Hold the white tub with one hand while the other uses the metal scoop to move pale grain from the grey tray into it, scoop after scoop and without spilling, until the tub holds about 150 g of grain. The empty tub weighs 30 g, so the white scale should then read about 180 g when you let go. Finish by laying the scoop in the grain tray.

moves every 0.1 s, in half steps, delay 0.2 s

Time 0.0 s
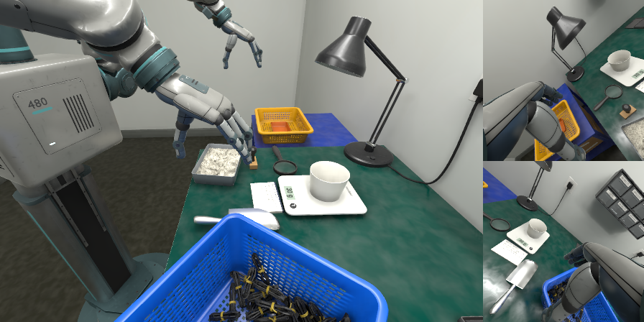C533 R490551331501600500600499499093t515490622i521603619m504605623r487605619l472601598e390485290 L504538451500600500400500501093t515510622i521397619m504395623r487394619l472398598e415473401

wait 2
L504504496
L510510490498502502500
L518518484498504502500
L524526476496506502500e512496516
L530532468494508502500e516496522
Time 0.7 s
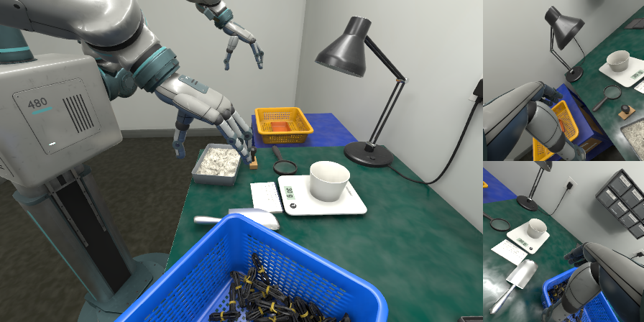C533 R490551331501600500600499499093t515490622i521603619m504605623r487605619l472601598e390485290 L506540449500600499400500502093t515510622i521397619m504395623r487394619l472398598e417473401

L534536460494508502500e520498522
L538542450494510502500e524498524
L540548440490510502500e528498528
L542552428488512502500e532500532
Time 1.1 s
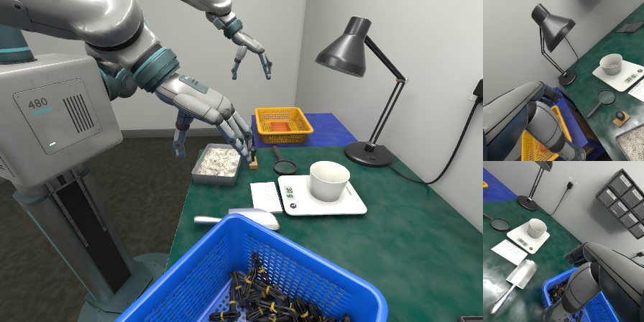C533 R490551331501600500600499499093t515490622i521603619m504605623r487605619l472601598e390485290 L512546442498600496400498508093t515510622i521397619m504395623r487394619l472398598e420472405

L540554416486512502500e534502536
L538554406482514500500e536502540
L534552396480514500500e540506548
L528550386478516502500e544510556
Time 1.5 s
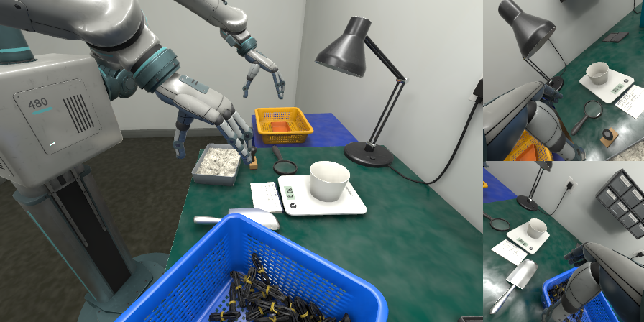C533 R490551331501600500600499499093t515490622i521603619m504605623r487605619l472601598e390485290 L521558425494599487402497517093t515510622i521397619m504395623r487394619l472398598e427472412

L518546384476518502500e548516564
L510538390476520502500e550522572
L502530404476522502500e550528578
L500522422478524500500e548536582
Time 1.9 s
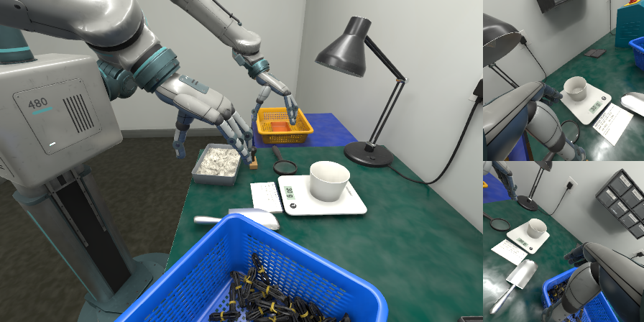C533 R490551331501600500600499499093t515490622i521603619m504605623r487605619l472601598e390485290 L527569397489595470405499532093t515510622i521397619m504395623r487394619l472398598e439476426

L500514438478524496500e544544586
L502508452480522494500e540552588
L506500462480522490500e536560588
L510494472478518488500e532568586
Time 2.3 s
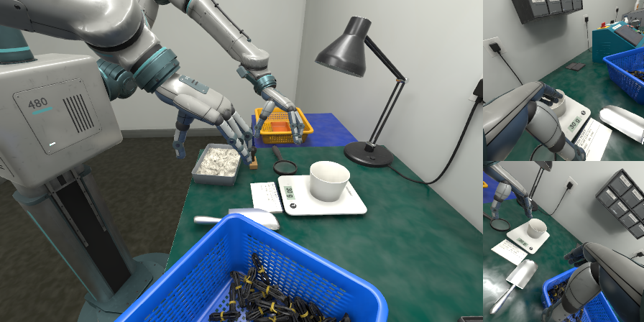C533 R490551331501600500600499499093t515490622i521603619m504605623r487605619l472601598e390485290 L527573382484590458413507548093t515510622i521397619m504395623r487394619l472398598e449485443

L514490478476514486500e526574584
L516488484476510484500e520582580
L514490488474506486500e514590576
L510494490472502488500e510598570
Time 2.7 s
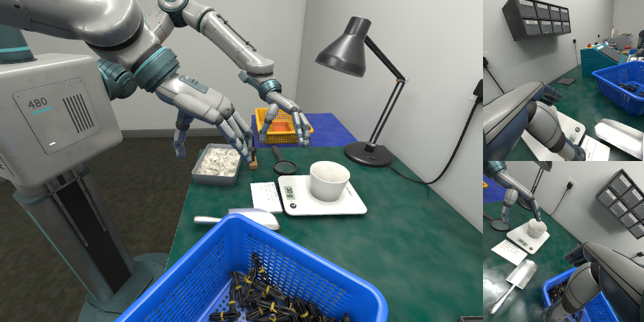C533 R490551331501600500600499499093t515490622i521603619m504605623r487605619l472601598e390485290 L529571376487583446420524556093t515510622i521397619m504395623r487394619l472398598e455500461

L502498492468496494500e504604564
L496498494464490502500e494606558
L492496500460484510500
L492494512462480516500
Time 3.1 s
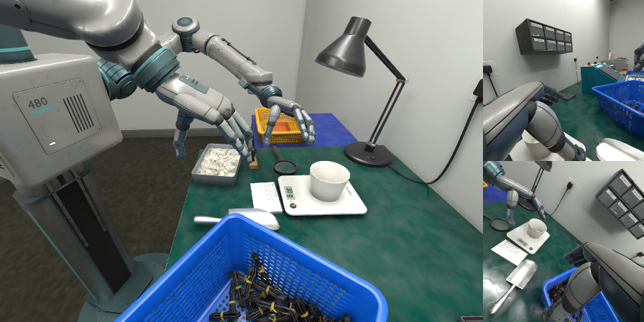C533 R490551331501600500600499499093t515490622i521603619m504605623r487605619l472601598e390485290 L531570373492571430421538548093t515510622i521397619m504395623r487394619l472398598e456516472

L494492524464476522500e466574540
Re500502500 L498492536468474526500e458566538
L502492548472472526500
L504492556476472524500
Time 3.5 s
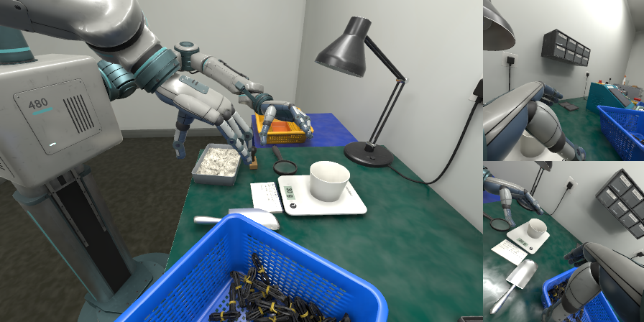C533 R490551331501600500600499499093t515490622i521603619m504605623r487605619l472601598e390485290 L530567377498546411409535521093t515510622i521397619m504395623r487394619l472398598e448539484

Re500500498 L502492562480474522500e448524528
L502492568484474520500e448512526
L502496574486472520500
L500492572490474516500
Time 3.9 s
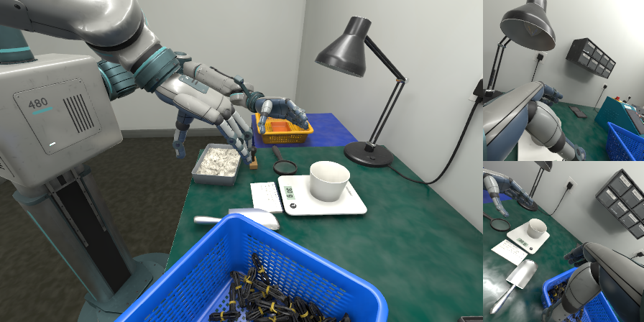C533 R490551331501600501600499499093t515490622i521603619m504605623r487605619l472601598e390485290 L531565390510533406402520496093t515510622i521397619m504395623r487394619l472398598e437544490

L498492566494478514500
L496494560496480512500e454486514
L494494556498482512500e456488514
L492492550500484510500e462484510
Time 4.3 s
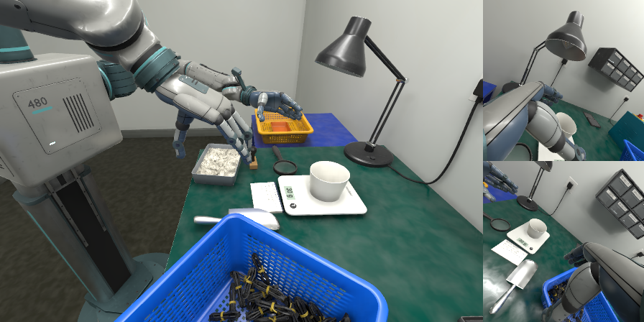C533 R490551331501600500600499499093t515490622i521603619m504605623r487605619l472601598e390485290 L531564405524529407403509478093t515510622i521397619m504395623r487394619l472398598e426542494

Re502496500 L492494544502486508500e466480506
Re502500500 L492494536502488506500e472478504
L494496530502490506500e478480502
L494494524502492506500
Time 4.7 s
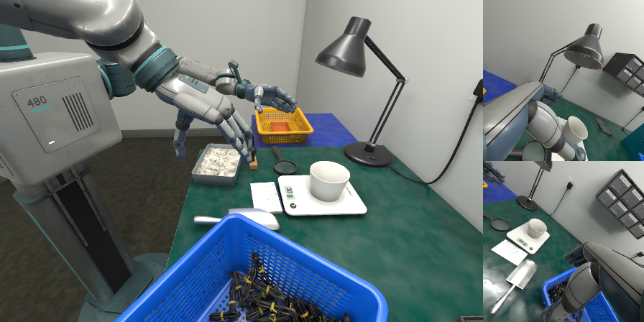C533 R490551331501600500600499499093t515490622i521603619m504605623r487605619l472601598e390485290 L529562415532531411406503467093t515510622i521397619m504395623r487394619l472398598e418538496

L496496518502494504500
L496496514502496502500
L498498508
L498500504500498502500
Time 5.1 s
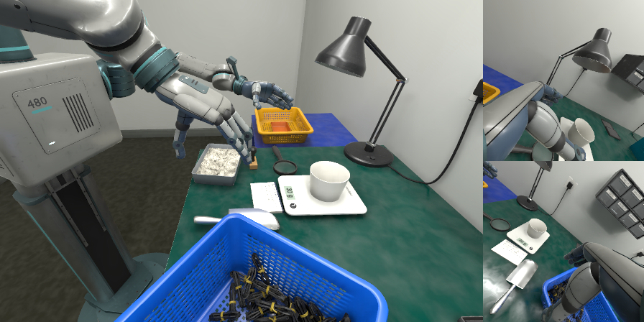C533 R490551331501600500600499499093t515490622i521603619m504605623r487605619l472601598e390485290 L529561420535534413407500462093t515510622i521397619m504395623r487394619l472398598e415535496

L500500500
hold
hold
hold
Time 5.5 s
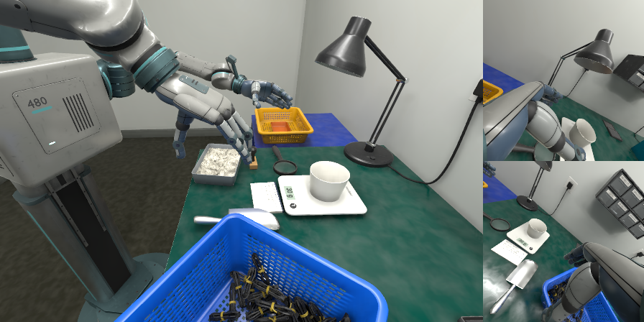C533 R490551331501600500600499499093t515490622i521603619m504605623r487605619l472601598e390485290 L528561420536534413408499462093t515510622i521397619m504395623r487394619l472398598e414535496

Lt500501500i500498499
Lt500508499i500491496m500495498r500498499
Lt500518493i500484491m500488493r500494497l499495497
Lt501522486i500479485m500481487r500478486l498487490
Lt500518485i500483484m500482486r500475482l497481483
Lt498509491i500490490m500485487r500485488l497484482
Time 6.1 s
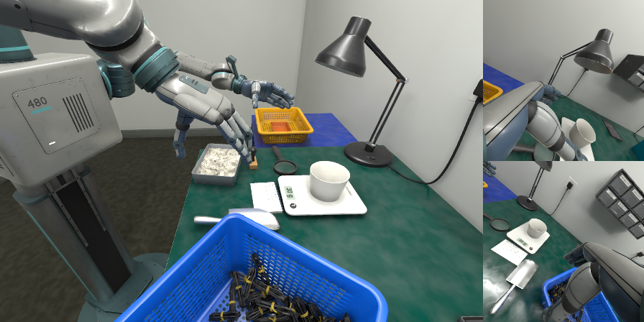C533 R490551331501600500600499499093t515490622i521603619m504605623r487605619l472601598e390485290 L528561420536534413408499462093t515527616i521380611m504383616r487385615l471393595e415535496

Lt499504495i500495494
Li500498498r500498496
hold
Rm500499500
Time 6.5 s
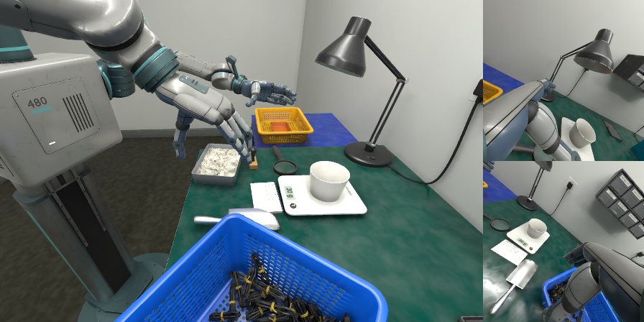C533 R490551331501600500600499499093t515490622i521603619m504605623r487605619l472601598e390485290 L528561420536534413408499462093t514537606i521369599m504368603r487370602l468376577e415535496

Ri498500500m500488501r500493502l500499501
Ri496500500m500458493r500469502l501484506
Ri495500500m501445481r502440484l505455503
Rm502451469r503438461l508440484
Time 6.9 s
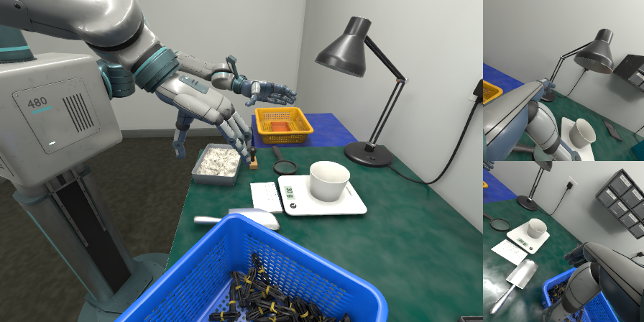C533 R490551331501600500600499499093t515490622i520603619m504597624r487600621l472600599e390485290 L528561420536534413408499462093t514537605i521369599m504368603r487368599l468376577e415535496

Rr501461458l508453470
Rm501490486r501487474l505477474
Rm501496492l502493484
Rm500497494r501499498l502498496
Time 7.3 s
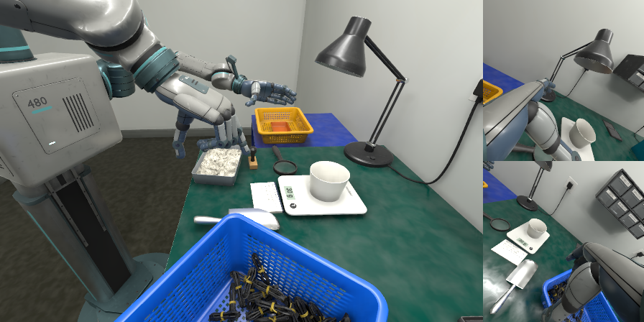C533 R490551331501600500600499499066t515490622i516603619m506539593r490532581l480535579e390485290 L528561420536534413408499462093t514537605i521369599m504368603r487368599l468376577e415535496

R498502502500502500500t500512500i499489503m500498496r501499499l502499495 L502502498t501491507i500513511m500512511r500511511l504509511
R496506504502508498500 L508506494t500489509r500512511
R494512506504516496500t500511500i500489503r500500499 L514512486t500489509m500512510r500512510l503509510
R490518510508524492500t500512500i500489502 L522520478t500493505m500504502
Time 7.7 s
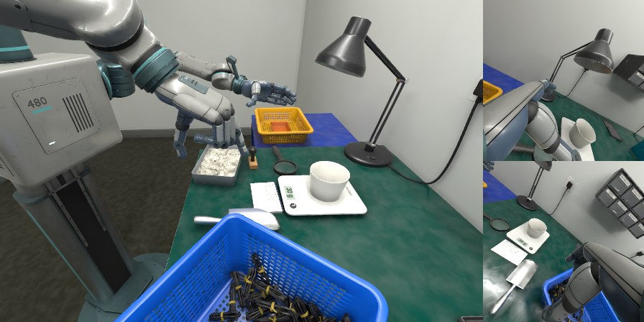C533 R490552331501600501600499496051t515499622i515595621m506536587r492531578l481533572e390484291 L529562420536534413408500462093t515530611i521379608m504377612r487376608l471383585e416536496

R488524516508530490500t500511500i500488501l501500499 L530526472t501492505i500507504m500505502
R486526518508534492500t500509500i500488501e492474546 L532528468500500498500t500503497i500502501m500501500
R486526518510536492500t500506500i500488500e496480542 L532530468t500501499
R484528518510536490500t500505500i500494500e504490526 L532530468t500496501i500502500m500501500
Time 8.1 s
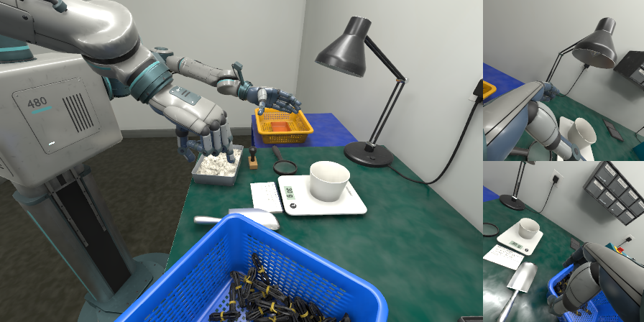C533 R488556334508600506597494475032t515512622i515581623m506536587r491531578l481533571e388480297 L535567414536534413408500462093t515523617i521386612m504383615r487382612l472387590e424542494

R484528516510536490500t500505500i500496500e510492524 L534530468t500483507i500508504m500505502
R486528516510536490500t500506500i500497500e516498520 L534530468t500500499i500499500m500500501
R486526518510536490500t500500499i500496500m500500499e520500518 L532530468t500497500i500500501m500501500
R484526520510534490500t501515496i502480496m500499497r500499497l501499498e520498526 L532530470t500508496i500495498m500497499
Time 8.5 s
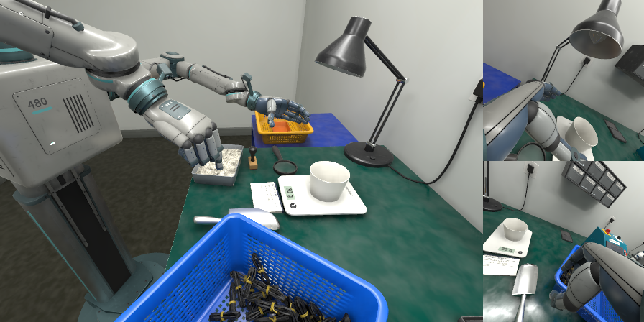C533 R485562338518598510586490449022t515518622i516574623m506536587r491531578l481533571e390478303 L542574407536534413407500462093t515515620i521389614m504385616r487382612l472387590e435544491

R484528518510534490500t500503500i499500500m500501500r499500500l501500500 L532530468i500497498
R484528518510536490500t500502501m500501501r500500501 L532530468
R486528518510536490500t501509498i501494499m500500499r500500499l501500499 L530528470
R486528518508536492500t500499500i500504500m500500501r500501500l501500501 L526526474
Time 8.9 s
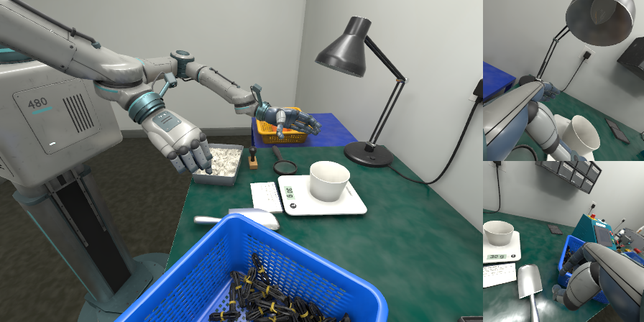C533 R482568342528595512569489428013t515524622i515569623m506537586r491531578l481532570e394478309 L549580400536534413407501462093t515522616i521384611m504383615r487382612l472387590e446542485

R486528518508534492500 L520518482
R484526520510534490500m500500501r500500501 L512510490
R484526520510536490500 L504504496
R484528518510536490500 L500502498502500500500
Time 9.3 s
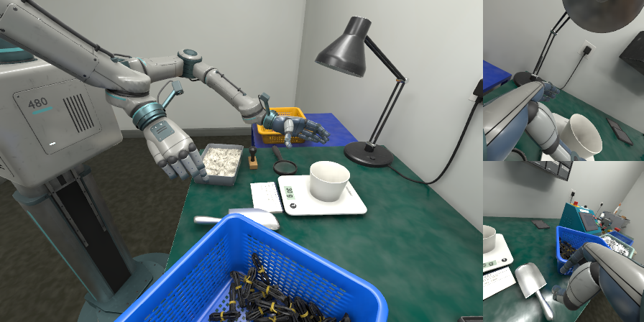C533 R479574346537592510546490412015t515524621i515571623m506537587r491532578l482532570e400478318 L554584395536534413408500462093t515523616i521384611m504383615r487382612l472387590e452542481

R488534516510534492500
R494540512508532492500
R502552502508528492500
R512568492506526492500
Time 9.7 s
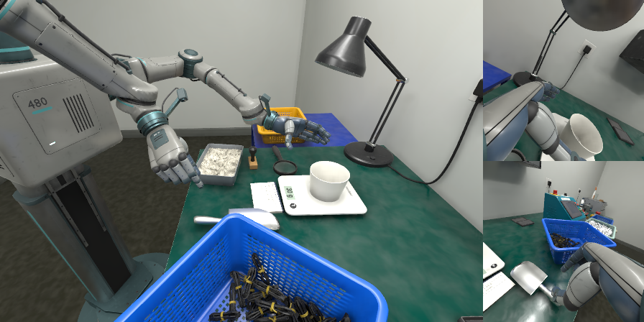C533 R477581349546589505521495402016t515523622i515572623m506536587r491531579l482532571e407482326 L554584395536534413408501462093t515523616i521384611m504383615r487382612l472387590e453542481

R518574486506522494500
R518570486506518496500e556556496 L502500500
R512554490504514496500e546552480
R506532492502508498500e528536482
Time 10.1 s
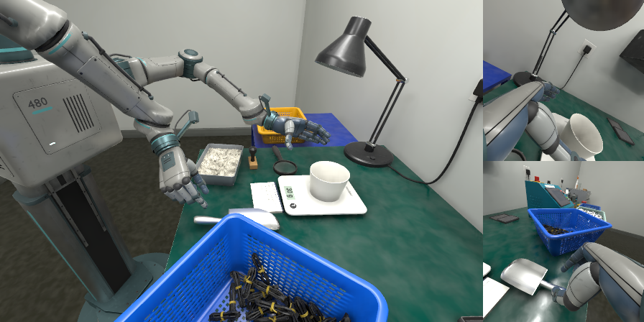C533 R480596347550586501504499400016t515523622i515572623m506536587r491531579l482532571e419492329 L554584395536534413408501462093t515523616i521384611m504383615r487382612l472387590e453541481

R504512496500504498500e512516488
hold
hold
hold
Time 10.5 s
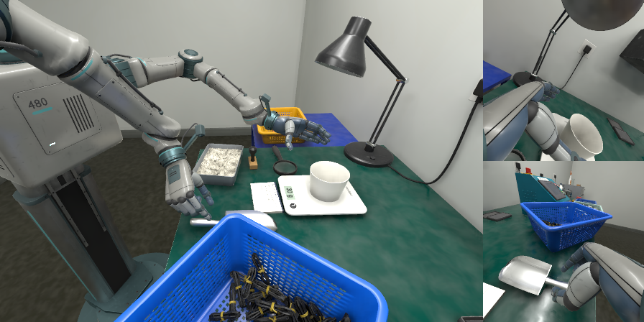C533 R481601346552586500500500400016t515523622i515572623m506536587r491531579l482532571e423497326 L554584395536535413408501462093t515523616i521384611m504383615r487382612l472387590e453542481

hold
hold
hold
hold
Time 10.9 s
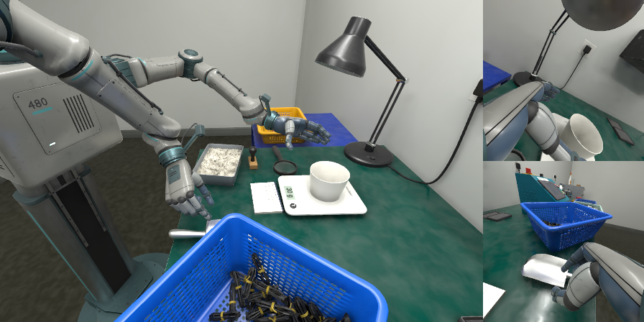C533 R481600346552586500500500400016t515523622i515572623m506536587r491531579l482532571e423497326 L554584395536535413408501462093t515523616i521384611m504383615r487382612l472387590e453542481

R494502496 L504508492
R484502490500498500500 L510518482
R474504480 L516532466
R466504472502498500500 L522540454
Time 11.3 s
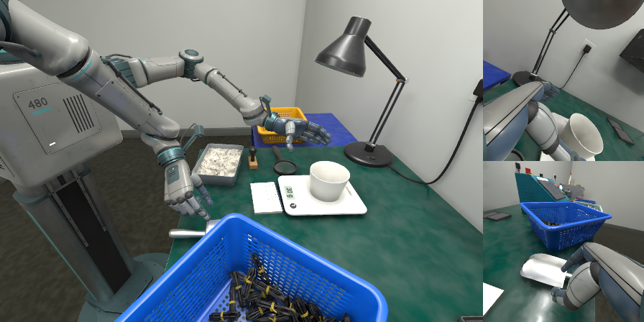C533 R479601345552586500500500400016t515523622i515572623m506536587r491531579l482532571e422497325 L555586393536535413407501462093t515523616i521384611m504383615r487382612l472387590e455542479

R462506470500496500500 L524542448
R462504472500496500500 L526538448e540518452
R470504478 L522528452e532518458
R480502484 L518520458
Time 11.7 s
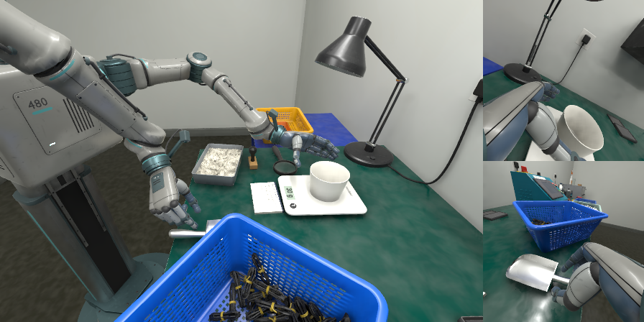C533 R472602339552586502503500400016t515523622i515572623m506536587r491531579l482532571e419494321 L560595383536534413407501462093t515523616i521384611m504383615r487382612l472387590e464545469

R490502492 L516512464
L514506470
L508504482
L504502492
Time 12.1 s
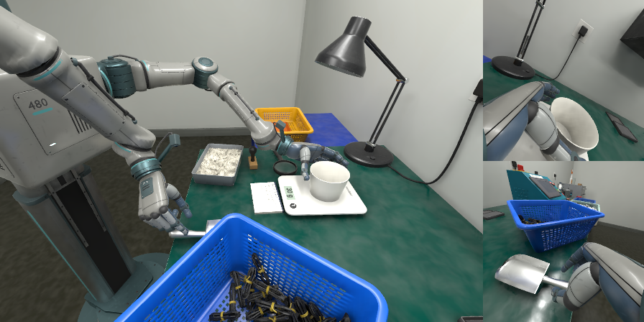C533 R469602337552586502503500400016t515523622i515572623m506536587r491531579l482532571e418493319 L564598374536534413407501462093t515523616i521384611m504383615r487382612l472387590e469547461

hold
L500500498
hold
hold
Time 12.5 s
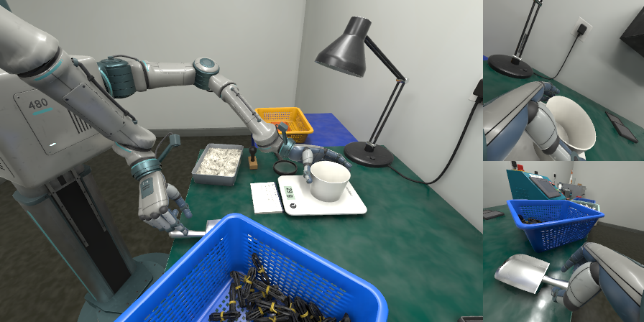C533 R469602337552586502503500400016t515523622i515572623m506536587r491531579l482532571e418493319 L564598373536534413408501462093t515523616i521384611m504383615r487382612l472387590e470547460

R500508500500498500500
R500516498
R500528496500498500500
R502536496
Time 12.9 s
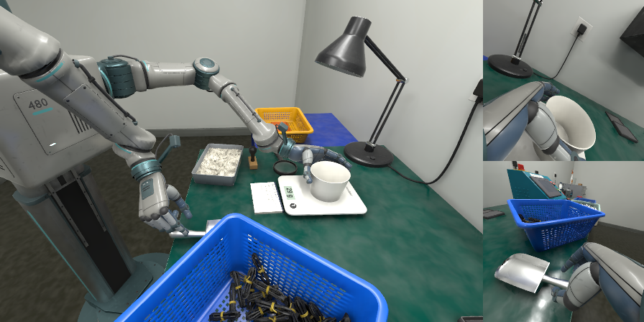C533 R469604337552586502504500400016t515523622i515572623m506536587r491531579l482532571e419494320 L564598373536535413408501462093t515523616i521384611m504383615r487382612l472387590e470547460

R502536498500498500500
R500528500
R498516502
R500506500r500500499
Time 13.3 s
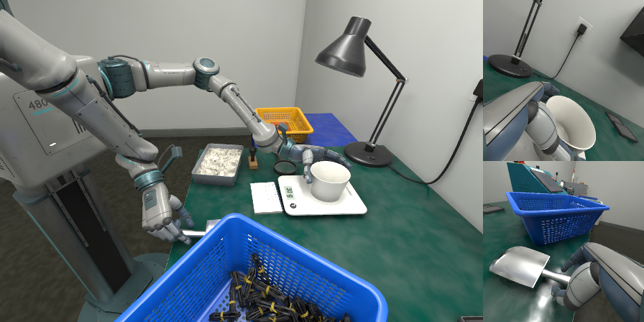C533 R469611336552586503505500400016t515523622i515572623m506536587r491531579l482532571e423499321 L564598373536535413408501462093t515523616i521384611m504383615r487382612l472387590e470547460

hold
hold
R500502500
hold
R500500500t500504500i500498500 Lt500496502i500505504m500506504r500506504l500505504
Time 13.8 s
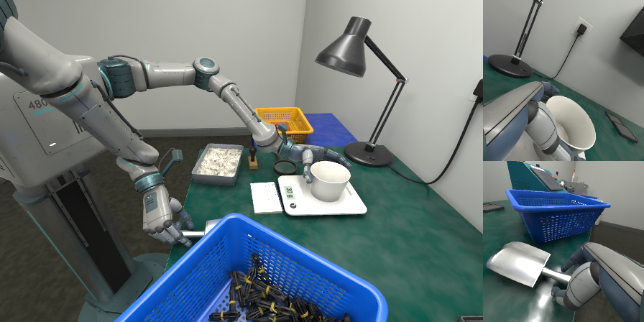C533 R469612336552586503505500400016t515523622i515572623m506536587r491531578l482532571e424500322 L564598373536535413408501462093t515523616i521384611m504383615r487382612l472387590e470547460

Lt500488506i500511507m500512507r500512507l500511508
Rt500504500i500498500 Li500512507m500512506r500512507l500511508
Rt500503500i500497500 Li500512506m500512504r500512504l500510507
Rt500503500 Li500511504m500511502r500511501l500508505
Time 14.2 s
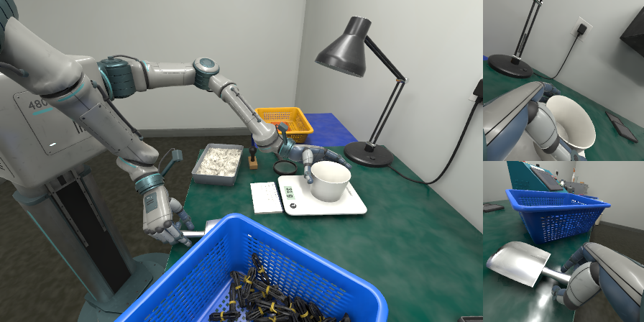C533 R469612336552586503505500400013t515526622i515571623m506536587r491531578l482532571e424500322 L564598373536535413408501462093t515518618i521389615m504388619r487388616l472392594e470547460

Rt500503500i500497500 Lt500504498i500500499m500497500r500502500l500502501
Rt500503501i500497500 Lt500498499i500500499m500496499
Rt500503501i500496500 Lt501489501i499502500m500498499
Rt499504500i500496499 Lt500484503i499512504m500509501r500505500l500503501
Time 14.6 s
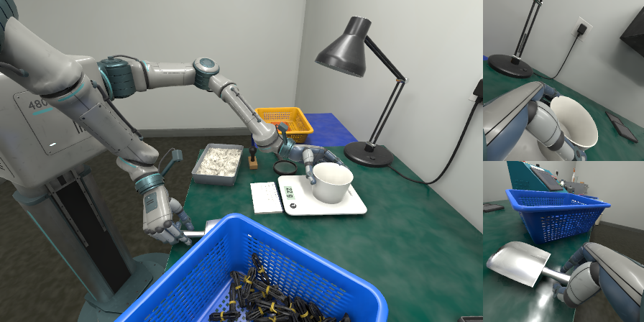C533 R469612336552586503505500400007t515530622i515567623m506536587r491531578l482532571e424500322 L564598373536535413408501462093t515514620i521399619m504398623r487400620l472402601e470547460

Rt499505499i500495499 Lt500486502r500507500l500504502
Rt500505500i500498500 Lt500485502i500518504m500510500r500509500l500506503
Rt501503498i500501500 Lt500484502i500518504m500506500
Rt501510496i501493499m500499496r500499496l501500497 Lt500483502i500516503
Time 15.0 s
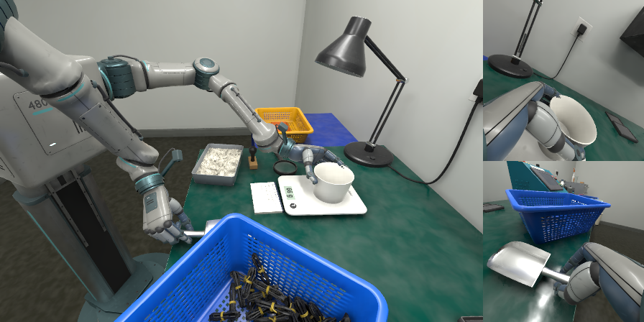C533 R469612336552586503505500400002t515533622i516564622m506536587r491531578l482532571e424500322 L564598373536534413408501462093t515509622i521399620m504402623r487404620l472405602e470547460

Rt502515493i502485496m500498496l502499496
Rt502515494i503484496m500498496r500499496
Rt502518494i503482495m501498496r500499496l502499496
Rm501498496r500499496l501499496
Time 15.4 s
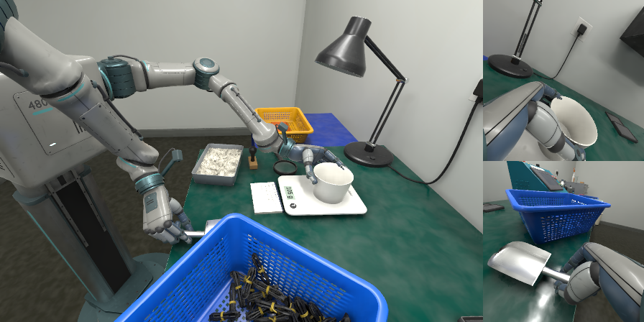C533 R469612336552586503505500400000t515535621i516563622m506535584r491531576l482532568e424500322 L564598373536534413408501462091t515509622i522401621m504404623r487408620l472408603e470547460

Ri502484495m500499496r500499496l501499496
Rt502518493m500499496r500499496l501500496 Li499512502m500503500
Rm500499496r500499496
Rm500499496r500499496l501500497 Le496514504
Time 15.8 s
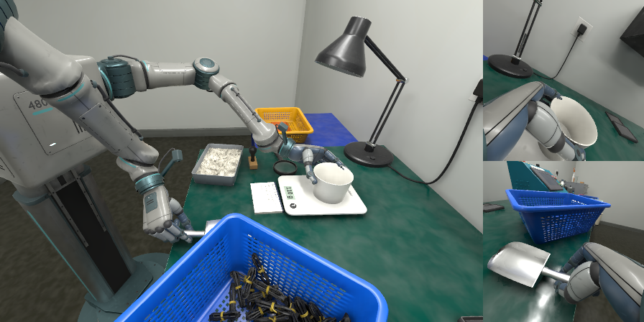C533 R469612336552586503505500400000t515535622i516562622m507533579r492529571l483530562e424500322 L564598373536534413408501462091t515509622i522402621m504405623r487408620l472408603e470547460

Rm500499496r500499496 Le492526508
Le490528510
Ri502485496m500500497r500500496l500501499 Le490530508
Le488532508
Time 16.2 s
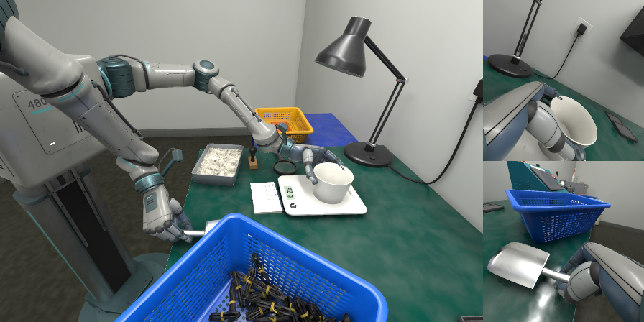C533 R469612336552586503505500400000t515535622i516561622m507532574r492528567l483530558e424500322 L564598373536535413407501462091t515509622i521402621m504404623r487408620l472408603e469551462

Le490530506
Rm500501498r500501498 Le490530504
Le490526504
R500496502 L500492500
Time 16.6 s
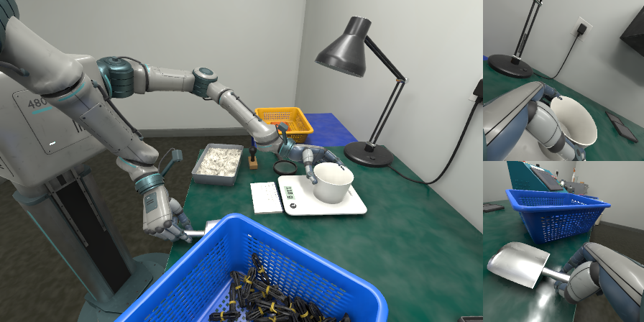C533 R469612336552586503505500400000t515535622i516562622m507532571r492528565l483531557e424500322 L564598373536535413408501462091t515509622i521401620m504404623r487408620l472408603e466557463

R500490504 L498482500
R500476512 L494460504
R498464524 L486444512500504500500
R496454534500498502500 L476432526500508500500
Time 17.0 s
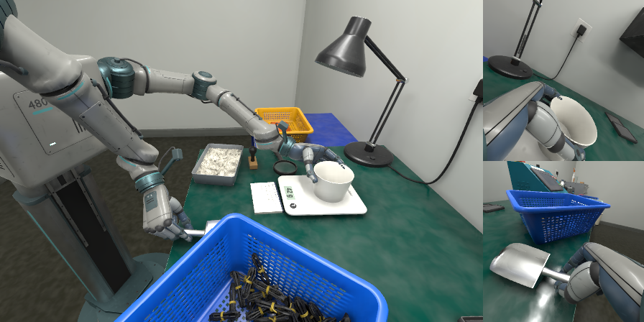C533 R469610337552586503505500400000t515535622i516562622m507533570r492529564l483531557e423498322 L564596373536535413407500462091t515509622i521401620m504404623r487408620l472408603e465556465

R494446538498496504500 L464430538500510500500
R492446528496488508500 L450446550500514500500
R488448510494480512500 L438468560500518500500
R488448496492476516500 L430486568500520500500
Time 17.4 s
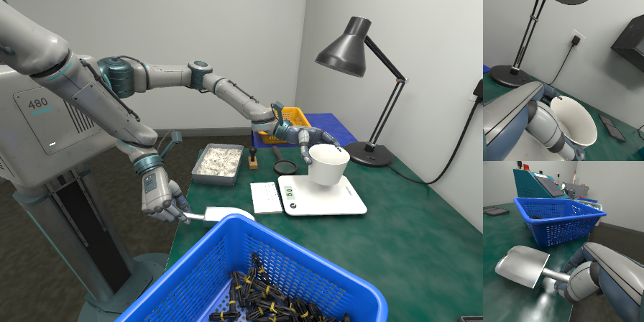C533 R468600344549587503508499400000t515535622i516562622m507533570r492529564l483531557e417492322 L557581380531535411406501467091t515509622i521401620m504404623r487408620l472408603e458547475

R490448490492472518500 L426496572500522500500
R492448490492470520500 L424500576500524500500
R496448490490470520500 L422500576500524500500
R500452494490470520500t504518493l501500500e470486484 L422502576500524502500e424464534
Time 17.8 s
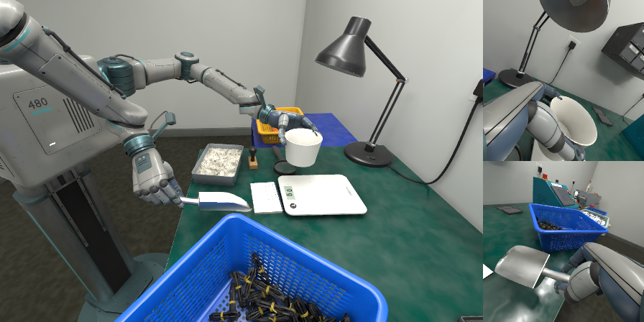C533 R466590344539592506525496403000t515535622i516562622m507533570r492529564l483531557e409485316 L544579392520535408402501479091t515509622i521401620m504404623r487408620l472408603e446544485

R502456500490472522500e462482482 L424502576500524502500e428460526
R504462510490472522500e470488490 L426500576500524500500e430464518
R506468518490470520500e482494496 L424502576500524500500e434470514
R512472526490470520500 L424502576500524500500
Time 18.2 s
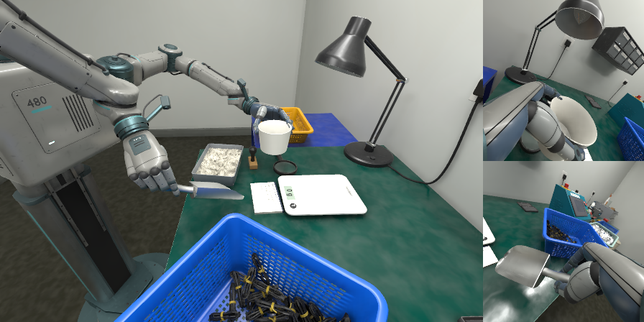C533 R465579343520598505548495413000t516535622i516562622m507533570r492529564l483531556e398480310 L524579411502535406400500498091t514509622i521401620m504404623r487408620l472408603e425535494

R512476528490470520500 L424504576500524500500
R514476532490470520500 L426504574500522502500
R516478534490472522500 L428504570500522502500
R518480538490472522500 L432504568500522500500e466482498
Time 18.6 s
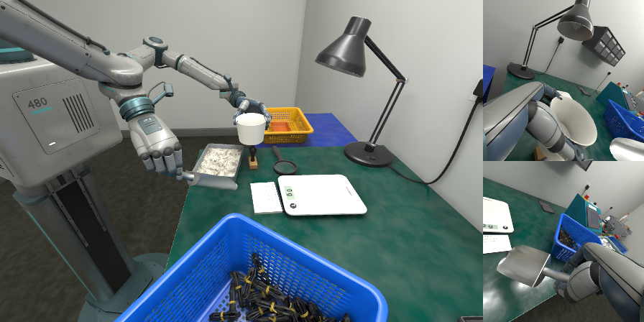C533 R466573348504600500567497426000t516535622i516562622m507533570r492529564l483531556e399479311 L507579427487535407401501514091t514509622i521401620m504404623r487408620l472408603e412530496

R520480542490470520500 L438506564500520500500
R522482544490470520500 L446506554502518502500
R522484546490470520500 L458504542500514502500
R524488550492472520500 L476504526500508502500
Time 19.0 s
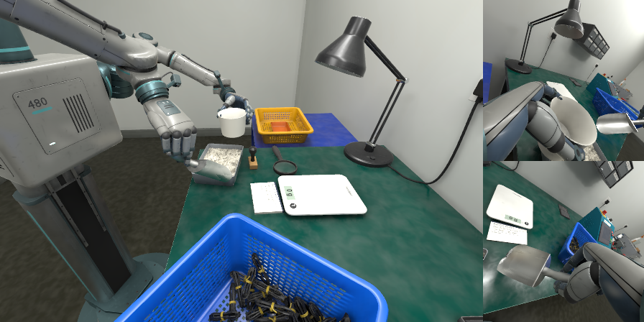C533 R470569356489599491582504443000t516535622i516562622m507533570r492529564l483531556e403481317 L493579441474535410404501528091t514509622i521401620m504404623r487408620l472408603e404527495

R524488550492472520500 L490504510i500511502
R520492544492476516500
R514494534494482512500 L500500500500502500500
R506496520 L500500500
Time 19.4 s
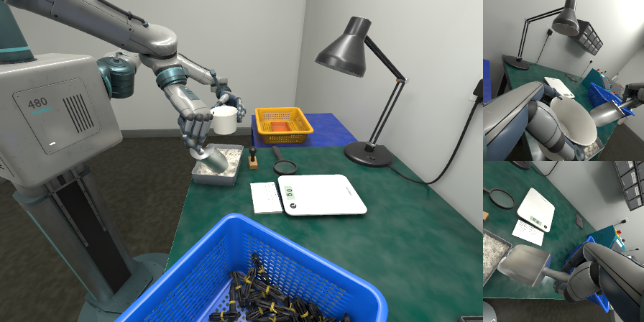C533 R474566367476595480591514461000t516535622i516562622m507533570r492529564l483531556e409484325 L488580445470534411405500532091t514509622i521401620m504404623r487408620l472408603e403527495

R502498508500496502500t501518493
R500500500
hold
hold
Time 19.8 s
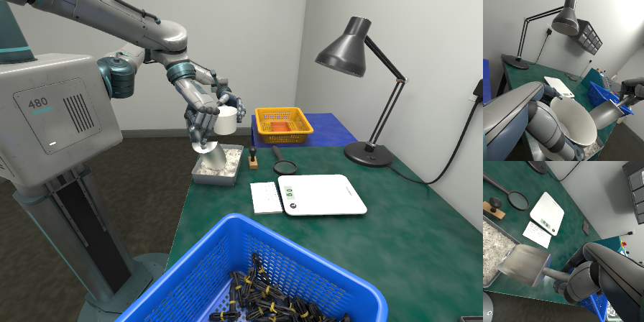C533 R475565370474593476592518466000t516536622i516562622m507533570r492529564l483531556e411485327 L488580445469535411406500533091t515509622i521401620m504404623r487408620l472408603e404527495

Re508506492
Re522520476
Re530532464
Re542546452 Lt502483502r500501500
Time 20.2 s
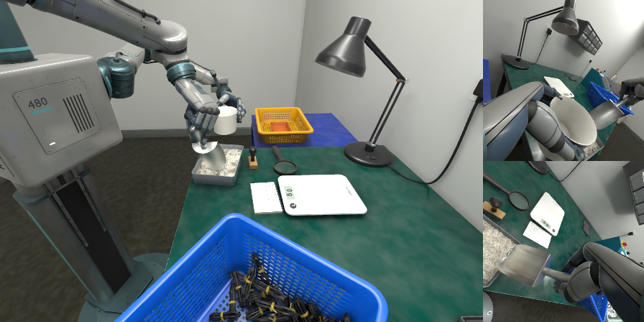C533 R475565370474594476592518466000t516536622i516562622m507533570r492529564l483531556e411485326 L488580445469534411406500533091t515509622i521401620m504404623r487408620l472408603e404527495

R502502498e536542462
R500506510500500502500e538542474
R502514520504502506500
R502526526506502510500
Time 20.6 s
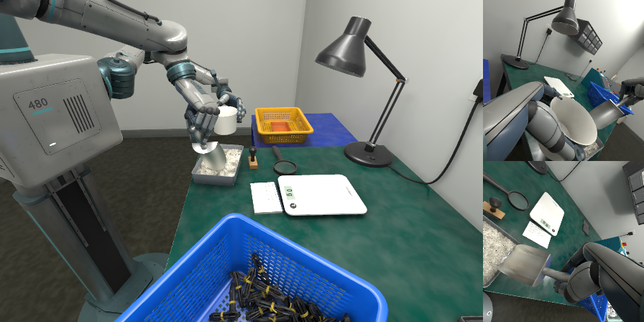C533 R475565370474594477592518466000t516536622i516562622m507533570r492529564l483531556e419494318 L488580445469535411406500533091t515509622i521401620m504404623r487408620l472408603e404527495

R502540530506502510500
R502546524504500506500
R502548516
R504536520502500500500
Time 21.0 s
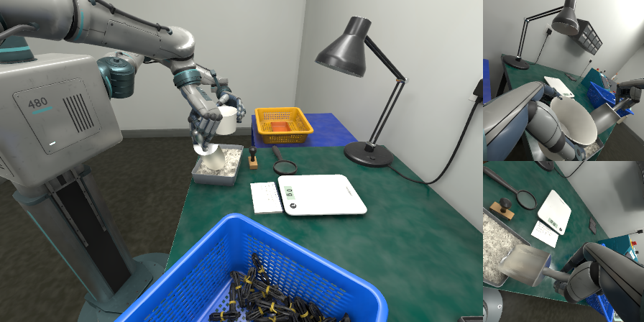C533 R476571375468593480591524466000t516536622i516562622m507533570r492529564l483531556e423498321 L488580445469535411406500533091t515509622i521401620m504404623r487408620l472408603e404527495

R506522534504500498500 Lt500484502i500510503m500504501
R506512546506500498500
R506508552506500500500
R508506552506500500500
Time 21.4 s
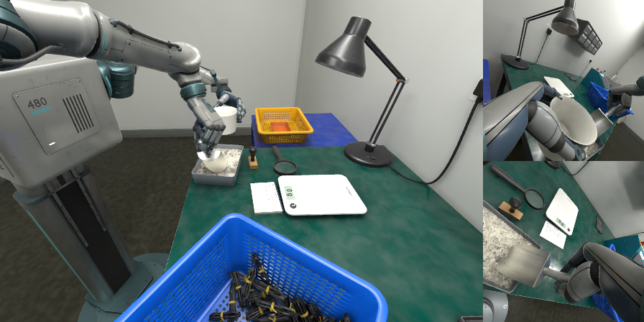C533 R477579382467593482591526466000t515536622i516562622m507533570r492529564l483531556e427504326 L488580445469535411406500533092t515509622i521400620m504404623r487408620l472408603e404527495

R508506550506500498500
R506510538512500496500
R502518518518500496500
R500526492526500496500
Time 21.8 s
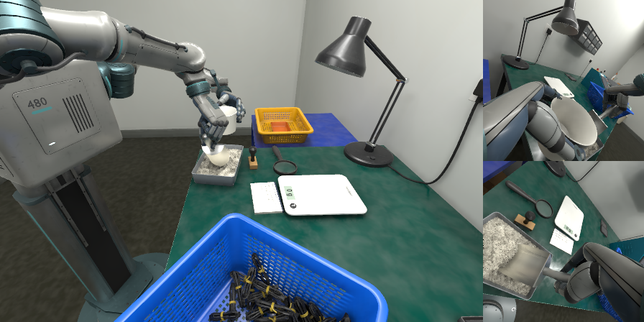C533 R478580393468594487591527467000t515536622i516562622m507533570r492529564l483531556e429507332 L488580445469535411406500533091t515509622i522401621m504404624r487409620l472408603e404527495

R496534472534500496500
R494540466538500494500
R494544468538500494500
R494544470538500494500
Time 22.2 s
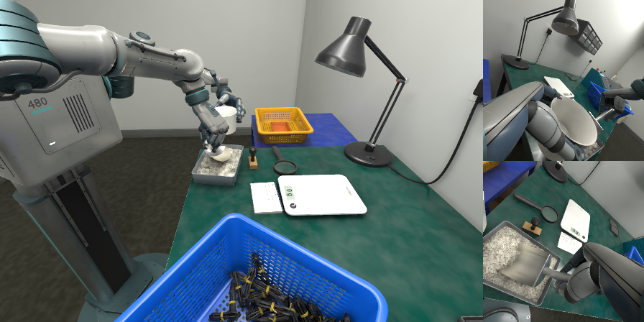C533 R478586391471595507592530473000t515536622i516562622m507533570r492529564l483531556e430513314 L488580445469535411406500533091t515509622i522401621m504404624r487409620l472408603e404527495

R494544474538500494500
R494534476538500494500
R494520476538500494500
R496508476538500494500
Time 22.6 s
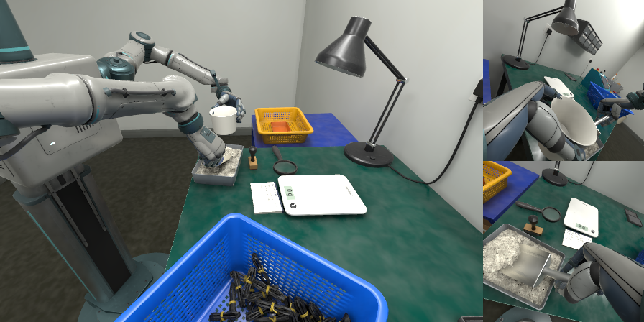C533 R477594386475592530593532481000t515536622i516562622m507533570r492529564l483531556e428523299 L488580445469534411406500533091t515509622i522401621m504404624r487409620l472408603e404527495

R498500480536500494500
R500492474534498496500
R502486466528496496500
R506472448518490498500
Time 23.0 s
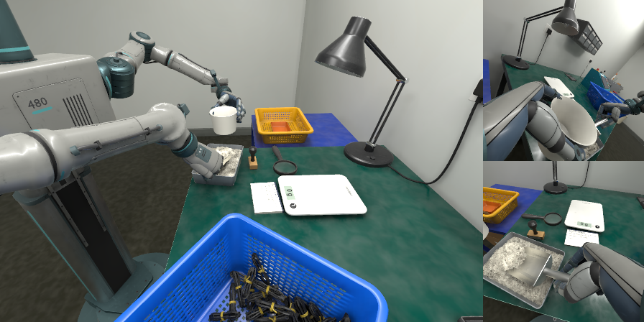C533 R477596381479580557595531491000t516536622i516562622m507533570r492529563l483531556e418537280 L488580445469534411406500533091t515509622i522401621m504404624r487409620l472408603e404527495

R510458428506484500500e454502460 L500500498
R516448416500482500500 L496502480
R514448414498480500500t500517493 L492504454
R514444414498480500500 L488506428
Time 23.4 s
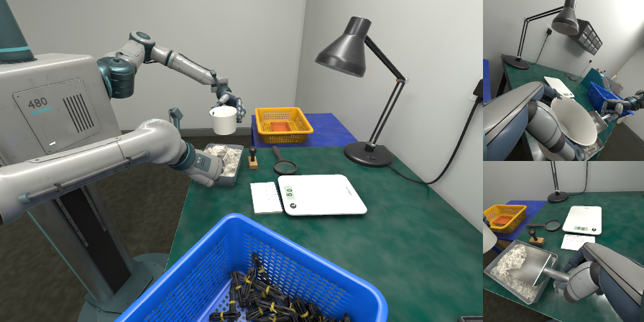C533 R478589369475574562595531502000t516536622i516562622m507533570r492529563l483531556e408538271 L488580445469534411406500533091t515509622i522401621m504404624r487409620l472408603e403527495

R516444416498480500500 L484508404
R514448420498480502500 L482510392e506498500
R514450424498482502500 L482510392e516500500
R510462442500486500500 L482510392e524508502
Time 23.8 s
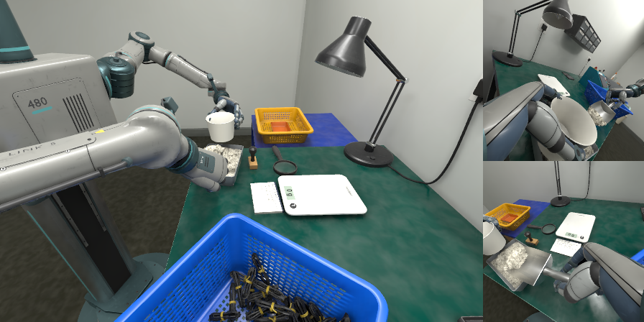C533 R481577350466575556594530515000t516536622i516562622m507533570r492529563l483531556e402535267 L485581427469534411406500533091t515509622i522401621m504404624r487409620l472408603e404527495

R506476466500490500500 L482510390
R502488486498494500500 L482510392
R502492498496498500500 L482510392
R502486504490500498500 L482508402
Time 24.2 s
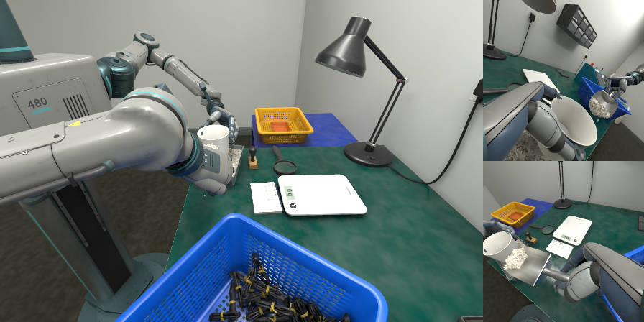C533 R483570339461576552592531524000t516536622i516562622m507533570r492529563l483531556e402533267 L481584403469534411406500533091t515509622i522401621m504404624r487409620l472408603e411531496

R502472512480498496500 L484506414t504483502i500509502r500502500
R502460520472496494500 L490506442
R502452524466496494500t505521491 L496502472
R502454526462498494500t503519493i502487496 L498500492
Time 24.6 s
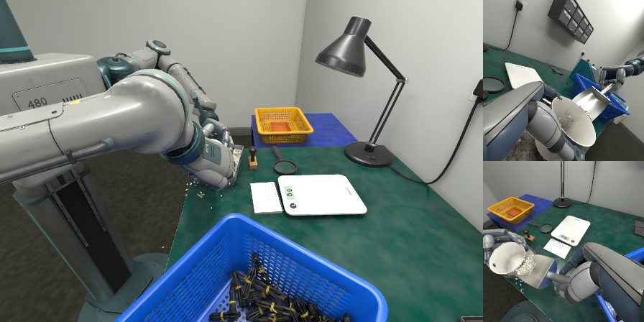C533 R483566340462582543592531522000t513533623i516560622m507533570r492529564l483531556e404526270 L478586383469535412406500533091t515510622i521402621m504405624r487409619l472408603e421537495

R500456528462496492500i502488496
R498460528466496492500t500498503i500498500m499504517r499502514l499502515
R500478518480498496500t501500502
Rt501504499i501493498m500503512r499502509l500502510 Lt500484502r500502500
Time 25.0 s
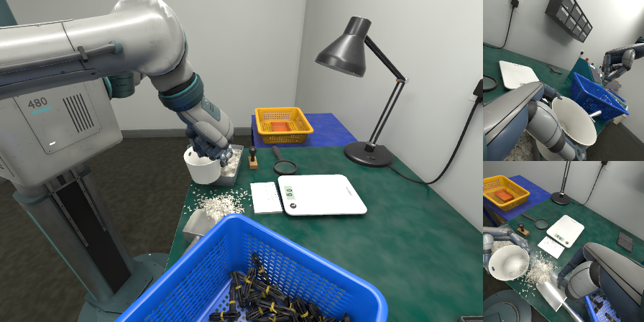C533 R483557345466592518594532516000t514544620i517553620m507533571r492529564l483531557e409512278 L477586381469535411406500533091t516510622i521402621m504405624r487409619l472408603e421538495

R500502498t502513494i503486495m500500501r500500498l501500499
R500500498t501514494m501498496r500499496l502499496
Rt500504498i499498499m500499496r500499496
Rt499502499i496502500m500498496r500499496l501500497
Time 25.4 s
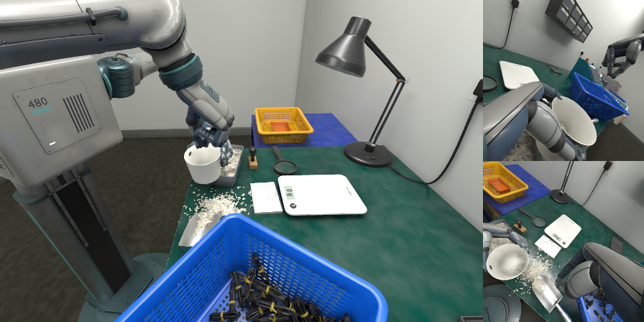C533 R483555346467593512594532514000t516541622i520550620m506535582r492531575l482532568e409511280 L477586381469535411406500533091t516510622i521402621m504405624r487409619l472408603e421538495

Rt499503499i497501500m500499500r500500498l500501500
Rt500506498i500497499l500500501
Rr500500499l500500501 Lt499484502r500501500
Rm500500499r500500498l501500500
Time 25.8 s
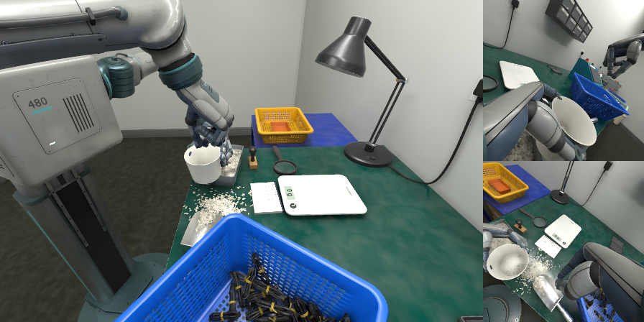C533 R483555346467593512594532514000t515540622i518552620m506534580r492530572l483531565e409511280 L477586381469535411406500533091t516510622i521402621m504405624r487409619l472408603e421538495

Rl501500499
Rr500500498
hold
Rr500499498
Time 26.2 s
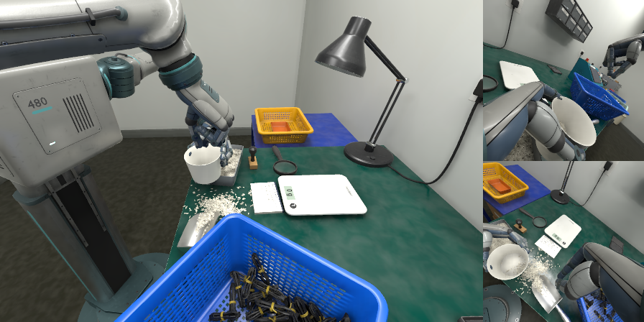C533 R483555346467593512594532514000t515541622i518552620m506534579r492530572l483531564e409511280 L477586381469535411406500533091t514510622i521402621m504405624r487409619l472408603e421538495

hold
hold
hold
hold
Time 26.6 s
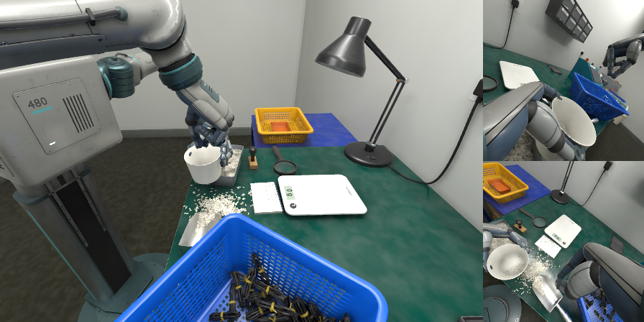C533 R483555346467593512594532514000t515541622i518552620m506535579r492530571l483531563e409511280 L477586381469535411406500533091t514510622i521402621m504405624r487409619l472408603e421538495

Ri500497499
hold
Rt500505498
Ri501498499
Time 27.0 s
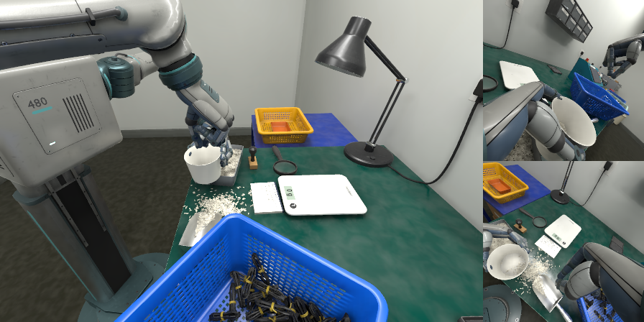C533 R483555346467593512594532514000t515541622i518552620m506535579r492529571l483531563e409511280 L477586381469535411406500533091t514510622i521402621m504405624r487409619l472408603e421538495

hold
Rm501499499
Lt502484502r500502501
hold
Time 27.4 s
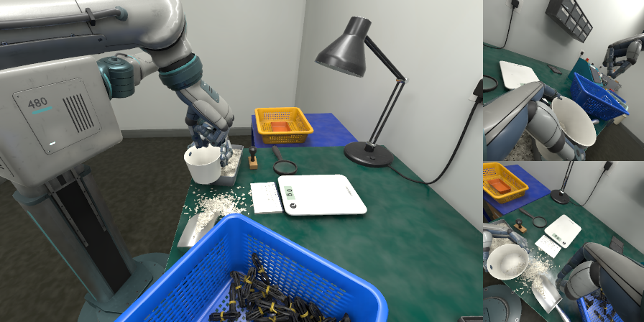C533 R483555346467593512594532514000t515541622i518552620m506535579r492529571l483531563e409511280 L477586381469535411406500533091t514510622i521402621m504405624r487409619l472408603e421538495

Rt499500500i499506502m500502508r499502507l499502507 Lr500503501
Rt500501500i499504501
Rt499502500i499502501l500501506 Lt500484502r500501500
hold
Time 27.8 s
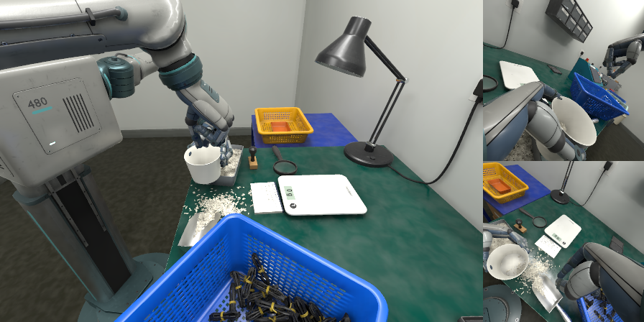C533 R483555346467593512594532514000t515541622i518555621m507535582r492530575l482532567e409511280 L477586381469535411406500533091t516510622i521402621m504405624r487409620l472408603e421538495

hold
Ri500497499
Rt499503498i500498499m500500502
Rt499505497i500497499m500499499r500499496l501500497
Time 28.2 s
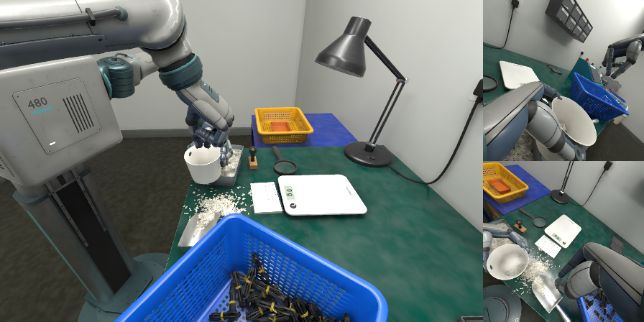C533 R483555346467593512594532514000t516540623i517556621m507536584r491532578l482532570e409511280 L477586381469535411406500533091t515510622i521402621m504405624r487409620l472408603e421538495

Rm500498497l501499497
Rm500498496r500499496l501499496
Rt499505499r500499496l501500497
Rm500499497r500499496l501500497
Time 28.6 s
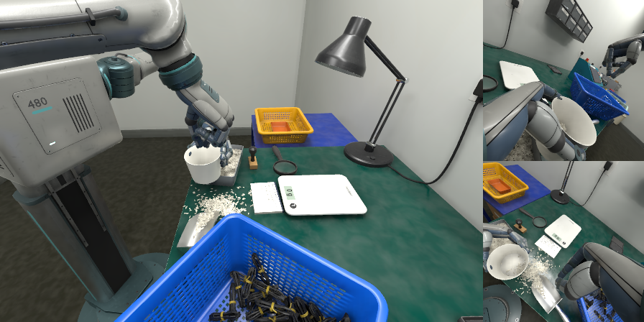C533 R483555346467593512594532514000t516541621i517554620m506535582r491531575l482531568e409511280 L477586381469535411406500533091t515510622i521402621m504405624r487409620l472408603e421538495

Rr500499496
hold
Rt498503500i500499500m500501506r500502506l500501507
hold
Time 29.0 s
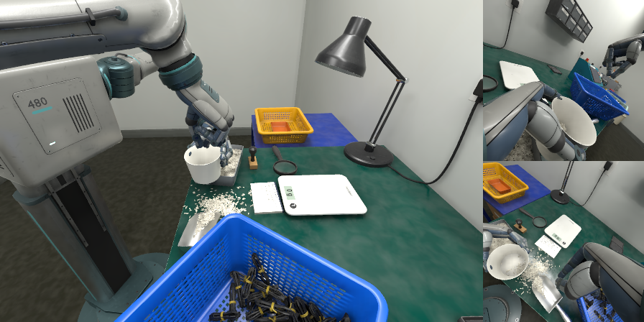C533 R483555346467593512594532514000t515542622i517554620m506535581r492530572l483531564e409511280 L477586381469535411406500533091t515510622i521402621m504405624r487409620l472408603e421538495

Rt499503500m500501505
Rt499506497i500498499m500500502r499500500l500501501
Rt499508497i501496499m500499499r500499496l501500498
Rm500498497l501499497
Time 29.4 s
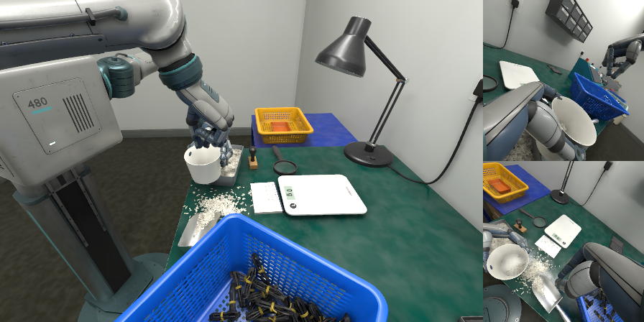C533 R483555346467593512594532514000t515540623i517554620m506536584r492532578l482532570e409511280 L477586381469535411406500533091t515510622i521402621m504405624r487409620l472408603e421538495

Rm501498496r500499496l501499497
Rr500499496l501500497 Lt499484502
Rm501498497r500499496
Rm500498497r500499496l501500498
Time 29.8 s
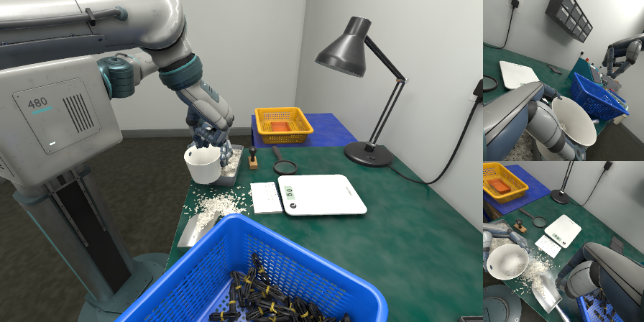C533 R483555346467593512594532514000t515541622i518553620m506535582r492531574l482531566e409511280 L477586381469535411406500533091t515510622i521402621m504405624r487409620l472408603e421538495

hold
Rm500498497
hold
hold
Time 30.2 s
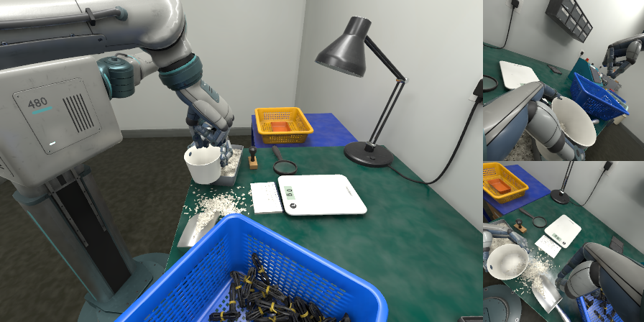C533 R483555346467593512594532514000t515541622i518553620m506535581r492530571l483531564e409511280 L477586381469535411406500533091t514510622i521402621m504405624r487409620l472408603e421538495

hold
hold
hold
Lt501484502m499503500
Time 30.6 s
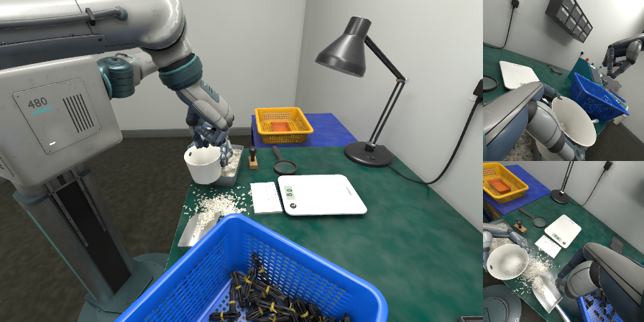C533 R483555346467593512594532514000t515541622i518553620m506535581r492530571l483531563e409511280 L477586381469535411406500533091t514510622i521402621m504405624r487409620l472408603e421538495

hold
hold
hold
hold
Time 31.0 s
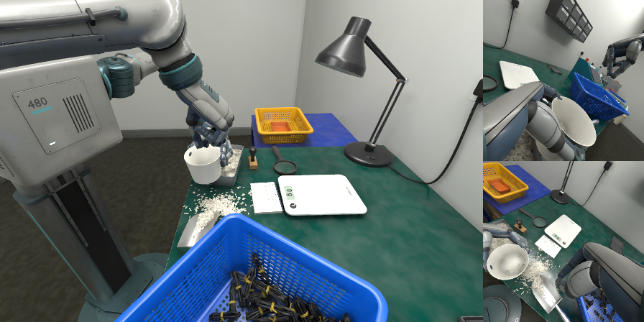C533 R483555346467593512594532514000t515541622i518553620m506535581r492530571l483531563e409511280 L477586381469535411406500533091t514510622i521402621m503405624r487409620l472408603e421538495

hold
hold
hold
hold
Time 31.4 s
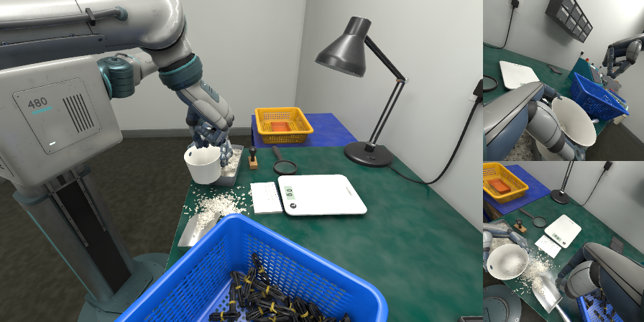C533 R483555346467593512594532514000t515541622i518553620m506535581r492530571l483531563e409511280 L477586381469535411406500533091t514510622i521402621m503405624r487409620l472408603e421538495

hold
Lt502484502m500503500r500502500
hold
hold
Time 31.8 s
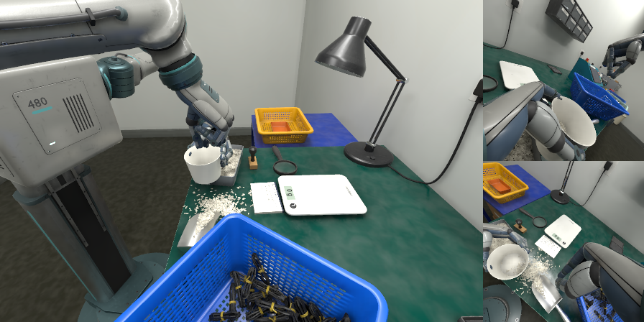C533 R483555346467593512594532514000t515541622i518553620m506535581r492530571l483531563e409511280 L477586381469535411406500533091t514510622i521402621m503405624r487409620l472408603e421538495

hold
hold
hold
hold
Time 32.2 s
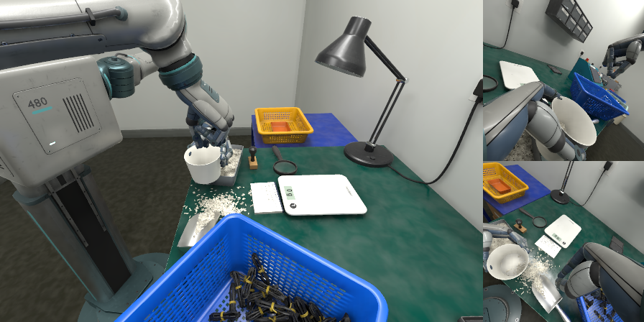C533 R483555346467593512594532514000t515541622i518553620m506535581r492530571l483531563e409511280 L477586381469535411406500533091t515510622i521402621m503405624r487409620l472408603e421538495

hold
hold
Lt500484502
hold
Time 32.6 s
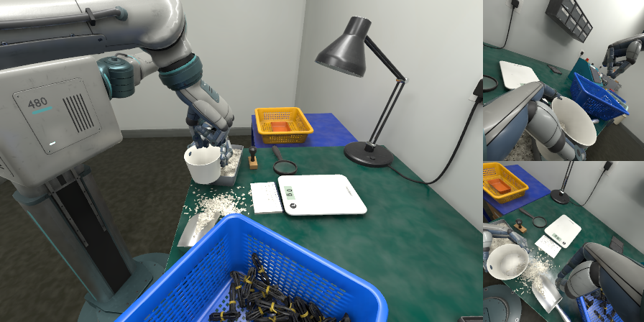C533 R483555346467593512594532514000t515541622i518553620m506535581r492530571l483531563e409511280 L477586381469535411406500533091t515510622i521402621m503405624r487409620l472408603e421538495

hold
hold
hold
hold
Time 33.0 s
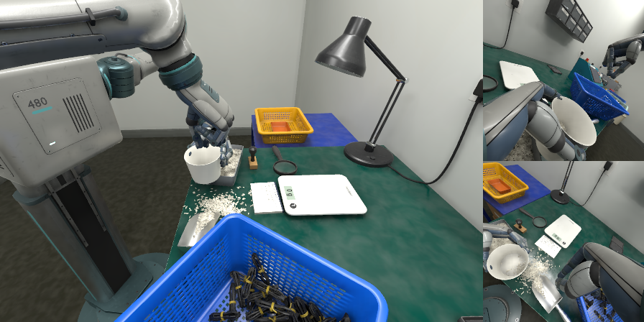C533 R483555346467593512594532514000t515541622i518553620m506535581r492530571l483531563e409511280 L477586381469535411406500533091t515510622i521402621m503405624r487409620l472408603e421538495

hold
Lt499484502m501503500
Ri500498499
hold
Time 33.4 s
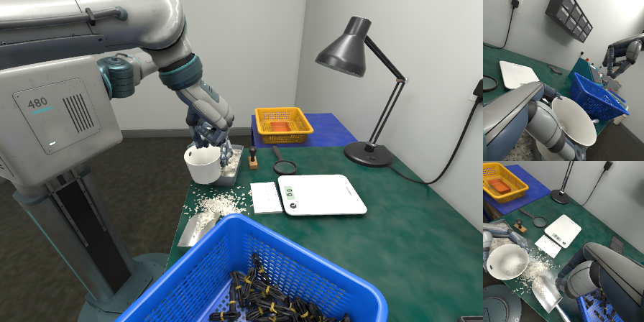C533 R483555346467593512594532514000t515541622i518553620m506535581r492530571l483531563e409511280 L477586381469535411406500533091t515510622i521402621m503405624r487409620l472408603e421538495

hold
hold
hold
Rt499506498
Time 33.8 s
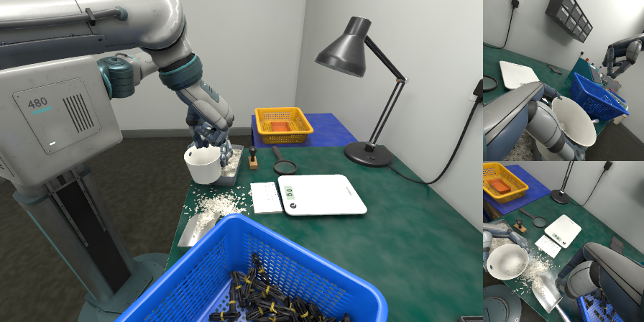C533 R483555346467593512594532514000t515541622i517553620m506535581r492530571l483531563e409511280 L477586381469535411406500533091t514510622i521402621m504405624r487409620l472408603e421538495

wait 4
Lt501485502i499509502m500503500
hold
hold
hold
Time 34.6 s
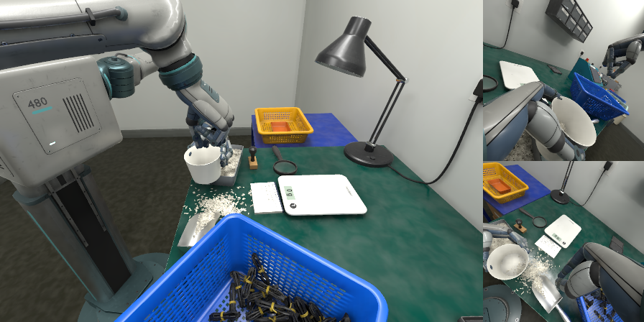C533 R483555346467593512594532514000t515541623i517553620m506535581r492530571l483531563e409511280 L477586381469535411406500533091t514510622i521402621m504405624r487409620l472408603e421538495

hold
hold
hold
hold
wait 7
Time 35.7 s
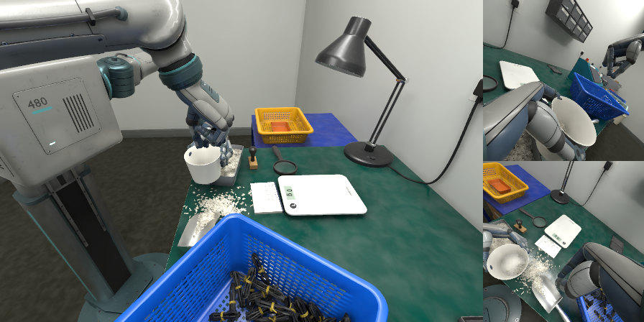C533 R483555346467593512594532514000t515541623i517553620m506535581r492530571l483531563e409511280 L477586381469535411406500533091t515510622i521402621m504405624r487409620l472408603e421538495

hold
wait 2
R500498500 L500498500
R500490500e500488500 L500488500e500488500
R500474500e500472500 L500474500e500472500
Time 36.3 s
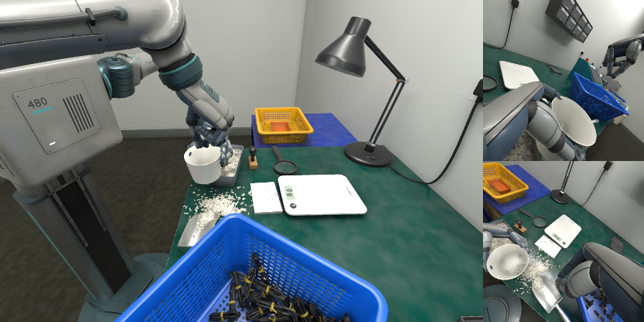C533 R483555346467593512594532514000t515541623i517553620m506535581r492530571l483531563e409511280 L477586381469535411406500533091t515510622i521402621m504405624r487409620l472408603e421537495

R500458500e500460500 L500460500e500460500
R500448500e500454502 L498448500e498454500
R500448500e500452502 L500446500e496452500
R500454500e500456502 L500454500e500456500
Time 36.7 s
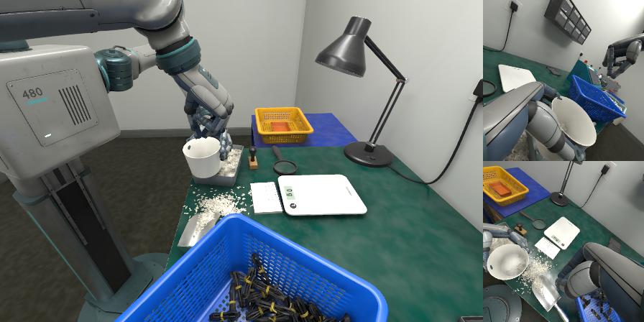C533 R483548346467593512594532514000t515541623i517553620m506535581r492530571l483531563e409506280 L477579381469535411406500533091t515510622i521402621m504405624r487409620l472408603e421532495

R500458500i501498499e500460500 L500460500e500458500
R500462500e500460500 L500462500e500460500
R500462500e500460500 L500460500e500460500
R500468500e500464498 L500468500e502466500
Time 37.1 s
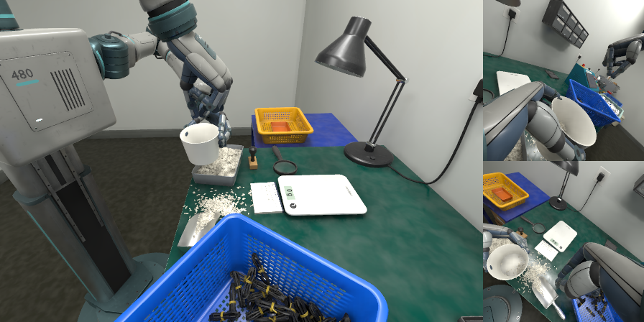C533 R483537346467593512594532514000t515541622i518553620m506535581r492530571l483531563e409494280 L477568381469535411406500533091t515510622i521402621m504405624r487409620l472408603e421520495

R500482500e502476498 L500484500e504478500
hold
Ri500497499
hold
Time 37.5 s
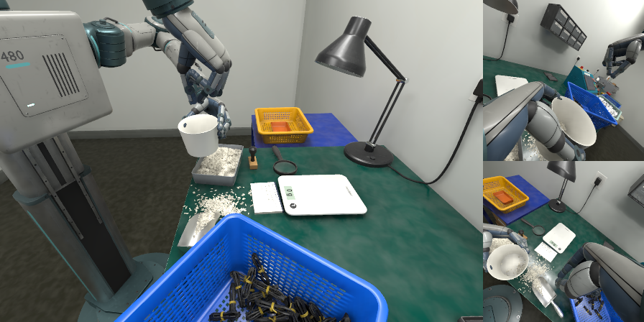C533 R483533346467594512594531514000t515541622i518553620m506535581r492530571l483531563e409488280 L477563381469535411406500533091t515510622i521402621m504405624r487409620l472408603e421515495

Rt499507497
hold
L500498500
Rt499506498e500500500 Le492514502
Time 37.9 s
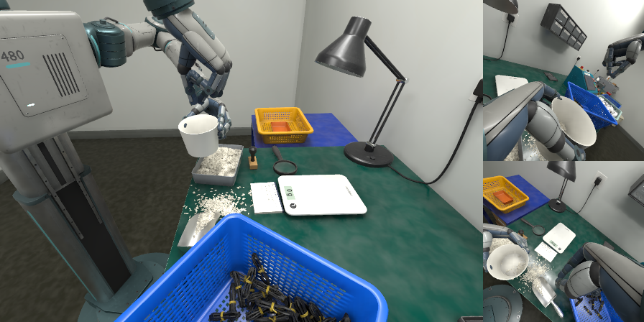C533 R483533346467593512594532514000t515542622i518553620m506535581r492530571l483531563e409488280 L477563381469535411406500533091t515510622i521402621m504405624r487409620l472408603e421515495

Re500500500 Lt502484502i501509502m499503500r500502500e486526504
Re500500500 Le484528502
Le486526500
Le484526502
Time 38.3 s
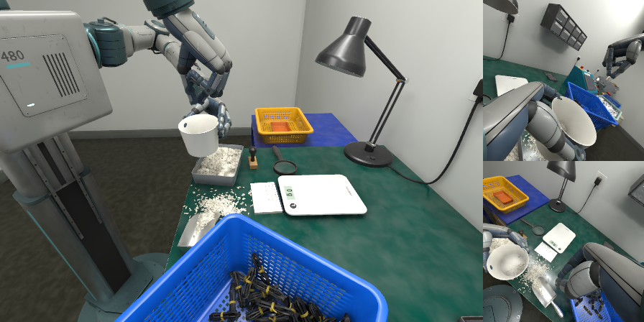C533 R483533346467593512594532514000t515542622i518553620m506535581r492530571l483531563e409488280 L477563381469535411406500533091t516510622i521402621m503405624r487409620l472408603e419519496

Le484530500
Lt500484502i500509502r500503500e482532500
Le482534498
Le478542496
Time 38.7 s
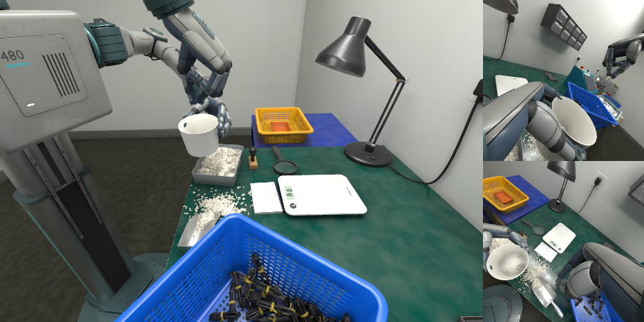C533 R483533346467593512594532514000t515542622i518553620m506535581r492530571l483531563e409488280 L477563381469535411406500533091t516510622i521401621m503405624r487409620l472408603e415526496

Le478544494
Le476548492
Rt499507498 Lt499484502r500502500e472556486
Le468566480
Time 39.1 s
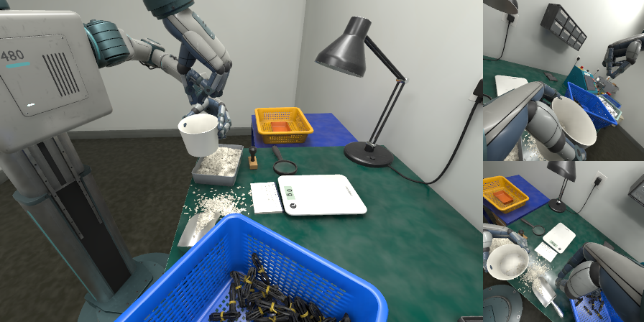C533 R483533346467593512594532514000t515542622i518553620m506535581r492530571l483531563e409488280 L477563381469535411406500533091t516510622i521401621m503405624r487410620l472408603e411535494

R496506498500502498500t499505498i500498499m500499498r500500499 L508502500500498500500e480554482
R490518492502502494500t499496499i499506501m500500501r500501502l500501502 L522506500500494500500e504524492
R484536482506506490500t499487500i498513503m500501503r500500504l500501506 L544512498500488500500e532498500
R476554470510510484500t499484500i498515503r499500505 L570520494500482500500e558486502
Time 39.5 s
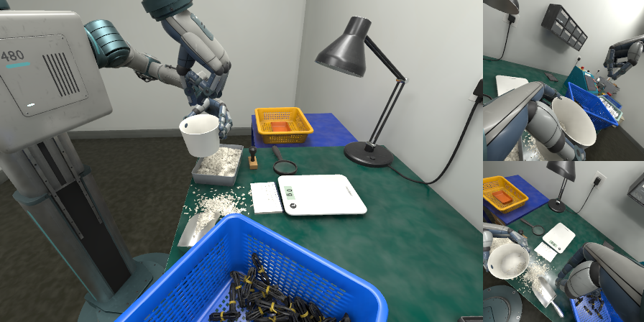C533 R482534345469594513595530514000t515541622i517555620m506535581r492530572l483531564e408489278 L480564381471534411405500531091t515510622i521401621m503405624r487409619l472408603e407546491

R468568464512512478500m500501505r499501503l500501505 L588526492500476500500e578472502
R462574462514512476500t500494500r500501502 L596528492500474500500
R466566468514510478500r500501501 L586524494500476500500
R474552478510508484500t501500500 L568520496500480500500
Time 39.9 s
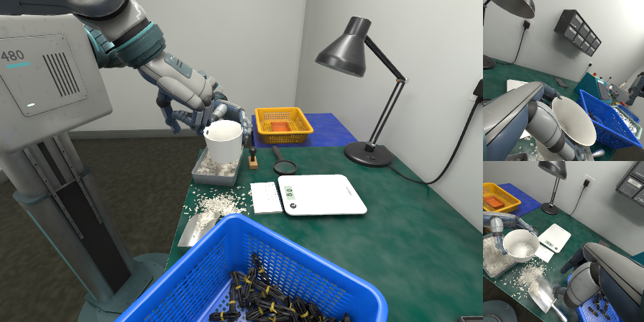C533 R477548338485596523599514507012t514526622i515569623m506536586r491531577l482532570e395499266 L498569380485534407401500516092t515510622i521401621m503405624r487409619l472408603e423540491

R480538484506506488500t501500500 L552516496500484500500
R482536484506506490500 L548516500500486500500
R480540480508506488500 L554518502502486500500e598380456
R474556472510508482500 L574522498502480500500e614372424
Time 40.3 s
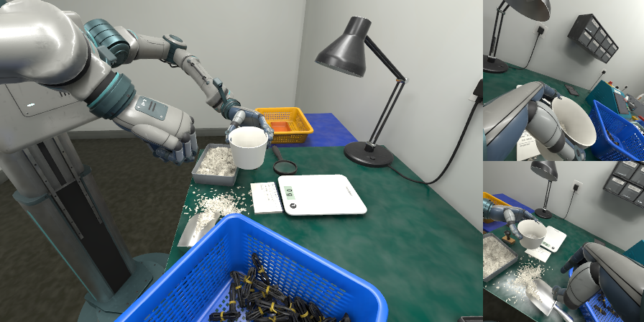C533 R472558334496595530600503502012t515525622i515569623m506536587r491531578l482532570e384507260 L511573379496534406400500504092t515510622i521401621m503405624r487409619l472408603e440526488

R466572464512512478500 L588530486500476500500e608416406
R462578462514514476500 L598532486500474500500e588460406
R464578464514514474500 L598532490500472500500e570482412
R468576468514512476500 L596532492500472500500e558500418
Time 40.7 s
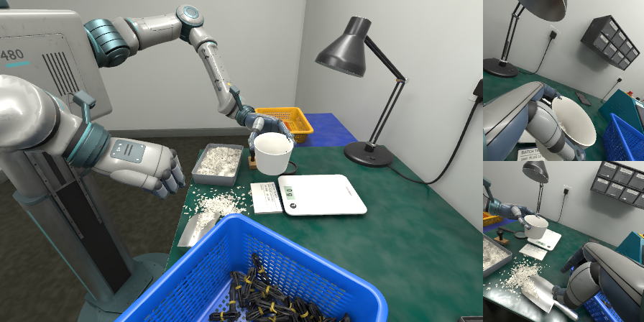C533 R466572327514592537599488494012t515525622i515570623m506536587r491531578l482532570e368517256 L530578378511534407401500488092t515510622i521401621m503405624r487409619l472408603e462507471

R474574470512510480500 L590538492500474500500
R488572470508508484500 L582546492500476502500
R500568474506506490500 L570552494500480502500
R508564476504504492500 L554552496502484500500t499484502i499509502m501503500
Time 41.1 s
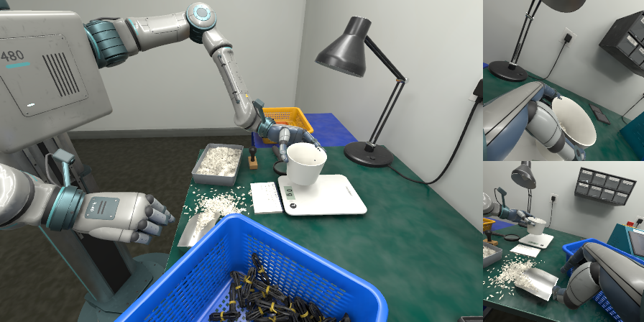C533 R462588321530585543595474485012t515525622i515570623m506536587r491531578l482532570e356526257 L549586376528534410404500470092t515510622i521401621m503405624r487409619l472408603e473510453

R510556480504504492500 L538548500502486500500
R508542486 L520536502
R506530490502502496500 L508526502
R504514496 L502514502
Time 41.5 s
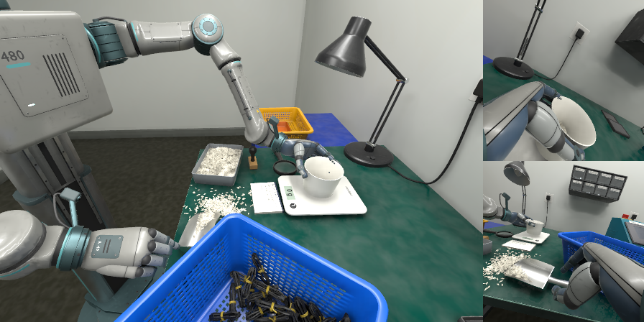C533 R464600316535582545594470482012t515525622i515570623m506536587r491531578l482532570e357532258 L558596375535534413407500463092t514509622i521401621m504404623r487409619l472408603e477517443

R500504498 L500508502
hold
hold
hold
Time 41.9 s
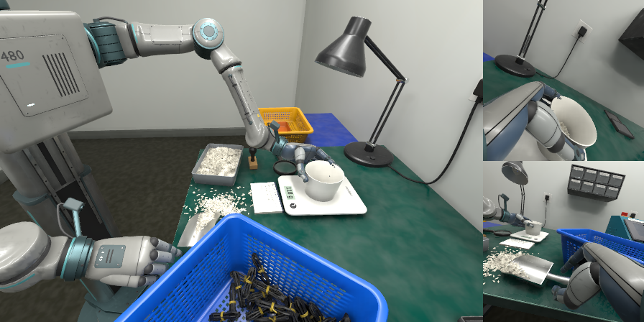C533 R464602316536581545593469481012t515525622i515570623m506536587r491531578l482532570e357533258 L559597375536534413407500462092t514509622i521401621m504404623r487409619l472408603e477518442

Lt501485502
hold
Lt500488502i500507502m500503500r500501500
R504504498500500498500 Lt500496501i500502501m500501500
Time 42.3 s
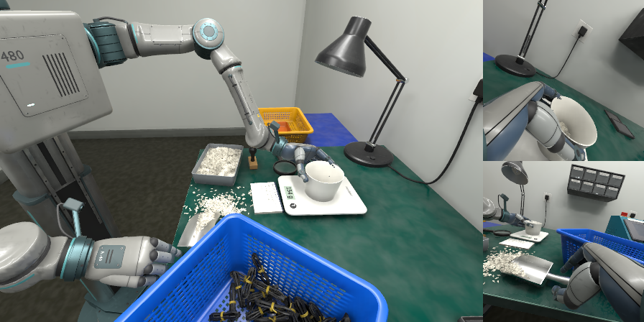C533 R464602316536581545593469481012t515525622i515570623m506536587r491531578l482532570e357533258 L559598375536534413408500462092t515510622i521401621m504404623r487409619l472408603e477518442

R510510498498498496500 Lt499501500i500499500m500499500r500499500l500499500
R518520496498498494500 Lt499503499i500497499m500496500r500496500l500497499
R524526494498498490500 L500500500t499504497i500496498m500495500r500495500l500496498
R524530494e510538510 Lt500511494i500485491m500482493r500478495l500483489
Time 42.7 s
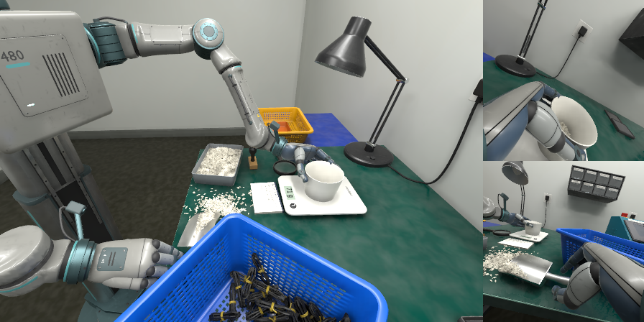C533 R466603315538581545593467482012t515525622i515570623m506536587r491531578l482532570e358535258 L559598375536534413408500462093t515511622i521400620m504403623r487409619l472408603e477518442

R522528496500498500500e514530508 L498498504t501512494i500487492r500479494
R516526496500498504500e518516504 L494492516t500505497i500492494r500484494
R512520496500500506500 L488488528t500500499i500498499m500496498l500495496
R508514500 L482482544
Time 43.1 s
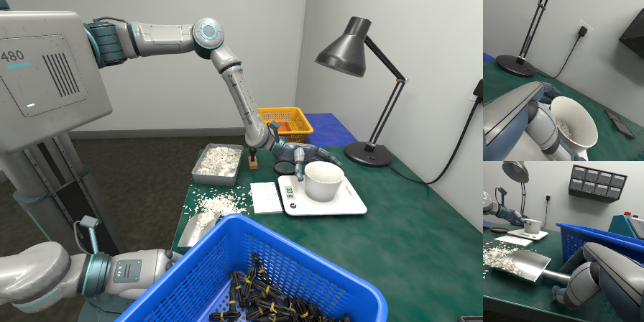C533 R471611314539580545592465484012t515525622i515570623m506536587r491531578l482532570e362542260 L558597377536534413408500462093t515523615i521386612m504385617r487386614l472391593e477518444

R504510500502500504500 L478476554r501499500
L474474558500502500500
L476478552504506498500
Rt498498501 L478484540510514494500
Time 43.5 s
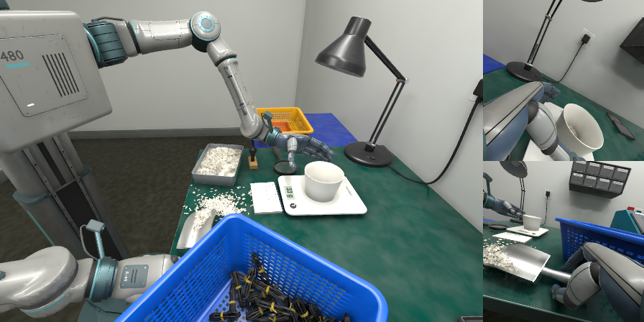C533 R472612314536581546593468484011t516527621i515570623m506536587r491531578l482532570e364542260 L553592388536534413408501462093t514522616i521385613m504384616r488383613l472388591e473513455

L480490528514522492500
Rt497497501 L480494522516526490500
L478496516518528488500
L478496514520528486500
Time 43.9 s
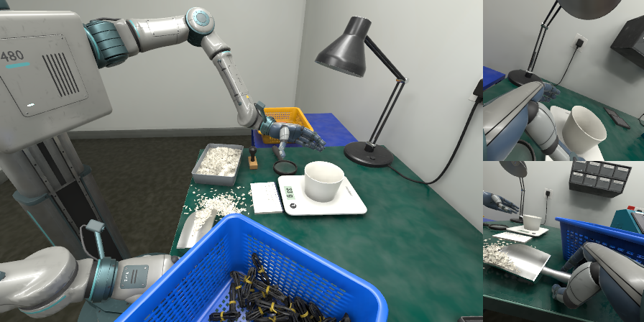C533 R472612314536581546593468484011t516527622i515570623m506536587r491531578l482532570e364542260 L548589395526541413403509476093t514522616i521385613m504384616r488383613l472388591e467511464

Rt497496501 L480496514522528486500
Rt496496501 L480496514522530488500
L480496514520530488500
L478496512520530488500
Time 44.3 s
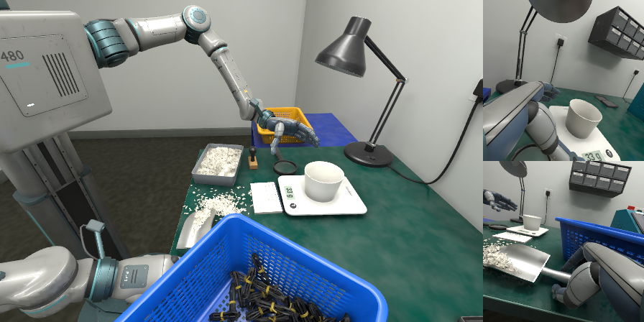C533 R472612314536581546593468484011t516527622i515570623m506536587r491531578l482532570e364542260 L542589398512553416402521499093t514522616i521385613m504384616r488383613l472388591e464509468

Rt496495501 L478496510520528488500
L480494512520528488500
Rt495495501 L480496512520530488500
L478496512520530486500e500474490
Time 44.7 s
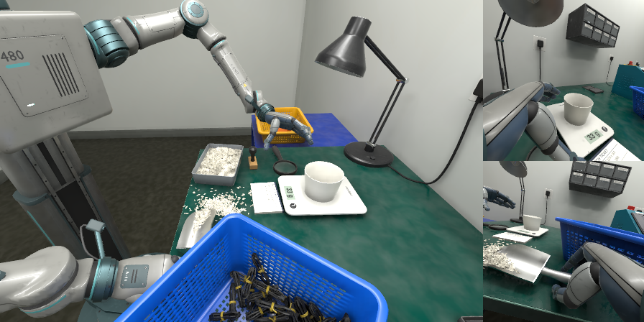C533 R472612314536581546593468483011t516527622i515570623m506536587r491531578l482532570e364542260 L537588401501565424407529524093t514522616i521385613m504384616r488383613l472388591e463504468

L478496512520530486500e498478494
Rt495494501r500500499 L476496510522530488500
L478496510522528488500
L478496510520528488500
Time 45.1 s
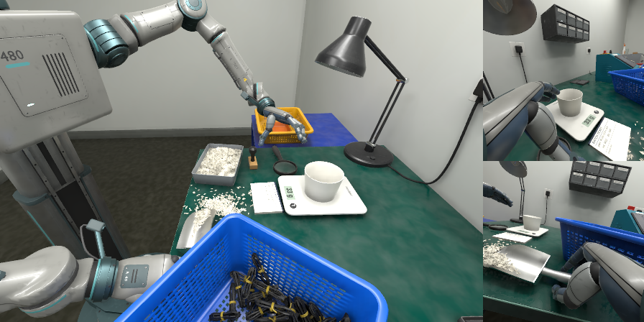C533 R472612314536581546593468483011t516527622i515570623m506536587r491531578l482532570e364542260 L532588404493575434417532545093t514522616i521385613m504384616r488383613l472388591e463500467

Rr499500499 L476496510520530488500
Rt495494501 L476496510520530488500
L476496510522528488500e506462464
Rt495493502 L478496510522528488500e510458450
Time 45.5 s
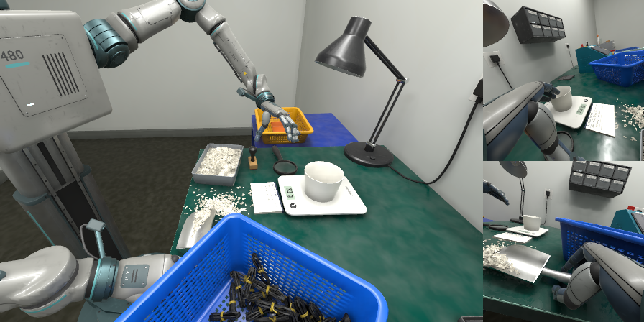C533 R472612314536581546593468483011t515526622i515570623m506536587r491531578l482532570e364542260 L527587407488585449432531567093t514522616i521385613m504384616r488383613l472388591e463493463

L478498510520530488500e508464452
Rt495493501r500499499 L476504510520530488500e506470454
Rr501499499 L476510510520528488500e506474456
Rt494493501 L476514510522528488500e506478454
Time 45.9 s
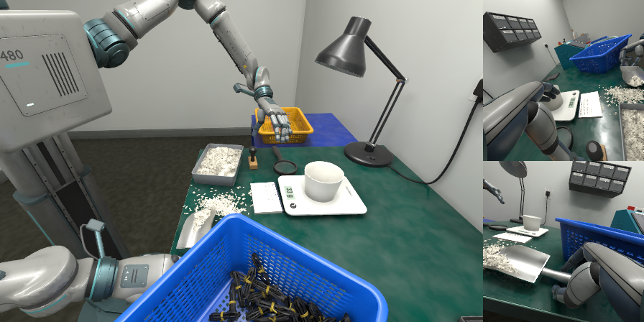C533 R472612314536581546593468483011t515526622i515570623m506536587r491531578l481532570e364541260 L520587411488594468454523586093t514522616i521385613m504384616r488383613l472388591e464483453

L474516510522528488500e506480456
L474518510520528488500e506482452
Rt494492501 L476520510520528488500e504486456
L478518510520526490500
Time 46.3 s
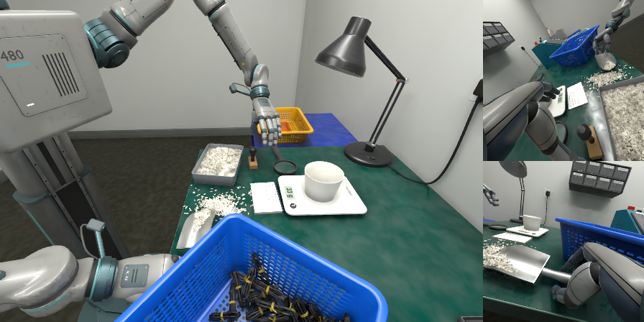C533 R472612314536581546593468483012t515526622i515570623m506536587r492531578l482532570e364541260 L515590414493599485475512596093t514522616i521385613m504384616r488383613l472388591e465479443

L480516510518524490500e500488470
Rr500501500 L484510506512518494500e502492472
L492506502508510496500e502496478
L496504500e500498486
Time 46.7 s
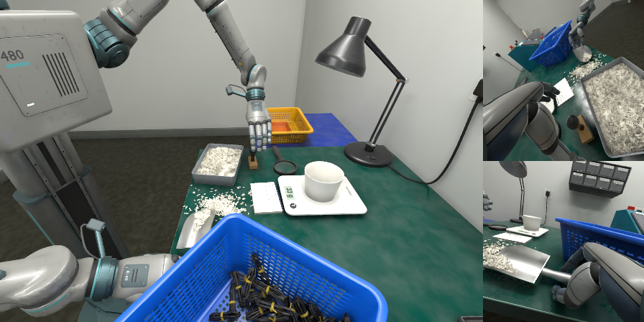C533 R472612314536581546593468483012t515526622i515570623m506536587r492531578l482532570e364541260 L511593416499600498493501600093t514522616i521385613m504384616r488383613l472388591e465477436

Rr499500500
hold
Rt494492501
hold
hold
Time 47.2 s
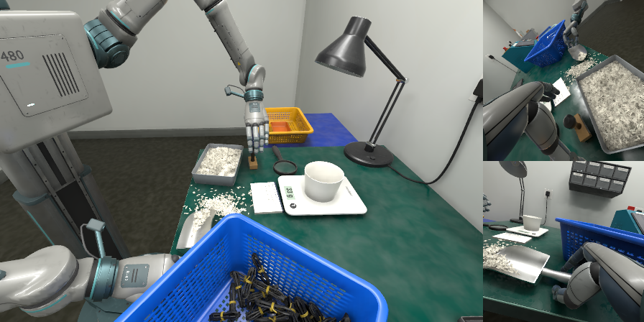C533 R472612314536581546593468483012t515526622i515570623m506536587r491532578l482532570e364542260 L510594416500600500494500600093t514522616i521385613m504384616r488383613l472388591e465476435

L502502498
Rt494491501
hold
R500508500r500499500
L502500500
Rr501499499
Rt498502500i500493499r500500499 Lt501492505i500513507m500512506r500513506l500511508
Rt500504500 Lt501488506
Rt500504500 Li500513506m500512505r500512505l500510507
Rt499504500i500503500 Li500505502m500510502r500508502
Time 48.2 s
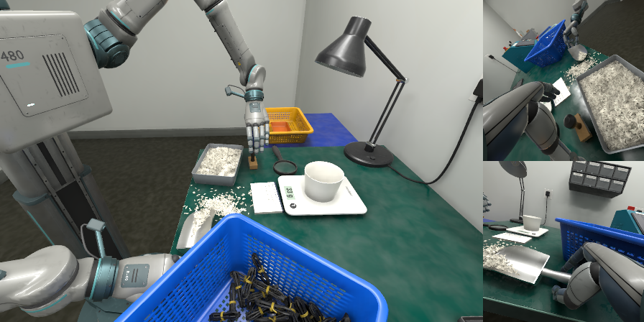C533 R472612314536581546593468483010t515527622i515566623m506536587r491531578l482532570e364542260 L510594416500600500494500600093t515518618i521392617m504390620r488390617l472394595e465476435

Rt499504500 Lt500497501r500506501
Rt498504500i499504500 Lt500496500i500504501l500503502
Rt498504500i500504500 Lt500500499i500502501m500499500
Rt498504500i500504500 Lt500493502i500506502m500503500
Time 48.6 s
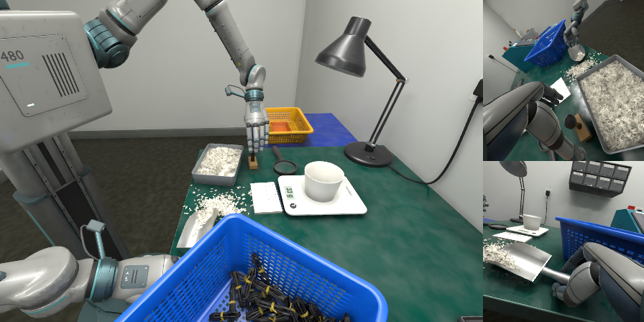C533 R472612314536581546593468484005t517531622i515567622m506536587r491531578l482532570e364542260 L510594416500600500494500600092t515509622i521400620m504402623r488401620l472401600e465476435

Rt498504500i500504500 Lt500497501i500499500m500501500
Rt499504500i500505500 Lt500490501i500502500m500503500
Lt500499499i500499500m500499500
Rt499504500i500503501 Lt500502499i500499500
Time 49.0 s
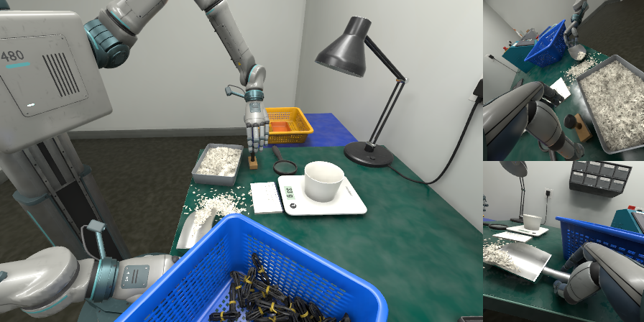C533 R472612314536581546593468484003t516536622i515572622m506536587r491531578l482532570e364542260 L510594416500600500494500600085t515503623i521403621m504404623r488402620l472403601e465476435

Ri499503501 Lt500498501i500502501m500501500
Rt499504500 Lt500501500i500499500m500499500
Rt500504500i500501500 Lt500493500i500502500m500501500
Rt500504500 Lt500487500i500505501m500503500
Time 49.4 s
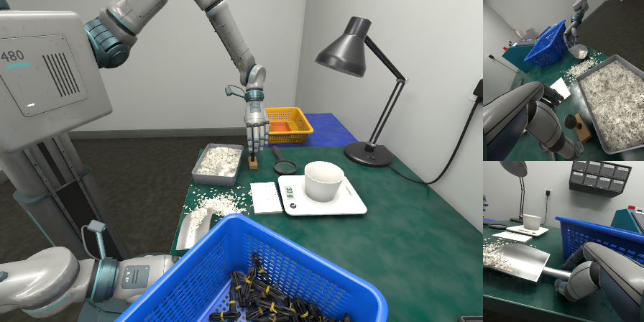C533 R472613314536581546593468484003t515539622i515576623m506536587r491531578l482532570e364542260 L510594416500600500494500600081t515501623i521404621m504404623r488402620l472403601e465476435

Rt500503499i500497500 Lt501483500i500508502m500505500
Rt500504497i501486499m500499498r500500498l501500499 Lt500507499i500497500m500498500
Rt500505497i501486499m500498496r500499496l501499497
Rt500506497i501489499m500498496l502499496
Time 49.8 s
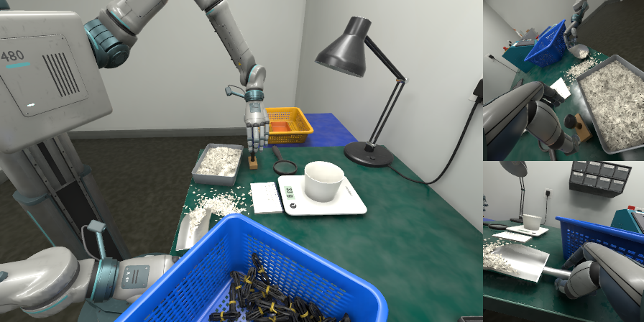C533 R472612314536581546593468483001t515540623i515575623m506537587r491531578l482532570e364542260 L510594416500600500494500600064t516488623i521410623m504407623r488402620l472403601e465476435

Rt501513495i501487498m500498496r500499496l502499496
Rt502520491i502482496m501498496r500499496l502500496
Rm501498496r500499496l501500496
Rt503521490m500498496r500499496l501500496
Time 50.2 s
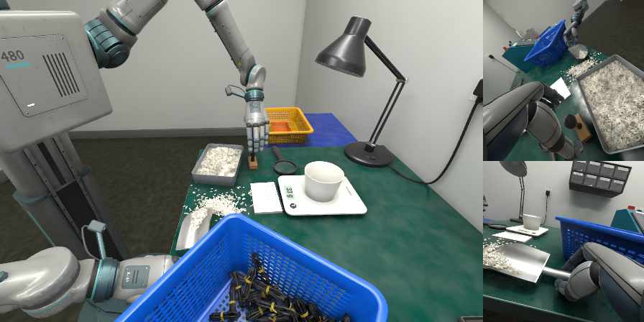C533 R472613314536581546593468483000t515539622i515567623m506535583r491530574l483531565e364542260 L510594416500600500494500600083t515502622i521403621m504403623r488402620l472403601e465476435

Rt502516493i502490498m500498496r500499496l501500496
Rt501515494i501491498m500499496r500499496
Rm500499496r500499496l500500497
Ri501490498m500499496r500500496
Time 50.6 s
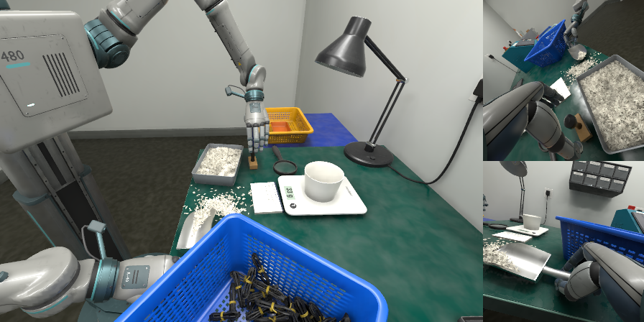C533 R472613314536581546593468484000t516540622i515566623m506534581r491529570l483531560e364542260 L510594416500600500494500600083t515502622i521403621m504403623r488402620l472403601e465476435

Rm500499496r500500496
Rt501515494m500499496
Rt501513495i501492499m500499496r500500497
Rt501515494i501490498m500499496
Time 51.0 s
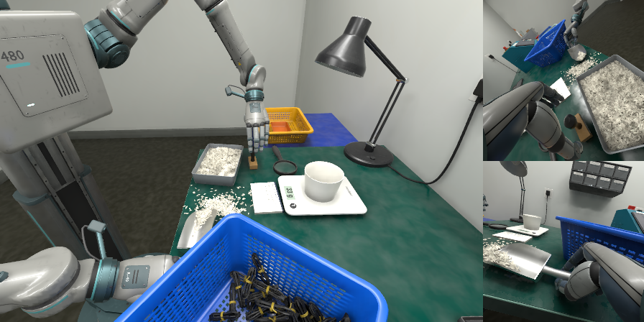C533 R472613314536581546593468484000t516540622i515566623m506533577r492529566l483531557e364542260 L510594416500600500494500600083t515502622i521403621m504403623r488402620l472403601e465476435

Ri502489498m501499496
Rm501500496
Rm500500497
hold
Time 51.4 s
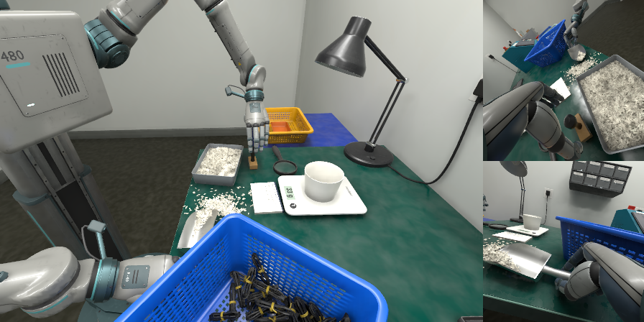C533 R472613314536581546593468484000t516540622i515567623m507532572r492529565l483531557e364542260 L510594416500600500494500600083t515502622i521403621m504403623r488402620l472403601e465476435

R498498500 L498504500t500495500i500505501m500504500r500504500l500504502
R496496500 L498514500
R492492502 L500528500500502500500m500504500
R488486504 L502542498r500502500
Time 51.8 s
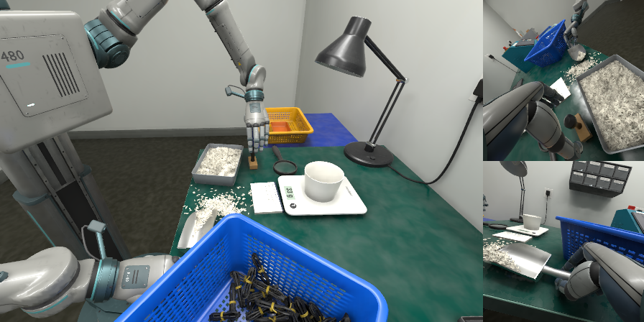C533 R472612314536581546593468484000t516540622i516567623m507533570r492529565l483531557e364542260 L510595416500600500494500600079t515499622i521406622m504405623r488404620l472405602e466477435

R484484504 L500552498500502500500
R484484502t501516493i501488498 L500550498
R486486504t502517492i502486497 L498542498e516532512
R490490502t502519491i502484496 L498534500e512528514
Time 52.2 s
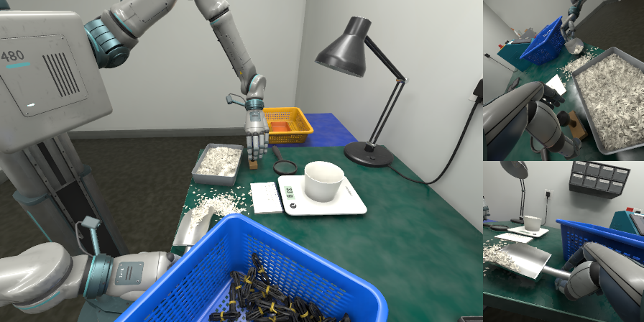C533 R469610314536581546593468483000t516540622i516567623m507533570r492529565l483531557e361539259 L510604416499600500496499600074t515497622i521408622m504407623r488407620l472407603e470485435

Rt502520491i502483496 L500528502
R498498500 L500520500
Rt502519491 L500510498
hold
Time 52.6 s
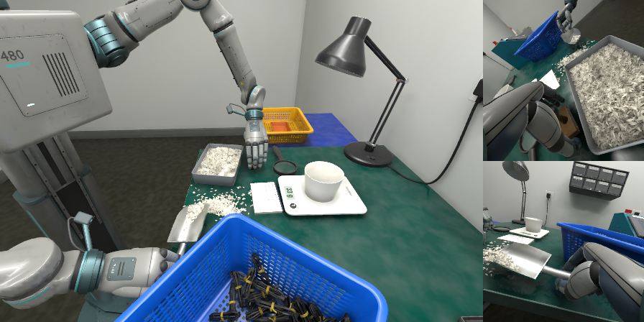C533 R467608315536581546593468484000t516540622i515566623m507533570r492529565l483531557e360538259 L510611416500600500496500600074t515497622i521408622m504408623r488407620l472407603e473490437

hold
Lt500496500i500510501m500504500r500503500l500504501
Lt500489500m500511500r500510500l500510503
Li500508501m500511500r499510500l500508503
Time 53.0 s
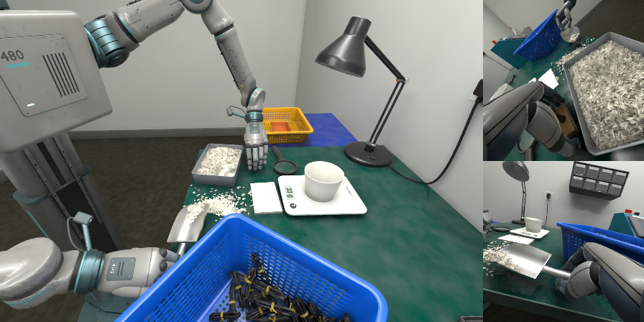C533 R467608315536581546593468484000t516540622i515566623m507533570r492529565l483531557e360538259 L510612416500600500496500600073t515497622i521409622m504408623r488407620l472408603e473490437

Lt500492500i500505500m500505500r499510500
Lt500504500i500501500l500504501
Lt500497500i500504500m500502499
Lt501488499i500507500m500504499
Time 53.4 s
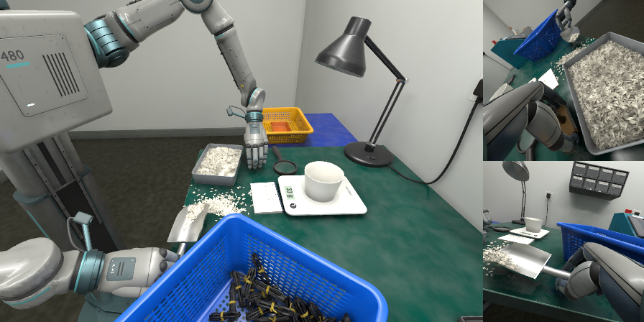C533 R467608315536581546593468484000t516540622i515566623m507533570r492529565l483531557e360538259 L510612416500600500496500600058t515490622i521417623m504417623r487420620l472417606e473490437

Lt501484498i500509500m500505499
Lt501484497i500512499m500508499r500502499l500502500
Lt501483497i500513499m500509499r500505499l500505501
hold
hold
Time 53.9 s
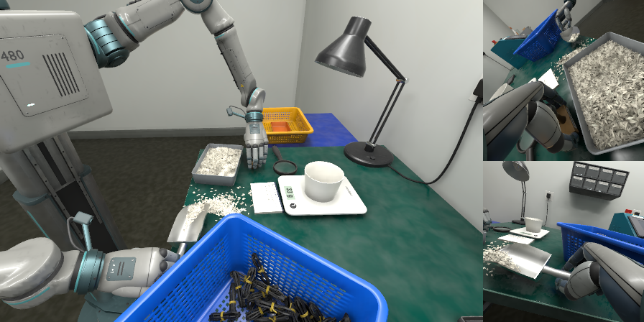C533 R467608315536581546593468484000t516540622i515566623m507533570r492529565l483531557e360538259 L510612416500600500496500600055t515488622i521418623m504418623r487422619l472421607e473490437

R494500504 L500494500
R486500510502500502500 L500486500
R474502518502500504500 L500476492
R464502522502500506500 L498472480
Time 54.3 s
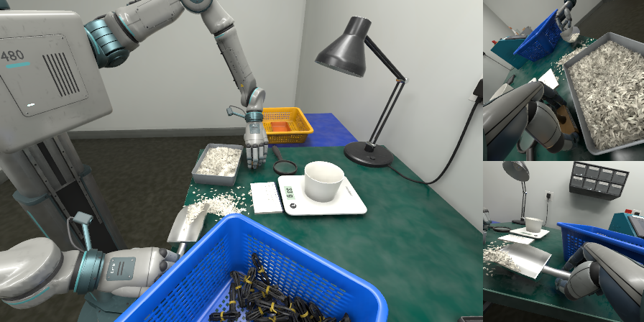C533 R466608315536581546593468484000t516540622i515566623m507533570r492528565l483531557e359538259 L510611416500600500496499600055t515488623i521419623m504418623r487425619l472424607e472489437

R458504526502498506500 L496478460500502500500
R456504528504498506500 L494486438
R456504528504498506500 L494494420e500492466
R456504528504498508500 L494498410500502500500e502498464
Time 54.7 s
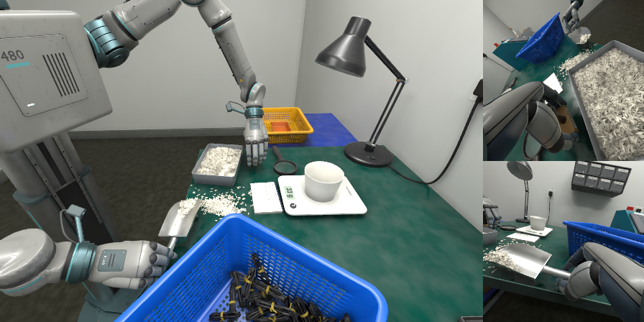C533 R460609320533582547594471484000t516540622i515566623m507533570r492528565l483531557e357536259 L510607411500600500497500600055t516488623i521418623m504418623r487425619l472424607e471485434

R456504528502498508500 L494500410e502500458
R456504530502500506500 L492500410500502500500e502502454
R456506528504500506500 L492500410e500502454
R462508526504498506500 L492500410498502500500
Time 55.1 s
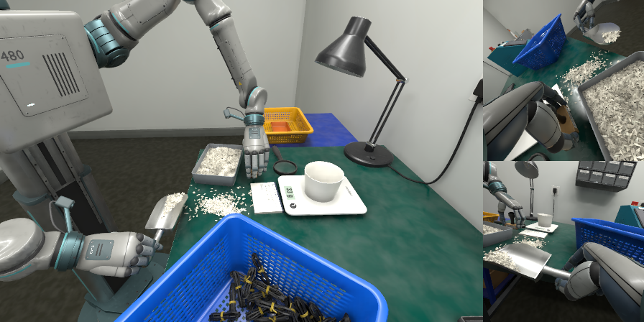C533 R448610327528583549596477484000t516540622i515566623m507533570r492528565l483531557e352535259 L508606390500600501498499600055t516488623i521418623m504418623r487425619l472424607e471484423

R470520522502498506500 L494500412
R480532514 L494504420
R490544508502500502500 L496510440500502500500
R496550506 L496514462
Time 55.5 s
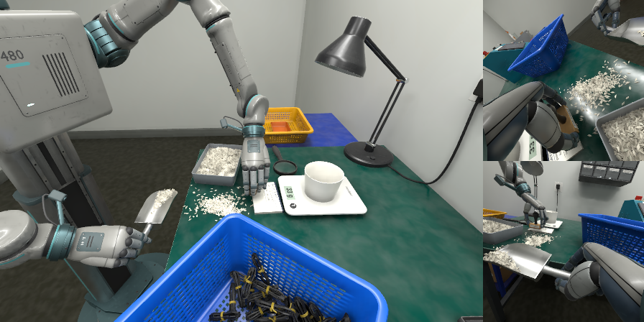C533 R441614332524583550597481484000t516540622i515566623m507533570r492528565l483531557e352536260 L507606371499600500499500600055t516488623i521418623m504418623r487425619l472424607e471486412

R498552504 L498512482
R500552504e508536510 L500508496t499483497
R500550502
R498548502
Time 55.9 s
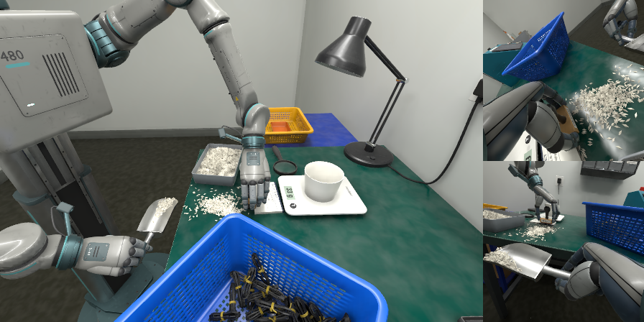C533 R440625333524583551597482484000t516540622i515566623m507533570r492528565l483531557e354543261 L506609363499600501500499600055t516488623i521418623m504418623r487425619l472424607e471488408

R500534502
R500522500 L500500500
R500510500
hold
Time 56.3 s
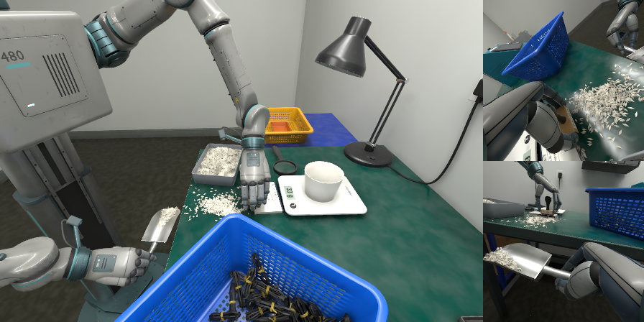C533 R440634334524583551597482484000t516540622i515566623m507533570r492528565l483531557e356548263 L506609364499600500500500600055t514488623i521418623m504418623r487425619l472424607e471488408

Lt501484497
R500498500
hold
hold
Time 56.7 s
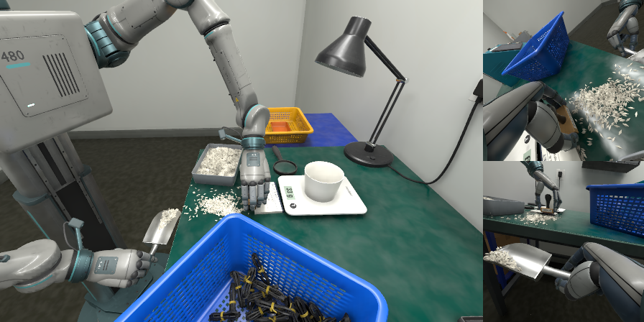C533 R440634333524583551597482484000t516540622i515566623m507533570r492528565l483531557e356548263 L506609364499600500500500600055t514488623i521418623m504418623r487425619l472424607e471488408

R502500502500502500500 L500504500
R504500502502506500500 L498508500
R506502506504510498500 L496512500e508510510
R508504508504514498500 L496514500
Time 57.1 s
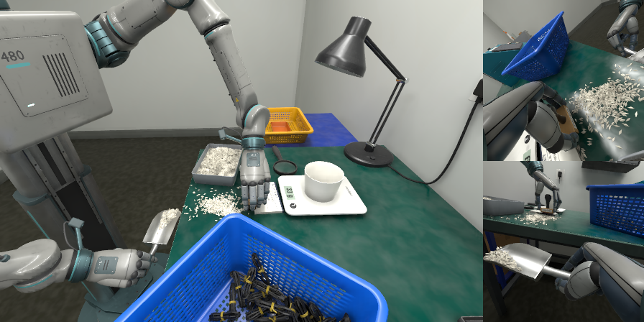C533 R440635334524583551597482483000t516540622i515566623m507533570r492528565l483531557e356549263 L506610364499600500500500600055t515488623i521418623m504418623r487425619l472424607e472489408

R510504510504516500500 L494514500
R510504510504516500500 L492510500
R510504512504516498500 L482504500
R512504514504518498500 L472502500
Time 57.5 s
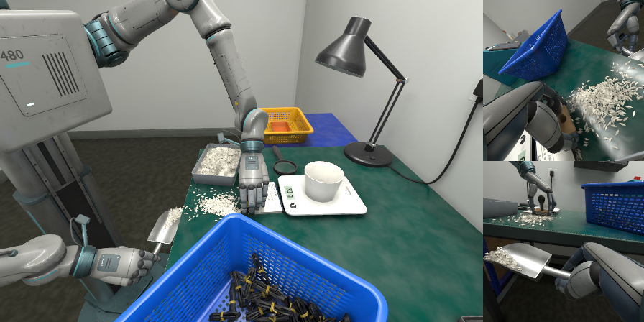C533 R442635335529581550595482474000t516540622i515566623m507533570r492528565l483531557e358551265 L505612364499600500500500600054t515488623i522419623m504418623r487425619l472424607e473490410

R512504514506518498500 L466502500t503485497i499511499
R512504514506516498500 L464502500t504485497
R510504514504514500500 L464502500
R508502512502512500500e502522514 L464502500
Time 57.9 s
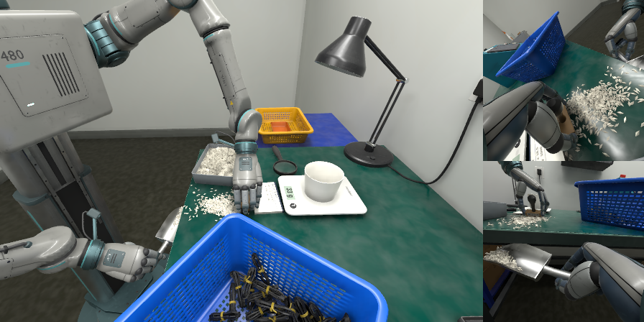C533 R445636338537579549590482460000t516540622i515566623m507533570r492528565l483531557e360557268 L500612364500600500500500600055t514488623i521419623m504418623r487425619l472424607e472489412

R506502508502508498500 L466502502
L466502500t503487498i499511500m500508499
R502498502500502500500 L466502500
L466502500e506504534
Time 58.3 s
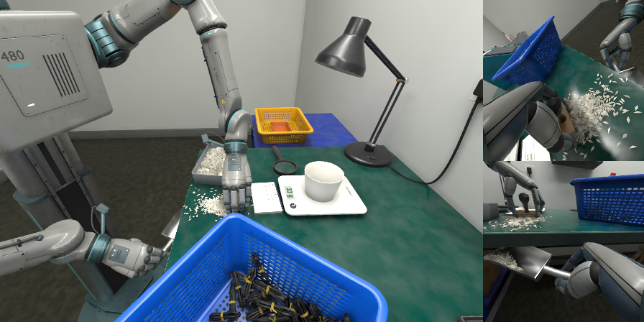C533 R447637340541578547586483453000t516540622i515566623m507533570r492528565l483531557e360561270 L492612364500600500500500600055t514488623i521418623m504418623r487425619l472424607e472488416

L464502500t502482497i500514500m500510499r501503500l500502500e506508540
L464502502t501481496i500514499e506510538
L466500502t502480496
L466500500t502480496i500514499m501510498
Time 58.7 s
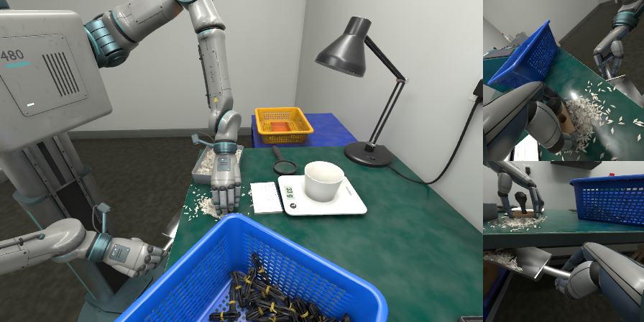C533 R447637341541578547586483452000t516540622i515566623m507533570r492528565l483531557e361561270 L486612363500600500500500600055t514488623i521418623m504418623r487426619l472425608e473489424

L468502500e504520544
L468500500t501481496e502512526
L466500500e498492486
L466500498e494476458
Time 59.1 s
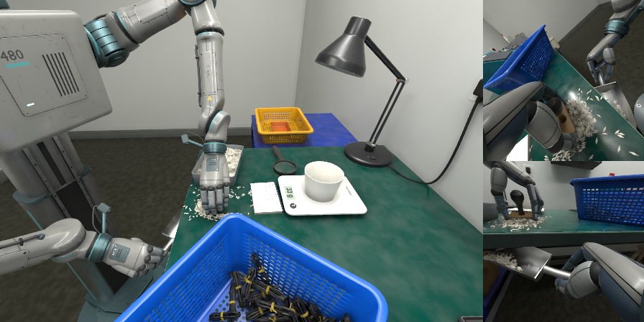C533 R447637341541578547586483452000t516540622i515566623m507533570r492528565l483531557e361561270 L478613364499600500500500600054t515488623i521419623m504419623r487426619l473426607e474491432

L470502498
L474502500t501482496i499513499
L474500502
L476500502
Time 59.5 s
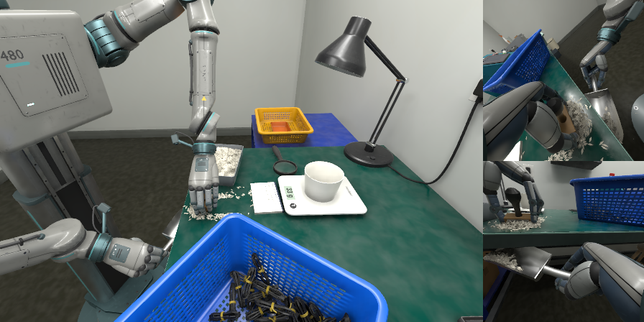C533 R447637340541578547586483452000t516540622i515566623m507533570r492528565l483531557e361561270 L472612363500600500500500600054t514488623i522419623m504419623r487426619l473426607e473487423

L478500500
L482502498
L490502500t501483497i500512499m500509499
Lt501484497
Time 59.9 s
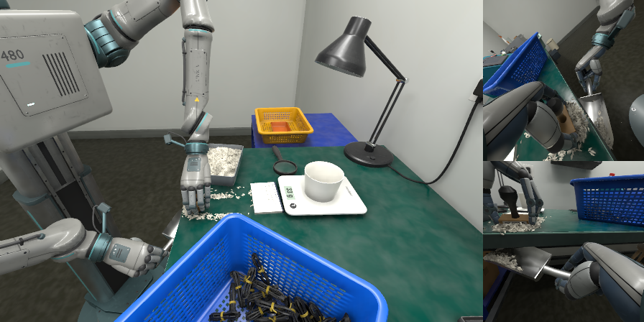C533 R447637340541578547586483452000t516540622i515566623m507533570r492528565l483531557e361561270 L467612363499600500500500600054t515488623i521419623m504419623r487426619l473426607e471485418

L498500500
Lt501485497
Lt501486498i499511500r500501500
Lt500487498i499510500m500508499
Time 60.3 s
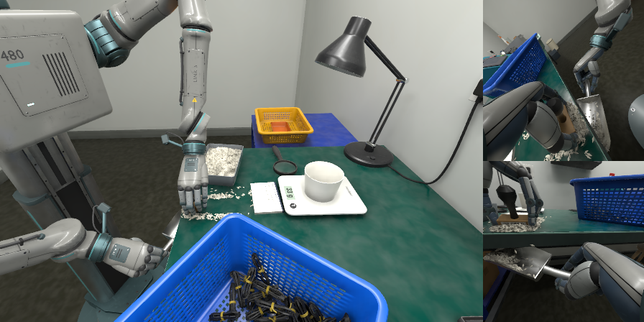C533 R447637340541578547586483452000t516540622i515566623m507533570r492528565l483531557e361561270 L466612363500600500500500600055t515488623i522419623m504418623r487426619l473426607e471484417

Lt500488498
Lt501487498
Lt501483496i500513499m500509498r500502500
Lt501482496
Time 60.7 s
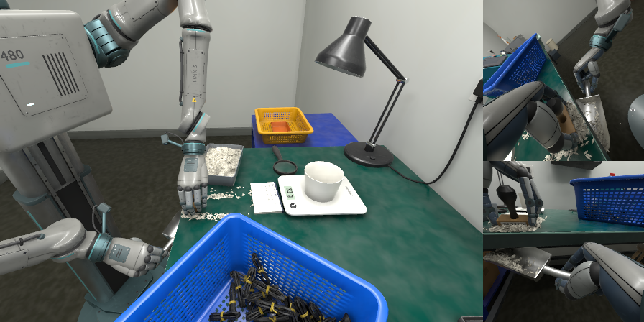C533 R447637340541578547586483452000t516540622i515566623m507533570r492528565l483531557e361561270 L466612363499600500500500600055t515489623i521419623m504419624r487426619l473426607e471484417

hold
Lt500483497r501502500
Lt500484497i499512499
Lt500485497m500509499
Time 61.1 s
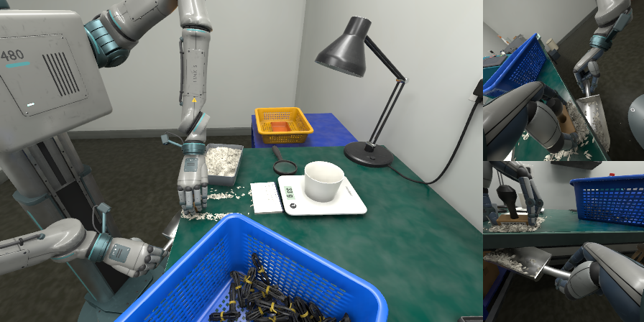C533 R447637340541578547586483452000t516540622i515566623m507533570r492528565l483531557e361561270 L466612363499600500500500600054t515488623i522419623m504419623r487428619l473426607e471484417

Lt500486498i499511500r500501500
Lt500487498i500510500m500508499
Lt500488498
Lt500485497i500512499m500509498r501500500
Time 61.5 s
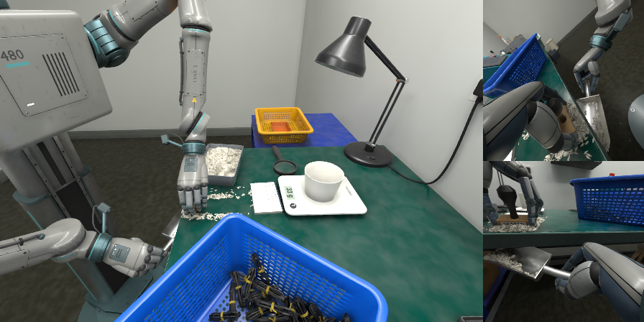C533 R447637340541578547586483452000t516540622i515566623m507533570r492528565l483531557e361561270 L466612363499600500500500600055t515488623i521419623m504419624r487428620l473426607e471484417

Lt500482496i499513499m500510498
hold
Lt501483496r500502499
Lt501484497i499512499
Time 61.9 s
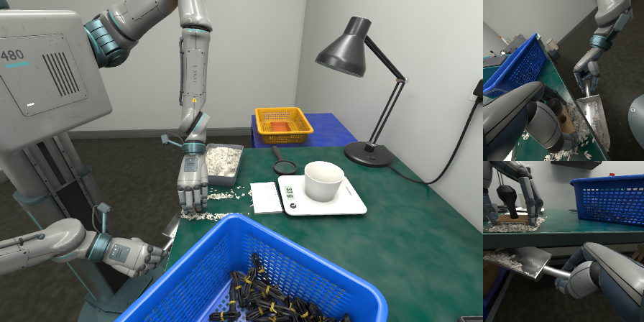C533 R447637340541578547586483452000t516540622i515566623m507533570r492528565l483531557e361561270 L466612363499600500500500600054t515488623i521419623m504419623r488428620l473426607e471484417

Lt501485497i500511499m500509498
Lt501486498m500508499
Lt501487498i500510500
Lt501488498r501500500
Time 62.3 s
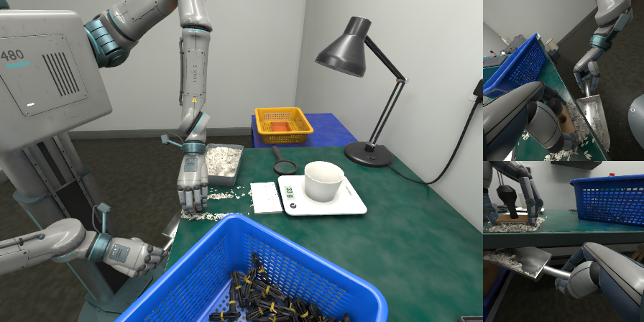C533 R447637340541578547586483452000t516540622i515566623m507533570r492528565l483531557e361561270 L466612363499600500500500600055t515488623i521419623m504419623r487429619l473426607e471484417

Lt500489498i499509500
Lt500488498i499510500
Lt501485497i499512499m500509498
Lt501483497i500513499m500510498r500501500
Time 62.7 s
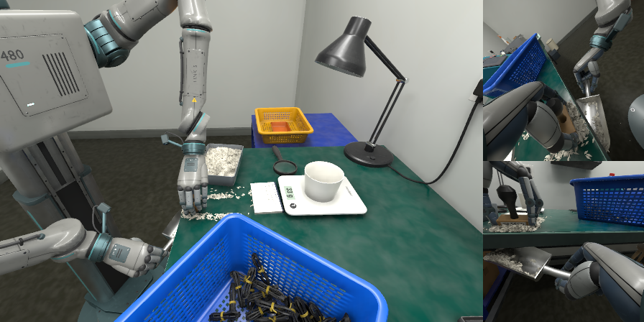C533 R447637340541578547586483452000t516540622i515566623m507533570r492528565l483531557e361561270 L466612363499600500500500600055t515489623i521419623m504419624r488429619l473426607e471484417

Lt501481496i500514499
Lt501482496i500513499
Lt501484497i499512500m500509499
Lt501485497i499511499l500501500
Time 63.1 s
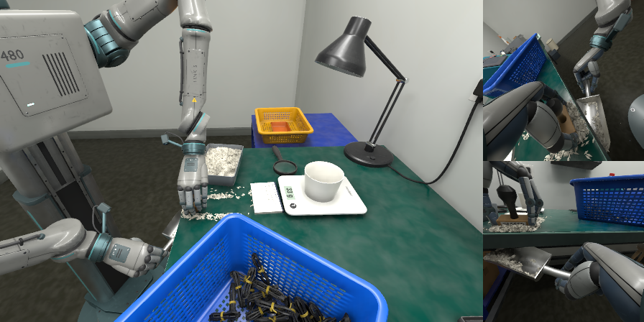C533 R447637340541578547586483452000t516540622i515566623m507533570r492528565l483531557e361561270 L466612363499600500500500600054t515488623i521419623m504419623r487430619l473426607e471484417

Lt501486497
Lt501481496i500513499m501510498
R498500502 Lt501483496
R496498504 Lt500485497i500511499m500509498
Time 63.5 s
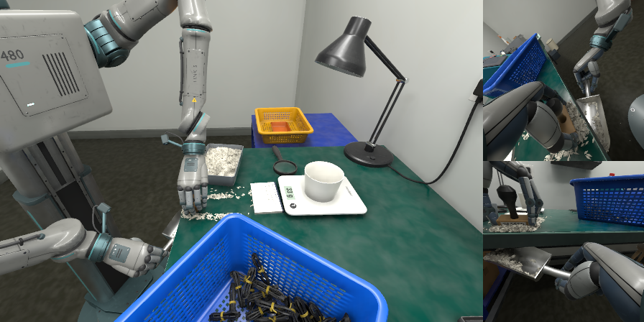C533 R447637340541578547586483452000t516540622i515566623m507533570r492528565l483531557e361561270 L466612363499600500500500600055t515488623i521419623m504419624r487430619l473427607e471484417

R496498508 L498502500t500488498i499510500m500508499
R496498508 Lt500489498
R498500506502500500500 L494500502
L490500502
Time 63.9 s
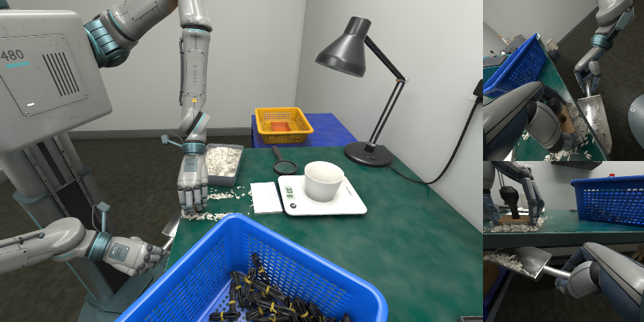C533 R446637342541578547586483452000t516540622i515566623m507533570r492528565l483531557e361561271 L466612363499600500500500600055t515488623i521418623m504418624r487430619l473427607e471484417

L490502500t501484497i500513499m500510498
L490502500t501482496i500514499
L488500500t501481496
L488500500t501482496i500513499
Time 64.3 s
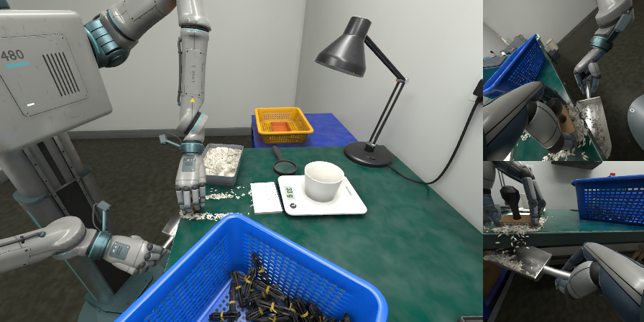C533 R446637342541578547586483452000t516540622i515566623m507533570r492528565l483531557e361561271 L464612364500600500500500600054t515488623i521419623m504419624r487430619l473427607e471484415

L490502500t501484497i499512499
L490500502t501485497m500509498
R500498500 L488500502t501486497i500511499
L490500500t501487498
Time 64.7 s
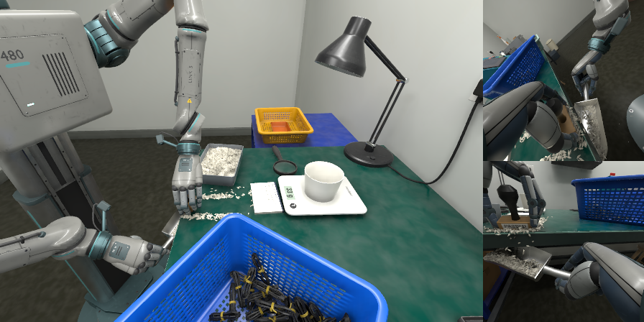C533 R446637342541578547586483452000t516540622i515566623m507533570r492528565l483531557e361561271 L462612364500600500500500600054t515488623i521419623m504419624r487430619l473427607e470483413

L492500500t500488498i500510500m500508499
Lt500489498
L498500500t500490498i499509500r500499500
Lt500489498
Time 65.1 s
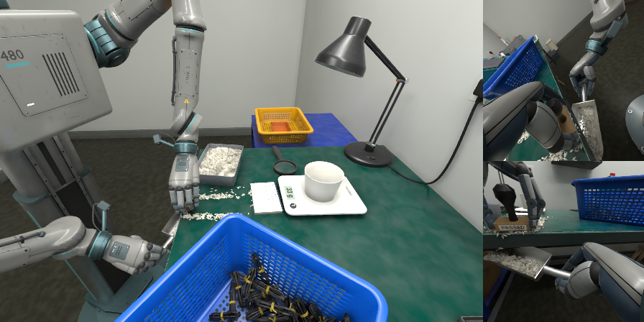C533 R446637342541578547586483452000t516540622i515566623m507533570r492528565l483531557e361561271 L460612364499600500500500600055t515489623i521419623m504419623r487430619l473427607e469483412

Lt500486497i500511499r501500500
Lt500485497i500512499m501509498
hold
Lt500486498i499511500
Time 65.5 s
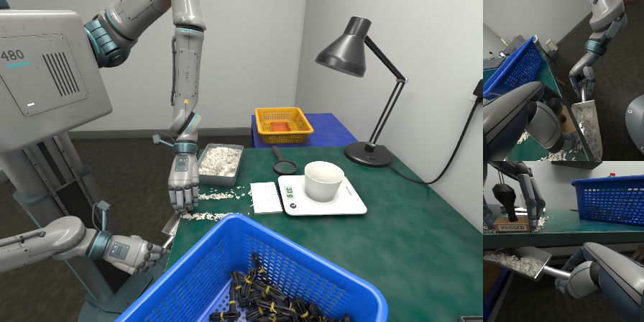C533 R446637342541578547586483452000t516540622i515566623m507533570r492528565l483531557e361561271 L460612364499600500500500600055t515488623i521419623m504418624r488430619l473427607e469483412

L500500500t500487498i499510500m500508499
Lt500488498
Lt500486497i500511499m500509499
Lt501483496i500513499r500501500
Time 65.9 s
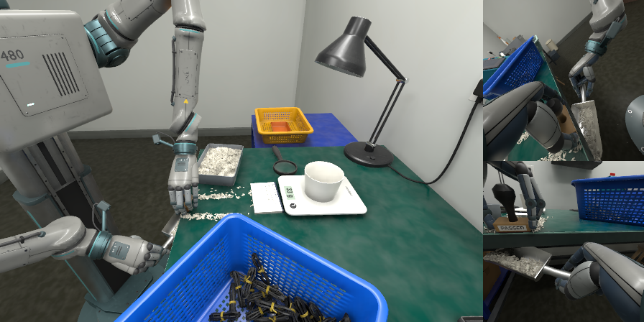C533 R446637342541578547586483452000t516540622i515566623m507533570r492528565l483531557e361561271 L460612364499600500500500600055t515489623i521419623m504418623r488430619l473427607e469483412

Lm500510498
Lt501484497i499512499m500509498
Lt500486497i499511499
Lt500487498m500508499r500499500
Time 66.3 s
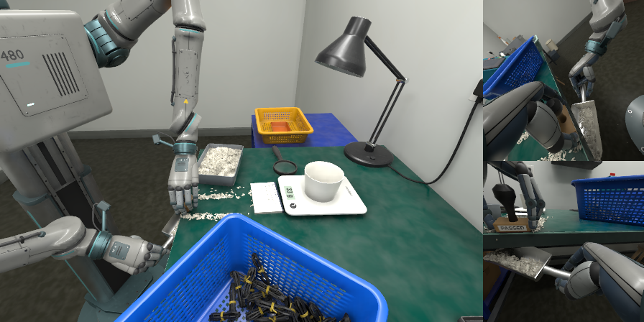C533 R446637342541578547586483452000t516540622i515566623m507533570r492528565l483531557e361561271 L460612364499600500500500600054t515488623i522419623m504419624r488430619l473427607e469483412

Lt499488498i500510500
Lt499489498
Lt499490498i500509500
Li499510500
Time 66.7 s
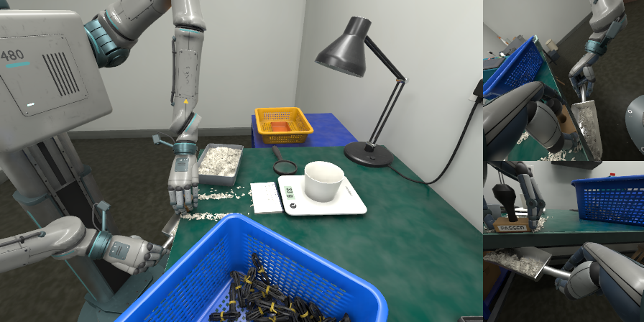C533 R446637342541578547586483452000t516540622i515566623m507533570r492528565l483531557e361561271 L460612364499600500500500600055t515488623i521418623m504418624r488430619l473427607e469483412

Lt500487498i499511500
hold
Lt500483497i500513499m500510498r500501500
Lt500480496i499515499
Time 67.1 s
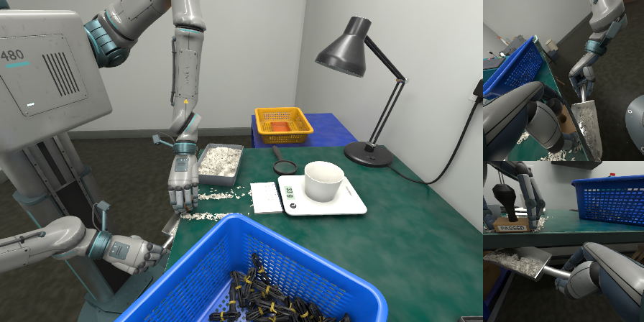C533 R446637342541578547586483452000t516540622i515566623m507533570r492528565l483531557e361561271 L460612364499600500500500600055t515488623i521418623m504418624r488430619l473427607e469483412

Lt500479496m500511498
Lt500480496m500510498
Li500514499
hold
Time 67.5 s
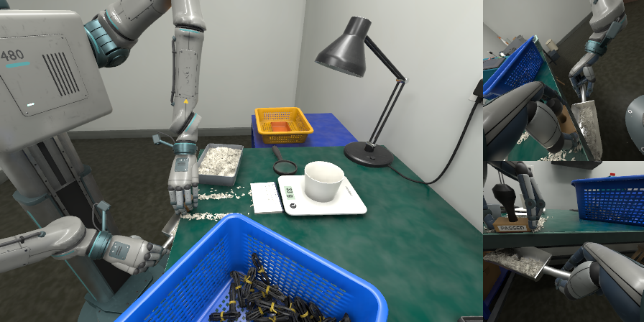C533 R446637342541578547586483452000t516540622i515566623m507533570r492528565l483531557e361561271 L460612364499600500500500600054t515488623i521419623m504419624r488430619l473427607e469483412

hold
Rt501518491 L504496500
L510490500
L522484500
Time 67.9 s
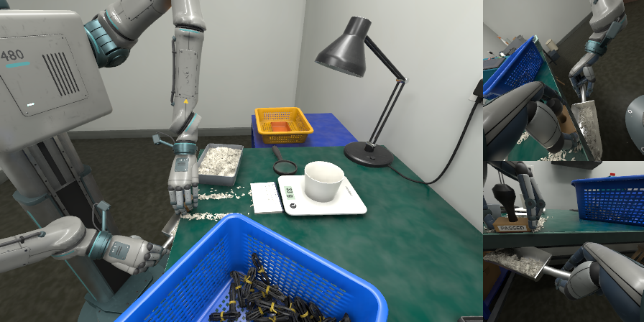C533 R446637342541578547586483452000t516540622i515566623m507533570r492528565l483531557e361561271 L460612364499600500500500600054t515488623i521419623m504419624r488430619l473427607e469483412

L534480500t500481496i499513499
L550486500
L562494500
L566498500t500483496
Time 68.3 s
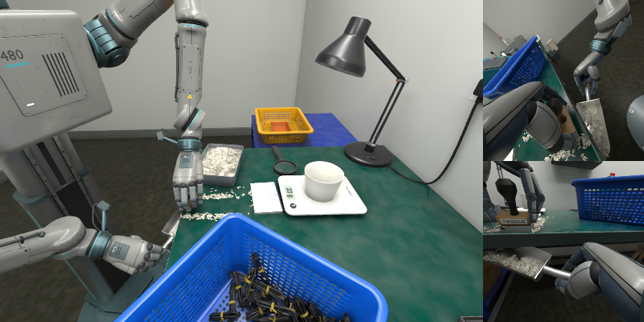C533 R446637342541578547586483452000t515540622i515566623m507533570r492528565l483531557e361561271 L466609364499600500500500600054t515488623i521419623m504419624r488430619l473427607e470482422

L562498502i500512499m500509498e514594640
L556498504t500484497e502592622
L548498506t500485497e496572576
L548498502t500486498i500511500m500509499r500499500e496552542
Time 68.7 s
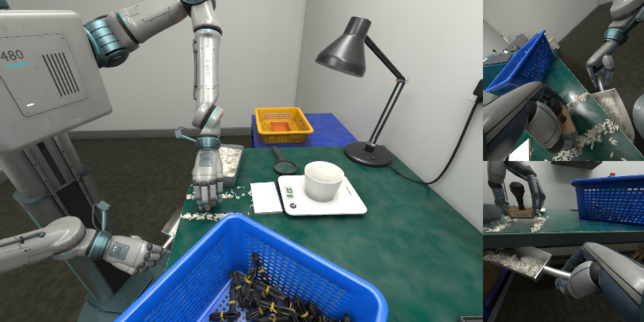C533 R446637342541578547586483452000t515540622i515566623m507533570r492528565l483531557e361561270 L479609364499600501500499600054t515488623i521419623m504419623r488430619l473427607e473499447

L562500502t499487498m500508499e496550532
L582500506t499488498i499510500
R500500498 L576500528498498498500t500485497i499511499r500501500
R500500494 L556498552498494498500t501481496i499514499m500510498
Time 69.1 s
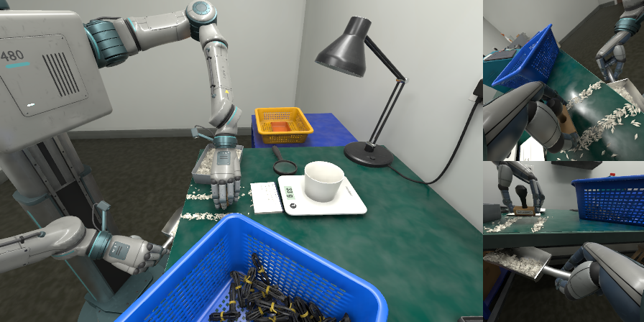C533 R446637342541578547586483452000t515540622i515566623m507533570r492528565l483531557e361561271 L492608365499600501500499600055t515489623i522419623m504418624r487430619l473427607e473511455

R500498486 L532498570t501480496
R498498480 L516500580500496500500t501482496i500513499
R500500476 L506502580t501483496i500512499
R502500472 L502504580500498500500t500484497m500509499r500499500
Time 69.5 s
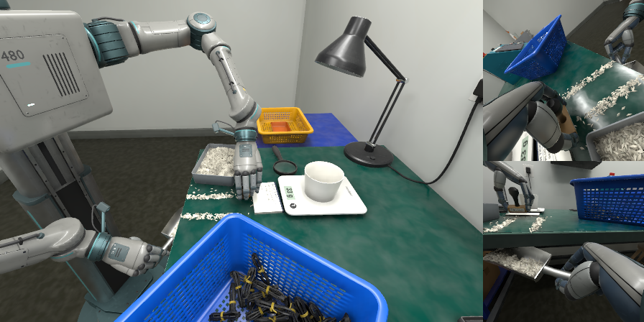C533 R446637340541578547586483452000t515540622i515566623m507533570r492528565l483531557e360560270 L502608375500600500497500600054t515488623i521419623m504419623r487430619l473427607e469514462

R502498472 L500508560t500485497i500511499
R500498474 L498512536t500487498m500508499
R500500478 L500516518t500488498i500510500
R500500484 L500518506t499490498i500509500
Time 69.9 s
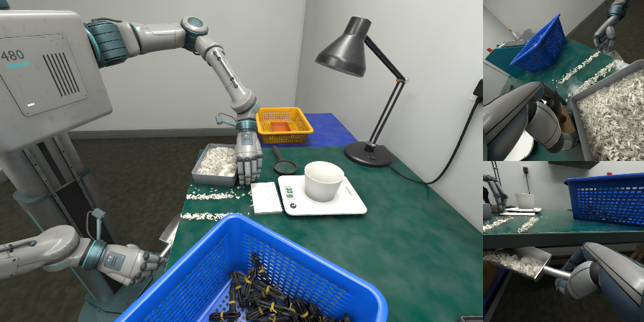C533 R446636334541578547586483452000t515540622i515566623m507533570r492528565l483531557e359556267 L503609392500600499496501600055t515488623i521419623m504418624r487430619l473427607e460517474

R500500492 L500512500502500500500t499491498m500507499
Lt499490498
Lm501508499
Lt500489498
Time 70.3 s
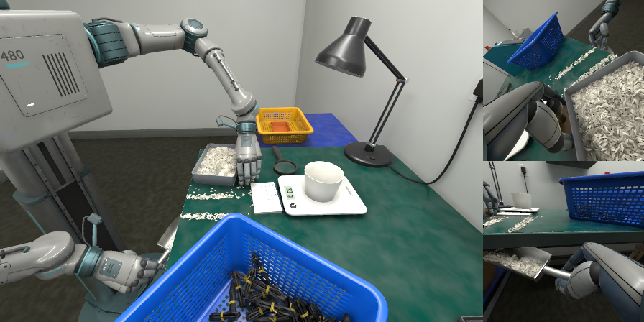C533 R446637331541578547586483452000t515540622i515566623m507533570r492528565l483531557e358555267 L503612393500600500496500600055t515489623i522418623m504418624r487430619l473427607e460517474

Lt500490498
Lt500495499i500504500m500504499
Lt500501500i500499500m499500500
Lt500502500i500498500m499498500r500497500l500497500
Lt500504500i500496500m500496500r500495500l500495500
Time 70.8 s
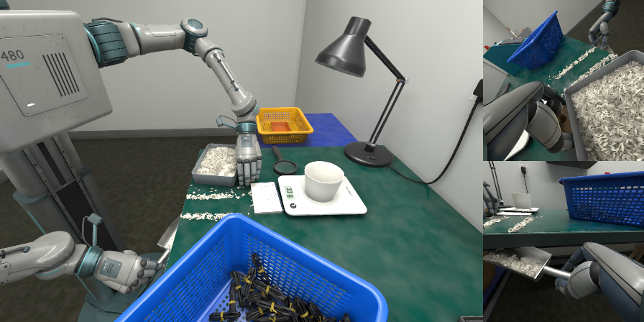C533 R446637331541578547586483452000t515540622i515566623m507533570r492528565l483531557e358555267 L503612393500600500496500600057t515489623i522418623m504418624r487429619l473427607e460517474

Lt500506499i500494499m500494499r500486500l500488498
Lt500503499i499497500m500496499r500486500l500486497
Lt500500499l500491498
Lt500498500m500501500l500496499
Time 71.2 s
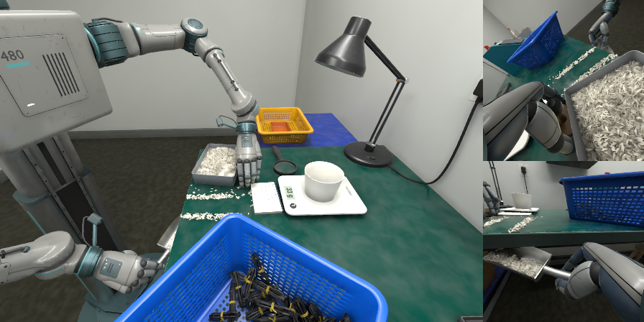C533 R446637332541578547586483452000t515540622i515566623m507533570r492528565l483531557e358556267 L503612393500600500496500600068t515495622i522412623m504412623r487417619l473415606e460517474

Lt500498500
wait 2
L498496500
L494494500
hold
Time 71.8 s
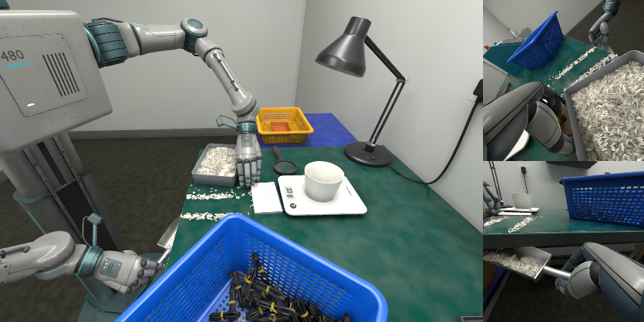C533 R446637332541578547586483452000t515540622i515566623m507533570r492528565l483531557e358556267 L503612393500600500496500600064t515492622i521413623m504413623r487413619l473412604e460517474

hold
hold
Lt500490500i500510500m500505500r500506500l500509502
hold
Lt500497500i500503500m500505500r500506500l500503501
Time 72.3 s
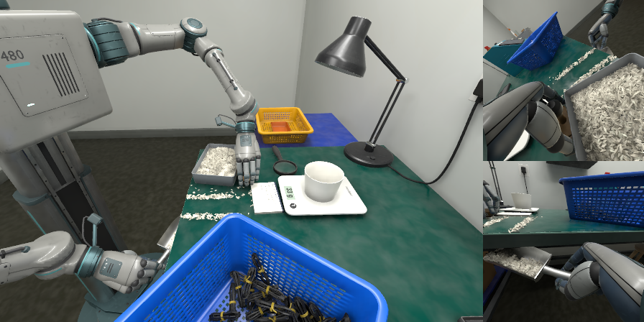C533 R446637332541578547586483452000t515540622i515566623m507533570r492528565l483531557e358555267 L502612393500600500496500600064t515492622i521413623m504413623r487413619l473412605e460517474

Lt501501500i500499500m500501500r500504500l500501501
Lt501494499i500503500m500502499
Lt501486498i500507500m500503499
Lt501482497i500509500m500505499
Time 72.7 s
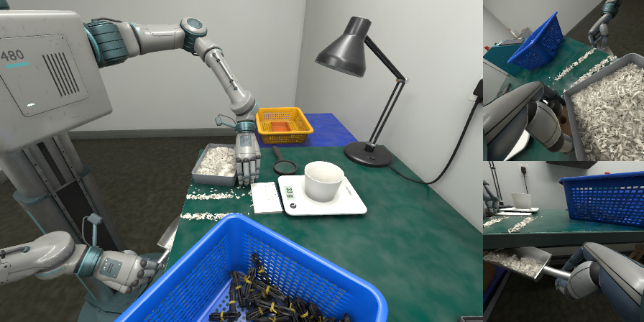C533 R446637331541578547586483452000t515540622i515566623m507533570r492528565l483531557e358555267 L502612393500600500496500600058t515490622i521416623m504417623r487420619l473419606e460517474

Li500510500
Lt501482497i499512499m500508499r500504500l500502500
Lt501483497
Lr501502500
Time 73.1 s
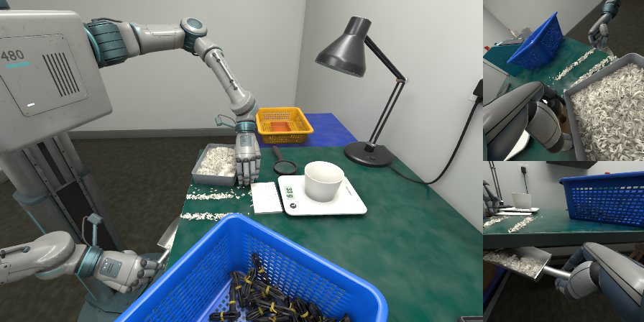C533 R446637332541578547586483452000t515540622i515566623m507533570r492528565l483531557e358555267 L502612393500600500496500600055t515487622i521417623m504416623r487421619l473420607e460517474

Li500512500
hold
hold
hold
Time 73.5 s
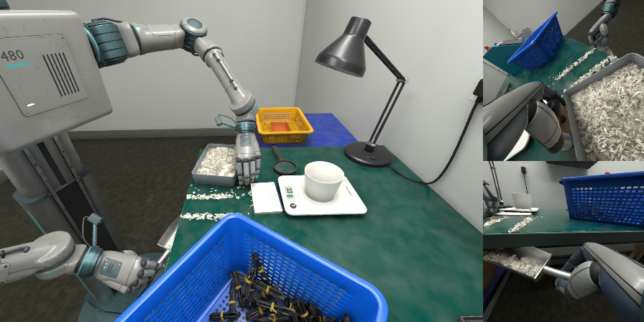C533 R446637332541578547586483452000t515540622i515566623m507533570r492528565l483531557e358555267 L502612393500600500496500600055t515487622i521417623m504417623r487423619l473422607e460517474

hold
L502500496
L504500492
L506502486t499482496
L506502480
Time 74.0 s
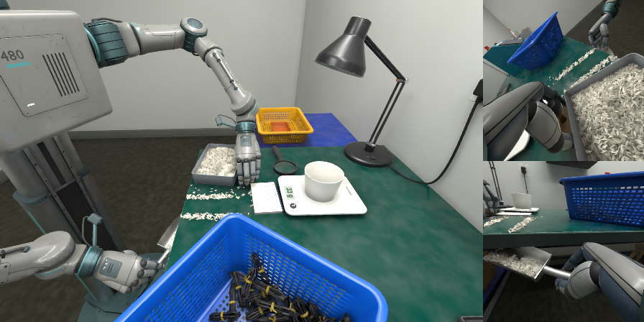C533 R446637332541578547586483452000t515540622i515566623m507533570r492528565l483531557e358556267 L502612392500600500496500600055t515487622i521417623m504417623r487423619l473422607e461517473

L504502474
L502502470
L502502468
L502502468e516502480
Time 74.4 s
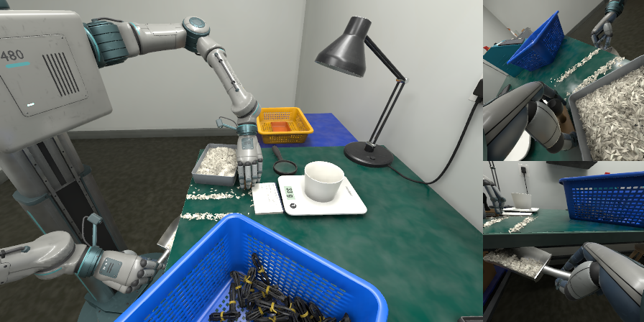C533 R446637332541578547586483452000t515540622i515566623m507533570r492528565l483531557e358556267 L503612387500600500496500600055t515487622i521417623m504417623r487423619l473422607e464516469

L502502468
L502502466
L502502468
L502502468
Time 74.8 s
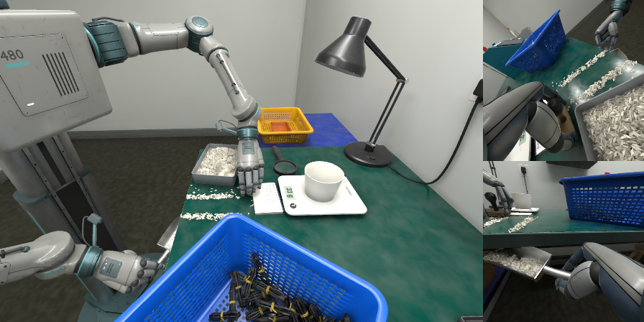C533 R446637332541578547586483452000t515540622i515566623m507533570r492528565l483531557e358555267 L504612380500600501496499600055t515487622i521417623m504417623r487423619l473422607e468516464

L500502466
L500502466
L502502468
L502502468
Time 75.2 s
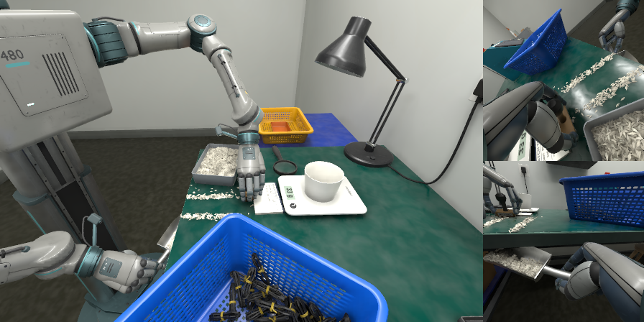C533 R446637332541578547586483452000t515540622i515566623m507533570r492528565l483531557e358555267 L504612374500600501496499600055t515487622i521417623m504417623r487423619l473422607e470515460

L502502466
L502502466
L502502466
L502502468
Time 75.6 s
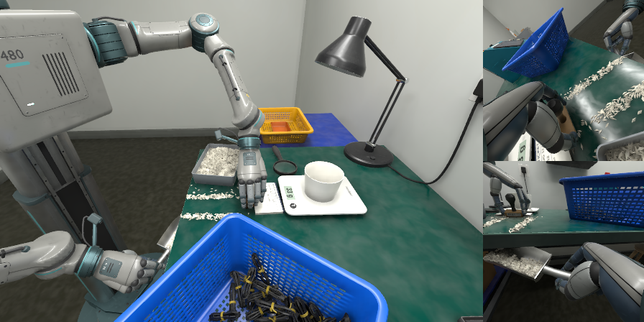C533 R446637332541578547586483452000t515540622i515566623m507533570r492528565l483531557e358555267 L504612366500600501496499600055t515487622i521417623m504417623r487423619l473422607e474514453

L500502472
L500500478
L500492488
L500486496
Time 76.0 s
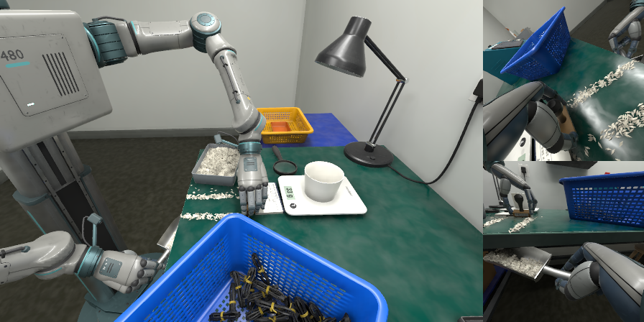C533 R446637332541578547586483452000t515540622i515566623m507533570r492528565l483531557e358555267 L504612360500600501496499600055t514487622i521417623m504417623r487423619l473422607e476514447

L506484490
L516486476500502500500
L526492456500504500500
R500500498 L530498446500506500500
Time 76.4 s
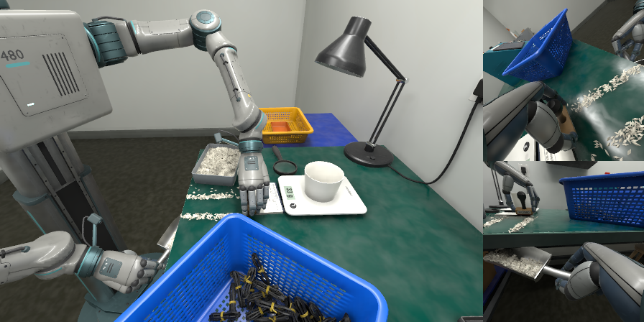C533 R446637332541578547586483452000t515540622i515566623m507533570r492528565l483531557e358555267 L506608357500600500496500600055t514487622i521417623m504416623r487423619l473422607e476513445

L526500454
L518498468500502500500
L508498484
Lt501483497
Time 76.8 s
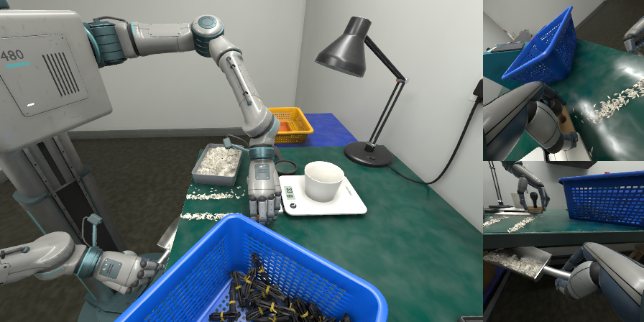C533 R446637331541578547586483452000t515540622i515566623m507533570r492528565l483531557e358555267 L511608348499600501499499600055t514487622i521417623m504416623r487423619l473422607e479516436

hold
Rt502518492
L500500504
L492498518
L480498534498498500500e492496540
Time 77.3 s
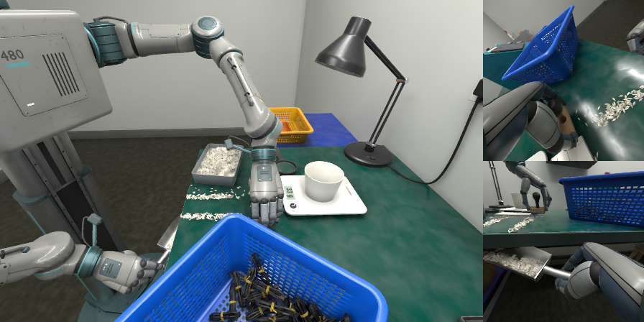C533 R446637331541578547586483452000t515540622i515566623m507533570r492528565l483531557e358555267 L512608347500600501499499600055t514487622i521417623m504416623r487423619l473422607e479516436

L470496556498494500500
L464496576500494500500
L470498588
L482500594500498502500
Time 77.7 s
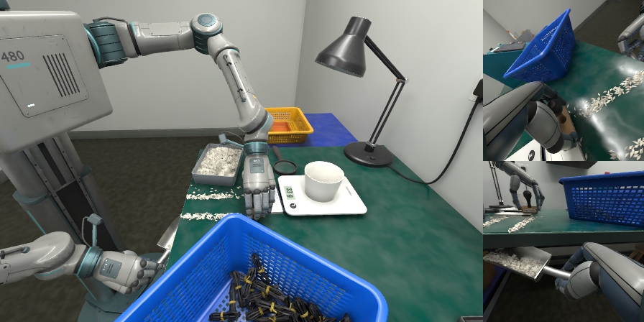C533 R446637331541578547586483452000t515540622i515566623m507533570r492528565l483531557e358555267 L506608359500600500496500600055t514487622i521417623m504416623r487423619l473422607e476513448

L492500598
L494500598
L496502594502500500500
L496504582
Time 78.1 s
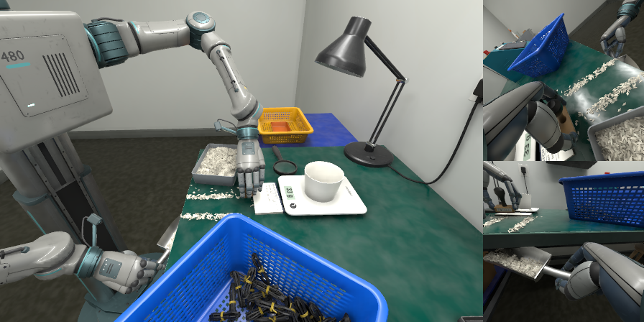C533 R446637331541578547586483452000t515540622i515566623m507533570r492528565l483531557e358555267 L503608380500600499495501600055t514487622i521417623m504416623r487423619l473422607e466514466

L498512554
L500518526
L502520508t502482496m501508499r500501500
L502516502
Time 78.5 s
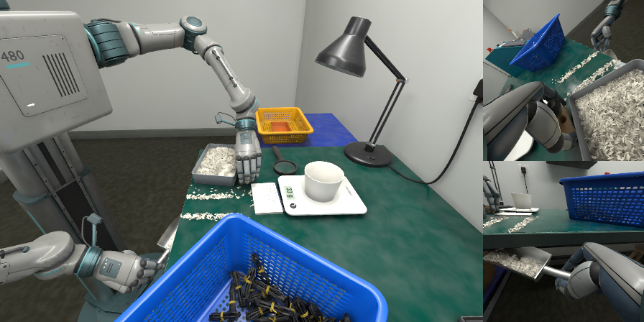C533 R446637331541578547586483452000t515540622i515566623m507533570r492528565l483531557e358556267 L502610392500600500495500600055t514487622i521417623m504416623r487423619l473422607e460516474

L500508498
L500504494
L502504490
L502504484
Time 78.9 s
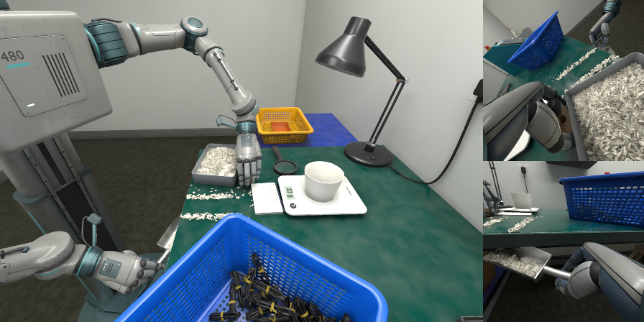C533 R446637331541578547586483452000t515540622i515566623m507533570r492528565l483531557e358556267 L503612392500600500495500600055t515487622i521417623m505417623r487423619l473422607e461517473

L502504482
L500504480
L500504480
L500504480
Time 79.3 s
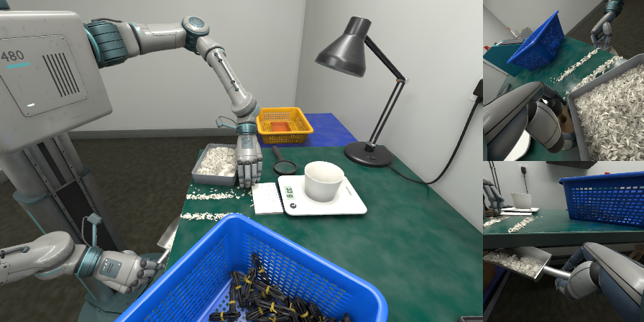C533 R446637331541578547586483452000t515540622i515566623m507533570r492528565l483531557e358556267 L503612389500600500495500600055t516487622i521417623m505417623r487423619l473422607e463516470

L500504478
L500504478
L502504480
L500504480
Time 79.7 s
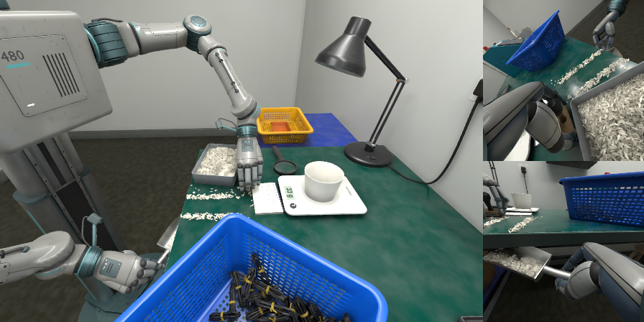C533 R446637331541578547586483452000t515540622i515566623m507533570r492528565l483531557e358556267 L503612385500600501495499600055t516487622i521417623m505417623r487423619l473422607e465515467

L500504480t499482496
L500504482
L500504488
L500504494
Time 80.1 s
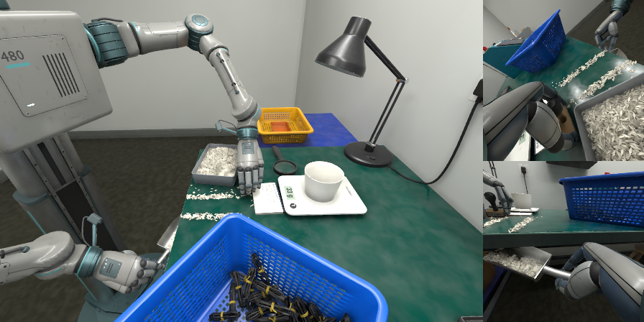C533 R446637331541578547586483452000t515540622i515566623m507533570r492528565l483531557e358556267 L503612382500600501495499600055t515487622i521417623m505417623r487423619l473422607e467515465

hold
hold
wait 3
L500504492e502508498
L500504488
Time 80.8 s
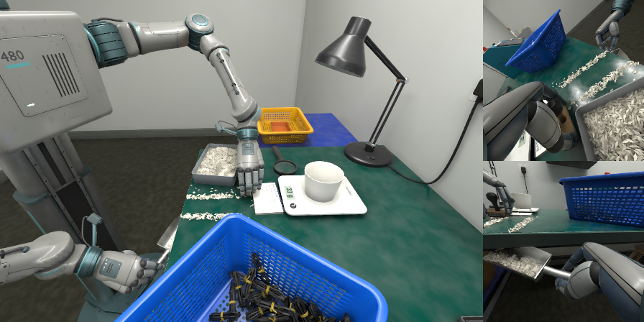C533 R446637331541578547586483452000t515540622i515566623m507533570r492528565l483531557e358556267 L503612381500600500495500600055t515487622i521417623m505417623r487423619l473422607e468515464

L500504484
L500504478
L502504476
L502504476
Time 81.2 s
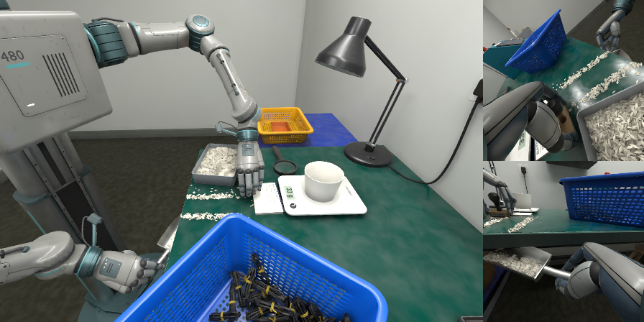C533 R446637331541578547586483452000t515540622i515566623m507533570r492528565l483531557e358556267 L504612379500600500495500600055t515487622i521417623m505417623r487423619l473422607e469515462

L500504476
L500504478
L500504478
L500506476
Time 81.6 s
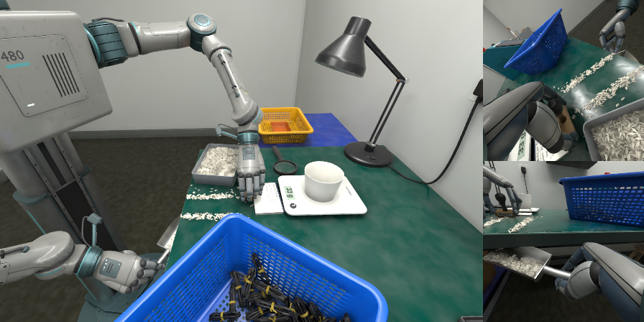C533 R446637331541578547586483452000t515540622i515566623m507533570r492528565l483531557e358556267 L504612374500600500495500600055t515487622i521417623m505417623r487423619l473422607e471515459

L502506476
L502504478
L500504476
L500506476
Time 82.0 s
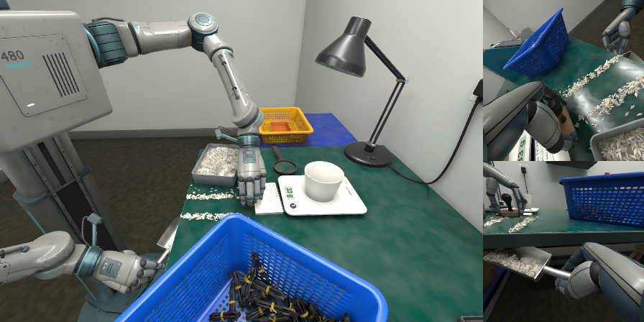C533 R446636331541578547586483452000t515540622i515566623m507533570r492528565l483531557e358555267 L504612370500600500495500600055t515487622i521417623m505417623r487423619l473422607e472514456

L500504478
L500504478
L500506476
L500506476
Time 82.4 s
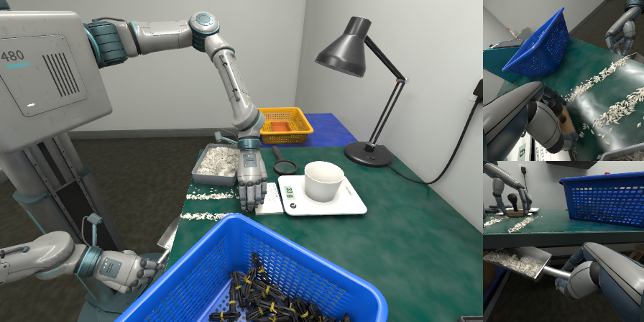C533 R446637331541578547586483452000t515540622i515566623m507533570r492528565l483531557e358556267 L504612366500600500495500600055t515487622i521417623m505417623r487423619l473422607e474514452

L500504476
L500504478
L500504484
L500500492
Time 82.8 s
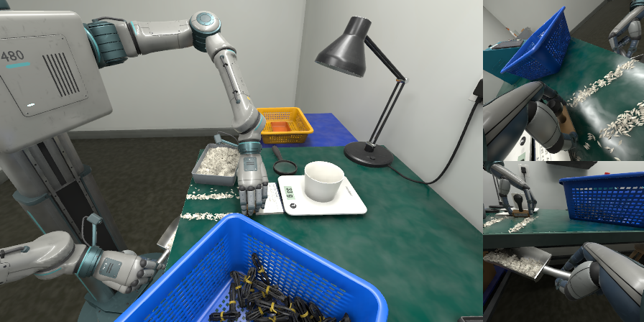C533 R446637331541578547586483452000t515540622i515566623m507533570r492528565l483531557e358556267 L505612361500600501495499600055t514487622i521417623m505417623r487423619l473422607e476514447

L498492496
L498484498
L508482486500502500500t502482496m499508499r501500500
L518486470
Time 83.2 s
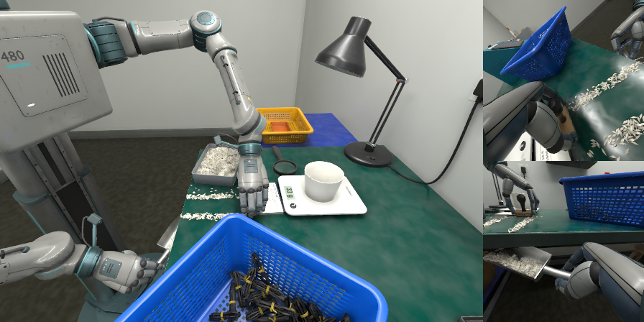C533 R446637331541578547586483452000t515540622i515566623m507533570r492528565l483531557e358556267 L504611359500600500495500600055t514487622i521417623m505416623r487423619l473422607e476512446

L528494456500504500500
L532498448500506500500
L526500456
L518500470500502500500
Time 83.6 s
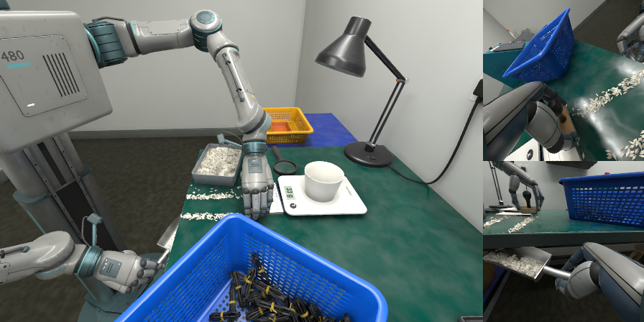C533 R446637331541578547586483452000t515540622i515566623m507533570r492528565l483531557e358556267 L509608352500600501498499600055t515487622i521417623m504416623r488423619l473422607e478515439

L510498486
hold
L500500500
hold
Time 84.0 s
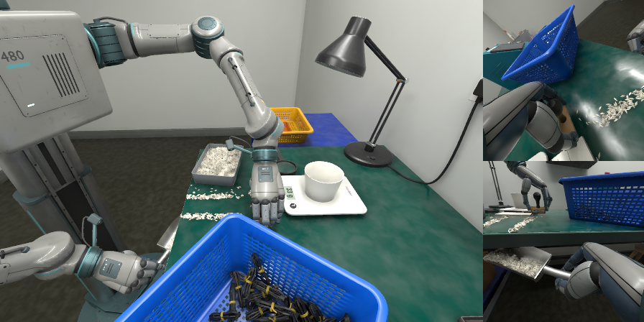C533 R446637331541578547586483452000t515540622i515566623m507533570r492528565l483531557e358555267 L512608346499600501500499600055t515487622i521417623m504416623r488423619l473422607e479516435

hold
L500504500
L500510500
L500516500t500483496i499513499
L500518502
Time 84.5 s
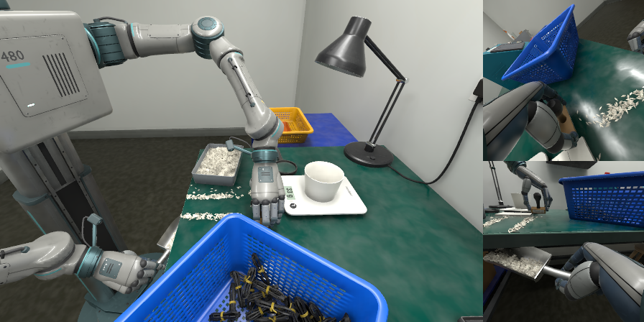C533 R446637331541578547586483452000t515540622i515566623m507533570r492528565l483531557e358555267 L512609346500600501500499600055t515487622i521417623m504416623r488423619l473422607e479517434

L496514502
L492508500
L484506502
L476506502
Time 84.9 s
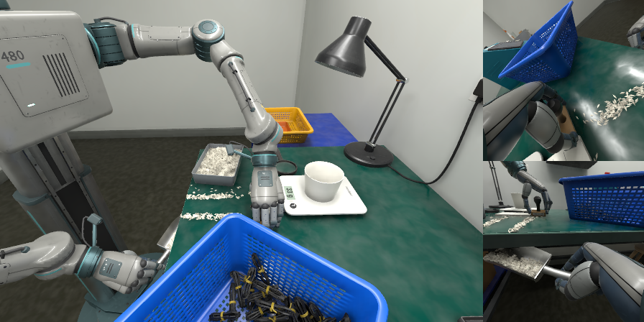C533 R446637331541578547586483452000t515540622i515566623m507533570r492528565l483531557e358555267 L512612346500600500499500600055t514486622i521417623m504416623r488423619l473422607e479518434

L472504504
L470504506
L470504506t503483497
L470504508e498496512
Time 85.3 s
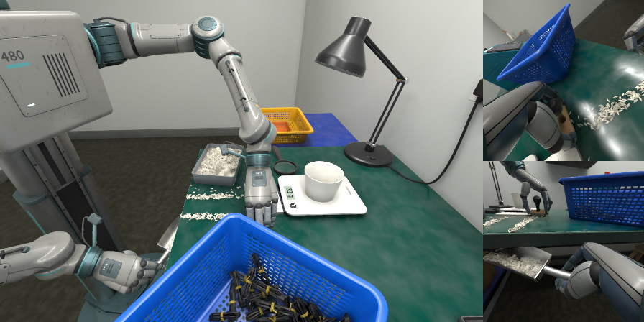C533 R446637331541578547586483452000t515540622i515566623m507533570r492528565l483531557e358556267 L507612347500600500499500600055t513486622i521417623m504416623r487423619l473422607e479516435

L468504510e498498514
L466504512e498490510
L466504514e498484506
L466504514e498484504
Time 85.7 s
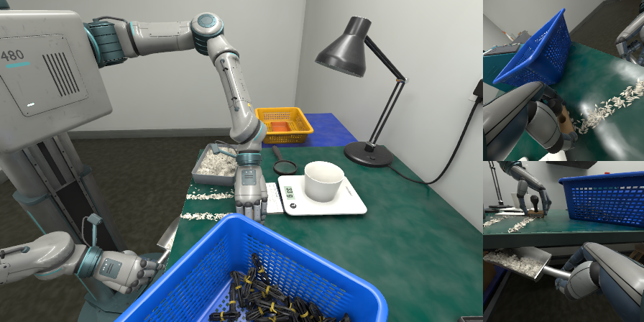C533 R446637331541578547586483452000t515540622i515566623m507533570r492528565l483531557e358555267 L501612349500600500499500600055t513486622i521417623m504416623r487423619l473422607e478514438

L464504514e498486504
L464504512e498484502
L464504512e498482498
L464504510t504483497e498478494
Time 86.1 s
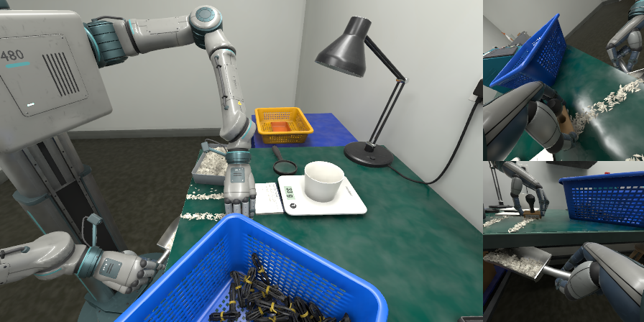C533 R446637331541578547586483452000t515540622i515566623m507533570r492528565l483531557e358555267 L495612351500600500499500600055t513486622i521417623m504416623r487423619l473422607e478509439

L460504508e498476488
L458504506e498472482
L458504504e498470476
L458504504e496466470
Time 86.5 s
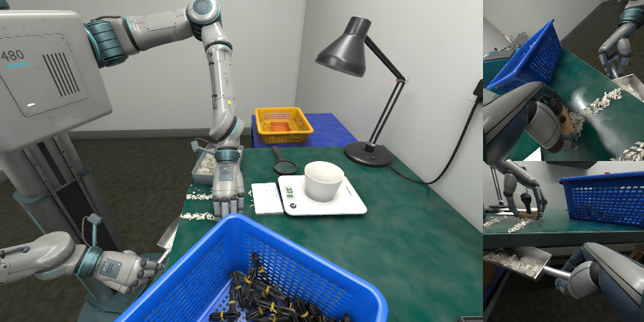C533 R446637331541578547586483452000t515540622i515566623m507533570r492528565l483531557e358555267 L488612352500600500499500600055t514486622i521417623m504416623r487423619l473422607e477505438

L458504504e496468466
L458504504e496470464
L456504504e494468460
L458504506e492472460
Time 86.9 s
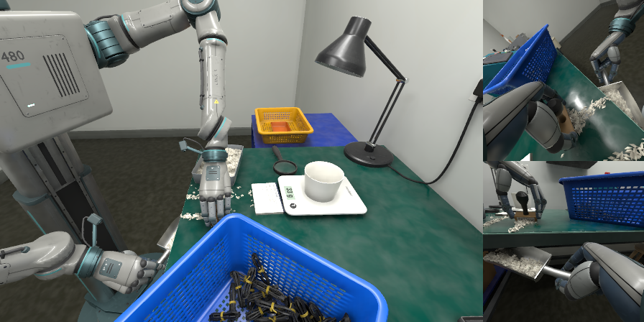C533 R446637331541578547586483452000t515540622i515566623m507533570r492528565l483531557e358555267 L479612353500600500500500600055t514486622i521417623m504416623r488423619l473422607e476496429

L458504506e490474460
L460504506e490478462
L464504504e490482464
L468504504e492486468
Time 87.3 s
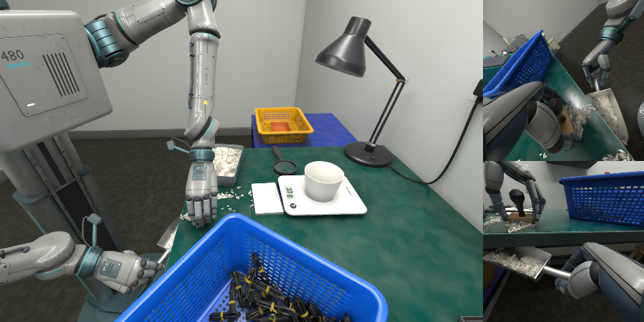C533 R446637331541578547586483452000t515540622i515566623m507533570r492528565l483531557e358555267 L471612353500600500499500600055t514486622i521417623m504416623r487423619l473422607e474490421

L472504504e492490474
L472504504e494492478
L478504504e494494482
L482504502e496496484
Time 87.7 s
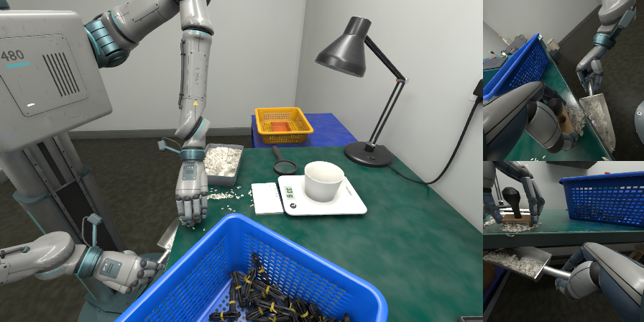C533 R446637331541578547586483452000t515540622i515566623m507533570r492528565l483531557e358555267 L466612354500600500499500600055t514486622i521417623m504416623r488423619l473422607e472487415

L482504502e498498488
L482504502e498498488
L484504502e496498488
L484504502e496498488
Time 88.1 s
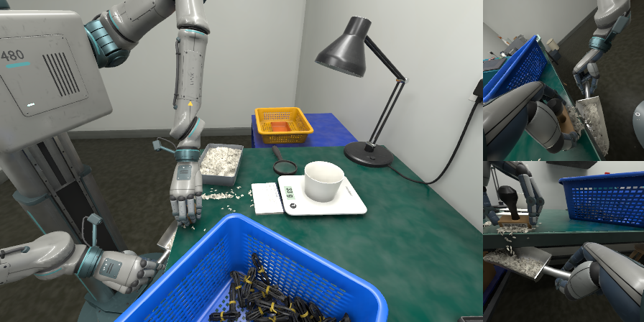C533 R446637331541578547586483452000t515540622i515566623m507533570r492528565l483531557e358555267 L463612354500600500499500600055t514487622i521417623m504416623r487423619l473422607e471486412

L484504502e498500490
L484504502e498500490
L486504502e498498490
Le500502494
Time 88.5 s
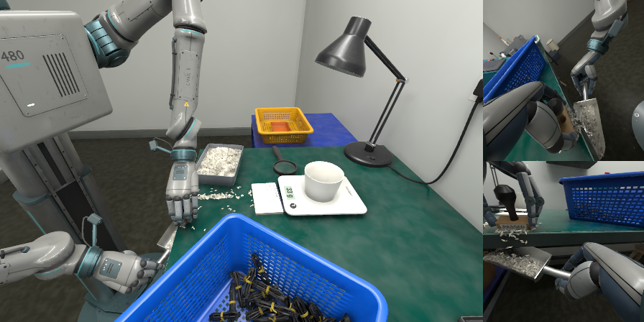C533 R446637331541578547586483452000t515540622i515566623m507533570r492528565l483531557e358555267 L461612354500600500499500600055t514487622i521417623m504416623r487423619l473422607e470485411

L492504502
hold
hold
hold
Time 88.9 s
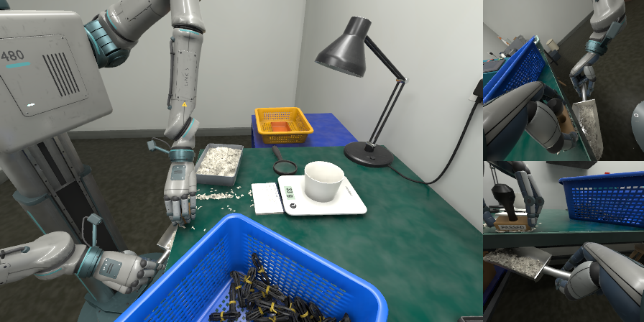C533 R446637331541578547586483452000t515540622i515566623m507533570r492528565l483531557e358555267 L460612354500600500499500600055t514487622i521417623m504416623r487423619l473422607e470485409

hold
hold
hold
hold
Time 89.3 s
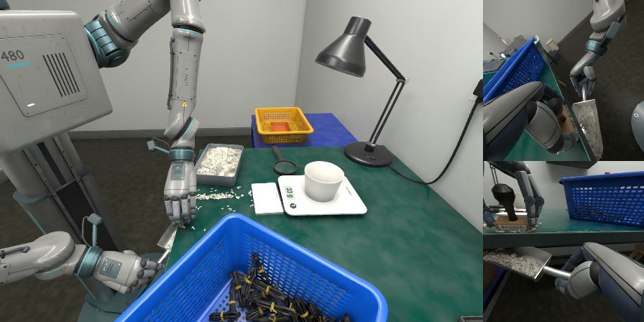C533 R446637331541578547586483452000t515540622i515566623m507533570r492528565l483531557e358555267 L460612354500600500499500600055t514487622i521417623m504416623r487423619l473422607e470485409

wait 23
Li500513500r499500500
hold
hold
hold
hold
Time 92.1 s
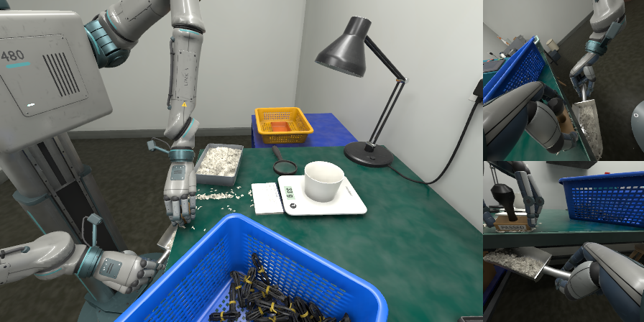C533 R446637331541578547586483452000t515540622i515566623m507533570r492528565l483531557e358555267 L460612354500600500499500600055t514486622i521417623m504416623r486423619l473422607e470485409

hold
hold
hold
hold
hold
hold
hold
hold
hold
hold
hold
hold
hold
hold
Lm501508499r501501500
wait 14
L492502502
L490502502
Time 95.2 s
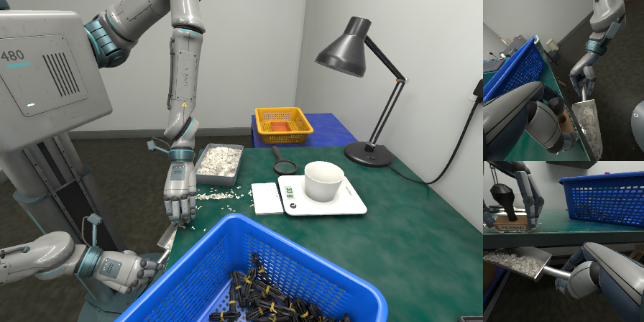C533 R446637331541578547586483452000t515540622i515566623m507533570r492528565l483531557e358555267 L460612354500600500499500600055t515486622i521417623m504416623r487423619l473422607e470485409

L488502502
L486502502
hold
L492500500t502483496m500508499r501503499
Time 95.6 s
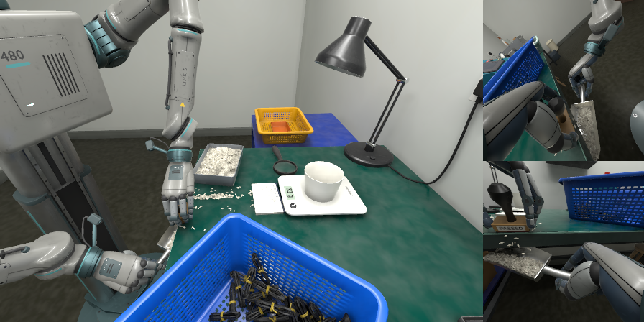C533 R446637331541578547586483452000t515540622i515566623m507533570r492528565l483531557e358555267 L458612354500600500499500600055t514487622i521417623m504416623r487423619l473422607e469484408

L498492500
L504486498
L520484498
L538484496r501501500
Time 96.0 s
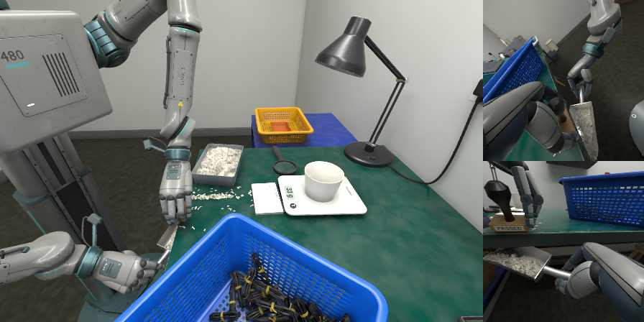C533 R446637331541578547586483452000t515540622i515566623m507533570r492528565l483531557e358555267 L458610354500600500500500600055t516487622i521417623m504417623r487424619l473422607e469483408

R500500506 L562490494
R500500514500500498500t503518492 L580498494
R502500526 L580504496
R502500534500502496500e504524516 L566508498t499483496
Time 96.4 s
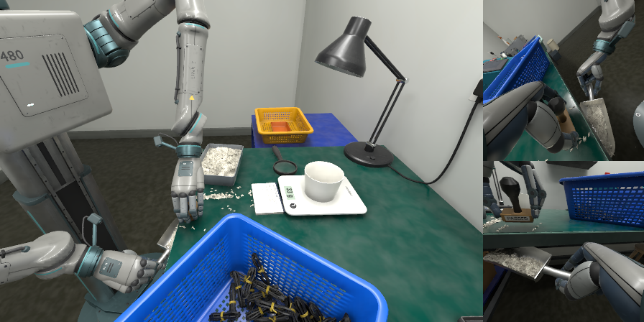C533 R446637333542578547586483452000t516540622i515566623m507533570r492528565l483531557e359556267 L470608353500600501500499600055t516486622i521417623m504416623r487424619l473422607e473487421

R500500542500502496500e504528518 L538512498
R498500542500502496500e506526518 L512514498
R498498540500502496500e508526518 L500512498
R500498542500502496500e508526520
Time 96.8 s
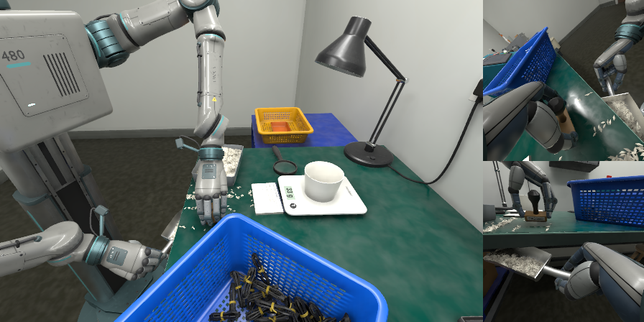C533 R447637340544577546585481451000t516540622i515566623m507533570r492528565l483531557e360560270 L479610353499600501500499600055t515486622i521417623m504416623r487424619l473422607e476495429

R500500544500500496500 L500502500
R500500542500500496500
R500500538500502496500
R500500532
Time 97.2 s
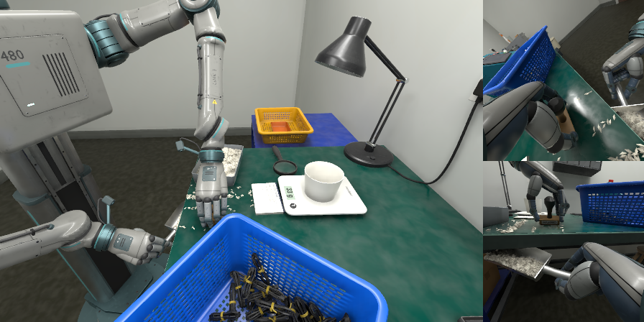C533 R447637350546576546584478451000t516540622i515566623m507533570r492528565l483531557e362567275 L479612352500600500499500600055t515486622i521417623m504416623r487424619l473422607e476496429

R498500524500500498500
R500498514
R500498506
R500500502
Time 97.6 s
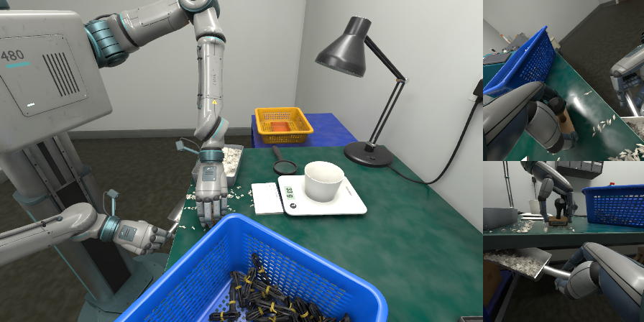C533 R447637356548575545584477450000t516540622i515566623m507533570r492528565l483531557e364570278 L479612352500600500499500600055t515486622i521417623m504416623r487424619l473422607e476496429

hold
hold
hold
hold
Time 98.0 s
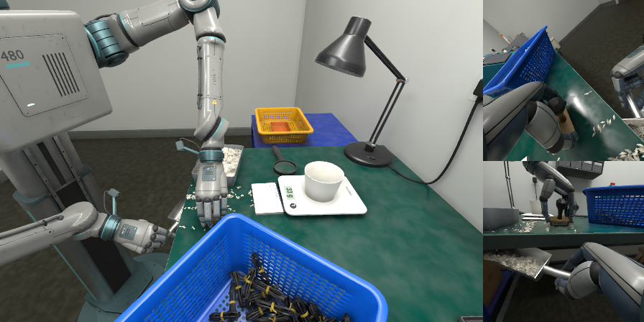C533 R447637356548575545584477450000t516540622i515566623m507533570r492528565l483531557e364571279 L479612352500600500499500600055t515486622i521417623m504416623r487424619l473422607e476496429

Lt500490499i499507500m500505500r501501500
Lt500499500i500501500m500501500r500501500
Lt500502500i500498500m500498500r500498500l500498500
Lt500503500i500496500m500496500r500495500l500496499
Lt500510500i500491499m500491500r500486501l500489497
Lt500514499i500489498m500488499r501483500l501486495
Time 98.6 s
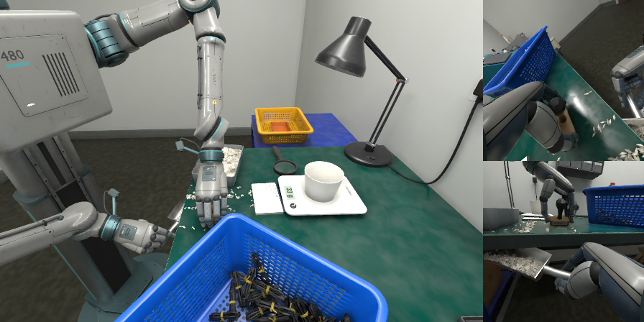C533 R447637356548575545584477450000t516540622i515566623m507533570r492528565l483531557e364571279 L479612352500600500499500600060t515489622i521414623m504414623r487422619l473419607e476496429

Lt500510499i500493498m500492499r500486500l500487495
Lt500504500m500497500l499494498
Ll499500500
Ll499500500
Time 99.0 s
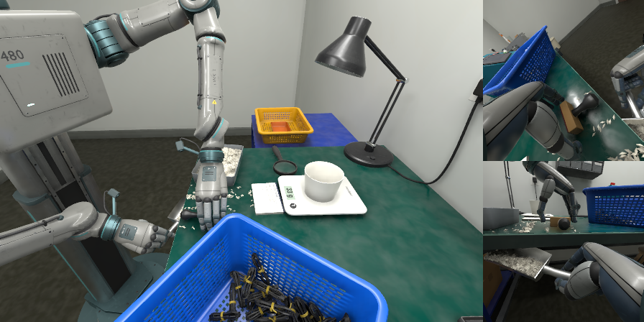C533 R447637356548575545584477450000t516540622i515566623m507533570r492528565l483531557e364571279 L479612352500600501500499600082t515502622i521405621m504403623r488404619l473404601e476496429

hold
Ll500500501
hold
Ll501500500
Ll500499500
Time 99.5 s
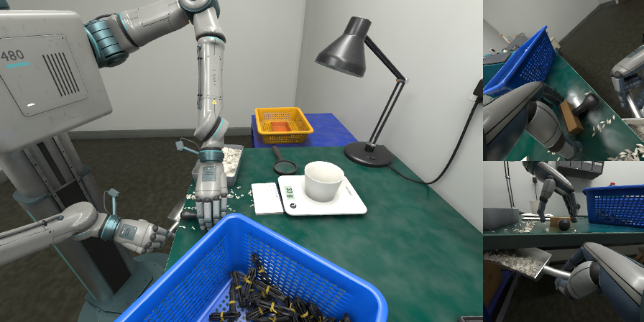C533 R447637356548575545584477450000t516540622i515566623m507533570r492528565l483531557e364571279 L479612352500600501499499600082t515502622i521405621m504404623r487404619l472405602e476496429

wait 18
Rt501518492
hold
hold
hold
hold
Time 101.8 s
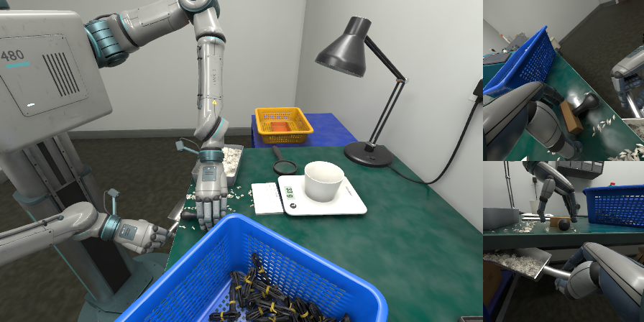C533 R447637356548575545584477450000t515540622i515566623m507533570r492528565l483531557e364571279 L479612352500600501499499600082t515502622i521405621m504404623r487404619l472405602e476496429

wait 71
L496494500500500498500
L490486500500502494500
L478478498500502488500
L466476498500500480500
L458484498500500472500
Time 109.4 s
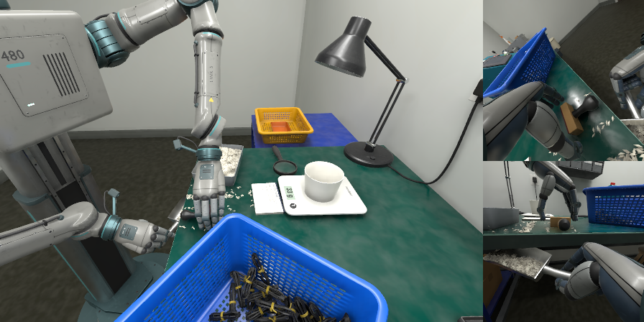C533 R447637356548575545584477450000t515540622i515566623m507533570r492528565l483531557e364571279 L478610352503600500500500600082t515502622i521405621m504404623r487404619l472405602e475493426

L454494500500500466500
L454504502500498468500
L460512504502498470500e436502400
L470518504502500476500e468518438
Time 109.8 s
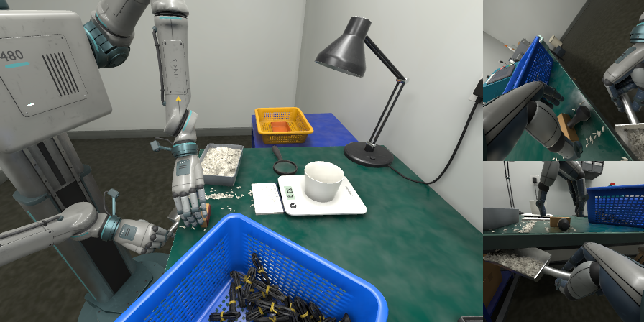C533 R447637356548575545584477450000t515540622i515566623m507533570r492528565l483531557e364571279 L468607352526596500500500600082t515502622i521404621m504404623r487404619l472405602e456476391

L478524502500500484500e494528466
L486522500500502490500e506528482
L490518500e508520490
L494510498500500498500e506512496
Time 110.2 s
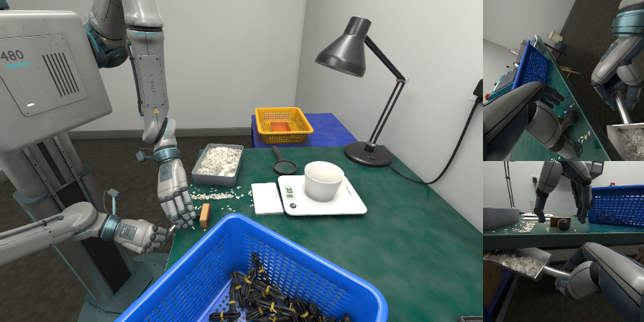C533 R447637356548575545584477450000t515540622i515566623m507533570r492528565l483531557e364571279 L464611352539592500500500600082t515502622i521404621m504404623r487404619l472405602e453481382

hold
hold
hold
Lt500499500i500494499m500502500r500503500l500502501
Lt500489500i500500501m500511500r500512500l500510504
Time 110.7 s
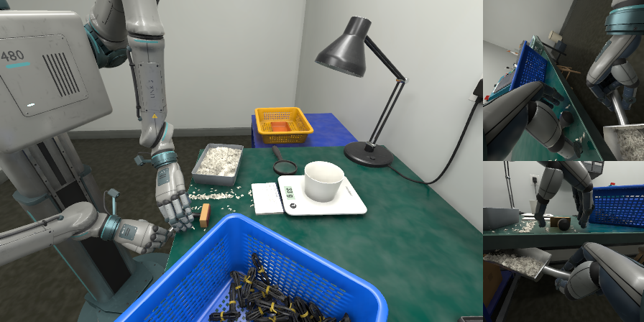C533 R447637356548575545584477450000t515540622i515566623m507533570r492528565l483531557e364571279 L463612352540592500500500600082t515502622i521404621m504404623r487404619l472405602e454482381

Li500503501m500511500r500512500
Lt500490500i500507502m500511500r500512500l500510503
Lt500493500i500510502m500512500r500512500l501511503
Lt500494499i500510501m500512499r500512500l501510502
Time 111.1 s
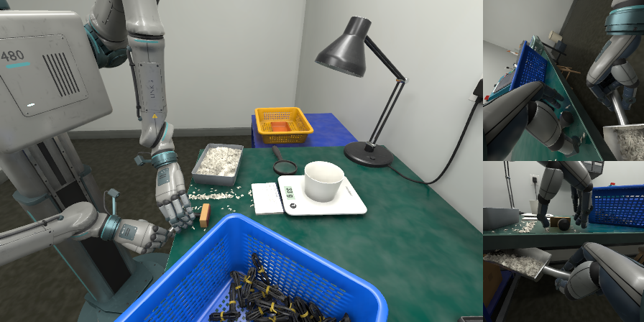C533 R447637356548575545584477450000t515540622i515566623m507533570r492528565l483531557e364571279 L463612352540592500500500600066t515491622i521406622m504415623r487416619l472415606e454482382

Lt500495500i500511501m500513500r500512500l500509501
Lt500494500i500511500m500512500r500512500l500512501
Lt500493500i500511500m500511500r500505500l500506500
Lt500492500i500509500m500506500r500505500l500504500
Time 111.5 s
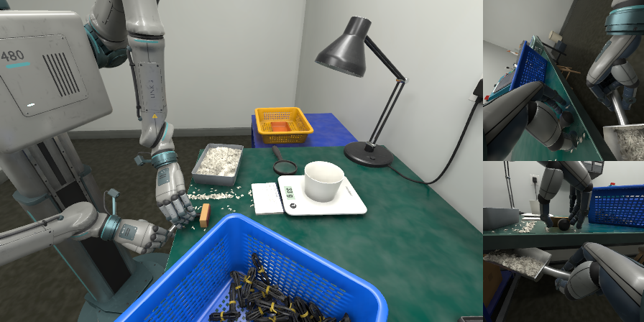C533 R447637356548575545584477450000t515540622i515566623m507533570r492528565l483531557e364571279 L463612352540592500500500600043t515484622i521420623m504431623r487432620l472429608e454482382

Lt500492500i500513500m500503500r500503500l500499500
Lt500489500l500499500
Lt500499500i500508500l500501500
Lt500496498i500502499m500503498r500504500l500509500
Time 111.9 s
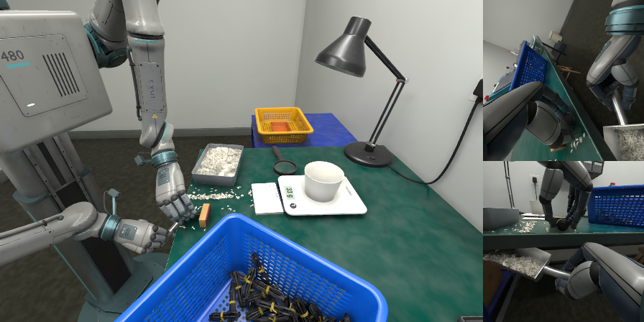C533 R447637356548575545584477450000t515540622i515566623m507533570r492528565l483531557e364571279 L463612352540592500500500600026t515476623i521432623m504437623r487437620l472431608e454482382

L500500500t501490497i499505499m500506498
Lt501486496i499505499
hold
Lt501486496i500507498m500507498r500503500l500502500
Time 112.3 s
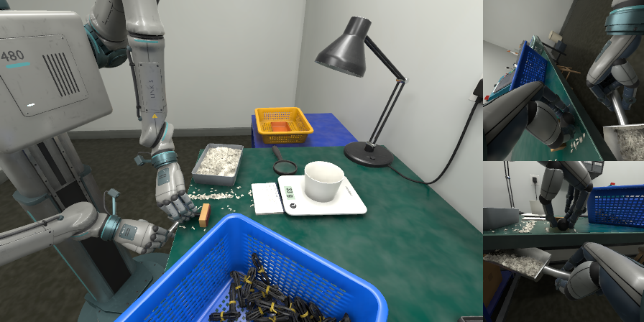C533 R447637356548575545584477450000t515540622i515566623m507533570r492528565l483531557e364571279 L463612352540592500500500600022t515474622i521436623m504437623r487441620l472439608e454482382

hold
hold
L502496500500500506500e514494520
L506488500500500512500e530488548
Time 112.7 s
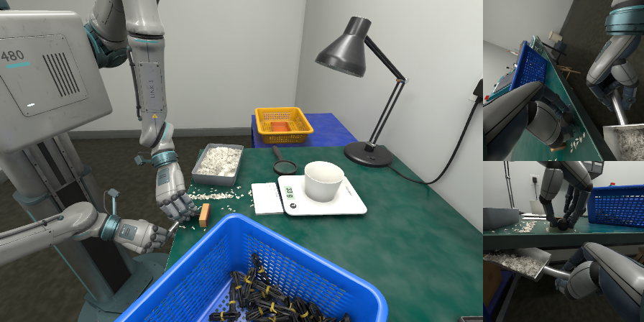C533 R447637356548575545584477450000t515540622i515566623m507533570r492528565l483531557e364571279 L463612352540592500500500600022t515474622i521436623m504438623r487443620l472441608e454482382

L512480500500500522500e546482584
L516476498500500530500e550484604
L518474498498500536500i499508499m501507497e550494618
L520476500498500538500t501484495i499509498m501508497e550514628
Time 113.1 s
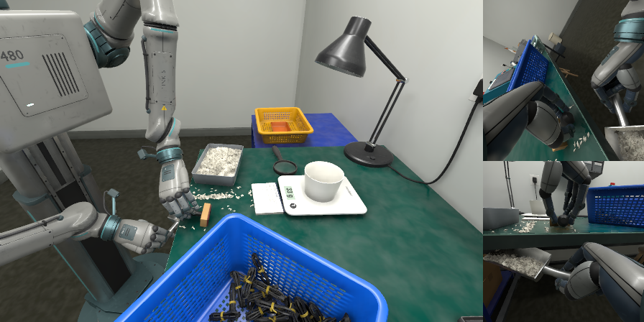C533 R447637356548575545584477450000t515540622i515566623m507533570r492528565l483531557e364571279 L464609352529596501500499600022t515474622i521436623m504438623r487444620l472441608e459480391

L522478500500500538500t501483495i500510498e548536636
L524480500500500538500t501482495m500509497
L526482500500500538500t501482494
L526484502500500538500
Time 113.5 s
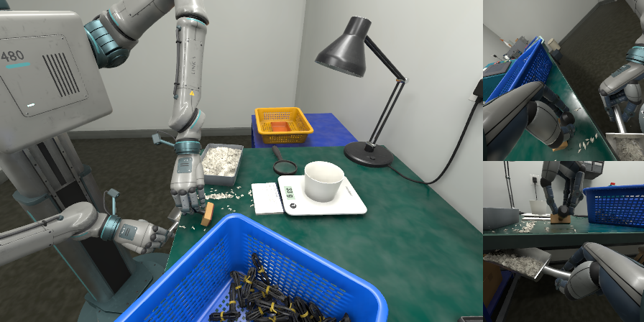C533 R447637356548575545584477450000t515540622i515566623m507533570r492528565l483531557e364571278 L468604352501600500500500600021t515474622i521436623m504438623r487444620l472441608e470482418

L526488502500500538500
L526490500500500538500
L526490500500500538500
L524490500500500538500
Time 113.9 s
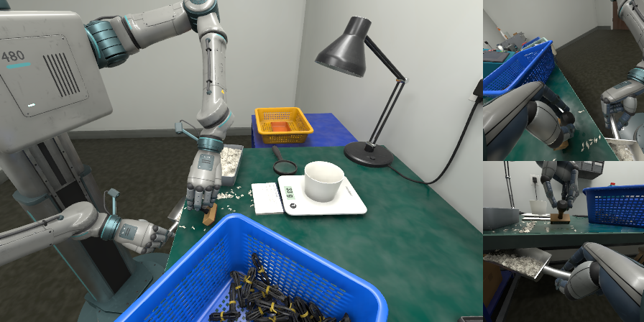C533 R447637356548575545584477450000t515540622i515566623m507533570r492528565l483531557e364571278 L473601352470595501500499600021t515473622i522436623m504438624r487444620l472441608e476504443

L522492498498500538500
L522494498498500538500
L522498498500500538500
L520502498500500538500
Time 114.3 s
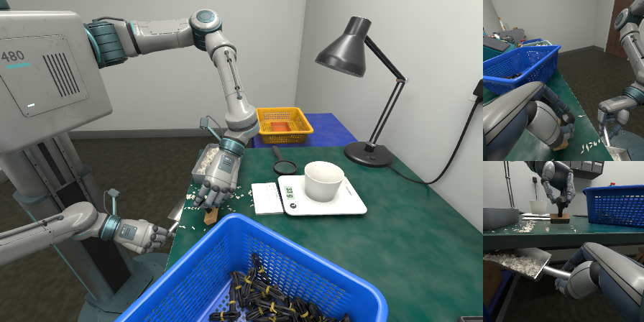C533 R447637356548575545584477450000t515540622i515566623m507533570r492528565l483531557e364571278 L477599352444583500500500600021t515473622i522436623m504438624r487444620l472441608e477515442

L518504500500500538500
L516504500500500538500
L516506500500500536500
L516506500500500536500t500483495m501509496
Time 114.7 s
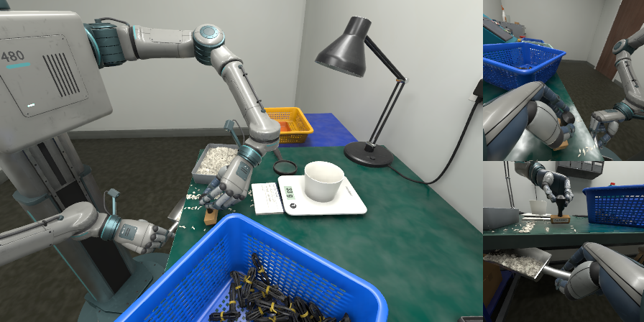C533 R447637356548575545584477450000t515540622i515566623m507533570r492528565l483531557e364571279 L480598352423563500500500600021t515473622i522436623m504438624r487444620l472441608e479524435

L514506500500500532500
L510504498500500526500
L504504500500500516500
Rt502518492 L502502500
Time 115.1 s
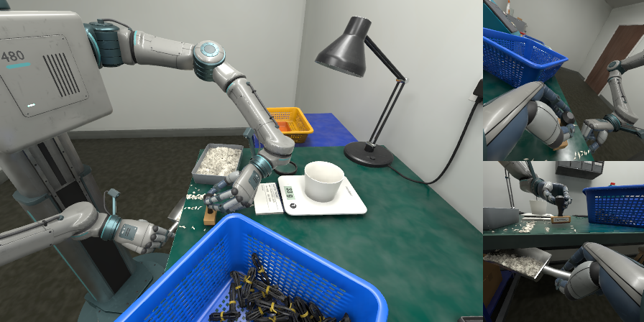C533 R447637356548575545584477450000t515540622i515566623m507533570r492528565l483531557e364571279 L483599352410543500500500600021t515473622i522436623m504438623r487444620l472441608e478534427

L500500500502500502500
hold
L500500500500500500500
hold
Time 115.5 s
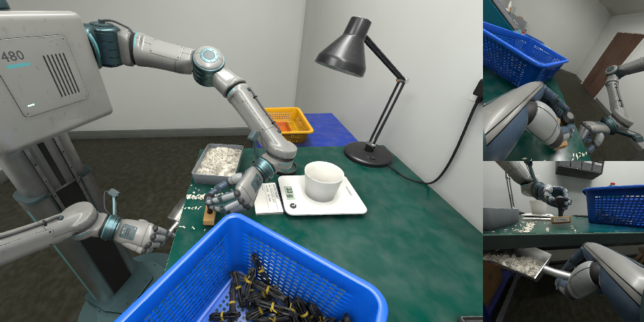C533 R447637356548575545584477450000t516540622i515566623m507533570r492528565l483531557e364571279 L483599352408540500500499600021t515473622i522436623m504438623r487444620l472441608e478535426

hold
L500502500502500500500
L500504500504500498500
L500506500506500496500
L500508500508500496500
L500508500508500496500
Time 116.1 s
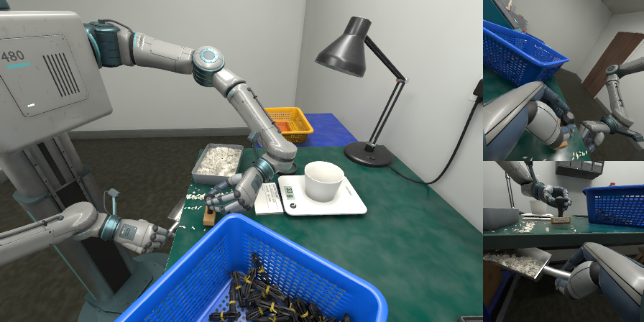C533 R447637356548575545584477450000t516540622i515566623m507533570r492528565l483531557e364571278 L483599352409541500500498600021t515473622i522436623m504438623r487444620l472441608e478535426

L500506500506500496500
hold
L498502500
hold
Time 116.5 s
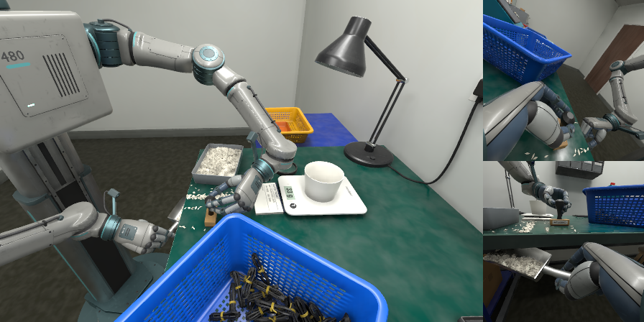C533 R447637356548575545584477450000t516540622i515566623m507533570r492528565l483531557e364571278 L483601352410543502499493600021t515473622i522436623m504438623r487444620l472441608e478533425

hold
L500504500
L498506500
hold
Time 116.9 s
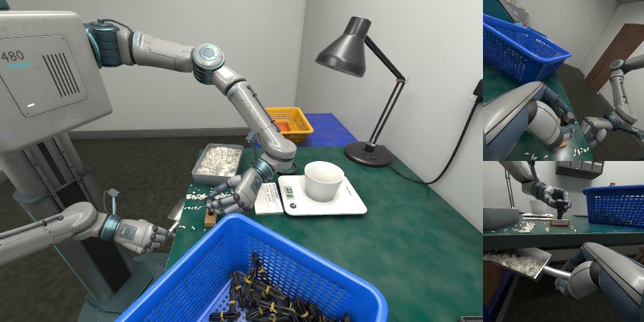C533 R447637356548575545584477450000t516540622i515566623m507533570r492528565l483531557e364571278 L483601351410544503499493600021t515473622i522436623m504439623r487444620l472441608e478533425

hold
hold
hold
Le504484482
Le506472470
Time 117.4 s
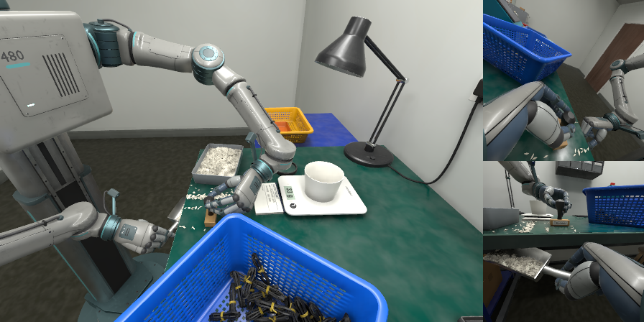C533 R447637356548575545584477450000t516540622i515566623m507533570r492528565l483531557e364571279 L483601351410544503499493600021t516474622i522436623m504439623r487444620l472441608e478534425

Le504472470
Le502476470
Le502478466
Lt498482494i498510497e500480466
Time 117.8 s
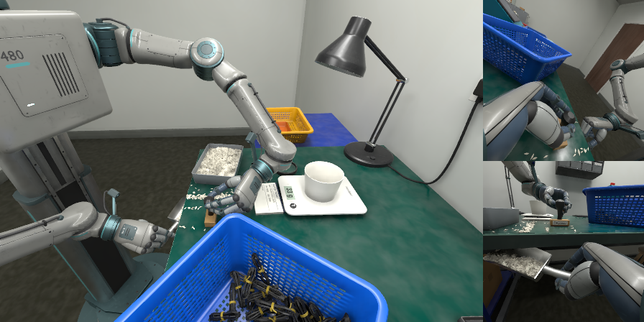C533 R447637356548575545584477450000t516540622i515566623m507533570r492528565l483531557e364571279 L483601351410544503499493600021t516474622i522436623m504439623r487444620l472441608e479529421

Le498480464
Le496480462
L498504502t499487496i499508498m500506497e496486462
L500506500500502502500t499496499i500503500m500502499
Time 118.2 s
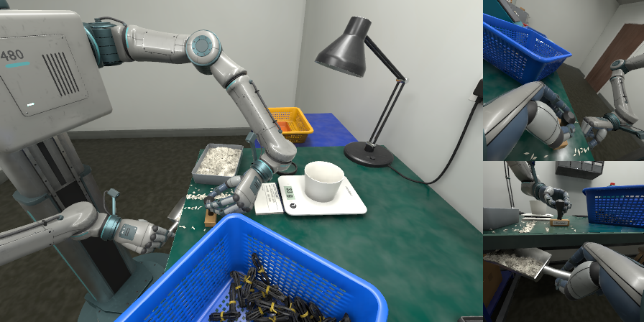C533 R447637356548575545584477450000t516540622i515566623m507533570r492528565l483531557e364571279 L483601351410544502499493600021t516473622i521436623m504439623r487444620l472441608e479523412

Lt500501500i501499500m500499500r500499500l500499500
L500506502500502500500t500503500i501497500m500496500r500496500l500496500
Lt500505500i500495500m500494501r500494500l500492500
Lt500515499i499484499m500484500r500476500l500477498
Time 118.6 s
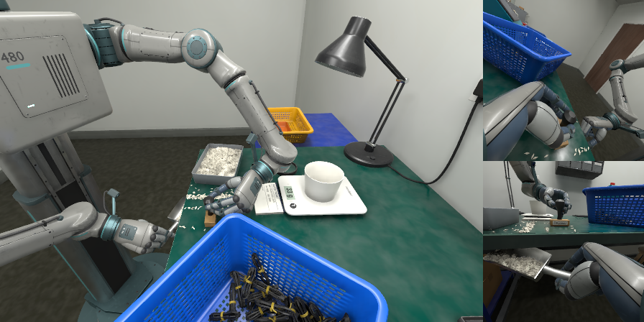C533 R447637356548575545584477450000t516540622i515566623m507533570r492528565l483531557e364571278 L483602351410543503500493600023t516475622i521434623m504439622r487443620l472441608e478523409

Lt500514500i500483499m500479500r500478500l499480498
L506494500l500487498
L514488500i500495500r500491499l500492498
L524480500500498500500t500501500r500495500
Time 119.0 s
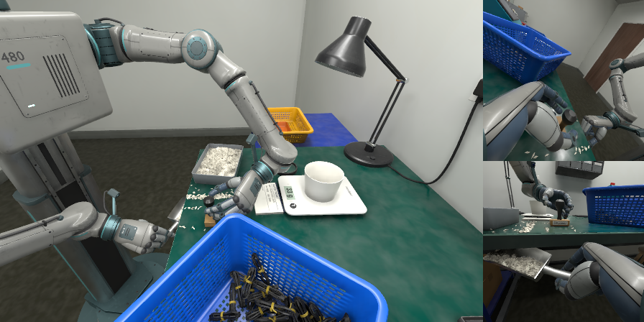C533 R447637356548575545584477450000t516540622i515566623m507533570r492528565l483531557e364571278 L483602352410543504501493600055t516489622i521418623m504420623r487420620l472419607e478523409

L530474500502496498500r500497500
L528470500506492494500
L518472500508486490500
L506474500512480486500
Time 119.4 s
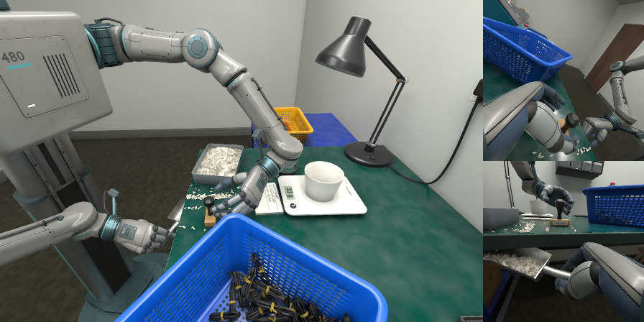C533 R447637356548575545584477450000t516540622i515566623m507533570r492528565l483531557e364571278 L488598352410545502499492600060t515490622i521415623m504415623r487414620l472413605e478520410

L500474500516476484500
L496476502516474482500
L496478504516472480500
L496480504518472480500
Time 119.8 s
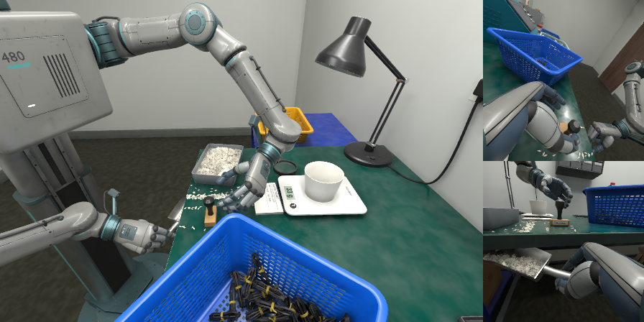C533 R447637356548575545584477450000t516540622i515566623m507533570r492528565l483531557e364571278 L490592351416554493482483597060t515490622i521415623m504415623r487414620l472413605e477502413

L494480502518472480500
L492484498518474480500
L490488498518474482500
L490494498516472482500
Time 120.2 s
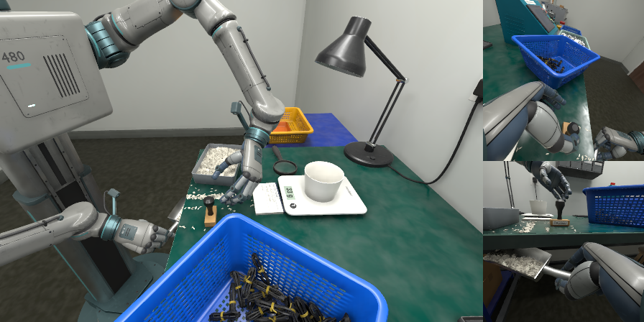C533 R447637356548575545584477450000t516540622i515566623m507533570r492528565l483531557e364571278 L489588352428567484458476588060t515490622i521415623m504415623r487414620l472413605e471485414

L490496498516472480500
L488496496518472480500
L486498494518474480500
L486498494516474480500
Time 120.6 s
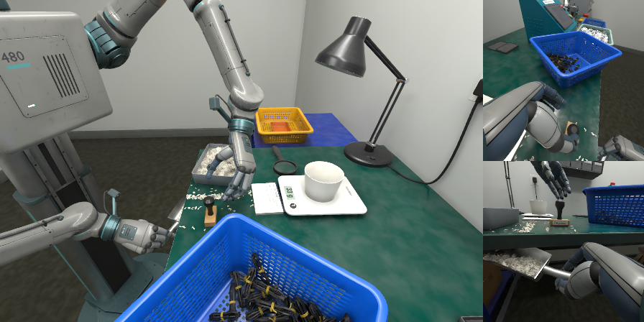C533 R447637356548575545584477450000t516540622i515566623m507533570r492528565l483531557e364571278 L488587351442579480438473573060t515490622i521415623m504415623r487414620l472413605e463474414

L488498496516472482500
L488498498518472482500
L486498496518472480500e504496528
L486498494518472480500e514506530
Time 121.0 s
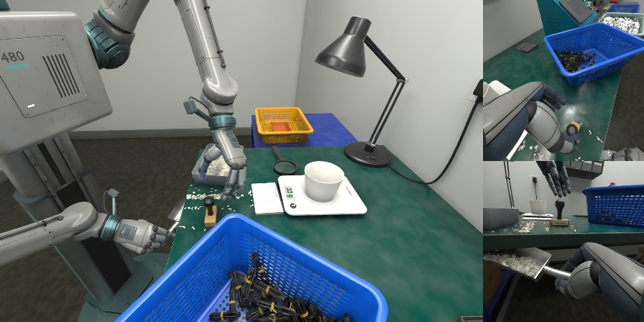C533 R447637356548575545584477450000t516540622i515566623m507533570r492528565l483531557e364571278 L486587350458588480420475555060t515490622i521415623m504415623r487414620l472413605e459469415

L490498496516472482500e504502504
L490498496518474482500e488492470
L488498494518474480500e478488446
L486502492518472480500
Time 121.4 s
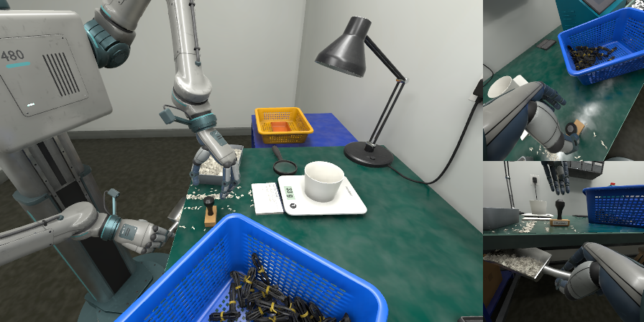C533 R447637356548575545584477450000t516540622i515566623m507533570r492528565l483531557e364571279 L483587349475596484408481534060t515490622i521415623m504415623r487414620l472413605e459468416

L488504494516472480500
L492506494516474482500e478504438
L492506496514478484500e482508446
L494506498510484488500e484508458
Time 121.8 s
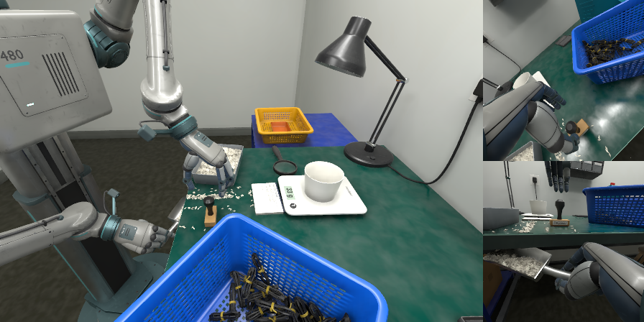C533 R447637356548575545584477450000t516540622i515566623m507533570r492528565l483531557e364571279 L481587348492599494401493512060t515490622i521415623m504415623r487414620l472413605e453467402

L496502498506490494500
L498502498504496498500
hold
hold
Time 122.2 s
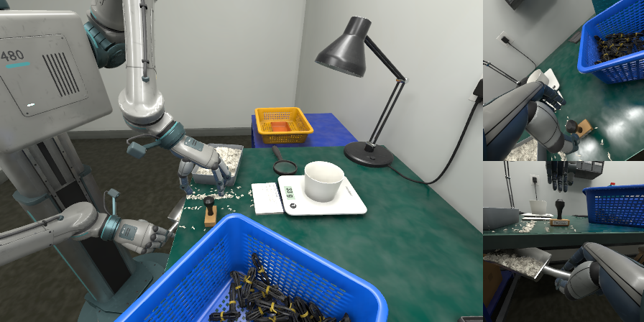C533 R447637356548575545584477450000t516540622i515566623m507533570r492528565l483531557e364571279 L480588348499600500400499501060t515490622i521415623m504415623r487414620l472413605e451468395

L500500500500500500500
R500498498 Lt500495500i500505500m500505500r500505500l500504501
R500498492 L500510500
R500500482 L500522498t500498500i500501500m500500501l500504501
R500500468 L500540498t500495499i500503500m500501500
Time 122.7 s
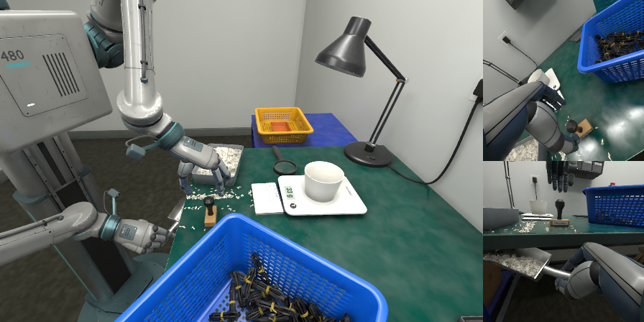C533 R447637355548575545584477450000t516540622i515566623m507533570r492528565l483531557e364570278 L481589348500600500400500501055t515488622i521417623m504418623r487417620l472415606e451469395

R500500456e484478480 L502554496t499499500i500501500
R500500448 L502560498500498498500t500497500i500504500m500503499
R498500446 L502558498t500502500i500501500m500501500
R500498444 L500550498t500501500i500499500
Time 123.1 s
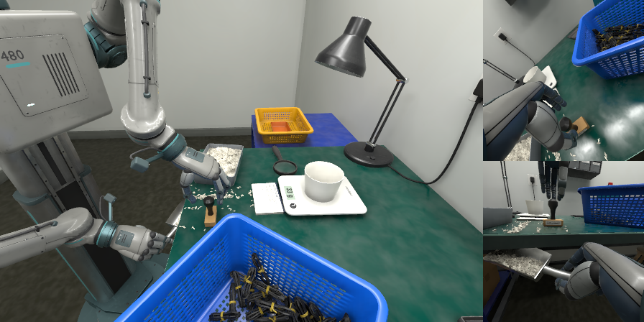C533 R447637348548575545584477450000t516540622i515566623m507533570r492528565l483531557e361566274 L481598347500600500400500501049t515484622i521420623m504419623r487419620l472418606e454476388

R500498444 L498542500
R500500446 L500532500i500499500
R500500446 L500524500
R500500450 L500514500
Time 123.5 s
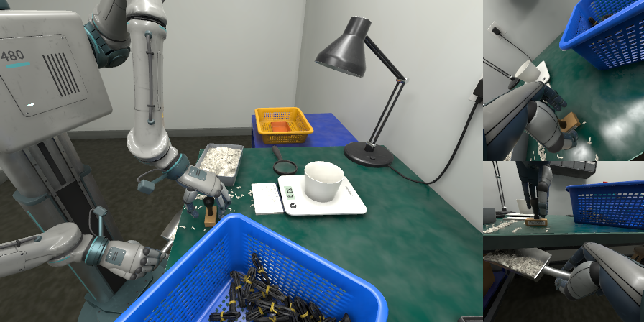C533 R447637336548575545584477450000t516540622i515566623m507533570r492528565l483531557e359559269 L481609347500600500400500500050t515485622i521420623m504420623r487419620l472418606e457484384

R500500456e484482490
R500500470
R498498484
R500498494
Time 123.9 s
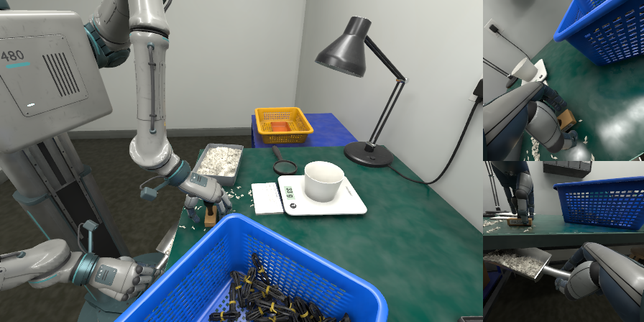C533 R447637326548575545584477450000t516540622i515566623m507533570r492528565l483531557e356555267 L481611347500600500400500500050t515485622i521420623m504420623r487419620l472418606e457485383

hold
hold
hold
L500502502t500488500i500512500m500512500r500512500l500508501
L500504502
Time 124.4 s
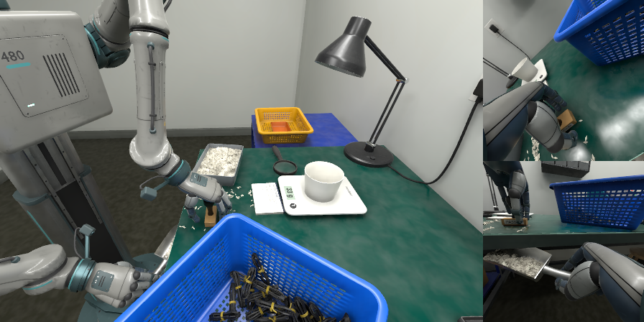C533 R447637324548575545584476450000t516540622i515566623m507533570r492528565l483531557e356554266 L481611347500600500400500500050t515485622i521420623m504420623r487419620l472418606e457485383

Li500513500m500513500r500513500l501509501
Lt500491500i500506500m500506500r500506500l501510501
Lt500492500i500506500m500506500r500506500l500509500
L500500500t500498499i500504499m500501499r500506500l500508500
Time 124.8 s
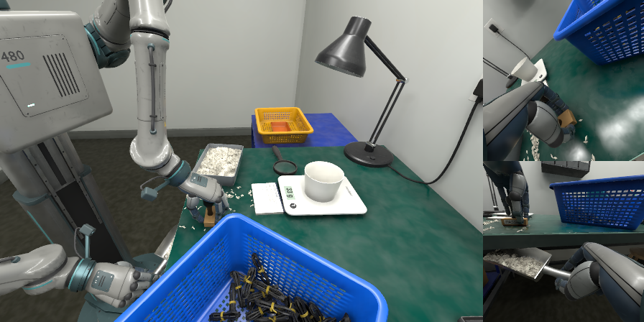C533 R447637324548575545584477450000t516540622i515566623m507533570r492528565l483531557e356554266 L481612347500600500400500500025t515474622i521433623m504433623r487433620l473429608e457486383

Lt501492496i500507498m500503498r500503499
Lt502484494i499510498m500504498r501504499
Lt501482494
Lt501482494i500511498m500505499l500502500
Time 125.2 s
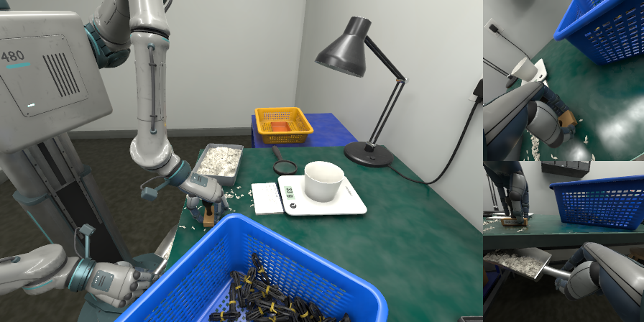C533 R447637324548575545584476450000t516540622i515566623m507533570r492528565l483531557e356554266 L481612347500600500400500500024t516474622i521435623m504435623r487436620l473437608e457486383

Li500512497r500503499l500503500
Lm500506498l500502500
hold
hold
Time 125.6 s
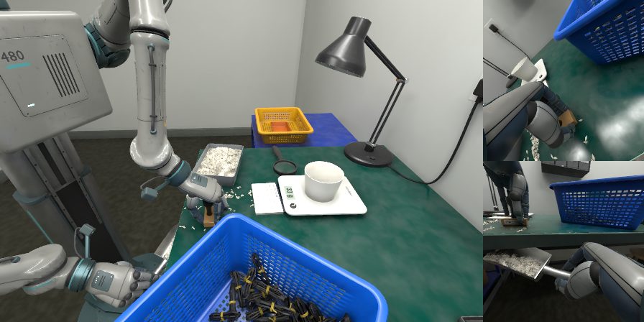C533 R447637324548575545584476450000t516540622i515566623m507533570r492528565l483531557e356554266 L481612347500600500400500500023t516473622i521435623m504435623r488436620l473439608e457486383

L504496496
L508494490
L514494480
L514496472e510510502
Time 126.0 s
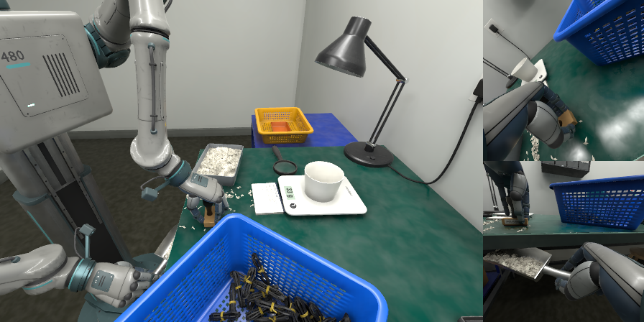C533 R447637324548575545584476450000t516540622i515566623m507533570r492528565l483531557e356554266 L482611346500600500400500500023t516473622i521435623m503436623r487437620l473440608e457486383

L508502474e514516504
L500508482e510516500
L488508490t499482495m501505499e504512496
L478504496e496504492
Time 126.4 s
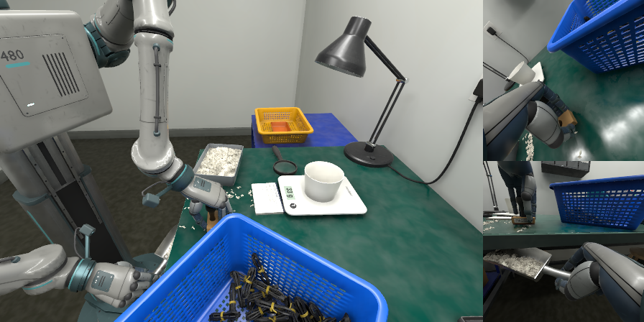C533 R447637324548575545584477450000t516540622i515566623m507533570r492528565l483531557e356554266 L484612341500600500400500500023t516473622i521435623m503436623r487437620l473440608e459488383

L470502498e494500492
L468502500e502504500
L468502500e508508506
L466502500e504506502
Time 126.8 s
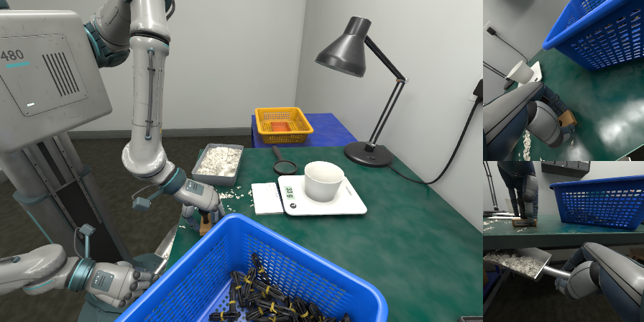C533 R447637324548575545584476450000t516540622i515566623m507533570r492528565l483531557e356554266 L478612341501600500400501500023t515473622i521435623m504436623r487436620l473440608e459489382

L466502500e496502494
L464502500e492500490
L466502500
L470502500e502506496
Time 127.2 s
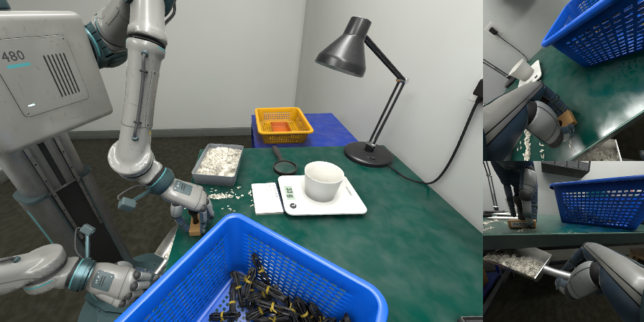C533 R447637324548575545584476450000t516540622i515566623m507533570r492528565l483531557e356554266 L471612340501600500400501500023t515473622i521435623m504435623r487436620l473440608e458490382

L474502500e510510504
R500500500 L480502502e508510504
L482502500
L482502500
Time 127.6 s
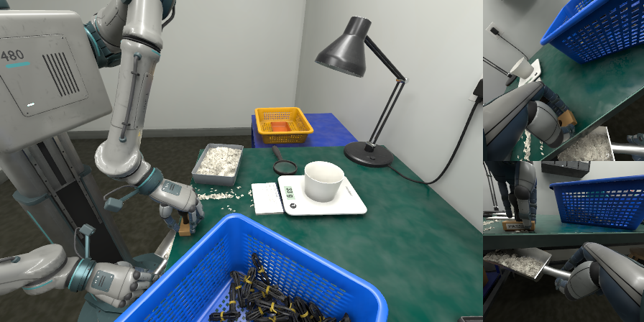C533 R447637324548575545584477450000t516540622i515566623m507533570r492528565l483531557e356554266 L466612341501600500400501500023t515473622i521435623m504435623r487436620l473440608e459491382

L480502500
L482502500
L484502500
L486502500
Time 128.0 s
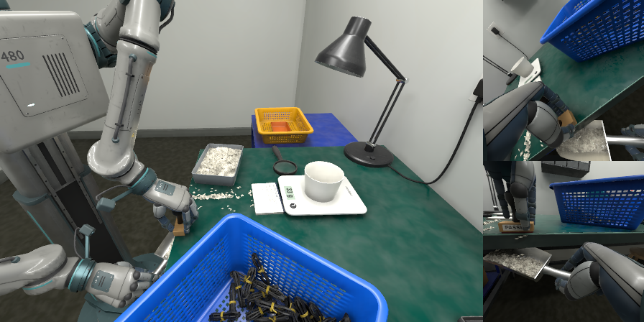C533 R447637324548575545584476450000t516540622i515566623m507533570r492528565l483531557e356554266 L462612340501600500400501500023t515473622i521435623m504435623r487436620l473440608e458491380

L490498500
L496492502
L506480504t501482494i500511498m500505498
R500498502 L518472510498496500500
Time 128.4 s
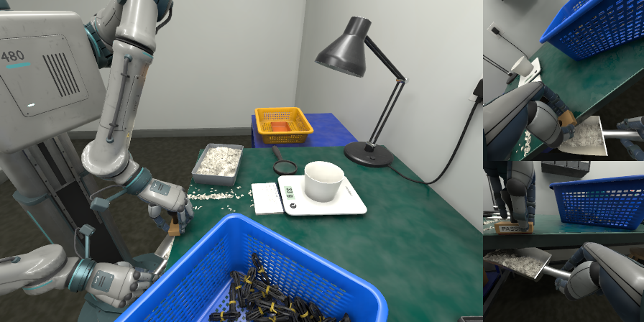C533 R447637324548575545584476450000t516540622i515566623m507533570r492528565l483531557e356554266 L460611341500600500400500500023t515473622i521435623m504435623r487436620l473440608e458491380

R500498510 L538474522500492500500
R500500522 L558480534500488500500
R500500538 L570486540500486500500
R500500550 L576488544500484500500
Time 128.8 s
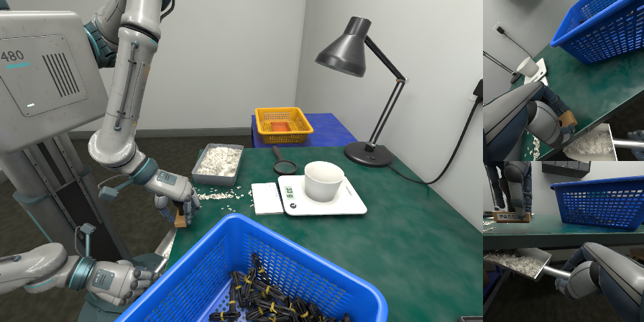C533 R447637327548575545584476450000t516540622i515566623m507533570r492528565l483531557e356555267 L468606345500600500400500494023t515474622i522436623m504436623r487436620l473440608e460486387

R500500558 L578490546500484500500
R500500560 L578492546500482500500
R500500560e510534526 L570496544500484500500
R500500558 L564504542500484500500
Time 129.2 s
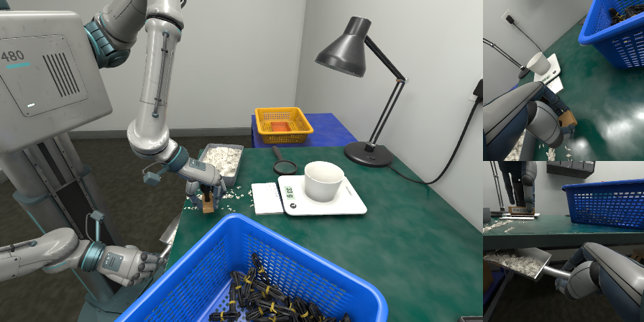C533 R447637338548575545584476450000t516540622i515566623m507533570r492528565l483531557e360561270 L485604355500600500402500482023t515474622i522436623m504436623r487436620l473440608e465484397

R500498556 L558510542502484500500
R500498552 L552514540502486500500
R500500540 L544516536500488498500
R498500526 L536514532500490498500
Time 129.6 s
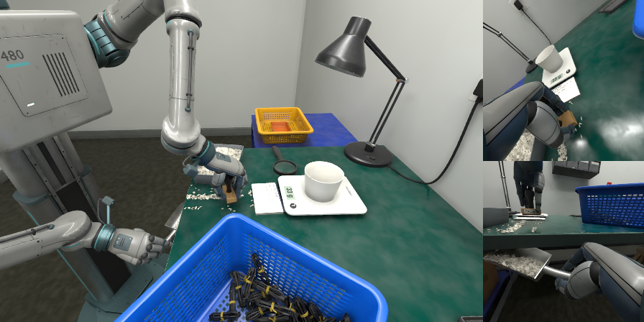C533 R447637351548575545584477450000t516540622i515566623m507533570r492528565l483531557e363568276 L498606364500600500404500471023t515474622i522436623m504436623r487436620l473440608e469485404

R498498512 L524506518500492500500
L510502508500496500500
hold
L500500500
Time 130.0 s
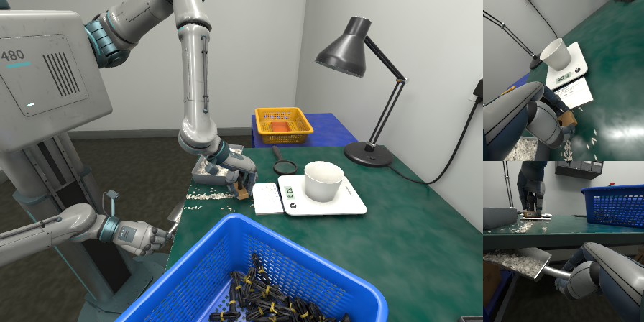C533 R447637354548575545584477450000t516540622i515566623m507533570r492528565l483531557e363570278 L503608369500600500406500466023t515474622i522436623m504436623r487436620l473440608e470487406

hold
hold
R500500500 L500500500
hold
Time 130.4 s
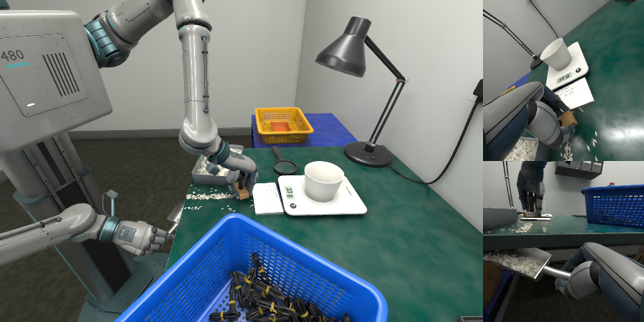C533 R447637354548575545584477450000t516540622i515566623m507533570r492528565l483531557e364570278 L503608369500600500406500466023t515474622i522436623m504436623r487436620l473440608e470487406

hold
L502502508
L506504520
L512506532
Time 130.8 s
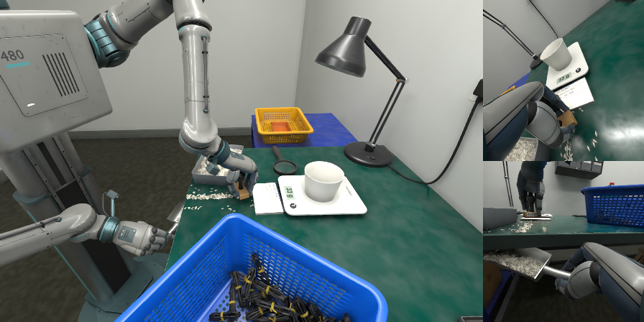C533 R447637354548575545584477450000t516540622i515566623m507533570r492528565l483531557e364570278 L504608369500600500406500466023t515474622i522436623m504436623r487436620l473440608e471487406

L514506538
L510506536
L506504534
L502502530
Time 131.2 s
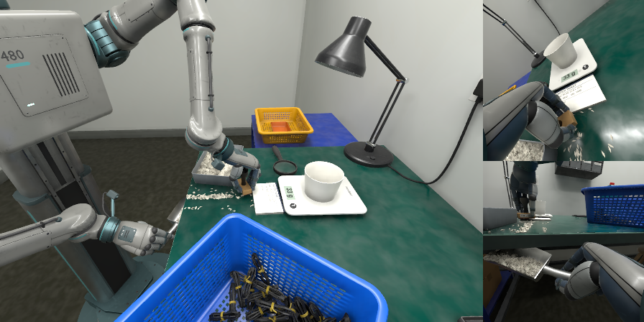C533 R447637354548575545584477450000t516540622i515566623m507533570r492528565l483531557e364570278 L506609377500600500406500466023t515474622i522436623m504436623r487436620l473440608e472487411

L500504526t502481494i499509498
L500506520
L500508514
L500510506
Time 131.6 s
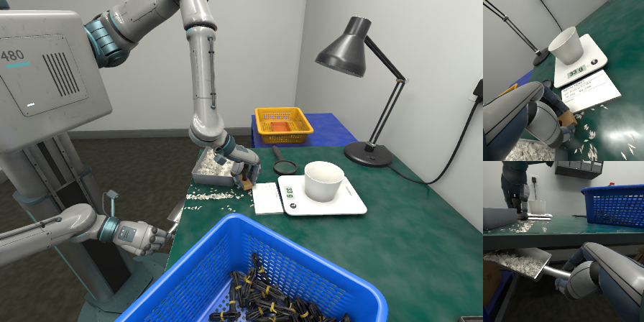C533 R447637354548575545584477450000t516540622i515566623m507533570r492528565l483531557e364570278 L506610382500600500406500466023t515474622i521436623m504436623r487436620l473440608e472487414

L500510500
L500508496
L502506490
L502506482
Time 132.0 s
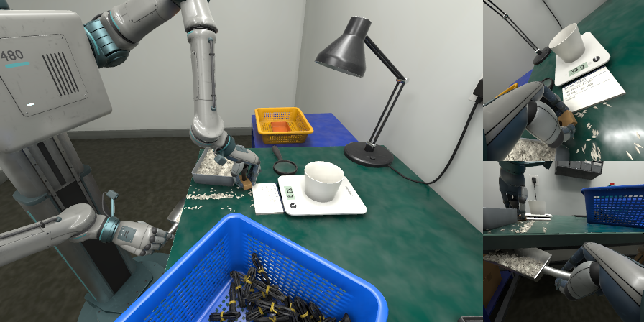C533 R446637354548575545584476450000t516540622i515566623m507533570r492528565l483531557e364570278 L506611383501600500406501466023t515474622i521436623m504436623r487437619l473440608e472488414

L502506476
L502504474
L502504472
L502504472
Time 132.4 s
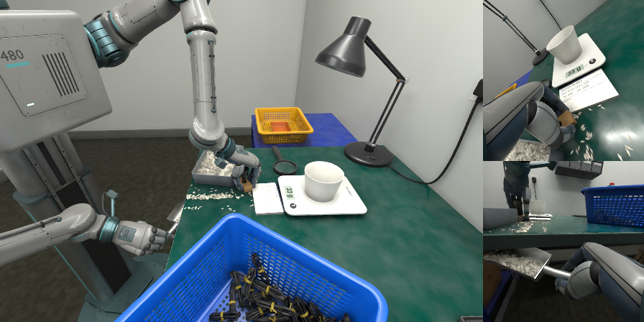C533 R446637354548575545584476450000t516540622i515566623m507533570r492528565l483531557e364570278 L507612379501600500406501465023t515474622i521436623m504436623r487437619l473440608e472489411

L502504474
L502504474
L500504474
L502504474
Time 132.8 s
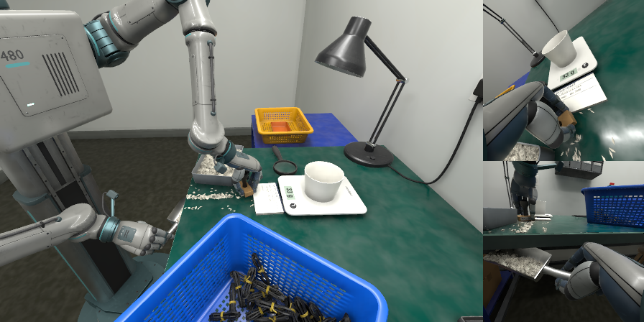C533 R446637354548575545584476450000t516540622i515566623m507533570r492528565l483531557e364570278 L507612374501600500406501465023t515474622i521436623m504436623r487437619l473440608e472490408

L502504472
L502504470500502500500
L502504470
L502504470500504502500
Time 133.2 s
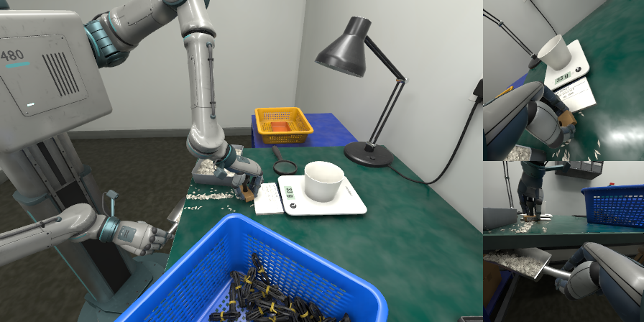C533 R446637354548575545584476450000t516540622i515566623m507533570r492528565l483531557e364570278 L507612369501600500406501466023t515474622i521436623m504436623r487437619l473440608e472491405

L502504470
L502504468
L502504468500504500500
L502504470500506500500
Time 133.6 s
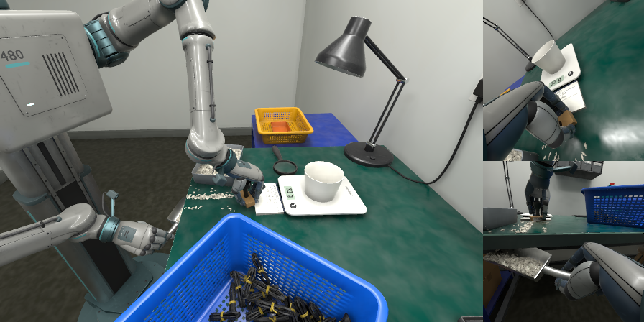C533 R446637354548575545584476450000t516540622i515566623m507533570r492528565l483531557e364570278 L508612363500600500406500467023t515474622i521436623m504436623r487437619l473440608e471493402

L502504470498506500500
L500506470498508500500
L500504470500512500500
L500504472500514502500
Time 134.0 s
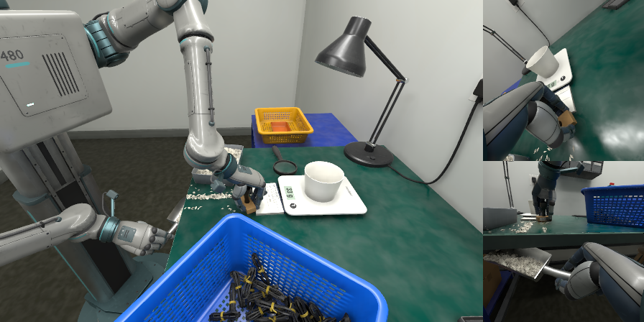C533 R446637354548575545584476450000t516540622i515566623m507533570r492528565l483531557e364570278 L508612357501600500404501471023t515474622i521436623m504436623r487437619l473440608e471494399

L500502480500512502500
L498492496
L494484510500504500500
L496484530500508500500
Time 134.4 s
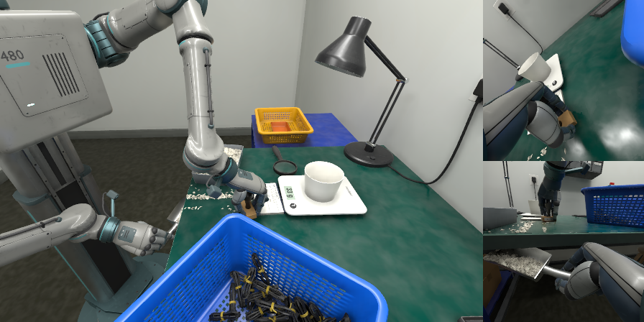C533 R447637354548575545584477450000t516540622i515566623m507533570r492528565l483531557e364570278 L508611353500600500402500479023t516474622i521436623m504436623r487437619l473440608e471494398

L496492548500512500500
L498498560498516500500
L500502562500518500500
L498504552500516500500
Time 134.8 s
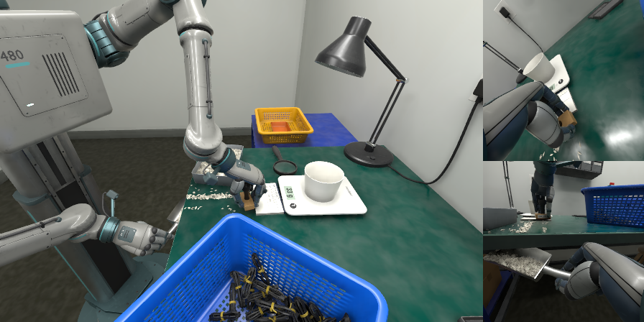C533 R447637354548575545584477450000t516540622i515566623m507533570r492528565l483531557e364570278 L507609362500600500401500487023t516474622i521436623m504436623r487437619l473440608e471489406

L498502534500512500500
L500502518
hold
L500500500
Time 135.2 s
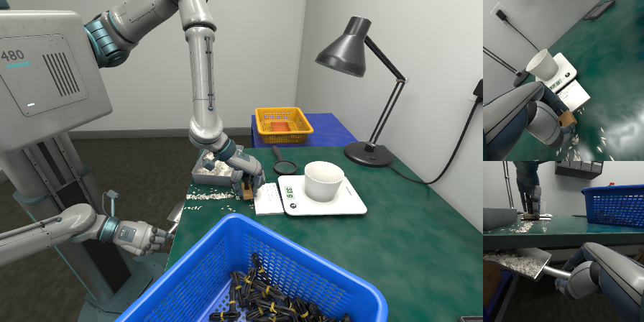C533 R447637354548575545584477450000t516540622i515566623m507533570r492528565l483531557e364570278 L507610371500600500400500496023t516474622i521436623m504436623r487437619l473440608e472487412

hold
Lt500481493m500504499r500501500
L496500502500498500500
L492504506500496500500
L490508508500496500500
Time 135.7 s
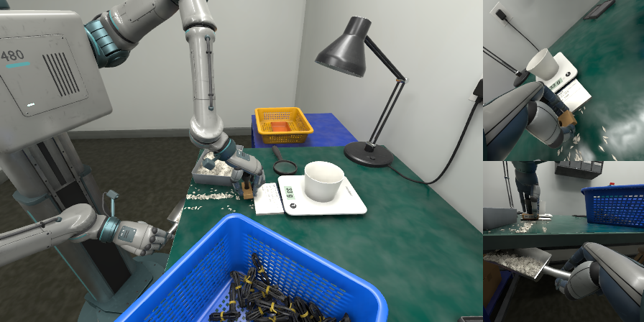C533 R447637354548575545584477450000t516540622i515566623m507533570r492528565l483531557e364570278 L507610371500600500400500496023t515474622i521436623m504436623r487437620l473440608e472487412

L488512508500496500500
L492512506
L496510502
hold
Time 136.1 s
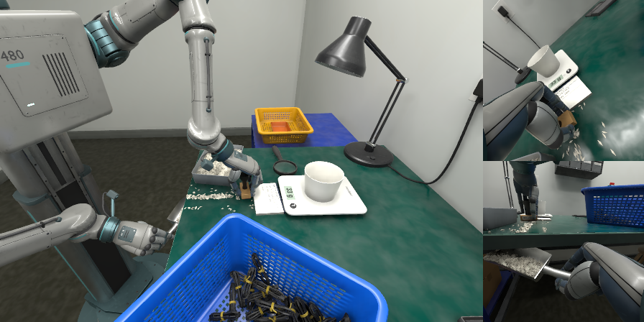C533 R447637354548575545584477450000t516540622i515566623m507533570r492528565l483531557e364570278 L505612372500600500400500493023t515474622i521436623m504436623r487436620l473440608e472488411

Lt502482494i500510498r500503499
hold
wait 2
L496502500
L490502498
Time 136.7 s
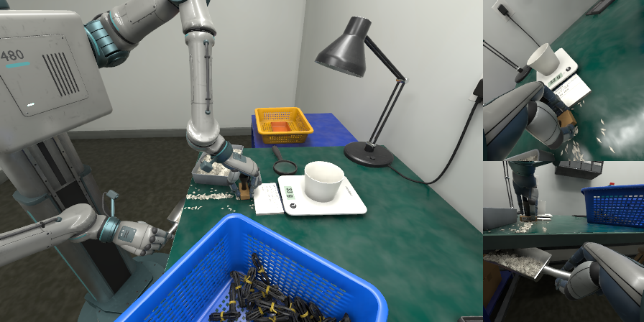C533 R447637354548575545584477450000t516540622i515566623m507533570r492528565l483531557e364570278 L505612372500600500400500493023t515473621i521436623m504435623r487436620l473440608e472489411

L484504498500498500500
L478504496
L474504494500498500500
Rt503518492 L472504494500498502500
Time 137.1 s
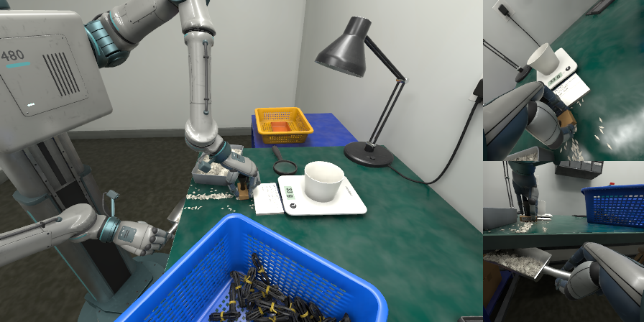C533 R447637354548575545584477450000t516540622i515566623m507533570r492528565l483531557e364570278 L503612372501600500400501492023t515473621i521436623m504435623r487436620l473440608e472488411

L472504496500496502500
L472504496
L472504496
L470504498
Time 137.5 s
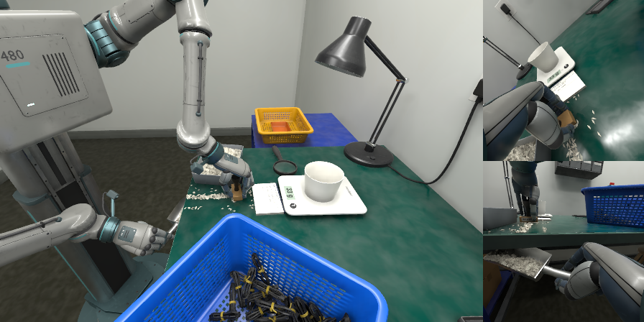C533 R447637354548575545584477450000t516540622i515566623m507533570r492528565l483531557e364570278 L498612371500600500400500490023t515473621i521435623m504435623r487436620l473440608e471488409

L470504498
L468504500
L468504502
L466502502
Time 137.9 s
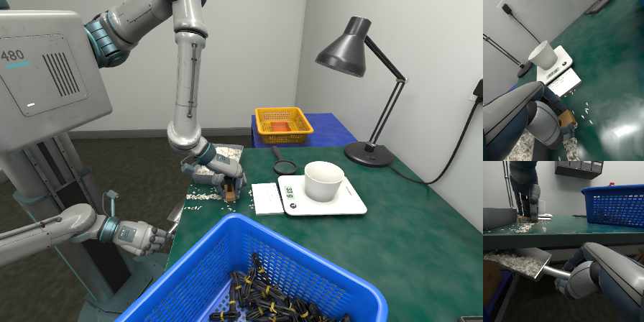C533 R447637354548575545584477450000t516540622i515566623m507533570r492528565l483531557e364570278 L492612370500600500401500490023t515473621i521435623m504435623r487436620l473440608e471488406

L468502502
L468504502
L470502502
L468502504m501506498
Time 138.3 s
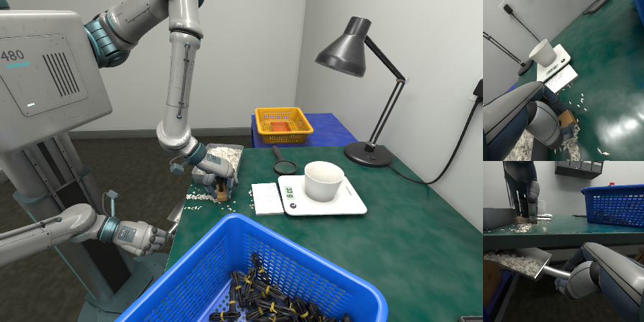C533 R447637354548575545584477450000t516540622i515566623m507533570r492528565l483531557e364570278 L487612371500600500401500490023t515473621i521435623m504435623r487436620l473440608e470487405

L470502504
L470502504t502481495i499513497m500507498l500501500
L470502504
L472502504
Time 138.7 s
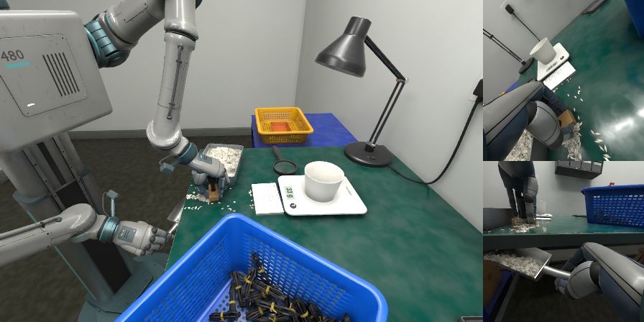C533 R447637354548575545584477450000t516540622i515566623m507533570r492528565l483531557e364570278 L480612371500600500401500490023t515473621i521435623m505435623r487436620l473440608e469487403

L474504502
L476504502
L474502504
L474502504500502500500
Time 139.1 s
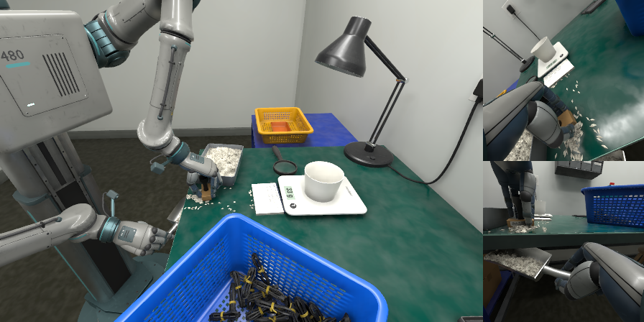C533 R447637354548575545584477450000t516540622i515566623m507533570r492528565l483531557e364570278 L475612372501600500401500490023t515473622i521435623m504435624r487436620l473441608e469487401

L476502502
L478504502500502500500
L482504502
L484502502500502502500
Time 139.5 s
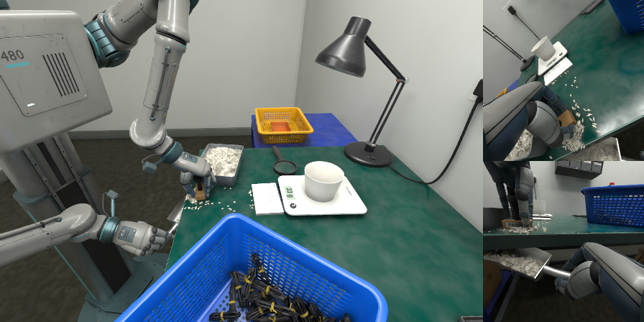C533 R447637354548575545584477450000t516540622i515566623m507533570r492528565l483531557e364570278 L470612372501600500400501490023t515473622i521435623m504436623r487436620l473441608e468488399

L484502500e502506500
L486504500500502500500e502506496
L488504502e502506496
L486502502502502502500
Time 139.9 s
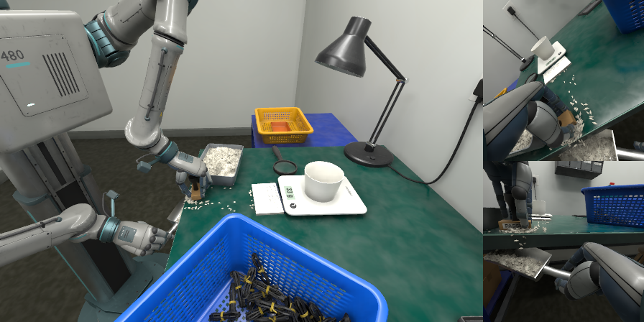C533 R447637354548575545584477450000t516540622i515566623m507533570r492528565l483531557e364570278 L468612372500600500400500492023t515473622i521435623m504436623r487436620l473441608e468488398

L486502502502502502500
L486504500500502500500
L486504500500502500500
L486502500
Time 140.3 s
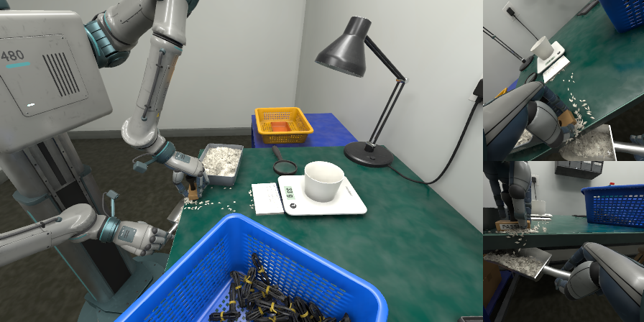C533 R447637354548575545584477450000t516540622i515566623m507533570r492528565l483531557e364570278 L466612373500600500400500493023t516473622i521435623m504436623r487436620l473441608e468489397

L486502500500502502500
L486504502
L486504502500502500500
L486502502500504500500
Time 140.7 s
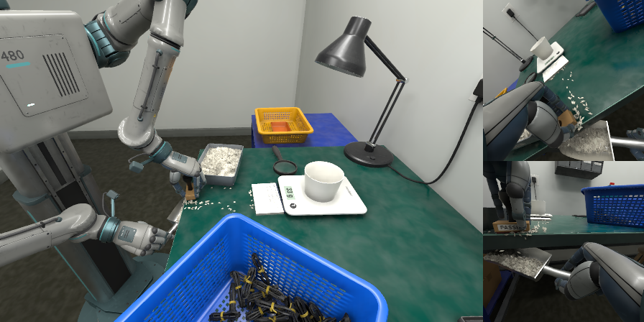C533 R447637354548575545584477450000t516540622i515566623m507533570r492528565l483531557e364570278 L463612373500600500400500494023t515473622i521435623m504436623r487436620l473441608e468489397

L486502500
L488502500
L490502500
L494502500500502500500
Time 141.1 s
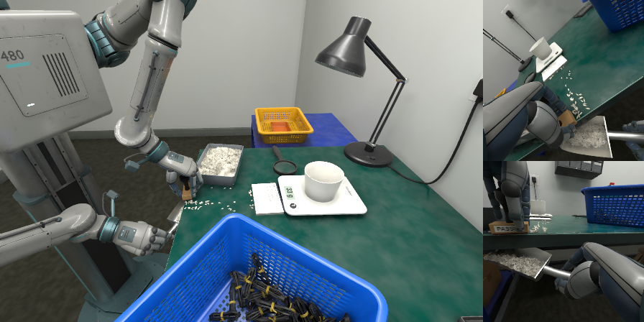C533 R447637354548575545584477450000t516540622i515566623m507533570r492528565l483531557e364570278 L461612373500600500400500496023t516473622i521435623m504436623r487437620l473441608e467489395

L498496500
L500490498500504500500
L510484492500504500500
L520480488500504500500
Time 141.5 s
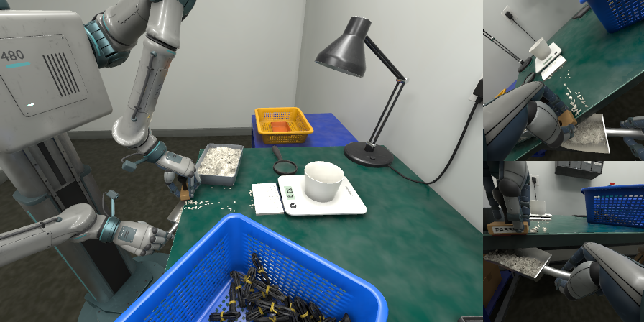C533 R447637354548575545584477450000t516540622i515566623m507533570r492528565l483531557e364570278 L460612373500600500400500497023t515474622i521436623m504436623r487437620l473441608e467488395

L536478480
L548480476500502500500
L552482474
L552484474
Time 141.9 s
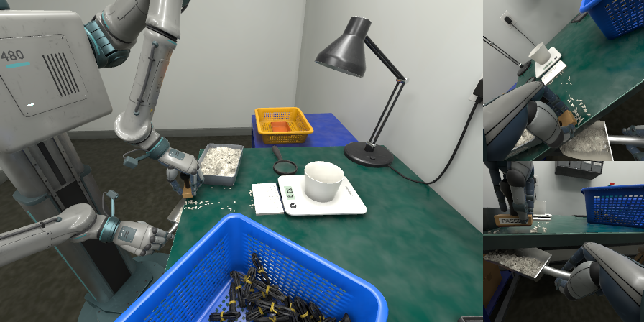C533 R447637354548575545584477450000t516540622i515566623m507533570r492528565l483531557e364570278 L466607369501600500400501499023t516474622i521436623m504436623r487437620l473441608e466483400

L538488480
L522492490
L510496496
hold
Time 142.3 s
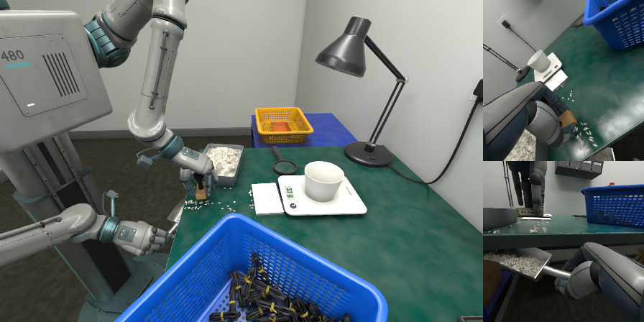C533 R447637354548575545584477450000t516540622i515566623m507533570r492528565l483531557e364570278 L475605365500600500400500500023t516474622i521436623m504436623r487437620l473441608e466481403

hold
hold
R500500494 L514502502500496500500
R500500486 L530504504500490500500
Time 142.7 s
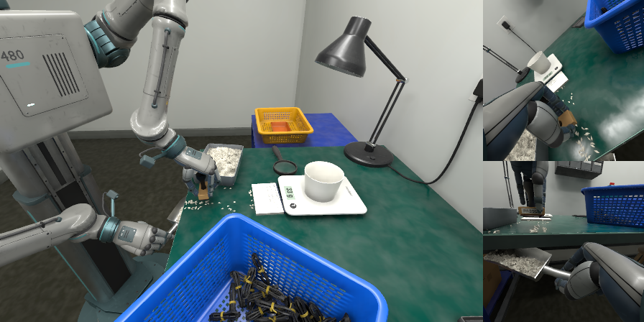C533 R447637354548575545584477450000t516540622i515566623m507533570r492528565l483531557e364570278 L476604365500600500400500500023t516474622i521436623m504436623r487437620l473441608e466481403

R500498472t502518492 L548506506500484500500
R500498462e484482484 L560506506500478500500
R500500458 L566506506500476500500
R498500460 L566506510500478500500
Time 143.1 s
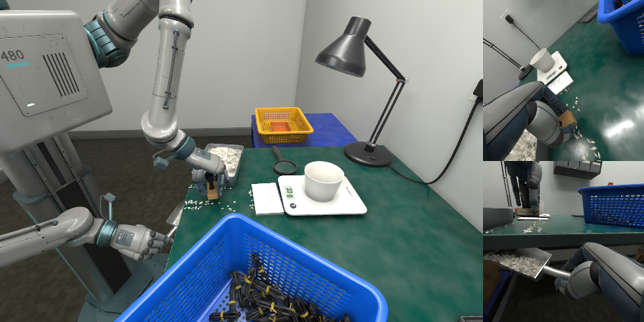C533 R447637349548575545584477450000t516540622i515566623m507533570r492528565l483531557e362567275 L486605366500600500401500488023t516474622i521436623m504436623r487437620l473441608e468483405

R500498470 L562506514500480500500t501479493l500501500
R502500480 L554508518500482500500
R500500490 L540510526500486500500
L530510532500490500500
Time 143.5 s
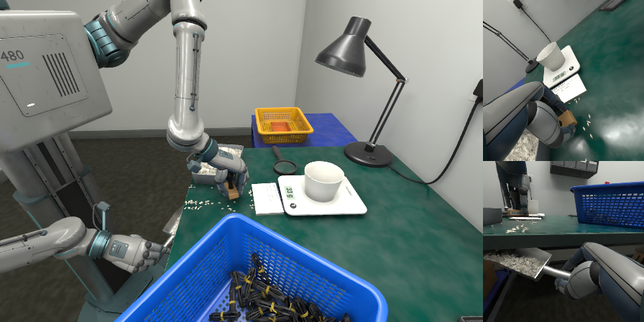C533 R447637342548575545584477450000t516540622i515566623m507533570r492528565l483531557e360563272 L499607369500600500404500473023t515474622i521436623m504436623r487437620l473441608e471486408

L524510536500492498500
L520510538500494498500
L516508536500496500500
L508506534
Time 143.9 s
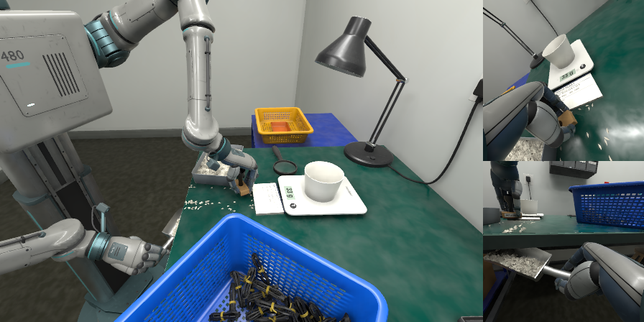C533 R446637342548575545584477450000t516540622i515566623m507533570r492528565l483531557e360563272 L505609376500600500406500467022t518474622i521436623m504437623r487438619l473442608e472488412

L502506532500498500500
L500506524r501502499
L500508514
L500510506
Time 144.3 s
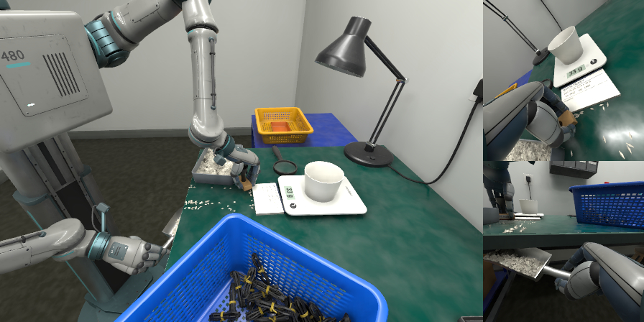C533 R446637342548575545584476450000t516540622i515566623m507533570r492528565l483531557e360563272 L506611382500600500406500465023t516474622i521436623m504437623r487438619l473442608e473488416

L500510502
L500510500
R502500500 L500510496t499479493r500501500
L500510490
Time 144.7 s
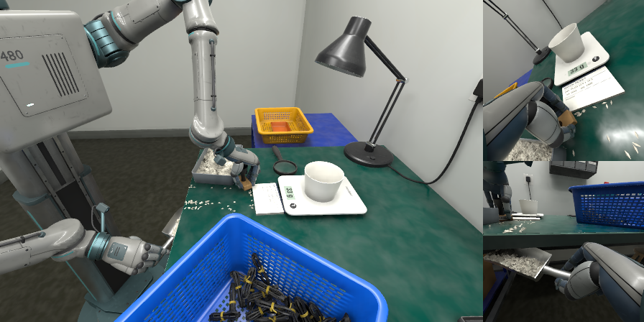C533 R446637342548575545584476450000t516540622i515566623m507533570r492528565l483531557e360563272 L506612383501600500406501465022t516474622i521436623m504437623r488438619l473442608e473489416

L500508482
L500506478
L500504476
L502504476t503479493r500504499
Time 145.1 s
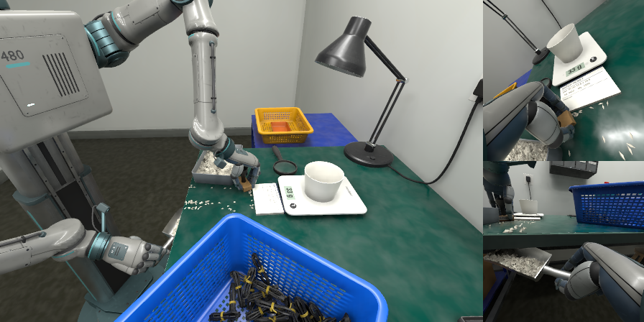C533 R447637342548575545584476450000t516540622i515566623m507533570r492528565l483531557e360563272 L506612380500600500406500465023t513474622i521436623m504436623r488437620l473442608e473490414

L502504474
L502504474
L502504476t504479493
L502504476
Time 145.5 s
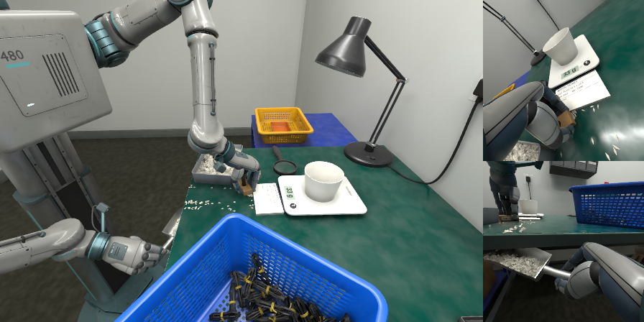C533 R446637342548575545584476450000t516540622i515566623m507533570r492528565l483531557e360563272 L506612376500600500406500465023t513474622i521436623m504436623r488437620l473442608e473491411

L502504474
L502504474
L500504474500502500500
L500504474
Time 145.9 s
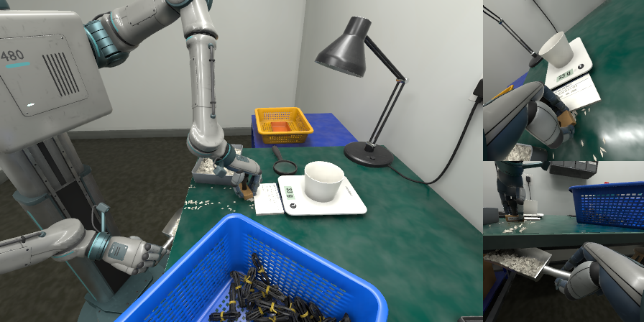C533 R446637342548575545584476450000t516540622i515566623m507533570r492528565l483531557e360563272 L507612371500600500406500465023t514474622i521436623m504436623r488437619l473442608e473492408

L502504472500502500500t504479493
L502504472500504500500
L502504472
L502504472
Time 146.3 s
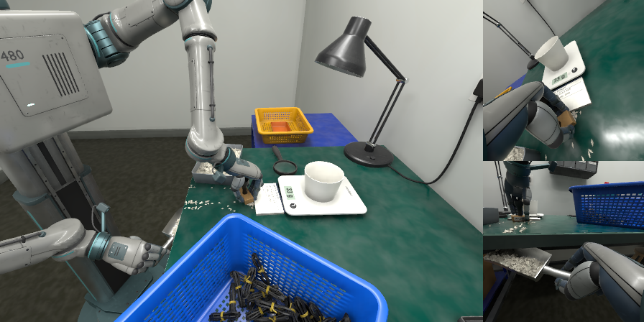C533 R446637342548575545584476450000t516540622i515566623m507533570r492528565l483531557e360563272 L507612366501600500406501467023t515474622i521436623m504436623r488437619l473442608e473493405

L500504474500502502500
L500504472
L502504472500504500500
L502504474
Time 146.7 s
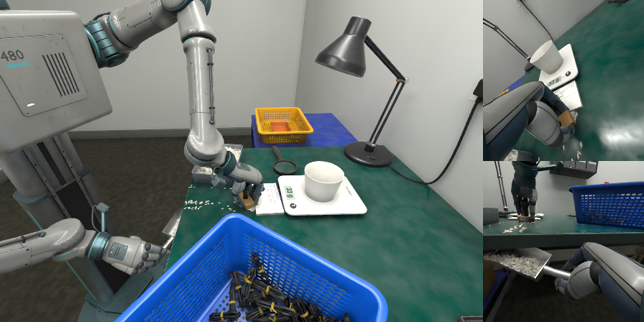C533 R447637342548575545584476450000t516540622i515566623m507533570r492528565l483531557e360563272 L507612361500600500405500468023t515474622i521436623m504436623r488438619l473442608e472494403

L500504474498506500500
L502504472498510500500
L502504472500510500500t505479493
Rt501517493i503483496 L500504474500510500500
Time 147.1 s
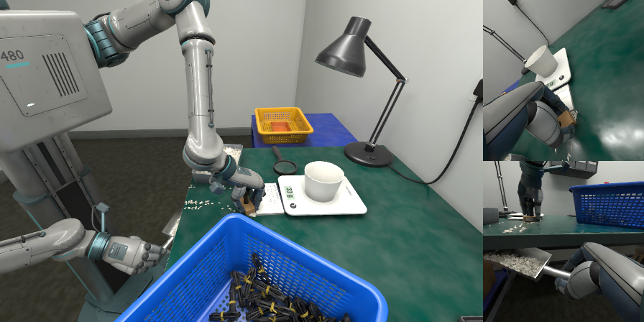C533 R447637342548575545584476450000t516540622i515566623m507533570r492528565l483531557e360563272 L508612356501600500404500472023t515474622i521436623m504437623r488438619l473442608e472495400

L500504476500510500500
L502504480500508500500
Rt502519492i502484496
L500504494
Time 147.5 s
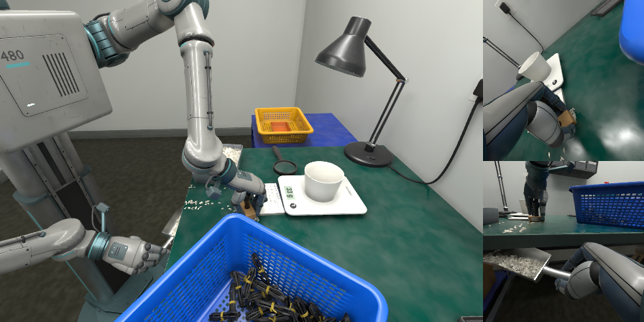C533 R447637342548575545584476450000t515539622i516565623m507533570r492528565l483531557e360563272 L508612352501600500402501478022t516474622i521436623m504437623r488438619l473442608e471496398

hold
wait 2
Lt502479493m500505498
hold
hold
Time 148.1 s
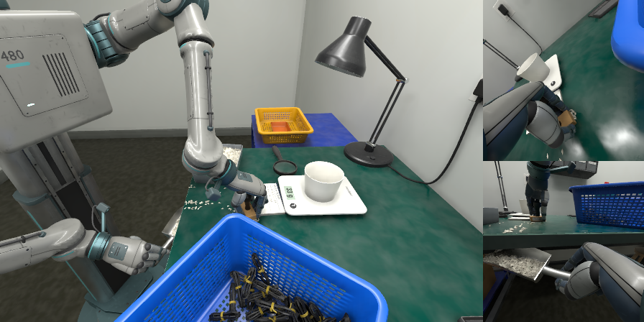C533 R447637342548575545584476450000t515540622i515565623m507533570r492528565l483531557e360563272 L508612352501600500402501479022t516474622i521436623m504437623r488438619l473442608e471496398

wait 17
Rt503518492
hold
hold
hold
hold
hold
hold
hold
Rt503519492i502485497 L498500498
L498494500
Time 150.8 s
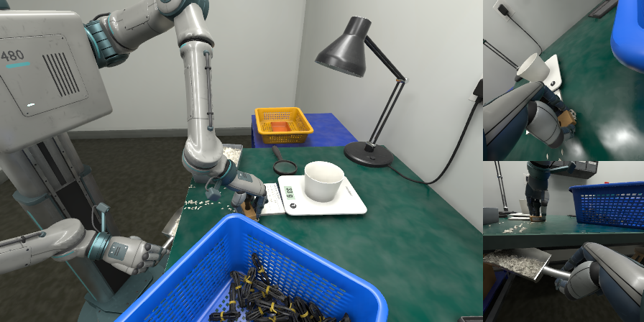C533 R447637342548575545584476450000t515540622i515565623m507533570r492528564l483531557e360563272 L508612352501600500402501479022t516474622i521436623m503437623r488438619l473442608e471496398

L500486500500502500500t501479493i500512497m501504499
Rt503518492 L502478498500504500500
L506482492500514500500
L510490486500526500500
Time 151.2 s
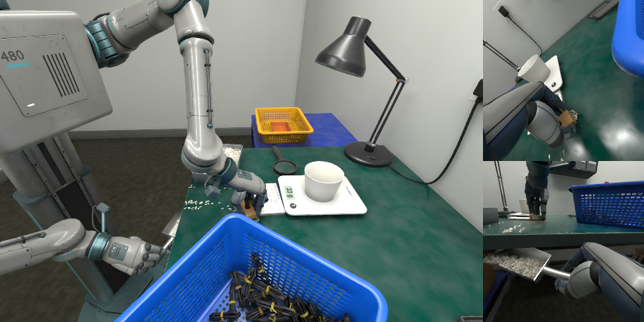C533 R447637342548575545584477450000t515539622i515565623m507533570r492528564l483531557e360563272 L508610352501600500402501480023t516474622i521436623m504436624r488438619l473442608e471494399

L514496482500532500500
L516500480500536500500
L518502478500538500500
L516502478498538500500
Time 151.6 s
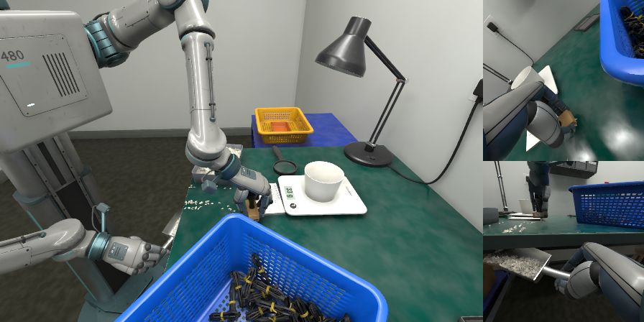C533 R447637342548575545584477450000t515539622i515565623m507533570r492528564l483531557e360563272 L511609348501600500400501503023t516474622i521436623m504436624r488438619l473442608e471493402

L516500476498538500500
L516500478500536500500
L514504482500530500500
L510508488500522500500
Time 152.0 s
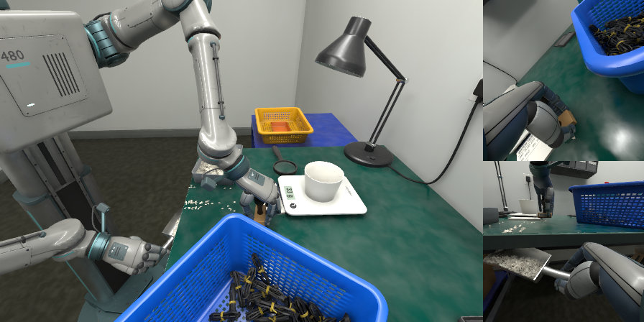C533 R447637342548575545584477450000t515539622i515565623m507532570r492528564l483531557e360563272 L515609343501600500405500531023t516474622i521436623m504436624r488438619l473442608e473495404

L506512494
L500516498
L498514500498500500500e508516508
L496510500
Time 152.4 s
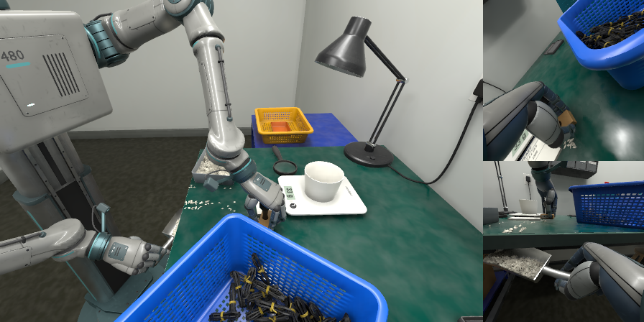C533 R447637342548575545584477450000t515539622i515565623m507532570r492528564l483531557e360563272 L516612341500600501408500540023t516474622i521436623m504436624r488438619l473442608e474497404

L488506502
L478502500t499479493m500505498r500503499
L472502500
L470502502
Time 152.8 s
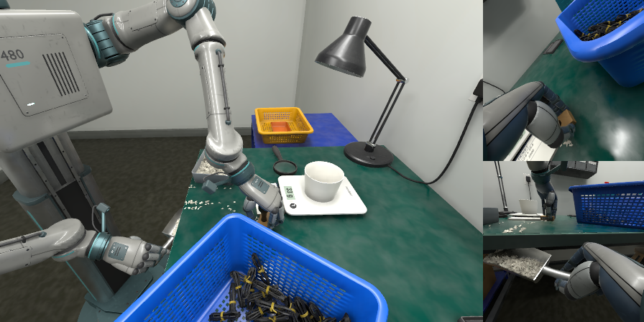C533 R447637342548575545584477450000t515539622i515565623m507533570r492528564l483531557e360563272 L514613341501600500409501540023t516473622i521435623m504436624r488437619l473442608e474498405

L468502504500502500500
L468502506500506500500
Rt504519492i502486497 L470502510500508502500
L470502514500510502500
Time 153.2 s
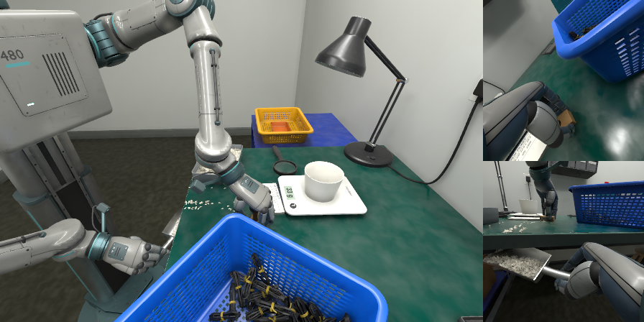C533 R447637342548575545584477450000t515539622i515565623m507533570r492528564l483531557e360563272 L508613342501600500409501542023t515473622i521435623m504435624r487437620l473442608e474497405

L470502516500512500500
L472502518500512500500t501480494m500507498r500505498
L474502522500510500500
L476502524500508502500
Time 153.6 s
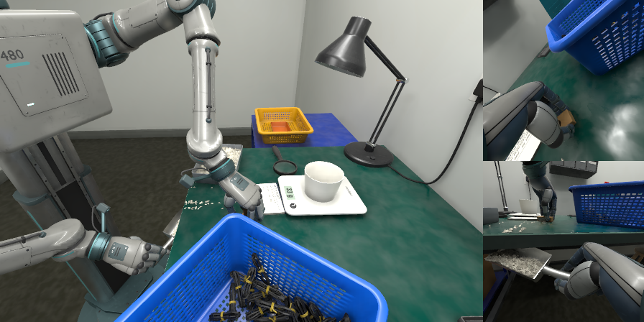C533 R447637342548575545584477450000t516539623i515565623m507532570r492528564l483531557e360563272 L502613344501600500413501549023t515473622i521435623m504435624r487437620l473442608e474496408

L478502524500506502500
L478502526500506500500m501506498r501503499
L478502526500508500500
L478502526500506500500
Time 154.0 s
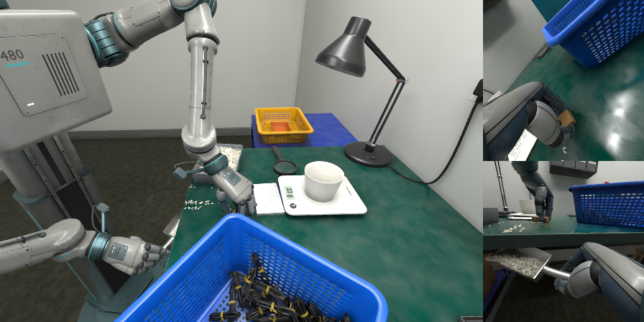C533 R447637342548575545584477450000t516539623i515565623m507532570r492528564l483531557e360563272 L496613350500600499416501554023t516473622i521435623m504436624r487437619l473442608e475494414

L478502526
L476502524500494500500e502502518
L472502520502482500500
L470502518502472502500
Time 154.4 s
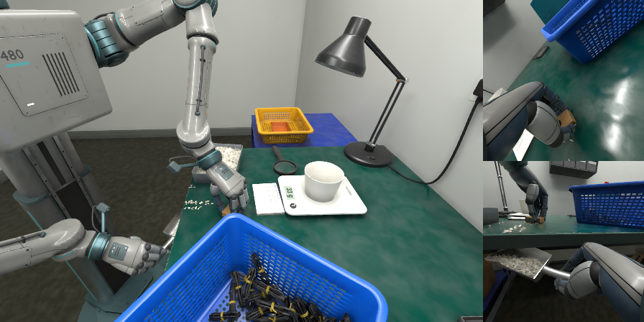C533 R447637342548575545584477450000t516539623i515565623m507532570r492528564l483531557e360563272 L492613355501600499417501555023t516473622i521435623m504436624r488437619l473442608e475494418

Rt503520491 L470502514500468502500
L470502514500466500500
L470502512502468500500
L470502510502470500500
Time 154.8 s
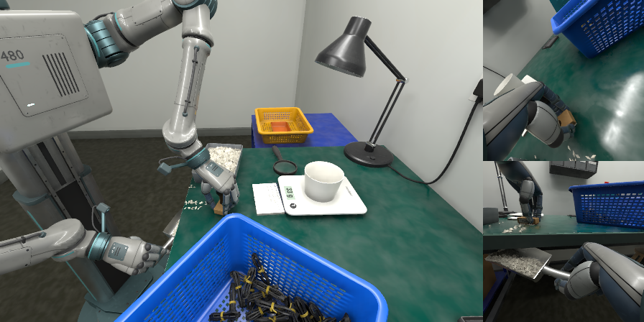C533 R447637342548575545584477450000t516539622i515565623m507532570r492528564l483531557e360563272 L486613358500600499406501535023t516473622i521435623m504436624r488437619l473442608e475494415

L470502506500472500500
L470502504500474500500
L472502504500476500500
L472500504502478500500
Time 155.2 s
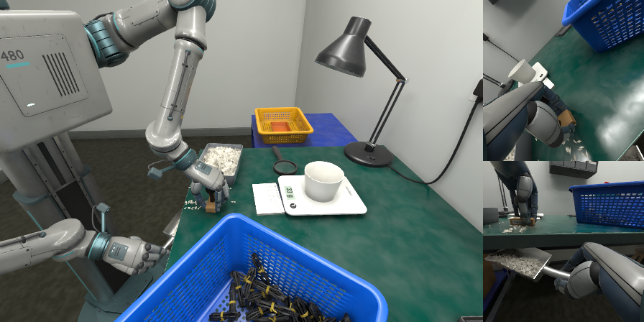C533 R447637342548575545584477450000t516539622i515565623m507532570r492528564l483531557e360563272 L480613360501600499401501515023t516473622i521435623m504436624r488437619l473442608e474494410

L472500502502484500500
L474502500500490500500
L478500500
L478500500500496500500
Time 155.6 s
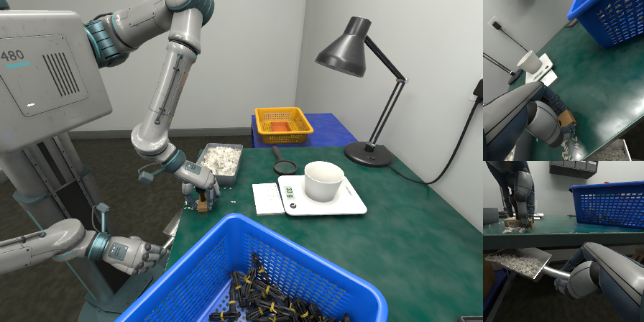C533 R447637342548575545584477450000t516539622i515565623m507532570r492528564l483531557e360563272 L474613360501600500400501502023t516473622i521435623m504436624r488437619l473442608e474496405

L478500500
L478500500500498502500
L482500500
L486500500
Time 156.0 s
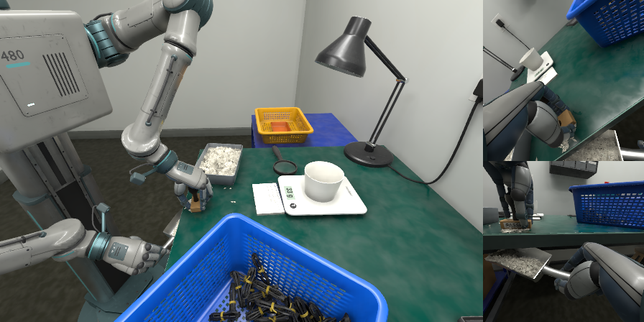C533 R447637342548575545584477450000t516539622i515565623m507532570r492528564l483531557e360563272 L469613360500600500400500500023t516473622i521435623m504436624r488437619l473442608e473496403

L488500500e500506496
L488500500e500508496
L488500500
L488500500
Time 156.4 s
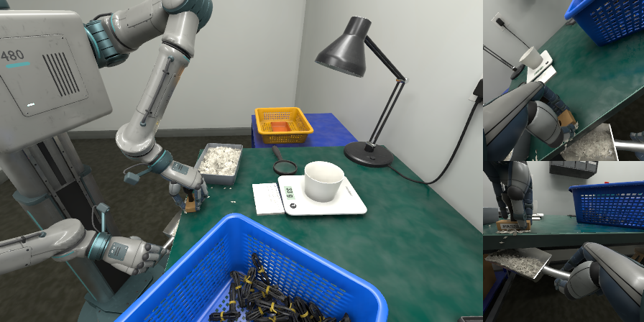C533 R447637342548575545584477450000t516539622i515565623m507532570r492528564l483531557e360563272 L466613360500600500400500500023t516473622i521435623m504436624r488437619l473442608e473497402

L488500500
L488500500
L488500500
L488500500
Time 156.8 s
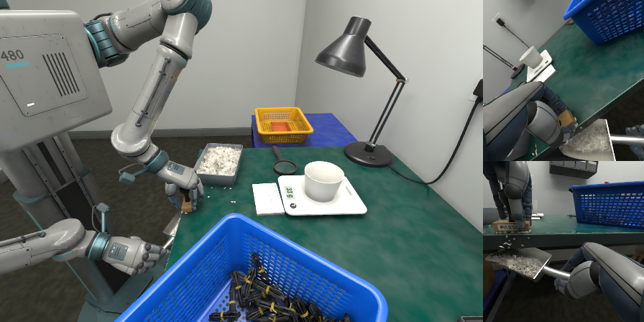C533 R447637342548575545584477450000t516539622i515565623m507532570r492528564l483531557e360563272 L463613360500600500400500500023t516473622i521435623m504436624r488437619l473442608e473497401

L488500500
L490500500
L490500500
L490500500
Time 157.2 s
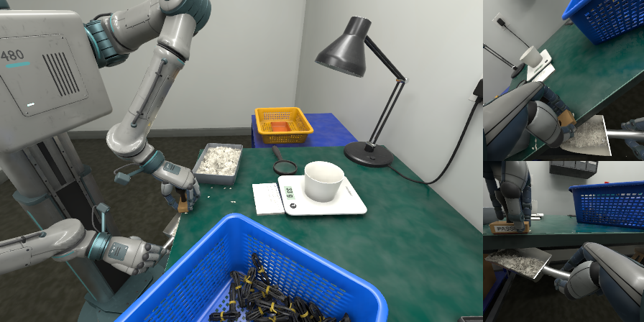C533 R447637342548575545584477450000t516539622i515565623m507532570r492528564l483531557e360563272 L461613360500600500400500500023t516473622i521435623m504436624r488437619l473442608e472497400

L494498500
L498496500
L504488500
L510482502t502480493r500503499
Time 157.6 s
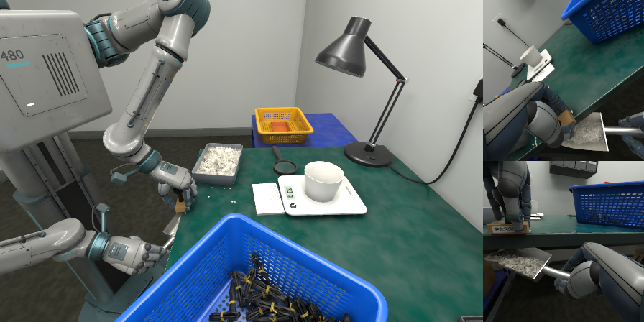C533 R447637342548575545584477450000t516539622i515565623m507532570r492528564l483531557e360563272 L460612360500600500400500500023t516473622i521435623m504436624r488437619l473442608e472498398

L522480508
L532482512
L524490510
hold
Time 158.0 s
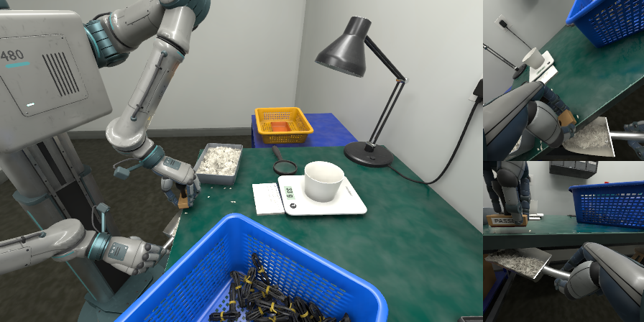C533 R447637342548575545584477450000t516539622i515565623m507532570r492528564l483531557e360563272 L464608362500600500400500500023t516473622i521435623m504436624r487437619l473442608e472493404

hold
hold
Rt502520491 L520496508
L538492516
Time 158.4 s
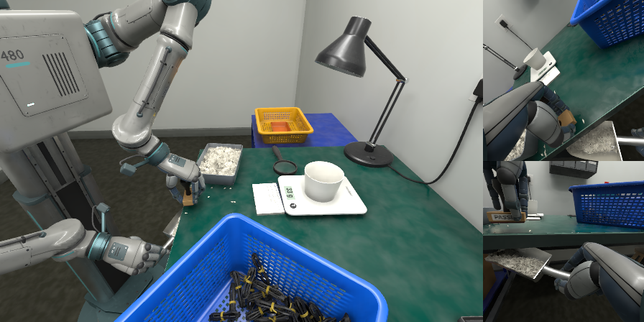C533 R447637342548575545584477450000t516539622i515565623m507532570r492528564l483531557e360563272 L465608362500600500400500500023t516473622i521435623m504436624r487437619l473442608e472493405

L530494514
L512498506
hold
hold
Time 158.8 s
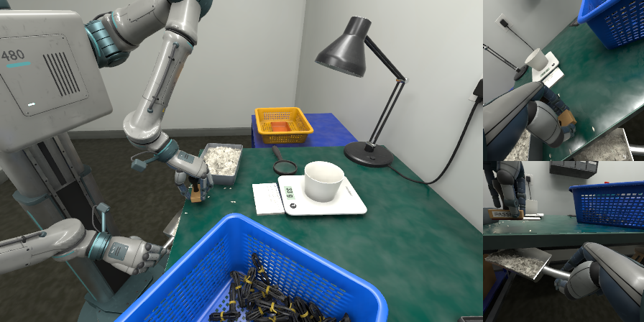C533 R447637342548575545584477450000t516539622i515565623m507532570r492528564l483531557e360563272 L471607365500600500400500500023t516473622i521435623m504436624r487437619l473442608e473491410

hold
Lt500480493
L502500500
R500498506 L516500500500502498500
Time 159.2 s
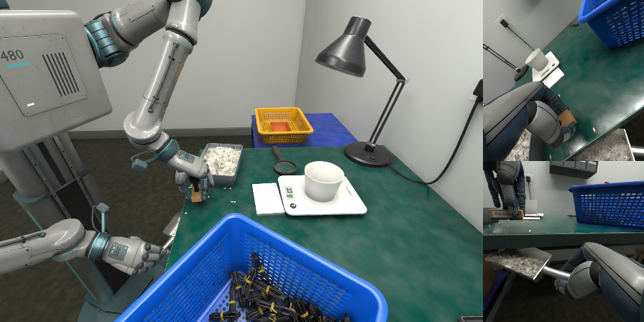C533 R447637342548575545584477450000t516539622i515565623m507532570r492528564l483531557e360563272 L471607365500600500400500500023t516473622i521435623m504436624r487437619l473442608e473491410

R500498512 L534502502500508500500
R500500522 L554504504500512500500
R500500530 L572504506500516500500
R500500534 L576506506500518500500e506504546
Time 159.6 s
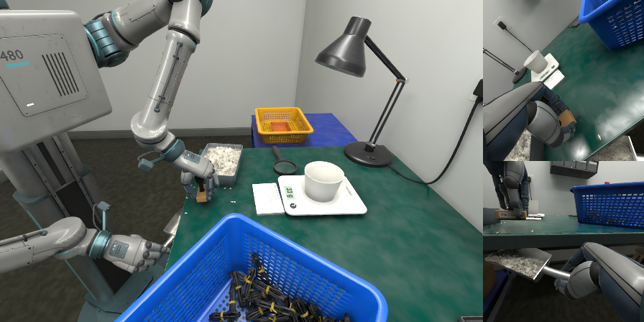C533 R447637344548575545584477450000t516539622i515565623m507532570r492528564l483531557e361564273 L478608365500600500400500505023t516473622i521435623m504436624r487437619l473442608e473490413

R500500534 L576506504500518500500e506508544
R498500534 L574506504500516500500
R498498532 L570506504500516500500
R500498526 L550510506500510498500
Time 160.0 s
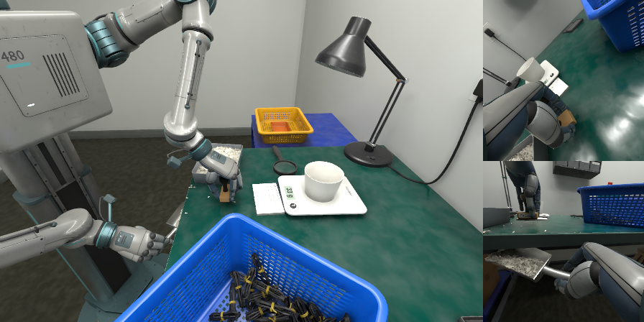C533 R447637351548575545584477450000t516539622i515565623m507533570r492528564l483531557e362567275 L492609366500600500401500517023t516473622i521435623m504436624r487437619l473442608e474491421

R500500516 L526512504498506498500
R500500508 L510514502
L500514500500500500500
L494510504
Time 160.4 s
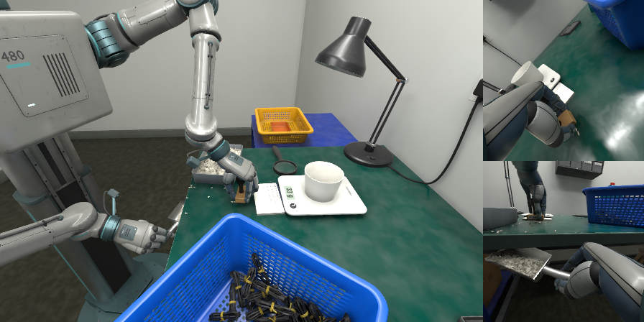C533 R447637356548575545584477450000t516539622i515565623m507532570r492528564l483531557e364571278 L502612367500600500403500524023t516473622i521435623m504436624r487437619l473442608e476494425

L488504508
L482502514
L476502516
L474502518t499481493m500507497
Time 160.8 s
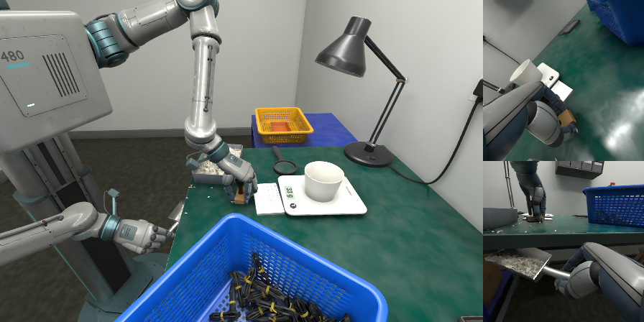C533 R447637356548575545584477450000t516539622i515565623m507532570r492528564l483531557e364570278 L500613368500600500403500524023t516473622i521435623m504436624r487437619l473442608e476494424

L474502516500498500500
L474502514500492500500
L470502510500488500500
L466502506500484500500
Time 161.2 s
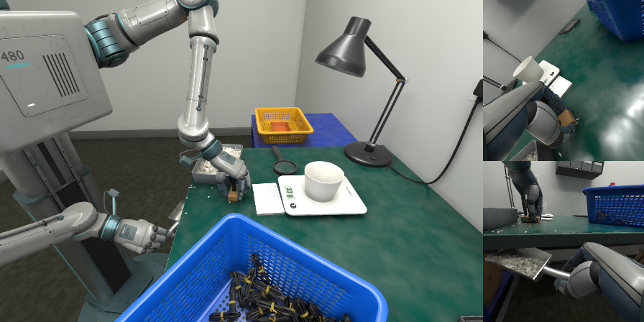C533 R447637356548575545584477450000t516539622i515565623m507532570r492528564l483531557e364570278 L495613371501600500402501522023t516473622i521435623m504436623r487437619l473442608e475494426

L466502504500482502500
L464502502500482502500
L462500502500484500500e502508484
L462500504502486500500
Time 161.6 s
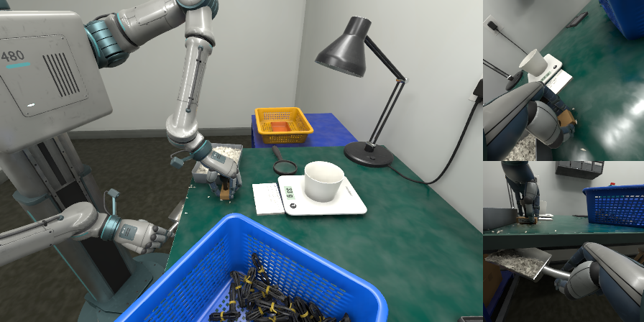C533 R447637356548575545584477450000t516539622i515565623m507532570r492528564l483531557e364570278 L488613372500600499400500509023t515473622i521435623m504436623r487437619l473442608e476494423

L464500504500488500500
L464500504500492500500
L464500504500496500500t501480494
L466500502
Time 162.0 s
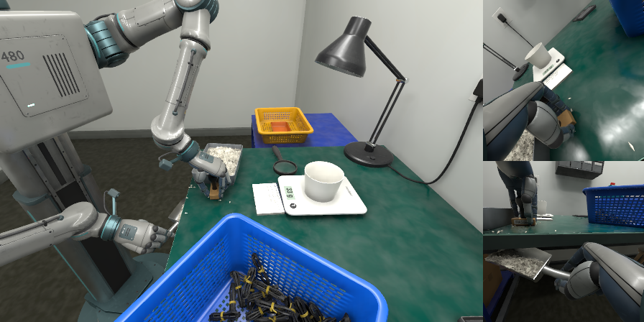C533 R447637356548575545584477450000t516539622i515565623m507532570r492528564l483531557e364571278 L480613373501600500400501501023t515473622i521435623m504436623r487437619l473442608e476495419

L468500502
L468500504
L468500504
Rt502521490i502487497 L472500502
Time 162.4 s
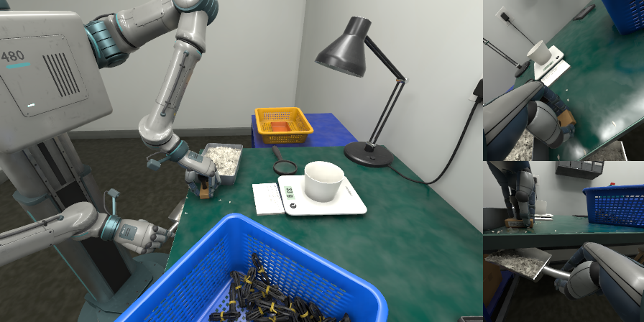C533 R447637356548575545584477450000t516539622i515565623m507532570r492528564l483531557e364571278 L473613374501600500400501500023t515473622i521435623m504436623r487437619l473442608e475495416

L476500502
L480500502
L484500500
L486500500
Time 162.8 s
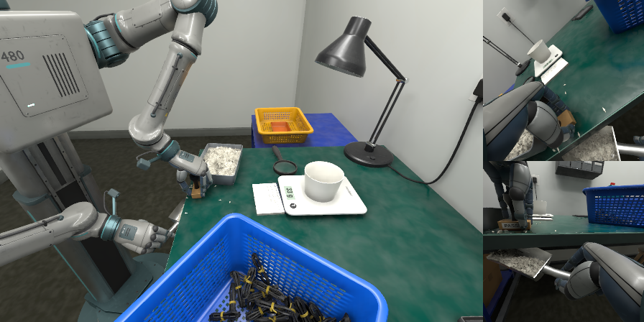C533 R447637356548575545584477450000t516540622i515566623m507533570r492528565l483531557e364571278 L468613374501600500400501500023t515473622i521435623m504436623r487437619l473442608e475496413

L486500500
L486500500
L486500500
L486500500
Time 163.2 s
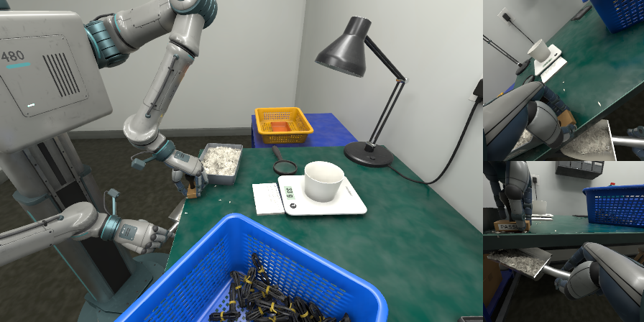C533 R447637356548575545584477450000t516540622i515566623m507533570r492528565l483531557e364571278 L464613374501600500400501500023t515473622i521435623m504436623r487437619l473442608e475496411

L486500500t502480493m500507498
L486500500
L488500500
L490500500
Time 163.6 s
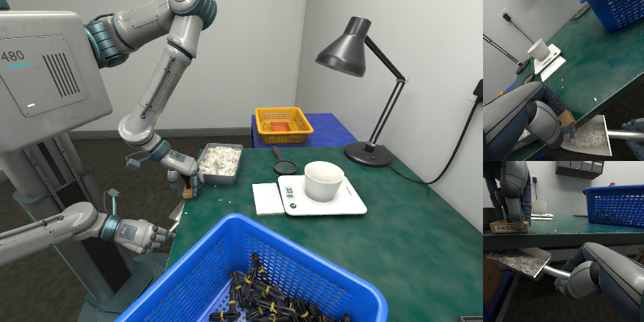C533 R447637356548575545584477450000t516540622i515566623m507533570r492528565l483531557e364571278 L461613374501600500400501500023t516473622i521435623m504436624r487437619l473442608e475497409

L492498500
L498492500
L504482498
L510470498
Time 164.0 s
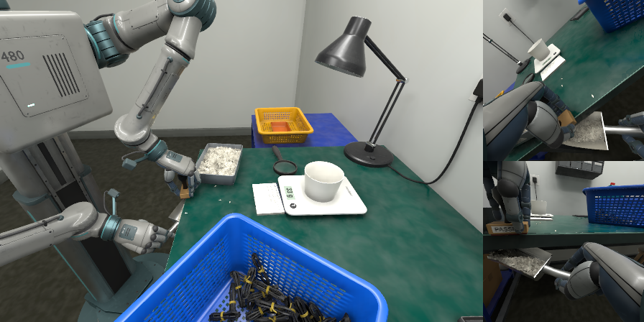C533 R447637356548575545584477450000t516540622i515566623m507533570r492528565l483531557e364571278 L460612374501600500400501500023t516473622i521435623m504436624r487437619l473442608e475497408

L516460500e496466540
Re492502504 L526450502
L532444504
L538448510
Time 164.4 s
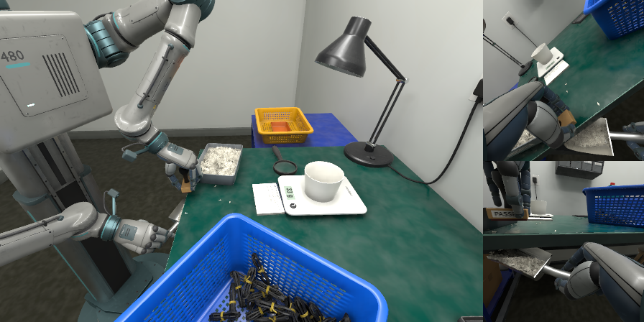C533 R447637356548575545584477450000t516540622i515566623m507533570r492528565l483531557e364571279 L463604374501600500400501500023t516473622i521435623m504436624r487437619l473442608e473489416

L546456520
L560474538502498500500
L572488554
L576496562500498500500
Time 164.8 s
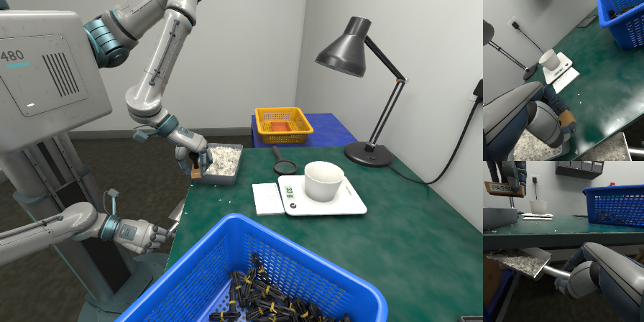C533 R447637356548575545584477450000t516540622i515566623m507533570r492529565l483531557e363571279 L474594379500600500400500500023t516473622i521435623m504436624r487437619l473442608e469481431

L578498564e476500586
L578498562500496500500e474504578
L578496562
L578496562
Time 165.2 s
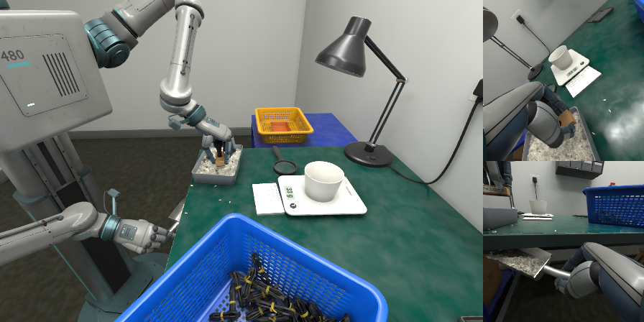C533 R447637356548575545584477450000t516540622i515566623m507533570r492529565l483531557e363571279 L491594393500600500400500498023t516473622i521435623m504436624r487437619l473442608e464481450

L574496560500498498500
L558498548
L538498532
L520498516
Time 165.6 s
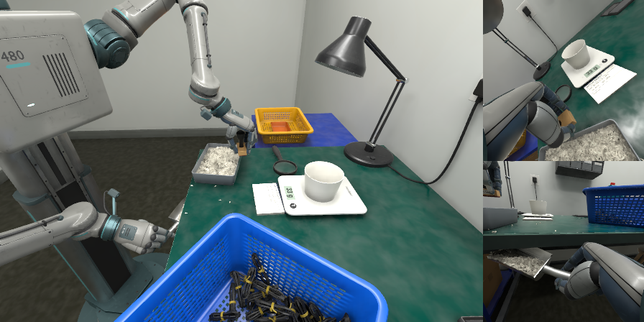C533 R447637356548575545584477450000t516540622i515566623m507533570r492529565l483531557e363571279 L506593405500600500400500497023t516473622i521435623m504436624r487437619l473442608e459481459

hold
hold
hold
R496498496502498498500 L506506506
R492498490502492498500 L514512514
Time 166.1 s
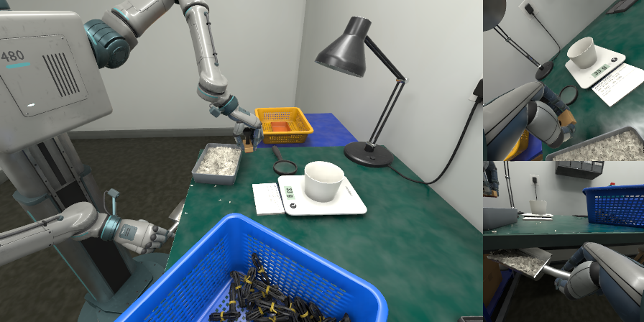C533 R447637356548575545584477450000t516540622i515566623m507533570r492529565l483531557e363571279 L508593407500600500400500497023t516473622i521435623m504436624r487437619l473442608e458481460

R488500484500486500500 L524522524
R486498480500480500500 L532528530e508528514
R484498476500478500500 L532536530e512534514
R482498476502476500500 L526542526500498500500e514534510
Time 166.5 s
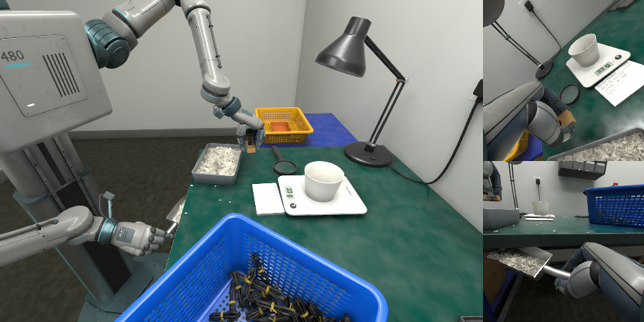C533 R445637353545575549587476457000t516540622i515566623m507533570r492529565l483531557e362566274 L512597411500600500400500497023t516473622i521435623m504436624r487437619l473442608e459485462

R482494478502476500500 L518544518t500480493m500507497
R484488480500478500500 L510542510
R488472484500484500500 L504536504
R494456490502488500500 L500528500
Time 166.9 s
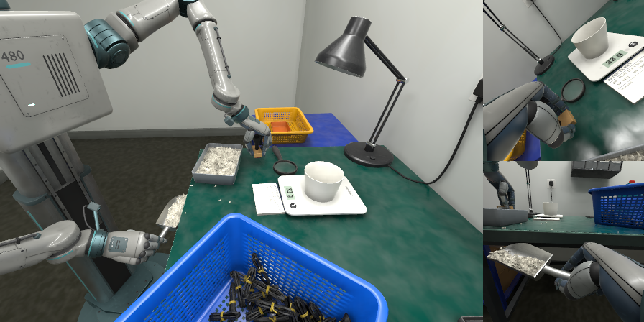C533 R441636349537575555593476471000t516540622i515566623m507533570r492529565l483531557e360560270 L517605416500600500400500496023t516473622i521435623m504436624r487437619l473442608e462490463

R498444494502492500500 L500520500
R500442494 L498514500
R500454496500498500500t501521490i503485497 L500508500
R500470498 L500504500
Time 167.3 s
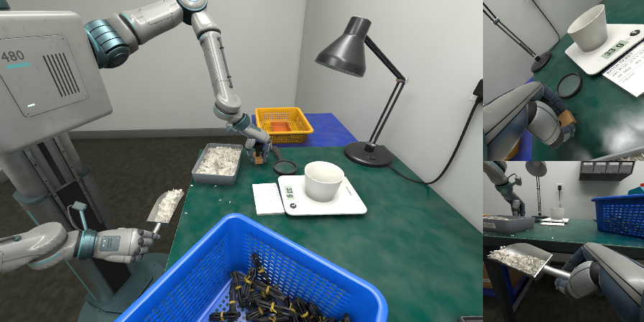C533 R439626347531575558595476480000t516540622i515566623m507533570r492529565l483531557e357550264 L518612416500600500400500496023t516473622i521435623m504436623r487437619l473442608e465496462

R502484500502498500500
hold
L500500500
hold
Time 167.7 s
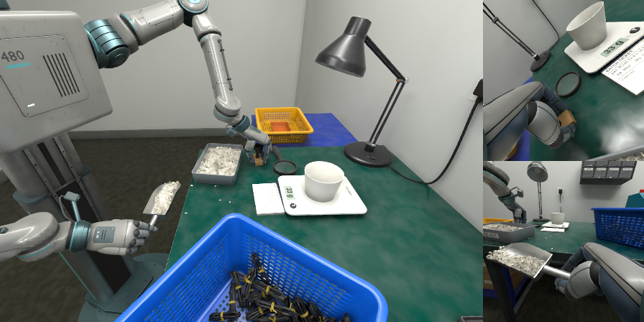C533 R439620346530575559595477481000t516540622i516566623m507532570r492529565l483531557e356548263 L518612416500600500400500496023t516473622i521435623m504436623r487437619l473442608e465496462

R500498500 Lt500485495i500510498m500505498r501502500
R500492498 Lt500495499i500503500m500502500r500501500
R500482498 L500502500t500501500i500499500m500499500r500499500l500499500
R502470498 Lt500503500i500497500m500497500r500497500l500496500
R504460498502500500500 L500500500t500504500i500494500m500495500r500495500l500493500
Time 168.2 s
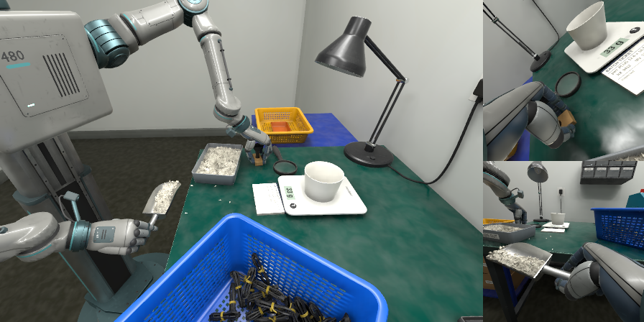C533 R439619346530575559595477481000t516540622i516566623m507532570r492529565l483531557e356546262 L518613416500600500400500496024t516475622i521435623m504436624r488437619l473442608e465497462

R504452498504500500500 L500494500t500515499i500484499m500484499r500488500l500476498
R504448498 L500486500t499525500i500474499m500476500r500478501l498470495
R504448496504500498500 L498468500t499530499i500468495m500468499r500464500l498468491
R506450498 L498452500t499530495i500467488m500464492r500464494l499473487e478466512
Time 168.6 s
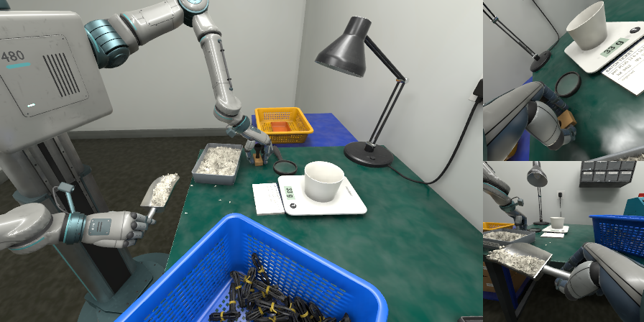C533 R440610346530574560595477481000t516540622i516566623m507533570r492529565l483531557e354541261 L518612416500600500400500496046t516485622i521423623m503424623r487427619l473424608e465495462

R514456500e494486498 L500440500t499523493r500475493l500478486
R522464504502500500500 L502432498498500500500i500488493m501486494r500488494
R530474510502502500500 L508428496492498500500t498507496r500493496l500495496
R540482514 L516426492484496498500t500502499m500498499l500499499
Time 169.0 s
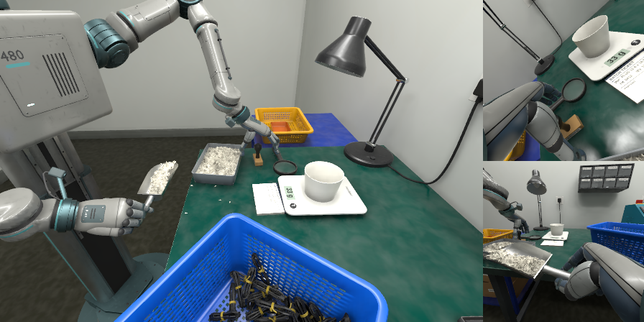C533 R442600345530573561595477481000t516540622i516566623m507532570r492529565l483531557e353537260 L518601416501600500400501496093t515519618i522386613m503385617r487388615l471390592e459487464

R546488516500504500500t502520490i501485496 L524434488476494496500
R546488516 L528446486472492494500t501500500
R546490520500504500500 L532462484468492492500
R544492524 L534476482464492492500e484554550
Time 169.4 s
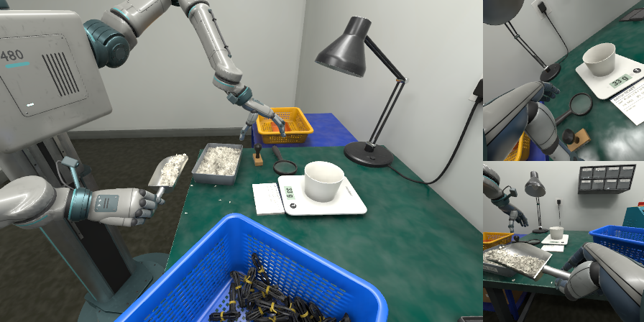C533 R451596348531573561595477479000t516540622i516566623m507533570r492529565l483531557e363541260 L522586413503599486400502492093t514523616i522384611m504382615r487383612l471387590e451482469

R542496528498502500500 L534486482464490492500e488568550
R540500532496502500500 L534488482464490492500e490574544
R540502534494502500500 L534490480464490492500
R540500534e556522522 L534494480464492492500
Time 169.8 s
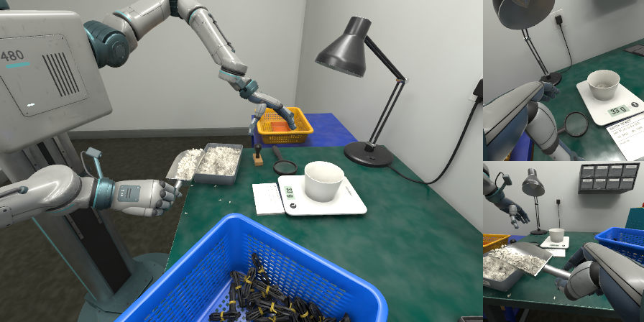C533 R460595354532574559595477478000t516541621i515566623m507533570r492529565l483531557e375545262 L529580409511592461401505484093t515523616i522384611m504382615r487382612l471387590e448495479

R538500534496502500500e552522524 L534500480464492492500
R536502532496502500500e552516524 L534506482464490490500
R532500526496502500500e544510522 L536510484464488490500
R524500520e532508518 L534512484464488492500
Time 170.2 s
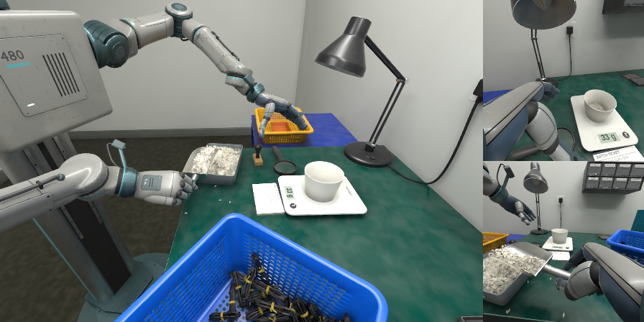C533 R469596361532576556595477477000t516541621i515566623m507533570r492529565l483531557e387549267 L537579403519577439403505477093t515523616i522384611m504382615r487382612l471387590e448512484

R514498512e518506510 L532514478462490492500e530514480
R504500504500500498500e504502502 L532514478464492492500e532518476
R500498500 L530514476464492492500
R500498500500500500500 L528514478464490492500
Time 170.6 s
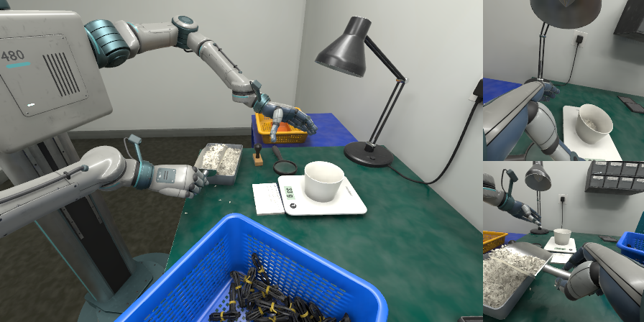C533 R473596365533577555594476477000t516541621i515566623m507533570r492529565l483531557e392550270 L545581399528557423405504468093t515523616i522384612m504382615r487382612l471387590e454516480

R500500500 L524510480472492494500
L516508484480496496500
L508504492488498498500
hold
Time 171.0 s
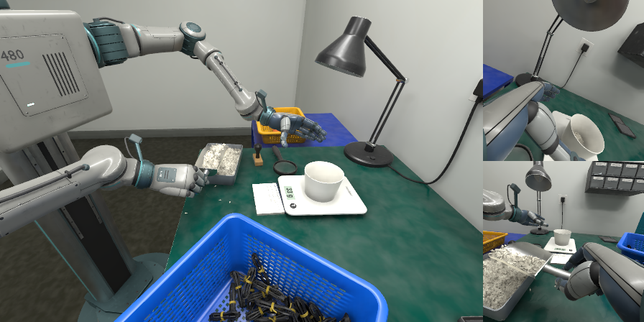C533 R474596365533577554594476477000t516541621i515566623m507533570r492529565l483531557e392550270 L551583394535537414407501462093t515523616i522384612m504382615r487382612l471387590e459521475

hold
hold
L502508490
L508518480
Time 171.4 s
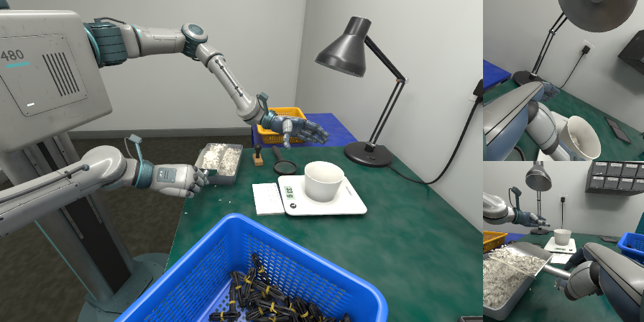C533 R473596365533577554594476477000t516541621i515566623m507533570r492529565l483531557e392550270 L552583394536534413408500462093t515523616i522384612m504382615r487382612l471387590e460521474

L514532464
L518540454
L520542450
L520538450
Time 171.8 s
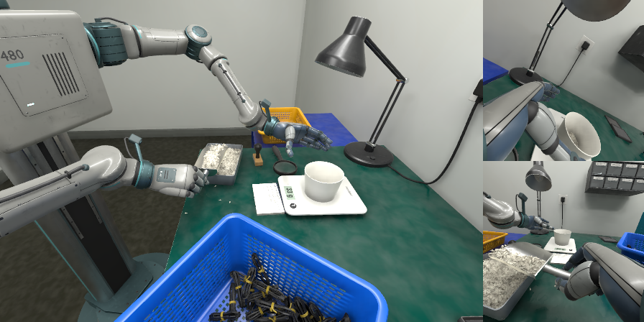C533 R473596365533577554594476477000t516541621i515566623m507533570r492529565l483531557e392550270 L554589387536534413407500462093t515523616i522384612m504382615r487382612l471387590e466524467

L518530454
L516524460
L514518466
L512512474
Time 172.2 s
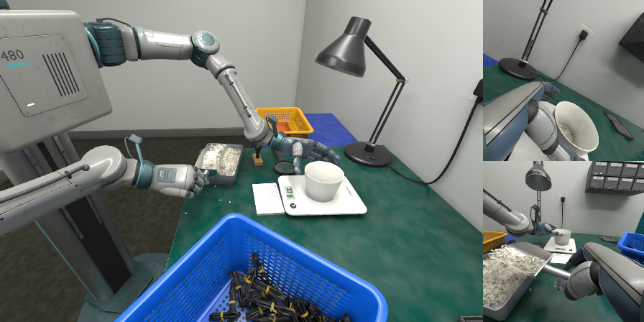C533 R473596365533577554594476477000t516541621i515566623m507533570r492529565l483531557e392550270 L558595378536534413407500462093t515523616i522384612m504382615r487382612l471387590e471527458

L506508484
L502504494
L502502498
hold
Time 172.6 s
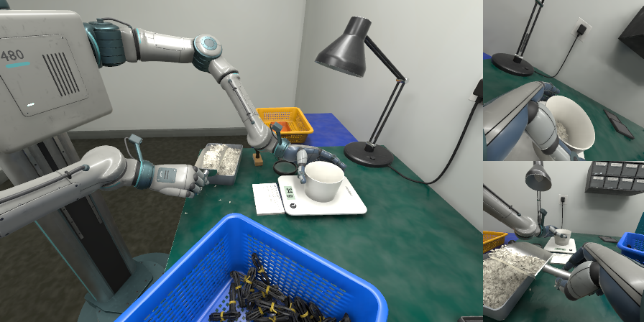C533 R473596365533577554594476477000t516541621i515566623m507533570r492529565l483531557e392550270 L560598373536534413407500462093t515523616i522384612m504382615r487382612l471387590e474529451

hold
hold
Lt500492504i500513507m500513507r500511507l500511508
Lt500488506i500514508
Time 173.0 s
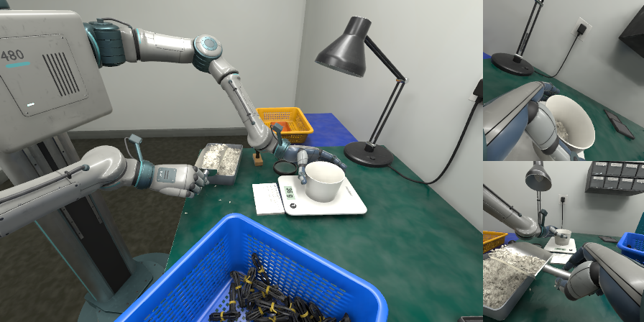C533 R473596365533577554594476477000t516541621i515566623m507533570r492529565l483531557e392550270 L560598373536534413408500462093t515523616i522384612m504382615r487382612l471387590e474529451

Li500513506m500512505r500511506l500510507
Li500511504m500511502r500512502l501509505
Lt500503499i499500500m500498500r500505501l500503502
Lt500500498i499501500m500497499
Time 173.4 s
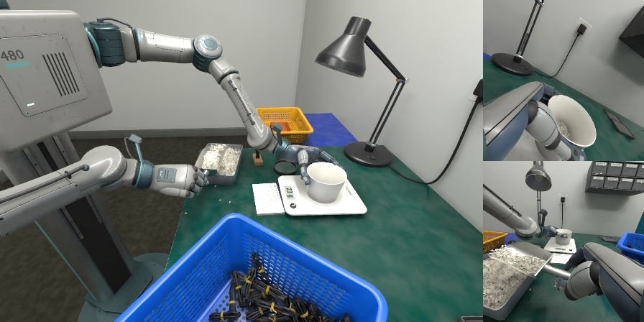C533 R473596365533577554594476477000t516541621i515566623m507533570r492529565l483531557e392550270 L560598373536534413408500462093t515513621i522398619m504398622r487397619l472400599e474529451

Lt501491501i500503501m500499500
Lt501484503i500513503m500509501r500505500l500503502
Lt501484503r500507500l500505502
Lt500486502i499514503m500507501
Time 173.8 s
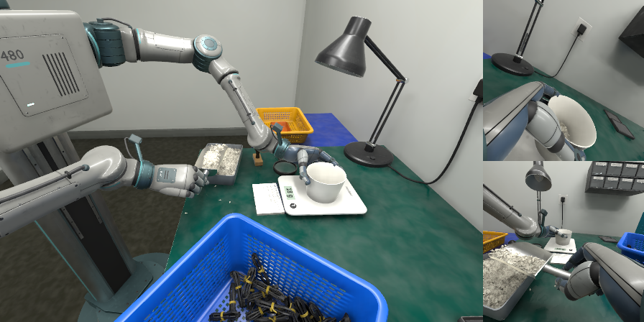C533 R473596365533577554594476477000t516541621i515566623m507533570r492529565l483531557e392550270 L560598373536534413408500462093t515511620i521398619m504396622r487399620l472401600e474529451

Li499514503l500502501
hold
Li500513503
R500498500t501519491 L500498500
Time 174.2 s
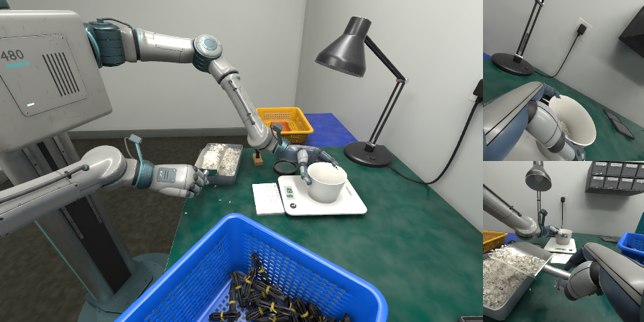C533 R473596365533577554594476477000t516541621i515566623m507533570r492529565l483531557e392550270 L560598373536534413408500462092t515509622i521400620m504403623r487405620l472406602e474529451

R500492498496500502500 L498490500
R500486498488498504500 L498480502
R498476498480498506500 L494462506
R498466498472498508500e544458506 L488442514500502500500
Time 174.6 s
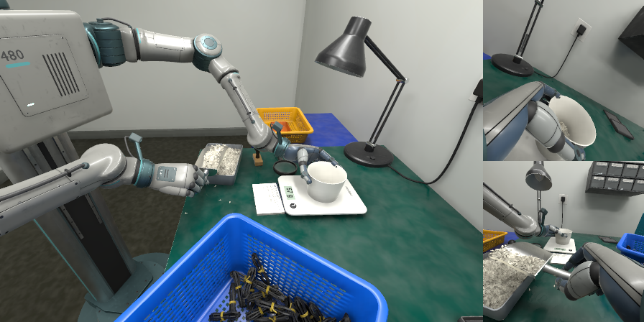C533 R473595365531580551595477478000t516541621i515566623m507533570r492529565l483531557e394548269 L560596373536534413408500462092t515509622i521400620m504403623r487405620l472406602e474528452

R500460502466498510500e556452512 L476430526500504500500
R502460506464498512500e564446520 L464432538500508500500
R502460510462496512500e568440530 L452446552500510500500
R502462512462496510500e568436540 L442466564500512500500
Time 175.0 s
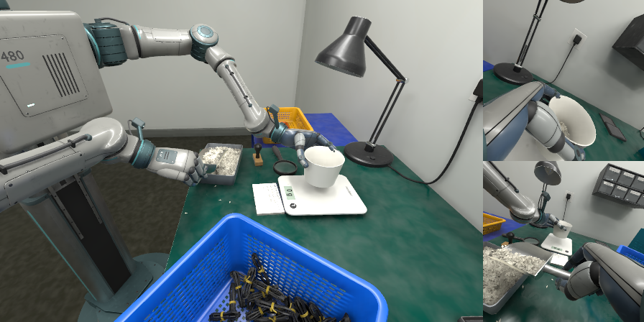C533 R473587364525592531597479485000t516541621i515566623m507533570r492529565l483531557e405538272 L555583378534534412407500464092t515509622i521400620m504403623r487405620l472406602e468520464

R504464516464498510500e568436550 L432484572498514500500
R506464520464498512500e564434554 L428494576498514498500
R506468522466498510500 L430500576500514500500
R506472522468500508500 L434500572500514500500
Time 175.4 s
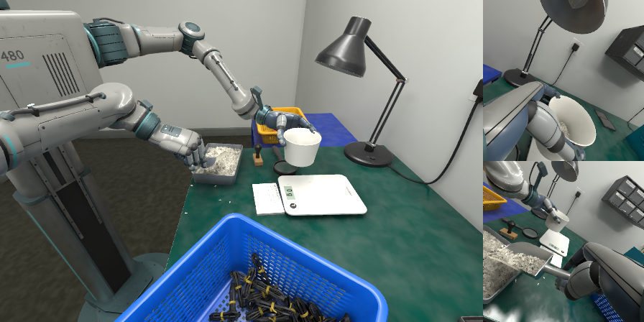C533 R473580367516598505598484492000t516541621i515566623m507533570r492529565l483531557e419524281 L541578393526534410404500472092t515509622i521400620m504403623r487405620l472406602e452521481

R504476520470500508500 L438500566500512500500
R504478520472500506500 L442502562500510500500
R504482522472500504500 L444502560500510500500e438488526
R506484526470500504500e528464574 L440502564500512500500e444466522
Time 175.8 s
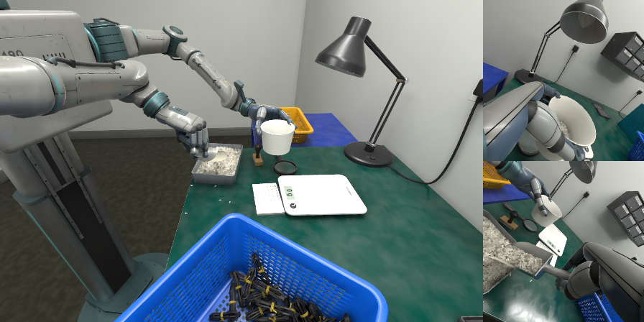C533 R474575370511598482599488496000t516541621i515566623m507533570r492529565l483531557e429512295 L527578408518534408402500481092t515509622i521400620m504403623r487405620l472406602e433523492

R508486528468500506500 L432504572500514500500
R504498528472500506500 L426502578500516502500
R502514522480500502500 L424502580500516502500
R502528516490500500500 L426502576500516500500e470442498
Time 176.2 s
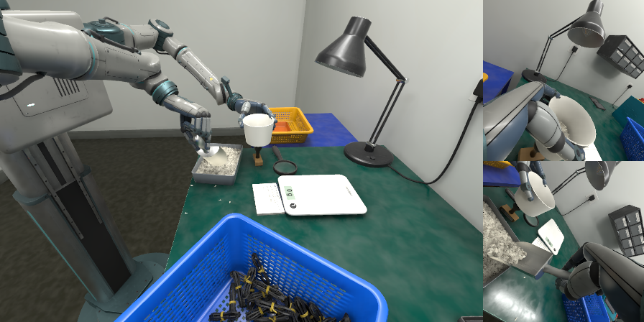C533 R475572375507592463600491498000t516541621i515566623m507533570r492529565l483531557e433506307 L515578421512534407401501488092t515509622i521400620m504403623r487405620l472406602e423518495

R502538512 L430502574498516500500e490436492
R504532522502498500500 L436504570498514502500e504440488
R506520536504498500500 L438506568500512500500e506452488
R508510548506500498500 L446506560500512500500e512462488
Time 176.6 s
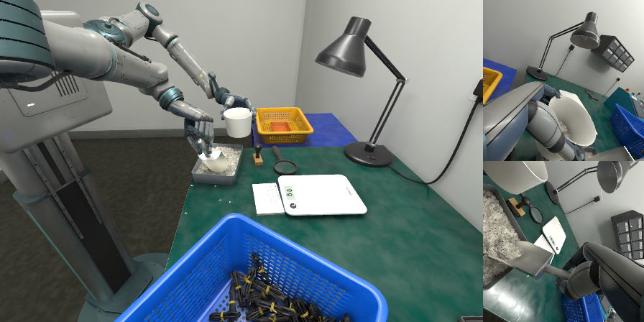C533 R476579379507590456600492499000t515541621i515566622m507533570r492529565l483531557e436507319 L497578439500534406400500500092t515509622i521400620m504403623r487405620l472406602e415502494

R508506552506500498500 L458504548498510500500e516472490
R508504552506500498500 L474504530e518482492
R508506550506500498500 L488504514500504500500
R506510534512500498500 L498502506
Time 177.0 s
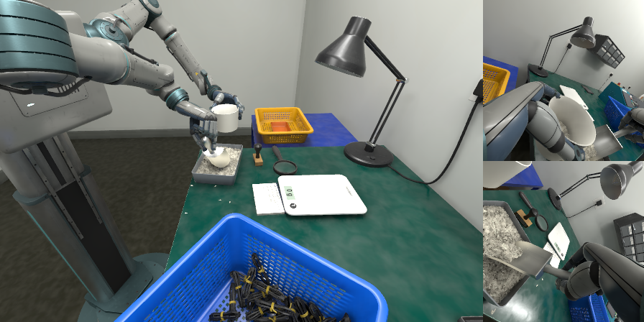C533 R477581390507591460600491498000t515541621i515566622m507533570r492529565l483531557e437511327 L487579449495534406400501505092t515509622i521400620m504403623r487405620l472406602e418495492

R502518514520498498500 L500500502t500488501i498514503m501502500
R498526490528498496500
R496534474534498494500 Li499513503
R494540468538500494500
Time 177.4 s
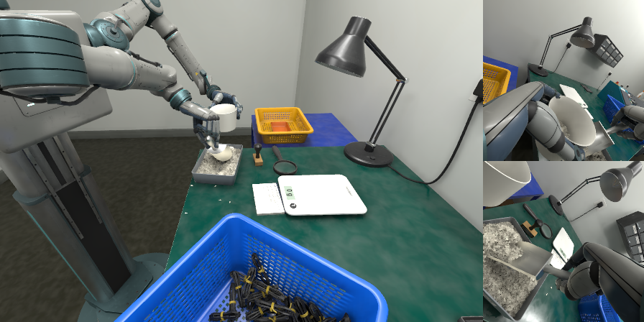C533 R478585394509596472599489497000t515541621i515566622m507533570r492529565l483531557e437516324 L487579450494534406400501507092t514510621i520401620m504404623r487405620l472406602e418495492

R494542470538500494500e476566410
R494544472538500494500
R494542474538500494500
R494532476538500494500
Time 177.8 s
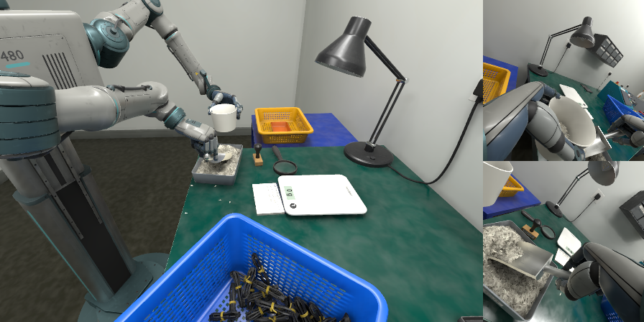C533 R477592389513599496599486494000t515541621i515566622m507533570r492529565l483531557e434526309 L487579449494534406400501507092t514510621i521401620m504404623r487405620l472406602e418495492

R494520478538500494500
R496510480538500494500e442552434
R498504482538500494500e438552442
R498502486536500494500
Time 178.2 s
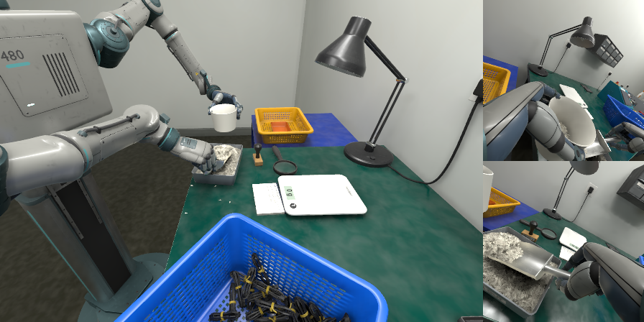C533 R476598384518595527598484490000t515541621i515566622m507533570r492528564l483531557e422541290 L487579449494534406400501507092t514510621i521401620m504404623r487405620l472406602e418495492

R498502490532500494500
R498502494524500496500
R500502496512500498500
R500500500506500500500
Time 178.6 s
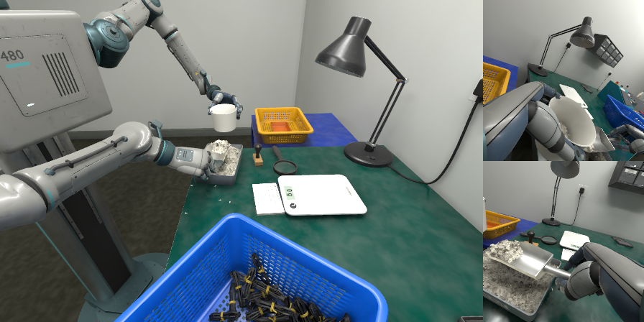C533 R476599382521586547598483486000t515541621i515566622m507533570r492529564l483531557e411548282 L487579449494534406400501507092t514510621i521401620m504404623r487405620l472406602e418495492

hold
hold
R500498498
Lt501488501
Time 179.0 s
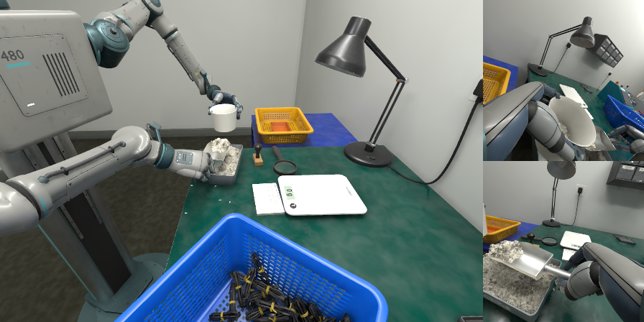C533 R476599383521584549598484486000t515541621i515566622m507533570r492529564l483531557e411549281 L487579449494534406400501507092t514510621i521401620m504404623r487405620l472406602e418495492

hold
hold
hold
hold
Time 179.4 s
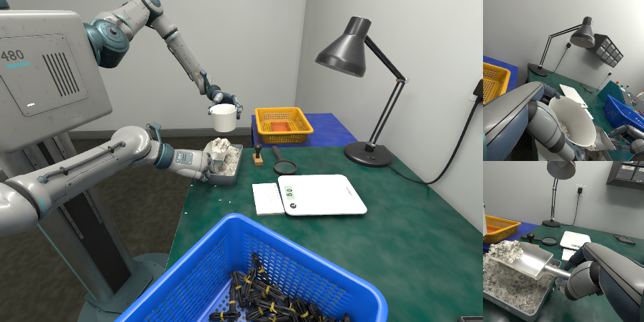C533 R476599382521584549598484486000t515541621i515566622m507533570r492529564l483531557e411549281 L487579449494534406400501507092t515510621i521401620m504404623r487405620l472406602e418495492

R504488494500498500500
R508474486500494500500
R512454476500488500500e492466474
R516440466498484500500e488452466
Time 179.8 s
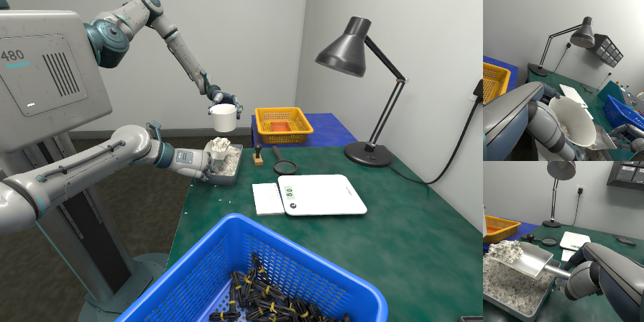C533 R477596381520585549598484488000t515541621i515566622m507533570r492529565l483531557e410546280 L487579449494534406400501507092t515510621i521401620m504404623r487405620l472406602e418495492

R524436456498480500500 L498500490
R528438450498476500500 L496502478
R532442444498472502500t503518492i502484497 L494506454
R534446442498470502500e486418476 L490508434
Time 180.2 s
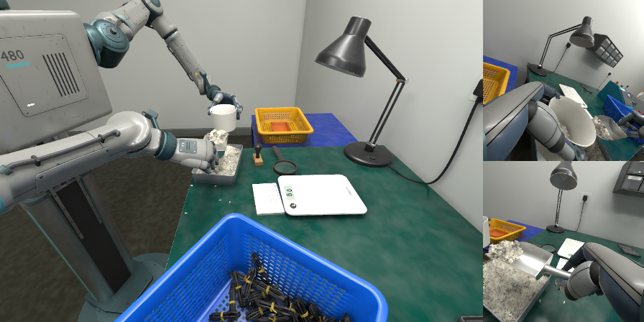C533 R481583372513586550599484503000t515541621i515566622m507533570r492529564l483531557e408533272 L486579447494534406400500507092t515510621i521401620m504404623r487405620l472406602e418495492

R534450444498472500500e490420484 L488510420498500500500
R530458452498474500500e496430494 L486512412t501489501i500512503m499502501e500510504
R524468466500482500500e498454500 L486512406e512518504
R512482484502490502500 L486510404
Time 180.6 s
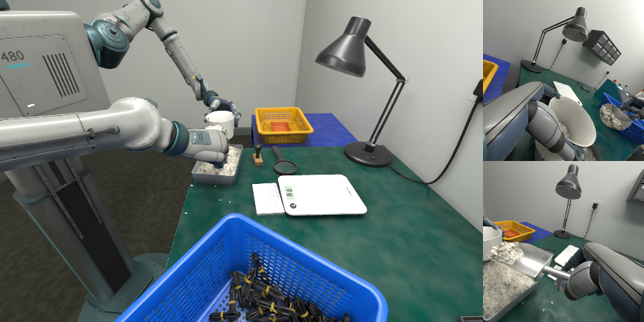C533 R488573361502587549596484524000t515540622i515565623m507533570r492528564l483531557e405517269 L484582431494533406400501507092t515510621i521401620m504404623r487405620l472406602e418498492

R502496494 L484512404498500502500
L484512404
L486510418
L490508436
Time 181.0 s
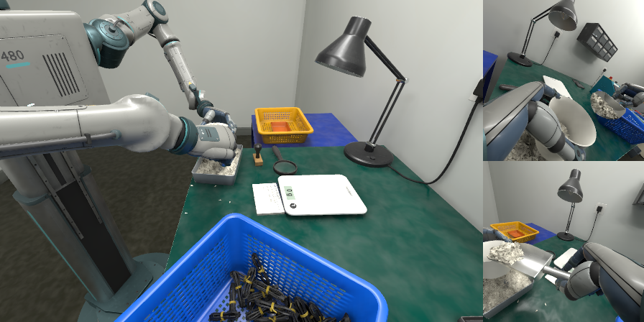C533 R489571358499587550595485528000t515540622i515565623m507533570r492528564l483531557e405514269 L481584409494532405400500507092t515510621i521401620m504404624r487405620l472406602e422504494

R500498502500500500500 L494504462
L496500484
hold
hold
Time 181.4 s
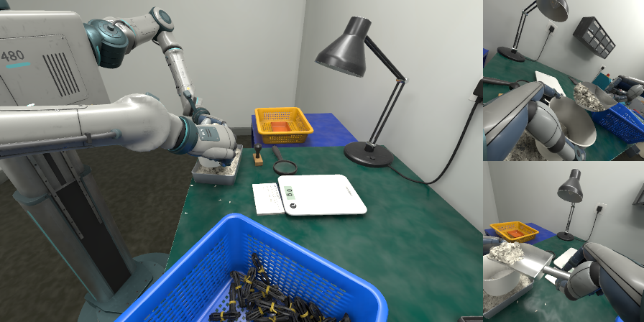C533 R489571359499587549595485528000t515540622i515565623m507533570r492528564l483531557e406514269 L479585400494532406400500507092t515510621i521401620m504404624r487405620l472406602e425509494

hold
Lt499488501m500501500
hold
hold
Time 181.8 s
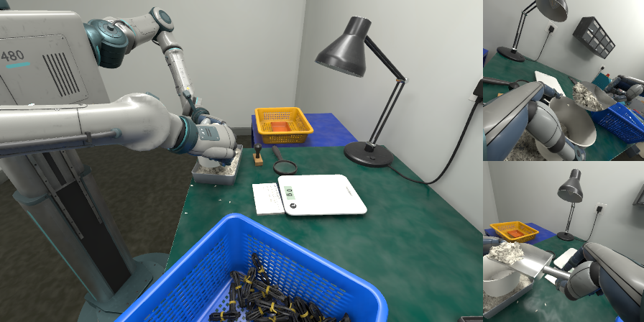C533 R489571359499587549595485528000t515540622i515565623m507533570r492528564l483531557e406514269 L479585400494532406400500507092t515510621i521401620m504404624r487405620l472406602e425509494

hold
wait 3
L500500500
Re494526494
Re492546494 Le500500500
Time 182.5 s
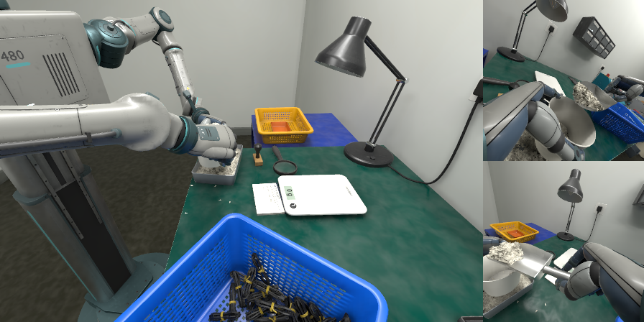C533 R489571359499587549595485528000t515540622i515565623m507533570r492528564l483531557e406514269 L479585400494532406400500507092t514510621i521401620m504404624r487405620l472406602e425509494

Re492552496
R500500500t503520490i502486497e492550498
Re490554500 Lt501489501
R500496502498500498500e496534502
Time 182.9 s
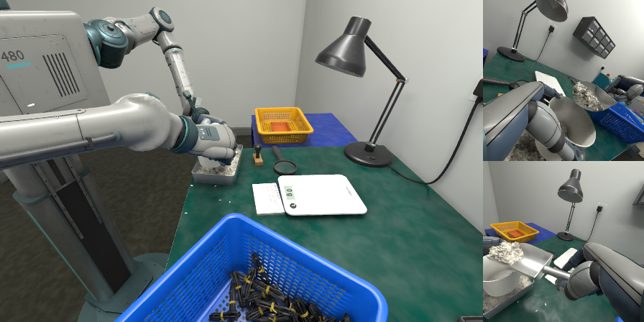C533 R489571359499587549595485528000t515540622i515565623m507533570r492528564l483531557e404524268 L479585400494532406400500507092t514510621i521401620m504404624r487405620l472406602e425509494

R500488502492500496500e502506502
R502474508482496494500
R502462512474496492500
R502458516468496490500
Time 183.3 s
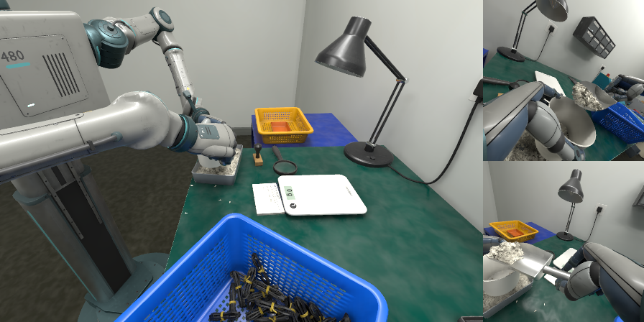C533 R489569359501589545594484529000t515540622i515565623m507532570r492528564l483531557e405527269 L479585400494532406400500507092t514510621i521401620m504404624r487405620l472406602e425509494

R500456522464496488500
R498456526464494488500
R498458528464494490500
R496458530464496490500
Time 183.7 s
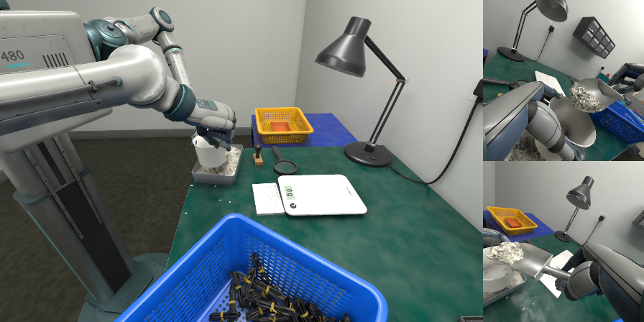C533 R490560362507597522592485536000t515540622i515565623m507532570r492528564l483531557e411514273 L479585400494532406400500507092t514510621i521401620m504404624r487405620l472406602e425509494

R494462532466498488500
R492462534466498488500e528440550
R490466534464498488500 Lt501483502i500513502m500503499r500502500l500502501
R488468536464498488500
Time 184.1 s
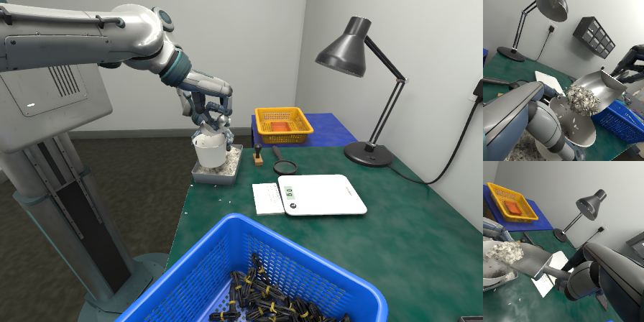C533 R489552368515599496590488542000t516540622i515565623m507532570r492528564l483531557e418500283 L479585400494532406400500507092t514510621i521401620m504404624r487405620l472406602e425509494

R486470538466500488500
R486474540466500486500
R486478542464500486500
R484482542464500488500
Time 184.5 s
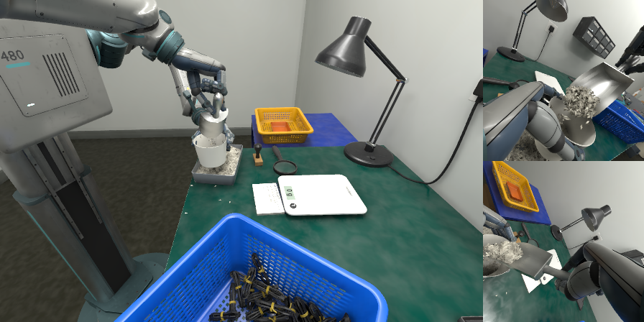C533 R487546374523593473589491545000t516540622i515565623m507532570r492528564l483531557e422489295 L479585400494532406400500507091t514509622i521402620m504404623r487407619l472408603e425509494

R484484544466500488500
R484488546466500488500 Lt501482502i500513503m500504500r500502500
R484492546466500488500e498478598
R486498540472500488500e500494578
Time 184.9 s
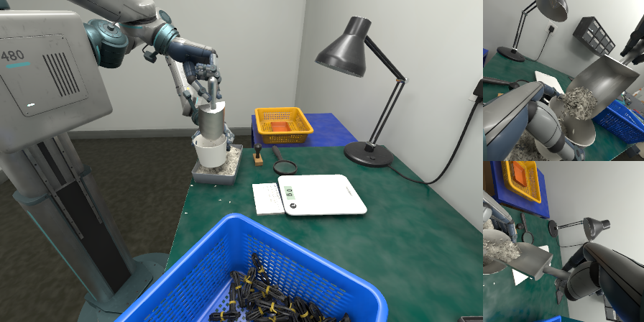C533 R484541383533578447588495547000t516540622i515565623m507532570r492528564l483531557e422475320 L479585400494532406400500507091t514509622i521401620m504404623r487407619l472408603e425509494

R488500528480500492500e502502552 Lr500503500
R494500514488500496500e502502528
hold
hold
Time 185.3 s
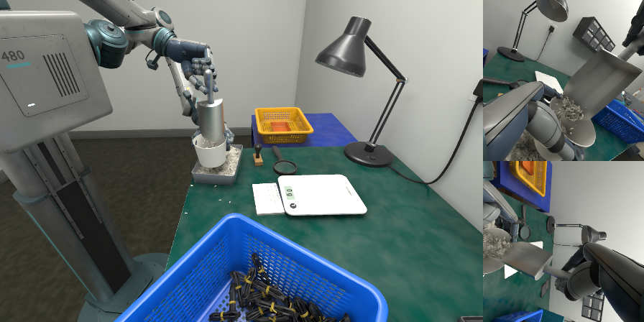C533 R481540391538564433588498548000t516540622i515565623m507532570r492528564l483531557e423475332 L479585400494532406400500507092t514510622i522401621m504405623r487408619l472408603e425509494

hold
hold
hold
L500500500
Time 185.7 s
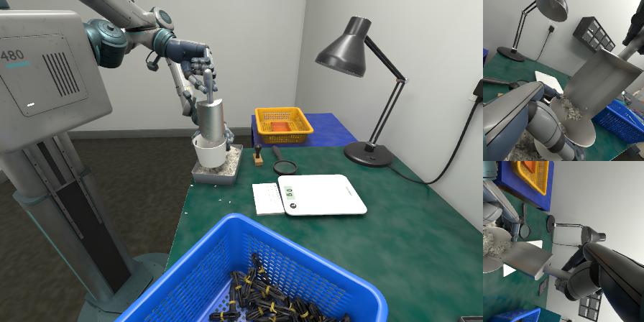C533 R481540391538563433588498548000t516540622i515565623m507532570r492528564l483531557e423475332 L479585400494532406400500507092t514510622i522401621m504405623r487409619l472408603e425509494

hold
hold
hold
hold
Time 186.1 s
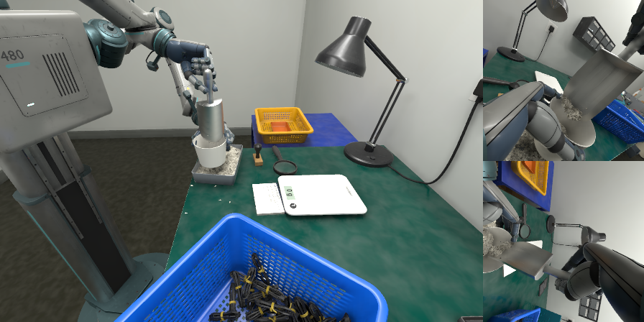C533 R481541391538564433588498548000t516540622i515565623m507532570r492528564l483531557e423475332 L479585400494532406400500507092t514510622i522401621m504405623r487409619l472408603e425509494

hold
hold
Re506510494
Re514520488
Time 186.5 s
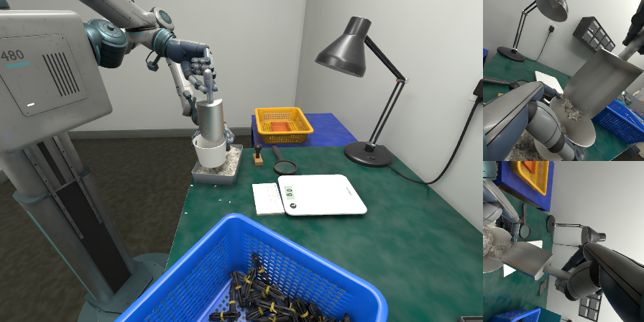C533 R481541391538564433588498548000t516540622i515565623m507532570r492528564l483531557e423475332 L479585400494532406400500507092t514510622i522401621m504405623r487409619l472408603e425509494

R500498500e516522486
R502494492506500502500e512516476
R506488482512500504500e506510460 L500500502
R510482470520500508500e504512436 L502498512
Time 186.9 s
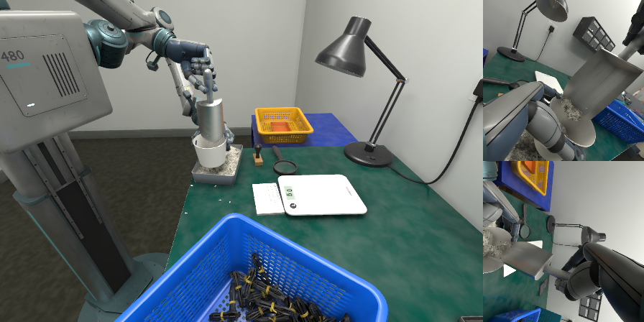C533 R481540391538564433588498548000t516540622i515565623m507532570r492528564l483531557e425479329 L480585400494532406400500507092t514510622i522401621m504405623r487409619l472408603e425509494

R512482460528502510500 L504496528
R510492456534508510500 L510494556498500500500
R506506458534514510500 L516490586
R500520462530518508500 L516488604
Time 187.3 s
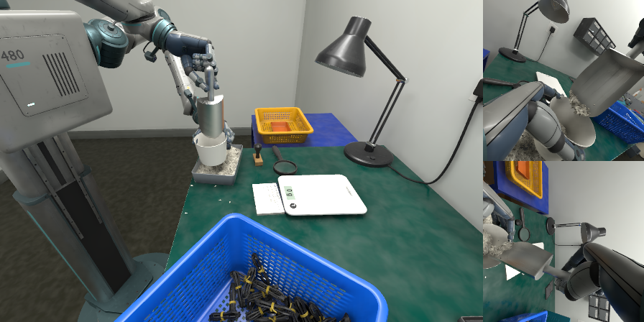C533 R483537385534574443588496547000t516540622i515565623m507532570r492528564l483531557e426481317 L480585403494532406400500507092t514510622i522402621m504405623r487409619l472408603e424508494

R494530468526520508500 L516488610
R484550478518524506500 L518488608
R472570490508530502500e514520510 L518488608
R464584502500532500500e522520538 L518490602
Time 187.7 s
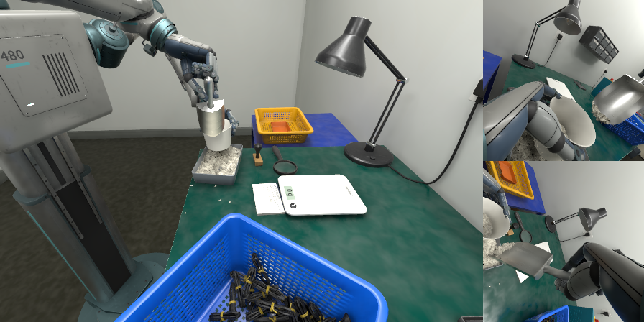C533 R482543376521589459594492532000t516540622i515565623m507532570r492528564l483531557e426489304 L484582427494532405400500507092t514510622i522402621m504405623r487409619l472408603e419498493

R460592508498532500500 L516490592
R464590510496530500500 L510492562
R470586508496526500500e526536554 L504496532
R480574506498518500500e522544536 L502500510
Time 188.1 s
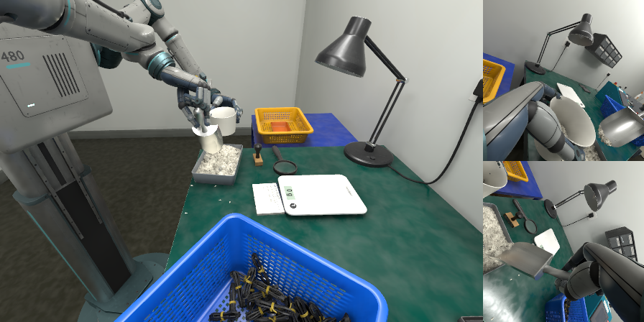C533 R474562376511590457599492509000t516540622i515565623m507532570r492528564l483531557e431493314 L487580448494531405400500507092t514510622i522402621m504405623r487409619l472408603e419497492

R490560506
R498544516502502500500
R504528528
R506516540504500500500
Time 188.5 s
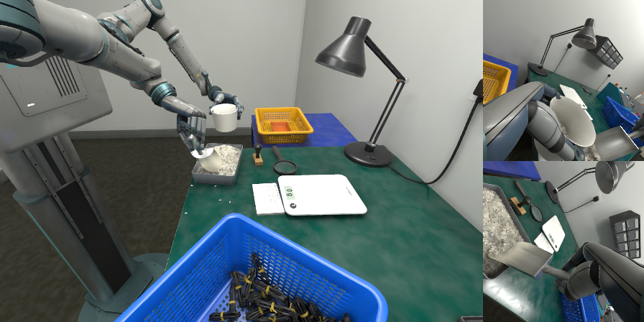C533 R471577378506589455600492498000t516540622i515565623m507532570r492528564l483531557e435502321 L488580450494531405400500507092t514510622i522402621m504405623r487409619l472408603e419497492

R508508548506500498500
R508506552506498498500
R508504552506498500500
R506506546506500500500
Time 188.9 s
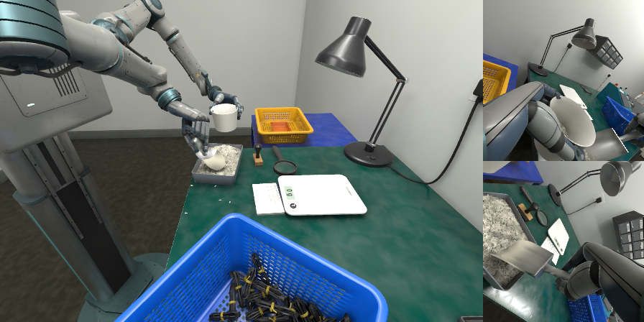C533 R472581387506590458600492497000t516540622i515565623m507532570r492528564l483531557e436505329 L488580450494531405400500507092t514510622i522402621m504405623r487409619l472408603e419497492

R506510538510500498500
R502516516518498496500
R498526490528498496500e504536442
R496534472534500494500e502550416 Le502500500
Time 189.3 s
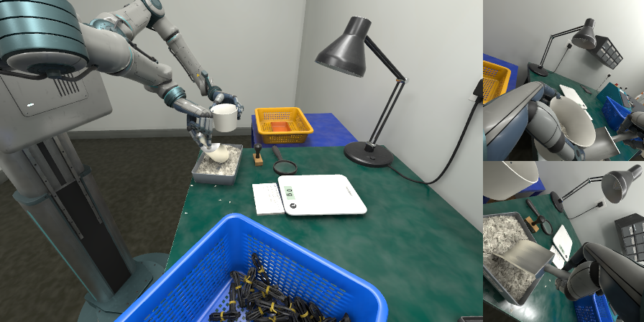C533 R473582396507593463600491496000t516541621i515565623m507532570r492528564l483531557e437509332 L488580450494531405400500507092t514510622i522402621m504405623r487409619l472408603e419497492

R496538468538500494500e496554410
R494544468538500494500e488542414
R494548470538500494500
R494542476538498494500
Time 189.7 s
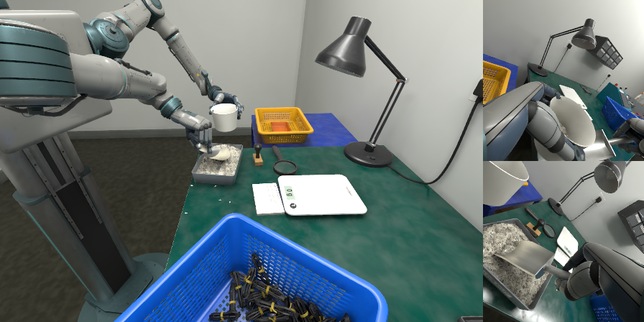C533 R473590392511599488599488494000t516541621i515565623m507532570r492528564l483531557e436518314 L488579450494531405400500507092t514510622i522402621m504405623r487409619l472408603e419497492

R494538478538498496500
R494526478538500496500
R496512478538500494500
R496502482538500494500e446550432
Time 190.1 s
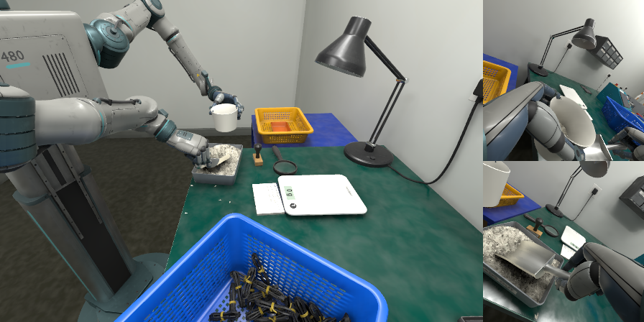C533 R472599387515598516599486491000t516541621i515565623m507532570r492528564l483531557e429530297 L488580450494531405400500507092t514510622i522402621m504405623r487409619l472408603e419497492

R498496484538500494500
R508484474532494494500
R520468462522486496500
R532452448512478500500 L498500492
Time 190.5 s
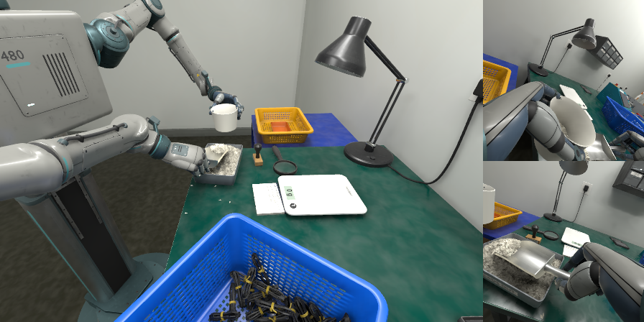C533 R472598384519589541598485488000t516541621i515565623m507532570r492529564l483531557e417538283 L488580450494531405400500507092t514510622i522402621m504405623r487409619l472408603e419497492

R544438436504472500500 L496502482
R548430432498470500500e472410460 L494504454
R548426434498468500500e480396476 L490508426e500500500
R542436448500474500500 L488508422
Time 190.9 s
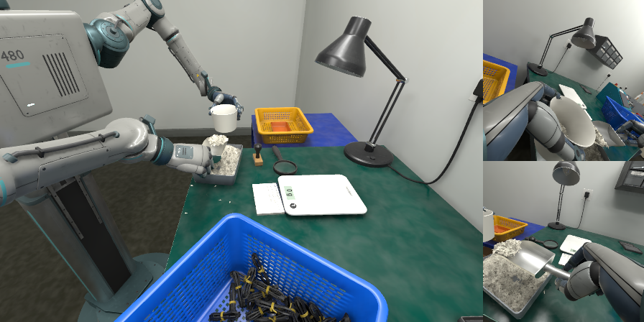C533 R479587372511586550599485504000t516541621i515565623m507532570r492529564l483531557e409525272 L487580447494531405400500507092t514510622i522402621m503405623r487409619l472408603e419497492

R534450460500480500500 L488508430
R524460472498482500500e512374538 L488508436
R518468484500484500500e522352574 L488508424
R516476484500490500500e522354602 L484510406
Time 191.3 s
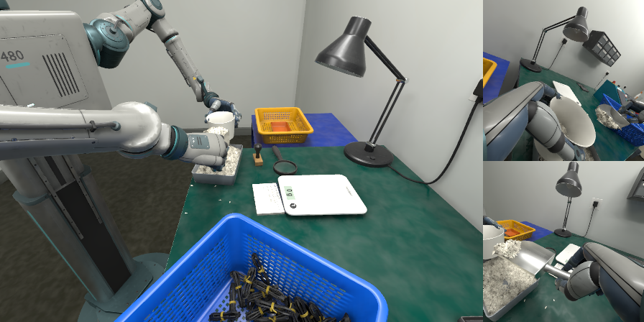C533 R486576363503586550597485521000t516540622i515565623m507532570r492529564l483531557e408508272 L485582433494531405400500507092t514510622i522402621m503405623r487409619l472408603e419498493

R514482480e512398586 L484510398
R508488486e504454544 L484510398
R500498496500502500500e502488512 L486510414
L490506440
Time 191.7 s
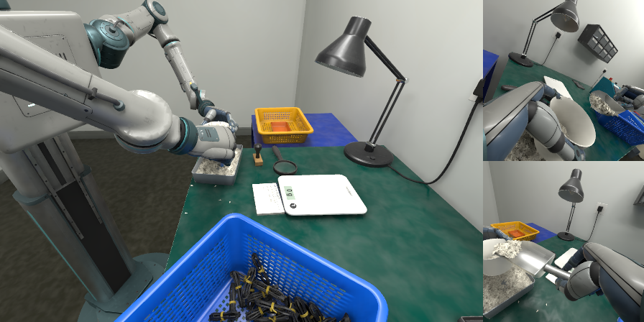C533 R489571359499587549595485529000t516541621i515565623m507532570r492529564l483531557e412479290 L482584411494531405400500507092t514510622i522402621m503405623r487409619l472408603e423506494

L494502468i499512502
hold
hold
hold
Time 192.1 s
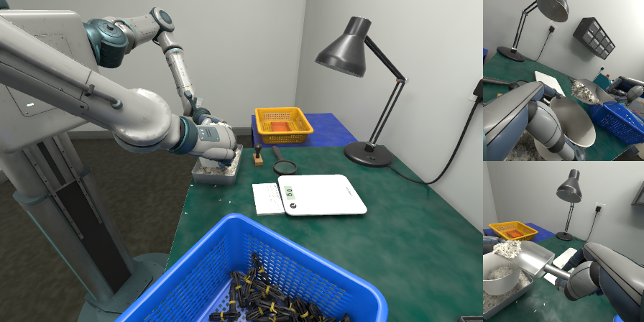C533 R490571358500587549595485528000t516541622i515565623m507532570r492529564l483531557e412479290 L480585400494531405400500507091t514510622i521402621m503405623r487409619l472408603e426510494

L500500500
hold
hold
Re498508492
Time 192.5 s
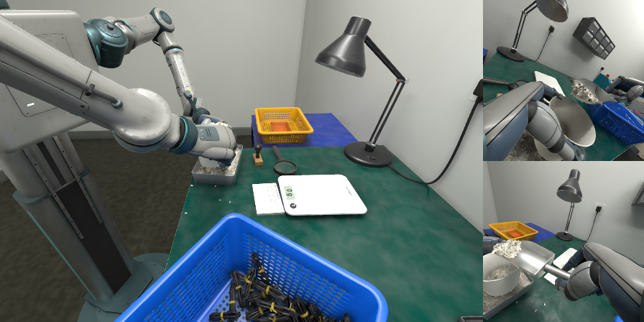C533 R489571359500587549595485528000t516541621i515565623m507532570r492529564l483531557e412479290 L480585400494531405400500507091t514510622i521402621m503405623r487408619l472408603e426510494

Re496520476
Re494526470
Re496522478
Re498516486 Lt500482502
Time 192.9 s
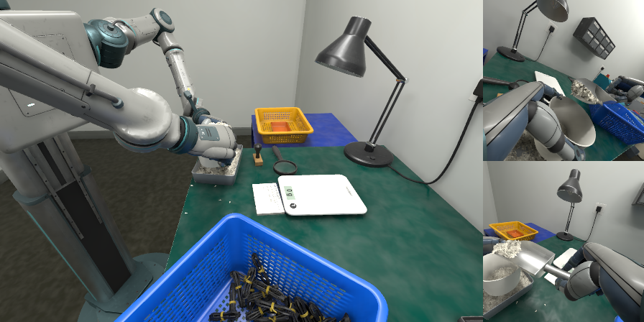C533 R489571359499587549595485528000t516541621i515565623m507532570r492529564l483531557e411483286 L480585400494531405400500507091t514510622i521402621m503405623r487408619l472408603e425510494

Re498512488
hold
Re498508494
hold
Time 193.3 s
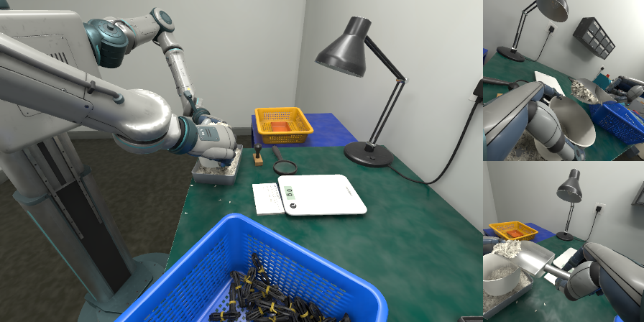C533 R489571359500587549595485528000t516541621i515565623m507532570r492529564l483531557e411485284 L480585400494531405400500507091t514510622i521402621m503405623r487408619l472408603e426510494

hold
Re500506496
hold
hold
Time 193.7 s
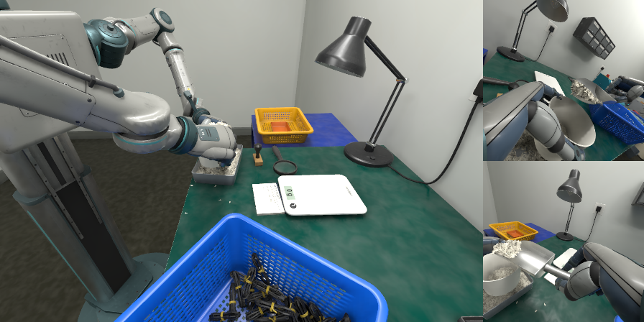C533 R489571359500587549595485528000t516541621i515565623m507532570r492529564l483531557e411486283 L480585400494531405400500507091t514510622i521402621m503405623r487408619l472408603e425510494

Re500506496
hold
Rt502519492
Re500508494
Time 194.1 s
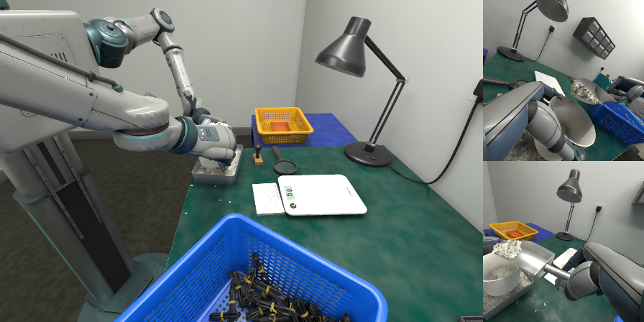C533 R489571359500587549595485528000t516541621i515565623m507532570r492529564l483531557e411486282 L480585400494531405400500507091t514510622i521402621m503405623r487408619l472408603e425510494

Re498508494
Re498510492
Re498512492
Re498512490
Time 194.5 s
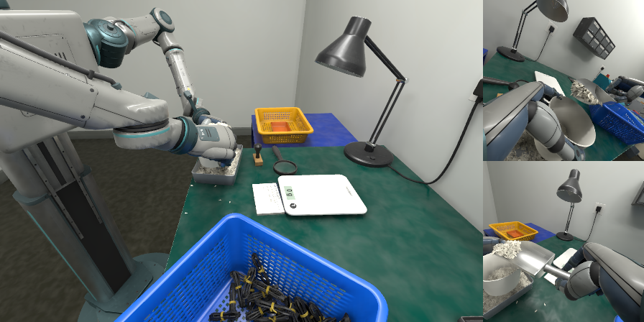C533 R489571359500587549595485528000t516540622i515565623m507532570r492529564l483531557e411487282 L480585400494531405400500507091t514510622i521402621m503405623r487408619l472408603e426510494

Re498512490
Re498512490
Re498512490 Lt499482502i501511502
Re498512490
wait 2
R490500498500504500500
R478498498500510500500
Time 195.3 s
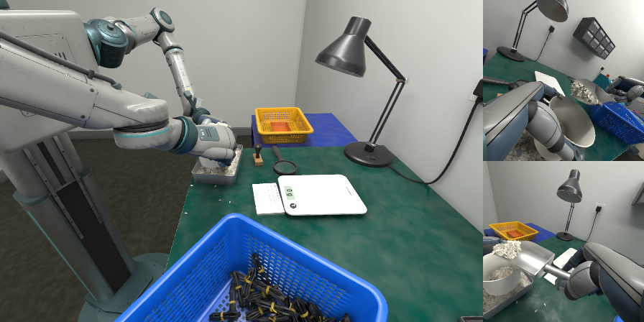C533 R489571359500587549595485528000t516540622i515565623m507532570r492529564l483531557e411487282 L480585400494531405400500507091t513510622i522402621m504404623r487408619l472408603e426510494

R462498496502518498500 Lt501482502m500504500r500504501
R452498494502522498500
R452498494500522498500
R462500498500518498500 Lt502482502r500502500
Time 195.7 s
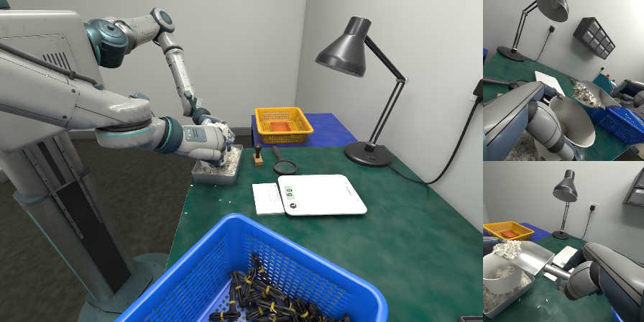C533 R482571358506587549597484516000t516540622i515565623m507532570r492529564l483531557e405486278 L480585400494531405400500507091t513510622i522402621m504404623r487408620l472408603e426510494

R478500500500510500500t502520491
R490500500
R498500500500502500500
hold
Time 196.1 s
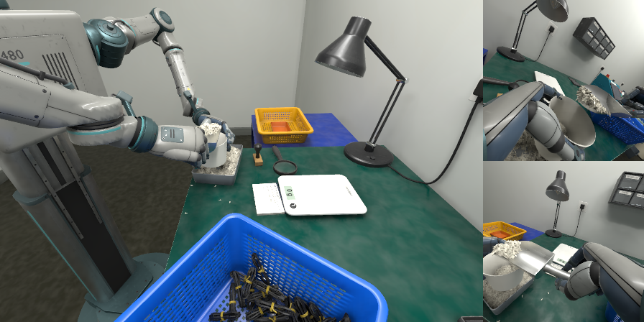C533 R477571357511587548598483508000t516540622i515565623m507532570r492529564l483531557e402485276 L480585400494531405400500507091t514510622i522402621m504404623r487408619l472408603e426510494

hold
hold
Re496520486
Re492540472
Re490548470
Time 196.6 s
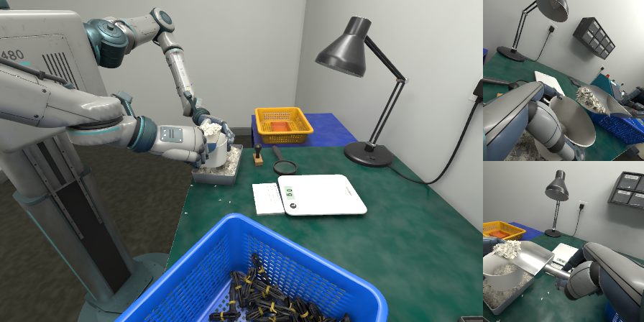C533 R477571357512587548598483507000t516540622i515565623m507532570r492529564l483531557e402487275 L480585400494531405400500507091t514510622i522402621m504404623r487408619l472408603e425510494

Re488552470
Re488558472
R498500502e488562474
Re488564478
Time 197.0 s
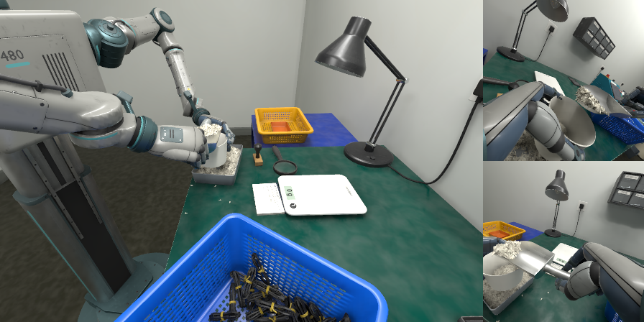C533 R477571357512587548598483507000t516540622i515565623m507532570r492529564l483531557e400498269 L480585400494531405400500507091t514510622i522402621m504404623r487408619l472408603e425510494

R500500500502498500500e486566480
Re486568484
Re486570488
Re484570490 Le500502500
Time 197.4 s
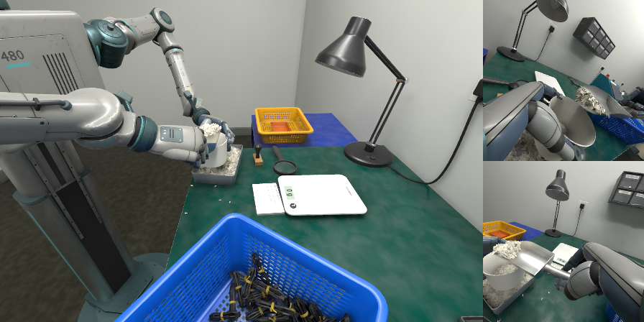C533 R477571357511587548598483507000t516540622i515565623m507532570r492529564l483531557e398508265 L480585400494531405400500507091t514510622i522402621m504404623r487408619l472408603e425510494

Re484568494
Re484568498
hold
Re494520500
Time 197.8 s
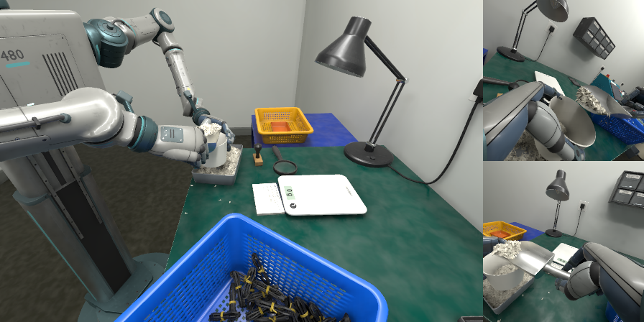C533 R477571357511587548598483508000t516540622i515565623m507532570r492529564l483531557e394526263 L480585400494531405400500507091t514510622i522402621m504404623r487408619l472408603e425510494

R500498502
hold
hold
hold
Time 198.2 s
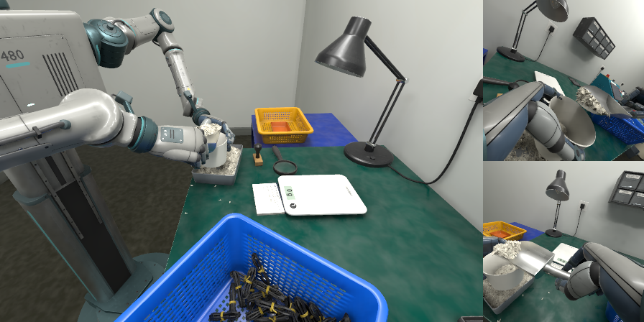C533 R477571357511587548598483507000t516540622i515565623m507532570r492529564l483531557e393529263 L480585400494531405400500507091t514510622i522402621m504404623r487408619l472408603e425510494

Re496524504
Re490542504
R498500500e490544506
Re490544508
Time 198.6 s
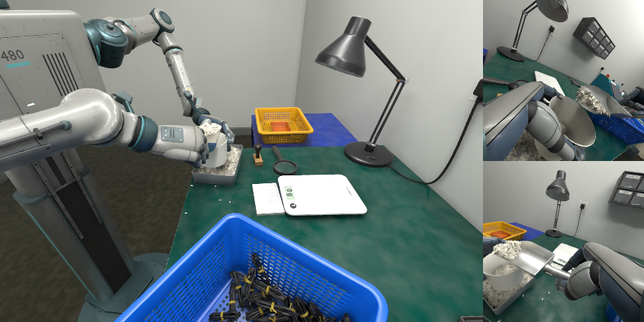C533 R477571357511587549598483507000t516540622i515565623m507532570r492529564l483531557e393531263 L480585400494531405400500507091t514510622i522402621m504404623r487408619l472408603e425510494

Re490548512
R500496502498500500500e496536512
R504488502492498500500e512502506
R506478506484496502500e532472504
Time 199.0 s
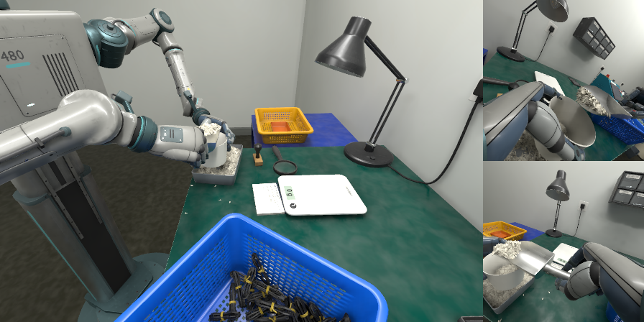C533 R477570357511587548598483507000t516540622i515565623m507532570r492529564l483531557e391542265 L480585400494531405400500507091t514510622i522402621m504404623r487408619l472408603e425510494

R508466510474494502500
R510458516468494502500 Lt502482502i499511502r501503500
R510454520464494500500
R508454524462492500500
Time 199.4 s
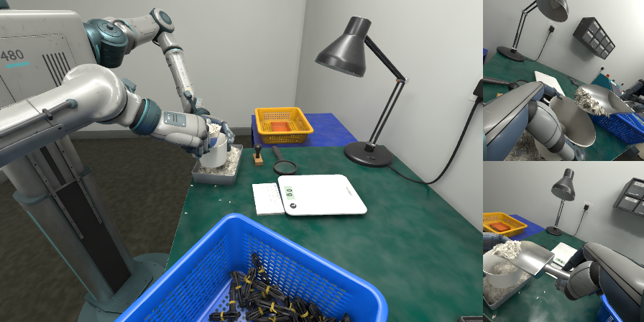C533 R478564359509594532598486514000t516540622i515565623m507532570r492529564l483531557e401534268 L480585400494531405400500507091t514510622i522402621m504405623r488408619l472408603e425510494

R508458526464492500500
R506460530464494498500
R506462532464494496500e556430556 Lt500482502
R506462534462494496500e550428560
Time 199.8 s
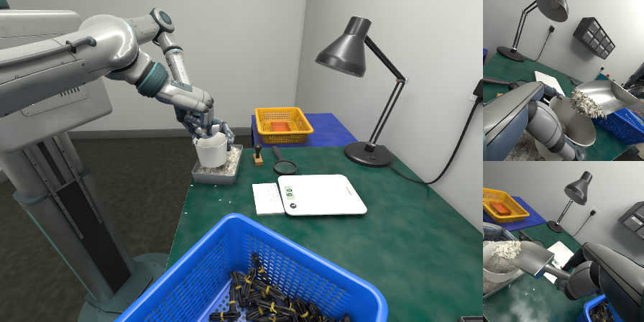C533 R480555364508600505597491522000t516540622i515565623m507532570r492529564l483531557e414518276 L480585400494531405400500507091t515510622i521402621m504405623r488408619l472408603e425510494

R502466534464494496500e542430564
R502466536464494494500e536430570
R500470538464494494500
R498474542464494494500
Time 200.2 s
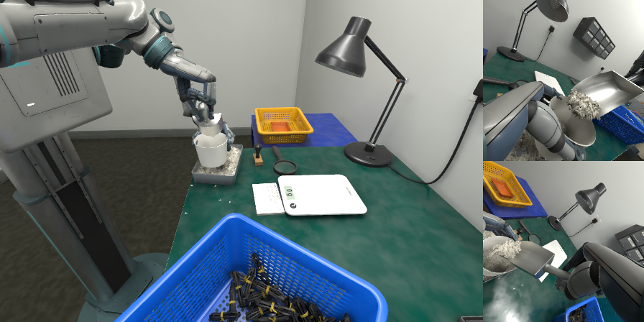C533 R481549369511598481596494528000t516541622i515565623m507532570r492529564l483531557e422506286 L480585400494531405400500507091t515510622i521402621m504405623r488408619l472408603e425510494

R498478544464494494500 Lt499482502
R498480546464494494500
R496484546464494494500
R496488548464494494500
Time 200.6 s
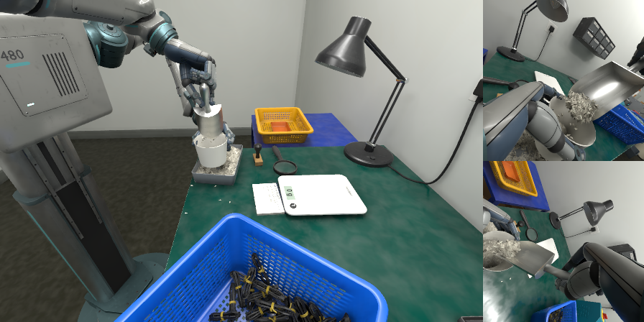C533 R481543377517588456594499533000t516541622i515565623m507532570r492529564l483531557e427492303 L480585400494531405400500507091t514510622i521402621m504405623r488408619l472408603e425510494

R496492548464494494500
R494496544468494494500e496480586
R494498534476496496500e498496562
R498498520484496496500e500502538
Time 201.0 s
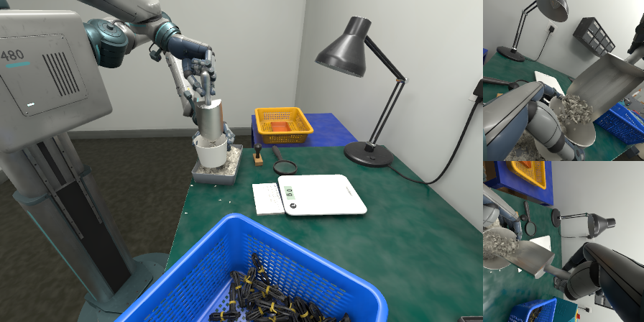C533 R480541388523570432593505537000t516541622i515565623m507532570r492529564l483531557e428482328 L480585400494531405400500507091t514510622i521402621m504405623r488408619l472408603e425510494

R500498508
Lt501482502i500513502r500503500
hold
hold
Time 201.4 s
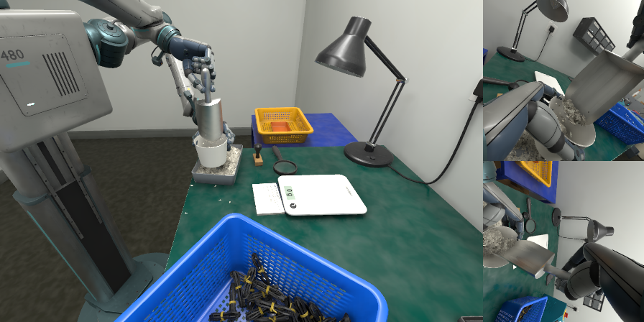C533 R480540391525564428592506538000t516541622i515565623m507532570r492529564l483531557e427482333 L480585400494531405400500507091t514510622i521402621m504405623r488408619l472408603e425510494

R500500502
hold
hold
hold
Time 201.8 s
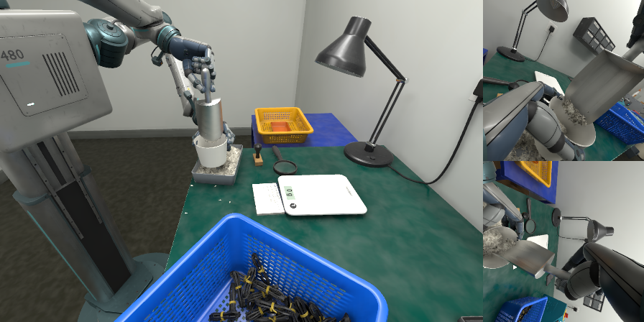C533 R480540391526564428592506538000t516541622i515565623m507532570r492529564l483531557e428482333 L480585400494531405400500507091t514510622i521402621m504405623r488408619l472408603e425510494

hold
R500498498
R500494490506502502500
R500488482514504502500e496492470 L500500502
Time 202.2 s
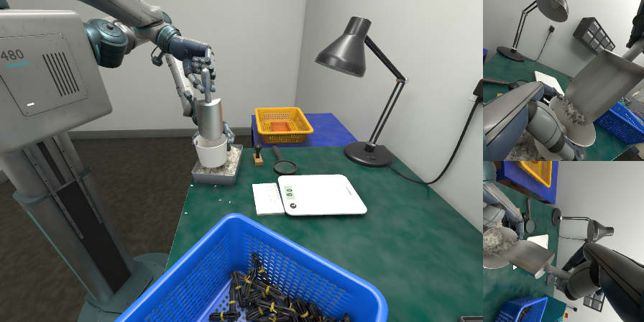C533 R480540391526565428592506538000t516541622i515565623m507532570r492529564l483531557e428482333 L480585400494531405400500507091t514510622i521402621m504405623r488408619l472408603e425510494

R500482468524506502500e492488448 L500498510
R502480458530508504500 L504496526
R504492452536508506500 L508494556
R508508454536506508500 L514492584
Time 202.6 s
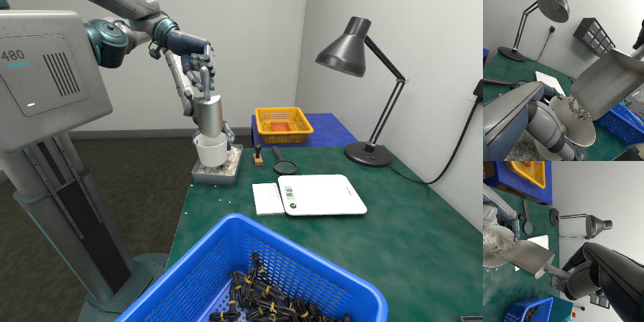C533 R480537385521576438594502535000t516541622i515565623m507532570r492529564l483531557e427481322 L480585403494531405400500507091t514510622i521402621m504405623r488408619l472408603e424508494

R508526458534506508500 L516490602
R506540464528508506500 L516488608
R502558478518514504500 L516488608
R498576490508522502500 L518488610
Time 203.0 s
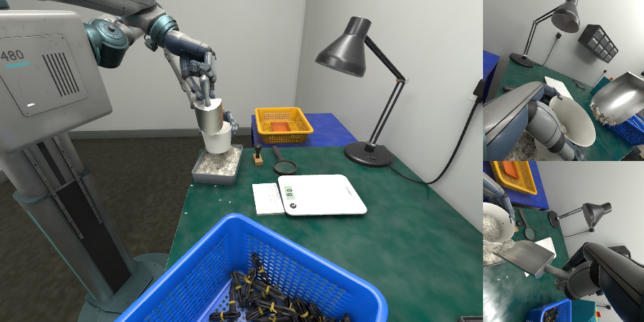C533 R481543376514590458595499530000t516541622i515565623m507532570r492529564l483531557e427490304 L483583423494532405400500507091t514510622i521402621m504405623r488408619l472408603e419500493

R494588500500526502500e524536528 L518490606
R494592506498528500500e526536540 L516490598
R494590506498526500500e524534544 L512492570
R494584504498520498500 L506496540
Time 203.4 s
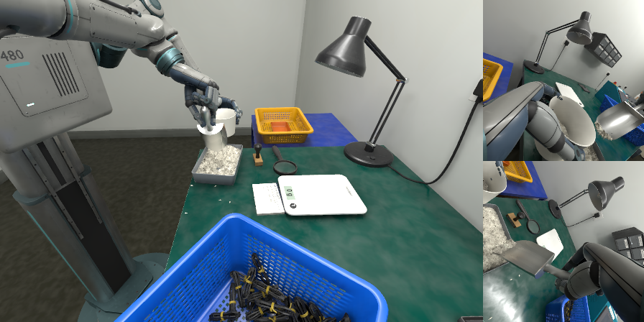C533 R480559375507591460599500515000t516541622i515565623m507532570r492529564l483531557e430496306 L487581444494532405400500507091t514510622i521402621m504405623r488408619l472408603e418498493

R496570504498512500500 L502498516
R500556506
R502538518502500498500
R504524530504500498500e508530518
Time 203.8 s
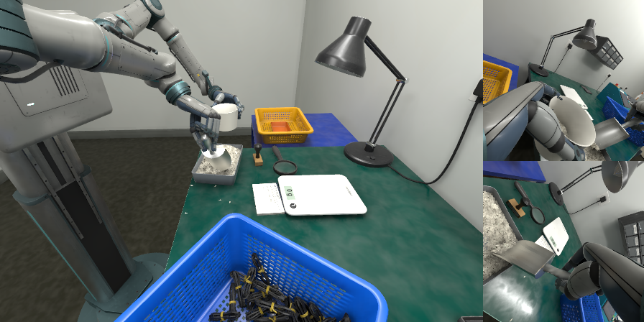C533 R480577376501590457600500502000t516541622i515565623m507532570r492529564l483531557e435504315 L488580452494531405400500507091t514510622i521402621m504405623r488408619l472408603e419497493

R506514542504500500500e508530526
R508508550504500500500e508524538
R508504554504500498500
R508504554506498498500
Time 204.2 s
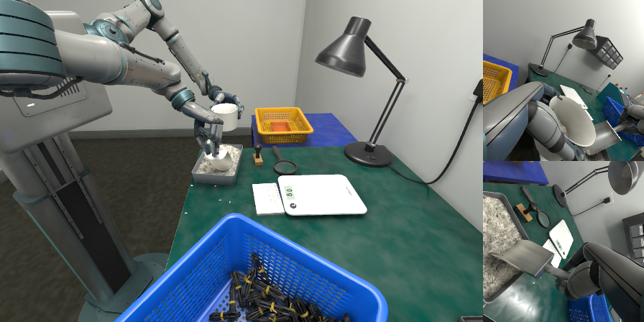C533 R481581385501592460600499501000t515541622i515565623m507532570r492529564l483531557e437510322 L488580452494531405400500507091t514510622i521402621m504405623r488408619l472408603e419498493

R508504548508498498500
R506506540510500498500
R502516518518500496500
R498526496526500496500
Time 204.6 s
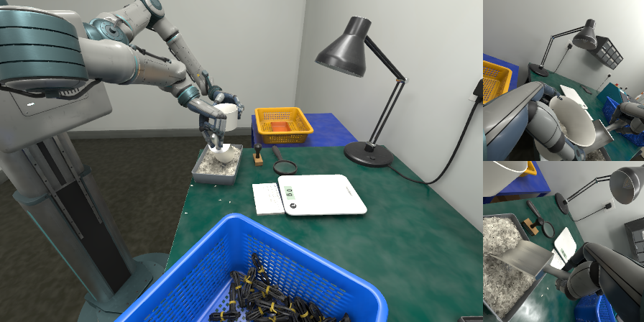C533 R482582395502593465600498502000t515540622i515565623m507532570r492529564l483531557e437513329 L488580452494531405400500507091t514510622i521402621m504405623r488408619l472408603e419498493

R496534476534500494500t505520490i502487497
R494538468538500494500 Lt499482502r500502501
R494542468538500494500
R494546470538500494500
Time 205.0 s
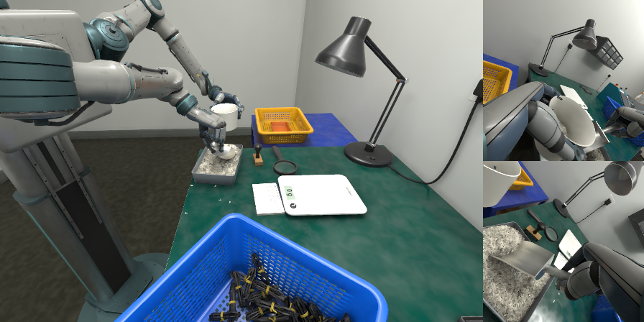C533 R482589392506599486600494501000t515541622i515565623m507532570r492529564l483531557e436522315 L488580452494531405400500507091t514510622i521402621m504405623r488408619l472408603e419498493

R494546474538500494500
R496542478538500494500
R496528480540500494500
R496512480540500494500 Lt502482502i499512502r501502500
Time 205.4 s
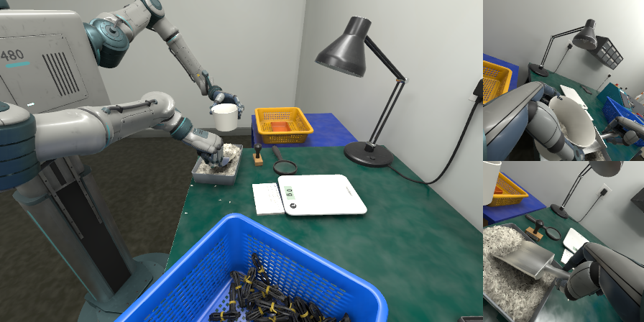C533 R481598387511598514599490498000t515540622i515565623m507532570r492529564l483531557e428535298 L488580452494531405400500507091t513510622i521402621m504404623r488408620l472408603e419498493

R496502482540500494500
R496496482538500494500e440546450
R494484478532500494500e444532454
R490470468524500496500e450510454
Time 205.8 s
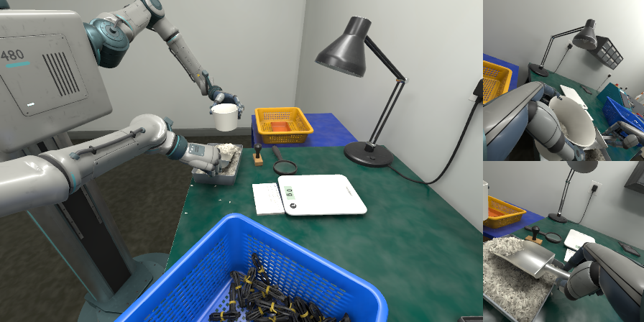C533 R481599384514590541599486495000t516541622i515565623m507532570r492528564l483531557e416545285 L488580452494531405400500507091t514510622i521402621m504405623r488408620l472408603e419498493

R484452456e458482450 L498500496
R478438442e460460448 L496502484
R476432438e458448448 L492504456
R476430436498500500500e452446448 L488506428
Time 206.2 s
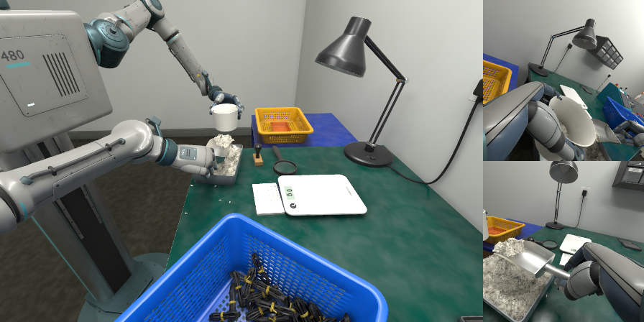C533 R477590375516585550599485494000t516541622i515565623m507532570r492528564l483531557e407542274 L488580450494531405400500507091t514510622i521402621m504405623r488408620l472408603e419498493

R476432436e448446454 L486508408e504502500
R478436440498500502500e448450462 L484510398
R484452456 L482512394
R490470474 L482512392
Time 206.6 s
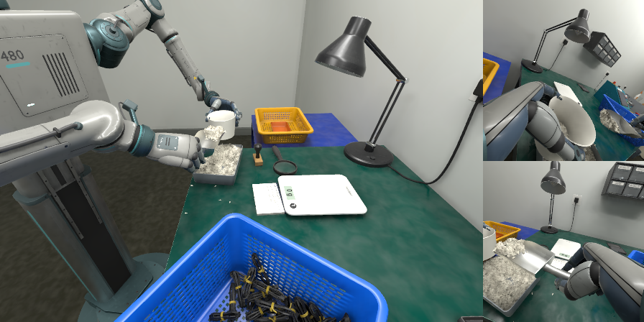C533 R472575362516586549599485494000t516541622i515565623m507532570r492528564l483531557e395531264 L485582432494531405400500507091t514510622i521402621m504405623r488408620l472408603e419498493

R496486488 L484510394
Rt502519491 L484510398
L486508416
L490506438
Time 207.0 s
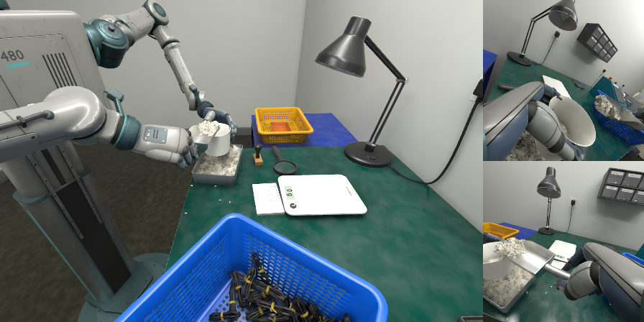C533 R471571358516586549599485494000t516541622i515565623m507532570r492528564l483531557e392528262 L481584408494531405400500507091t514510622i521402621m504405623r488408620l472408603e422506494

R500498500 L494504468
hold
hold
hold
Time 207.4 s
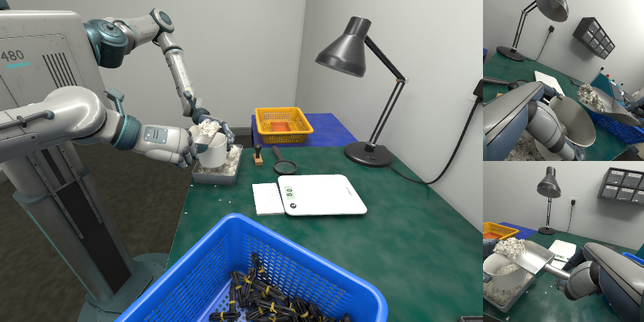C533 R471571358516586549599485494000t516541622i515565623m507532570r492528564l483531557e392528262 L480585400494531405400500507091t514510622i521402621m504405623r488408620l472408603e425510494

Lt500482502r500502500
hold
Re496516502
Re494528504
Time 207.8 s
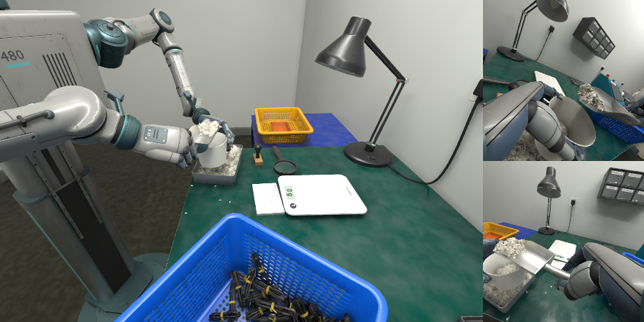C533 R471571358516586549599485494000t516541622i515565623m507532570r492528564l483531557e392528262 L480585400494531405400500507091t514510622i521402621m504405623r488408619l472408603e425510494

Re490538504
Re490540506
R500498500498500500500e494532506
R502490502492498500500e508510506
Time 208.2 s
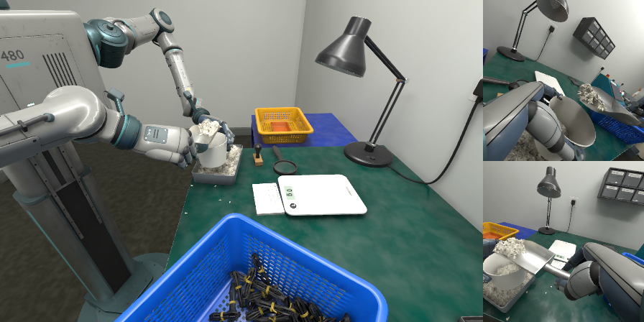C533 R471571358516586549599485494000t516541622i515565623m507532570r492528564l483531557e390533263 L480585400494531405400500507091t514510622i521402621m504405623r488408619l472408603e425510494

R506480504486494500500
R510468508476490502500
R514460510468490502500
R514456514466490502500
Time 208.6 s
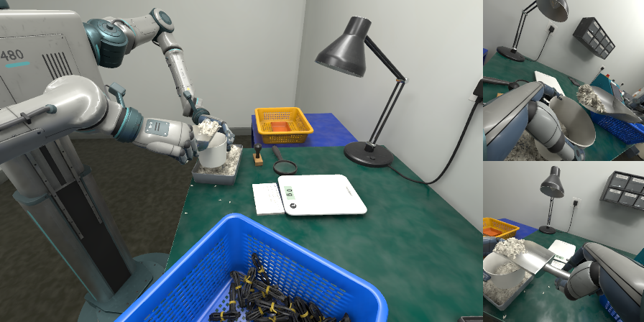C533 R472568358514590542599485498000t516541622i515565623m507532570r492528564l483531557e392535264 L480585400494531405400500507091t514510622i521402621m504405623r488408619l472408603e425510494

R514458518464492504500
R514458524464492504500
R514458528464492504500e564434550
R514460530464490502500
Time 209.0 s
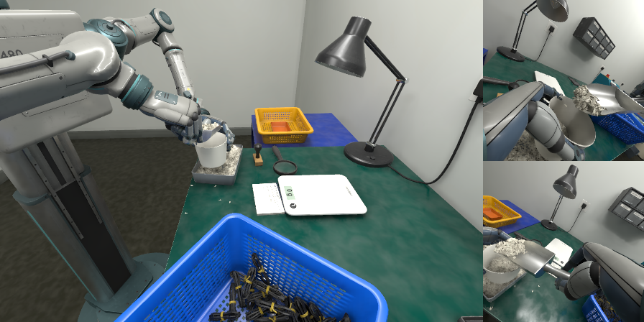C533 R475558362509599514599489510000t516541622i515565623m507532570r492528564l483531557e410518272 L480585400494531405400500507091t514510622i521402621m504405623r488408619l472408603e425510494

R514462532464490500500
R512466532464490498500
R510468534464488496500
R508470534466488494500
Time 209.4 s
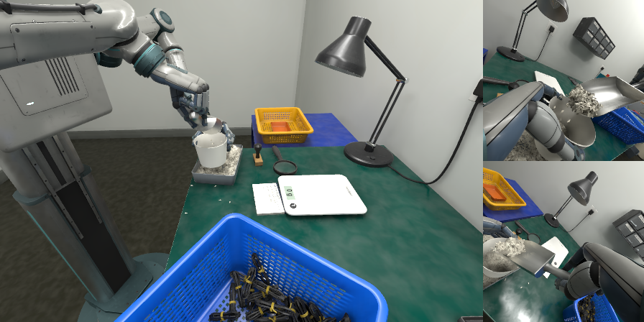C533 R478551367508599487598494519000t516541622i515565623m507532570r492528564l483531557e421503285 L480585400494531405400500507091t514510622i521402621m504405623r488408619l472408603e425510494

R506472536466488494500
R506474540466488496500
R506478542466488496500
R504482544464488494500t501519491
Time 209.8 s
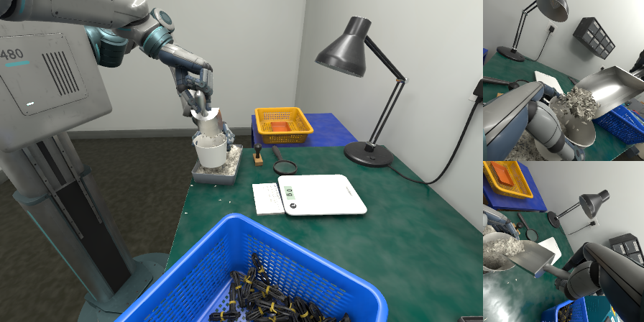C533 R479545374514592463596497529000t516541622i515565623m507532570r492529564l483531557e426490300 L480585400494531405400500507091t514510622i521402621m504405623r488408619l472408603e425510494

R500486544466488494500e506468582
R500488546466488494500
R500492546466488496500
R498496542470488496500
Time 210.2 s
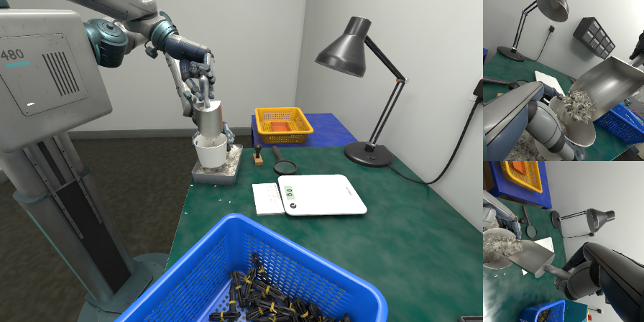C533 R480541383522578441593503538000t516541622i515565623m507532570r492529564l483531557e427482319 L480585400494531405400500507091t514510622i521402621m504405623r488408619l472408603e425510494

R496500534476490496500
R498500520486494498500
R500500508494498498500
hold
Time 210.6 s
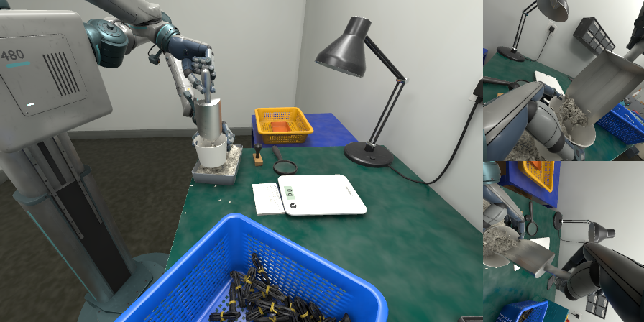C533 R480540390528566430590508543000t516541622i515565623m507532570r492529564l483531557e426479330 L480585400494531405400500507091t514510622i521402621m504405623r488408619l472408603e425510494

hold
R500498500
hold
hold
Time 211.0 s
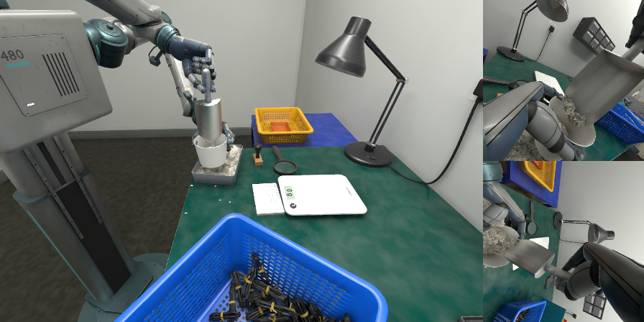C533 R480540391528565429590508543000t516541622i515565623m507532570r492529564l483531557e426479333 L480585400494531405400500507091t514510622i521402621m504405623r488408619l472408603e425510494

hold
hold
hold
hold
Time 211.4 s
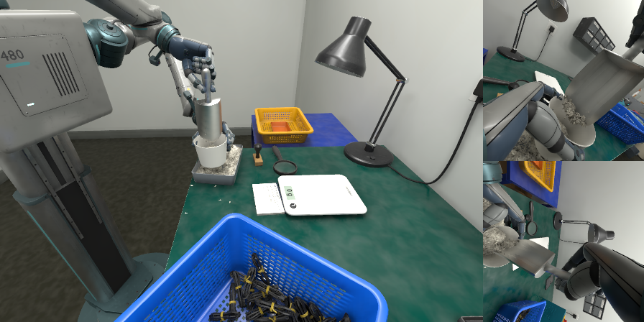C533 R480540391528565429590508543000t516541622i515565623m507532570r492529564l483531557e426479333 L480585400494531405400500507091t514510622i521402621m504405623r488408619l472408603e425510494

hold
hold
hold
hold
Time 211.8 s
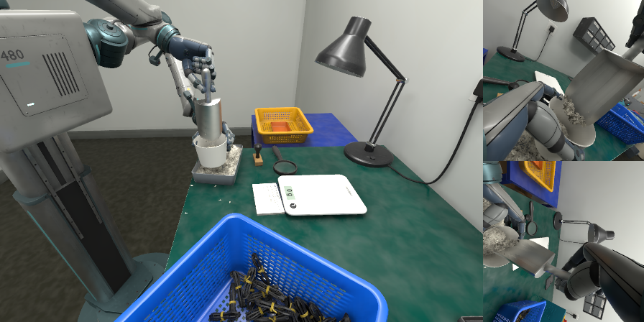C533 R480540391528565429590508543000t516541622i515565623m507532570r492529564l483531557e426479333 L480585400494531405400500507091t514510622i521402621m504405623r488408619l472408603e425510494

hold
Lt502482503i500512503r500503500
hold
hold
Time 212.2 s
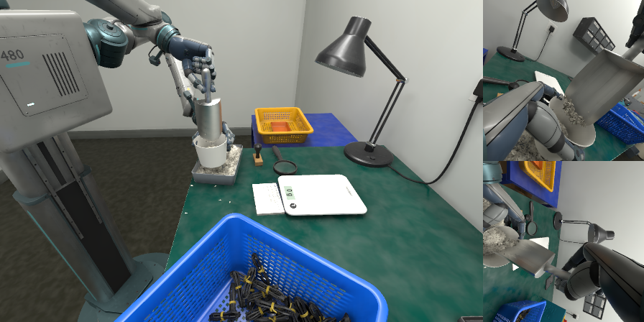C533 R480540391528565429590508543000t516541622i515565623m507532570r492529564l483531557e426479333 L480585400494531405400500507092t514510622i521402621m504405623r488408619l472408603e425510494

Lt501481502m500502500r500501500
hold
hold
hold
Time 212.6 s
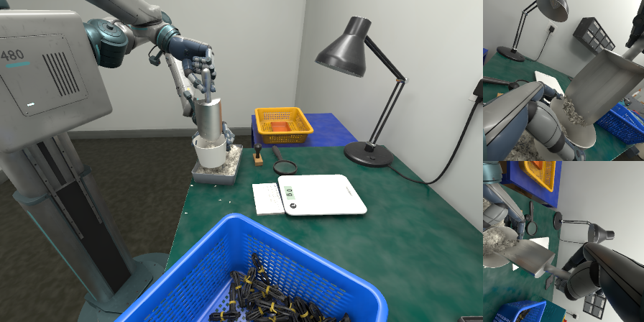C533 R480540391528565429590508543000t516541622i515565623m507532570r492529564l483531557e426479333 L480585400494531405400500507092t514511621i521403621m504405623r488409619l472408603e425510494

hold
hold
R500494492506502502500
R500488482514504502500
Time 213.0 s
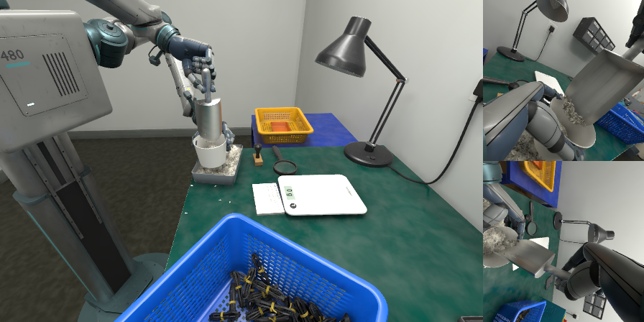C533 R480540391528565429590508543000t516541622i515565623m507532570r492529564l483531557e426479333 L480585400494531405400500507092t514511621i521403621m504405623r488409619l472408603e425510494

R502482468522508504500 L502498510
R502482456530510506500 L504496524
R504492454534510506500 L508494554t503480502i499511502
R506506454536510508500 L514490582500500498500
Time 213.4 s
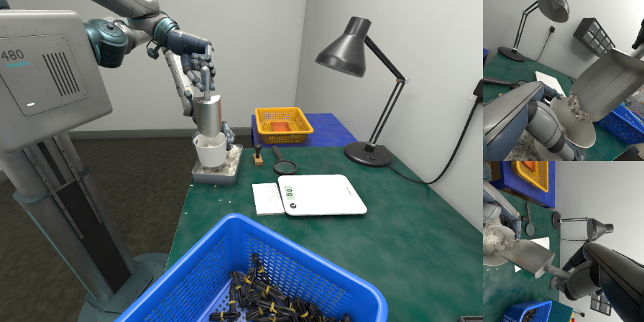C533 R480537385523576439592504539000t516541622i515565623m507532570r492529564l483531557e426479321 L480585403494531405400500507092t514511621i521403621m504405623r488409619l472408603e424509494

R506522460534510508500e504550420 L516490602
R502538464528512508500e504554434 L516488608
R494558478518518506500 L518488610
R486574492508522502500 L518488608t501481502
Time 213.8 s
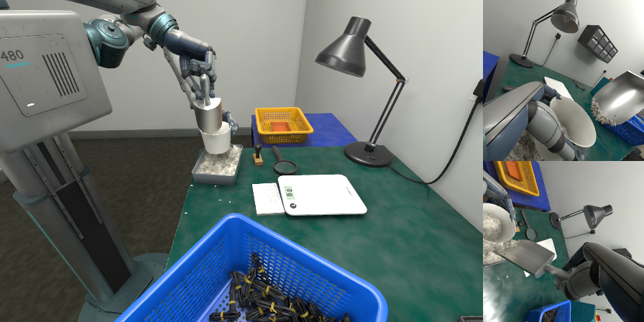C533 R481542376514590458595500532000t516541622i515565623m507532570r492529564l483531557e426489304 L483583423494532405400501506092t515511622i521402621m503405623r488409619l472408603e419501493

R478588502502526500500 L516490608
R476594506498528500500 L516490604
R480590508496526500500e526532544 L512492578
R484584506498522500500 L508494548
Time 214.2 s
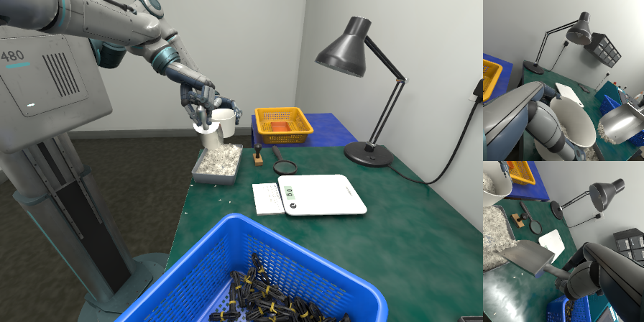C533 R477561376505591459599501514000t516541622i515565623m507532570r492529564l483531557e430495308 L487580446494531405400501507092t514511621i521402621m503405623r488409619l472408603e418498493

R490570506500512500500 L504498520
R496558508500504500500
R500542518
R504526528502500498500 Lt500481502
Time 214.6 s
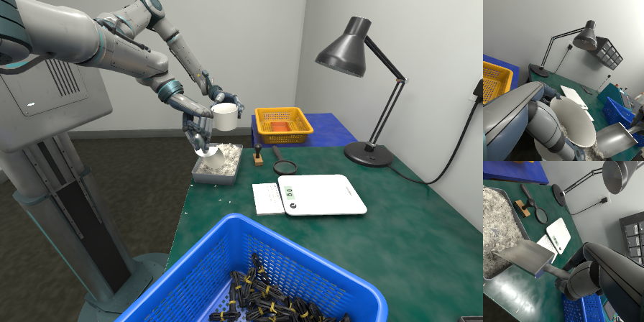C533 R474577377501591458600501503000t516541622i515565623m507532570r492529564l483531557e434502315 L488580453494531405400501507092t514511621i521402621m503405623r488409619l472408603e419498493

R506514542504500498500
R508506550506500500500
R508502552506500500500
R508502552504500498500e506522540
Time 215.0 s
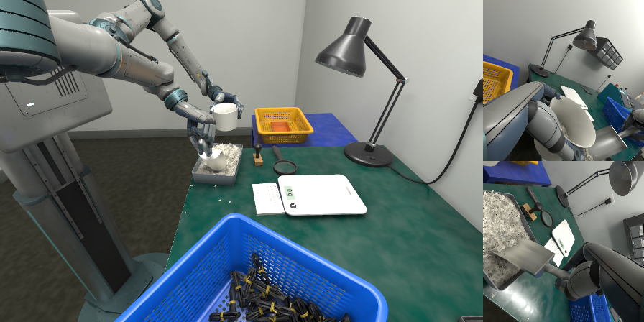C533 R476581386501592460600500503000t516541622i515565623m507532570r492529564l483531557e436506322 L488580453494531405400501507092t513511621i521402621m503405623r488409619l472408603e419498493

R508504552506500498500e504520538
R506506548508500498500e502518530
R504510528514498498500
R500520506522498496500 Lt502481502
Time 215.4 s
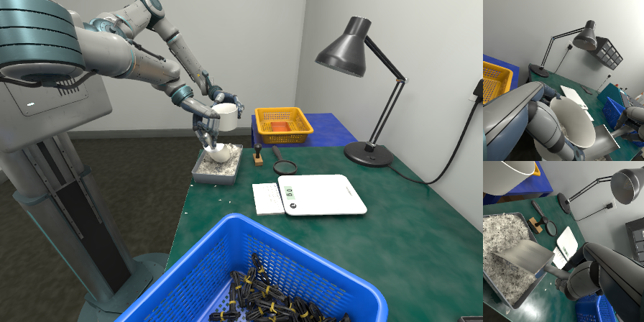C533 R477582397502593464600499503000t515541622i515565623m507532570r492529564l483531557e437510330 L488580453494531405400501507092t513511621i521402621m503405623r488409619l472408603e419498493

R498530482530500494500
R494538470536500494500
R494542466538500494500
R494544470538500494500
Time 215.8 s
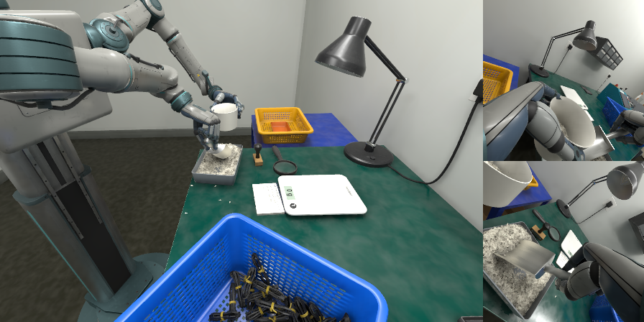C533 R477588395505598483600495502000t515541622i515565623m507532570r492529564l483531557e437517318 L488580453494531405400501507092t513511621i521402621m503405623r488409619l472408603e419498493

R494546474538500496500e468570414
R494544476538498496500
R494534478538500494500
R494522480540500494500
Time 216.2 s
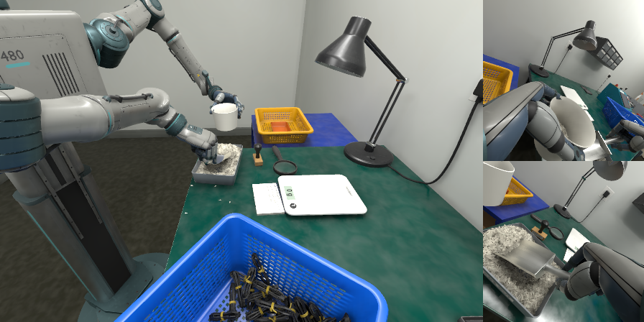C533 R477597390509599511600491501000t515541622i515565623m507532570r492528564l483531557e430531300 L488580453494531405400501506092t513511621i521402621m503405623r488409619l472408603e419498493

R496508482540500494500
R498498482538500494500
R496488480534500494500e442538450
R494480474528500494500e444526452 Lt503480502i500511502
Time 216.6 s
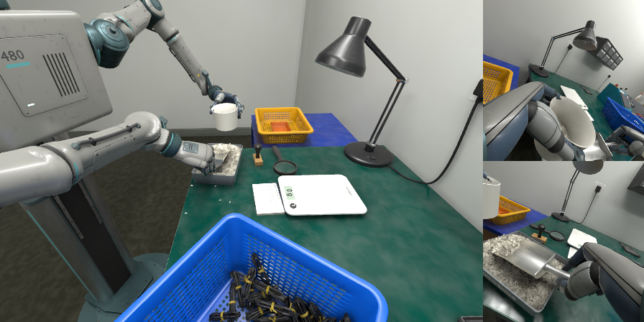C533 R476599386513591539599487498000t515541622i515565623m507532570r492529564l483531557e419541286 L488580453494531405400501506092t513511621i521402621m503405623r488409619l472408603e419498493

R492462458518500496500e452494450 L498500494
R492444444e458466446 L496502484
R490434436e458448446 L492504456
R488432432498500502500e454442448 L488506428
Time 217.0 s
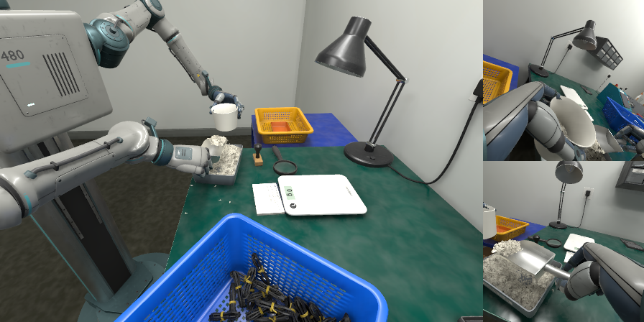C533 R475591378516585551599484496000t515541622i515565623m507532570r492529564l483531557e408541275 L488580451494531405400501507092t514511622i521402621m503405623r488409619l472408603e418498493

R488430430e448442452 L486508406
R488434434e444448458 L484510396
R490444446498500500500 L482510394
R494458460 L482512394t501480502
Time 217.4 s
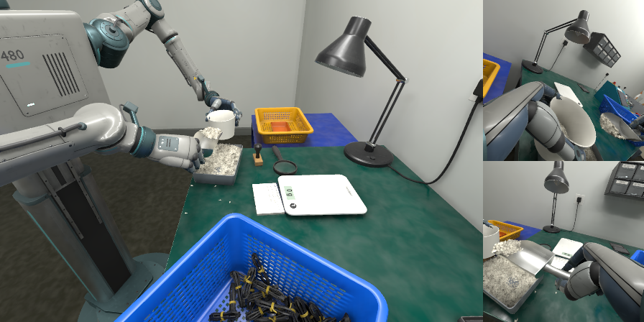C533 R472577363515585550599485496000t515541622i515565623m507532570r492529564l483531557e397529265 L485582432494531405400501507092t514511622i521402621m503405623r488409619l472408603e418499493

R496478478 L484512394
L484510396
L486508410
L488506432
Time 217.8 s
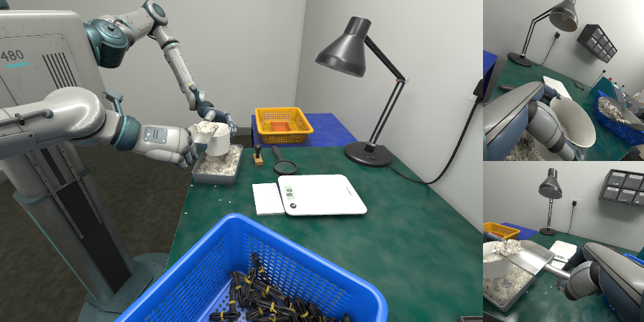C533 R471571358516586549599484496000t515541622i515565623m507532570r492529564l483531557e392524262 L481584409494531405400501507092t514511621i521402621m503405623r488409619l472408603e422506494

L492504464
L498500490
hold
hold
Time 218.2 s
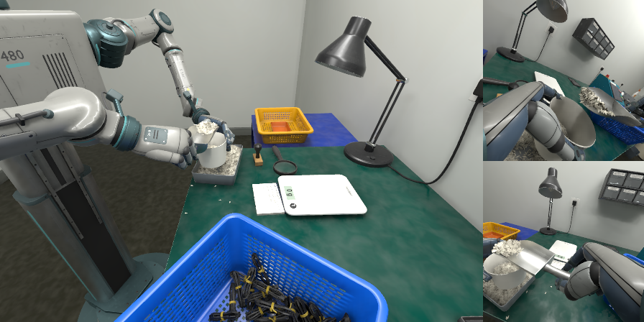C533 R471571358515586549599485496000t515541622i515565623m507532570r492529564l483531557e392524262 L480585400494531405400501507092t514511621i521402621m503405623r488409619l472408603e425511494

hold
hold
hold
hold
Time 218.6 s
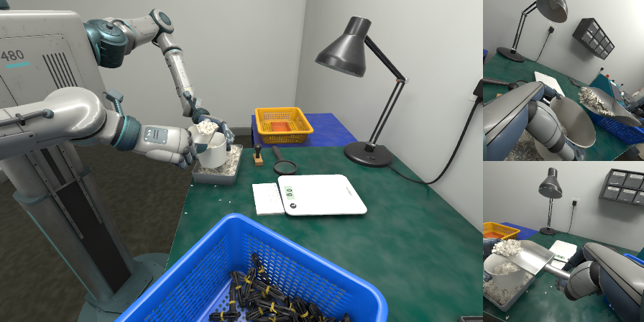C533 R471571358515586549599485496000t515541622i515565623m507532570r492529564l483531557e392524262 L480585400494531405400501507092t514511621i521402621m503405623r488409619l472408603e424511494

Re498512502
Re492528500
Re488544502
Re488546504
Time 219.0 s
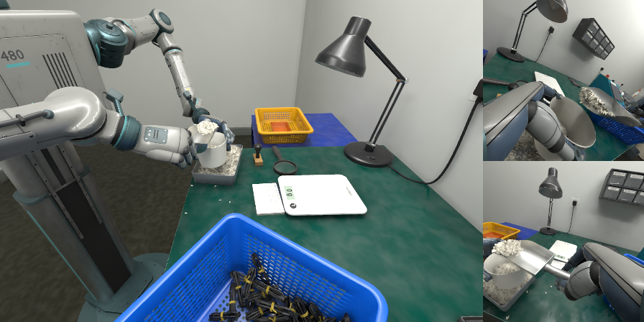C533 R471571358515586549599485496000t516541622i515565623m507532570r492529564l483531557e391527262 L480585400494531405400501507092t514511621i521402621m503405623r488409619l472408603e424510494

Re488546506
Re490544508
R502494502498498500500e500526506 Le508496500
R504488502492498500500e514494504
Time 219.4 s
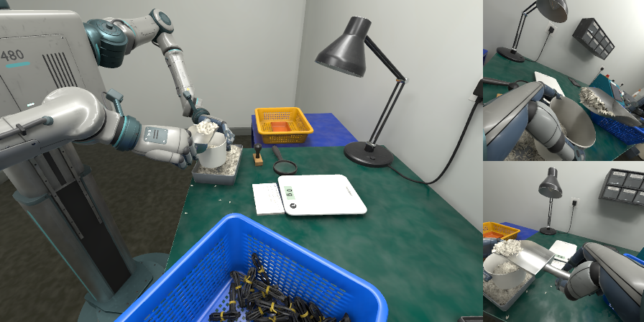C533 R471571358515586549599485496000t515541622i515565623m507532570r492529564l483531557e389537263 L480585400494531405400501507092t514511621i521402621m503405623r488409619l472408603e424511494

R508478504482496502500e534470506 L500500500
R512466508472492502500
R512458514466490502500 Li499510502r501501500
R512456518464492504500
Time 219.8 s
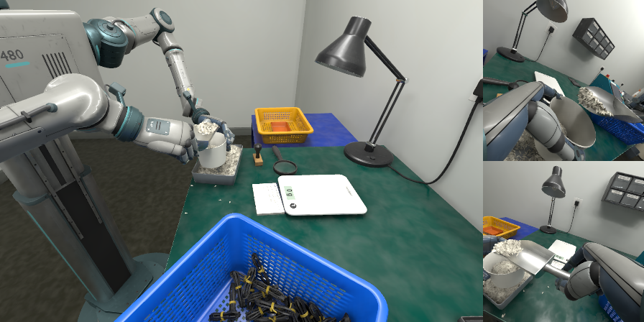C533 R472567358513592537599485501000t515541622i515565623m507532570r492529564l483531557e396532265 L480585400494531405400501507092t514511621i521402621m503405623r488409619l472408603e426510494

R514456520464492504500
R514458524464492504500
R514460528464492502500
R514462530464490502500e554434556
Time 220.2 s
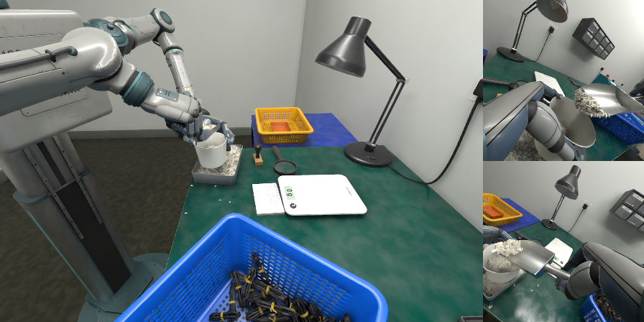C533 R475558362509599512599490511000t516541622i515565623m507532570r492529564l483531557e411517272 L480585400494531405400501507092t514510622i521402621m503405623r488409619l472408603e426510494

R512464532464490500500e548436562
R510466534464490498500e540434566
R510466534466488496500e532436568
R508470536466488496500e526442568
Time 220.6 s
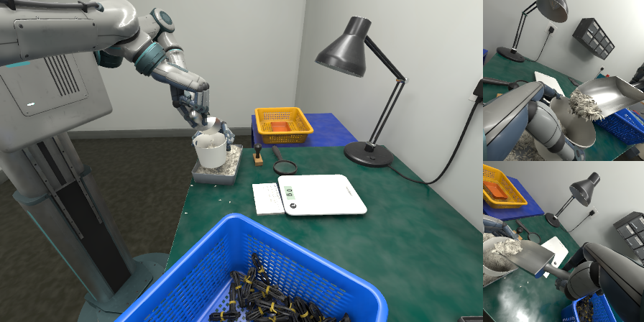C533 R478550368509598485598495520000t516541622i515565623m507532570r492529564l483531557e421502286 L480585400494531405400501507092t514510622i520402621m503405623r488409619l472408603e425510494

R508472538466488494500
R506476540464488494500
R504480542464488494500
R502484544466488496500
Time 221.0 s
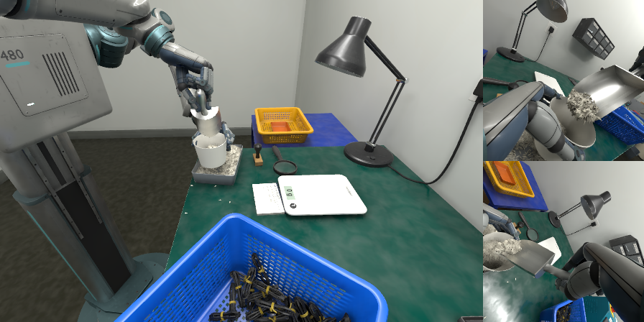C533 R480544375514591460595498530000t516541622i515565623m507532570r492529564l483531557e426490302 L480585400494531405400501507092t514510622i520402621m503405623r488409619l472408603e426510494

R502488544466488496500
R502490546466486494500
R498494544468488494500 Lt501480503i500513503m501504501r499503500l500501501
R496496542470490496500
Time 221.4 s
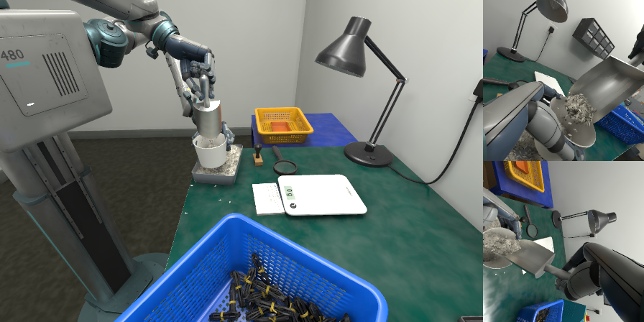C533 R480541384522576439592504539000t516541622i515565623m507532570r492529564l483531557e427481320 L480585400494531405400501507092t514510622i520402621m503405623r488409619l472408603e426510494

R498498534476492496500e496496558
R498500520486494498500e502506528
Rt503520490e504506508 Lt502479503m500503500r500500501
hold
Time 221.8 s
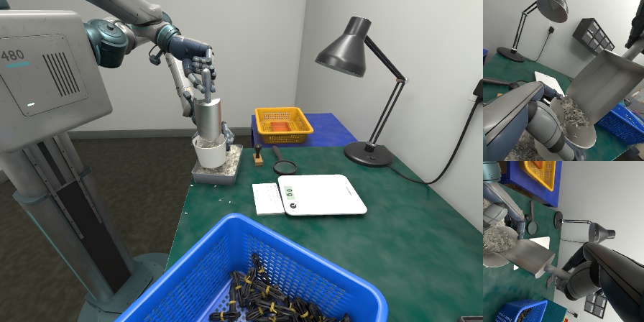C533 R480540391528564428590509543000t516541622i515565623m507532570r492529564l483531557e426480333 L480585400494531405400501507092t514511621i521403621m504406623r487410619l472409604e425510494

R500500500 Lr501502500
hold
hold
hold
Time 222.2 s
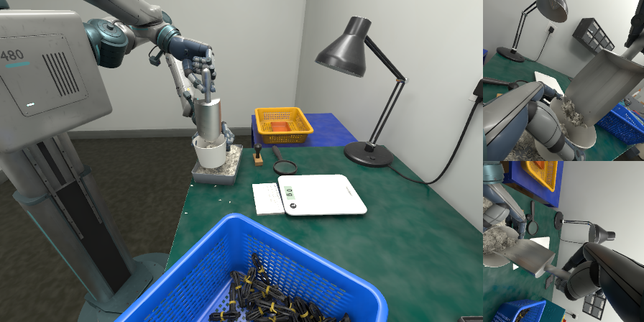C533 R480540391528564428590509543000t516541622i515565623m507532570r492529564l483531557e426480333 L480585400494531405400501507092t514511621i521403621m504406623r488410619l472409604e426510494

hold
Rt502519491
R500500500498500500500
hold
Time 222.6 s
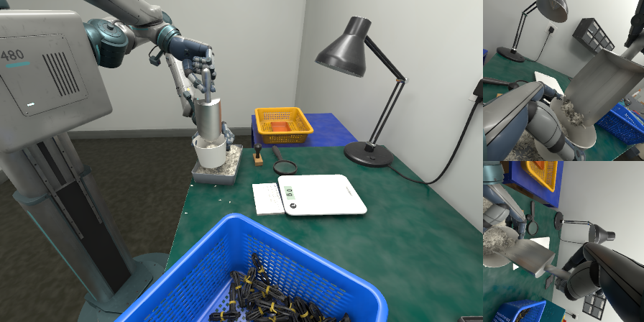C533 R480540391528564428590509543000t516541622i515565623m507532570r492529564l483531557e426480333 L480585400494531405400501507092t514511621i521403621m504406623r488410619l472409604e426510494

hold
hold
hold
hold
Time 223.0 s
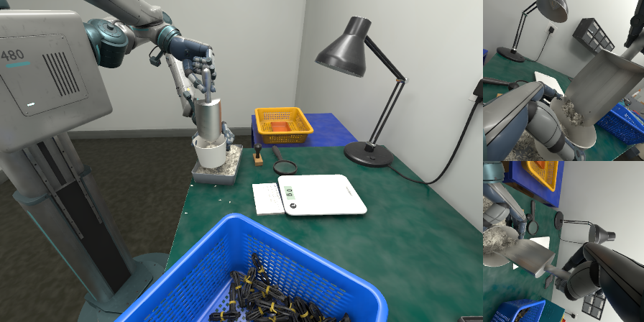C533 R480540391528563428590510543000t516541622i515565623m507532570r492529564l483531557e426480333 L480585400494531405400501507092t514511621i521403621m504406623r488410619l472409604e426510494

hold
hold
hold
hold
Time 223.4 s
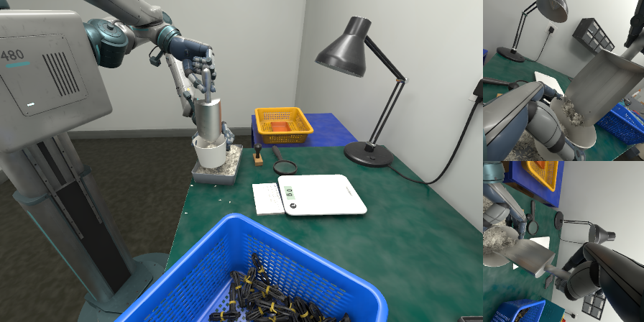C533 R480541391528563428590510543000t516541622i515565623m507532570r492529564l483531557e426480333 L480585400494531405400501507092t514511621i521403621m504406623r488410619l472409604e426510494

R500492492506502500500
R500486480514504502500e496492466 L500500502
R502482466524508504500e492488446 L502498510
R502480458532510504500 L504496524
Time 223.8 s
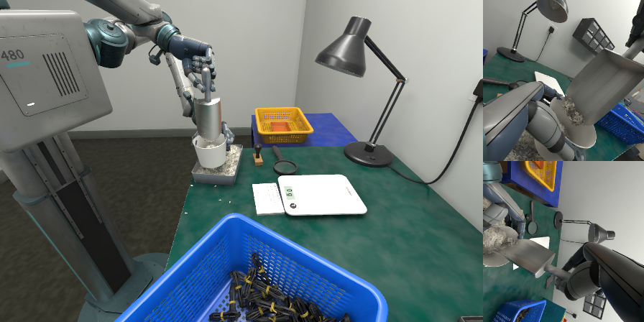C533 R480540390527566429590509542000t516541622i515565623m507532570r492529564l483531557e426480332 L480585400494531405400501507092t514511621i521403621m504406623r488410619l472409604e426510494

R504490456534510506500 L508494554
R506506456534510508500 L512490582
R506522460534510508500 L516488602
R500536464530512508500 L518488610
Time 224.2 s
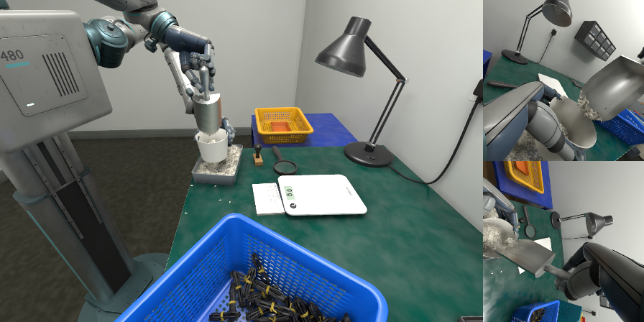C533 R481538380519583447593503537000t516541622i515565623m507532570r492529564l483531557e426482313 L482584411494532405400501506092t514511621i521403621m504406623r488410619l472409604e422505494

R486556476518516506500 L516488610
R474574492508522502500 L516488608
R464586506502526500500e522526526 L518488608
R460592510498528500500e526528542 L516488604
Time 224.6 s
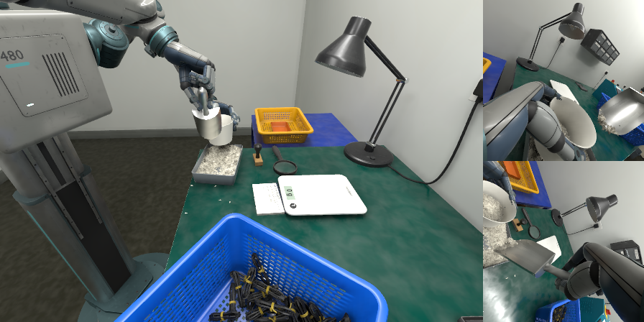C533 R479548375511591459596501528000t516541622i515565623m507532570r492529564l483531557e426488304 L485582432494532405400501506092t514511621i521403621m504406623r488410619l472409604e419499493

R464590510496526500500e524528546 L512492576
R470584508498522500500 L508494548
R480572506498514500500 L504496522
R492558508e516540520
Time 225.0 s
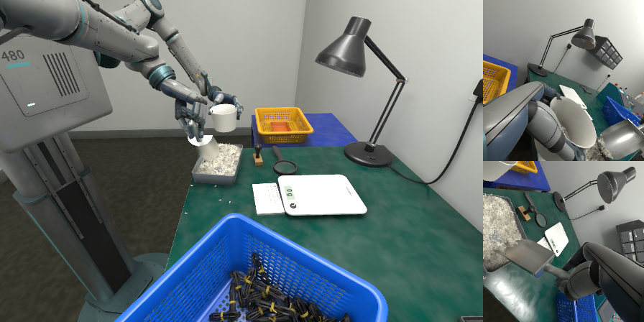C533 R470570377502590457600501506000t516541622i515565623m507532570r492529564l483531557e432496314 L488579452494531405400500507092t514511621i521403621m504406623r488410619l472409604e419497492

R500542516502500500500
R504530526
R506514540504500500500
R506506550504500498500
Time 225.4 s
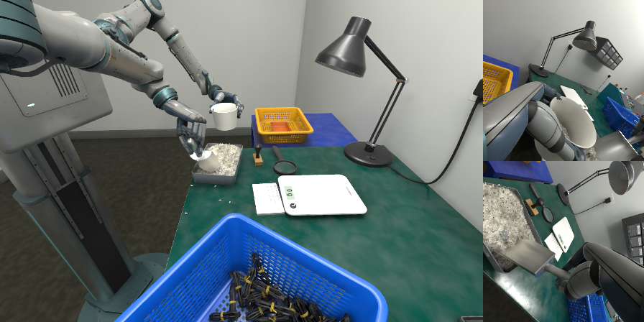C533 R469579380500590457600502504000t516541622i515565623m507532570r492529564l483531557e435502317 L488579453494531405400500507092t514511621i521403621m504406623r488410619l472409604e419497492

R506504554506500498500
R508504554
R508504552506500500500
R508506548508498500500
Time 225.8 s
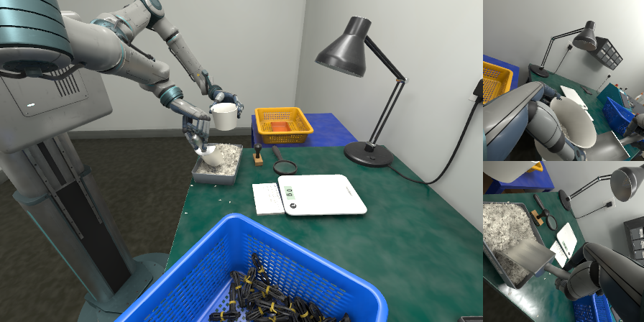C533 R471581391501592460600501503000t516541622i515565623m507532570r492529564l483531557e436505326 L488579453494531405400501507092t514511621i521403621m504406623r488410619l472409604e419497492

R504512530512498498500
R500518510520500496500
R498528486530500496500e504544436
R496536470536498494500
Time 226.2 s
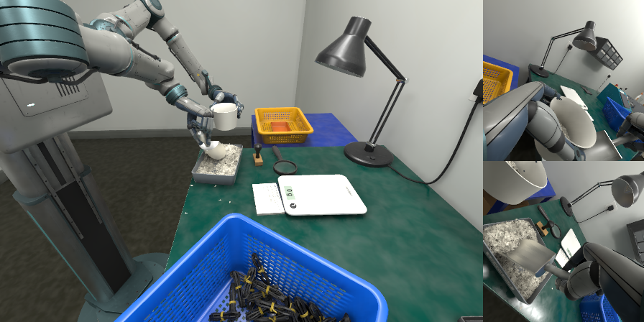C533 R472583399502595469600499503000t516541622i515565623m507532570r492529564l483531557e437509330 L488579453494531405400501507092t514511621i521403621m504406623r488410619l472409604e419497492

R494542464538498494500
R494544468538500494500e482550408
R494546474538500494500e476550418
R494546476538500494500e468560420
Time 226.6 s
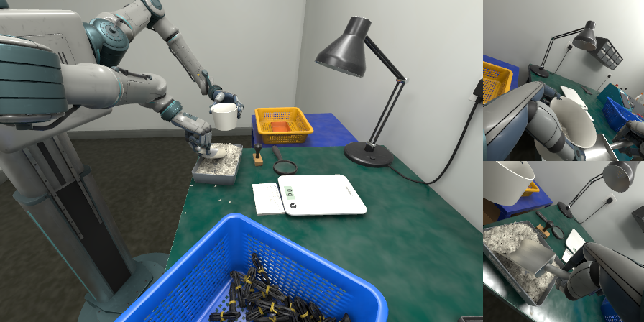C533 R472592393507600495600493503000t516541622i515565623m507532570r492529564l483531557e435520311 L488579453494531405400501507092t514511621i521403621m504406623r488410619l472409604e419497493

R494536476540500494500 Lt503478503r500501500
R494524478538500496500
R496508480538500494500
R496498482538500494500
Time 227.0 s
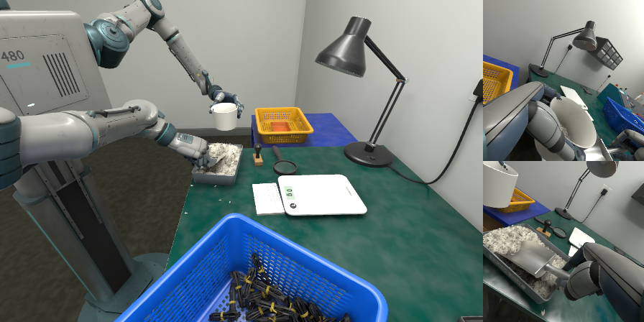C533 R471599389510597523599489500000t516541622i515565623m507532570r492529564l483531557e427533294 L488579453494531405400501507092t515512622i521403621m504406623r488410619l472409604e419497492

R496488480534500494500
R498480474530500496500e444528450 Lt501478503
R502464460520500498500e446502444 L500500494
R502448444 L498502486
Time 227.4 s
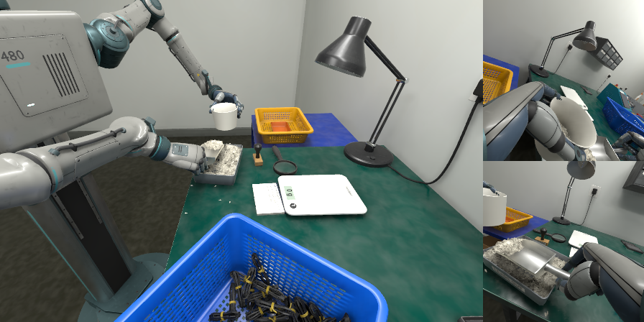C533 R470598386514589544599485498000t516541622i515565623m507532570r492529564l483531557e419538284 L488579453494531405400501507092t515512622i521403621m504406623r488410619l472409604e419497492

R502436434 L494504460
R502432432 L488506430
R502430430500500500500t501519491 L484508408
R502432430498500500500e442450458 L484510398
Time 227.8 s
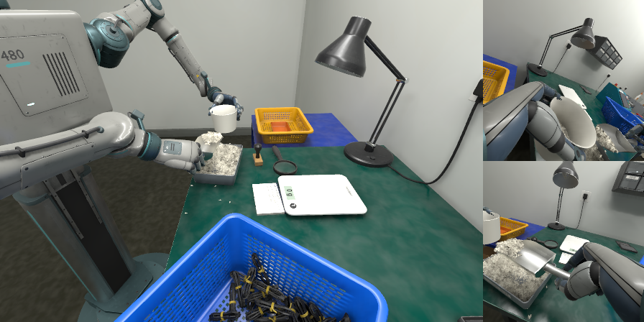C533 R471584372515586549599485497000t516541622i515565623m507532570r492529564l483531557e405530270 L487580444494531405400501507092t514511621i521403621m504406623r488410619l472409604e418497493

R502442440e446458466 L482510392
R502456456e460462478 L482510394
R502474476e478476490 L482512394
L484512396
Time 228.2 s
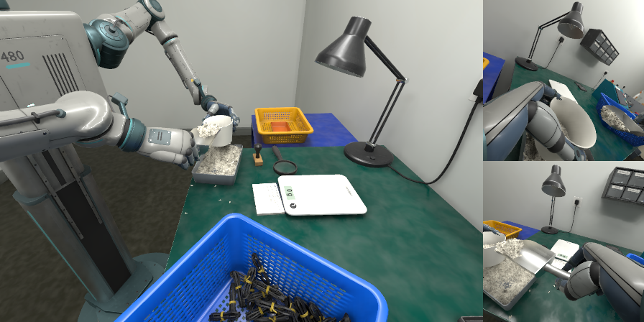C533 R471572359515586548599485497000t516541622i515564623m507532570r492529564l483531557e395520263 L483583421494531405400501506092t514511621i521403621m504406623r488410619l472409604e419501493

L486510408
R500500500 L488506428
R498500500500500500500 L492504460
L496500488
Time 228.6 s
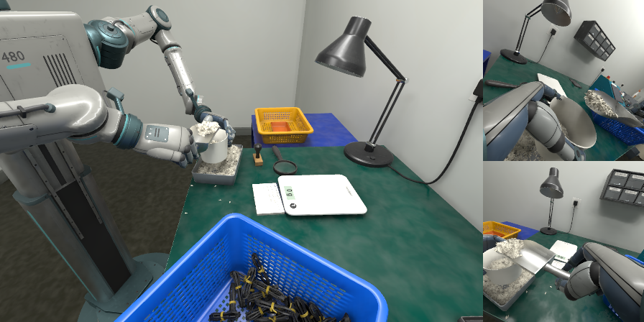C533 R471571358515587548599485497000t516541622i515565623m507532570r492529564l483531557e394519262 L480585401494531405400501507092t514511621i521403621m504406623r488410619l472409604e424510494

R500498500
hold
hold
hold
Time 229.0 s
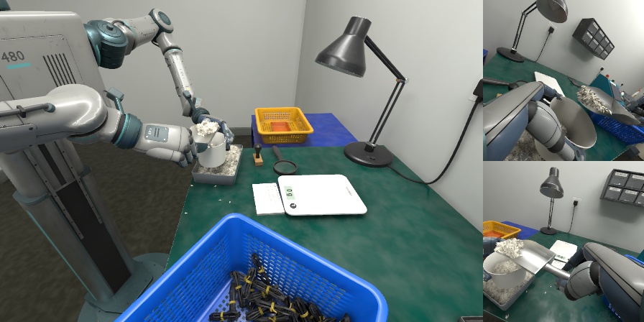C533 R471570358515587548599485497000t516541622i515564623m507532570r492529564l483531557e394519262 L480585400494531405400501507092t514511621i521403621m504406623r488410619l472409604e424510494

L500500500
hold
Re498514502
Re494530500
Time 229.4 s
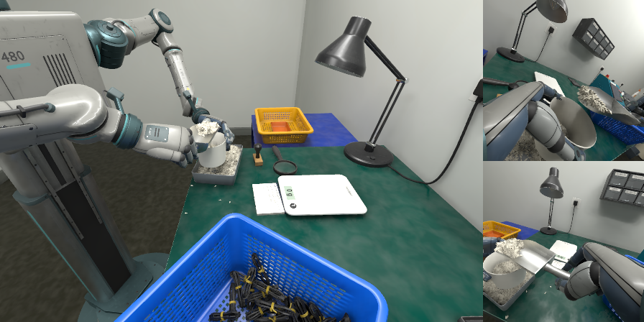C533 R471570358515587548599485497000t516541622i515564623m507532570r492529564l483531557e394519262 L480585400494531405400501507092t514511621i521403621m504406623r488410619l472409604e424510494

R500500500e490540498
Re490544500
Re490548504
Re488548504
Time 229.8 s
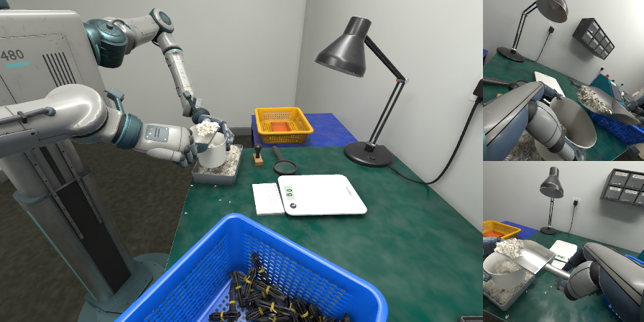C533 R471571358514587548599485497000t516541622i515565623m507532570r492529564l483531557e392526262 L480585400494531405400501507092t514511621i521403621m504406623r488410619l472409604e425510494

R500498500498500500500e494534504
R502492500492498498500e508506506
R504482502486498498500e522478506
R508470506476496496500
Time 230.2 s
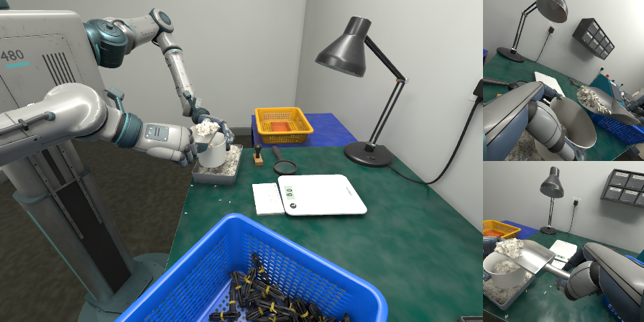C533 R471570358514588545599485498000t516541622i515564623m507532570r492529564l483531557e391533263 L480585400494531405400501507092t514511621i521403621m504406623r488410619l472409604e425510494

R510464512468494498500
R512460516464492500500
R514458518464492502500
R514458522464492502500
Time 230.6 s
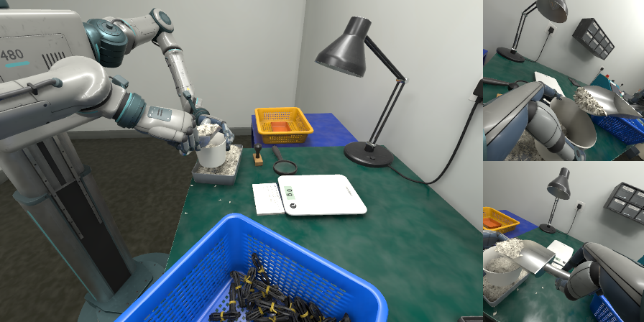C533 R473563359514596525598484506000t516541622i515564623m507532570r492529564l483531557e402522267 L480585400494531405400501507092t514511621i521403621m504406623r488410619l472409604e425510494

R514458526464490502500
R514460530464490502500e554434558
R512464532464492502500e550436566
R512466534464490500500e540436564
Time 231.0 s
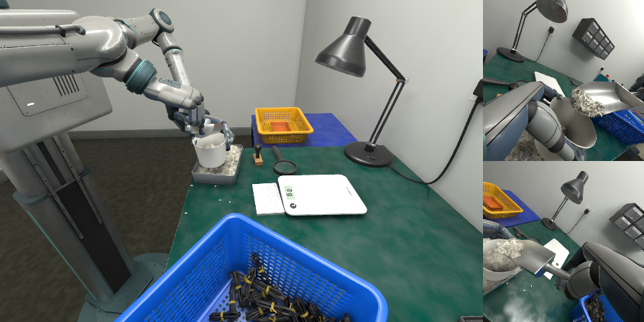C533 R476555364512599499598488516000t516541622i515564623m507532570r492529564l483531557e415507277 L480585400494531405400501507092t514511621i521403621m504406623r488410619l472409604e425510494

R512466534464488496500e532438568
R508468534466488496500
R506472536466488494500
R506476538466488494500
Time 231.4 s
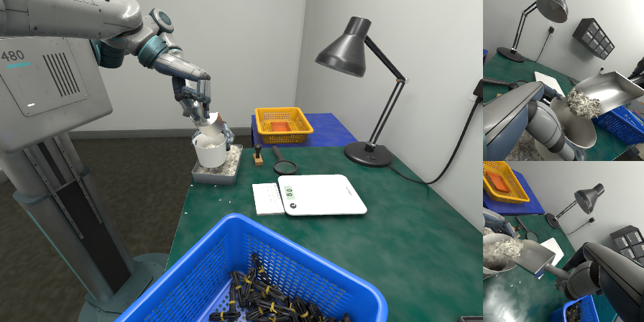C533 R479548370514595473596493527000t516541622i515564623m507532570r492529564l483531557e422493292 L480585400494531405400501507092t514511621i521403621m504406623r488410619l472409604e424510494

R506478542466488494500
R504482544466488496500
R502486544464488496500
R500488546464488494500
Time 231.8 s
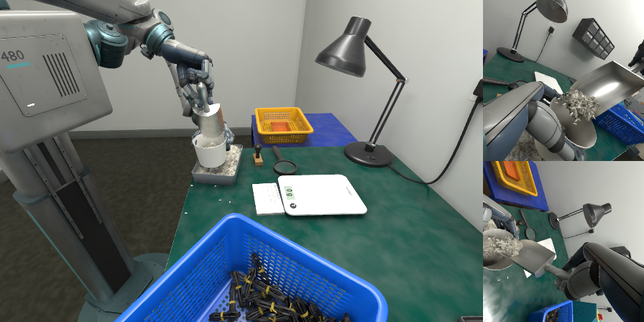C533 R480543379521584451593498537000t516541622i515564623m507532570r492529564l483531557e425483310 L480585400494531405400501507092t514511621i521403621m504406623r488410619l472409604e424510494

R498490546466488494500
R498496542470488496500e500490574
R498498536474490496500e504502560
R498500524482494496500e504508538
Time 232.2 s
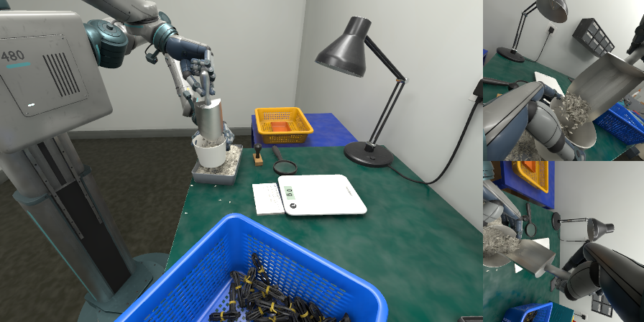C533 R480541388529568433590506544000t516541622i515564623m507532570r492529564l483531557e425478328 L480585400494531405400501507092t514511621i521403621m504406623r488410619l472409604e424510494

R498500514490496498500e504508518
hold
hold
hold
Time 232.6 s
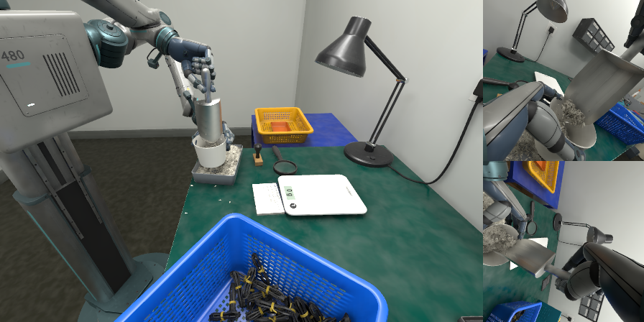C533 R480540391532561428588508546000t516541622i515564623m507532570r492529564l483531557e425479333 L480585400494531405400501507092t514511621i521403621m504406623r488410619l472409604e425510494

hold
hold
hold
hold
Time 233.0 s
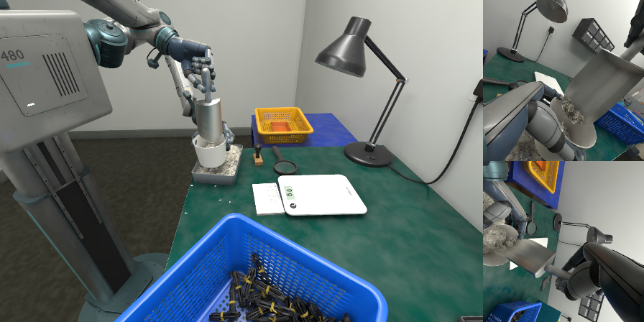C533 R480540391532561428588508546000t516541622i515564623m507532570r492529564l483531557e426479333 L480585400494531405400501507092t514511621i521403621m504406623r488410619l472409604e425510494

hold
hold
hold
hold
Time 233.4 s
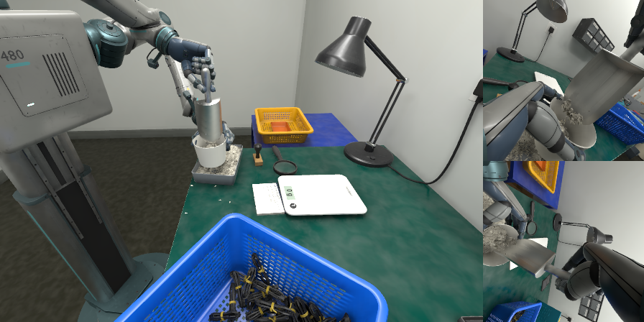C533 R480540391532561428588508546000t516541622i515564623m507532570r492529564l483531557e426479333 L480585400494531405400501507092t514511621i521403621m504406623r488410619l472409604e425510494

hold
hold
hold
hold
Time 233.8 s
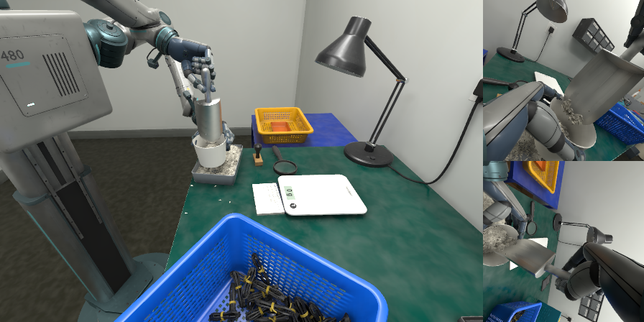C533 R480540391532561428588508546000t516541622i515564623m507532570r492529564l483531557e426479333 L480585400494531405400501507092t514511621i521403621m504406623r488410619l472409604e425510494

hold
hold
hold
hold
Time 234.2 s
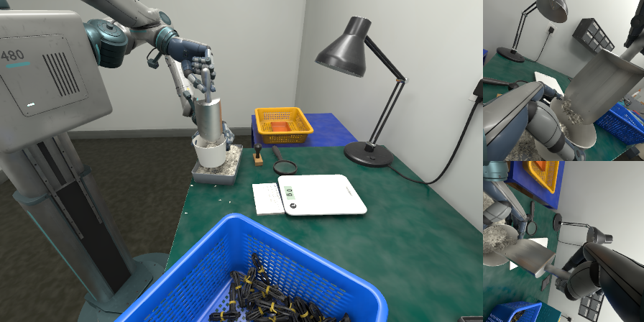C533 R480540391532561428588508546000t516541622i515564623m507532570r492529564l483531557e426479333 L480585400494531405400501507092t514511621i521403621m504406623r488410619l472409604e425510494

hold
hold
hold
hold
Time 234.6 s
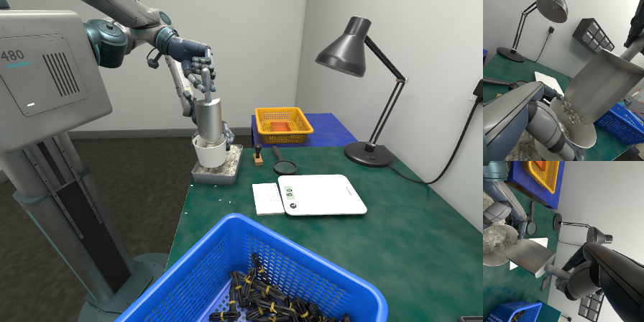C533 R480540391532561428588508546000t516541622i515564623m507532570r492529564l483531557e426479333 L480585400494531405400501507092t514511621i521403621m504406623r488410619l472409604e425510494

hold
hold
R500494492506502502500
R502488482514504502500 L500498502
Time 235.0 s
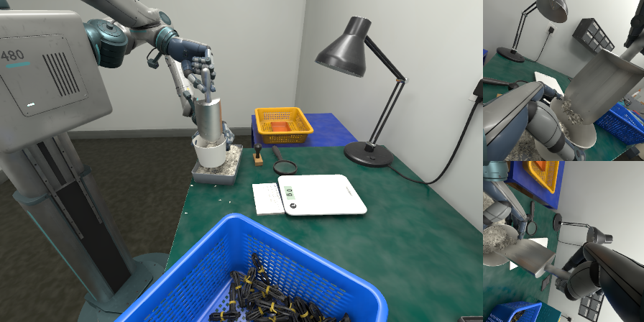C533 R480540391532561428588508546000t516541622i515564623m507532570r492529564l483531557e426479333 L480585400494531405400501507092t514511621i521403621m504406623r488410619l472409604e425510494

R502482468522508502500e496494446 L502498510
R502480456530510504500e490492432 L504496524
R504490454536510508500e494506418 L508494554
R506506456536510510500e502528416 L512492582
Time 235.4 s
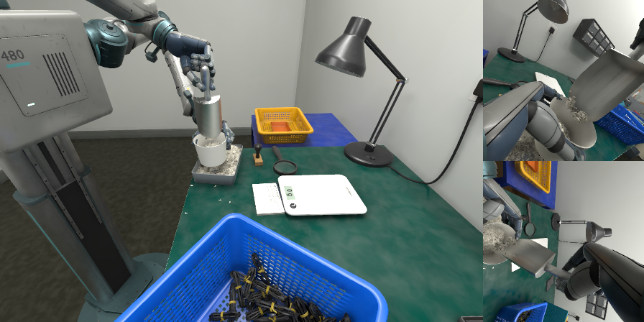C533 R480537385527573437590503543000t516541622i515564623m507532570r492529564l483531557e425478322 L480585403494531405400501506092t514511621i521403621m504406623r488410619l472409604e423509494

R508522458532510508500 L516490600
R506536464528512508500 L518490608
R502556476520518506500 L518488610
R500574488510522502500 L516488610
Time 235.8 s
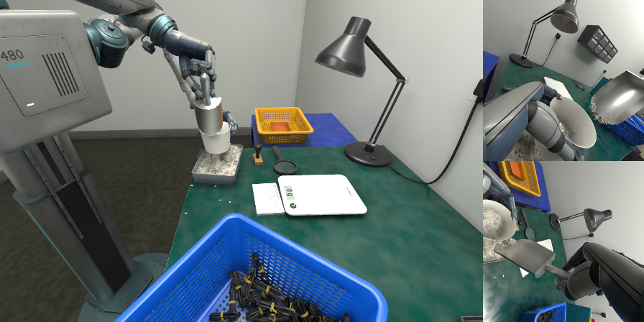C533 R482542377518588455593499536000t516541622i515564623m507532570r492529564l483531557e425485306 L484583423494532405400501506092t514511621i521403621m504406623r488410619l472409604e419501493

R498586500500526500500 L516488608
R496592504496528500500e530536546 L516490602
R498588504496526500500e528540544 L512492576
R498584504498522498500 L508494548
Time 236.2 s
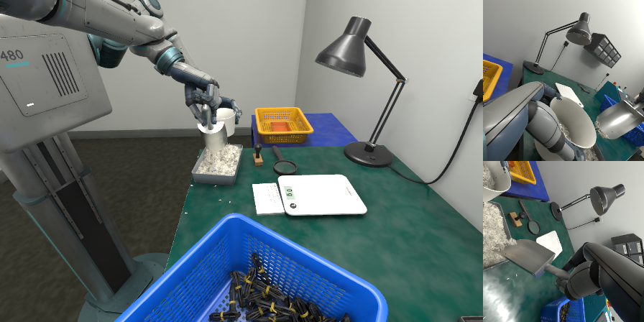C533 R481560375508589455598499517000t516541622i515564623m507532570r492529564l483531557e430492310 L487580446494531405400501507092t514511621i521403621m504406623r488410619l472409604e418497493

R498570504500512498500 L504496520
R498558506500504500500e514540516
R502542516e512538516 L498500500
R504528528502500500500
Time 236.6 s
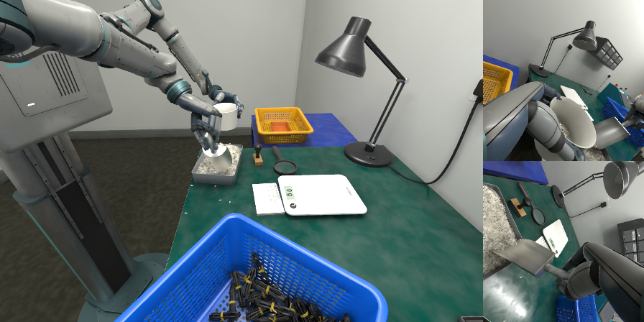C533 R481576376504589454600499507000t516541622i515564623m507532570r492529564l483531557e434500317 L488579453494531405400501507092t514511621i521403621m504406623r488410619l472409604e418498493

R506514540504500498500
R506506550506500498500
R508504554506500498500
R508504552506500498500
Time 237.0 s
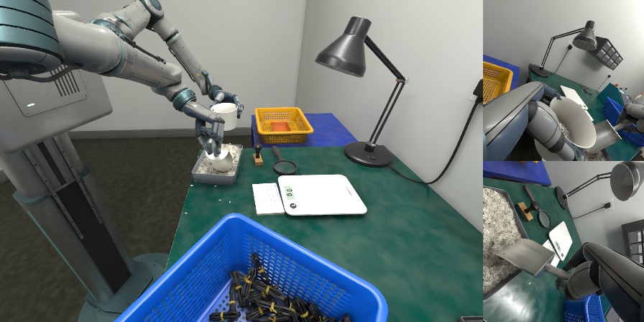C533 R482580385504590456600499506000t515541622i515564623m507532570r492529564l483531557e436505324 L488579453494531405400501507092t514511621i521403621m504406623r488410619l472409604e418498493

R508504550
R508504548506498500500
R504510530514498498500
R500518508522500496500
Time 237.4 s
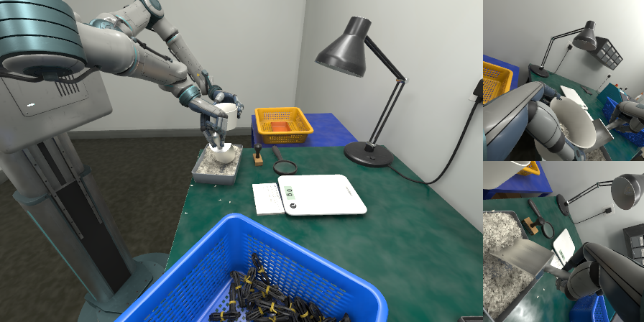C533 R484581396504591459600498506000t514541622i515564623m507532570r492529564l483531557e437508333 L488579453494531405400501507092t514511621i521403621m504406623r488410619l472409604e418498493

R498528484530500494500
R496536470536500494500e498550410
R494540466538500494500e492548408
R494542470538500494500e484544416
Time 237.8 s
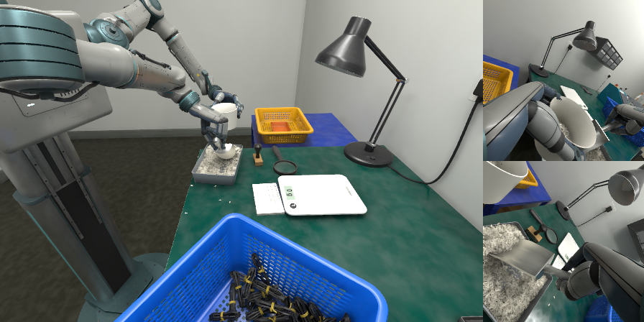C533 R484587394508597479600493506000t514541622i515564622m507532570r492529564l483531557e437515321 L488579453494531405400501507092t514511621i521403621m504406623r488410619l472409604e418498493

R494546474538500494500e478552422
R494546476538500494500e470564424
R494534478538500494500t504519491e462564426
R496524478538500494500
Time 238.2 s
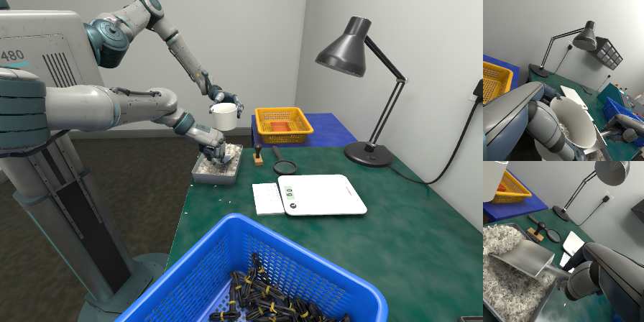C533 R483597389512599506599487503000t514541622i515564623m507532570r492529564l483531557e432527303 L488579453494531405400501506092t514511621i521403621m504406623r488410619l472409604e418498493

R496508480538500494500
R496498482538500494500
R494488480536500494500
R492480474530500496500
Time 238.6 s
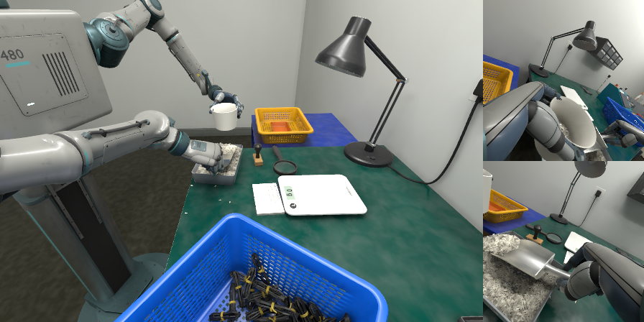C533 R482599386516594530599483500000t515541622i515564623m507532570r492529564l483531557e425535292 L488579453494531405400501506092t514511621i521403621m504406623r488410619l472409604e418498493

R486462462518500498500e454502448 L500500494
R480448448508500498500 L498502484
R476436440 L492504458
R474432434500500500500 L488506430
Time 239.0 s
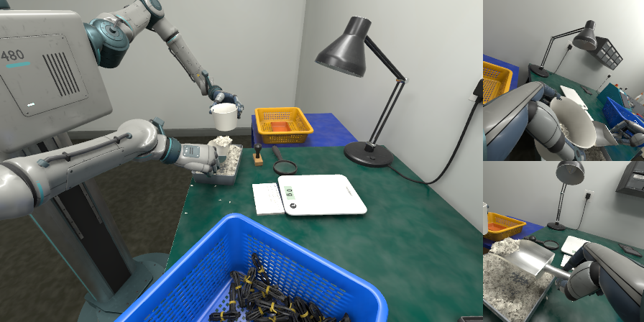C533 R479591378519587546598481496000t515541622i515564623m507532570r492529564l483531557e412538277 L488580451494531405400501507092t514511621i521403621m504406623r488410619l472409604e418498493

R474432434498500502500e446448452 L484508408
R474432436 L484510396
R478442444498500502500 L482510394
R482454456 L482510392
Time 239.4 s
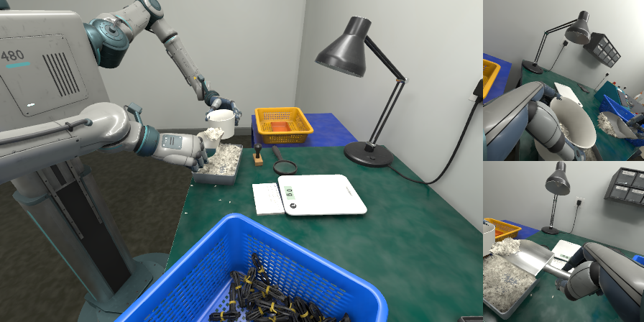C533 R473577364519587546598481496000t515541622i515564623m507532570r492529564l483531557e400526266 L485582433494531405400501506092t514511621i521403621m504406623r488410619l472409604e418499493

R490474476 L482510392
L484510394
L486510410
L488508430
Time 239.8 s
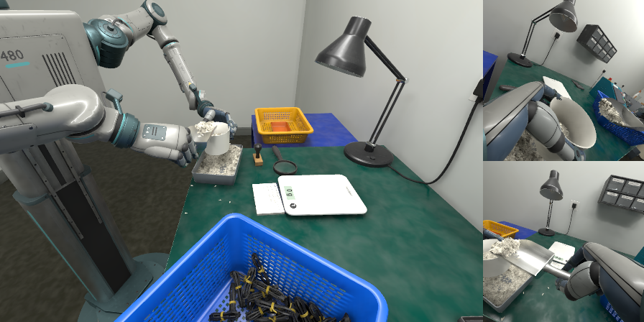C533 R471570358518587545598481496000t515541622i515564623m507532570r492529564l483531557e394521262 L481584409494531405400501507092t514511621i521403621m504406623r488410619l472409604e421506494

L492504462
Rt505519491
hold
hold
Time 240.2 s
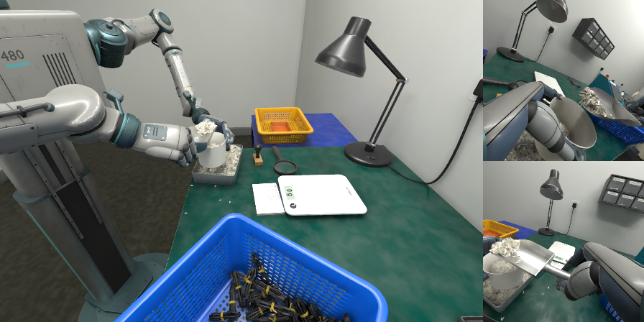C533 R471571358518588545598482496000t515541622i515564623m507532570r492528564l483531557e394521262 L480585400494531405400501507092t514511621i521403621m504406623r488410619l472409604e424511494

Lt503479503
hold
hold
L500498500
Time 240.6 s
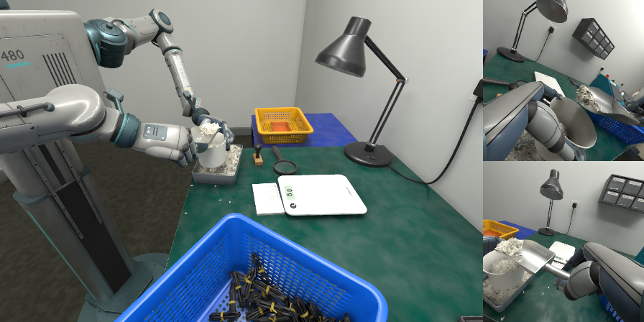C533 R471571358518588545598482496000t517541622i516564622m507532570r492529564l483531557e394521262 L480585400494531405400501507092t514512621i521403621m504406623r488410619l472409604e424510494

hold
Rt502520490
hold
Re496510498
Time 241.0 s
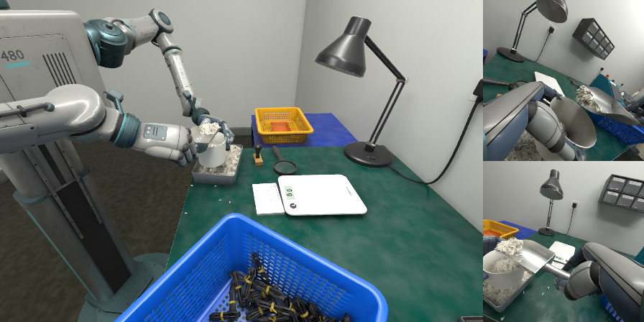C533 R471571358518588545598482496000t517541622i516564623m507532570r492529564l483531557e394521262 L480585400494531405400501507092t515512621i521403621m504406623r488410619l472409604e424510494

Rt502519491e494526500
Re492538502
Re490536500
Re490538502
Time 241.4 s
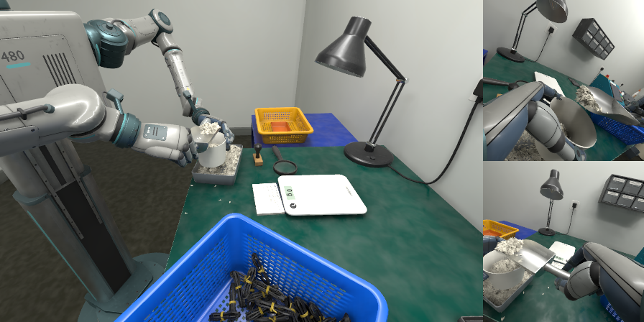C533 R471570358518588545598482496000t517541622i515564623m507532570r492529564l483531557e393526262 L480585400494531405400501507092t515512621i521403621m504406623r488410619l472409604e424510494

R502494500496498498500e498524504 Lt501479503
R504486502490496498500e510500504
R508476506482494500500e530476510
R512464510472492502500
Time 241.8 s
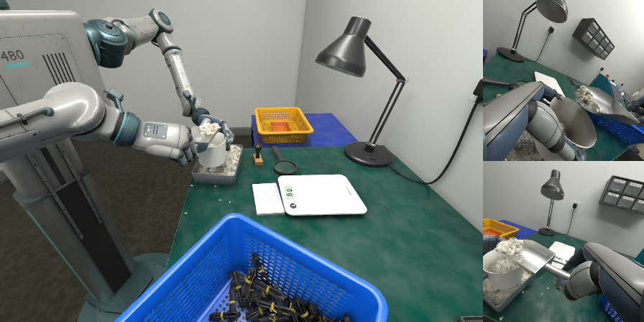C533 R471570358518589543598481498000t517541622i515564623m507532570r492529564l483531557e392530263 L480585400494531405400501507092t514512621i521403621m504406623r488410619l472409604e424510494

R514458512466490502500
R514456516464490502500
R512456522464490502500
R514458526464492502500
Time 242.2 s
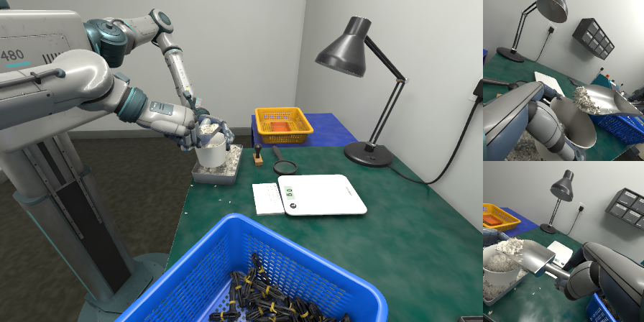C533 R474561360515597521598483510000t517541622i515564623m507532570r492529564l483531557e404518268 L480585400494531405400501507092t514512621i521403621m504406623r488410619l472409604e424510494

R514460528464492502500
R514462532464490502500 L500500500
R512464532464490500500e542440566
R510466534464490498500
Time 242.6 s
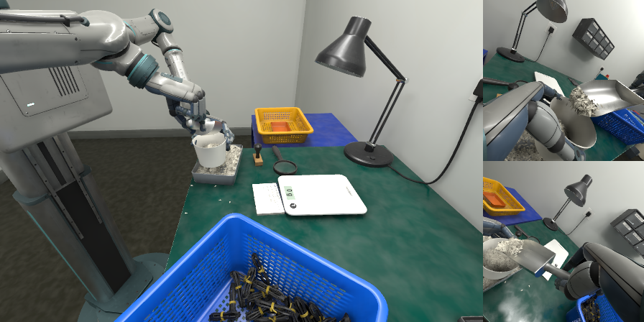C533 R477553365512599494597489520000t517541622i515564623m507532570r492529564l483531557e416502280 L480585400494531405400501507092t514512621i521403621m504406623r488410619l472409604e424510494

R508470534466488496500
R508472536466488494500
R506474538466488494500
R506478542466488496500
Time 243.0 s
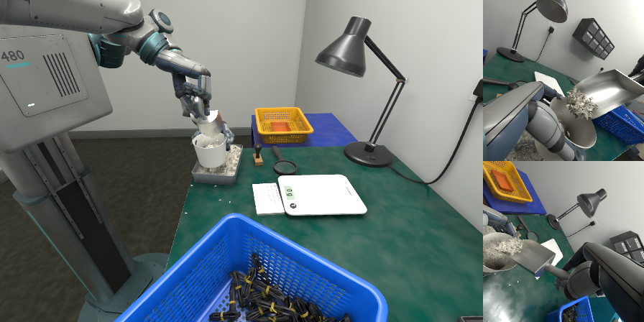C533 R479546372516594469595494531000t517541622i516564623m507532570r492529564l483531557e422490295 L480585400494531405400501507092t514512621i521403621m504406623r488410619l472409604e424511494

R504482544466488496500
R502484544466488494500
R500486544464488494500
R500490546464488494500
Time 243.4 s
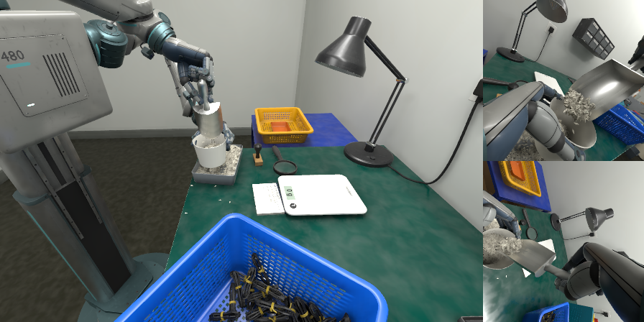C533 R480542380523582447592500540000t517541622i516564623m507532570r492529564l483531557e424480313 L480585400494531405400501507092t514512621i521403621m504406623r488410619l472409604e424511494

R498496544468488496500
R498498540472488496500e502498564
R498500528480492496500e506508542
R498500516490496498500t501519491e508512520
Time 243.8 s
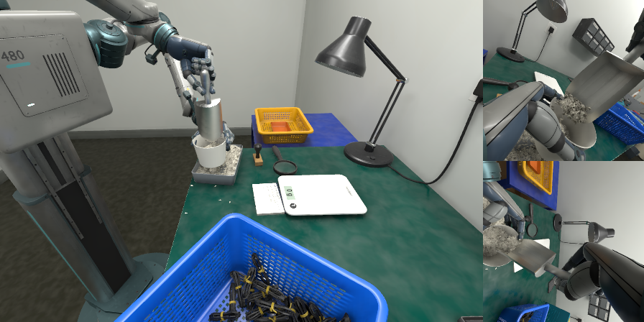C533 R480540389531565431588508547000t517541622i516564623m507532570r492529564l483531557e424476330 L480585400494531405400501507092t514512621i521403621m504406623r488410619l472409604e424511494

R500500504496498500500
hold
hold
hold
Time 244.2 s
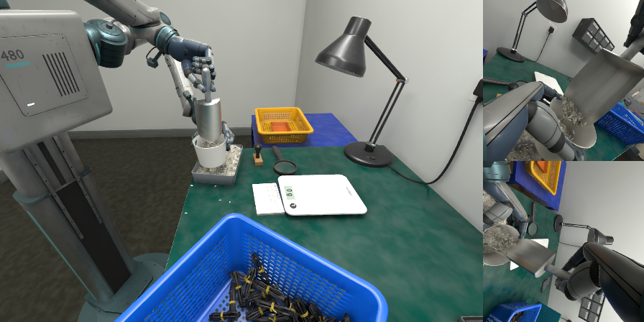C533 R480540391533561428587510548000t516541622i516564623m507532570r492529564l483531557e425478333 L480585400494531405400501507092t514512621i521403621m504406623r488410619l472409604e424510494

hold
hold
hold
hold
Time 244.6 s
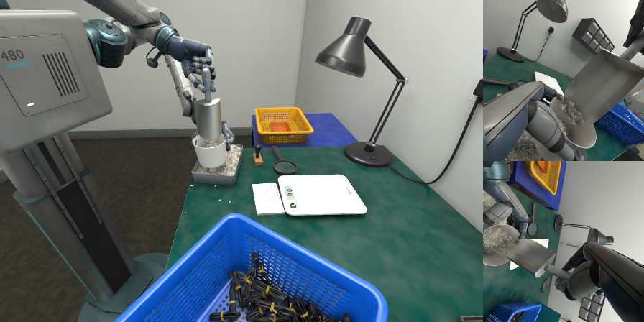C533 R480540391533561428587510548000t516541622i516564623m507532570r492529564l483531557e425478333 L480585400494531405400501507092t514511621i521403621m504406623r488410619l472409604e424510494

hold
hold
hold
hold
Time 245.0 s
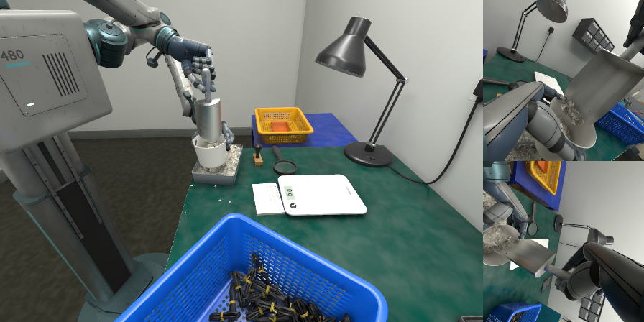C533 R480540391533562428587510548000t516541622i516564623m507532570r492529564l483531557e425478333 L480585400494531405400501507092t514512621i521403621m504406623r488410619l472409604e424510494

hold
hold
hold
R500494494506502500500
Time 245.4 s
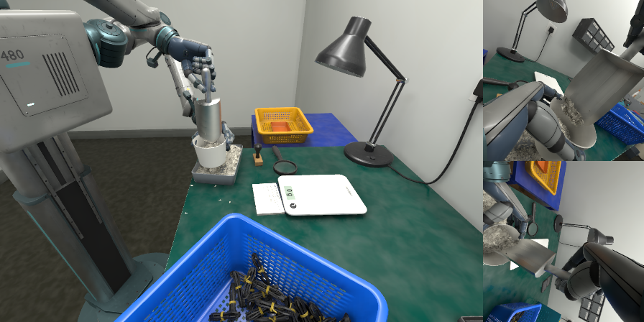C533 R480540391533562428587510548000t516541622i516564623m507532570r492529564l483531557e425478333 L480585400494531405400501507092t514512621i521403621m504406623r488410619l472409604e424510494

R500488486512504502500
R500482472520508504500
R500478460528510504500
R500480456532514504500 L508496496
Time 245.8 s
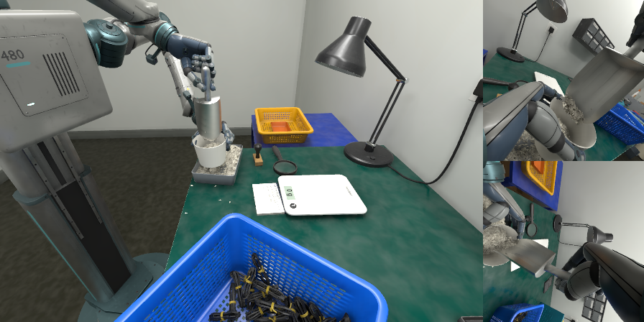C533 R480538388530568433588507546000t516541622i516564623m507532570r492529564l483531557e425478327 L480585400494531405400501507092t514512621i521403621m504406623r488410619l472409604e424510494

R498486456532516504500 L518494492500496500500
R498492458532518506500 L540488488500492500500
R496498458532520506500 L562482482500490502500
R494502460530520506500e496532438 L578478474500486500500
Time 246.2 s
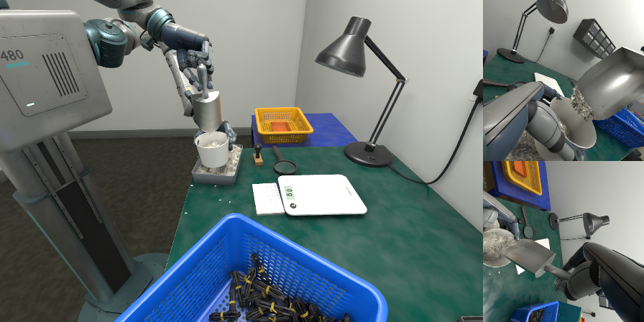C533 R480536379520583449593500537000t516541622i516564623m507532570r492529564l483531557e424481311 L484584398497531405400501504092t514512621i521403621m504406623r488410619l472409604e425512494

R492504466526518504500 L588476470500484500500
R494504474520512504500 L592480470500484500500
R494502486514508502500 L594482472500484500500
L596490470500482500500
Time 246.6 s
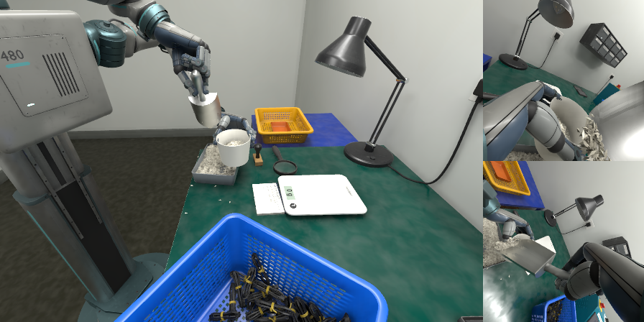C533 R478537372512593464597497524000t516541622i516564623m507532570r492529564l483531557e423486299 L503579392506531405400500493092t514512621i521403621m504406623r488410619l472409604e433518492

R500500500 L600496468500482500500
L602498468502482500500
L602500468502480500500
L600500468502480498500e560532450
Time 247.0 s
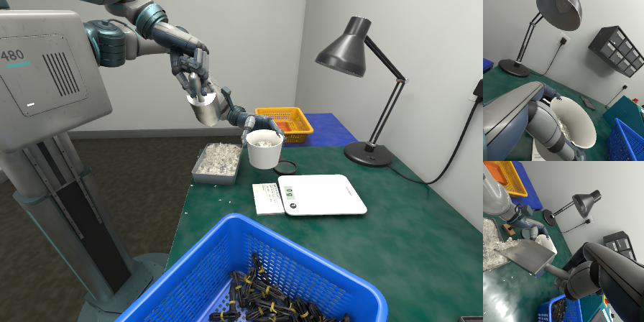C533 R478537372511594466597497522000t516541622i516564623m507532570r492529564l483531557e423487298 L525578385518531407402500481092t514512621i521403621m504406623r488410619l472409604e447524485

L596504468500482498500
L586520472500484500500
L574532478502484500500
L558550482502488500500
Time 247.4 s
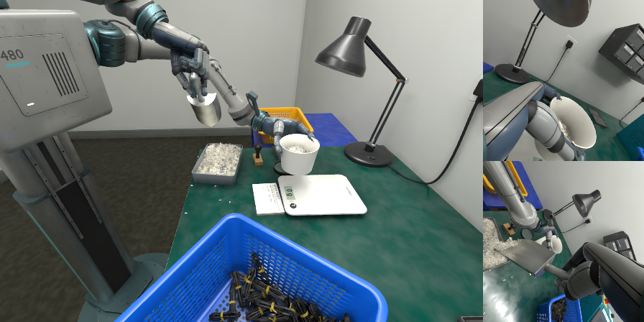C533 R478537372511593466597497522000t516541622i516564623m507532570r492529564l483531557e423487298 L546579378529530409405500470092t514512621i521403621m504406623r488410619l472409604e459531473

L544558486500490500500
L532558492500492500500
L522552494
L512540498
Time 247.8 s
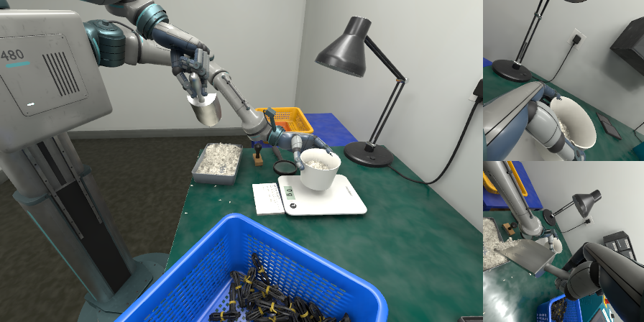C533 R478537372511593466597497522000t516541622i516564623m507532570r492529564l483531557e423487298 L557590374535531412407500463092t514512621i521403621m504406623r488410619l472409604e465538463

L504526500500498500500
L500516502
L500508500
hold
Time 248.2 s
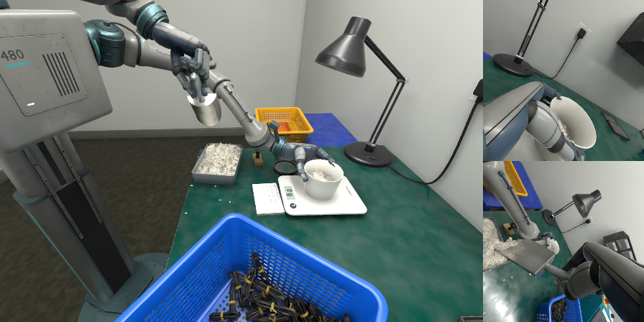C533 R478537372511593466597497523000t516541622i516564623m507532570r492529564l483531557e423487298 L559597374536531412407500462092t514512621i521403621m504406623r488410619l472409604e466541459

hold
hold
hold
hold
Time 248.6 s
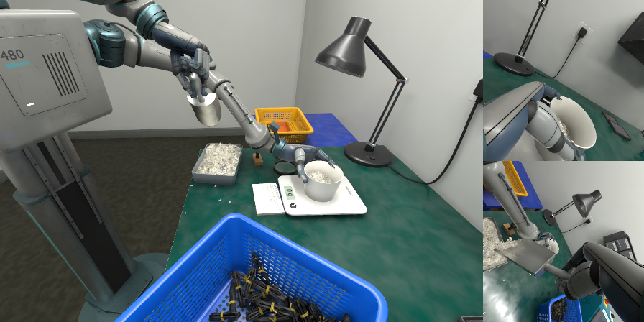C533 R478537372511593466597497523000t516541622i516564623m507532570r492529564l483531557e423487298 L559598374536531412408500462092t514512621i521403621m504406623r488410619l472409604e467541459

hold
L500502502
L500504502
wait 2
Lt501482503i500511502
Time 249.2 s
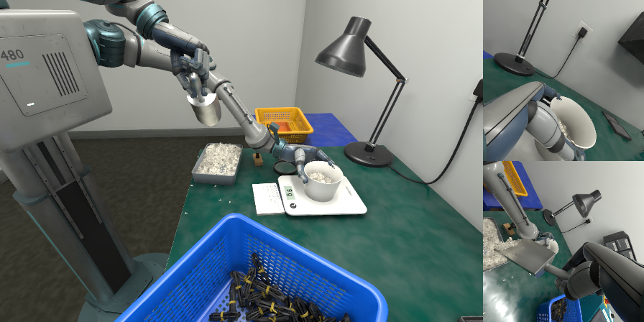C533 R478537372511593466597497523000t516541622i516564623m507532570r492529564l483531557e423487298 L559598374536531412408500462092t514512621i521403621m504406623r488410619l472409604e466542459

Lt500493502i500504501m500501500r500501500
Lt500501500i500499500m500499500r500499500l500499500
Lt500502498i500497499m500497500r500497500l500498499
Lt500504497i500496499m500495500r500495500l500496498
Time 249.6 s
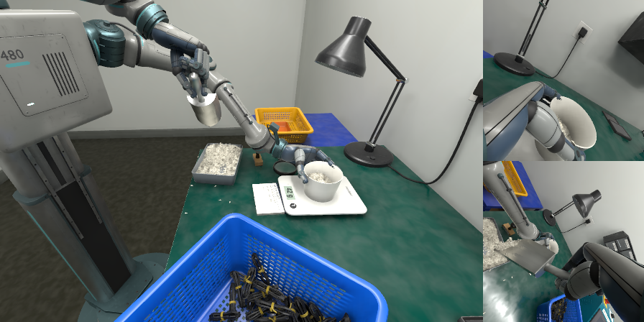C533 R478537372511593466597497523000t516541622i516564623m507532570r492529564l483531557e423487298 L559598374536531412408500462092t514512621i521403621m504406623r488410619l472409604e466542459

Lt500508495i500486494m500484496r500487500l500488494
Lt501509495i500485492m500485496r500483497l500485491
Lt501502498i500492495
Lt501496501r500491497l500496497
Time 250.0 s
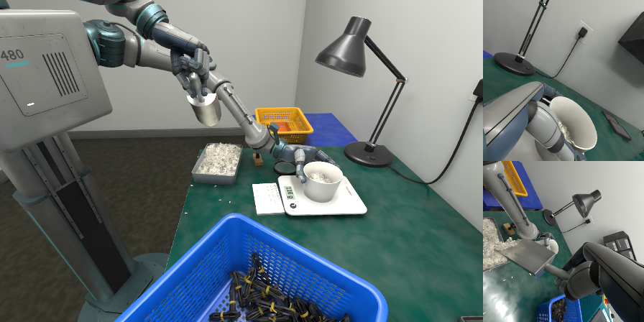C533 R478537372511593466597497523000t516541622i516564623m507532570r492529564l483531557e423487298 L559598374536531412408500462093t514518618i521396619m504398623r488403619l472403601e466542459

Li500503500m500499499l500498499
Li500502501
Lt500499501
hold
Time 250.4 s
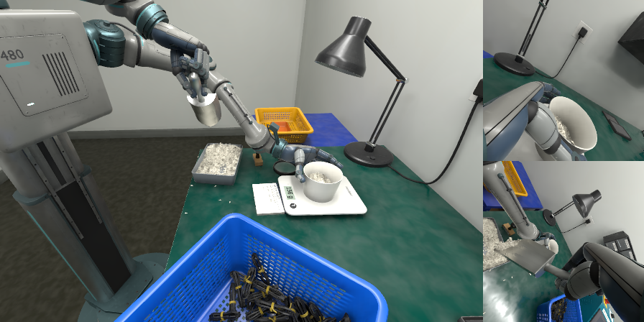C533 R478537372511593466597497523000t516541622i516564623m507532570r492529564l483531557e423487298 L559598374536531412408500462093t515517618i521389614m504388619r488388616l472392594e466542459

hold
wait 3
R498500500 L500500498i500502501m500500501r500502501l500502501
R498510502500502500500 L500502496502500500500t500488504i500512506m500511504r500514504l500513508
R498522504498504500500 L502502494504500502500m500512504l500509506
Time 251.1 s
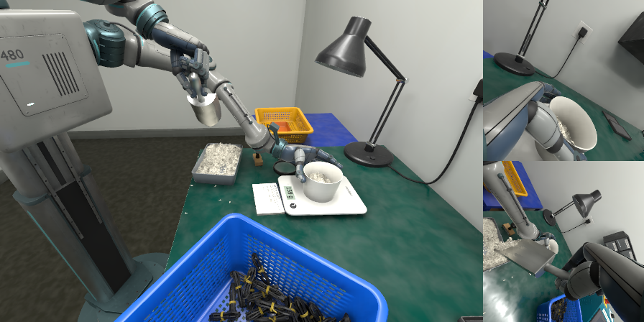C533 R478537372511593466597497523000t516541622i516564623m507532570r492529564l483531557e423487298 L559598374536531412408500462093t515517618i521390615m504388619r488387616l472392594e466542459

R498540508496506500500 L504500492504500502500t500494502i500511504m500511502l500509505
R498556512494506500500 L506500490504500502500t500504498i500499500m500502501l500502501
R496566512492508502500 Lt501496500i500501500m500501500
R496568512492510500500 L502500498502498500500t501486503i500503501m500503501
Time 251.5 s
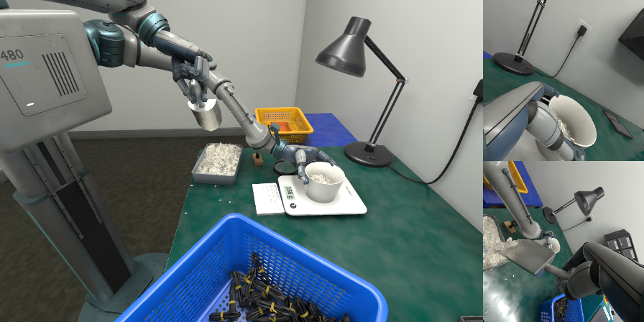C533 R477543373510593464598497519000t516541622i516564623m507532570r492529564l483531557e425488302 L559598373536533413408500462093t515512620i521399620m504400623r488401620l472403601e468541457

R496568514492510500500e524524540 Lt500484503i500507502m500505501
R496566514492508500500 Lt499488502i500509502
R496558512494508500500t501518492 Lt499483503i500516504m500509500r500506500l500504502
R498542508496506500500 Lm500510500
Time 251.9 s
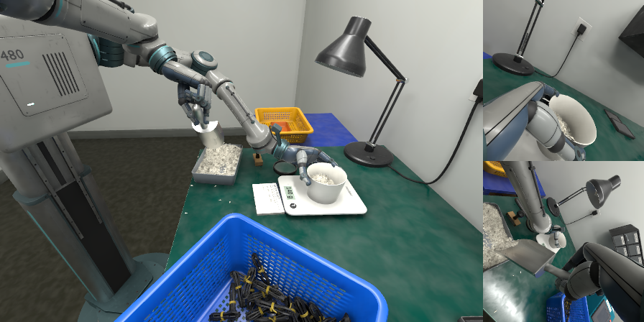C533 R476559375506590457599499512000t516541622i516564623m507532570r492529564l483531557e430493311 L560599372536534413408500461093t516508622i521397619m504401623r488401620l472403601e468541457

R498524506 Li500513503m500508499
R498510502t501519491 Lt499480503m500505500
R500502500500500500500
R500500500 Li500509502
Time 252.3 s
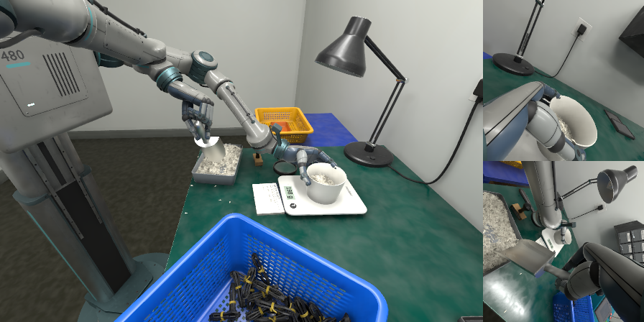C533 R476567377504589455600500509000t516541622i516564623m507532570r492529564l483531557e432495314 L560598372537534413408500461092t515510622i521402621m504405623r488407620l472407603e468541457

hold
hold
R500512500
R500528500
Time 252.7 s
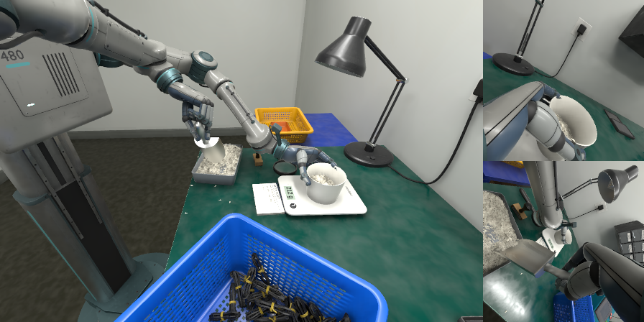C533 R476567377504589454600500509000t516541622i516564623m507532570r492529564l483531557e432495315 L560598372536534413408500461092t515510622i521401620m504404623r488407620l472407603e468541457

R500544502
R502552504
R502546512
R502532524502500498500 Lt499482502
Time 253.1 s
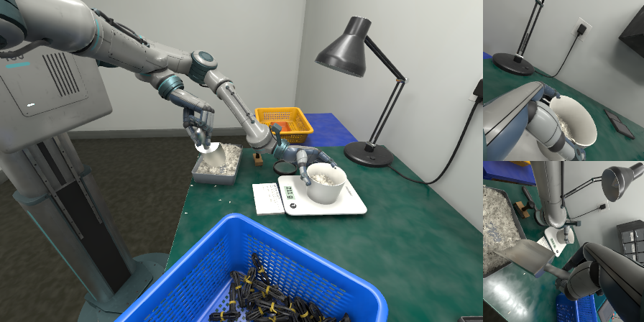C533 R476572377504589454600500509000t516541622i516564623m507532570r492529564l483531557e433498316 L560598372536534413408500461092t515510622i521401620m504404623r488407620l472407603e468541457

R506518536504500498500e510526526
R506508546506500500500
R508504552506500500500
R508504552506500498500
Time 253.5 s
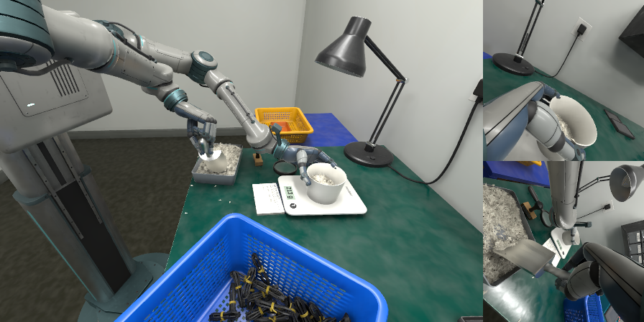C533 R477580383505590456600499509000t515541622i516564623m507532570r492529564l483531557e436504323 L560598372536534413408500461092t515510622i521401620m504404623r488407620l472407603e468541457

R508504550506498498500
R506506546508498498500
R504512526514500498500
R500520502522500496500
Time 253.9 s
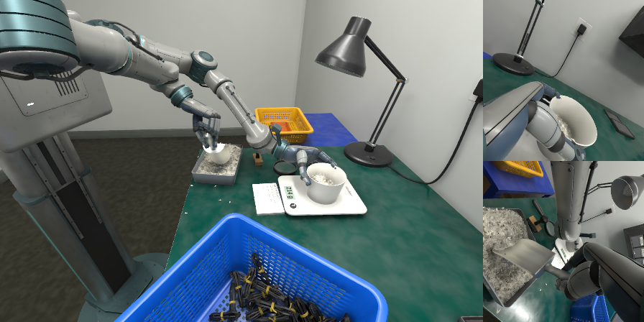C533 R478581393505591459600498509000t515541622i515564622m507532570r492529564l483531557e436506329 L560598372536534413408500461092t515510622i521401620m504404623r488407620l472407603e468541457

R498530480532500494500
R494536468536500494500
R494540466538500494500e488556406
R494544470538500494500e478566406
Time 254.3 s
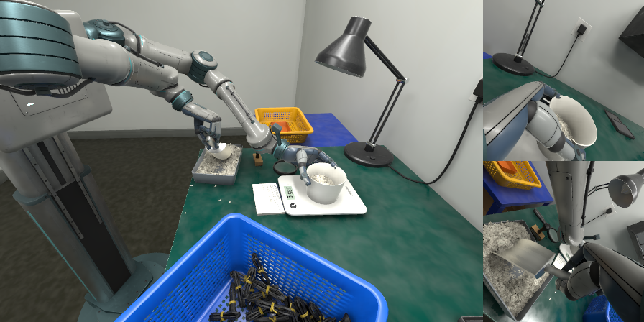C533 R479586394508597477599493508000t515541622i515564622m507532570r492529564l483531557e436514318 L560598372537534413408500461092t515510622i521401620m504404623r488407620l472407603e468541457

R494546474538498494500 L500490500
R494544476538498494500 L498478500
R494534478538500496500 L492458504500502500500
R494520480538500496500 L480442508500504500500e488472536
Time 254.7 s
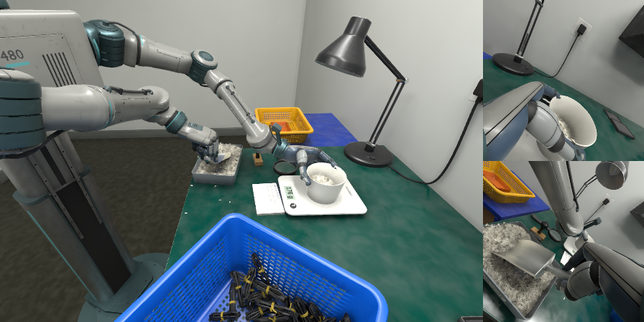C533 R478596389513599505599487506000t515541622i515564622m507532570r492529564l483531557e431528300 L560597372537535414408500461092t513510622i521401620m504404623r488407620l472407603e468539458

R496506482538500494500 L466432512500506500500t503483502m501506500
R496496482538500494500 L452436518500508500500
R496484478534500494500e444538448 L436454524500512500500
R492476472528500494500 L422476528498514500500
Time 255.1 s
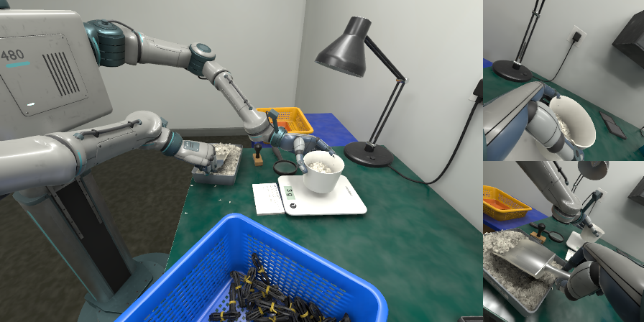C533 R477599386516595529599483502000t515541622i515564622m507532570r492529564l483531557e423536289 L555587374534535413407500463092t513510622i521401621m504404623r488407620l472407603e465534464

R490458460516502498500t503519491 L412492530498516500500
R488442446506502500500 L408500532498518500500
R486432438e454450446 L408502534498518500500
R484430434498500500500e448446448 L408504532500518500500t503483502i499510502m500505500
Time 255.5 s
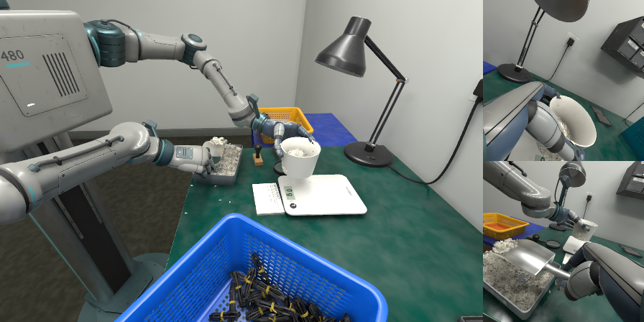C533 R476592378519586547598480498000t515541622i515564622m507532570r492529564l483531557e410537275 L537580380525534410404500473092t514510622i521401621m504405623r488407620l472407603e453527480

R484430434e446440454 L408506530500516500500
R486432438e444446462 L410510530498516500500
R490448452498498502500e454460474 L414514530498516500500
R494464468 L416516530498516500500
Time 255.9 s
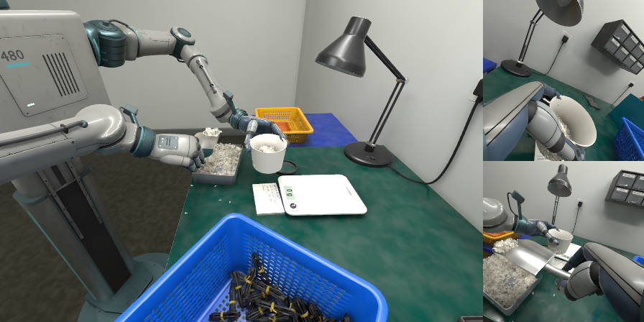C533 R472577364519587546598479498000t515541622i515564622m507532570r492529564l483531557e398525264 L517581387515534407401500484091t515510622i521401621m504405623r488407620l472407603e441522488

R498482484 L418512528498516500500
L420510528498516502500
L422506528500514502500
L426504526500514500500
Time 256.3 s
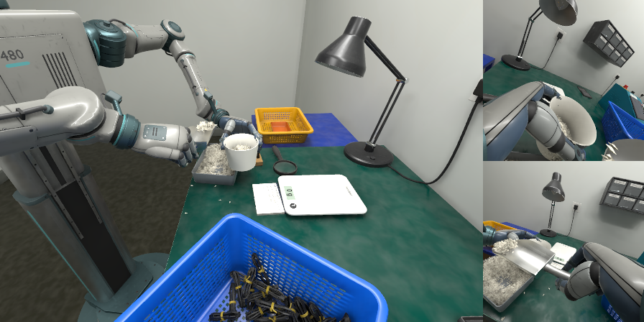C533 R471570358518587545598480499000t515541622i515564622m507532570r492529564l483531557e393521262 L498584394505533406400500495091t515510622i520401620m504405623r488407620l472407603e431517492

L434504522500512500500e474470504
L446504518498510502500
L466504510498508502500
L486502504
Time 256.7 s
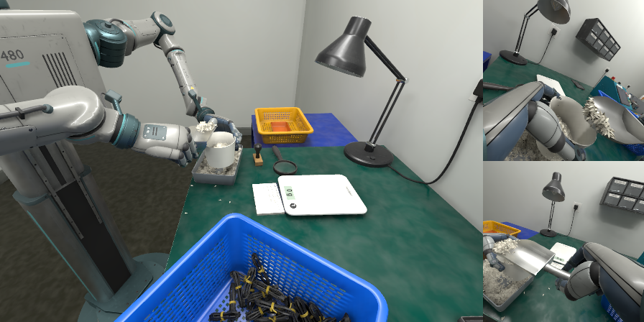C533 R471570358518587545598480499000t515541622i515564622m507532570r492529564l483531557e393521262 L483585399497533406400500504091t515510622i520401620m504405623r488407620l472407603e424510494

L496502502500502500500
Lt500483502m500506500
hold
hold
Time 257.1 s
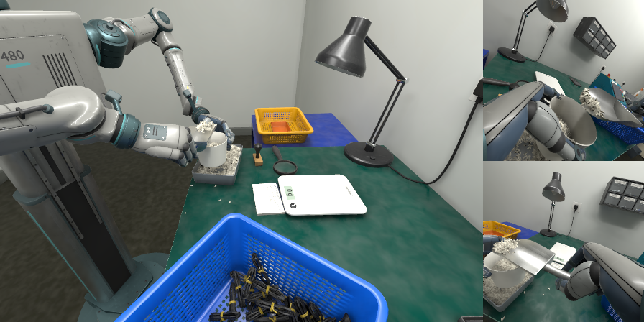C533 R471570358518587545598480499000t515541622i515564622m507532570r492529564l483531557e393521262 L480585400494533406400500506091t515510622i520401620m504405623r488407620l472407603e424510494

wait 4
Rt504519491
Re494530502
Re488548500
Re486554502
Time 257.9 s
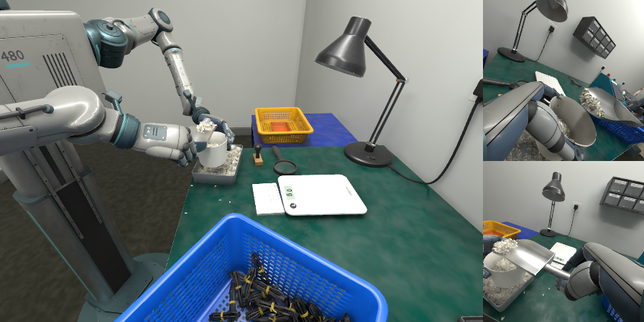C533 R471570358518587545598480499000t516541622i515564622m507532570r492529564l483531557e393524262 L480585400494533406400500506091t514510622i520401620m503405623r488407620l472407603e424510494

Re486552504
Re486550506
Re486554510
R498500502e486556512
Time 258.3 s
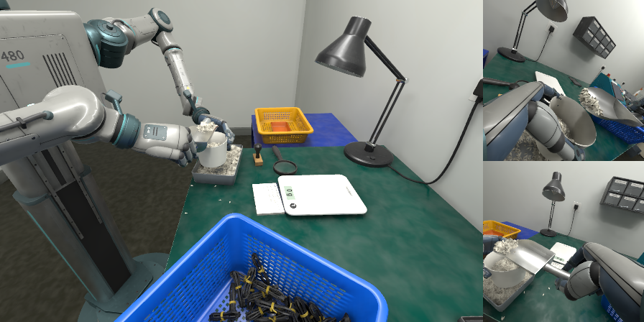C533 R471570358518587545598480499000t516541622i515564622m507532570r492529564l483531557e390535263 L480585400494533406400500506091t514510622i520401620m503405623r488407620l472407603e424510494

Re486554514
R502494500498500500500e498532514
R504488502492500502500e520498510
R508478506482500506500
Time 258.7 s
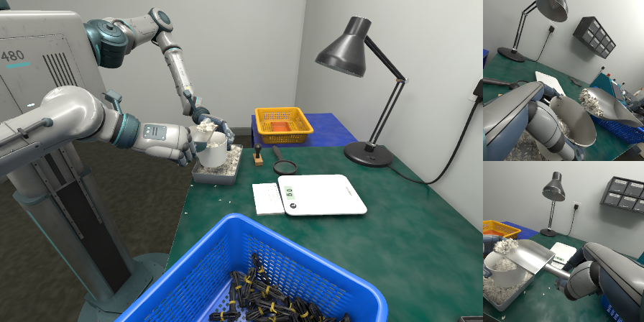C533 R471570358518588545598480499000t516541622i515564622m507532570r492529564l483531557e388545265 L480585400494533406400500506091t514510622i520401620m503405623r488407620l472407603e424510494

R512466510474498510500
R514458512468496510500
R512456516464494506500
R512456522462492504500
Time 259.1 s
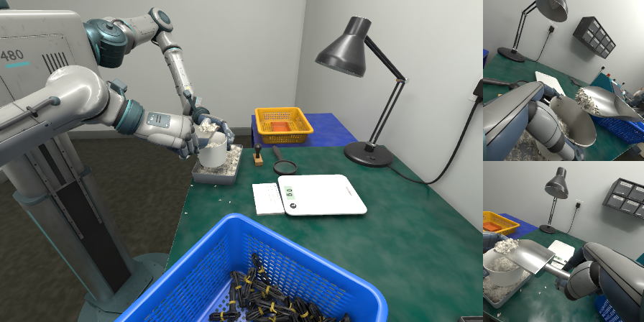C533 R472566359514593534599485501000t516541622i515564622m507532570r492529564l483531557e396539267 L480585400494533406400500506091t514510622i520401620m503405623r488407620l472407603e424510494

R514458526462490504500
R514460528464490502500e564428550
R514462530464492502500e556434554
R512464532464490500500
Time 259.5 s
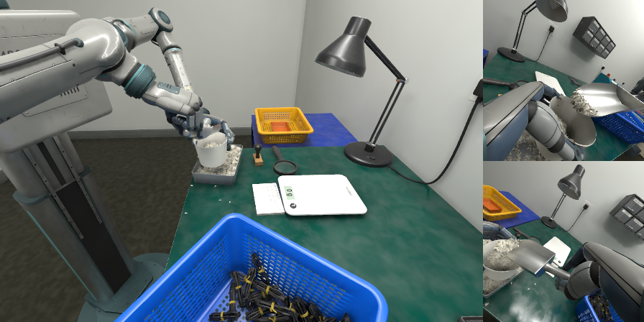C533 R475556363509600504599491512000t516541622i515564622m507532570r492529564l483531557e416520277 L480585400494533406400500506091t514510622i520401620m503405623r488407620l472407603e424510494

R510466534464488498500
R510468534466488496500
R508472536466488494500
R506476538466488494500
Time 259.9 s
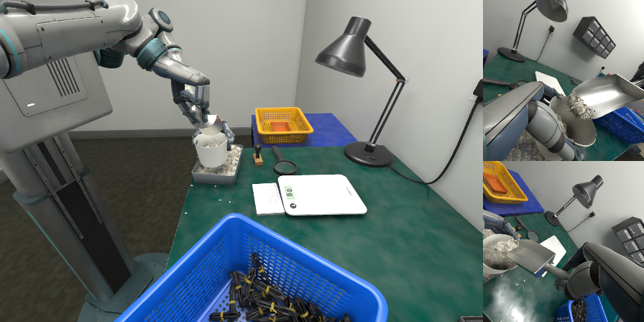C533 R478549369510597478598495522000t516541622i516564622m507532570r492529564l483531557e425505291 L480585400494533406400500506091t514510622i520401620m503405623r488407620l472407603e424510494

R506476540466488494500
R504480542466488494500 Lt502484502
R502484544466488494500
R500486546466488496500
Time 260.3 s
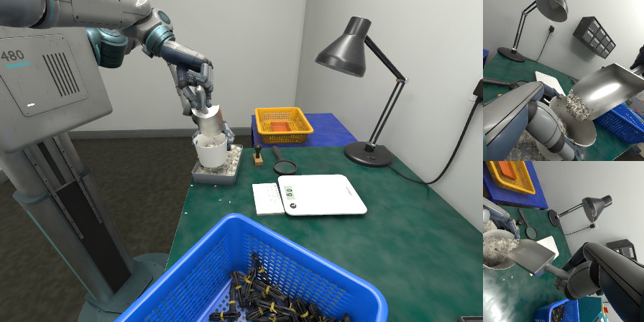C533 R480543377517587454595498531000t517541622i516564622m507532570r492529564l483531557e429492308 L480585400494533406400500506091t514510622i520401620m503405623r488407620l472407603e424510494

R500490546466488496500
R498494544468488494500
R498498542470490494500
R498500532478492496500
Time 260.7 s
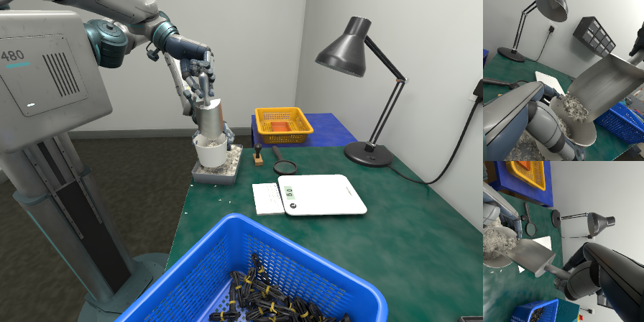C533 R480541386524572435592504539000t517541622i516564622m507532570r492529564l483531557e429484325 L480585400494533406400500506091t515510622i520401620m503405623r488407620l472407603e424510494

R498500518486494498500
Rt502520491
hold
R500500500
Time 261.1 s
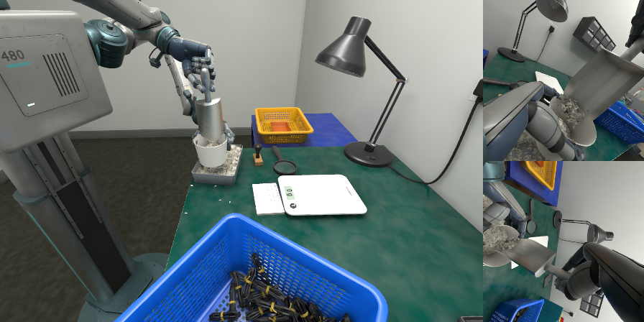C533 R480540392529561426590508543000t517541622i516564622m507532570r492529564l483531557e428482334 L480585400494533406400500506091t515510622i520401620m503405623r488407620l472407603e424510494

Rt501518491
hold
hold
hold
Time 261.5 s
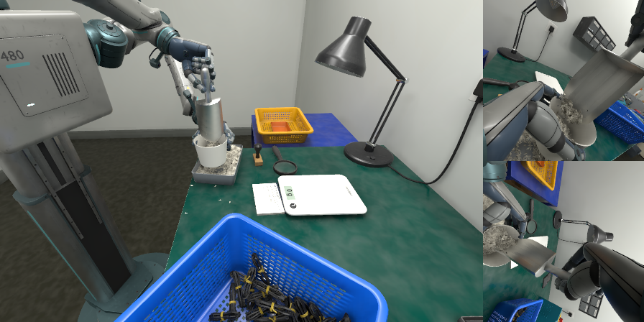C533 R480540392530561426590508543000t516541622i516564623m507532570r492529564l483531557e428482334 L480585400494533406400500506091t515510622i520401620m503405623r488407620l472407603e424510494

hold
hold
hold
hold
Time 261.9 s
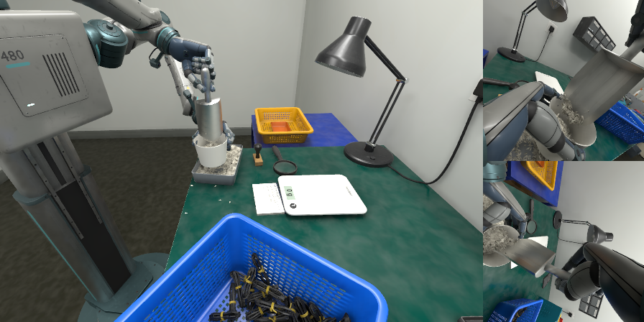C533 R480540392530561426590508543000t516541622i516564623m507532570r492529564l483531557e428482334 L480585400494533406400500506091t515510622i520401620m503405623r488407620l472407603e424510494

hold
hold
hold
hold
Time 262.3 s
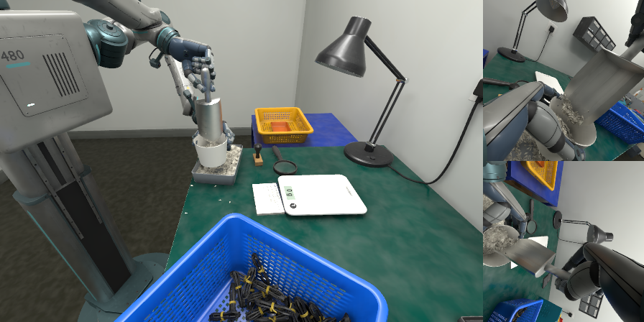C533 R480540392530561426590508543000t516541622i516564623m507532570r492529564l483531557e428482334 L480585400494533406400500506091t515510622i520401620m503405623r488407620l472407603e424510494

hold
hold
hold
R500492492506502502500
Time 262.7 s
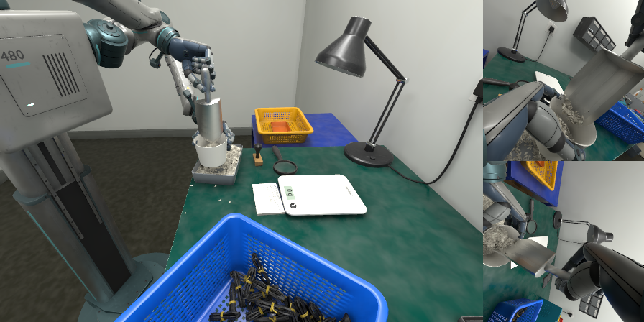C533 R480540392530561426590508543000t516541622i516564623m507532570r492529564l483531557e428482334 L480585400494533406400500506091t515510622i520401620m503405623r488407620l472407603e424510494

R500486482512504502500 L500498502
R502482468522508504500e494488450 L502498510
R504482456530512504500e488484434 L502496524
R504490454534510506500e490498422 L508492554
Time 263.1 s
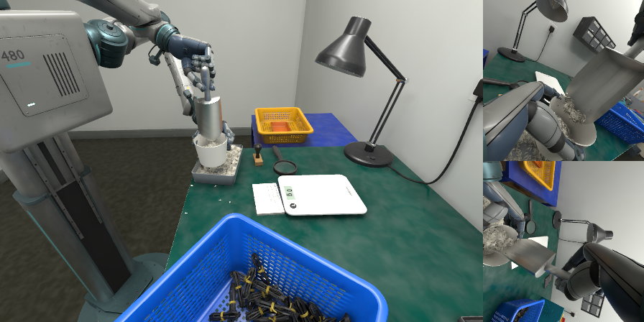C533 R480539389527566430591507542000t516541622i516564623m507532570r492529564l483531557e427481327 L480585401494533406400500507091t515510622i520401620m503405623r488407620l472407603e424509494

R504504454536510508500e498520416 L512490584
R506520458534510510500e502536422 L516488602t500483502
R508536464530512508500e504544434 L518488608
R504556476520518504500e510542468 L518488608
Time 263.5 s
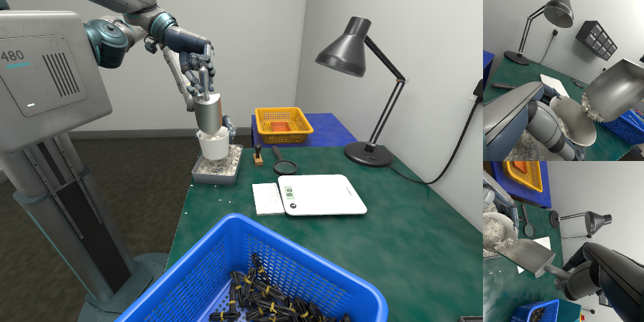C533 R481538380519583447594501535000t516541622i516564623m507532570r492529564l483531557e426484310 L482583414494533406400500506091t515510622i520401620m503405623r488407620l472407603e419502494

R500574486508522502500 L516486610
R498588498500526502500 L516488608
R498592502498528500500 L516488602
R498590504498526500500 L512492574e512492496
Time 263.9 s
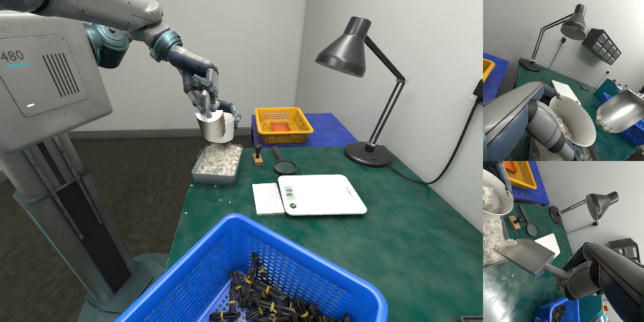C533 R481552375509589456598501522000t516541622i516564622m507532570r492529564l483531557e430492309 L486580438494533406400500506091t514509622i520401620m503405623r488407620l472407603e417497492

R498584502498522500500 L506496544e516494496
R498572502 L502498516e510498498
R500558506500504498500e512538516 Le506498498
R502540516e512542516 L500498500t503484502
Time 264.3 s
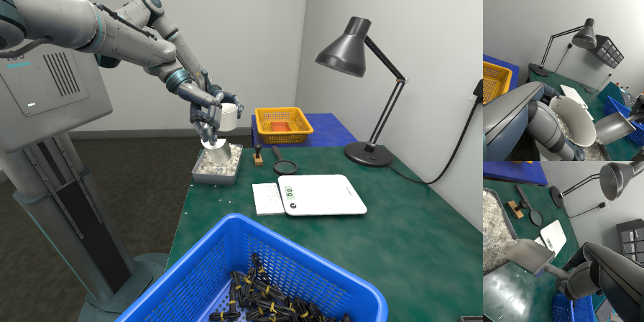C533 R481572376501589453600501504000t516541622i516564623m507532570r492529564l483531557e434500317 L488579452494533406400500506091t513509622i520401620m503405623r488407620l472407603e419496492

R504526528502500500500
R506516540504500500500
R506508550506500498500
R506502552506500498500
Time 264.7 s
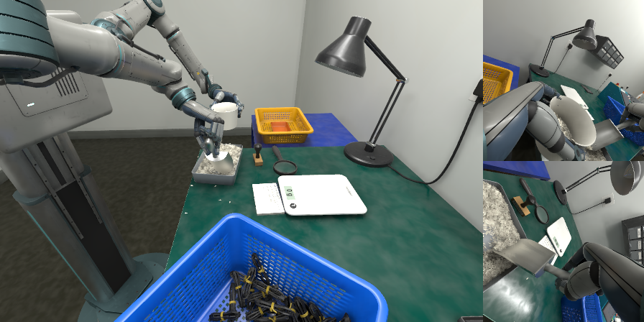C533 R481580380500589454600501503000t516541621i516564622m507532570r492529564l483531557e436507322 L488579452494533406400500506091t515510622i520401620m503405623r488407620l472407603e420495492

R508502552
R508502552506500498500
R508504548508500498500 L500500500
R504510528514498498500 Lt500483502
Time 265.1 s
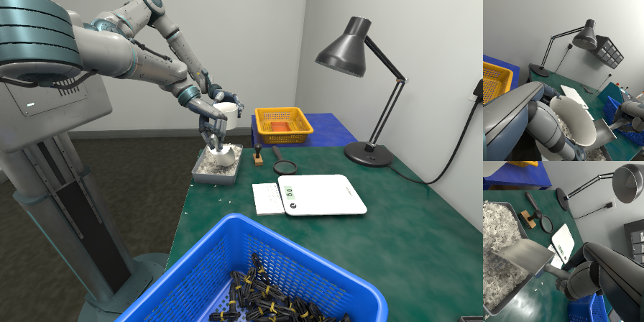C533 R483581392501590457600500503000t515541621i516564622m507532570r492529564l483531557e437509331 L488579452494533406400500506091t515510622i520401620m503405623r488407620l472407603e420495492

R500518508522498496500
R498528486530500494500e502544432
R496536472536500494500e498550414
R494542470538500494500e490546412
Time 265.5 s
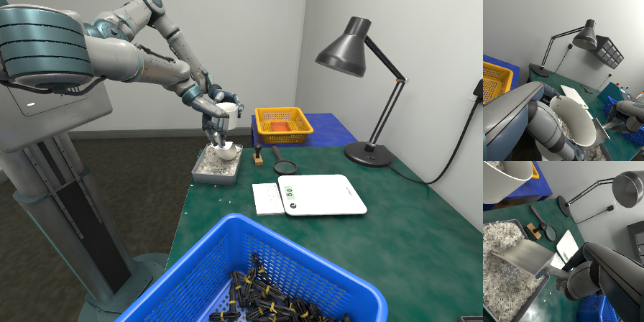C533 R484584397503595469600498503000t515541621i515564622m507532570r492529564l483531557e437515326 L488579453494533406400500506091t514510622i520401620m503405623r488407620l472407603e420495492

R494542474538500494500e482548414
R494544476538500494500
R496546478538500494500
R496536480538500494500
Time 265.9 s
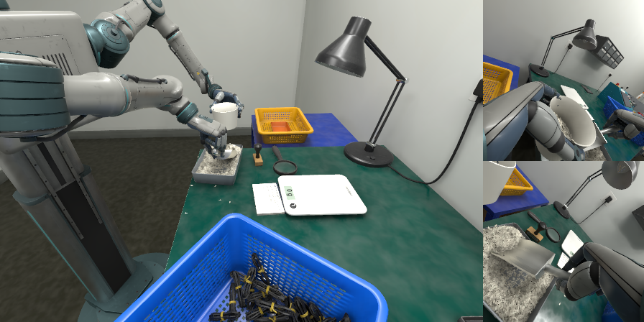C533 R483591392507599492600493502000t515540621i515564622m507532570r492529564l483531557e435523312 L488579452494533406400500506091t514509622i520401620m503405623r488407620l472407603e420495492

R494522482538500494500
R496506482540500494500
R496496482538500494500e446550438
R494488478534500494500e446540444 Lt502484502
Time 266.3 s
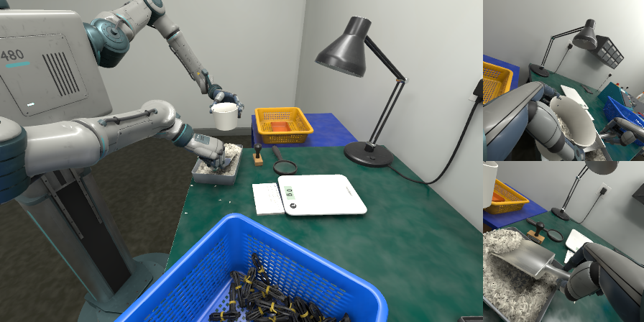C533 R482599388512596523599488499000t515540621i515564622m507532570r492529564l483531557e425538293 L488579452494533406400500506091t514509622i520401620m503405623r488407620l472407603e420495492

R492480474528500496500t504519491e450526450
R486462460518500498500 L498500494
R478448446 L496502484
R474436438 L494504458
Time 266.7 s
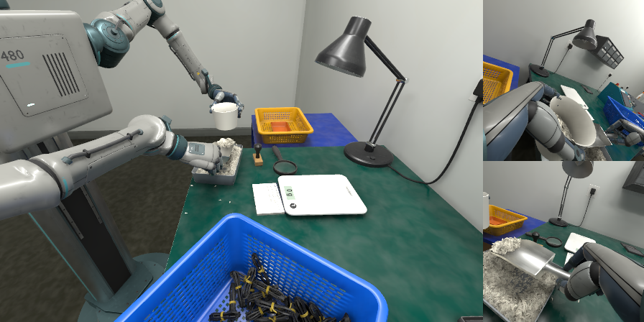C533 R481595384515588545599485496000t515540622i516564622m507532570r492529564l483531557e414543281 L488579452494533406400500506091t514510622i520401620m503405623r488407620l472407603e420495492

R474434434e450452444 L488506428
R474432432e444452448 L484510406
R474434432498500502500e442450452 L484512396
R476442442e446456462 L482512392
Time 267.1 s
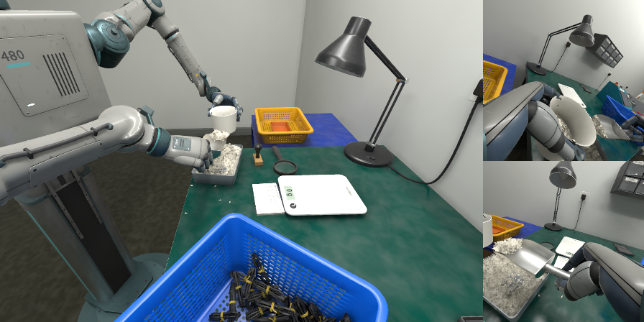C533 R476582370515587546599485496000t516540622i516564622m507532570r492529564l483531557e403532269 L486580441494533406400500506091t514510622i520401620m503405623r488407620l472407603e420496492

R482452454498500500500e454462472 L482510392
R490472474e472478484 L482512394
Re492492496 L484510398
L488508414
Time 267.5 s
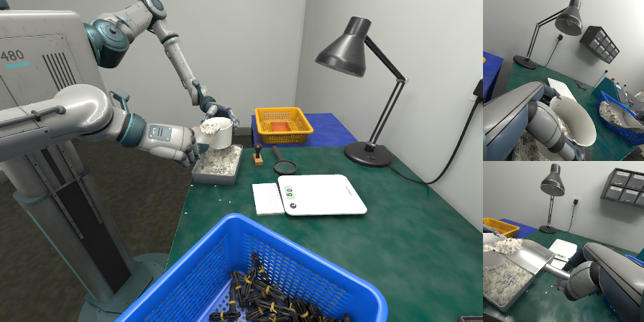C533 R471570359516588545599484496000t516540622i516564622m507532570r492529564l483531557e394525263 L482583417494533406400500506091t514510622i520401620m503405623r488407620l472407603e422502493

L490506438
L494504468
L498500490
hold
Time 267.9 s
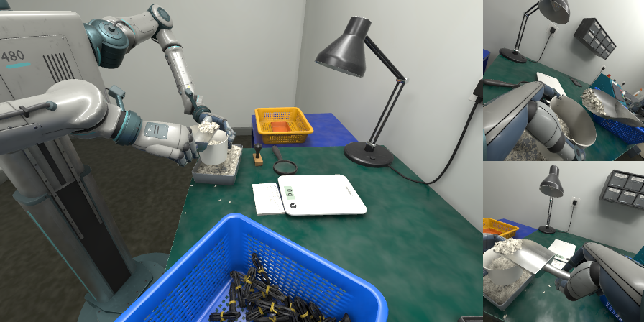C533 R471570358515588545599485496000t516540622i516564622m507532570r492529564l483531557e394525263 L480585400494533406400500507091t515510622i520401620m503405623r488407620l472407603e425508494

hold
hold
hold
hold
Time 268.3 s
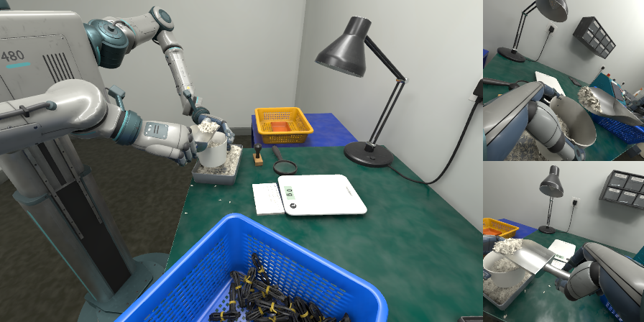C533 R471570358515588544599485496000t516540622i516564622m507532570r492529564l483531557e394525263 L480585400494533406400500506091t515510622i520401620m503405623r488407620l472407603e425509494

Re498512502
Re494528502
Re490540502
Re488548504
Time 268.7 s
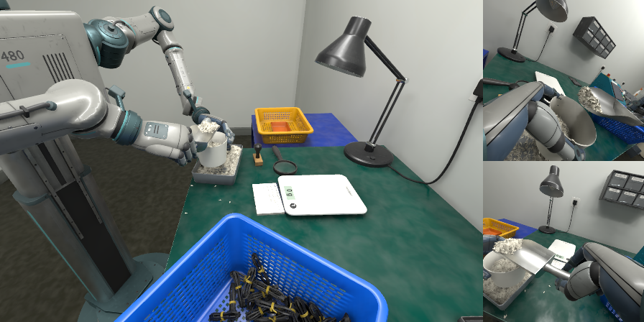C533 R471570358515588544599485496000t516540622i516564622m507532570r492529564l483531557e393527263 L480585400494533406400500506091t515510622i520401620m503405623r488407620l472407603e425508494

Re490548508
Re490544508
R500498500498498500500e494536508
R502490502492498500500e508508504
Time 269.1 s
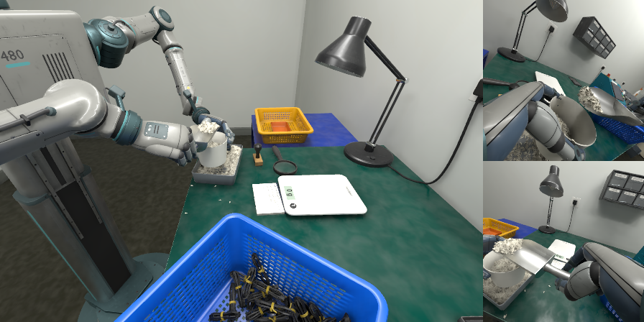C533 R471570358515588544599485496000t516540622i516564622m507532570r492529564l483531557e391537264 L480585400494533406400500506091t515510622i520401620m503405623r488407620l472407603e425508494

R504482504486498500500e528478506
R510470506476496498500e546458510
R512462510468494500500e560448518
R512458516464492502500e568442528
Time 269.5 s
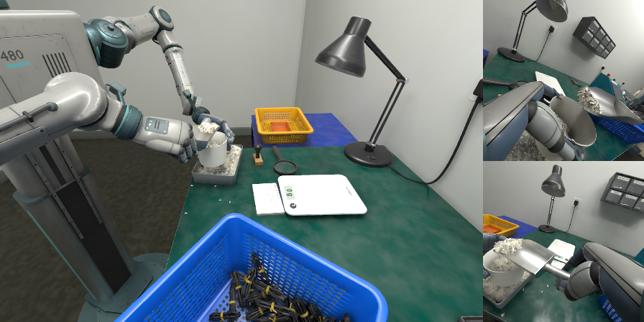C533 R471568358515591539599485498000t516540622i516564622m507532570r492529564l483531557e394537265 L480585400494533406400500506091t515510622i520401620m503405623r488407620l472407603e425508494

R514458520462490502500
R514458524464490502500
R514458526464492502500
R514460530464492502500
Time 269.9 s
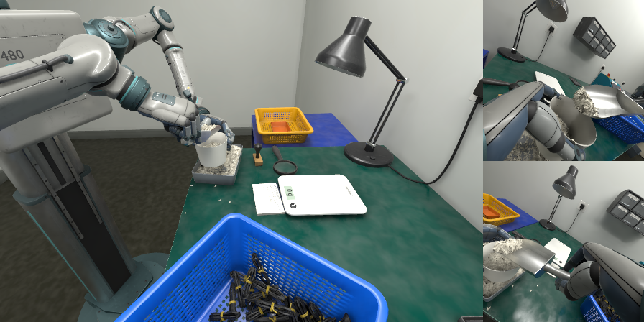C533 R474559361512599512599487509000t516540622i516564622m507532570r492529564l483531557e411521273 L480585400494533406400500506091t515510622i520401620m503405623r488407620l472407603e425508494

R512464532464490502500
R510466534464490498500
R510466534466490496500
R508470534466488496500e526442568
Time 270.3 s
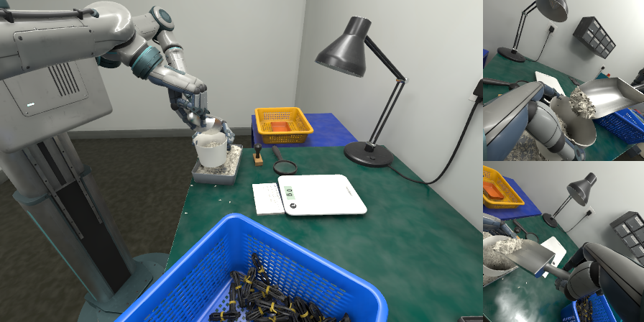C533 R477551367511598485598492519000t516540622i516564622m507532570r492529564l483531557e422504286 L480585400494533406400500506091t515510622i520401620m503405623r488407620l472407603e425508494

R508474536466488496500e522450570
R506476540466488494500e518452574 Lt501480503
R504478544464488494500
R502482544464488494500
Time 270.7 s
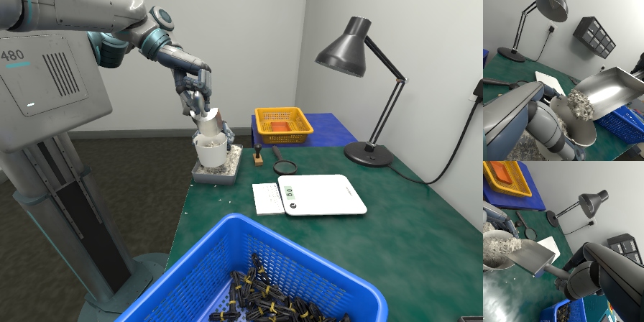C533 R479545374516591461596495529000t516540622i516564622m507532570r492529564l483531557e427492302 L480585400494533406400500506091t515510622i520401620m503405623r488407620l472407603e425508494

R502486544466486494500e508472578
R500490546466486496500e506480578
R500494544466488496500
R498496542470490494500
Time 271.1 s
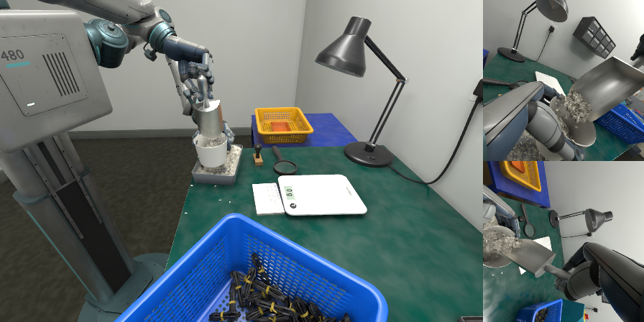C533 R480541383524576440592501538000t516540622i516564622m507532570r492529564l483531557e429485320 L480585400494533406400500506091t514510622i520401620m503405623r488407620l472407603e425508494

R496498536474490496500
R498500524484494498500
R498500510494496498500e502506516
Re504508500
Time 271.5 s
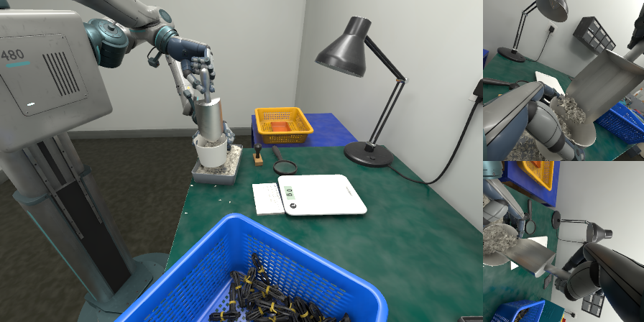C533 R480540390531562428590507544000t516541621i516564622m507532570r492529564l483531557e427482331 L480585400494533406400500506091t514510622i520401620m503405623r488407620l472407603e425508494

R500498498500500500500
R500498500
hold
hold
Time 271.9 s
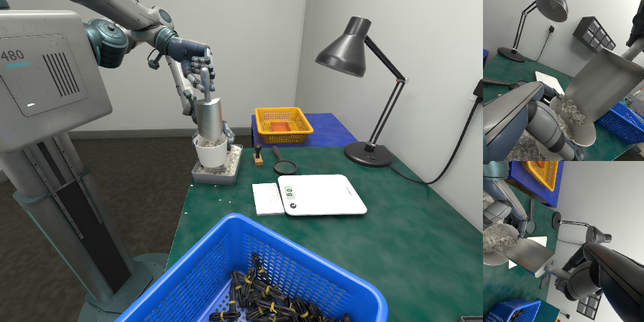C533 R480540391532560426589508545000t516541621i516564622m507532570r492529564l483531557e428482333 L480585400494533406400500506091t514510622i520401620m503405623r488407620l472407603e425508494

hold
hold
hold
hold
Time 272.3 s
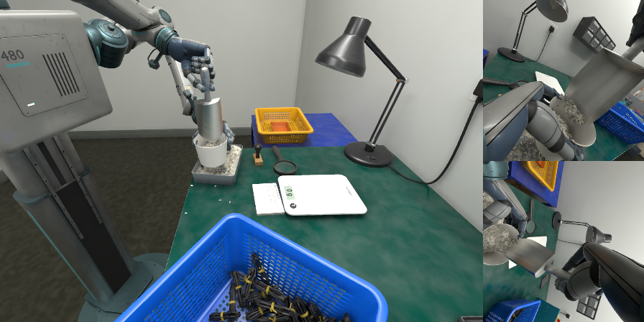C533 R480540391532560426589508545000t516541621i516564622m507532570r492529564l483531557e428482333 L480585400494533406400500506091t514510622i520401620m503405623r488407620l472407603e425508494

hold
hold
hold
hold
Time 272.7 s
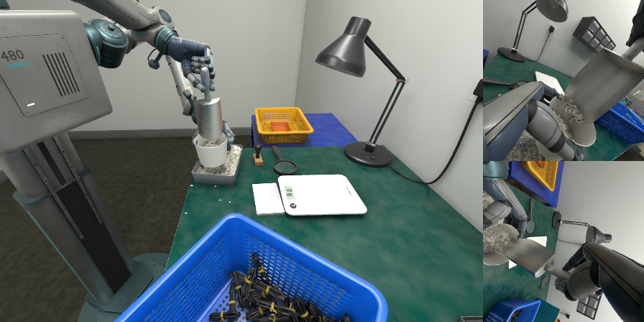C533 R480540391532560426589508545000t516541621i516564622m507532570r492529564l483531557e428482333 L480585400494533406400500506091t514510622i520401620m503405623r488407620l472407603e425508494

hold
hold
R500494494504502500500
R500488484512504502500t501519491e496492474
R502482470522508504500e492486454
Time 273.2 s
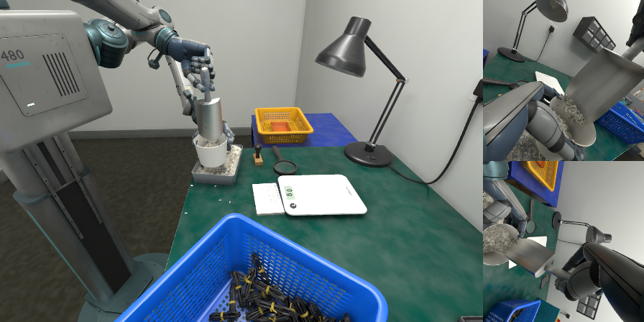C533 R480540391531560427589507544000t516541621i516564622m507532570r492529564l483531557e428482332 L480585400494533406400500506091t514510622i520401620m503405623r488407620l472407603e425508494

R502478460528510504500e490484440 L500498498
R500480456532514504500e488490434 L506498496500498500500e496506502
R498486454534516504500 L518494494500496500500
R496492456532518506500 L542488488500494500500
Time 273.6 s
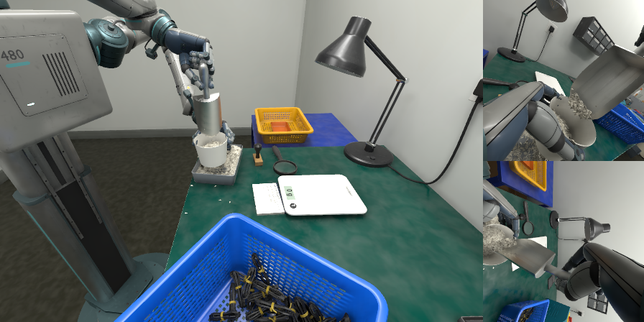C533 R480536384525574438592502539000t516541621i516564622m507532570r492529564l483531557e426479321 L480585400494533406400500506091t514510622i520401620m503405623r488407620l472407603e425509494

R496498456530520506500 L564482480500490500500
R496502460530520506500 L578478474500486500500
R494504466528518504500 L586476472500484500500
R494502476520512504500 L592478470502484500500
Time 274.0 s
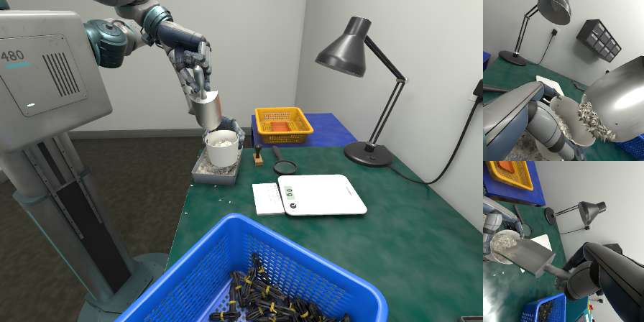C533 R479536375514588455597498525000t516541621i516564622m507532570r492529564l483531557e424483306 L493582396501532405400499499091t514510622i520401620m503405623r488407620l472407603e428513493

R496500486512508502500 L594484470502484500500
R498502494 L596492470500482498500
L598496470500482498500
L602498468500480500500
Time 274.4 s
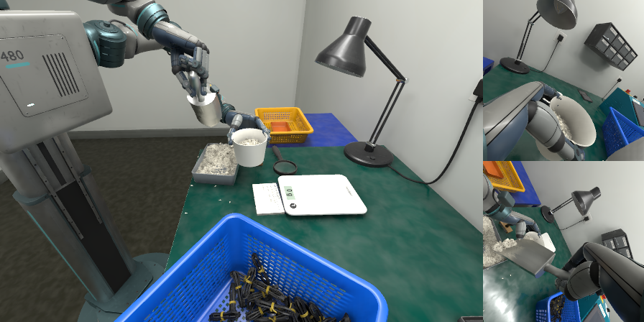C533 R477537372510593464598497518000t516541621i516564622m507532570r492529564l483531557e423486300 L514578389512533406401500487091t514509622i520401620m503405623r488407620l472407603e439521489

L600500468500480500500
R500498498502500500500 L598502468502482500500
L596504468502482500500
L586518472502484500500e550534446
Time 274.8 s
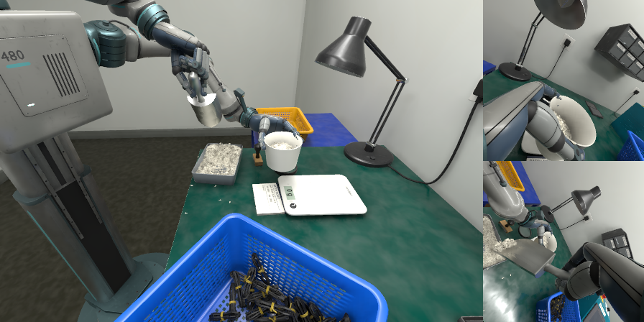C533 R478537371510593464598497518000t516541621i516564622m507532570r492529564l483531557e423486300 L536578382524533409403500475091t514509622i520401620m503405623r488407620l472407603e453528480

L574534478502486500500e542538446
L558552484500488500500e536534448
L546558486500490498500e528538450
L532560492500492500500
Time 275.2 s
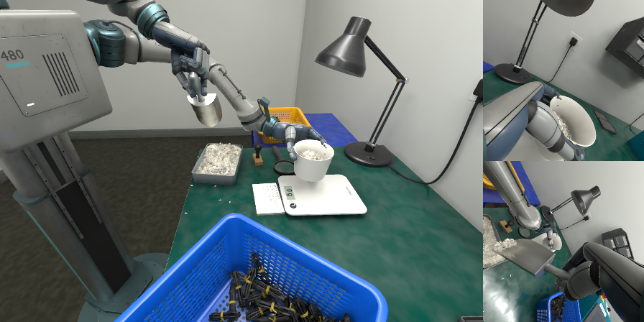C533 R478537371510593464598497518000t516541621i516564622m507532570r492529564l483531557e423486300 L553585376532533411406499466091t514509622i520401620m503405623r488407620l472407603e463535468

R498498500t502518492 L522554494500494500500
L512540498
L504528500
L500514502
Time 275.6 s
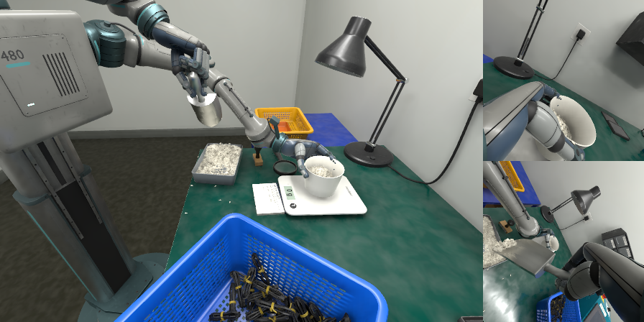C533 R478537371510593464598497518000t516540622i516564622m507532570r492529564l483531557e423486300 L559596375536533412407500462091t514509622i520401620m503405623r488407620l472407603e465542461

L498508500
L500502502500498500500
Rt503519491
hold
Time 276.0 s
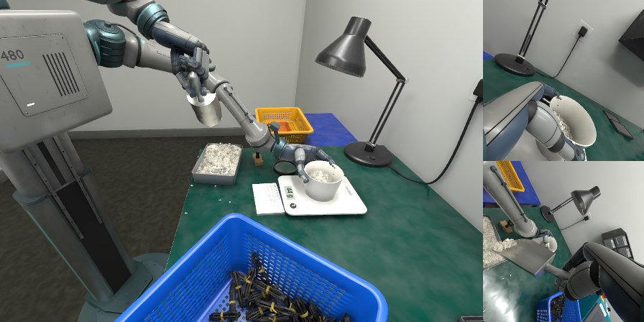C533 R478537371510593464598497518000t516540622i516564622m507532570r492529564l483531557e423486300 L559598375536533413408500462091t515509622i520401620m503405623r488407620l472407603e465543460

hold
L500500500t500487502i500506501m500504500
Lt500497501i500501501m500501500
Lt500502499i500498499m500498500r500498500l500499499
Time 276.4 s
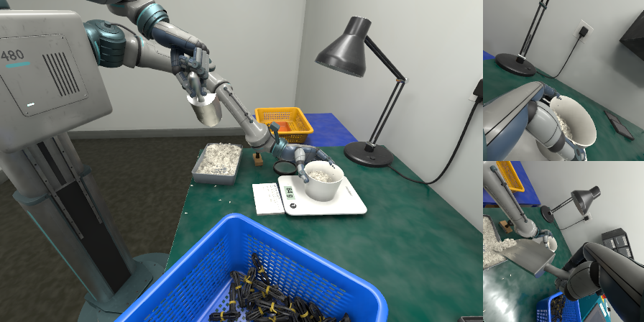C533 R478537371510593464598497518000t516540621i516564622m507532570r492529564l483531557e423486300 L559598375536533413408500461092t515510622i520401620m503404623r488407620l472407603e465543460

Lt500504498i500497498m500497500r500496500l500497499
Lt499505497i500494496m500491500r500492500l500493497
Lt500508496i501489494m500485496r500483496l500488493
Lt498504497i501492495
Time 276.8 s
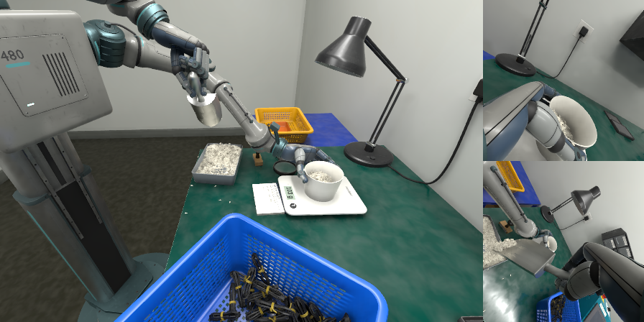C533 R478537371510593464598497518000t516540621i516564622m507532570r492529564l483531557e423486300 L559598375537533413408500461093t514514620i520397619m503400623r488402620l472404601e465543460

Lt501500500i501497499m501494497
Lt501498501l500496497
hold
hold
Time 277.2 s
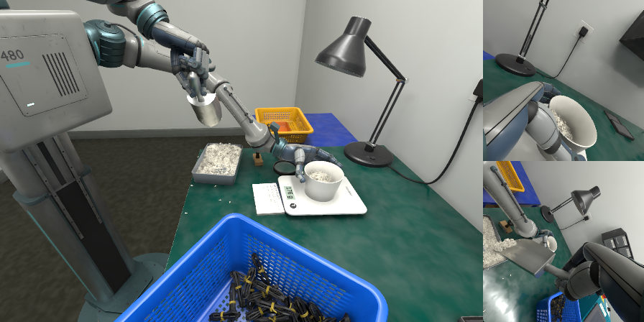C533 R478537371510593464598497518000t516540621i516564622m507532570r492529564l483531557e423486300 L559598375537533413408500461093t514517618i521389615m504388619r488388616l472394595e465543460

hold
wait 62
R500514502504502500500 Lt501506497i500494496m500494496r500494496l499495496
R498532504508504500500
R496558508516504498500e514546486 L500498502t500504498
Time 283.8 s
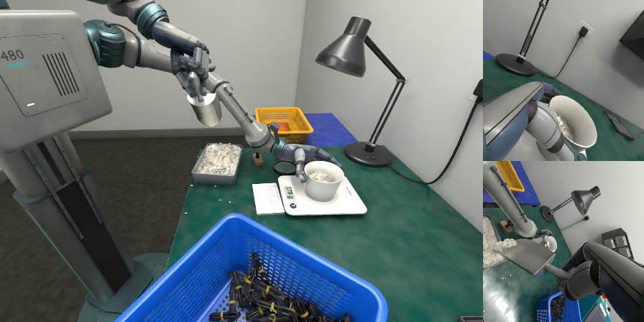C533 R478537371510593464598497518000t516540621i516564622m507532570r492529564l483531557e423486300 L559598375536533413408500461093t515517619i521390615m504388619r488388616l472392594e465543460

R496580512522506498500e518564480 L498496504l500499499
R496594514526508498500e518574482 L494488514
R494600516528508498500e514580484 L490480526
R492604520528508496500e510582486 L484470536
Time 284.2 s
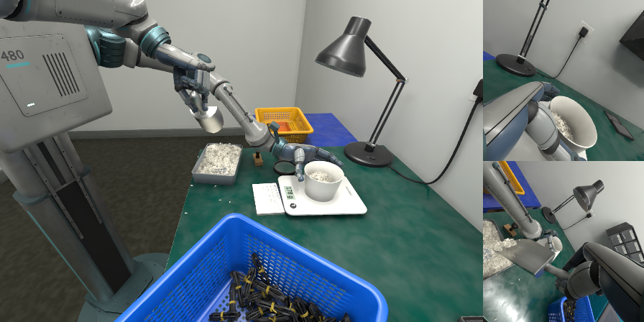C533 R477551374509597476599494513000t516540622i516564622m507532570r492529564l483531557e427499296 L558598376536533413408500461093t515522616i521384612m504382615r488382612l471387590e465542461

R492604520528508496500e506584490 L480462542
R494602520528508498500e500586488 L480452548
R496600518528506498500e494588490 L478446554
R498592514528504496500t502518492e484588484 L476440556
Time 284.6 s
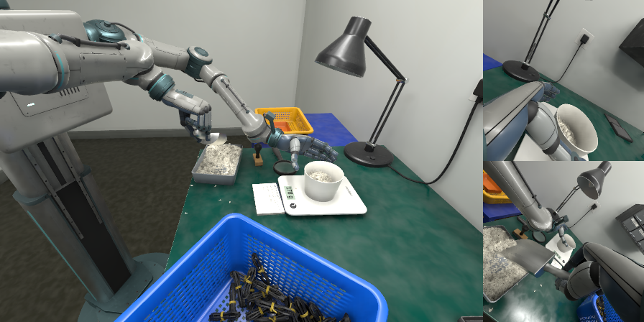C533 R476574379510599496599490505000t516540622i516564622m507532570r492529564l483531557e428517294 L555591384537533413408500461093t515523616i521384612m504382615r488382612l471387590e460536471

R498584510526502496500e478582484 L476440554
R498570506524502496500 L482450544
R500556504520500496500 L486464532
R502538500514500496500 L492480516
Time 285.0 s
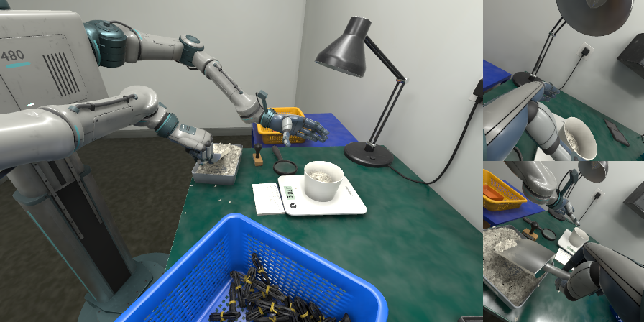C533 R476593382512598515599488500000t516540622i516564622m507532570r492529564l483531557e424534290 L550578396537533413408500461093t515523616i521384612m504382615r488382612l471387590e451527481

R500520500508500498500
R500508500
R500500500502500498500
hold
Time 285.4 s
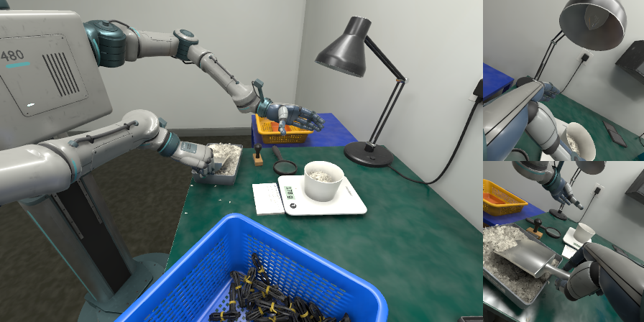C533 R476600383513596523599486499000t516540622i516564622m507532570r492529564l483531557e422539289 L549574399537533413408500461093t515523616i521384612m504382615r488382612l471387590e449526483

hold
R500500500
Rt501514494i501491498
Rt500504499i500497500l501500500
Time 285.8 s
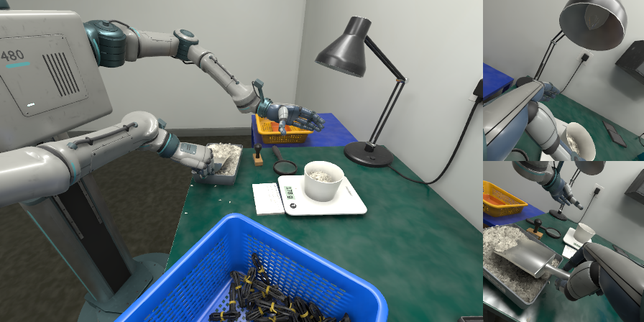C533 R476600383514596523599486499000t516540622i516564622m507532570r492529564l483531557e422540289 L549574399537533413408500461093t515523616i521384612m504382615r488382612l471387590e449526483

Rt500499500i500501500r500500499l500500499
Rt500497500i500503500r500500501l500500501
Rt500494499i499505500m500500501
Rt500482499i500514500m500500503r500500503l501499505
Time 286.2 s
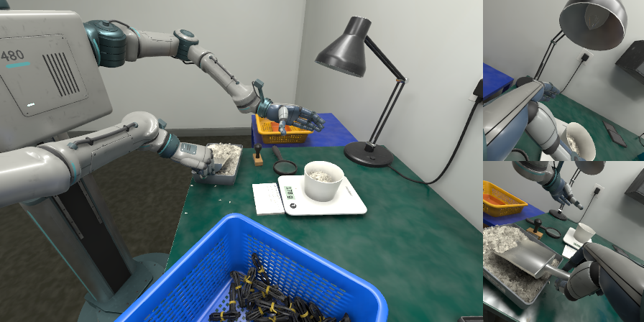C533 R476601383514596523599486499000t515538622i515565623m507532570r492528564l482531556e422540289 L549574399537533413408500461093t515523616i521384612m504382615r488382612l471387590e449526483

Rt500480499i500512500m500502510r500502509l500501506
Rt500488500i500505500m500501507l500502510
Rt500497501i500497500m499503510r499501504
Rt500502501m499502507r499501505l500501506
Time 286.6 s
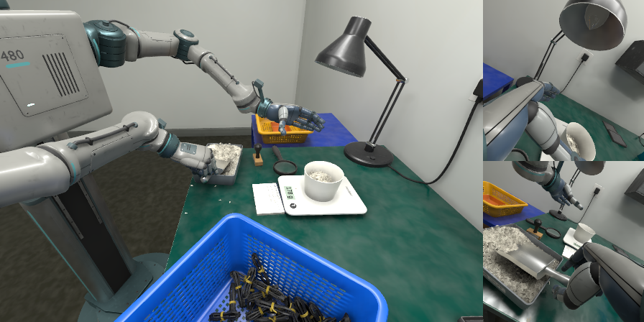C533 R476600383514596524599485499020t516520621i515578623m507533577r492529571l482531562e421540289 L549574399537533413408500461093t515523616i521384612m504382615r488382612l471387590e449526483

Rm500502507l500500504
Rm500501503r500501503l500501504
Rm500501502
hold
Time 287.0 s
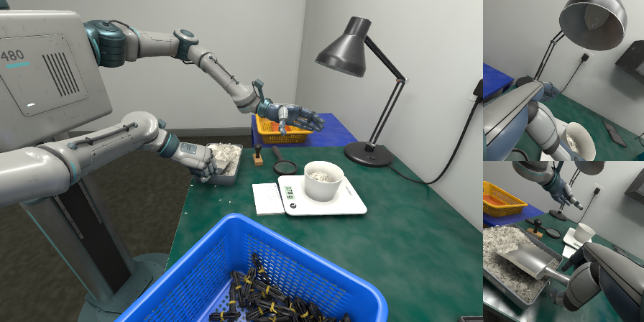C533 R476600383514596524599486499019t515521622i515574623m506536586r491531578l482532570e421540289 L549574399537533413408500461093t515523616i521384612m504382615r488382612l471387590e449526483

hold
hold
hold
hold
hold
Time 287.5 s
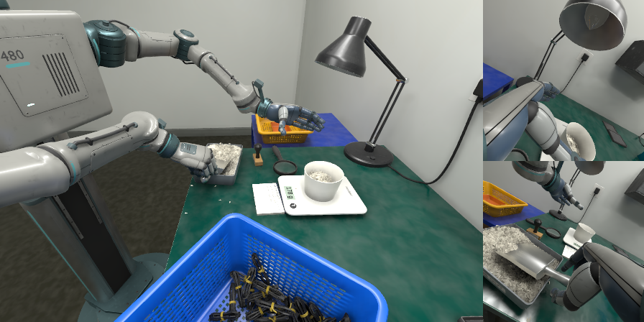C533 R476600383514596524599486499019t515521622i515574623m506536587r491531578l482532570e421540289 L549574399537533413408500461093t515523616i521384612m504382615r488382612l471387590e449526483

hold
R500492500
R500482500
R500466498e502486498
R500452496e500478490
R500436490e500464486
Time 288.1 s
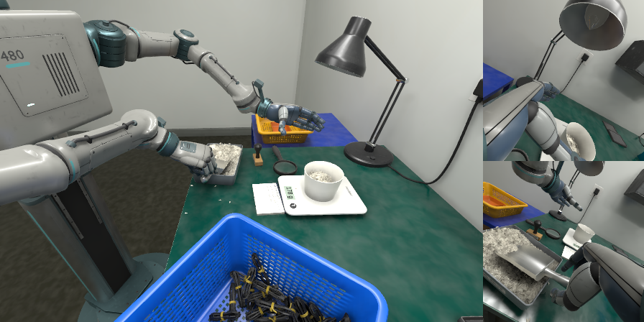C533 R476598383514596524599486499019t515521622i515574623m506536587r491531578l482532570e422538288 L549574399537533413408500461093t515523616i521384612m504382615r488382612l471387590e449526483

R500424484e496456478
R496412478e490454474
R496410472e486450474
R496424474e486456478
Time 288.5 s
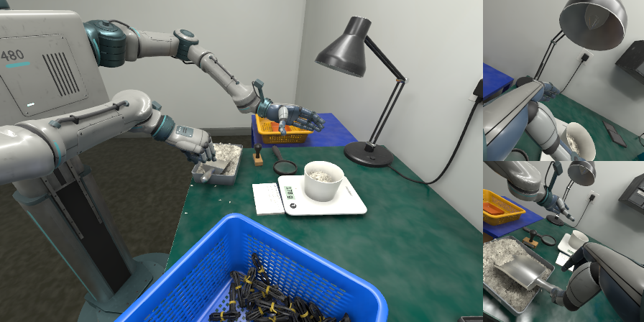C533 R475583380514596524599485499019t515521622i515574623m506536587r491531578l482532570e421529284 L549574399537533413408500461093t515523616i521384612m504382615r488382612l471387590e449526483

R498446482e488468482
R500474492e494486492
R500492498e498498498
R500500500
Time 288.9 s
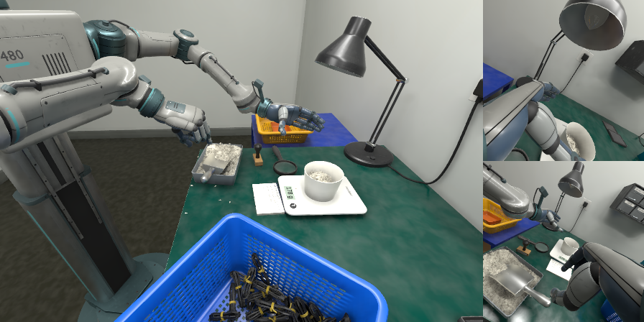C533 R474568376515596524599485499019t515521622i515574623m506536587r491531578l482532570e418522280 L549574399537533413408500461093t515523616i521384612m504382615r488382612l471387590e449526483

hold
hold
hold
hold
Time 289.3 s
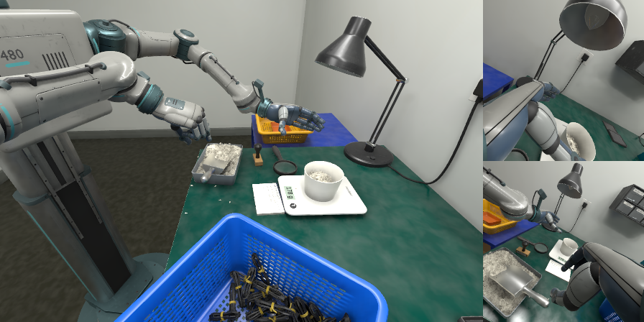C533 R474568376514596524599485499019t515521622i515574623m506536587r491531578l482532570e418522280 L549574399537533413408500461093t515523616i521384612m504382615r488382612l471387590e450525482

hold
hold
hold
hold
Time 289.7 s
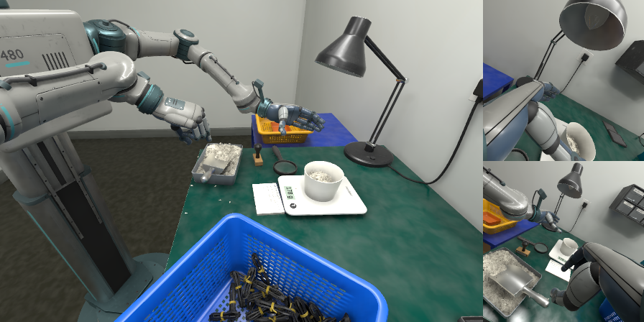C533 R474568376514596524599486499019t515521622i515574623m506536587r491531578l482532570e418522280 L549574399537533413408500461093t515523616i521384612m504382615r488382612l471387590e450525482

hold
hold
hold
hold
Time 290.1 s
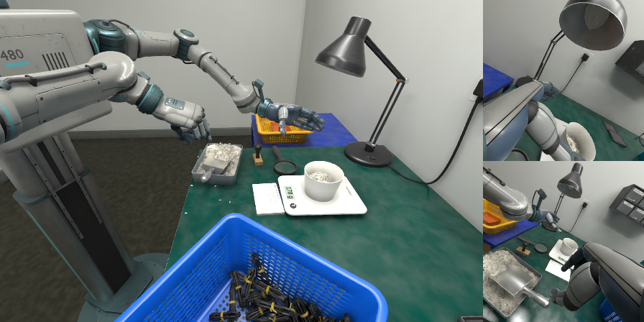C533 R474568376514596524599486499019t515521622i515574623m506536587r491531578l482532570e418522280 L549574399537533413408500461093t515523616i521384612m504382615r488382612l471387590e450525482

done
